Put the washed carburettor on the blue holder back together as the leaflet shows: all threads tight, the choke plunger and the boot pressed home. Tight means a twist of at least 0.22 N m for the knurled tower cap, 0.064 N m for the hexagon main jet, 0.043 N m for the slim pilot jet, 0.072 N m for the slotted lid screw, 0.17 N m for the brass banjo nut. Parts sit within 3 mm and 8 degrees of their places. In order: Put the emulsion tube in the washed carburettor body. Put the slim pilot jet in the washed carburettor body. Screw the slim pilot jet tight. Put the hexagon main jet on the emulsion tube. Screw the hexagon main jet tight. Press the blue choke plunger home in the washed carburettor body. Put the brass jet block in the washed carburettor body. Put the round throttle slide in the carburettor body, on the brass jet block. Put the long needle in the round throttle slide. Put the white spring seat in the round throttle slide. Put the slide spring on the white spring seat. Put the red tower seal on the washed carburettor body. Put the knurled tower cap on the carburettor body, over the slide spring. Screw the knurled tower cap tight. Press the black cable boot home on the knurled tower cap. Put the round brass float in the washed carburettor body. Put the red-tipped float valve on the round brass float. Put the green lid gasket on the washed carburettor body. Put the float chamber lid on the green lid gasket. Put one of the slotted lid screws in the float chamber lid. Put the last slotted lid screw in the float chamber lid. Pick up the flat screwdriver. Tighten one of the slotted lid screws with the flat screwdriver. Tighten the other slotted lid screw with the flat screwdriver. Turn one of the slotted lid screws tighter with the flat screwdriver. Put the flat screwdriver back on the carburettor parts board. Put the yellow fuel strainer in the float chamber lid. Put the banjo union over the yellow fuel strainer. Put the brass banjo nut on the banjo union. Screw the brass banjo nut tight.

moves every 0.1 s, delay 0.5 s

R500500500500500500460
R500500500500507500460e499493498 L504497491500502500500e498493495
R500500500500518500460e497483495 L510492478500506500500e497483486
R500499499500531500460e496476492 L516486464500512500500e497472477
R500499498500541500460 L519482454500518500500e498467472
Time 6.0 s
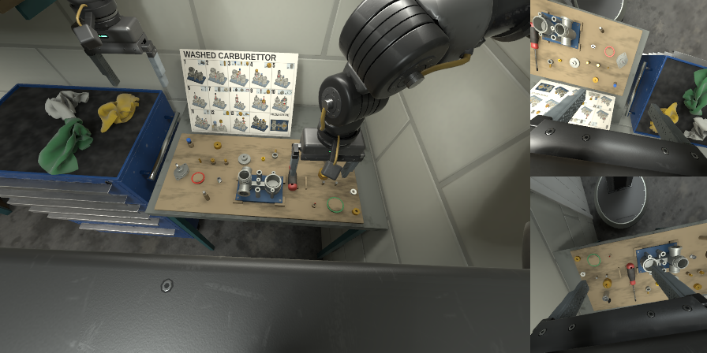C560 R534608309500600500400500503110e591523321 L426583356500600500400500503110e391509306 E502560

R501499498500549500460 L522480449500524500500e497471472
R501500499500555500470 L523481448500528500500e495478476
R501500501500559500500 L523482449499530500500e495482478
R500500501500560500500 L522482451499531499500e497483480
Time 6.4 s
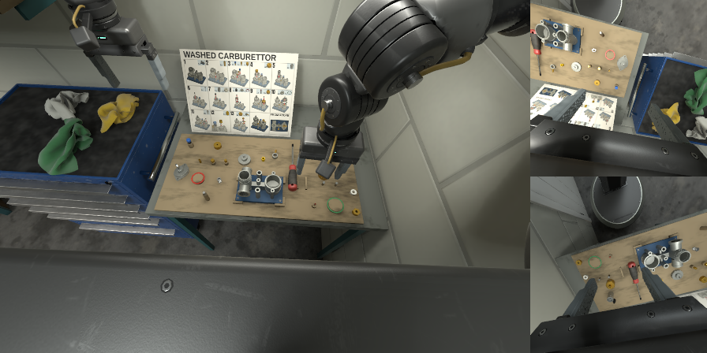C560 R534609309500600500402500518071e590521319 L429581351500600500400500508110e391506304 E502560

R499500500500561500500 L522482450499531499500e500484480
R499500500501560500500 L523481449499530500500e501483480
R500500499501557500500 L523481448499528500500e503485482
R501500499501552500500 L523481449499525500500e503487485
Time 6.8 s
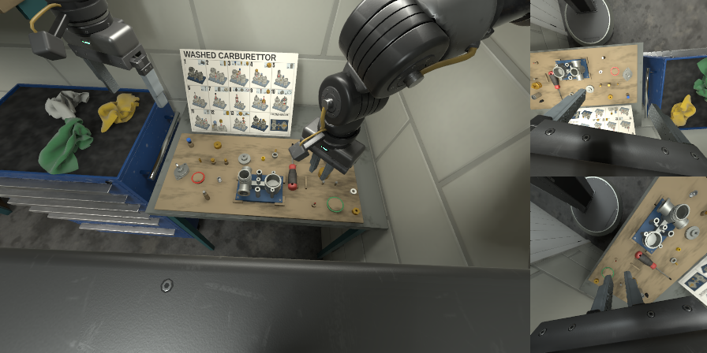C560 R534608309500600500436500576020e590517319 L437574332499600501408499540110e389495294 E502560

R501500500500546500500 L521483455499520500500
R500500501500538500500 L518486463499514500500
R500500501500525500500e500497499 L511491476499508499500
R500500500500512500500 L505496488499504499500
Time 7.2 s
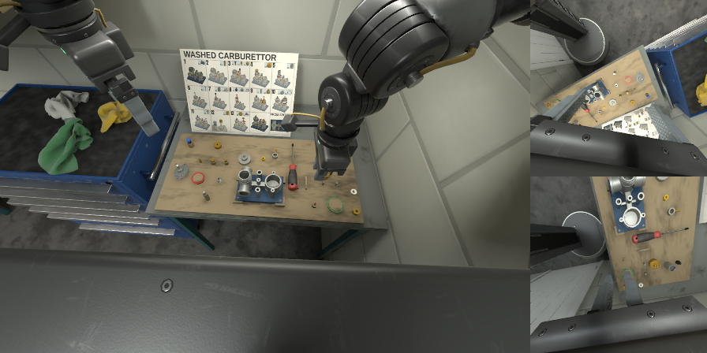C560 R534608309500600500521500598020e590516318 L447566310500600501435499576110e389487284 E502560

hold
hold
hold
hold
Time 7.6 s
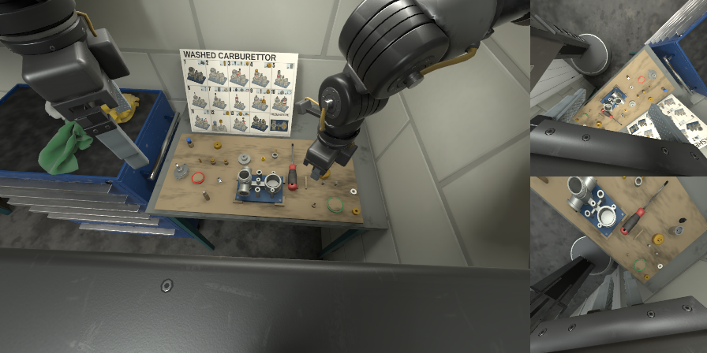C560 R534609309500600500567500574020e589516318 L454561295499600501452499588110e391482279 E502560

hold
L501499499
L501499499
hold
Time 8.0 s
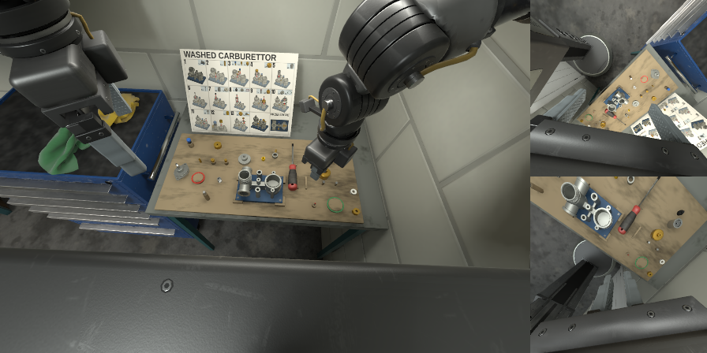C560 R534608309500600500570500572020e589515318 L454560294500600500453500588110e391482279 E502560

hold
hold
B500500504
B499500510
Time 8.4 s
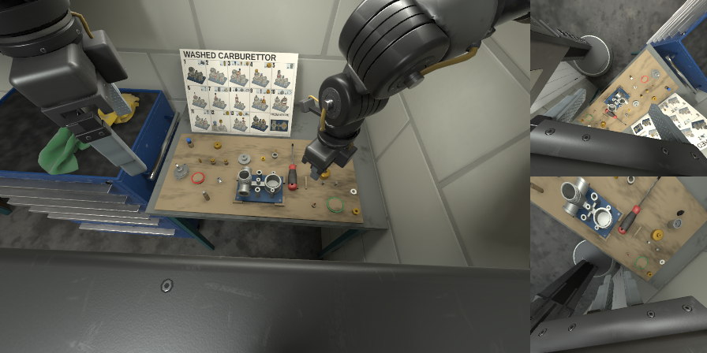C560 R534608309500600500569500572020e589515318 L455560294500600500453500588110e391482279 E502560

L500500500 B498500517
B497500523
R498499499 B496500530
B495500536
R499500500 L499500499 B495500543
B495500548
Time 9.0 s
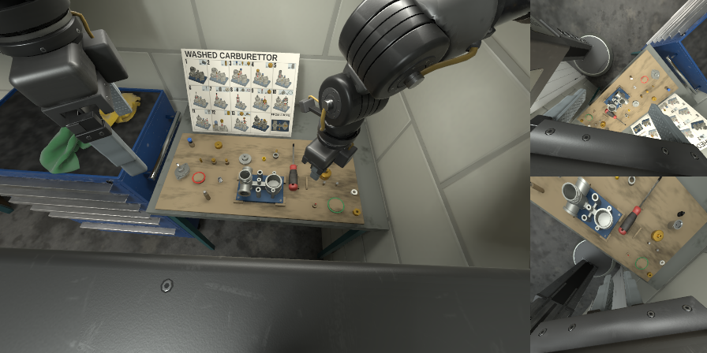C560 R534609309500600500569500572020e589515318 L455560294500600500453500588110e390482279 E502560

B494500554
B492500560
B492500565
R499499499 B492499570
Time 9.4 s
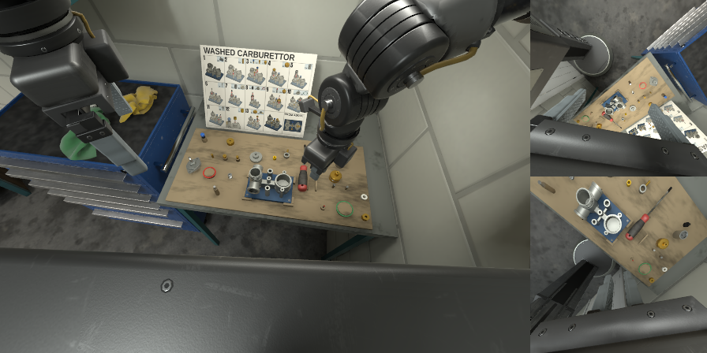C560 R533608309500600500569500572020e589515318 L455560294500600500453500588110e391482279 E502560

L499499498 B491499573
B490499576
B490499579
B490499583
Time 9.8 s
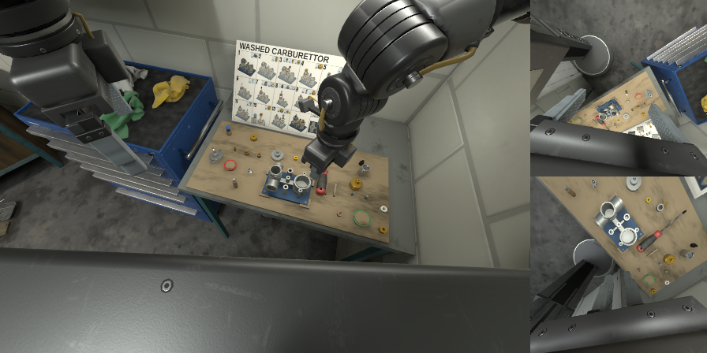C560 R533609309500600500569500572020e586515319 L455560294500600500453500588110e389482275 E502560

B490499586
B490499587
B489499588
B489499588
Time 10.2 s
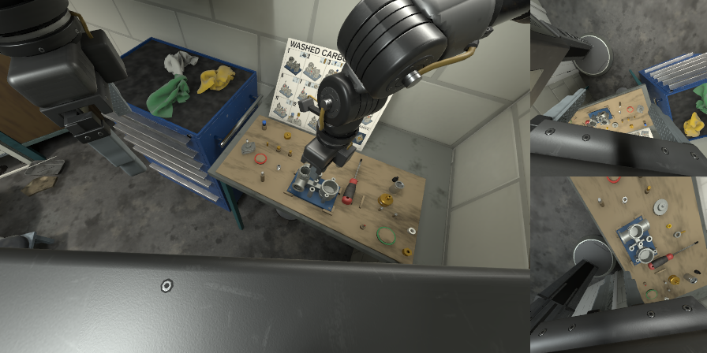C560 R533608309500600500569500572020e586515320 L454560294500600500453500588110e389482275 E502560

B489499590
B489499589
B489499589
B490499588
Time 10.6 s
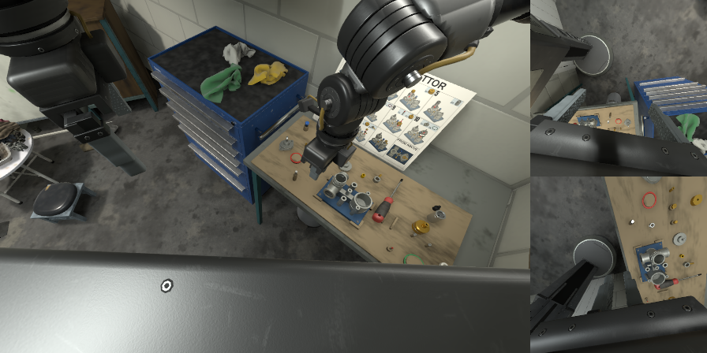C560 R533608309500600500569500572020e589515318 L454560294500600500453500588110e390482278 E502560

B490499586
B490499584
B490499580
B491499578
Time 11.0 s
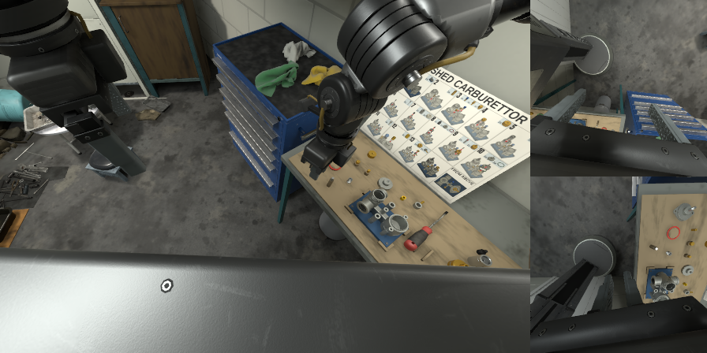C560 R533608309500600500569500572020e586515320 L454560294500600500453500588110e389482274 E502560

B491499574
B492499569
B492499565
B493499560
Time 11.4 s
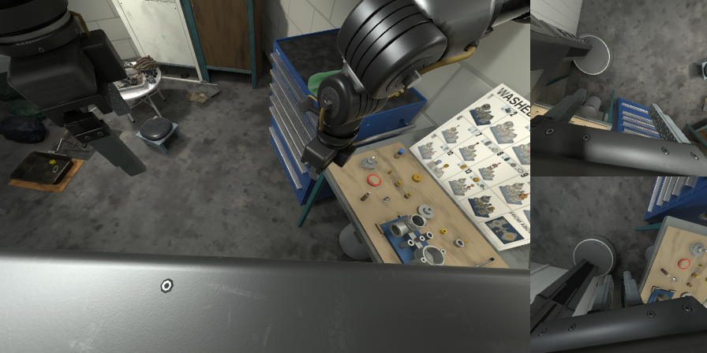C560 R533608309500600500569500572020e589515318 L454560294500600500453500588110e391482278 E502560

L501500500 B493499555
B494499550
L501500500 B495499544
R501500500 B496499538
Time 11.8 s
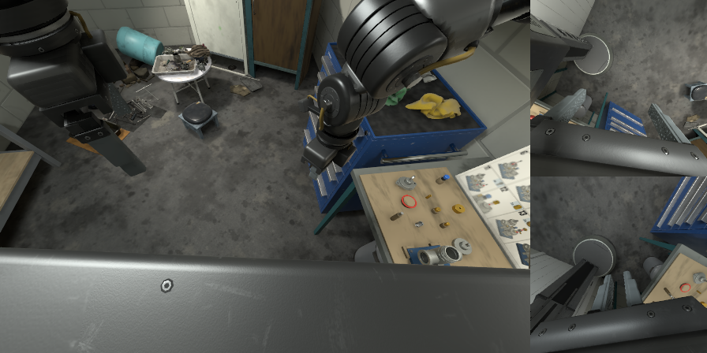C560 R533608309500600500569500572020e589515318 L454560294500600500453500588110e391482279 E502560

R501500500 B496499531
B497499525
B498500519
B499500512
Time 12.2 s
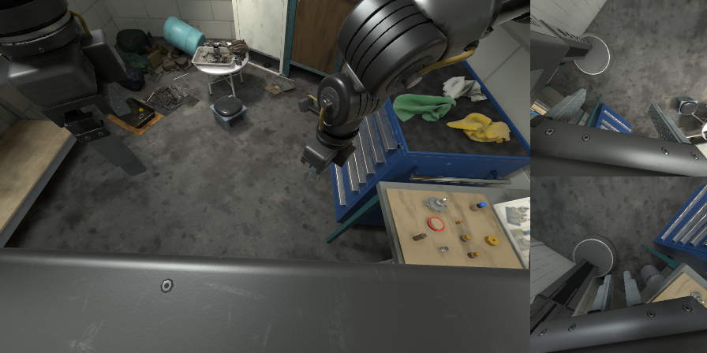C560 R533608309500600500569500572020e589515318 L454560294500600500453500588110e391482279 E502560

R501500500 L501500501
B505500502
B515500500
B528500501
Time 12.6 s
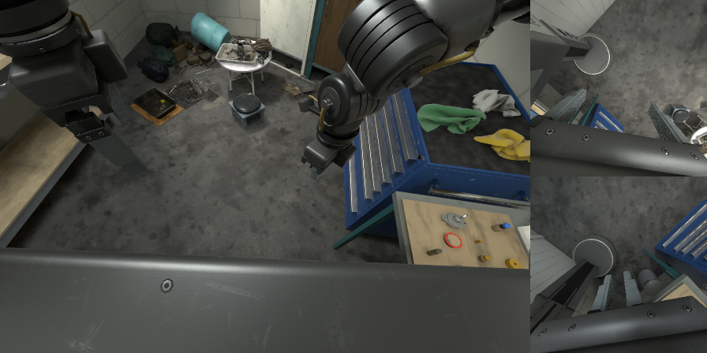C560 R534608309500600500569500572020e589515318 L455560294500600500453500588110e390482278 E502560

L501501505 B540500502
B550500504
B557500503
R500501502 B563500503
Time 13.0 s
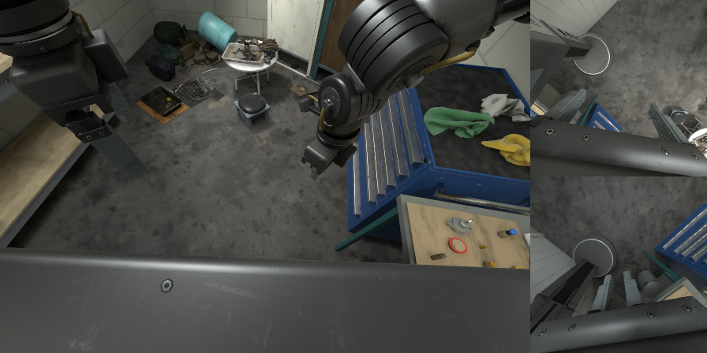C560 R534608309500600500569499572020e590515320 L455560294500600500453500588110e391482281 E502560

B567500502
B570500502
B569500501
B566500501
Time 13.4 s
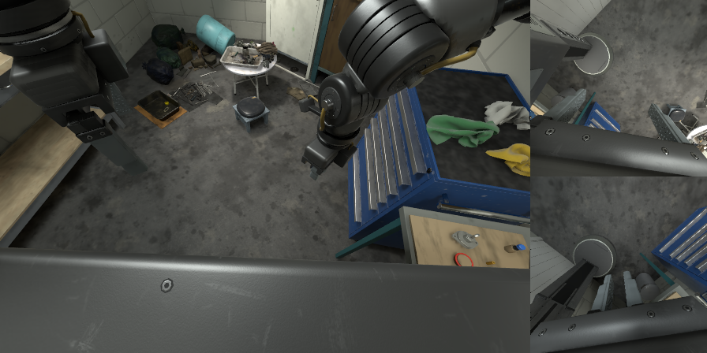C560 R534608309500600501569500572020e589515319 L455560294500600500453500588110e391482280 E502560

B560500501
B552500501
B543500501
B533500501
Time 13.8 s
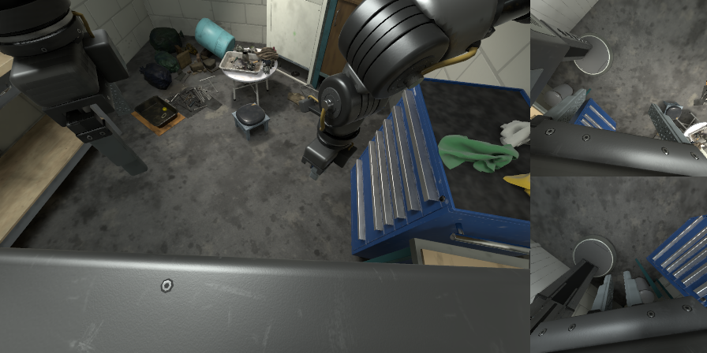C560 R534608309500600500569500572020e589515319 L455560294500600500453500588110e391482279 E502560

B520500501
hold
B502500495
B502500488
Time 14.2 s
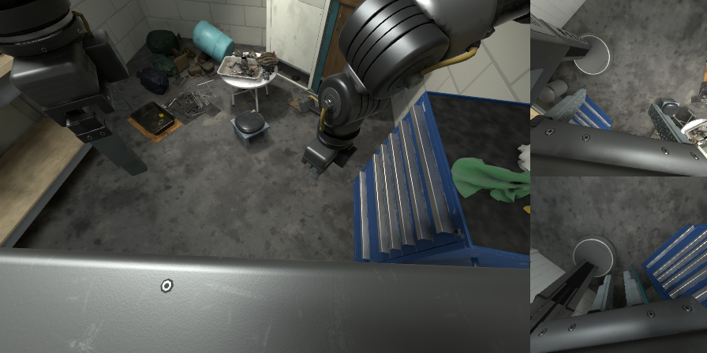C560 R534609309500600500569500572020e589515318 L455560294500600500453501588110e391482279 E502560

B504500480
B506500474
B508500467
R502501503 B510500462
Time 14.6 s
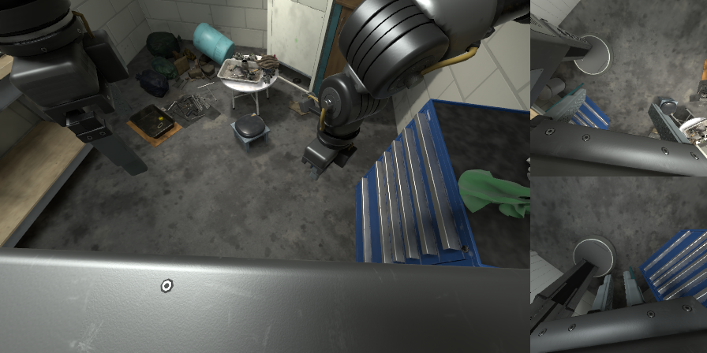C560 R534609309500600500569500572020e589515316 L455560294500600500453500588110e391482277 E502560

L501500500 B511500456
B513500450
B514500444
R501500500 B516499440
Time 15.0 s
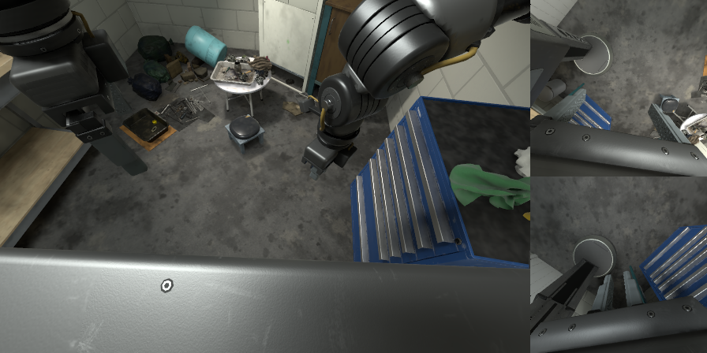C560 R534608309500600500569499572020e590516319 L455560294500600500453500588110e391482280 E502560

L501500502 B517499434
L501500502 B518499429
R501500500 B519499425
B520499422
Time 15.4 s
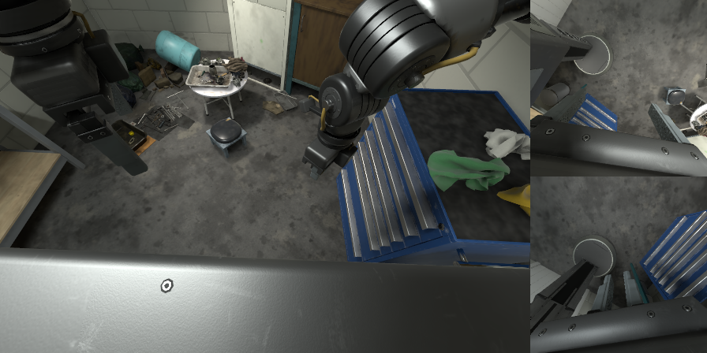C560 R534608309500600500569500572020e592515317 L455560294500600500453500588110e392482282 E502560

B522499418
B522499416
B523498413
L501500501 B523498410
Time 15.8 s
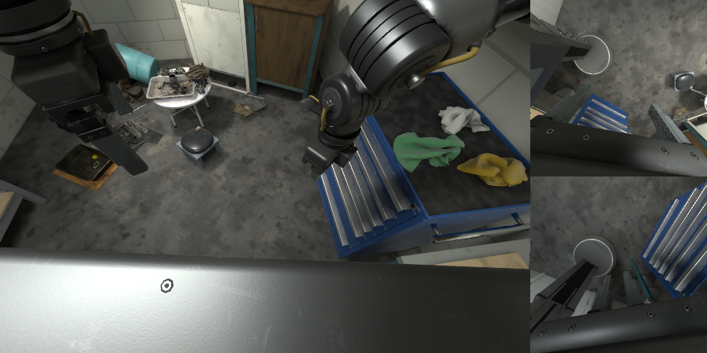C560 R534608309500600500569500572020e593515316 L455560294500600500453500588110e393482283 E502560

B523498410
B522498413
B523498412
B523498411
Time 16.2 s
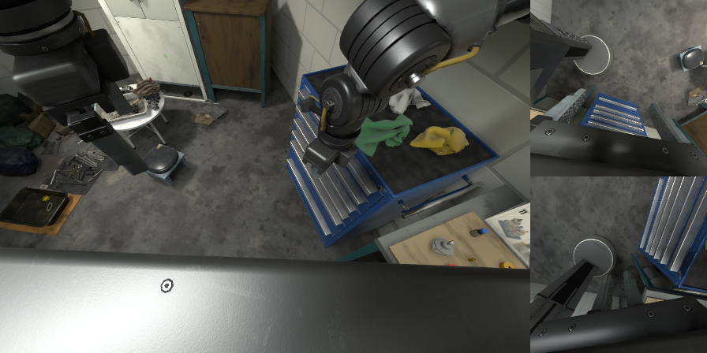C560 R534608309500600500569500572020e593515316 L455560294500600500453500588110e393482284 E502560

B523498413
B522498414
B522498417
R501500499 B521498420
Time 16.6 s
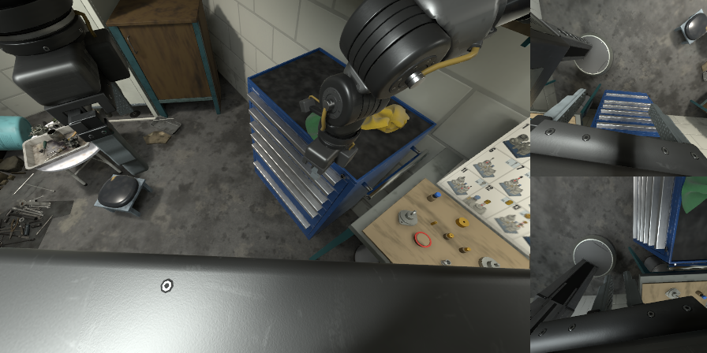C560 R534608309500600500569500572020e590515317 L455560294500600500453500588110e391482279 E502560

B520498423
B518498429
B518499432
B517499437
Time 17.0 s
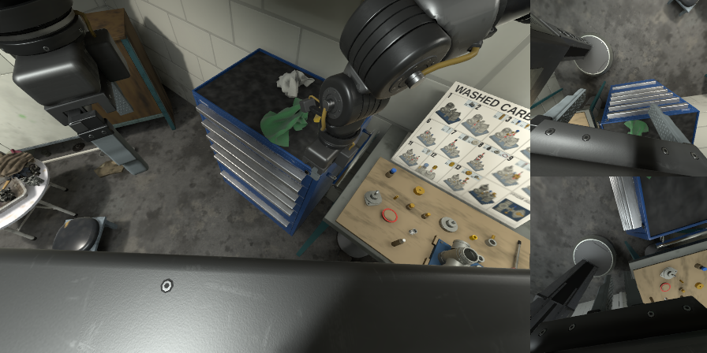C560 R534608309500600500569500572020e590515318 L455560294500600500453500588110e391482279 E502560

L499500499 B515499441
B513499446
B512499453
B511499459
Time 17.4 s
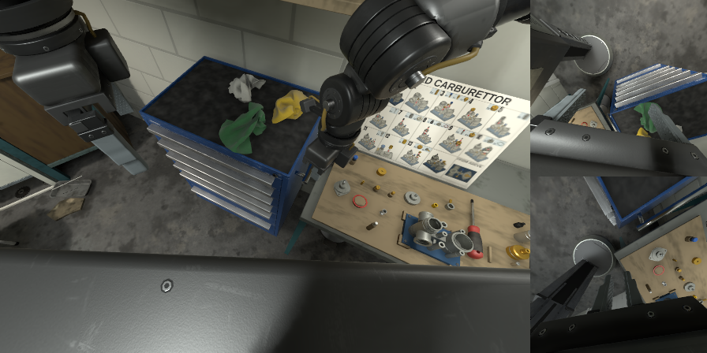C560 R534609309500600500569500572020e590515318 L455560294500600500453500588110e391482279 E502560

R499499499 B509499466
L499500499 B507499473
B505499479
B504499485
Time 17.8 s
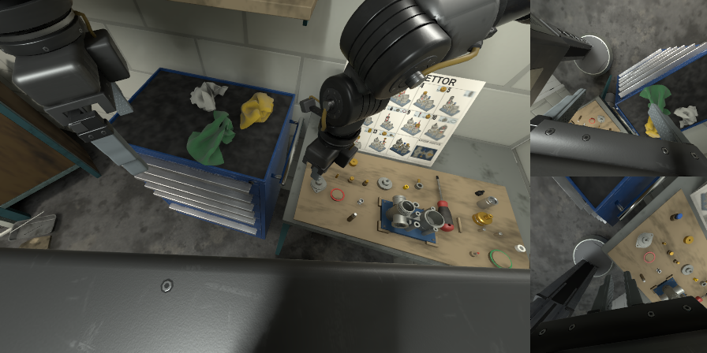C560 R534609309500600500569500572020e591515317 L455560294500600500453500588110e392482281 E502560

R499500499 B502499492
hold
L499500499
hold
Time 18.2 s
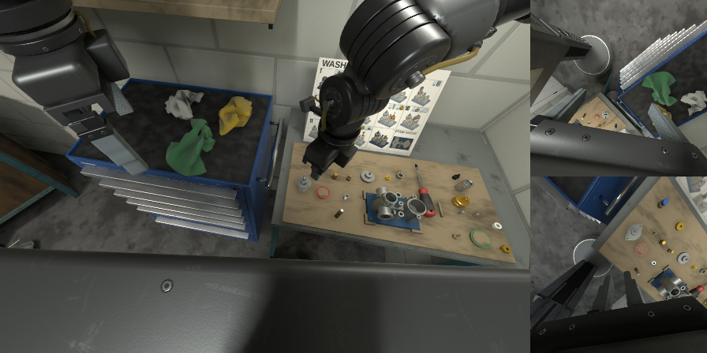C560 R534608309500600500569500572020e589515318 L455560294500600500453500588110e391482279 E502560

hold
hold
B500500500
E488498
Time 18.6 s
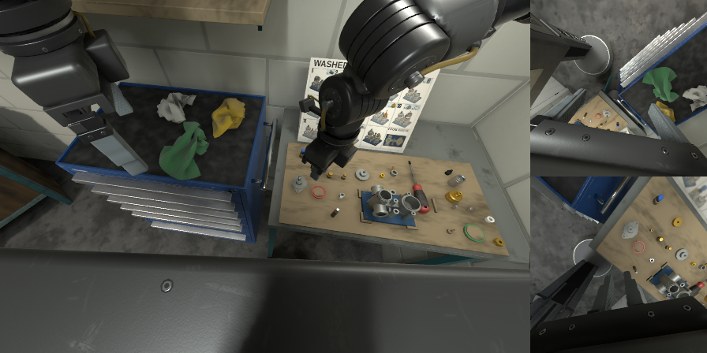C560 R534609309500600500569500572020e589515318 L455560294500600500453500588110e391482279 E502560

E462494
E427488
E397483
E379480
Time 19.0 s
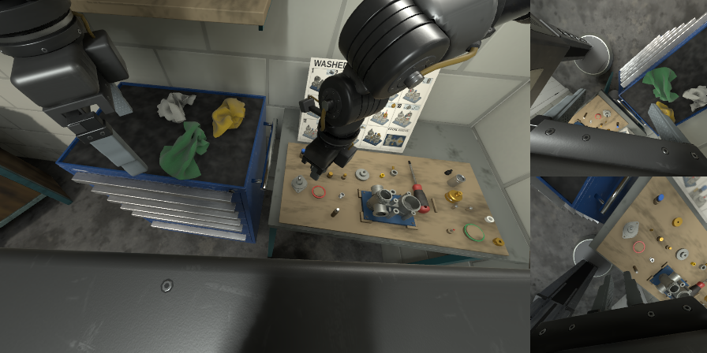C560 R534608309500600500569500572020e589515318 L455560294500600500453500588110e391482279 E502560

E380480
E400484
E435489
hold
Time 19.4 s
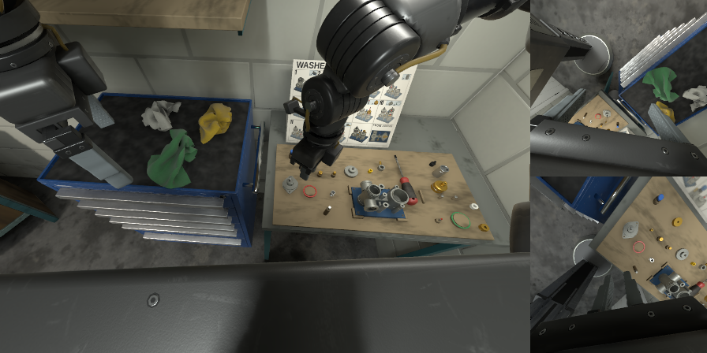C559 R524609312500600500560500580020e578516327 L448561288500600500443500582110e386483265 E495559

hold
hold
hold
hold
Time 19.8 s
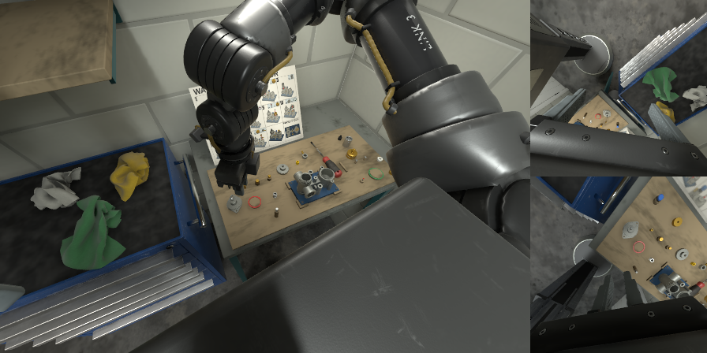C554 R484611311500600500516500599020e524518350 L427562254500600500411500546110e383484206 E468554

hold
R497512510500504500500
R494525520500510500500
R492537529500518500500
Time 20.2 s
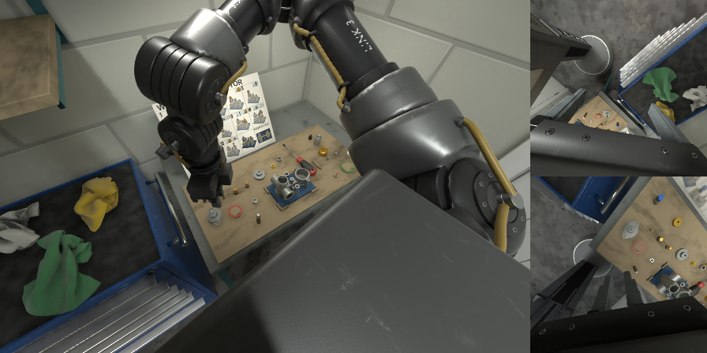C553 R474611308500600500505500600020e510518352 L425563245500600500407500536110e386485192 E461553

R490542534500524500500
R490545536500529500500
R490545536500531501500
R490545536501532501500e506535510
R490545536501531500500e502534506
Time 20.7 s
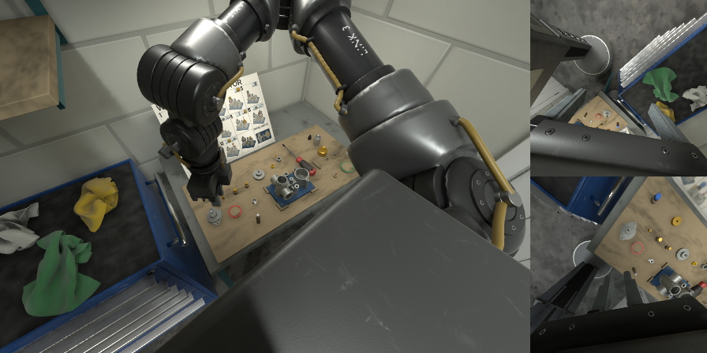C553 R473615312500600500510500599020e510522354 L425563245500600500407500536110e386485192 E461553

R489545535501528500500e500534504
R490545533500523501500e501533503
R492541526500515501500e500531502
R495533517501508501500
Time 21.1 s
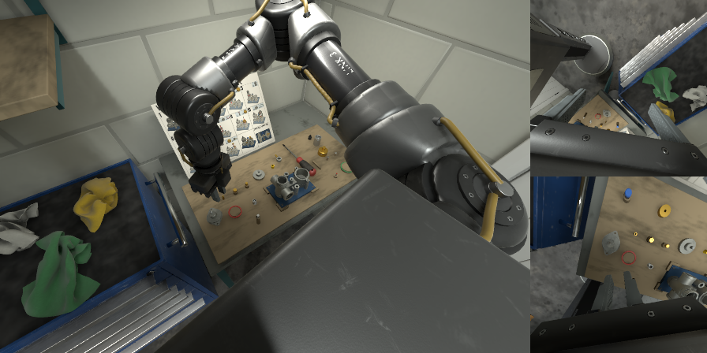C553 R469632325500600499545500589020e512538359 L425563245500600500407500536110e387485191 E461553

R497519508
R499508502
hold
hold
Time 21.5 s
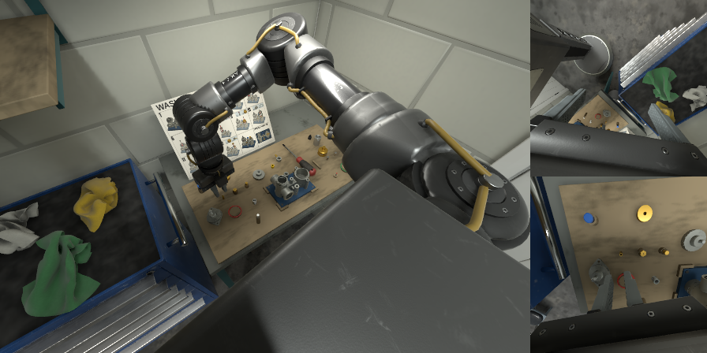C553 R465650339501600499575500566020e512551361 L425563245500600500407500536110e387485191 E461553

hold
R500506500
R500512500
R500516499
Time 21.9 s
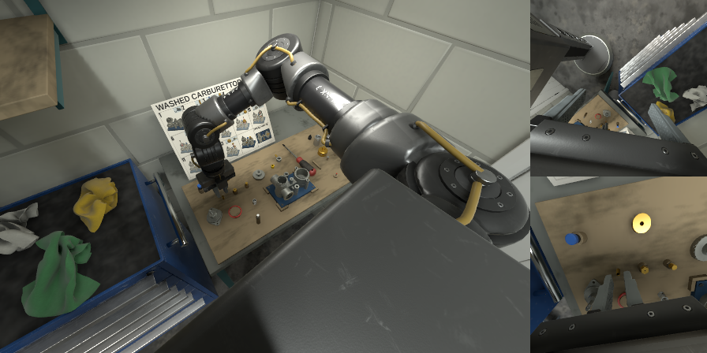C553 R463660343500600500580500561020e512558361 L425563245500600500407500536110e386485191 E461553

R500514499
R500509499
hold
hold
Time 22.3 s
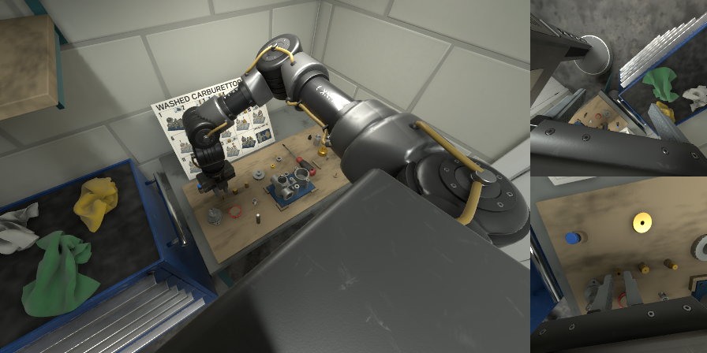C553 R463661343500600500580500561020e511560361 L425563245500600500407500536110e386485191 E461553

R500499500500500500480
hold
hold
hold
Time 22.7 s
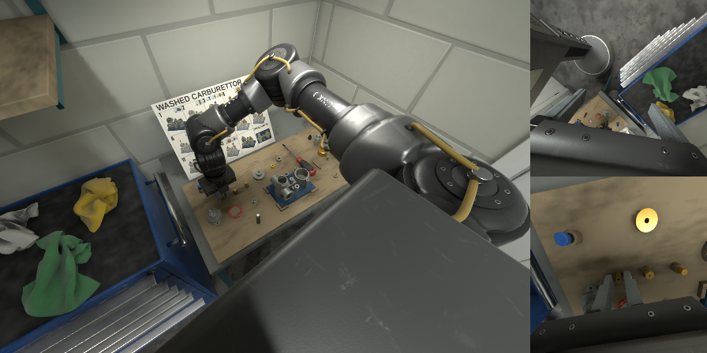C553 R463666343500600500580500561020e511563360 L425563245500600500407500536110e387485191 E461553

hold
R500500500
hold
hold
R502486500
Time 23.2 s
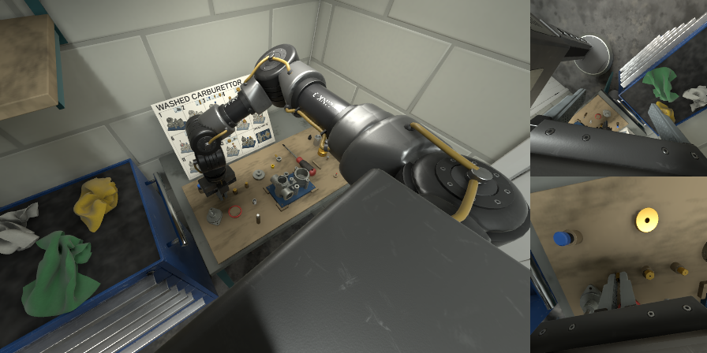C553 R463666343500600500580500561007e511563360 L425563245500600500407500536110e386485191 E461553

R506471500
R517460501
R531461502
R543468503e540474512
R549475503e545479511
R552480503e550482510
R553480503e552484507
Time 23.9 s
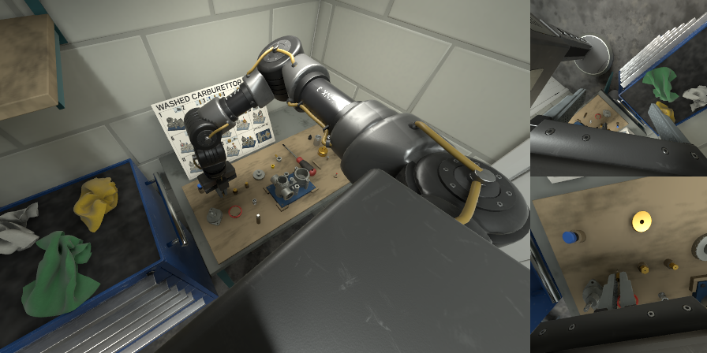C553 R465658343500600501579500561007e513559361 L425563245500600500407500536110e387485191 E461553

R553481502e553487504
R552482502e556488502
R553484503e559490499
R554487503e559494495
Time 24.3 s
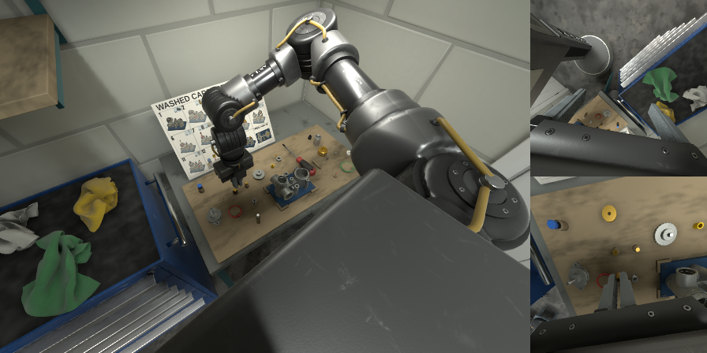C553 R481646344499600501580500561007e527549366 L425563245500600500407500536110e386485191 E461553

R555492503e562499492
R554499503e559505488
R546512503
R535525502
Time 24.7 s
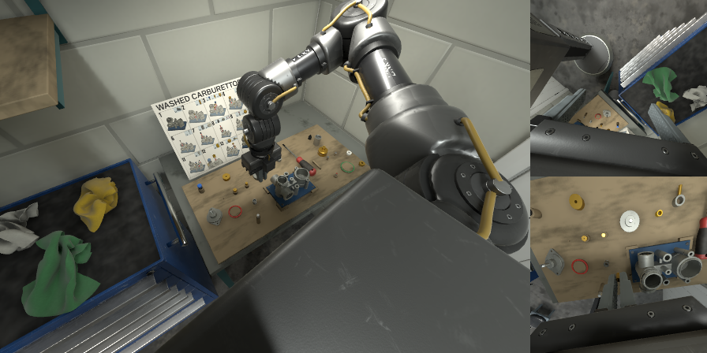C553 R504638346499600500579500561007e554542368 L425563245500600500407500536110e386485191 E461553

R520532501
R508531501
R500520501
hold
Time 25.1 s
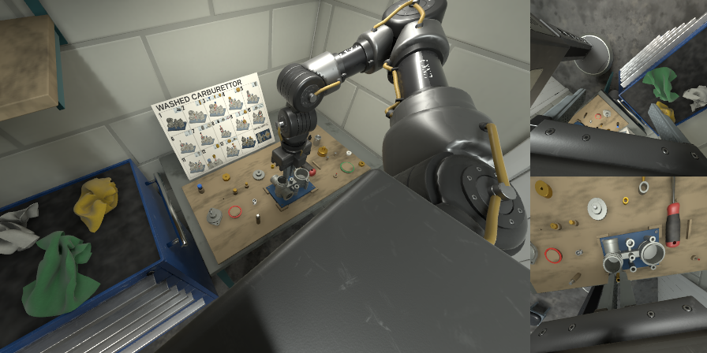C553 R523637347500600500580500561007e573543365 L425563245500600500407500536110e386485192 E461553

hold
R501499499
R501500499
hold
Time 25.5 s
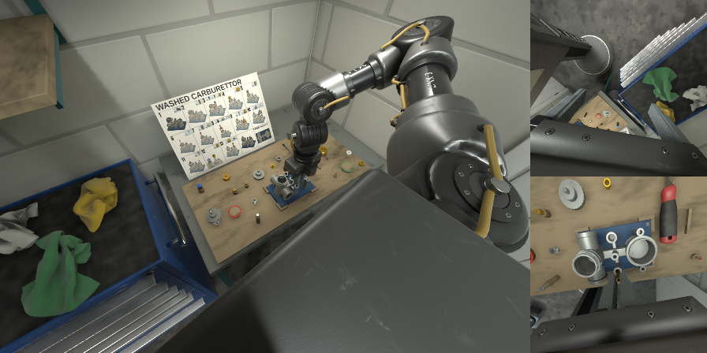C553 R530648348500600500579500561007e581550363 L425562245500600500407500536110e386485191 E461553

R499502500
R499503500
R500504500
R501505499
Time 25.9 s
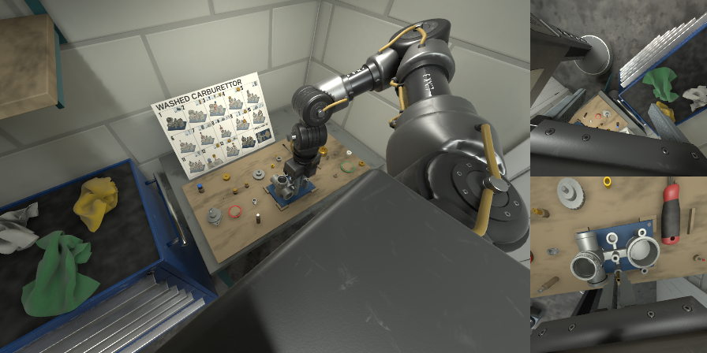C553 R530649348500600500579500561007e581552364 L425562245500600500407500536110e386485192 E461553

R500505499
R500506500
R500506500
R500505500
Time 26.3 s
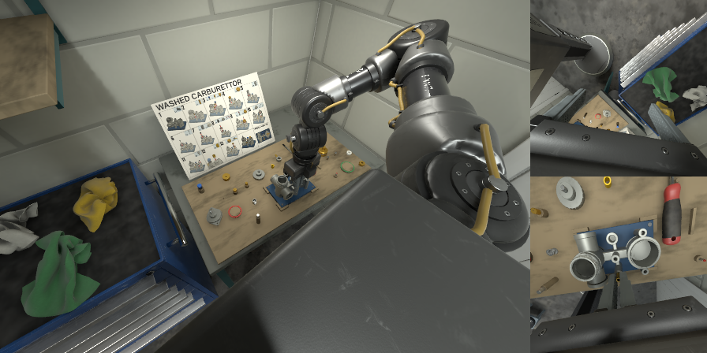C553 R530650348500600500580500561007e581552364 L425562245500600500407500536110e387485191 E461553

hold
hold
hold
R500500500500500500514
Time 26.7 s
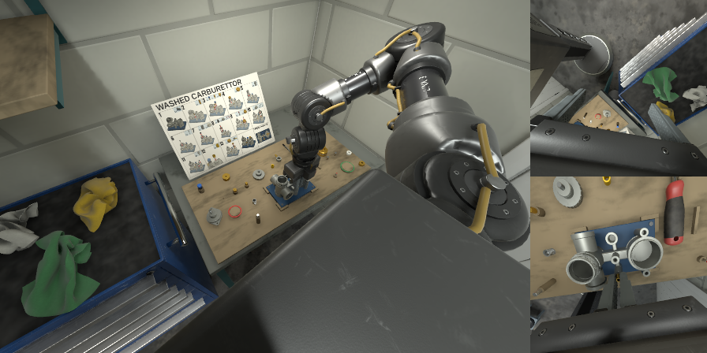C553 R530652348500600500579500561007e580553364 L425562245500600500407500536110e386485191 E461553

R500500500500500500509
hold
hold
hold
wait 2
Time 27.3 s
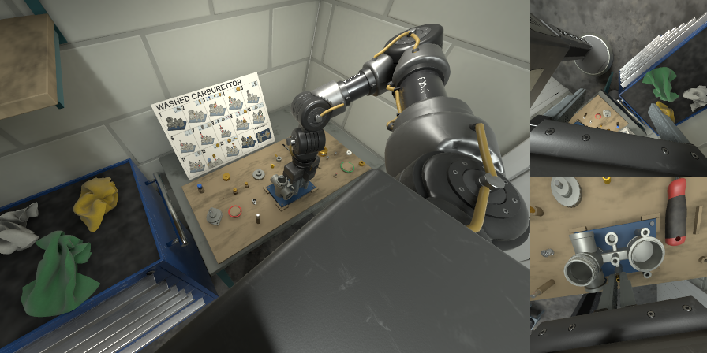C553 R530653348500600500579500561007e580554364 L425562245500600500407500536110e386485191 E461553

hold
hold
hold
R499483500
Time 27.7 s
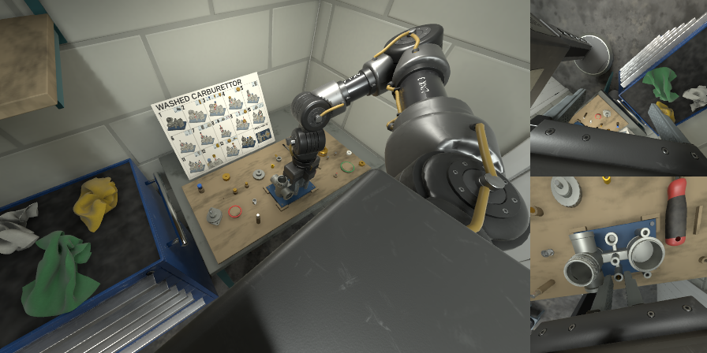C553 R530653348500600500579500561021e580554364 L425562245500600500407500536110e386485191 E461553

R495467501500500500505e501478499
R479461504
R462469507
R448484510
R441498513
R441511513499500500500
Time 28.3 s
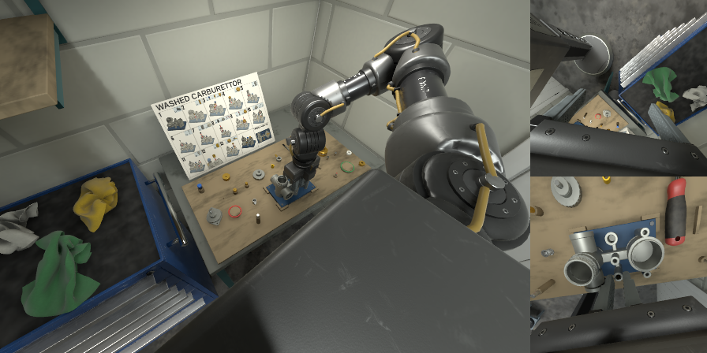C553 R530649348500600500580500561016e581550363 L425562245500600500407500536110e386485191 E461553

R444518513e442506505
R449526511e444512502
R453532510e450520500
R464534507
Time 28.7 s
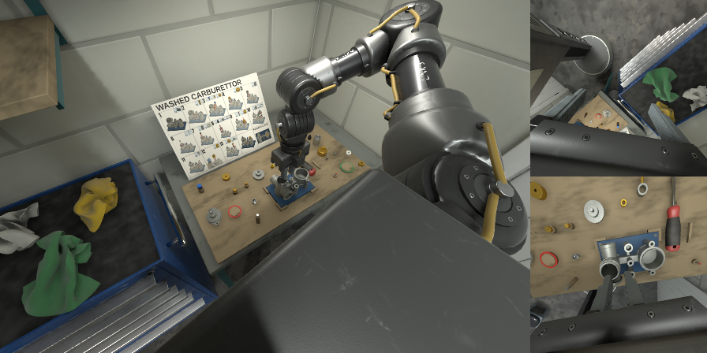C553 R517639350500600500579500561022e569544367 L425563245500600500407500536110e386485192 E461553

R475531505
R489521503
hold
hold
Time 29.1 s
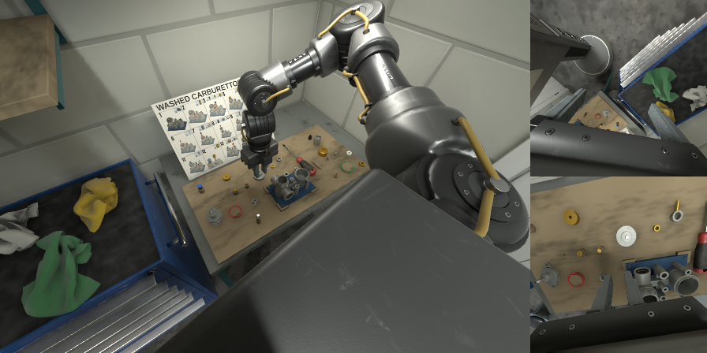C553 R493647355501600499580500561022e541549368 L425563245500600500407500536110e386485192 E461553

R501499500
hold
R499503500
R500510500
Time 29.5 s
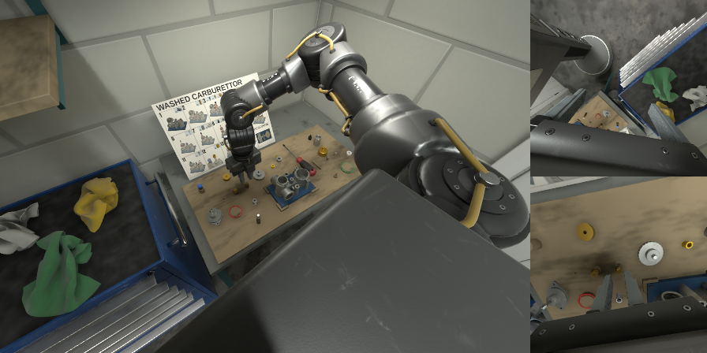C553 R484658357500600499580500561022e535556368 L425563245500600500407500536110e387485191 E461553

R501515500
R502516500
R501512500
R500507499
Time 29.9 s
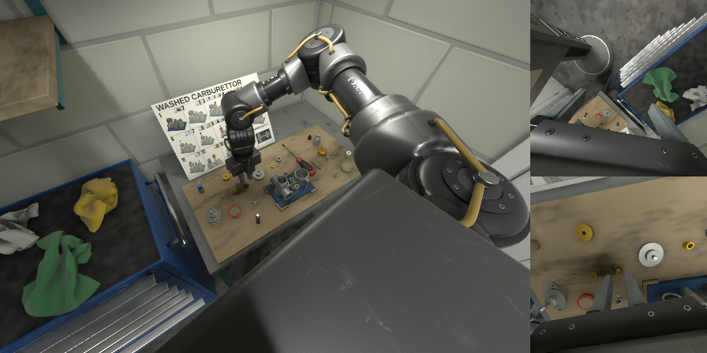C553 R484658357500600500579500561022e534556368 L425563245500600500407500536110e386485192 E461553

hold
hold
R500499500500500500478
hold
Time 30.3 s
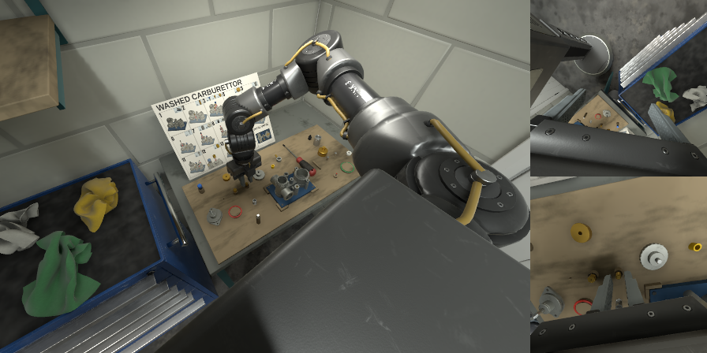C553 R484662357500600499579500561022e534559368 L425563245500600500407500536110e386485192 E461553

hold
hold
R500500500
hold
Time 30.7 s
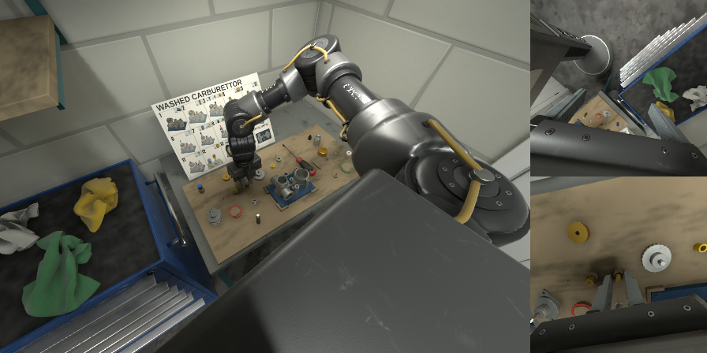C553 R484664357500600500579500561022e534560368 L425563245500600500407500536110e386485192 E461553

hold
R502486500500497500500
R505471500500492500500
R513460499501478500500
R521459498500464500500e522466501
R528464497500454500500e527467500
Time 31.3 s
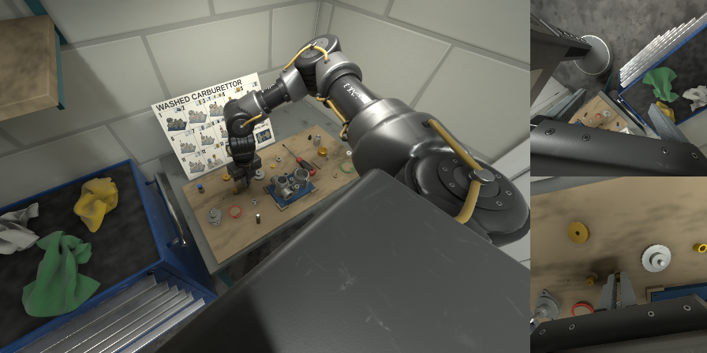C553 R484664357500600500579500561008e534560368 L425563245500600500407500536110e386485192 E461553

R531470497500450500500
R532477498500449499500
R532481498500449499500
R533483498500449499500
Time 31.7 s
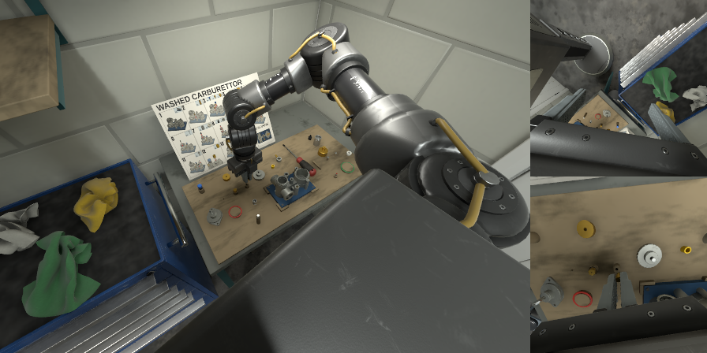C553 R487653357500600501566500575008e540550368 L425563245500600500407500536110e387485191 E461553

R534485497500449500500e535488494
R537489497500449499500
R540495497500449499500
R540506497499452499500e545516494
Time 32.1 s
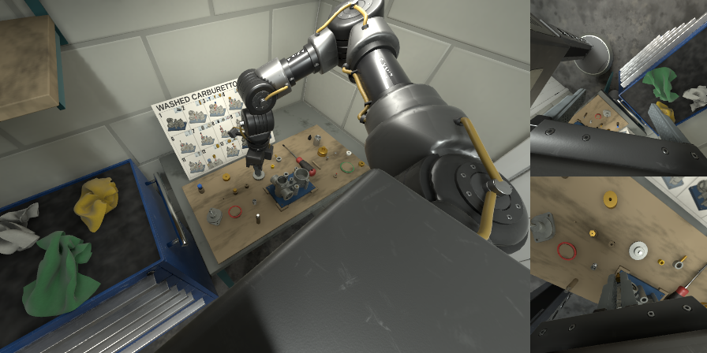C553 R498642356499600501513499599008e549543368 L425563245500600500407500536110e386485192 E461553

R537516498499457500500
R526525499500471499500
R511527500501486500500
R501519500
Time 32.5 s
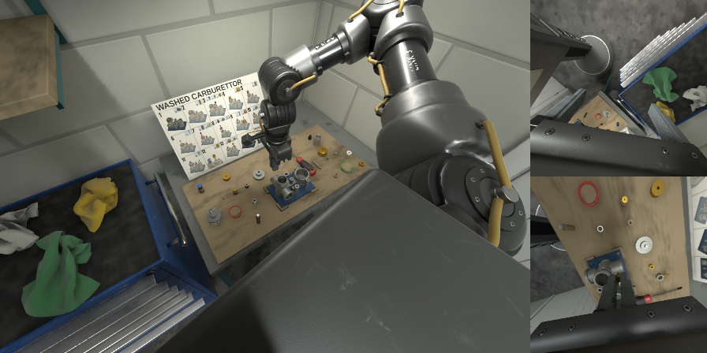C553 R513636355500600501439499579008e568538366 L425563245500600500407500536110e386485191 E461553

R499508499500499500500
R499500499
hold
hold
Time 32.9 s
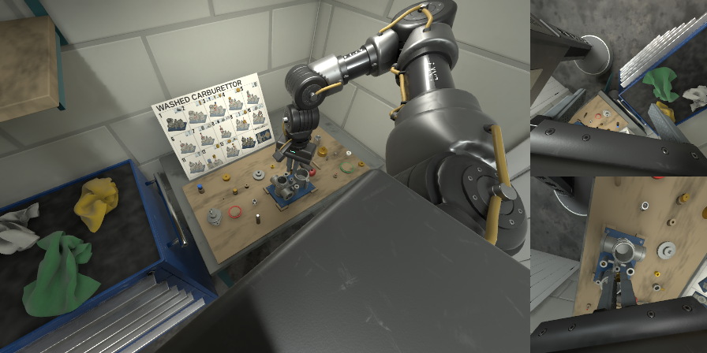C553 R525643354500600500409500541008e577547364 L425563245500600500407500536110e386485192 E461553

hold
hold
R499501501
R500502501
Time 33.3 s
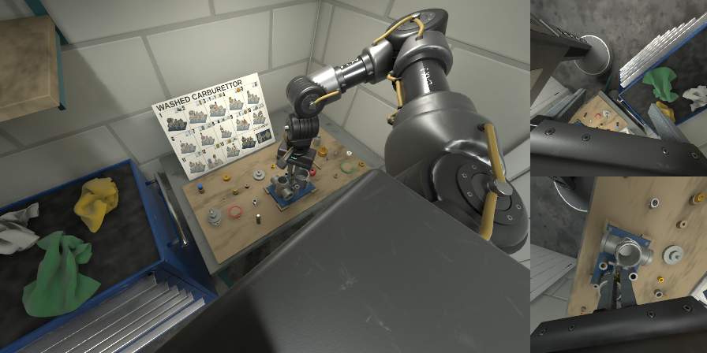C553 R526647354500600500408500539008e578548365 L425563245500600500407500536110e387485192 E461553

R501504500e502506500
R501505500e502509500
R500506500e501509500
R500506500
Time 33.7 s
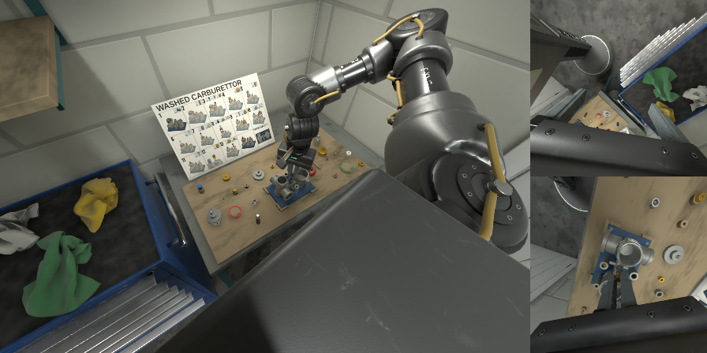C553 R526646354500600500408500539008e578548364 L425563245500600500407500536110e386485192 E461553

R500506500
R500504500
hold
R500500500
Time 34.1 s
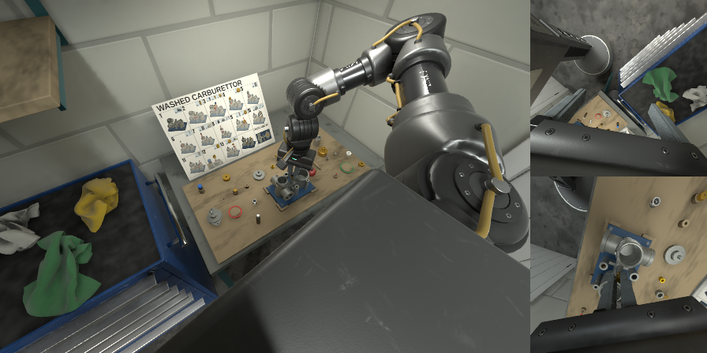C553 R526648355500600500408500539008e578551365 L425564245500600500407500536110e386485192 E461553

hold
hold
hold
hold
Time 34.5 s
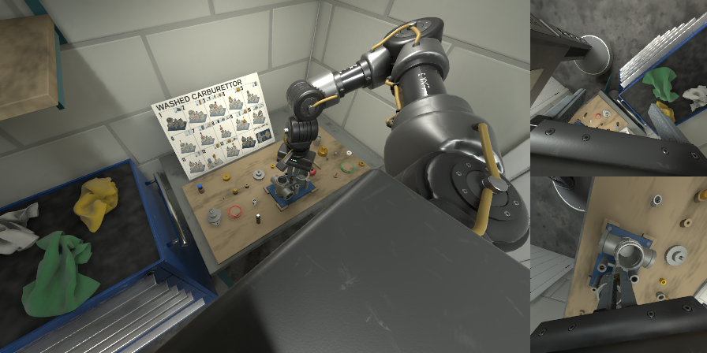C553 R526650355500600500408500539008e578551365 L425563245500600500407500536110e386485192 E461553

hold
R500500500500524500500
R500500500500548500500
R500500500500562500500
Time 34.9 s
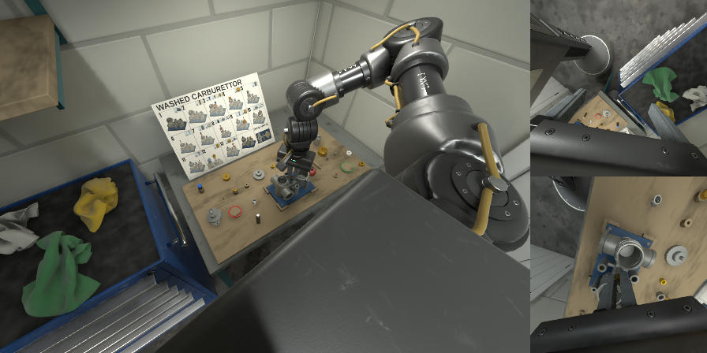C553 R526650355500600500408500539008e578551365 L425563245500600500407500536110e386485192 E461553

R500500500500564500500e499500500
R500500500500564500500
R500500500500564500500
R500500500500565500500
R500500500500565500500e499500500 Le500501500
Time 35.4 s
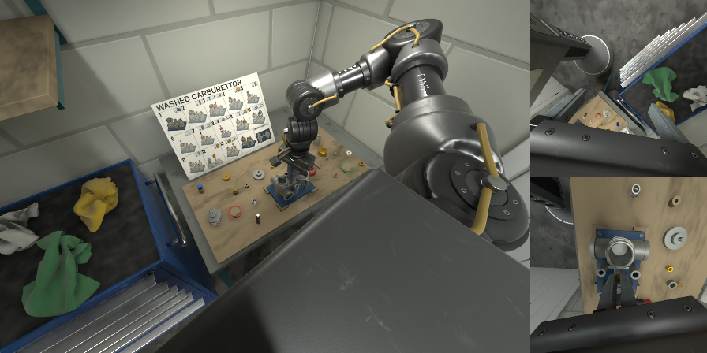C553 R526650355500600500431500572008e578552365 L425563245500600500407500536110e386485192 E461553

R500500501501564500500
R500500501501564500500
R500500501500564500500
R500500501500564500500e500500500 Le501500500
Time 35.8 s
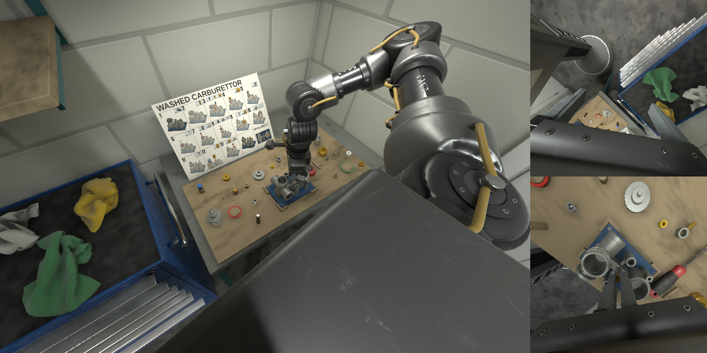C553 R526650355500600500522500597008e579553365 L425563245500600500407500536110e386485192 E461553

R500500501500564500500
R501500501501564500500
R501500501500565500500e500500499
R501500501500564500500
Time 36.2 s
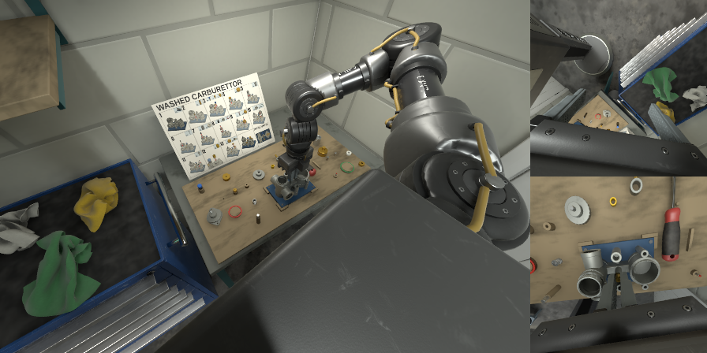C553 R526650355500600500584500555008e579553365 L425563245500600500407500536110e386485192 E461553

R501500501500564499500
R501500501500565499500
R501500501500565500500e500500500 Le500501500
R502500501501564500500
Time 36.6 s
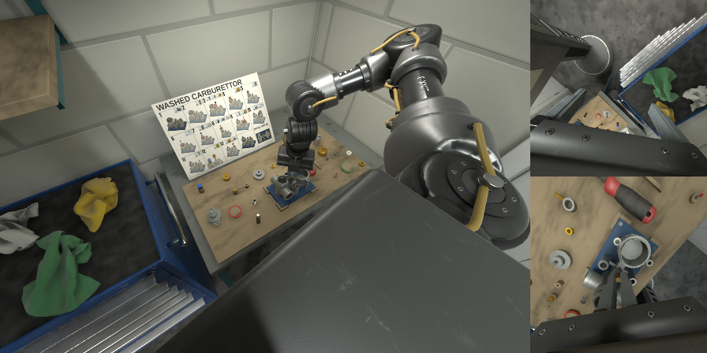C553 R526650354500600500596500471008e579554365 L425563245500600500407500536110e386485192 E461553

R502500501500564500500
R502500500500564500500
R502500500500564500500e500501501
R502500500500560499500
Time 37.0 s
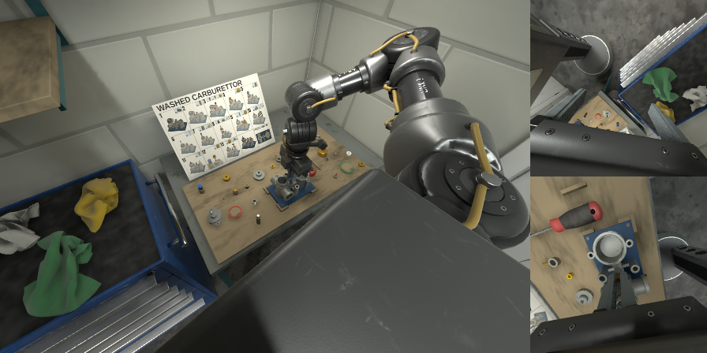C553 R525650354500600499539499408008e579555365 L425564245500600500407500536110e386485192 E461553

R501500500500540500500
R501500500500517500500
hold
hold
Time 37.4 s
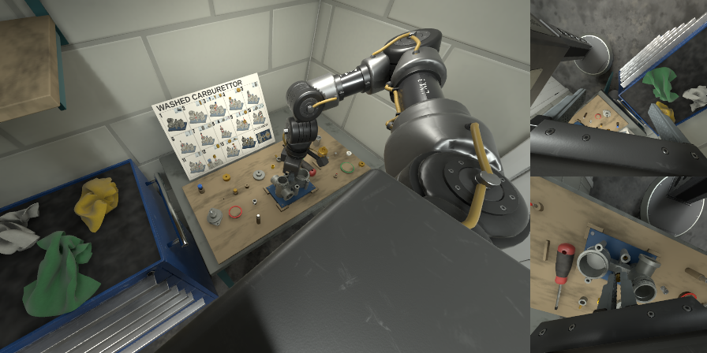C553 R526650355500600500445500416008e580556364 L425563245500600500407500536110e386485192 E461553

R501500500500500499514
R501500500500500499510
hold
hold
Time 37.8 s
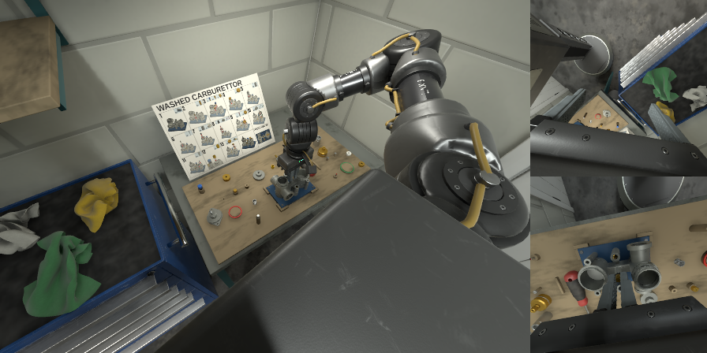C553 R525650355500600500419500441008e580556364 L425563245500600500407500536110e386485192 E461553

R500500499500496500500
R500500499500476500500
R500500500500453500500e499498500
R500500500500440500500
R500500500500436500500
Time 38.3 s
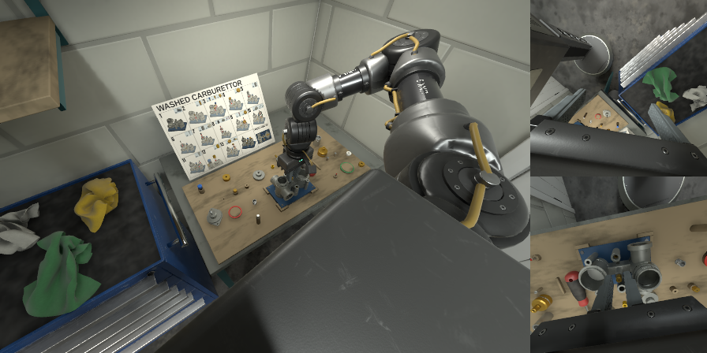C553 R526650355500600500419500441018e579556364 L425563245500600500407500536110e386485192 E461553

R500499500500436500500e499498500
R500500500500436500500
R500499500500435500500
R500499500500436500500e499497500 Le500499500
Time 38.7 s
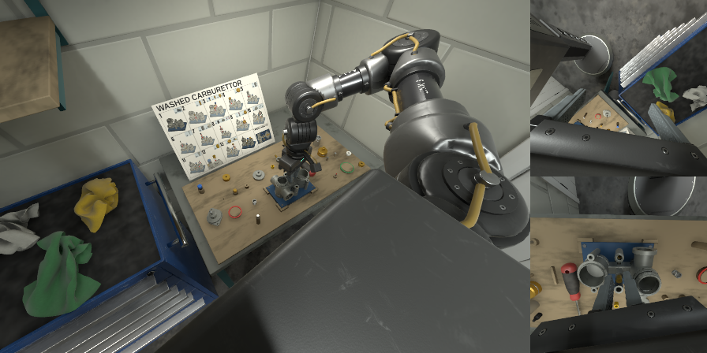C553 R526650355500600500440500420018e579555364 L425563245500600500407500536110e386485192 E461553

R500500500500437500500
R500500500500436500500
R500500500500436500500e499499500
R500500500500435500500
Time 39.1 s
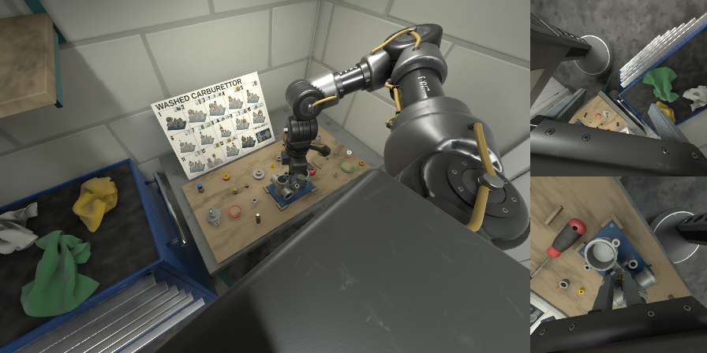C553 R526649355500600500534500406018e579554364 L425562245500600500407500536110e387485191 E461553

R500500500500436500500
R500500500500436500500e499498501
R500500500500436500500 Le499497502
R500500500500436500500e498495501
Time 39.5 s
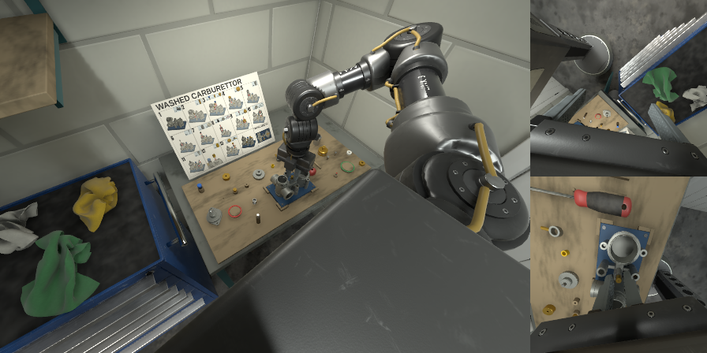C553 R526649355500600500589500455018e579553365 L425562245500600500407500536110e387485191 E461553

R501501499500436500500 Le501503498
R499498500500436500500
R500501499500436500500e500500500
R499499500500436500500
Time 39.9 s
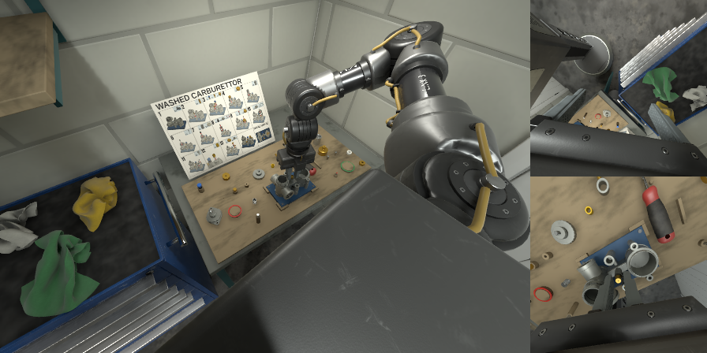C553 R526650355500600500587500549018e578554365 L425563245500600500407500536110e386485192 E461553

R500500500500436500500
R500500500500436500500e500499500
R501500500500436500500
R500500500500440500500
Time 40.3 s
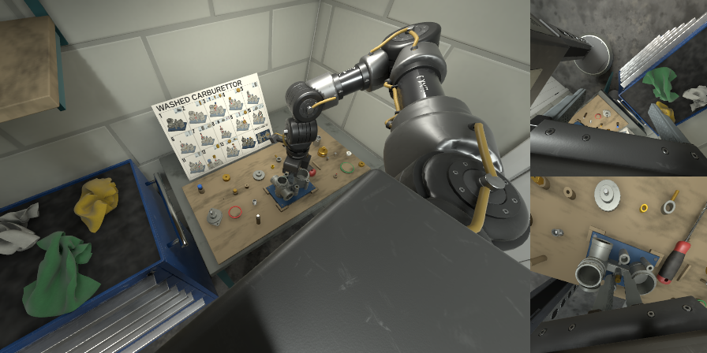C553 R526650355500600500528500596018e578553365 L425563245500600500407500536110e386485192 E461553

R500500500500460500500
hold
hold
hold
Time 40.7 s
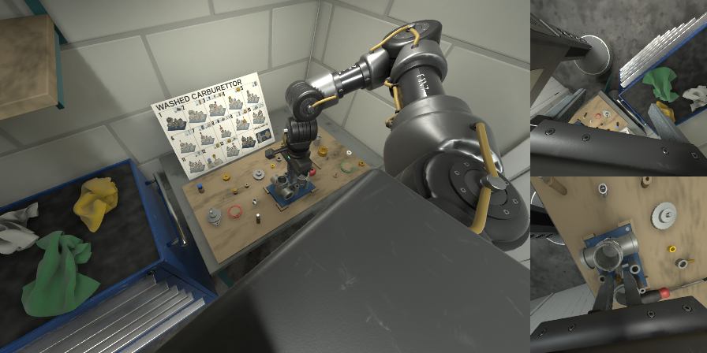C553 R526650355500600500445500583018e578552365 L425563245500600500407500536110e386485191 E461553

R500500500500500500482
hold
hold
hold
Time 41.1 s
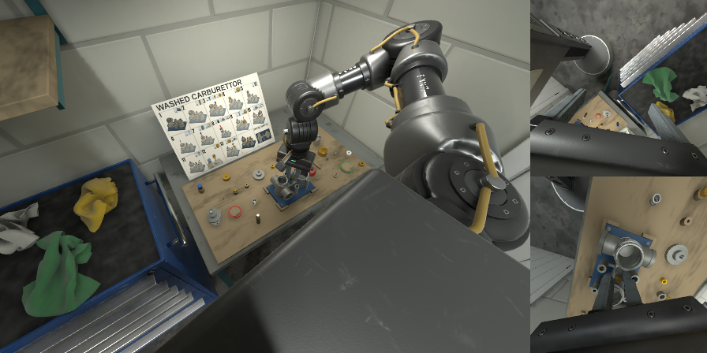C553 R526650355500600500409500540018e578552365 L425563245500600500407500536110e386485192 E461553

hold
hold
R500499500500513500500e498497500
R500500500500536500500
R500500500500555500500
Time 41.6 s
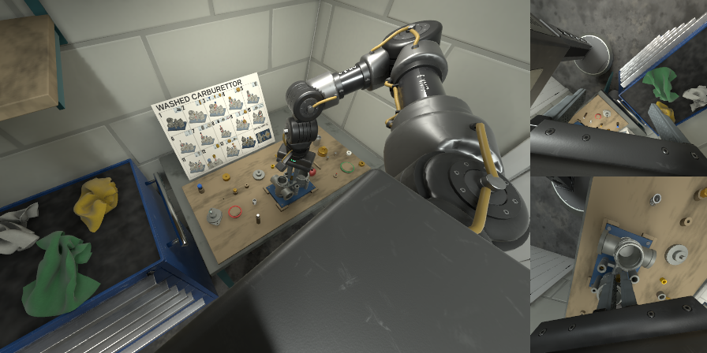C553 R526650355500600500409500540008e578553365 L425563245500600500407500536110e386485191 E461553

R500500500500563500500e500501500
R500500500500564500500
R500500500500564500500
R500500500500564500500e500500500
R500500500500564500500
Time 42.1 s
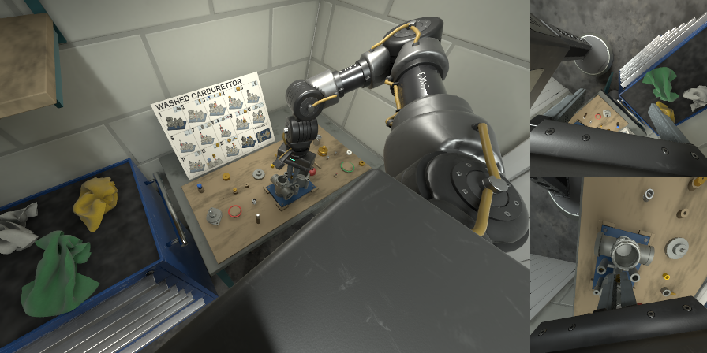C553 R526649355500600500418500558008e578551365 L425562245500600500407500536110e387484191 E461553

R500500500500564500500
R500500501500564500500
R500500501500564500500e500500500 Le500501500
R500500501500564500500
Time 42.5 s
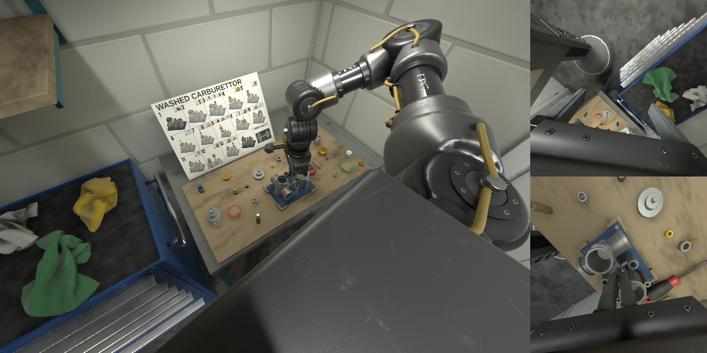C553 R526649355500600500491500600008e578552365 L425562245500600500407500536110e387485191 E461553

R500500501501564500500
R500500501500564499500
R501500501500564500500e500500500 Le500501500
R501500501500564500500
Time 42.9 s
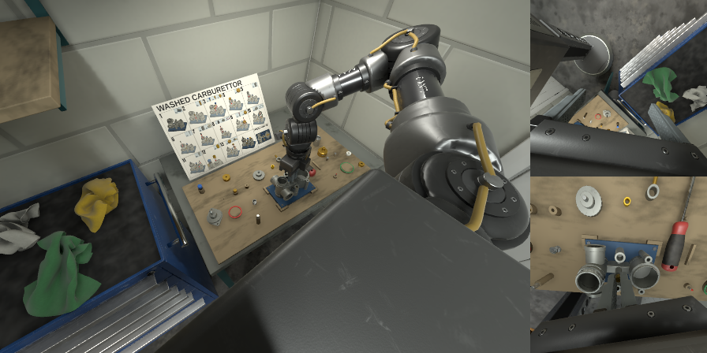C553 R526651354500600499578500563008e579554365 L425564245500600500407500536110e386485192 E461553

R501500501501565500500
R501500501500564499500
R501500501500564499500e500499500 Le500501500
R501500501500564500500
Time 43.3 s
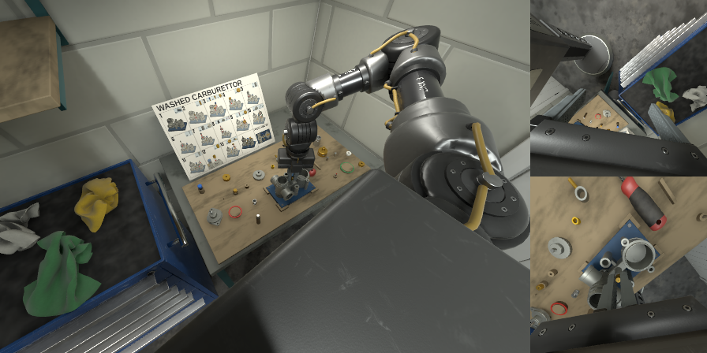C553 R526651354500600499598499481008e579555365 L425563245500600500407500536110e386485192 E461553

R501500501500564500500
R502500501500564500500
R502500500500563499500e500500501
R502500500500564499500
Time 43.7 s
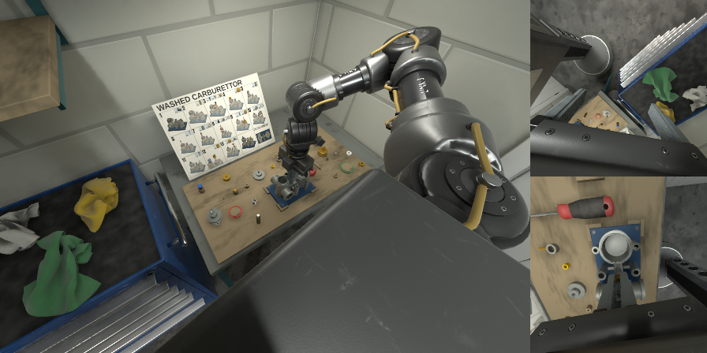C553 R525650354500600499548499412008e579555365 L425563245500600500407500536110e386485192 E461553

R501500500500552499500
R501500500500528500500
R501499500500508500500
hold
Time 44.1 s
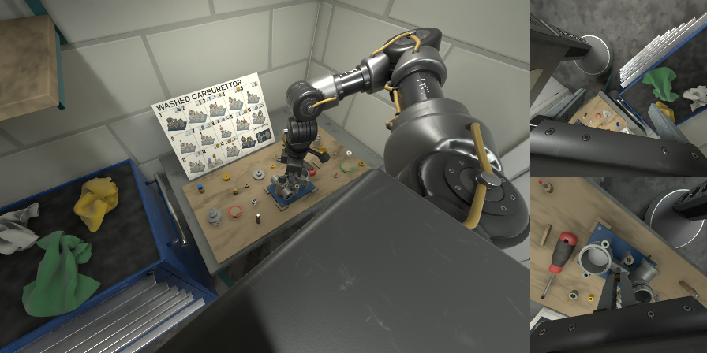C553 R525650355499600500464500407008e580556364 L425563245500600500407500536110e386485192 E461553

hold
R501499500500500500515
R501499500500500500510
hold
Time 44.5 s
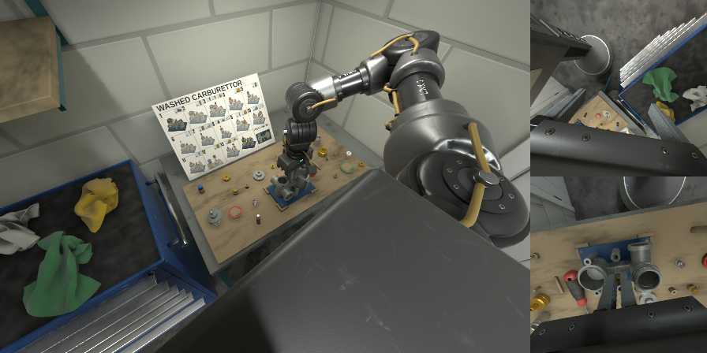C553 R526651355500600500420500441008e580556364 L425564245500600500407500536110e386485192 E461553

hold
R500500499500495500500
R500500499500475500500e498498501
R500500499500453500500
R500500500500440500500
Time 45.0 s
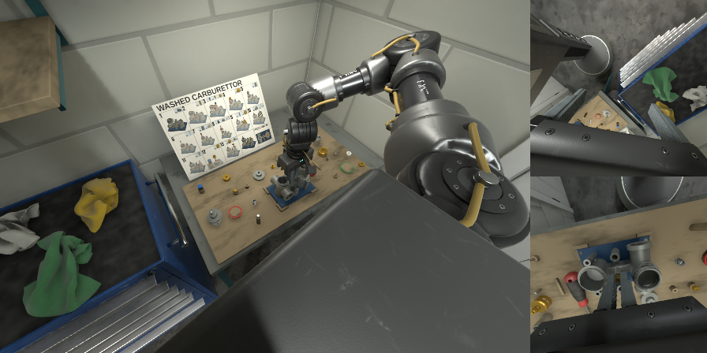C553 R526651355499600500419499442008e580556364 L425564245500600500407500536110e386485192 E461553

R500500500500436500500e498498501
R500500500500436500500
R500500500500436500500
R500500500500436500500e498499500
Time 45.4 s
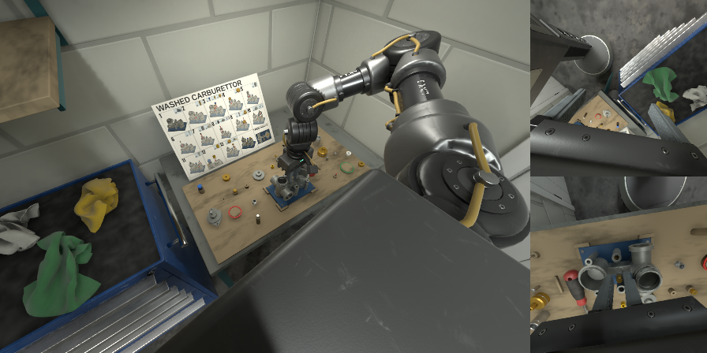C553 R526651355500600500426500432018e580556364 L425563245500600500407500536110e386485192 E461553

R500500500500436500500
R500499500500437500500
R500499500500437500500e498495501
R500500500500437500500
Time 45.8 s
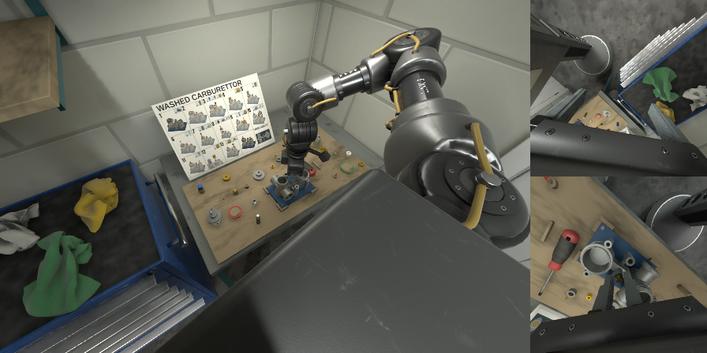C553 R526651355500600500502500400018e579555364 L425563245500600500407500536110e386485192 E461553

R500500500501436500500
R500500500500435501500
R500500500500436500500e500499500
R500500500500437500500 Le501499499
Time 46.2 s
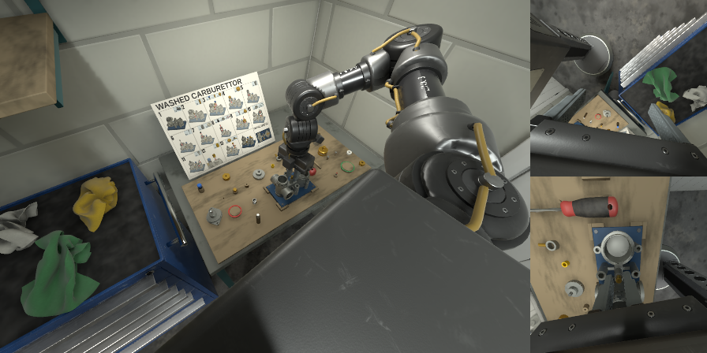C553 R526649355500600499578499437018e579554364 L425562245500600500407500536110e386485191 E461553

R500500499500436500500
R500499500500437500500
R500501500500437500500
R500500500500437500500e501499500
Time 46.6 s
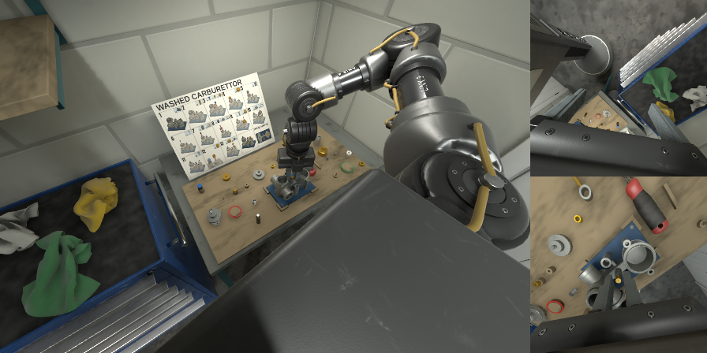C553 R526650355500600500596500530018e579553365 L425563245500600500407500536110e386485192 E461553

R500500500499436500500
R500499500499436500500e499497500
R500500500500436500500
R500500499500436501500
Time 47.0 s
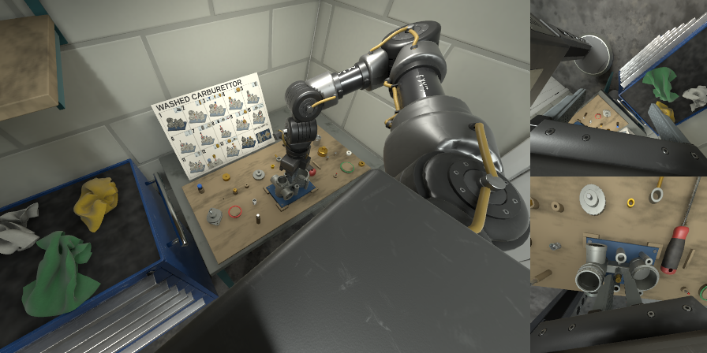C553 R526650355501600500548500588018e578553365 L425563245500600500407500536110e386485192 E461553

R500500499500441500500e499496501
R500500500500460500500 Le499497502
R499500501500482500500
hold
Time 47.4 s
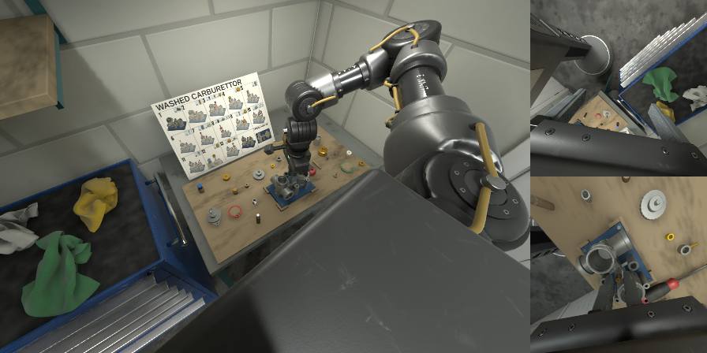C553 R526649355501600500465501594018e578552365 L425562245500600500407500536110e386485191 E461553

R500498500
hold
R500499499500500500482
R500500500
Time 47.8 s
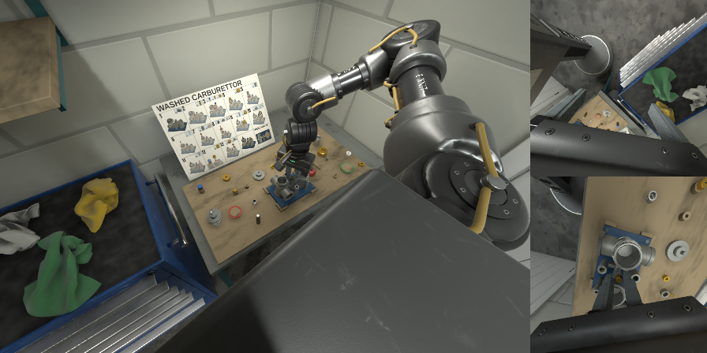C553 R525651355500600500410500543018e577553365 L425564245500600500407500536110e386485192 E461553

hold
hold
hold
hold
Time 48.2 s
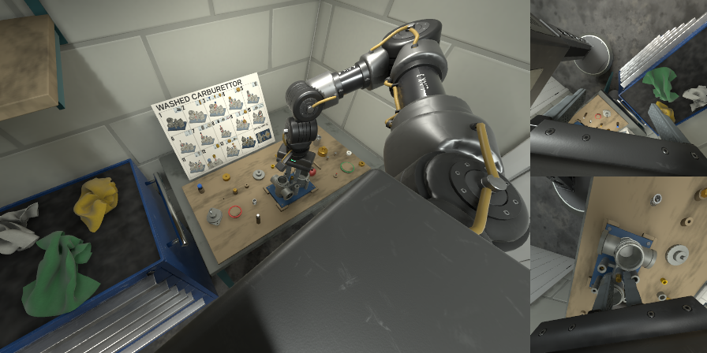C553 R526650355500600500409500540018e578552365 L425563245500600500407500536110e386485192 E461553

R500500500500513500500
R500500500500537500500e499499500
R500500500500556500500
R500500500500563500500
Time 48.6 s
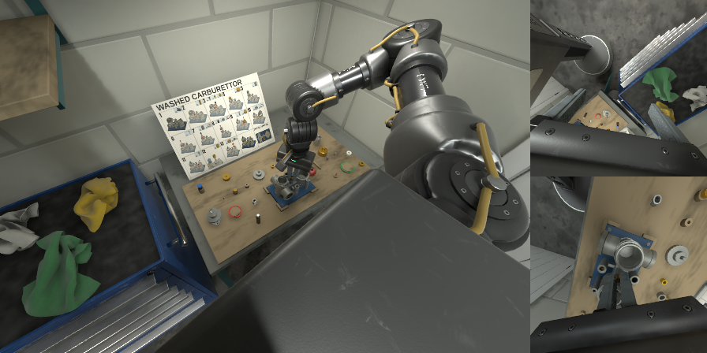C553 R526650355500600500408500540008e578552365 L425563245500600500407500536110e386485192 E461553

R500500500500564500500
R500500500500563500500e499500500 Le500500500
R500500500500564500500
R500500500500563500500
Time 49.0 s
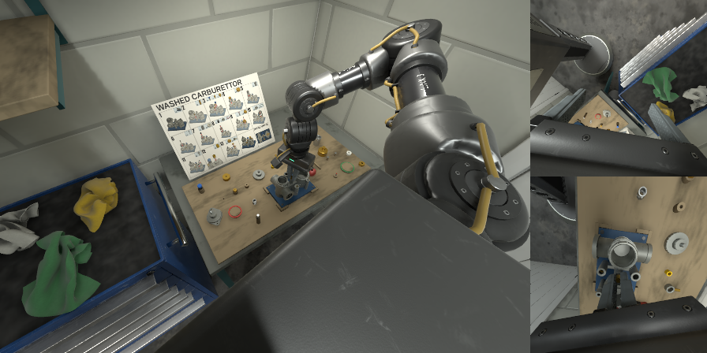C553 R526650355500600500425500566008e578552365 L425563245500600500407500536110e386485191 E461553

R500500500500564500500
R500500500500564500500e499500500 Le500500500
R500500500500565500500
R500500500500565500500
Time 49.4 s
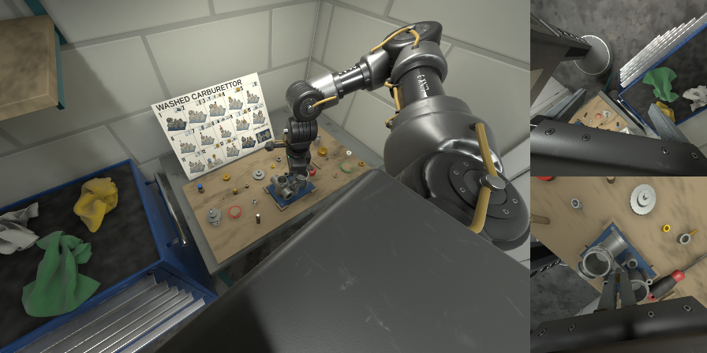C553 R525650355500600500502500600008e578553365 L425563245500600500407500536110e386485192 E461553

R500500500500564500500
R500500500500564500500e499500500 Le500500500
R501500500500564500500
R501500500500564500500
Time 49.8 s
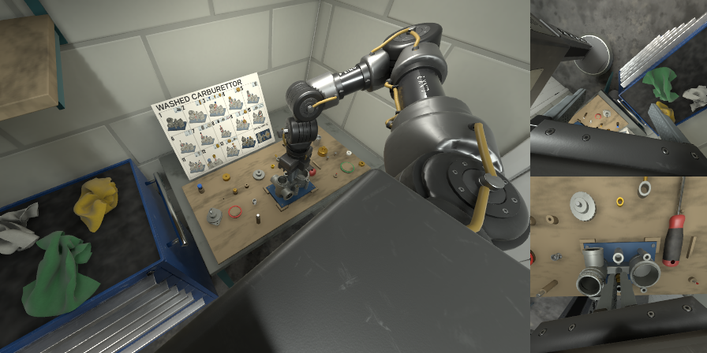C553 R525650355500600500584500554008e579553365 L425563245500600500407500536110e386485192 E461553

R501500500500564500500e500501500 Le500500500
R500500500500564500500
R500500500500564500500
R500500500500564500500e500501500 Le500500500
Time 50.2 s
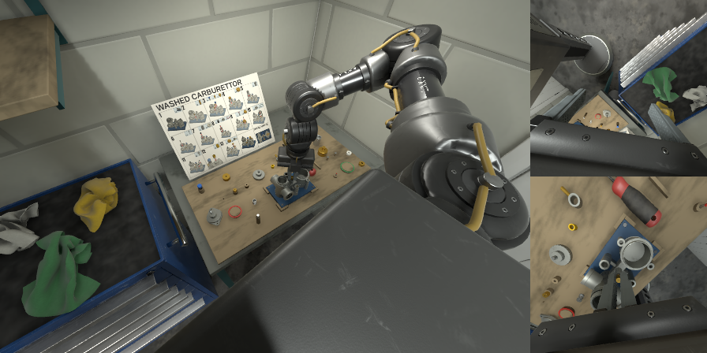C553 R525650355500600500595500470008e579554365 L425563245500600500407500536110e386485191 E461553

R500500500500564500500
R500500500500564500500
R500500500500564500500e501501500 Le500500500
R500500500500565500500
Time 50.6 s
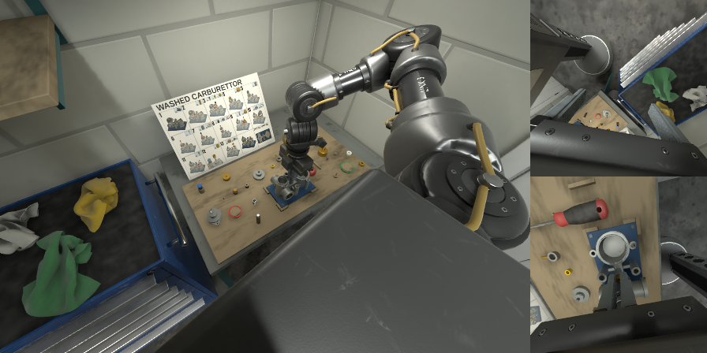C553 R526650355500600500548500412008e579554365 L425563245500600500407500536110e386485192 E461553

R500500500500551500500
R500500500500527500500
hold
R500500500500501500500
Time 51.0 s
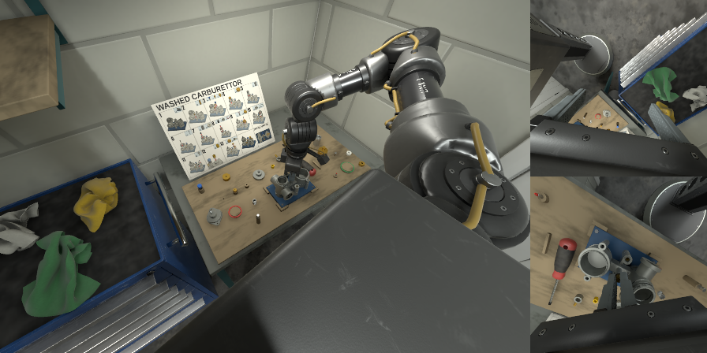C553 R526650355500600500453500412008e579555364 L425563245500600500407500536110e386485192 E461553

hold
hold
R500500500500500500514
R500500500500500500510
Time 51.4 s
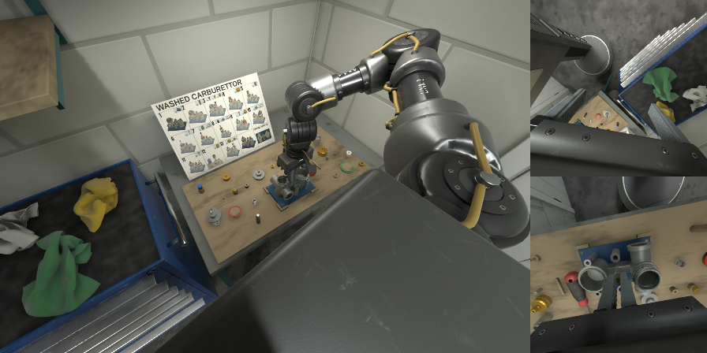C553 R525650355500600500419500441008e579556364 L425563245500600500407500536110e386485192 E461553

hold
hold
hold
hold
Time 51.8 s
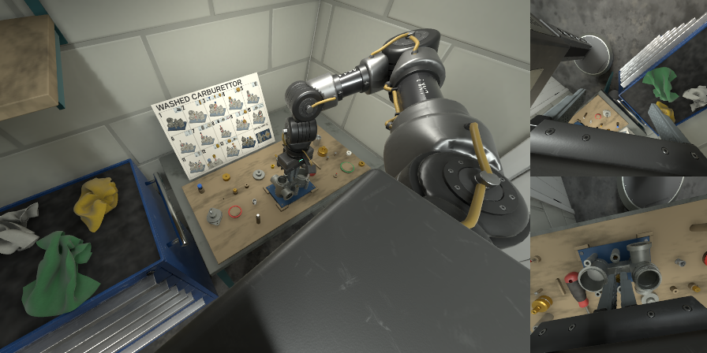C553 R526650355500600500419500442008e579556364 L425563245500600500407500536110e386485192 E461553

R500500500500496500500
R500500500500477500500e499498501
R500500500500455500500
R500500500500442500500
R500500500500438500500e500498501
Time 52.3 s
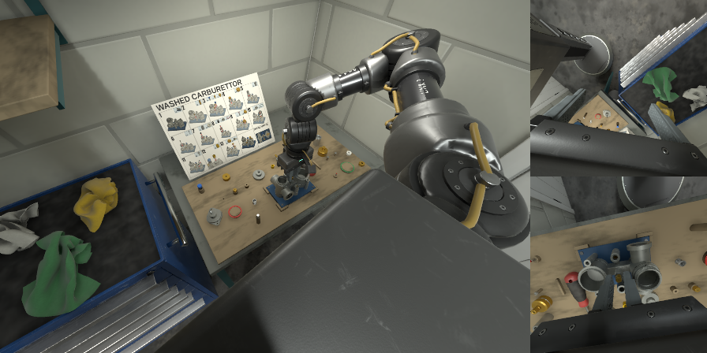C553 R525650355500600500419500442018e579556364 L425563245500600500407500536110e386485192 E461553

R501500500500439500500
R500500500500439500500
R500500499500438500500e499499500
R500500500500438500500
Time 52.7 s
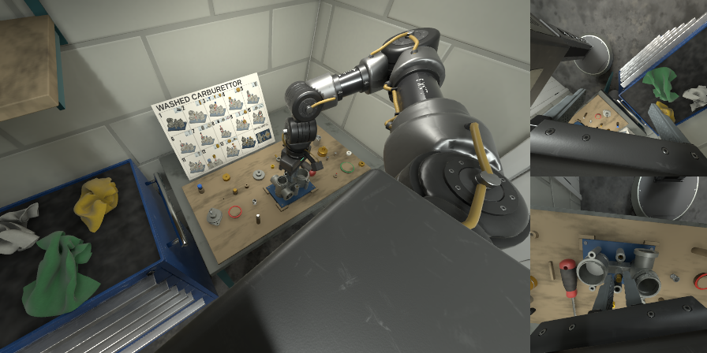C553 R525650355500600500457500410018e579555364 L425563245500600500407500536110e386485192 E461553

R500499500500438500500e500497501
R500499500500439500500
R500500500500438500500
R500501500500439500500e499498500
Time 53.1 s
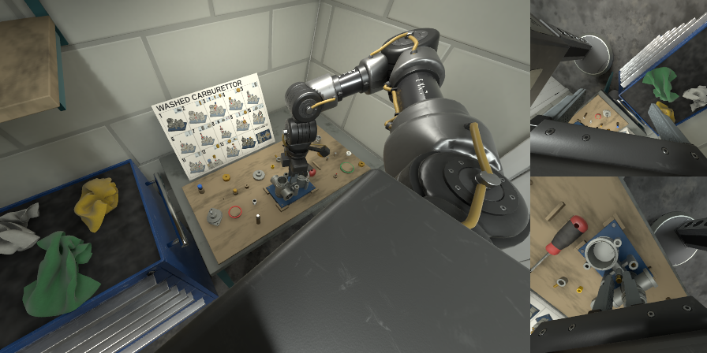C553 R526651355501600500527500404018e579555365 L425563245500600500407500536110e386485192 E461553

R500500500500438500500
R500499500500439500500
R500499499500439500500
R500500500500438500500e499498500
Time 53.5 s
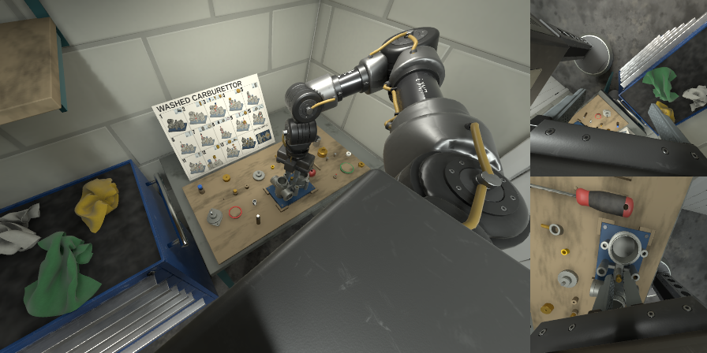C553 R526651355500600500594500466018e579555365 L425564245500600500407500536110e386485192 E461553

R500501500500438500500 Le500500500
R500500500500438500500
R500499500500439500500
R500500500500443500500
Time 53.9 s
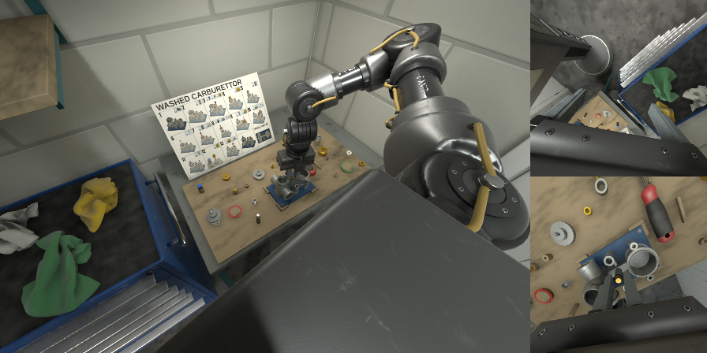C553 R526650355500600500588500547018e579554365 L425563245500600500407500536110e386485191 E461553

R500500500500462500500
R500500500500484500500
hold
R500500500500500500500
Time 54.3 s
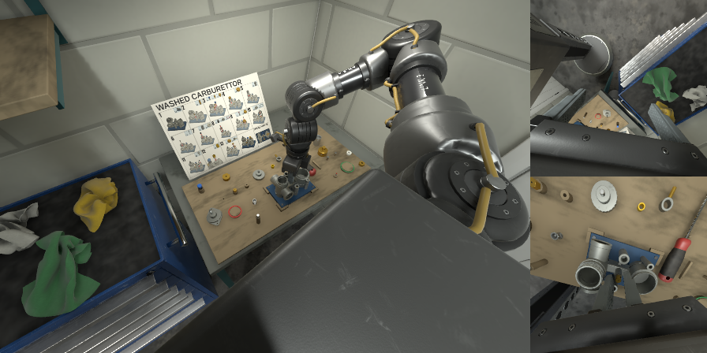C553 R526650355500600500524500597018e578553365 L425563245500600500407500536110e386485191 E461553

hold
hold
R500500499500500500482
hold
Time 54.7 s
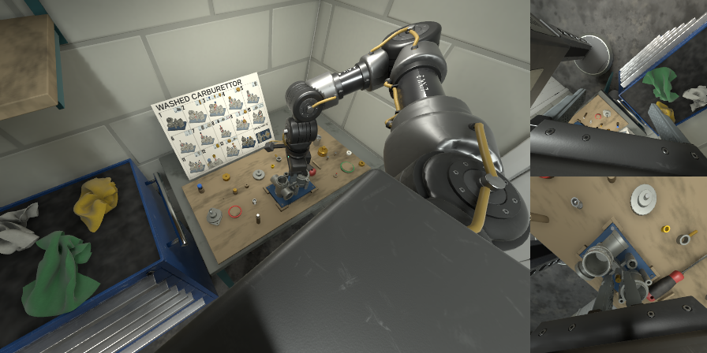C553 R526650355500600500490500599018e578553365 L425563245500600500407500536110e386485191 E461553

hold
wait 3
R500500500500512500500
R500500500500534500500e500498500
R500500500500551500500
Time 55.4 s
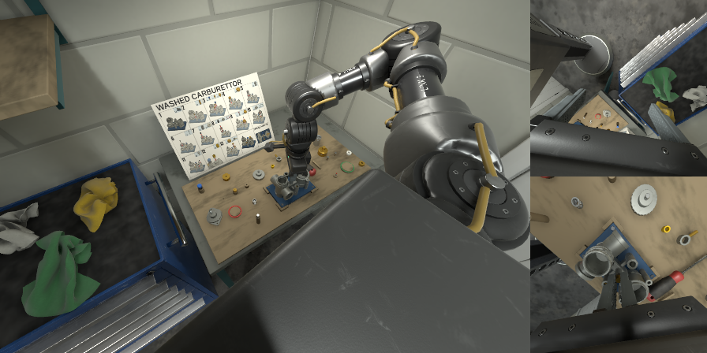C553 R526650355500600500490500599008e578553365 L425563245500600500407500536110e386485191 E461553

R500500500500557500500
R500500500500558500500
R500500500500559500500e500499500 Le500500499
R500500500500560500500
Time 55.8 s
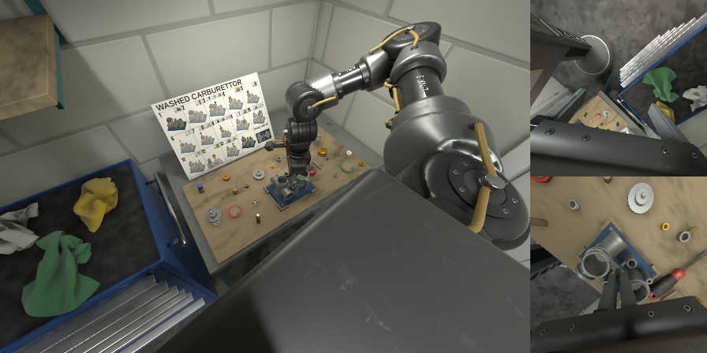C553 R526650355500600500509500600008e578553365 L425563245500600500407500536110e386485191 E461553

R500500500500559500500
R500500500500559500500
R500500500500559500500e499500500 Le500500500
R500500500500560500500
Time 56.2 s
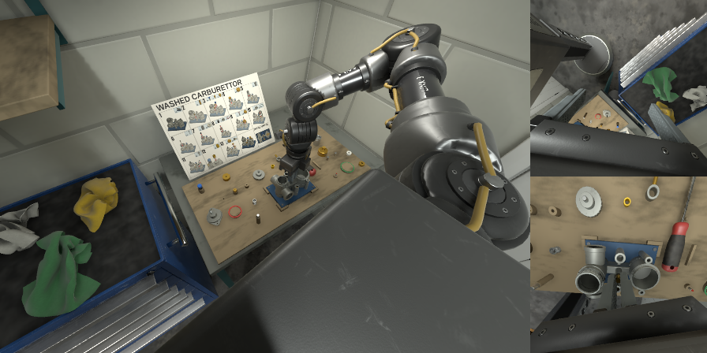C553 R526650354500600500570500571008e579554365 L425563245500600500407500536110e386485191 E461553

R500500500500559500500
R500500500500558500500
R500500500500559500500e500500500 Le500500500
R500500500500560500500
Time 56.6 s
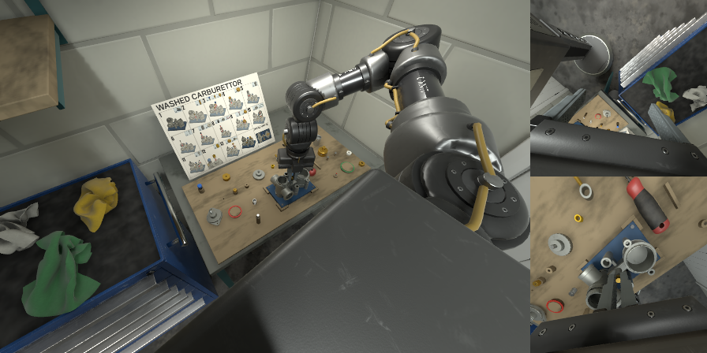C553 R526650354500600500600500499008e579554364 L425563245500600500407500536110e387485191 E461553

R500500500500559500500
R500500500500555500500
R500500500500545500500e501499500 Le500500500
R500500500500535500500
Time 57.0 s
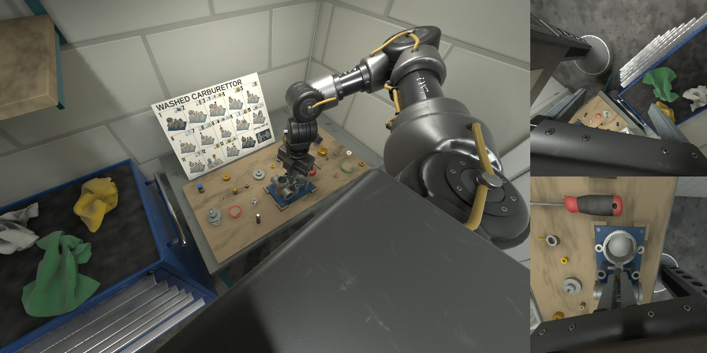C553 R526650354500600500568500427008e579555364 L425563245500600500407500536110e386485191 E461553

R500500500500526500500
R500500500500517500500
hold
hold
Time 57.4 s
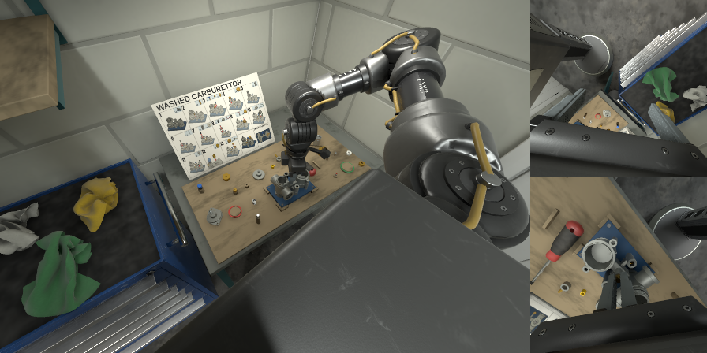C553 R526650354500600500492500400009e579555364 L425563245500600500407500536110e387485191 E461553

hold
R500500500500500500514
R500500500500500500510
hold
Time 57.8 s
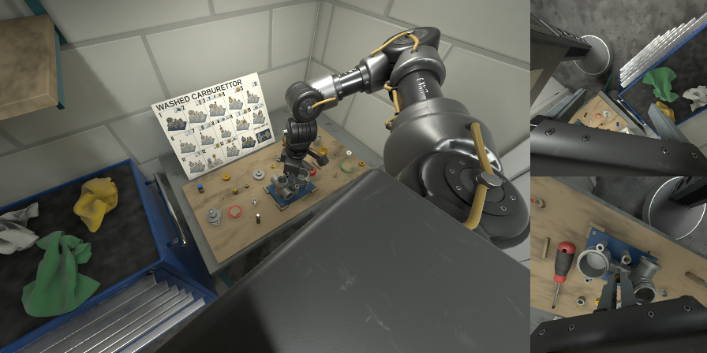C553 R526650355500600500467500406008e579555365 L425563245500600500407500536110e387485191 E461553

hold
hold
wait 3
R500484500
R497470500500497500506
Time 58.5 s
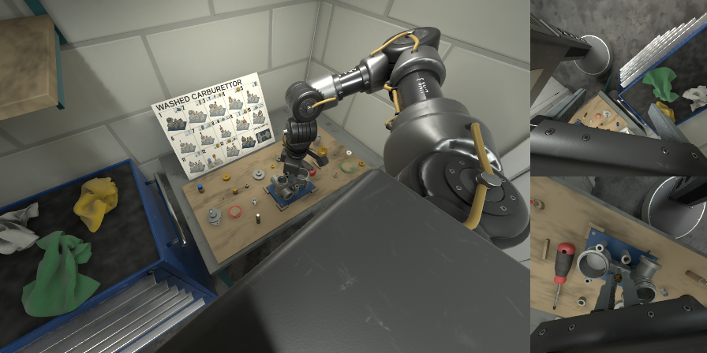C553 R526650355500600500467500406018e579555364 L425563245500600500407500536110e386485191 E461553

R485462499500483500500e492477503
R473468497500467500500e473471506
R463481497500454500500e461475509
R462497497500449499500e458488509
R463506497500447499500e457498508
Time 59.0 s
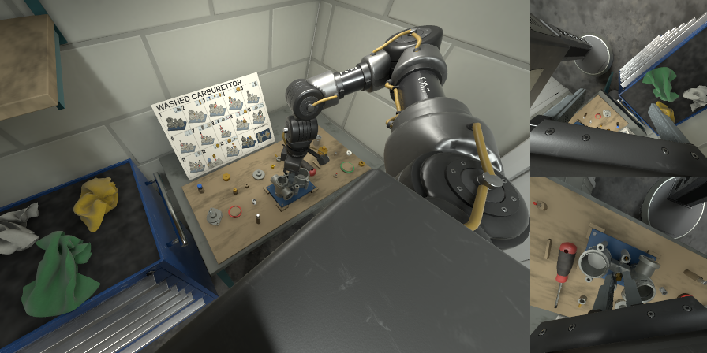C553 R525645355500600500468500405021e580552364 L425563245500600500407500536110e386485191 E461553

R466511498500447500500e461502506
R469511498500447501500e463502503
R471512498500447501500
R470512498500447500500
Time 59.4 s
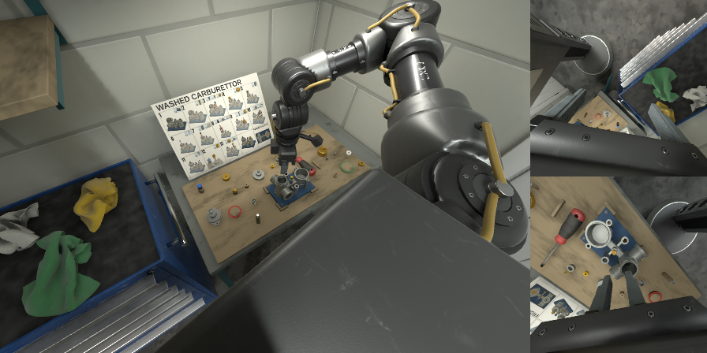C553 R515637354500600500513500401024e571545366 L425563245500600500407500536110e386485192 E461553

R469514497500447500500
R468516497500447500500
R467517498500447501500
R463521497500448501500
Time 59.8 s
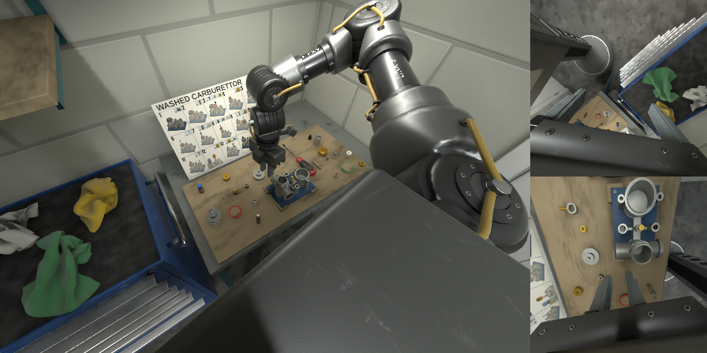C553 R502640352500600500576500435024e555544368 L425563245500600500407500536110e386484191 E461553

R461524497500452501500
R467526497501468501500
R476525498501484500500
R488517499
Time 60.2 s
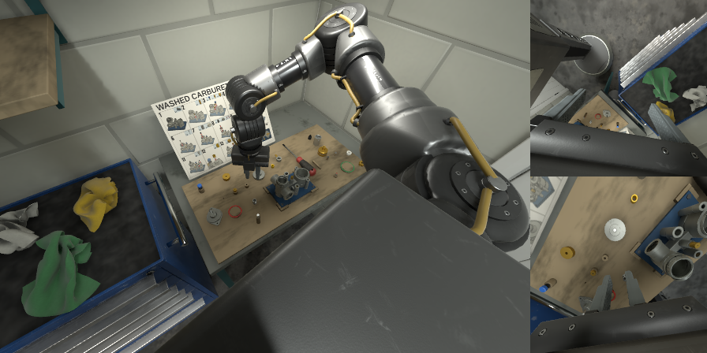C553 R490646352501600499600499501024e542547368 L425563245500600500407500536110e387485191 E461553

R497506500500499501500
R501500500500500501500
hold
hold
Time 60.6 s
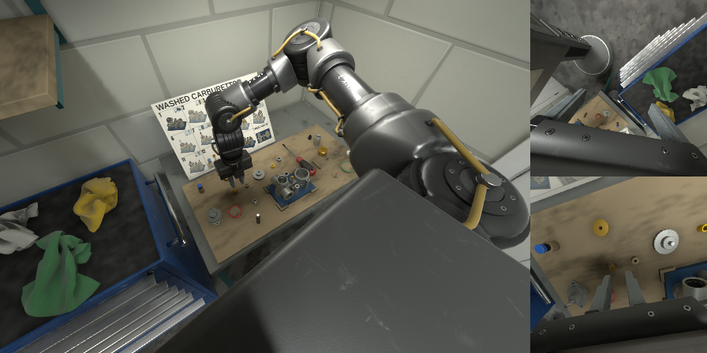C553 R475657350500600500584500554024e524555365 L425563245500600500407500536110e387485191 E461553

R499507500
R499513500500499500500
R500517499
R500514500
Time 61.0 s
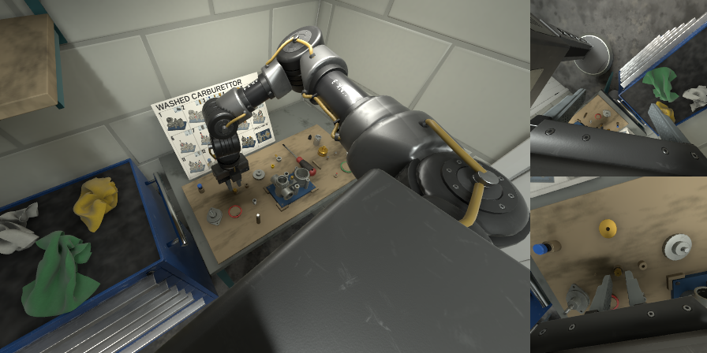C553 R474658350500600500584500555024e522556365 L425562245500600500407500536110e386485191 E461553

R501509500
hold
hold
R500500500500500500476
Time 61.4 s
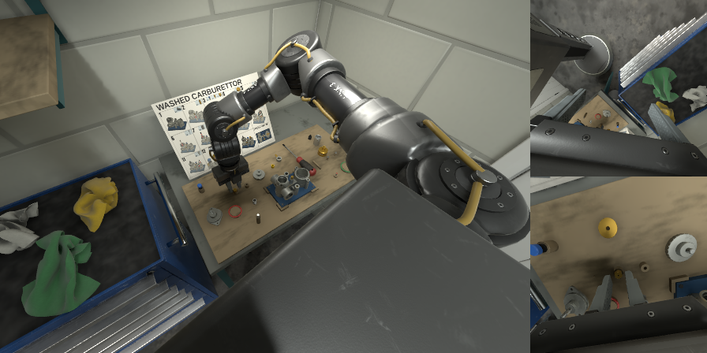C553 R474662350500600500583500555024e523558365 L425563245500600500407500536110e387485191 E461553

R500500500
hold
hold
hold
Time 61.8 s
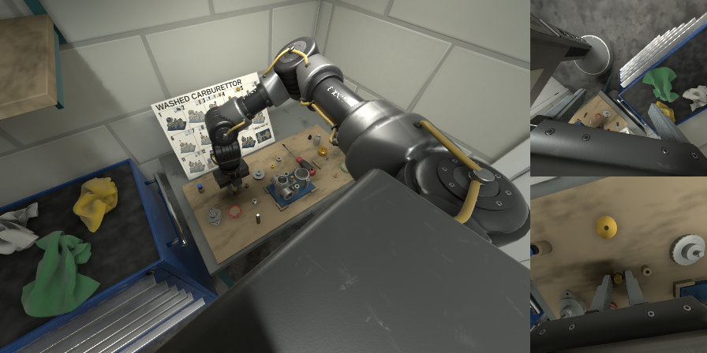C553 R474665350500600500583500556024e522561365 L425563245500600500407500536110e387485191 E461553

hold
hold
hold
R504485500500495500500
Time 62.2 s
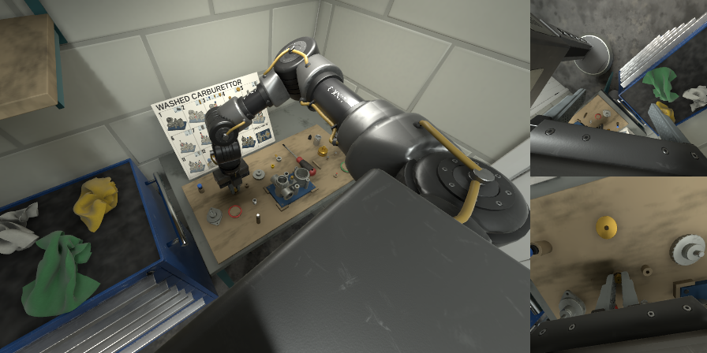C553 R474665350500600500583500556012e522561365 L425563245500600500407500536110e387485191 E461553

R511470499500489500500
R526461499500475500500e524463506
R539463497500462500500e536463507
R546467497500451500500
R547472497500447499500
R543476498500446499500
R541478498500445499500e547490501
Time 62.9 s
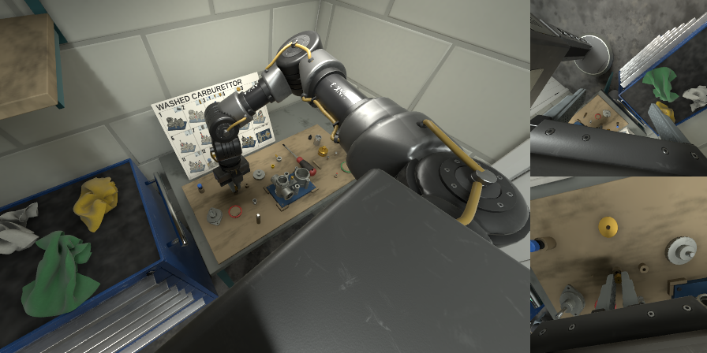C553 R476660350500600500579500561012e524556365 L425563245500600500407500536110e387485191 E461553

R543481498500444499500
R545484498500445499500
R549491498500445499500
R552498497499446500500
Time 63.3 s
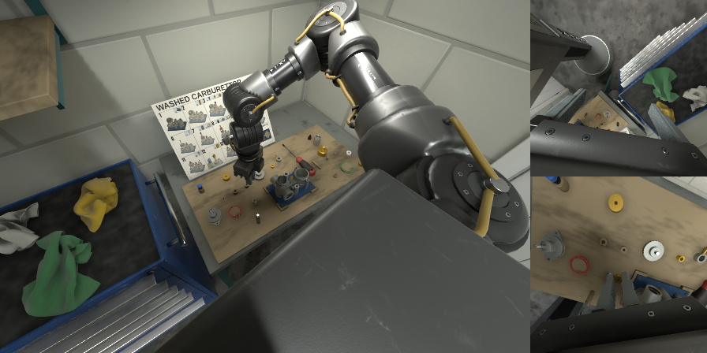C553 R493645349499600501522500597012e543542368 L425563245500600500407500536110e386485191 E461553

R549510497499452499500
R542520497500459499500
R526528498500474499500
R512530499500487500500
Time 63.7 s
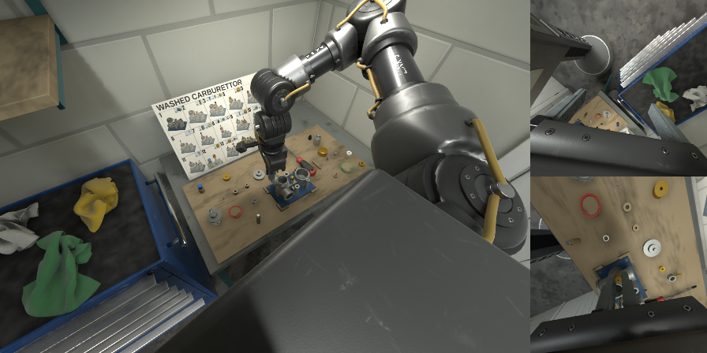C553 R511638349500600501449499586012e564541367 L425563245500600500407500536110e387485191 E461553

R502521501
R499509500
R499501500
hold
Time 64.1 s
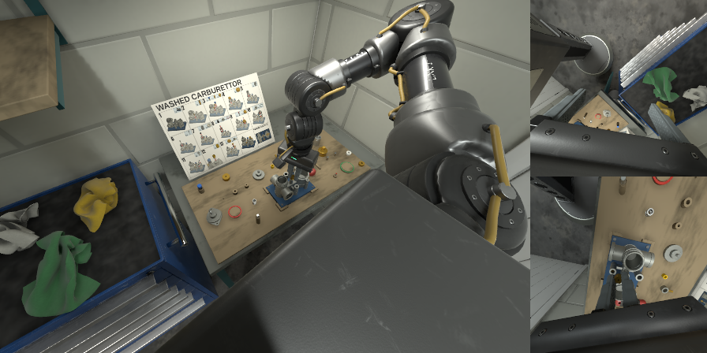C553 R528643348500600500408500540012e580548364 L425563245500600500407500536110e386485191 E461553

hold
hold
R499501501
R499503501
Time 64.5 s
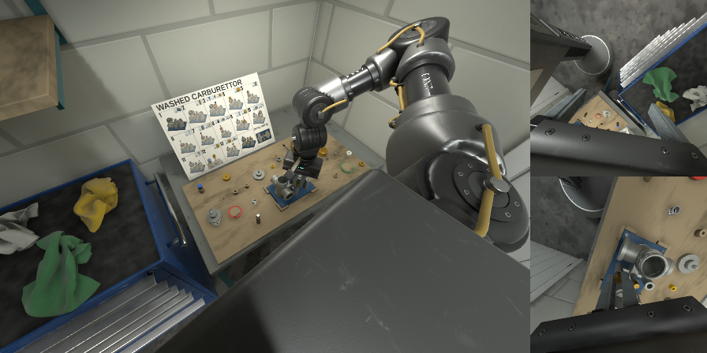C553 R530650348500600500406500535012e581551364 L425563245500600500407500536110e387485191 E461553

R499504500
R500504500
R500505500
R501504500
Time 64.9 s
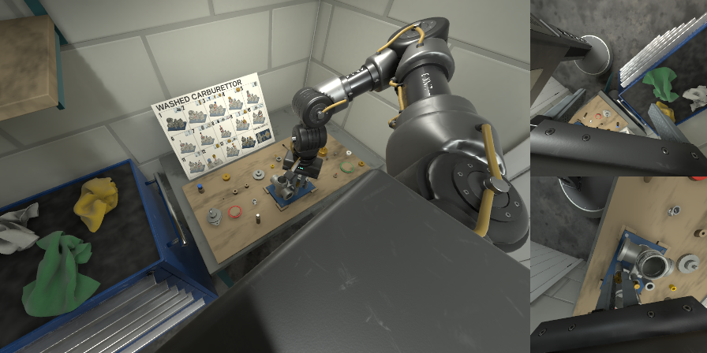C553 R530650348500600500406500535012e581551364 L425563245500600500407500536110e386485191 E461553

R500502499
R500500500
hold
hold
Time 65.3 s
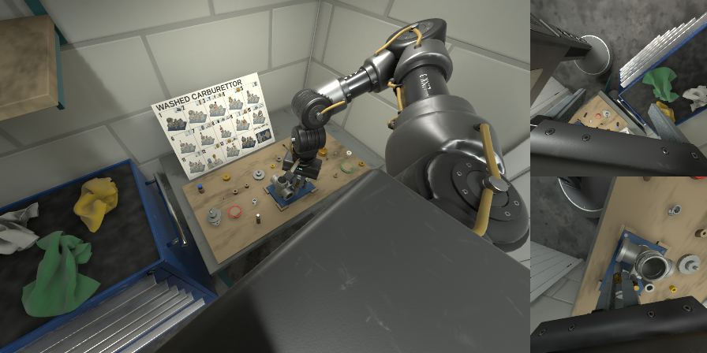C553 R530651348500600500406500535012e580552364 L425563245500600500407500536110e386485191 E461553

hold
hold
hold
R500500499500524500500e502508500
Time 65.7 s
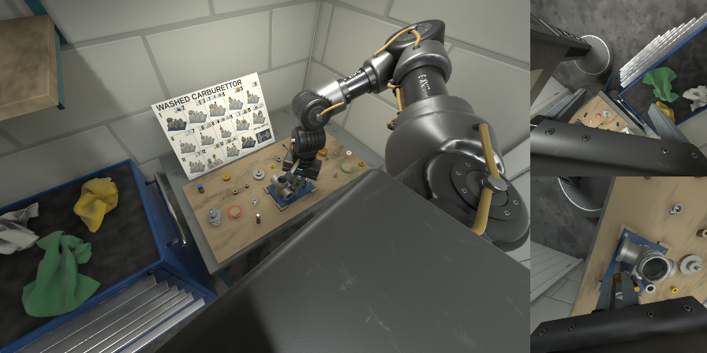C553 R530652348500600500406500535012e580552364 L425563245500600500407500536110e386485191 E461553

R500500499500549500500
R500500500500563500500
R500500500500564500500
R500500500500564500500e499500500
R500500500500564500500
R500500500500564500500
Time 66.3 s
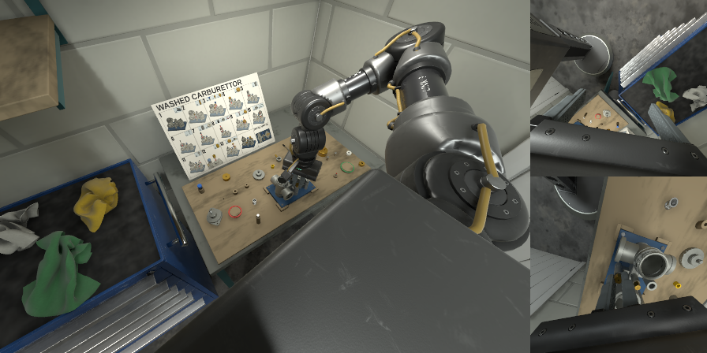C553 R530652348500600500415500552012e580553364 L425563245500600500407500536110e387485191 E461553

R500500500501564500500
R500500500501565500500e498500501
R500500500500565500500
R500500501500565500500
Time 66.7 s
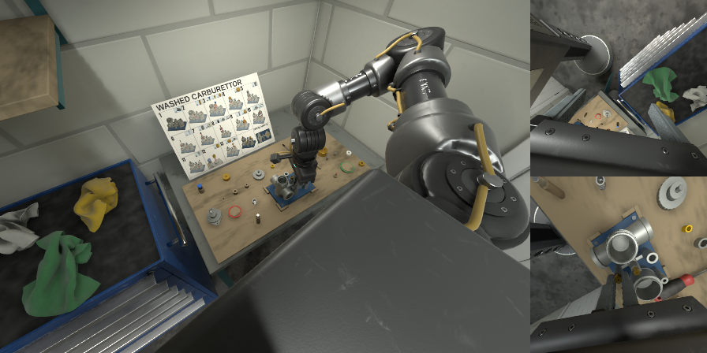C553 R530652348500600500496500600012e581554364 L425563245500600500407500536110e387485191 E461553

R500500501500565500500e500500501
R500500501501564500500
R500500501501564500500
R500500501500564500500e499499501
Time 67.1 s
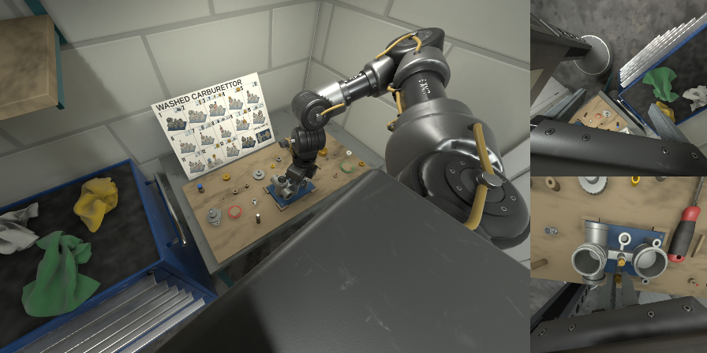C553 R530652348500600500574500567012e581555364 L425563245500600500407500536110e386485192 E461553

R500500501500565500500
R500500501500565500500
R501500501501563500500e500500501
R501500501500564500500
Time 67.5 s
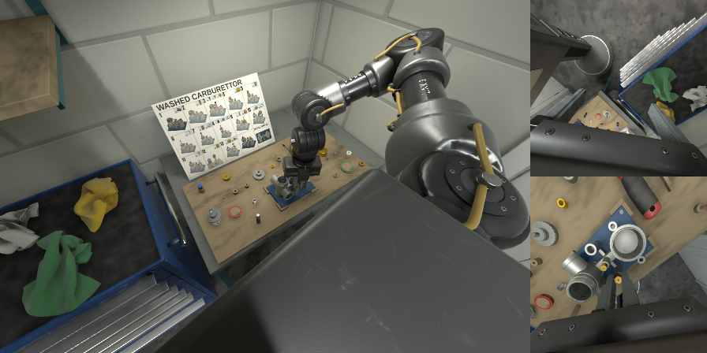C553 R530652348500600500600500497012e581555364 L425563245500600500407500536110e386485192 E461553

R501500500500564500500
R501500500500565500500e500500500
R501500500500564500500
R501500500500564500500
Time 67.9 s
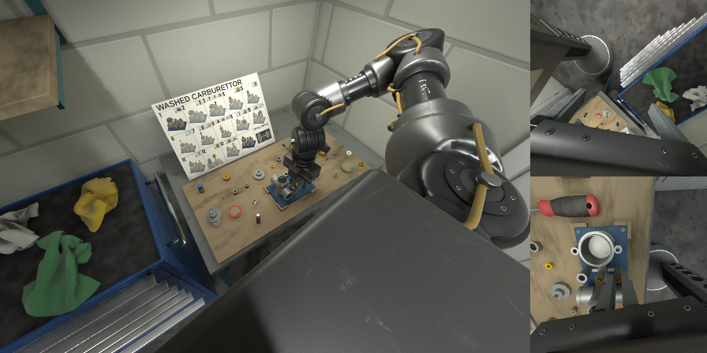C553 R530652348500600500553500415012e582555364 L425563245500600500407500536110e387485192 E461553

R501500500500561500500e500499501
R501500500500541500500
hold
hold
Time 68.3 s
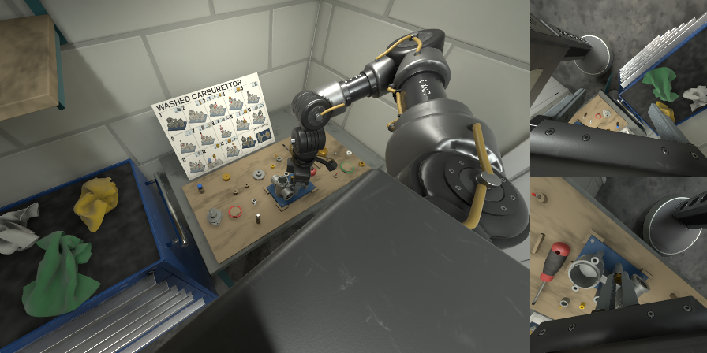C553 R530652348500600500480500402012e582556364 L425563245500600500407500536110e387485191 E461553

hold
R501500500500500500514
R501500500500500500509
hold
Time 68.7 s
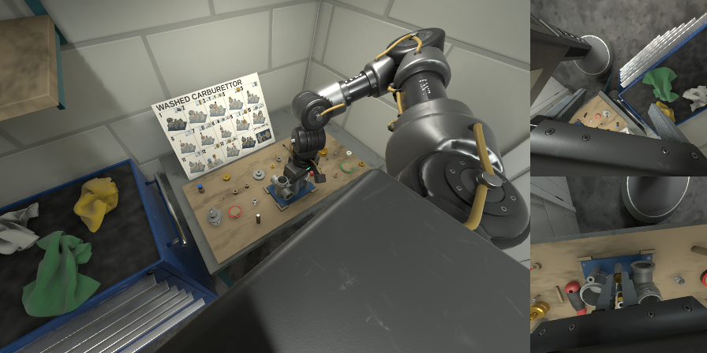C553 R530652348500600500422500437012e582555364 L425563245500600500407500536110e387485192 E461553

hold
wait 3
R499500499
R499500499500487500500
R499500500500464500500
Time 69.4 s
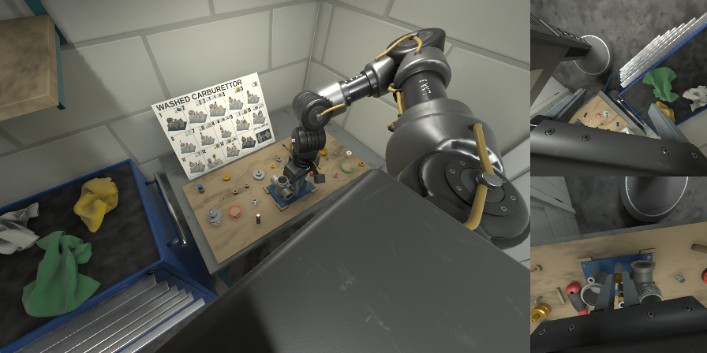C553 R530652348500600500422500437021e582555364 L425563245500600500407500536110e386485191 E461553

R500500500500445500500
R500500500500437500500e500499502
R500500500500436500500
R500500500500436500500
R500500500500436500500e498498502
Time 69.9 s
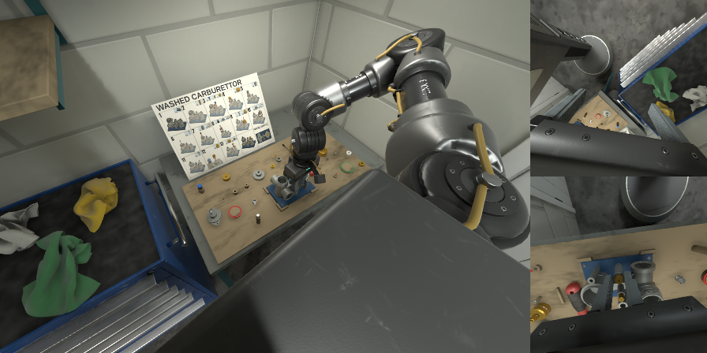C553 R530652348500600500425500433021e582555364 L425563245500600500407500536110e386485191 E461553

R500500500500436500500
R500499500501436500500
R500499499500437500500
R500500499500435500500
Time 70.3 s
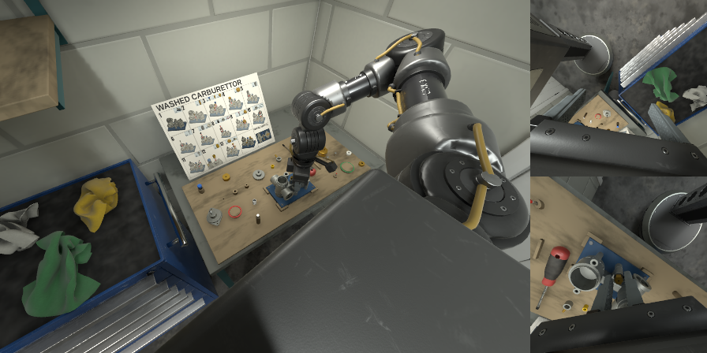C553 R530652348500600500495500400021e582556364 L425563245500600500407500536110e386485191 E461553

R500500500500436500500e499499502
R500500500500436500500
R500500500500436500500
R500500500500436500500e500499500
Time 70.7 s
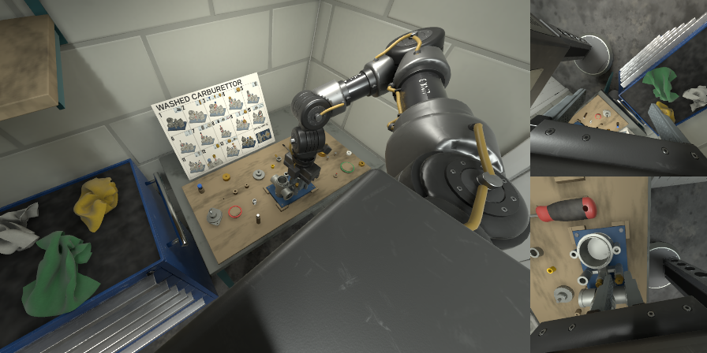C553 R530652348500600500580500440021e581555364 L425563245500600500407500536110e387485191 E461553

R500500500500436500500
R500499500500436500500
R500500500500436500500e500498500
R500500500500436501500
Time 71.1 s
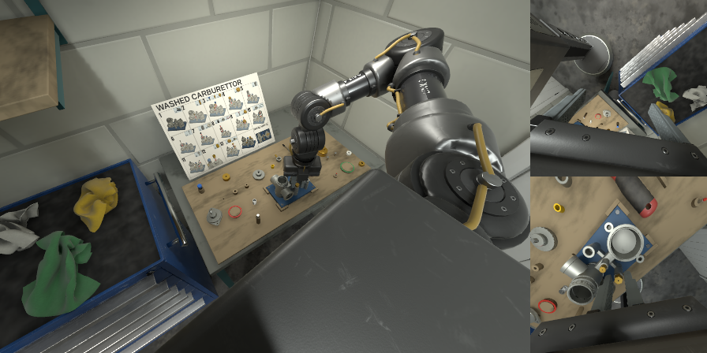C553 R530652348500600500599500512021e581555364 L425563245500600500407500536110e386485191 E461553

R500500500500436500500
R500500500500437500500
R500500500500436500500e500498500
R500500500500437500500
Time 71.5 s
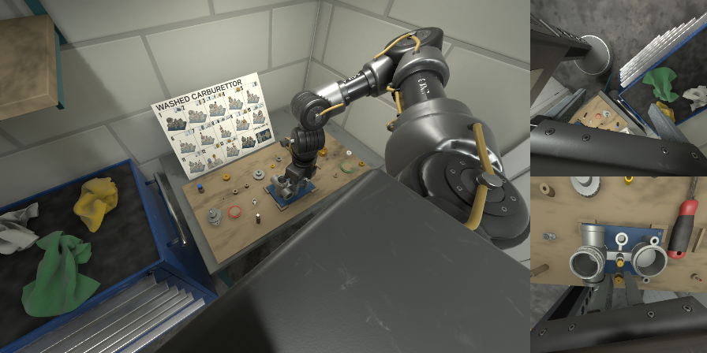C553 R530652348501600500545500589021e581555364 L425563245500600500407500536110e386485191 E461553

R500499500500435500500
R500500500500449500500
R500500500500473500500
R501500500500492500500
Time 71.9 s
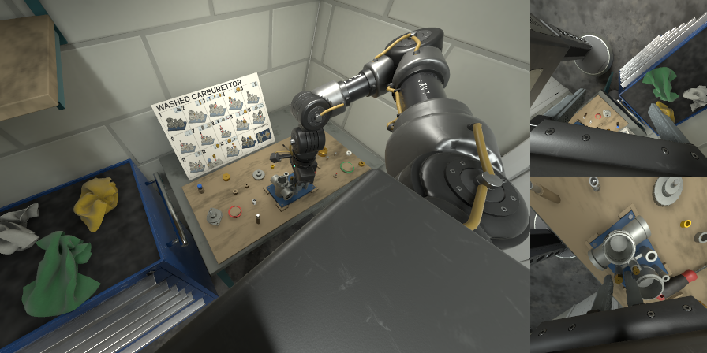C553 R530652348500600500461500592021e581555364 L425563245500600500407500536110e386485191 E461553

hold
R500500500
R500500500500500500479
hold
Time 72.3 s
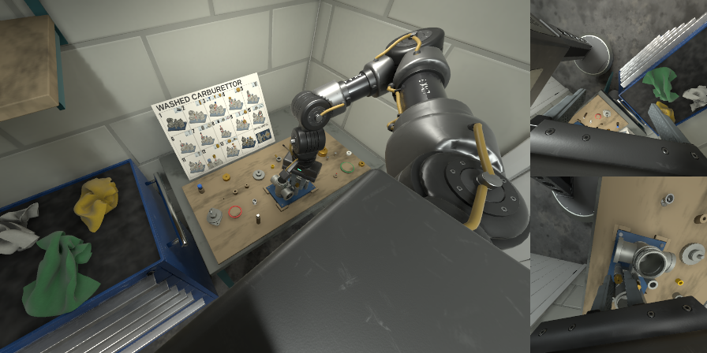C553 R530652348500600500408500539021e581555364 L425563245500600500407500536110e386485192 E461553

hold
hold
hold
hold
R500500500500504500500
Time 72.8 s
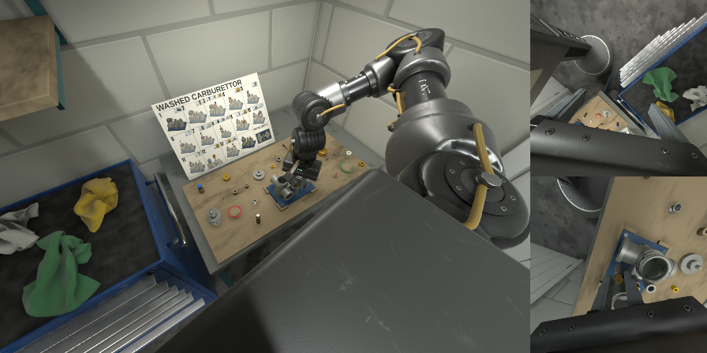C553 R530652348500600500407500536021e582555364 L425563245500600500407500536110e386485192 E461553

R500500500500524500500e497497501
R500500500500547500500
R500500500500561500500
R500500500500564500500
R500500500500564500500e498499501
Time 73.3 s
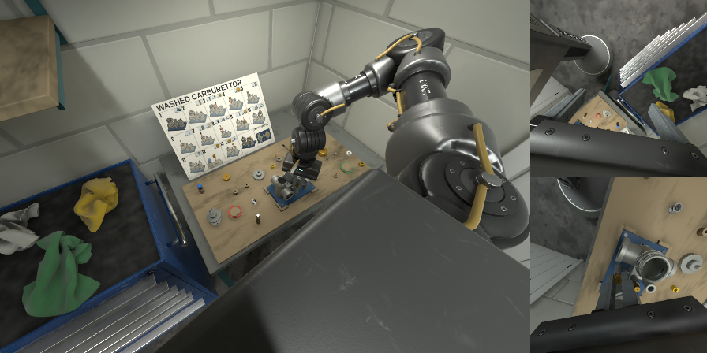C553 R530652348500600500407500536012e582555364 L425563245500600500407500536110e386485192 E461553

R500500500500564500500
R500500500500564500500
R500500500500564500500
R500500500500564500500e498499500
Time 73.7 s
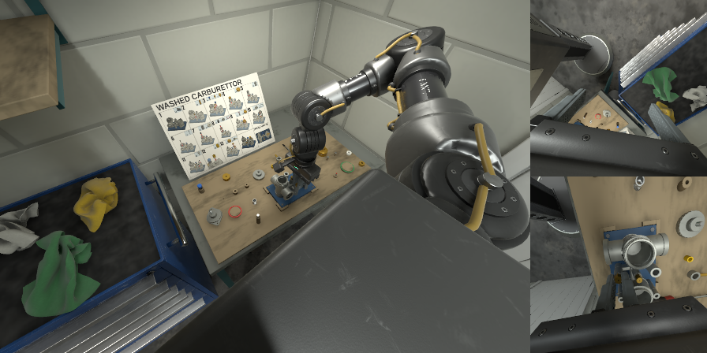C553 R530652348500600500455500589012e581555364 L425563245500600500407500536110e387485191 E461553

R500500500500564500500
R500500500500563500500
R500500501500564500500
R500500501500565500500e499499501
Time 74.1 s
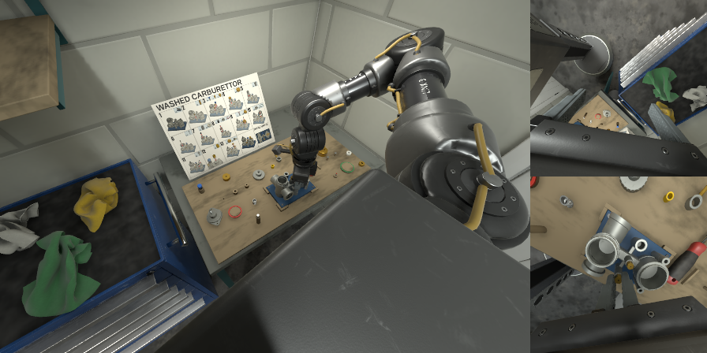C553 R530652348500600500540500592012e581555364 L425563245500600500407500536110e387485192 E461553

R500500501500565500500
R500500501501564500500
R500500501500564500500
R500500501500564500500e500499501
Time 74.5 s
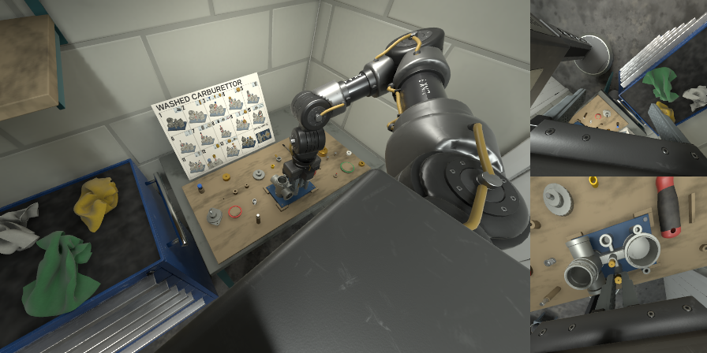C553 R530652348500600500592500539012e581555364 L425563245500600500407500536110e387485191 E461553

R500500501500565500500
R501500500500563500500
R501500500500563500500e500499500
R501500500500564499500
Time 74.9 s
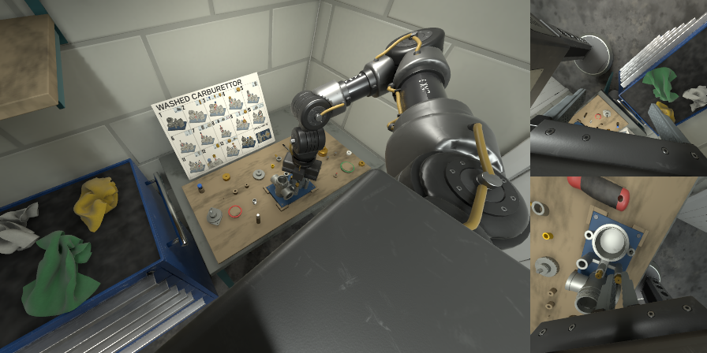C553 R530652348500600500589500454012e581555364 L425563245500600500407500536110e387485191 E461553

R501500500500565499500
R501500500500565500500
R501500500500560500500e500499501
R501500500500540500500
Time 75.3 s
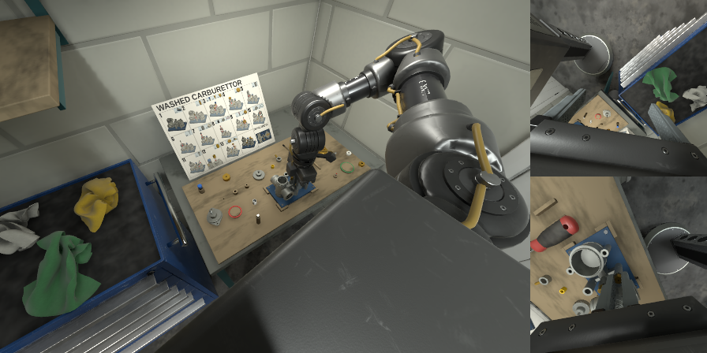C553 R530653348500600500522500403012e582556364 L425563245500600500407500536110e386485192 E461553

hold
hold
hold
R500500500500500500515
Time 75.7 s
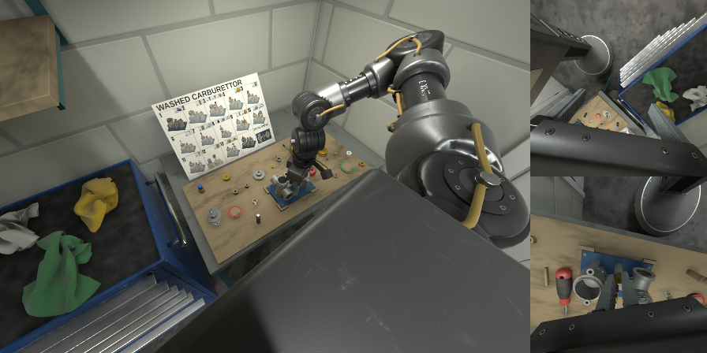C553 R530653348500600500439500420012e582556364 L425563245500600500407500536110e387485192 E461553

R500500500500500499509
hold
R500500500500500500500
R500500500500487500500
R500500499500464500500
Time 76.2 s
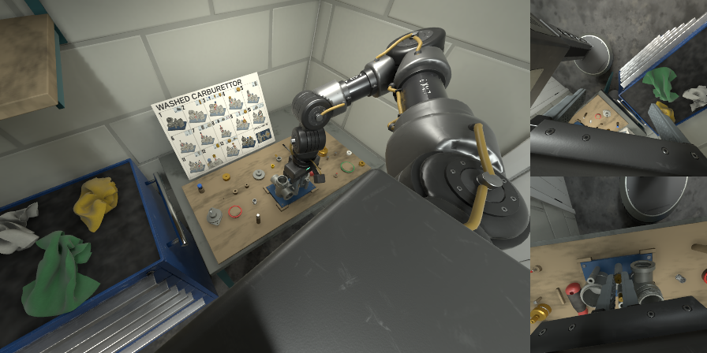C553 R530652348500600500422500438012e582555364 L425563245500600500407500536110e387485191 E461553

R500499499500444500500
R500499500500437500500e501499500
R500500500500436500500
R500500500500436500500
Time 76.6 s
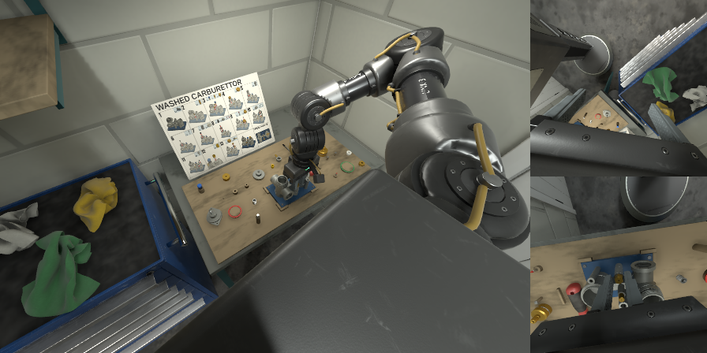C553 R530652348500600500425500434021e581555364 L425563245500600500407500536110e387485191 E461553

R500500500500436500500e500499501
R500500500500436500500
R500500500500436500500
R500500500500436500500e500499501
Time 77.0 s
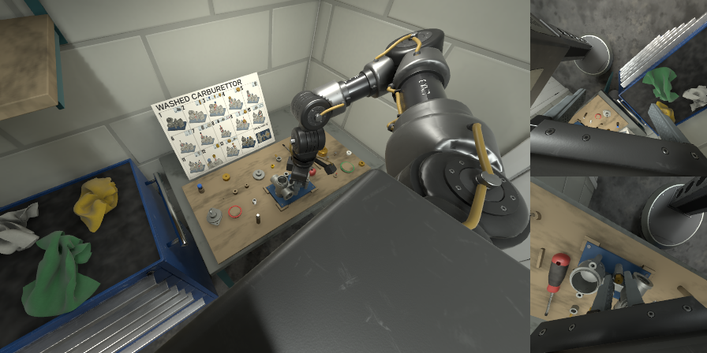C553 R530653348500600500495500400021e581556364 L425563245500600500407500536110e386485192 E461553

R500500500500436500500
R500500500500436500500
R500500500500436500500e499498501
R500500500500436500500
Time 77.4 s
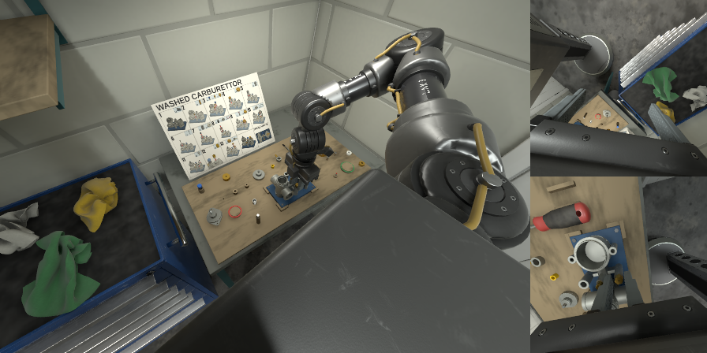C553 R530652348500600500565500424021e581555364 L425563245500600500407500536110e386485191 E461553

R500499500500436500500
R500500499500436500500
R500500500500436500500
R500500500500435500500e499498501
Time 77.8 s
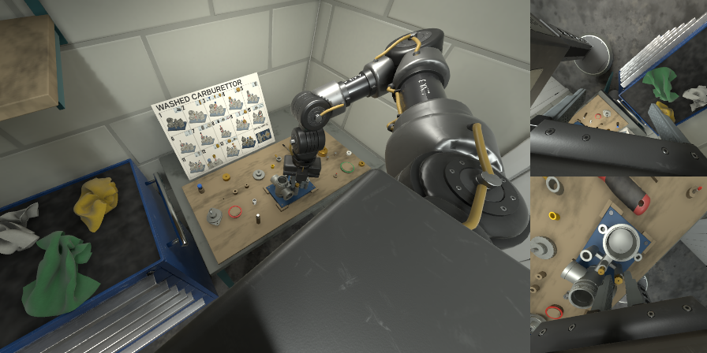C553 R530653348500600500599500512021e581555364 L425563245500600500407500536110e386485191 E461553

R500500500500435500500
R500499500500436500500
R500500500500436500500
R500500500500436500500e499498501
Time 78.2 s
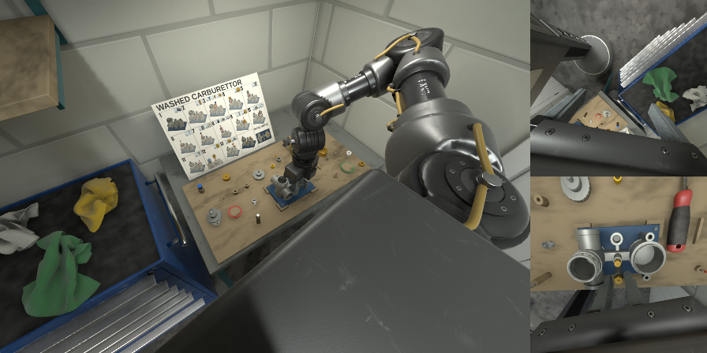C553 R530653348500600500555500584021e581556364 L425563245500600500407500536110e386485191 E461553

R500500500500436500500
R500499500500437500500
R500500499500449500500
R500500500500472500500
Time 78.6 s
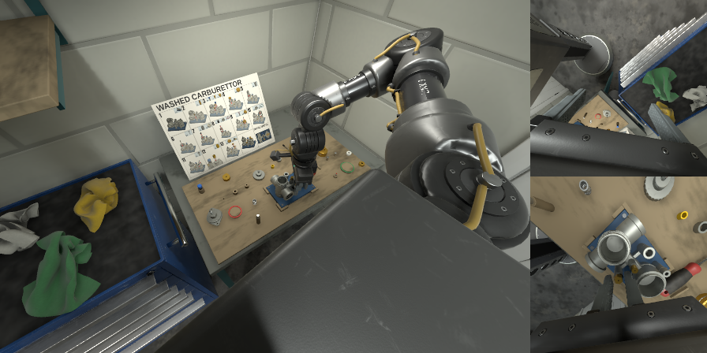C553 R530653348500600500482500598021e581555364 L425563245500600500407500536110e386485192 E461553

R500500500
hold
hold
R500500500500500500479
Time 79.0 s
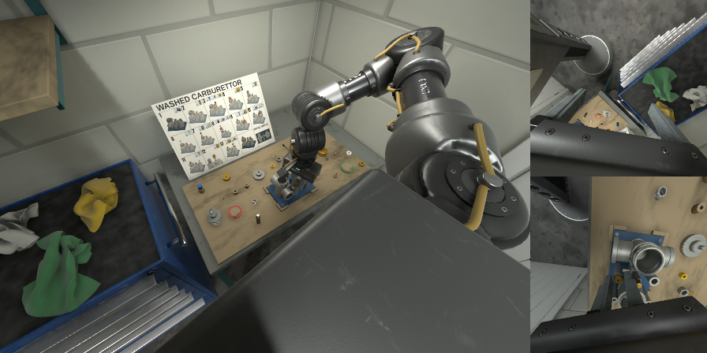C553 R530653348500600500410500544021e581555364 L425563245500600500407500536110e386485191 E461553

hold
hold
hold
R500500500500513500500
R500500500500536500500e497497501
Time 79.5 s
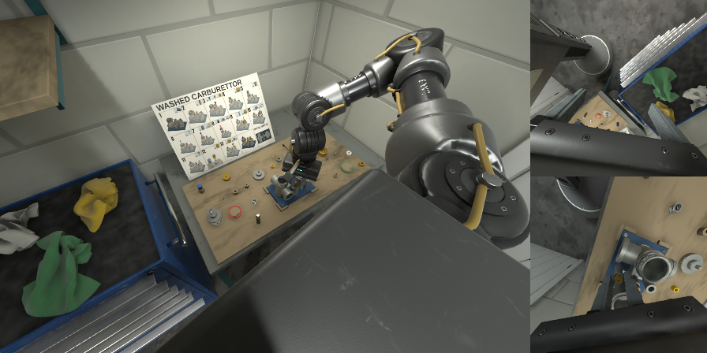C553 R530653348500600500407500537021e581555364 L425563245500600500407500536110e386485191 E461553

R500500500500555500500
R500500500500563500500
R500500500500564500500
R500500500500564500500e499500501
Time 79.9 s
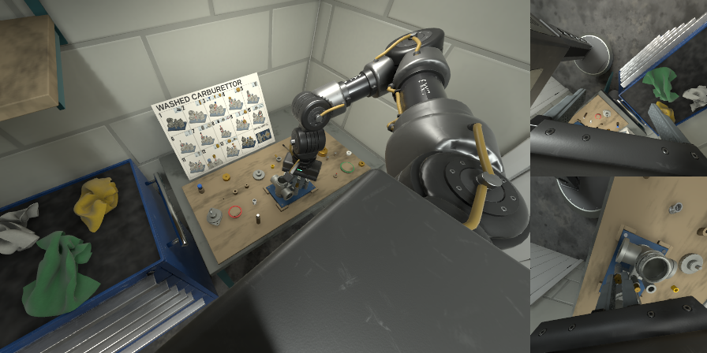C553 R530653348500600500407500537012e581555364 L425563245500600500407500536110e386485191 E461553

R500500500500564500500
R500500500500564500500
R500500500500564500500e500500500 Le501500500
R500500500500564500500
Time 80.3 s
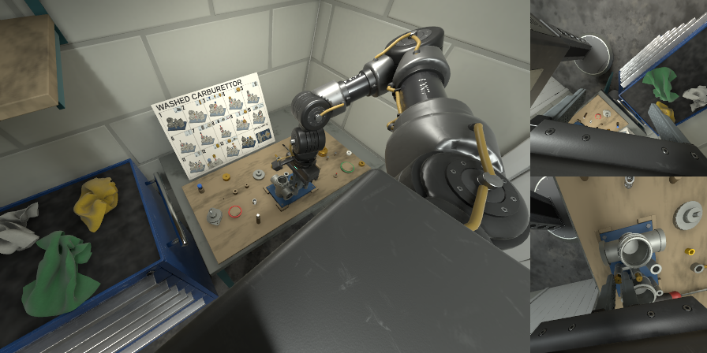C553 R530652348500600500466500594012e581555364 L425563245500600500407500536110e387485191 E461553

R500500500500564500500
R500500500500564500500e500500500
R500500500500564500500
R500500500500564500500
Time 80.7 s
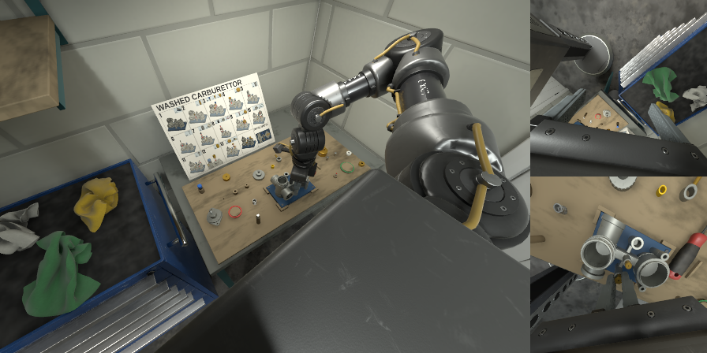C553 R530653348500600500540500592012e581556364 L425563245500600500407500536110e386485192 E461553

R500500500500564500500e500499501
R500500500500563500500
R500500500500563500500
R500500500500564500500
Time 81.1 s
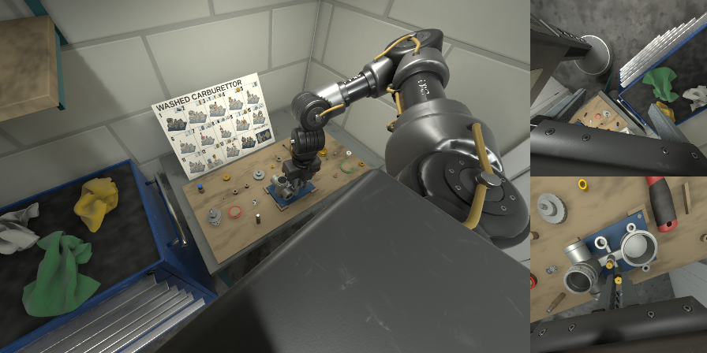C553 R530653348500600500598500517012e581556364 L425564245500600500407500536110e386485192 E461553

R500500500500564500500e500499501
R500500500500564500500
R500500500500564499500
R500500500500564499500
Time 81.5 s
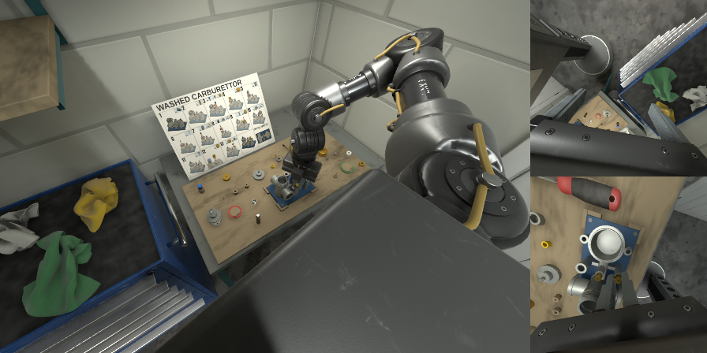C553 R530653348500600500577500436012e581556364 L425563245500600500407500536110e387485191 E461553

R500500500500564500500e500499501
R500500500500564500500
R500500500500551500500
R500500500500527500500
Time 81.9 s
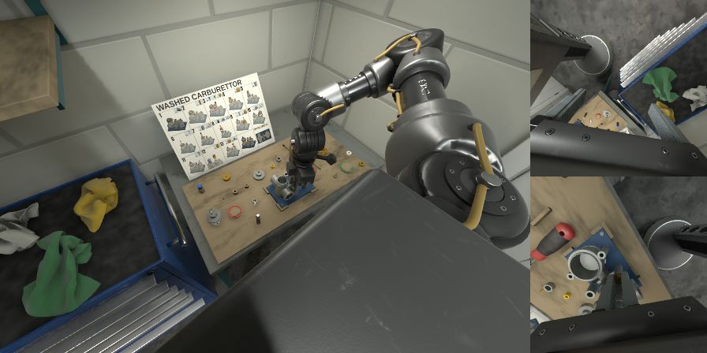C553 R530653348500600500500500400012e581556364 L425563245500600500407500536110e387485191 E461553

hold
hold
hold
R500500500500500500515
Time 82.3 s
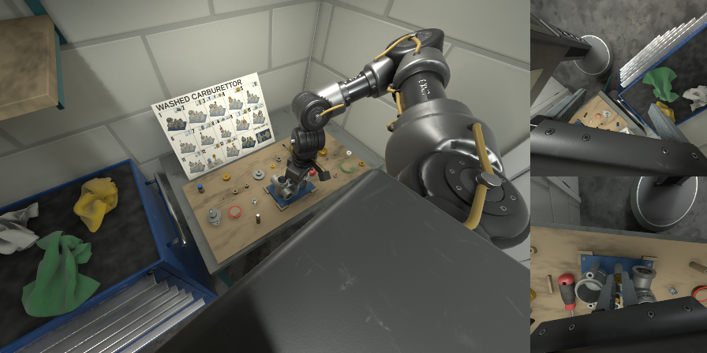C553 R530653348500600500427500432012e581556364 L425563245500600500407500536110e387485191 E461553

R500500500500500500509
hold
hold
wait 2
R500499500500487500500
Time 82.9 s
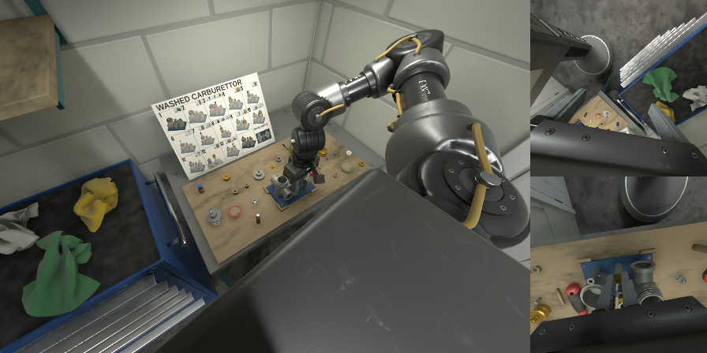C553 R530653348500600500422500438012e582556364 L425563245500600500407500536110e387485191 E461553

R500499500500465500500
R500500500500447500500e498497502
R500500499500440500500
R500500500500439500500
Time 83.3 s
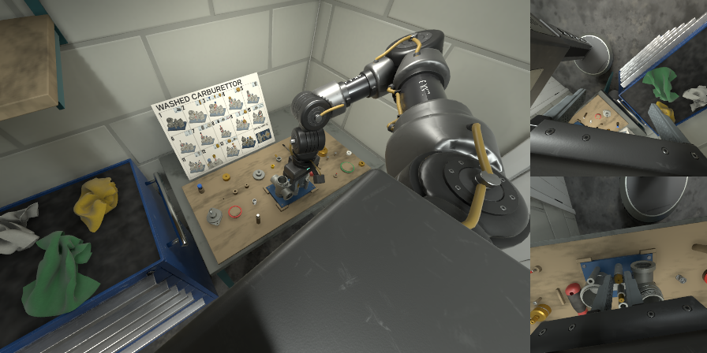C553 R530653348500600500422500438021e582556364 L425563245500600500407500536110e387485191 E461553

R500500500500438500500
R501500500500438500500
R500500500500438500500e498497501
R500500500500439500500
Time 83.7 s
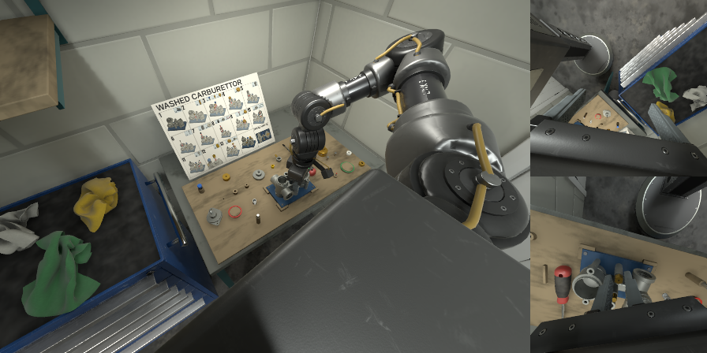C553 R530653348500600500461500408021e582556364 L425563245500600500407500536110e387484191 E461553

R500500500501439500500
R500500499500438500500
R500499500500438500500e500499501
R500500500500438500500
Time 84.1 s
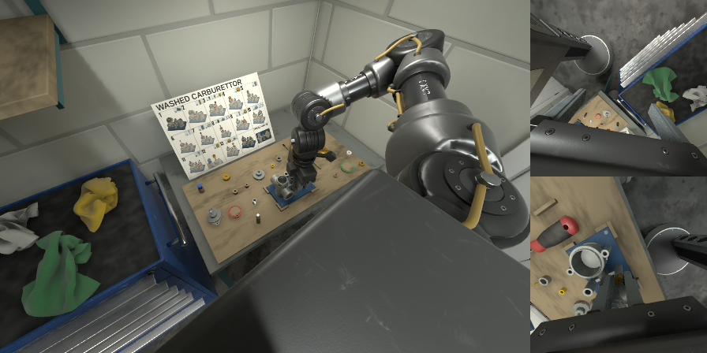C553 R530652348500600499543499410021e582556364 L425563245500600500407500536110e387485191 E461553

R500500500500438500500
R500500500500439500500e500499500
R500500500500439500500
R500500500500439500500
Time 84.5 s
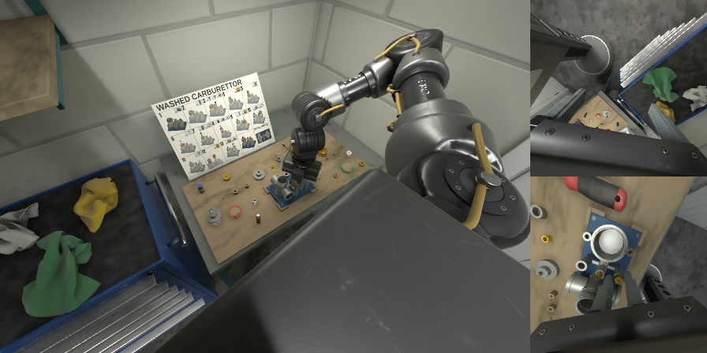C553 R530653348500600500596499471021e581556364 L425563245500600500407500536110e387485191 E461553

R500500500500439500500e500499501
R500499500500439500500
R500499500500439500500
R500500500500451500500
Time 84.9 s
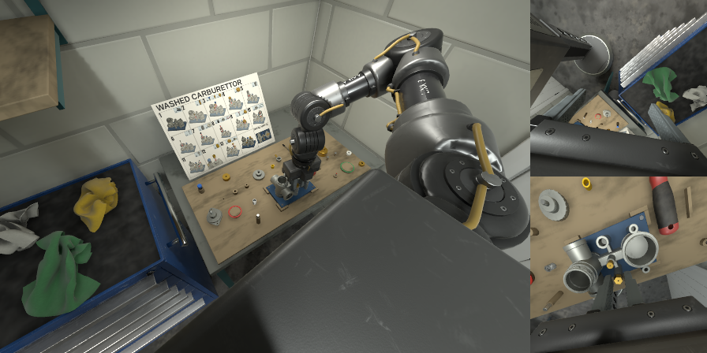C553 R530653348500600500580500560021e581555364 L425563245500600500407500536110e387485191 E461553

R500500500500473500500
hold
hold
R500500500500500500500
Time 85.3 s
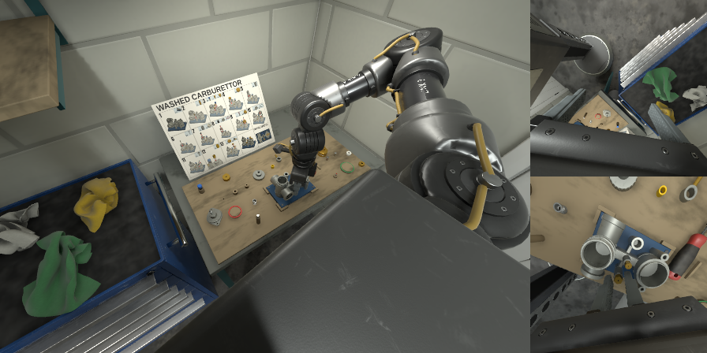C553 R530653348500600500519500598021e581555364 L425563245500600500407500536110e386485191 E461553

hold
hold
R500500499500500500479
hold
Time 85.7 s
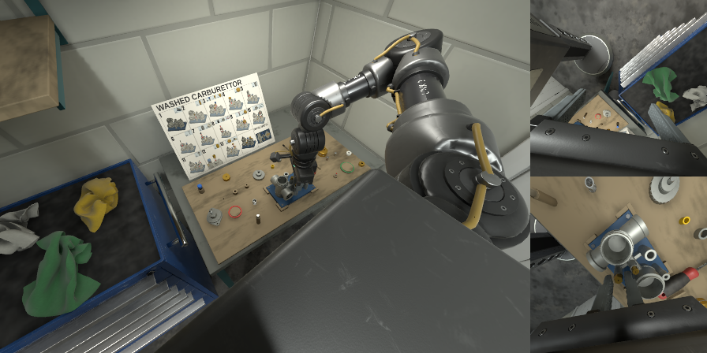C553 R530653348500600500485500599021e581556364 L425563245500600500407500536110e387485191 E461553

hold
R500500500
R500500500500504500500
R500500500500524500500e499498501
R500500500500546500500
R500500500500560500500
R500500500500563500500e500499500 Le500501500
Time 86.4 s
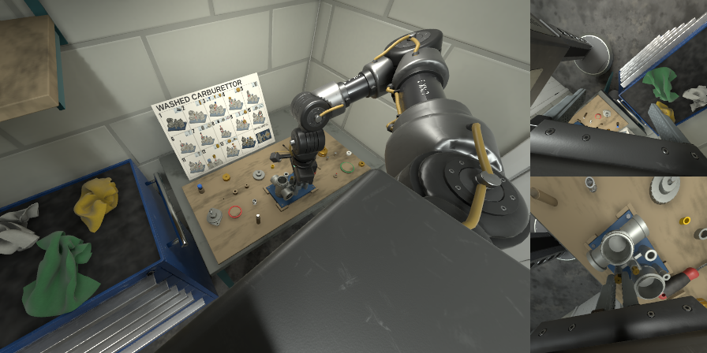C553 R530653348500600500485500599012e581556364 L425563245500600500407500536110e387485191 E461553

R500500500500563500500
R500500500500563500500
R500500500500564500500
R500500500500564500500e500499501
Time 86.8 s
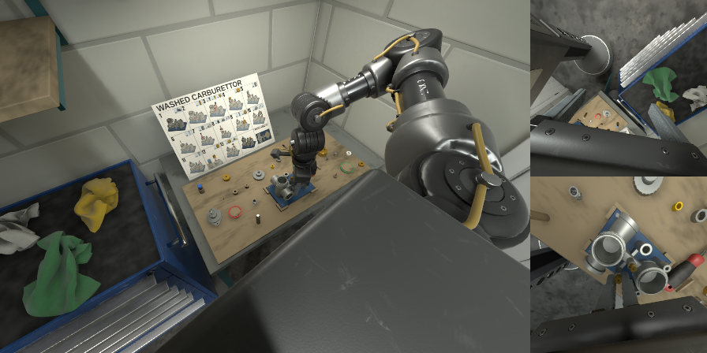C553 R530653348500600500514500599012e581556364 L425563245500600500407500536110e386485192 E461553

R500500500500563500500
R500500500500562500500
R500500500500563500500
R500500500500564500500e499499500
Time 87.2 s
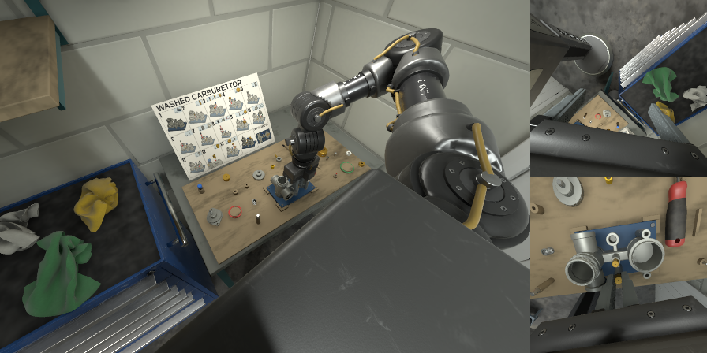C553 R530653348500600500590500544012e581556364 L425563245500600500407500536110e386485192 E461553

R500500500500563500500
R500500500500561500500
R500500500500552500500
R500500500500542500500
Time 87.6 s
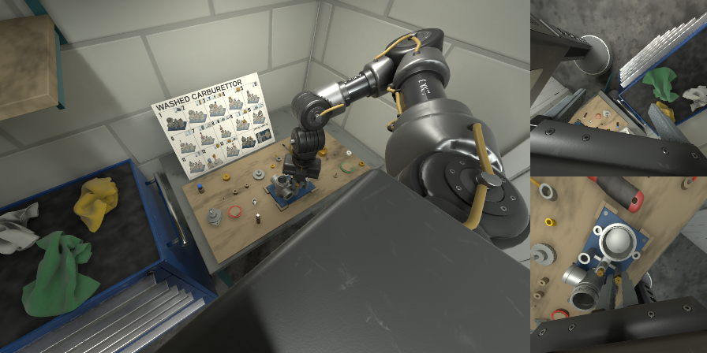C553 R530653348500600499592500461012e582556364 L425563245500600500407500536110e387485191 E461553

R500500500500531500500e499498501
R500500500500522500500
R500500500500513500500
hold
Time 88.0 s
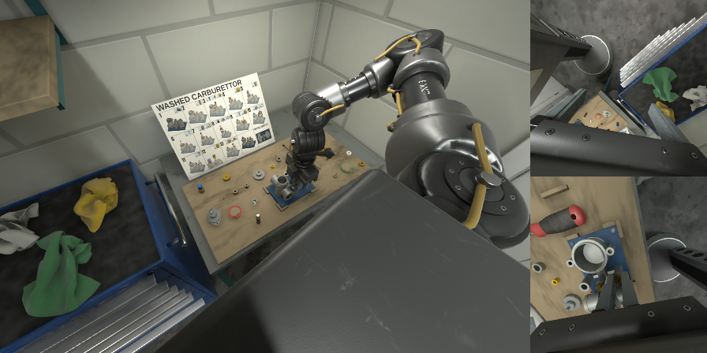C553 R530653348500600500532500405012e582556364 L425563245500600500407500536110e386485191 E461553

hold
hold
R500500500500501500514
R500500500500501500508
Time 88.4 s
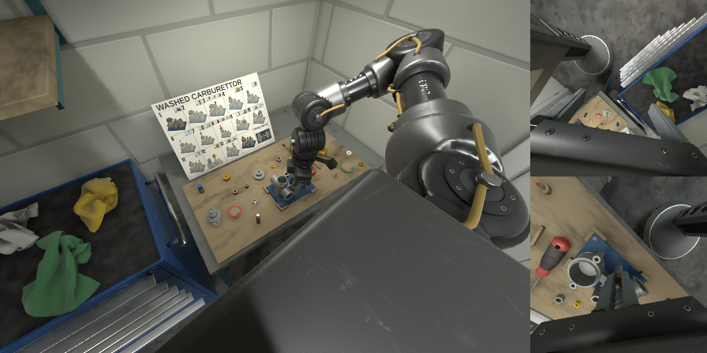C553 R530653348500600500497500400013e581556364 L425563245500600500407500536110e386485191 E461553

hold
hold
hold
hold
hold
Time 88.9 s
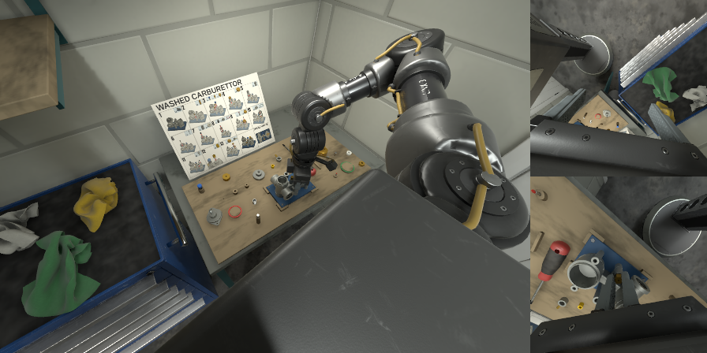C553 R530653348500600500492500400018e582556364 L425563245500600500407500536110e387485191 E461553

hold
R500485500
R497470500500499500507
R485460501500493500500
R471465501500487499500
R457479502500480499500
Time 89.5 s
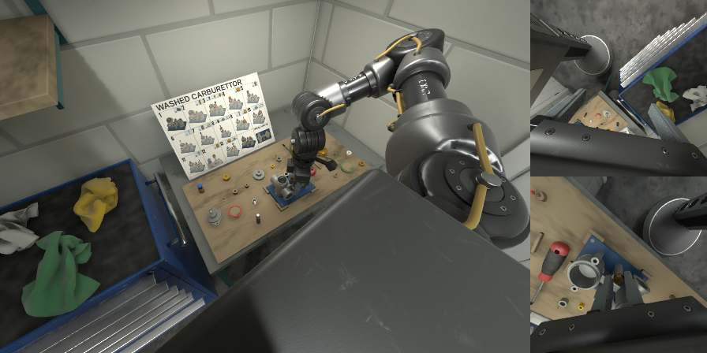C553 R530653348500600500492500400021e582556364 L425563245500600500407500536110e387485191 E461553

R448495502500475499500e442490513
R443504503500470500500e440496511
R443507503500467500500e439499507
R444508503500465501500e442500503
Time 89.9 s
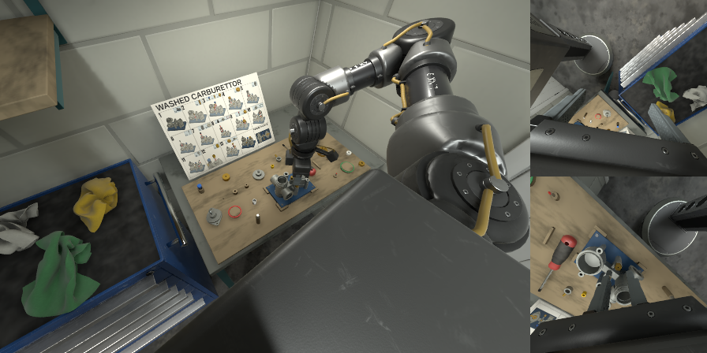C553 R526641348499600500497500400028e581551364 L425563245500600500407500536110e386485191 E461553

R445508502500464501500
R445508502500463501500
R445509502500463500500
R445509503500465500500
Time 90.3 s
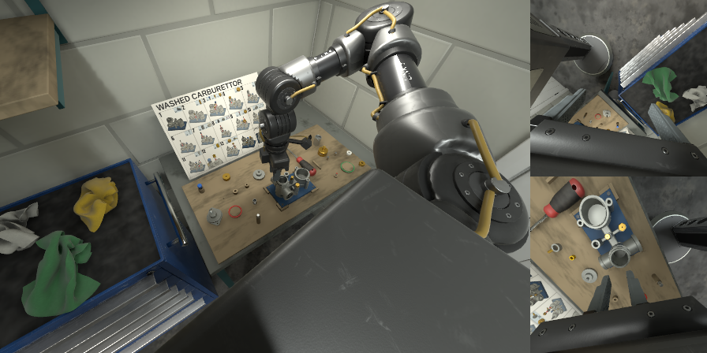C553 R504640349501600500538500407028e555546368 L425563245500600500407500536110e387485191 E461553

R444509503500466501500
R444509503500469501500
R445509503501472501500
R446510503501477501500e449503478
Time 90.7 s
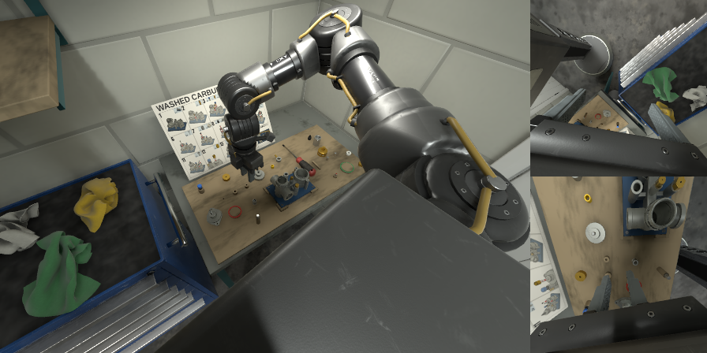C553 R482643350501600499578499437028e533548367 L425563245500600500407500536110e386485192 E461553

R448512503501482500500
R458515503501490500500
R471517501
R486512502
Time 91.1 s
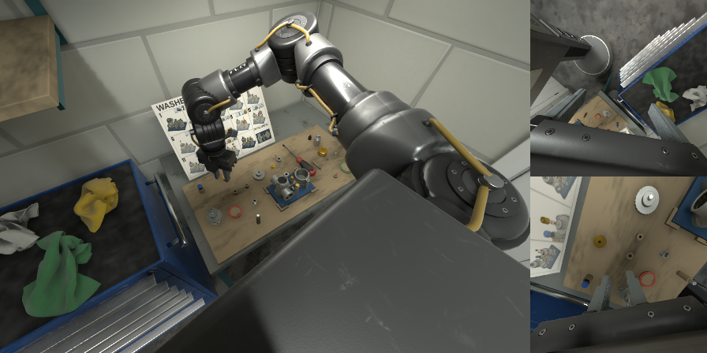C553 R462647351501600499596499471028e518549363 L425563245500600500407500536110e387485191 E461553

R496506501
hold
hold
hold
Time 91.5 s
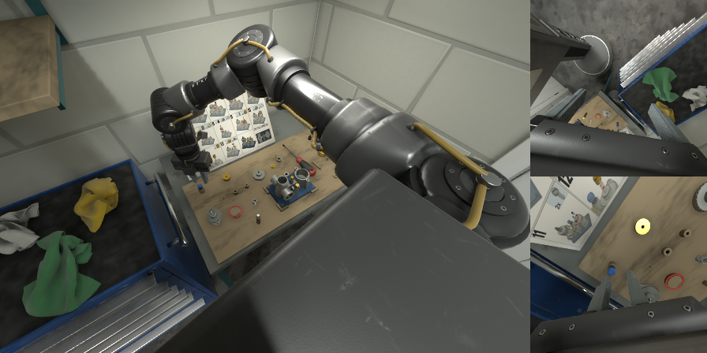C553 R444652351501600500600499492028e499552354 L425563245500600500407500536110e387485192 E461553

R500506500
R501513501
R501517500
R501516501
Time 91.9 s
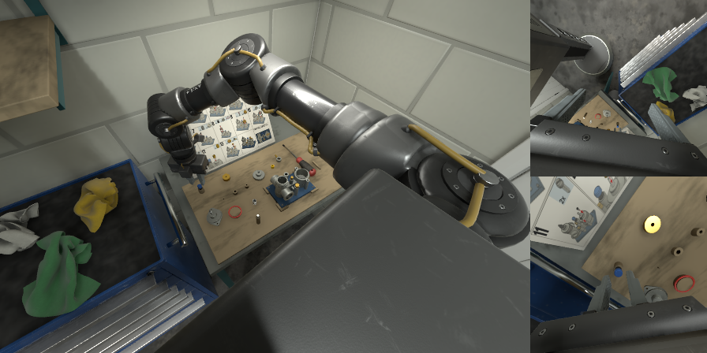C553 R441654351501600500600500492028e494555351 L425563245500600500407500536110e386485191 E461553

R500510500
hold
hold
R500499500500500500472
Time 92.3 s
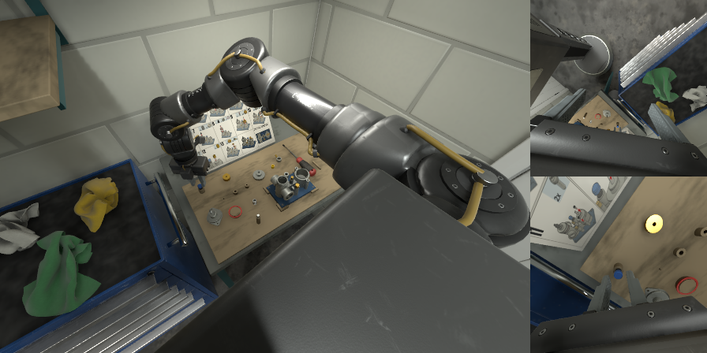C553 R442658352501600500600499492028e495558351 L425563245500600500407500536110e387485192 E461553

hold
hold
hold
hold
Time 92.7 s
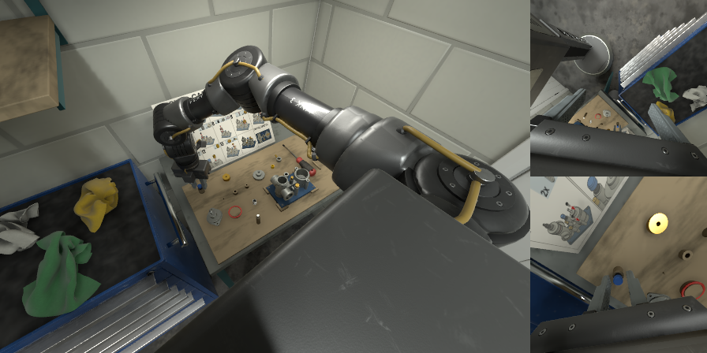C553 R442661351500600500600500492028e494560351 L425563245500600500407500536110e386485192 E461553

hold
R502483500
R505467500
R519456502
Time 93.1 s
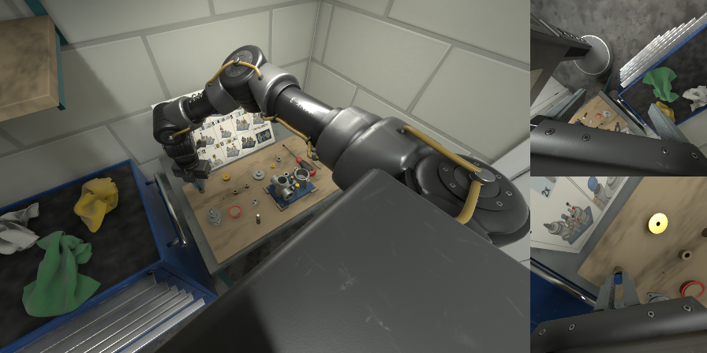C553 R442661352500600500600500492014e494560351 L425563245500600500407500536110e386485192 E461553

R534460503
R548470506e546475523
R556482507499500500500e553481523
R561489507e557486521
R561491507e558490518
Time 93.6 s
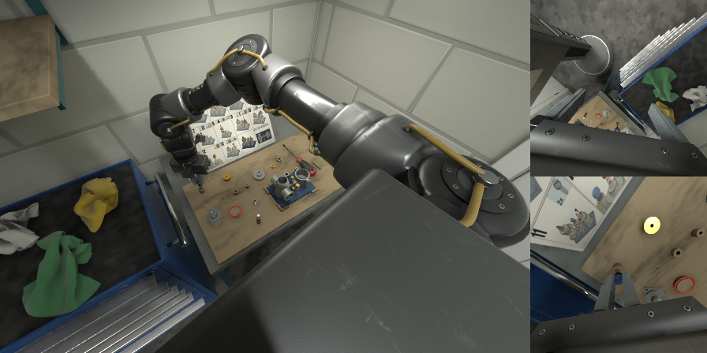C553 R443653352500600500600500492014e496555352 L425563245500600500407500536110e387485191 E461553

R560491506e558491514
R561490506e558492510
R560491505e558491506
R560491506
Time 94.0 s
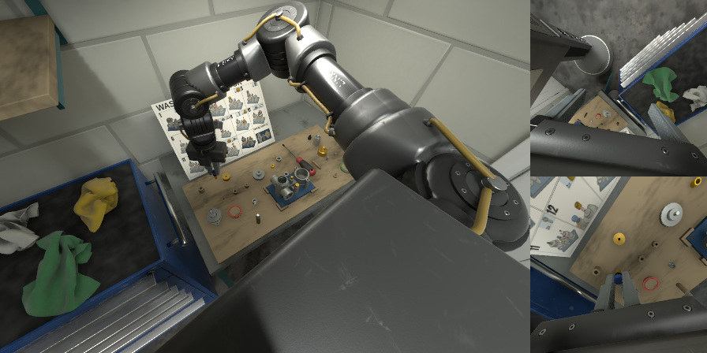C553 R464641354500600500600500492014e518544363 L425563245500600500407500536110e386485191 E461553

R560493507
R560496507
R560501507
R556506506
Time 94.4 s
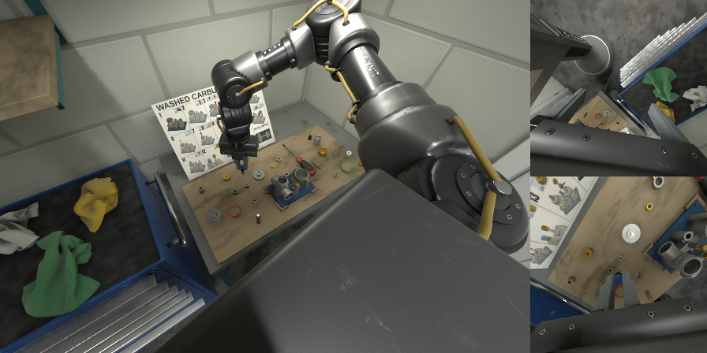C553 R485638357500600500600500492014e536541367 L425563245500600500407500536110e386485191 E461553

R536517503
R517527501
R503522500e497509502
R498510501
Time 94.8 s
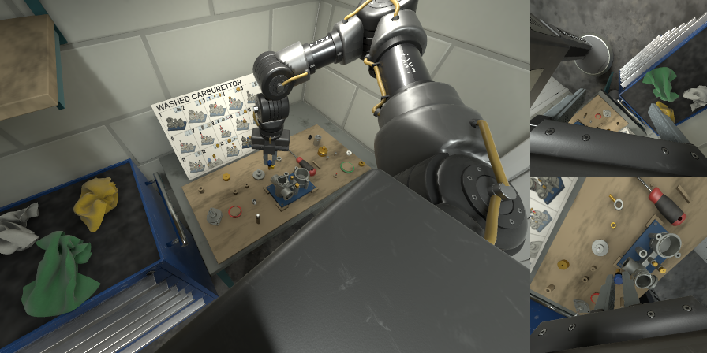C553 R509636360500600500600500492014e560540367 L425563245500600500407500536110e387485191 E461553

hold
hold
hold
hold
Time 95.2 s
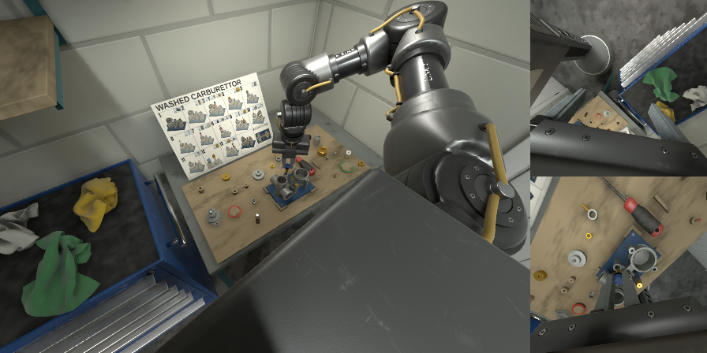C553 R521643361500600500600500492014e574545365 L425563245500600500407500536110e386485191 E461553

hold
hold
R500501500
R501503500
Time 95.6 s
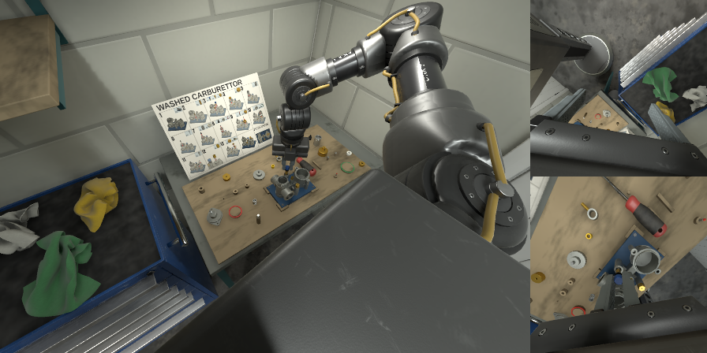C553 R521644361500600500600500492014e574546365 L425563245500600500407500536110e387485192 E461553

R501505500
R501506500
R500505500
R500505500
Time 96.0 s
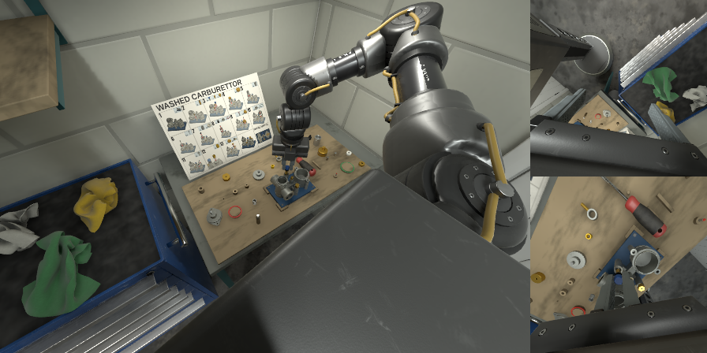C553 R521644361500600500600500492014e574546365 L425563245500600500407500536110e387485191 E461553

R500505499e501508500
R500505499e502510500 Le500500500
R500505499e502511500
R500505500e501504501
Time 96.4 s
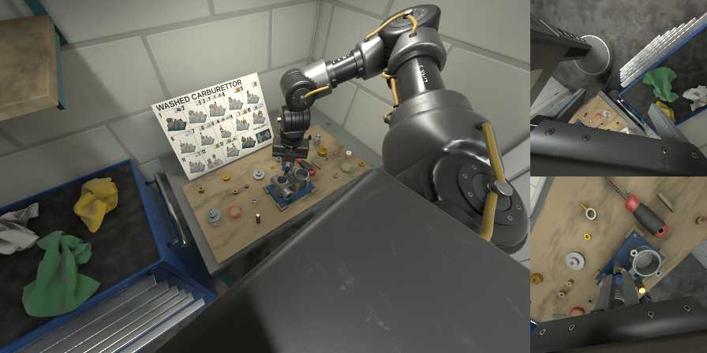C553 R521646361500600500600500492014e574547366 L425563245500600500407500536110e386485191 E461553

R500506500
R500505500
R500506499
hold
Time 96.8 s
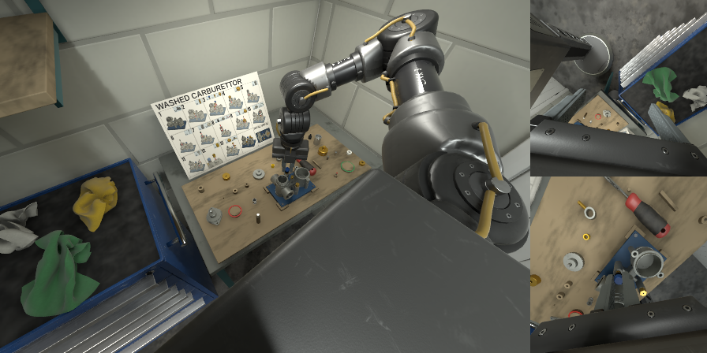C553 R521648361500600500600500492014e574549366 L425562245500600500407500536110e387485191 E461553

hold
hold
hold
hold
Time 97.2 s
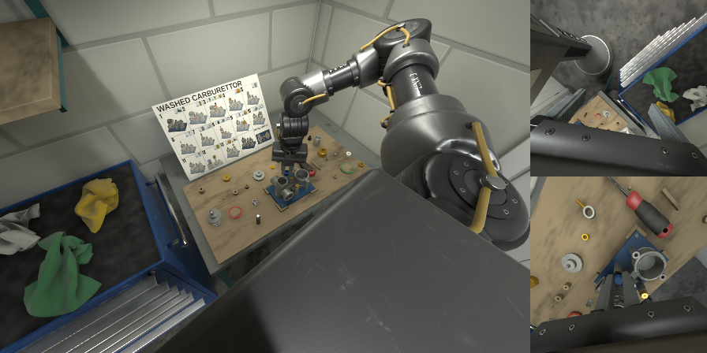C553 R521651361500600500600500492014e574552366 L425564245500600500407500536110e386485192 E461553

R501501500
R501500500
R501499500
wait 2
R501499500500500501514
R501499500500500501510
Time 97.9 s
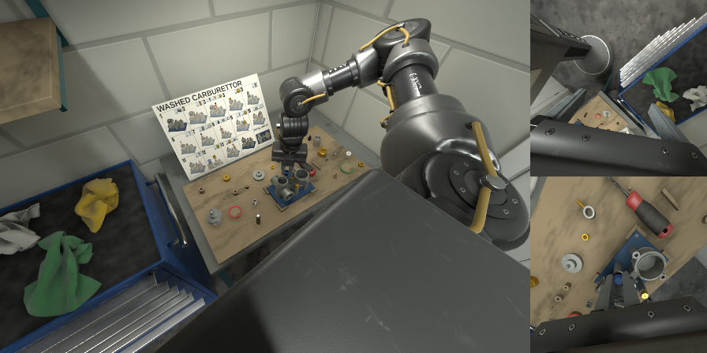C553 R521651361500600500600500492014e574552366 L425564245500600500407500536110e386485192 E461553

hold
hold
hold
hold
R498484500
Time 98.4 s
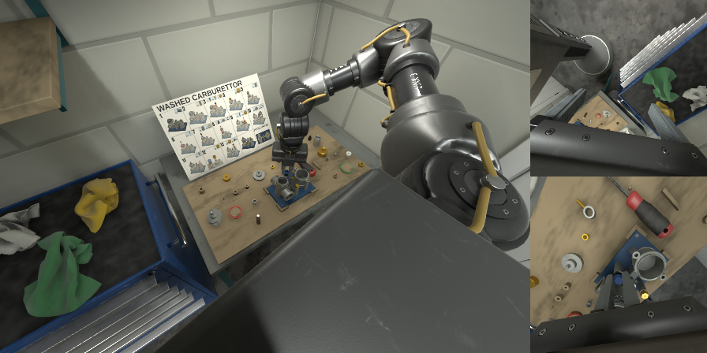C553 R521651361500600500600500492018e574552366 L425564245500600500407500536110e386485192 E461553

R495469500500500500518
R479469502
R462482503
R449499505
R442510506e438501508
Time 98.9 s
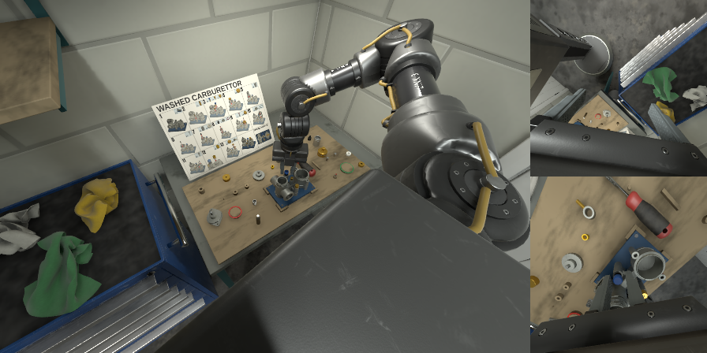C553 R521651361500600500600500492024e575551366 L425564245500600500407500536110e386485192 E461553

R443519506
R444520507
R445520506500500500500
R445520506
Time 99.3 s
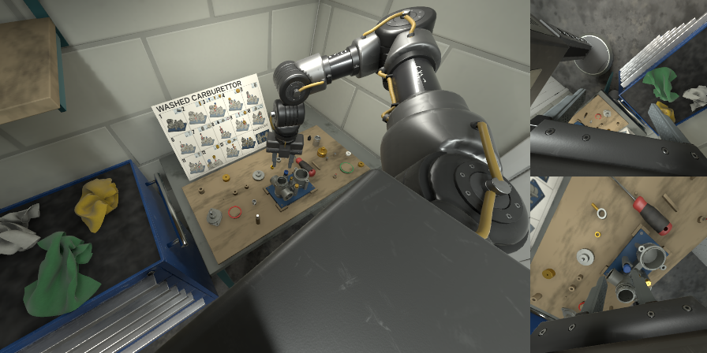C553 R514641362499600500600501492042e569547367 L425564245500600500407500536110e385485192 E461553

R445522506
R448523506
R458525504
R471524503
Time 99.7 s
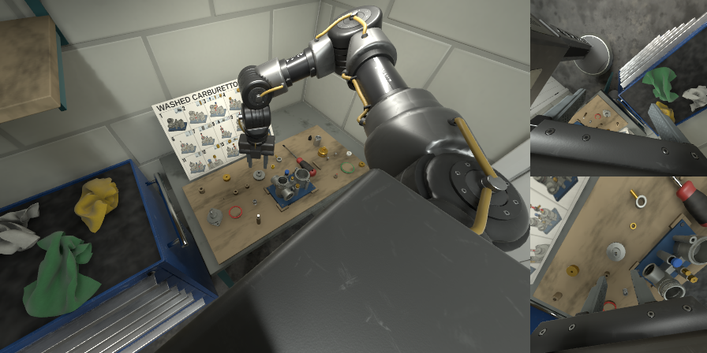C553 R493646364500600500600500492042e547549369 L425564245500600500407500536110e387485192 E461553

R487516502
R496506502
hold
hold
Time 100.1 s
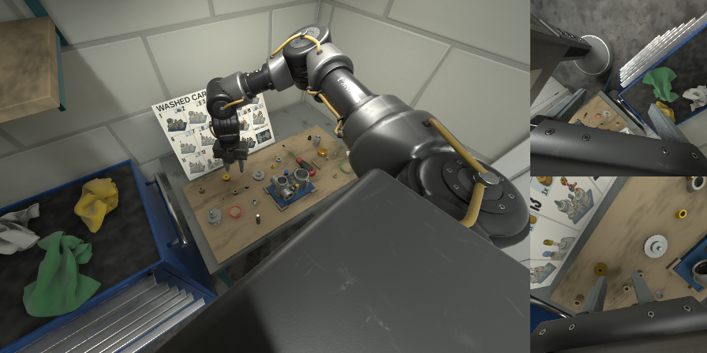C553 R469656366501600499600499492042e520558364 L425564245500600500407500536110e387485192 E461553

hold
R500506500
R500511500
R501515500
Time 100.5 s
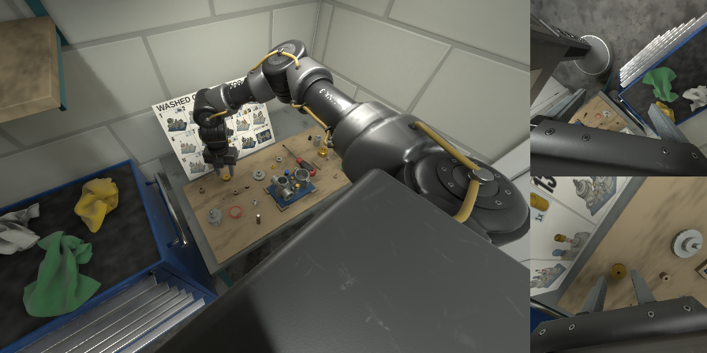C553 R463661367500600499600500492042e515561362 L425564245500600500407500536110e386485192 E461553

R501512500
R501508500
hold
hold
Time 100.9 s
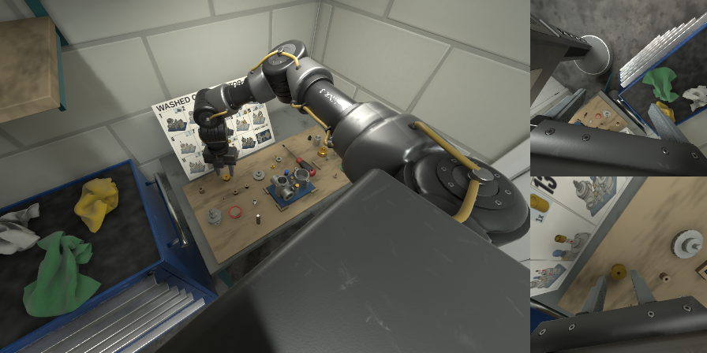C553 R463662367500600500600500492042e515562362 L425564245500600500407500536110e386485192 E461553

R500500500501500500460
R500500500501500500460
R500500500500500500460
R500500500500500500460
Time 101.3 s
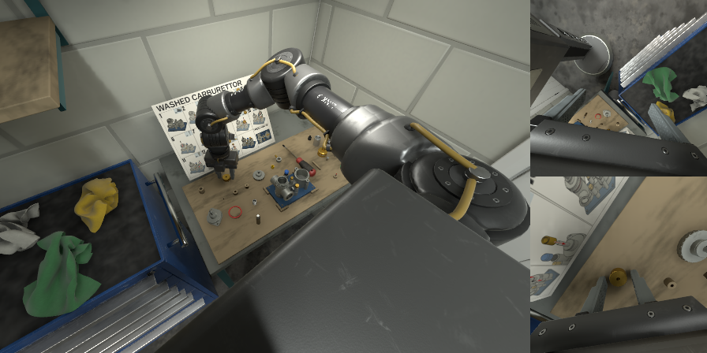C553 R463667367500600500600500492042e515565362 L425564245500600500407500536110e386485192 E461553

hold
hold
hold
hold
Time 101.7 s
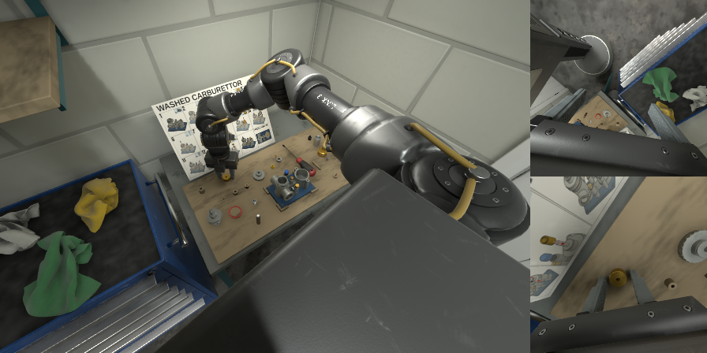C553 R463667367500600500600500492029e515565362 L425564245500600500407500536110e386485192 E461553

R507488497e507489504
R516477494e519480508
R529470490e533476512
R540472485e541479513
R546473484499500500500e546479512
R547474483
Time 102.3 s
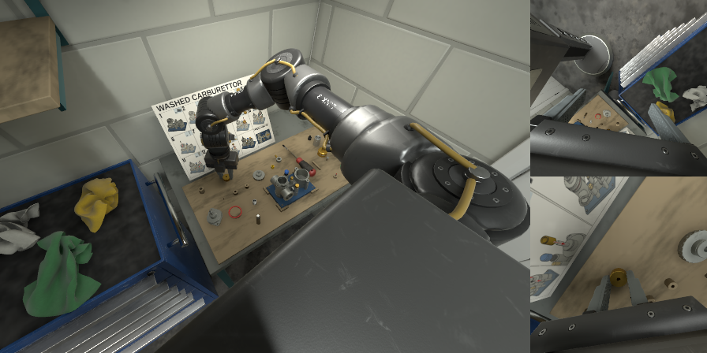C553 R463667367500600500600500492029e515565362 L425564245500600500407500536110e386485192 E461553

R546474484
R545476483
R546475483
R546476483
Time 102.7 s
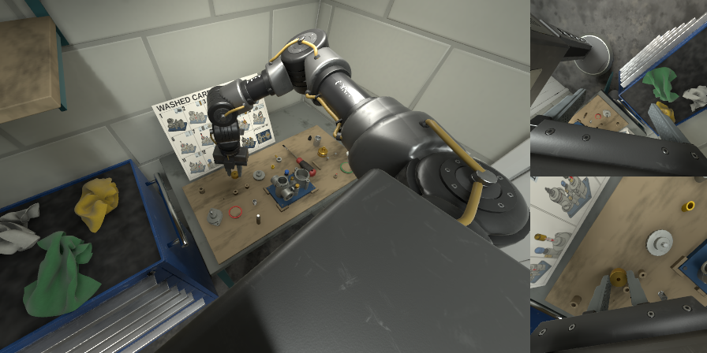C553 R477655362500600501600501492029e530555367 L425564245500600500407500536110e386485192 E461553

R547479483
R547485483
R538497486e535498495
R527507491e522503496
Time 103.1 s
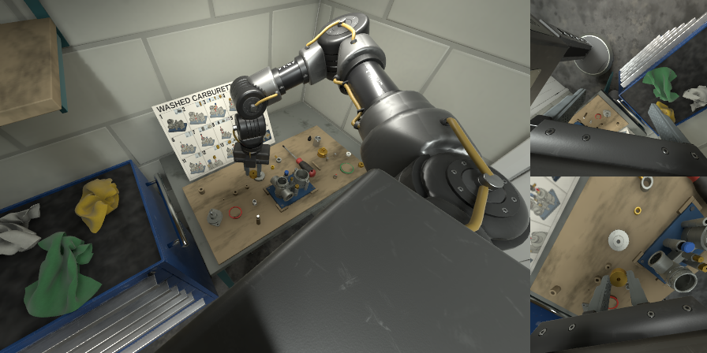C553 R493647356499600500600501492029e544551369 L425564245500600500407500536110e386485192 E461553

R513509495
hold
hold
hold
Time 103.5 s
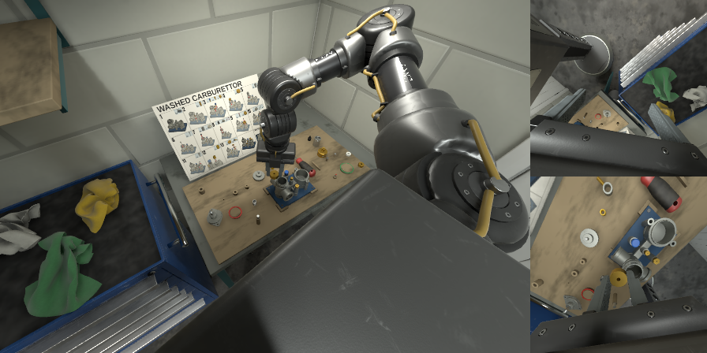C553 R513640350499600500600501492029e565547367 L425564245500600500407500536110e386485192 E461553

hold
R501500500
R500502501
R499503501
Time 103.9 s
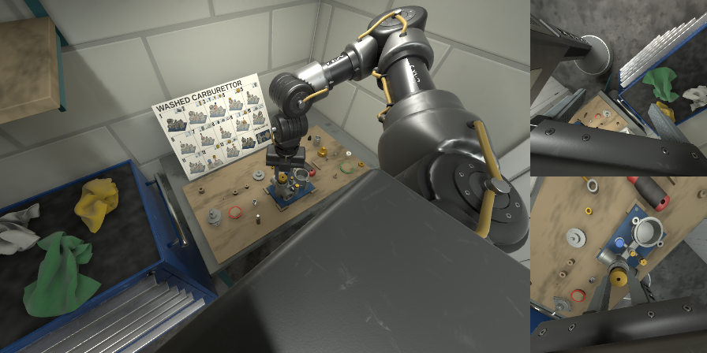C553 R517642348500600500600500492029e568547367 L425564245500600500407500536110e386485192 E461553

R499504500
R500503499
R500504499
R500504500
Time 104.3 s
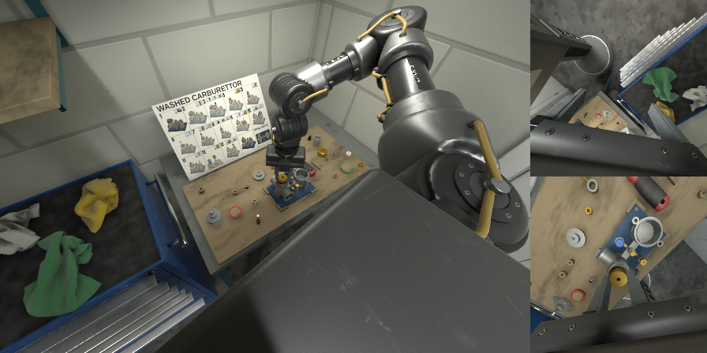C553 R516642348500600500600500492029e568548367 L425564245500600500407500536110e386485192 E461553

R500504500
R500503500
hold
hold
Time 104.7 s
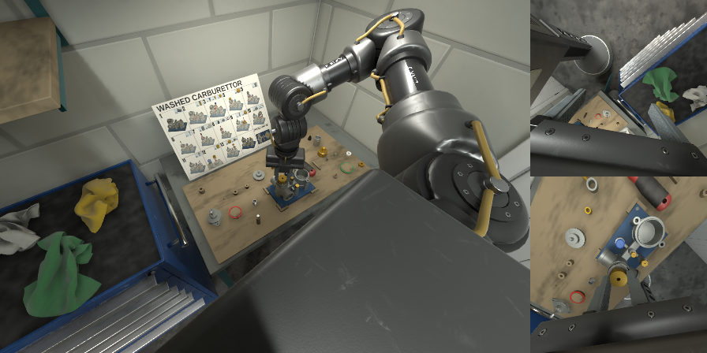C553 R516643348500600500600500492029e568548367 L425564245500600500407500536110e386485192 E461553

hold
R500500500500500500515
R500500500500500500509
hold
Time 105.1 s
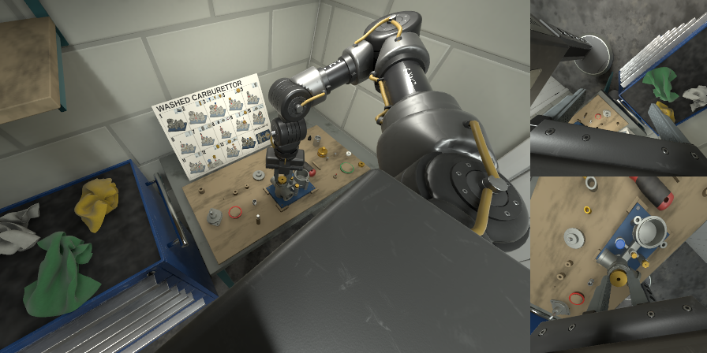C553 R516645348500600500600500492029e567550367 L425564245500600500407500536110e386485192 E461553

hold
hold
hold
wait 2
R507493510
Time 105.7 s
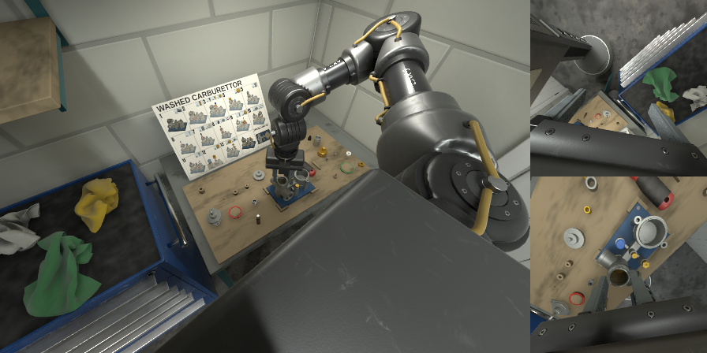C553 R516645348500600500600500492038e567550367 L425564245500600500407500536110e386485192 E461553

R515487523500500500506
R524490537
R529498544
R533505549e532502489
R532506550
R532507550
R532507550
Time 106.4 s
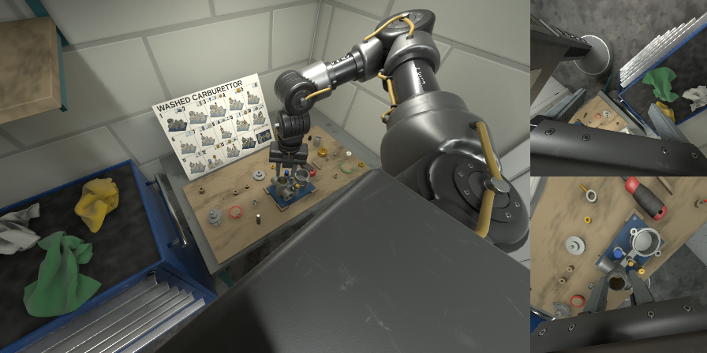C553 R521642356500600500600500492044e576548365 L425564245500600500407500536110e386485192 E461553

R532508549
R533508550
R532508550e496501502
R532508550
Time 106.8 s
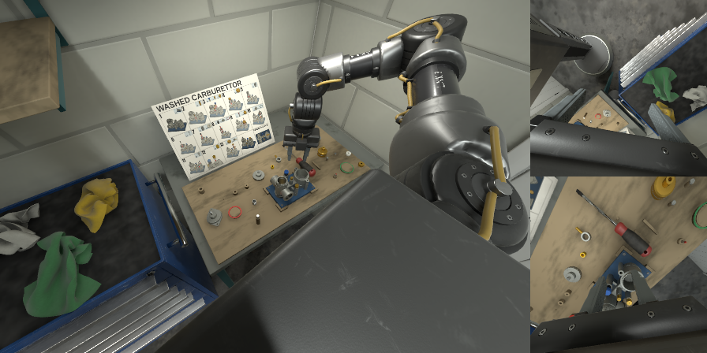C553 R532643373500600499600500492044e584549362 L425564245500600500407500536110e386485192 E461553

R531508550
R530510548
R524514539
R517518528
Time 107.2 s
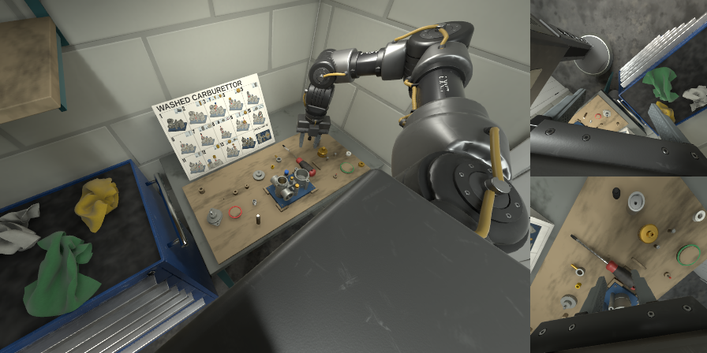C553 R546647396500600499600500492044e588551361 L425564245500600500407500536110e386485192 E461553

R508514514501500499500
R502506505
hold
hold
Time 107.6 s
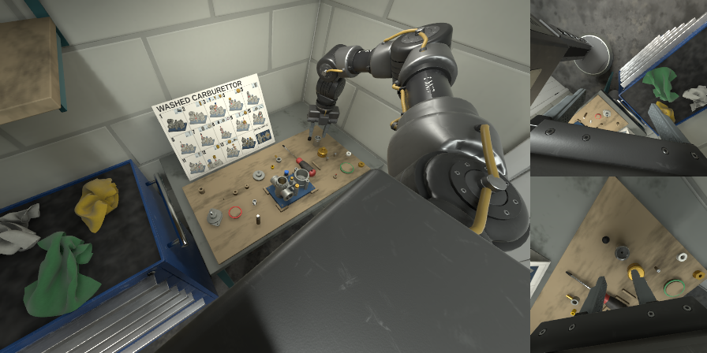C553 R558651414499600499600501492044e581554364 L425564245500600500407500536110e386485192 E461553

hold
hold
R500507500
R499513500
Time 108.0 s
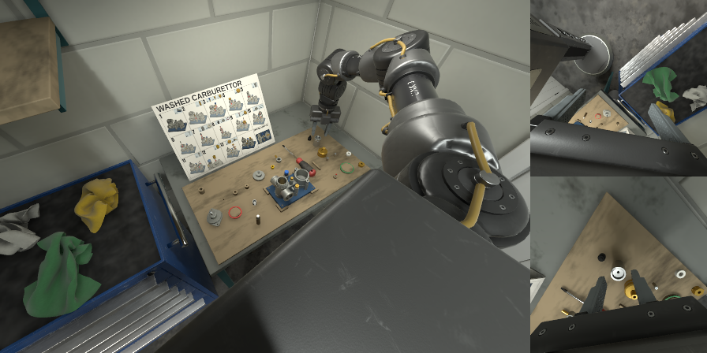C553 R560655418500600500600500492044e577557365 L425564245500600500407500536110e386485192 E461553

R499517499
R499515499
R500509500
R500503500
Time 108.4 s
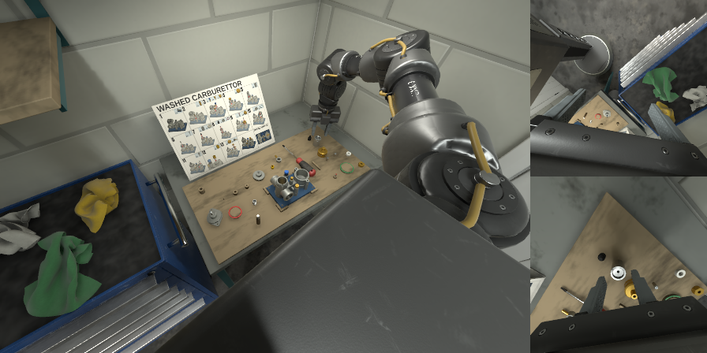C553 R560655418500600500600500492044e577557365 L425564245500600500407500536110e386485192 E461553

hold
R500500499500500500460
R500500500500500500460
R500500500500500500460
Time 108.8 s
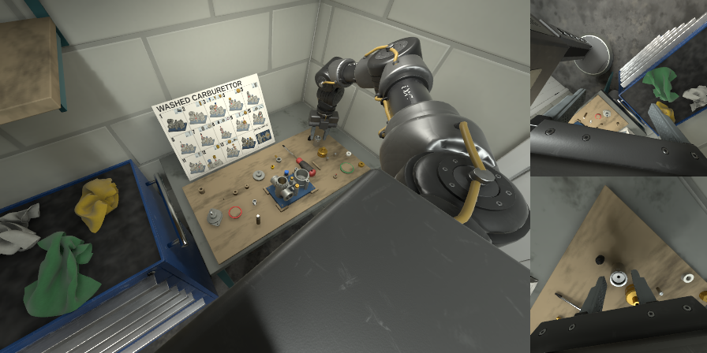C553 R560661417500600500600500492044e576561365 L425564245500600500407500536110e386485192 E461553

hold
hold
R500500500500500500460
R500500500500500500470
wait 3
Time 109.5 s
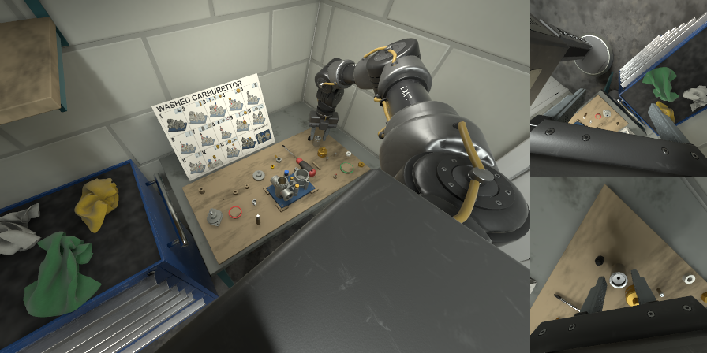C553 R560661418500600500600500492043e575561365 L425564245500600500407500536110e386485192 E461553

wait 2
R496487494
R491475486
R483469474
R477474463
R473479457
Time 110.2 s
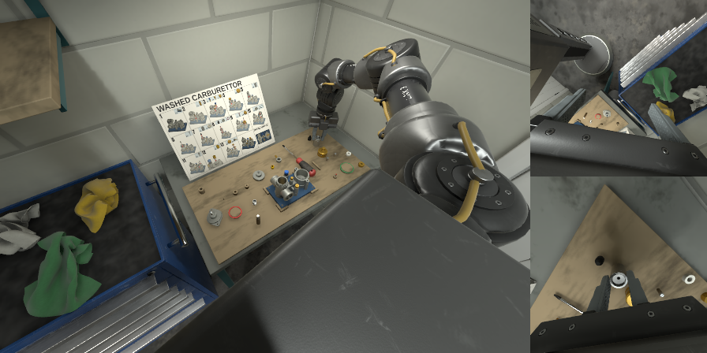C553 R560661418500600500600500492029e575561365 L425564245500600500407500536110e386485192 E461553

R471482455
R471484455
R471484455
R471485454
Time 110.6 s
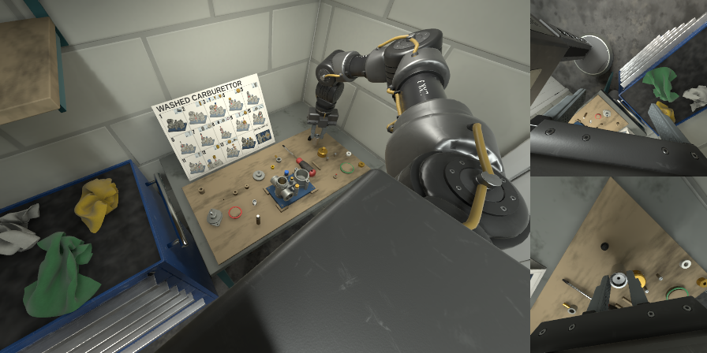C553 R555653411500600500600500492029e581556363 L425564245500600500407500536110e386485192 E461553

R470485453
R470484453
R470484454e487489506
R470485455e480484508
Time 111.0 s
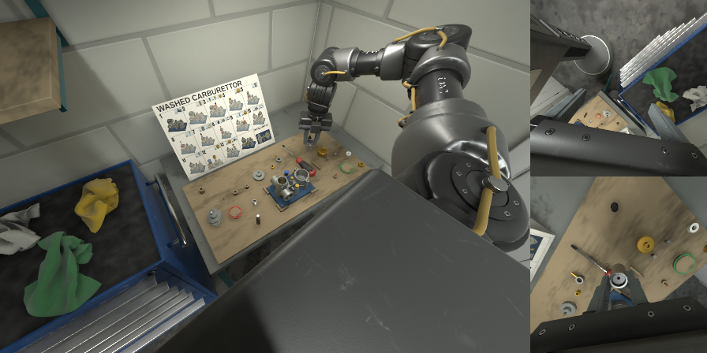C553 R544646393500600501600500492029e589552361 L425564245500600500407500536110e386485192 E461553

R470486454e476482509
R471487454e471486509
R471489455e465484509
R477498463499500500500e466486508
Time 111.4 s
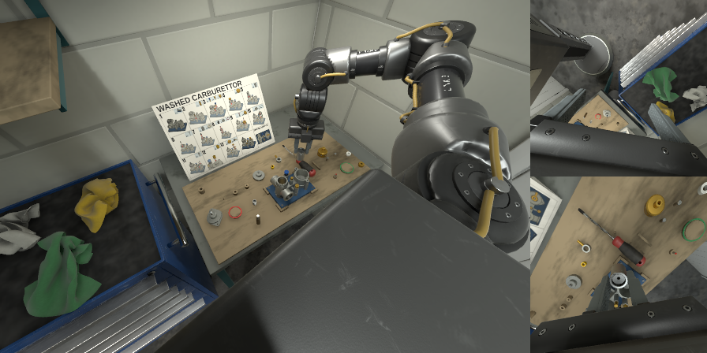C553 R532639373500600501600500492029e587550361 L425564245500600500407500536110e386485192 E461553

R484508474e471494506
R492509487
R497505495
hold
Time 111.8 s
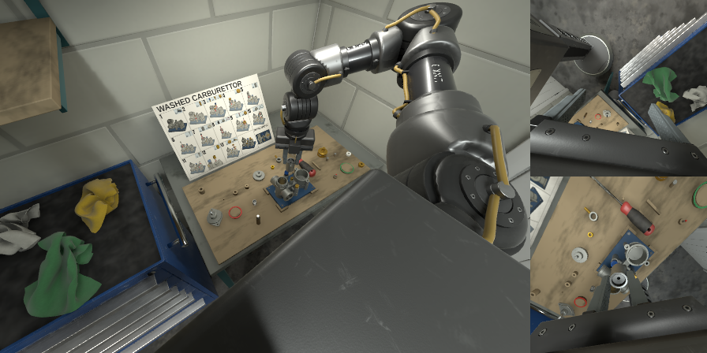C553 R521633355500600501600500492029e576543364 L425564245500600500407500536110e386485192 E461553

hold
hold
R500500500
R500501501
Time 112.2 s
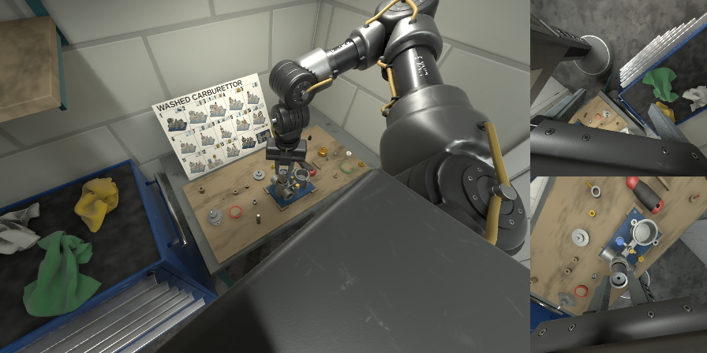C553 R516635348500600500600500492029e569541366 L425564245500600500407500536110e387485192 E461553

R501503501
R501504500
R501505500
R500505500
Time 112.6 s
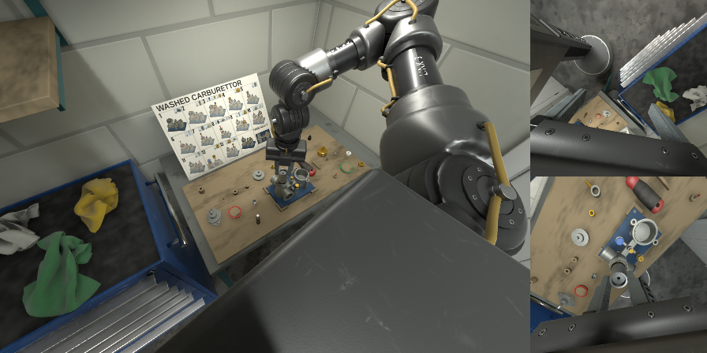C553 R516635348500600500600500492029e568541366 L425563245500600500407500536110e386485192 E461553

R500506500
R500506500
R500506500
R500505500
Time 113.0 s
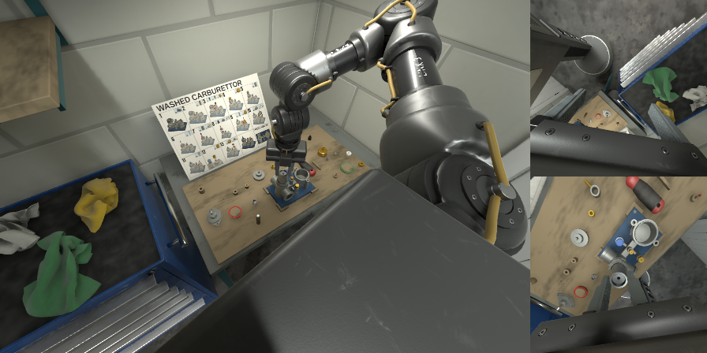C553 R517636348500600500600500492029e569542366 L425563245500600500407500536110e386485192 E461553

R500505499
R500505500
R500505500
R500505500
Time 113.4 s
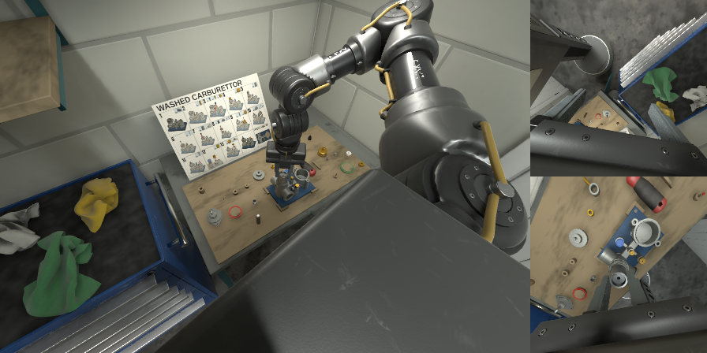C553 R517639349500600500600500492029e568544367 L425563245500600500407500536110e386485192 E461553

R500505500
R500505500
R500505500
R500506500
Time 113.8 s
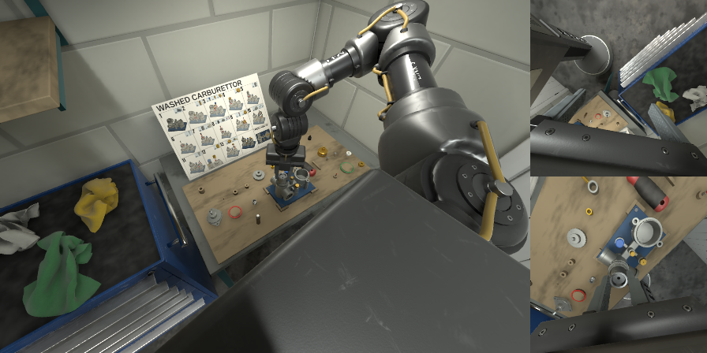C553 R517641349500600500600500492029e568545367 L425563245500600500407500536110e386485192 E461553

R500504500
hold
hold
R500500499500500500514
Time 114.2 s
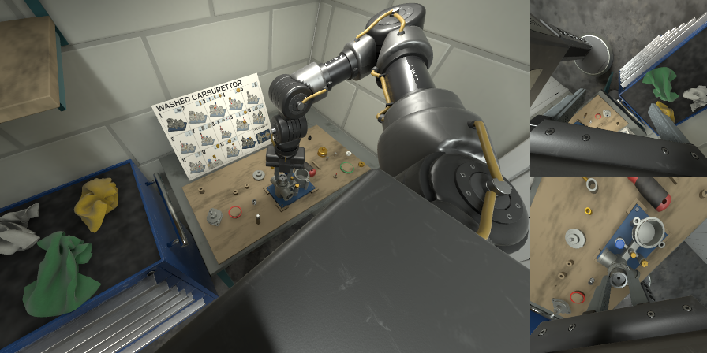C553 R517643349500600500600500492029e567547367 L425563245500600500407500536110e386485192 E461553

R500500499500500500509
hold
R500500500
hold
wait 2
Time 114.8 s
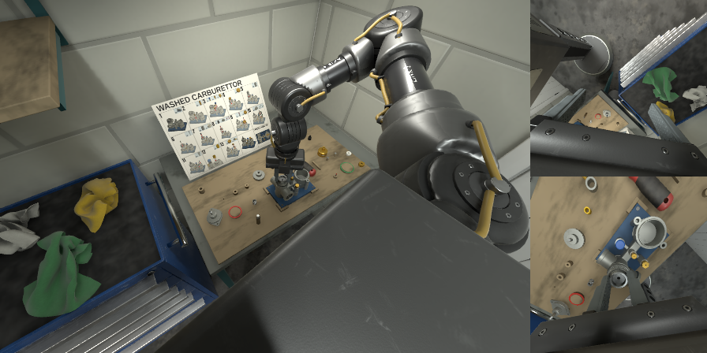C553 R516645348500600500600500492029e567548367 L425563245500600500407500536110e386485192 E461553

hold
hold
R493493489500500500484
R484488478
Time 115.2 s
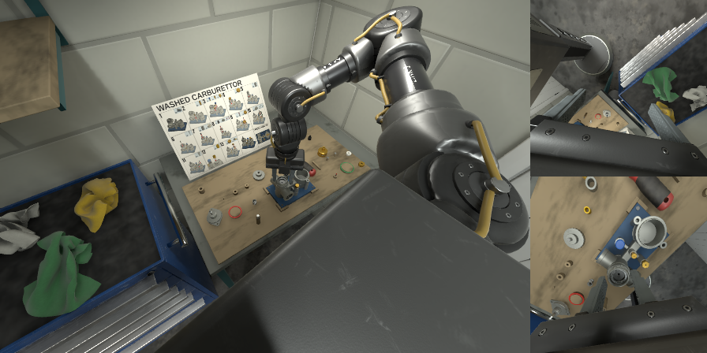C553 R516645349500600500600500492043e567548367 L425563245500600500407500536110e386485192 E461553

R474492464e453491505
R468501456
R465510452
R466515454
R474520464
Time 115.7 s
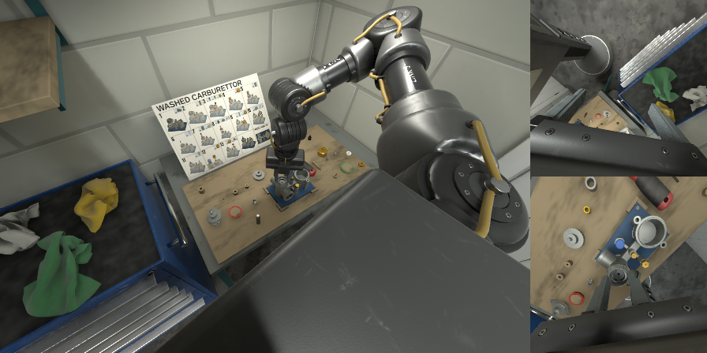C553 R515643346500600500600500492022e562546368 L425563245500600500407500536110e386485191 E461553

R483521475
R492515487
R497506495
hold
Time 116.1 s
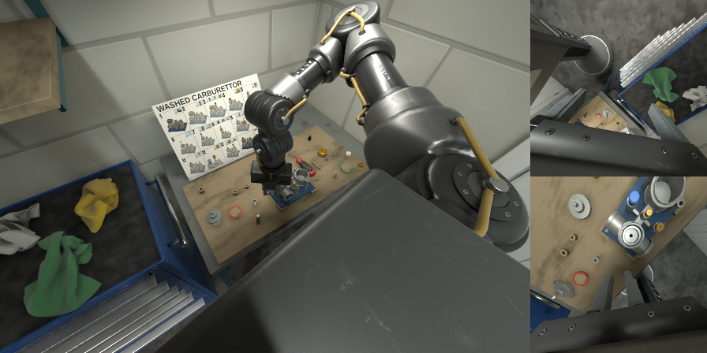C553 R505644332500600500600500492022e543547369 L425564245500600500407500536110e386485192 E461553

hold
hold
R500506500
R500513500
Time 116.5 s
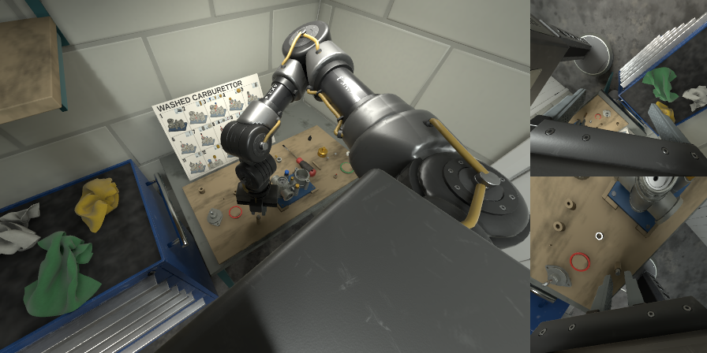C553 R497651320500600500600500492022e525555366 L425564245500600500407500536110e386485192 E461553

R500516500
R500514501e498510498
R500509501
hold
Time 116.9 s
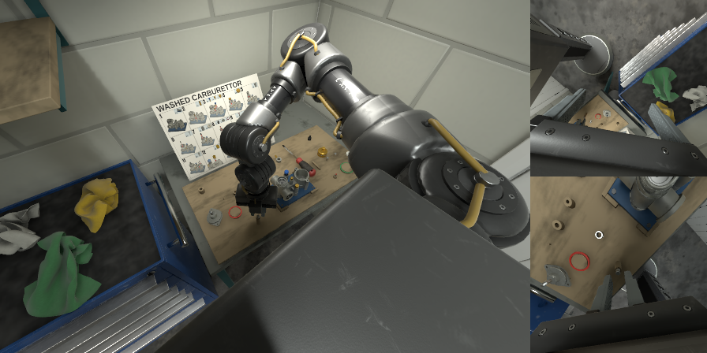C553 R496651320500600500600500492022e525555366 L425564245500600500407500536110e386485192 E461553

R500500499
hold
R500500500500500500478
hold
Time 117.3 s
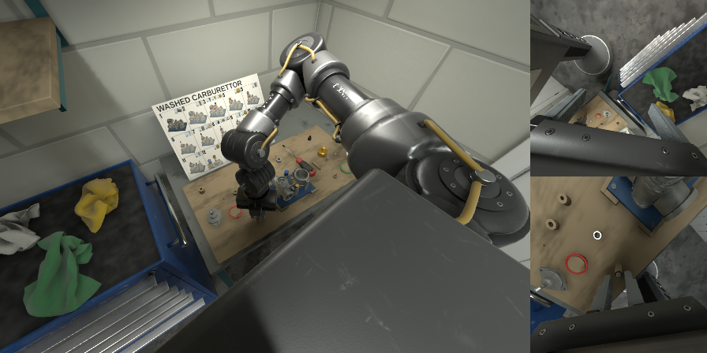C553 R496656320500600500600500492022e525559366 L425564245500600500407500536110e386485192 E461553

R500500500
hold
hold
hold
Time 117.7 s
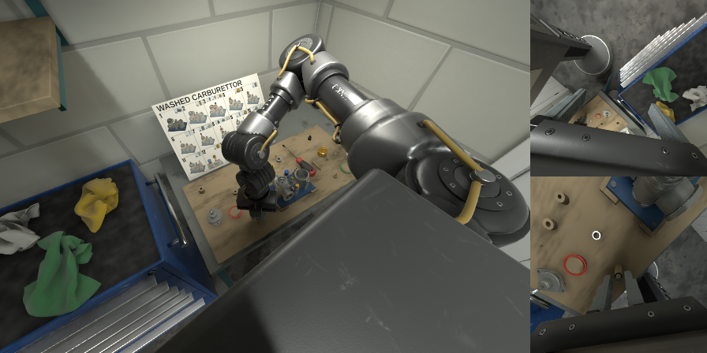C553 R496657320500600500600500492022e525559366 L425564245500600500407500536110e386485192 E461553

hold
hold
R500484500
R501468501
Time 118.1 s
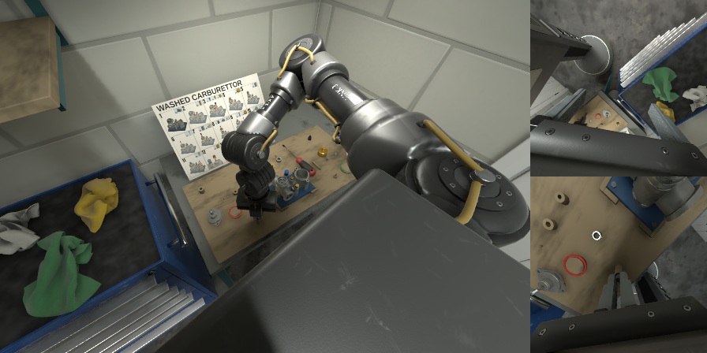C553 R496657320500600500600500492007e525559366 L425564245500600500407500536110e386485192 E461553

R503453504
R508451510
R517456522e540457503
R525466532
R530474540
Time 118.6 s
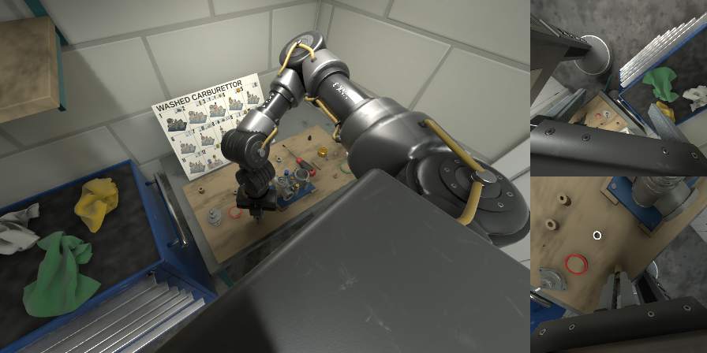C553 R496654320500600500600500492007e525558365 L425564245500600500407500536110e386485191 E461553

R532480543
R532485544
R529493540
R520508528
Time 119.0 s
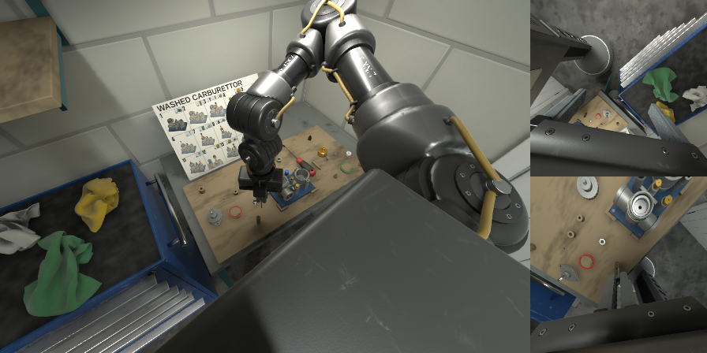C553 R502635328500600500600500492007e540539368 L425564245500600500407500536110e387485192 E461553

R510520514e511512500
R503519505
hold
hold
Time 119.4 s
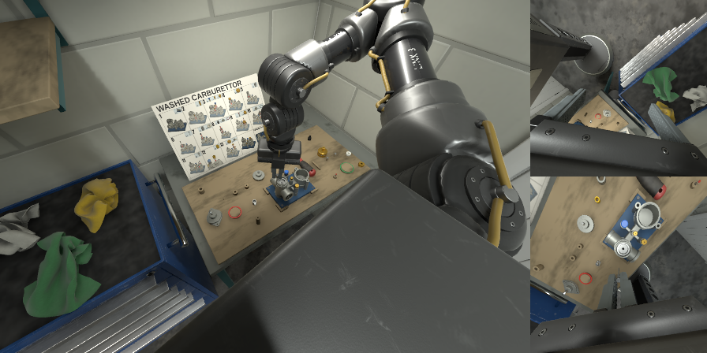C553 R512629343500600499600500492007e560537366 L425564245500600500407500536110e386485192 E461553

R500500499
hold
hold
R499501501
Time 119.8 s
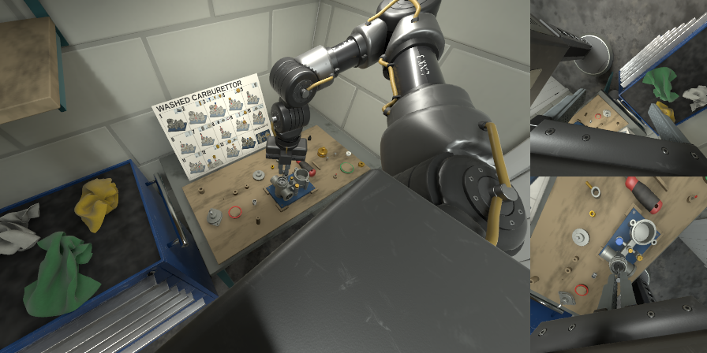C553 R517634348500600500600500492007e569541366 L425564245500600500407500536110e386485192 E461553

R499503501
R500505500
R501505499
R500505499
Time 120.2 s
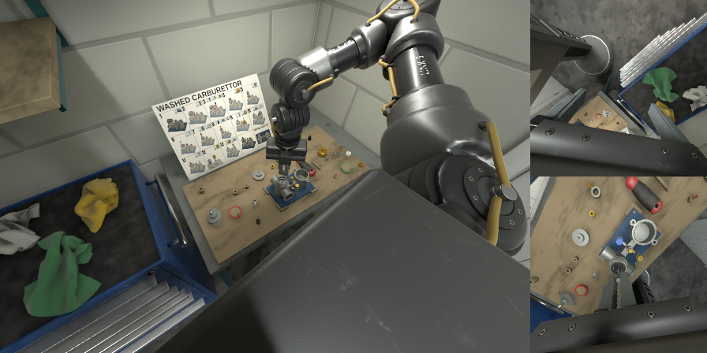C553 R516634349500600500600500492007e569541366 L425564245500600500407500536110e386485192 E461553

R500505500
R500506500
R500506500
R500506500
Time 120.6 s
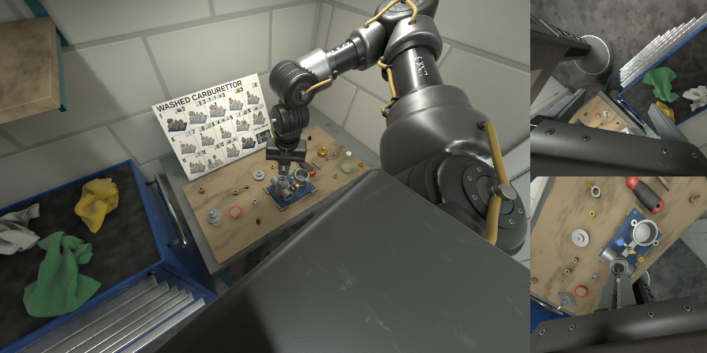C553 R517636349500600500600500492007e569541366 L425564245500600500407500536110e386485192 E461553

R500505500
R500505500
R500505500
R500505500
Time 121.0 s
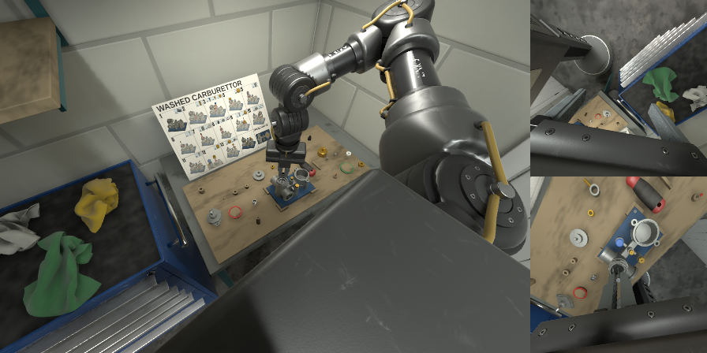C553 R517638349500600500600500492007e568543366 L425564245500600500407500536110e386485192 E461553

R500505500
R500505500
R500506500
R500506499
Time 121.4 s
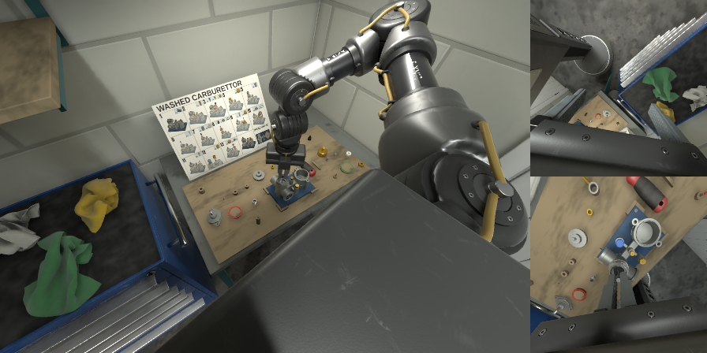C553 R516640349500600500600500492007e568544367 L425564245500600500407500536110e386485192 E461553

R500506499
R499505500
R499504500
R500502500
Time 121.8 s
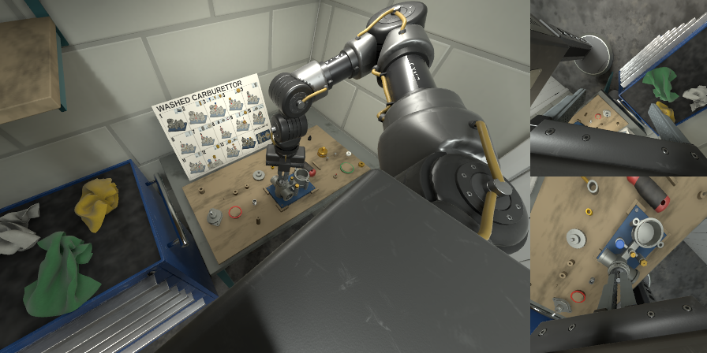C553 R517643349500600500600500492007e567546367 L425564245500600500407500536110e386485192 E461553

hold
hold
hold
R500500500500500500514
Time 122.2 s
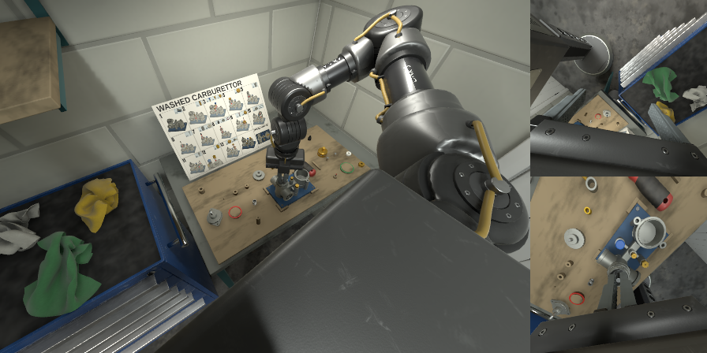C553 R516645349500600500600500492007e567548367 L425564245500600500407500536110e386485192 E461553

R500500500500500500510
hold
hold
hold
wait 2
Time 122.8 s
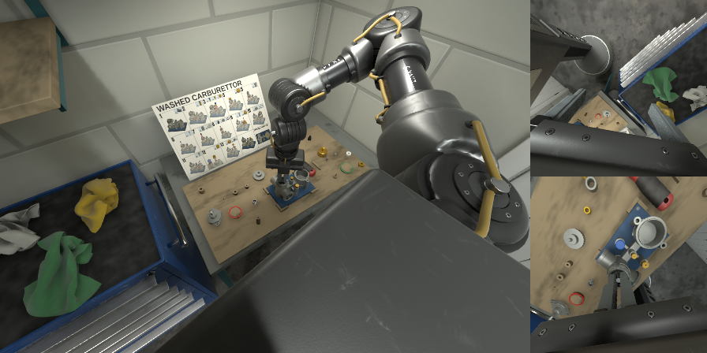C553 R516645349500600500600500492007e567548367 L425564245500600500407500536110e386485192 E461553

hold
R511493507500499500500
R523488515500498500517
R537491525500498500500
R546500530500497500500e553504482
R551508533500495500500e554508479
R549511533501494500500e547509479
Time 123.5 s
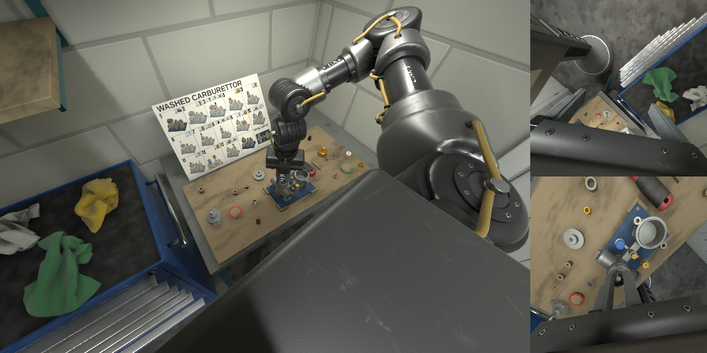C553 R516645349500600500600500492017e567548367 L425564245500600500407500536110e386485192 E461553

R548512533501494500500e540511479
R549513534501494500500e536510479
R549513533500494500500e530512481
R550512533500494499500e524511484
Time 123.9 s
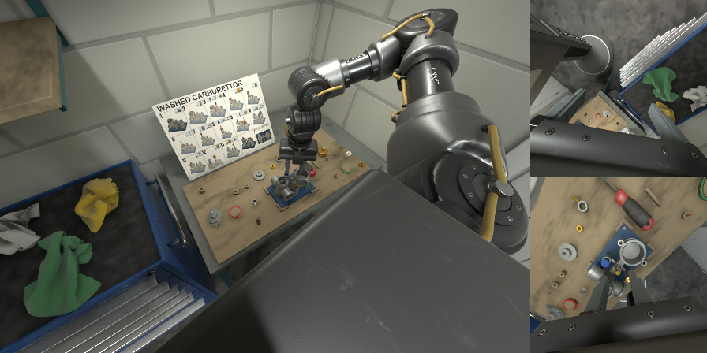C553 R529642357500600500600500495034e583547363 L425564245500600500407500536110e386485192 E461553

R550513533501494499500
R549512534501494500500
R549512534501494500500
R549512534501495500500
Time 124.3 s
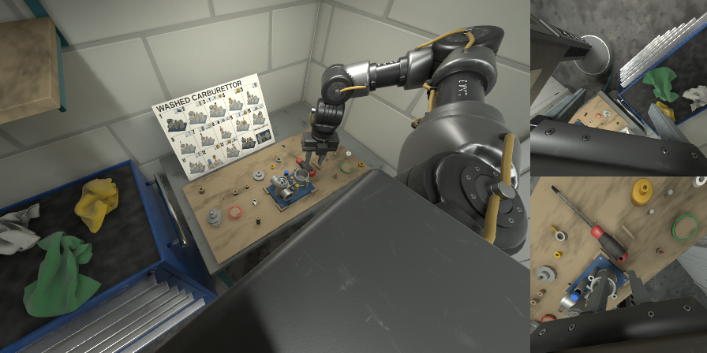C553 R548647371499600500600501503034e601552354 L425564245500600500407500536110e386485192 E461553

R547513533501496499500
R546515532501497499500
R537518526
R526520519
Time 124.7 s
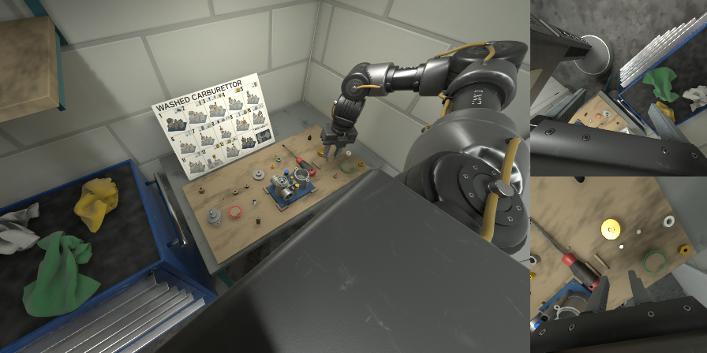C553 R567652384499600500599501511034e609555349 L425563245500600500407500536110e386485192 E461553

R513514510500499500500
hold
hold
hold
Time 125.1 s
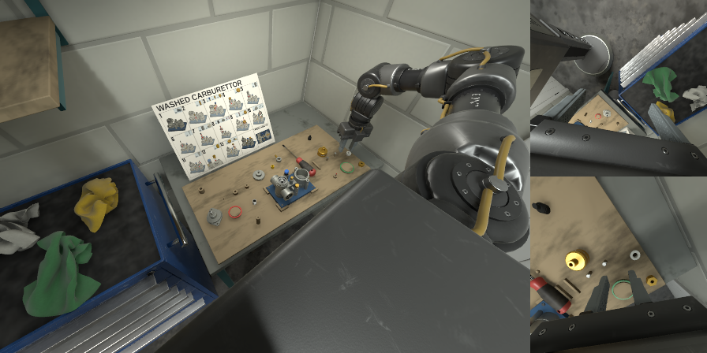C553 R586657397499600500599501517034e608557349 L425563245500600500407500536110e386485192 E461553

hold
hold
hold
R499500500
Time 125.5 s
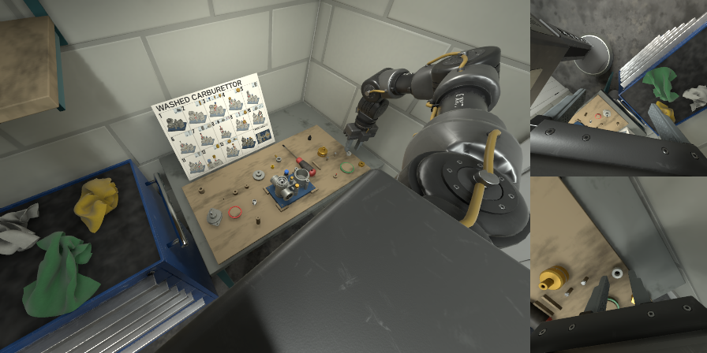C553 R594663402499600500598501518034e605559351 L425563245500600500407500536110e386485191 E461553

hold
hold
hold
R499510500
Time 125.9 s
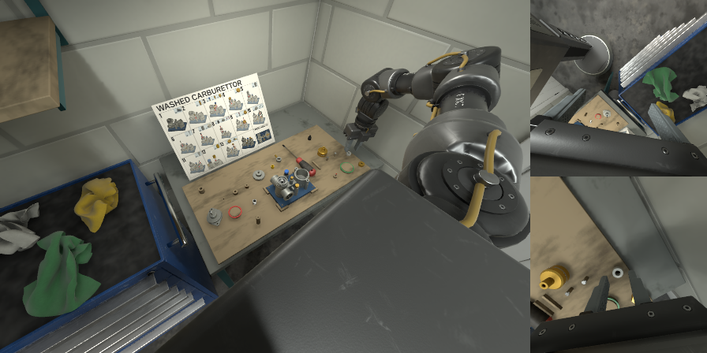C553 R594662402500600500598500518034e605559351 L425563245500600500407500536110e386485192 E461553

R499520500
R499517499
R500507500
hold
hold
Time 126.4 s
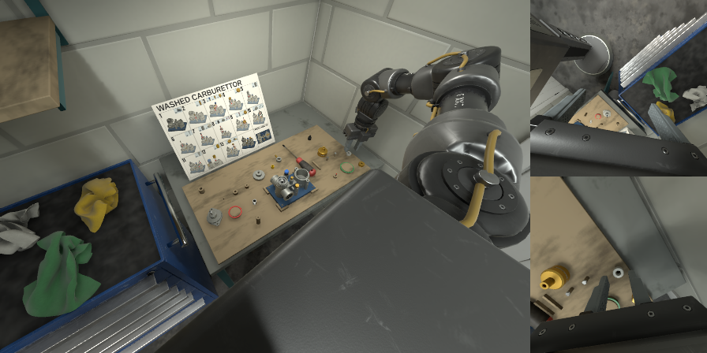C553 R593662402500600500598500518034e604559352 L425563245500600500407500536110e386485192 E461553

hold
R500500499500500499466
R500500500
R499500500500500500500
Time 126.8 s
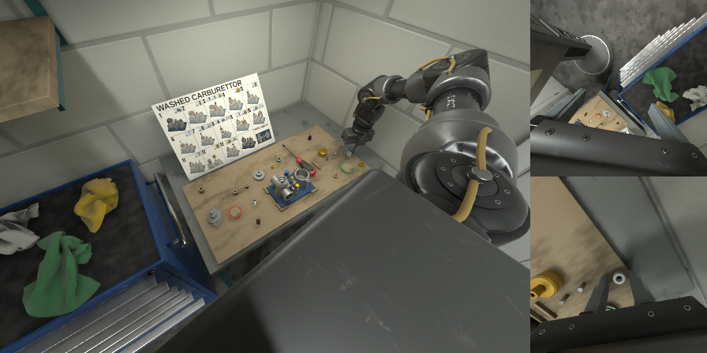C553 R593668402500600500598500518034e603561352 L425563245500600500407500536110e386485191 E461553

hold
hold
hold
hold
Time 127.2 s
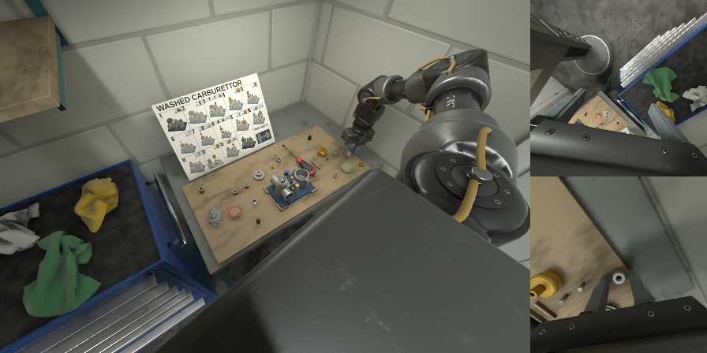C553 R593668402500600500598500518034e602561353 L425563245500600500407500536110e386485192 E461553

hold
hold
hold
R501499500
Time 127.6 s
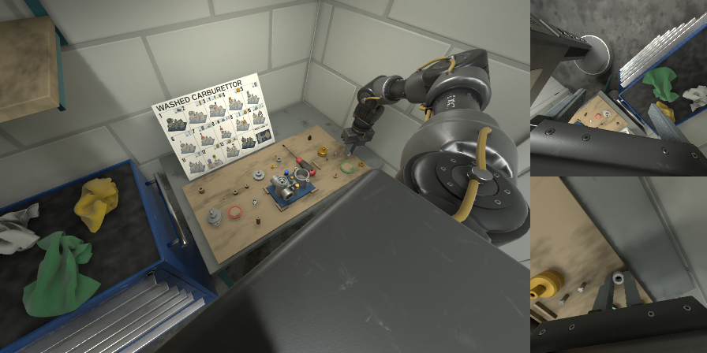C553 R593668402500600500598500518018e603561353 L425563245500600500407500536110e386485192 E461553

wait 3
R493489496
R485478490
R472475481
R463479474
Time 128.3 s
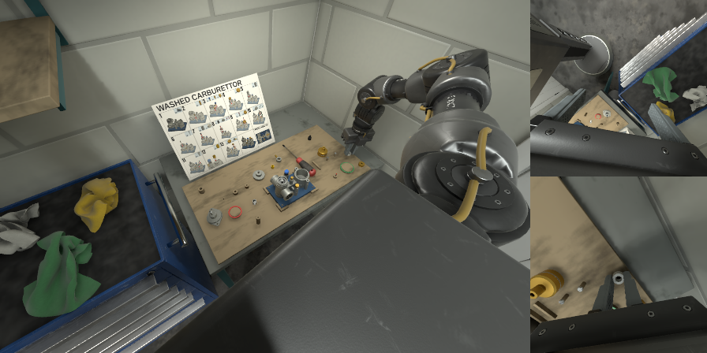C553 R593668402500600500598500518018e603561353 L425563245500600500407500536110e386485192 E461553

R457483470
R455485469
R455486469
R455486470
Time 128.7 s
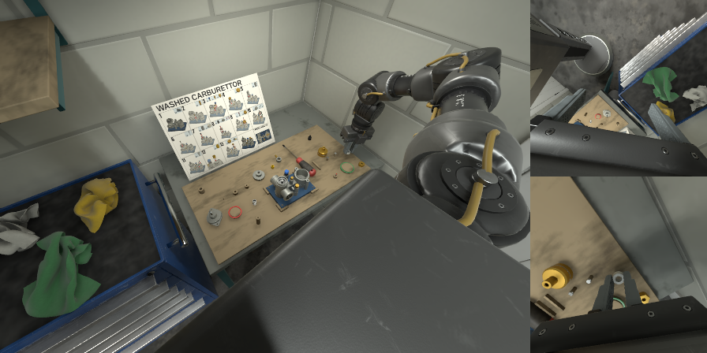C553 R588661398500600501598500518018e607558350 L425563245500600500407500536110e386485191 E461553

R455486470
R455485469
R455485469
R455485469
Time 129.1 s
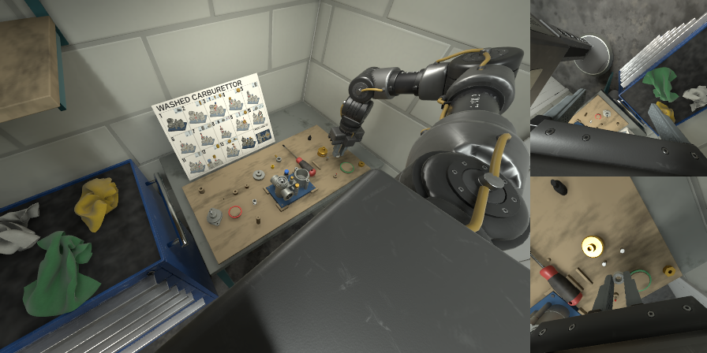C553 R573656388500600501598500518018e609557348 L425563245500600500407500536110e386485192 E461553

R455486469
R454486469e468491520
R455486469e461489520
R455486469e456488520
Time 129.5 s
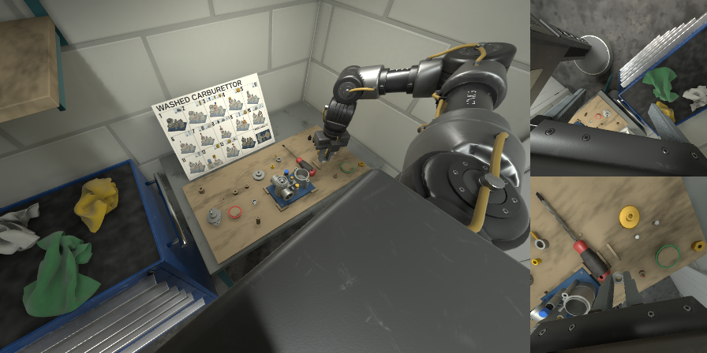C553 R555650376500600501598500518018e606556351 L425563245500600500407500536110e386485192 E461553

R455487469e450484519
R456489470e448484517
R465498476e455491513
R477508483
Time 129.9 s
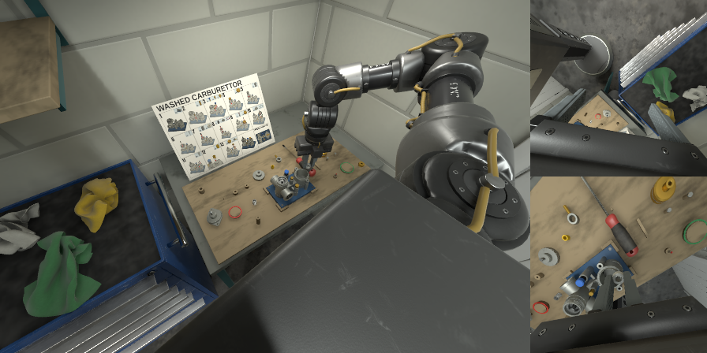C553 R536644362500600501598500518018e591553359 L425564245500600500407500536110e386485192 E461553

R488509492
hold
hold
hold
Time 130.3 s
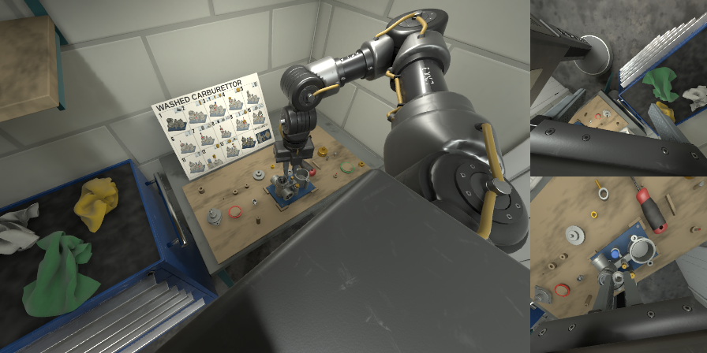C553 R521639352500600501598500518018e577548365 L425563245500600500407500536110e386485192 E461553

R500500499
hold
R501502500
R502503501
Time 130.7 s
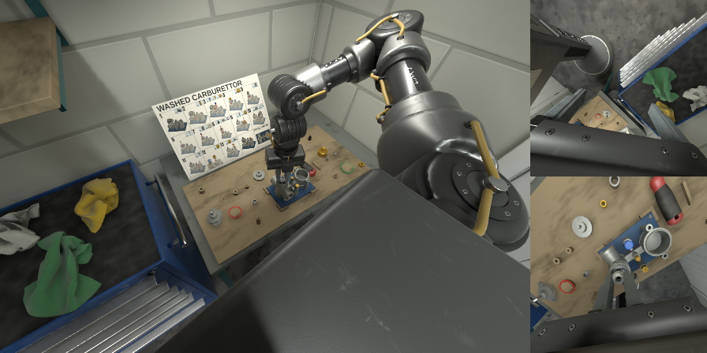C553 R516643348500600500598500518018e568549367 L425564245500600500407500536110e386485192 E461553

R502504501
R501504500
R500505500
R500504500
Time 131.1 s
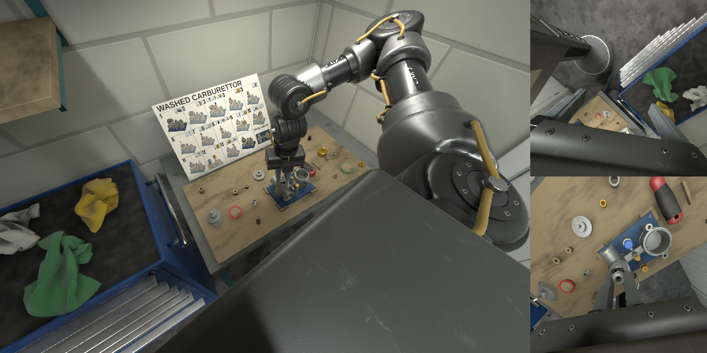C553 R516643348500600500598500518018e568549367 L425564245500600500407500536110e386485192 E461553

R500499500
R500497500
hold
hold
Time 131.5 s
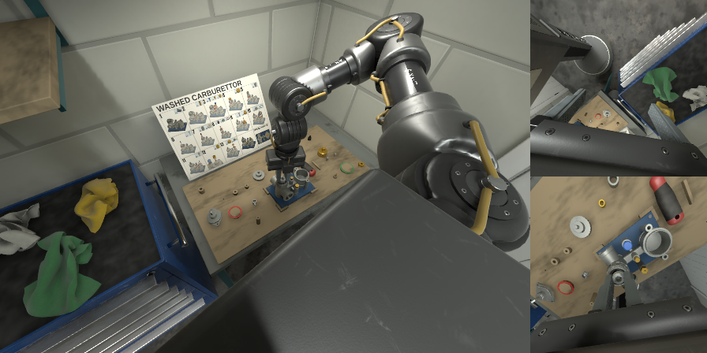C553 R516644348500600500598500518018e568550367 L425564245500600500407500536110e386485192 E461553

hold
hold
R500497501
R500494501
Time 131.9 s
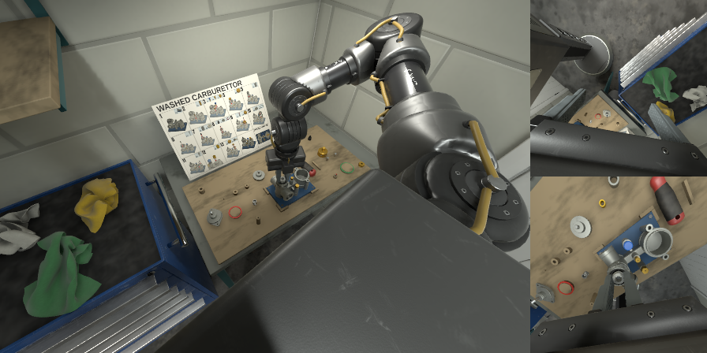C553 R517644348500600500598500518018e568550367 L425564245500600500407500536110e386485192 E461553

hold
hold
hold
hold
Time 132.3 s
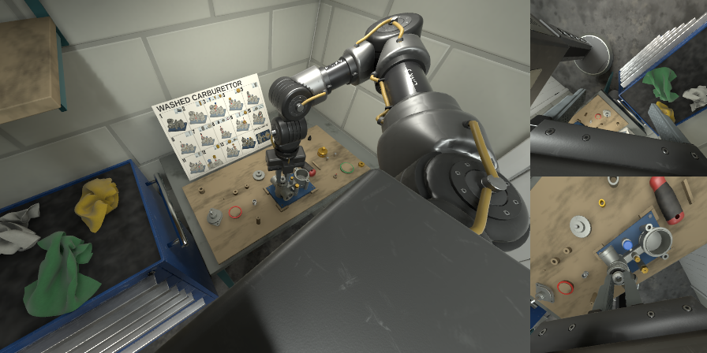C553 R517644348500600500598500518018e568550367 L425564245500600500407500536110e386485192 E461553

hold
R500501500
R499502499
R499503499
R500504500
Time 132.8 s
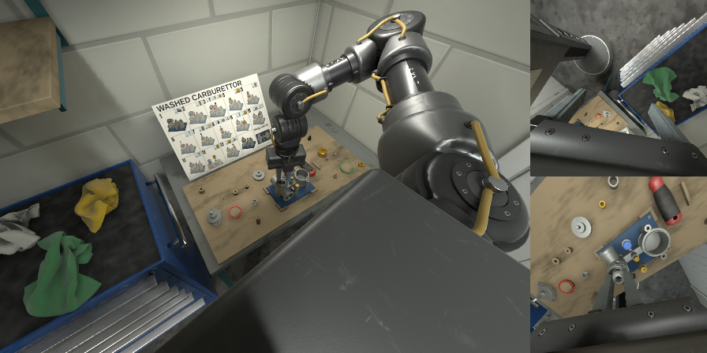C553 R517643349500600500598500518018e569549367 L425564245500600500407500536110e386485192 E461553

R500505500
R500505500
hold
hold
hold
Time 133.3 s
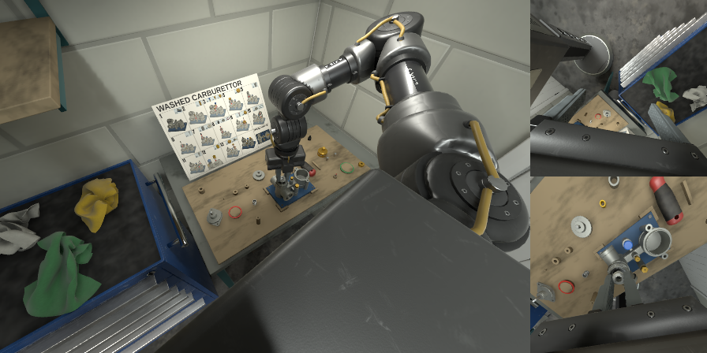C553 R516643348500600500598500518018e568550367 L425564245500600500407500536110e386485192 E461553

R500500500500500500514
R500500500500500500511
hold
hold
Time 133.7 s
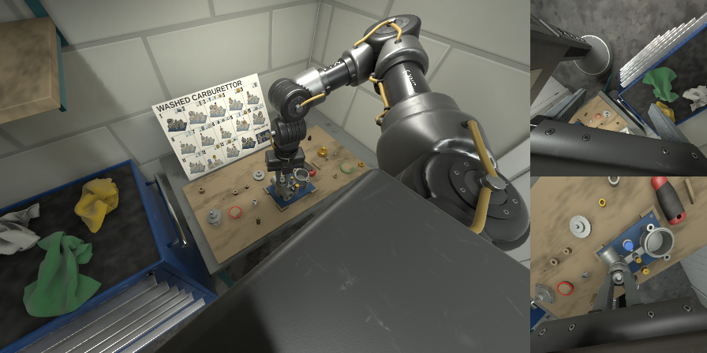C553 R516645348500600500598500518018e568551367 L425564245500600500407500536110e386485192 E461553

hold
hold
R489493496
R477489491
R463496486500500500503
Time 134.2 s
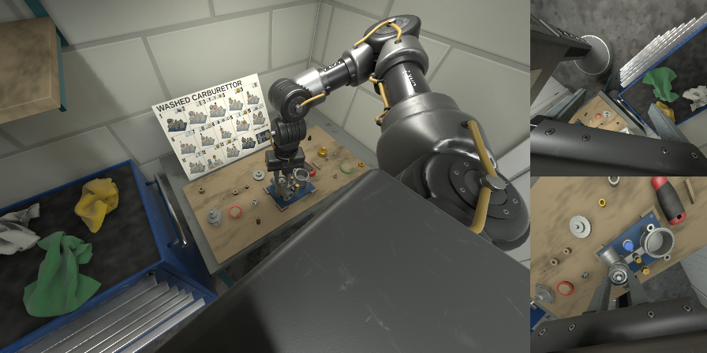C553 R516645349500600500598500518029e568551367 L425564245500600500407500536110e386485192 E461553

R456512484
R457529484e443519502
R463538487500500500496e451525499 Le500500499
R475539491
R485533494
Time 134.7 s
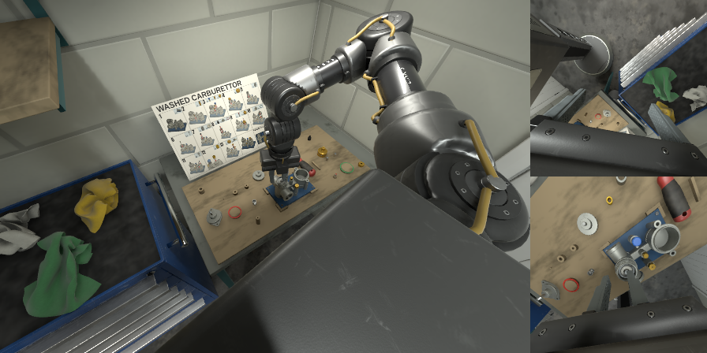C553 R510643346500600500598500518029e563550368 L425564245500600500407500536110e386485192 E461553

R494520497
hold
hold
hold
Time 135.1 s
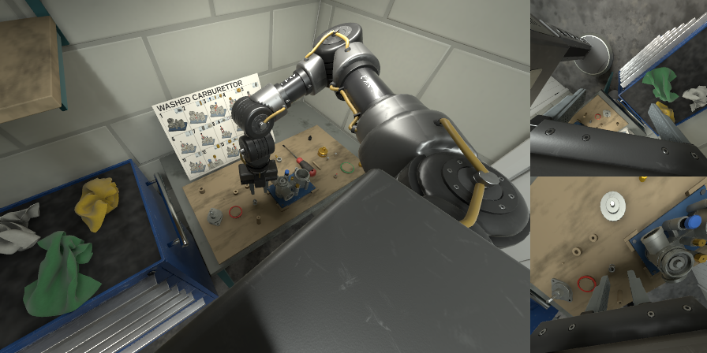C553 R495654341501600500598499518028e543555369 L425564245500600500407500536110e387485192 E461553

hold
hold
hold
R500507500
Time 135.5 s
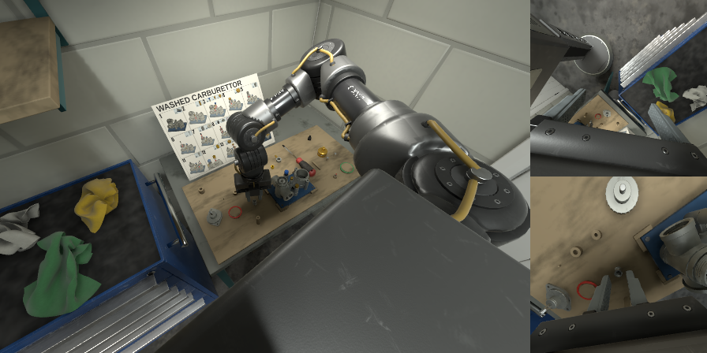C553 R492661339500600500598500518028e537562368 L425564245500600500407500536110e386485192 E461553

R500514500
R500518499
R500515500
R500509500
R500504500
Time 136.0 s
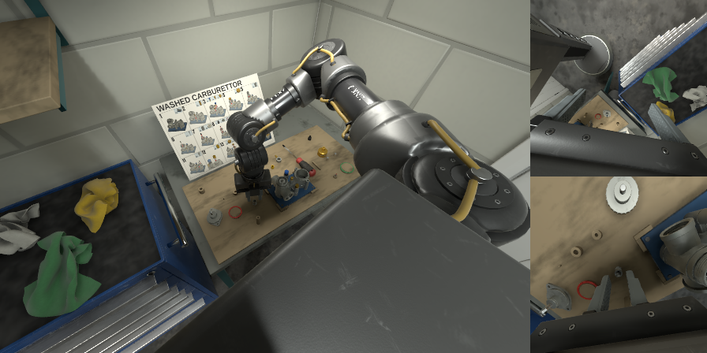C553 R492661339500600500598500518028e537562368 L425564245500600500407500536110e386485192 E461553

hold
hold
hold
R500500500500500500472
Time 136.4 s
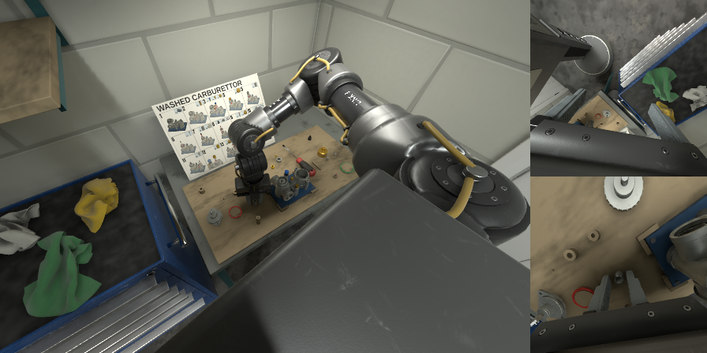C553 R492667339500600500598500518028e536566367 L425564245500600500407500536110e386485192 E461553

hold
hold
hold
hold
hold
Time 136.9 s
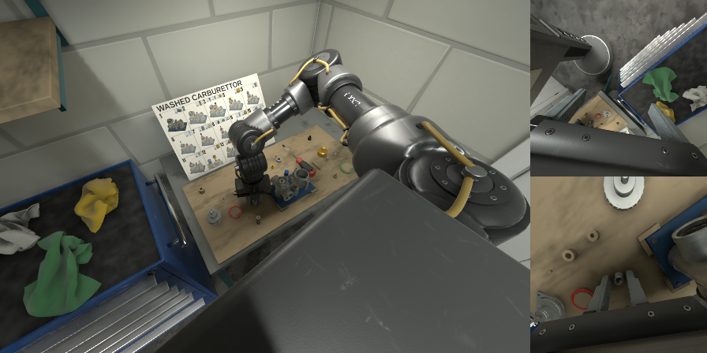C553 R492667339500600500598500518028e536567367 L425564245500600500407500536110e386485192 E461553

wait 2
R503486501
R506472502
R513459504e517468504
R520456506e524466504
R525454508e532463502
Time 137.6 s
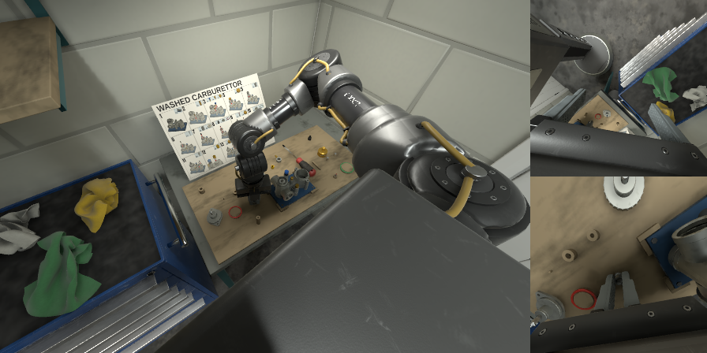C553 R492667339500600500598500518014e536567367 L425564245500600500407500536110e386485192 E461553

R529458510
R535467513
R539479514
R536493513
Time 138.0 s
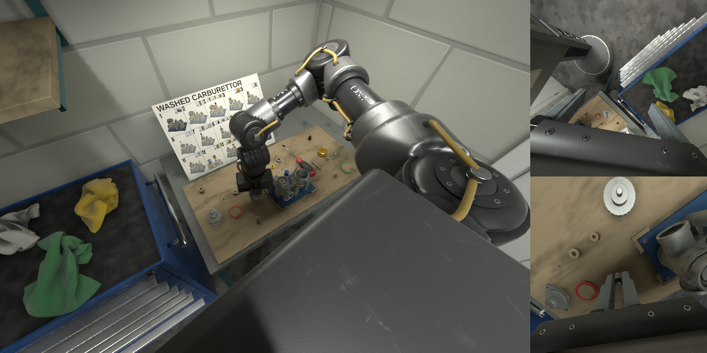C553 R496656341500600500598500518014e543557369 L425564245500600500407500536110e386485192 E461553

R527505509
R514507505
R504504502
hold
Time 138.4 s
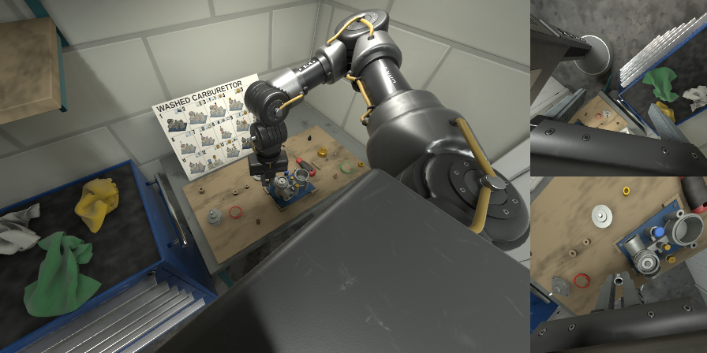C553 R507641345500600500598500518014e560548368 L425564245500600500407500536110e386485192 E461553

hold
hold
hold
R500502501
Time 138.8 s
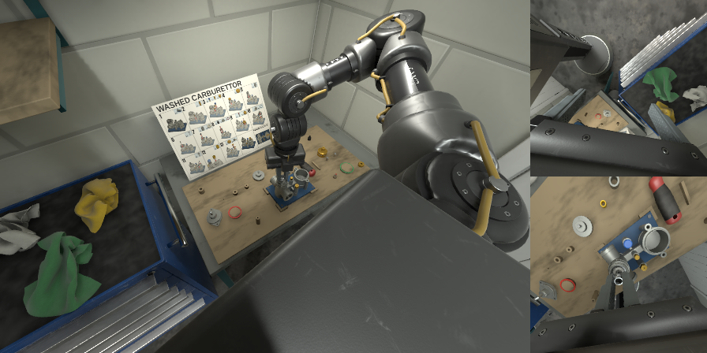C553 R516642348500600500598500518014e568549367 L425564245500600500407500536110e386485192 E461553

R499503502
R499504501
R499504500
R500504500
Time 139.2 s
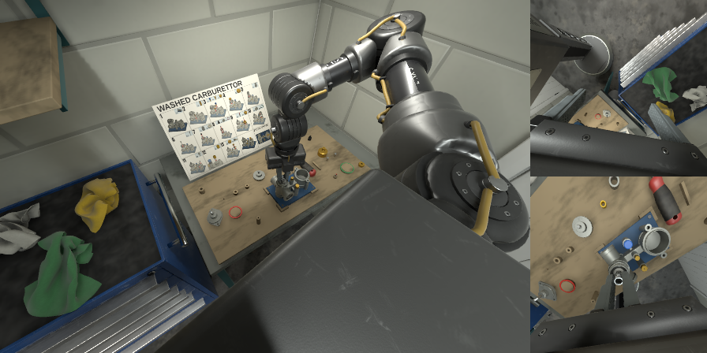C553 R516642348500600500598500518014e569549367 L425564245500600500407500536110e386485192 E461553

R500503500
R501502500
hold
hold
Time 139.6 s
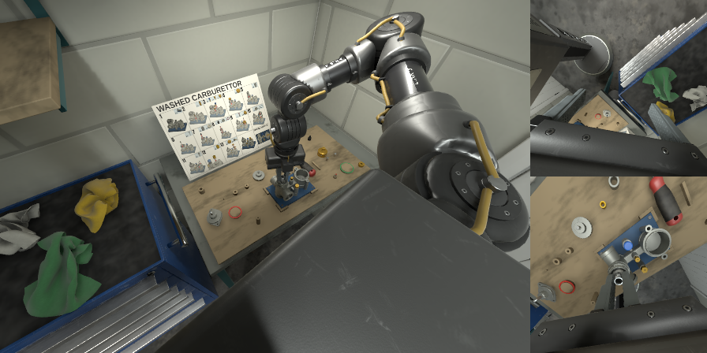C553 R516643349500600500598500518014e568550367 L425564245500600500407500536110e386485192 E461553

hold
R500500500500500500515
R500500500500500500509
hold
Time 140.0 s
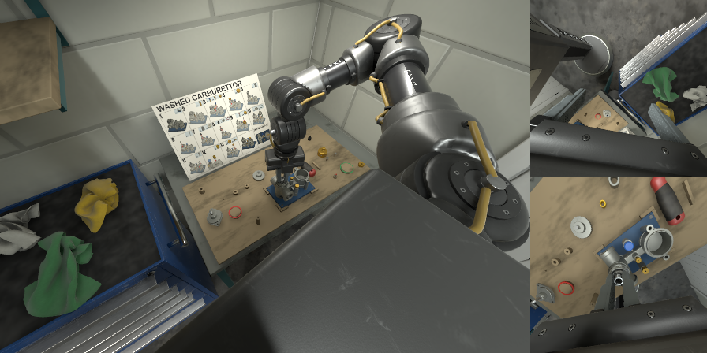C553 R516644349500600500598500518014e568551367 L425564245500600500407500536110e386485192 E461553

hold
hold
hold
hold
hold
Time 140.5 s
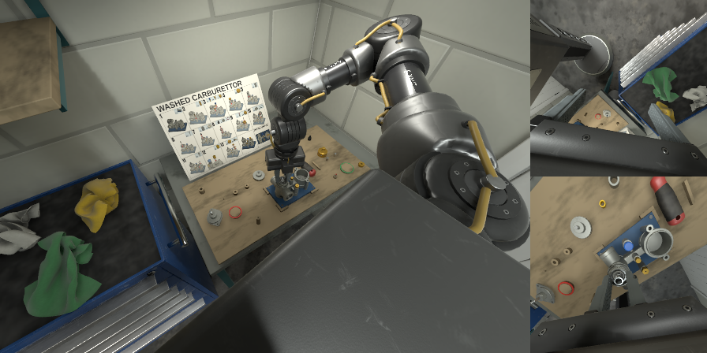C553 R516644349500600500598500518025e568551367 L425564245500600500407500536110e386485192 E461553

R496485498
R489473495500500500539
R473478488
R460495480e449493506
R452512476e436503505
R452522478e435511501
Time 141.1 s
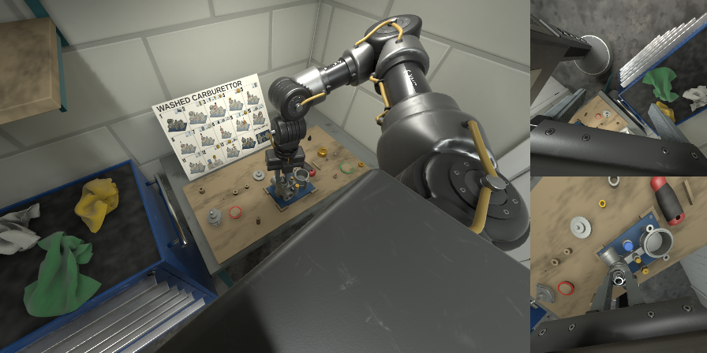C553 R516643348500600500598500518023e568550367 L425564245500600500407500536110e386485192 E461553

R454530479
R456532480
R458534480
R459533480
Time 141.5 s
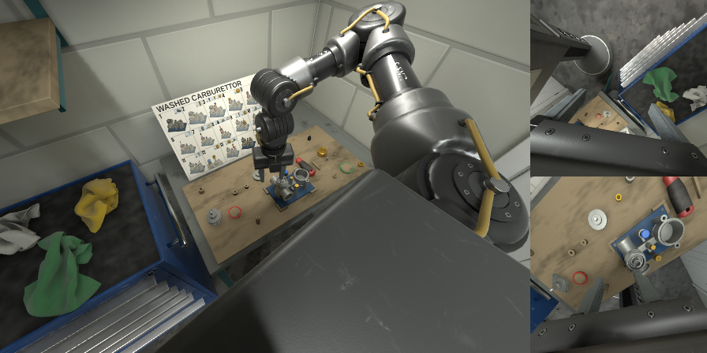C553 R502639342500600500598500518062e551546369 L425564245500600500407500536110e386485192 E461553

R468532485
R478528490
R491518496
R498507499
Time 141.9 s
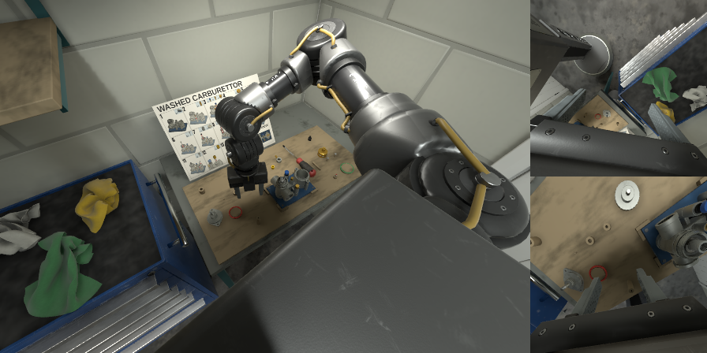C553 R487650335501600500598499518062e533553367 L425564245500600500407500536110e386485192 E461553

hold
hold
hold
R500506500
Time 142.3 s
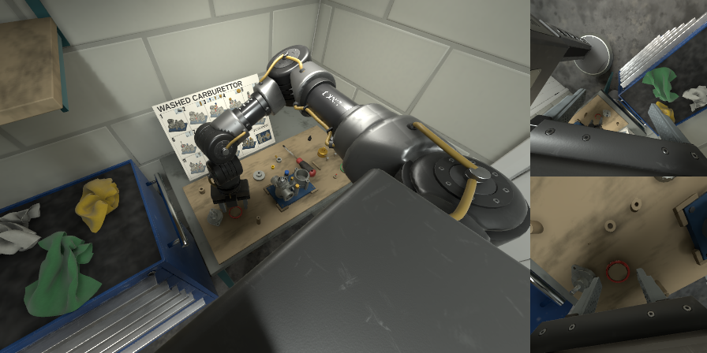C553 R476662329501600500598499518062e518564363 L425564245500600500407500536110e387485192 E461553

R500512500
R502515500
R501513500
R501509500
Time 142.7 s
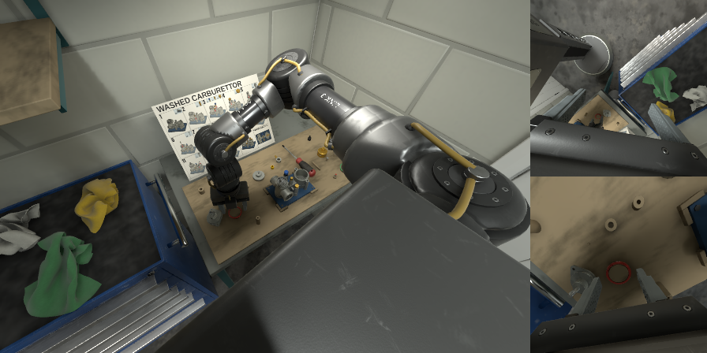C553 R475663329500600500598500518062e517565363 L425564245500600500407500536110e386485192 E461553

hold
hold
hold
R500499500501500500460
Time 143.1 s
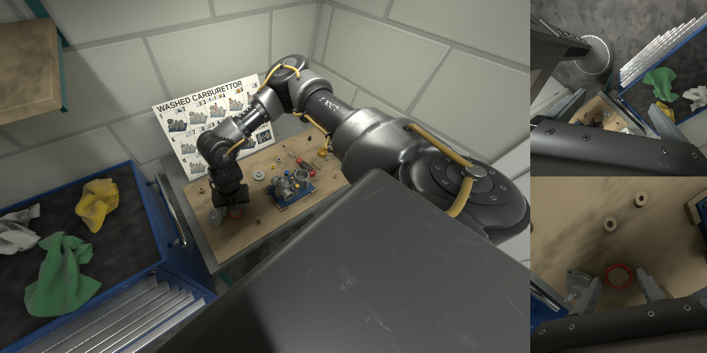C553 R476668329500600500598500518062e517569362 L425564245500600500407500536110e386485192 E461553

R500500500501500500460
R500500500500500500460
R500500500500500500460
R500500500500500500490
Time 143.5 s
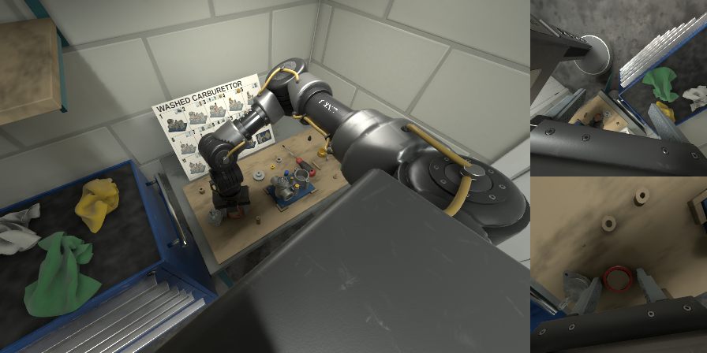C553 R476669329500600500598500518062e517570362 L425564245500600500407500536110e386485192 E461553

R500500499500500500490e498497500
R500500500500500500490
R500499500
hold
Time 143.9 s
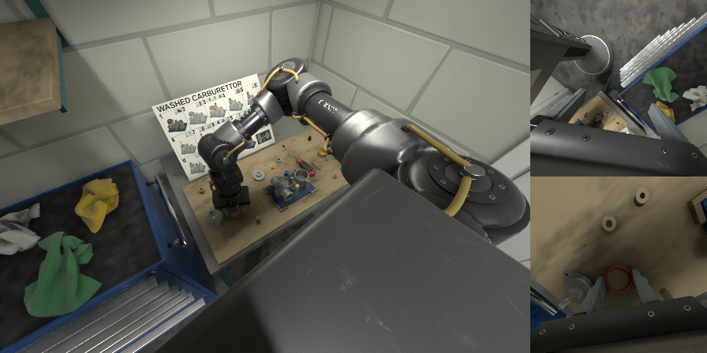C553 R476669329500600500598500518047e517570362 L425564245500600500407500536110e386485192 E461553

hold
hold
hold
hold
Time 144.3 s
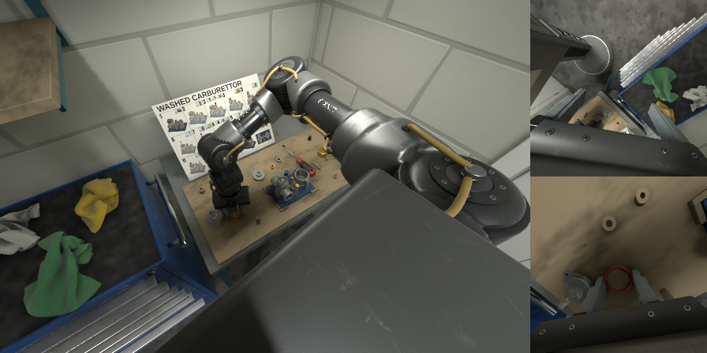C553 R476668329500600501598500518046e516569362 L425564245500600500407500536110e386485192 E461553

R502486501
R506472503
R516462507
R526462511
R535465516
R540469518
R542472519e551476508
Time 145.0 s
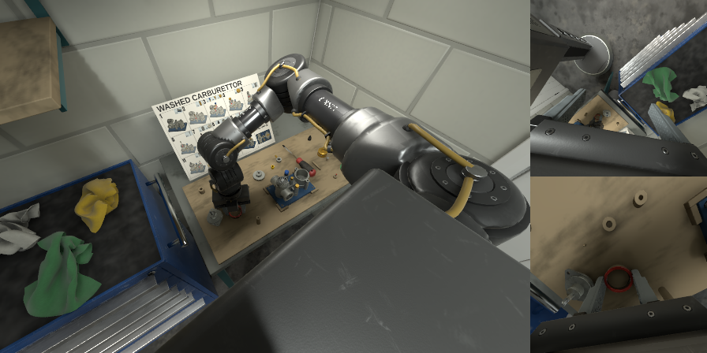C553 R476665329500600501598500518046e517568362 L425564245500600500407500536110e386485192 E461553

R542473519e553475505
R542474520
R543477520
R542488519
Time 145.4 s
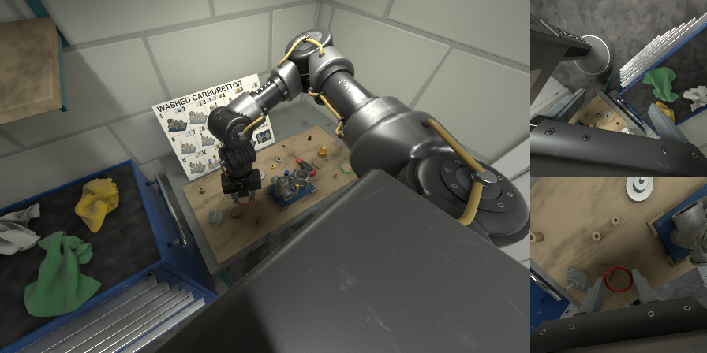C553 R487651334500600501598500518046e527557367 L425564245500600500407500536110e386485192 E461553

R539501518
R527515512
R513523506
R503518502500500500500
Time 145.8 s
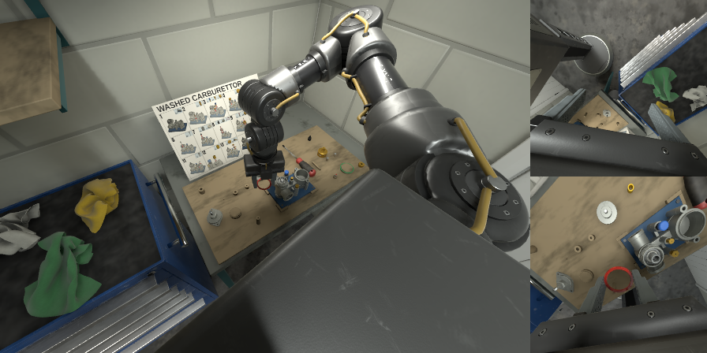C553 R503640342500600501598500518046e549548369 L425564245500600500407500536110e386485192 E461553

hold
hold
hold
hold
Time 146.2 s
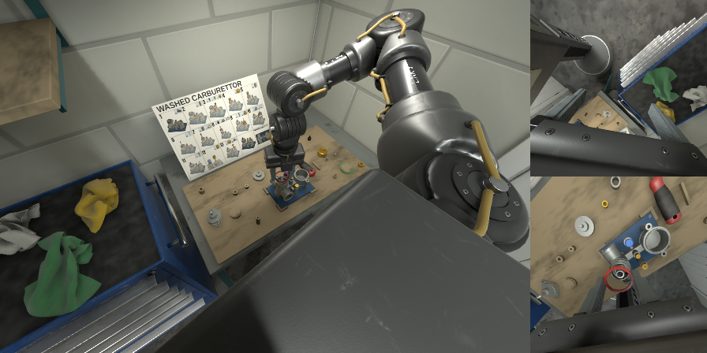C553 R516643348500600500598500518046e567550367 L425564245500600500407500536110e385485192 E461553

R500501500
R499503500
R499505500
R500505500
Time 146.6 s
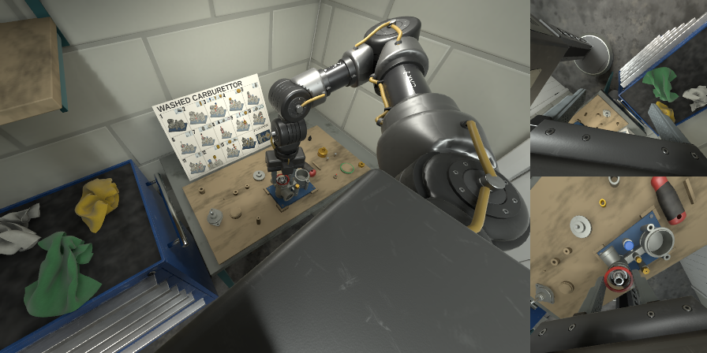C553 R516645348500600500598500518046e568551367 L425564245500600500407500536110e386485192 E461553

R501505500
R501505500
R500505500
R500505499
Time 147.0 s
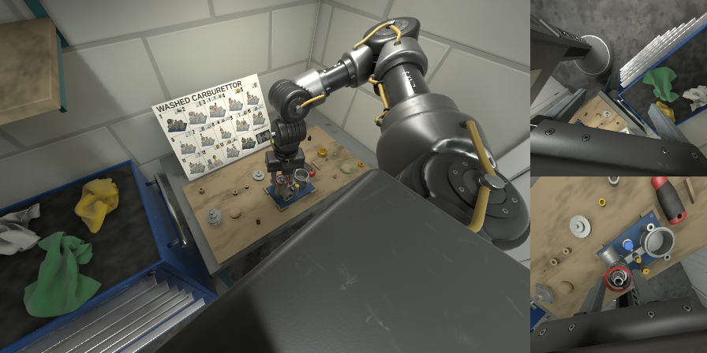C553 R516646348500600500598500518046e568552367 L425564245500600500407500536110e386485192 E461553

hold
R500502500
hold
R500500500
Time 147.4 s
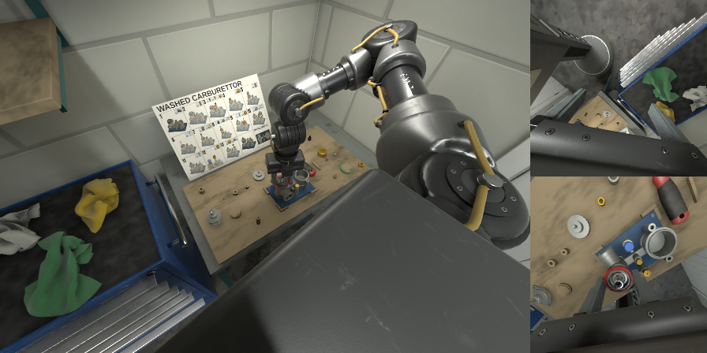C553 R516648349500600500598500518046e568554367 L425564245500600500407500536110e386485192 E461553

hold
R500500500500500500515
R500500500500500500510
hold
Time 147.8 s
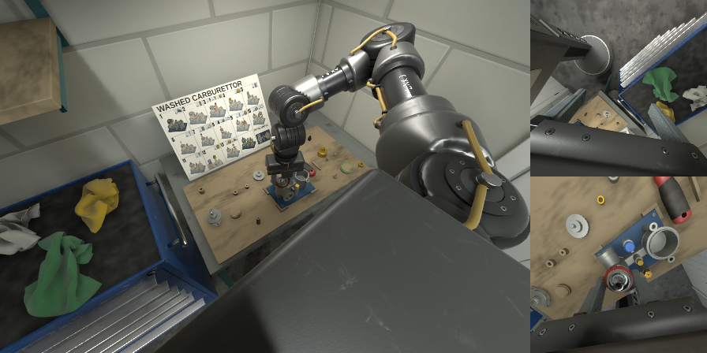C553 R516649348500600500598500518046e568554367 L425564245500600500407500536110e386485192 E461553

hold
hold
hold
R499484501e499487499
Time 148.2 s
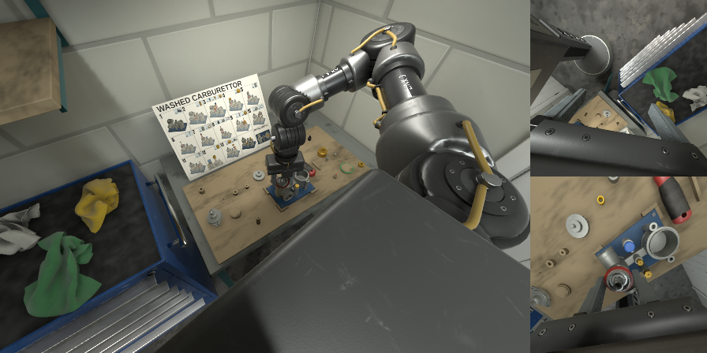C553 R516649348500600500598500518061e568554367 L425564245500600500407500536110e386485192 E461553

R496468503500499500506e502476499
R486465514500495500500
R476476526500490499500
R466497536499485499500
R463515540499482500500
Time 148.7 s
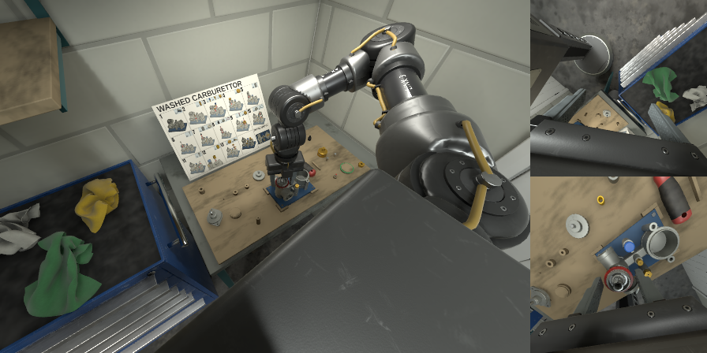C553 R516649348500600500598500518056e568554367 L425564245500600500407500536110e386485192 E461553

R465532537500482500500e464513505
R470539532501484500500e465518504
R480540521501489500500
R490535511
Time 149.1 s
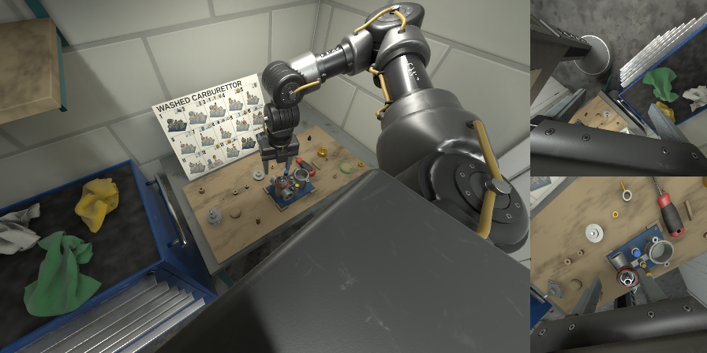C553 R510637355500600500596500527062e565546368 L425564245500600500407500536110e386485192 E461553

R497522504501498501500
R500510501
hold
hold
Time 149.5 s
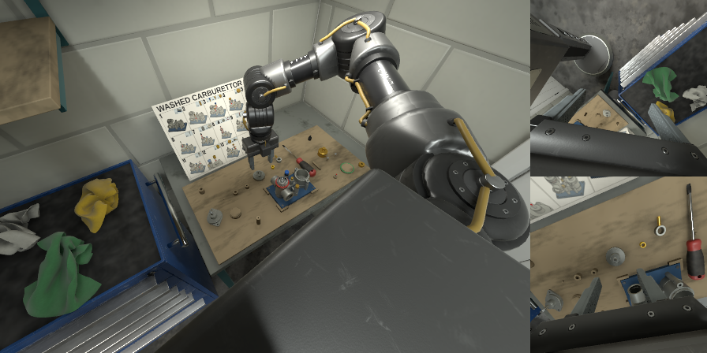C553 R496651369501600499587500549062e549553369 L425564245500600500407500536110e386485191 E461553

R500500500
R500504500
R500512500
R500519500
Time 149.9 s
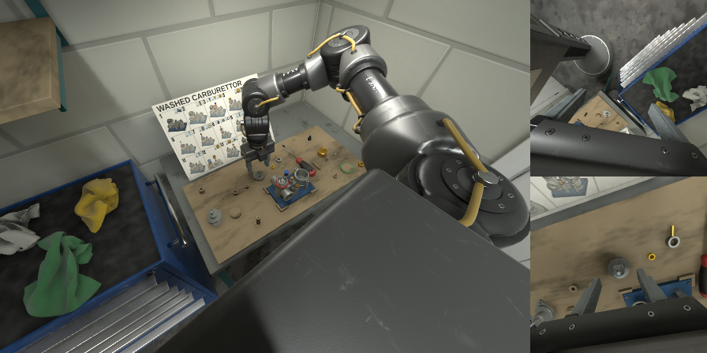C553 R495657370500600500586500551062e547556369 L425564245500600500407500536110e386485192 E461553

R500522501
R501522500
R500520500
R500515499
hold
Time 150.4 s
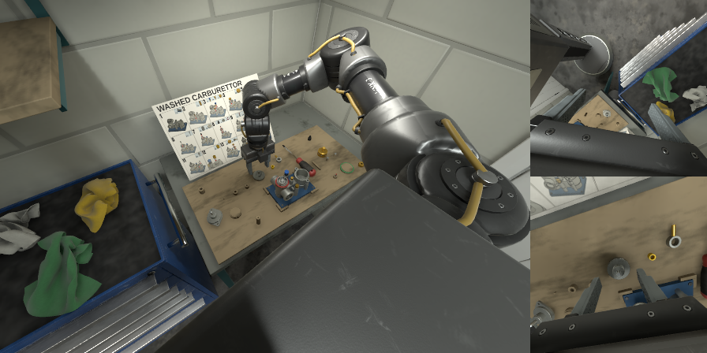C553 R495660371500600500586500551062e547559369 L425564245500600500407500536110e386485192 E461553

R500502500
hold
R500500500500500500460
R500500500500500500460
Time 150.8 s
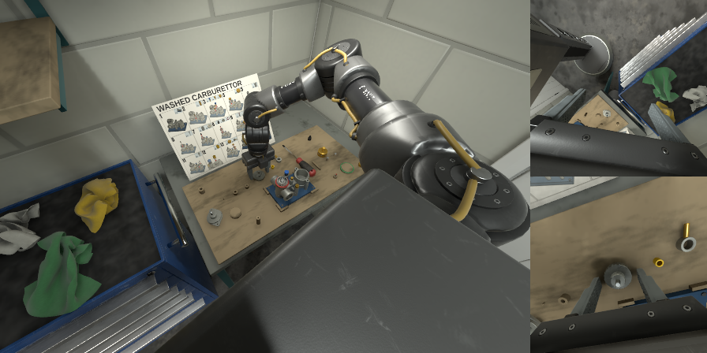C553 R495667370500600500586500551062e546563369 L425564245500600500407500536110e386485192 E461553

R500500500500500500460
R500499500500500500460
R500499500500500500490
R500500500500500500490
R500500500500500500490
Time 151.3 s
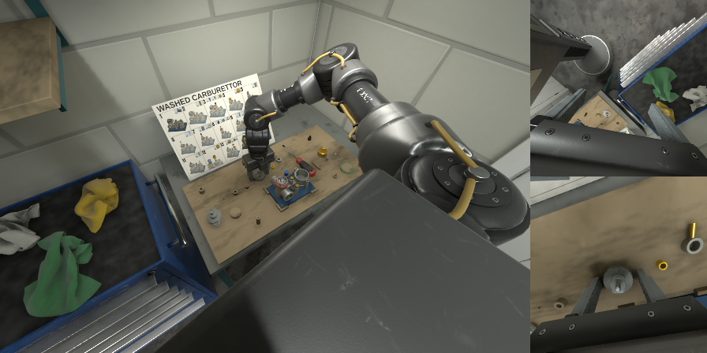C553 R495669371500600500586500551062e545565369 L425564245500600500407500536110e386485192 E461553

hold
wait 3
R501486498500490500500
R502472497500479500500
R505463494500465500500e508468502
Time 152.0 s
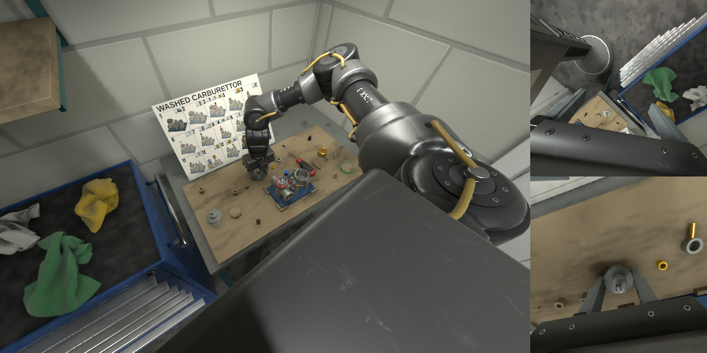C553 R495669371500600500586500551046e545565368 L425564245500600500407500536110e386485192 E461553

R508465491500455499500
R509469490500448500500
R509473490500447500500
R510476489499447500500
R511478488499448499500
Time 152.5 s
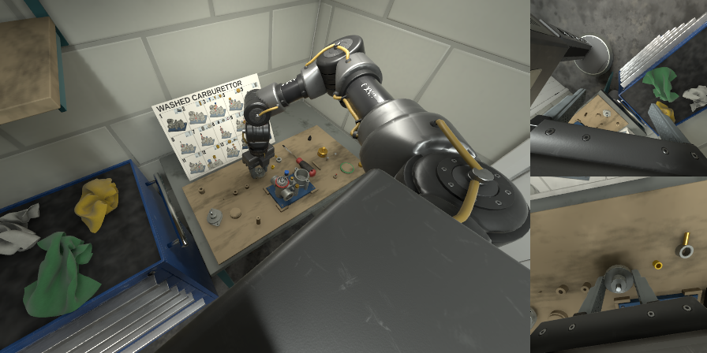C553 R496662370500600500576500565046e547561369 L425564245500600500407500536110e386485192 E461553

R512479487500448499500e513489498
R513480486500448500500
R515482484500448500500
R518484481500447500500
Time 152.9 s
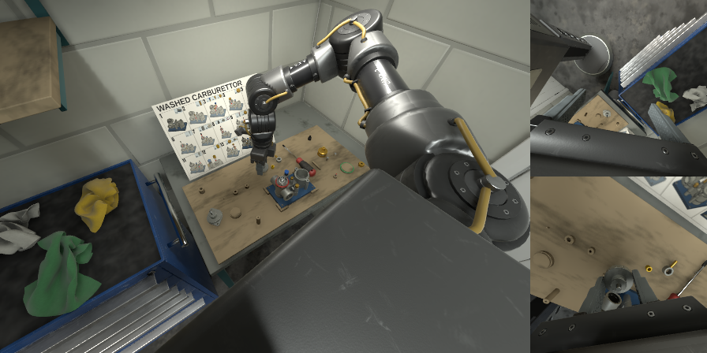C553 R500649366499600500507500600046e552548369 L425564245500600500407500536110e386485192 E461553

R521487477500448499500
R524491474499451499500e519492497
R522500476499464499500e514498498
R518509481500479500500e511505499
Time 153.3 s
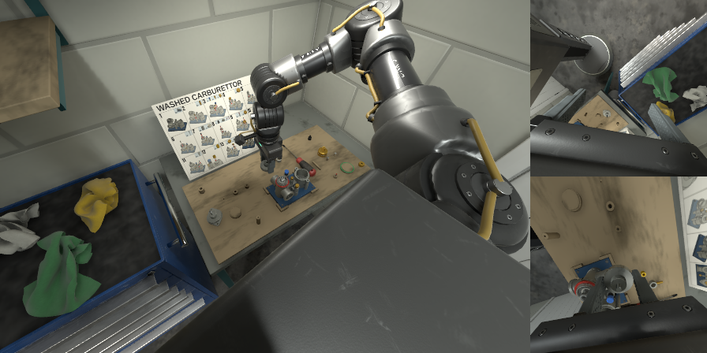C553 R505641360500600500440500580046e558543368 L425563245500600500407500536110e386485192 E461553

R510510489500492500500
hold
hold
hold
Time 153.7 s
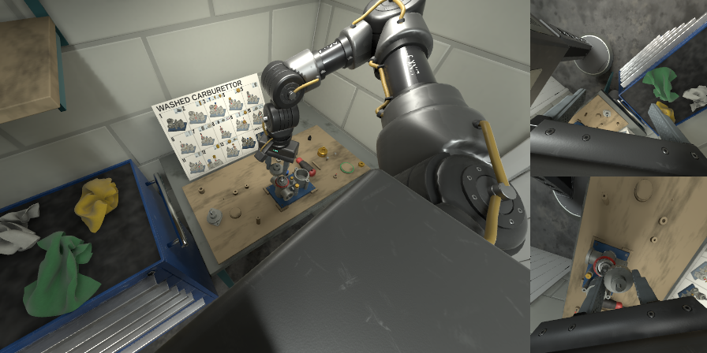C553 R513638352500600500405500533046e563541367 L425564245500600500407500536110e386485192 E461553

R499500499500500500500
R500500500
R501501501
R501503501
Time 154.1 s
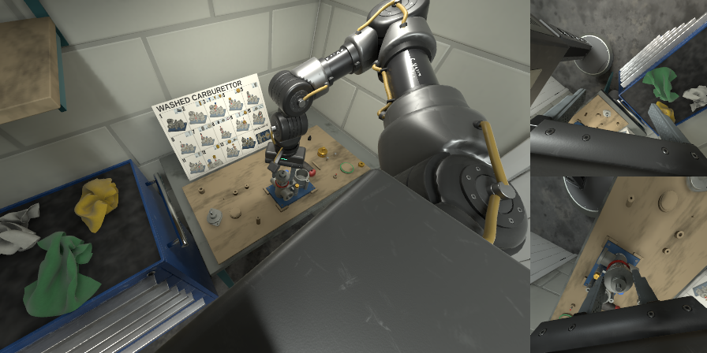C553 R516641348500600500402500521046e566543367 L425564245500600500407500536110e386485192 E461553

R500505500
R500505500
R500505500
R500505500
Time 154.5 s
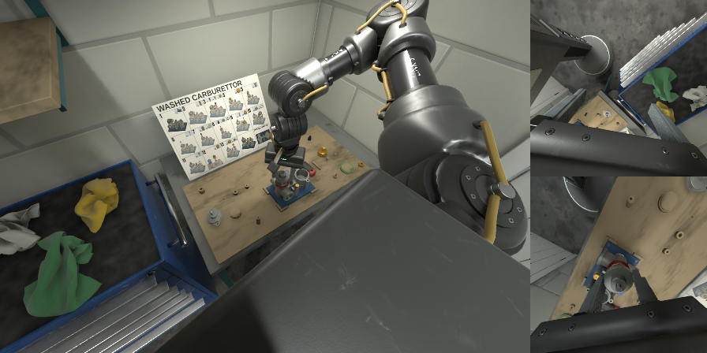C553 R516641348500600500402500521046e566543367 L425564245500600500407500536110e386485192 E461553

R500505500
R500505500
R500505500
R500505500
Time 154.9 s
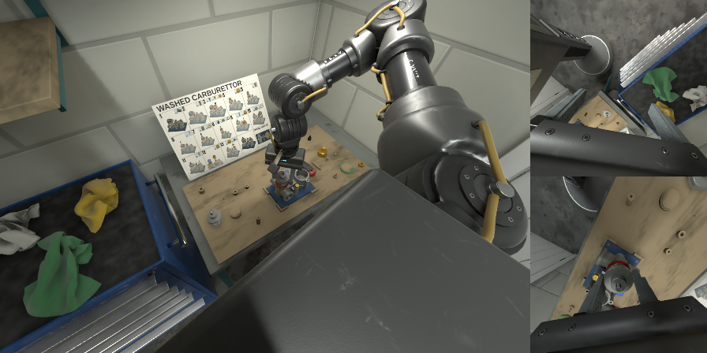C553 R516643349500600500402500521046e566544367 L425564245500600500407500536110e386485192 E461553

R500505500
hold
R500500500
hold
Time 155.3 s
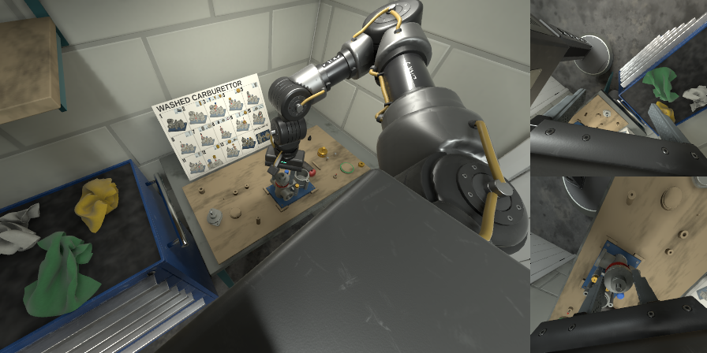C553 R516645349500600500402500521046e566546367 L425564245500600500407500536110e386485192 E461553

hold
hold
hold
hold
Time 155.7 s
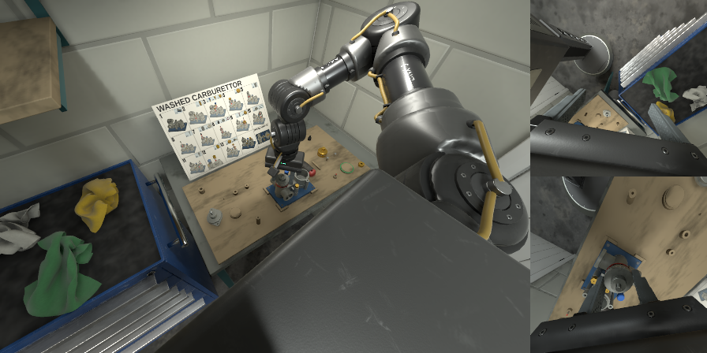C553 R516646349500600500402500521046e565546368 L425564245500600500407500536110e386485192 E461553

R500500500500524500500
R500500500500549500500
R500500500500563500500e500501500
R500500500500564500500
R500500500500564500500
R500500500500564500500e500499500
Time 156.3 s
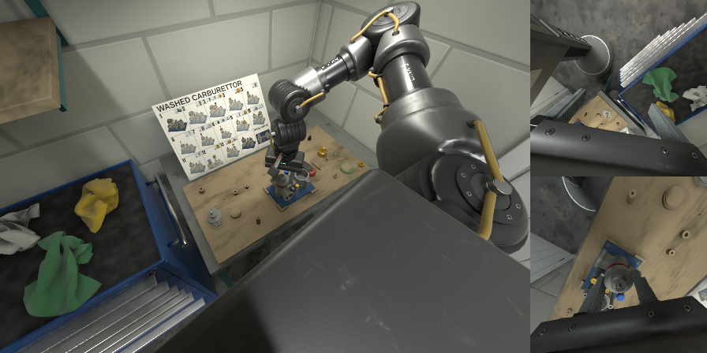C553 R516646349500600500403500523046e566546367 L425564245500600500407500536110e386485192 E461553

R500500500500564500500
R500500500500564500500
R500500500500564500500
R500500500500565500500e500499500
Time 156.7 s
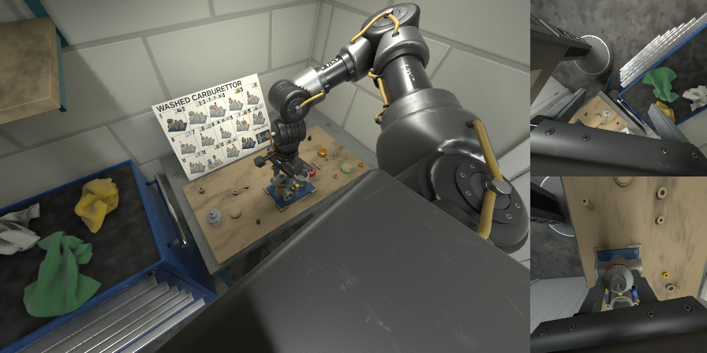C553 R516646349500600500442500581046e566547367 L425564245500600500407500536110e386485192 E461553

R500500500500565500500
R500500500500565500500
R500500500500564500500
R500500500500564500500e500500500
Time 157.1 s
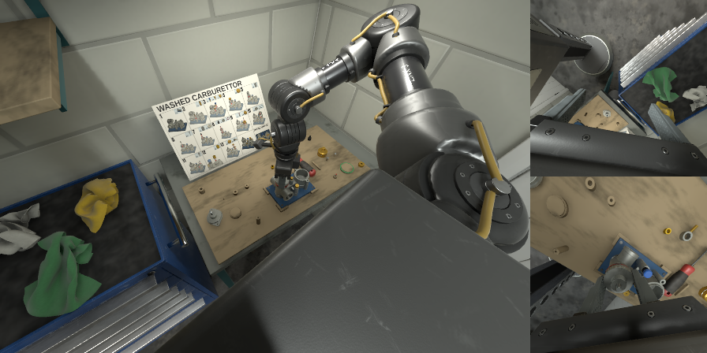C553 R516646349500600500535500594046e566548367 L425564245500600500407500536110e386485192 E461553

R500500500500563500500
R500500500500565500500
R500500500500565500500e501501500
R500500500500564500500
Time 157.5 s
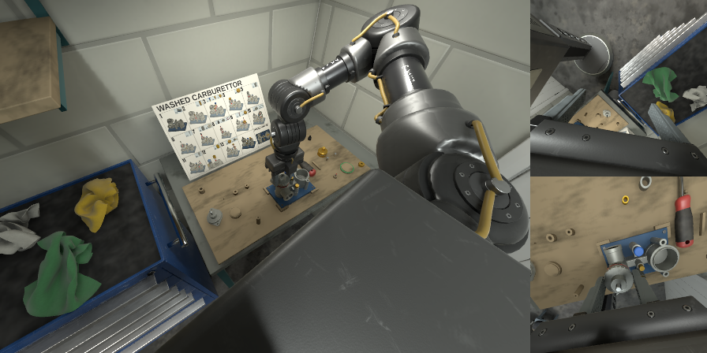C553 R516646348500600500595500532046e566548367 L425564245500600500407500536110e386485192 E461553

R500500500500563500500
R500500500500565500500e500500500
R500500500500565500500
R500500500500564500500
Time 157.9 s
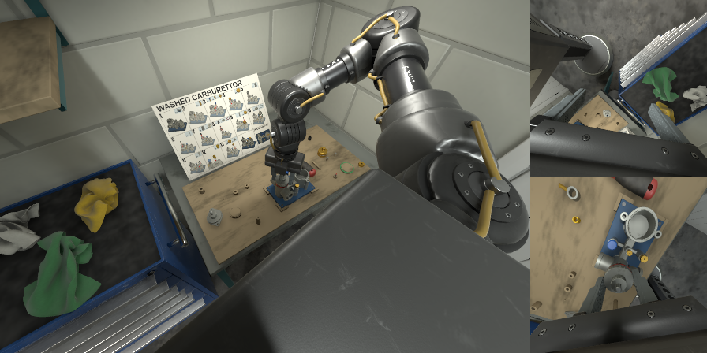C553 R516646348500600500585500448046e566548367 L425564245500600500407500536110e386485192 E461553

R500500500500564500500e501500500
R500500500500560500500
R500500500500540500500
R500500500500518500500
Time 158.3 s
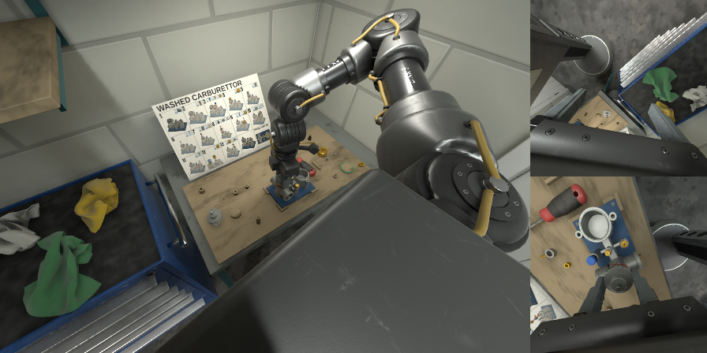C553 R516646348500600500525500403046e567549367 L425564245500600500407500536110e386485192 E461553

hold
hold
hold
R500500500500500500514
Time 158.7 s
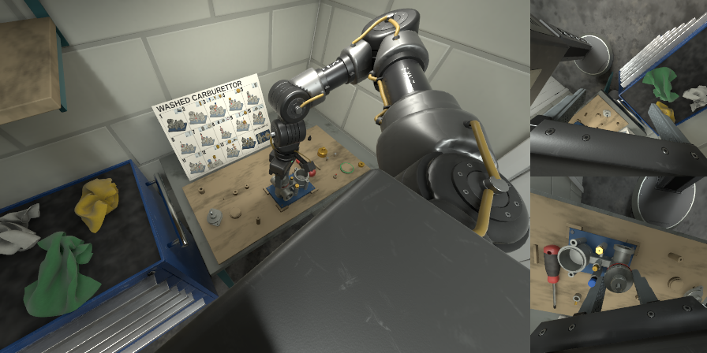C553 R516646349500600500437500422046e567549367 L425564245500600500407500536110e386485192 E461553

R500500500500500500510
hold
hold
hold
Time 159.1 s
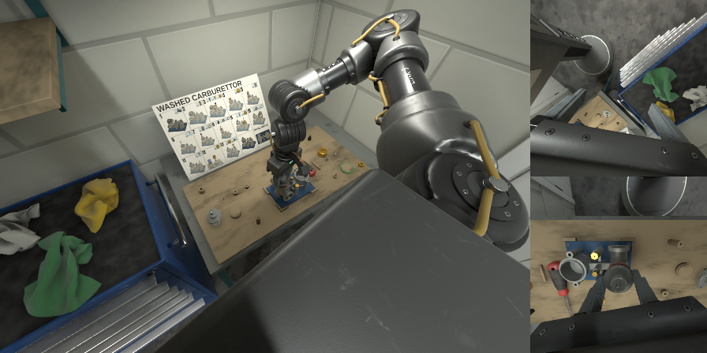C553 R516646349500600500431500427046e567549367 L425564245500600500407500536110e386485192 E461553

hold
R500500500500487500500
R500500500500464500500
R500500500500445500500e498498500
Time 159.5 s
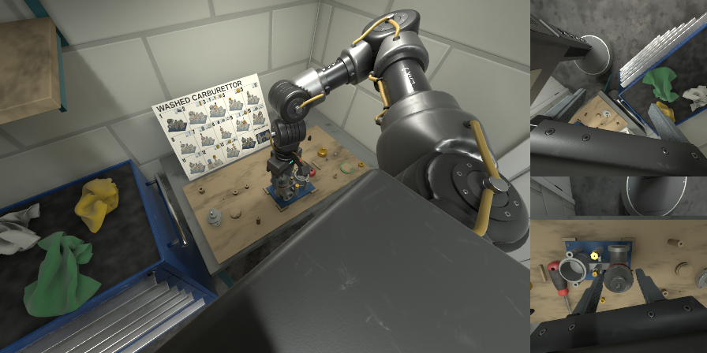C553 R516646349500600500431500427056e567549367 L425564245500600500407500536110e386485192 E461553

R500500499500437500500
R500500499500436500500
R500500500501436500500e498499500
R500500500501436500500
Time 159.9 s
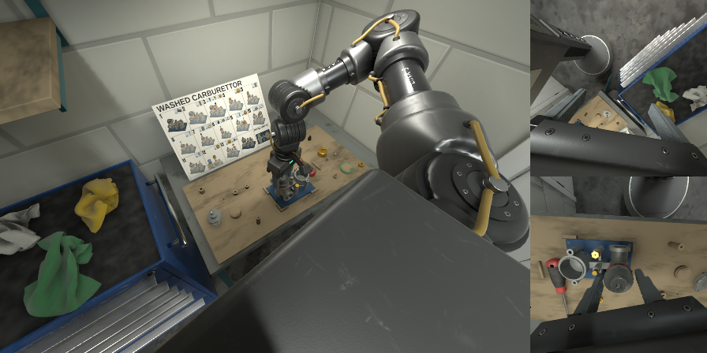C553 R516646349500600500447500415056e567549367 L425564245500600500407500536110e386485192 E461553

R500499500500436500500
R500499500500436500500e501497500
R500500501500436500500
R500500500500436500500
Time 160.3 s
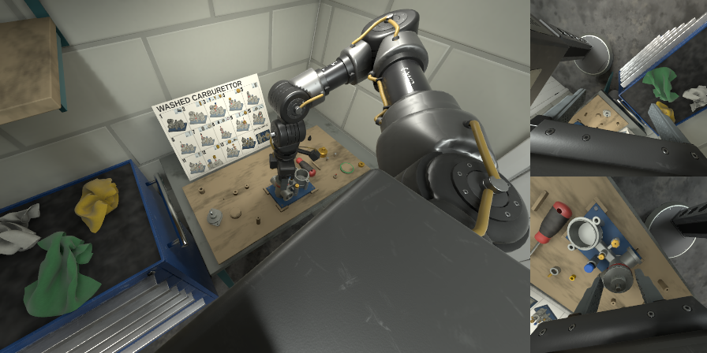C553 R516646348500600500519500402056e567549367 L425564245500600500407500536110e386485192 E461553

R500500500500435500500
R500500500500437500500e499498500
R500500500500437500500
R500500500500437500500
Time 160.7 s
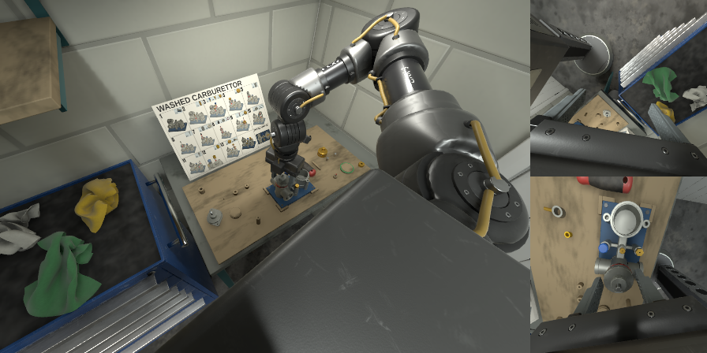C553 R516646349500600500587500451056e566548367 L425564245500600500407500536110e386485192 E461553

R500500499500435500500e499499500
R500500499500435500500
R500499500500436500500
R500500500500436500500e500499500
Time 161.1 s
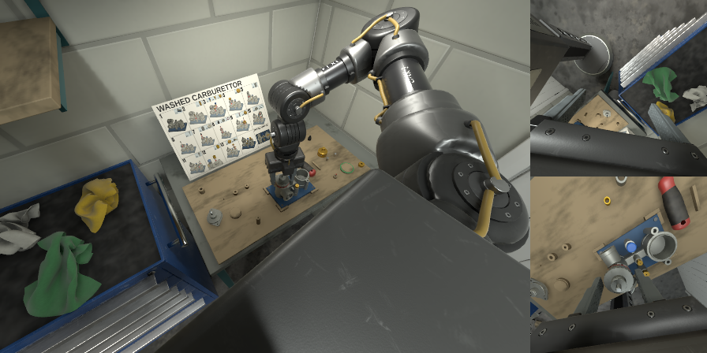C553 R516646349500600500593500536056e566548367 L425564245500600500407500536110e386485192 E461553

R500500500500436500500
R500500500500436500500
R501500500500436500500e501497500
R500500500500436500500
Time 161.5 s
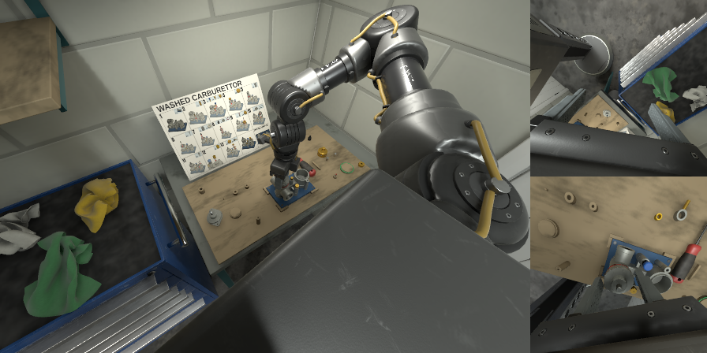C553 R516646348500600500532500595056e565548367 L425564245500600500407500536110e386485192 E461553

R500500500500436500500
R500500500500449500500
R500500500500472500500
hold
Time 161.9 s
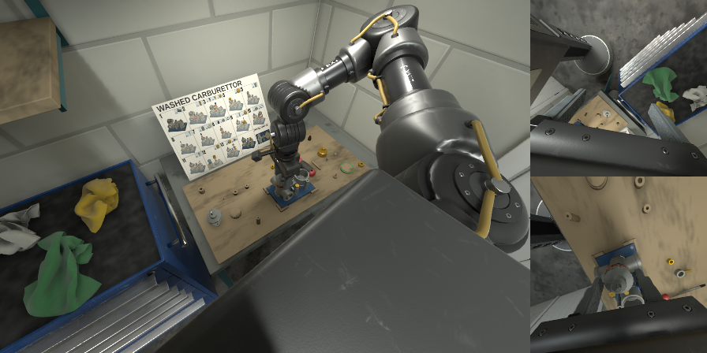C553 R516646349500600500448500585056e566548367 L425564245500600500407500536110e386485192 E461553

hold
hold
R500500500500500500460
R501500500500500500460
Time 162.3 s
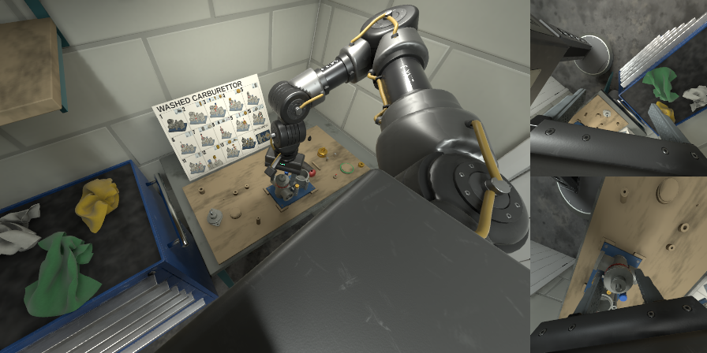C553 R516647348500600500403500524056e566548367 L425564245500600500407500536110e386485192 E461553

R501499500500500500460
R500499500500500500460
R500499500500500500490
R500499500500500500490
R500499500500513500490
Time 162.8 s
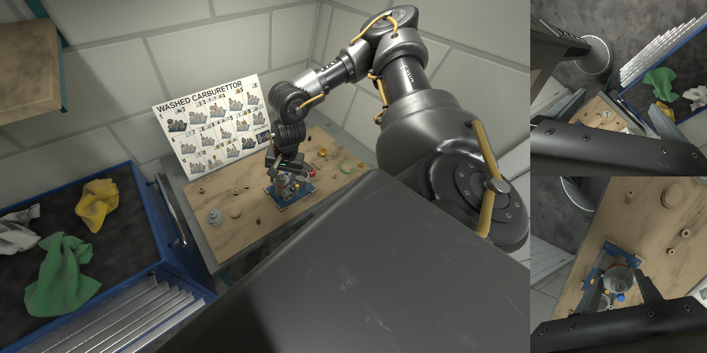C553 R516647349500600500403500523056e566548367 L425564245500600500407500536110e386485192 E461553

R500499500500536500500e499496500
R500499500500556500500
R500499500500563500500
R500499500500564500500
R500499500500564500500e500500500
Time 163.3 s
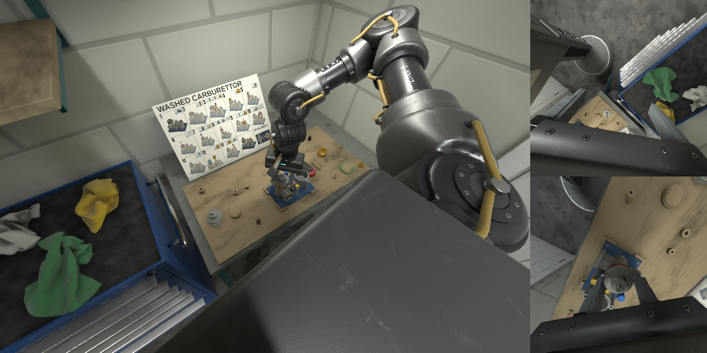C553 R516647349500600500403500523046e566548367 L425564245500600500407500536110e386485192 E461553

R500499500500565500500
R500499500500564500500
R500499500500564500500e501500500
R500499500500563500500
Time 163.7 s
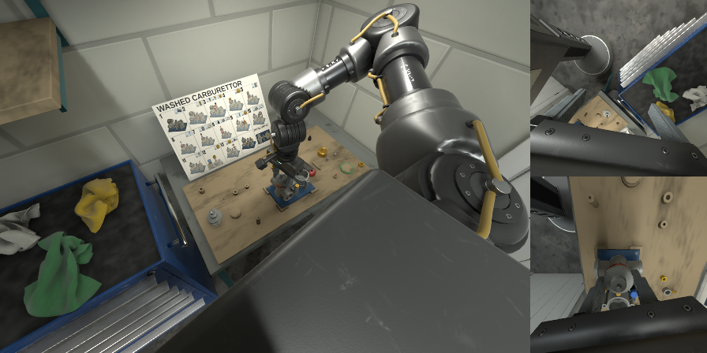C553 R516646349500600500435500576046e566547367 L425564245500600500407500536110e386485192 E461553

R500499500500564500500e499498500
R500499500500564500500
R500499500500563500500
R500499500500563500500e502500500
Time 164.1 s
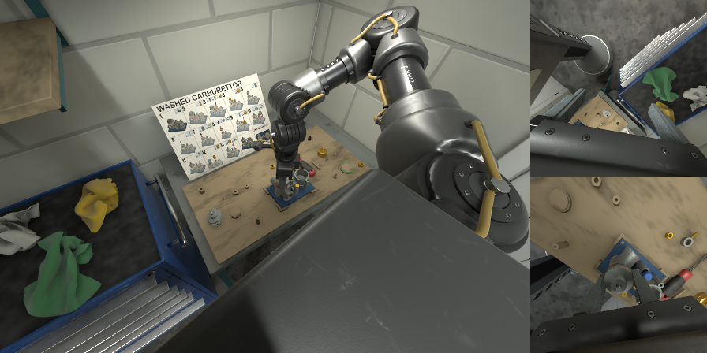C553 R516646348500600500527500596046e566548367 L425564245500600500407500536110e386485192 E461553

R500499500500564500500
R500500500500564500500
R500499500500564500500e502500500
R500499500500564500500
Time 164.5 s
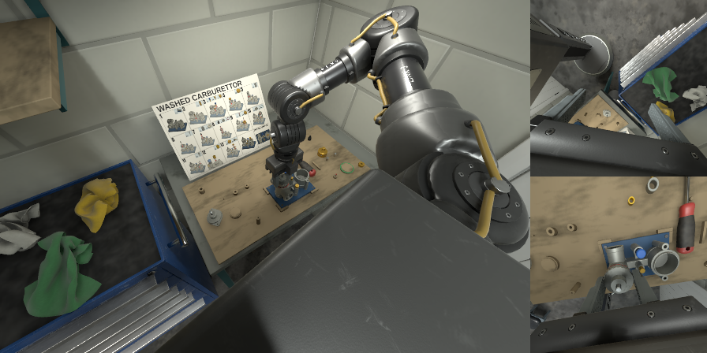C553 R516646348500600500591500541046e566548367 L425564245500600500407500536110e386485192 E461553

R500499500500564500500
R500499500500563500500e501498500
R500499500500564500500
R500499500500565500500
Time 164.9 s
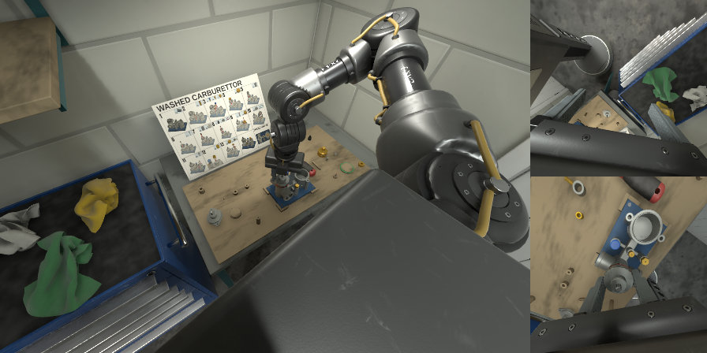C553 R516646348500600500590500457046e566549367 L425564245500600500407500536110e386485192 E461553

R500499500500565500500
R500499500500564500500e500500500
R500499500500550500500
R500499500500528500500
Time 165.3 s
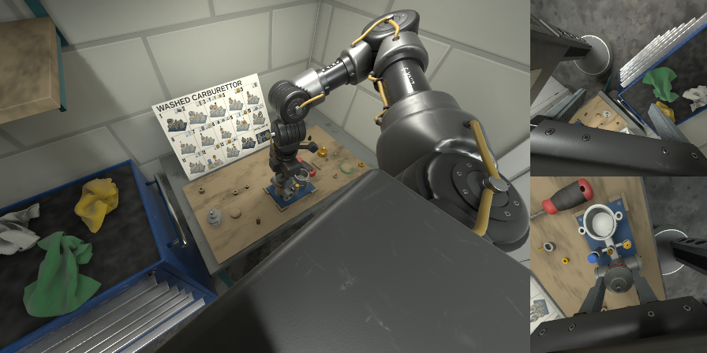C553 R516646348500600500525500403046e566549367 L425564245500600500407500536110e386485192 E461553

hold
hold
hold
R500499500500500500514
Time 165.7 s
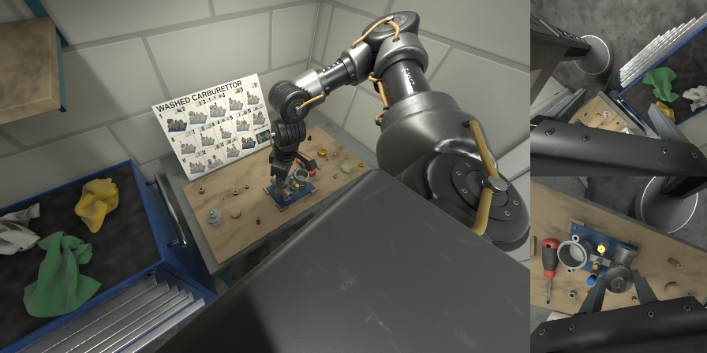C553 R516647348500600500451500413046e567550367 L425564245500600500407500536110e386485192 E461553

R500499500500500500510
hold
hold
hold
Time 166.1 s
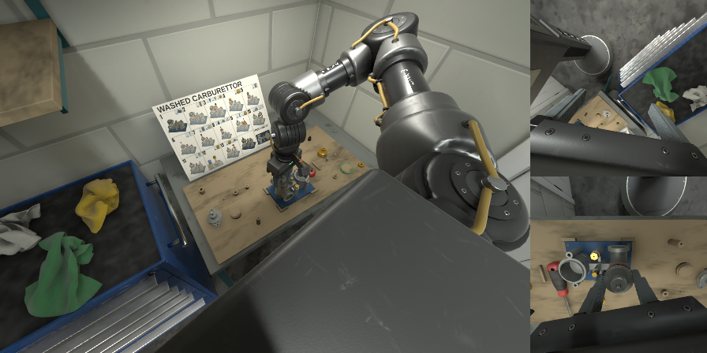C553 R516647348500600500431500428046e567550367 L425565245500600500407500536110e386485192 E461553

hold
R500500500500487500500
R500500500500464500500
R500500499500445500500e499498500
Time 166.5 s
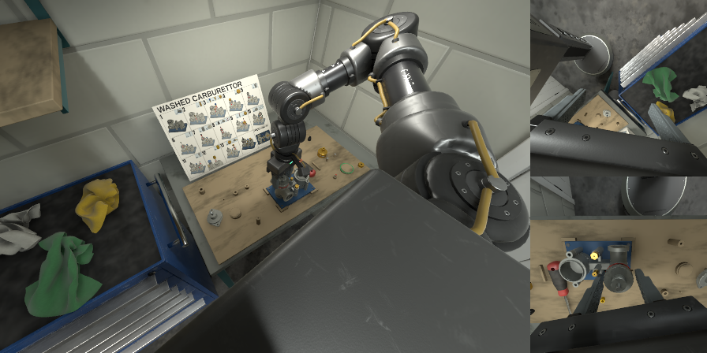C553 R516647349500600500431500428056e567550367 L425565245500600500407500536110e386485192 E461553

R500500499500437500500
R500500500500436500500
R500499500500436500500e498497500
R500500500500436500500
R500500500501436500500
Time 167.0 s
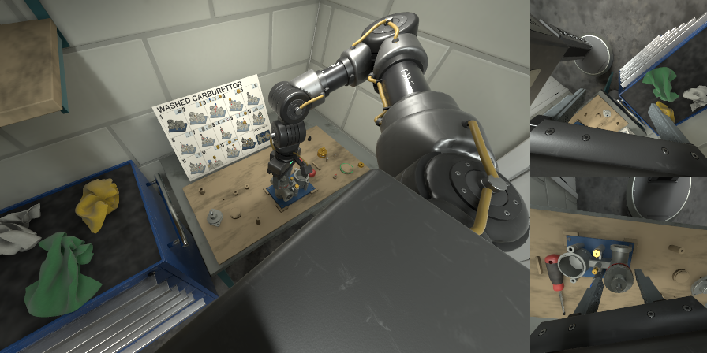C553 R516647349500600500456500410056e567550367 L425565245500600500407500536110e386485192 E461553

R500500500501437500500
R500500500500436500500e498498500
R500500500500436500500
R500500500500436500500
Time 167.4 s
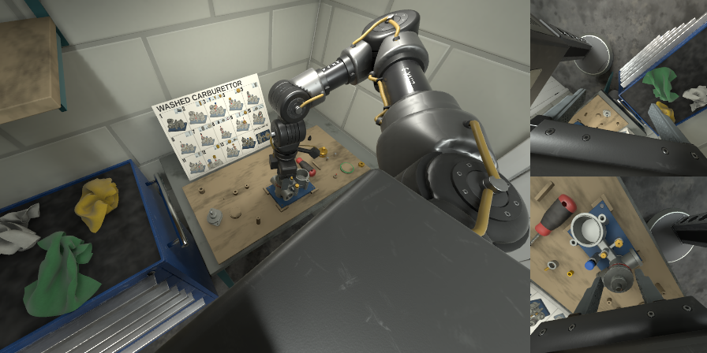C553 R516646348500600499540499408056e566548367 L425564245500600500407500536110e386485192 E461553

R501500500500436500500e500497500
R500500500500436500500
R500499500500436500500
R500500499500436500500
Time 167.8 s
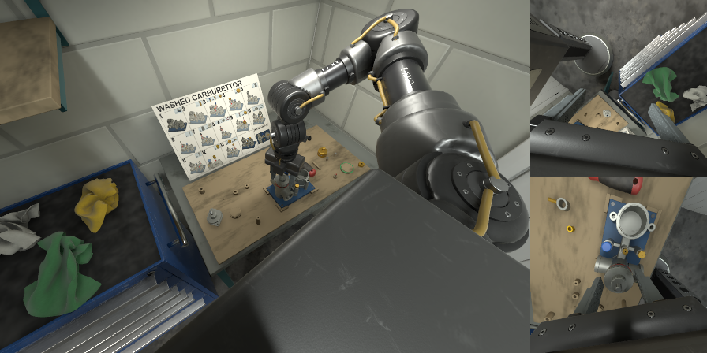C553 R516646349500600500596500472056e566548367 L425564245500600500407500536110e386485192 E461553

R500500500500436500500e501499500
R500500500500436500500
R500499500500436500500
R500499500500436500500e500498500
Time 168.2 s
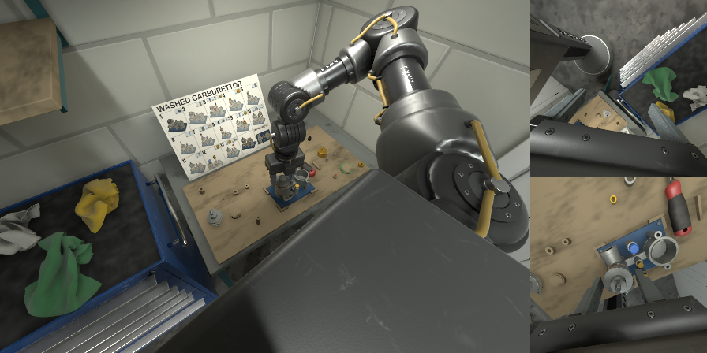C553 R516647349500600500583500556056e565548367 L425564245500600500407500536110e386485192 E461553

R500500500500436500500
R500500500500436500500
R500501500500436500500e500497500
R500500500500436500500
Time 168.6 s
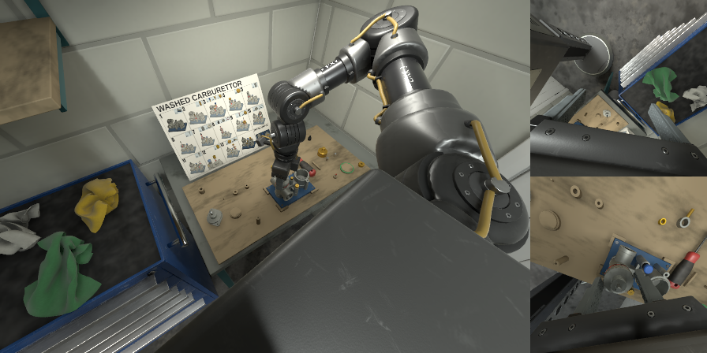C553 R516646348500600500511500599056e566548367 L425564245500600500407500536110e386485192 E461553

R500500500500449500500
R500499500500472500500
hold
hold
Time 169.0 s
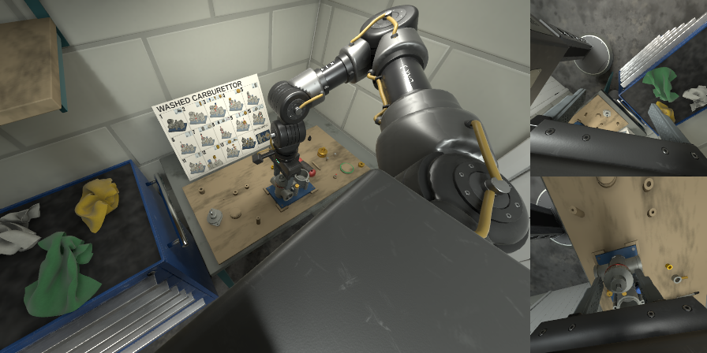C553 R516646348500600500431500573056e566547367 L425564245500600500407500536110e386485192 E461553

hold
R500500500500500500460
R500500500500500500460
R500500499500500500460
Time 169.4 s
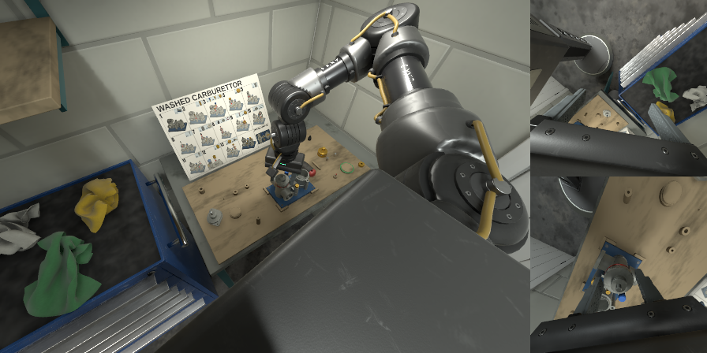C553 R516646349500600500403500524056e566547367 L425564245500600500407500536110e386485192 E461553

R500500499500500500490
R500500499500513500490
R500500499500536500490
R500500499500556500500e498500500
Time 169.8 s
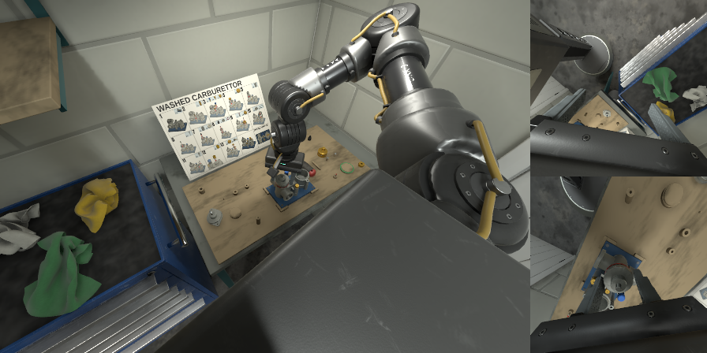C553 R516646349500600500403500523047e566547367 L425564245500600500407500536110e386485192 E461553

R500500500500563500500
R500500500500564500500
R500500500500564500500e500501500
R500500500500564500500
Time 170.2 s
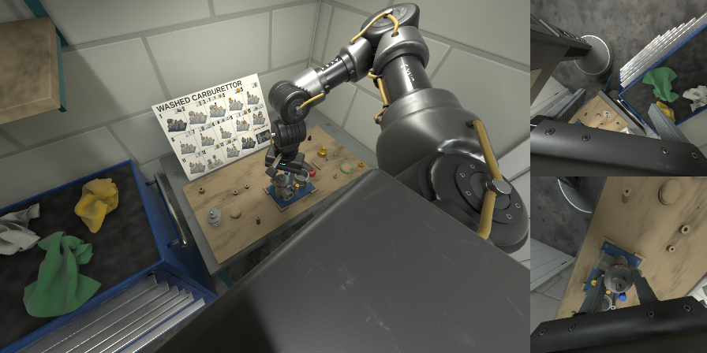C553 R516646348500600500406500534046e566547367 L425564245500600500407500536110e386485192 E461553

R500500500500563500500
R500500500500564500500e500500500
R500500500500564500500
R500500500500564500500
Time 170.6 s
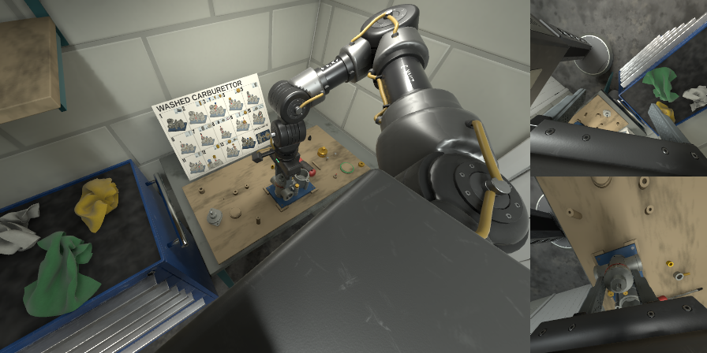C553 R516646349500600500474500597046e566547367 L425564245500600500407500536110e386485192 E461553

R500500500500564500500e501501500
R500500500500564500500
R500500500500564500500
R500500500500565500500e501499500
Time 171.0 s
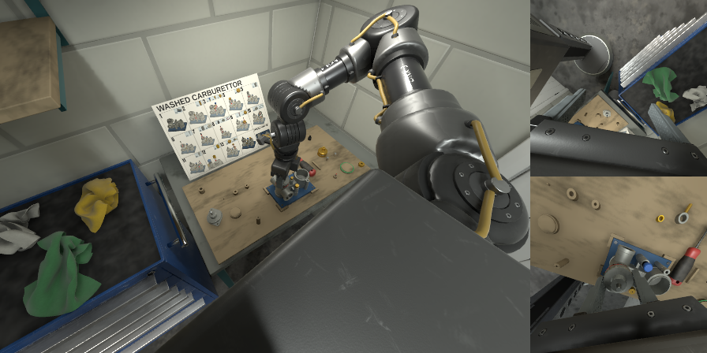C553 R516646349501600500547500588046e566548367 L425564245500600500407500536110e386485192 E461553

R500500500501564500500
R500500500501564500500
R500500500500564500500
R500500500500563500500e500501500
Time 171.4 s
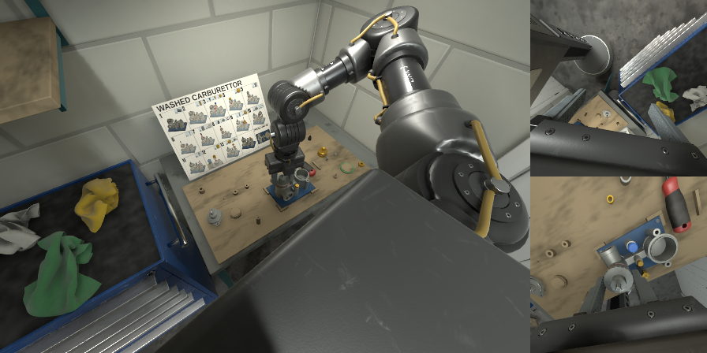C553 R516646348501600500600500509046e566548367 L425564245500600500407500536110e386485192 E461553

R500500500500564500500
R500500500500564500500
R500500500500564500500e501499500
R500500500500565500500
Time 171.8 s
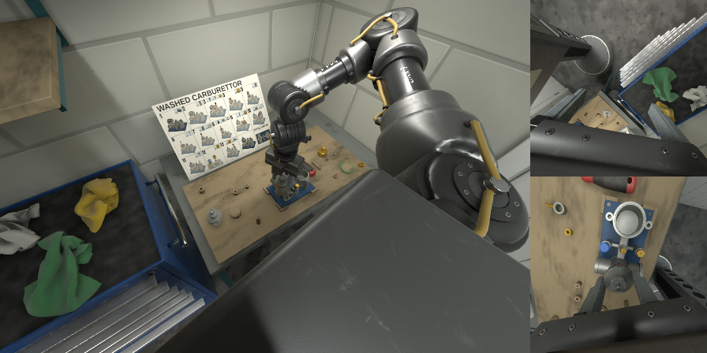C553 R516646348500600500571500430046e566549367 L425564245500600500407500536110e386485192 E461553

R500500500500565500500
R500500500500551500500
R500500500501527500500
hold
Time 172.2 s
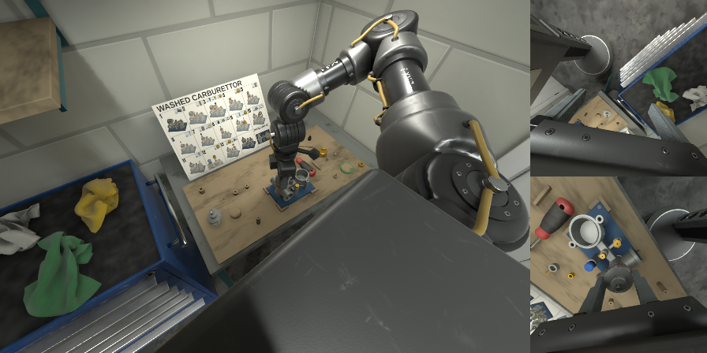C553 R516646348500600500493500400046e566549367 L425564245500600500407500536110e386485192 E461553

hold
hold
R500500500500500500515
R500500500500500500510
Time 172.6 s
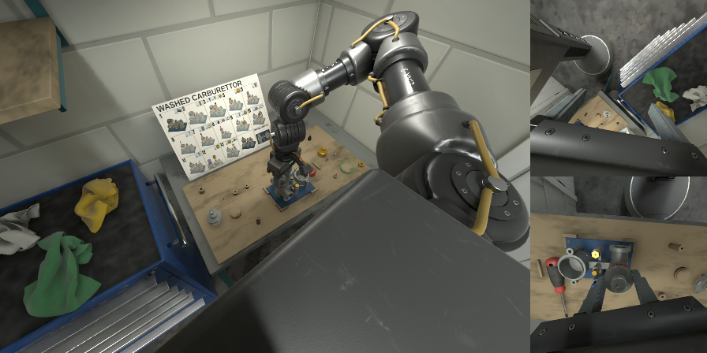C553 R516646349500600500433500426046e567550367 L425564245500600500407500536110e386485192 E461553

hold
hold
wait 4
R500500499500488500500
R500500499500465500500e497497500
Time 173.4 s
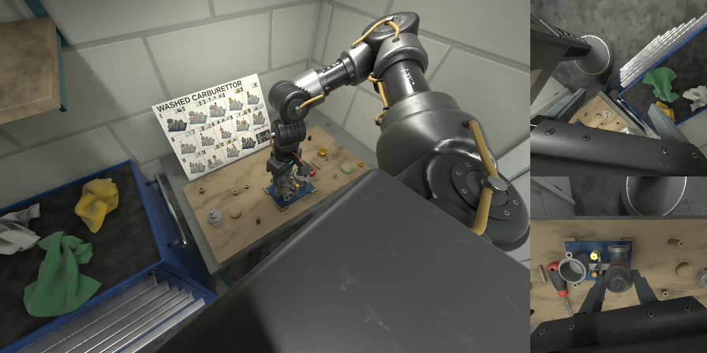C553 R516646349500600500431500428046e567550367 L425564245500600500407500536110e386485192 E461553

R500500500500447500500
R500499500500440500500
R501500500500439500500e500498500
R501500500500438500500
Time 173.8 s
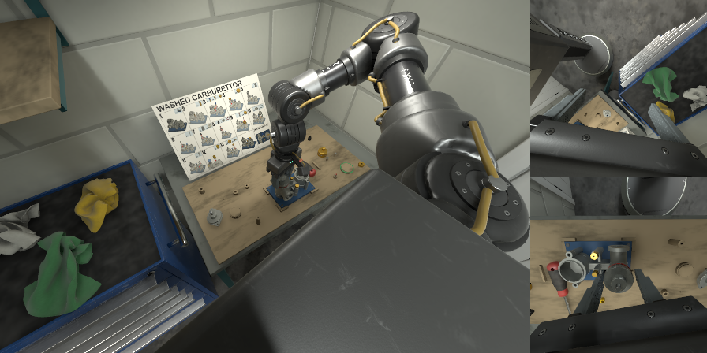C553 R516647349500600500432500427056e567550367 L425564245500600500407500536110e386485192 E461553

R500500500500438500500
R500500500500439500500
R500500500501439500500e497498500
R500500500501439500500
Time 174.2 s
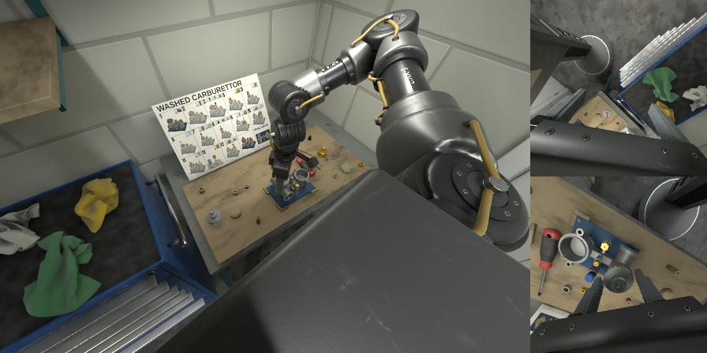C553 R516646348500600500494500400056e567549367 L425564245500600500407500536110e386485192 E461553

R500499500500439500500
R500499500500439500500e500497500
R500500500500438500500
R500500500500439500500
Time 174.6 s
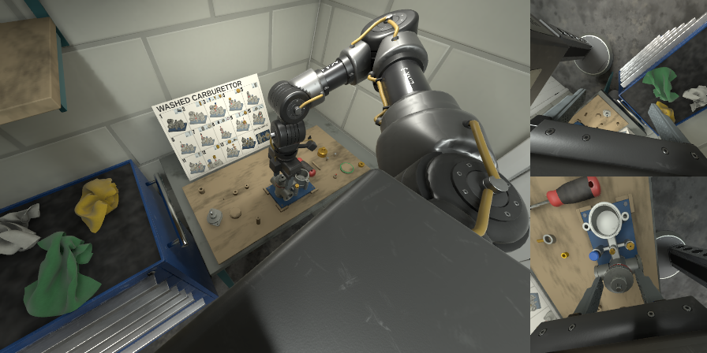C553 R516647349500600500571499429056e566549367 L425564245500600500407500536110e386485192 E461553

R500500500500439500500
R500500500500438500500e501498500
R500500500500439500500
R500500500500439500500
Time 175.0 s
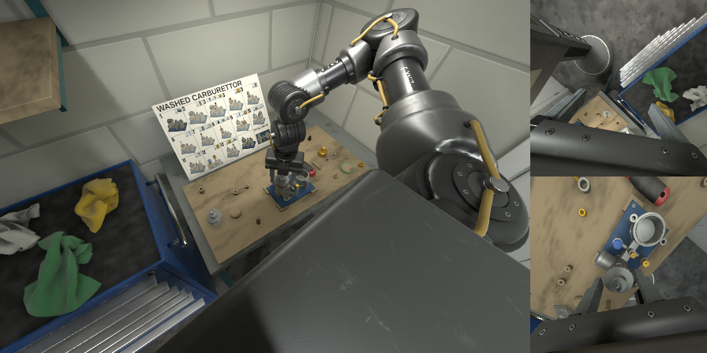C553 R516647349500600500600500495056e566548367 L425564245500600500407500536110e386485192 E461553

R500499500500439500500e500498500
R500500500500439500500
R500500500500451500500
R501501499500473499500
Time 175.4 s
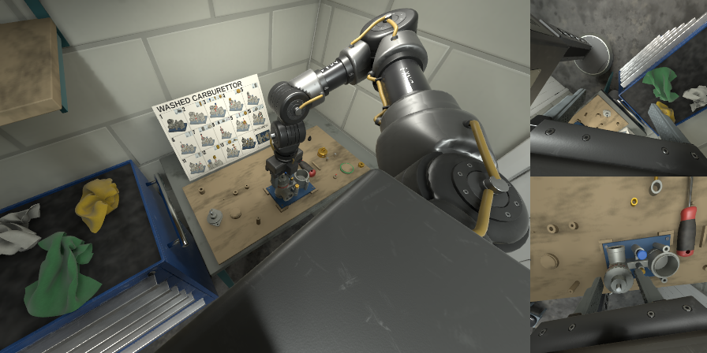C553 R516647348500600500571500570056e566548367 L425564245500600500407500536110e386485192 E461553

hold
R500499500500499500500
hold
hold
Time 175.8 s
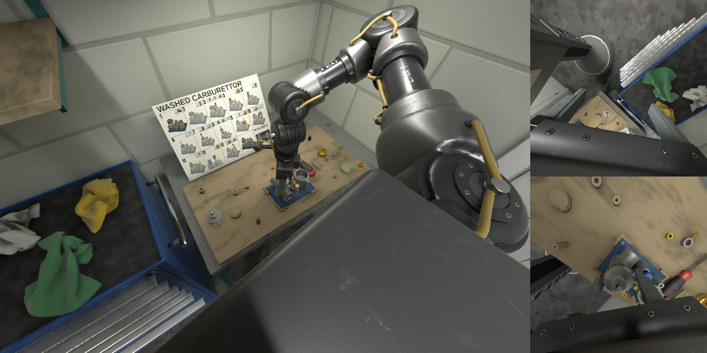C553 R516647349500600500495500600056e565548367 L425564245500600500407500536110e386485192 E461553

R500500500500500500460
R500500500500500500460
R500500500500500500460
R500500500500501500460
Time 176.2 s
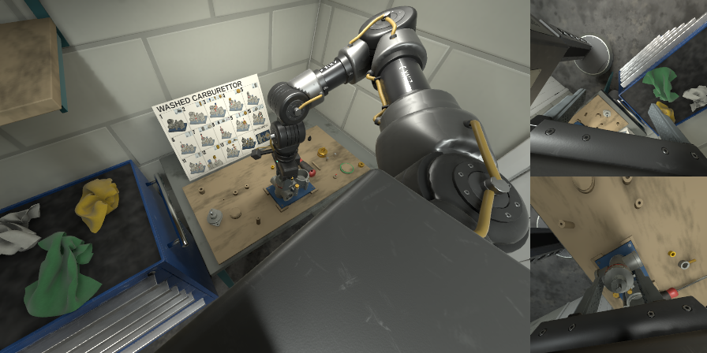C553 R516647349500600500471500596056e566548367 L425564245500600500407500536110e386485192 E461553

R500500500500504500490
R500500500500522500490
R500500500500542500490e500499500
R500500500500555500500
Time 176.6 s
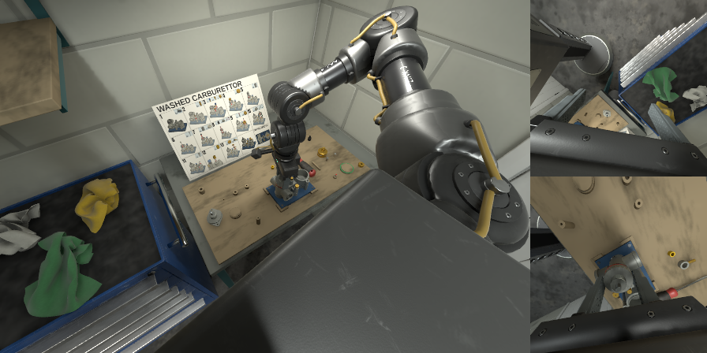C553 R516647349500600500471500596047e565548367 L425564245500600500407500536110e386485192 E461553

R500500500500556500500
R500500500500557500500e500499500
R500500500500557500500
R500500500500557500500
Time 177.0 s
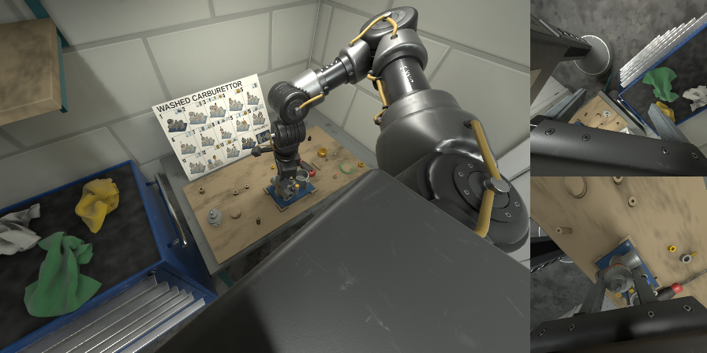C553 R516647349500600500499500600046e566548367 L425564245500600500407500536110e386485192 E461553

R500500500500557500500
R500500500500558500500e501501500
R500500500500557500500
R500500500500557500500
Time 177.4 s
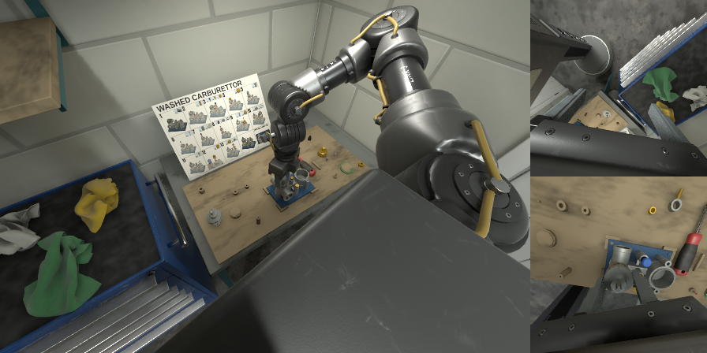C553 R516646349501600500570500572046e565547368 L425564245500600500407500536110e386485192 E461553

R500500500500558500500e501499500
R500500500500557500500
R500500500500555500500
R500500500500546500500
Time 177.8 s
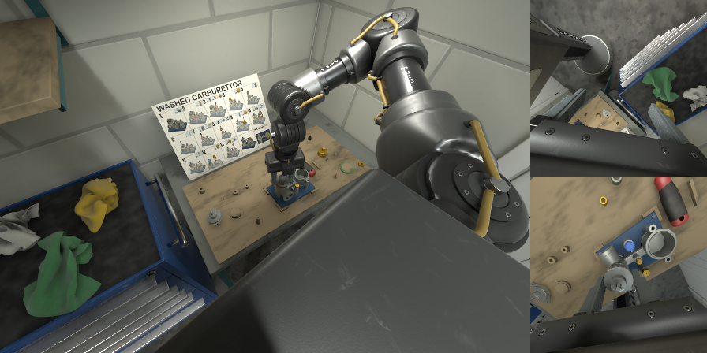C553 R516647348500600500600500503046e566549367 L425564245500600500407500536110e386485192 E461553

R500500500500535500500
R500500500500526500500
R500500500500520500500
R500500500500516500500e499496500
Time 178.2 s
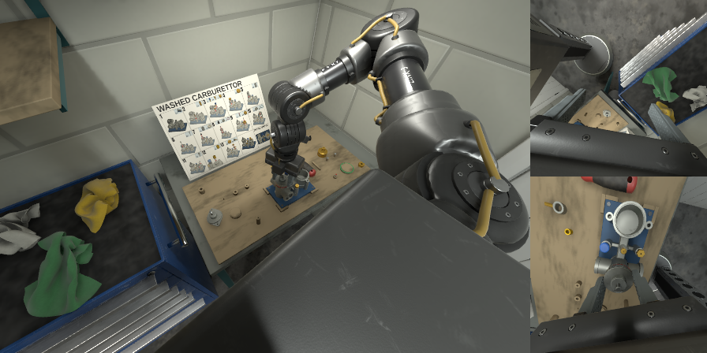C553 R516647348500600499573500431046e567549367 L425564245500600500407500536110e386485192 E461553

R500500500500514500500
R500500500500513500500
R500500500500513500500
R500500500500512500500
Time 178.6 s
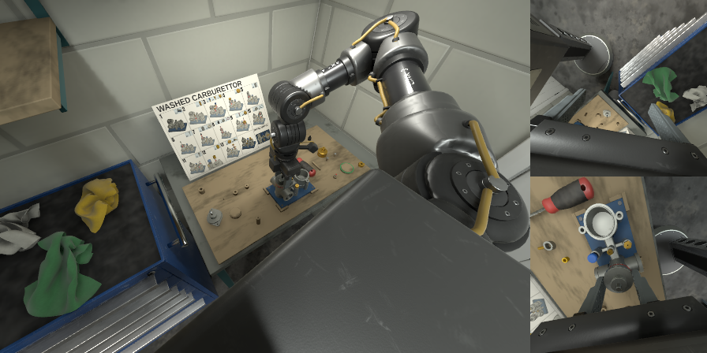C553 R516647348500600500543500410046e567550367 L425564245500600500407500536110e386485192 E461553

R500500500500511500500
hold
hold
hold
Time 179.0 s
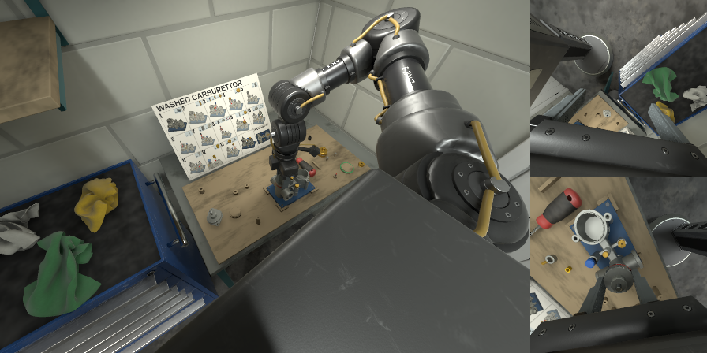C553 R516646348500600500524500403046e566548367 L425564245500600500407500536110e386485192 E461553

R500500500500502500514
R500500500500502500510
hold
hold
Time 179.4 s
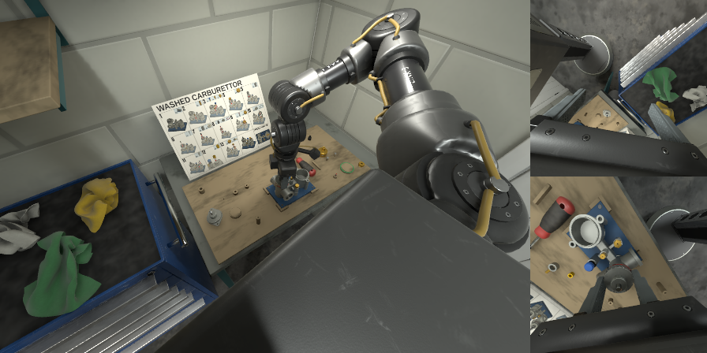C553 R516646349500600500515500401046e567549367 L425564245500600500407500536110e386485192 E461553

hold
hold
hold
hold
R500485500
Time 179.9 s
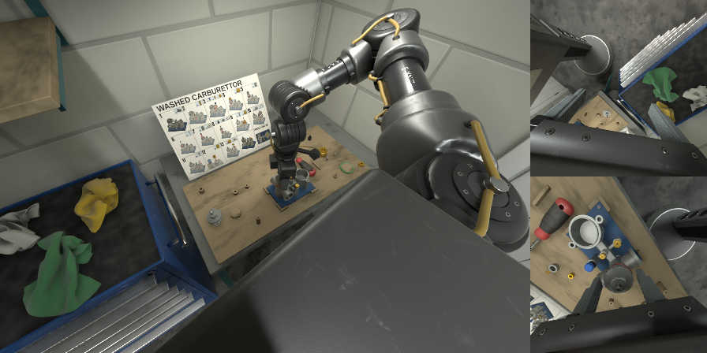C553 R516646349500600500514500401056e567549367 L425564245500600500407500536110e386485192 E461553

R501470502500499500500
R506463512500495500500
R513469524500490499472
R519486537500484500500
R523503545500480500500e527502492
R526514548500476500500
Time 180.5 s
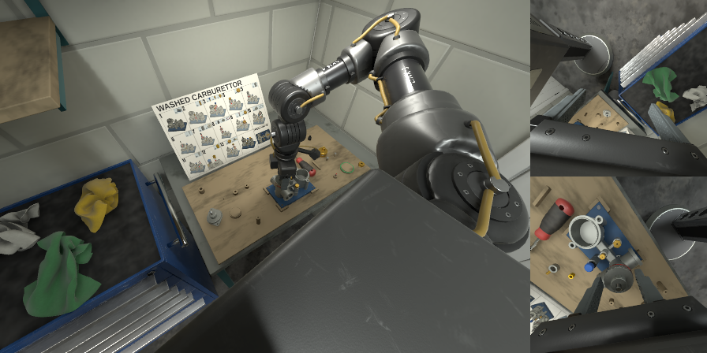C553 R516645348500600500514500401056e567548367 L425564245500600500407500536110e386485192 E461553

R525516550501473499500
R524516549501471500500
R524516548501470500500
R524516547501469500500
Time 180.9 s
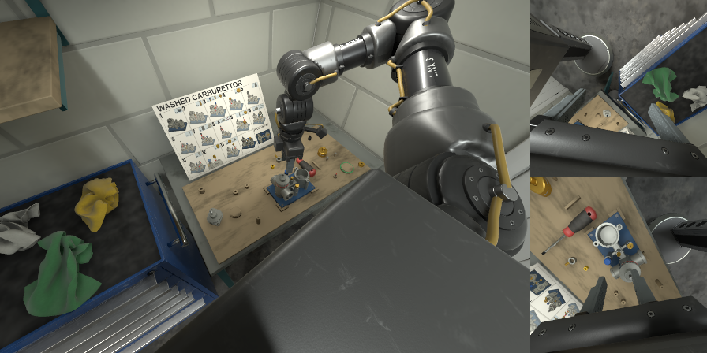C553 R521633360500600500529500404029e579543364 L425564245500600500407500536110e386485192 E461553

R524516548501468500500
R525517549501469499500
R525516550501471500500e489512505
R524517549501473500500e486516507
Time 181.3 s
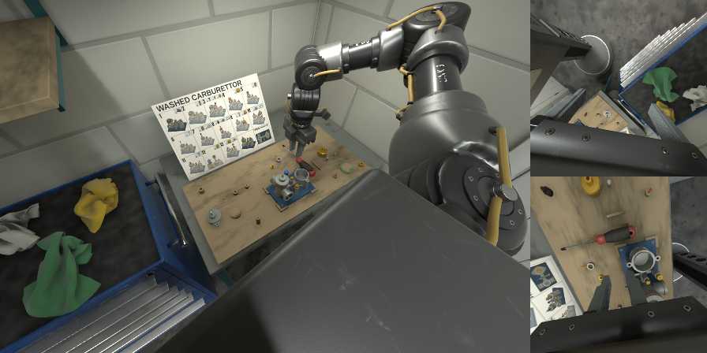C553 R531639379500600499562499422028e584546362 L425564245500600500407500536110e386485191 E461553

R524516549501476500500e480517509
R524518548501480499500e470521509
R523519546501485499500e463524510 Le501502499
R517521536501491499500e462527507
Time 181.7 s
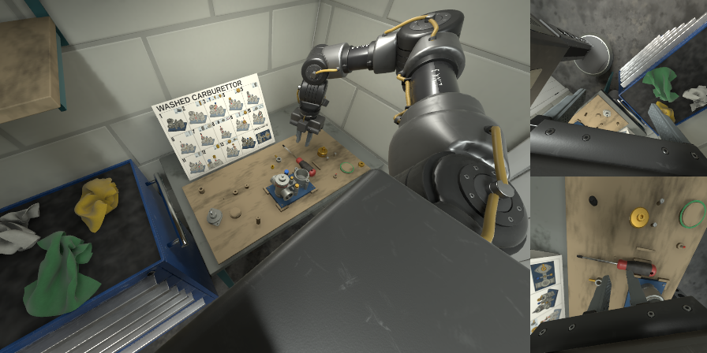C553 R540646398500600499589500454028e581549363 L425564245500600500407500536110e386485192 E461553

R511521525e465526505
R505516513e478521501
R502506505501500500500e491510501
hold
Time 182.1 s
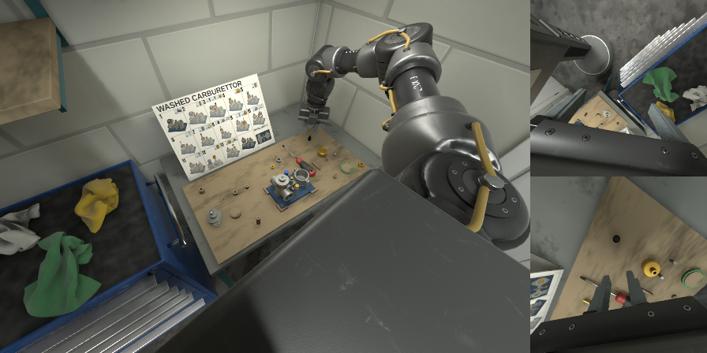C553 R550651417500600499599500483028e570557367 L425563245500600500407500536110e386485191 E461553

hold
R500501500
hold
hold
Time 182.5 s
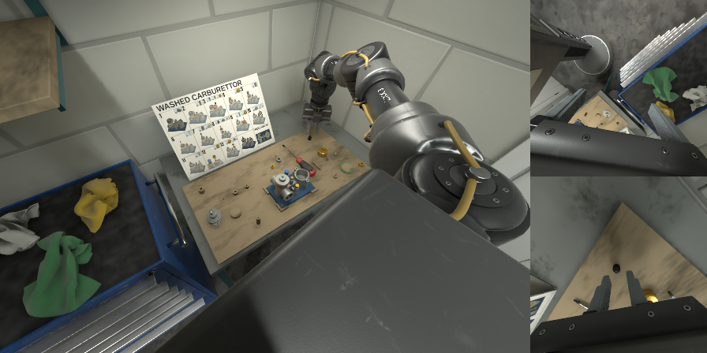C553 R554659425500600499599500488028e561565368 L425564245500600500407500536110e387485191 E461553

hold
R498509500
R496519500
R497525500
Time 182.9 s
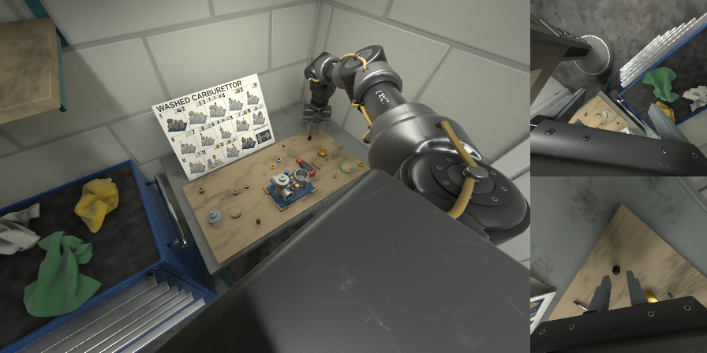C553 R554659426500600500599500488028e561566368 L425564245500600500407500536110e386485192 E461553

R498523501
R500514501
R499506500
hold
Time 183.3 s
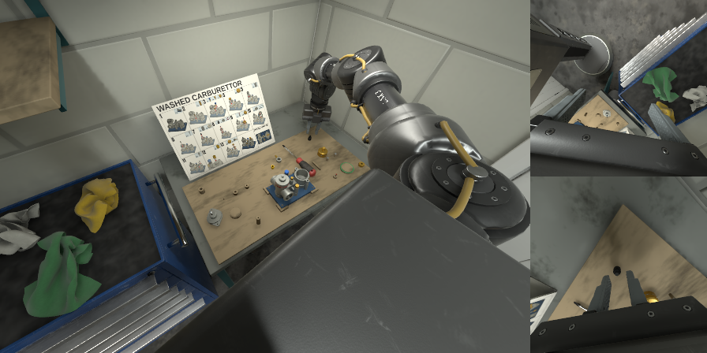C553 R553661426500600500599500488028e558569368 L425564245500600500407500536110e386485192 E461553

hold
hold
R500499500500500500472
hold
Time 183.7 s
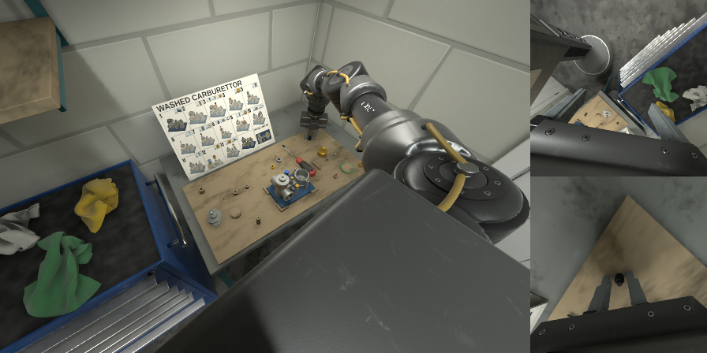C553 R553669426500600500599500488028e555574367 L425564245500600500407500536110e386485191 E461553

hold
R500500500
hold
hold
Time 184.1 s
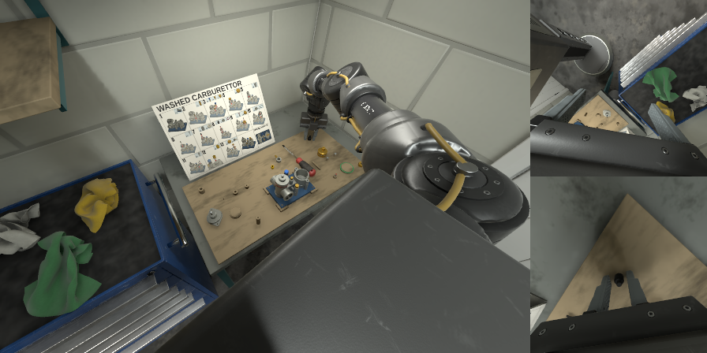C553 R553669426500600500599500488028e555574367 L425564245500600500407500536110e386485192 E461553

hold
hold
R496489491
R491478481
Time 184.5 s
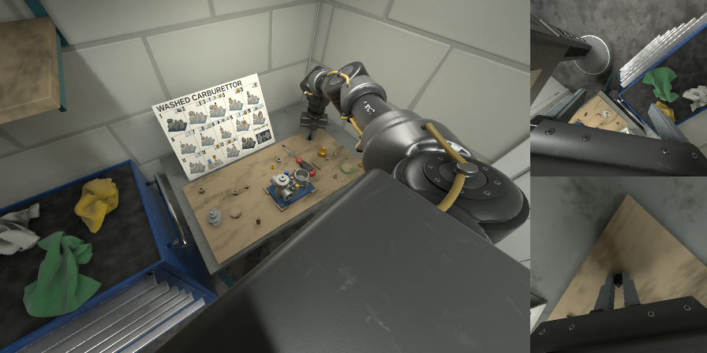C553 R553669426500600500599500488015e555574367 L425564245500600500407500536110e386485192 E461553

R484471467
R480474456
R477476450
R475477450e531482490
R475479450e522485493
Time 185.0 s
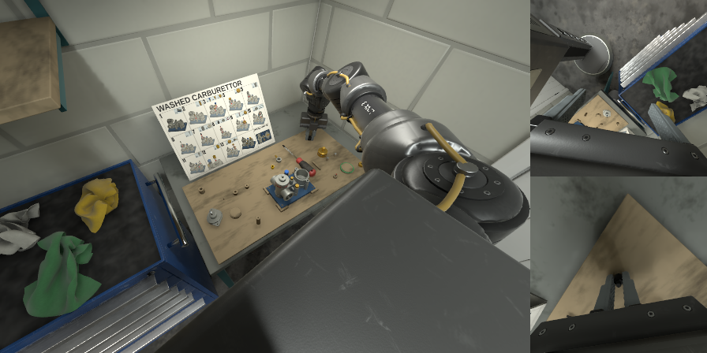C553 R552667424501600500599500488015e563568367 L425564245500600500407500536110e387485191 E461553

R475479451
R476479449
R476478450
R476479449e499487500
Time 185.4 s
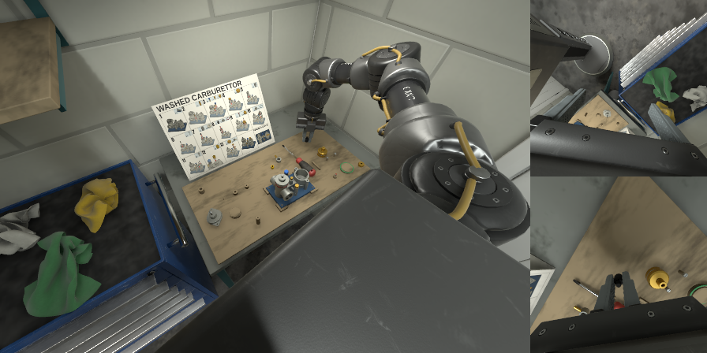C553 R544657408500600501599500488015e579560364 L425564245500600500407500536110e386485192 E461553

R476479449e493485502
R475479450499500500500e487482504
R475479449e483480506
R476480450e476476507
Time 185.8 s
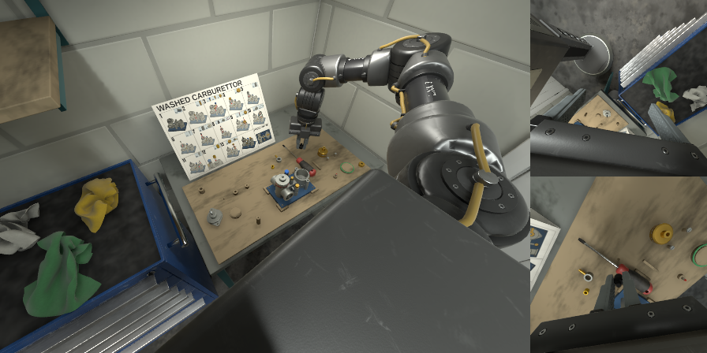C553 R535648388500600501599500488015e585556362 L425564245500600500407500536110e386485192 E461553

R477484450e470477507
R481495459e472487507
R486505470e475497506
R492508483
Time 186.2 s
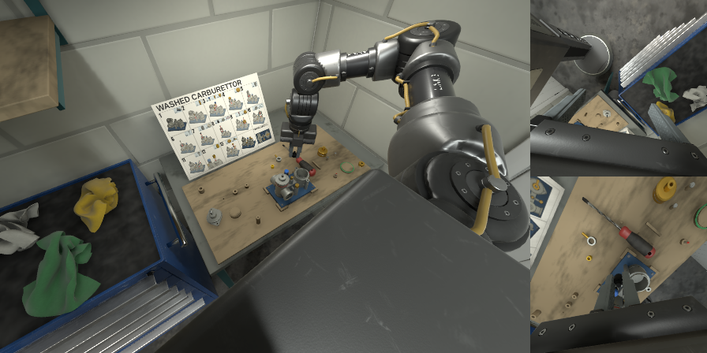C553 R525639369500600501599500488015e581548364 L425563245500600500407500536110e386484192 E461553

hold
hold
hold
hold
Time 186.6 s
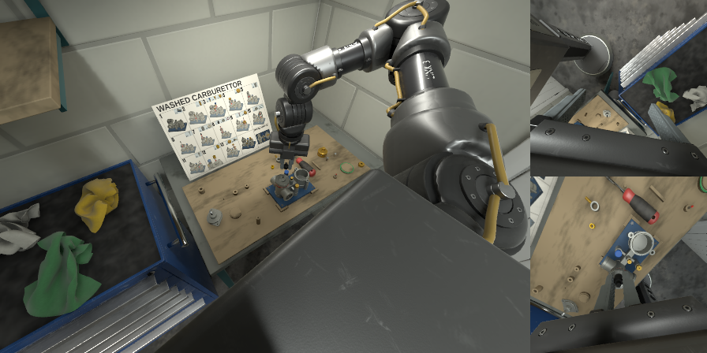C553 R518635352500600501599500488015e570543366 L425564245500600500407500536110e386485192 E461553

hold
R500502501
R501503501
R501504501
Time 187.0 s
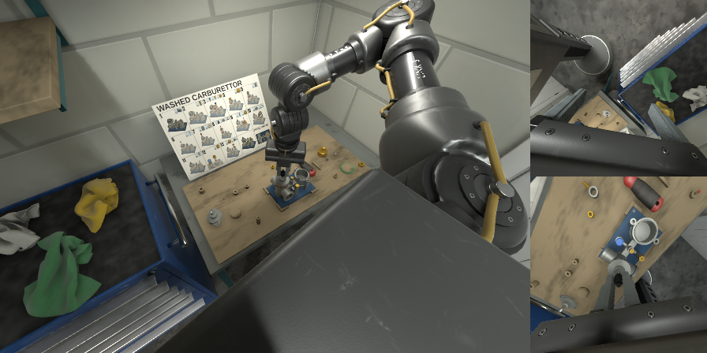C553 R516637348500600500599500488015e568544366 L425564245500600500407500536110e386485192 E461553

R501504500
R500505500
R500505500
R500505500
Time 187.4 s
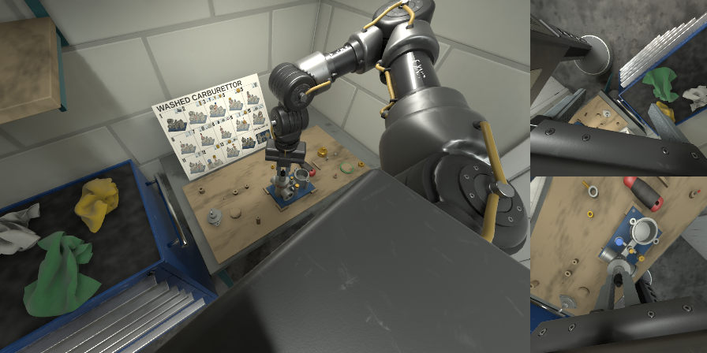C553 R516637349500600500599500488015e569544367 L425564245500600500407500536110e386485192 E461553

R500505500
R500505501
R500504500
R500503501
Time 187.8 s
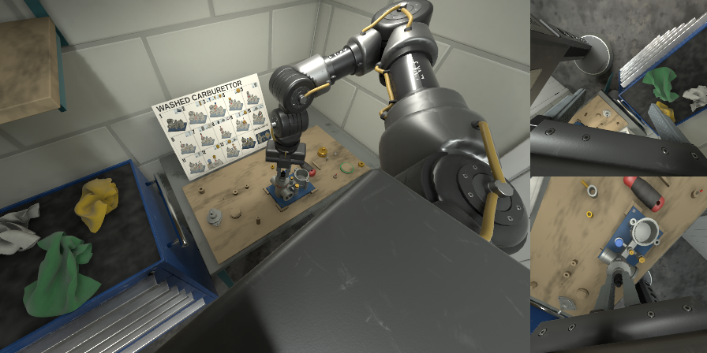C553 R516639349500600500599500488015e568545367 L425564245500600500407500536110e386485192 E461553

hold
hold
R500501501
R500499501
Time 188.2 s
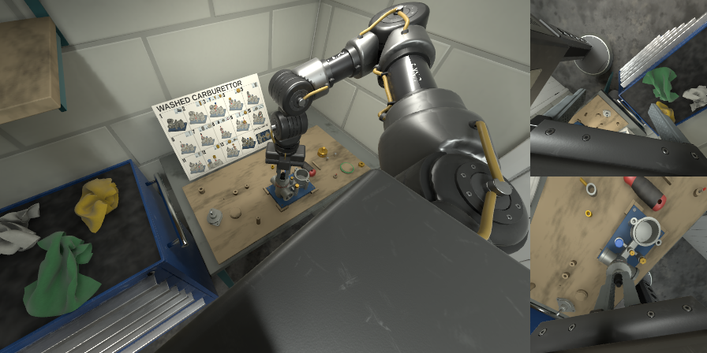C553 R516640349500600500599500488015e568546367 L425564245500600500407500536110e386485192 E461553

hold
hold
hold
R500499501500500500515
R500499501500500500509
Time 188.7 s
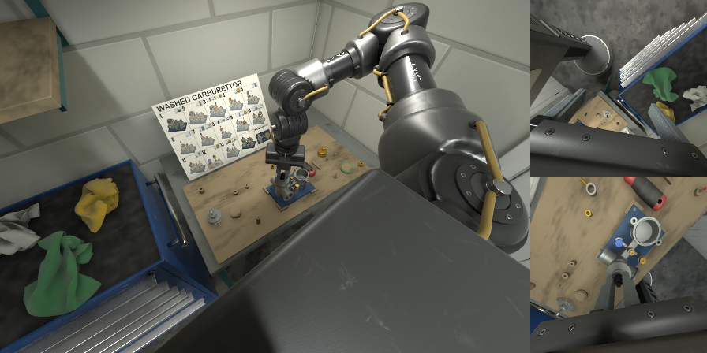C553 R516640349500600500599500488015e568546367 L425564245500600500407500536110e386485192 E461553

hold
hold
hold
hold
R501483500
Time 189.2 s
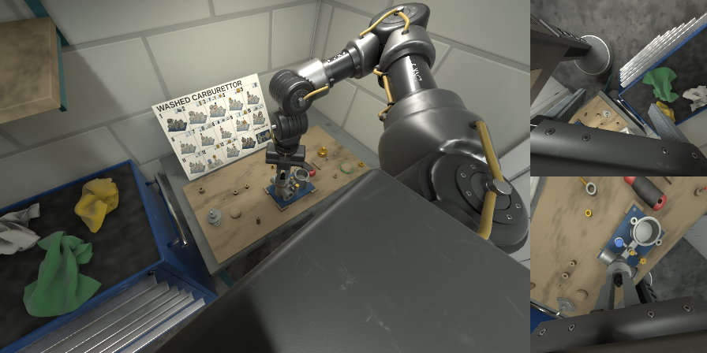C553 R516640349500600500599500488017e569546367 L425564245500600500407500536110e386485192 E461553

R504469504500500500504
R515471516
R527487528500499500500
R537503538500498500500e542505486
R539513541
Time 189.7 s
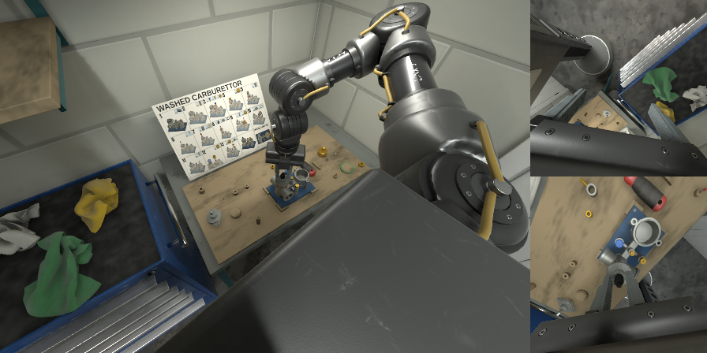C553 R516640349500600500599500488024e569545367 L425564245500600500407500536110e386485192 E461553

R539518542500498499500
R539519541500497499500
R538519541
R538518542501498500500
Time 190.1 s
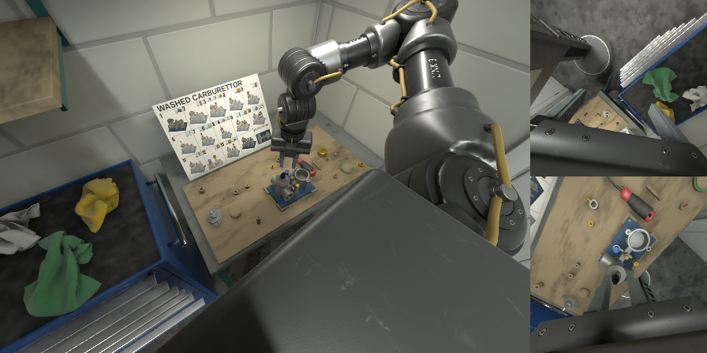C553 R522631355500600500599500489028e578542364 L425564245500600500407500536110e387485192 E461553

R539518542501498500500
R539519543501497500500e508506496
R539521542e503505499
R536521541501498500500e497508502 Le500499500
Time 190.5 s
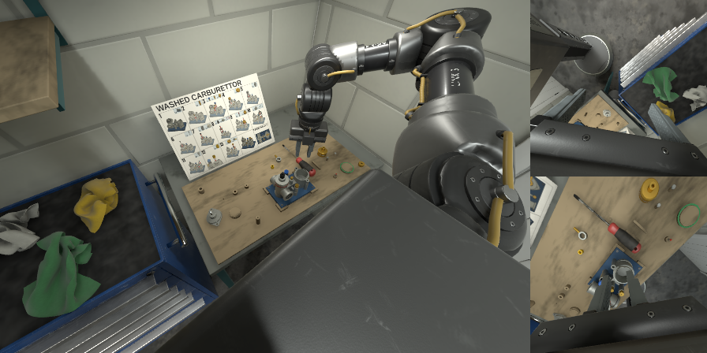C553 R536637371500600499600500492028e591546359 L425563245500600500407500536110e386485191 E461553

R529522532e495511504
R520522523e493511506
R510515512e495507504
R503507505e498505502
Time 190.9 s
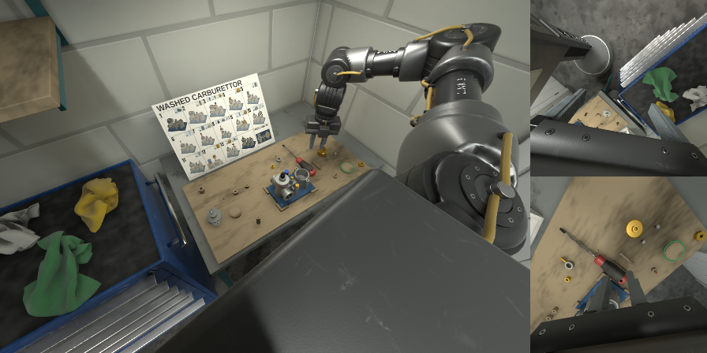C553 R552644388500600499600500495028e597551356 L425563245500600500407500536110e386485192 E461553

Re500501500
hold
hold
hold
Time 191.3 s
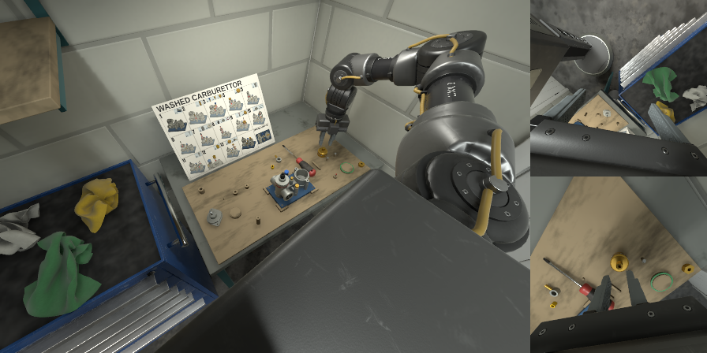C553 R564653401500600499600500497028e595555357 L425564245500600500407500536110e386485192 E461553

hold
R499506499
R499512499
R499516499
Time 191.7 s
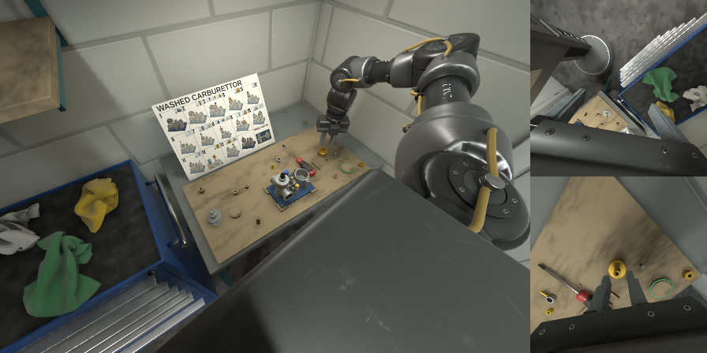C553 R564654402500600500600500497028e595555358 L425564245500600500407500536110e386485192 E461553

R499514500
R499509500
hold
hold
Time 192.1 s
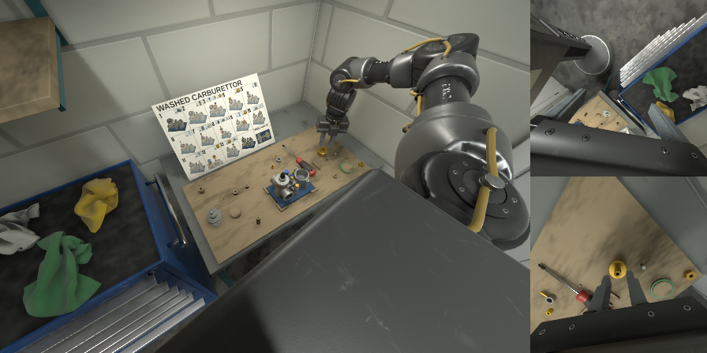C553 R564656402500600500600500497028e594555358 L425564245500600500407500536110e386485192 E461553

hold
R500499500500500499472
hold
R500500500
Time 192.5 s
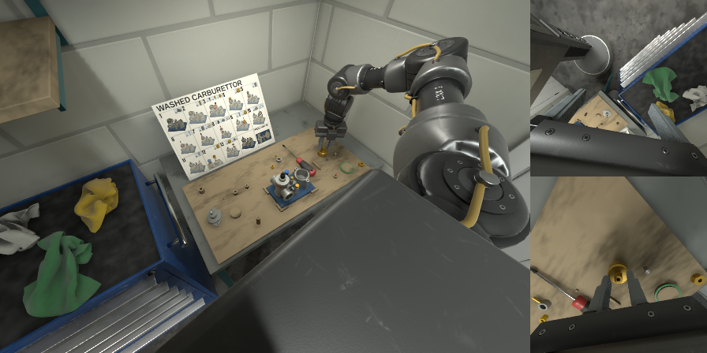C553 R564661402500600500600500497028e593558359 L425564245500600500407500536110e386485191 E461553

hold
hold
hold
hold
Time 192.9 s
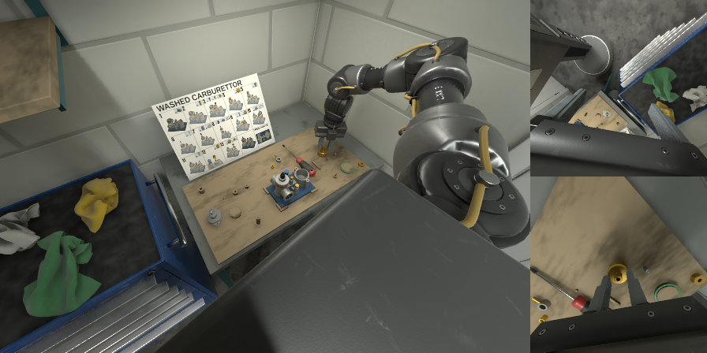C553 R564660402500600500600500497027e592558359 L425564245500600500407500536110e386485192 E461553

hold
R498486497
R494472491
R484467478
R476473465500500500500
R470477457
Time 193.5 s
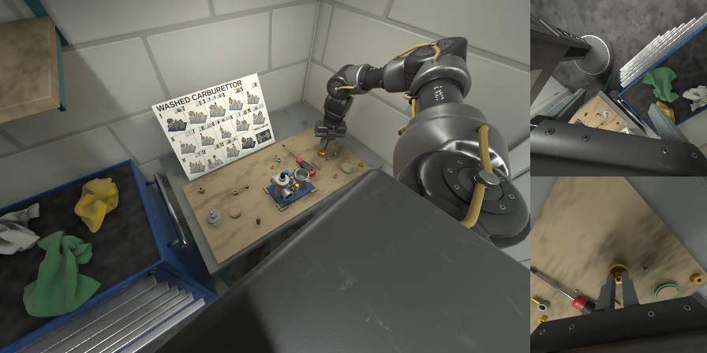C553 R564660402501600500600499497013e592558359 L425564245500600500407500536110e386485192 E461553

R469480456
R468482456e500492500
R468483456
R468485455
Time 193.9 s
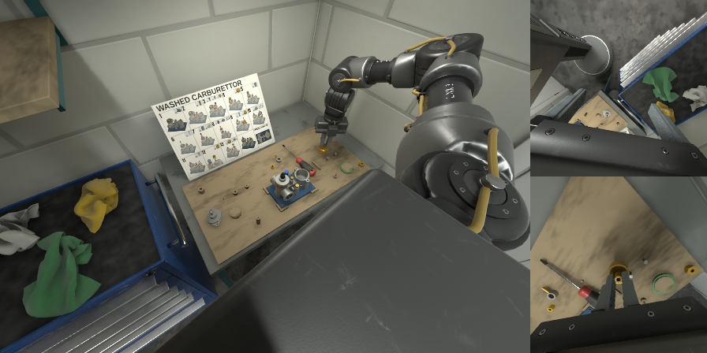C553 R561652398500600500600500497013e596555357 L425564245500600500407500536110e386485191 E461553

R468489455
R474499463499500501500
R481508473
R490510486
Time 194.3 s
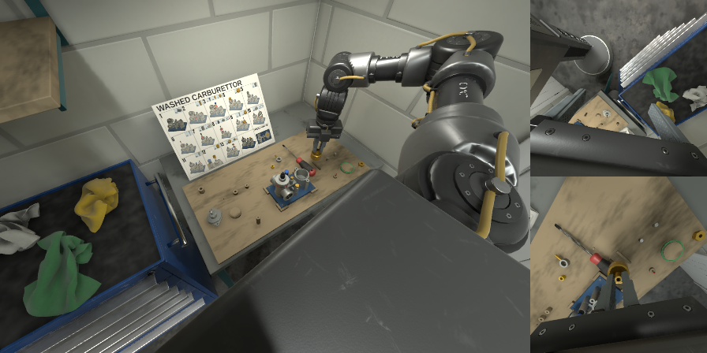C553 R548643379500600501600500497013e598551356 L425564245500600500407500536110e386485192 E461553

hold
hold
hold
hold
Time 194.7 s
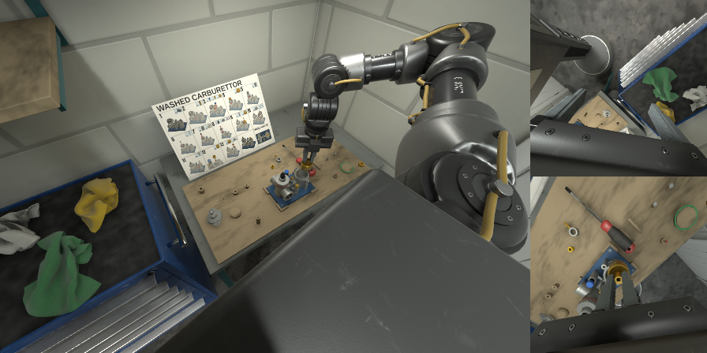C553 R538640365500600501600500497013e594550358 L425564245500600500407500536110e386485192 E461553

R499500499
R499502500
R500504500
R500505500
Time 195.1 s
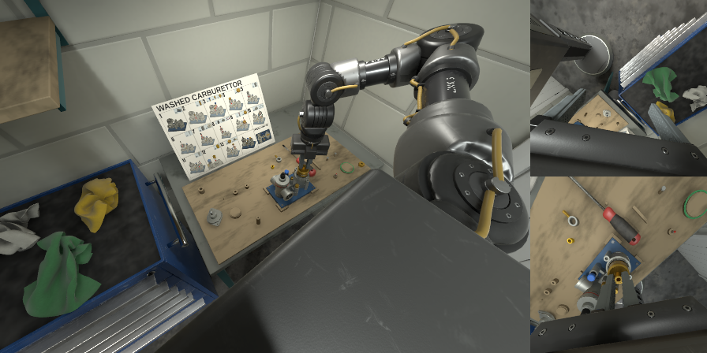C553 R536642361500600500600500497013e592551359 L425564245500600500407500536110e386485191 E461553

R500505500
R500505500
R500505500
R500506500
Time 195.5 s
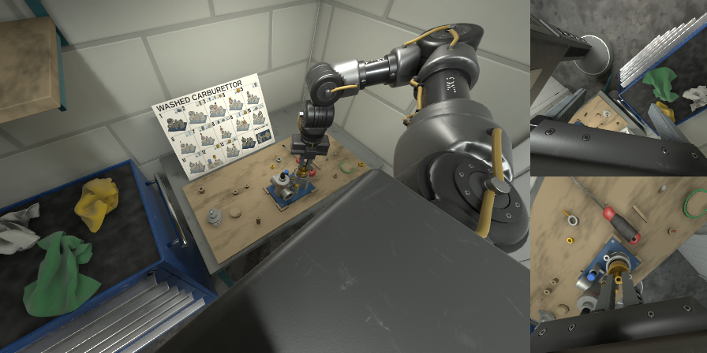C553 R536642361500600500600500497013e592551359 L425564245500600500407500536110e387485192 E461553

R500506500
R500506500
R500505500
R500506500
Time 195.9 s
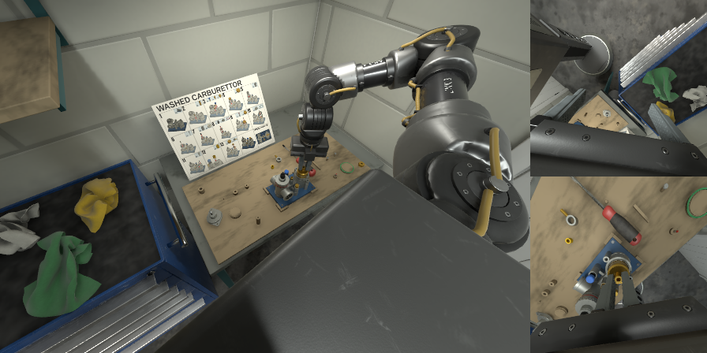C553 R536645361500600500600500497013e591553359 L425564245500600500407500536110e386485192 E461553

R500506499e497499501
R500506499
R500505500
R501505500
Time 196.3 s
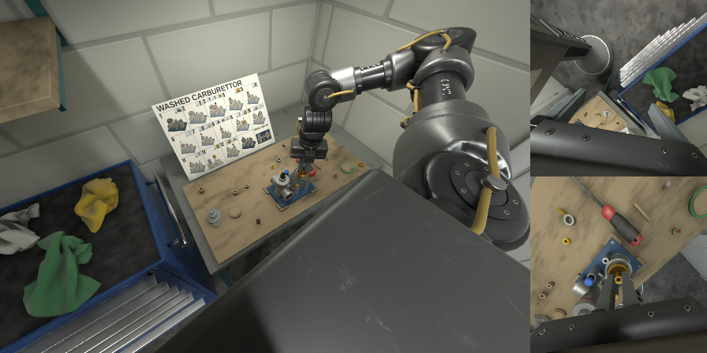C553 R536647361500600500600500497013e591553360 L425564245500600500407500536110e386485192 E461553

R500505500
R500506500
R500505500
hold
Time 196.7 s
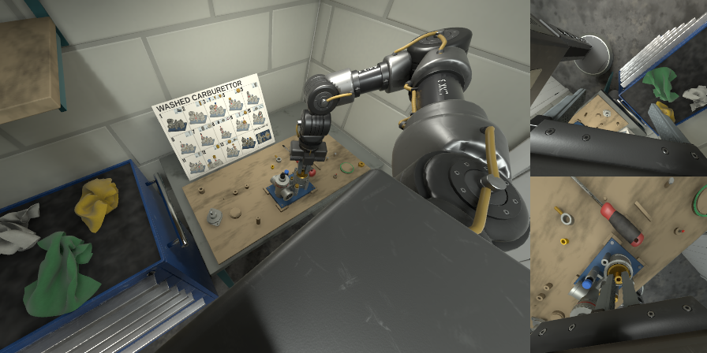C553 R536649361500600500600500497013e590554360 L425564245500600500407500536110e386485192 E461553

hold
hold
R500500500500500499515
R500500500500500499507
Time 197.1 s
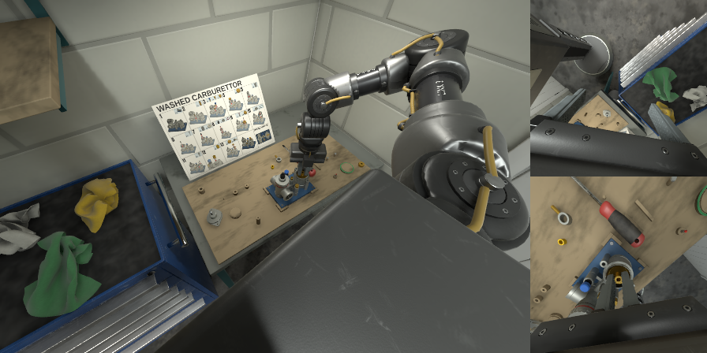C553 R536652361500600500600500497013e590555360 L425564245500600500407500536110e386485192 E461553

hold
hold
hold
hold
hold
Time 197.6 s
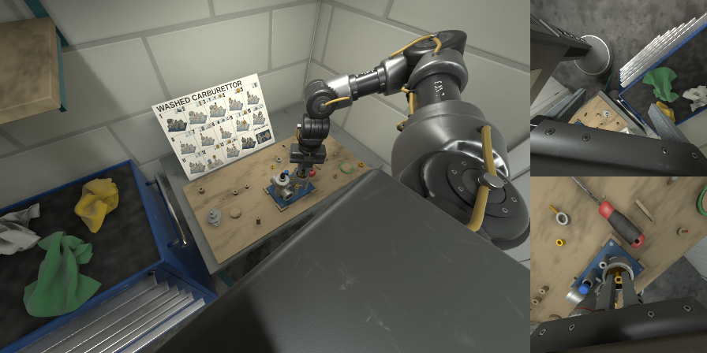C553 R536652361500600500600500497013e589555360 L425564245500600500407500536110e386485192 E461553

hold
R506487501
R514477503
R530482507501500500503
R543499509500500500503
R552512511500500500496
R552515513
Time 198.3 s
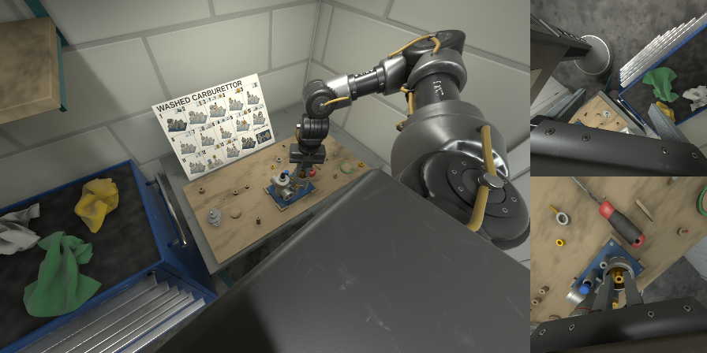C553 R536652361500600500600500497018e589555361 L425564245500600500407500536110e386485192 E461553

R551517513
R549517513
R538519509
R527519506
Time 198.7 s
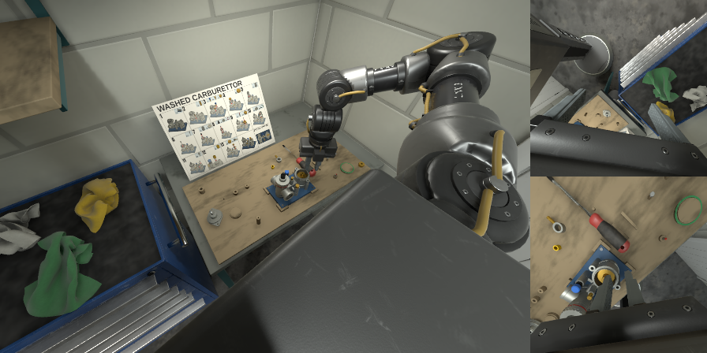C553 R548648364500600500600500497023e604555352 L425564245500600500407500536110e386485192 E461553

R513514503
hold
hold
hold
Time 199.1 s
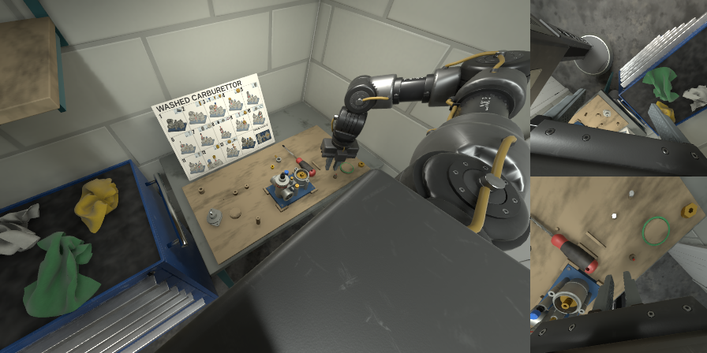C553 R568655369500600500600500497018e615558342 L425564245500600500407500536110e386485191 E461553

hold
hold
R500507499
R499515499
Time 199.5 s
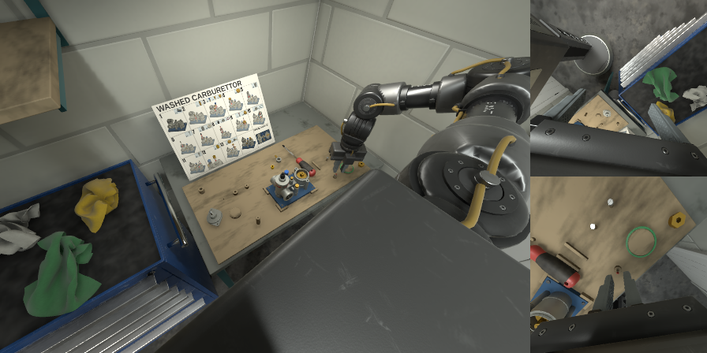C553 R573659371500600500600500497018e616559342 L425564245500600500407500536110e386485192 E461553

R499520499
R499518500
R500510500
R500504499
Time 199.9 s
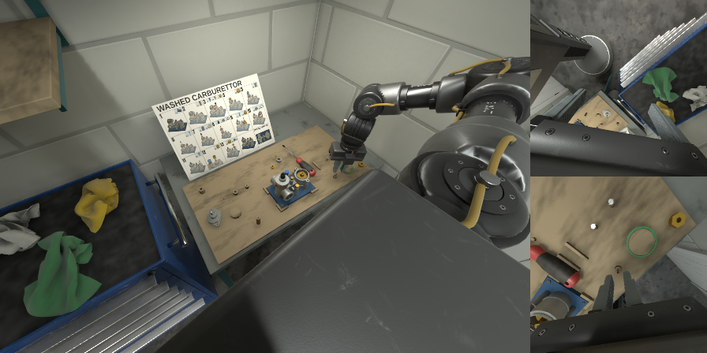C553 R573659371500600500600500497018e616559342 L425564245500600500407500536110e386485192 E461553

hold
hold
hold
R500500500500500500482
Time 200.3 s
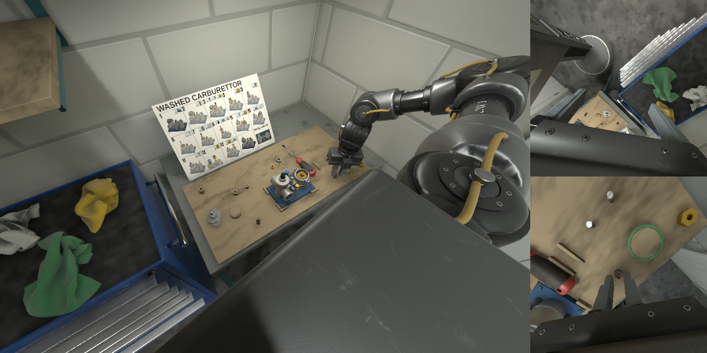C553 R572666370500600500600500497018e613560344 L425564245500600500407500536110e386485192 E461553

hold
hold
hold
hold
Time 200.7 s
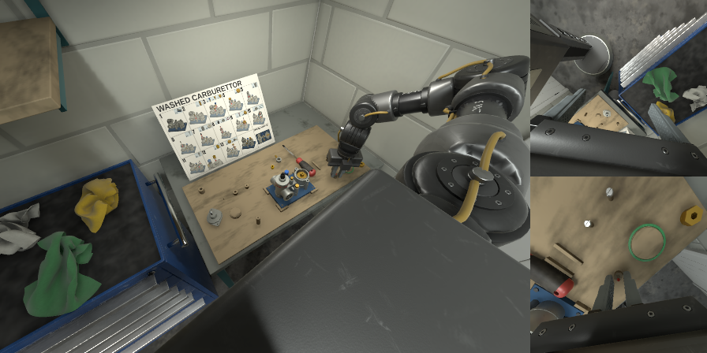C553 R572667370500600500600500497018e613560345 L425564245500600500407500536110e386485192 E461553

hold
R497483499
R492467498
R477457495
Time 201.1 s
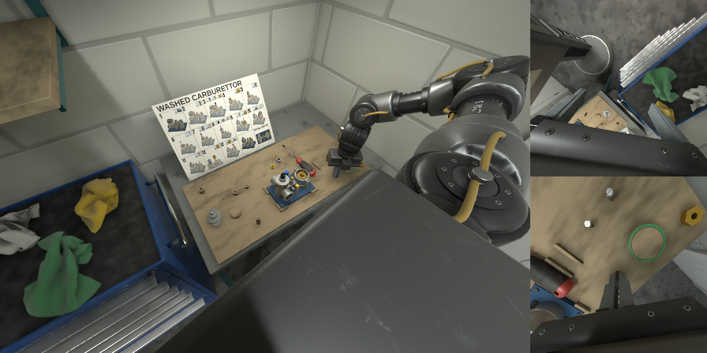C553 R572667370500600500600500497004e613560344 L425564245500600500407500536110e386485192 E461553

R464460491
R452467489
R445474488499500500500
R442479488e459489532 Le500500499
R445484488e456488530
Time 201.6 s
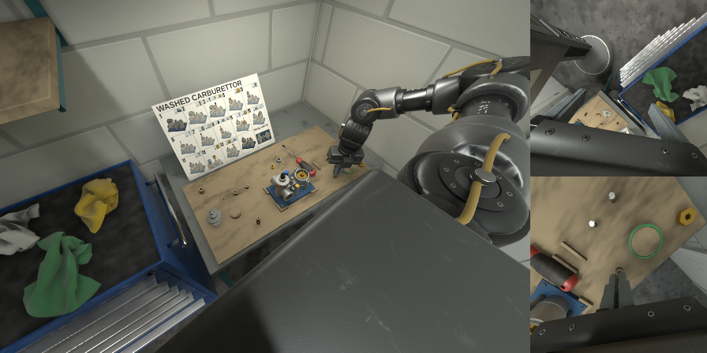C553 R570659369500600501600500497004e615558342 L425564245500600500407500536110e386485191 E461553

R457497490
R471510492
R486513495
hold
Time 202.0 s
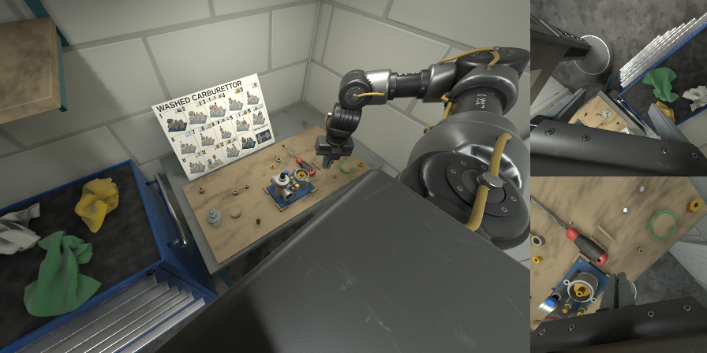C553 R554647366500600501600500497004e608556349 L425564245500600500407500536110e386485192 E461553

hold
hold
R500499500
hold
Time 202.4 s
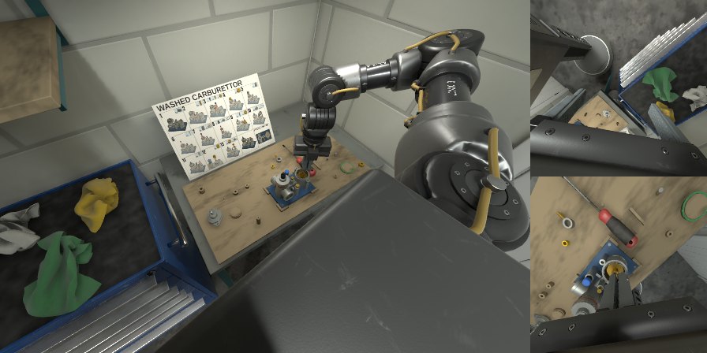C553 R537645362500600500600500497004e593554359 L425564245500600500407500536110e387485192 E461553

hold
hold
hold
R500500500
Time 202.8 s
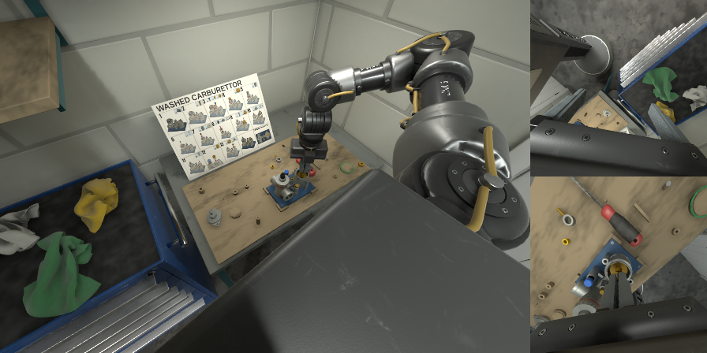C553 R536647361500600500600500497004e591554359 L425564245500600500407500536110e386485191 E461553

R499501499
R499503499
R500504499
R500505500
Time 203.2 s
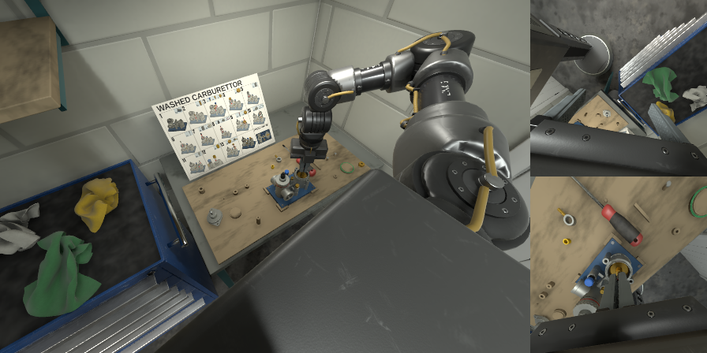C553 R536647361500600500600500497004e591554360 L425564245500600500407500536110e387485192 E461553

R500506500
R500506500
R501505500
R500504500
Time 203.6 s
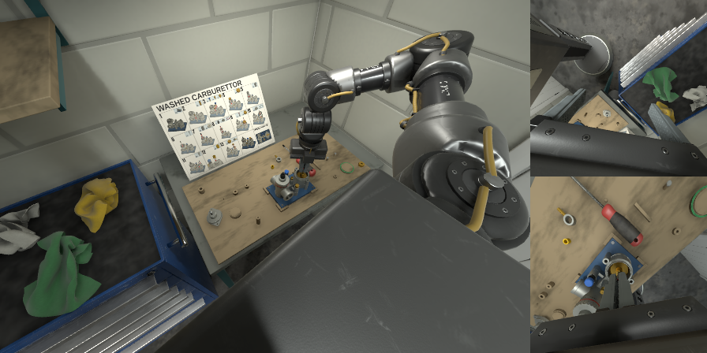C553 R535648361500600500600500497004e591555360 L425564245500600500407500536110e387485192 E461553

hold
hold
hold
hold
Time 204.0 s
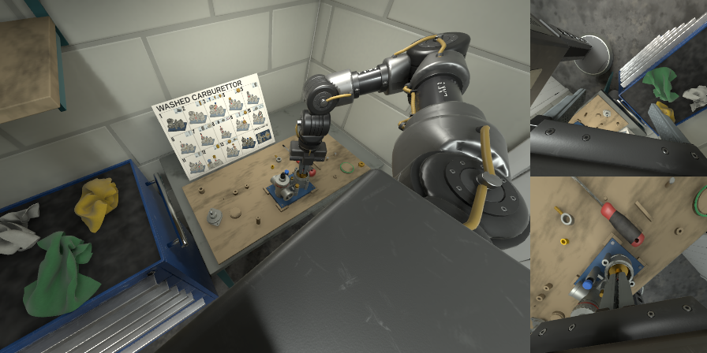C553 R535650361500600500600500497004e590555360 L425564245500600500407500536110e386485191 E461553

hold
R501500499
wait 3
R500500500500500500514
R500500500500500500509
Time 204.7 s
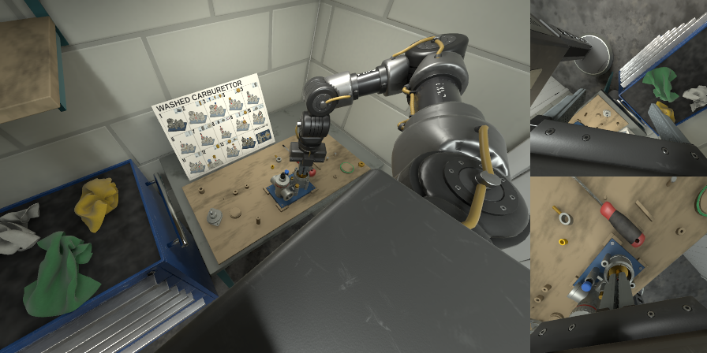C553 R535651361500600500600500497004e590556360 L425564245500600500407500536110e386485192 E461553

hold
hold
hold
hold
R503487501
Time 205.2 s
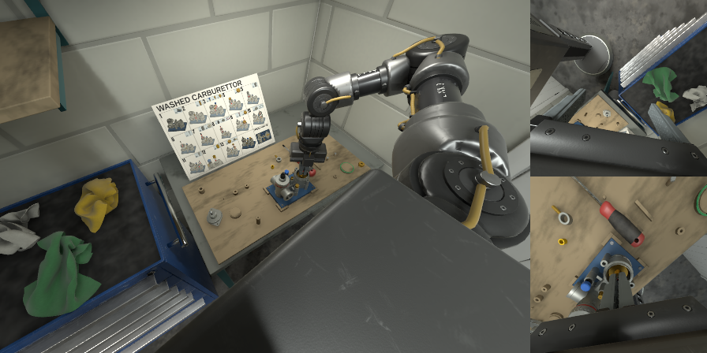C553 R536651361500600500600500497004e590556360 L425564245500600500407500536110e386485192 E461553

R509475503500500500540
R523478509500500500540
R537491514500500500540
R547505517500500499540
R549512519500500500540
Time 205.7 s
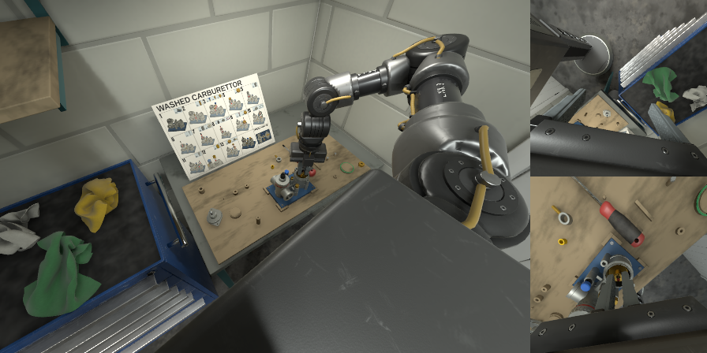C553 R536651361500600500600500497013e590556360 L425564245500600500407500536110e386485191 E461553

R549517519
R547517518
R546516517
R547517517
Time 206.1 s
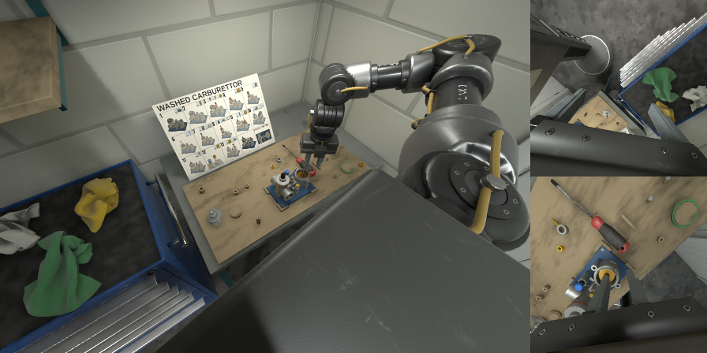C553 R546644365500600500600500497037e600554355 L425564245500600500407500536110e387485192 E461553

R546518517
R544520517
R535521514
R522520509
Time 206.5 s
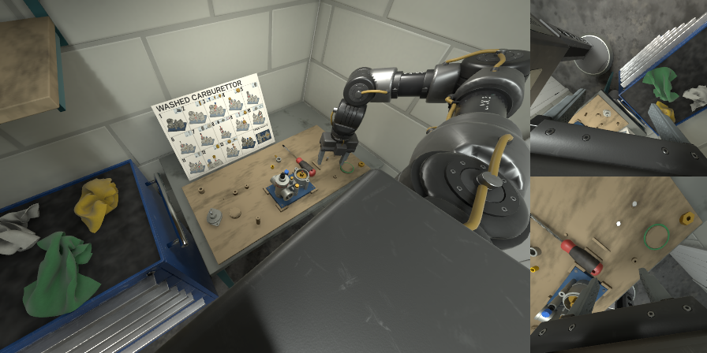C553 R567651373499600500600501497070e614558344 L425564245500600500407500536110e386485191 E461553

R509513505501500499500
R503505501
hold
hold
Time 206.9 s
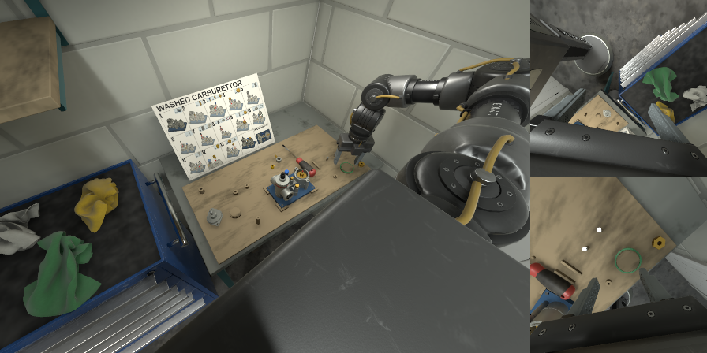C553 R582658379499600500600501497070e618559340 L425564245500600500407500536110e386485192 E461553

hold
R499510500
R499519500
R499517499
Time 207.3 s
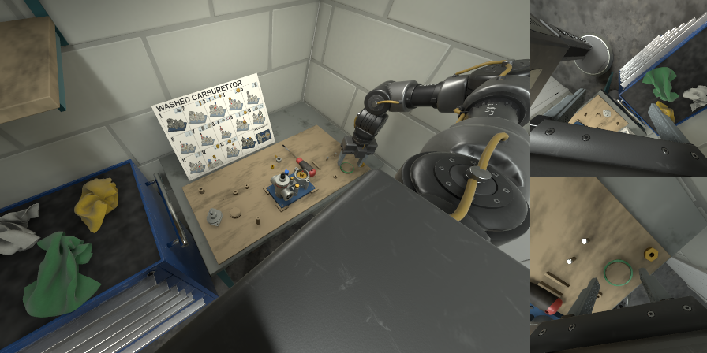C553 R587662381500600500600500497070e618559341 L425564245500600500407500536110e387485191 E461553

hold
hold
hold
R500499500500500501460
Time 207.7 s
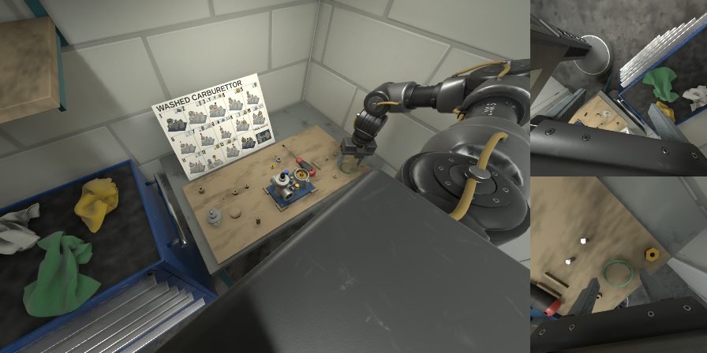C553 R586666381500600500600500497070e616560342 L425564245500600500407500536110e386485192 E461553

R500500500500500500460
R500500500500500500460
R500500500500500500460
R500499500500500500490
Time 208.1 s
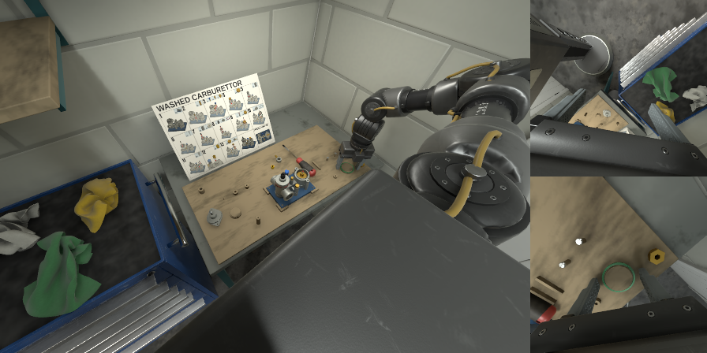C553 R586668381500600500600500497070e615560343 L425564245500600500407500536110e386485192 E461553

R500500500500500500490
R500500500500500500490
hold
hold
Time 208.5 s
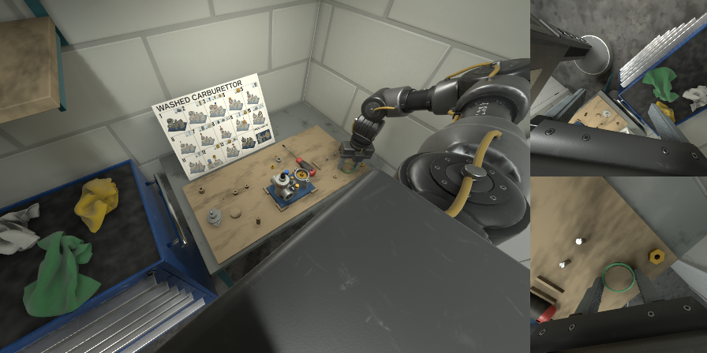C553 R586668381500600500600500497054e616560342 L425564245500600500407500536110e387485191 E461553

hold
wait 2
R496486498
R489473496
R475467490
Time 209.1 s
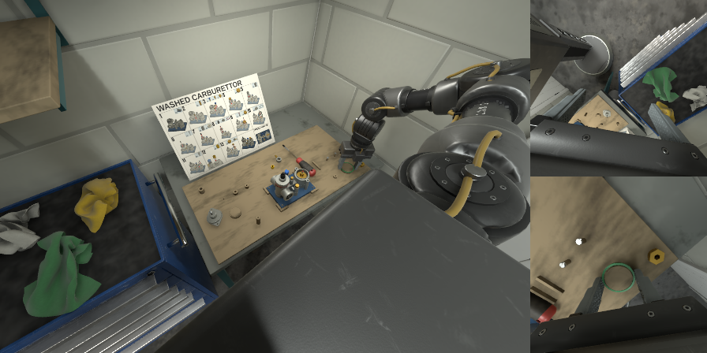C553 R586667381500600500600500497054e616560342 L425564245500600500407500536110e387485191 E461553

R463471485
R454476482
R451480482e484495517
R450483482e478493520 Le499499501
R451483482e476492523
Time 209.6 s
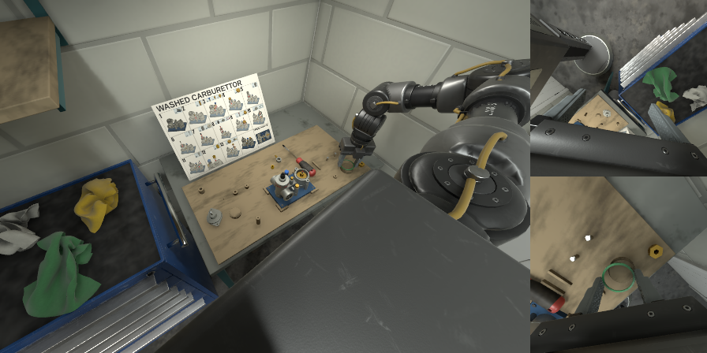C553 R583661380500600500600500497054e617559341 L425564245500600500407500536110e386485191 E461553

R451483481e472493523
R451484481e468492524
R450490480e463492526
R453498482
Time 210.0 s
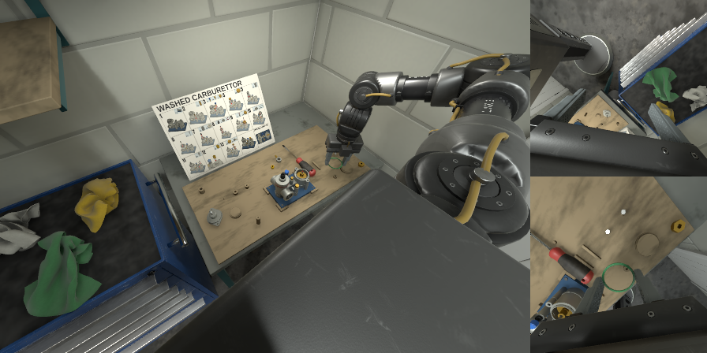C553 R566652373500600501600500497054e614558344 L425564245500600500407500536110e387485192 E461553

R468512488
R484522494
R497519498
hold
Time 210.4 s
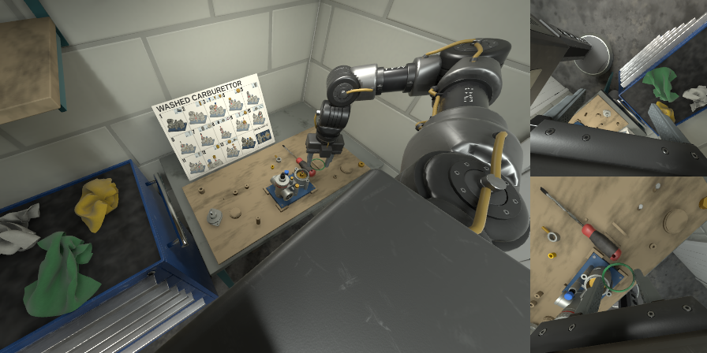C553 R544645365500600501600500497054e599554355 L425564245500600500407500536110e386485192 E461553

R501501500
hold
hold
hold
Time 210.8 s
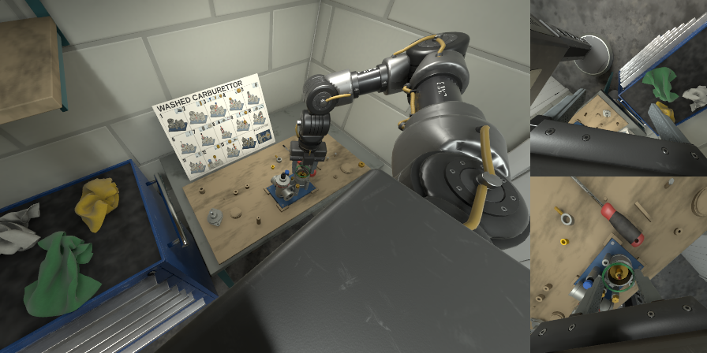C553 R536651361501600500600499497054e591555360 L425564245500600500407500536110e387485192 E461553

hold
R501501500
R501503499
R500504499
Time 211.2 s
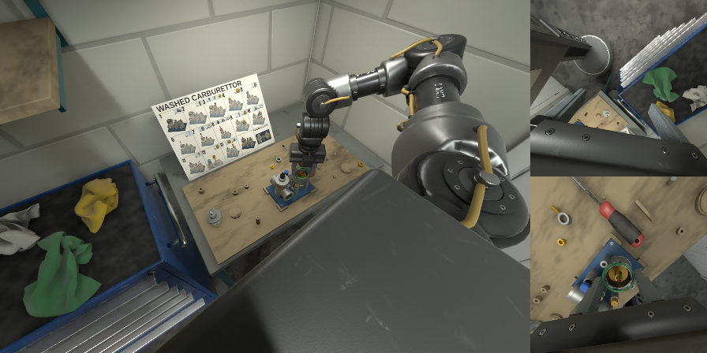C553 R535651361500600500600500497054e590556360 L425564245500600500407500536110e386485192 E461553

R499504499
hold
hold
hold
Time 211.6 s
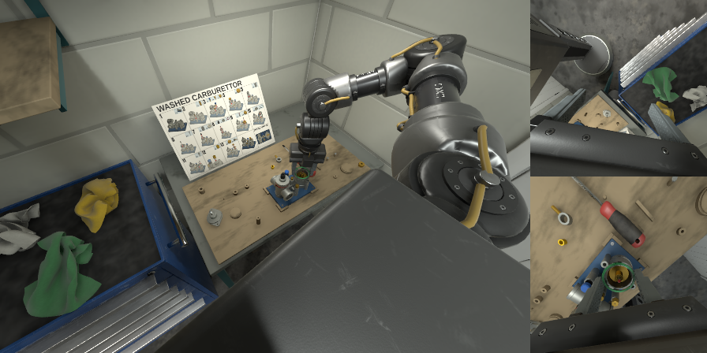C553 R535652361500600500600500497054e590557360 L425564245500600500407500536110e386485192 E461553

R501500500500500500514
R500500500500500500510
R500500500
hold
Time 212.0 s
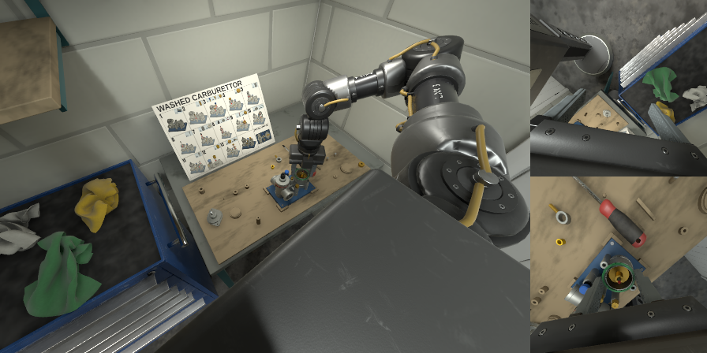C553 R535653361500600500600500497054e589557360 L425564245500600500407500536110e386485192 E461553

hold
hold
R500484499
R497467498500499500474
R488454495500497500500e498477502
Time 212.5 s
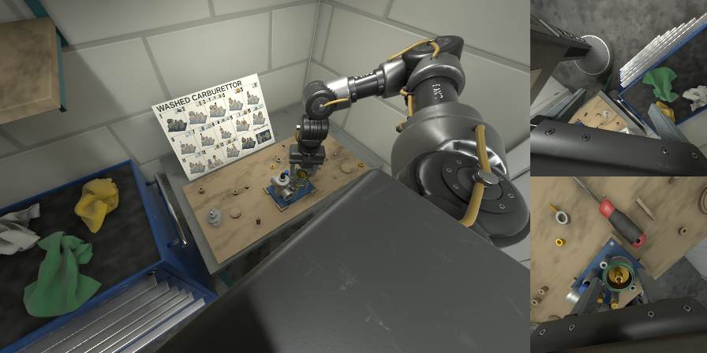C553 R535653361500600500600500497064e589557360 L425564245500600500407500536110e386485192 E461553

R478453490500495500500e482470506
R466463485500494500500e466462511
R457477481500492499500e452469515
R450488479499491499500e442478516
R447496477499490500500e438488514
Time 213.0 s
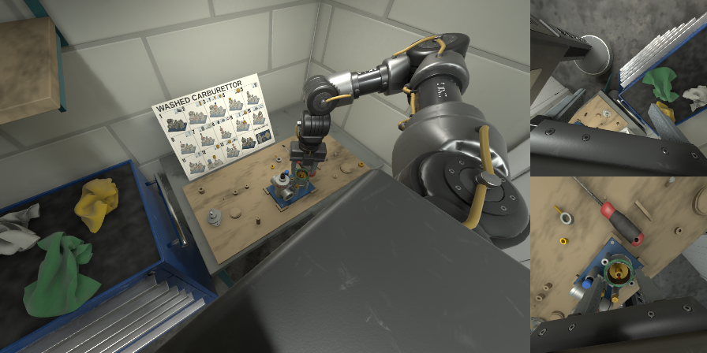C553 R535645360500600500600500498043e590553360 L425564245500600500407500536110e386485192 E461553

R447502477499490500500
R447506476500489500500
R448511476500489500500
R448515476500489501500
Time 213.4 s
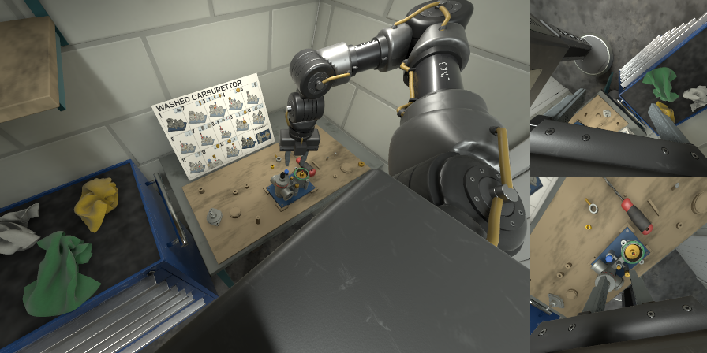C553 R521632354500600501600500507038e573541365 L425564245500600500407500536110e386485192 E461553

R449517477500490501500e440510496
R450519477500490501500e441511492
R451519478500491500500e442512488
R451520478500492500500e444516485
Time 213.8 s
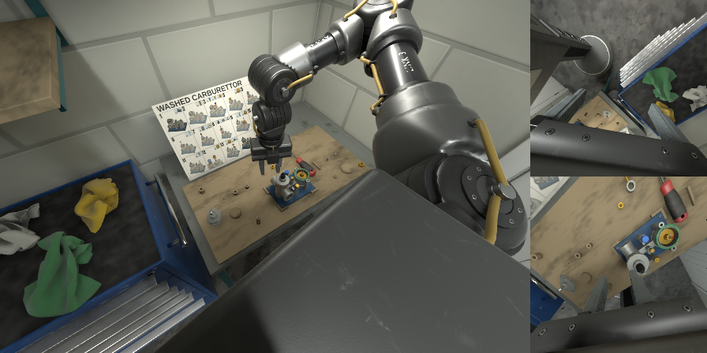C553 R500633345501600500598499521038e547540368 L425564245500600500407500536110e386485192 E461553

R450520478500494501500e447515482
R452521478500495501500e451518480
R463523483e462520482
R474523488
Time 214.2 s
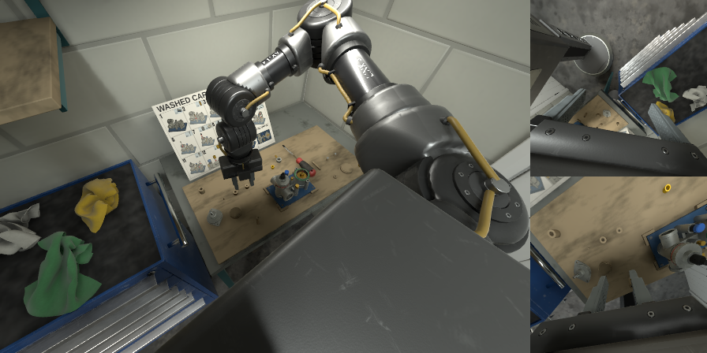C553 R483639337500600500594500533038e529543366 L425564245500600500407500536110e386485192 E461553

R488515495
R496506499
hold
R501500500
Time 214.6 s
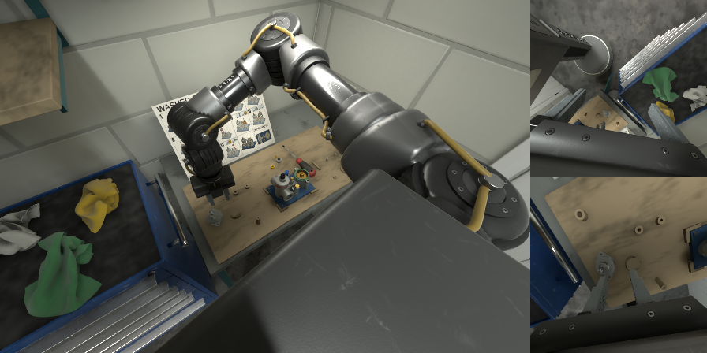C553 R462649327501600500591500542038e504552357 L425564245500600500407500536110e387485192 E461553

hold
hold
R500500501500495500500
R501500501500491500500
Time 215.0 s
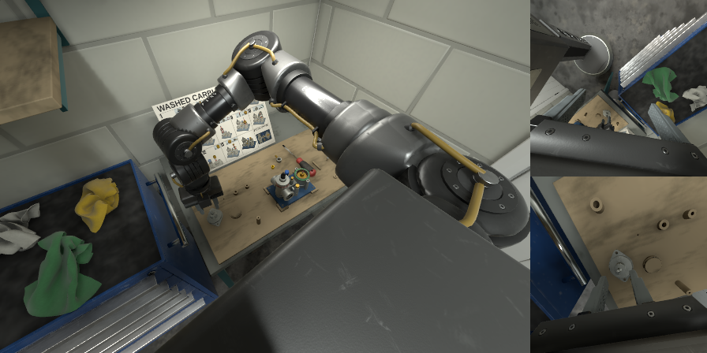C553 R457654325500600500591500542038e500555355 L425564245500600500407500536110e387485192 E461553

R501500501500492500500
hold
hold
R500499500
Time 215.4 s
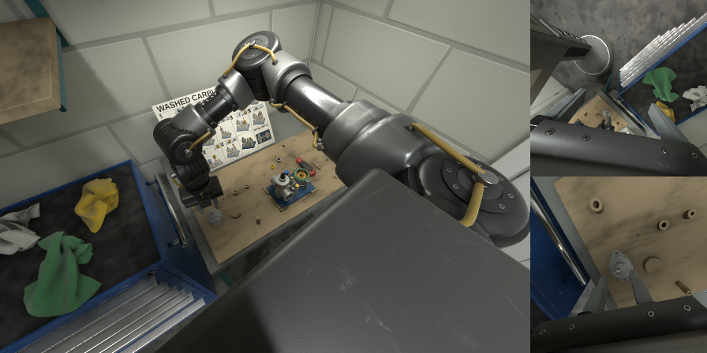C553 R457654325500600500591500542038e500555355 L425564245500600500407500536110e386485192 E461553

hold
R500503500499501498500
R499509500498501494500
R498515500498501490500
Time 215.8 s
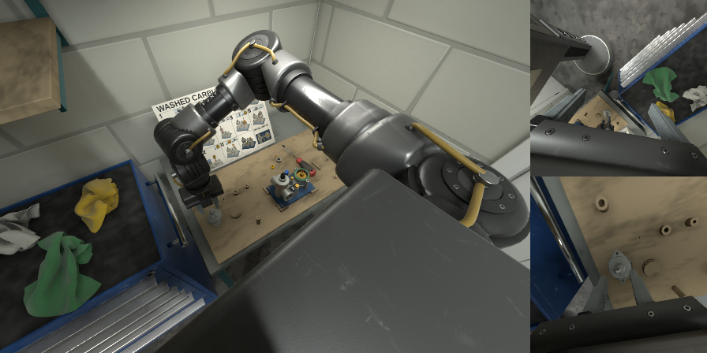C553 R457654325500600500587500550038e500555355 L425564245500600500407500536110e386485192 E461553

R499518499497501487500
R501520498497501489500
R503522499
R504519499500500498500
R503510500
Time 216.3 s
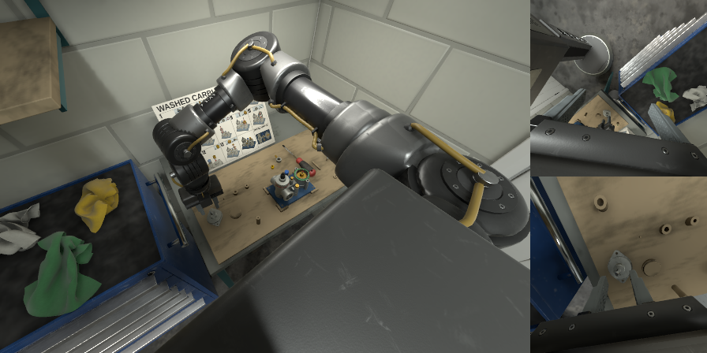C553 R456656325505600498587497549038e496557353 L425564245500600500407500536110e386485192 E461553

hold
hold
R500500500500500500462
hold
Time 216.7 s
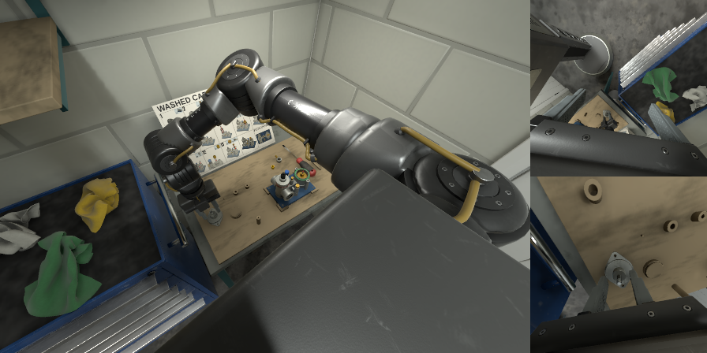C553 R457664325517598495586487549038e492563349 L425564245500600500407500536110e387485192 E461553

R500500500
hold
hold
hold
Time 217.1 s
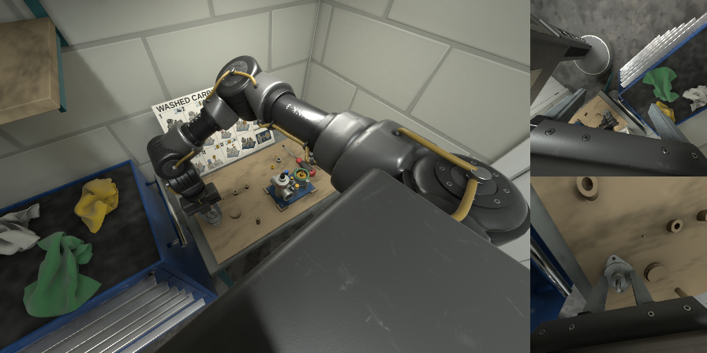C553 R457665325517598496586487549038e491564349 L425564245500600500407500536110e386485192 E461553

hold
hold
R506485502500500501500
R513471506500500502500
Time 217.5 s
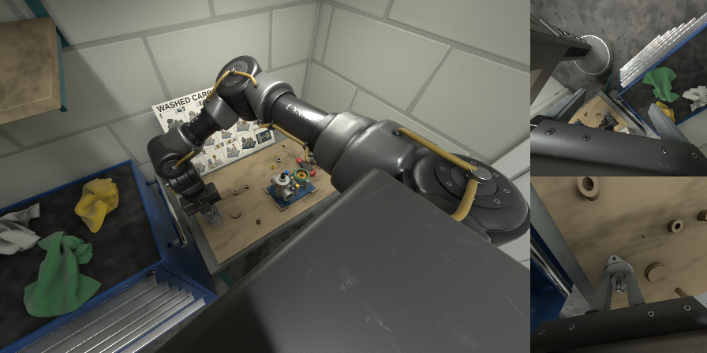C553 R457666325517598495586487549023e491564349 L425564245500600500407500536110e386485192 E461553

R526464513501499503500
R538467517500499502500e540470525
R545468520500499502500
R546469520500499502500
R546470520500498502500
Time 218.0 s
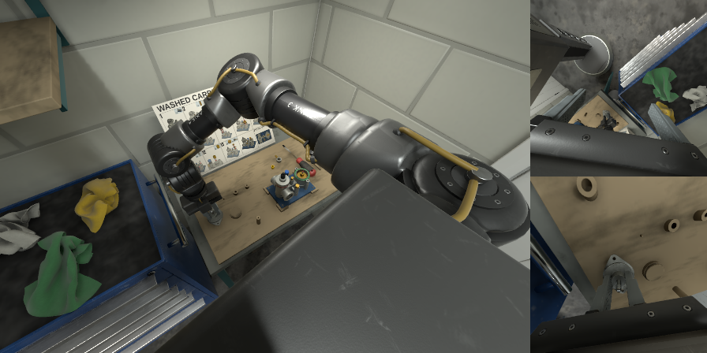C553 R460660326516599496587488548023e495560351 L425564245500600500407500536110e387485192 E461553

R546469521500498502500
R545469521500498502500
R546470521501499502500
R547473520501499502500e562480504
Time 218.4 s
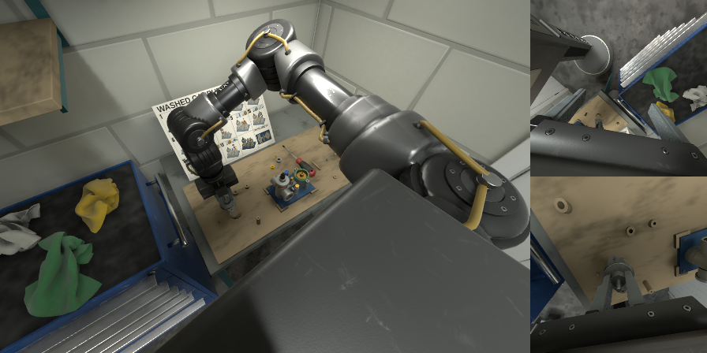C553 R475648333512599497586491550023e512549361 L425564245500600500407500536110e386485192 E461553

R548477521501498502500e566483501
R550484522500498502500e568491497
R552491524500498502500e571500494
R553500524501499502500e568507490
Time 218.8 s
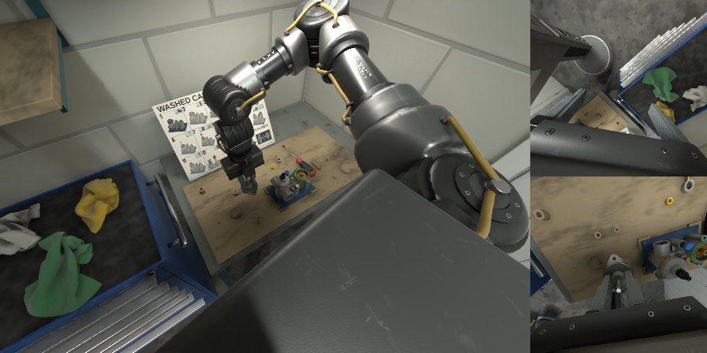C553 R491637340509600497585494552023e530542366 L425564245500600500407500536110e386485192 E461553

R551508523501499502500
R546520521501499502500
R540530518501499502500
R529535513501500502500
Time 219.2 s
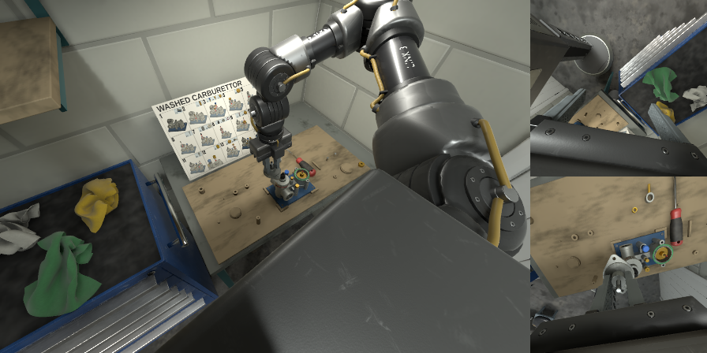C553 R510629349505600498584496554023e556536367 L425564245500600500407500536110e386485192 E461553

R517532508501500502500
R508520504
hold
R499500500
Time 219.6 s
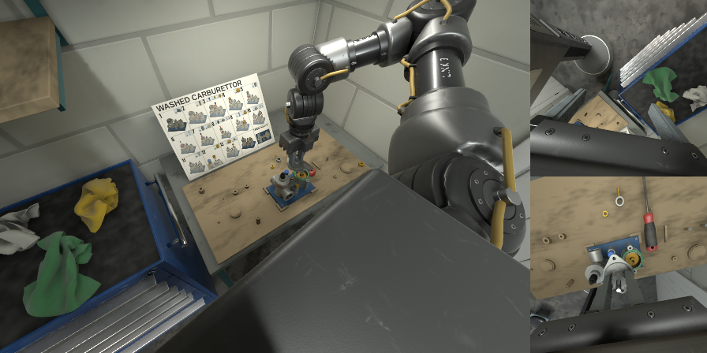C553 R529633358502600499584499555023e581541363 L425563245500600500407500536110e386485192 E461553

hold
hold
R500500500
R500501500
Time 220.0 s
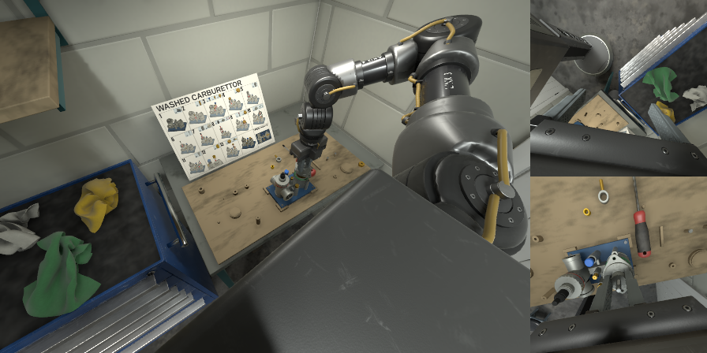C553 R536644361500600500583500555023e590549360 L425564245500600500407500536110e386485191 E461553

R500502499
R500504499
R500505499
R500505500
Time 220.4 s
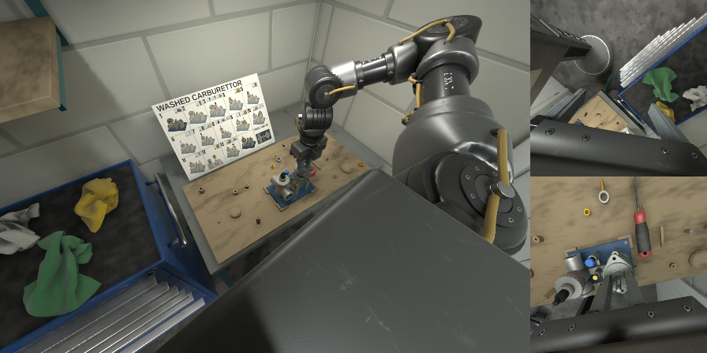C553 R536644361500600500583500555023e590549360 L425564245500600500407500536110e386485192 E461553

R500505500
R500505500
R499505500
R499504500
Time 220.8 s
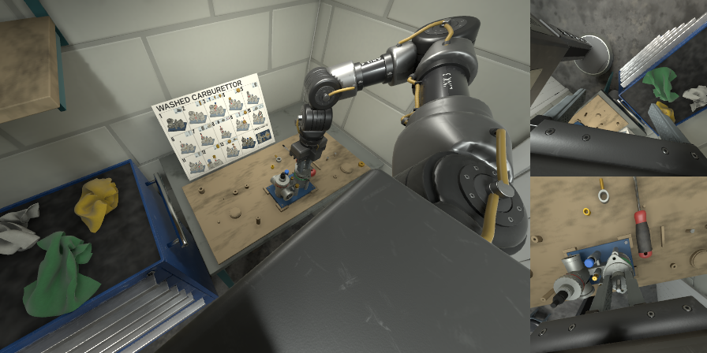C553 R535645361500600500583500555023e590549360 L425564245500600500407500536110e386485192 E461553

R500504500
R501505499
Re501506500
R500502500
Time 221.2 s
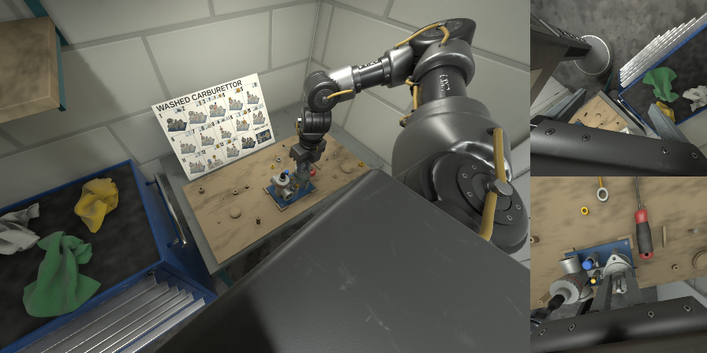C553 R535648361500600500583500555023e589550360 L425564245500600500407500536110e386485191 E461553

hold
hold
R500500500
hold
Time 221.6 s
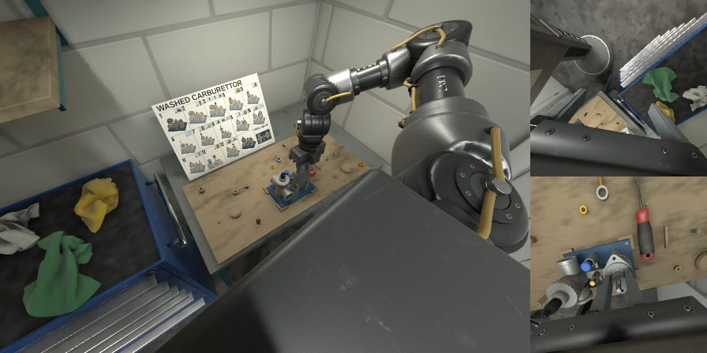C553 R536649361500600500583500555023e589551361 L425564245500600500407500536110e387485192 E461553

hold
hold
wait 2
R499500500500500500515
R499500500500500500509
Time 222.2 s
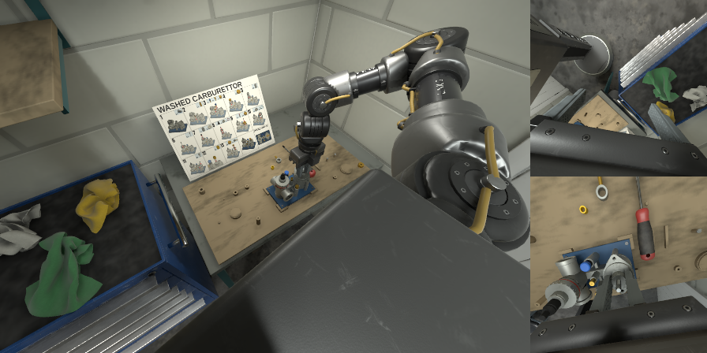C553 R536651361500600500583500555023e589554361 L425565245500600500407500536110e386485192 E461553

hold
hold
hold
hold
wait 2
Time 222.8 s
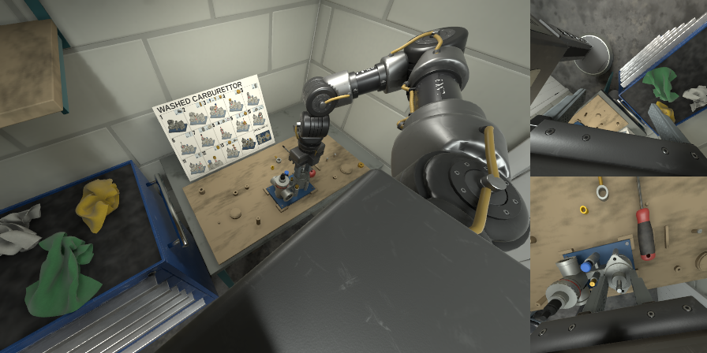C553 R535651361500600500583500555034e589554361 L425565245500600500407500536110e386485192 E461553

R501485500
R502471501500500500490
R507462507
R515467514
R525486524500500500500
R531507531
R535522535
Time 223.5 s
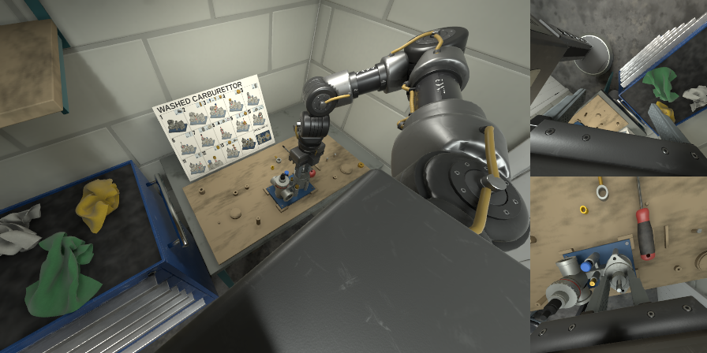C553 R536647361500600500583500555032e591552359 L425565245500600500407500536110e386485192 E461553

R535525536
R534526534e507506494
R533526533
R532527532
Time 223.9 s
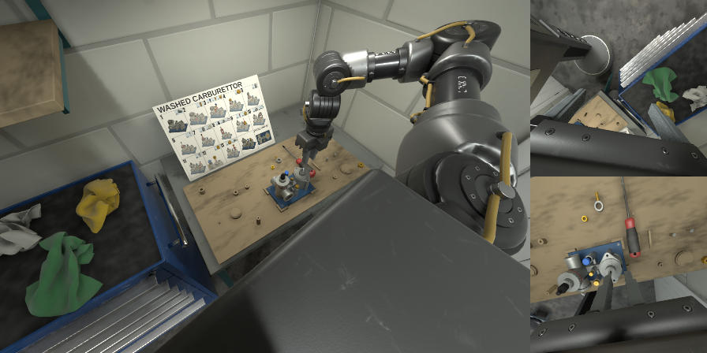C553 R542638368500600500583500555022e599551356 L425565245500600500407500536110e386485193 E461553

R530528531
R524527525
R516525517
R507516508
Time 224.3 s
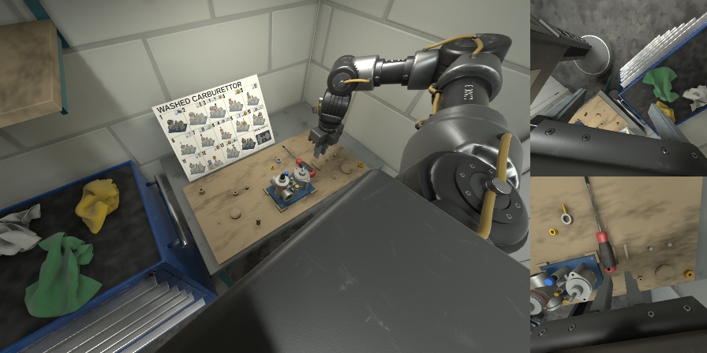C553 R556648381500600499583501555022e602554353 L425565245500600500407500536110e386485192 E461553

hold
hold
R500499499501500500500
R500500500
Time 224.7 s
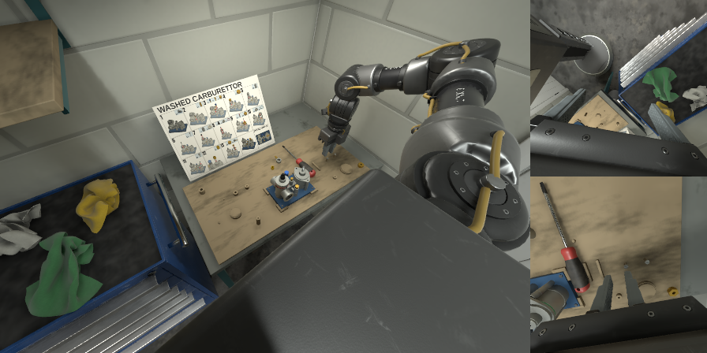C553 R566657392500600499583501555022e601556354 L425565245500600500407500536110e386485192 E461553

hold
R500506500
R499516500
R499519499
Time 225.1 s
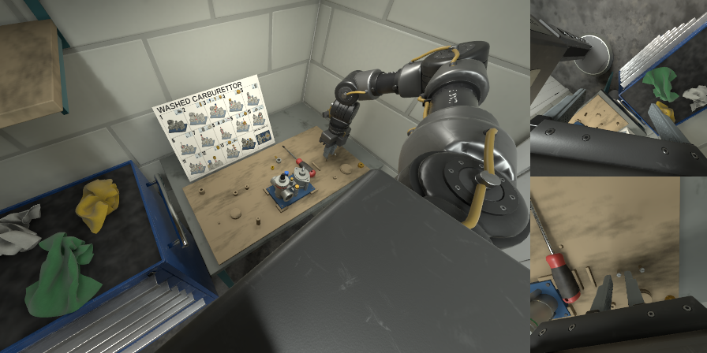C553 R567661394500600500583500555022e600558355 L425565245500600500407500536110e386485192 E461553

hold
R500503500
hold
R501500499500500500478
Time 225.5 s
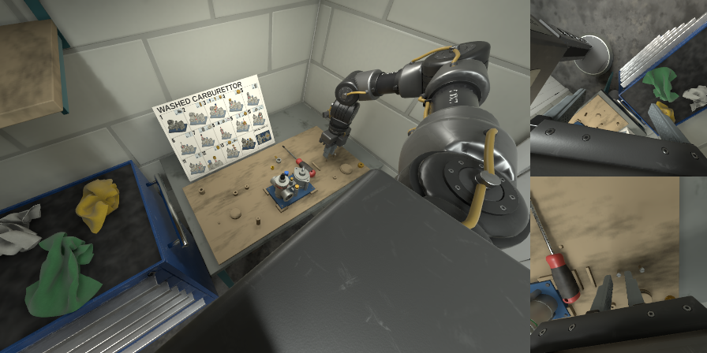C553 R567662394500600500583500555022e600558355 L425565245500600500407500536110e386485192 E461553

hold
R500500500
hold
hold
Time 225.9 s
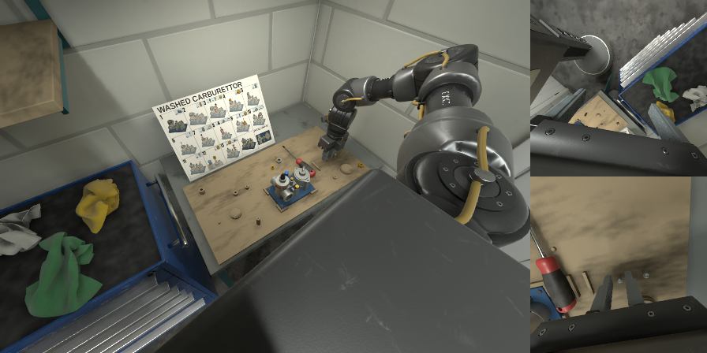C553 R567667394500600500583500555022e598560356 L425565245500600500407500536110e386485192 E461553

hold
hold
hold
hold
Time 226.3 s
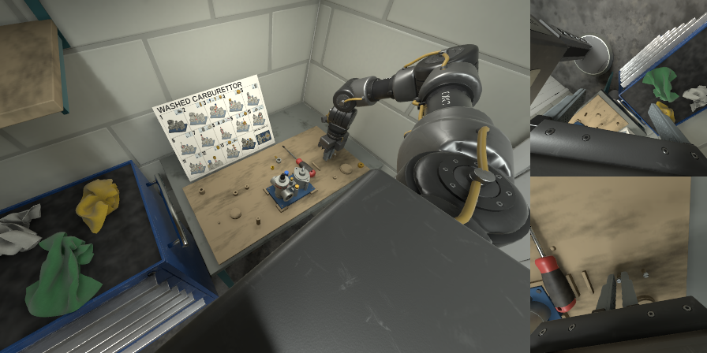C553 R567667394500600500583500555008e598560356 L425565245500600500407500536110e386485192 E461553

R498485499
R496471498
R488457492
R479457484
R469463478
R462471476
R458477474
R457479473
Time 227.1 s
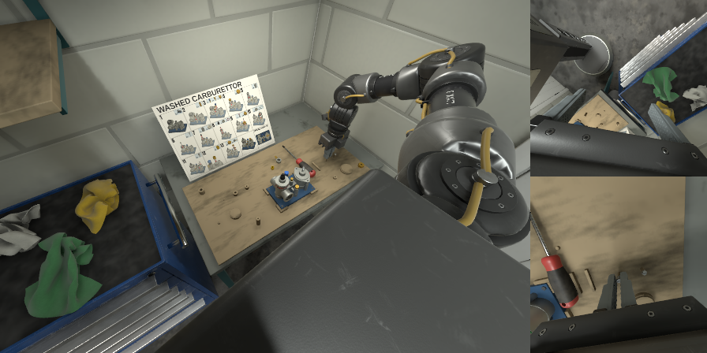C553 R567662393500600500583500555008e600558354 L425565245500600500407500536110e386485191 E461553

R457479472
R458481471
R460495472
R465511476
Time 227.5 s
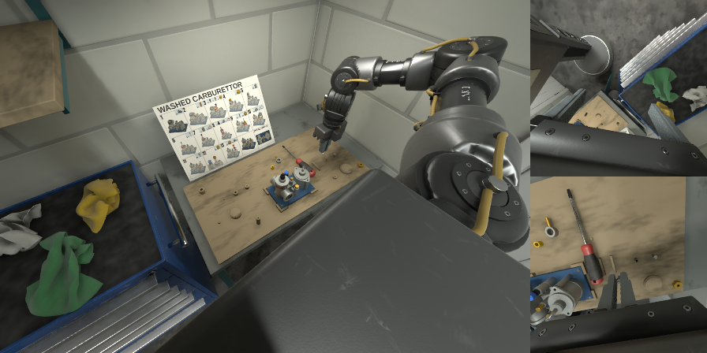C553 R556648387500600501583500555008e601554354 L425565245500600500407500536110e386485193 E461553

R478525486e478505511
R490527495
R499519500
hold
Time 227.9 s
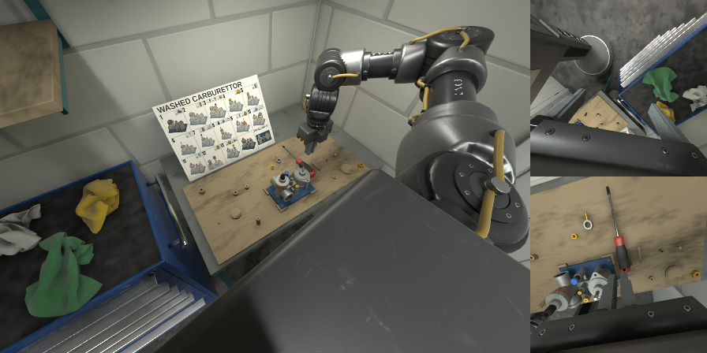C553 R538639374500600501583500555008e591551359 L425565245500600500407500536110e386485192 E461553

L501499499
hold
hold
hold
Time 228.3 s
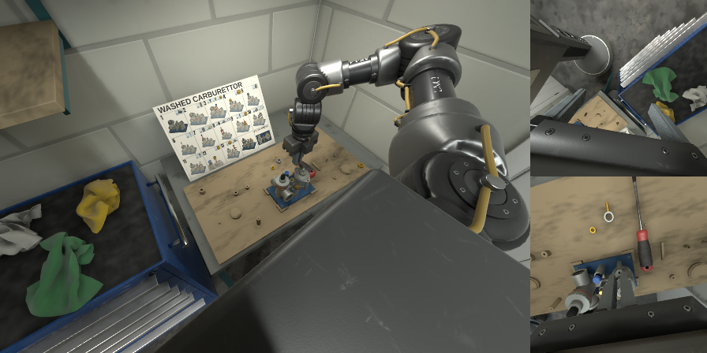C553 R530647369500600500583500555008e585553362 L425566245500600500407500536110e386485192 E461553

hold
hold
R500500500
hold
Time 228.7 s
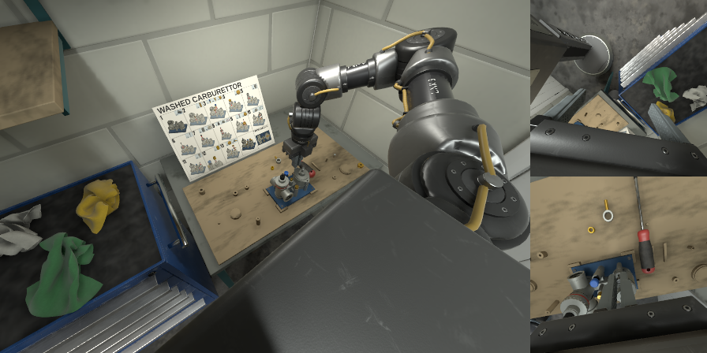C553 R530649369500600500583500555008e584554363 L425565245500600500407500536110e386485193 E461553

hold
hold
hold
R501501500
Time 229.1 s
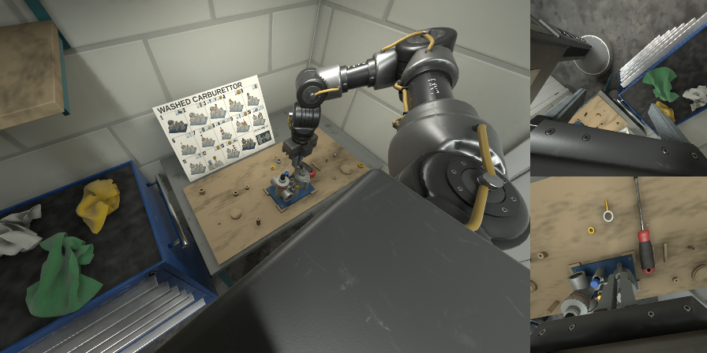C553 R530649369500600500583500555008e585554362 L425565245500600500407500536110e386485192 E461553

R501502499
R501503499
R500504499
R500505500
R500506500
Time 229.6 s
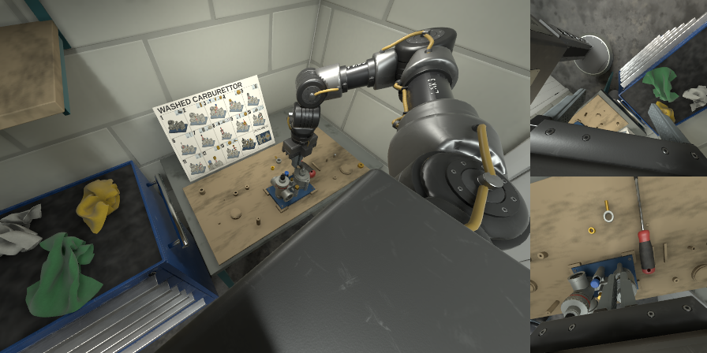C553 R530649369500600500583500555008e585554362 L425565245500600500407500536110e386485192 E461553

R500506500
R500507499
R500505499
R500500500
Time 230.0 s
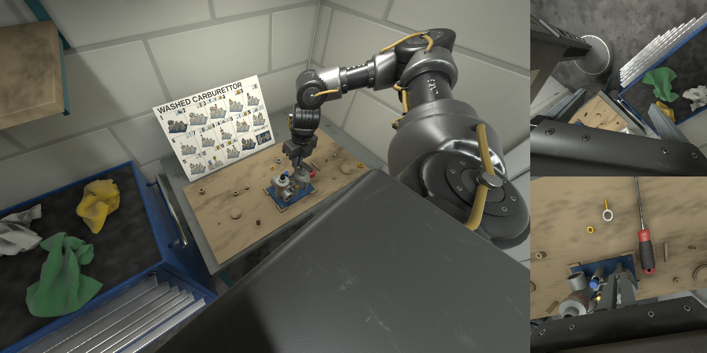C553 R530650369500600500583500555008e584555363 L425565245500600500407500536110e386485192 E461553

hold
hold
hold
hold
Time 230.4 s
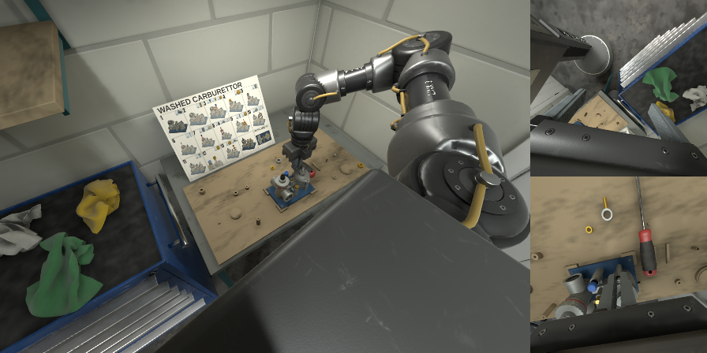C553 R530653369500600500583500555008e584556363 L425565245500600500407500536110e386485192 E461553

hold
R500500500500500500515
R500500499500500500509
hold
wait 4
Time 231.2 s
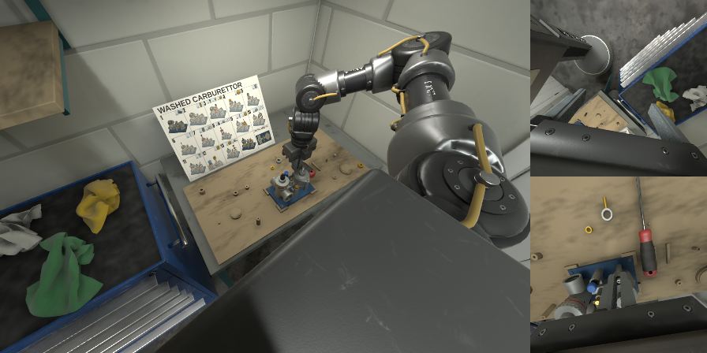C553 R530653369500600500583500555008e584556363 L425565245500600500407500536110e386485192 E461553

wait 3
R501483500
R503468501500500500505
R513466507
R525478514
R538496522
R545511527
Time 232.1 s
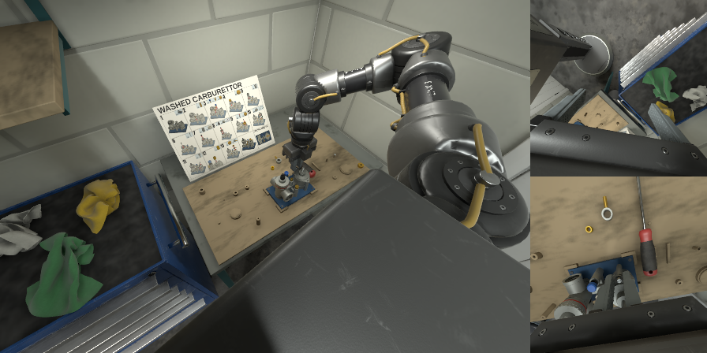C553 R530653369500600500583500555017e584556363 L425565245500600500407500536110e386485192 E461553

R549519529
R549520529
R549520529
R548519528
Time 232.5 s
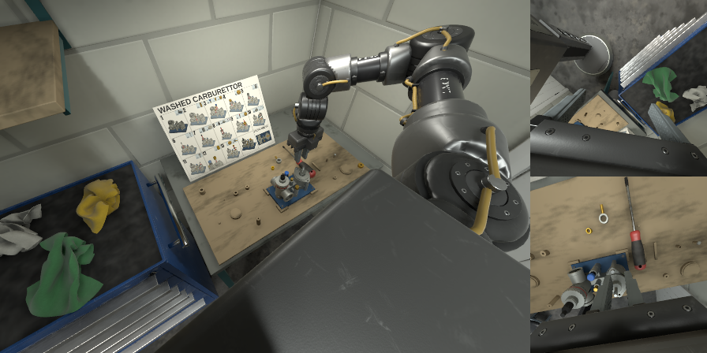C553 R537641373500600500583500555022e594552359 L425565245500600500407500536110e386485193 E461553

R548520528e508503496
R545521527
R536523522
R525524515
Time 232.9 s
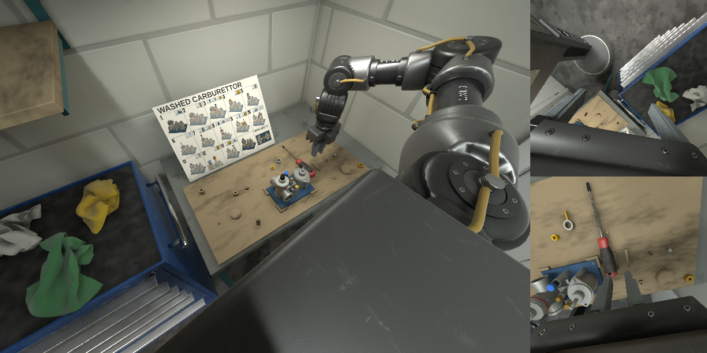C553 R555648384500600500583501555022e603556353 L425565245500600500407500536110e386485192 E461553

R511515508
R504506502
hold
hold
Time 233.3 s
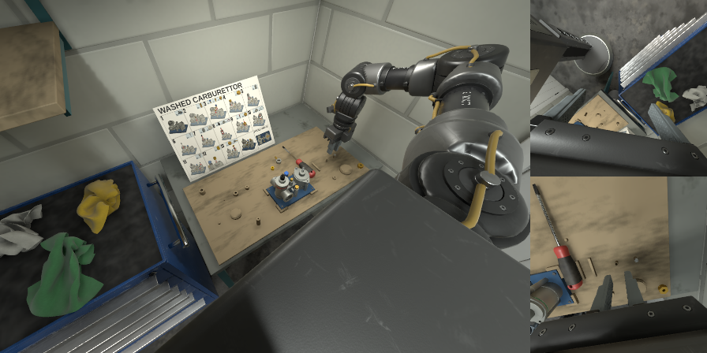C553 R574657395500600500583501555022e604559352 L425566245500600500407500536110e386486193 E461553

hold
R499511501
R498520502
R498518501499500499500
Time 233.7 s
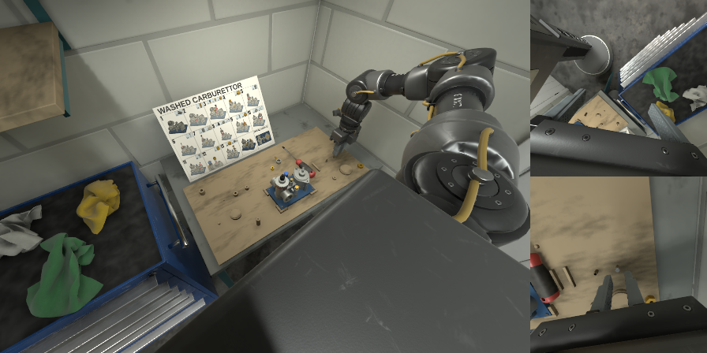C553 R578662398500600500583500555022e603560352 L425566245500600500407500536110e386485193 E461553

hold
hold
hold
R500499499501500500478
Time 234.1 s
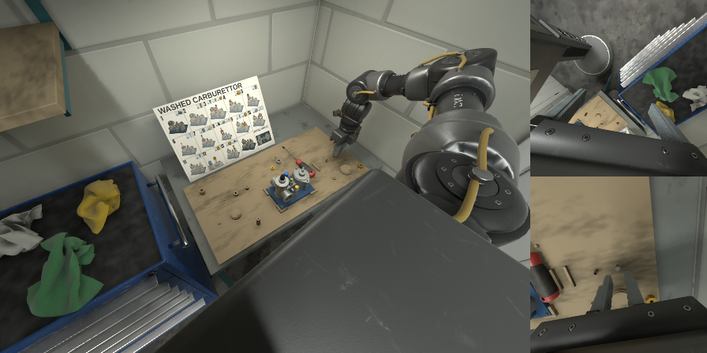C553 R578665398500600500583500555022e602561354 L425566245500600500407500536110e385485193 E461553

R500500500
hold
hold
hold
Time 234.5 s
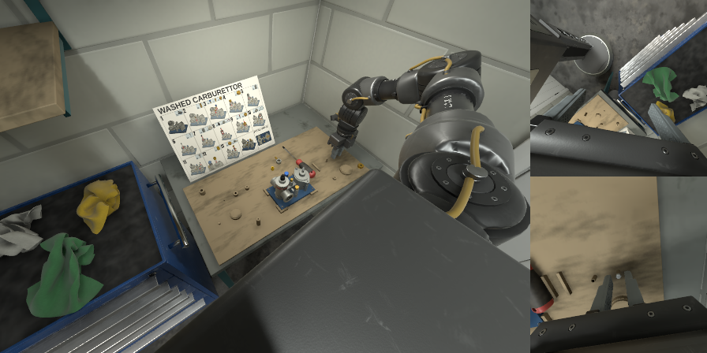C553 R578668398501600499583500555022e600562354 L425566245500600500407500536110e386485193 E461553

hold
hold
hold
R499485499
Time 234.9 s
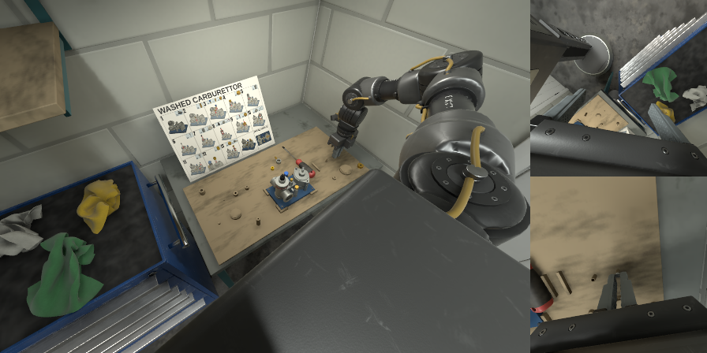C553 R578668398501600500583499555008e601562354 L425566245500600500407500536110e386485193 E461553

R497470497
R489459488
R482459478
R474467468499500500500
R469475463
R465481460
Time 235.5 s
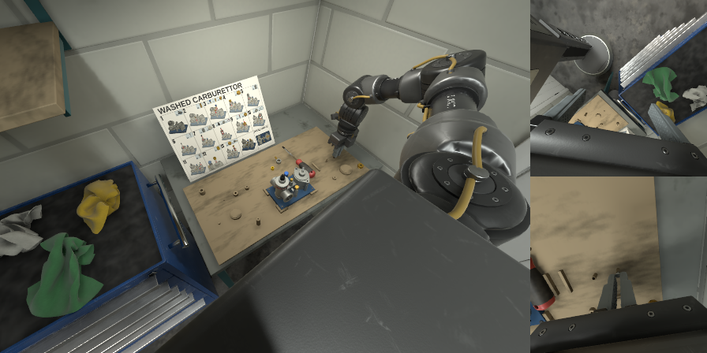C553 R578665398501600500583499555008e601561353 L425566245500600500407500536110e386485192 E461553

R465483460
R465483459
R464483458
R464483458e486491510 Le500501500
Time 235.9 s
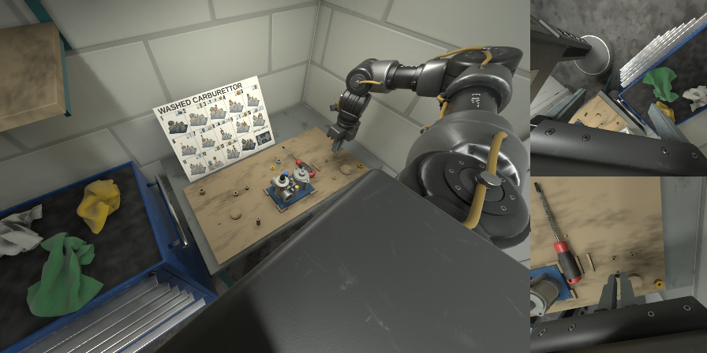C553 R570650389500600501583499555008e608557349 L425566245500600500407500536110e386485193 E461553

R465486459499501500500
R467498462
R472514466
R482526478
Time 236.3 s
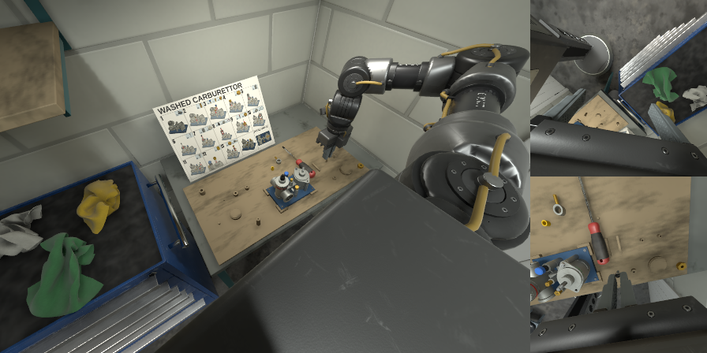C553 R557643373500600500583499555008e609556348 L425566245500600500407500536110e386485193 E461553

R492528490
R499520498
hold
hold
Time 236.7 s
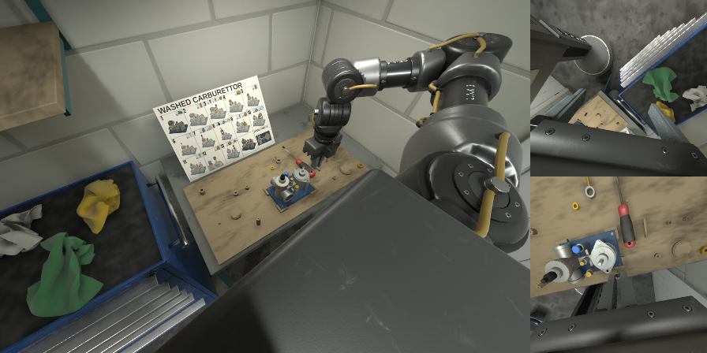C553 R544640358501600500584499554008e602553354 L425566245500600500407500536110e386485193 E461553

hold
hold
hold
R500500500
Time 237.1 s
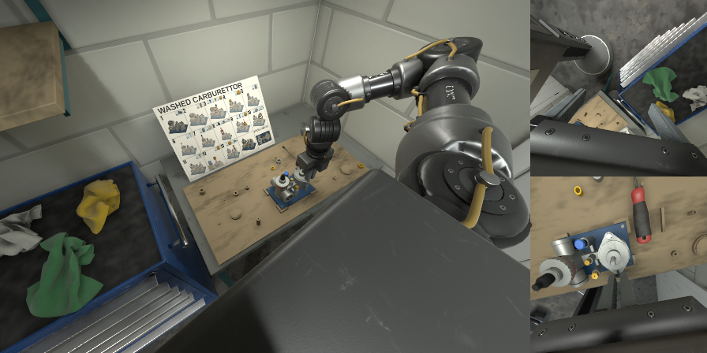C553 R540649353500600499584500554008e595556357 L425566245500600500407500536110e386485192 E461553

R501501499
R501502497
hold
R500502499
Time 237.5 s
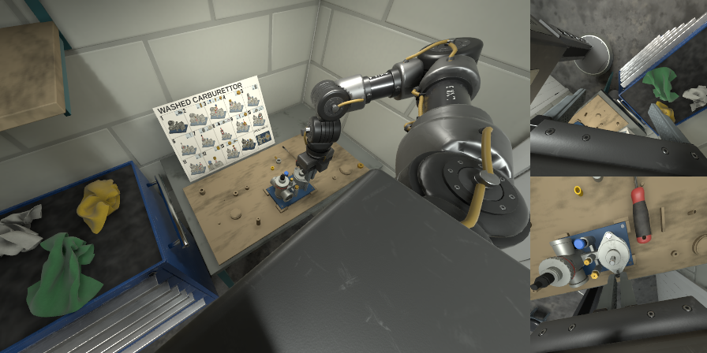C553 R541649354500600500584500554008e596557357 L425566245500600500407500536110e386485193 E461553

R500503500
R500505500
R500506500
R500506500
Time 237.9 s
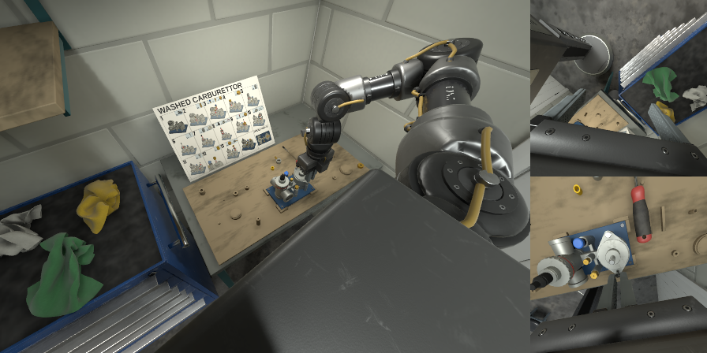C553 R541649353500600500584500554008e596557357 L425566245500600500407500536110e385485193 E461553

R500506500
R500505500
R499503500
R500500500
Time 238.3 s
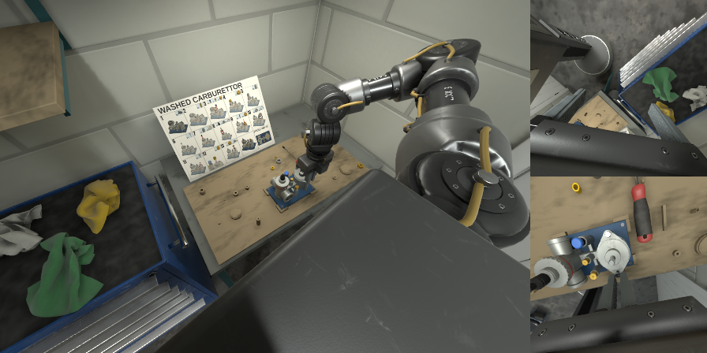C553 R541651353500600500584500554008e595557357 L425566245500600500407500536110e386485193 E461553

hold
hold
hold
R499500500
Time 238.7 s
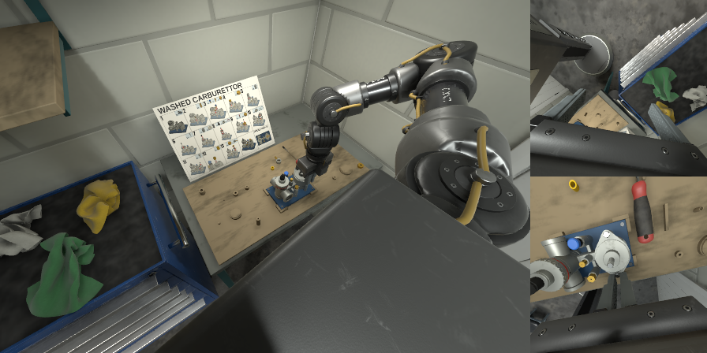C553 R541653353500600500584500554008e595558358 L425566245500600500407500536110e385486193 E461553

hold
R499500500500500500514
R499500500500500501509
hold
R500500499500500500500
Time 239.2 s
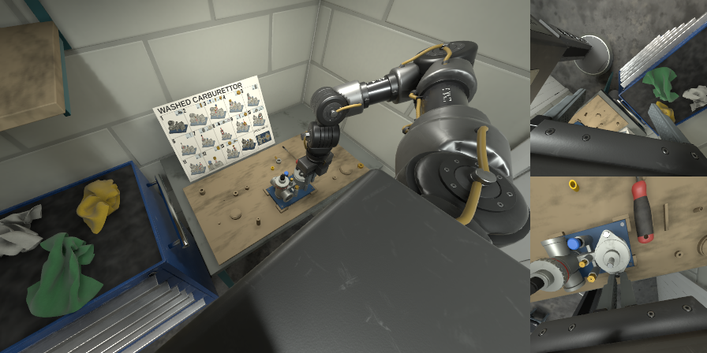C553 R541653353500600500584500554008e595558358 L425566245500600500407500536110e386485193 E461553

hold
hold
hold
hold
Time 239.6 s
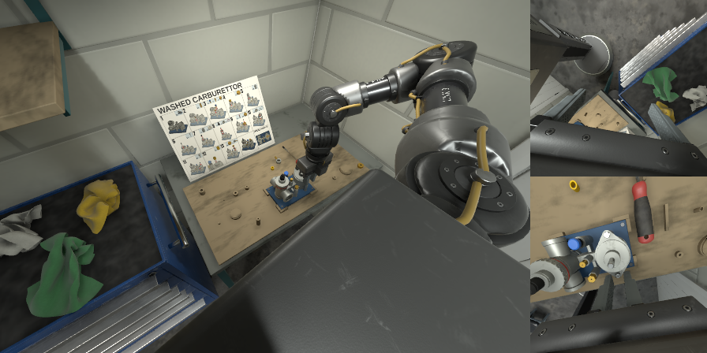C553 R541653353500600500584500554022e596558357 L425566245500600500407500536110e386485193 E461553

R500485500
R500470501500500500526
R501457506
R503457513e509480494
R507472529e508483495
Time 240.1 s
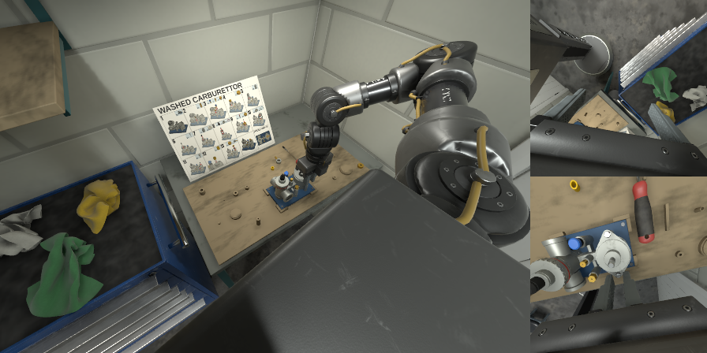C553 R541653353500600500584500554017e595558357 L425566245500600500407500536110e386485193 E461553

R509494542
R510514548
R509528545
R507539533
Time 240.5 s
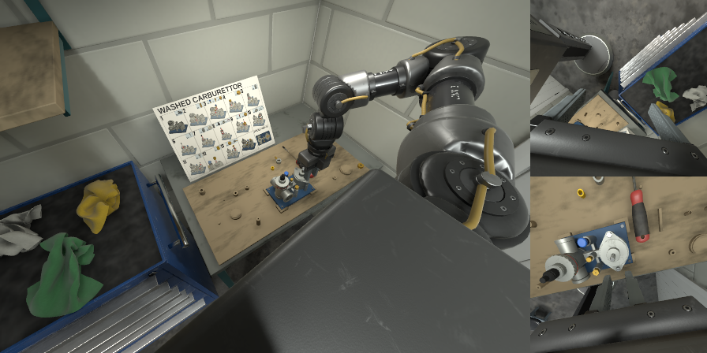C553 R541643353500600500584500555031e597555356 L425566245500600500407500536110e386485193 E461553

R505546521
R503543509
R501535503
R500520500
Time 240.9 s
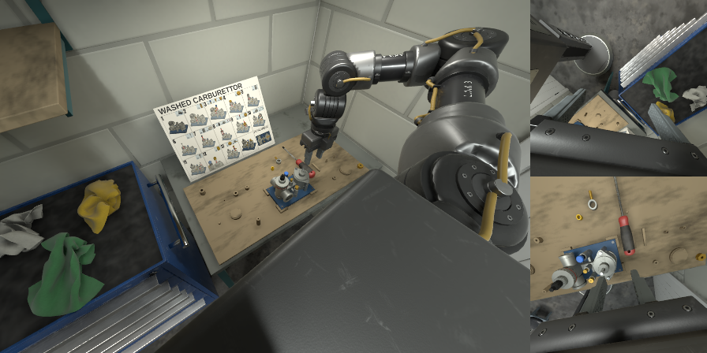C553 R544640370500600499584501554043e598553356 L425566245500600500407500536110e385486193 E461553

R500508500
hold
R500500499501500500500
R500500499
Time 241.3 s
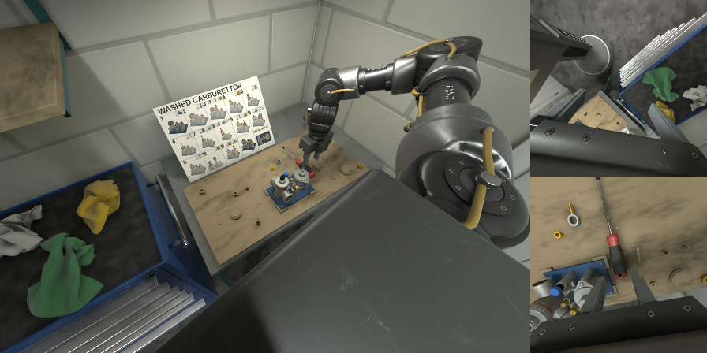C553 R546656377500600499584500554043e594558358 L425566245500600500407500536110e385486193 E461553

hold
hold
R500509500
R500519499
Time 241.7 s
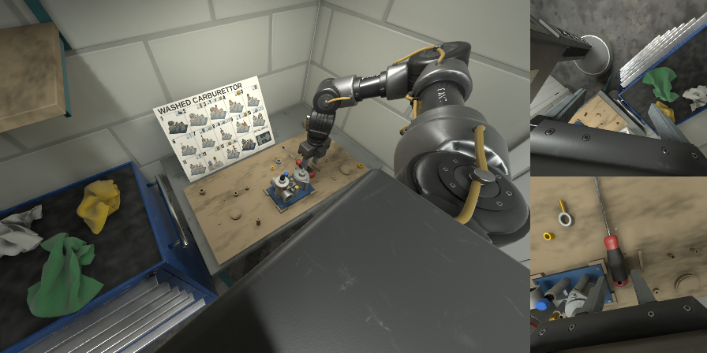C553 R546660377500600500584500554043e594559358 L425566245500600500407500536110e385486193 E461553

R500525499
R500522499
R500514499
hold
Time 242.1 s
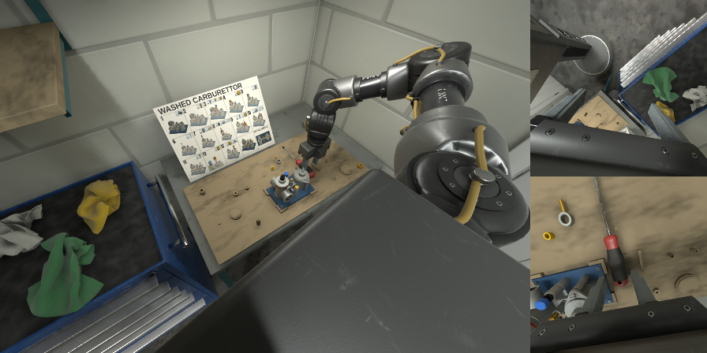C553 R546660377500600500584500554043e594559358 L425566245500600500407500536110e385486193 E461553

R500500500
hold
R500500500500500500497
hold
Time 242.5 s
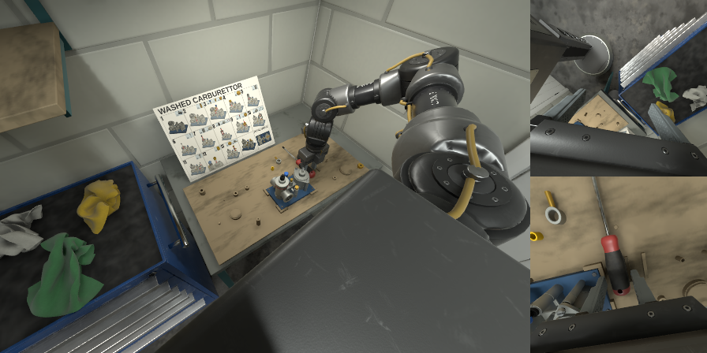C553 R545669377500600500584500554043e591563359 L425566245500600500407500536110e385486193 E461553

hold
R500500500500500500497
hold
R500499500500500500497
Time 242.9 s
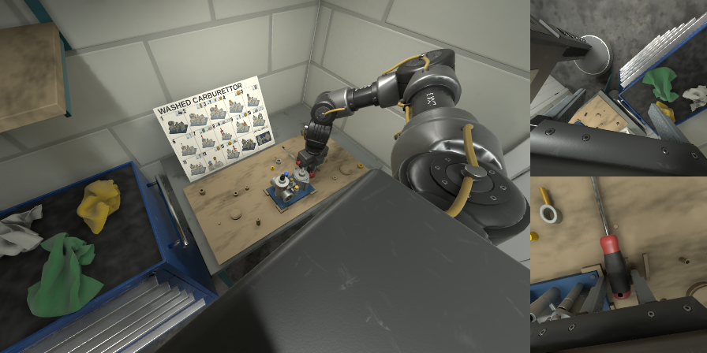C553 R546669377500600500584500554043e591563359 L425566245500600500407500536110e385486193 E461553

hold
R500500500500500500497
hold
hold
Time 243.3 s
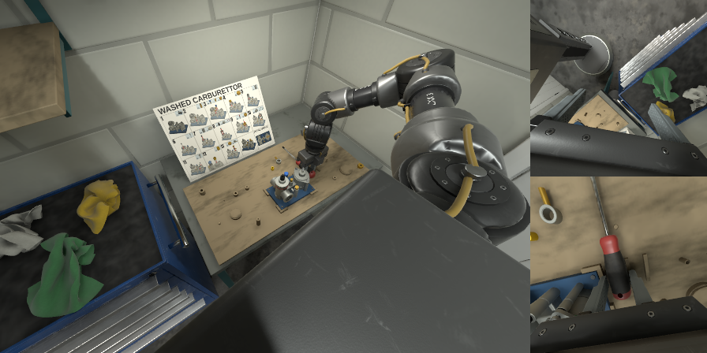C553 R546670377500600500584500554037e591563359 L425566245500600500407500536110e385486193 E461553

hold
hold
R500484500
R500467500
R499451500500502501500
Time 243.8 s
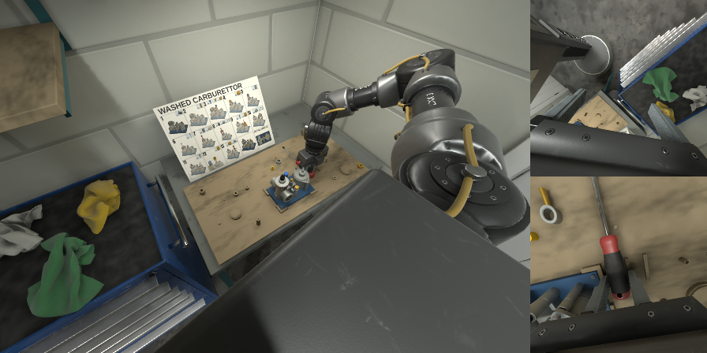C553 R546669377500600500584500554033e591563359 L425566245500600500407500536110e385486193 E461553

R499444499500505500500
R499440498500509500500
R496442497500514500500e507479496 Le500501500
R485449491499519500500e497475501
R472460484499522500500e482472508
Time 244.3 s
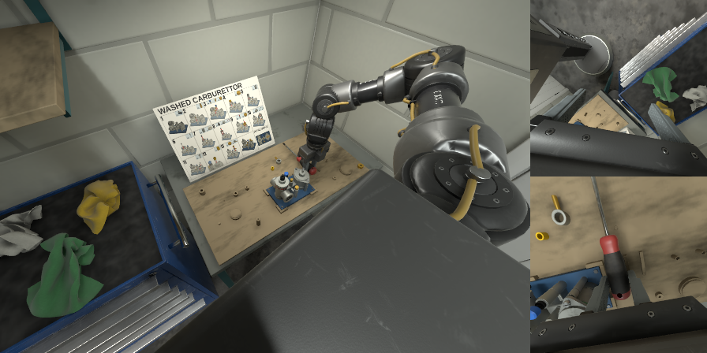C553 R546662377500600500584500554033e593561358 L425566245500600500407500536110e385486193 E461553

R459475476498524500500e471476514
R451488471498526502500e464485516
R448497469496528503500e463492516
R447499468495529504500e462494515
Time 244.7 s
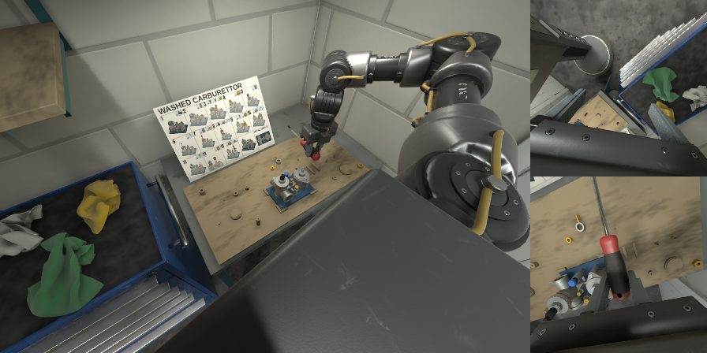C553 R543636376499600500592501538033e598551356 L425566245500600500407500536110e385486193 E461553

R449499469494529505500e462496512
R449499469494529505500
R449500469493529505500
R448499469492528505500
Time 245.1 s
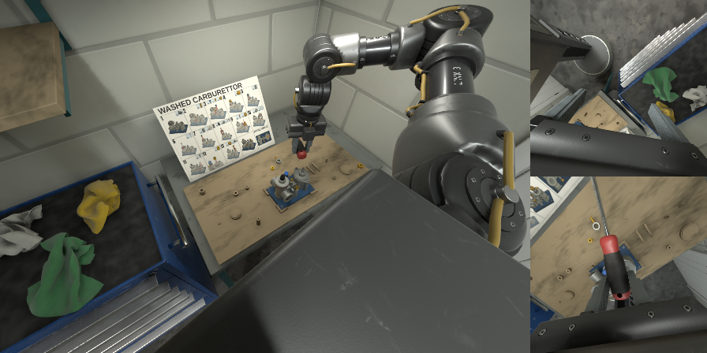C553 R529630366498600499600502509033e590545360 L425566245500600500407500536110e386486193 E461553

R449499469492527505500
R448499469491526505500
R447499469491524505500
R448501469491522504500
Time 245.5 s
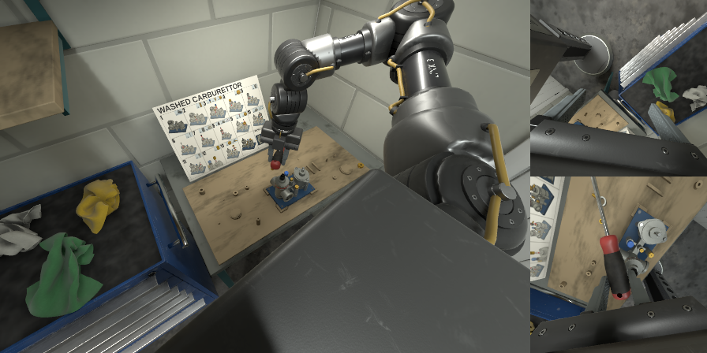C553 R508629354491599494595507469033e574542365 L425565245500600500407500536110e385485193 E461553

R450507470491520504500
R454517472492517504500
R467533480493511504500
R482546489495506504500e487536499
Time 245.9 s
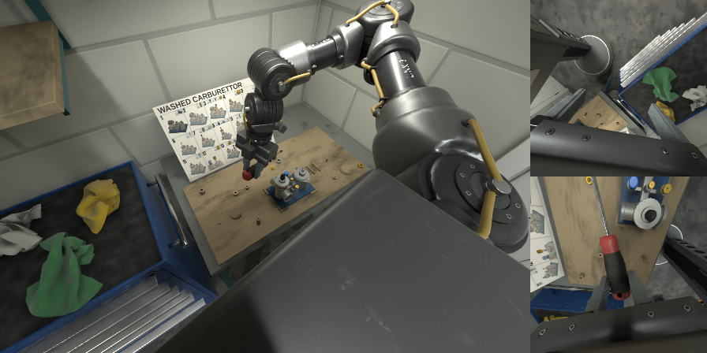C553 R488629342481597487577507437033e559544368 L425565245500600500407500536110e386485193 E461553

R494548497497503503500e499537499
R500539501499501503500e502529498
R501523501
hold
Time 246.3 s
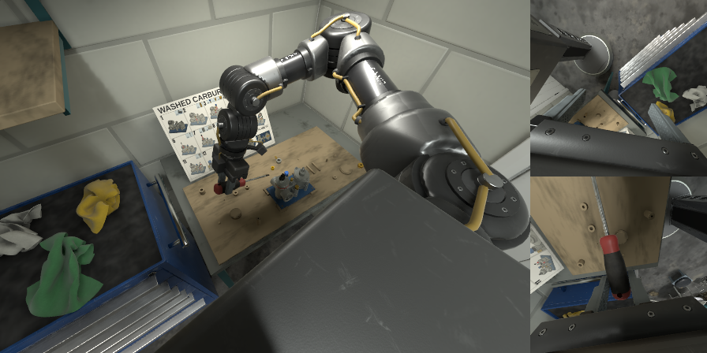C553 R468635329472594482557501418033e540553369 L425566245500600500407500536110e386485193 E461553

hold
hold
R501500500
hold
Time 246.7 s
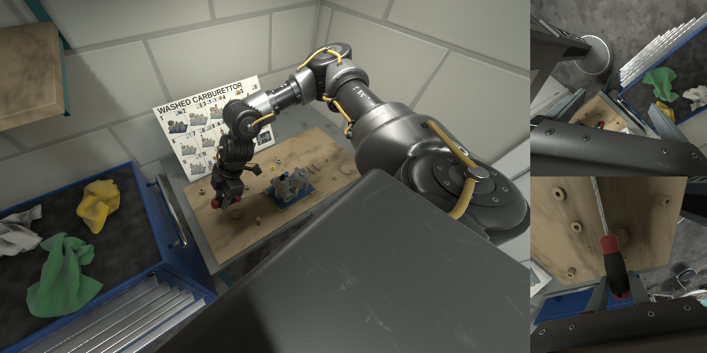C553 R466651328468593479555500417033e540565368 L425566245500600500407500536110e385486192 E461553

hold
R501500501
hold
hold
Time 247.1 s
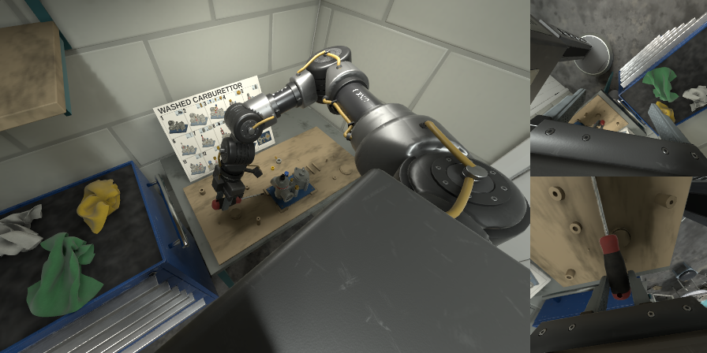C553 R466651328468593479555500417033e540565368 L425566245500600500407500536110e386486193 E461553

hold
hold
R501505501
R502509501
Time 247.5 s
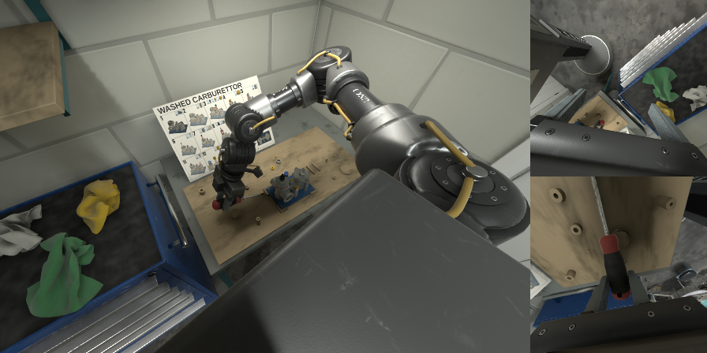C553 R467652328468593479555500417033e540565368 L425566245500600500407500536110e385486193 E461553

R504507502500500499500
R506500503
R508494505501500498500
R510489506502500497500
R513485509503500495500
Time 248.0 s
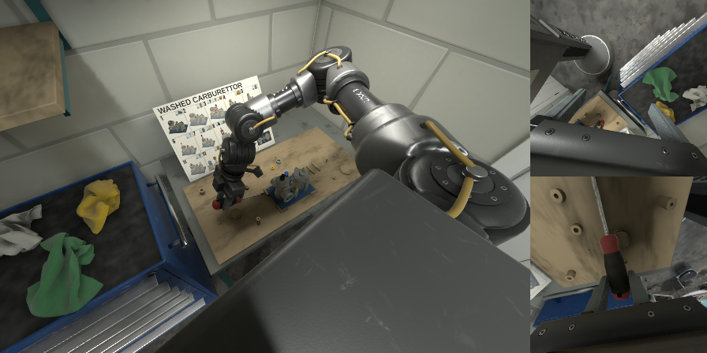C553 R467653329468593479555500417033e540567368 L425566245500600500407500536110e385486193 E461553

R515482511504500494500
R518480512505500492500
R521480513506499491500
R524480515506499491500
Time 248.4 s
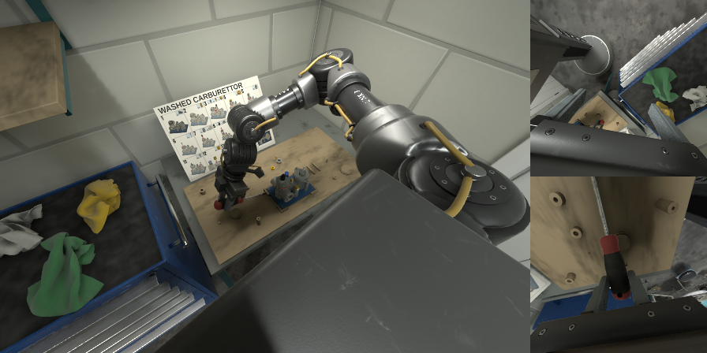C553 R468652330469593480555500417034e542565369 L425566245500600500407500536110e386486193 E461553

R526481517506499491500
R528482518506500491500e504473499
R529483519506500490500e504475499
R530486519506500490497e504480498
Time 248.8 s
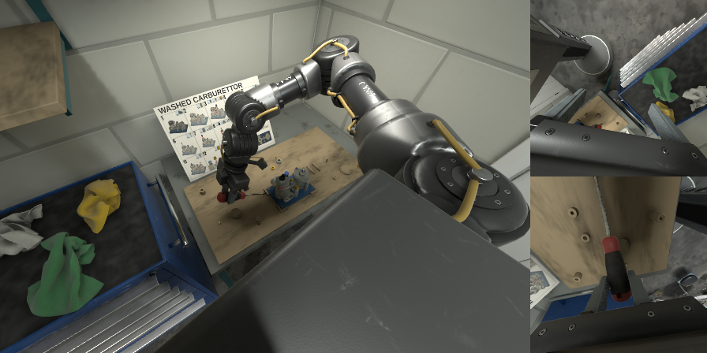C553 R472645332474595483554500416033e542559369 L425566245500600500407500536110e386486193 E461553

R529489519506500491500e507479498
R529492519506500492500e507477497
R528494518505500493500e508482497
R527497517e515490498
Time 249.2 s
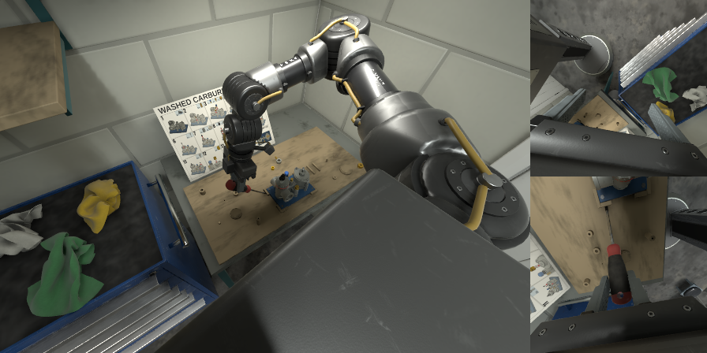C553 R482636339486599491555500416032e544547369 L425566245500600500407500536110e385486193 E461553

R524500516e519498499
R521502515
R517504512
R511505508501500498500
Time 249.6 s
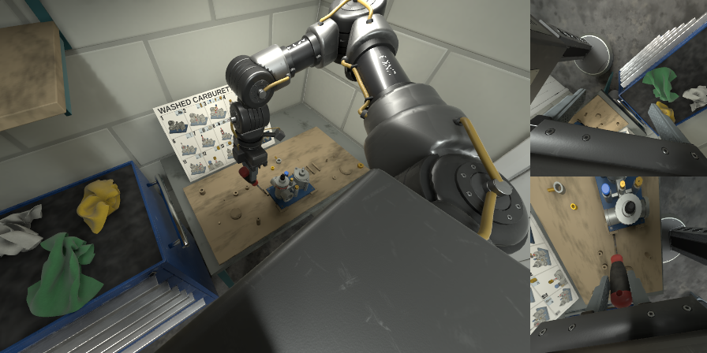C553 R492631346497600498555500416032e548539368 L425566245500600500407500536110e386486193 E461553

hold
hold
hold
hold
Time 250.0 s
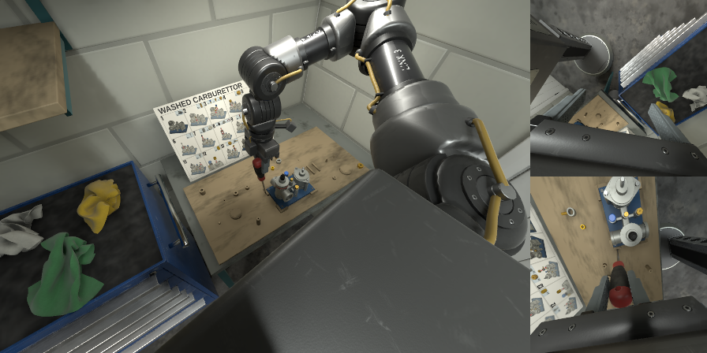C553 R500630351498600499555500416032e556538368 L425566245500600500407500536110e385486193 E461553

R502488502501497499490e501488498
R503470502501492500490e503471492
R503452503501477500490e509458488
R506445502500461499500e514455485
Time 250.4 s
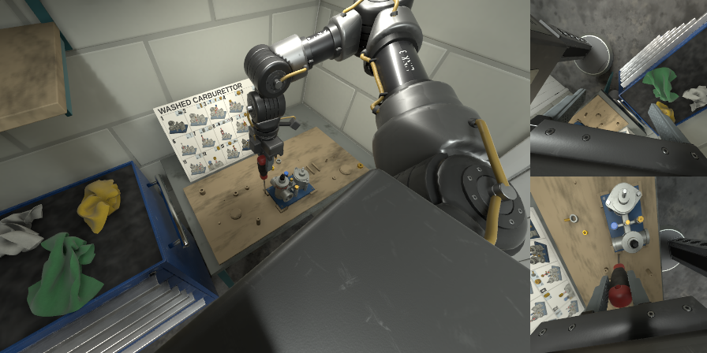C553 R502629352499600499555500416032e557538368 L425566245500600500407500536110e385486194 E461553

R512446504500449499500e521459483
R520454509500444500500e527470483
R529470516500443500500e536486487
R538485522500443500500e540496488
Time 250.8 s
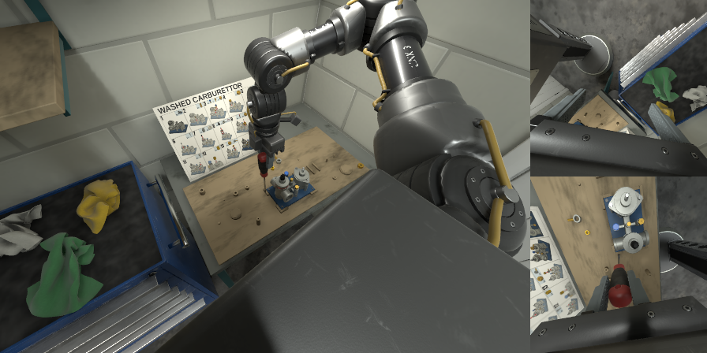C553 R502624352499600500559500419031e557533366 L425566245500600500407500536110e386486192 E461553

R546496526500445500500e544502487
R549501527500449500500e544509488
R542509522501464500500e536516492
R531514516501480500500
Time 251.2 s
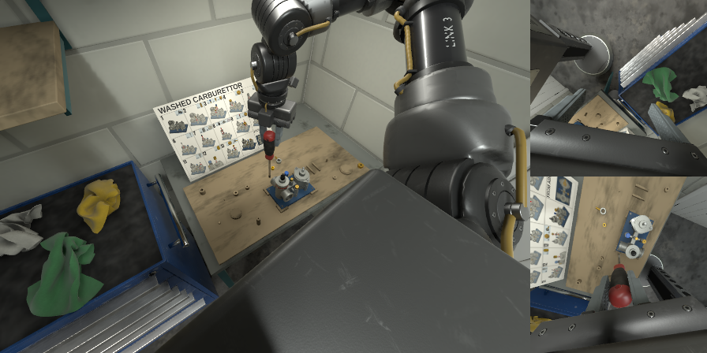C553 R508602355500600500598500478031e569517359 L425566245500600500407500536110e386486193 E461553

R516512508
R505505504500498499500
R499501501
hold
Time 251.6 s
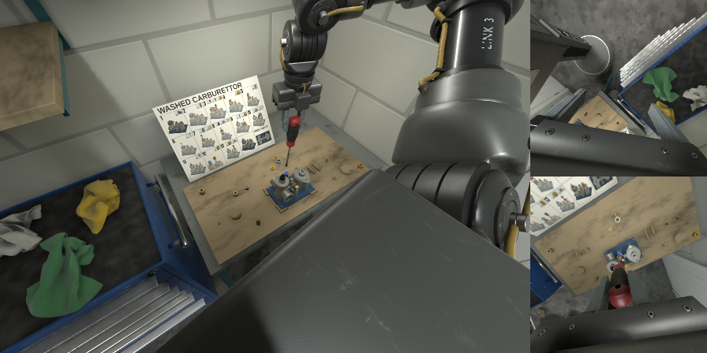C553 R523600363499600499592501540031e582518355 L425566245500600500407500536110e385486192 E461553

hold
hold
hold
R500499499
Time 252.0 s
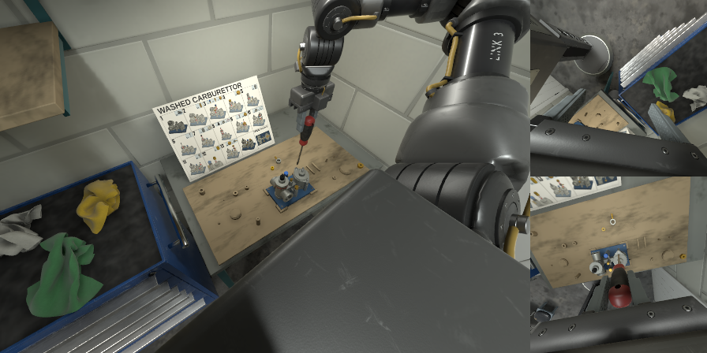C553 R531605368500600500583500556031e589523354 L425566245500600500407500536110e385486193 E461553

R499499499
hold
hold
hold
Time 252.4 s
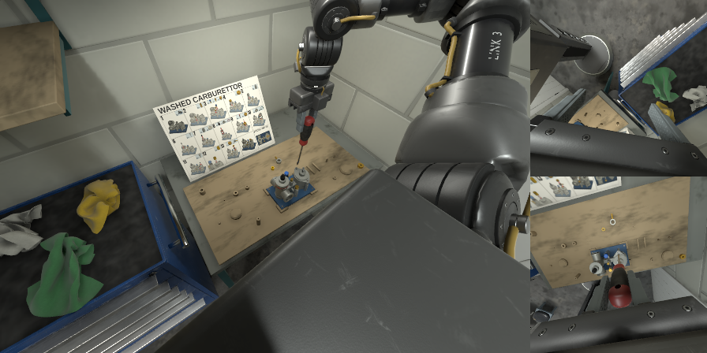C553 R531605368500600500583500556031e589523355 L425566245500600500407500536110e386486193 E461553

hold
R500507500500497500500
R500513500500494500500
R500513500500495500500
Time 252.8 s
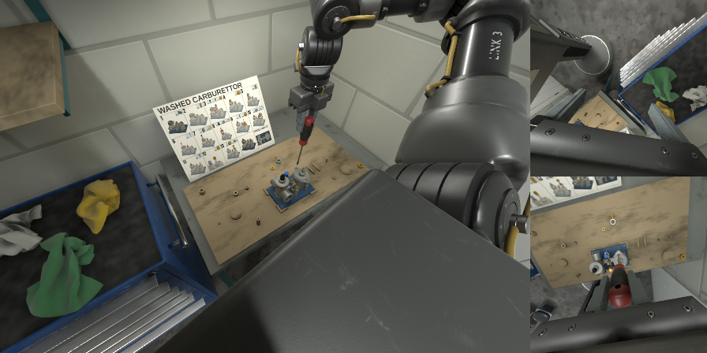C553 R531605368500600500583500556031e589523354 L425566245500600500407500536110e386486193 E461553

R500507500
R500504500
R500504499500504500500
R500503499500523500500
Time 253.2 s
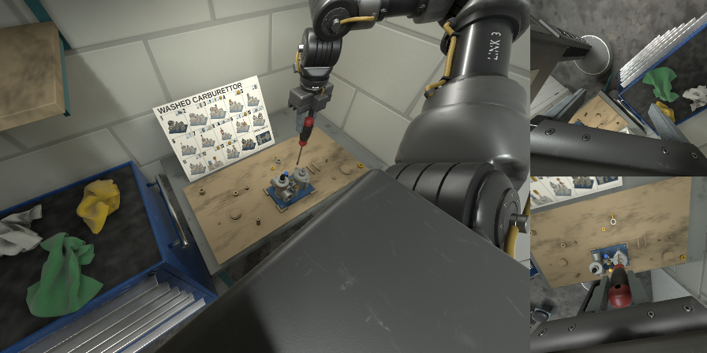C553 R531607368500600500581500559031e588524355 L425566245500600500407500536110e385486193 E461553

R500502500500544500500e501500500
R500502500500557500500
R500502501499560500500
R500502500500561500500
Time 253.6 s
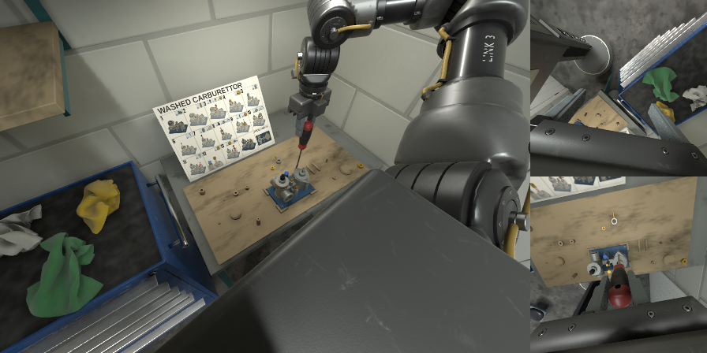C553 R531609368500600500580500560031e588525355 L425566245500600500407500536110e385486193 E461553

R500502500500561501500e501502500
R501502500500562501500
R500502500500561500500
R500502500500561500500e501501500
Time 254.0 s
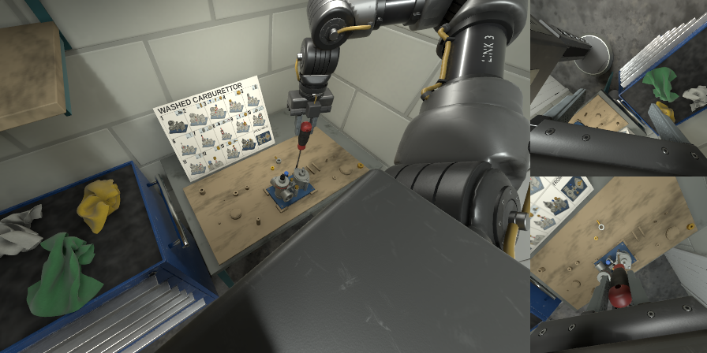C553 R531609368500600500600500506031e588525356 L425566245500600500407500536110e385486193 E461553

R500502500500560500500
R500502500500561500500
R500502500500561500500e501503501
R501502500500561501500
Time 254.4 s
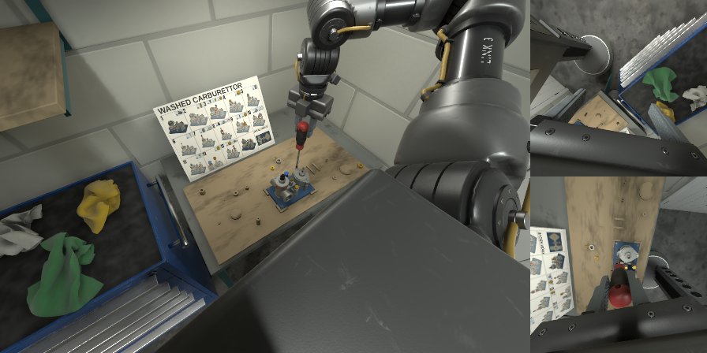C553 R531610368500600500564500423031e589527356 L425566245500600500407500536110e385486193 E461553

R501502500500561501500e500502500
R500502500499561500500
R500502500499557500500
R500502500499538500500
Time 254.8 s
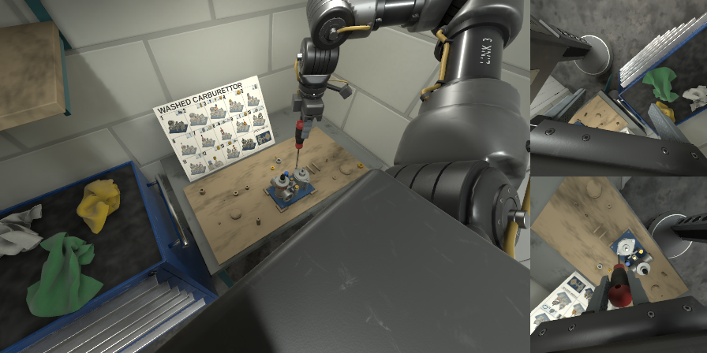C553 R531609368500600500488500401031e588527356 L425566245500600500407500536110e386486193 E461553

R501502500500517500500
hold
hold
hold
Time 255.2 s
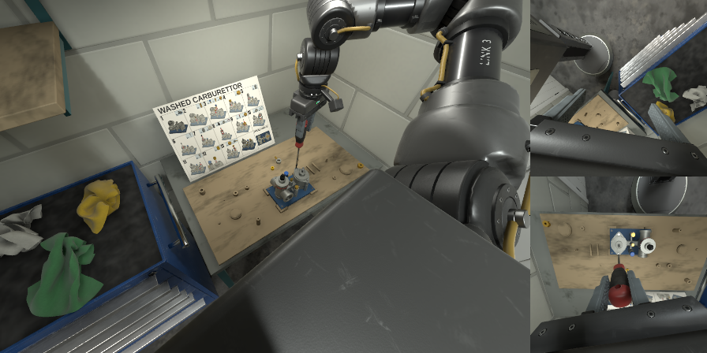C553 R531610368500600500425500433031e589527356 L425566245500600500407500536110e385486193 E461553

R500494500e500494498
R500488500499496500500e501491497
R500488500500477500500e501492497
R500494499500457500500e500497499
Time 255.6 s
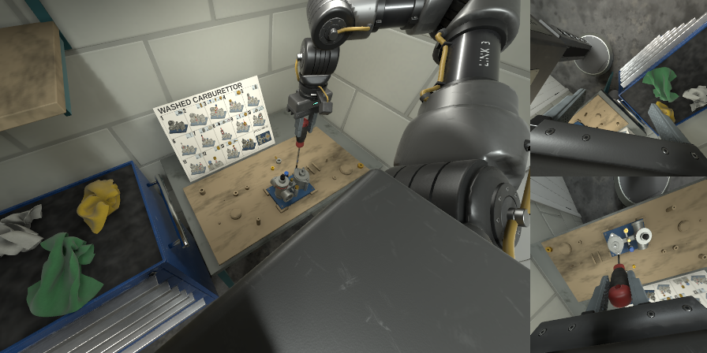C553 R531610368500600500412500453031e589528357 L425566245500600500407500536110e386486193 E461553

R500499499500445500500e501498499
R500500500500442500500
R500500501500441500500
R500500500500441500500
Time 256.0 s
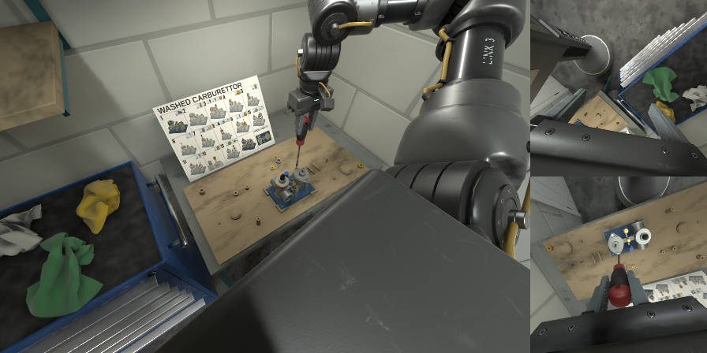C553 R531607368500600500414500449031e589527355 L425566245500600500407500536110e386486193 E461553

R500499500500441500500e500497499
R500499500501441500500
R500499500501441500500
R500500499500441500500e500499500
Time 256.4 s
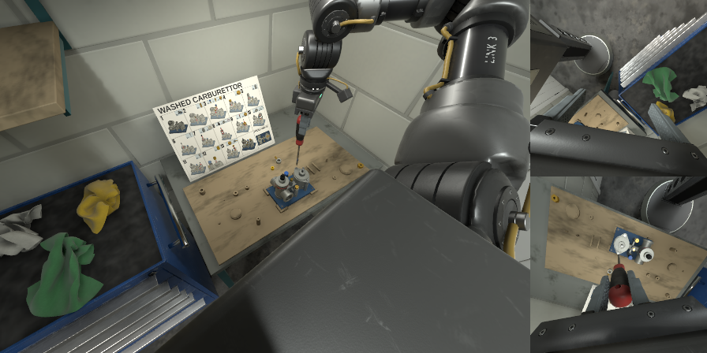C553 R531606368500600500470500405031e589526355 L425566245500600500407500536110e385486193 E461553

R500500500500441500500
R500500501500442500500e499496499
R500500500500442500500
R500499499500441500500
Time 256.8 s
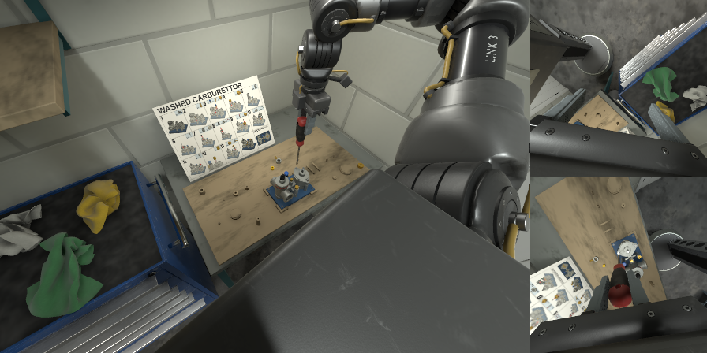C553 R531606368500600500548500412031e589525355 L425566245500600500407500536110e385486193 E461553

R499499499501441500500e500497499
R500499500501445500500
R500499500500463500500
hold
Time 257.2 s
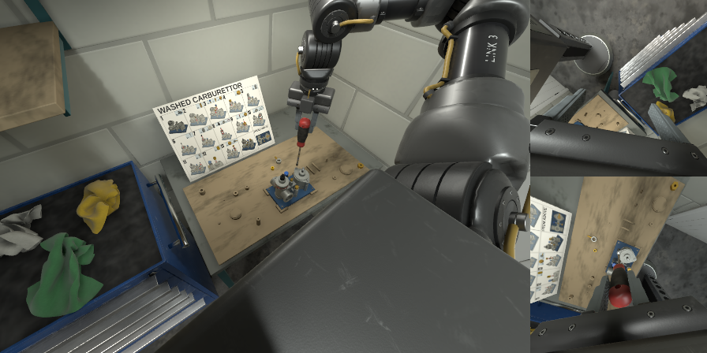C553 R531606368500600500599500483031e589524355 L425566245500600500407500536110e385486193 E461553

R500500500500497500500
R500500500
hold
R500502499500502500500
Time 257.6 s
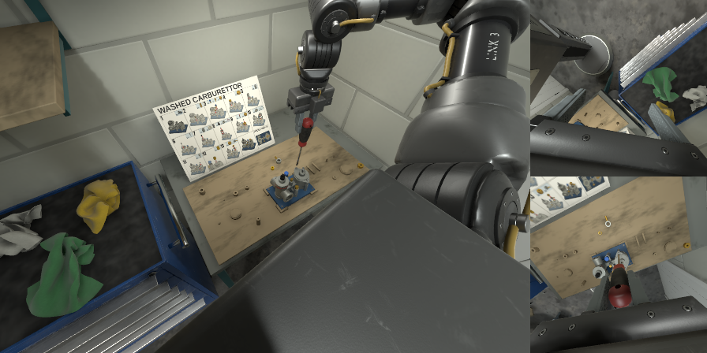C553 R531606368500600500586500551031e589524355 L425566245500600500407500536110e386486193 E461553

R500506500500506500500
R500508500500507500500
R500507500
R500505500
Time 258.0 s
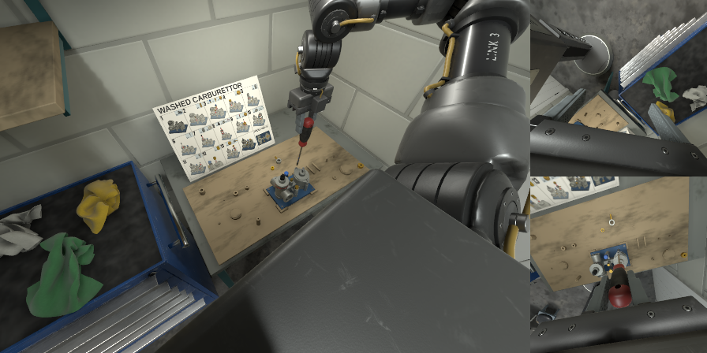C553 R531606368500600500585500553031e589524355 L425566245500600500407500536110e385486193 E461553

R500504500
R500503500500511500500
R500502499500532500500e501500500
R500502500499550501500
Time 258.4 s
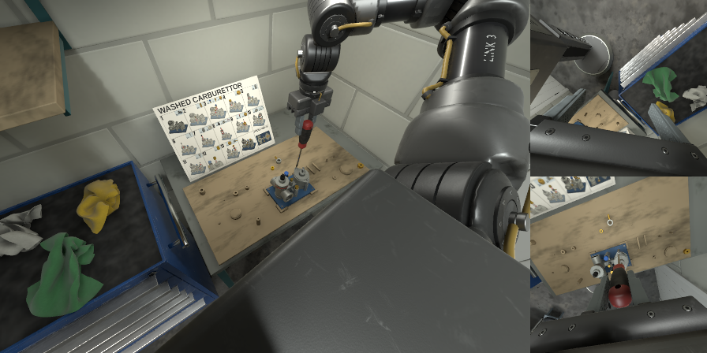C553 R531608368500600500588500547031e588525355 L425566245500600500407500536110e386486193 E461553

R500502500499557501500
R500502500499558501500e501502500
R500502500499558501500
R500502500500558501500
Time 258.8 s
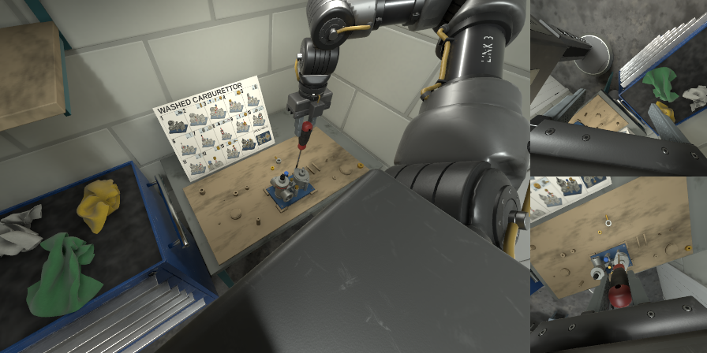C553 R531610368500600501592500539031e588526356 L425566245500600500407500536110e385486193 E461553

R499502500500558500500
R499502500500558500500e499501501
R500502500500558501500
R500502500500558501500
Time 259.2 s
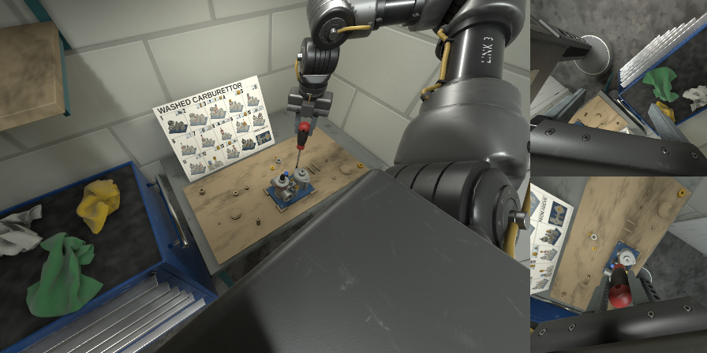C553 R531610368500600500594500465031e588526356 L425566245500600500407500536110e385486193 E461553

R500502500500558501500e502502500
R500502501500559501500
R500502501500558501500
R500502501500558500500e501501500
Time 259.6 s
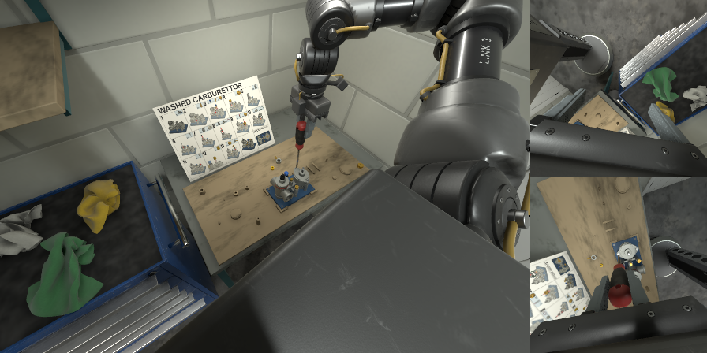C553 R531610368501600500532500405031e588527356 L425566245500600500407500536110e386486193 E461553

R500502500500558500500
R500502500500546500500
R500502500500526500500
hold
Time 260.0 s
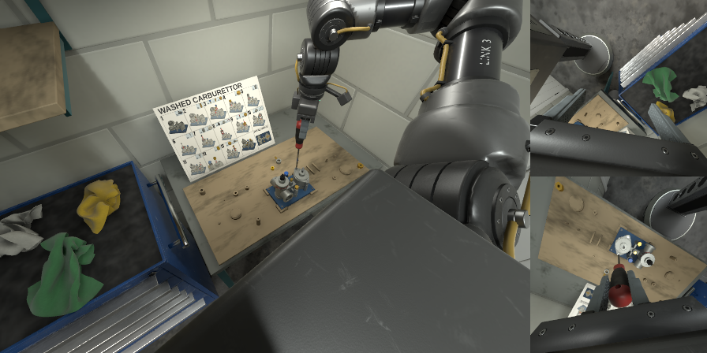C553 R531610368500600500465500406031e589527356 L425566245500600500407500536110e385486193 E461553

hold
hold
R500495500
R500489500500496500500
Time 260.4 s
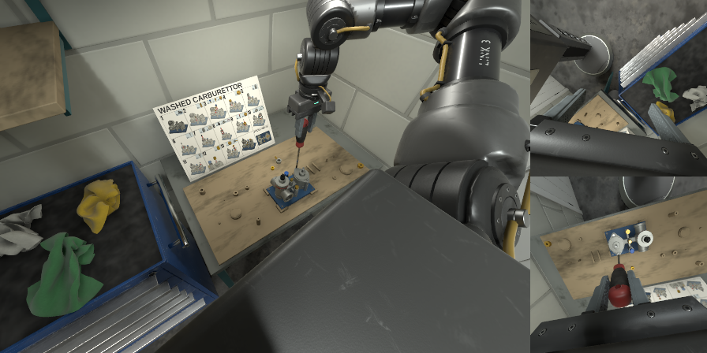C553 R531610368500600500414500450031e589528356 L425566245500600500407500536110e386486193 E461553

R500489500500478501500
R500494500500457500500e501495498
R501498500500444500500e500494498
R500499500501441500500
R500500500500442500500
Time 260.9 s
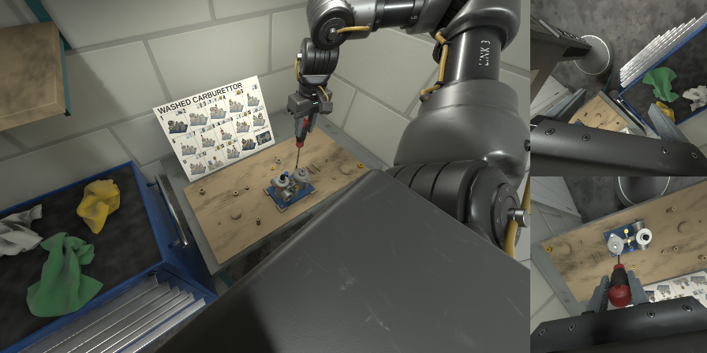C553 R531609368500600500412500452031e589528356 L425566245500600500407500536110e386486193 E461553

R500500500500442500500
R500500500500442500500e499496499
R500499500501442500500
R500499500501441500500
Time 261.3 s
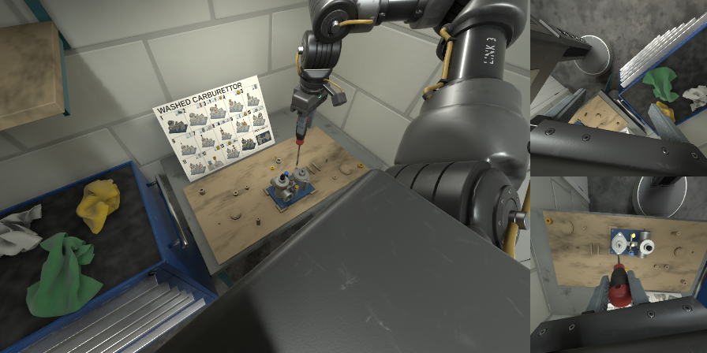C553 R531606368500600500453500412031e589526355 L425566245500600500407500536110e385486193 E461553

R500499499500441500500
R500500500500441500500e498499500
R500500500500442500500
R500500500501442500500
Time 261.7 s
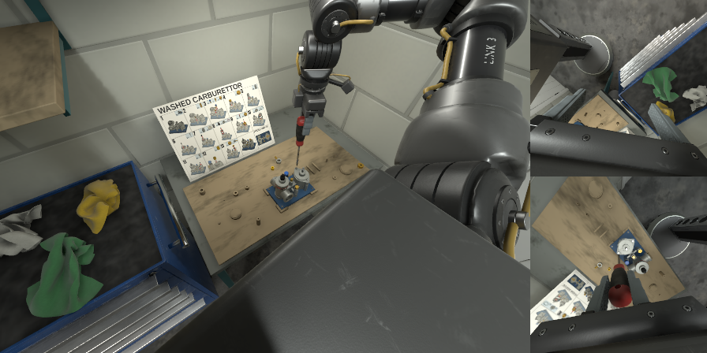C553 R531607368500600499520499402031e589526355 L425566245500600500407500536110e386486193 E461553

R500500499500441500500e500498499
R500500500500440500500
R500499500500445500500
R499499500500464500500
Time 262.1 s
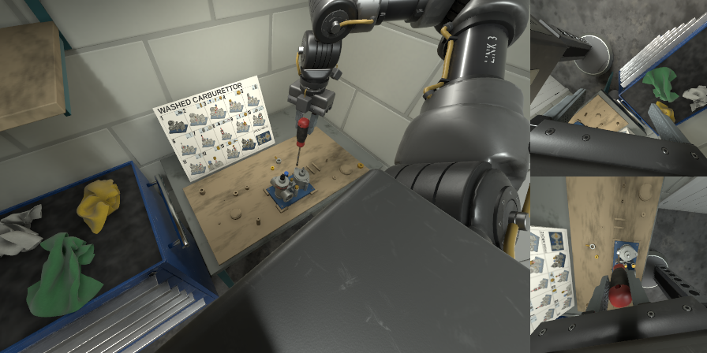C553 R531606368500600500585500447031e589525355 L425566245500600500407500536110e385486193 E461553

R500499500500485500500
hold
hold
hold
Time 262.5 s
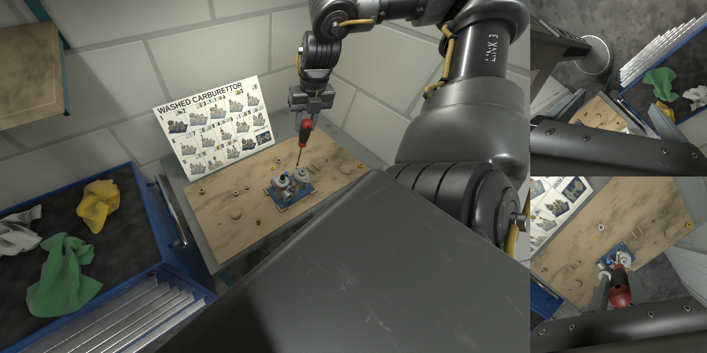C553 R531606368500600500594500534031e589524355 L425566245500600500407500536110e386486193 E461553

R499504499500504500500
R499508499500507500500e499500501
R500508500500506500500
R500505500
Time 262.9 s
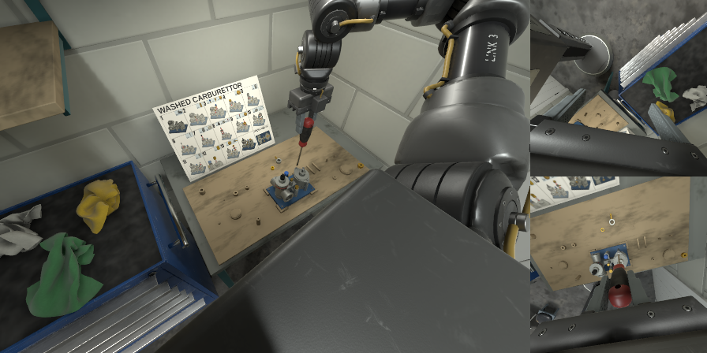C553 R531606368500600500584500554031e589525355 L425566245500600500407500536110e386486193 E461553

R500504500
R500504500500504500500
R500502500500522500500
R500501499500542500500
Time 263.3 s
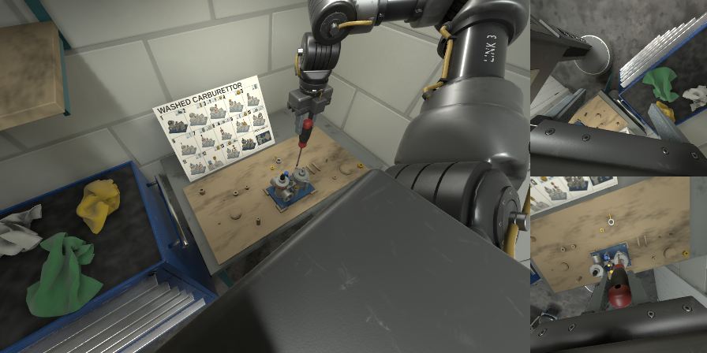C553 R531608368500600500587500550031e588525355 L425566245500600500407500536110e386486193 E461553

R500501499500554500500e501501500
R500501500500557500500
R500500500500558500500
R500501500500558500500e500502501
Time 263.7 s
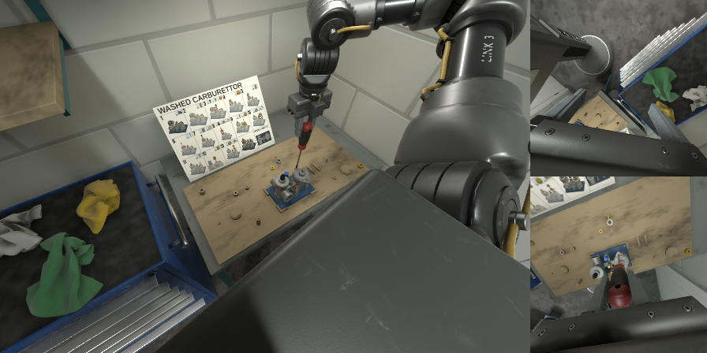C553 R531610368500600500589500546031e588526356 L425566245500600500407500536110e385486193 E461553

R500501500500558501500
R500500500500558501500
R500500500500558501500e501500499
R500501500500558500500
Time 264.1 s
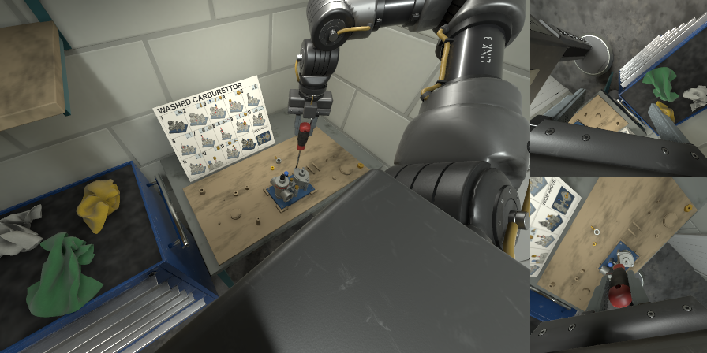C553 R531610368500600500599500484031e588526356 L425566245500600500407500536110e385486193 E461553

R500501500500558500500
R500500500500557500500
R500501500500557501500e501502500
R500501500500558501500
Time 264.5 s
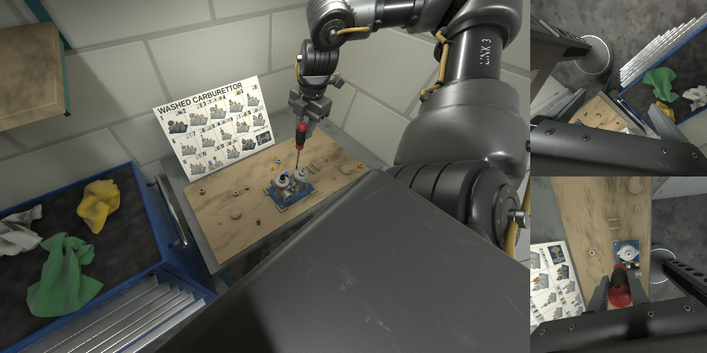C553 R531610368500600500558500418031e589527356 L425566245500600500407500536110e385486193 E461553

R500501500500558501500
R500500500500553500500e500501500
R500500500500536500500
R500500500500516500500
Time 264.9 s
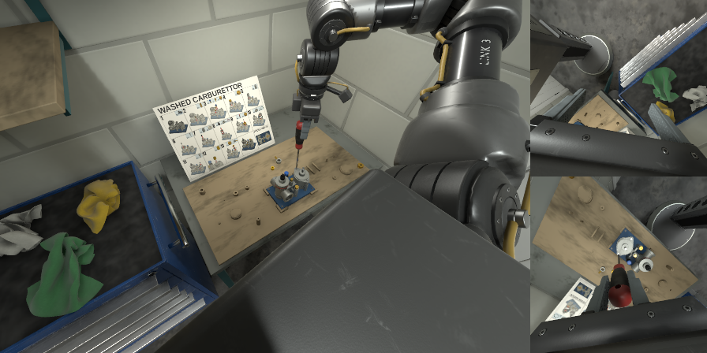C553 R531610368500600500483500401031e589528356 L425566245500600500407500536110e386486193 E461553

hold
hold
R500493500
R500487500500496500500
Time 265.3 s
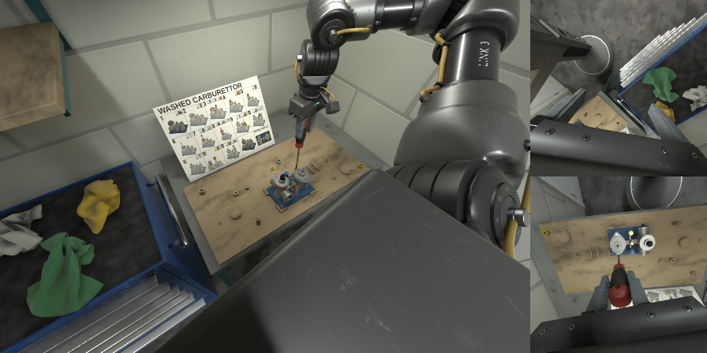C553 R531610368500600500415500447031e589528356 L425566245500600500407500536110e385486193 E461553

R500488500500477500500
R500494499500457500500e499497499
R500499500500444500500e499496499
R500499500500442500500
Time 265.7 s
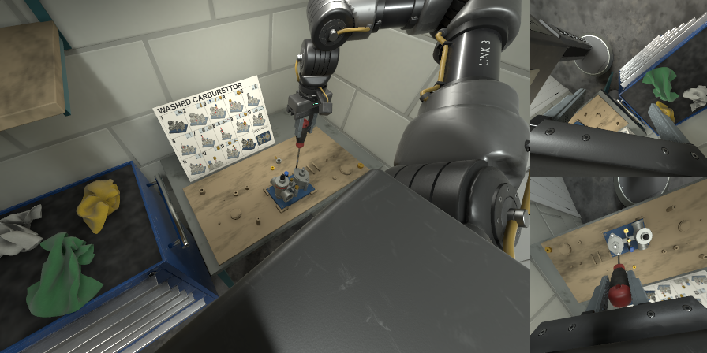C553 R531610368500600500412500453031e589528356 L425566245500600500407500536110e385486193 E461553

R500500500500441500500
R500499500501442500500
R500500500501442500500e499497499
R500500500500441500500
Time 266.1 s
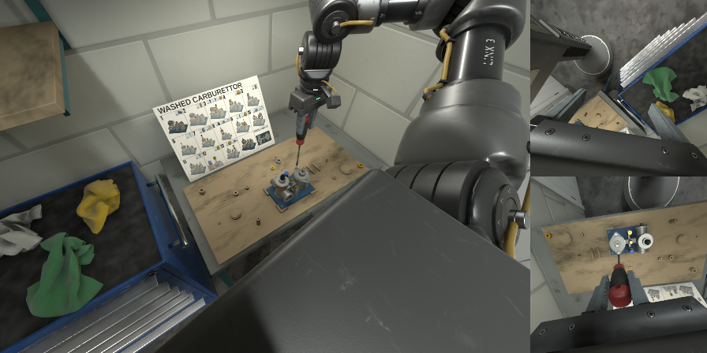C553 R531607368500600500435500424031e589526356 L425566245500600500407500536110e386486193 E461553

R499499500500442500500
R500499500500441500500e498499500
R500499500501441500500
R500500500501442500500
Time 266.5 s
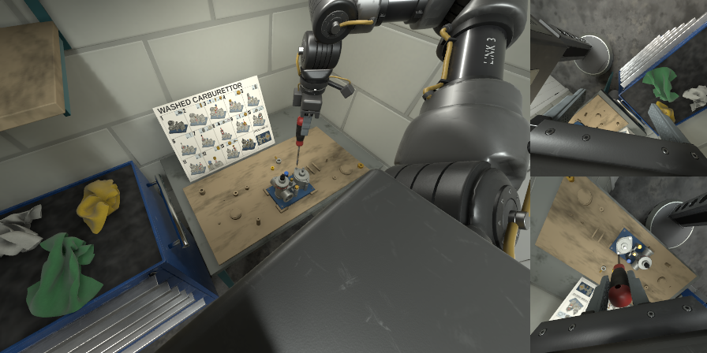C553 R531607368500600500499500400031e589526355 L425566245500600500407500536110e385486193 E461553

R500500499500441500500e499497499
R500500499500441500500
R500499500500441500500
R499499500500445500500e499498500
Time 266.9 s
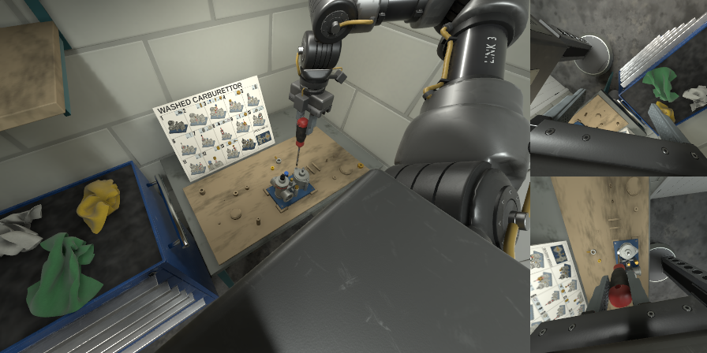C553 R531607368500600500578500438031e589525355 L425566245500600500407500536110e386486193 E461553

R500499500500464500500
hold
R500500500500497500500
hold
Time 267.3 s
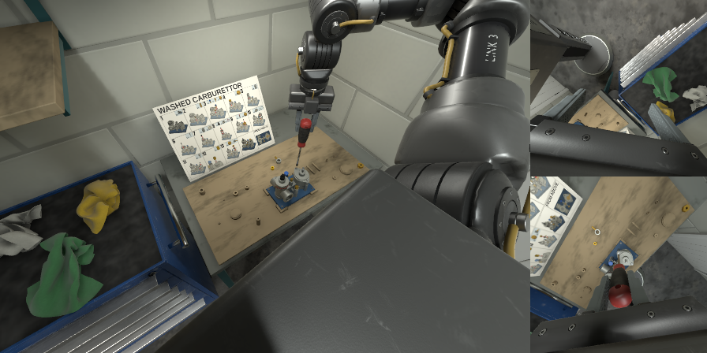C553 R531607368500600500599500513031e589525355 L425566245500600500407500536110e385486193 E461553

hold
R500504499500499500500
R500507499500498500500
R500508500500498500500
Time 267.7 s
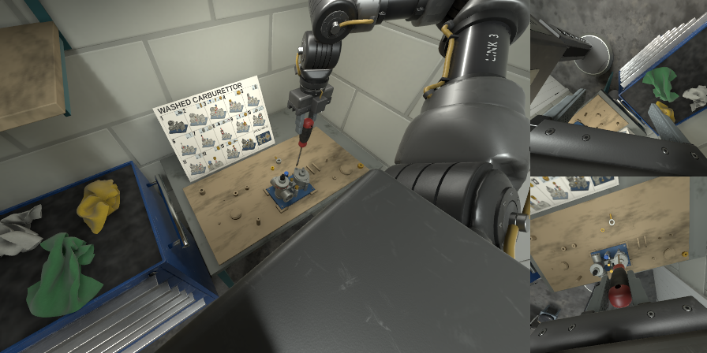C553 R531607368500600500585500553031e589524355 L425566245500600500407500536110e386486193 E461553

R500505500
R500504500
R500504499500503500500
R500503500500522500500
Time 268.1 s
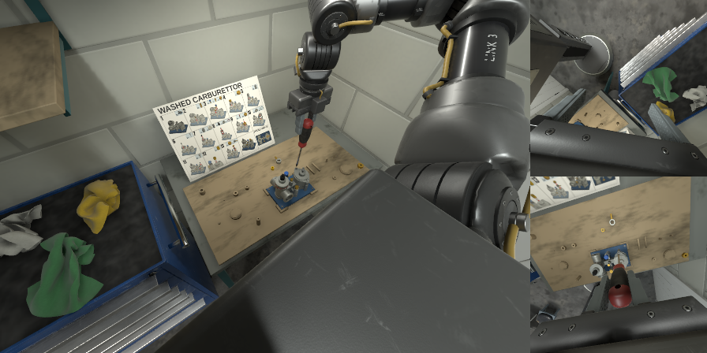C553 R531608368500600500584500554031e589525355 L425566245500600500407500536110e386486193 E461553

R500501500500543500500e500500500
R500501500500557500500
R500500500500560500500
R500501500500559500500e500503501
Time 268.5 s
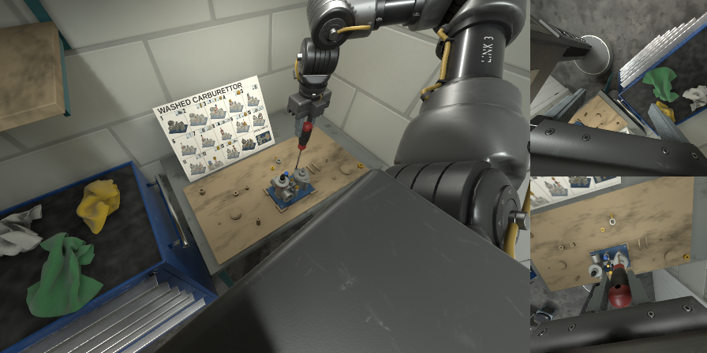C553 R531610368500600500584500554031e588526356 L425566245500600500407500536110e385486193 E461553

R500501500500559500500
R500501500500559500500e500500500
R501500500500559500500
R501501500500559500500
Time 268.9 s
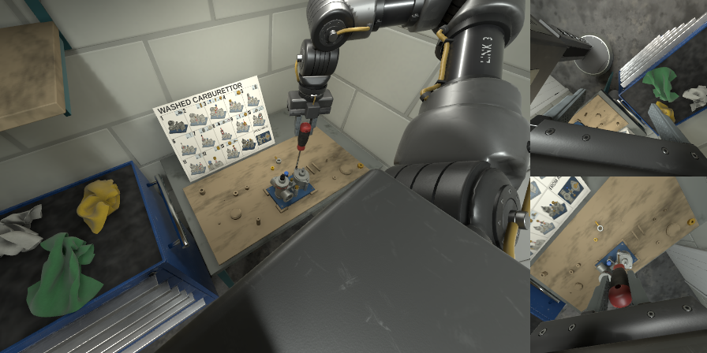C553 R531610368500600500600500500031e588526356 L425566245500600500407500536110e385486193 E461553

R500501500500559500500e501502501
R500501500500559500500
R500500500500560500500e500500500
R500501500500559501500
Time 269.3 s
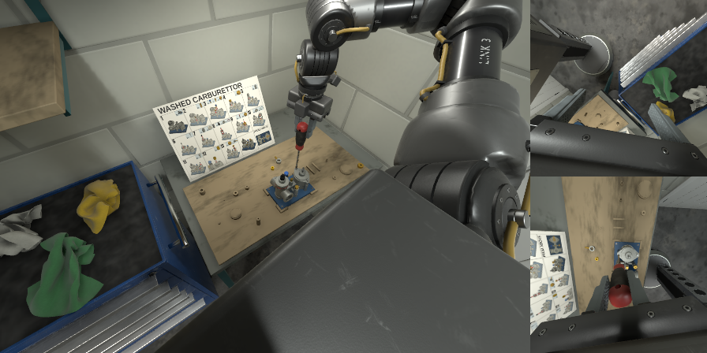C553 R531610368500600500569500428031e588527356 L425566245500600500407500536110e385486193 E461553

R500501500500559501500e501499499
R500501499500559501500
R500500500500555501500
R499500500500536500500
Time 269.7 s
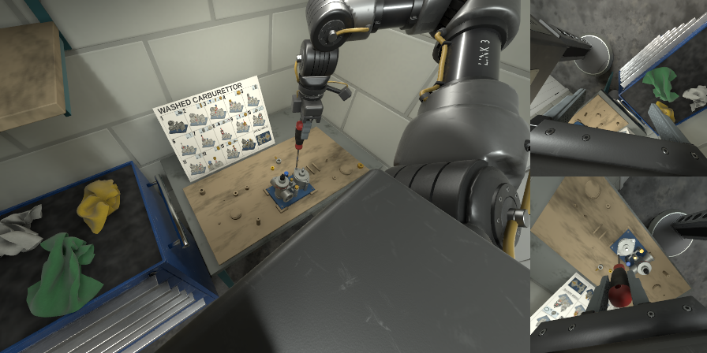C553 R531610368500600500485500401031e588528356 L425566245500600500407500536110e385486193 E461553

R499500500499516500500
hold
hold
hold
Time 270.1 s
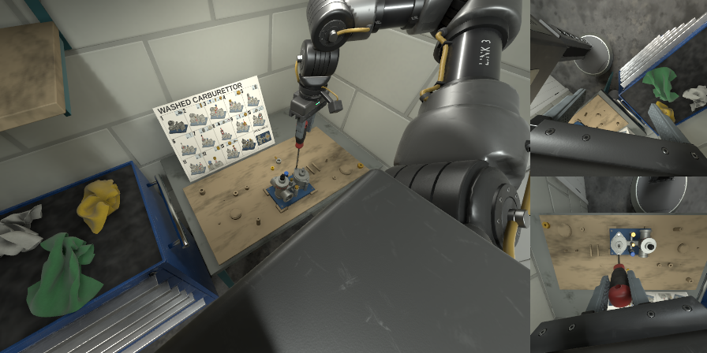C553 R531610368500600501419500441031e589528356 L425566245500600500407500536110e385486193 E461553

R500493500
R500487500500496501500
R500488500500478500500
R500495499500457500500e500495498
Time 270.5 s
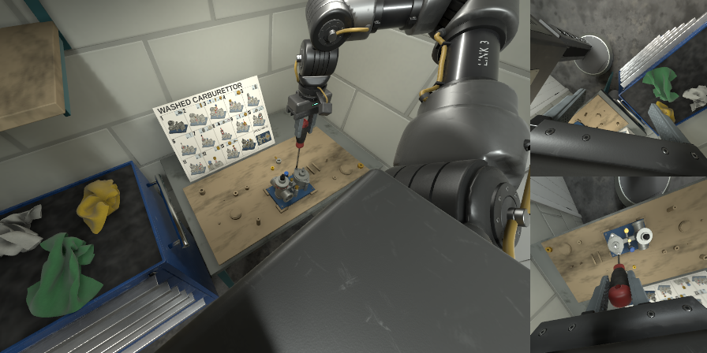C553 R531610368501600500412501453031e588528356 L425566245500600500407500536110e386486193 E461553

R500499500500445500500e499496499
R500499500500442500500
R500499500500442500500
R500500500501441500500e500498499
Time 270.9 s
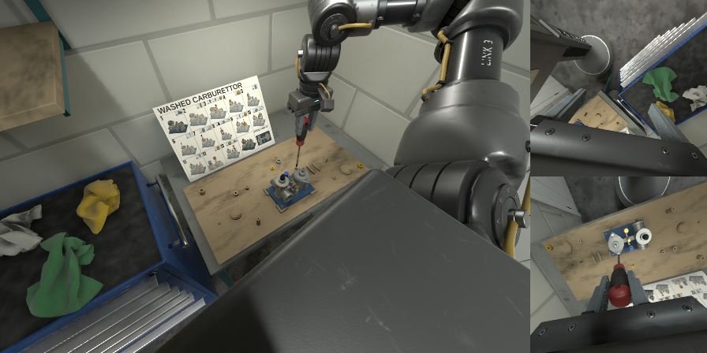C553 R531607368500600500414500449031e589528356 L425566245500600500407500536110e385486193 E461553

R500500500501442500500
R500500500501441500500
R500499500500442500500e498499500
R500499500500442500500
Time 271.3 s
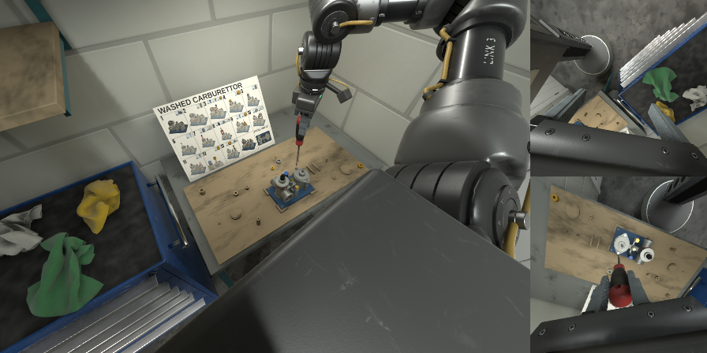C553 R531607368500600500471500404031e589526356 L425566245500600500407500536110e386486193 E461553

R500499500500441500500
R500500500501441500500e499497499
R500500500501441500500
R500499499501441500500
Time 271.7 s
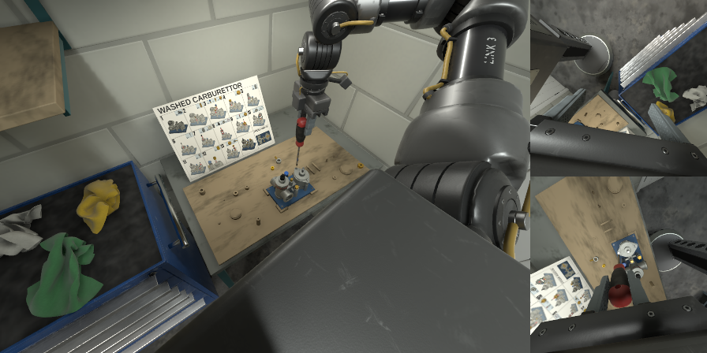C553 R531607368500600500557500418031e589526355 L425566245500600500407500536110e385486193 E461553

R500499499500441500500e499497499
R500500500500445500500
R499500500500463500500
R500500500500484500500
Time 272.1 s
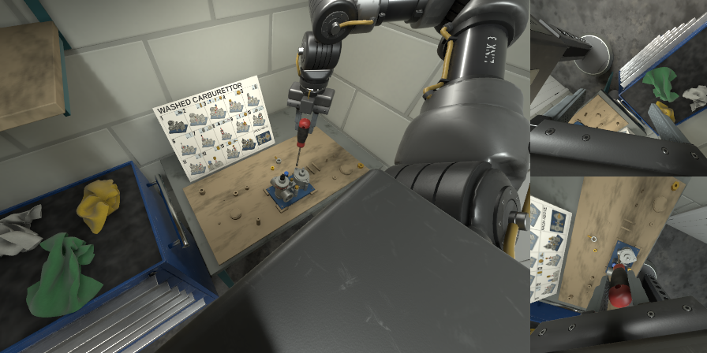C553 R531607368500600500599500483031e589525355 L425566245500600500407500536110e385486193 E461553

hold
hold
hold
R500503499500499500500
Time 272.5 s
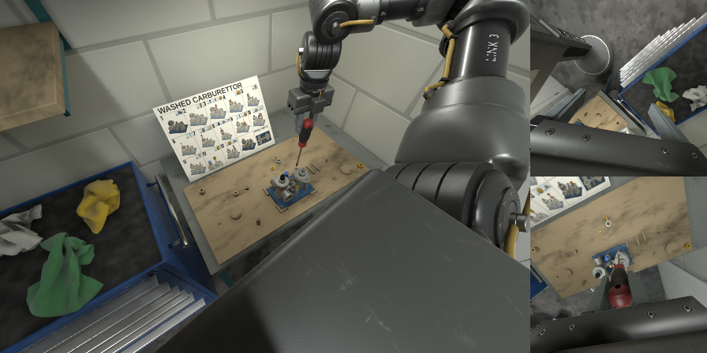C553 R531607368499600500588500548031e589524355 L425566245500600500407500536110e385486193 E461553

R500507499500498500500
R500508499
R500505500
R500504500
R500504500500503500500
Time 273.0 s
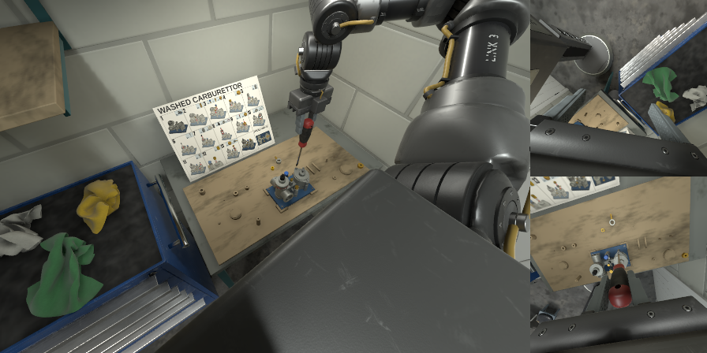C553 R531607368500600500585500553031e589525355 L425566245500600500407500536110e385486193 E461553

R500503499500522500500
R500501500500543500500
R500501500500556500500e499500500
R500501500499559500500
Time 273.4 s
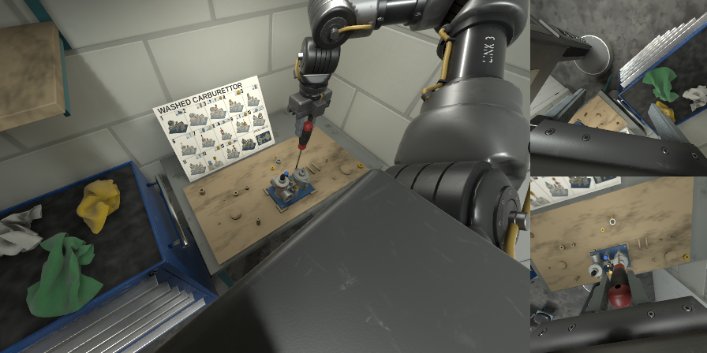C553 R531609368500600500584500555031e589526355 L425566245500600500407500536110e385486193 E461553

R500501500500560500500
R500501500500559500500e500501501
R500501500500559500500
R500501500499559500500
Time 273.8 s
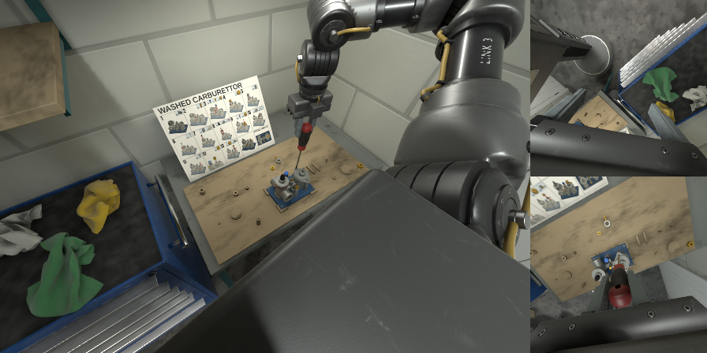C553 R531610368500600500598500520031e589527356 L425566245500600500407500536110e385486193 E461553

R500501500499559500500e502501500
R500501500500559501500
R500501499500559500500
R500501499500560500500e501503501
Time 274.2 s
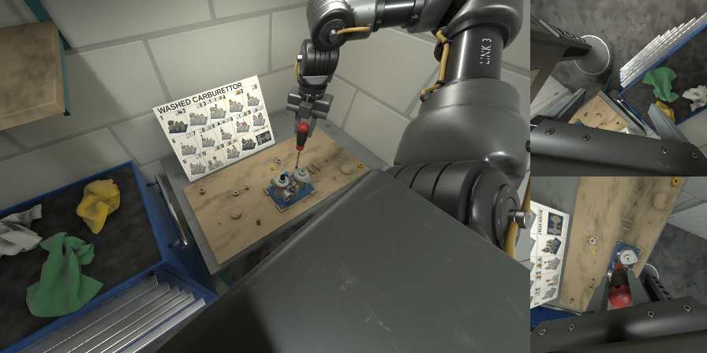C553 R531610368500600500587500451031e588527356 L425566245500600500407500536110e386486193 E461553

R500501500499560501500
R500501500499559501500e501500499
R500501500500559501500
R500501500500555500500
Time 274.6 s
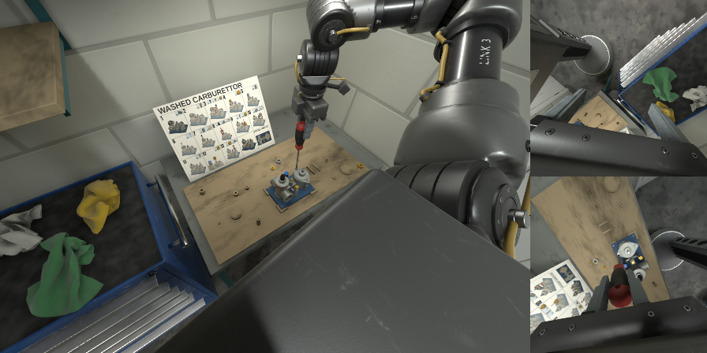C553 R531610368500600500516500401031e588528356 L425566245500600500407500536110e385486193 E461553

R500501500500536500500
hold
R500501500500503500500
hold
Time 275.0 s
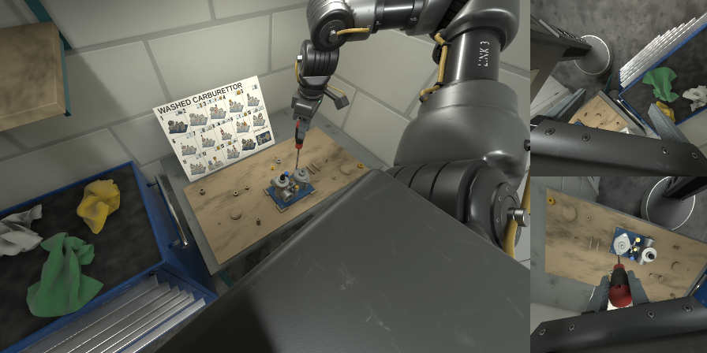C553 R531610368500600500447500415031e589528356 L425566245500600500407500536110e385486193 E461553

hold
hold
R500493500
R500487500500496500500
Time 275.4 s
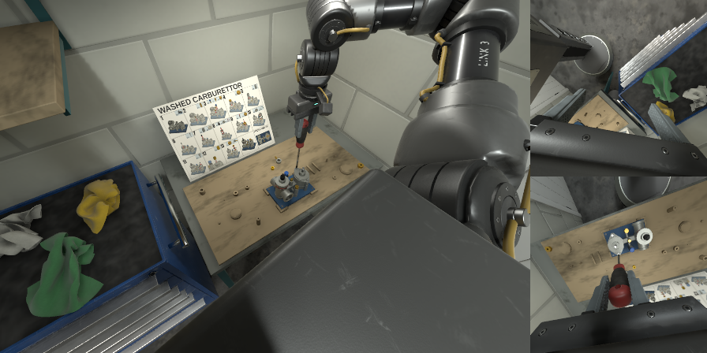C553 R531610368500600500412500453031e589528357 L425566245500600500407500536110e386486193 E461553

R500487500500477500500e502492497
R500494499500457500500e501495498
R500499500500445500500e500497499
R500500500500442500500
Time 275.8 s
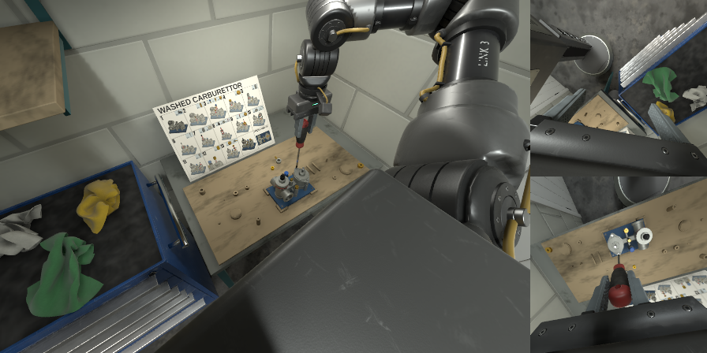C553 R531610368500600500411500453031e589528357 L425566245500600500407500536110e386486193 E461553

R500500501500441500500
R500500500500441500500e498499500
R500500500500441500500
R500499500500442500500
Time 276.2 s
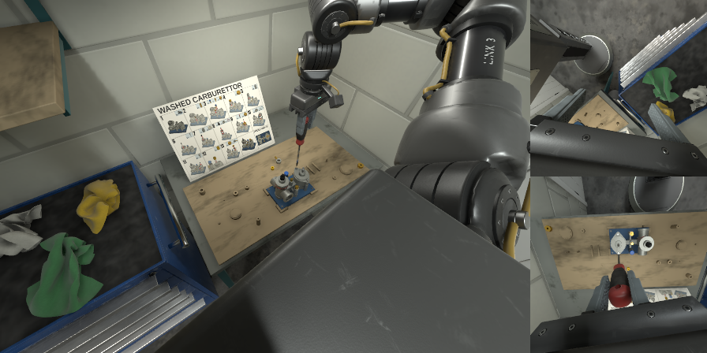C553 R531607368500600500435500424031e589526356 L425566245500600500407500536110e385486193 E461553

R500499499500441500500e499497499
R500499499501441500500
R500499500501441500500
R500500500500442500500e499498500
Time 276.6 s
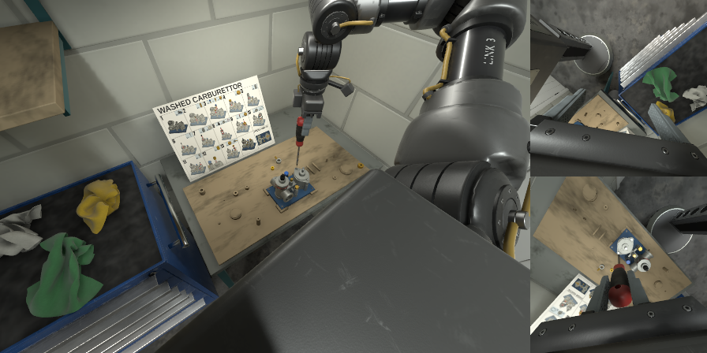C553 R531607368500600500519500402031e589526355 L425566245500600500407500536110e385486193 E461553

R500500500500441500500
R500500500500442500500
R500500500500442500500e499498499
R500499500500445500500
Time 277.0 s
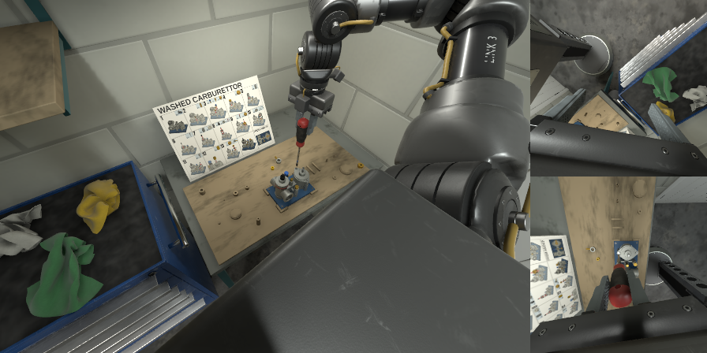C553 R531607368500600500584500446031e589526355 L425566245500600500407500536110e386486193 E461553

R499499500501463500500
hold
R500500499500497500500
hold
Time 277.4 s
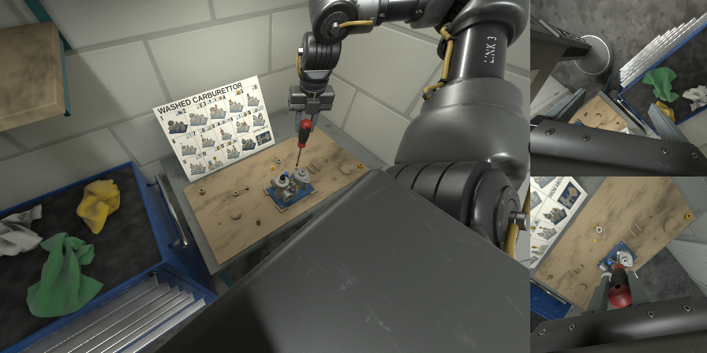C553 R531607368500600500599500513031e589526355 L425566245500600500407500536110e385486193 E461553

hold
hold
R500503500500499500500
R500507500500498500500
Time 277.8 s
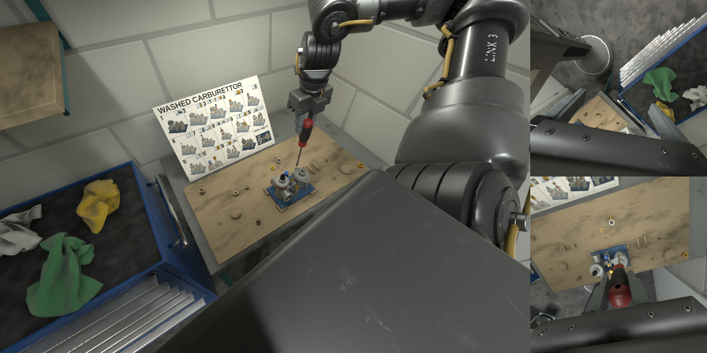C553 R531607368500600500585500553031e589525355 L425566245500600500407500536110e386486193 E461553

R500507500
R500505500
R500504500
R500504499500503500500
R500503499500522500500
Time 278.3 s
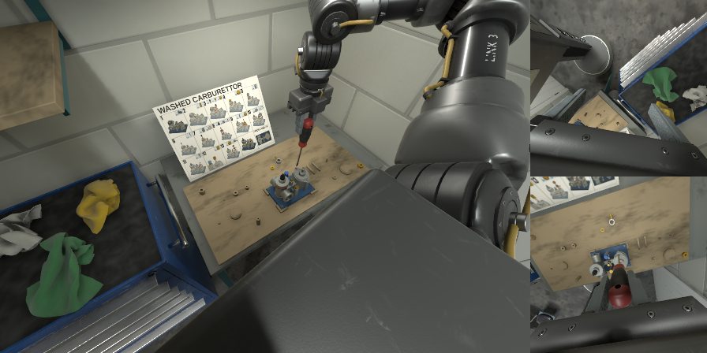C553 R531607368500600500585500553031e589525355 L425566245500600500407500536110e386486193 E461553

R500501500500543500500e500499500
R500500500500556500500
R500500500500559500500
R500500500500559500500e500502501
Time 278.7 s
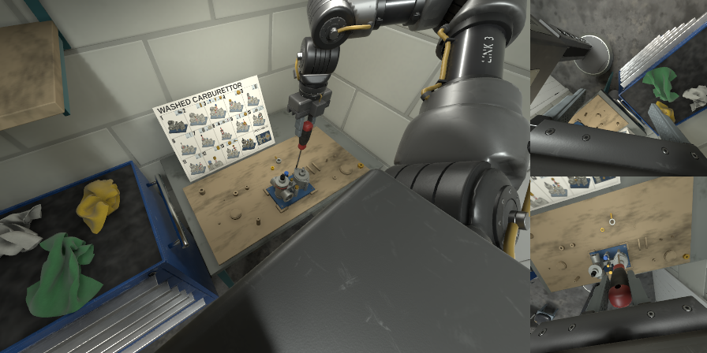C553 R531610368500600500584500554031e588526356 L425566245500600500407500536110e386486193 E461553

R500500500500559500500
R500500500500560500500e500500500
R500500500500559500500
R500500500500559500500
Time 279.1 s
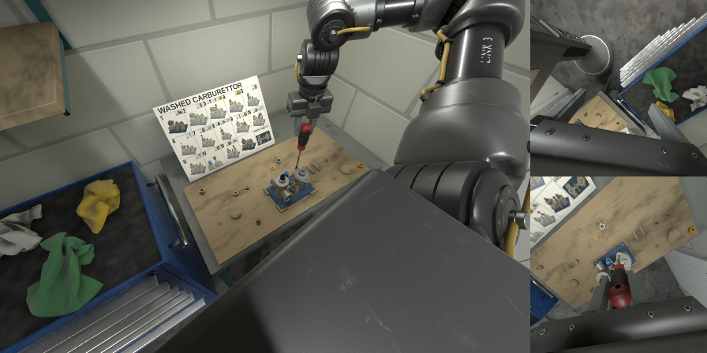C553 R531610368500600500600500510031e588526356 L425566245500600500407500536110e386486193 E461553

R500500500500559500500e501502501
R500500500500559501500
R500500499500559501500e501499499
R500500499500559500500
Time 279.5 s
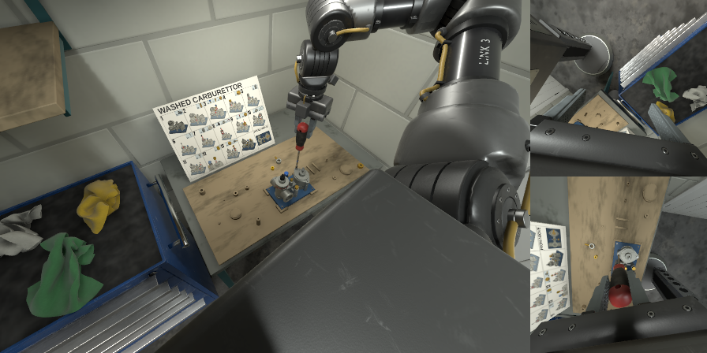C553 R531610368500600500576500435031e588527356 L425566245500600500407500536110e385486193 E461553

R500500500500559500500
R500500500499559500500
R500500500500555501500e500502500
R500500499500537501500
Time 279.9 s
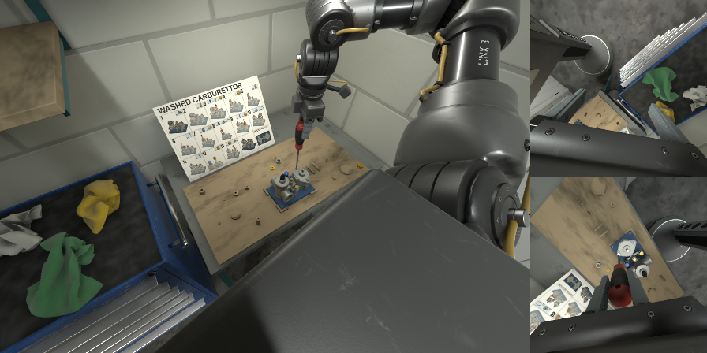C553 R531611368500600500495500400031e589528356 L425566245500600500407500536110e385486193 E461553

R500500499500516500500
hold
hold
hold
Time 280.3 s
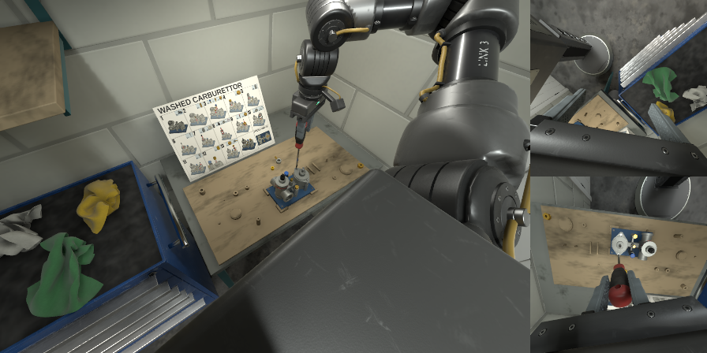C553 R531610368500600500432500426031e589529357 L425566245500600500407500536110e386486193 E461553

hold
R500493500
R500487500500497501500
R500488500500478500500
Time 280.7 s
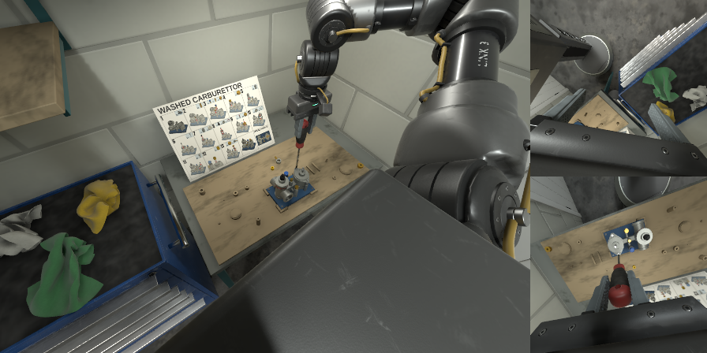C553 R531611368500600500412500452031e588529357 L425566245500600500407500536110e385486193 E461553

R500494499500457500500e500495498
R500499500500444500500e498496499
R500500500500442500500
R500500500500442500500
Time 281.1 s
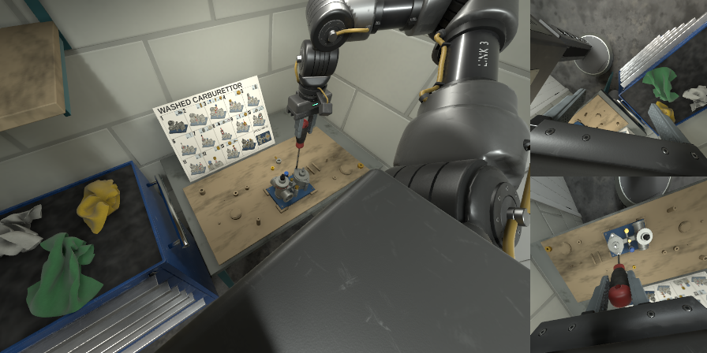C553 R531610368500600500412500452031e589528356 L425566245500600500407500536110e385486193 E461553

R500500500500441500500e499499500
R500499500500441500500
R500499500501441500500e499496499
R500499499501442500500
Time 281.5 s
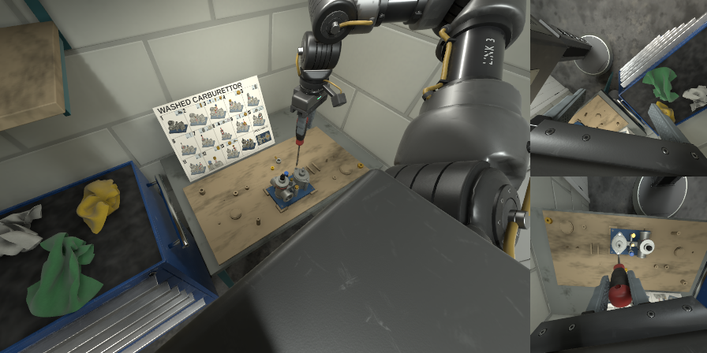C553 R531607368500600500444500417031e589526356 L425566245500600500407500536110e385486193 E461553

R500500499500441500500
R500500500500441500500e499498499
R500500500500441500500
R500499500500441500500
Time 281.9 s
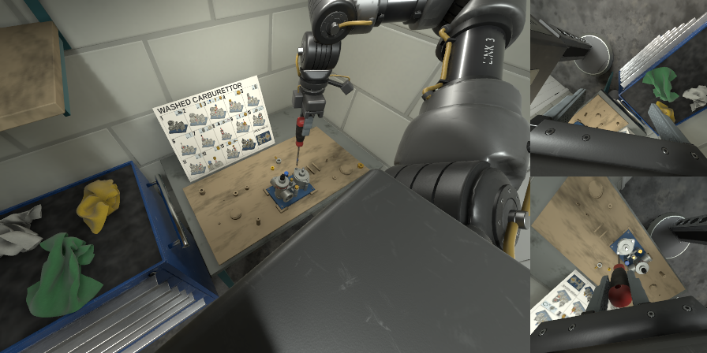C553 R531607368500600500530500405031e589526355 L425566245500600500407500536110e385486193 E461553

R500499499500441500500e500499500
R500499500500442500500
R500499500500445500500e500496499
R500500500500463500500
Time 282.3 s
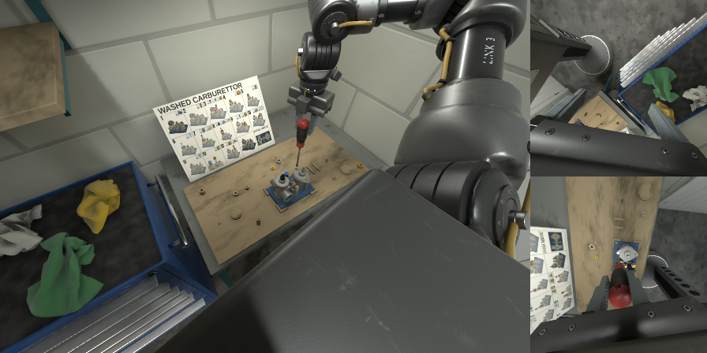C553 R531607368500600500589500455031e589525355 L425566245500600500407500536110e386486193 E461553

hold
R499500500500497500500
hold
hold
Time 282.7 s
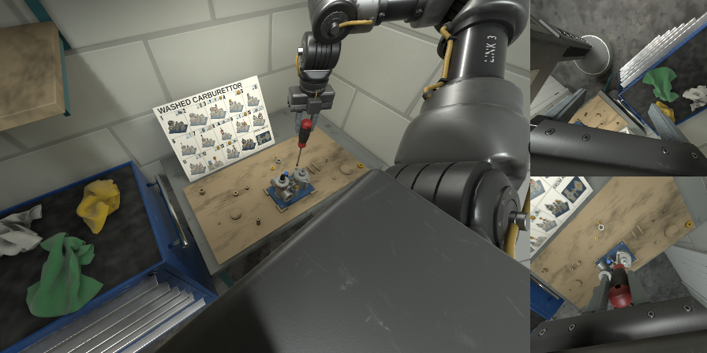C553 R531607368500600500597500523031e589525355 L425566245500600500407500536110e385486193 E461553

R500503499500499501500
R500507499500498501500
R501508500500498500500
R501505500
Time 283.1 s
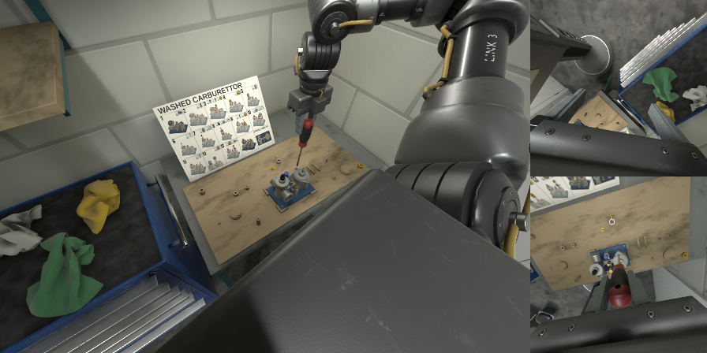C553 R531607368500600500584500554031e588525355 L425566245500600500407500536110e385486193 E461553

R500504500
R499503500500504500500
R500502500500522500500
R500501500500543500500e500500500
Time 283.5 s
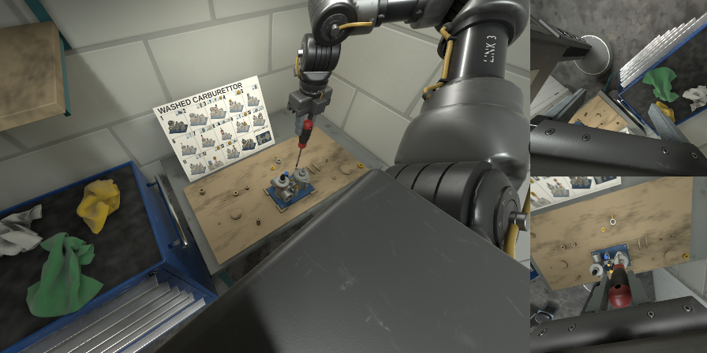C553 R531608368499600500584501555031e589526355 L425566245500600500407500536110e386486193 E461553

R500500500500556500500
R500500500500559500500
R500500500500559500500e500503501
R500500499500559500500
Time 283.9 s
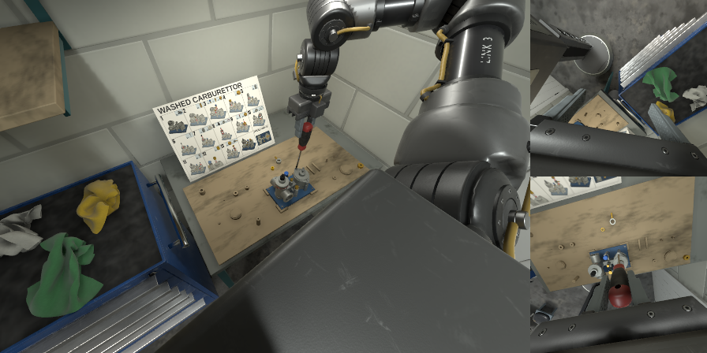C553 R531610368500600500584500554031e588526356 L425566245500600500407500536110e385486193 E461553

R500500499500559500500e500500500
R500500499500559500500
R500500500499559500500
R500500500499559501500e501502500
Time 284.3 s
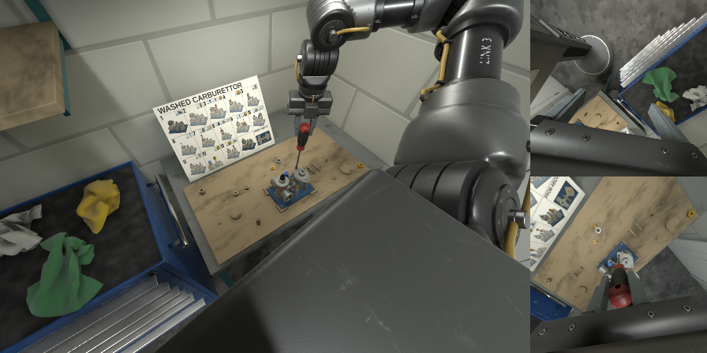C553 R531610368500600500600500490031e588527356 L425566245500600500407500536110e385486193 E461553

R500500500499559501500
R500500499500559500500
R500500499500559500500e500501500
R500500499500560501500
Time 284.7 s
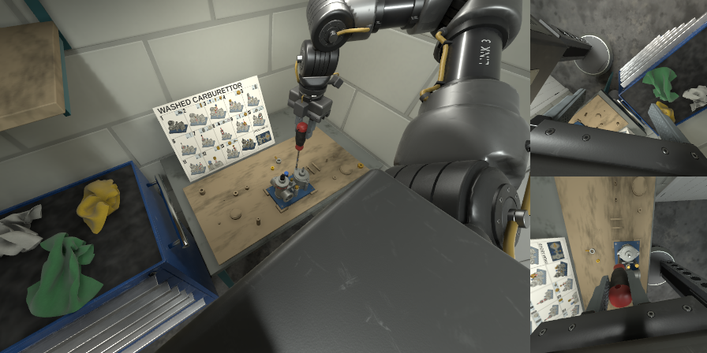C553 R531610368500600501562500422031e588527356 L425566245500600500407500536110e385486193 E461553

R500500500499559501500e502500499
R499500500499556501500
R499500500499536501500
R499500499500516500500
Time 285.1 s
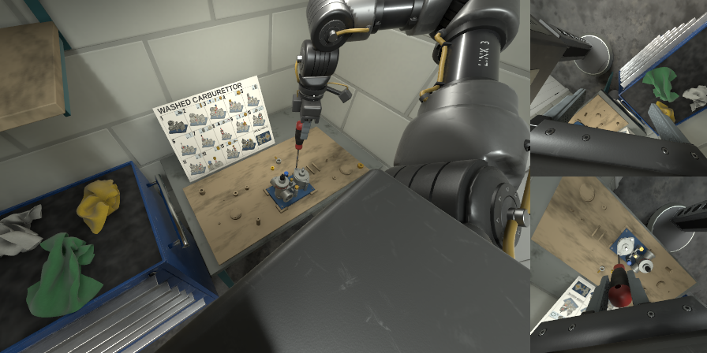C553 R531611368500600500487500401031e588528356 L425566245500600500407500536110e385486193 E461553

hold
hold
hold
R500493500
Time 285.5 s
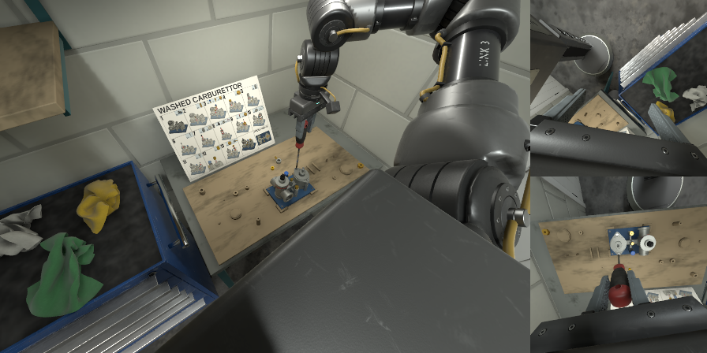C553 R531611368500600500415500447031e588529357 L425566245500600500407500536110e385486193 E461553

R500487500500496501500
R500488500500478501500
R500494499500457500500e500495498
R500498499500445500500e498496499
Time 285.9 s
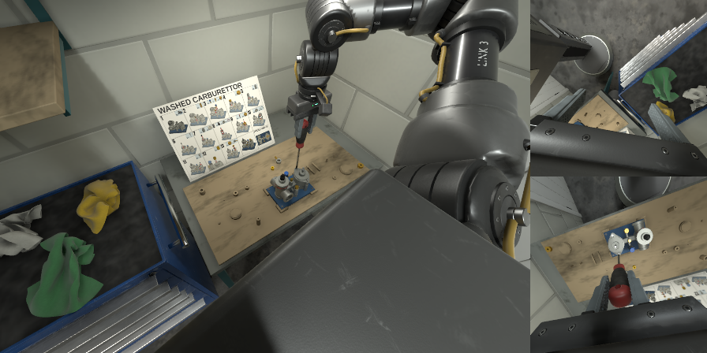C553 R531611368501600500412501452031e588529357 L425566245500600500407500536110e386486193 E461553

R500499500500442500500
R500500500500441500500
R500501500501441500500e498499500
R500500500501441500500
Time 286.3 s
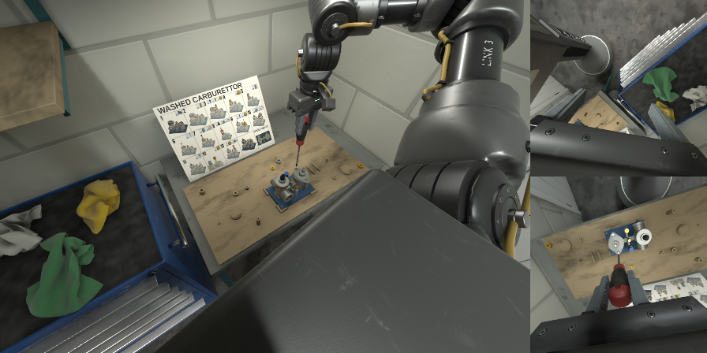C553 R531607368499600500423499437031e589527356 L425566245500600500407500536110e385486193 E461553

R500499500501442500500
R500499500500441499500e499497500
R500500500500441500500
R499500500500441500500e499496499
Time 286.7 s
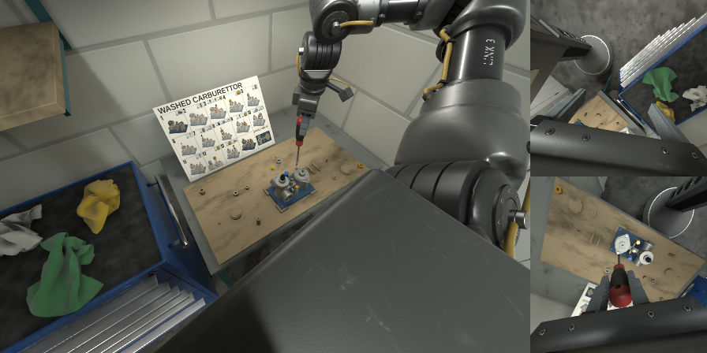C553 R531607368499600500480499402031e589527356 L425566245500600500407500536110e386486193 E461553

R500500500501442500500
R500499500501441500500
R500499499500441500500e500497499
R500499499500441500500
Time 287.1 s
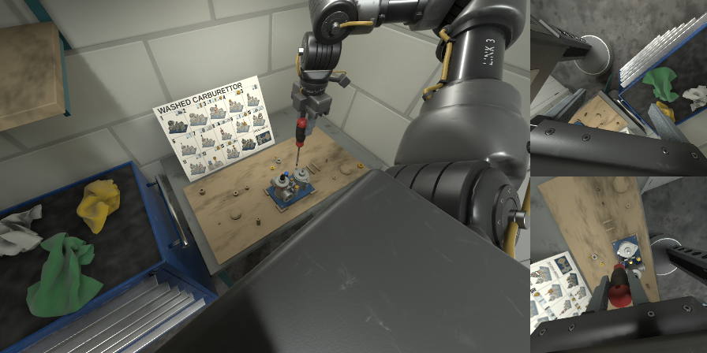C553 R531607368500600500565500424031e589526356 L425566245500600500407500536110e385486193 E461553

R500499500500445500500
R500500500500464500500
R500500500500484500500
hold
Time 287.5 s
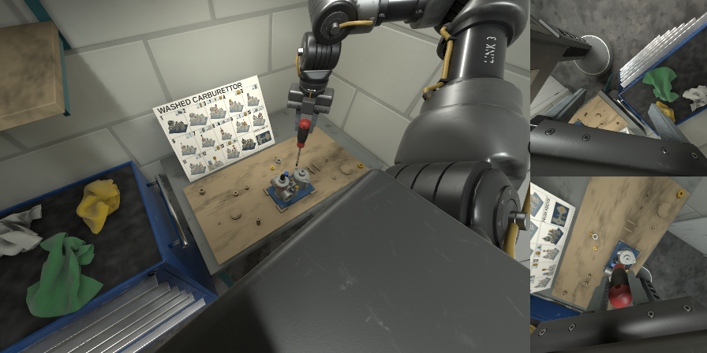C553 R531607368500600500600500494031e589525355 L425566245500600500407500536110e385486193 E461553

hold
hold
R500503500500499500500
R500507500500498500500
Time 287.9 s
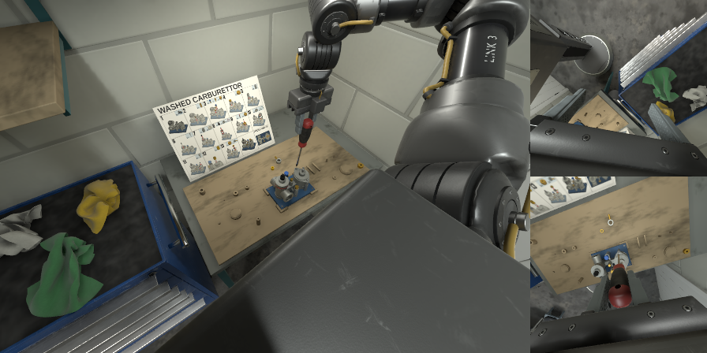C553 R531607368500600500586500551031e589525355 L425566245500600500407500536110e386486193 E461553

R500508500
R500505500
R500504500
R500504499500504500500
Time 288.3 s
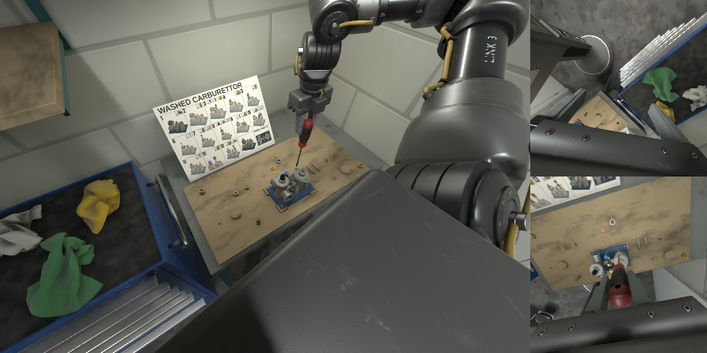C553 R531607368500600500584500554031e589525355 L425566245500600500407500536110e385486193 E461553

R500503499500523500500e498498500
R500502499500544500500
R500502500499557500500
R500502500499560500500
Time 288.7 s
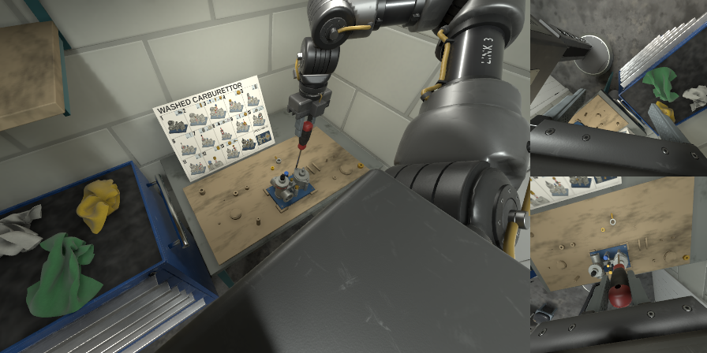C553 R531610368500600500583500555031e589527356 L425566245500600500407500536110e386486193 E461553

R501502500499561500500e500503501
R501502500499562501500
R501502499500561501500e501500499
R500502499499562500500
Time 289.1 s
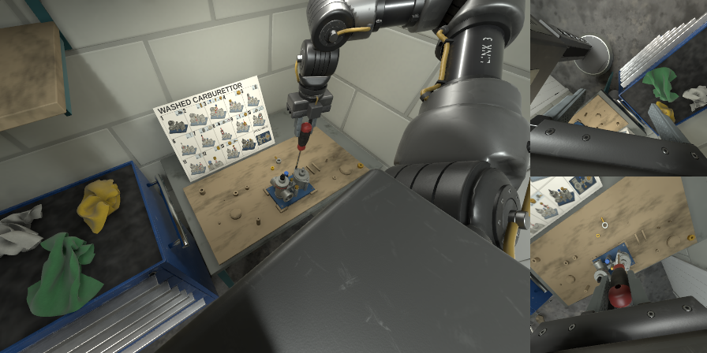C553 R531610368500600501599500511031e588527356 L425566245500600500407500536110e385486193 E461553

R500502500499561500500
R500502500499561501500
R500502500499561501500e501502500
R500502500500558501500
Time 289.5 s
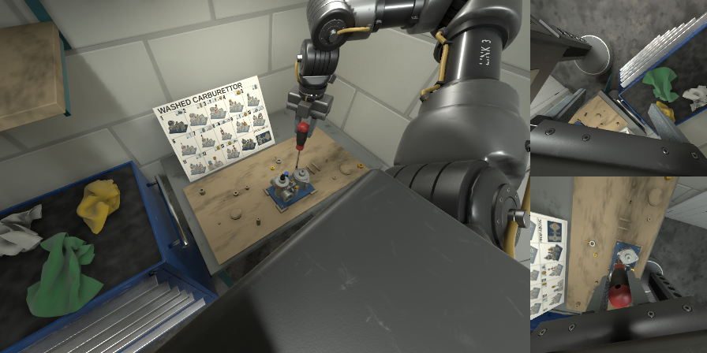C553 R531610368500600501582500442031e589527356 L425566245500600500407500536110e386486193 E461553

R500502500500538501500
R500502500500516501500
hold
R499502500
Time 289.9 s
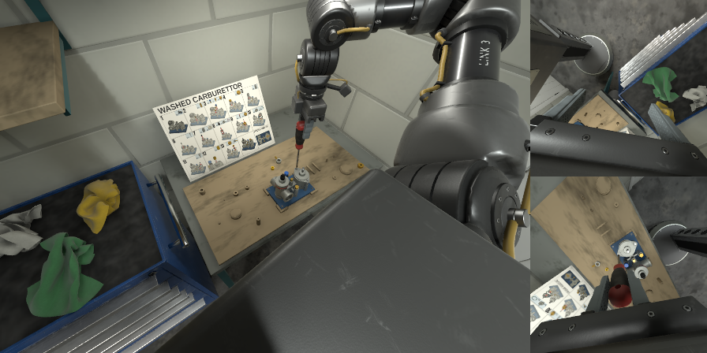C553 R531610368500600500502500400031e589528356 L425566245500600500407500536110e386486193 E461553

hold
R500496499500496500500
R501485498500488501500
R502477497500474500500e505489494
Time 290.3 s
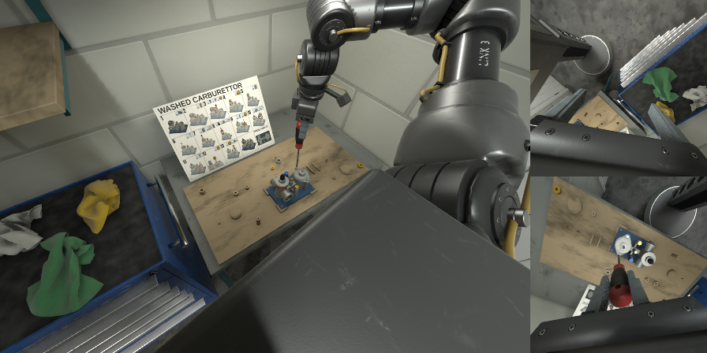C553 R531610368500600500469500405031e589528357 L425566245500600500407500536110e385486193 E461553

R503476494500460500500e503481491
R504481493500451499500e503483492
R505484492500447500500e505488492
R505488491500446500500e506494494
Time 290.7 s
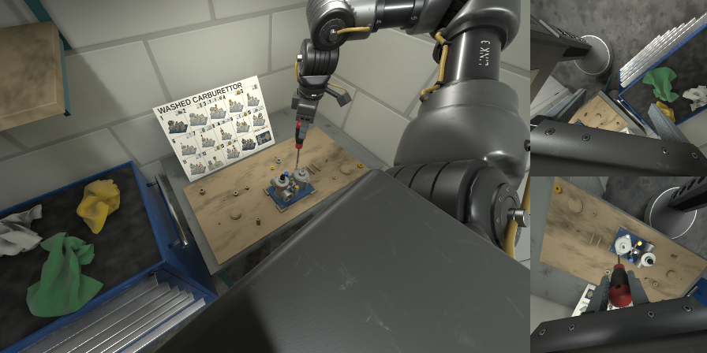C553 R531608368500600500476500403031e589527356 L425566245500600500407500536110e386486193 E461553

R506491491500446500500e507496494
R507494490500447499500
R508496489500447500500
R508499487500446500500e509502495
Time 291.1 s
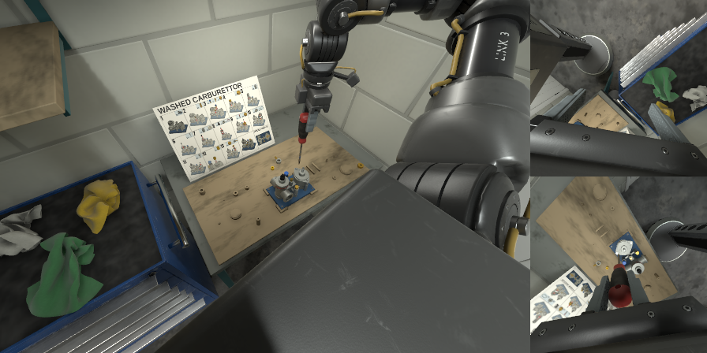C553 R533600365500600500536500407031e591522353 L425566245500600500407500536110e386486193 E461553

R508503487500446500500e509502495
R507507488500446500500
R507512489500447500500
R506516490500454500500
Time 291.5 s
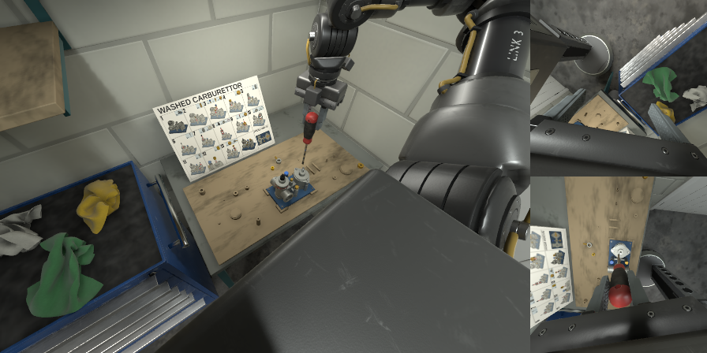C553 R535597361500600500589500454031e594521351 L425566245500600500407500536110e385486193 E461553

R505519492500466500500
R504516494500479500500
hold
hold
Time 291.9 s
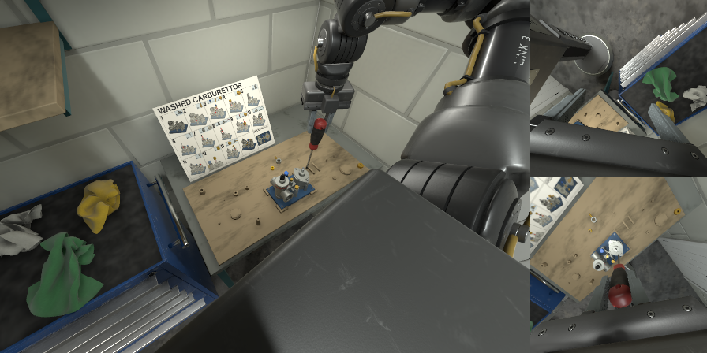C553 R538600357500600500597500526031e598524350 L425566245500600500407500536110e385486193 E461553

R499499499500500500500
hold
R500500500
hold
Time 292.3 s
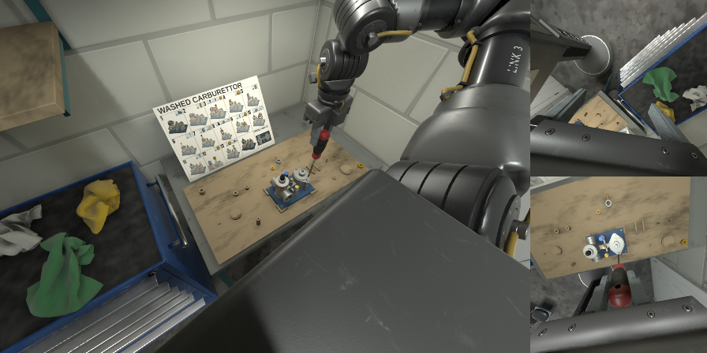C553 R540606354500600500582500557031e600528350 L425566245500600500407500536110e385486193 E461553

R500502500500498500500e499496499
R500506500500496499500e499497501
R500508500500495499500
R500507499
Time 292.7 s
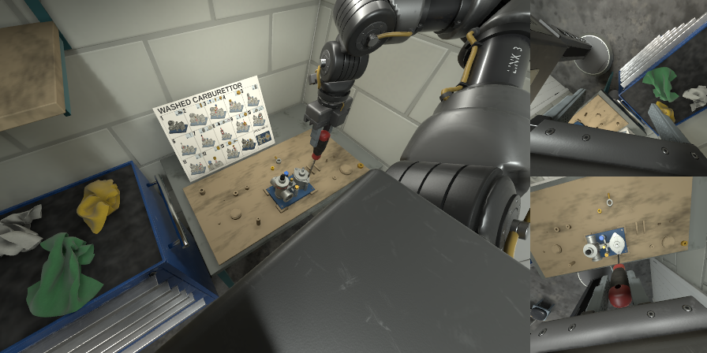C553 R540606354500600500582500557031e600528350 L425566245500600500407500536110e386486193 E461553

R500505500
R500504500
R500503500500512501500
R500502499500533501500
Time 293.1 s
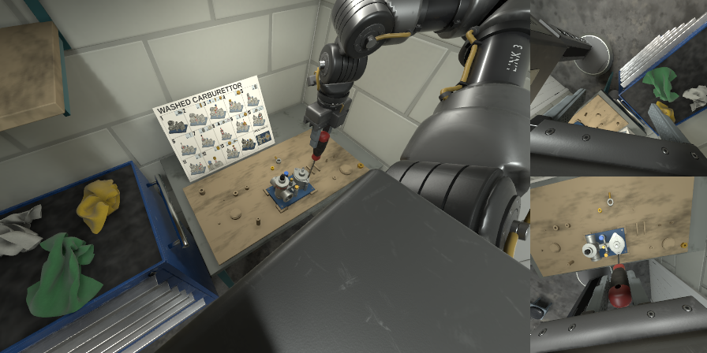C553 R540608354500600500580500560031e599527350 L425566245500600500407500536110e385486193 E461553

R500501499500550500500e500500500
R500501500500557500500
R500501500500558500500
R500501500500558500500e500499500
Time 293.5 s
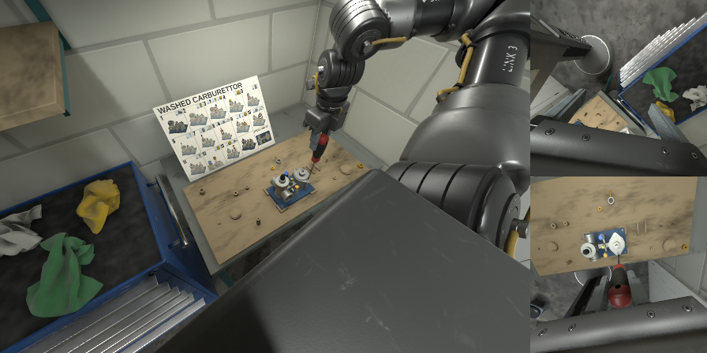C553 R540610354500600500582500557031e599529351 L425566245500600500407500536110e385486193 E461553

R500501500500558500500
R500501500500558500500
R500501500500558500500e500499500
R500501500500558500500
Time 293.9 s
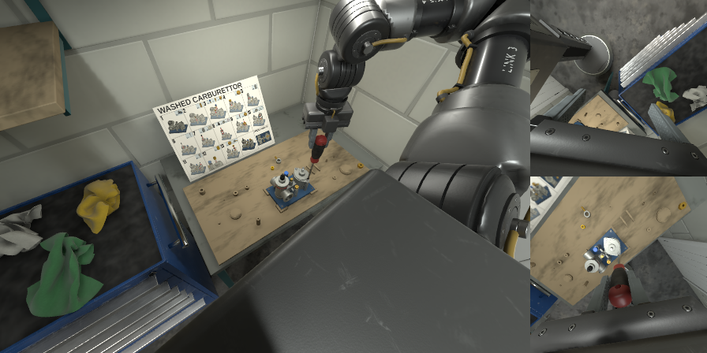C553 R540610354500600500600500499031e599529351 L425566245500600500407500536110e386486193 E461553

R500501500500558500500
R500501500500557501500e501500499
R501501500500558501500
R500501500500559500500
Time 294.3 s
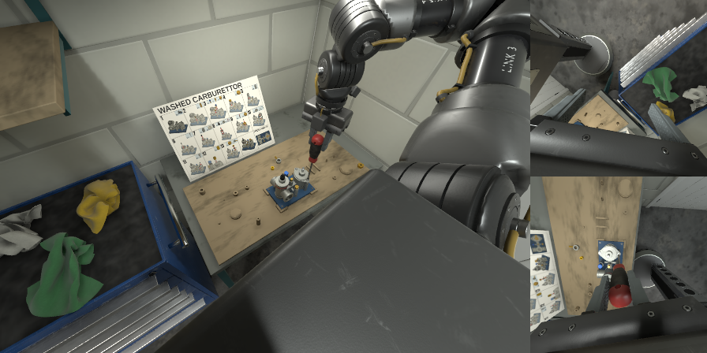C553 R540610354500600500562500422031e599529351 L425566245500600500407500536110e386486193 E461553

R500501500500558500500e500500500
R500501500500557500500
R500501500500546500500
R500501500500526500500
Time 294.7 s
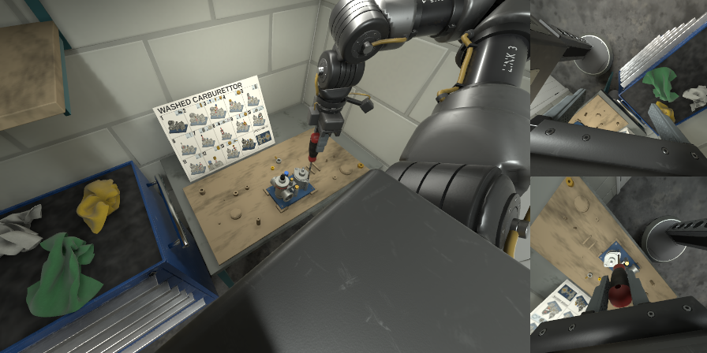C553 R540610354500600500488500401031e599528351 L425566245500600500407500536110e386486193 E461553

hold
hold
hold
R500493500
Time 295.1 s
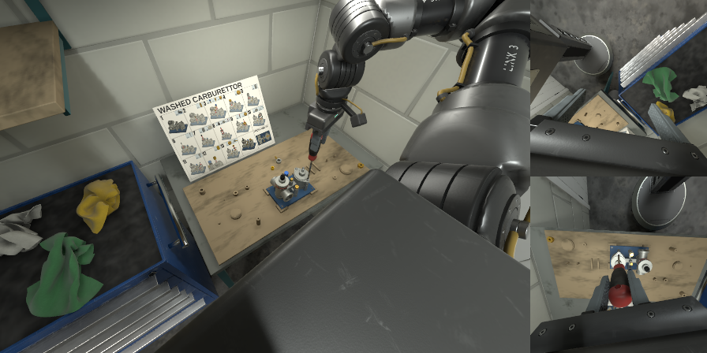C553 R540610354500600500424500435031e599528351 L425566245500600500407500536110e386486193 E461553

R500487500500496500500
R500488500500477500500e502493497
R500494500500457500500e501495498
R500498499500445500500e500498499
R500500500500442500500
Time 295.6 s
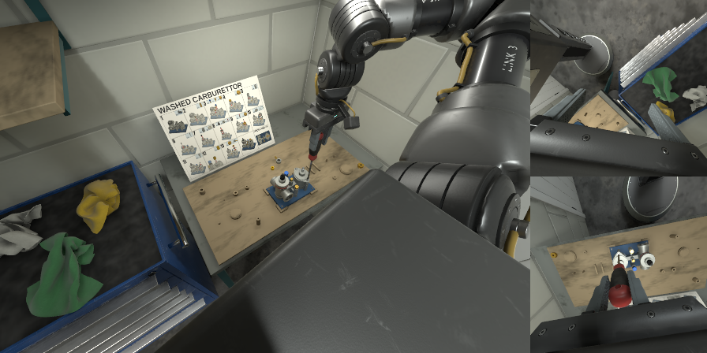C553 R540610354500600500419500441031e598528351 L425566245500600500407500536110e386486193 E461553

R500500500500441500500
R501500500500442500500e500498499
R500500500500441500500
R500499500500441500500
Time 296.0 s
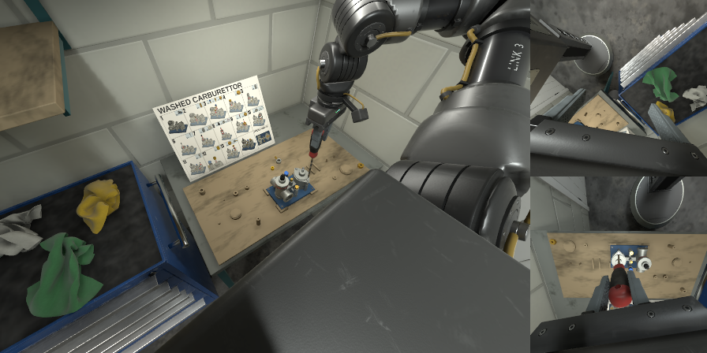C553 R540606354500600500439500421031e599526350 L425566245500600500407500536110e385486193 E461553

R499500500500441500500
R500499500501441500500e500500500
R500500500501442500500
R500500500500442500500
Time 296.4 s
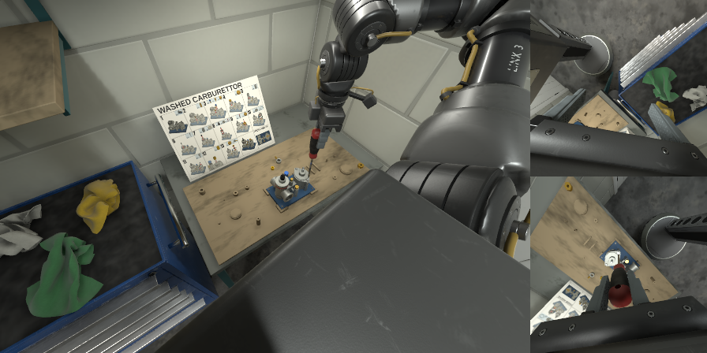C553 R540606354500600500513500401031e599527350 L425566245500600500407500536110e386486193 E461553

R500500499500442500500e500499499
R500499499500441500500
R500499500500441500500
R500499500500445500500
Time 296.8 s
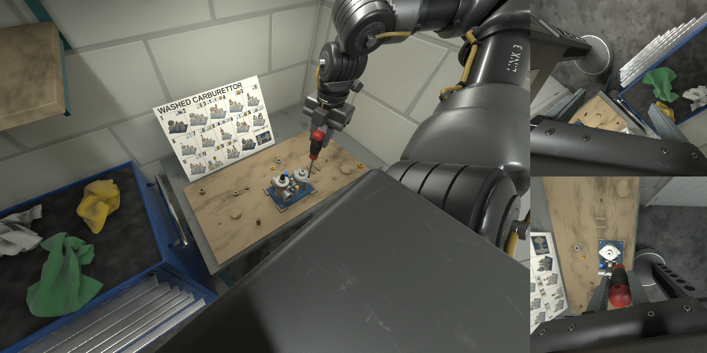C553 R540606354500600500581500441031e599527350 L425566245500600500407500536110e386486193 E461553

R500500500500464500500
R500500500500484500500
hold
R500499500500499500500
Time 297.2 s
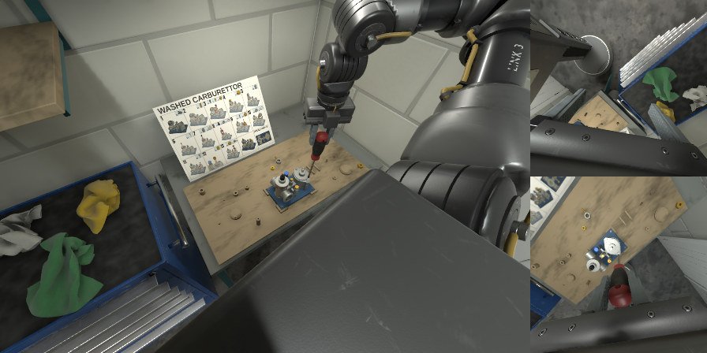C553 R540606354500600500596500527031e599527350 L425566245500600500407500536110e385486193 E461553

hold
hold
hold
R500504500500499500500
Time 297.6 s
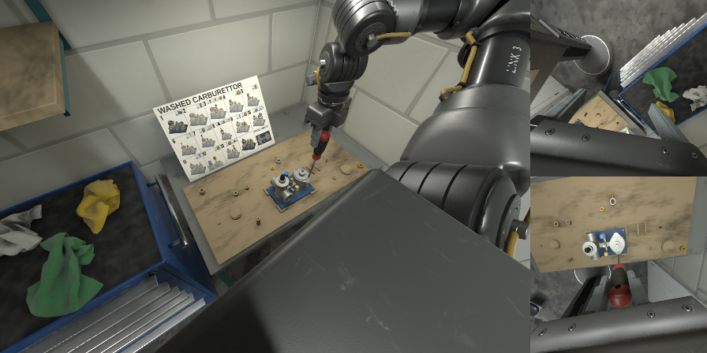C553 R540607354500600500577500564031e599528350 L425566245500600500407500536110e385486193 E461553

R500508499500498500500
R500508499e499500501
R500505500
R500503500
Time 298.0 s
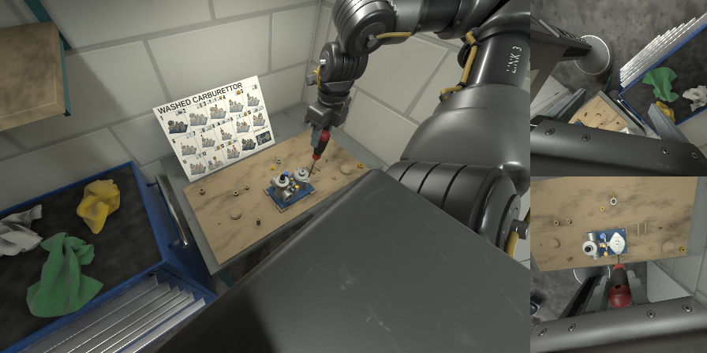C553 R540606354500600500576500564031e599528350 L425566245500600500407500536110e385486193 E461553

R500504499500504500500
R500503499500522500500
R500501500500543500500
R500501500500556500500e500499500
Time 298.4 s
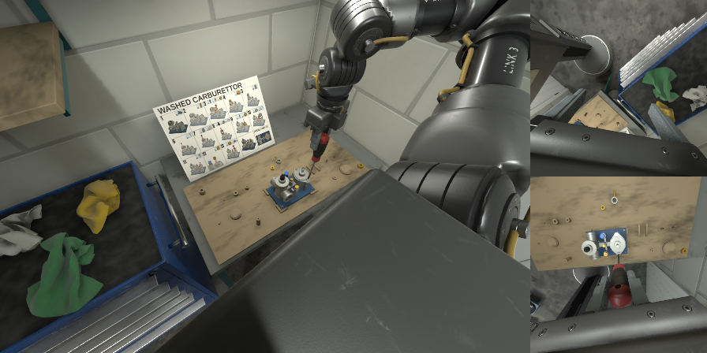C553 R540609354500600500575500566031e599529351 L425566245500600500407500536110e385486193 E461553

R500501500500559500500
R500501500500559500500
R500501500500559500500e500499500
R500501500500559500500
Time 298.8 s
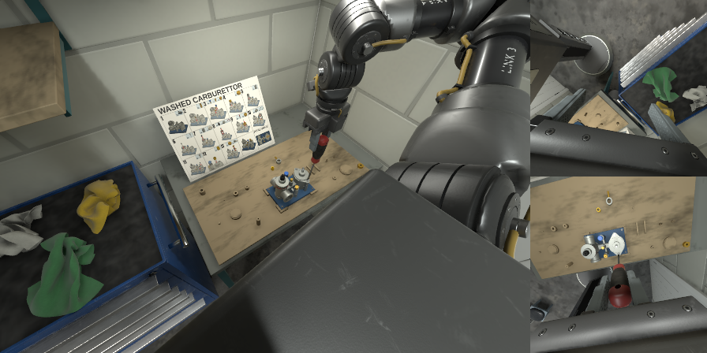C553 R540610354500600500586500551031e599529351 L425566245500600500407500536110e385486193 E461553

R500501500500559500500
R500501500500560500500e500499500
R500501500500559500500
R500501500500558500500
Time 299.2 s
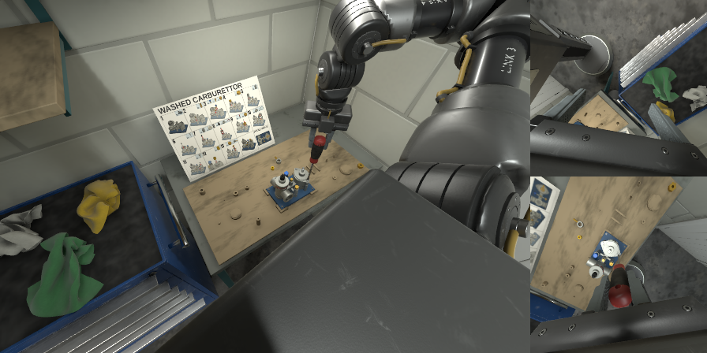C553 R540610354500600500596500473031e599529351 L425566245500600500407500536110e385486193 E461553

R501501500500560501500e501499498
R501501500500559501500
R500501500500559500500
R500501500500559500500
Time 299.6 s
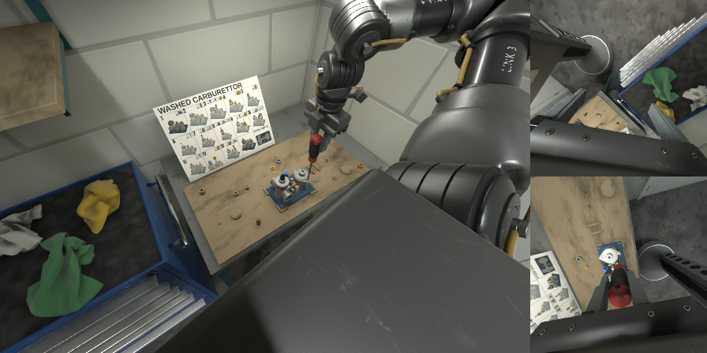C553 R540610354500600500539500408031e598528351 L425566245500600500407500536110e385486193 E461553

R500501500500556500500e501499500
R500501500500537500500
hold
hold
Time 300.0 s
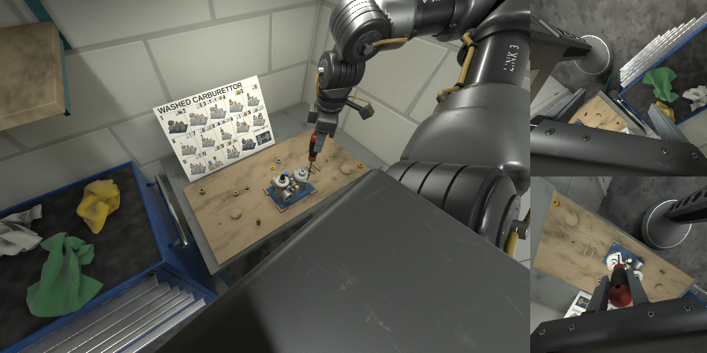C553 R540610354500600500460500408031e598528351 L425566245500600500407500536110e385486193 E461553

hold
R500493500
R500487500500496500500
R500488500500478500500
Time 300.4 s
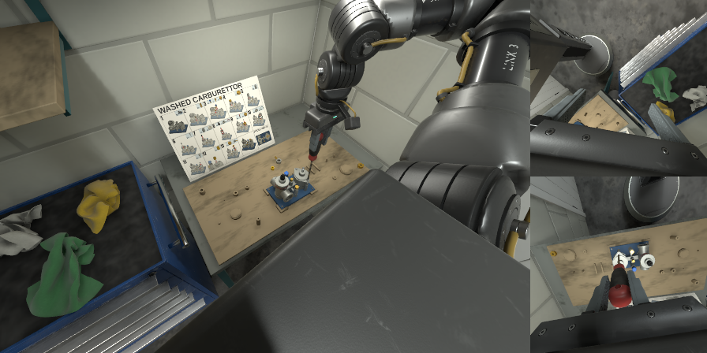C553 R540610354501600500419501441031e598527351 L425566245500600500407500536110e386486193 E461553

R500494499500457500500
R500499499499444500500e500500500
R500500500500441500500
R500500501500441500500
R500500500500442500500e500500500
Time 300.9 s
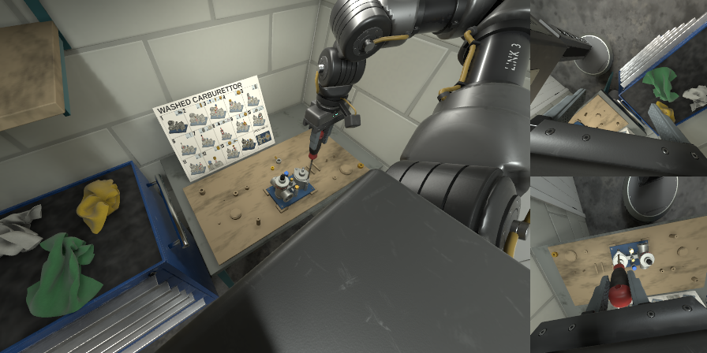C553 R540608354500600500420500440031e599527350 L425566245500600500407500536110e385486193 E461553

R501499500500441500500
R500499500500441500500
R500500499500442500500e500499500
R500500500500441500500
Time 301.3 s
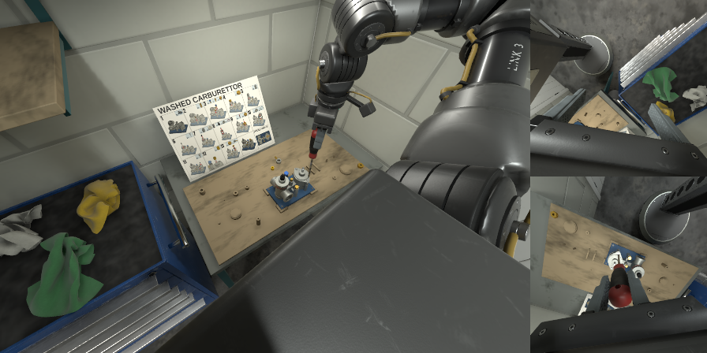C553 R540607354500600500483500401031e599527350 L425566245500600500407500536110e385486193 E461553

R500500500501442500500
R500500500500441500500e500500500
R500500500500441500500
R500499500500441500500
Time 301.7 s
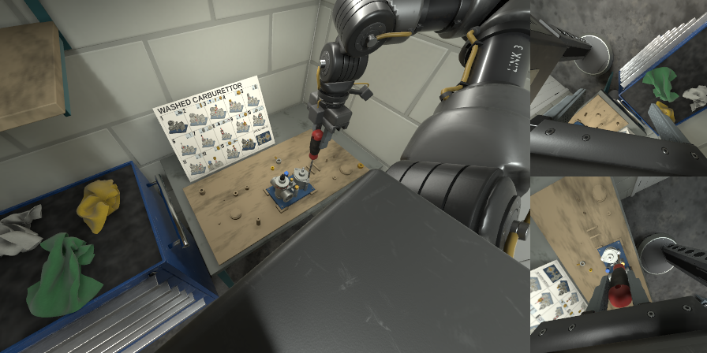C553 R540607354500600500559500420031e599527350 L425566245500600500407500536110e385486193 E461553

R500499500500442500500e502499499
R500499500500445500500
R500499500500464500500
R500500499500484500500
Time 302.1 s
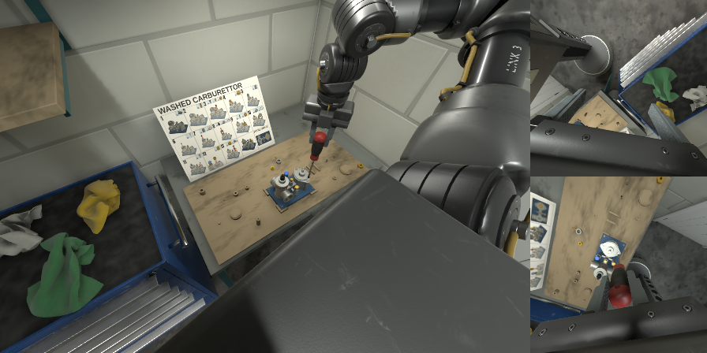C553 R540607354500600500599500487031e599527350 L425566245500600500407500536110e385486193 E461553

hold
hold
hold
R500503500500499500500
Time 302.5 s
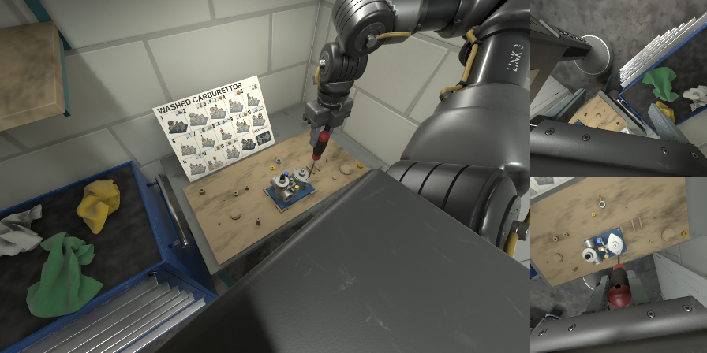C553 R540606354500600500585500552031e599527350 L425566245500600500407500536110e385486193 E461553

R500507500500498500500
R500507500500498500500
R500505500
R499504500
R500504500500504500500
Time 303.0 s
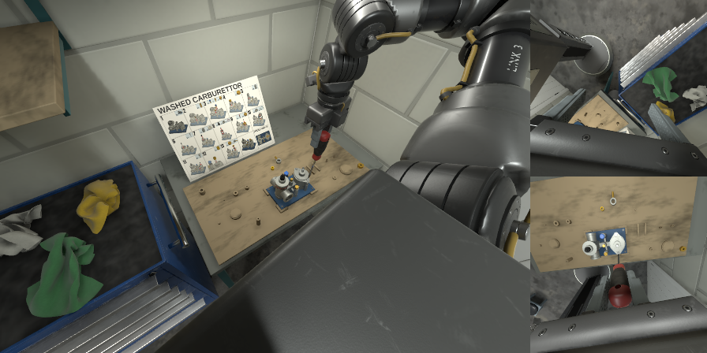C553 R540607354500600500577500564031e599527350 L425566245500600500407500536110e385486193 E461553

R500503500500522500500
R500501500500543500500e500499500
R500500499500555500500
R500500500500559500500
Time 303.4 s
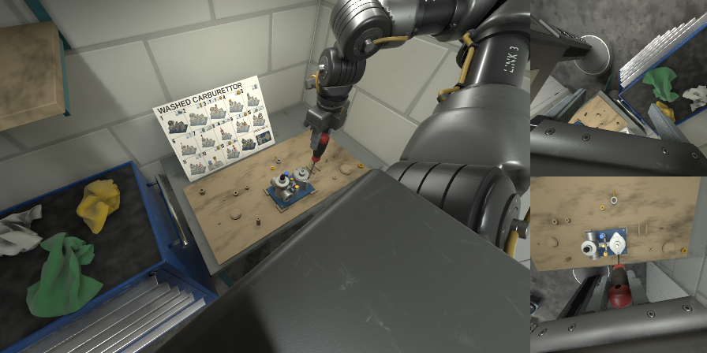C553 R540609354500600500576500566031e599529351 L425566245500600500407500536110e385486193 E461553

R500501500500559500500e500500500
R500501500500559500500
R500501500500559500500e500499500
R500500500500559500500
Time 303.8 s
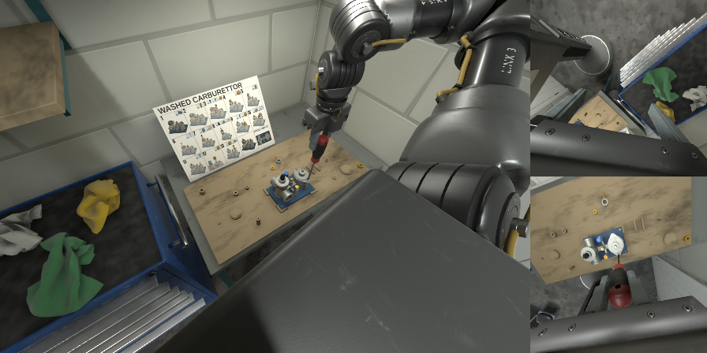C553 R540610354500600500591500543031e599529351 L425566245500600500407500536110e385486193 E461553

R500501500500559500500e500498500
R500501500500559500500
R500501500500559500500e501497499
R500500500500559500500
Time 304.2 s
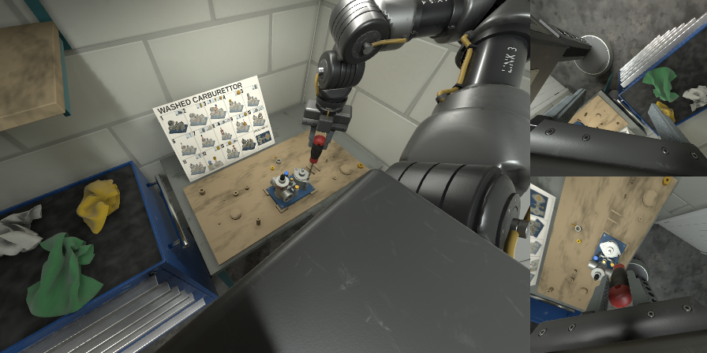C553 R540610354500600500593500464031e599529351 L425566245500600500407500536110e385486193 E461553

R500501500500559501500
R500501500500559500500
R500501500500560501500e499499499
R500500500500555500500
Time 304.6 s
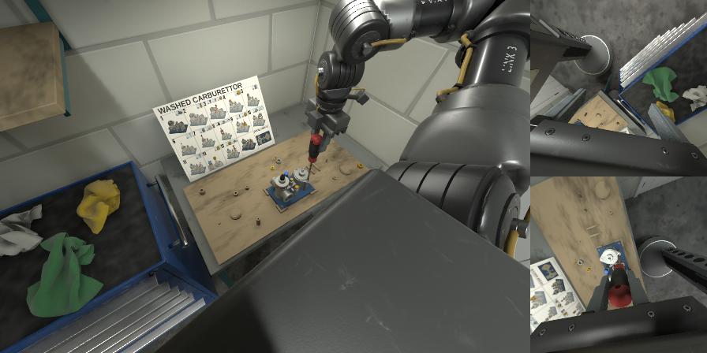C553 R540610354500600500529500404031e599528351 L425566245500600500407500536110e385486193 E461553

R500500500500536500500
R500500500500515500500
hold
hold
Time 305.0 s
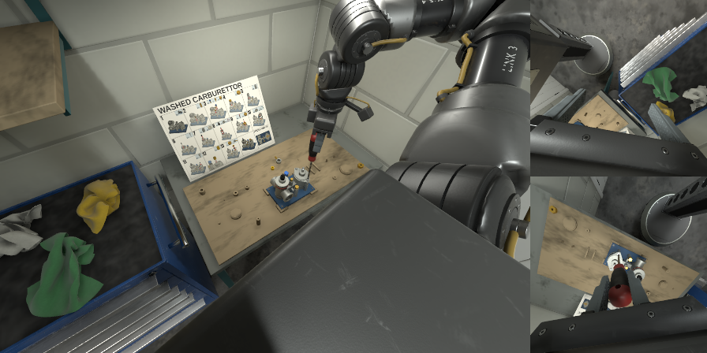C553 R540610354500600500460500408031e599528351 L425566245500600500407500536110e386486193 E461553

R500493500
R500487500500497500500
R500488500500478500500
R500495499500457500500e501499499
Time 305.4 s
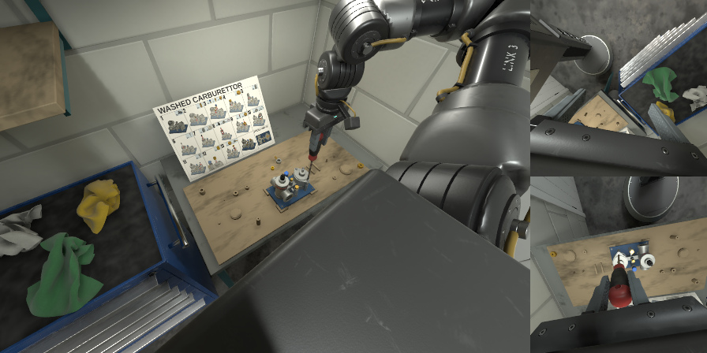C553 R540610354500600500420500441031e599528351 L425566245500600500407500536110e386486193 E461553

R500499499500444500500e500499499
R500500500500441500500
R500500500500441500500
R500500500500442500500e500499500
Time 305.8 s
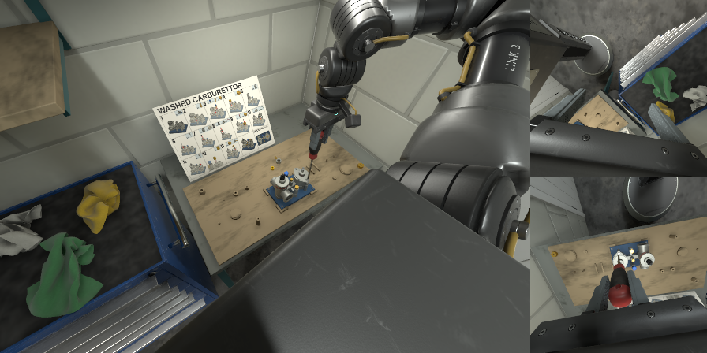C553 R540608354500600500420500440031e599527350 L425566245500600500407500536110e385486193 E461553

R500499500500441500500
R500499500501442500500
R500500499501442500500e500500500
R500500500500442500500
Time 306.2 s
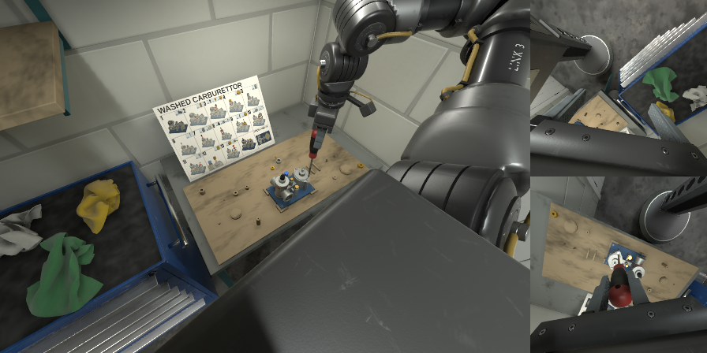C553 R540606354500600500475500403031e599527350 L425566245500600500407500536110e386486193 E461553

R500499500500441500500
R500500500500441500500e500501500
R500500500501441500500
R500499500500441500500
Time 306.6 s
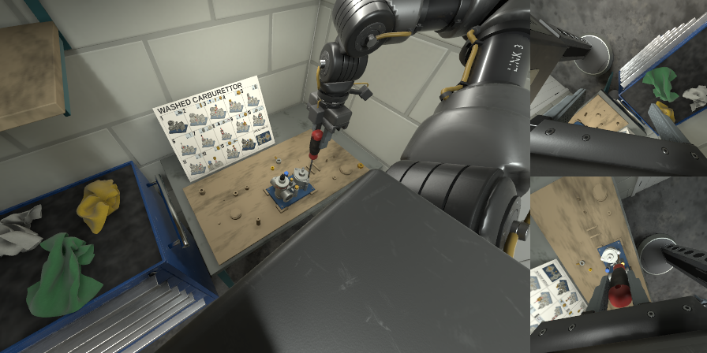C553 R540607354500600500552500414031e599527350 L425566245500600500407500536110e385486193 E461553

R500499499500441500500e500499499
R500500500500445500500
R500500500500464500500
R500499500500485500500
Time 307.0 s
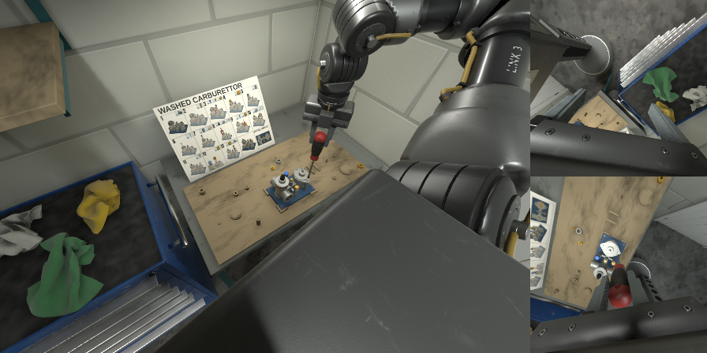C553 R540607354500600500597500477031e599528350 L425566245500600500407500536110e385486193 E461553

R500499500500497500500
hold
hold
R500504499500499500500
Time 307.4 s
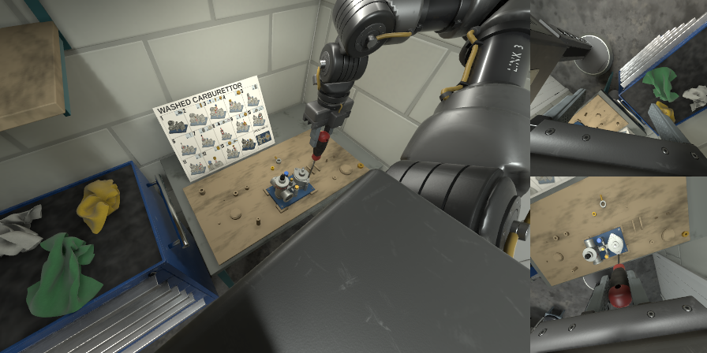C553 R540607354500600500580500560031e599527350 L425566245500600500407500536110e385486193 E461553

R500508499500498500500
R500508500500498500500
R500505501
R500503500
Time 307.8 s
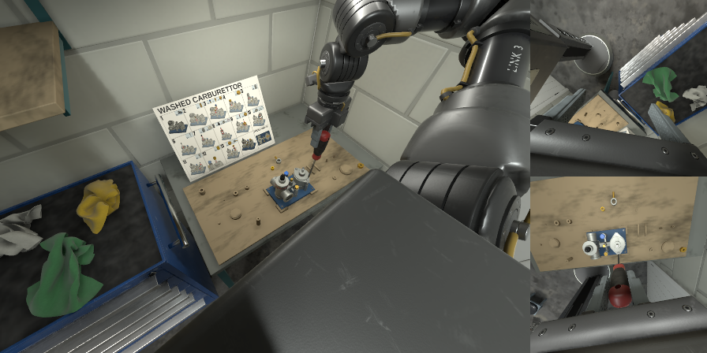C553 R540607354500600500576500565031e599527350 L425566245500600500407500536110e385486193 E461553

R500504499500503500500
R500503499500522500500
R500501500500543500500e499498500
R500501500500556500500
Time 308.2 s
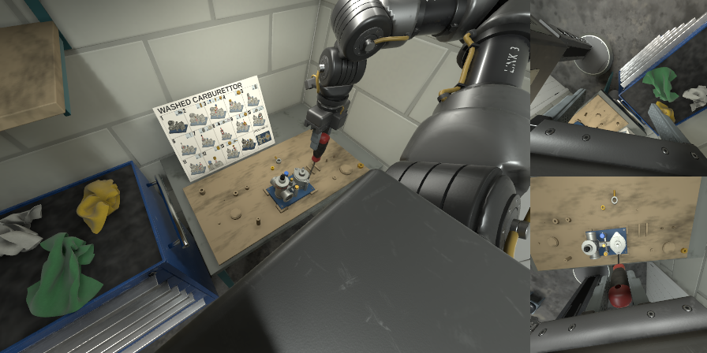C553 R540609354500600500575500566031e599529351 L425566245500600500407500536110e386486193 E461553

R500501500500560500500
R500501500500559500500e499499500
R500501500500559500500
R500501500500559500500
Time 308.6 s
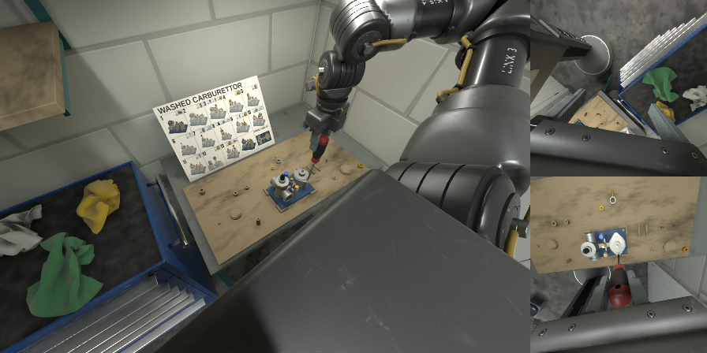C553 R540610354500600500586500552031e599529351 L425566245500600500407500536110e385486193 E461553

R500501500500560500500e500500500
R500501500500559500500
R500501500500559500500e500498500
R500501500500559501500
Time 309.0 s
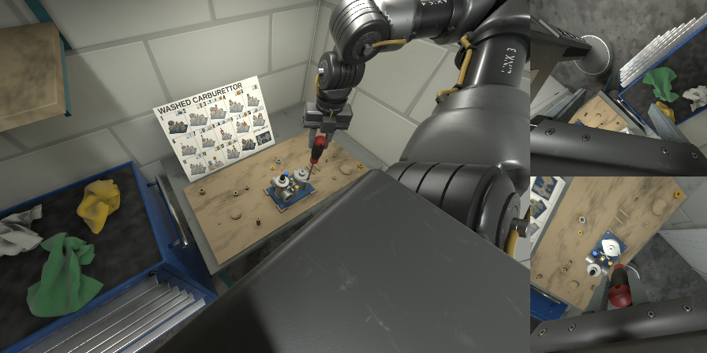C553 R540610354500600500599500484031e599529351 L425566245500600500407500536110e385486193 E461553

R500501500500559501500
R500501500500559501500e501499499
R500501500500560501500
R500501500500559500500
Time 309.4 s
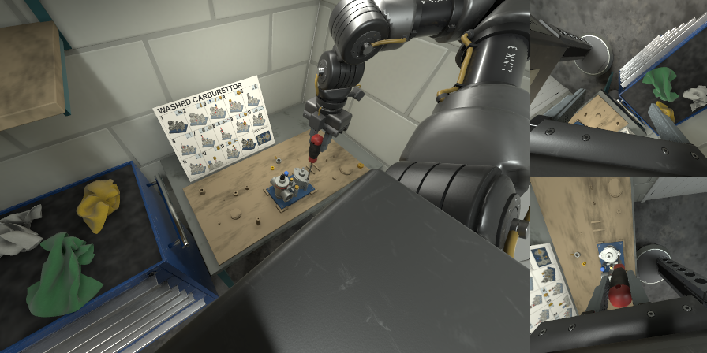C553 R540610354500600500556500417031e598528351 L425566245500600500407500536110e386486193 E461553

R500501500500556500500
R500501500500536500500e500500500
R500501500500516501500
hold
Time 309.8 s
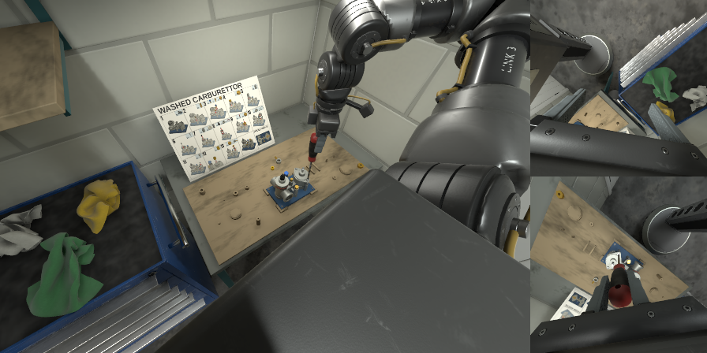C553 R540610354500600500479500402031e599528351 L425566245500600500407500536110e385486193 E461553

hold
hold
R499493501
R499487501500496500500
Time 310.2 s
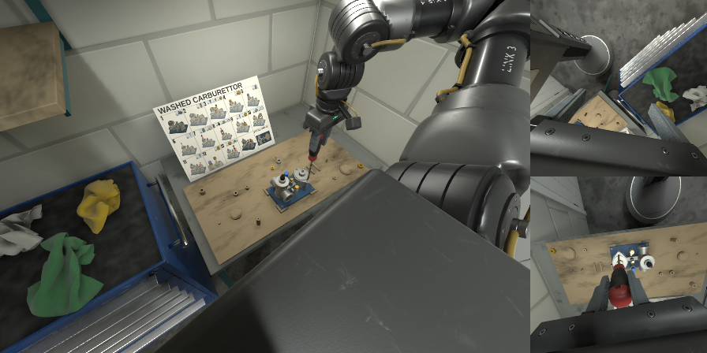C553 R540610354500600500420501440031e599528351 L425566245500600500407500536110e386486193 E461553

R500488500500477500500
R501495499500457500500e500497498
R501499499500444500500e500496498
R500499500500441499500
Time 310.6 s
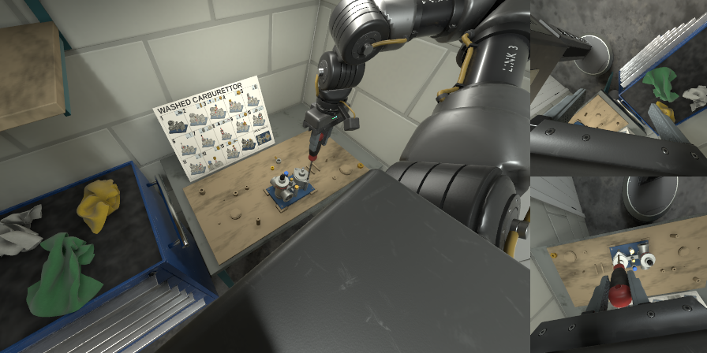C553 R540610354500600500419500442031e599528351 L425566245500600500407500536110e385486193 E461553

R499499500500442499500
R500500500500442500500
R500500500500442500500
R500500500500441500500e500500500
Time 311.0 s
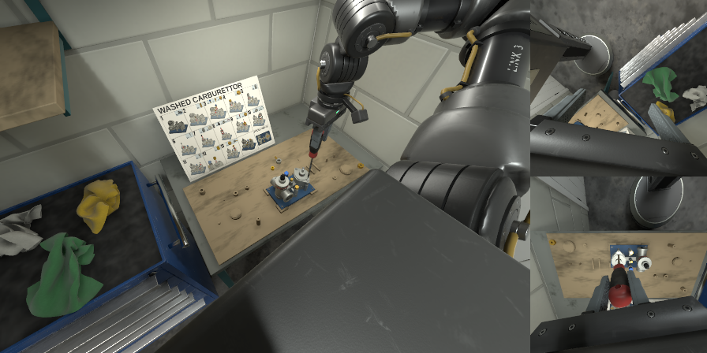C553 R540607354500600500438500422031e600527350 L425566245500600500407500536110e386486193 E461553

R500499500500441500500
R500499500500441500500
R500500499501441500500e500501500
R500500500501440500500
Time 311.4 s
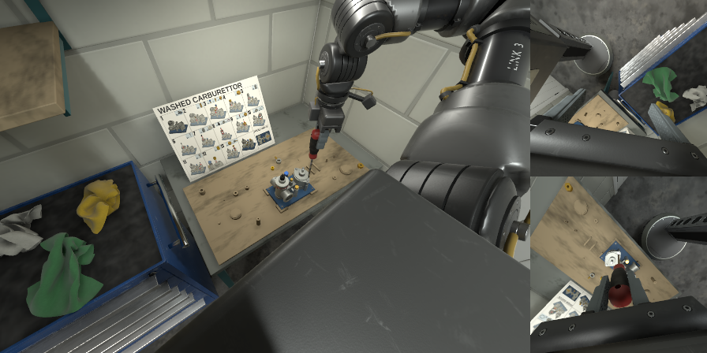C553 R540607354500600500513500401031e599527350 L425566245500600500407500536110e386486193 E461553

R500500500500441500500e500498499
R500500500500441500500
R500499500500442500500
R500499499500446500500e500500500
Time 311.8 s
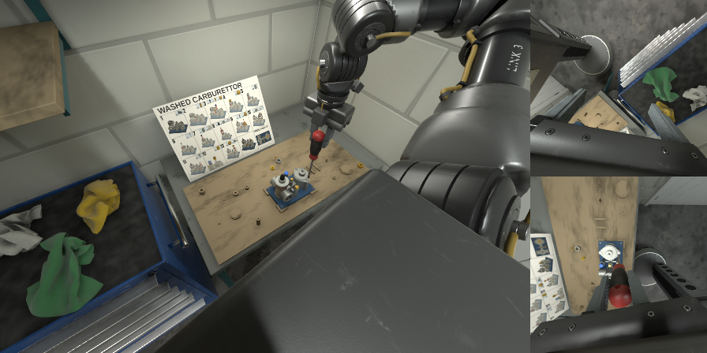C553 R540607354500600500580500440031e599527350 L425566245500600500407500536110e385486193 E461553

R500499500500464500500
R500500500500484500500
hold
hold
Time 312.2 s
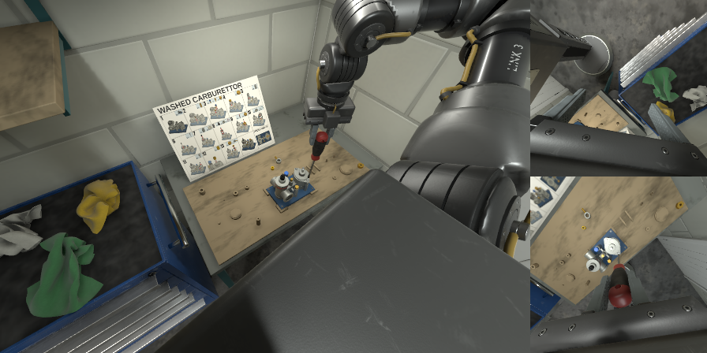C553 R540607354500600500596500526031e599527350 L425566245500600500407500536110e386486193 E461553

R500499500500500500500
hold
hold
R500504499500499500500
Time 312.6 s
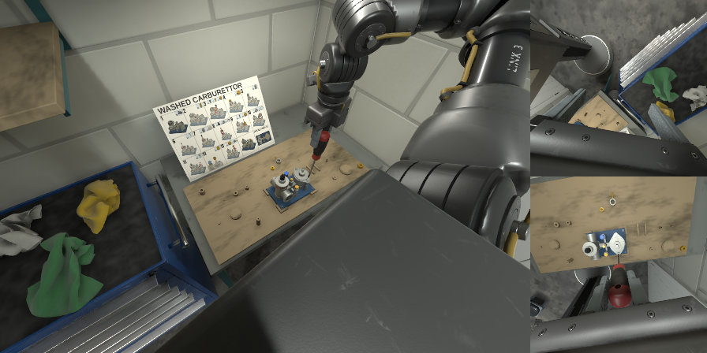C553 R540607354500600500577500563031e599527350 L425566245500600500407500536110e385486193 E461553

R500508499500498500500
R500508499500498500500
R500505500
R500504500
R500504499500503500500
R500502499500522500500
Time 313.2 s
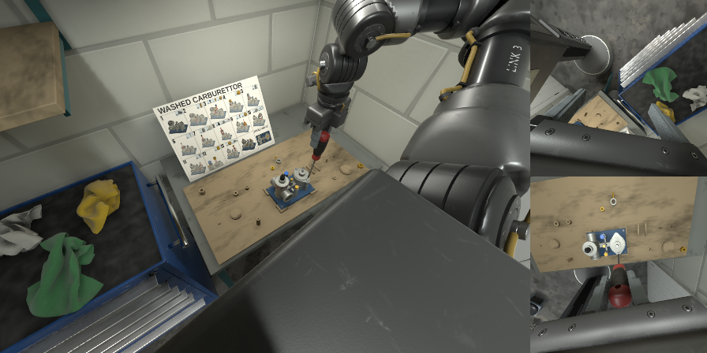C553 R540608354500600500577500564031e599528350 L425566245500600500407500536110e385486193 E461553

R500501500500543500500e499498500
R500501500500556500500
R500501500500559500500
R500501500500559500500e500499500
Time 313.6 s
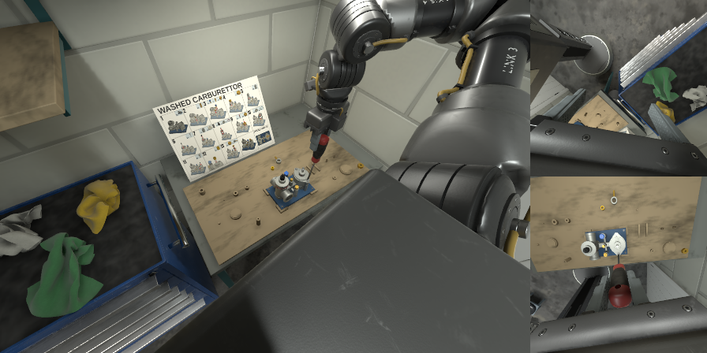C553 R540610354500600500576500565031e599529351 L425566245500600500407500536110e385486193 E461553

R500501500499560500500
R500501500500559500500
R500501499500559500500e500500500
R500501500500559500500
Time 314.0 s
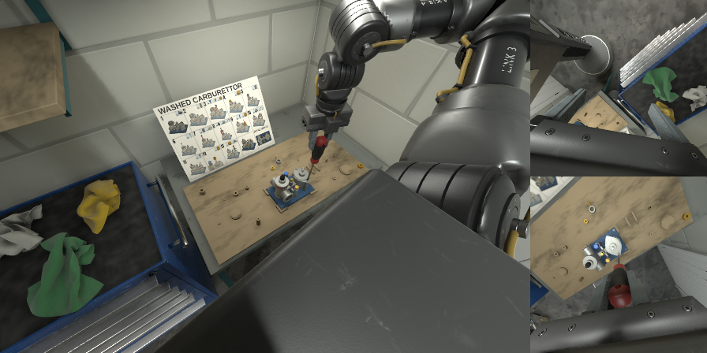C553 R540611354500600500599500514031e599529351 L425566245500600500407500536110e385486193 E461553

R500501500500559500500e500498500
R500501500500559501500
R501501500500559501500
R500501500500559501500e501500499
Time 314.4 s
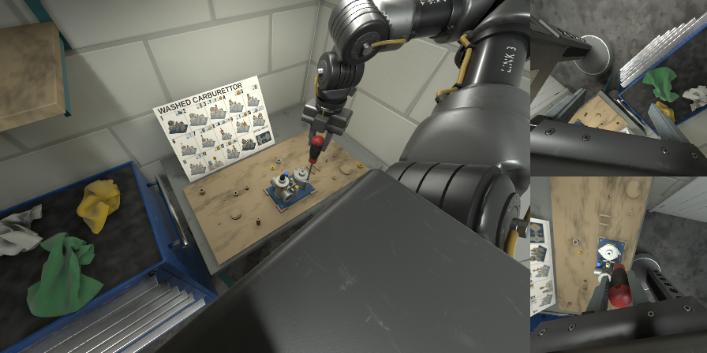C553 R540610354500600500578500438031e599529351 L425566245500600500407500536110e385486193 E461553

R500501500499559501500
R500501500500559500500
R500501500500556500500e500499500
R500501500500536500500
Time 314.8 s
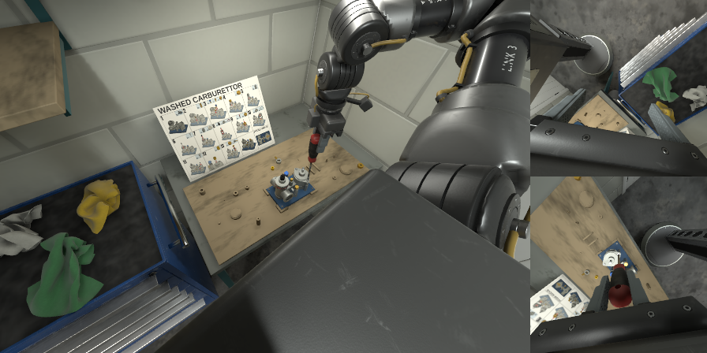C553 R540610354500600501509501400031e598528351 L425566245500600500407500536110e386486193 E461553

R500501500500516500500
hold
hold
hold
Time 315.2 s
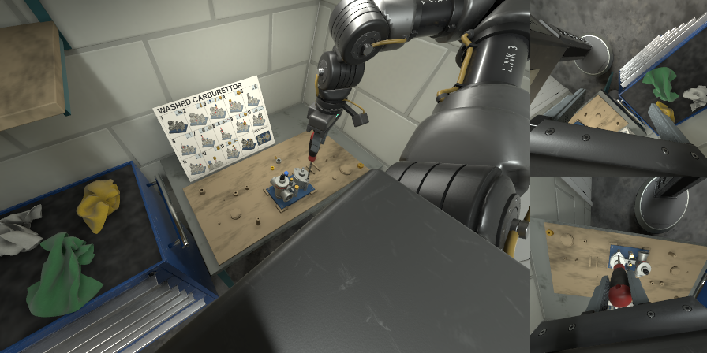C553 R540610354500600500435501424031e599528351 L425566245500600500407500536110e385486193 E461553

R500493500
R500487500500495500500
R500488500500477500500
R500494499500457500500e501498499
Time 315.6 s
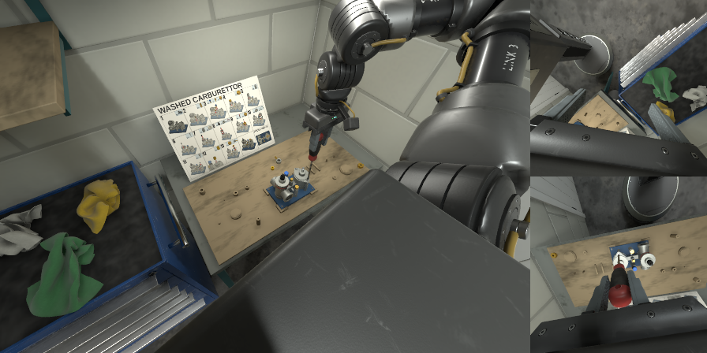C553 R540610354500600500419501442031e598528351 L425566245500600500407500536110e386486193 E461553

R500499499500444500500e500499499
R500500500500441500500
R500500500500442500500
R500499500500442500500e499499500
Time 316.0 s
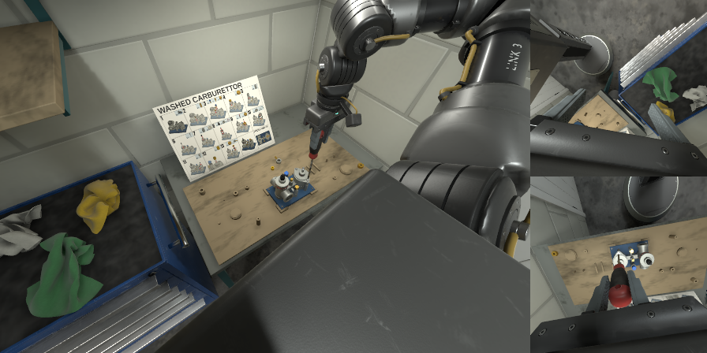C553 R540607354500600500422500438031e599527350 L425566245500600500407500536110e386486193 E461553

R500499500500441499500
R500499500500441500500
R500500500500441500500e500501500
R500500500500441500500
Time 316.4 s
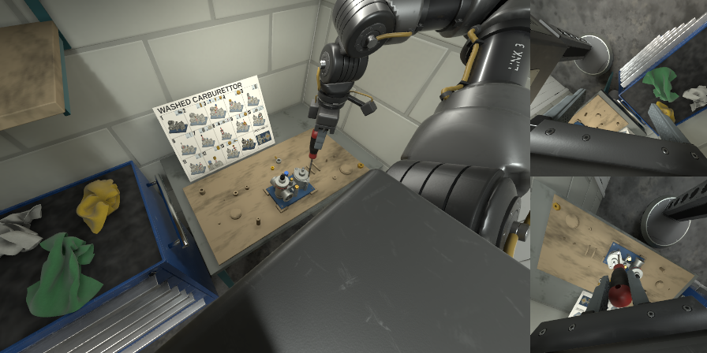C553 R540607354500600500494500400031e599527350 L425566245500600500407500536110e386486193 E461553

R500500500501442500500
R500500499500442500500e500500500
R500500500500441500500
R500499500500442500500
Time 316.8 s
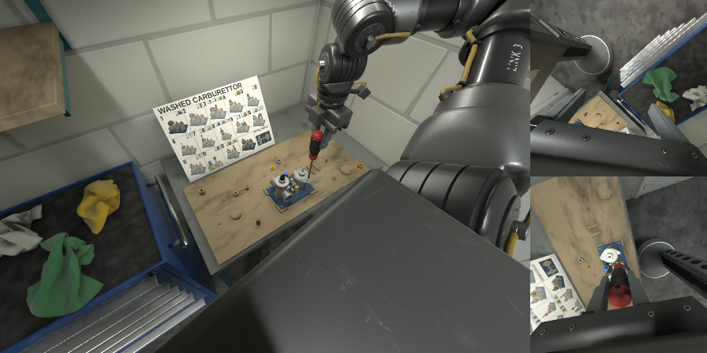C553 R540607354500600500567500426031e599527350 L425566245500600500407500536110e385486193 E461553

R500499500500441500500e501500499
R500499500500445500500
R500500500500463500500
hold
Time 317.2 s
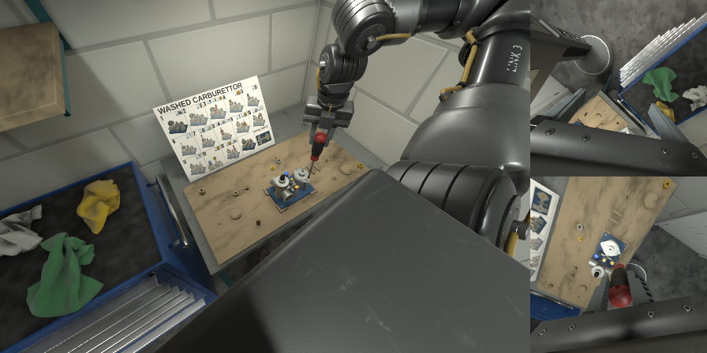C553 R540607354500600500600500497031e599527350 L425566245500600500407500536110e385486193 E461553

R500500500500497500500
hold
hold
R500503499500499500500
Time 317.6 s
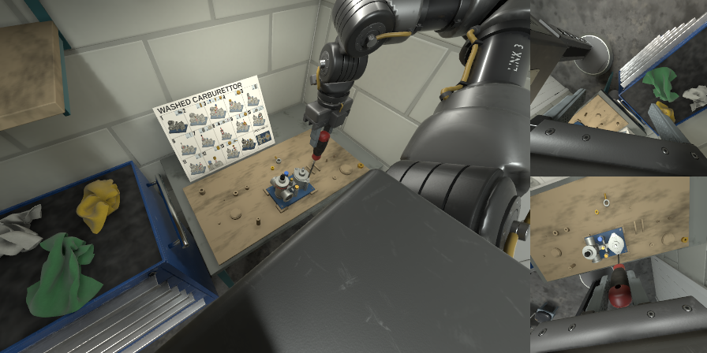C553 R540607354500600500581500559031e599527350 L425566245500600500407500536110e385486193 E461553

R500507499500498500500
R500508499500498500500
R500505500
R500504500
R500504500500504500500
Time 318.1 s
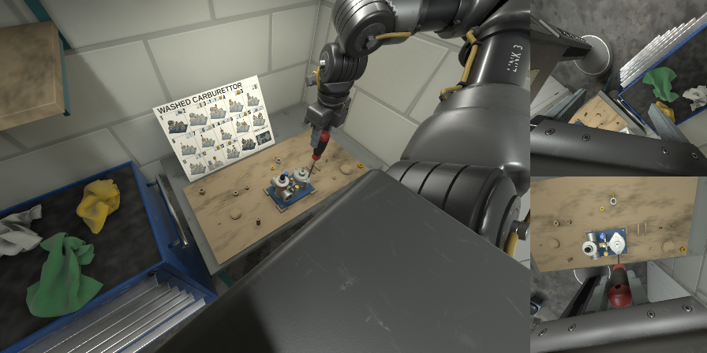C553 R540607354500600500577500564031e599527350 L425566245500600500407500536110e386486193 E461553

R500502500500522500500
R500501500500543500500e499497500
R500500500500556500500
R500500500500558500500
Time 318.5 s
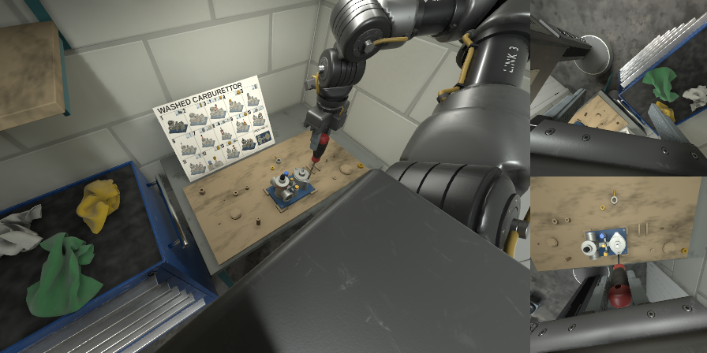C553 R540609354500600500575500566031e599529351 L425566245500600500407500536110e386486193 E461553

R500500500500559500500e500500500
R500500500500560500500
R500500500500560500500
R500500499500559500500e500499500
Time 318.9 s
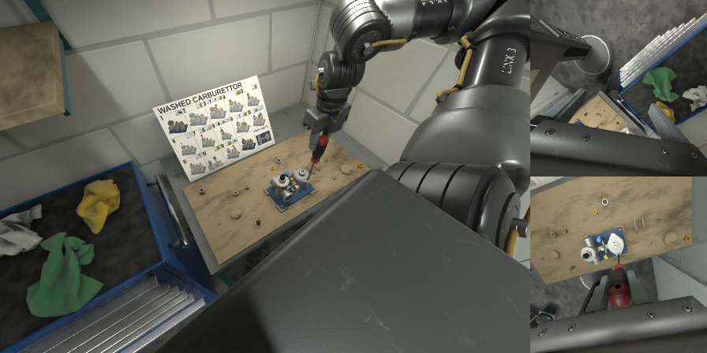C553 R540611354500600500594500533031e599529351 L425566245500600500407500536110e385486193 E461553

R500500499500559500500
R500500500500559500500e499496499
R500500500499559500500
R500500500499559500500
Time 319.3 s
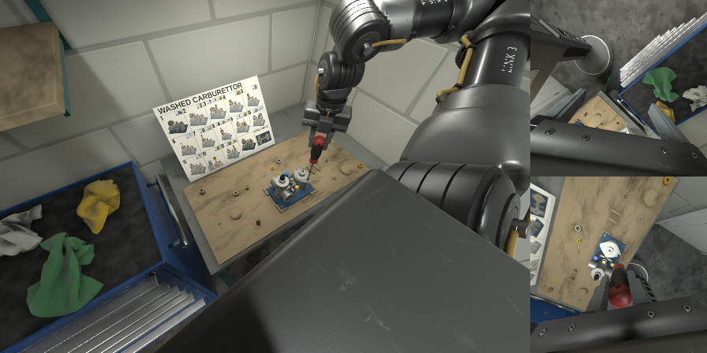C553 R540610354500600500589500455031e599529351 L425566245500600500407500536110e385486193 E461553

R500500499500559500500e500499500
R500500499500559500500
R500500500500559500500
R500500500500555500500e500499500
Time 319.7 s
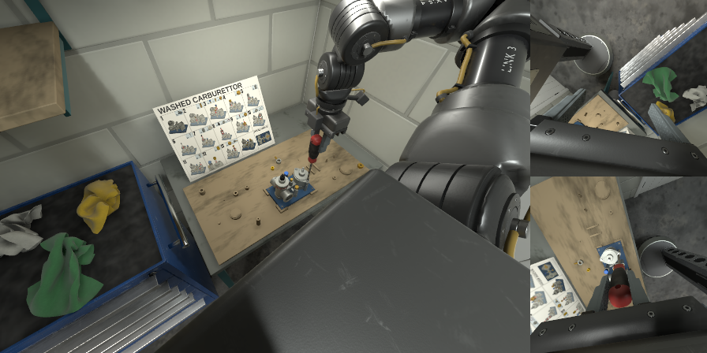C553 R540611354500600500539500408031e599528351 L425566245500600500407500536110e385486193 E461553

R500500500500537500500
R500500500500516500500
hold
hold
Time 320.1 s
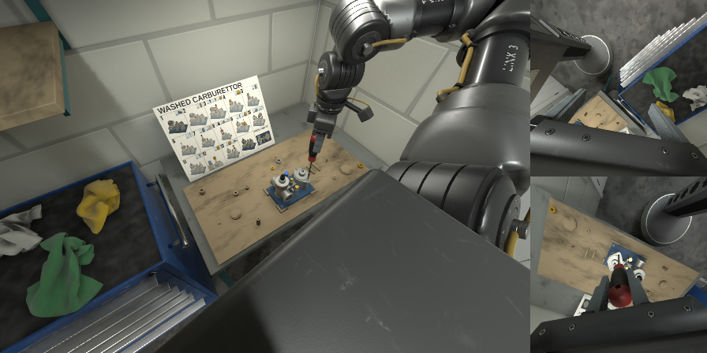C553 R540610354500600500460500408031e599528351 L425566245500600500407500536110e386486193 E461553

R500493500
R500487500500496500500
R500488499500478500500
R500495499500457500500e501497499
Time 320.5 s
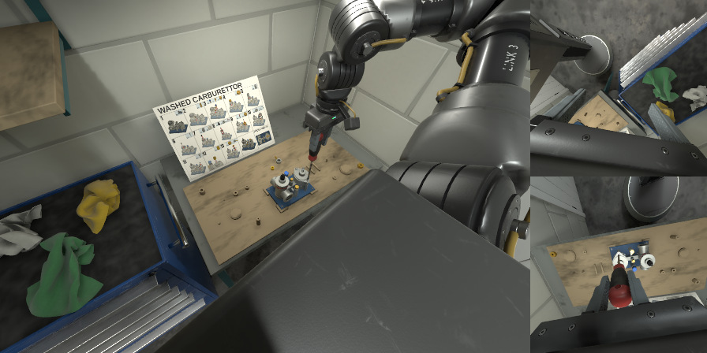C553 R540610354500600500419500441031e599528351 L425566245500600500407500536110e386486193 E461553

R500499499500444500500e500500500
R500499500500441500500
R500500500500442500500e499501500
R500500500500441500500
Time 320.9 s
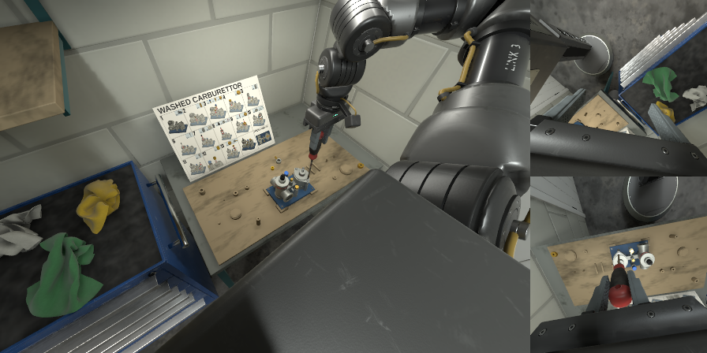C553 R540607354500600500422500438031e599527350 L425566245500600500407500536110e385486193 E461553

R500500500500442500500e500498499
R500499500500442500500
R500499500501441500500
R500499500501441500500e500500500
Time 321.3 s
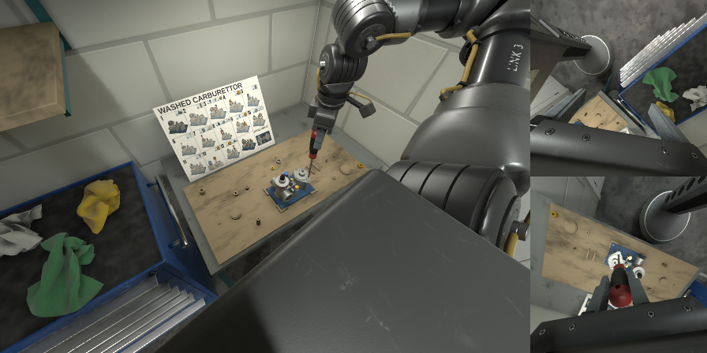C553 R540607354500600500474500403031e599527350 L425566245500600500407500536110e385486193 E461553

R500500500500441500500
R500500500500441500500
R500500499500442500500e500500500
R500500500500442500500
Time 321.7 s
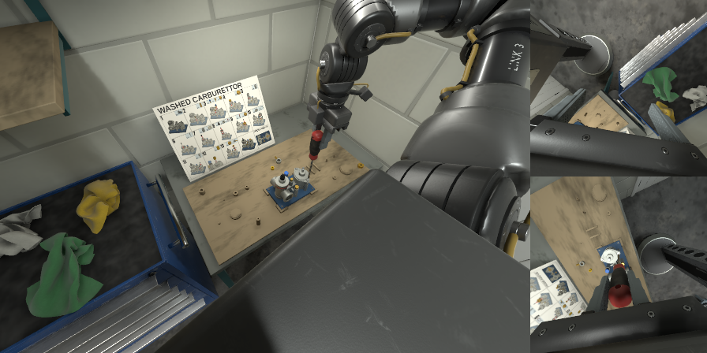C553 R540607354500600500559500420031e599527350 L425566245500600500407500536110e386485193 E461553

R500499500500441500500
R500500500500444500500e499501500
R500499500500464500500
R500499500500484500500
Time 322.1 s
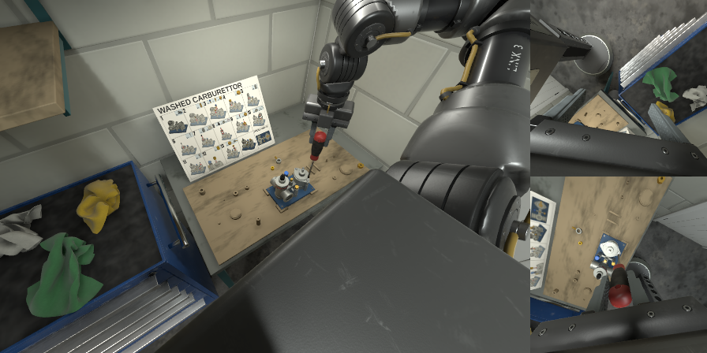C553 R540607354500600500597500478031e599527350 L425566245500600500407500536110e385486193 E461553

hold
R500500499
hold
R500502500
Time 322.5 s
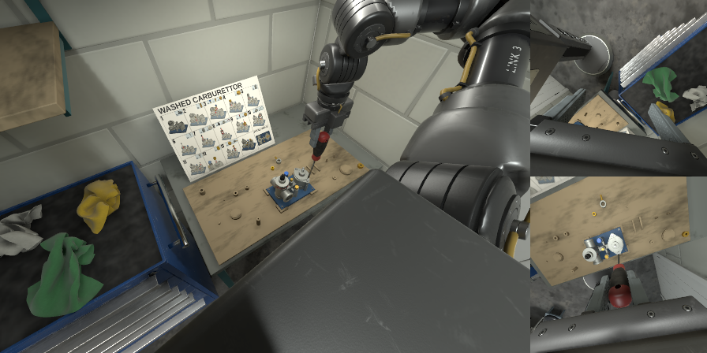C553 R540607354500600500585500553031e599528350 L425566245500600500407500536110e385486193 E461553

R500506500500498500500
R500508500
R500506500
R500504500
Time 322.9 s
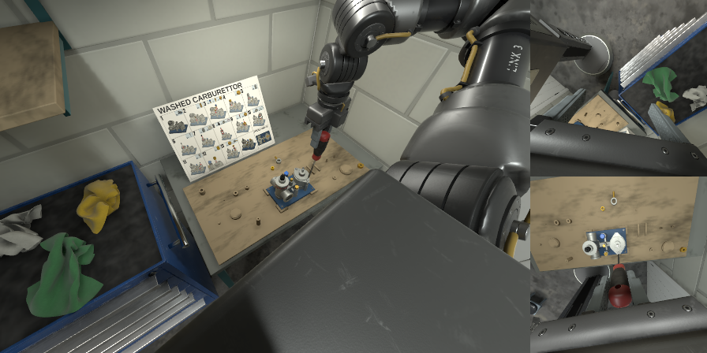C553 R540607354500600500576500565031e599527350 L425566245500600500407500536110e385486193 E461553

R500504499
R500503499500512500500
R500502499500533500500e499498500
R500501500500551500500
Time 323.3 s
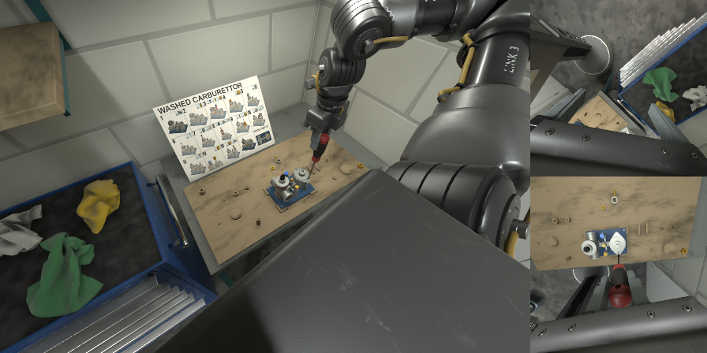C553 R540609354500600500575500566031e599528351 L425566245500600500407500536110e385486193 E461553

R500501500500559500500
R500501500499560500500e499500500
R500501500500559500500
R500501500500559500500
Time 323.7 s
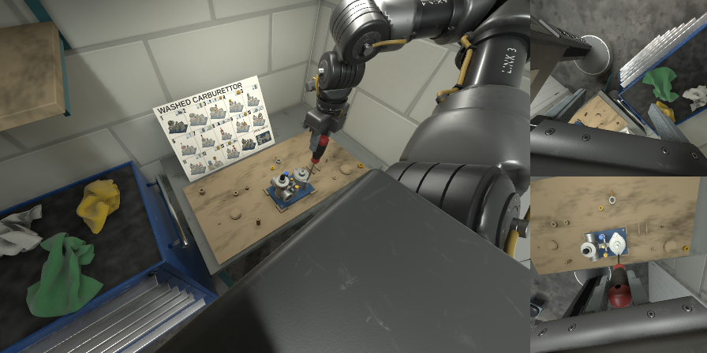C553 R540611354500600500586500551031e599529351 L425566245500600500407500536110e385486193 E461553

R500501500500559500500e501499500
R500501500500560500500
R500501500500560500500
R500501500500560500500e501501501
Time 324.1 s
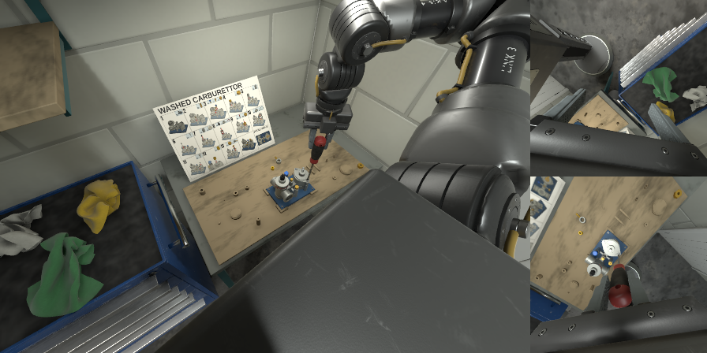C553 R540611354500600500599500484031e599529351 L425566245500600500407500536110e385486193 E461553

R501501500499560501500e502499498
R501501500500560501500
R500501499500559500500
R499501500500559500500
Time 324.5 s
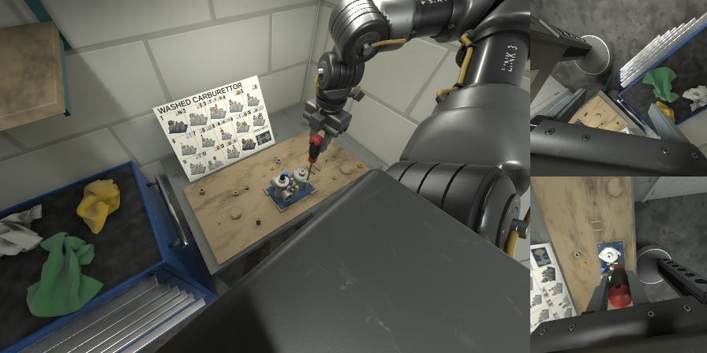C553 R540610354500600501557500418031e599528351 L425566245500600500407500536110e385486193 E461553

R500501500499559500500e500499500
R500501500499547501500
R500501500500526501500
R500501499500508500500
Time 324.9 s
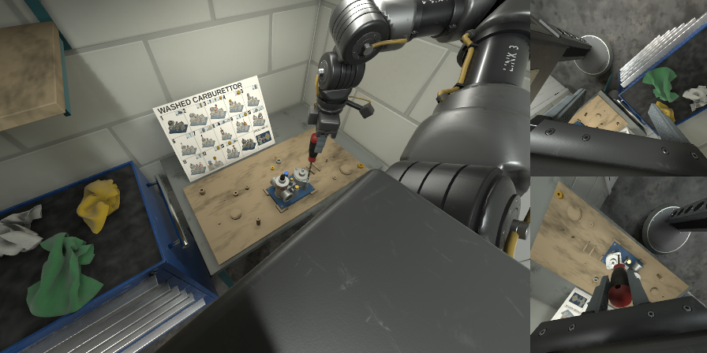C553 R540611354500600501479500402031e599528351 L425566245500600500407500536110e385486193 E461553

hold
hold
R500493500
R500487500499496500500
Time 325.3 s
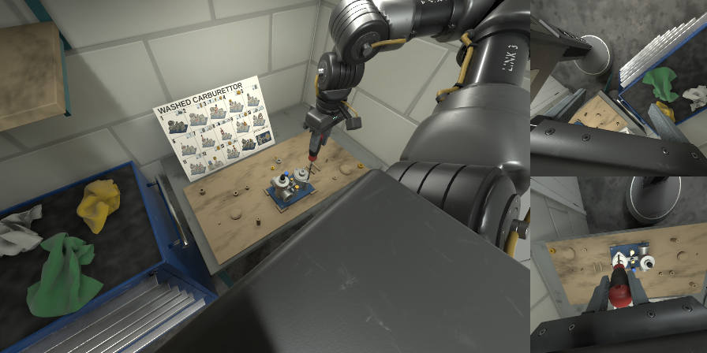C553 R540611354500600500420500439031e599528351 L425566245500600500407500536110e386486193 E461553

R500488500500477500500
R500494499500456500500e502496498
R500499499500444500500e500498499
R500499500500442500500
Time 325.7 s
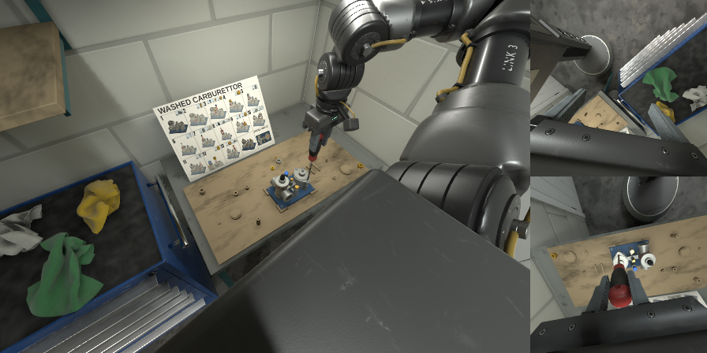C553 R540610354500600500419501442031e599528351 L425566245500600500407500536110e386486193 E461553

R500500500500441500500
R500500500500442500500e500500500
R500500500500441500500
R500499500501441500500
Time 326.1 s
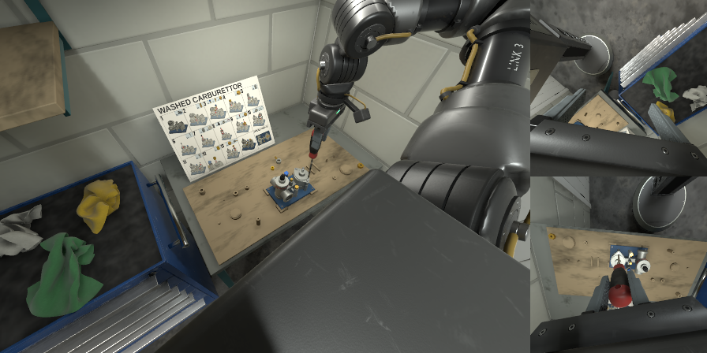C553 R540607354500600500455500411031e599526350 L425566245500600500407500536110e385486193 E461553

R500499500500441500500e500500500
R500500500500442500500
R500500500500441500500
R500500500501442500500e500500500
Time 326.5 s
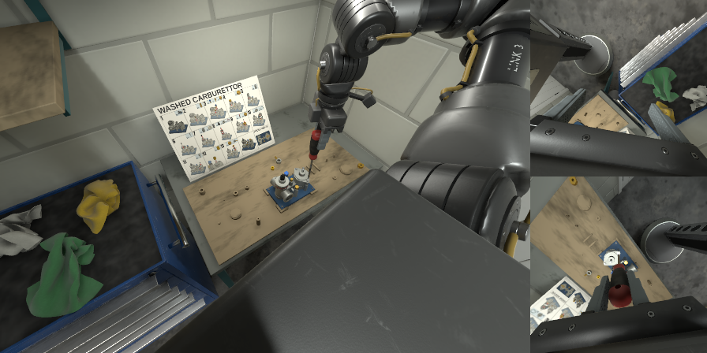C553 R540607354500600500523500403031e599527350 L425566245500600500407500536110e385486193 E461553

R500500500501442500500
R500499500500442500500
R500500499500441500500e501500499
R500499500500445500500
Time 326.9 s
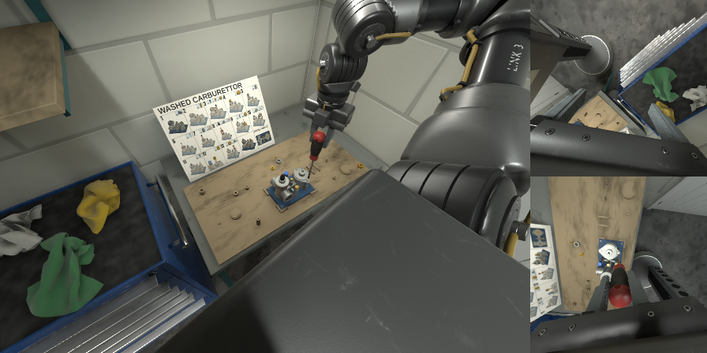C553 R540607354500600500586500449031e599527350 L425566245500600500407500536110e385486193 E461553

R500500500500463500500
R500499500500484500500
hold
hold
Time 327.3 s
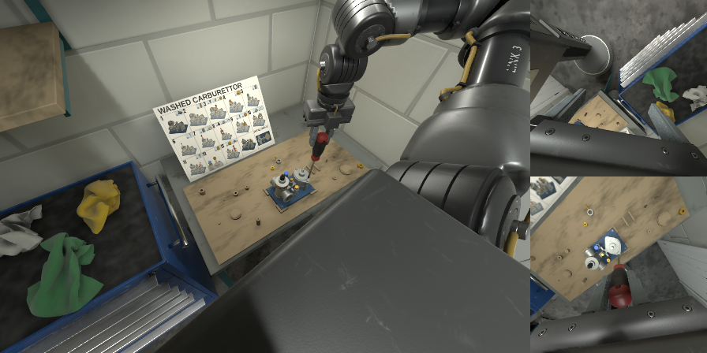C553 R540607354500600500597500525031e599528350 L425566245500600500407500536110e385486193 E461553

R500500499500500500500
R499502499500499500500
R499506500500498500500
R500508500500498500500
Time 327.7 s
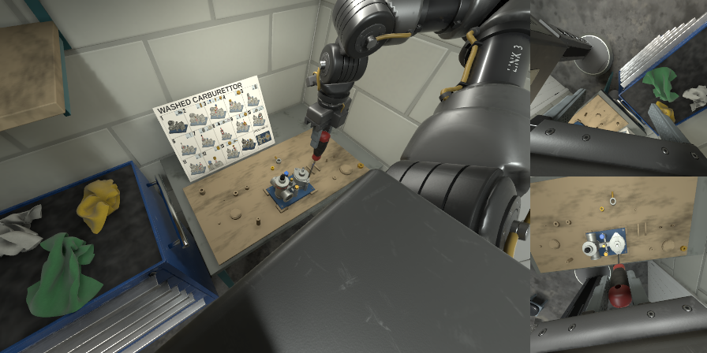C553 R540607354500600500577500563031e599527350 L425566245500600500407500536110e385486193 E461553

R500506500
R500504500
R500504500
R500504499500512500500
R500503499500533500500
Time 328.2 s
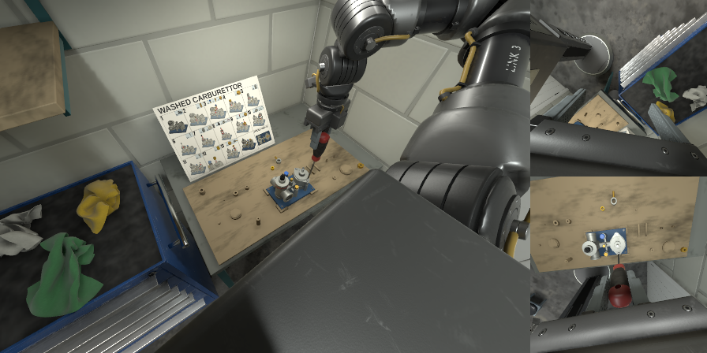C553 R540609354500600500576500565031e599528351 L425566245500600500407500536110e386486193 E461553

R500503500499550500500e499498500
R500503501499558500500
R500503500499560500500
R501503500499560500500e501502500
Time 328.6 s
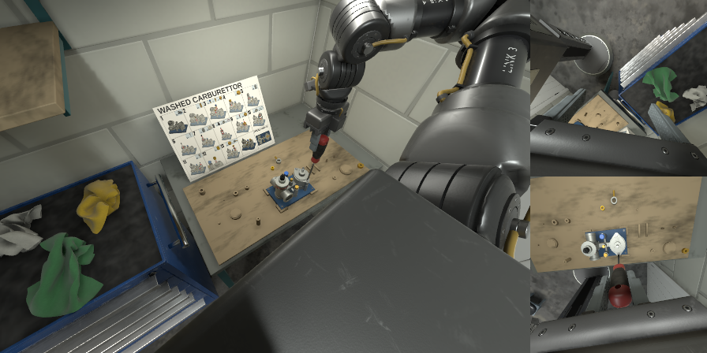C553 R540610354500600500576500564031e599529351 L425566245500600500407500536110e385486193 E461553

R501503500499560501500
R501503499500559501500
R500503499500559500500e499500501
R500503500499560500500
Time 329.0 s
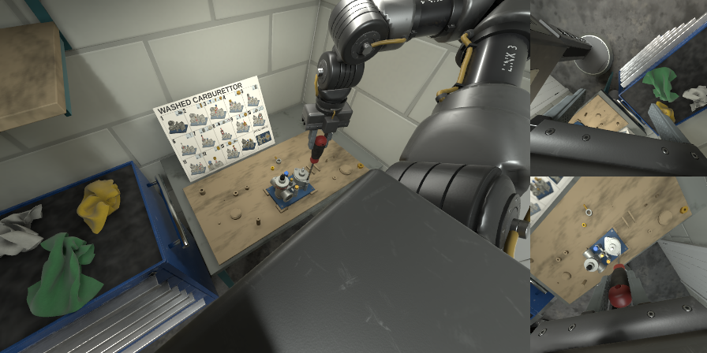C553 R540610354500600501600500504031e598528351 L425566245500600500407500536110e385486193 E461553

R500503500499560501500e500499499
R500503500499560501500
R500503500499560501500
R500503500499560501500e499502500
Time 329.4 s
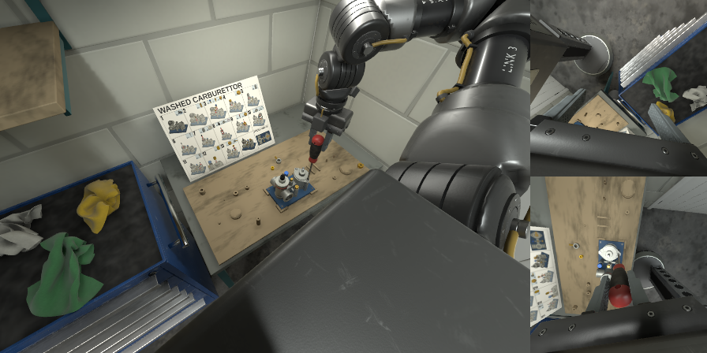C553 R540610354500600501572501431031e599529351 L425566245500600500407500536110e385486193 E461553

R500503500500560501500
R500503500500560501500
R500503500500547501500e502501499
R500503500499526501500
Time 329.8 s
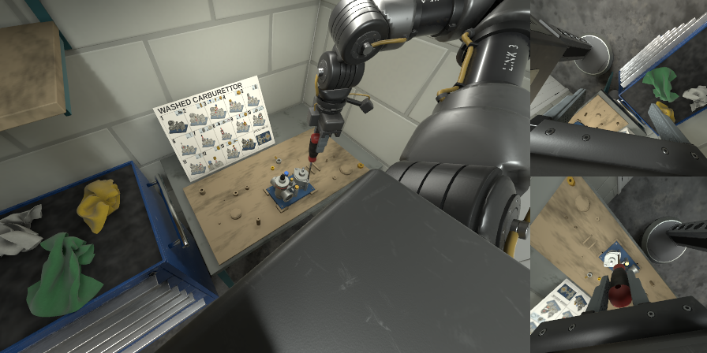C553 R540610354501600501500501400031e599528351 L425566245500600500407500536110e386486193 E461553

hold
hold
hold
R500495500
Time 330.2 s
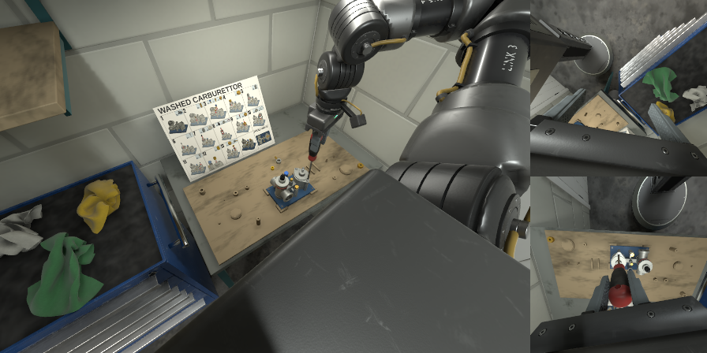C553 R540610354500600501428501430031e598528351 L425566245500600500407500536110e385486193 E461553

R500489500500497500500
R499489500500478500500
R500494500500457500500
R500499499500444500500e500498499
R500500500500441500500
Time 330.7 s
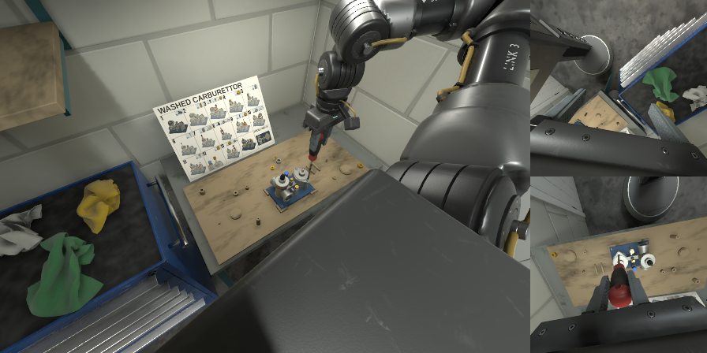C553 R540610354500600500419500441031e599527351 L425566245500600500407500536110e385486193 E461553

R500500500500441500500
R500500500500442500500
R500500500500441500500e500499500
R500499500501442500500
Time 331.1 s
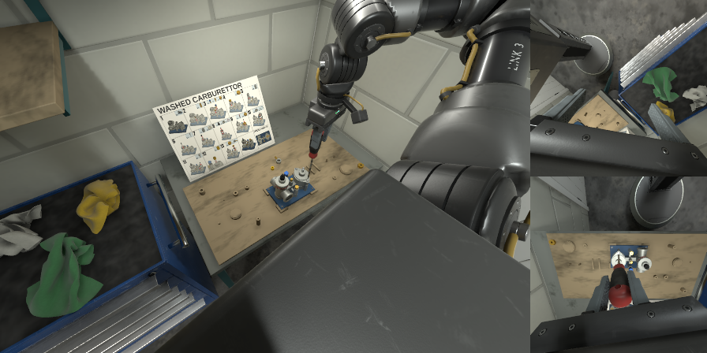C553 R540607354500600500447500415031e599527350 L425566245500600500407500536110e386486193 E461553

R500499500501442500500
R500500499500441500500
R500500500500441500500e499499500
R500500500500441500500
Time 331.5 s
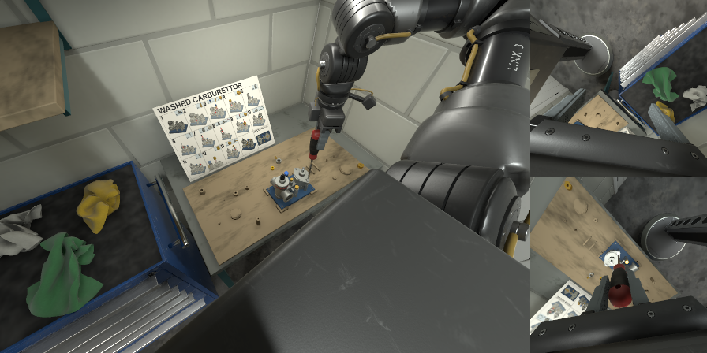C553 R540607354500600499514500401031e599527350 L425566245500600500407500536110e386486193 E461553

R500499500500442500500
R500500499500441500500e499501500
R500500500500442500500
R500499500500444500500
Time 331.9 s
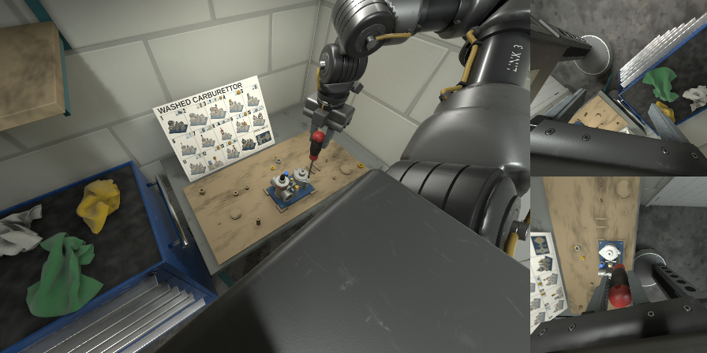C553 R540607354500600500581500441031e599527350 L425566245500600500407500536110e385486193 E461553

R500499500500463500500
hold
R500500500500497500500
hold
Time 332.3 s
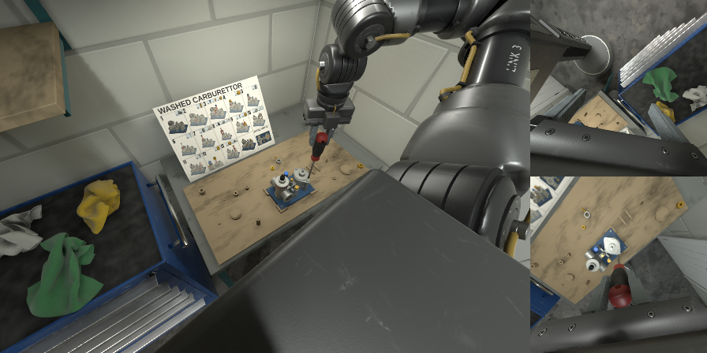C553 R540607354500600500596500527031e599527350 L425566245500600500407500536110e385486193 E461553

hold
R500504499500484500500e500499500
R500508499500470500500
R500507500500475500500
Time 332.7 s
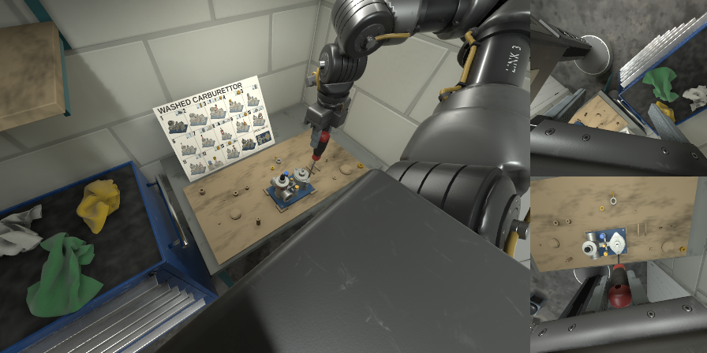C553 R540607354500600500576500565031e599528350 L425566245500600500407500536110e385486193 E461553

R500505500
R500504500500498501500
R500504499
hold
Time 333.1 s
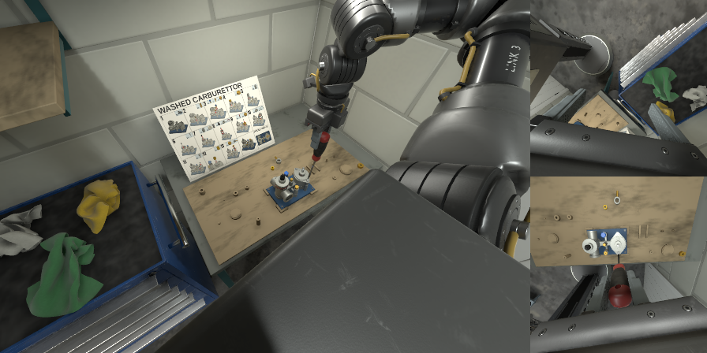C553 R540609354500600500562500578031e599528351 L425566245500600500407500536110e385486193 E461553

R500501500
hold
hold
R500501500500519500500
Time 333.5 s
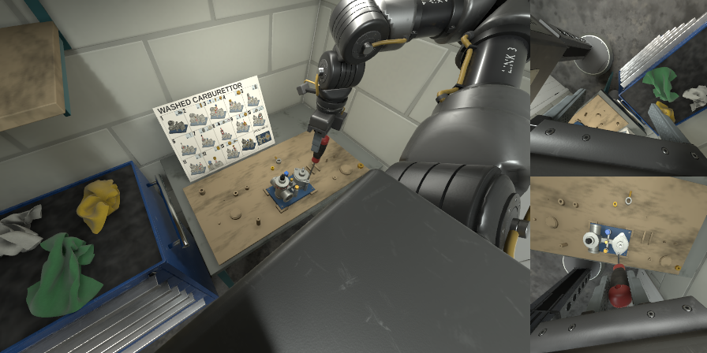C553 R540611354500600500554500584031e599529351 L425566245500600500407500536110e385486193 E461553

R500501500500537500500e497498500
R500501500500548500500
R500501500500549500500
R500501500500549500500e499499500
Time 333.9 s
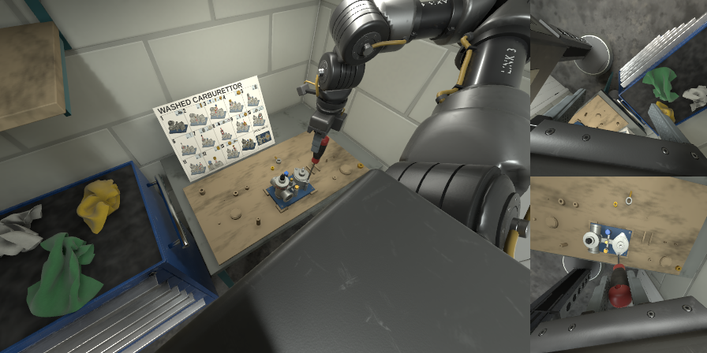C553 R540611354500600500554500584031e599529351 L425566245500600500407500536110e386486193 E461553

R500501500500548500500
R500501500500549500500
R500501500500549500500e499499500
R500501500499549500500
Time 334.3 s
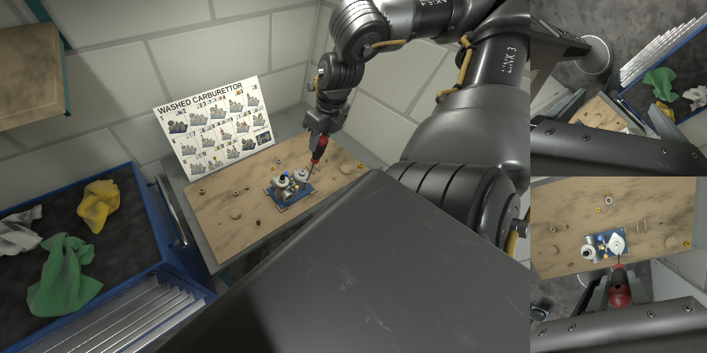C553 R540611354500600500591500542031e599529351 L425566245500600500407500536110e385486193 E461553

R500501500499549500500
R500501499500549500500e500499500
R500501499500549500500
R500501499499548500500
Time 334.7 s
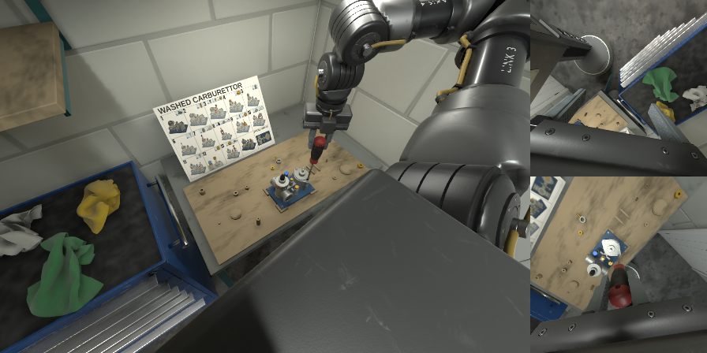C553 R540611354500600500599500486031e599529351 L425566245500600500407500536110e385486193 E461553

R500501500499545500500e500501501
R500501499499531501500
hold
R500501499
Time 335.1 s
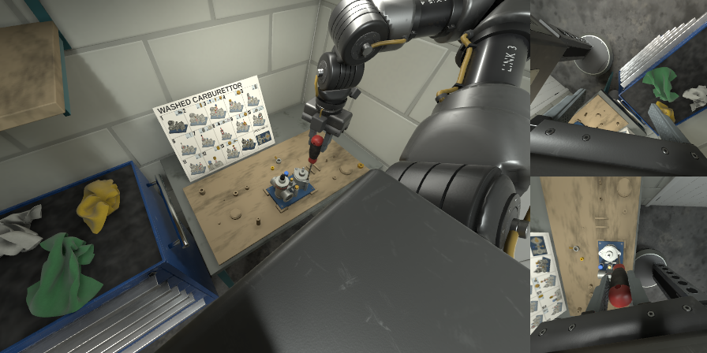C553 R540611354500600501563501422031e598528351 L425566245500600500407500536110e386486193 E461553

R500501499499500500500
hold
hold
R500501499499517500500
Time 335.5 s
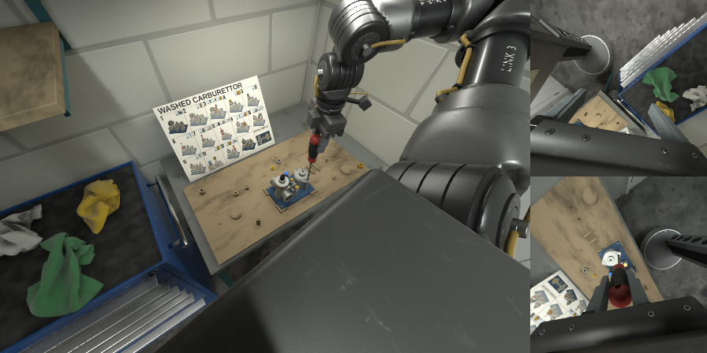C553 R540611354500600501525501403031e598528351 L425566245500600500407500536110e385486193 E461553

R500501499499534500500e500499500
R500501499499544501500
R500501499499545501500
R500501500499546501500e500500499
R499501500499544500500
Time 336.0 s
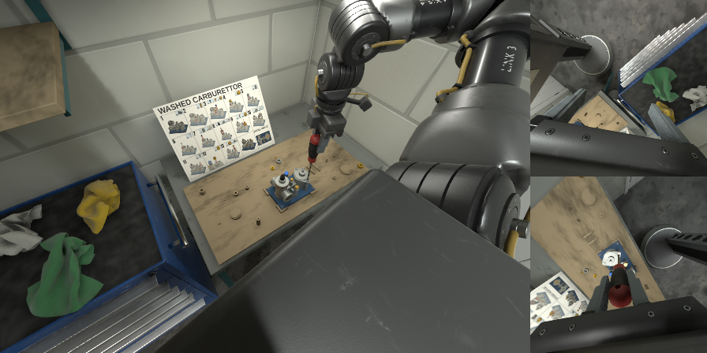C553 R540611354500600501524501403031e599528351 L425566245500600500407500536110e385486193 E461553

R499501500499534500500
R499501499499524500500
R500501499499517501500
R500501499499516501500
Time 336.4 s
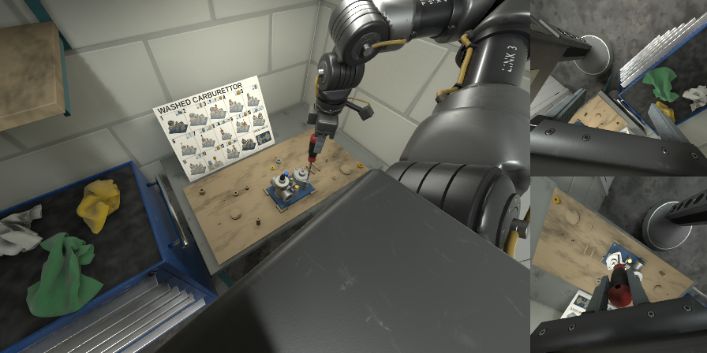C553 R540611354500600501474501403031e599528351 L425566245500600500407500536110e385486193 E461553

R500501500499516501500
R500500500500496500500
hold
hold
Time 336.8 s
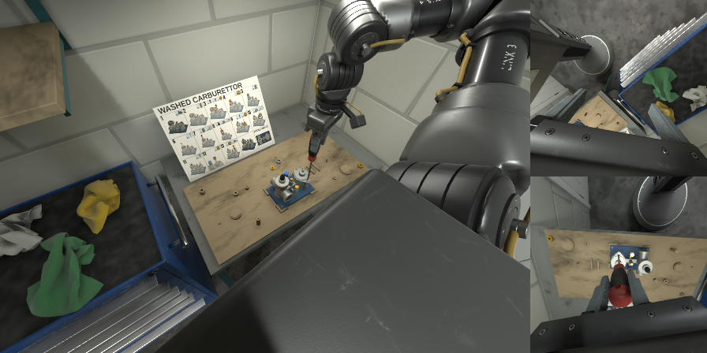C553 R540611354501600501431501427031e598528351 L425566245500600500407500536110e385486193 E461553

hold
hold
R500500500500507500500
R500500500500513500500
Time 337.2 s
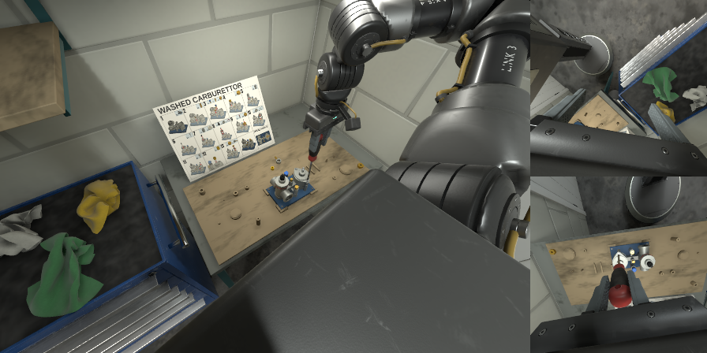C553 R540611354500600501424501435031e598528351 L425566245500600500407500536110e385486193 E461553

R500500500500512500500
hold
hold
hold
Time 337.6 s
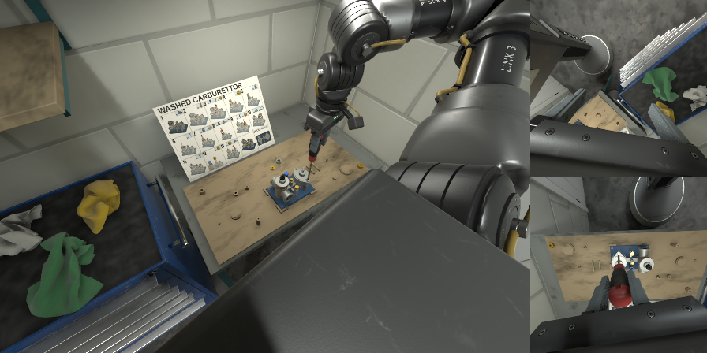C553 R540611354500600500428501430031e598529351 L425566245500600500407500536110e385486193 E461553

R500500500500497500500
R500500500500493500500
R500500500500493500500
R500499500500495500500
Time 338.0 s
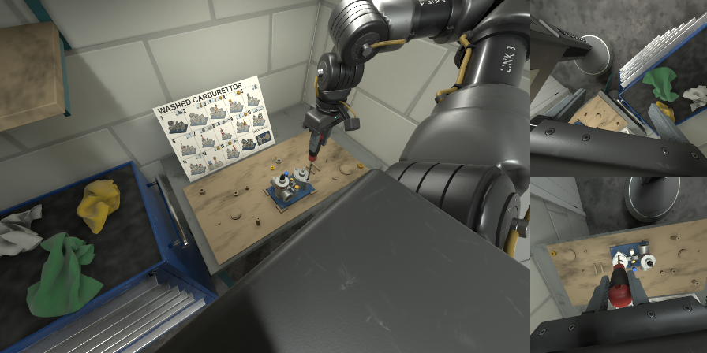C553 R540611354500600500421501439031e598529351 L425566245500600500407500536110e385486193 E461553

R499490501500490500500e500491497
R498481502500480500500
R498478503500464500500
R497482503500452500500
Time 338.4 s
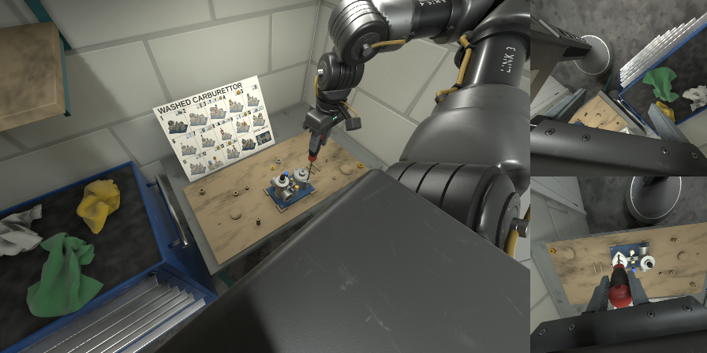C553 R540611354500600500425501434031e599529351 L425566245500600500407500536110e385486193 E461553

R497486504500447499500e497491499
R497488505500445499500e495490499
R496490506500444500500e496492499
R496491506500444500500e496495500
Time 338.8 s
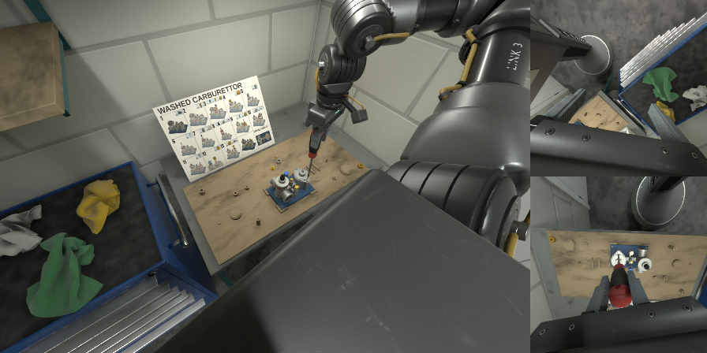C553 R540606355500600500438500421031e599526350 L425566245500600500407500536110e385486193 E461553

R496492506500444500500e496494500
R496493507500444500500e494495501
R495495507500444500500e494495501
R494497508500444500500e494496502
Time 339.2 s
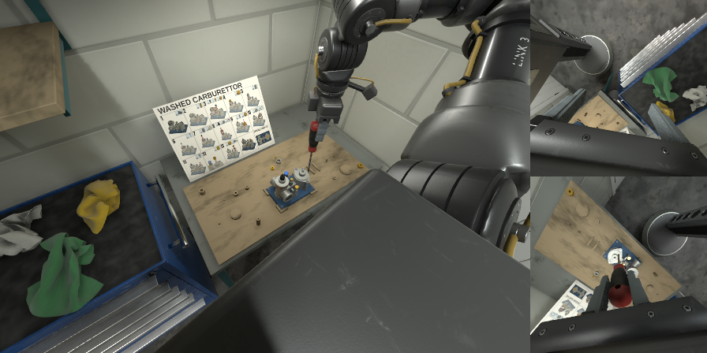C553 R539601356501600500506500400031e598523349 L425566245500600500407500536110e385486193 E461553

R495499508500445500500e494496502
R495500509500444500500e494497502
R495502508501445500500e494497502
R495504508501445500500e494499503
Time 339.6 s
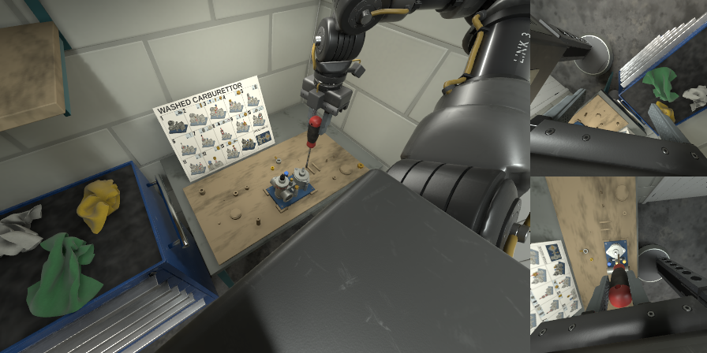C553 R537598359500600500573500432031e596521350 L425566245500600500407500536110e385486193 E461553

R495505507500444500500e494500504
R495508507500444500500e494501504
R495510507500444500500e494502504
R496512507500447500500e494503504
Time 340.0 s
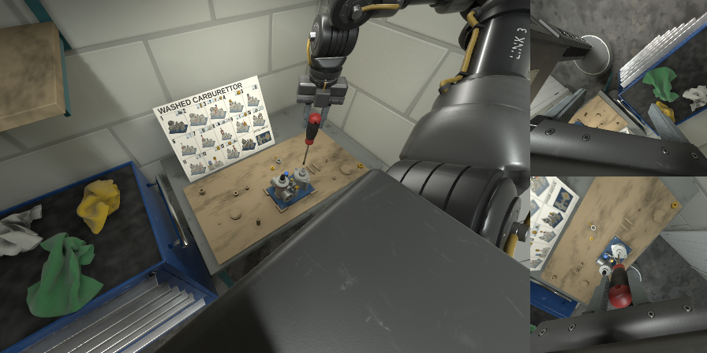C553 R534598363500600500599500511031e593519351 L425566245500600500407500536110e385486193 E461553

R496515507500457500500
R497516506500469500500
R497511503500484500500
R499505501
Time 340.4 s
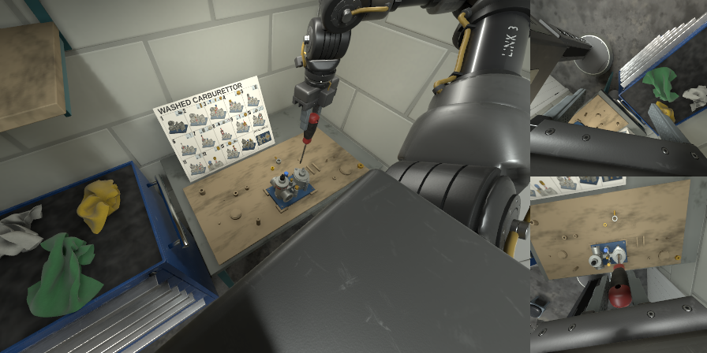C553 R533601365500600501571499570031e591519352 L425566245500600500407500536110e385486193 E461553

hold
hold
hold
R500503499500503500500
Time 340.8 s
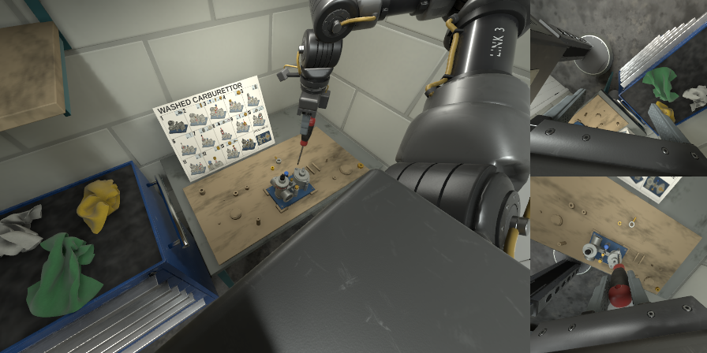C553 R531607368500600500524500597031e588522354 L425566245500600500407500536110e385486193 E461553

R500508499500505500500
R500508500
R500505500
R500504500
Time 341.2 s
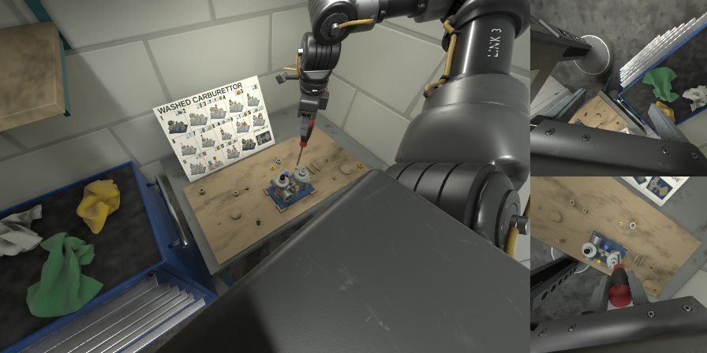C553 R531607368500600500524500597031e588522354 L425566245500600500407500536110e385486193 E461553

R500504499
hold
hold
R500500500
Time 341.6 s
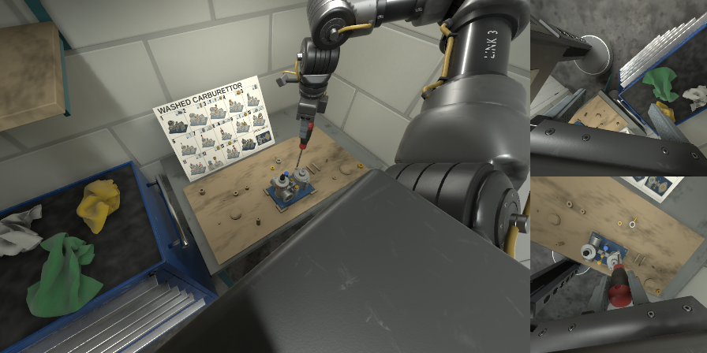C553 R531610368500600500528500596031e588523355 L425566245500600500407500536110e385486193 E461553

hold
hold
R500500500499519500500
R500501500499537500500e501500500
R500501500500548500500
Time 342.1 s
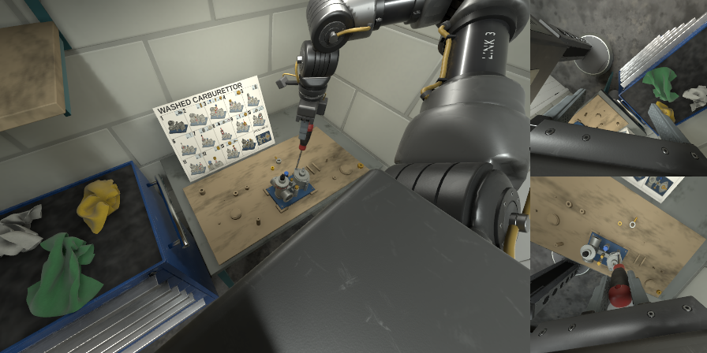C553 R531611368500600500528500596031e588524355 L425566245500600500407500536110e385486193 E461553

R500501499500548500500
R500501499500549500500e501503501
R501501500500549500500
R500501500499549500500e501500500
R500501500499549500500
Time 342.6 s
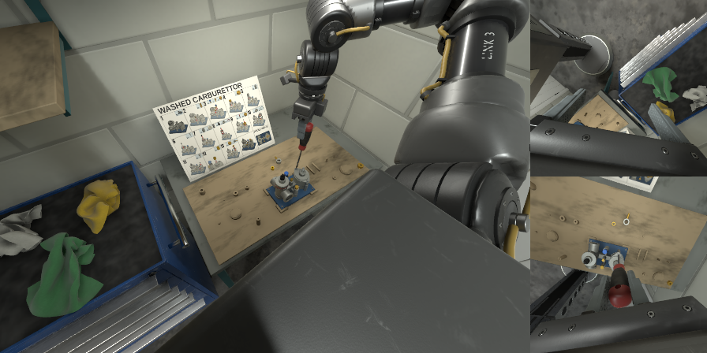C553 R531611368500600500563500578031e588524355 L425566245500600500407500536110e385486193 E461553

R500501499500550500500
R500501499500547500500e501501500
R500501500500537500500
R500501500499526500500
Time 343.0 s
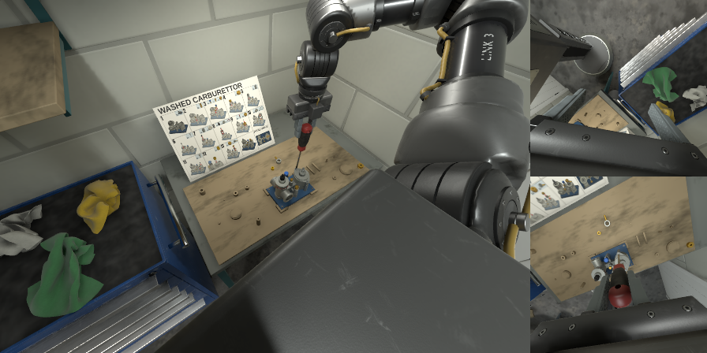C553 R531611368500600500597500524031e588525356 L425566245500600500407500536110e385486193 E461553

R500501500499519500500
R500501500500517500500
R500501499500516500500
R500501499500518500500
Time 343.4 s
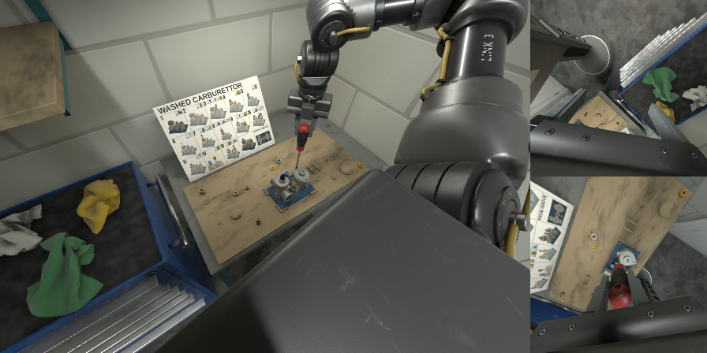C553 R531611368500600500595500469031e588525356 L425566245500600500407500536110e385486193 E461553

R500501500500528500500e501500500
R500501500499540500500
R500501500499547500500
R500501500500546500500e503500500
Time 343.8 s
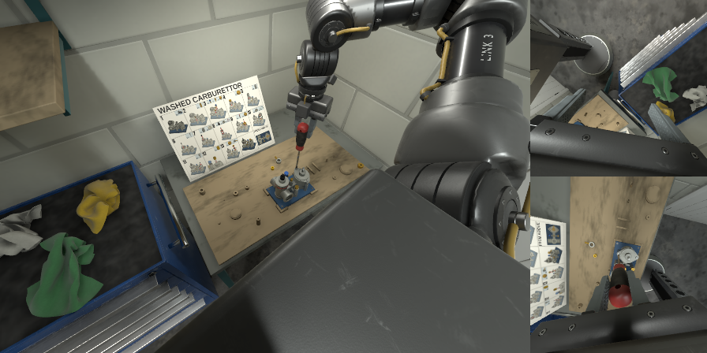C553 R531611368500600500584500445031e588525356 L425566245500600500407500536110e386486193 E461553

R501501500500531501500
R500501500500514500500
hold
hold
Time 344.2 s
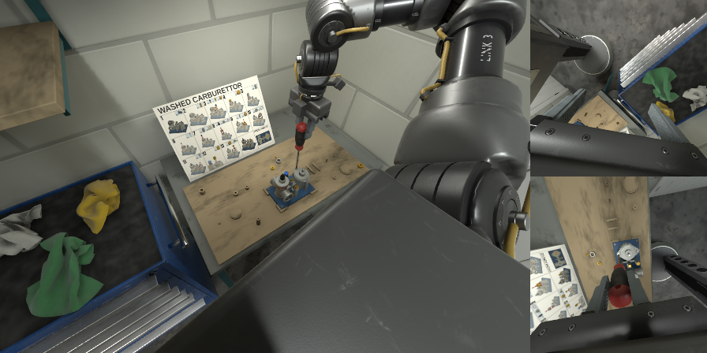C553 R531611368500600500554500416031e588525356 L425566245500600500407500536110e385486193 E461553

R500501500499501500500
hold
hold
R500501499500496500500
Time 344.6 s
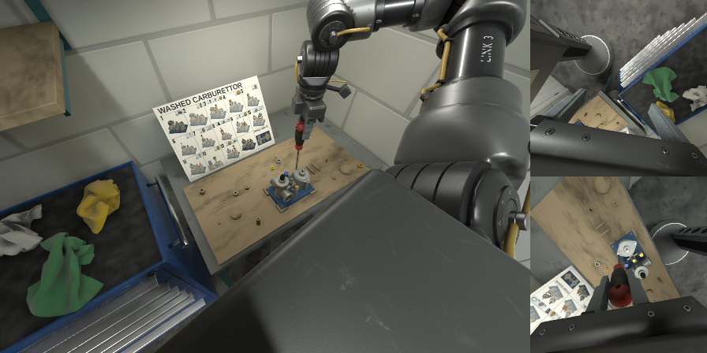C553 R531611368500600500522500402031e588525356 L425566245500600500407500536110e385486193 E461553

R500501500500493500500
R500501500500493500500
R501498501
R503487506499496500500
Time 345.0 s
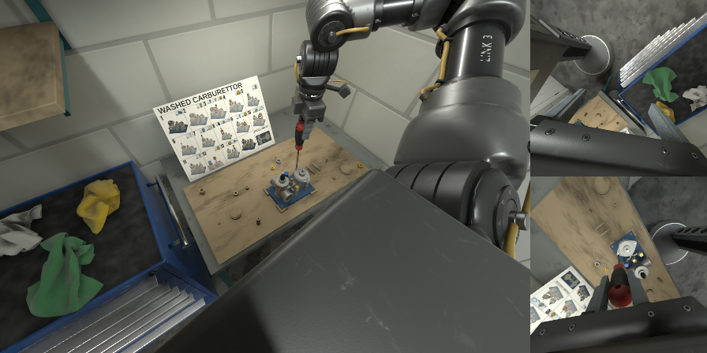C553 R531611368500600500522500402031e588525356 L425566245500600500407500536110e385486193 E461553

R505476514500492500500
R508476523500480500500
R510484529500468500500e500492497
R510493529500461500500e498495499
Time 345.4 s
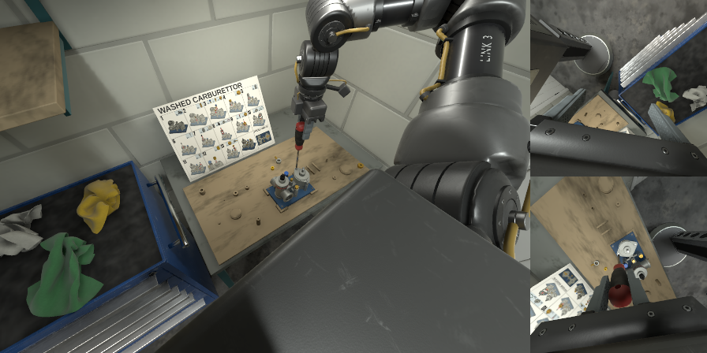C553 R531611368500600500528500404031e588526356 L425566245500600500407500536110e386486193 E461553

R509497528501459500500e497496500
R509500525501459500500e497498501
R509500524501458500500e496497501
R508501522501458500500e495497501
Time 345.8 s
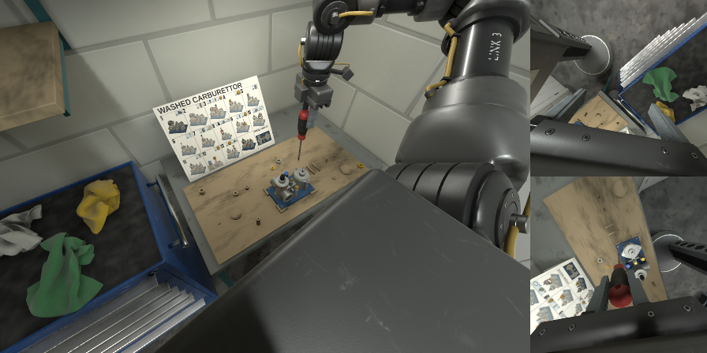C553 R533603374500600499545499411031e589524355 L425566245500600500407500536110e385486193 E461553

R507502521501458500500
R507506521500459500500
R507510521500459500500
R506517519501459500500e496510506
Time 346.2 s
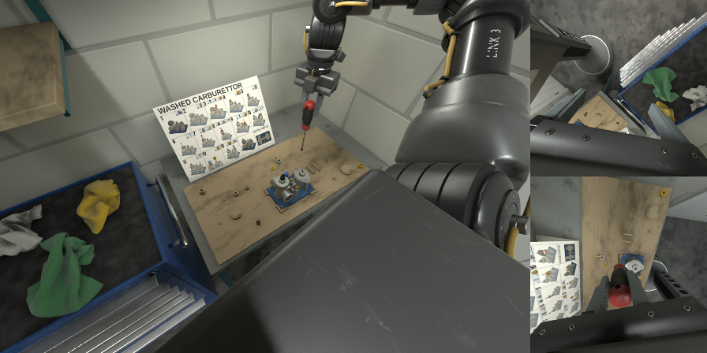C553 R537603385500600499585500447031e588522354 L425566245500600500407500536110e385486193 E461553

R505522515502461501500e501514505
R503526510506468502500e513524503
R501529506510476505500e525533499
R499534504515486508500e538542493
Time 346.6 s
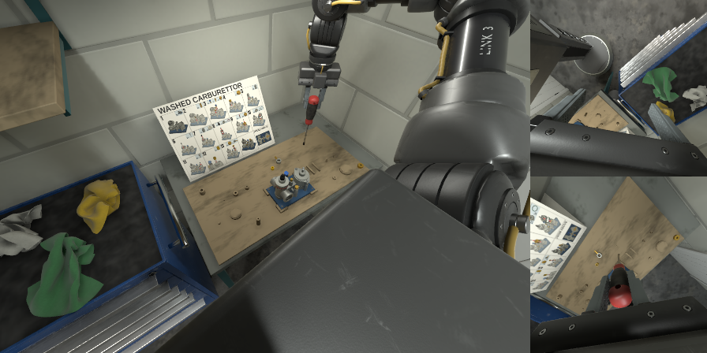C553 R540605395500600499600500508031e585522356 L425566245500600500407500536110e386486193 E461553

R498537504518494511500e543546487
R498535503517500511500e539543485
R498530502513501509500e529536487
R498518501507501506500
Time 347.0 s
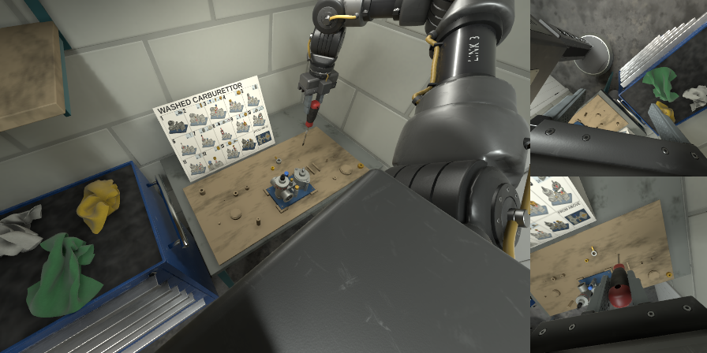C553 R541613399498600504588500548031e586527357 L425566245500600500407500536110e386486193 E461553

hold
R498500500
hold
hold
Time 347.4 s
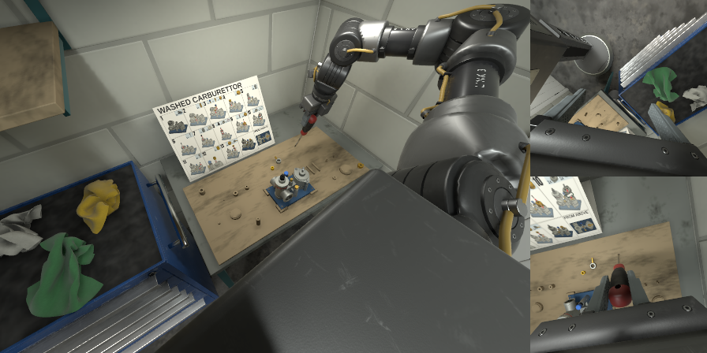C553 R540628401483595526584500555031e602546353 L425566245500600500407500536110e385486193 E461553

hold
R500502500501500500507
R500504501
R500504500
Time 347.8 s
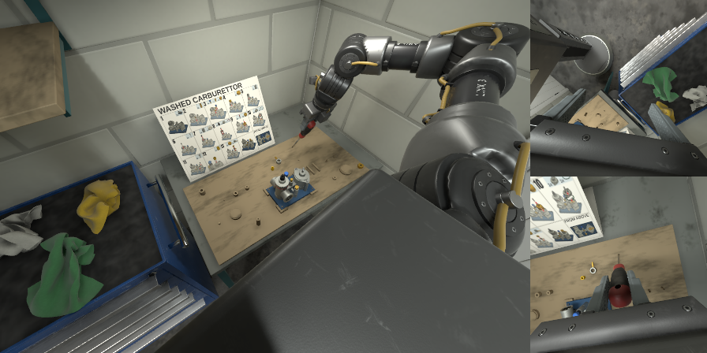C553 R540631401481594528584500555031e604549352 L425566245500600500407500536110e386486193 E461553

R500502499
R503502495499499499507
R506504491497500498500e504505498
R510508485495500497500
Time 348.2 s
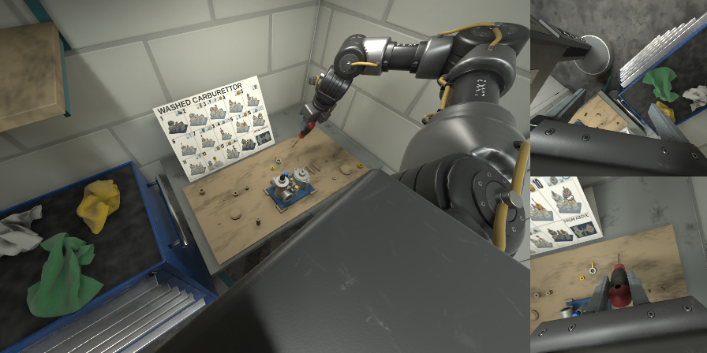C553 R540631401481594529584500555031e604549352 L425566245500600500407500536110e385486193 E461553

R513512481493500496507
R514516477492500495500
R516520475491500494500
R517524473490500494500
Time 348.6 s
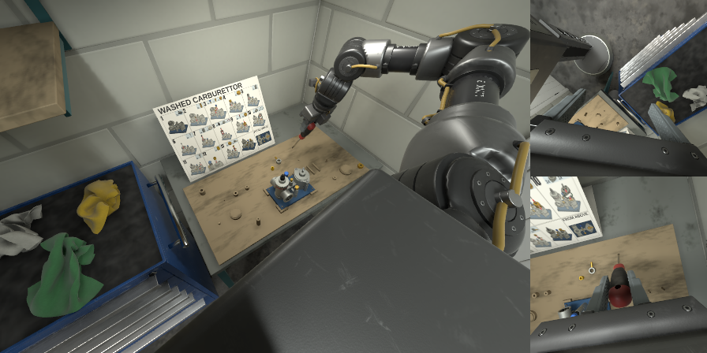C553 R541632400482594528583500555032e605550351 L425566245500600500407500536110e386486193 E461553

R517527473490500493500
R517531474490500493500
R515533476490500493500
R513534481490500494500
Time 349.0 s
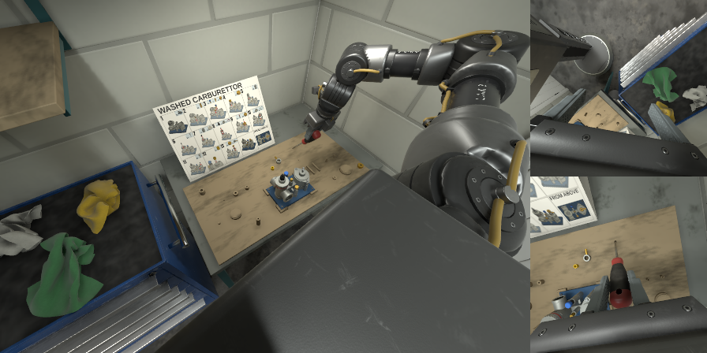C553 R546637393486597521584500555032e606551351 L425566245500600500407500536110e385486193 E461553

R510534484492500496500e490512507 Le500500500
R508533487e495514503
R506531490499500499500e496514502
R504526493
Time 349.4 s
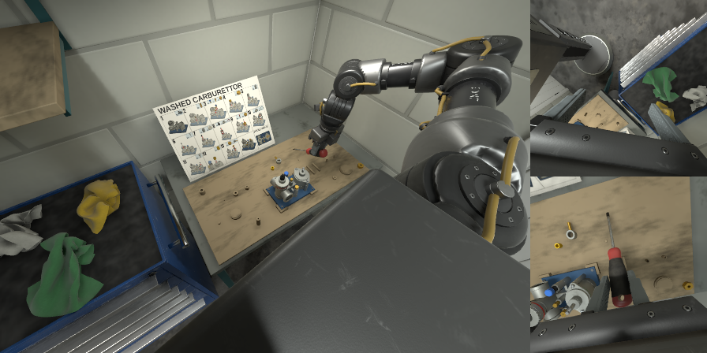C553 R553650382496600507584500555032e604554352 L425566245500600500407500536110e385486193 E461553

R503521495
R502516497
R501514498
R500513500
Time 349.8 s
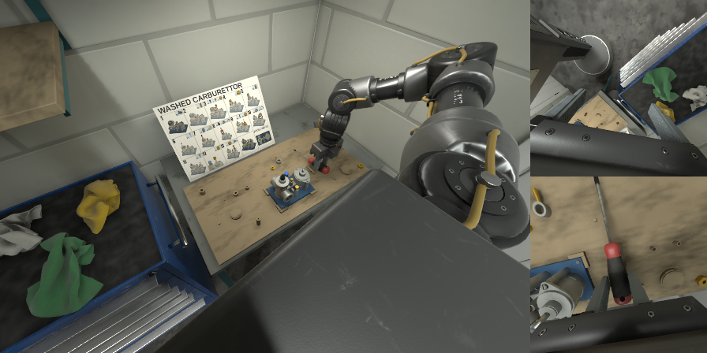C553 R556661377500600500584500555032e602558353 L425566245500600500407500536110e386486193 E461553

R500511500
hold
hold
hold
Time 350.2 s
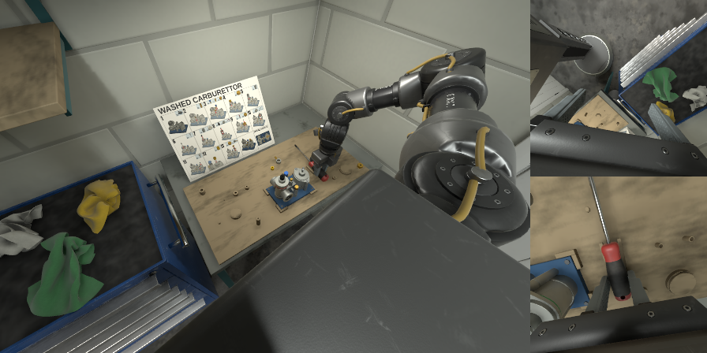C553 R557668376500600501584499555032e601561355 L425566245500600501407500536110e385486194 E461553

R500500501500500500500
hold
hold
hold
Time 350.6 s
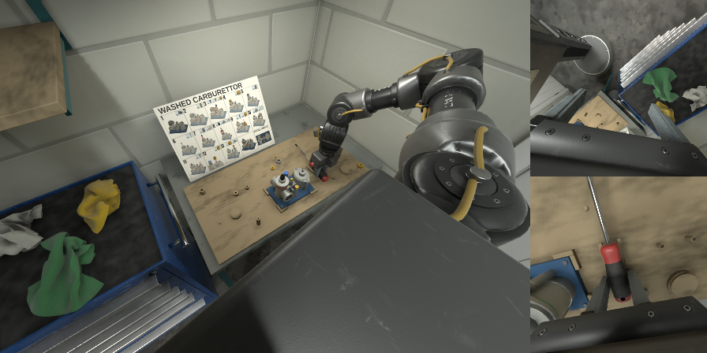C553 R557669376500600501584499555032e601561355 L425566245500600500407500536110e385486194 E461553

R500500500500500500500
hold
hold
hold
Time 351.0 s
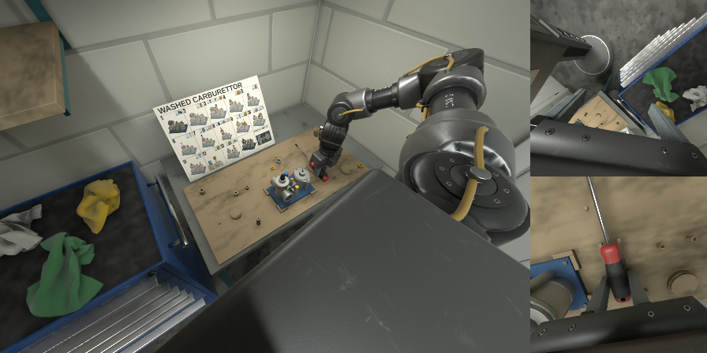C553 R558669375500600500584500555032e601561354 L425566245500600500407500536110e386486193 E461553

hold
hold
hold
hold
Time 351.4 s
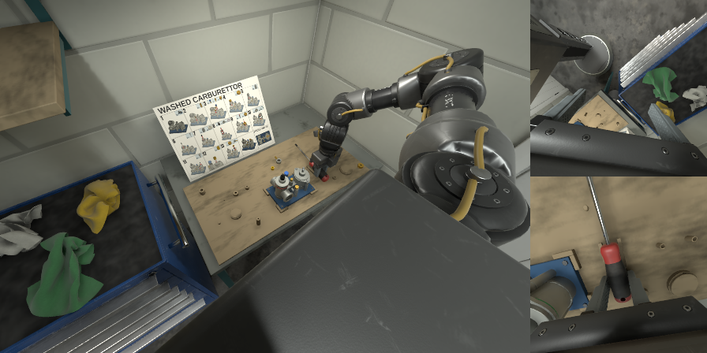C553 R558669375500600500584500555032e601561354 L425566245500600500407500536110e386486193 E461553

R500500500500500500515
R500500500500500500512
hold
hold
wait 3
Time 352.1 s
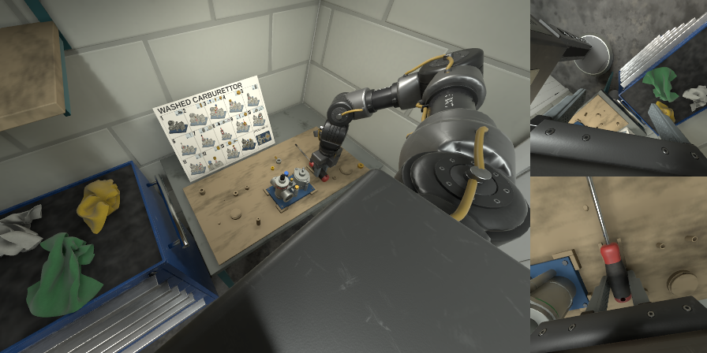C553 R558669375500600500584500555037e601561354 L425566245500600500407500536110e386486193 E461553

hold
R499500500
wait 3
R500504500
R500508500500500500496
R500508500
hold
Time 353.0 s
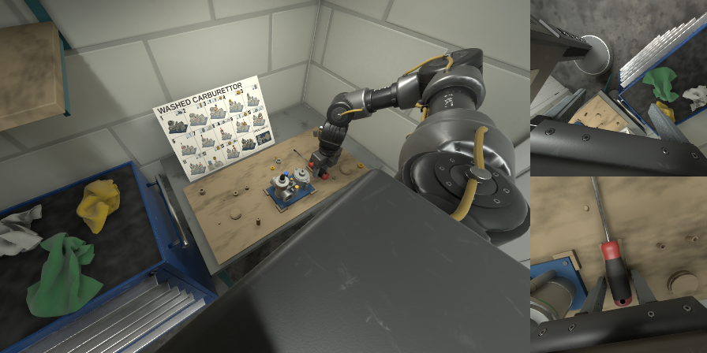C553 R557669375500600500584500555044e600561354 L425566245500600500407500536110e385486193 E461553

R500500500500500501496
hold
R500499499500500500496
R500500500
R500500500500500500496
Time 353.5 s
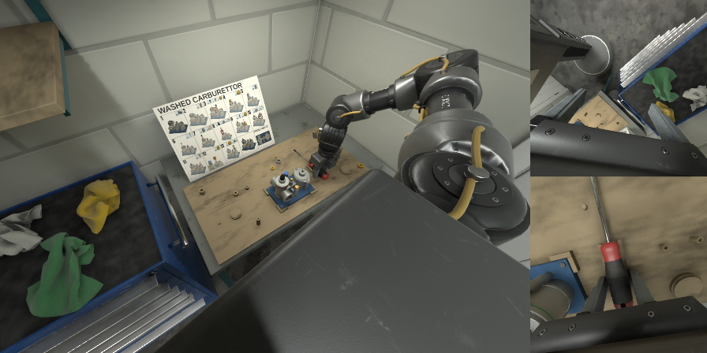C553 R557671375500600500584500555040e599562355 L425566245500600500407500536110e385486193 E461553

hold
hold
hold
hold
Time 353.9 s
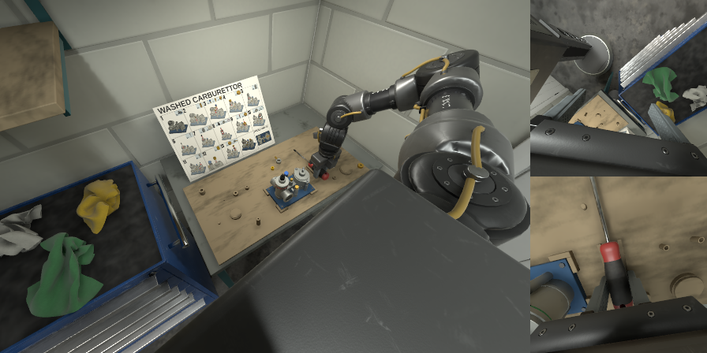C553 R557671375500600500584500555032e600562355 L425566245500600500407500536110e385486193 E461553

R498493502
R496486505
R492487511
R489494515
R489502516
R491506514
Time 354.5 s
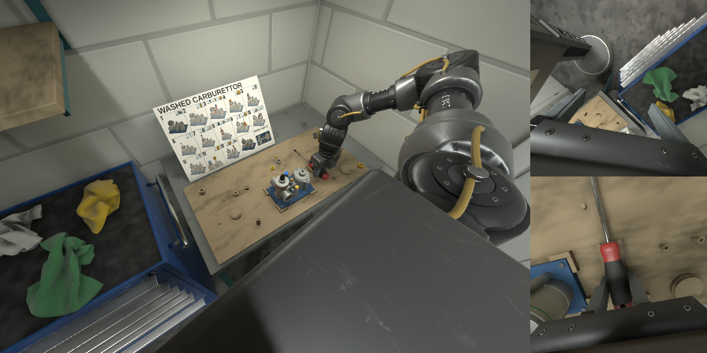C553 R557671375500600500584500555032e600562355 L425566245500600500407500536110e385486193 E461553

R495505508
hold
R500499500501500500500
hold
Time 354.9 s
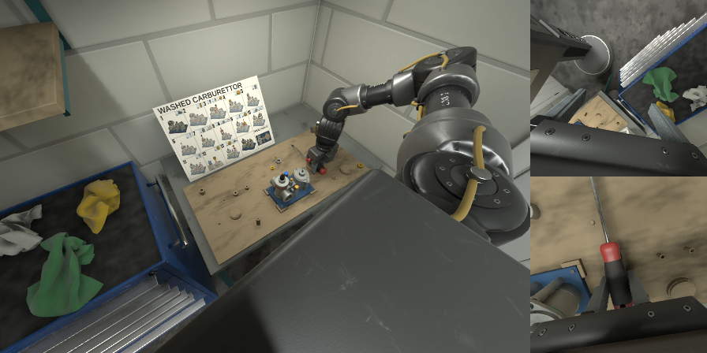C553 R554668380500600500584500555032e596561357 L425566245500600500407500536110e385486193 E461553

hold
R500500500500500500514
R500500500500500500512
hold
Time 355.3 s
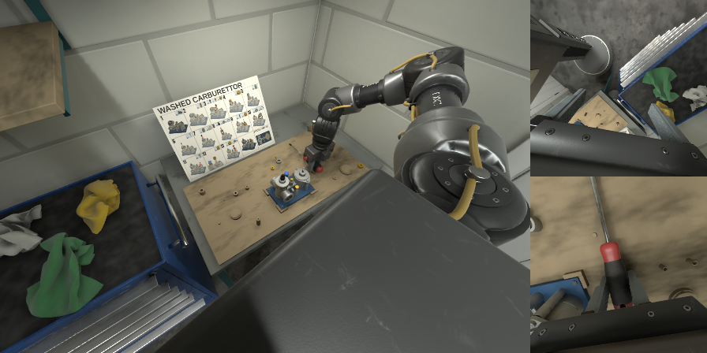C553 R552669382500600500584500555032e594562358 L425566245500600500407500536110e386486193 E461553

hold
hold
hold
hold
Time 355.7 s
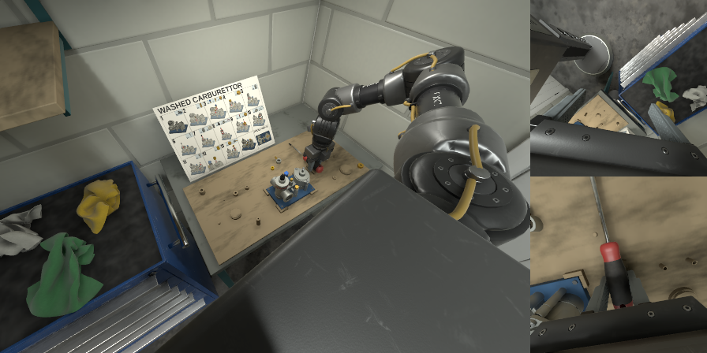C553 R552669382500600500584500555043e594562358 L425566245500600500407500536110e386486193 E461553

R499486500
R497472500500500500482
R485464500
R471469499
R456482500e469490516
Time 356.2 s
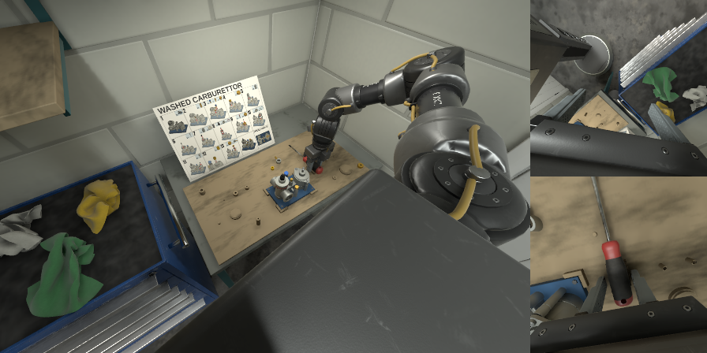C553 R552669382500600500584500555044e594562358 L425566245500600500407500536110e385486193 E461553

R449497500
R446506501
R446508500
R447508500
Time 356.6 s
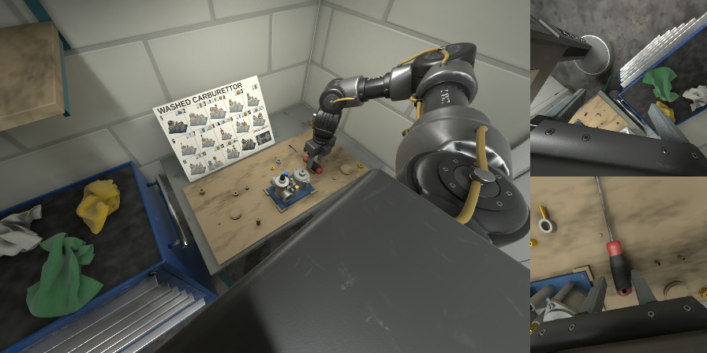C553 R550660382500600501584500555038e596559357 L425566245500600500407500536110e385486193 E461553

R451510499
R460514499
R472516499
R486512500
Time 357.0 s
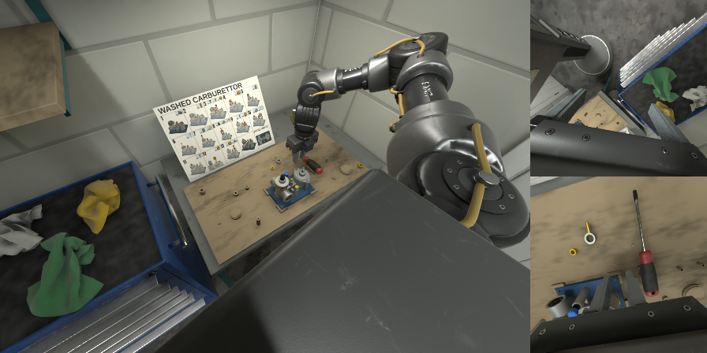C553 R532657382500600500584500555026e581557364 L425566245500600500407500536110e386486193 E461553

hold
hold
hold
hold
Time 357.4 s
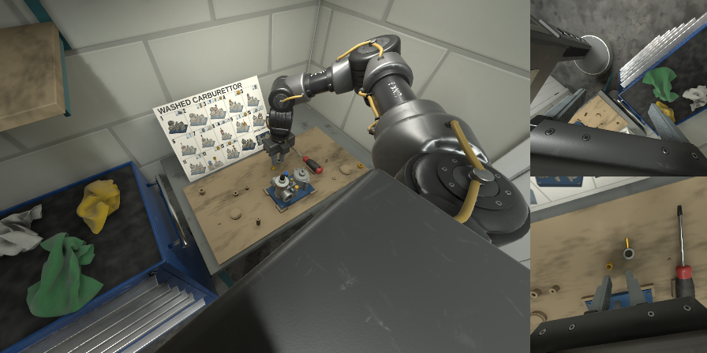C553 R511662382500600500584500555026e560562368 L425566245500600500407500536110e386486193 E461553

hold
R500507500
R500514500
R501517499
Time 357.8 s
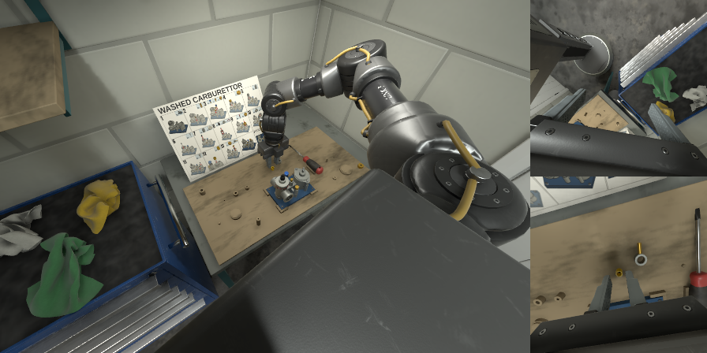C553 R509664382500600500584500555026e559562368 L425566245500600500407500536110e385486193 E461553

R500514499
R500509499
hold
hold
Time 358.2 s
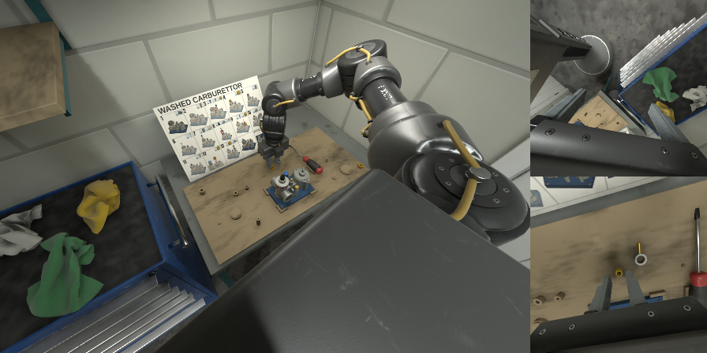C553 R509665382500600500584500555026e559563368 L425566245500600500407500536110e386486193 E461553

R500500500500500500474
hold
hold
hold
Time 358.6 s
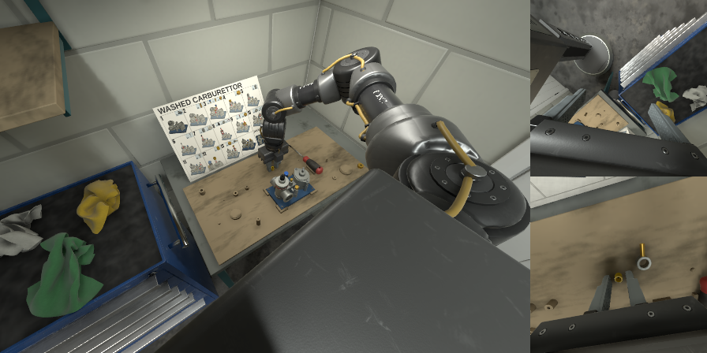C553 R509671382500600500584500555026e557566368 L425566245500600500407500536110e385486193 E461553

hold
hold
hold
hold
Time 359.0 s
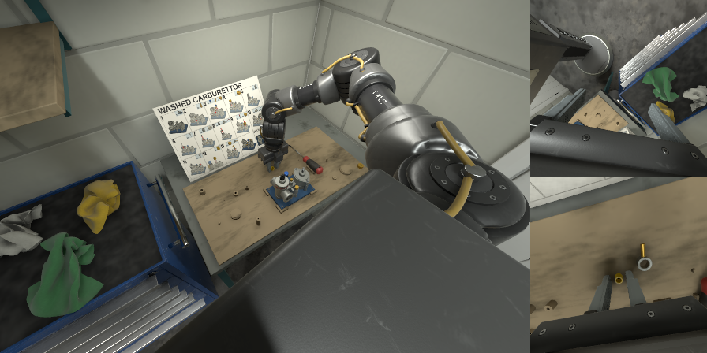C553 R509671382500600500584500555012e557566368 L425566245500600500407500536110e385486193 E461553

R502483498
R506467495e515478500
R515455488e528472498
R526455479499500500500e536472496
R532455474
R534457473
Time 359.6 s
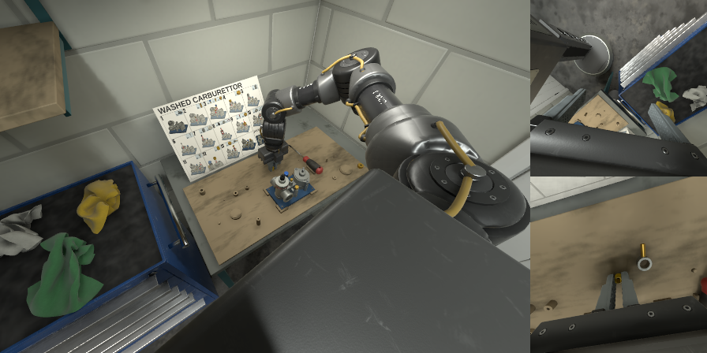C553 R509671382500600500584500555012e557566368 L425566245500600500407500536110e385486193 E461553

R537463472
R538469471
R533485474
R525500479
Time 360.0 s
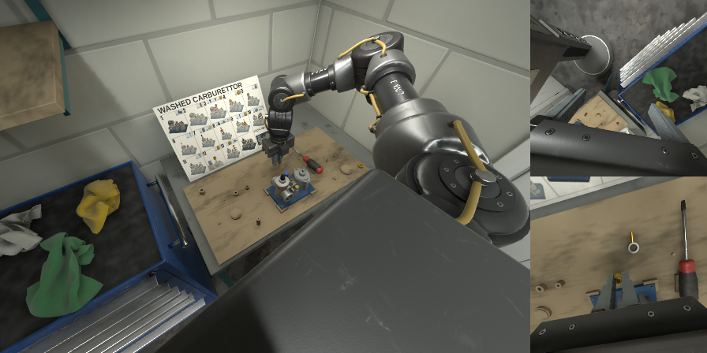C553 R515656377500600501584500555012e567557367 L425566245500600500407500536110e386486193 E461553

R514507488
R505504496
hold
hold
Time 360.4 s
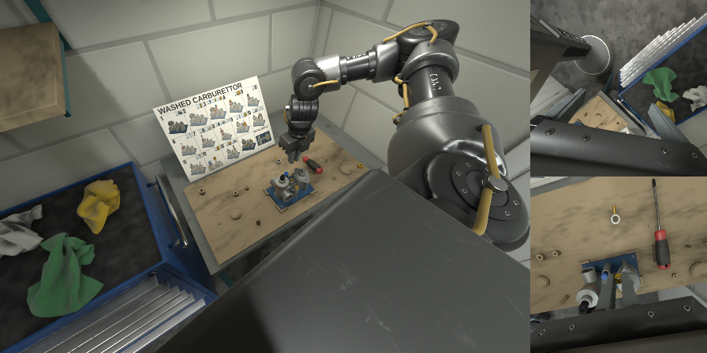C553 R528641367499600501584500555012e585551362 L425566245500600500407500536110e385486193 E461553

R500500499
hold
R501502499
R501504500
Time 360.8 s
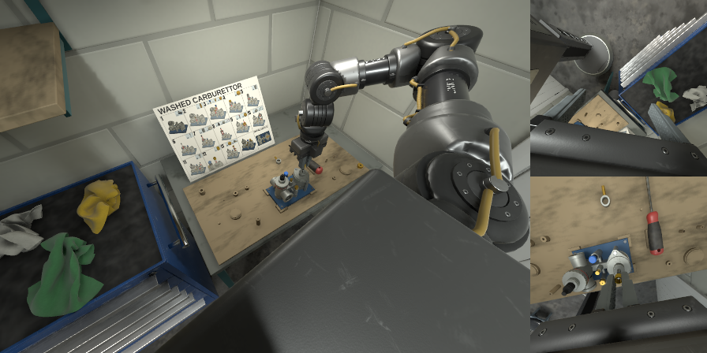C553 R535641361500600500584500555012e592552359 L425566245500600500407500536110e385486193 E461553

R500505500
R500506500
R500506500
R500506500
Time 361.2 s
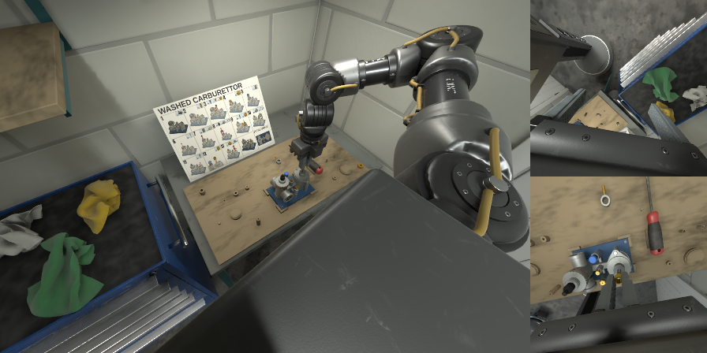C553 R535641361500600500584500555012e592552359 L425566245500600500407500536110e385486193 E461553

R500506500
R500506500
R500506500
R500506500
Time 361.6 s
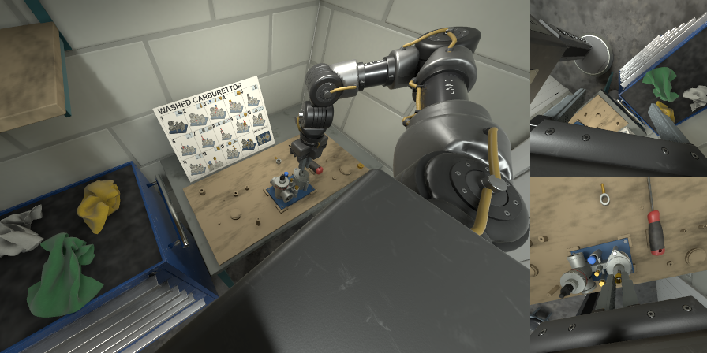C553 R536643361500600500584500555012e592553359 L425566245500600500407500536110e385486193 E461553

R500506500
R500505500
hold
hold
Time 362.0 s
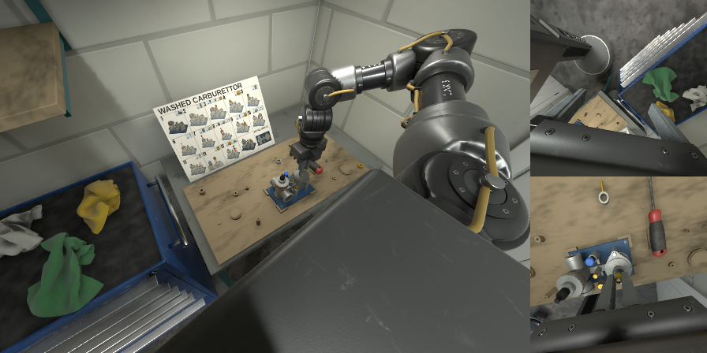C553 R536646361500600500584500555012e591554360 L425566245500600500407500536110e385486193 E461553

hold
R500499500500500500514
R500499500500500500510
hold
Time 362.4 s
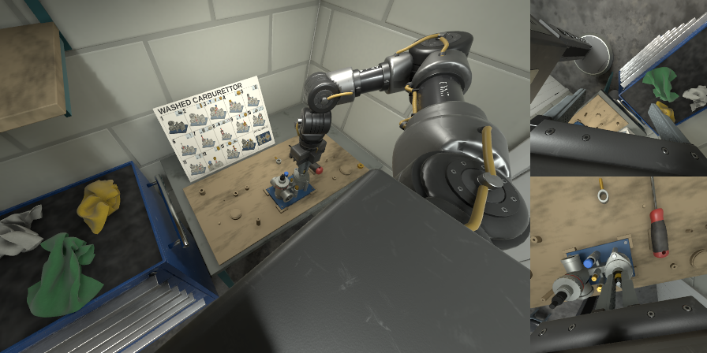C553 R536648361500600500584500555012e591555360 L425566245500600500407500536110e385486193 E461553

hold
hold
hold
hold
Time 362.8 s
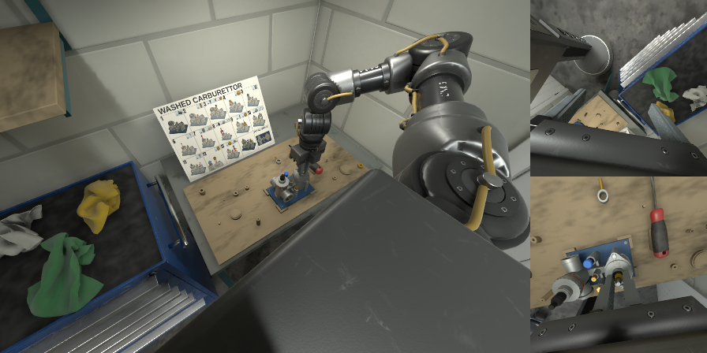C553 R536648361500600500584500555023e591555360 L425566245500600500407500536110e385486193 E461553

hold
R499486500
R497474503500500500512
R490473515500501500500e493484503
R483486527500502499500
R477505536500503499500
R476521538500503500500
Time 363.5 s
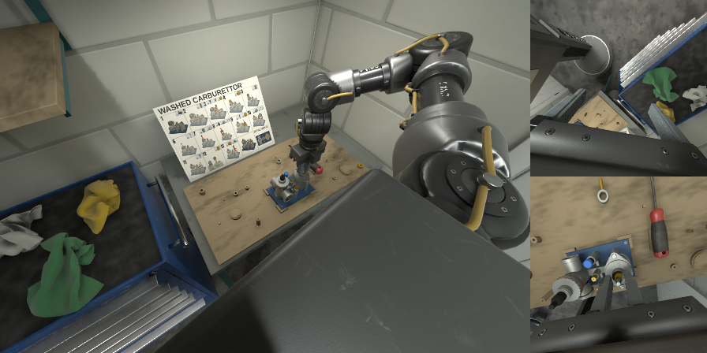C553 R536648361500600500584500555022e591555360 L425566245500600500407500536110e385486193 E461553

R477531538500504500500
R478533536501504500500
R479535534501503500500
R480535532501502500500
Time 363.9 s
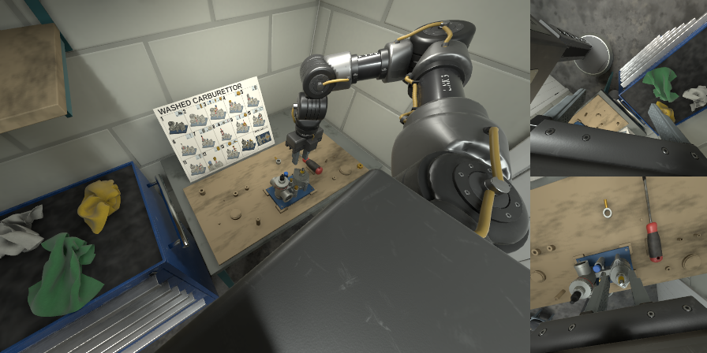C553 R529641370500600500585500553034e585551363 L425566245500600500407500536110e385486194 E461553

R485533524
R489529516501501500500
R496518508
R499507503
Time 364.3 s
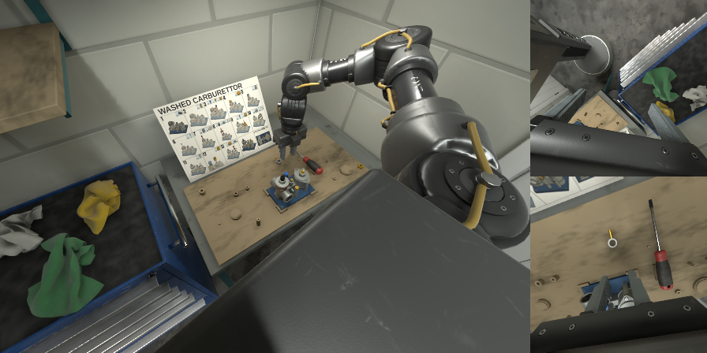C553 R521653384500600499587500549034e571556366 L425566245500600500407500536110e385486193 E461553

hold
hold
hold
R499507500500499500500
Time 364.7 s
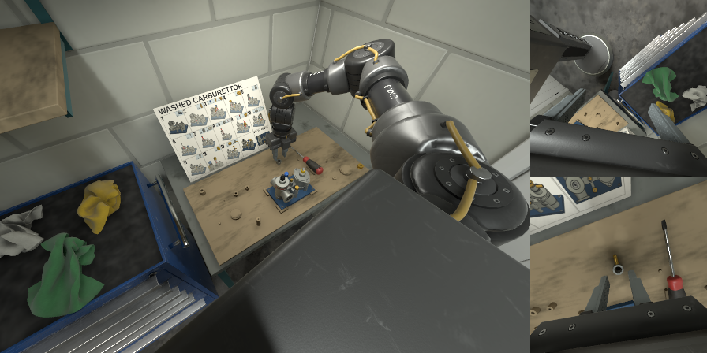C553 R516664391501600499588499547034e562563368 L425567245500600500407500536110e386486193 E461553

R500513500e496503500
R501517499
R500515500
R500510499
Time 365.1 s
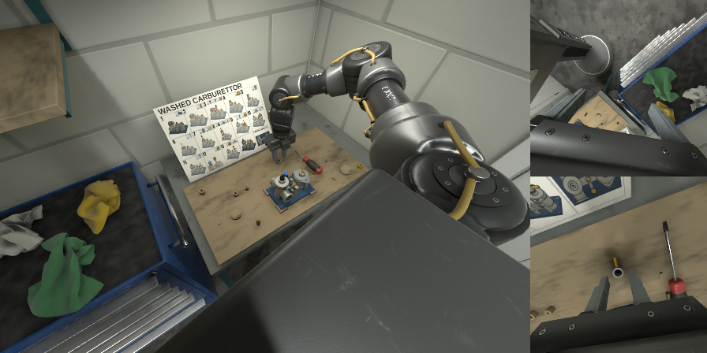C553 R516665392501600500588499547034e562563368 L425566245500600500407500536110e385486193 E461553

hold
hold
hold
R500499500500500501466
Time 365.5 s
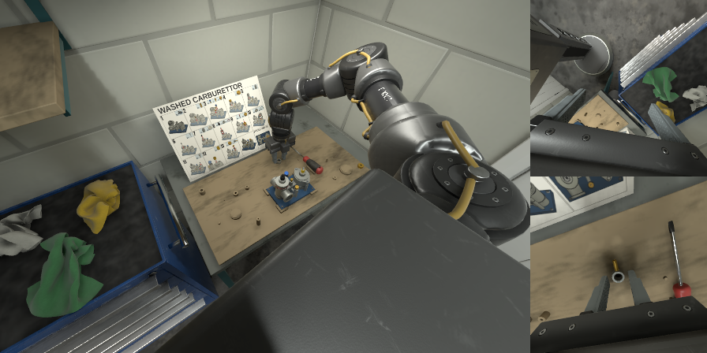C553 R516669391501600500588499548034e560564368 L425566245500600500407500536110e386486193 E461553

hold
hold
hold
hold
hold
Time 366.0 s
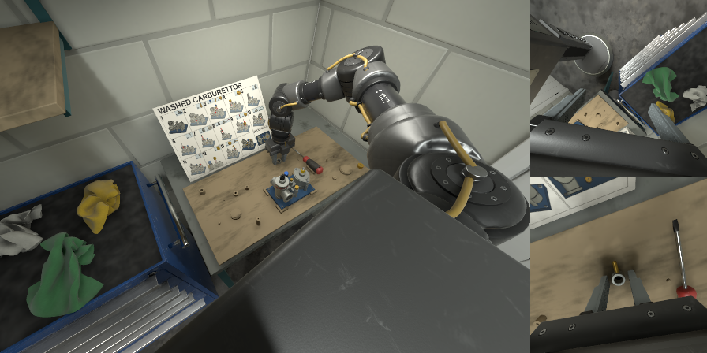C553 R516671391501600500588500548034e560566368 L425566245500600500407500536110e385486193 E461553

hold
R500500500
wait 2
R503487495500506500500
R506473490500514500500
R512462482500528500500
R516460474500540500500
R518462471500549499500
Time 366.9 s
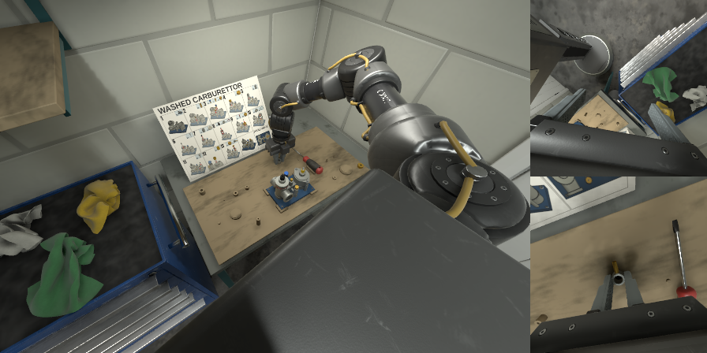C553 R516671392500600500588500548021e560565368 L425566245500600500407500536110e385486193 E461553

R517465472499551500500e529485493
R517466473499553500500e527484492 Le500500501
R518466472499552500500e526479490
R521470467499549500500e526477489
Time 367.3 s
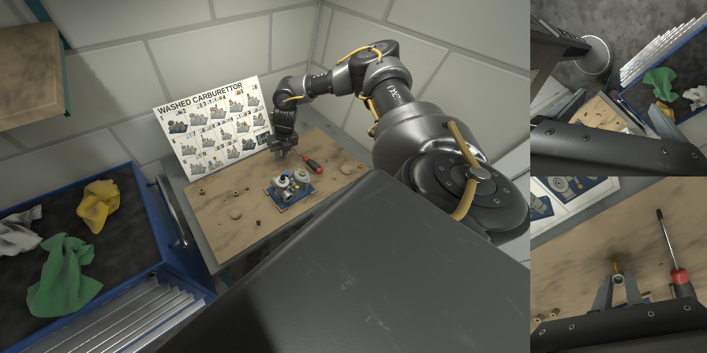C553 R518662388499600500595500531021e567561367 L425566245500600500407500536110e386486193 E461553

R523476463499544500500
R520492467499529500500
R515506475499516499500
R508510487
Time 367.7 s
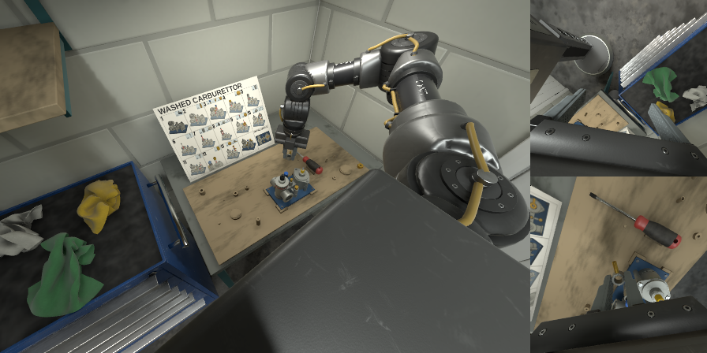C553 R525648377499600501594501465021e580556364 L425566245500600500407500536110e385486193 E461553

hold
hold
hold
hold
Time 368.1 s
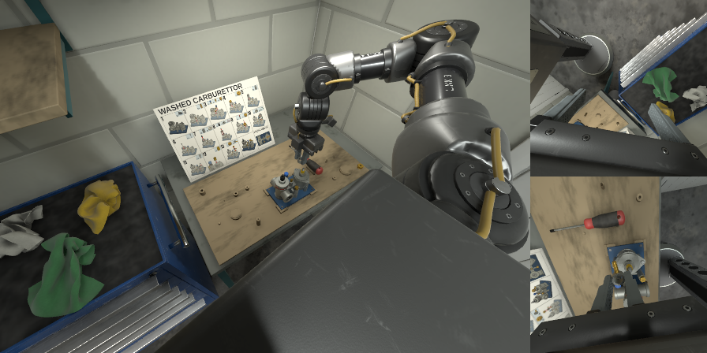C553 R534640363500600501557501418021e591551360 L425567245500600500407500536110e385486194 E461553

hold
hold
R500501500500501500500
R500502500
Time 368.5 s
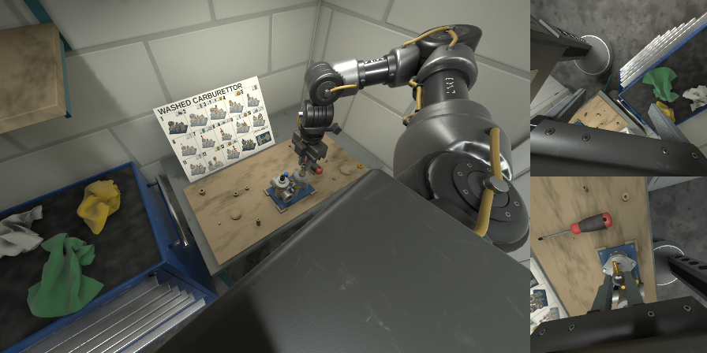C553 R536642361501600500555500417021e592552359 L425567245500600500407500536110e385486193 E461553

R500504499
R500505499
R500506499
R500506500
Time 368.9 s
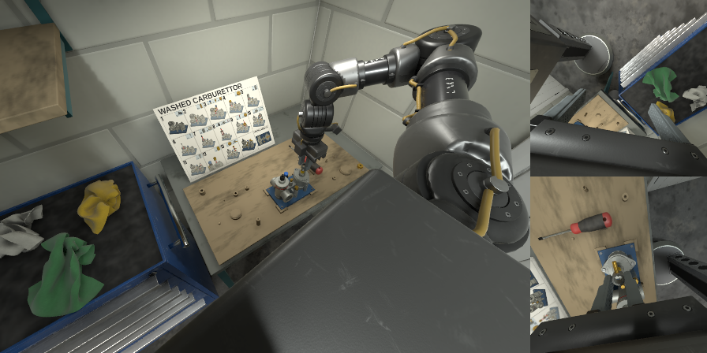C553 R535642361500600500555500417021e591552359 L425567245500600500407500536110e385486193 E461553

R500506500
R500506500
R500506500
R500506500
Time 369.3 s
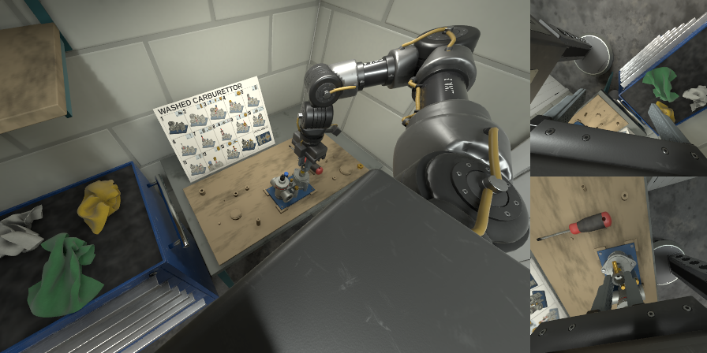C553 R535643361500600500555500416021e591553360 L425567245500600500407500536110e385486193 E461553

R500506500
R500506500500500501500
R500504500
hold
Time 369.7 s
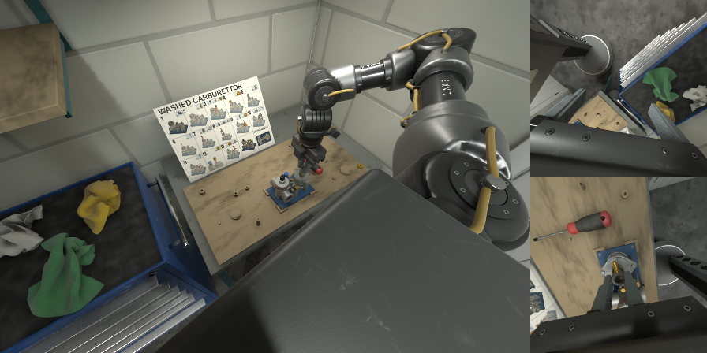C553 R535645361500600500555500416021e591553360 L425567245500600500407500536110e385486193 E461553

hold
hold
R500500499500500500514
R500500499500500500509
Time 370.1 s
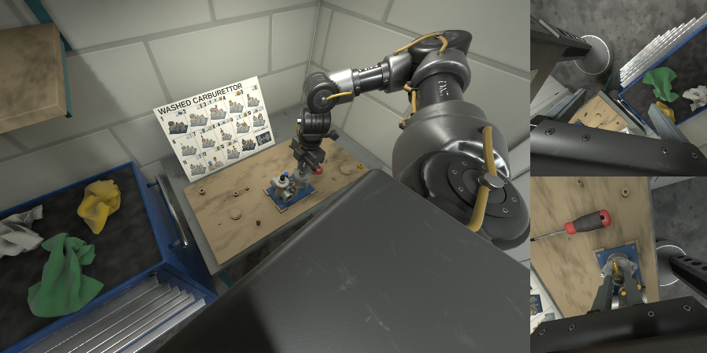C553 R535648361500600500555500416021e590555360 L425567245500600500407500536110e385486193 E461553

hold
hold
hold
hold
R502483501500499499500
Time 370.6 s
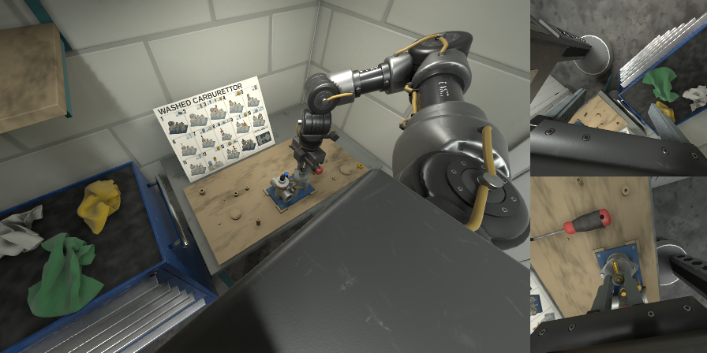C553 R535648361500600500555501416021e591555360 L425567245500600500407500536110e385486193 E461553

R507470503500496499506
R522473509500489500500
R539489514500482500500
R552504518500475500500
R555514520500470500500
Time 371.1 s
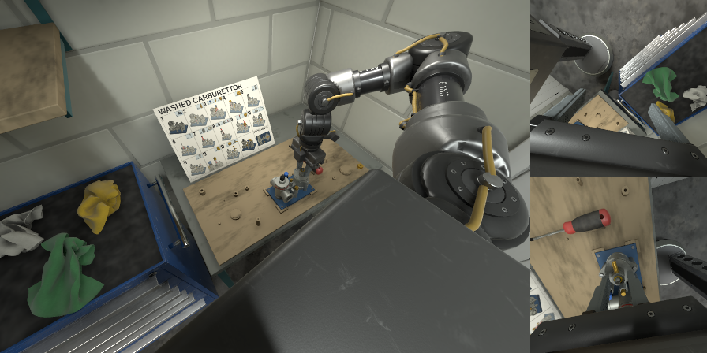C553 R536648361500600500555500416030e591555360 L425567245500600500407500536110e385486193 E461553

R555519520500465500500
R553520520500462500500
R553520519500462499500
R553520519501462499500
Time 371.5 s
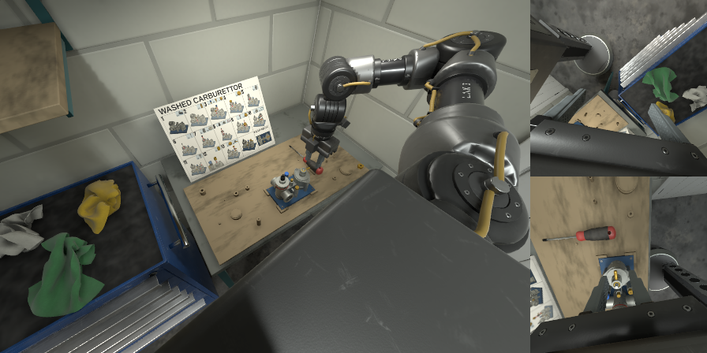C553 R549640366500600500572500431036e604554352 L425567245500600500407500536110e385486194 E461553

R553520519501464500500e516508483
R554520519501467500500e512507486
R553521519500472500500e507505491
R551521519501477500500e503502496
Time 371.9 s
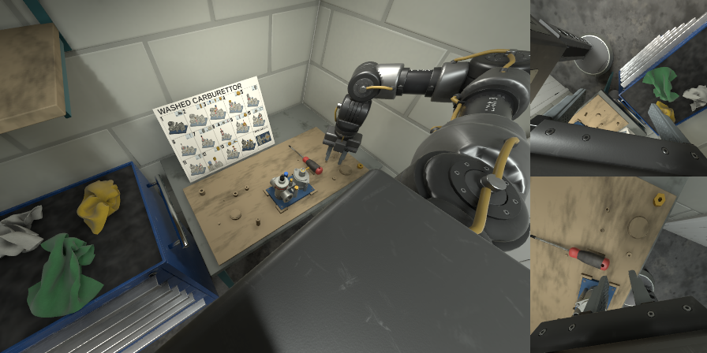C553 R567647373499600499594500466036e613557344 L425567245500600500407500536110e385486193 E461553

R540523515501486500500
R528523511501493499500
R513516506
hold
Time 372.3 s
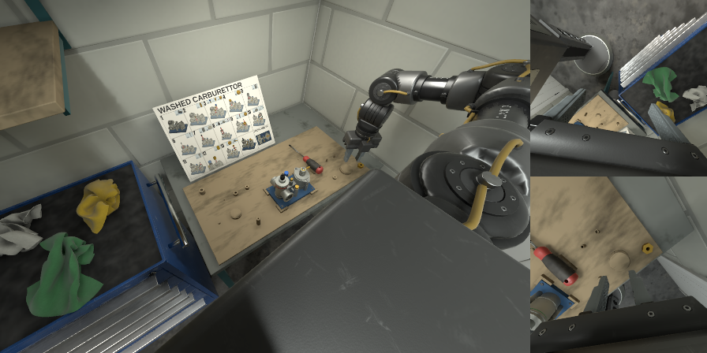C553 R588654381500600499599500513036e620558338 L425566245500600500407500536110e385486193 E461553

R500500500
R500499499
hold
R499504500
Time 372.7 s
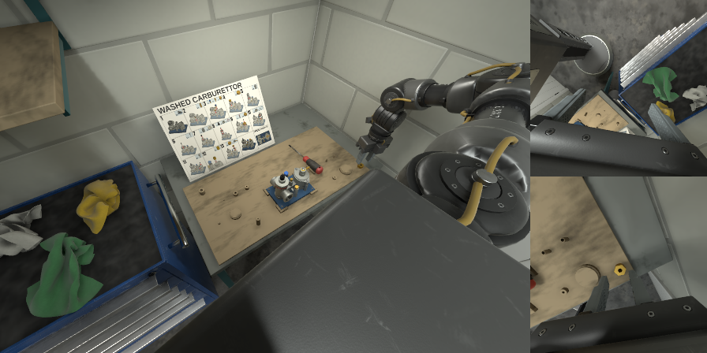C553 R603664386500600499595500530036e619559339 L425566245500600500407500536110e385486193 E461553

R499510500
R499515500
R499516500
R498512500
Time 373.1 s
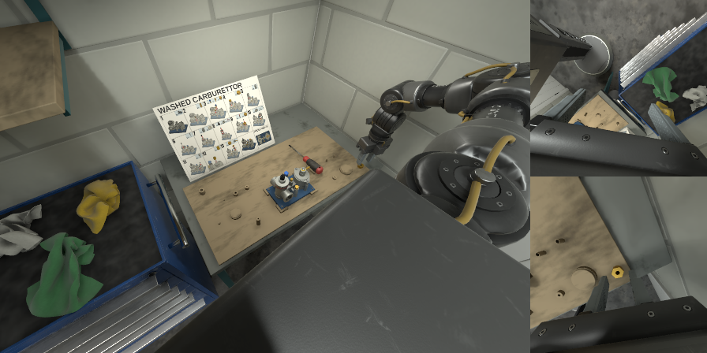C553 R603664386500600500595500530036e619560339 L425566245500600500407500536110e385486193 E461553

R500506499
hold
hold
R499500500500500501464
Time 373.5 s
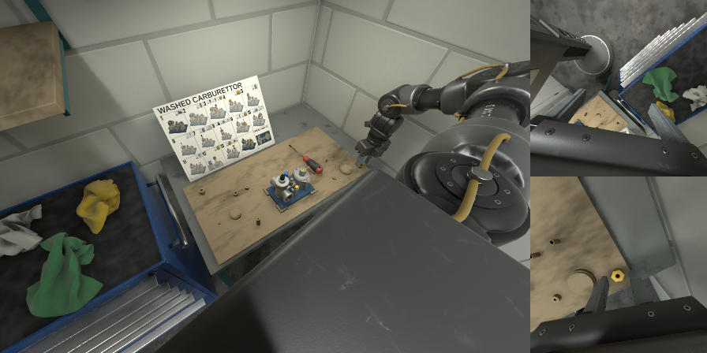C553 R603669386501600500595499530036e617560341 L425566245500600500407500536110e385486193 E461553

hold
R500500500
hold
hold
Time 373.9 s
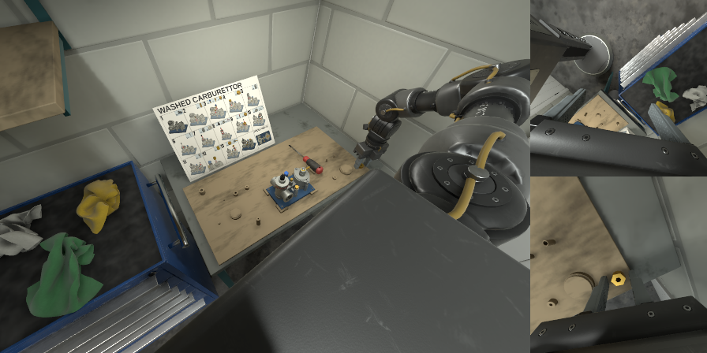C553 R603671386501600500595499530036e616561341 L425566245500600500407500536110e385486193 E461553

hold
hold
hold
R491488497500493500500
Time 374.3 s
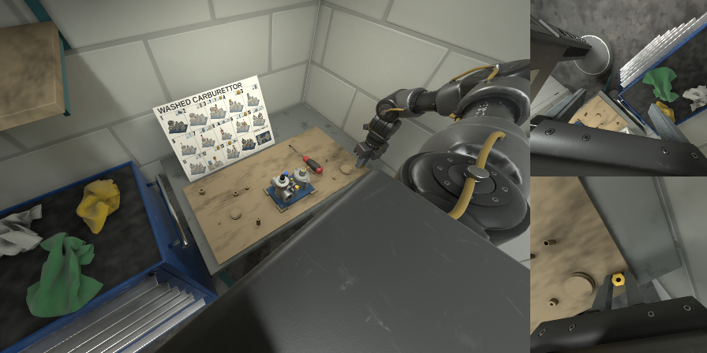C553 R603671386500600500595500530021e616561341 L425566245500600500407500536110e385486193 E461553

R481476494500484500500
R466471488500471500500
R455473483500459500500
R449476481500449499500
R451478482499445499500
R453479483499444500500
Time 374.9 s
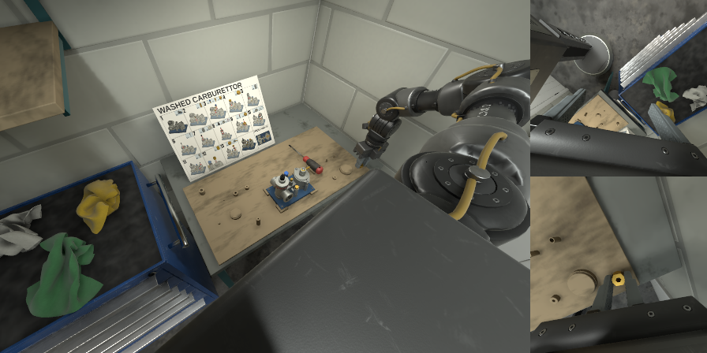C553 R599667385500600500592500538021e618560339 L425566245500600500407500536110e385486193 E461553

R455480484499444500500
R455479483499442500500
R455479483499443500500
R452478483499444500500
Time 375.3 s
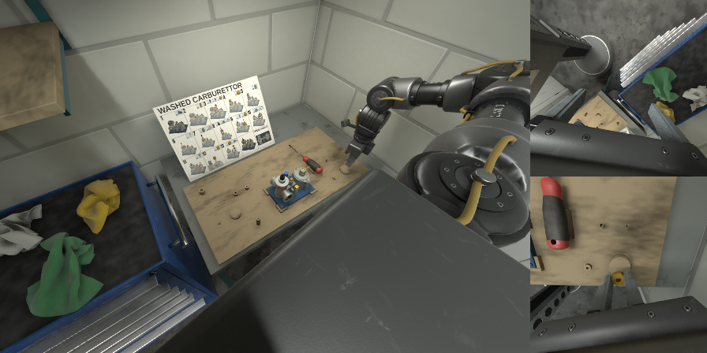C553 R581656378501600501551499586021e618559340 L425566245500600500407500536110e385486193 E461553

R450478482499446500500e472491523
R447478481500451500500e466488525
R448481481500460500500e461483526
R457493484499475500500e462489523
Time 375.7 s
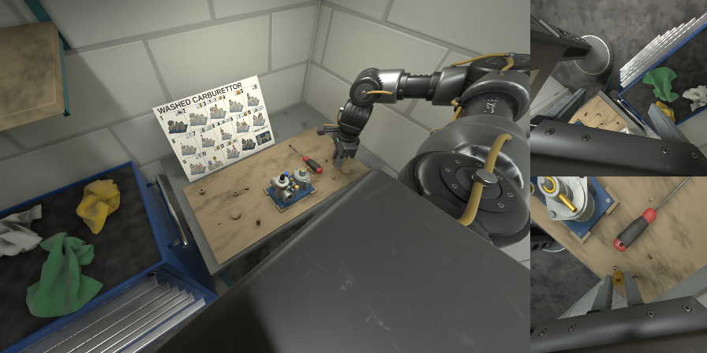C553 R564648372500600500475500597021e613557345 L425566245500600500407500536110e385486193 E461553

R469503488499489500500e470494517
R484507493
hold
R500501500500500501500
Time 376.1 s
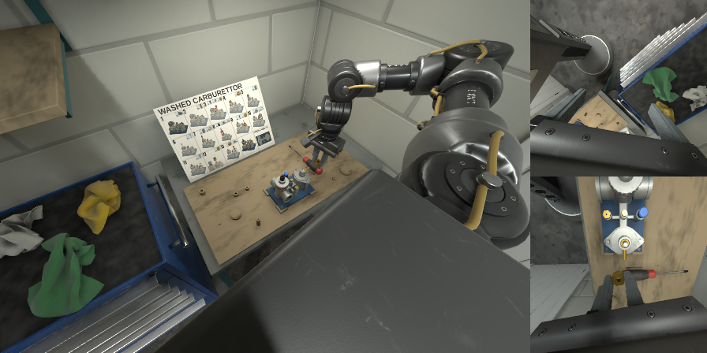C553 R546642365500600501424500565021e604555352 L425567245500600500407500536110e385486193 E461553

hold
hold
R500500500
hold
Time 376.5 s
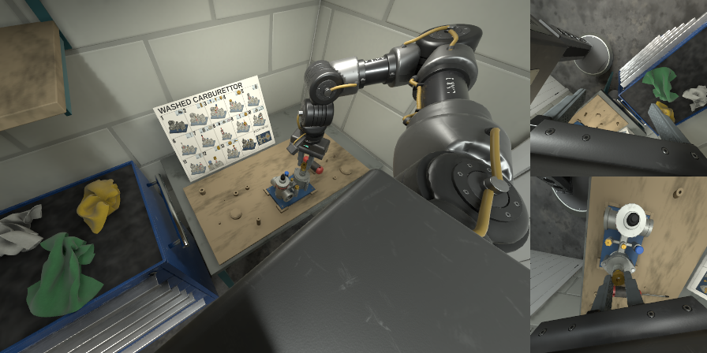C553 R536641361501600500415501552021e592552359 L425566245500600500407500536110e386486193 E461553

R501502501
R502504501
R501505500
R500504500
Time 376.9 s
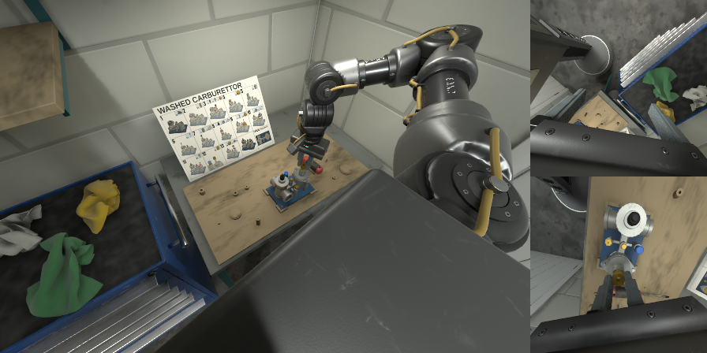C553 R535641361500600500415500552021e592552359 L425566245500600500407500536110e385486193 E461553

R500504500
R500504500
R500503500
R500500500
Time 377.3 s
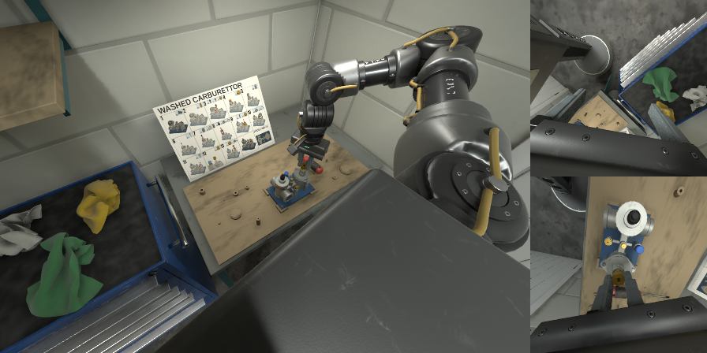C553 R536643361500600500415500552021e592552359 L425566245500600500407500536110e385486193 E461553

hold
hold
hold
hold
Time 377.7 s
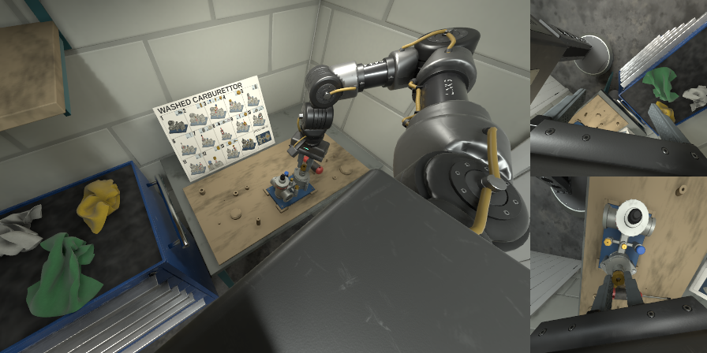C553 R536644361500600500415500552021e592553359 L425566245500600500407500536110e385486193 E461553

hold
R500500500500524500500
R500500500500548500500
R500500500500564500500
R500500500500565500500e499500501 Le500500500
R499500500500565500500
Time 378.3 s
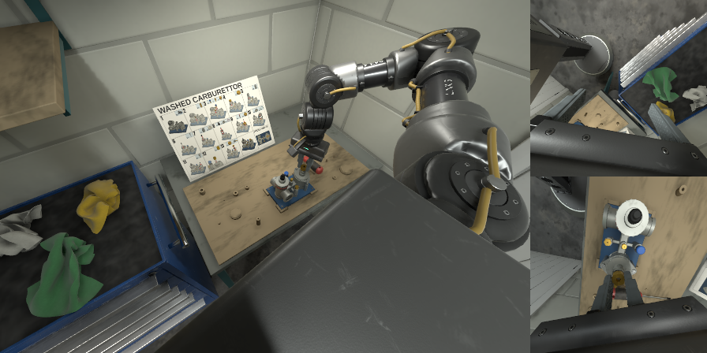C553 R536644361500600500415500552021e592553359 L425566245500600500407500536110e385486193 E461553

R499500500500563500500
R499500501500564500500
R499500501500565500500e499499500
R500500501500565500500
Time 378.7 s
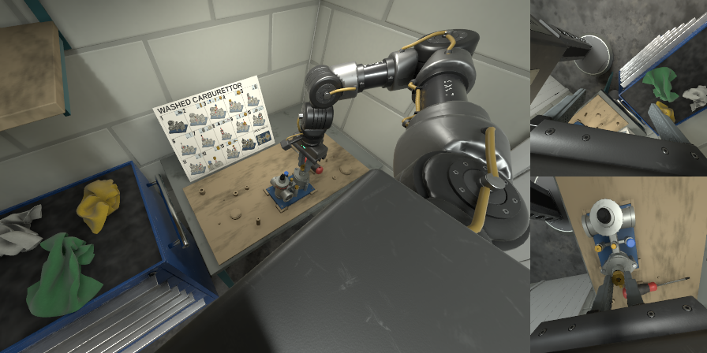C553 R536644361500600500451500587021e592554359 L425566245500600500407500536110e385486193 E461553

R500500501500565500500
R500500501500565500500
R500500502500565500500e498499501 Le500501500
R500500502500564500500
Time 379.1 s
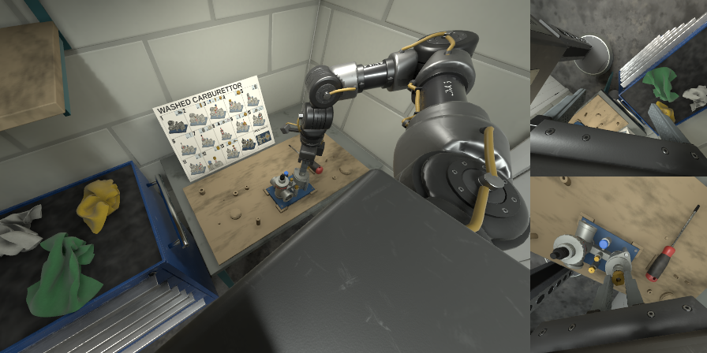C553 R536644361500600500546500589021e592554359 L425566245500600500407500536110e385486193 E461553

R500500502500565500500
R500500502500564500500
R501500502500564500500
R501500501500565500500e499499500 Le500501500
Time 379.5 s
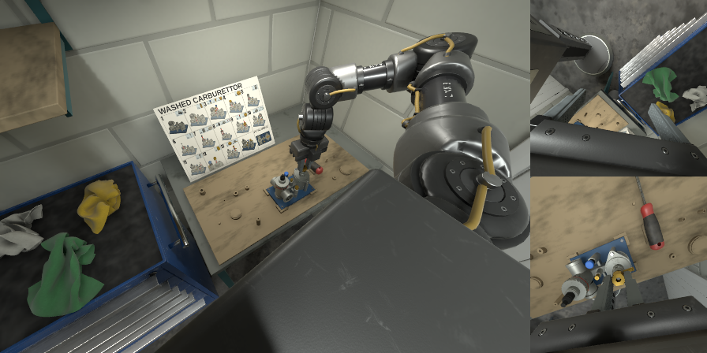C553 R536644361500600500598500521021e592555359 L425566245500600500407500536110e385486193 E461553

R501500501500564500500
R501500501500564500500
R501500501500565500500
R501500501500565500500
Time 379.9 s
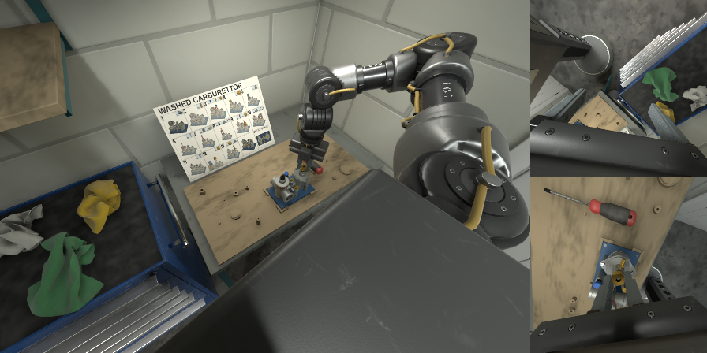C553 R536644361500600500585500447021e592555359 L425566245500600500407500536110e385486193 E461553

R501500501500565500500e500499500 Le500500499
R501500500500564500500
R501500500500560500500
R501500500500540500500
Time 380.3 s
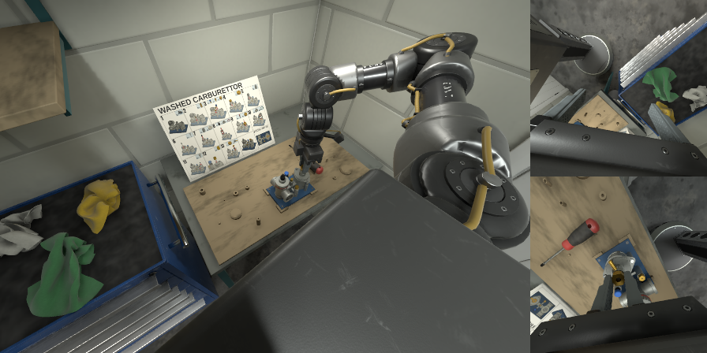C553 R536644361500600500514500401021e592555359 L425566245500600500407500536110e385486193 E461553

hold
hold
hold
R501500500500500500514
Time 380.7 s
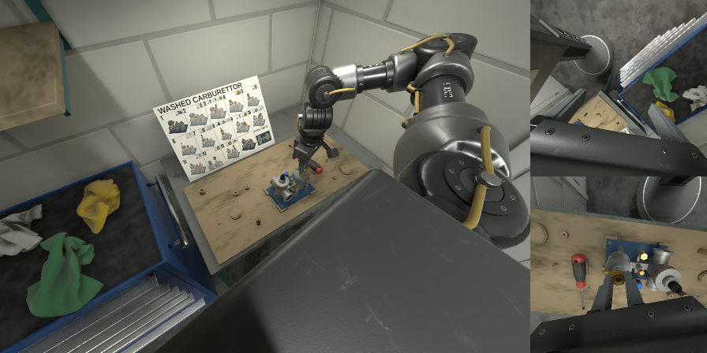C553 R536644361500600500425500434021e592555359 L425566245500600500407500536110e385486193 E461553

R501500500500500500511
hold
hold
hold
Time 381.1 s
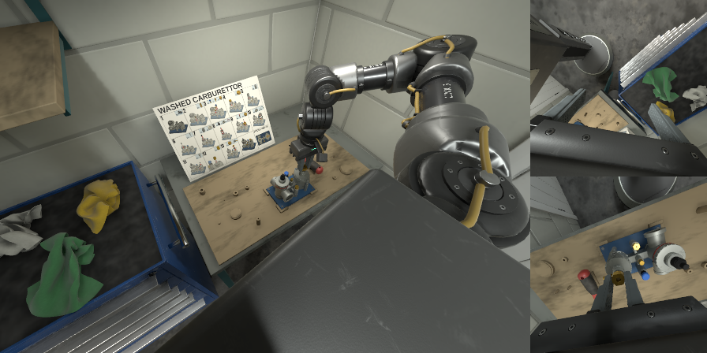C553 R536644361500600500411500455021e592556359 L425566245500600500407500536110e385486193 E461553

hold
R499500499500487500500
R499500499500464500500e499497501
R500500500500445500500
R500500500500437500500
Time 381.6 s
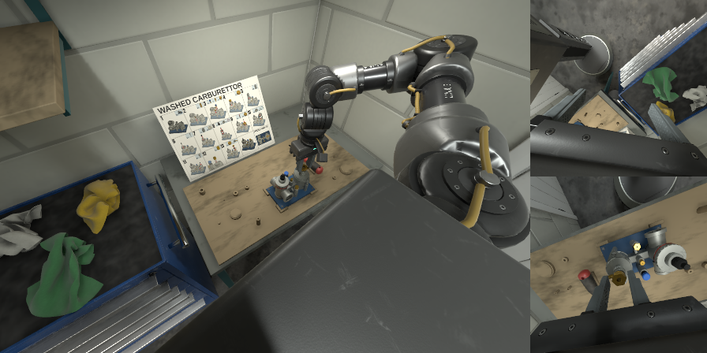C553 R536644361500600500411500455032e592556359 L425566245500600500407500536110e385486193 E461553

R500500500500435500500
R500500500500436500500e499498500
R501500500500436499500
R500499500500436500500
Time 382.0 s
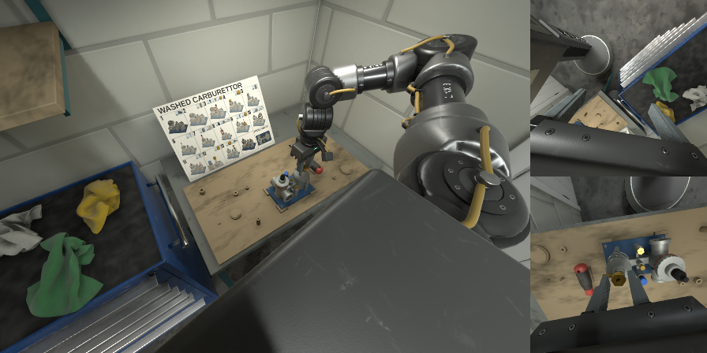C553 R536644361500600500428500430032e592556359 L425566245500600500407500536110e385486193 E461553

R500500500500436500500
R500500500500436500500e499498500
R500500500500437500500
R500499500500436500500
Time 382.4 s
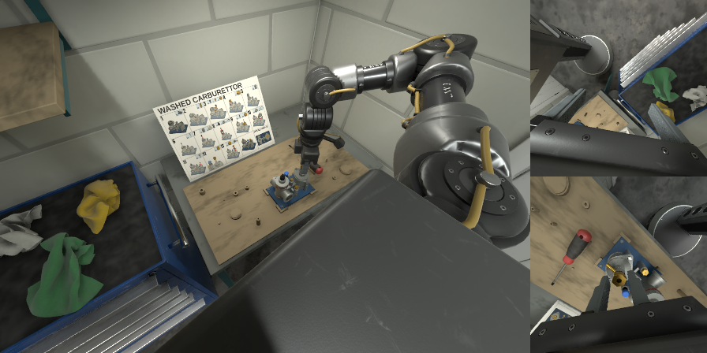C553 R536644361500600500518500402032e592555359 L425566245500600500407500536110e385486193 E461553

R500500500500437500500
R500500500500436500500e501498501
R500500500500436500500
R500499500500436500500
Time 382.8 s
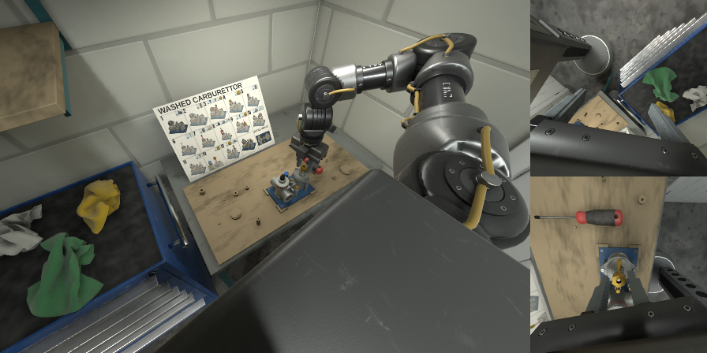C553 R536644361500600500587499451032e592555359 L425566245500600500407500536110e385486193 E461553

R500500499500436500500
R500500499500436500500e500497500
R500500500500436500500
R499499500500436500500
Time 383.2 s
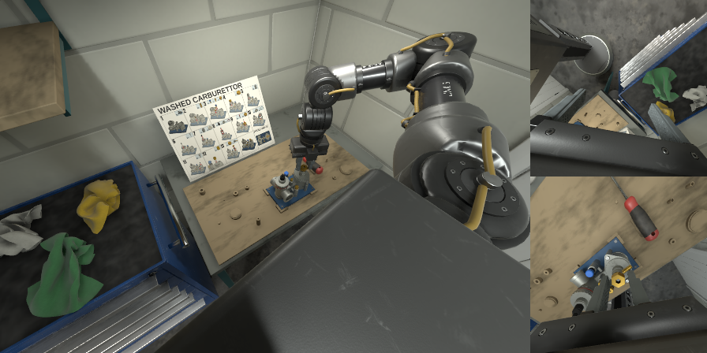C553 R536644361501600500597499525032e592555359 L425566245500600500407500536110e385486193 E461553

R500500500499436500500
R500500500499436500500e500498500
R500500500499436500500
R500499500500436500500
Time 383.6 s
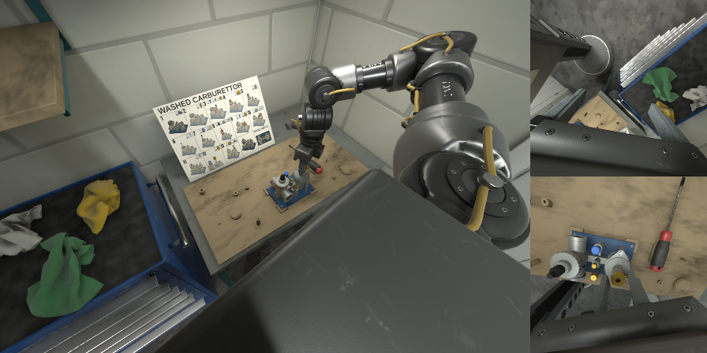C553 R536644361501600500544499590032e592554359 L425566245500600500407500536110e385486193 E461553

R500500500500449500500
R500500500500472500500
hold
hold
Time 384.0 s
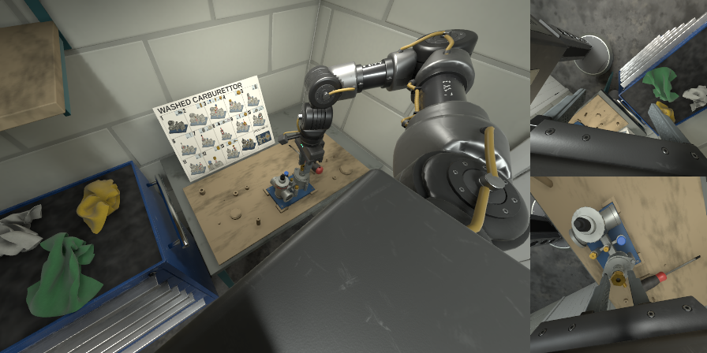C553 R536644361500600500449500586032e591553359 L425566245500600500407500536110e385486193 E461553

hold
R500500500500500500468
hold
hold
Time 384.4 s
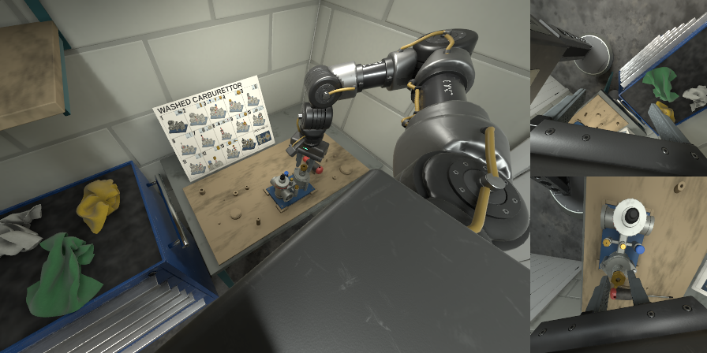C553 R536644361500600500416500555032e591554359 L425566245500600500407500536110e385486193 E461553

hold
hold
hold
R500500500500513500500
R500500500500536500500e501499500
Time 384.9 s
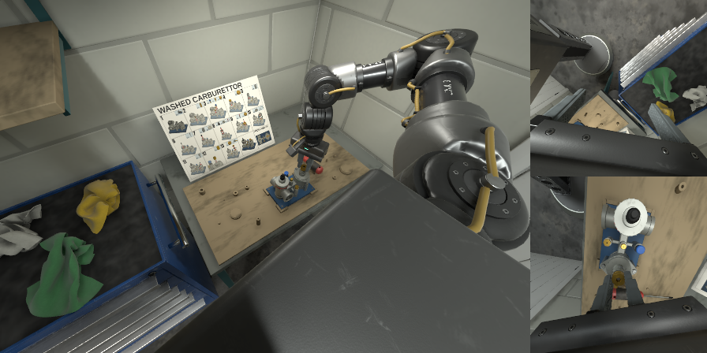C553 R536644361501600500416500554021e591554359 L425566245500600500407500536110e385486193 E461553

R500500500500556500500
R500500500500563500500
R500500500500563500500e501499499
R499500500500563500500
R499500500500564500500
R499500501500565500500
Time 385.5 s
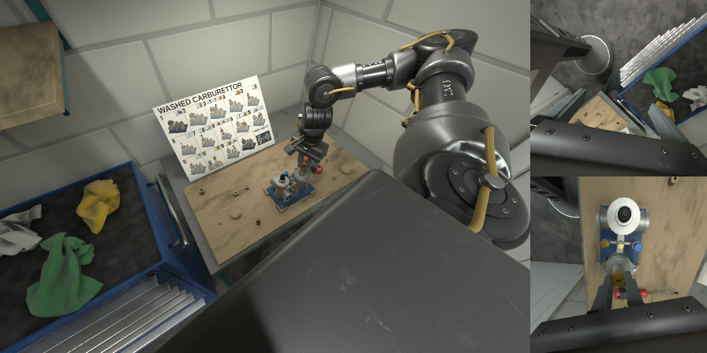C553 R536644361500600500436501577021e591554359 L425566245500600500407500536110e385486193 E461553

R499500501500565500500e500500500 Le500500501
R500500501500564500500
R500500501500563500500
R500500501500564500500
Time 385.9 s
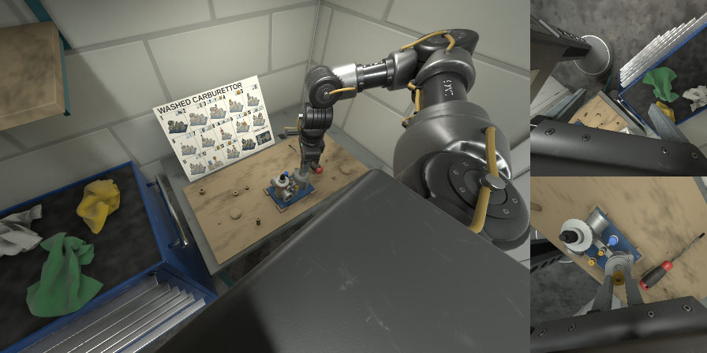C553 R536644361500600499506501600021e592554359 L425566245500600500407500536110e385486193 E461553

R500500501500565500500e499499501 Le500500500
R500500502500564499500
R500500502500564499500
R500500502500565500500
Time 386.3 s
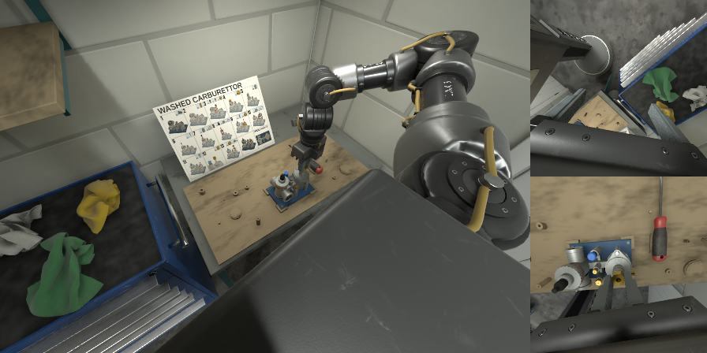C553 R536644361500600499587501550021e592555359 L425566245500600500407500536110e385486193 E461553

R501500501500565500500
R501500501500565500500e499499500 Le500500500
R501500501500564500500
R501500501500564500500
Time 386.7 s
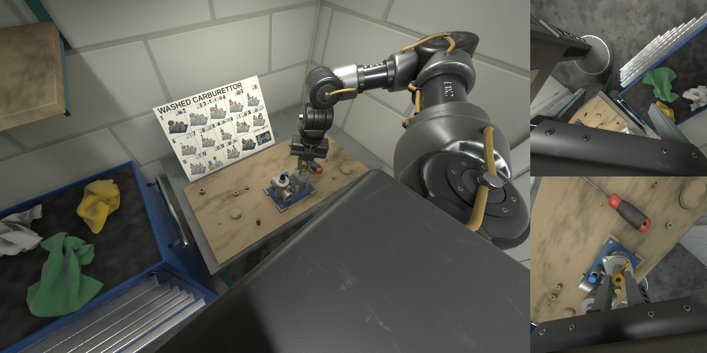C553 R536644361499600500597500476021e592554359 L425566245500600500407500536110e385486193 E461553

R501500501500564500500
R501500501500564500500e500500501
R501500500499565500500
R501500500499565500500
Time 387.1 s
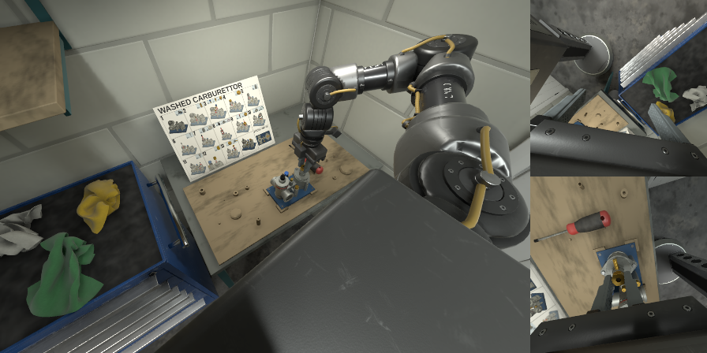C553 R536644361499600500543500410021e593555359 L425566245500600500407500536110e385486193 E461553

R501500500500551500500
R501500500500528500500
hold
hold
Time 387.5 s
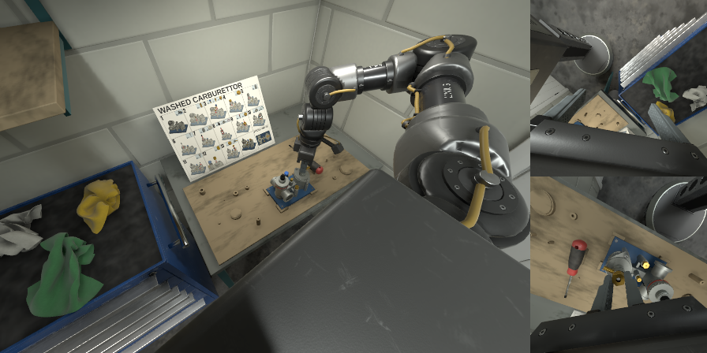C553 R536644361500600501460500408021e592556359 L425566245500600500407500536110e385486193 E461553

hold
R501500500499500500515
R501500500499500500511
hold
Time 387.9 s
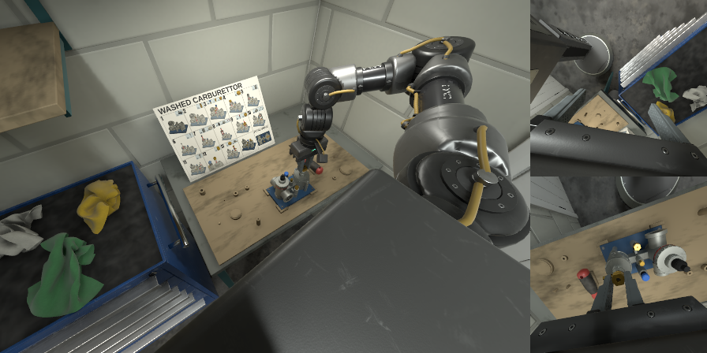C553 R536645361500600501411500454021e592556359 L425566245500600500407500536110e385486193 E461553

hold
R499500499500486500500e499497501
R499500499500463500500
R499499500500445500500
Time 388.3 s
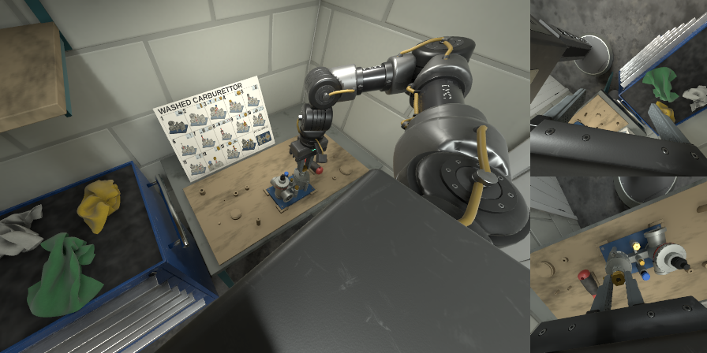C553 R536645361500600500411500455029e592557359 L425566245500600500407500536110e385486193 E461553

R500499500500437500500
R501500500500436500500e500498499
R501500500500436500500
R500500500500436500500
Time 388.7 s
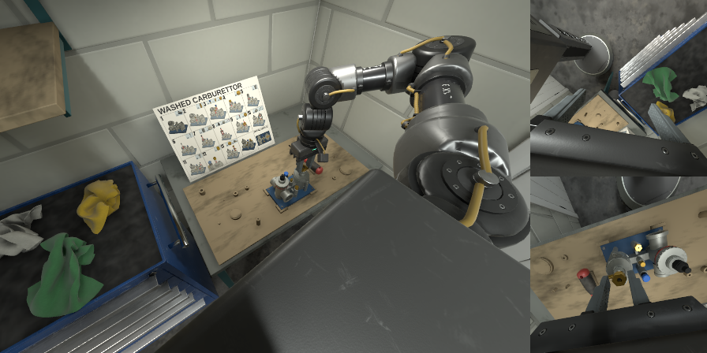C553 R536645361500600500422500438032e592556359 L425566245500600500407500536110e385486193 E461553

R499500500500436500500
R500500500500436500500e499498500
R500500500500437500500
R500500500500436501500
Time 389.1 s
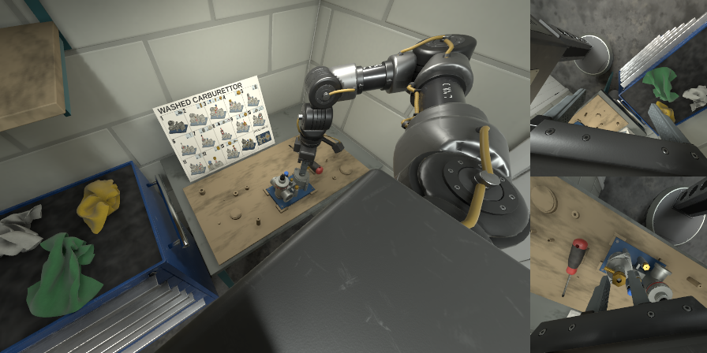C553 R536644361500600500485500401032e592555359 L425566245500600500407500536110e385486193 E461553

R500500500500436501500e501498499
R500499500500437500500
R500499500501436500500
R500500499500436500500
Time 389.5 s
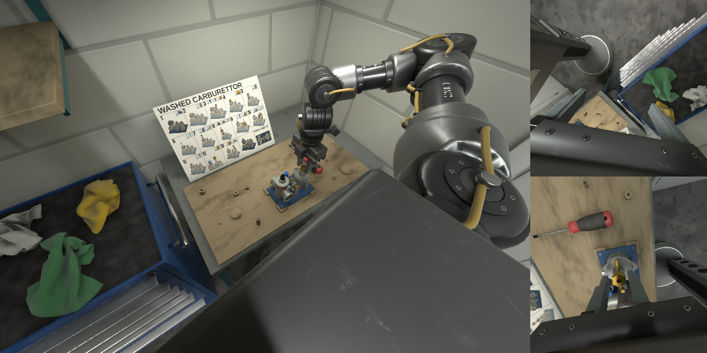C553 R536644361500600500566499425032e592555359 L425566245500600500407500536110e385486193 E461553

R500500499500436500500e499497500
R500500500500437500500
R500500500500436500500
R500500500500436500500
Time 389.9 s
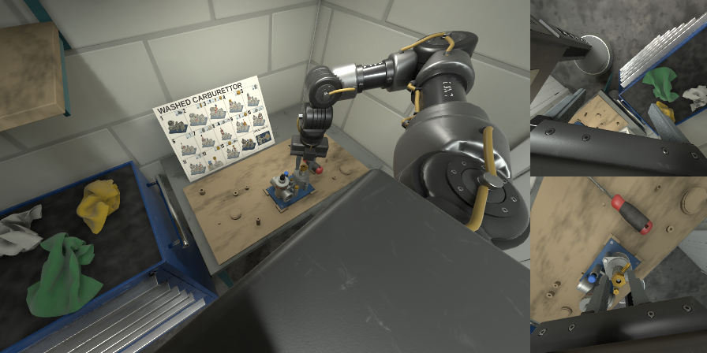C553 R536644361500600500599500514032e592555359 L425566245500600500407500536110e385486193 E461553

R500500500500436500500
R500500500500436501500e501498499
R500500500500436500500
R500499500500437500500
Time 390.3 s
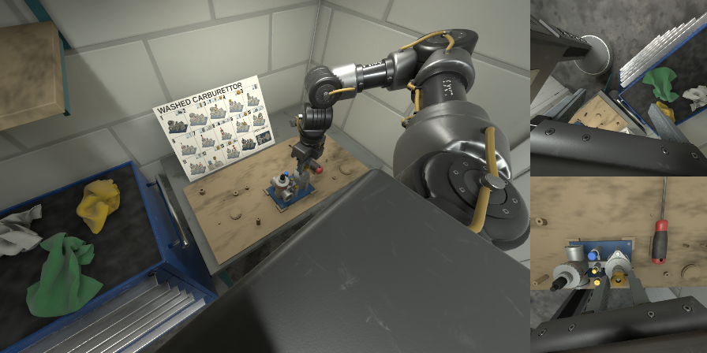C553 R536644361500600500562500578032e592554359 L425566245500600500407500536110e385486193 E461553

R500500500500436500500
R500500500500449500500
R500500500500472500500
hold
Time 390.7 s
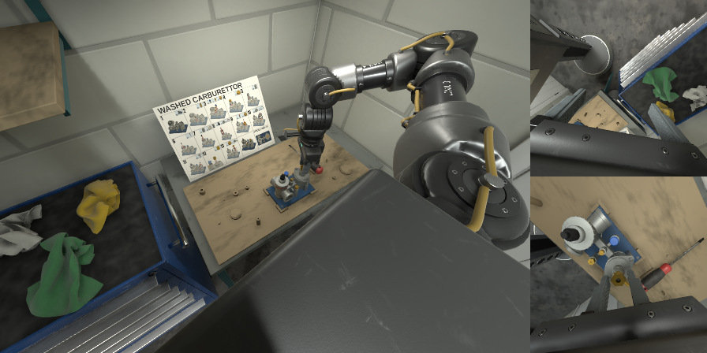C553 R536645361500600500469500595032e592554359 L425566245500600500407500536110e385486193 E461553

hold
R500500500500500500500
hold
hold
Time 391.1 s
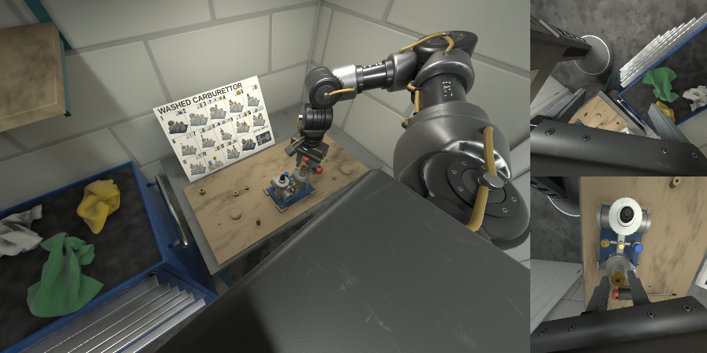C553 R536645361500600500417500555032e592554359 L425566245500600500407500536110e385486193 E461553

R500500499500500500468
hold
hold
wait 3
R500500500500504500500
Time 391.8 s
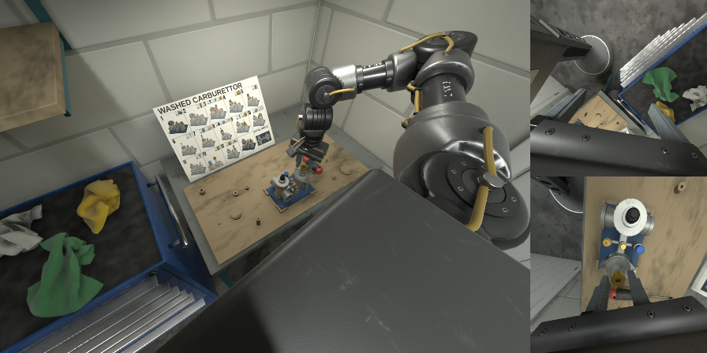C553 R536645361500600500416500554032e592554359 L425566245500600500407500536110e385486193 E461553

R500500500500525500500e500496500
R500500500500547500500
R500500500500561500500
R500500500500563500500
R500500500500564500500
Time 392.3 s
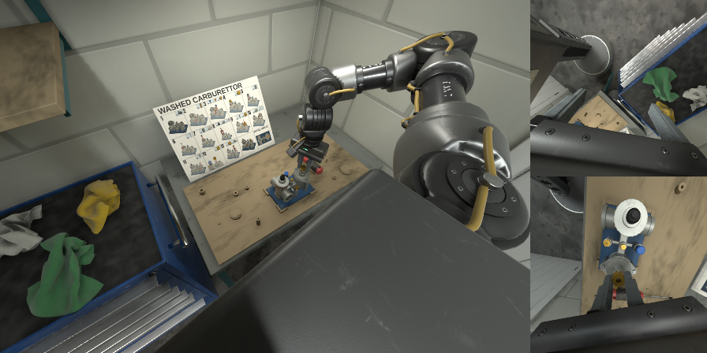C553 R536645361500600500416500555021e592554359 L425566245500600500407500536110e385486193 E461553

R500500500500564500500e500499500 Le500501500
R500500501500564500500
R500500501500563500500
R500500501500565500500
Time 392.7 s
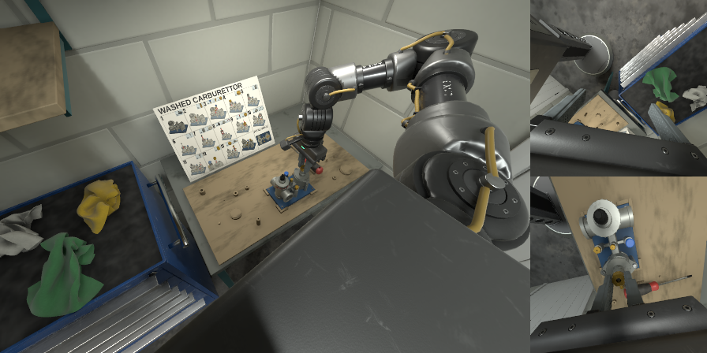C553 R536645361500600500464500593021e592554359 L425566245500600500407500536110e385486193 E461553

R500500501500564500500
R500500501500564500500e500498500 Le500500499
R500500501500564500500
R500500501500564500500
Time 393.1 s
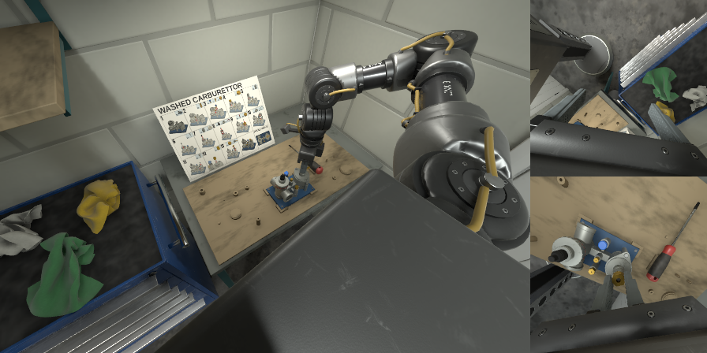C553 R536645361500600500549500587021e592554359 L425566245500600500407500536110e385486193 E461553

R500500501500565500500
R500500501500564500500
R500500501500564500500e500499501
R500500501500565500500
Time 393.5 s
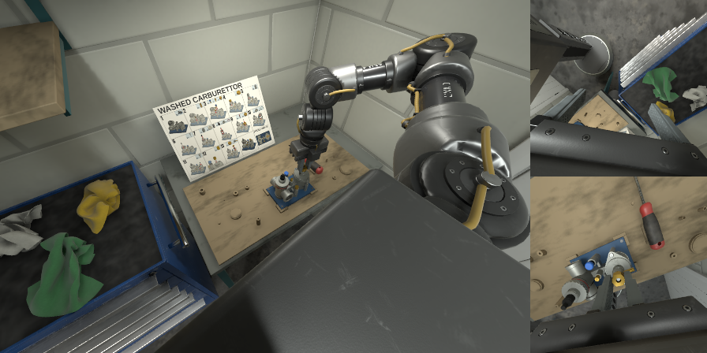C553 R536645361500600500598500519021e592554359 L425566245500600500407500536110e385486193 E461553

R501500501500565500500
R501500501500564500500
R501500501500565500500e500499500 Le500501500
R501500501500564500500
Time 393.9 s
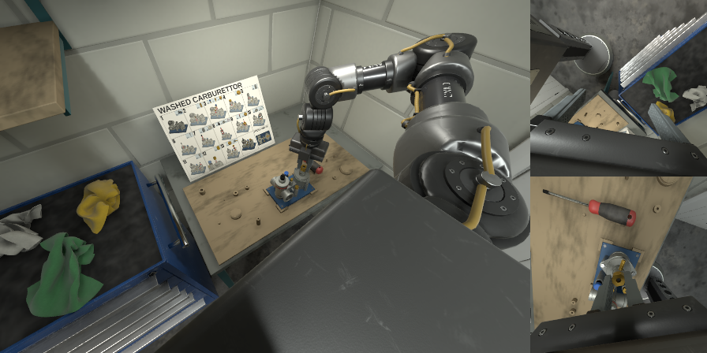C553 R536645361500600500578500437021e592555359 L425566245500600500407500536110e385486193 E461553

R501500500500564500500
R501500500500564500500
R500500500500561500500
R500500500500541500500
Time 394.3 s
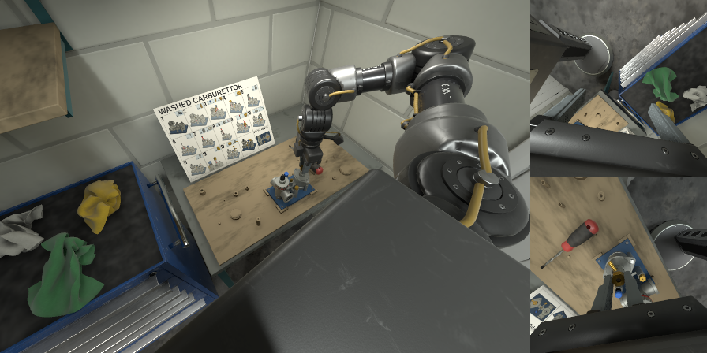C553 R536645361500600500501500400021e592556359 L425567245500600500407500536110e385486194 E461553

hold
hold
hold
R500500500500500500514
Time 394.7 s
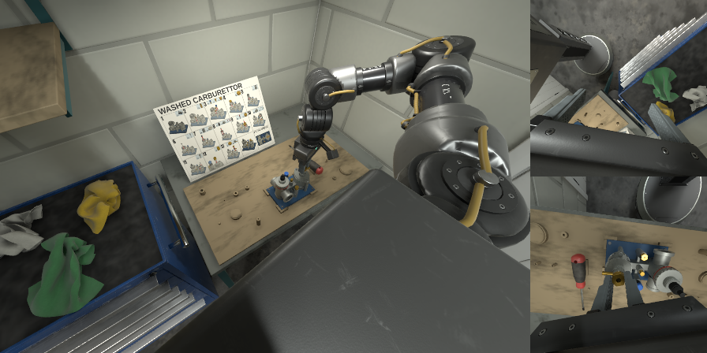C553 R536645361500600500424500435021e592557359 L425566245500600500407500536110e385486193 E461553

R500500500500500500511
hold
hold
hold
hold
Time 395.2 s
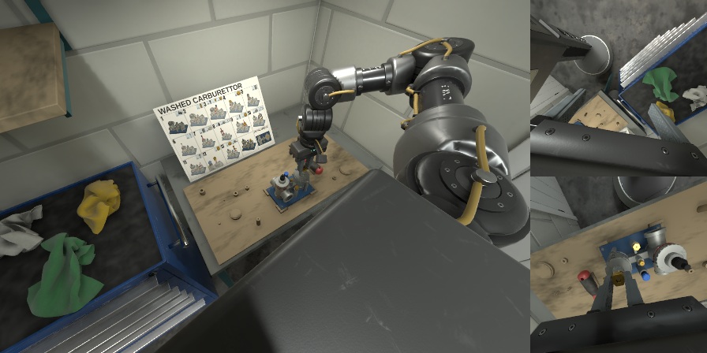C553 R536645361500600500410500456021e592557359 L425566245500600500407500536110e385486193 E461553

R500499500500488500500e500496501
R500499500500465500500
R500499500500447500500
R500500499500440500500
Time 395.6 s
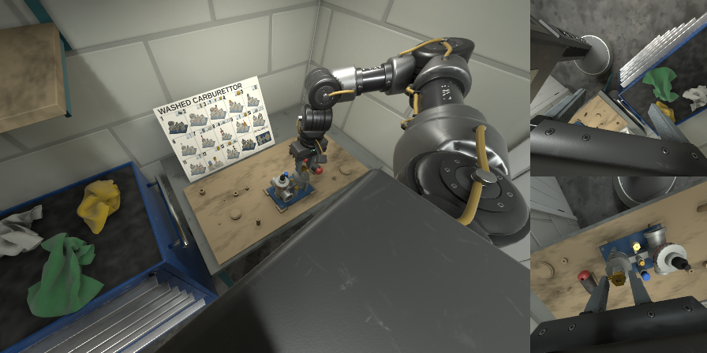C553 R536645361500600500410500456035e592557359 L425566245500600500407500536110e385486193 E461553

R501500500500439500500e500498501
R501500500500439500500
R500500500500439500500
R499500500500438500500
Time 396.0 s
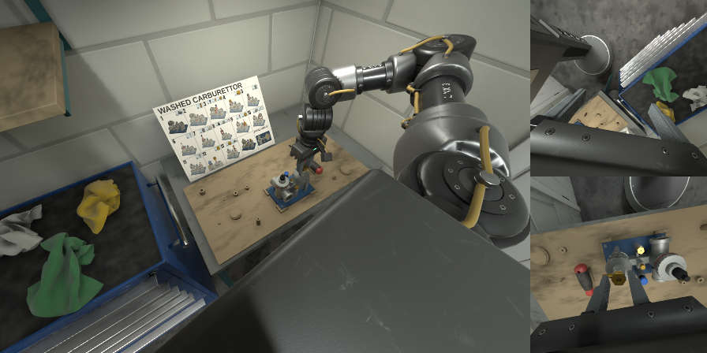C553 R536645361500600500435500424032e592556359 L425566245500600500407500536110e385486193 E461553

R500500500500439500500e499498501 Le500501500
R500500500500439500500
R500500499500438500500
R500500499500439500500
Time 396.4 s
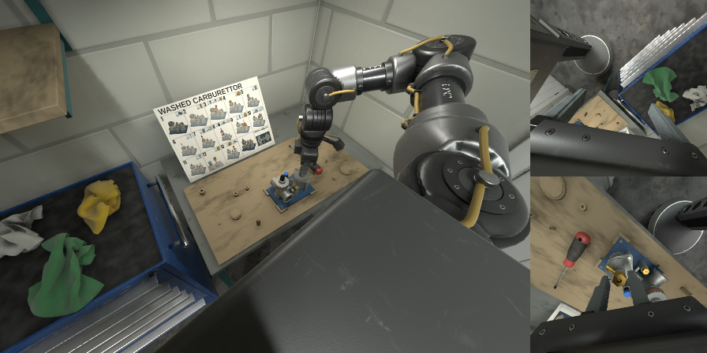C553 R536645361500600500501500400032e592556359 L425567245500600500407500536110e385486194 E461553

R500500500500439500500e499497500
R500500500501439500500
R500499500500439500500
R500499500500439500500
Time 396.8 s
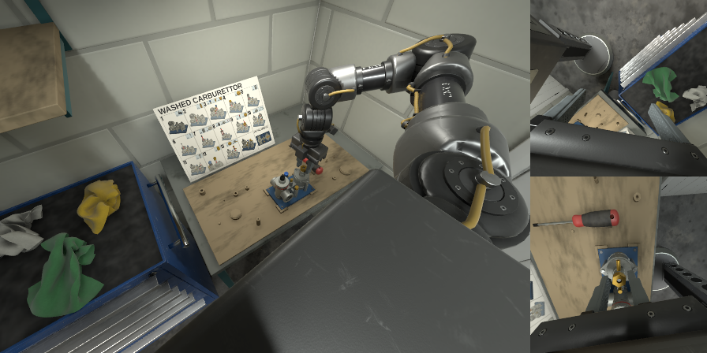C553 R536645361500600500575500434032e592555359 L425566245500600500407500536110e385486194 E461553

R500500500500438500500
R500500500500438501500e501498499
R500500500500438500500
R500500500500439500500
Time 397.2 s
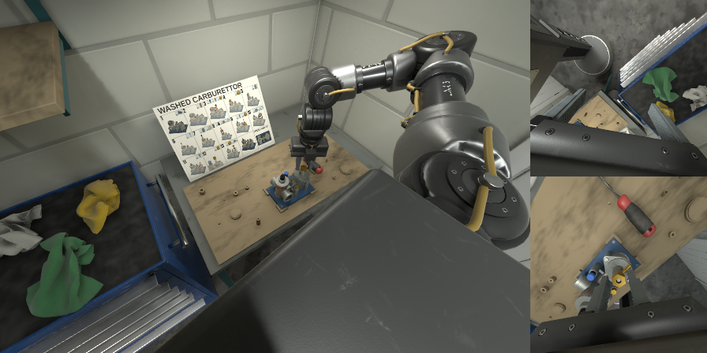C553 R536645361500600500598500522032e592554359 L425566245500600500407500536110e385486193 E461553

R500501499500452500500
R500500500500474500500
hold
R500499500500499500500
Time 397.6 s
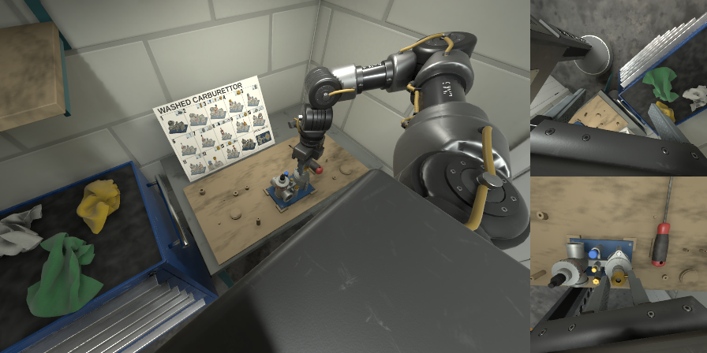C553 R536645361500600500557500582032e592555359 L425566245500600500407500536110e385486193 E461553

hold
R500500500500500500468
R500500500
hold
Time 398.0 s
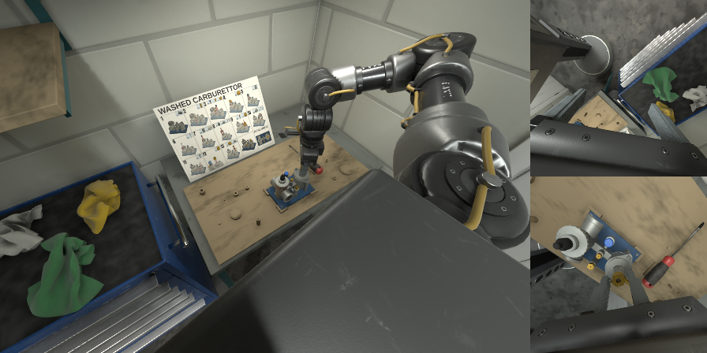C553 R536645361500600500506500600032e592555359 L425566245500600500407500536110e385486194 E461553

hold
hold
hold
R500500500500504500500
R500500500500524500500
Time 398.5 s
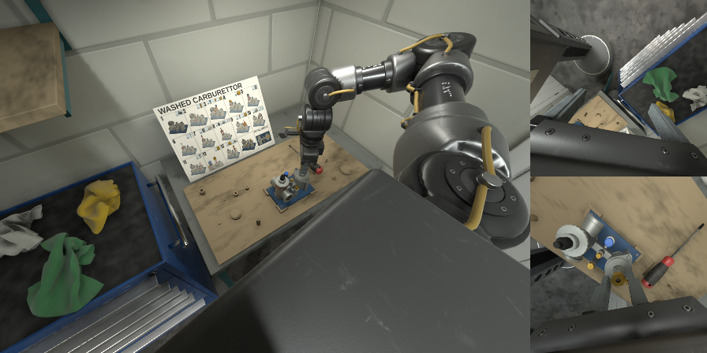C553 R536645361500600500506500600021e592555359 L425566245500600500407500536110e385486194 E461553

R500500500500546500500e501497499
R500500500500559500500
R500500500500562500500
R500500501500563500500
R500500501500563500500
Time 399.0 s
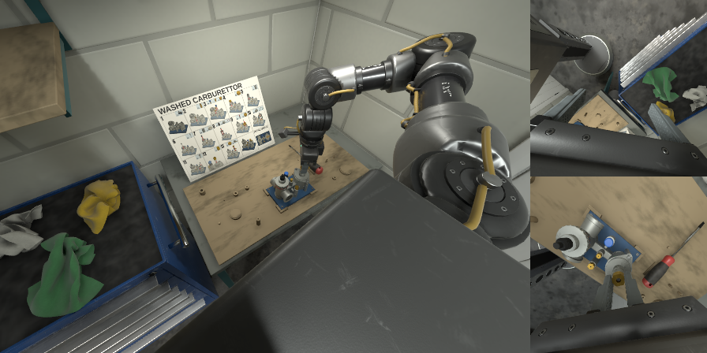C553 R536645361500600500510500599021e592555359 L425566245500600500407500536110e385486194 E461553

R500500501500563500500e500499500 Le500501500
R500500501500563500500
R500500501500562500500
R500500501500562500500
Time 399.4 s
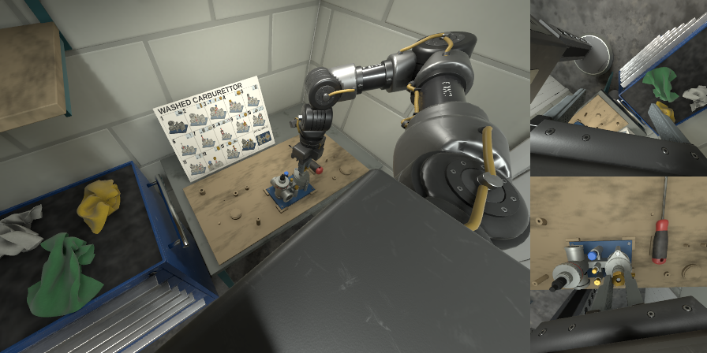C553 R536645361500600500584500554021e592555359 L425566245500600500407500536110e385486194 E461553

R500500501500563500500
R500500501500563500500e500499501
R500500501500563500500 Le503498498
R501500501500561500500
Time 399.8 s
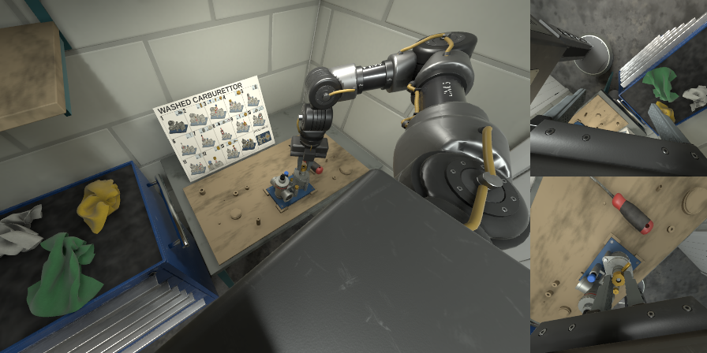C553 R536645361500600500596500472021e592555359 L425566245500600500407500536110e385486194 E461553

R501500500500553500500
R501500500500541500500e500498501
R501500500500530500500
R500500500500522500500
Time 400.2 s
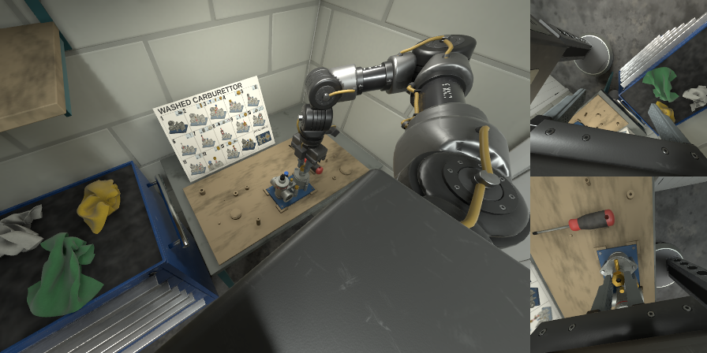C553 R536645361500600500543500410021e592556359 L425566245500600500407500536110e385486194 E461553

R500500500500513500500
hold
hold
hold
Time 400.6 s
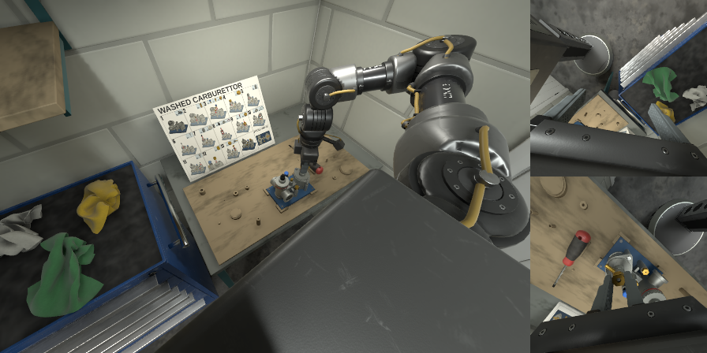C553 R536645361500600500488500401021e592556359 L425566245500600500407500536110e385486193 E461553

R500500500500501500515
R501500500500501500511
hold
hold
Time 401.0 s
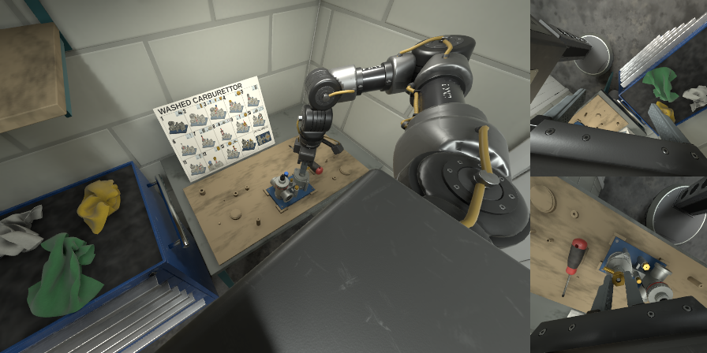C553 R536645361500600500474500404021e592556359 L425566245500600500407500536110e385486193 E461553

hold
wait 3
R500485500e500488500 Le500501500
R499469500500500500538e502478498
R499455497e502468497 Le501501499
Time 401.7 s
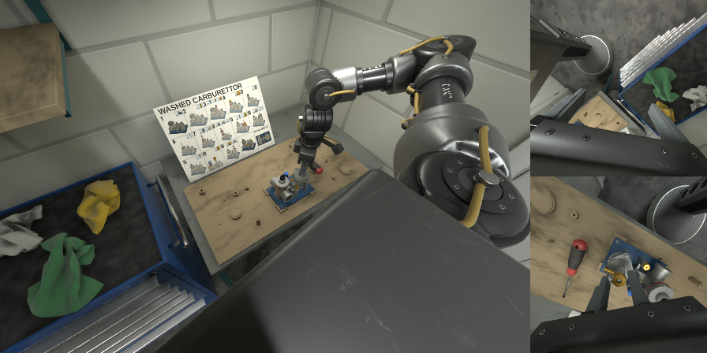C553 R536645361500600500473500404032e592556359 L425566245500600500407500536110e385486193 E461553

R499449491e502465495
R497447483e500462495
R496453477e498464494
R496461476e496467494
R497471479e496474495
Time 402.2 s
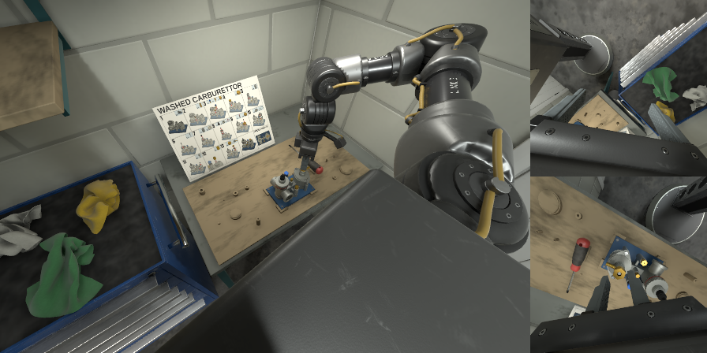C553 R536634361500600500473500404046e593548358 L425565245500600500407500536110e386485192 E461553

R498484487e497483497
R499494494e498493499
hold
hold
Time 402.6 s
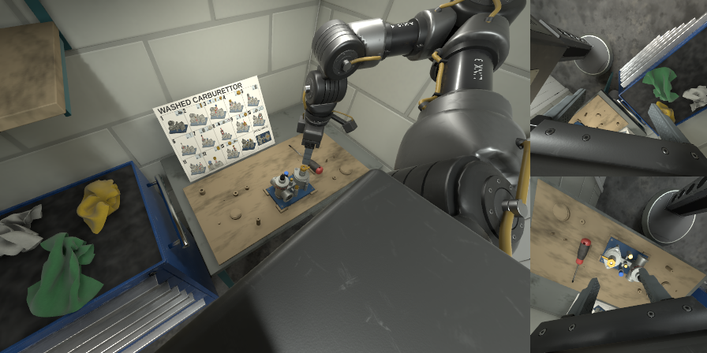C553 R534618355499600501473501404070e593538357 L425566245500600500407500536110e385485193 E461553

hold
hold
hold
hold
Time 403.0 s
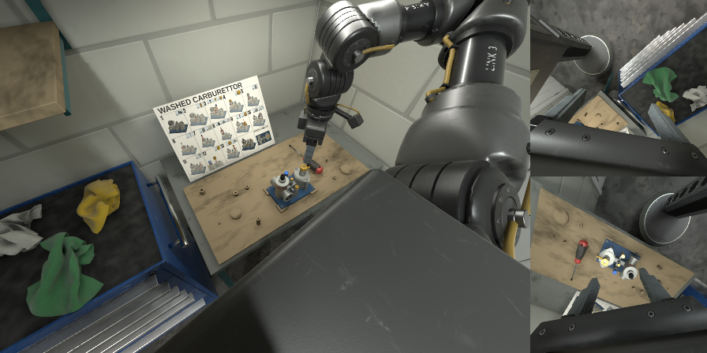C553 R534612350500600500473500404070e593530355 L425566245500600500407500536110e386486193 E461553

hold
hold
hold
hold
hold
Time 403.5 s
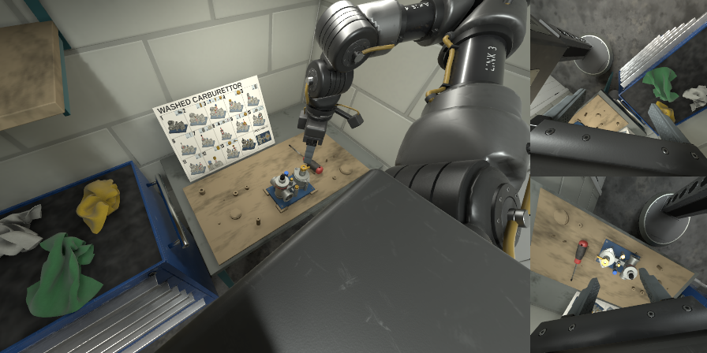C553 R534612350500600500473500404070e593530355 L425566245500600500407500536110e386486193 E461553

hold
hold
hold
hold
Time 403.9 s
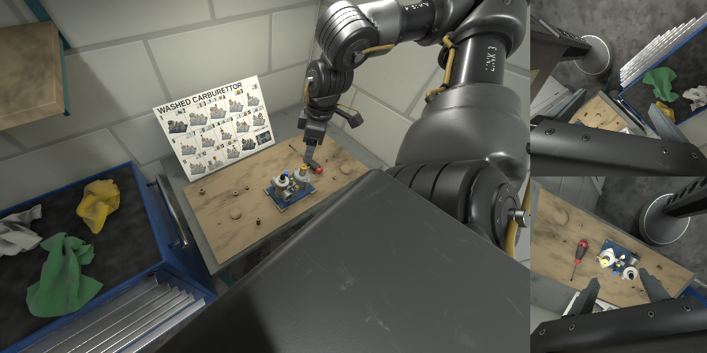C553 R534612350500600500473500404070e593530355 L425566245500600500407500536110e385486193 E461553

hold
hold
hold
hold
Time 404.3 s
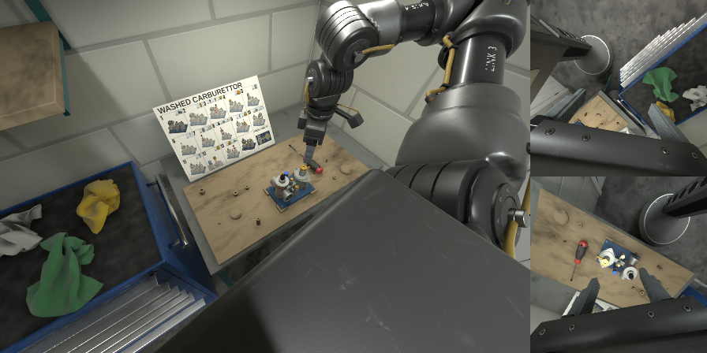C553 R534612350500600500473500404070e593530355 L425566245500600500407500536110e386486193 E461553

done
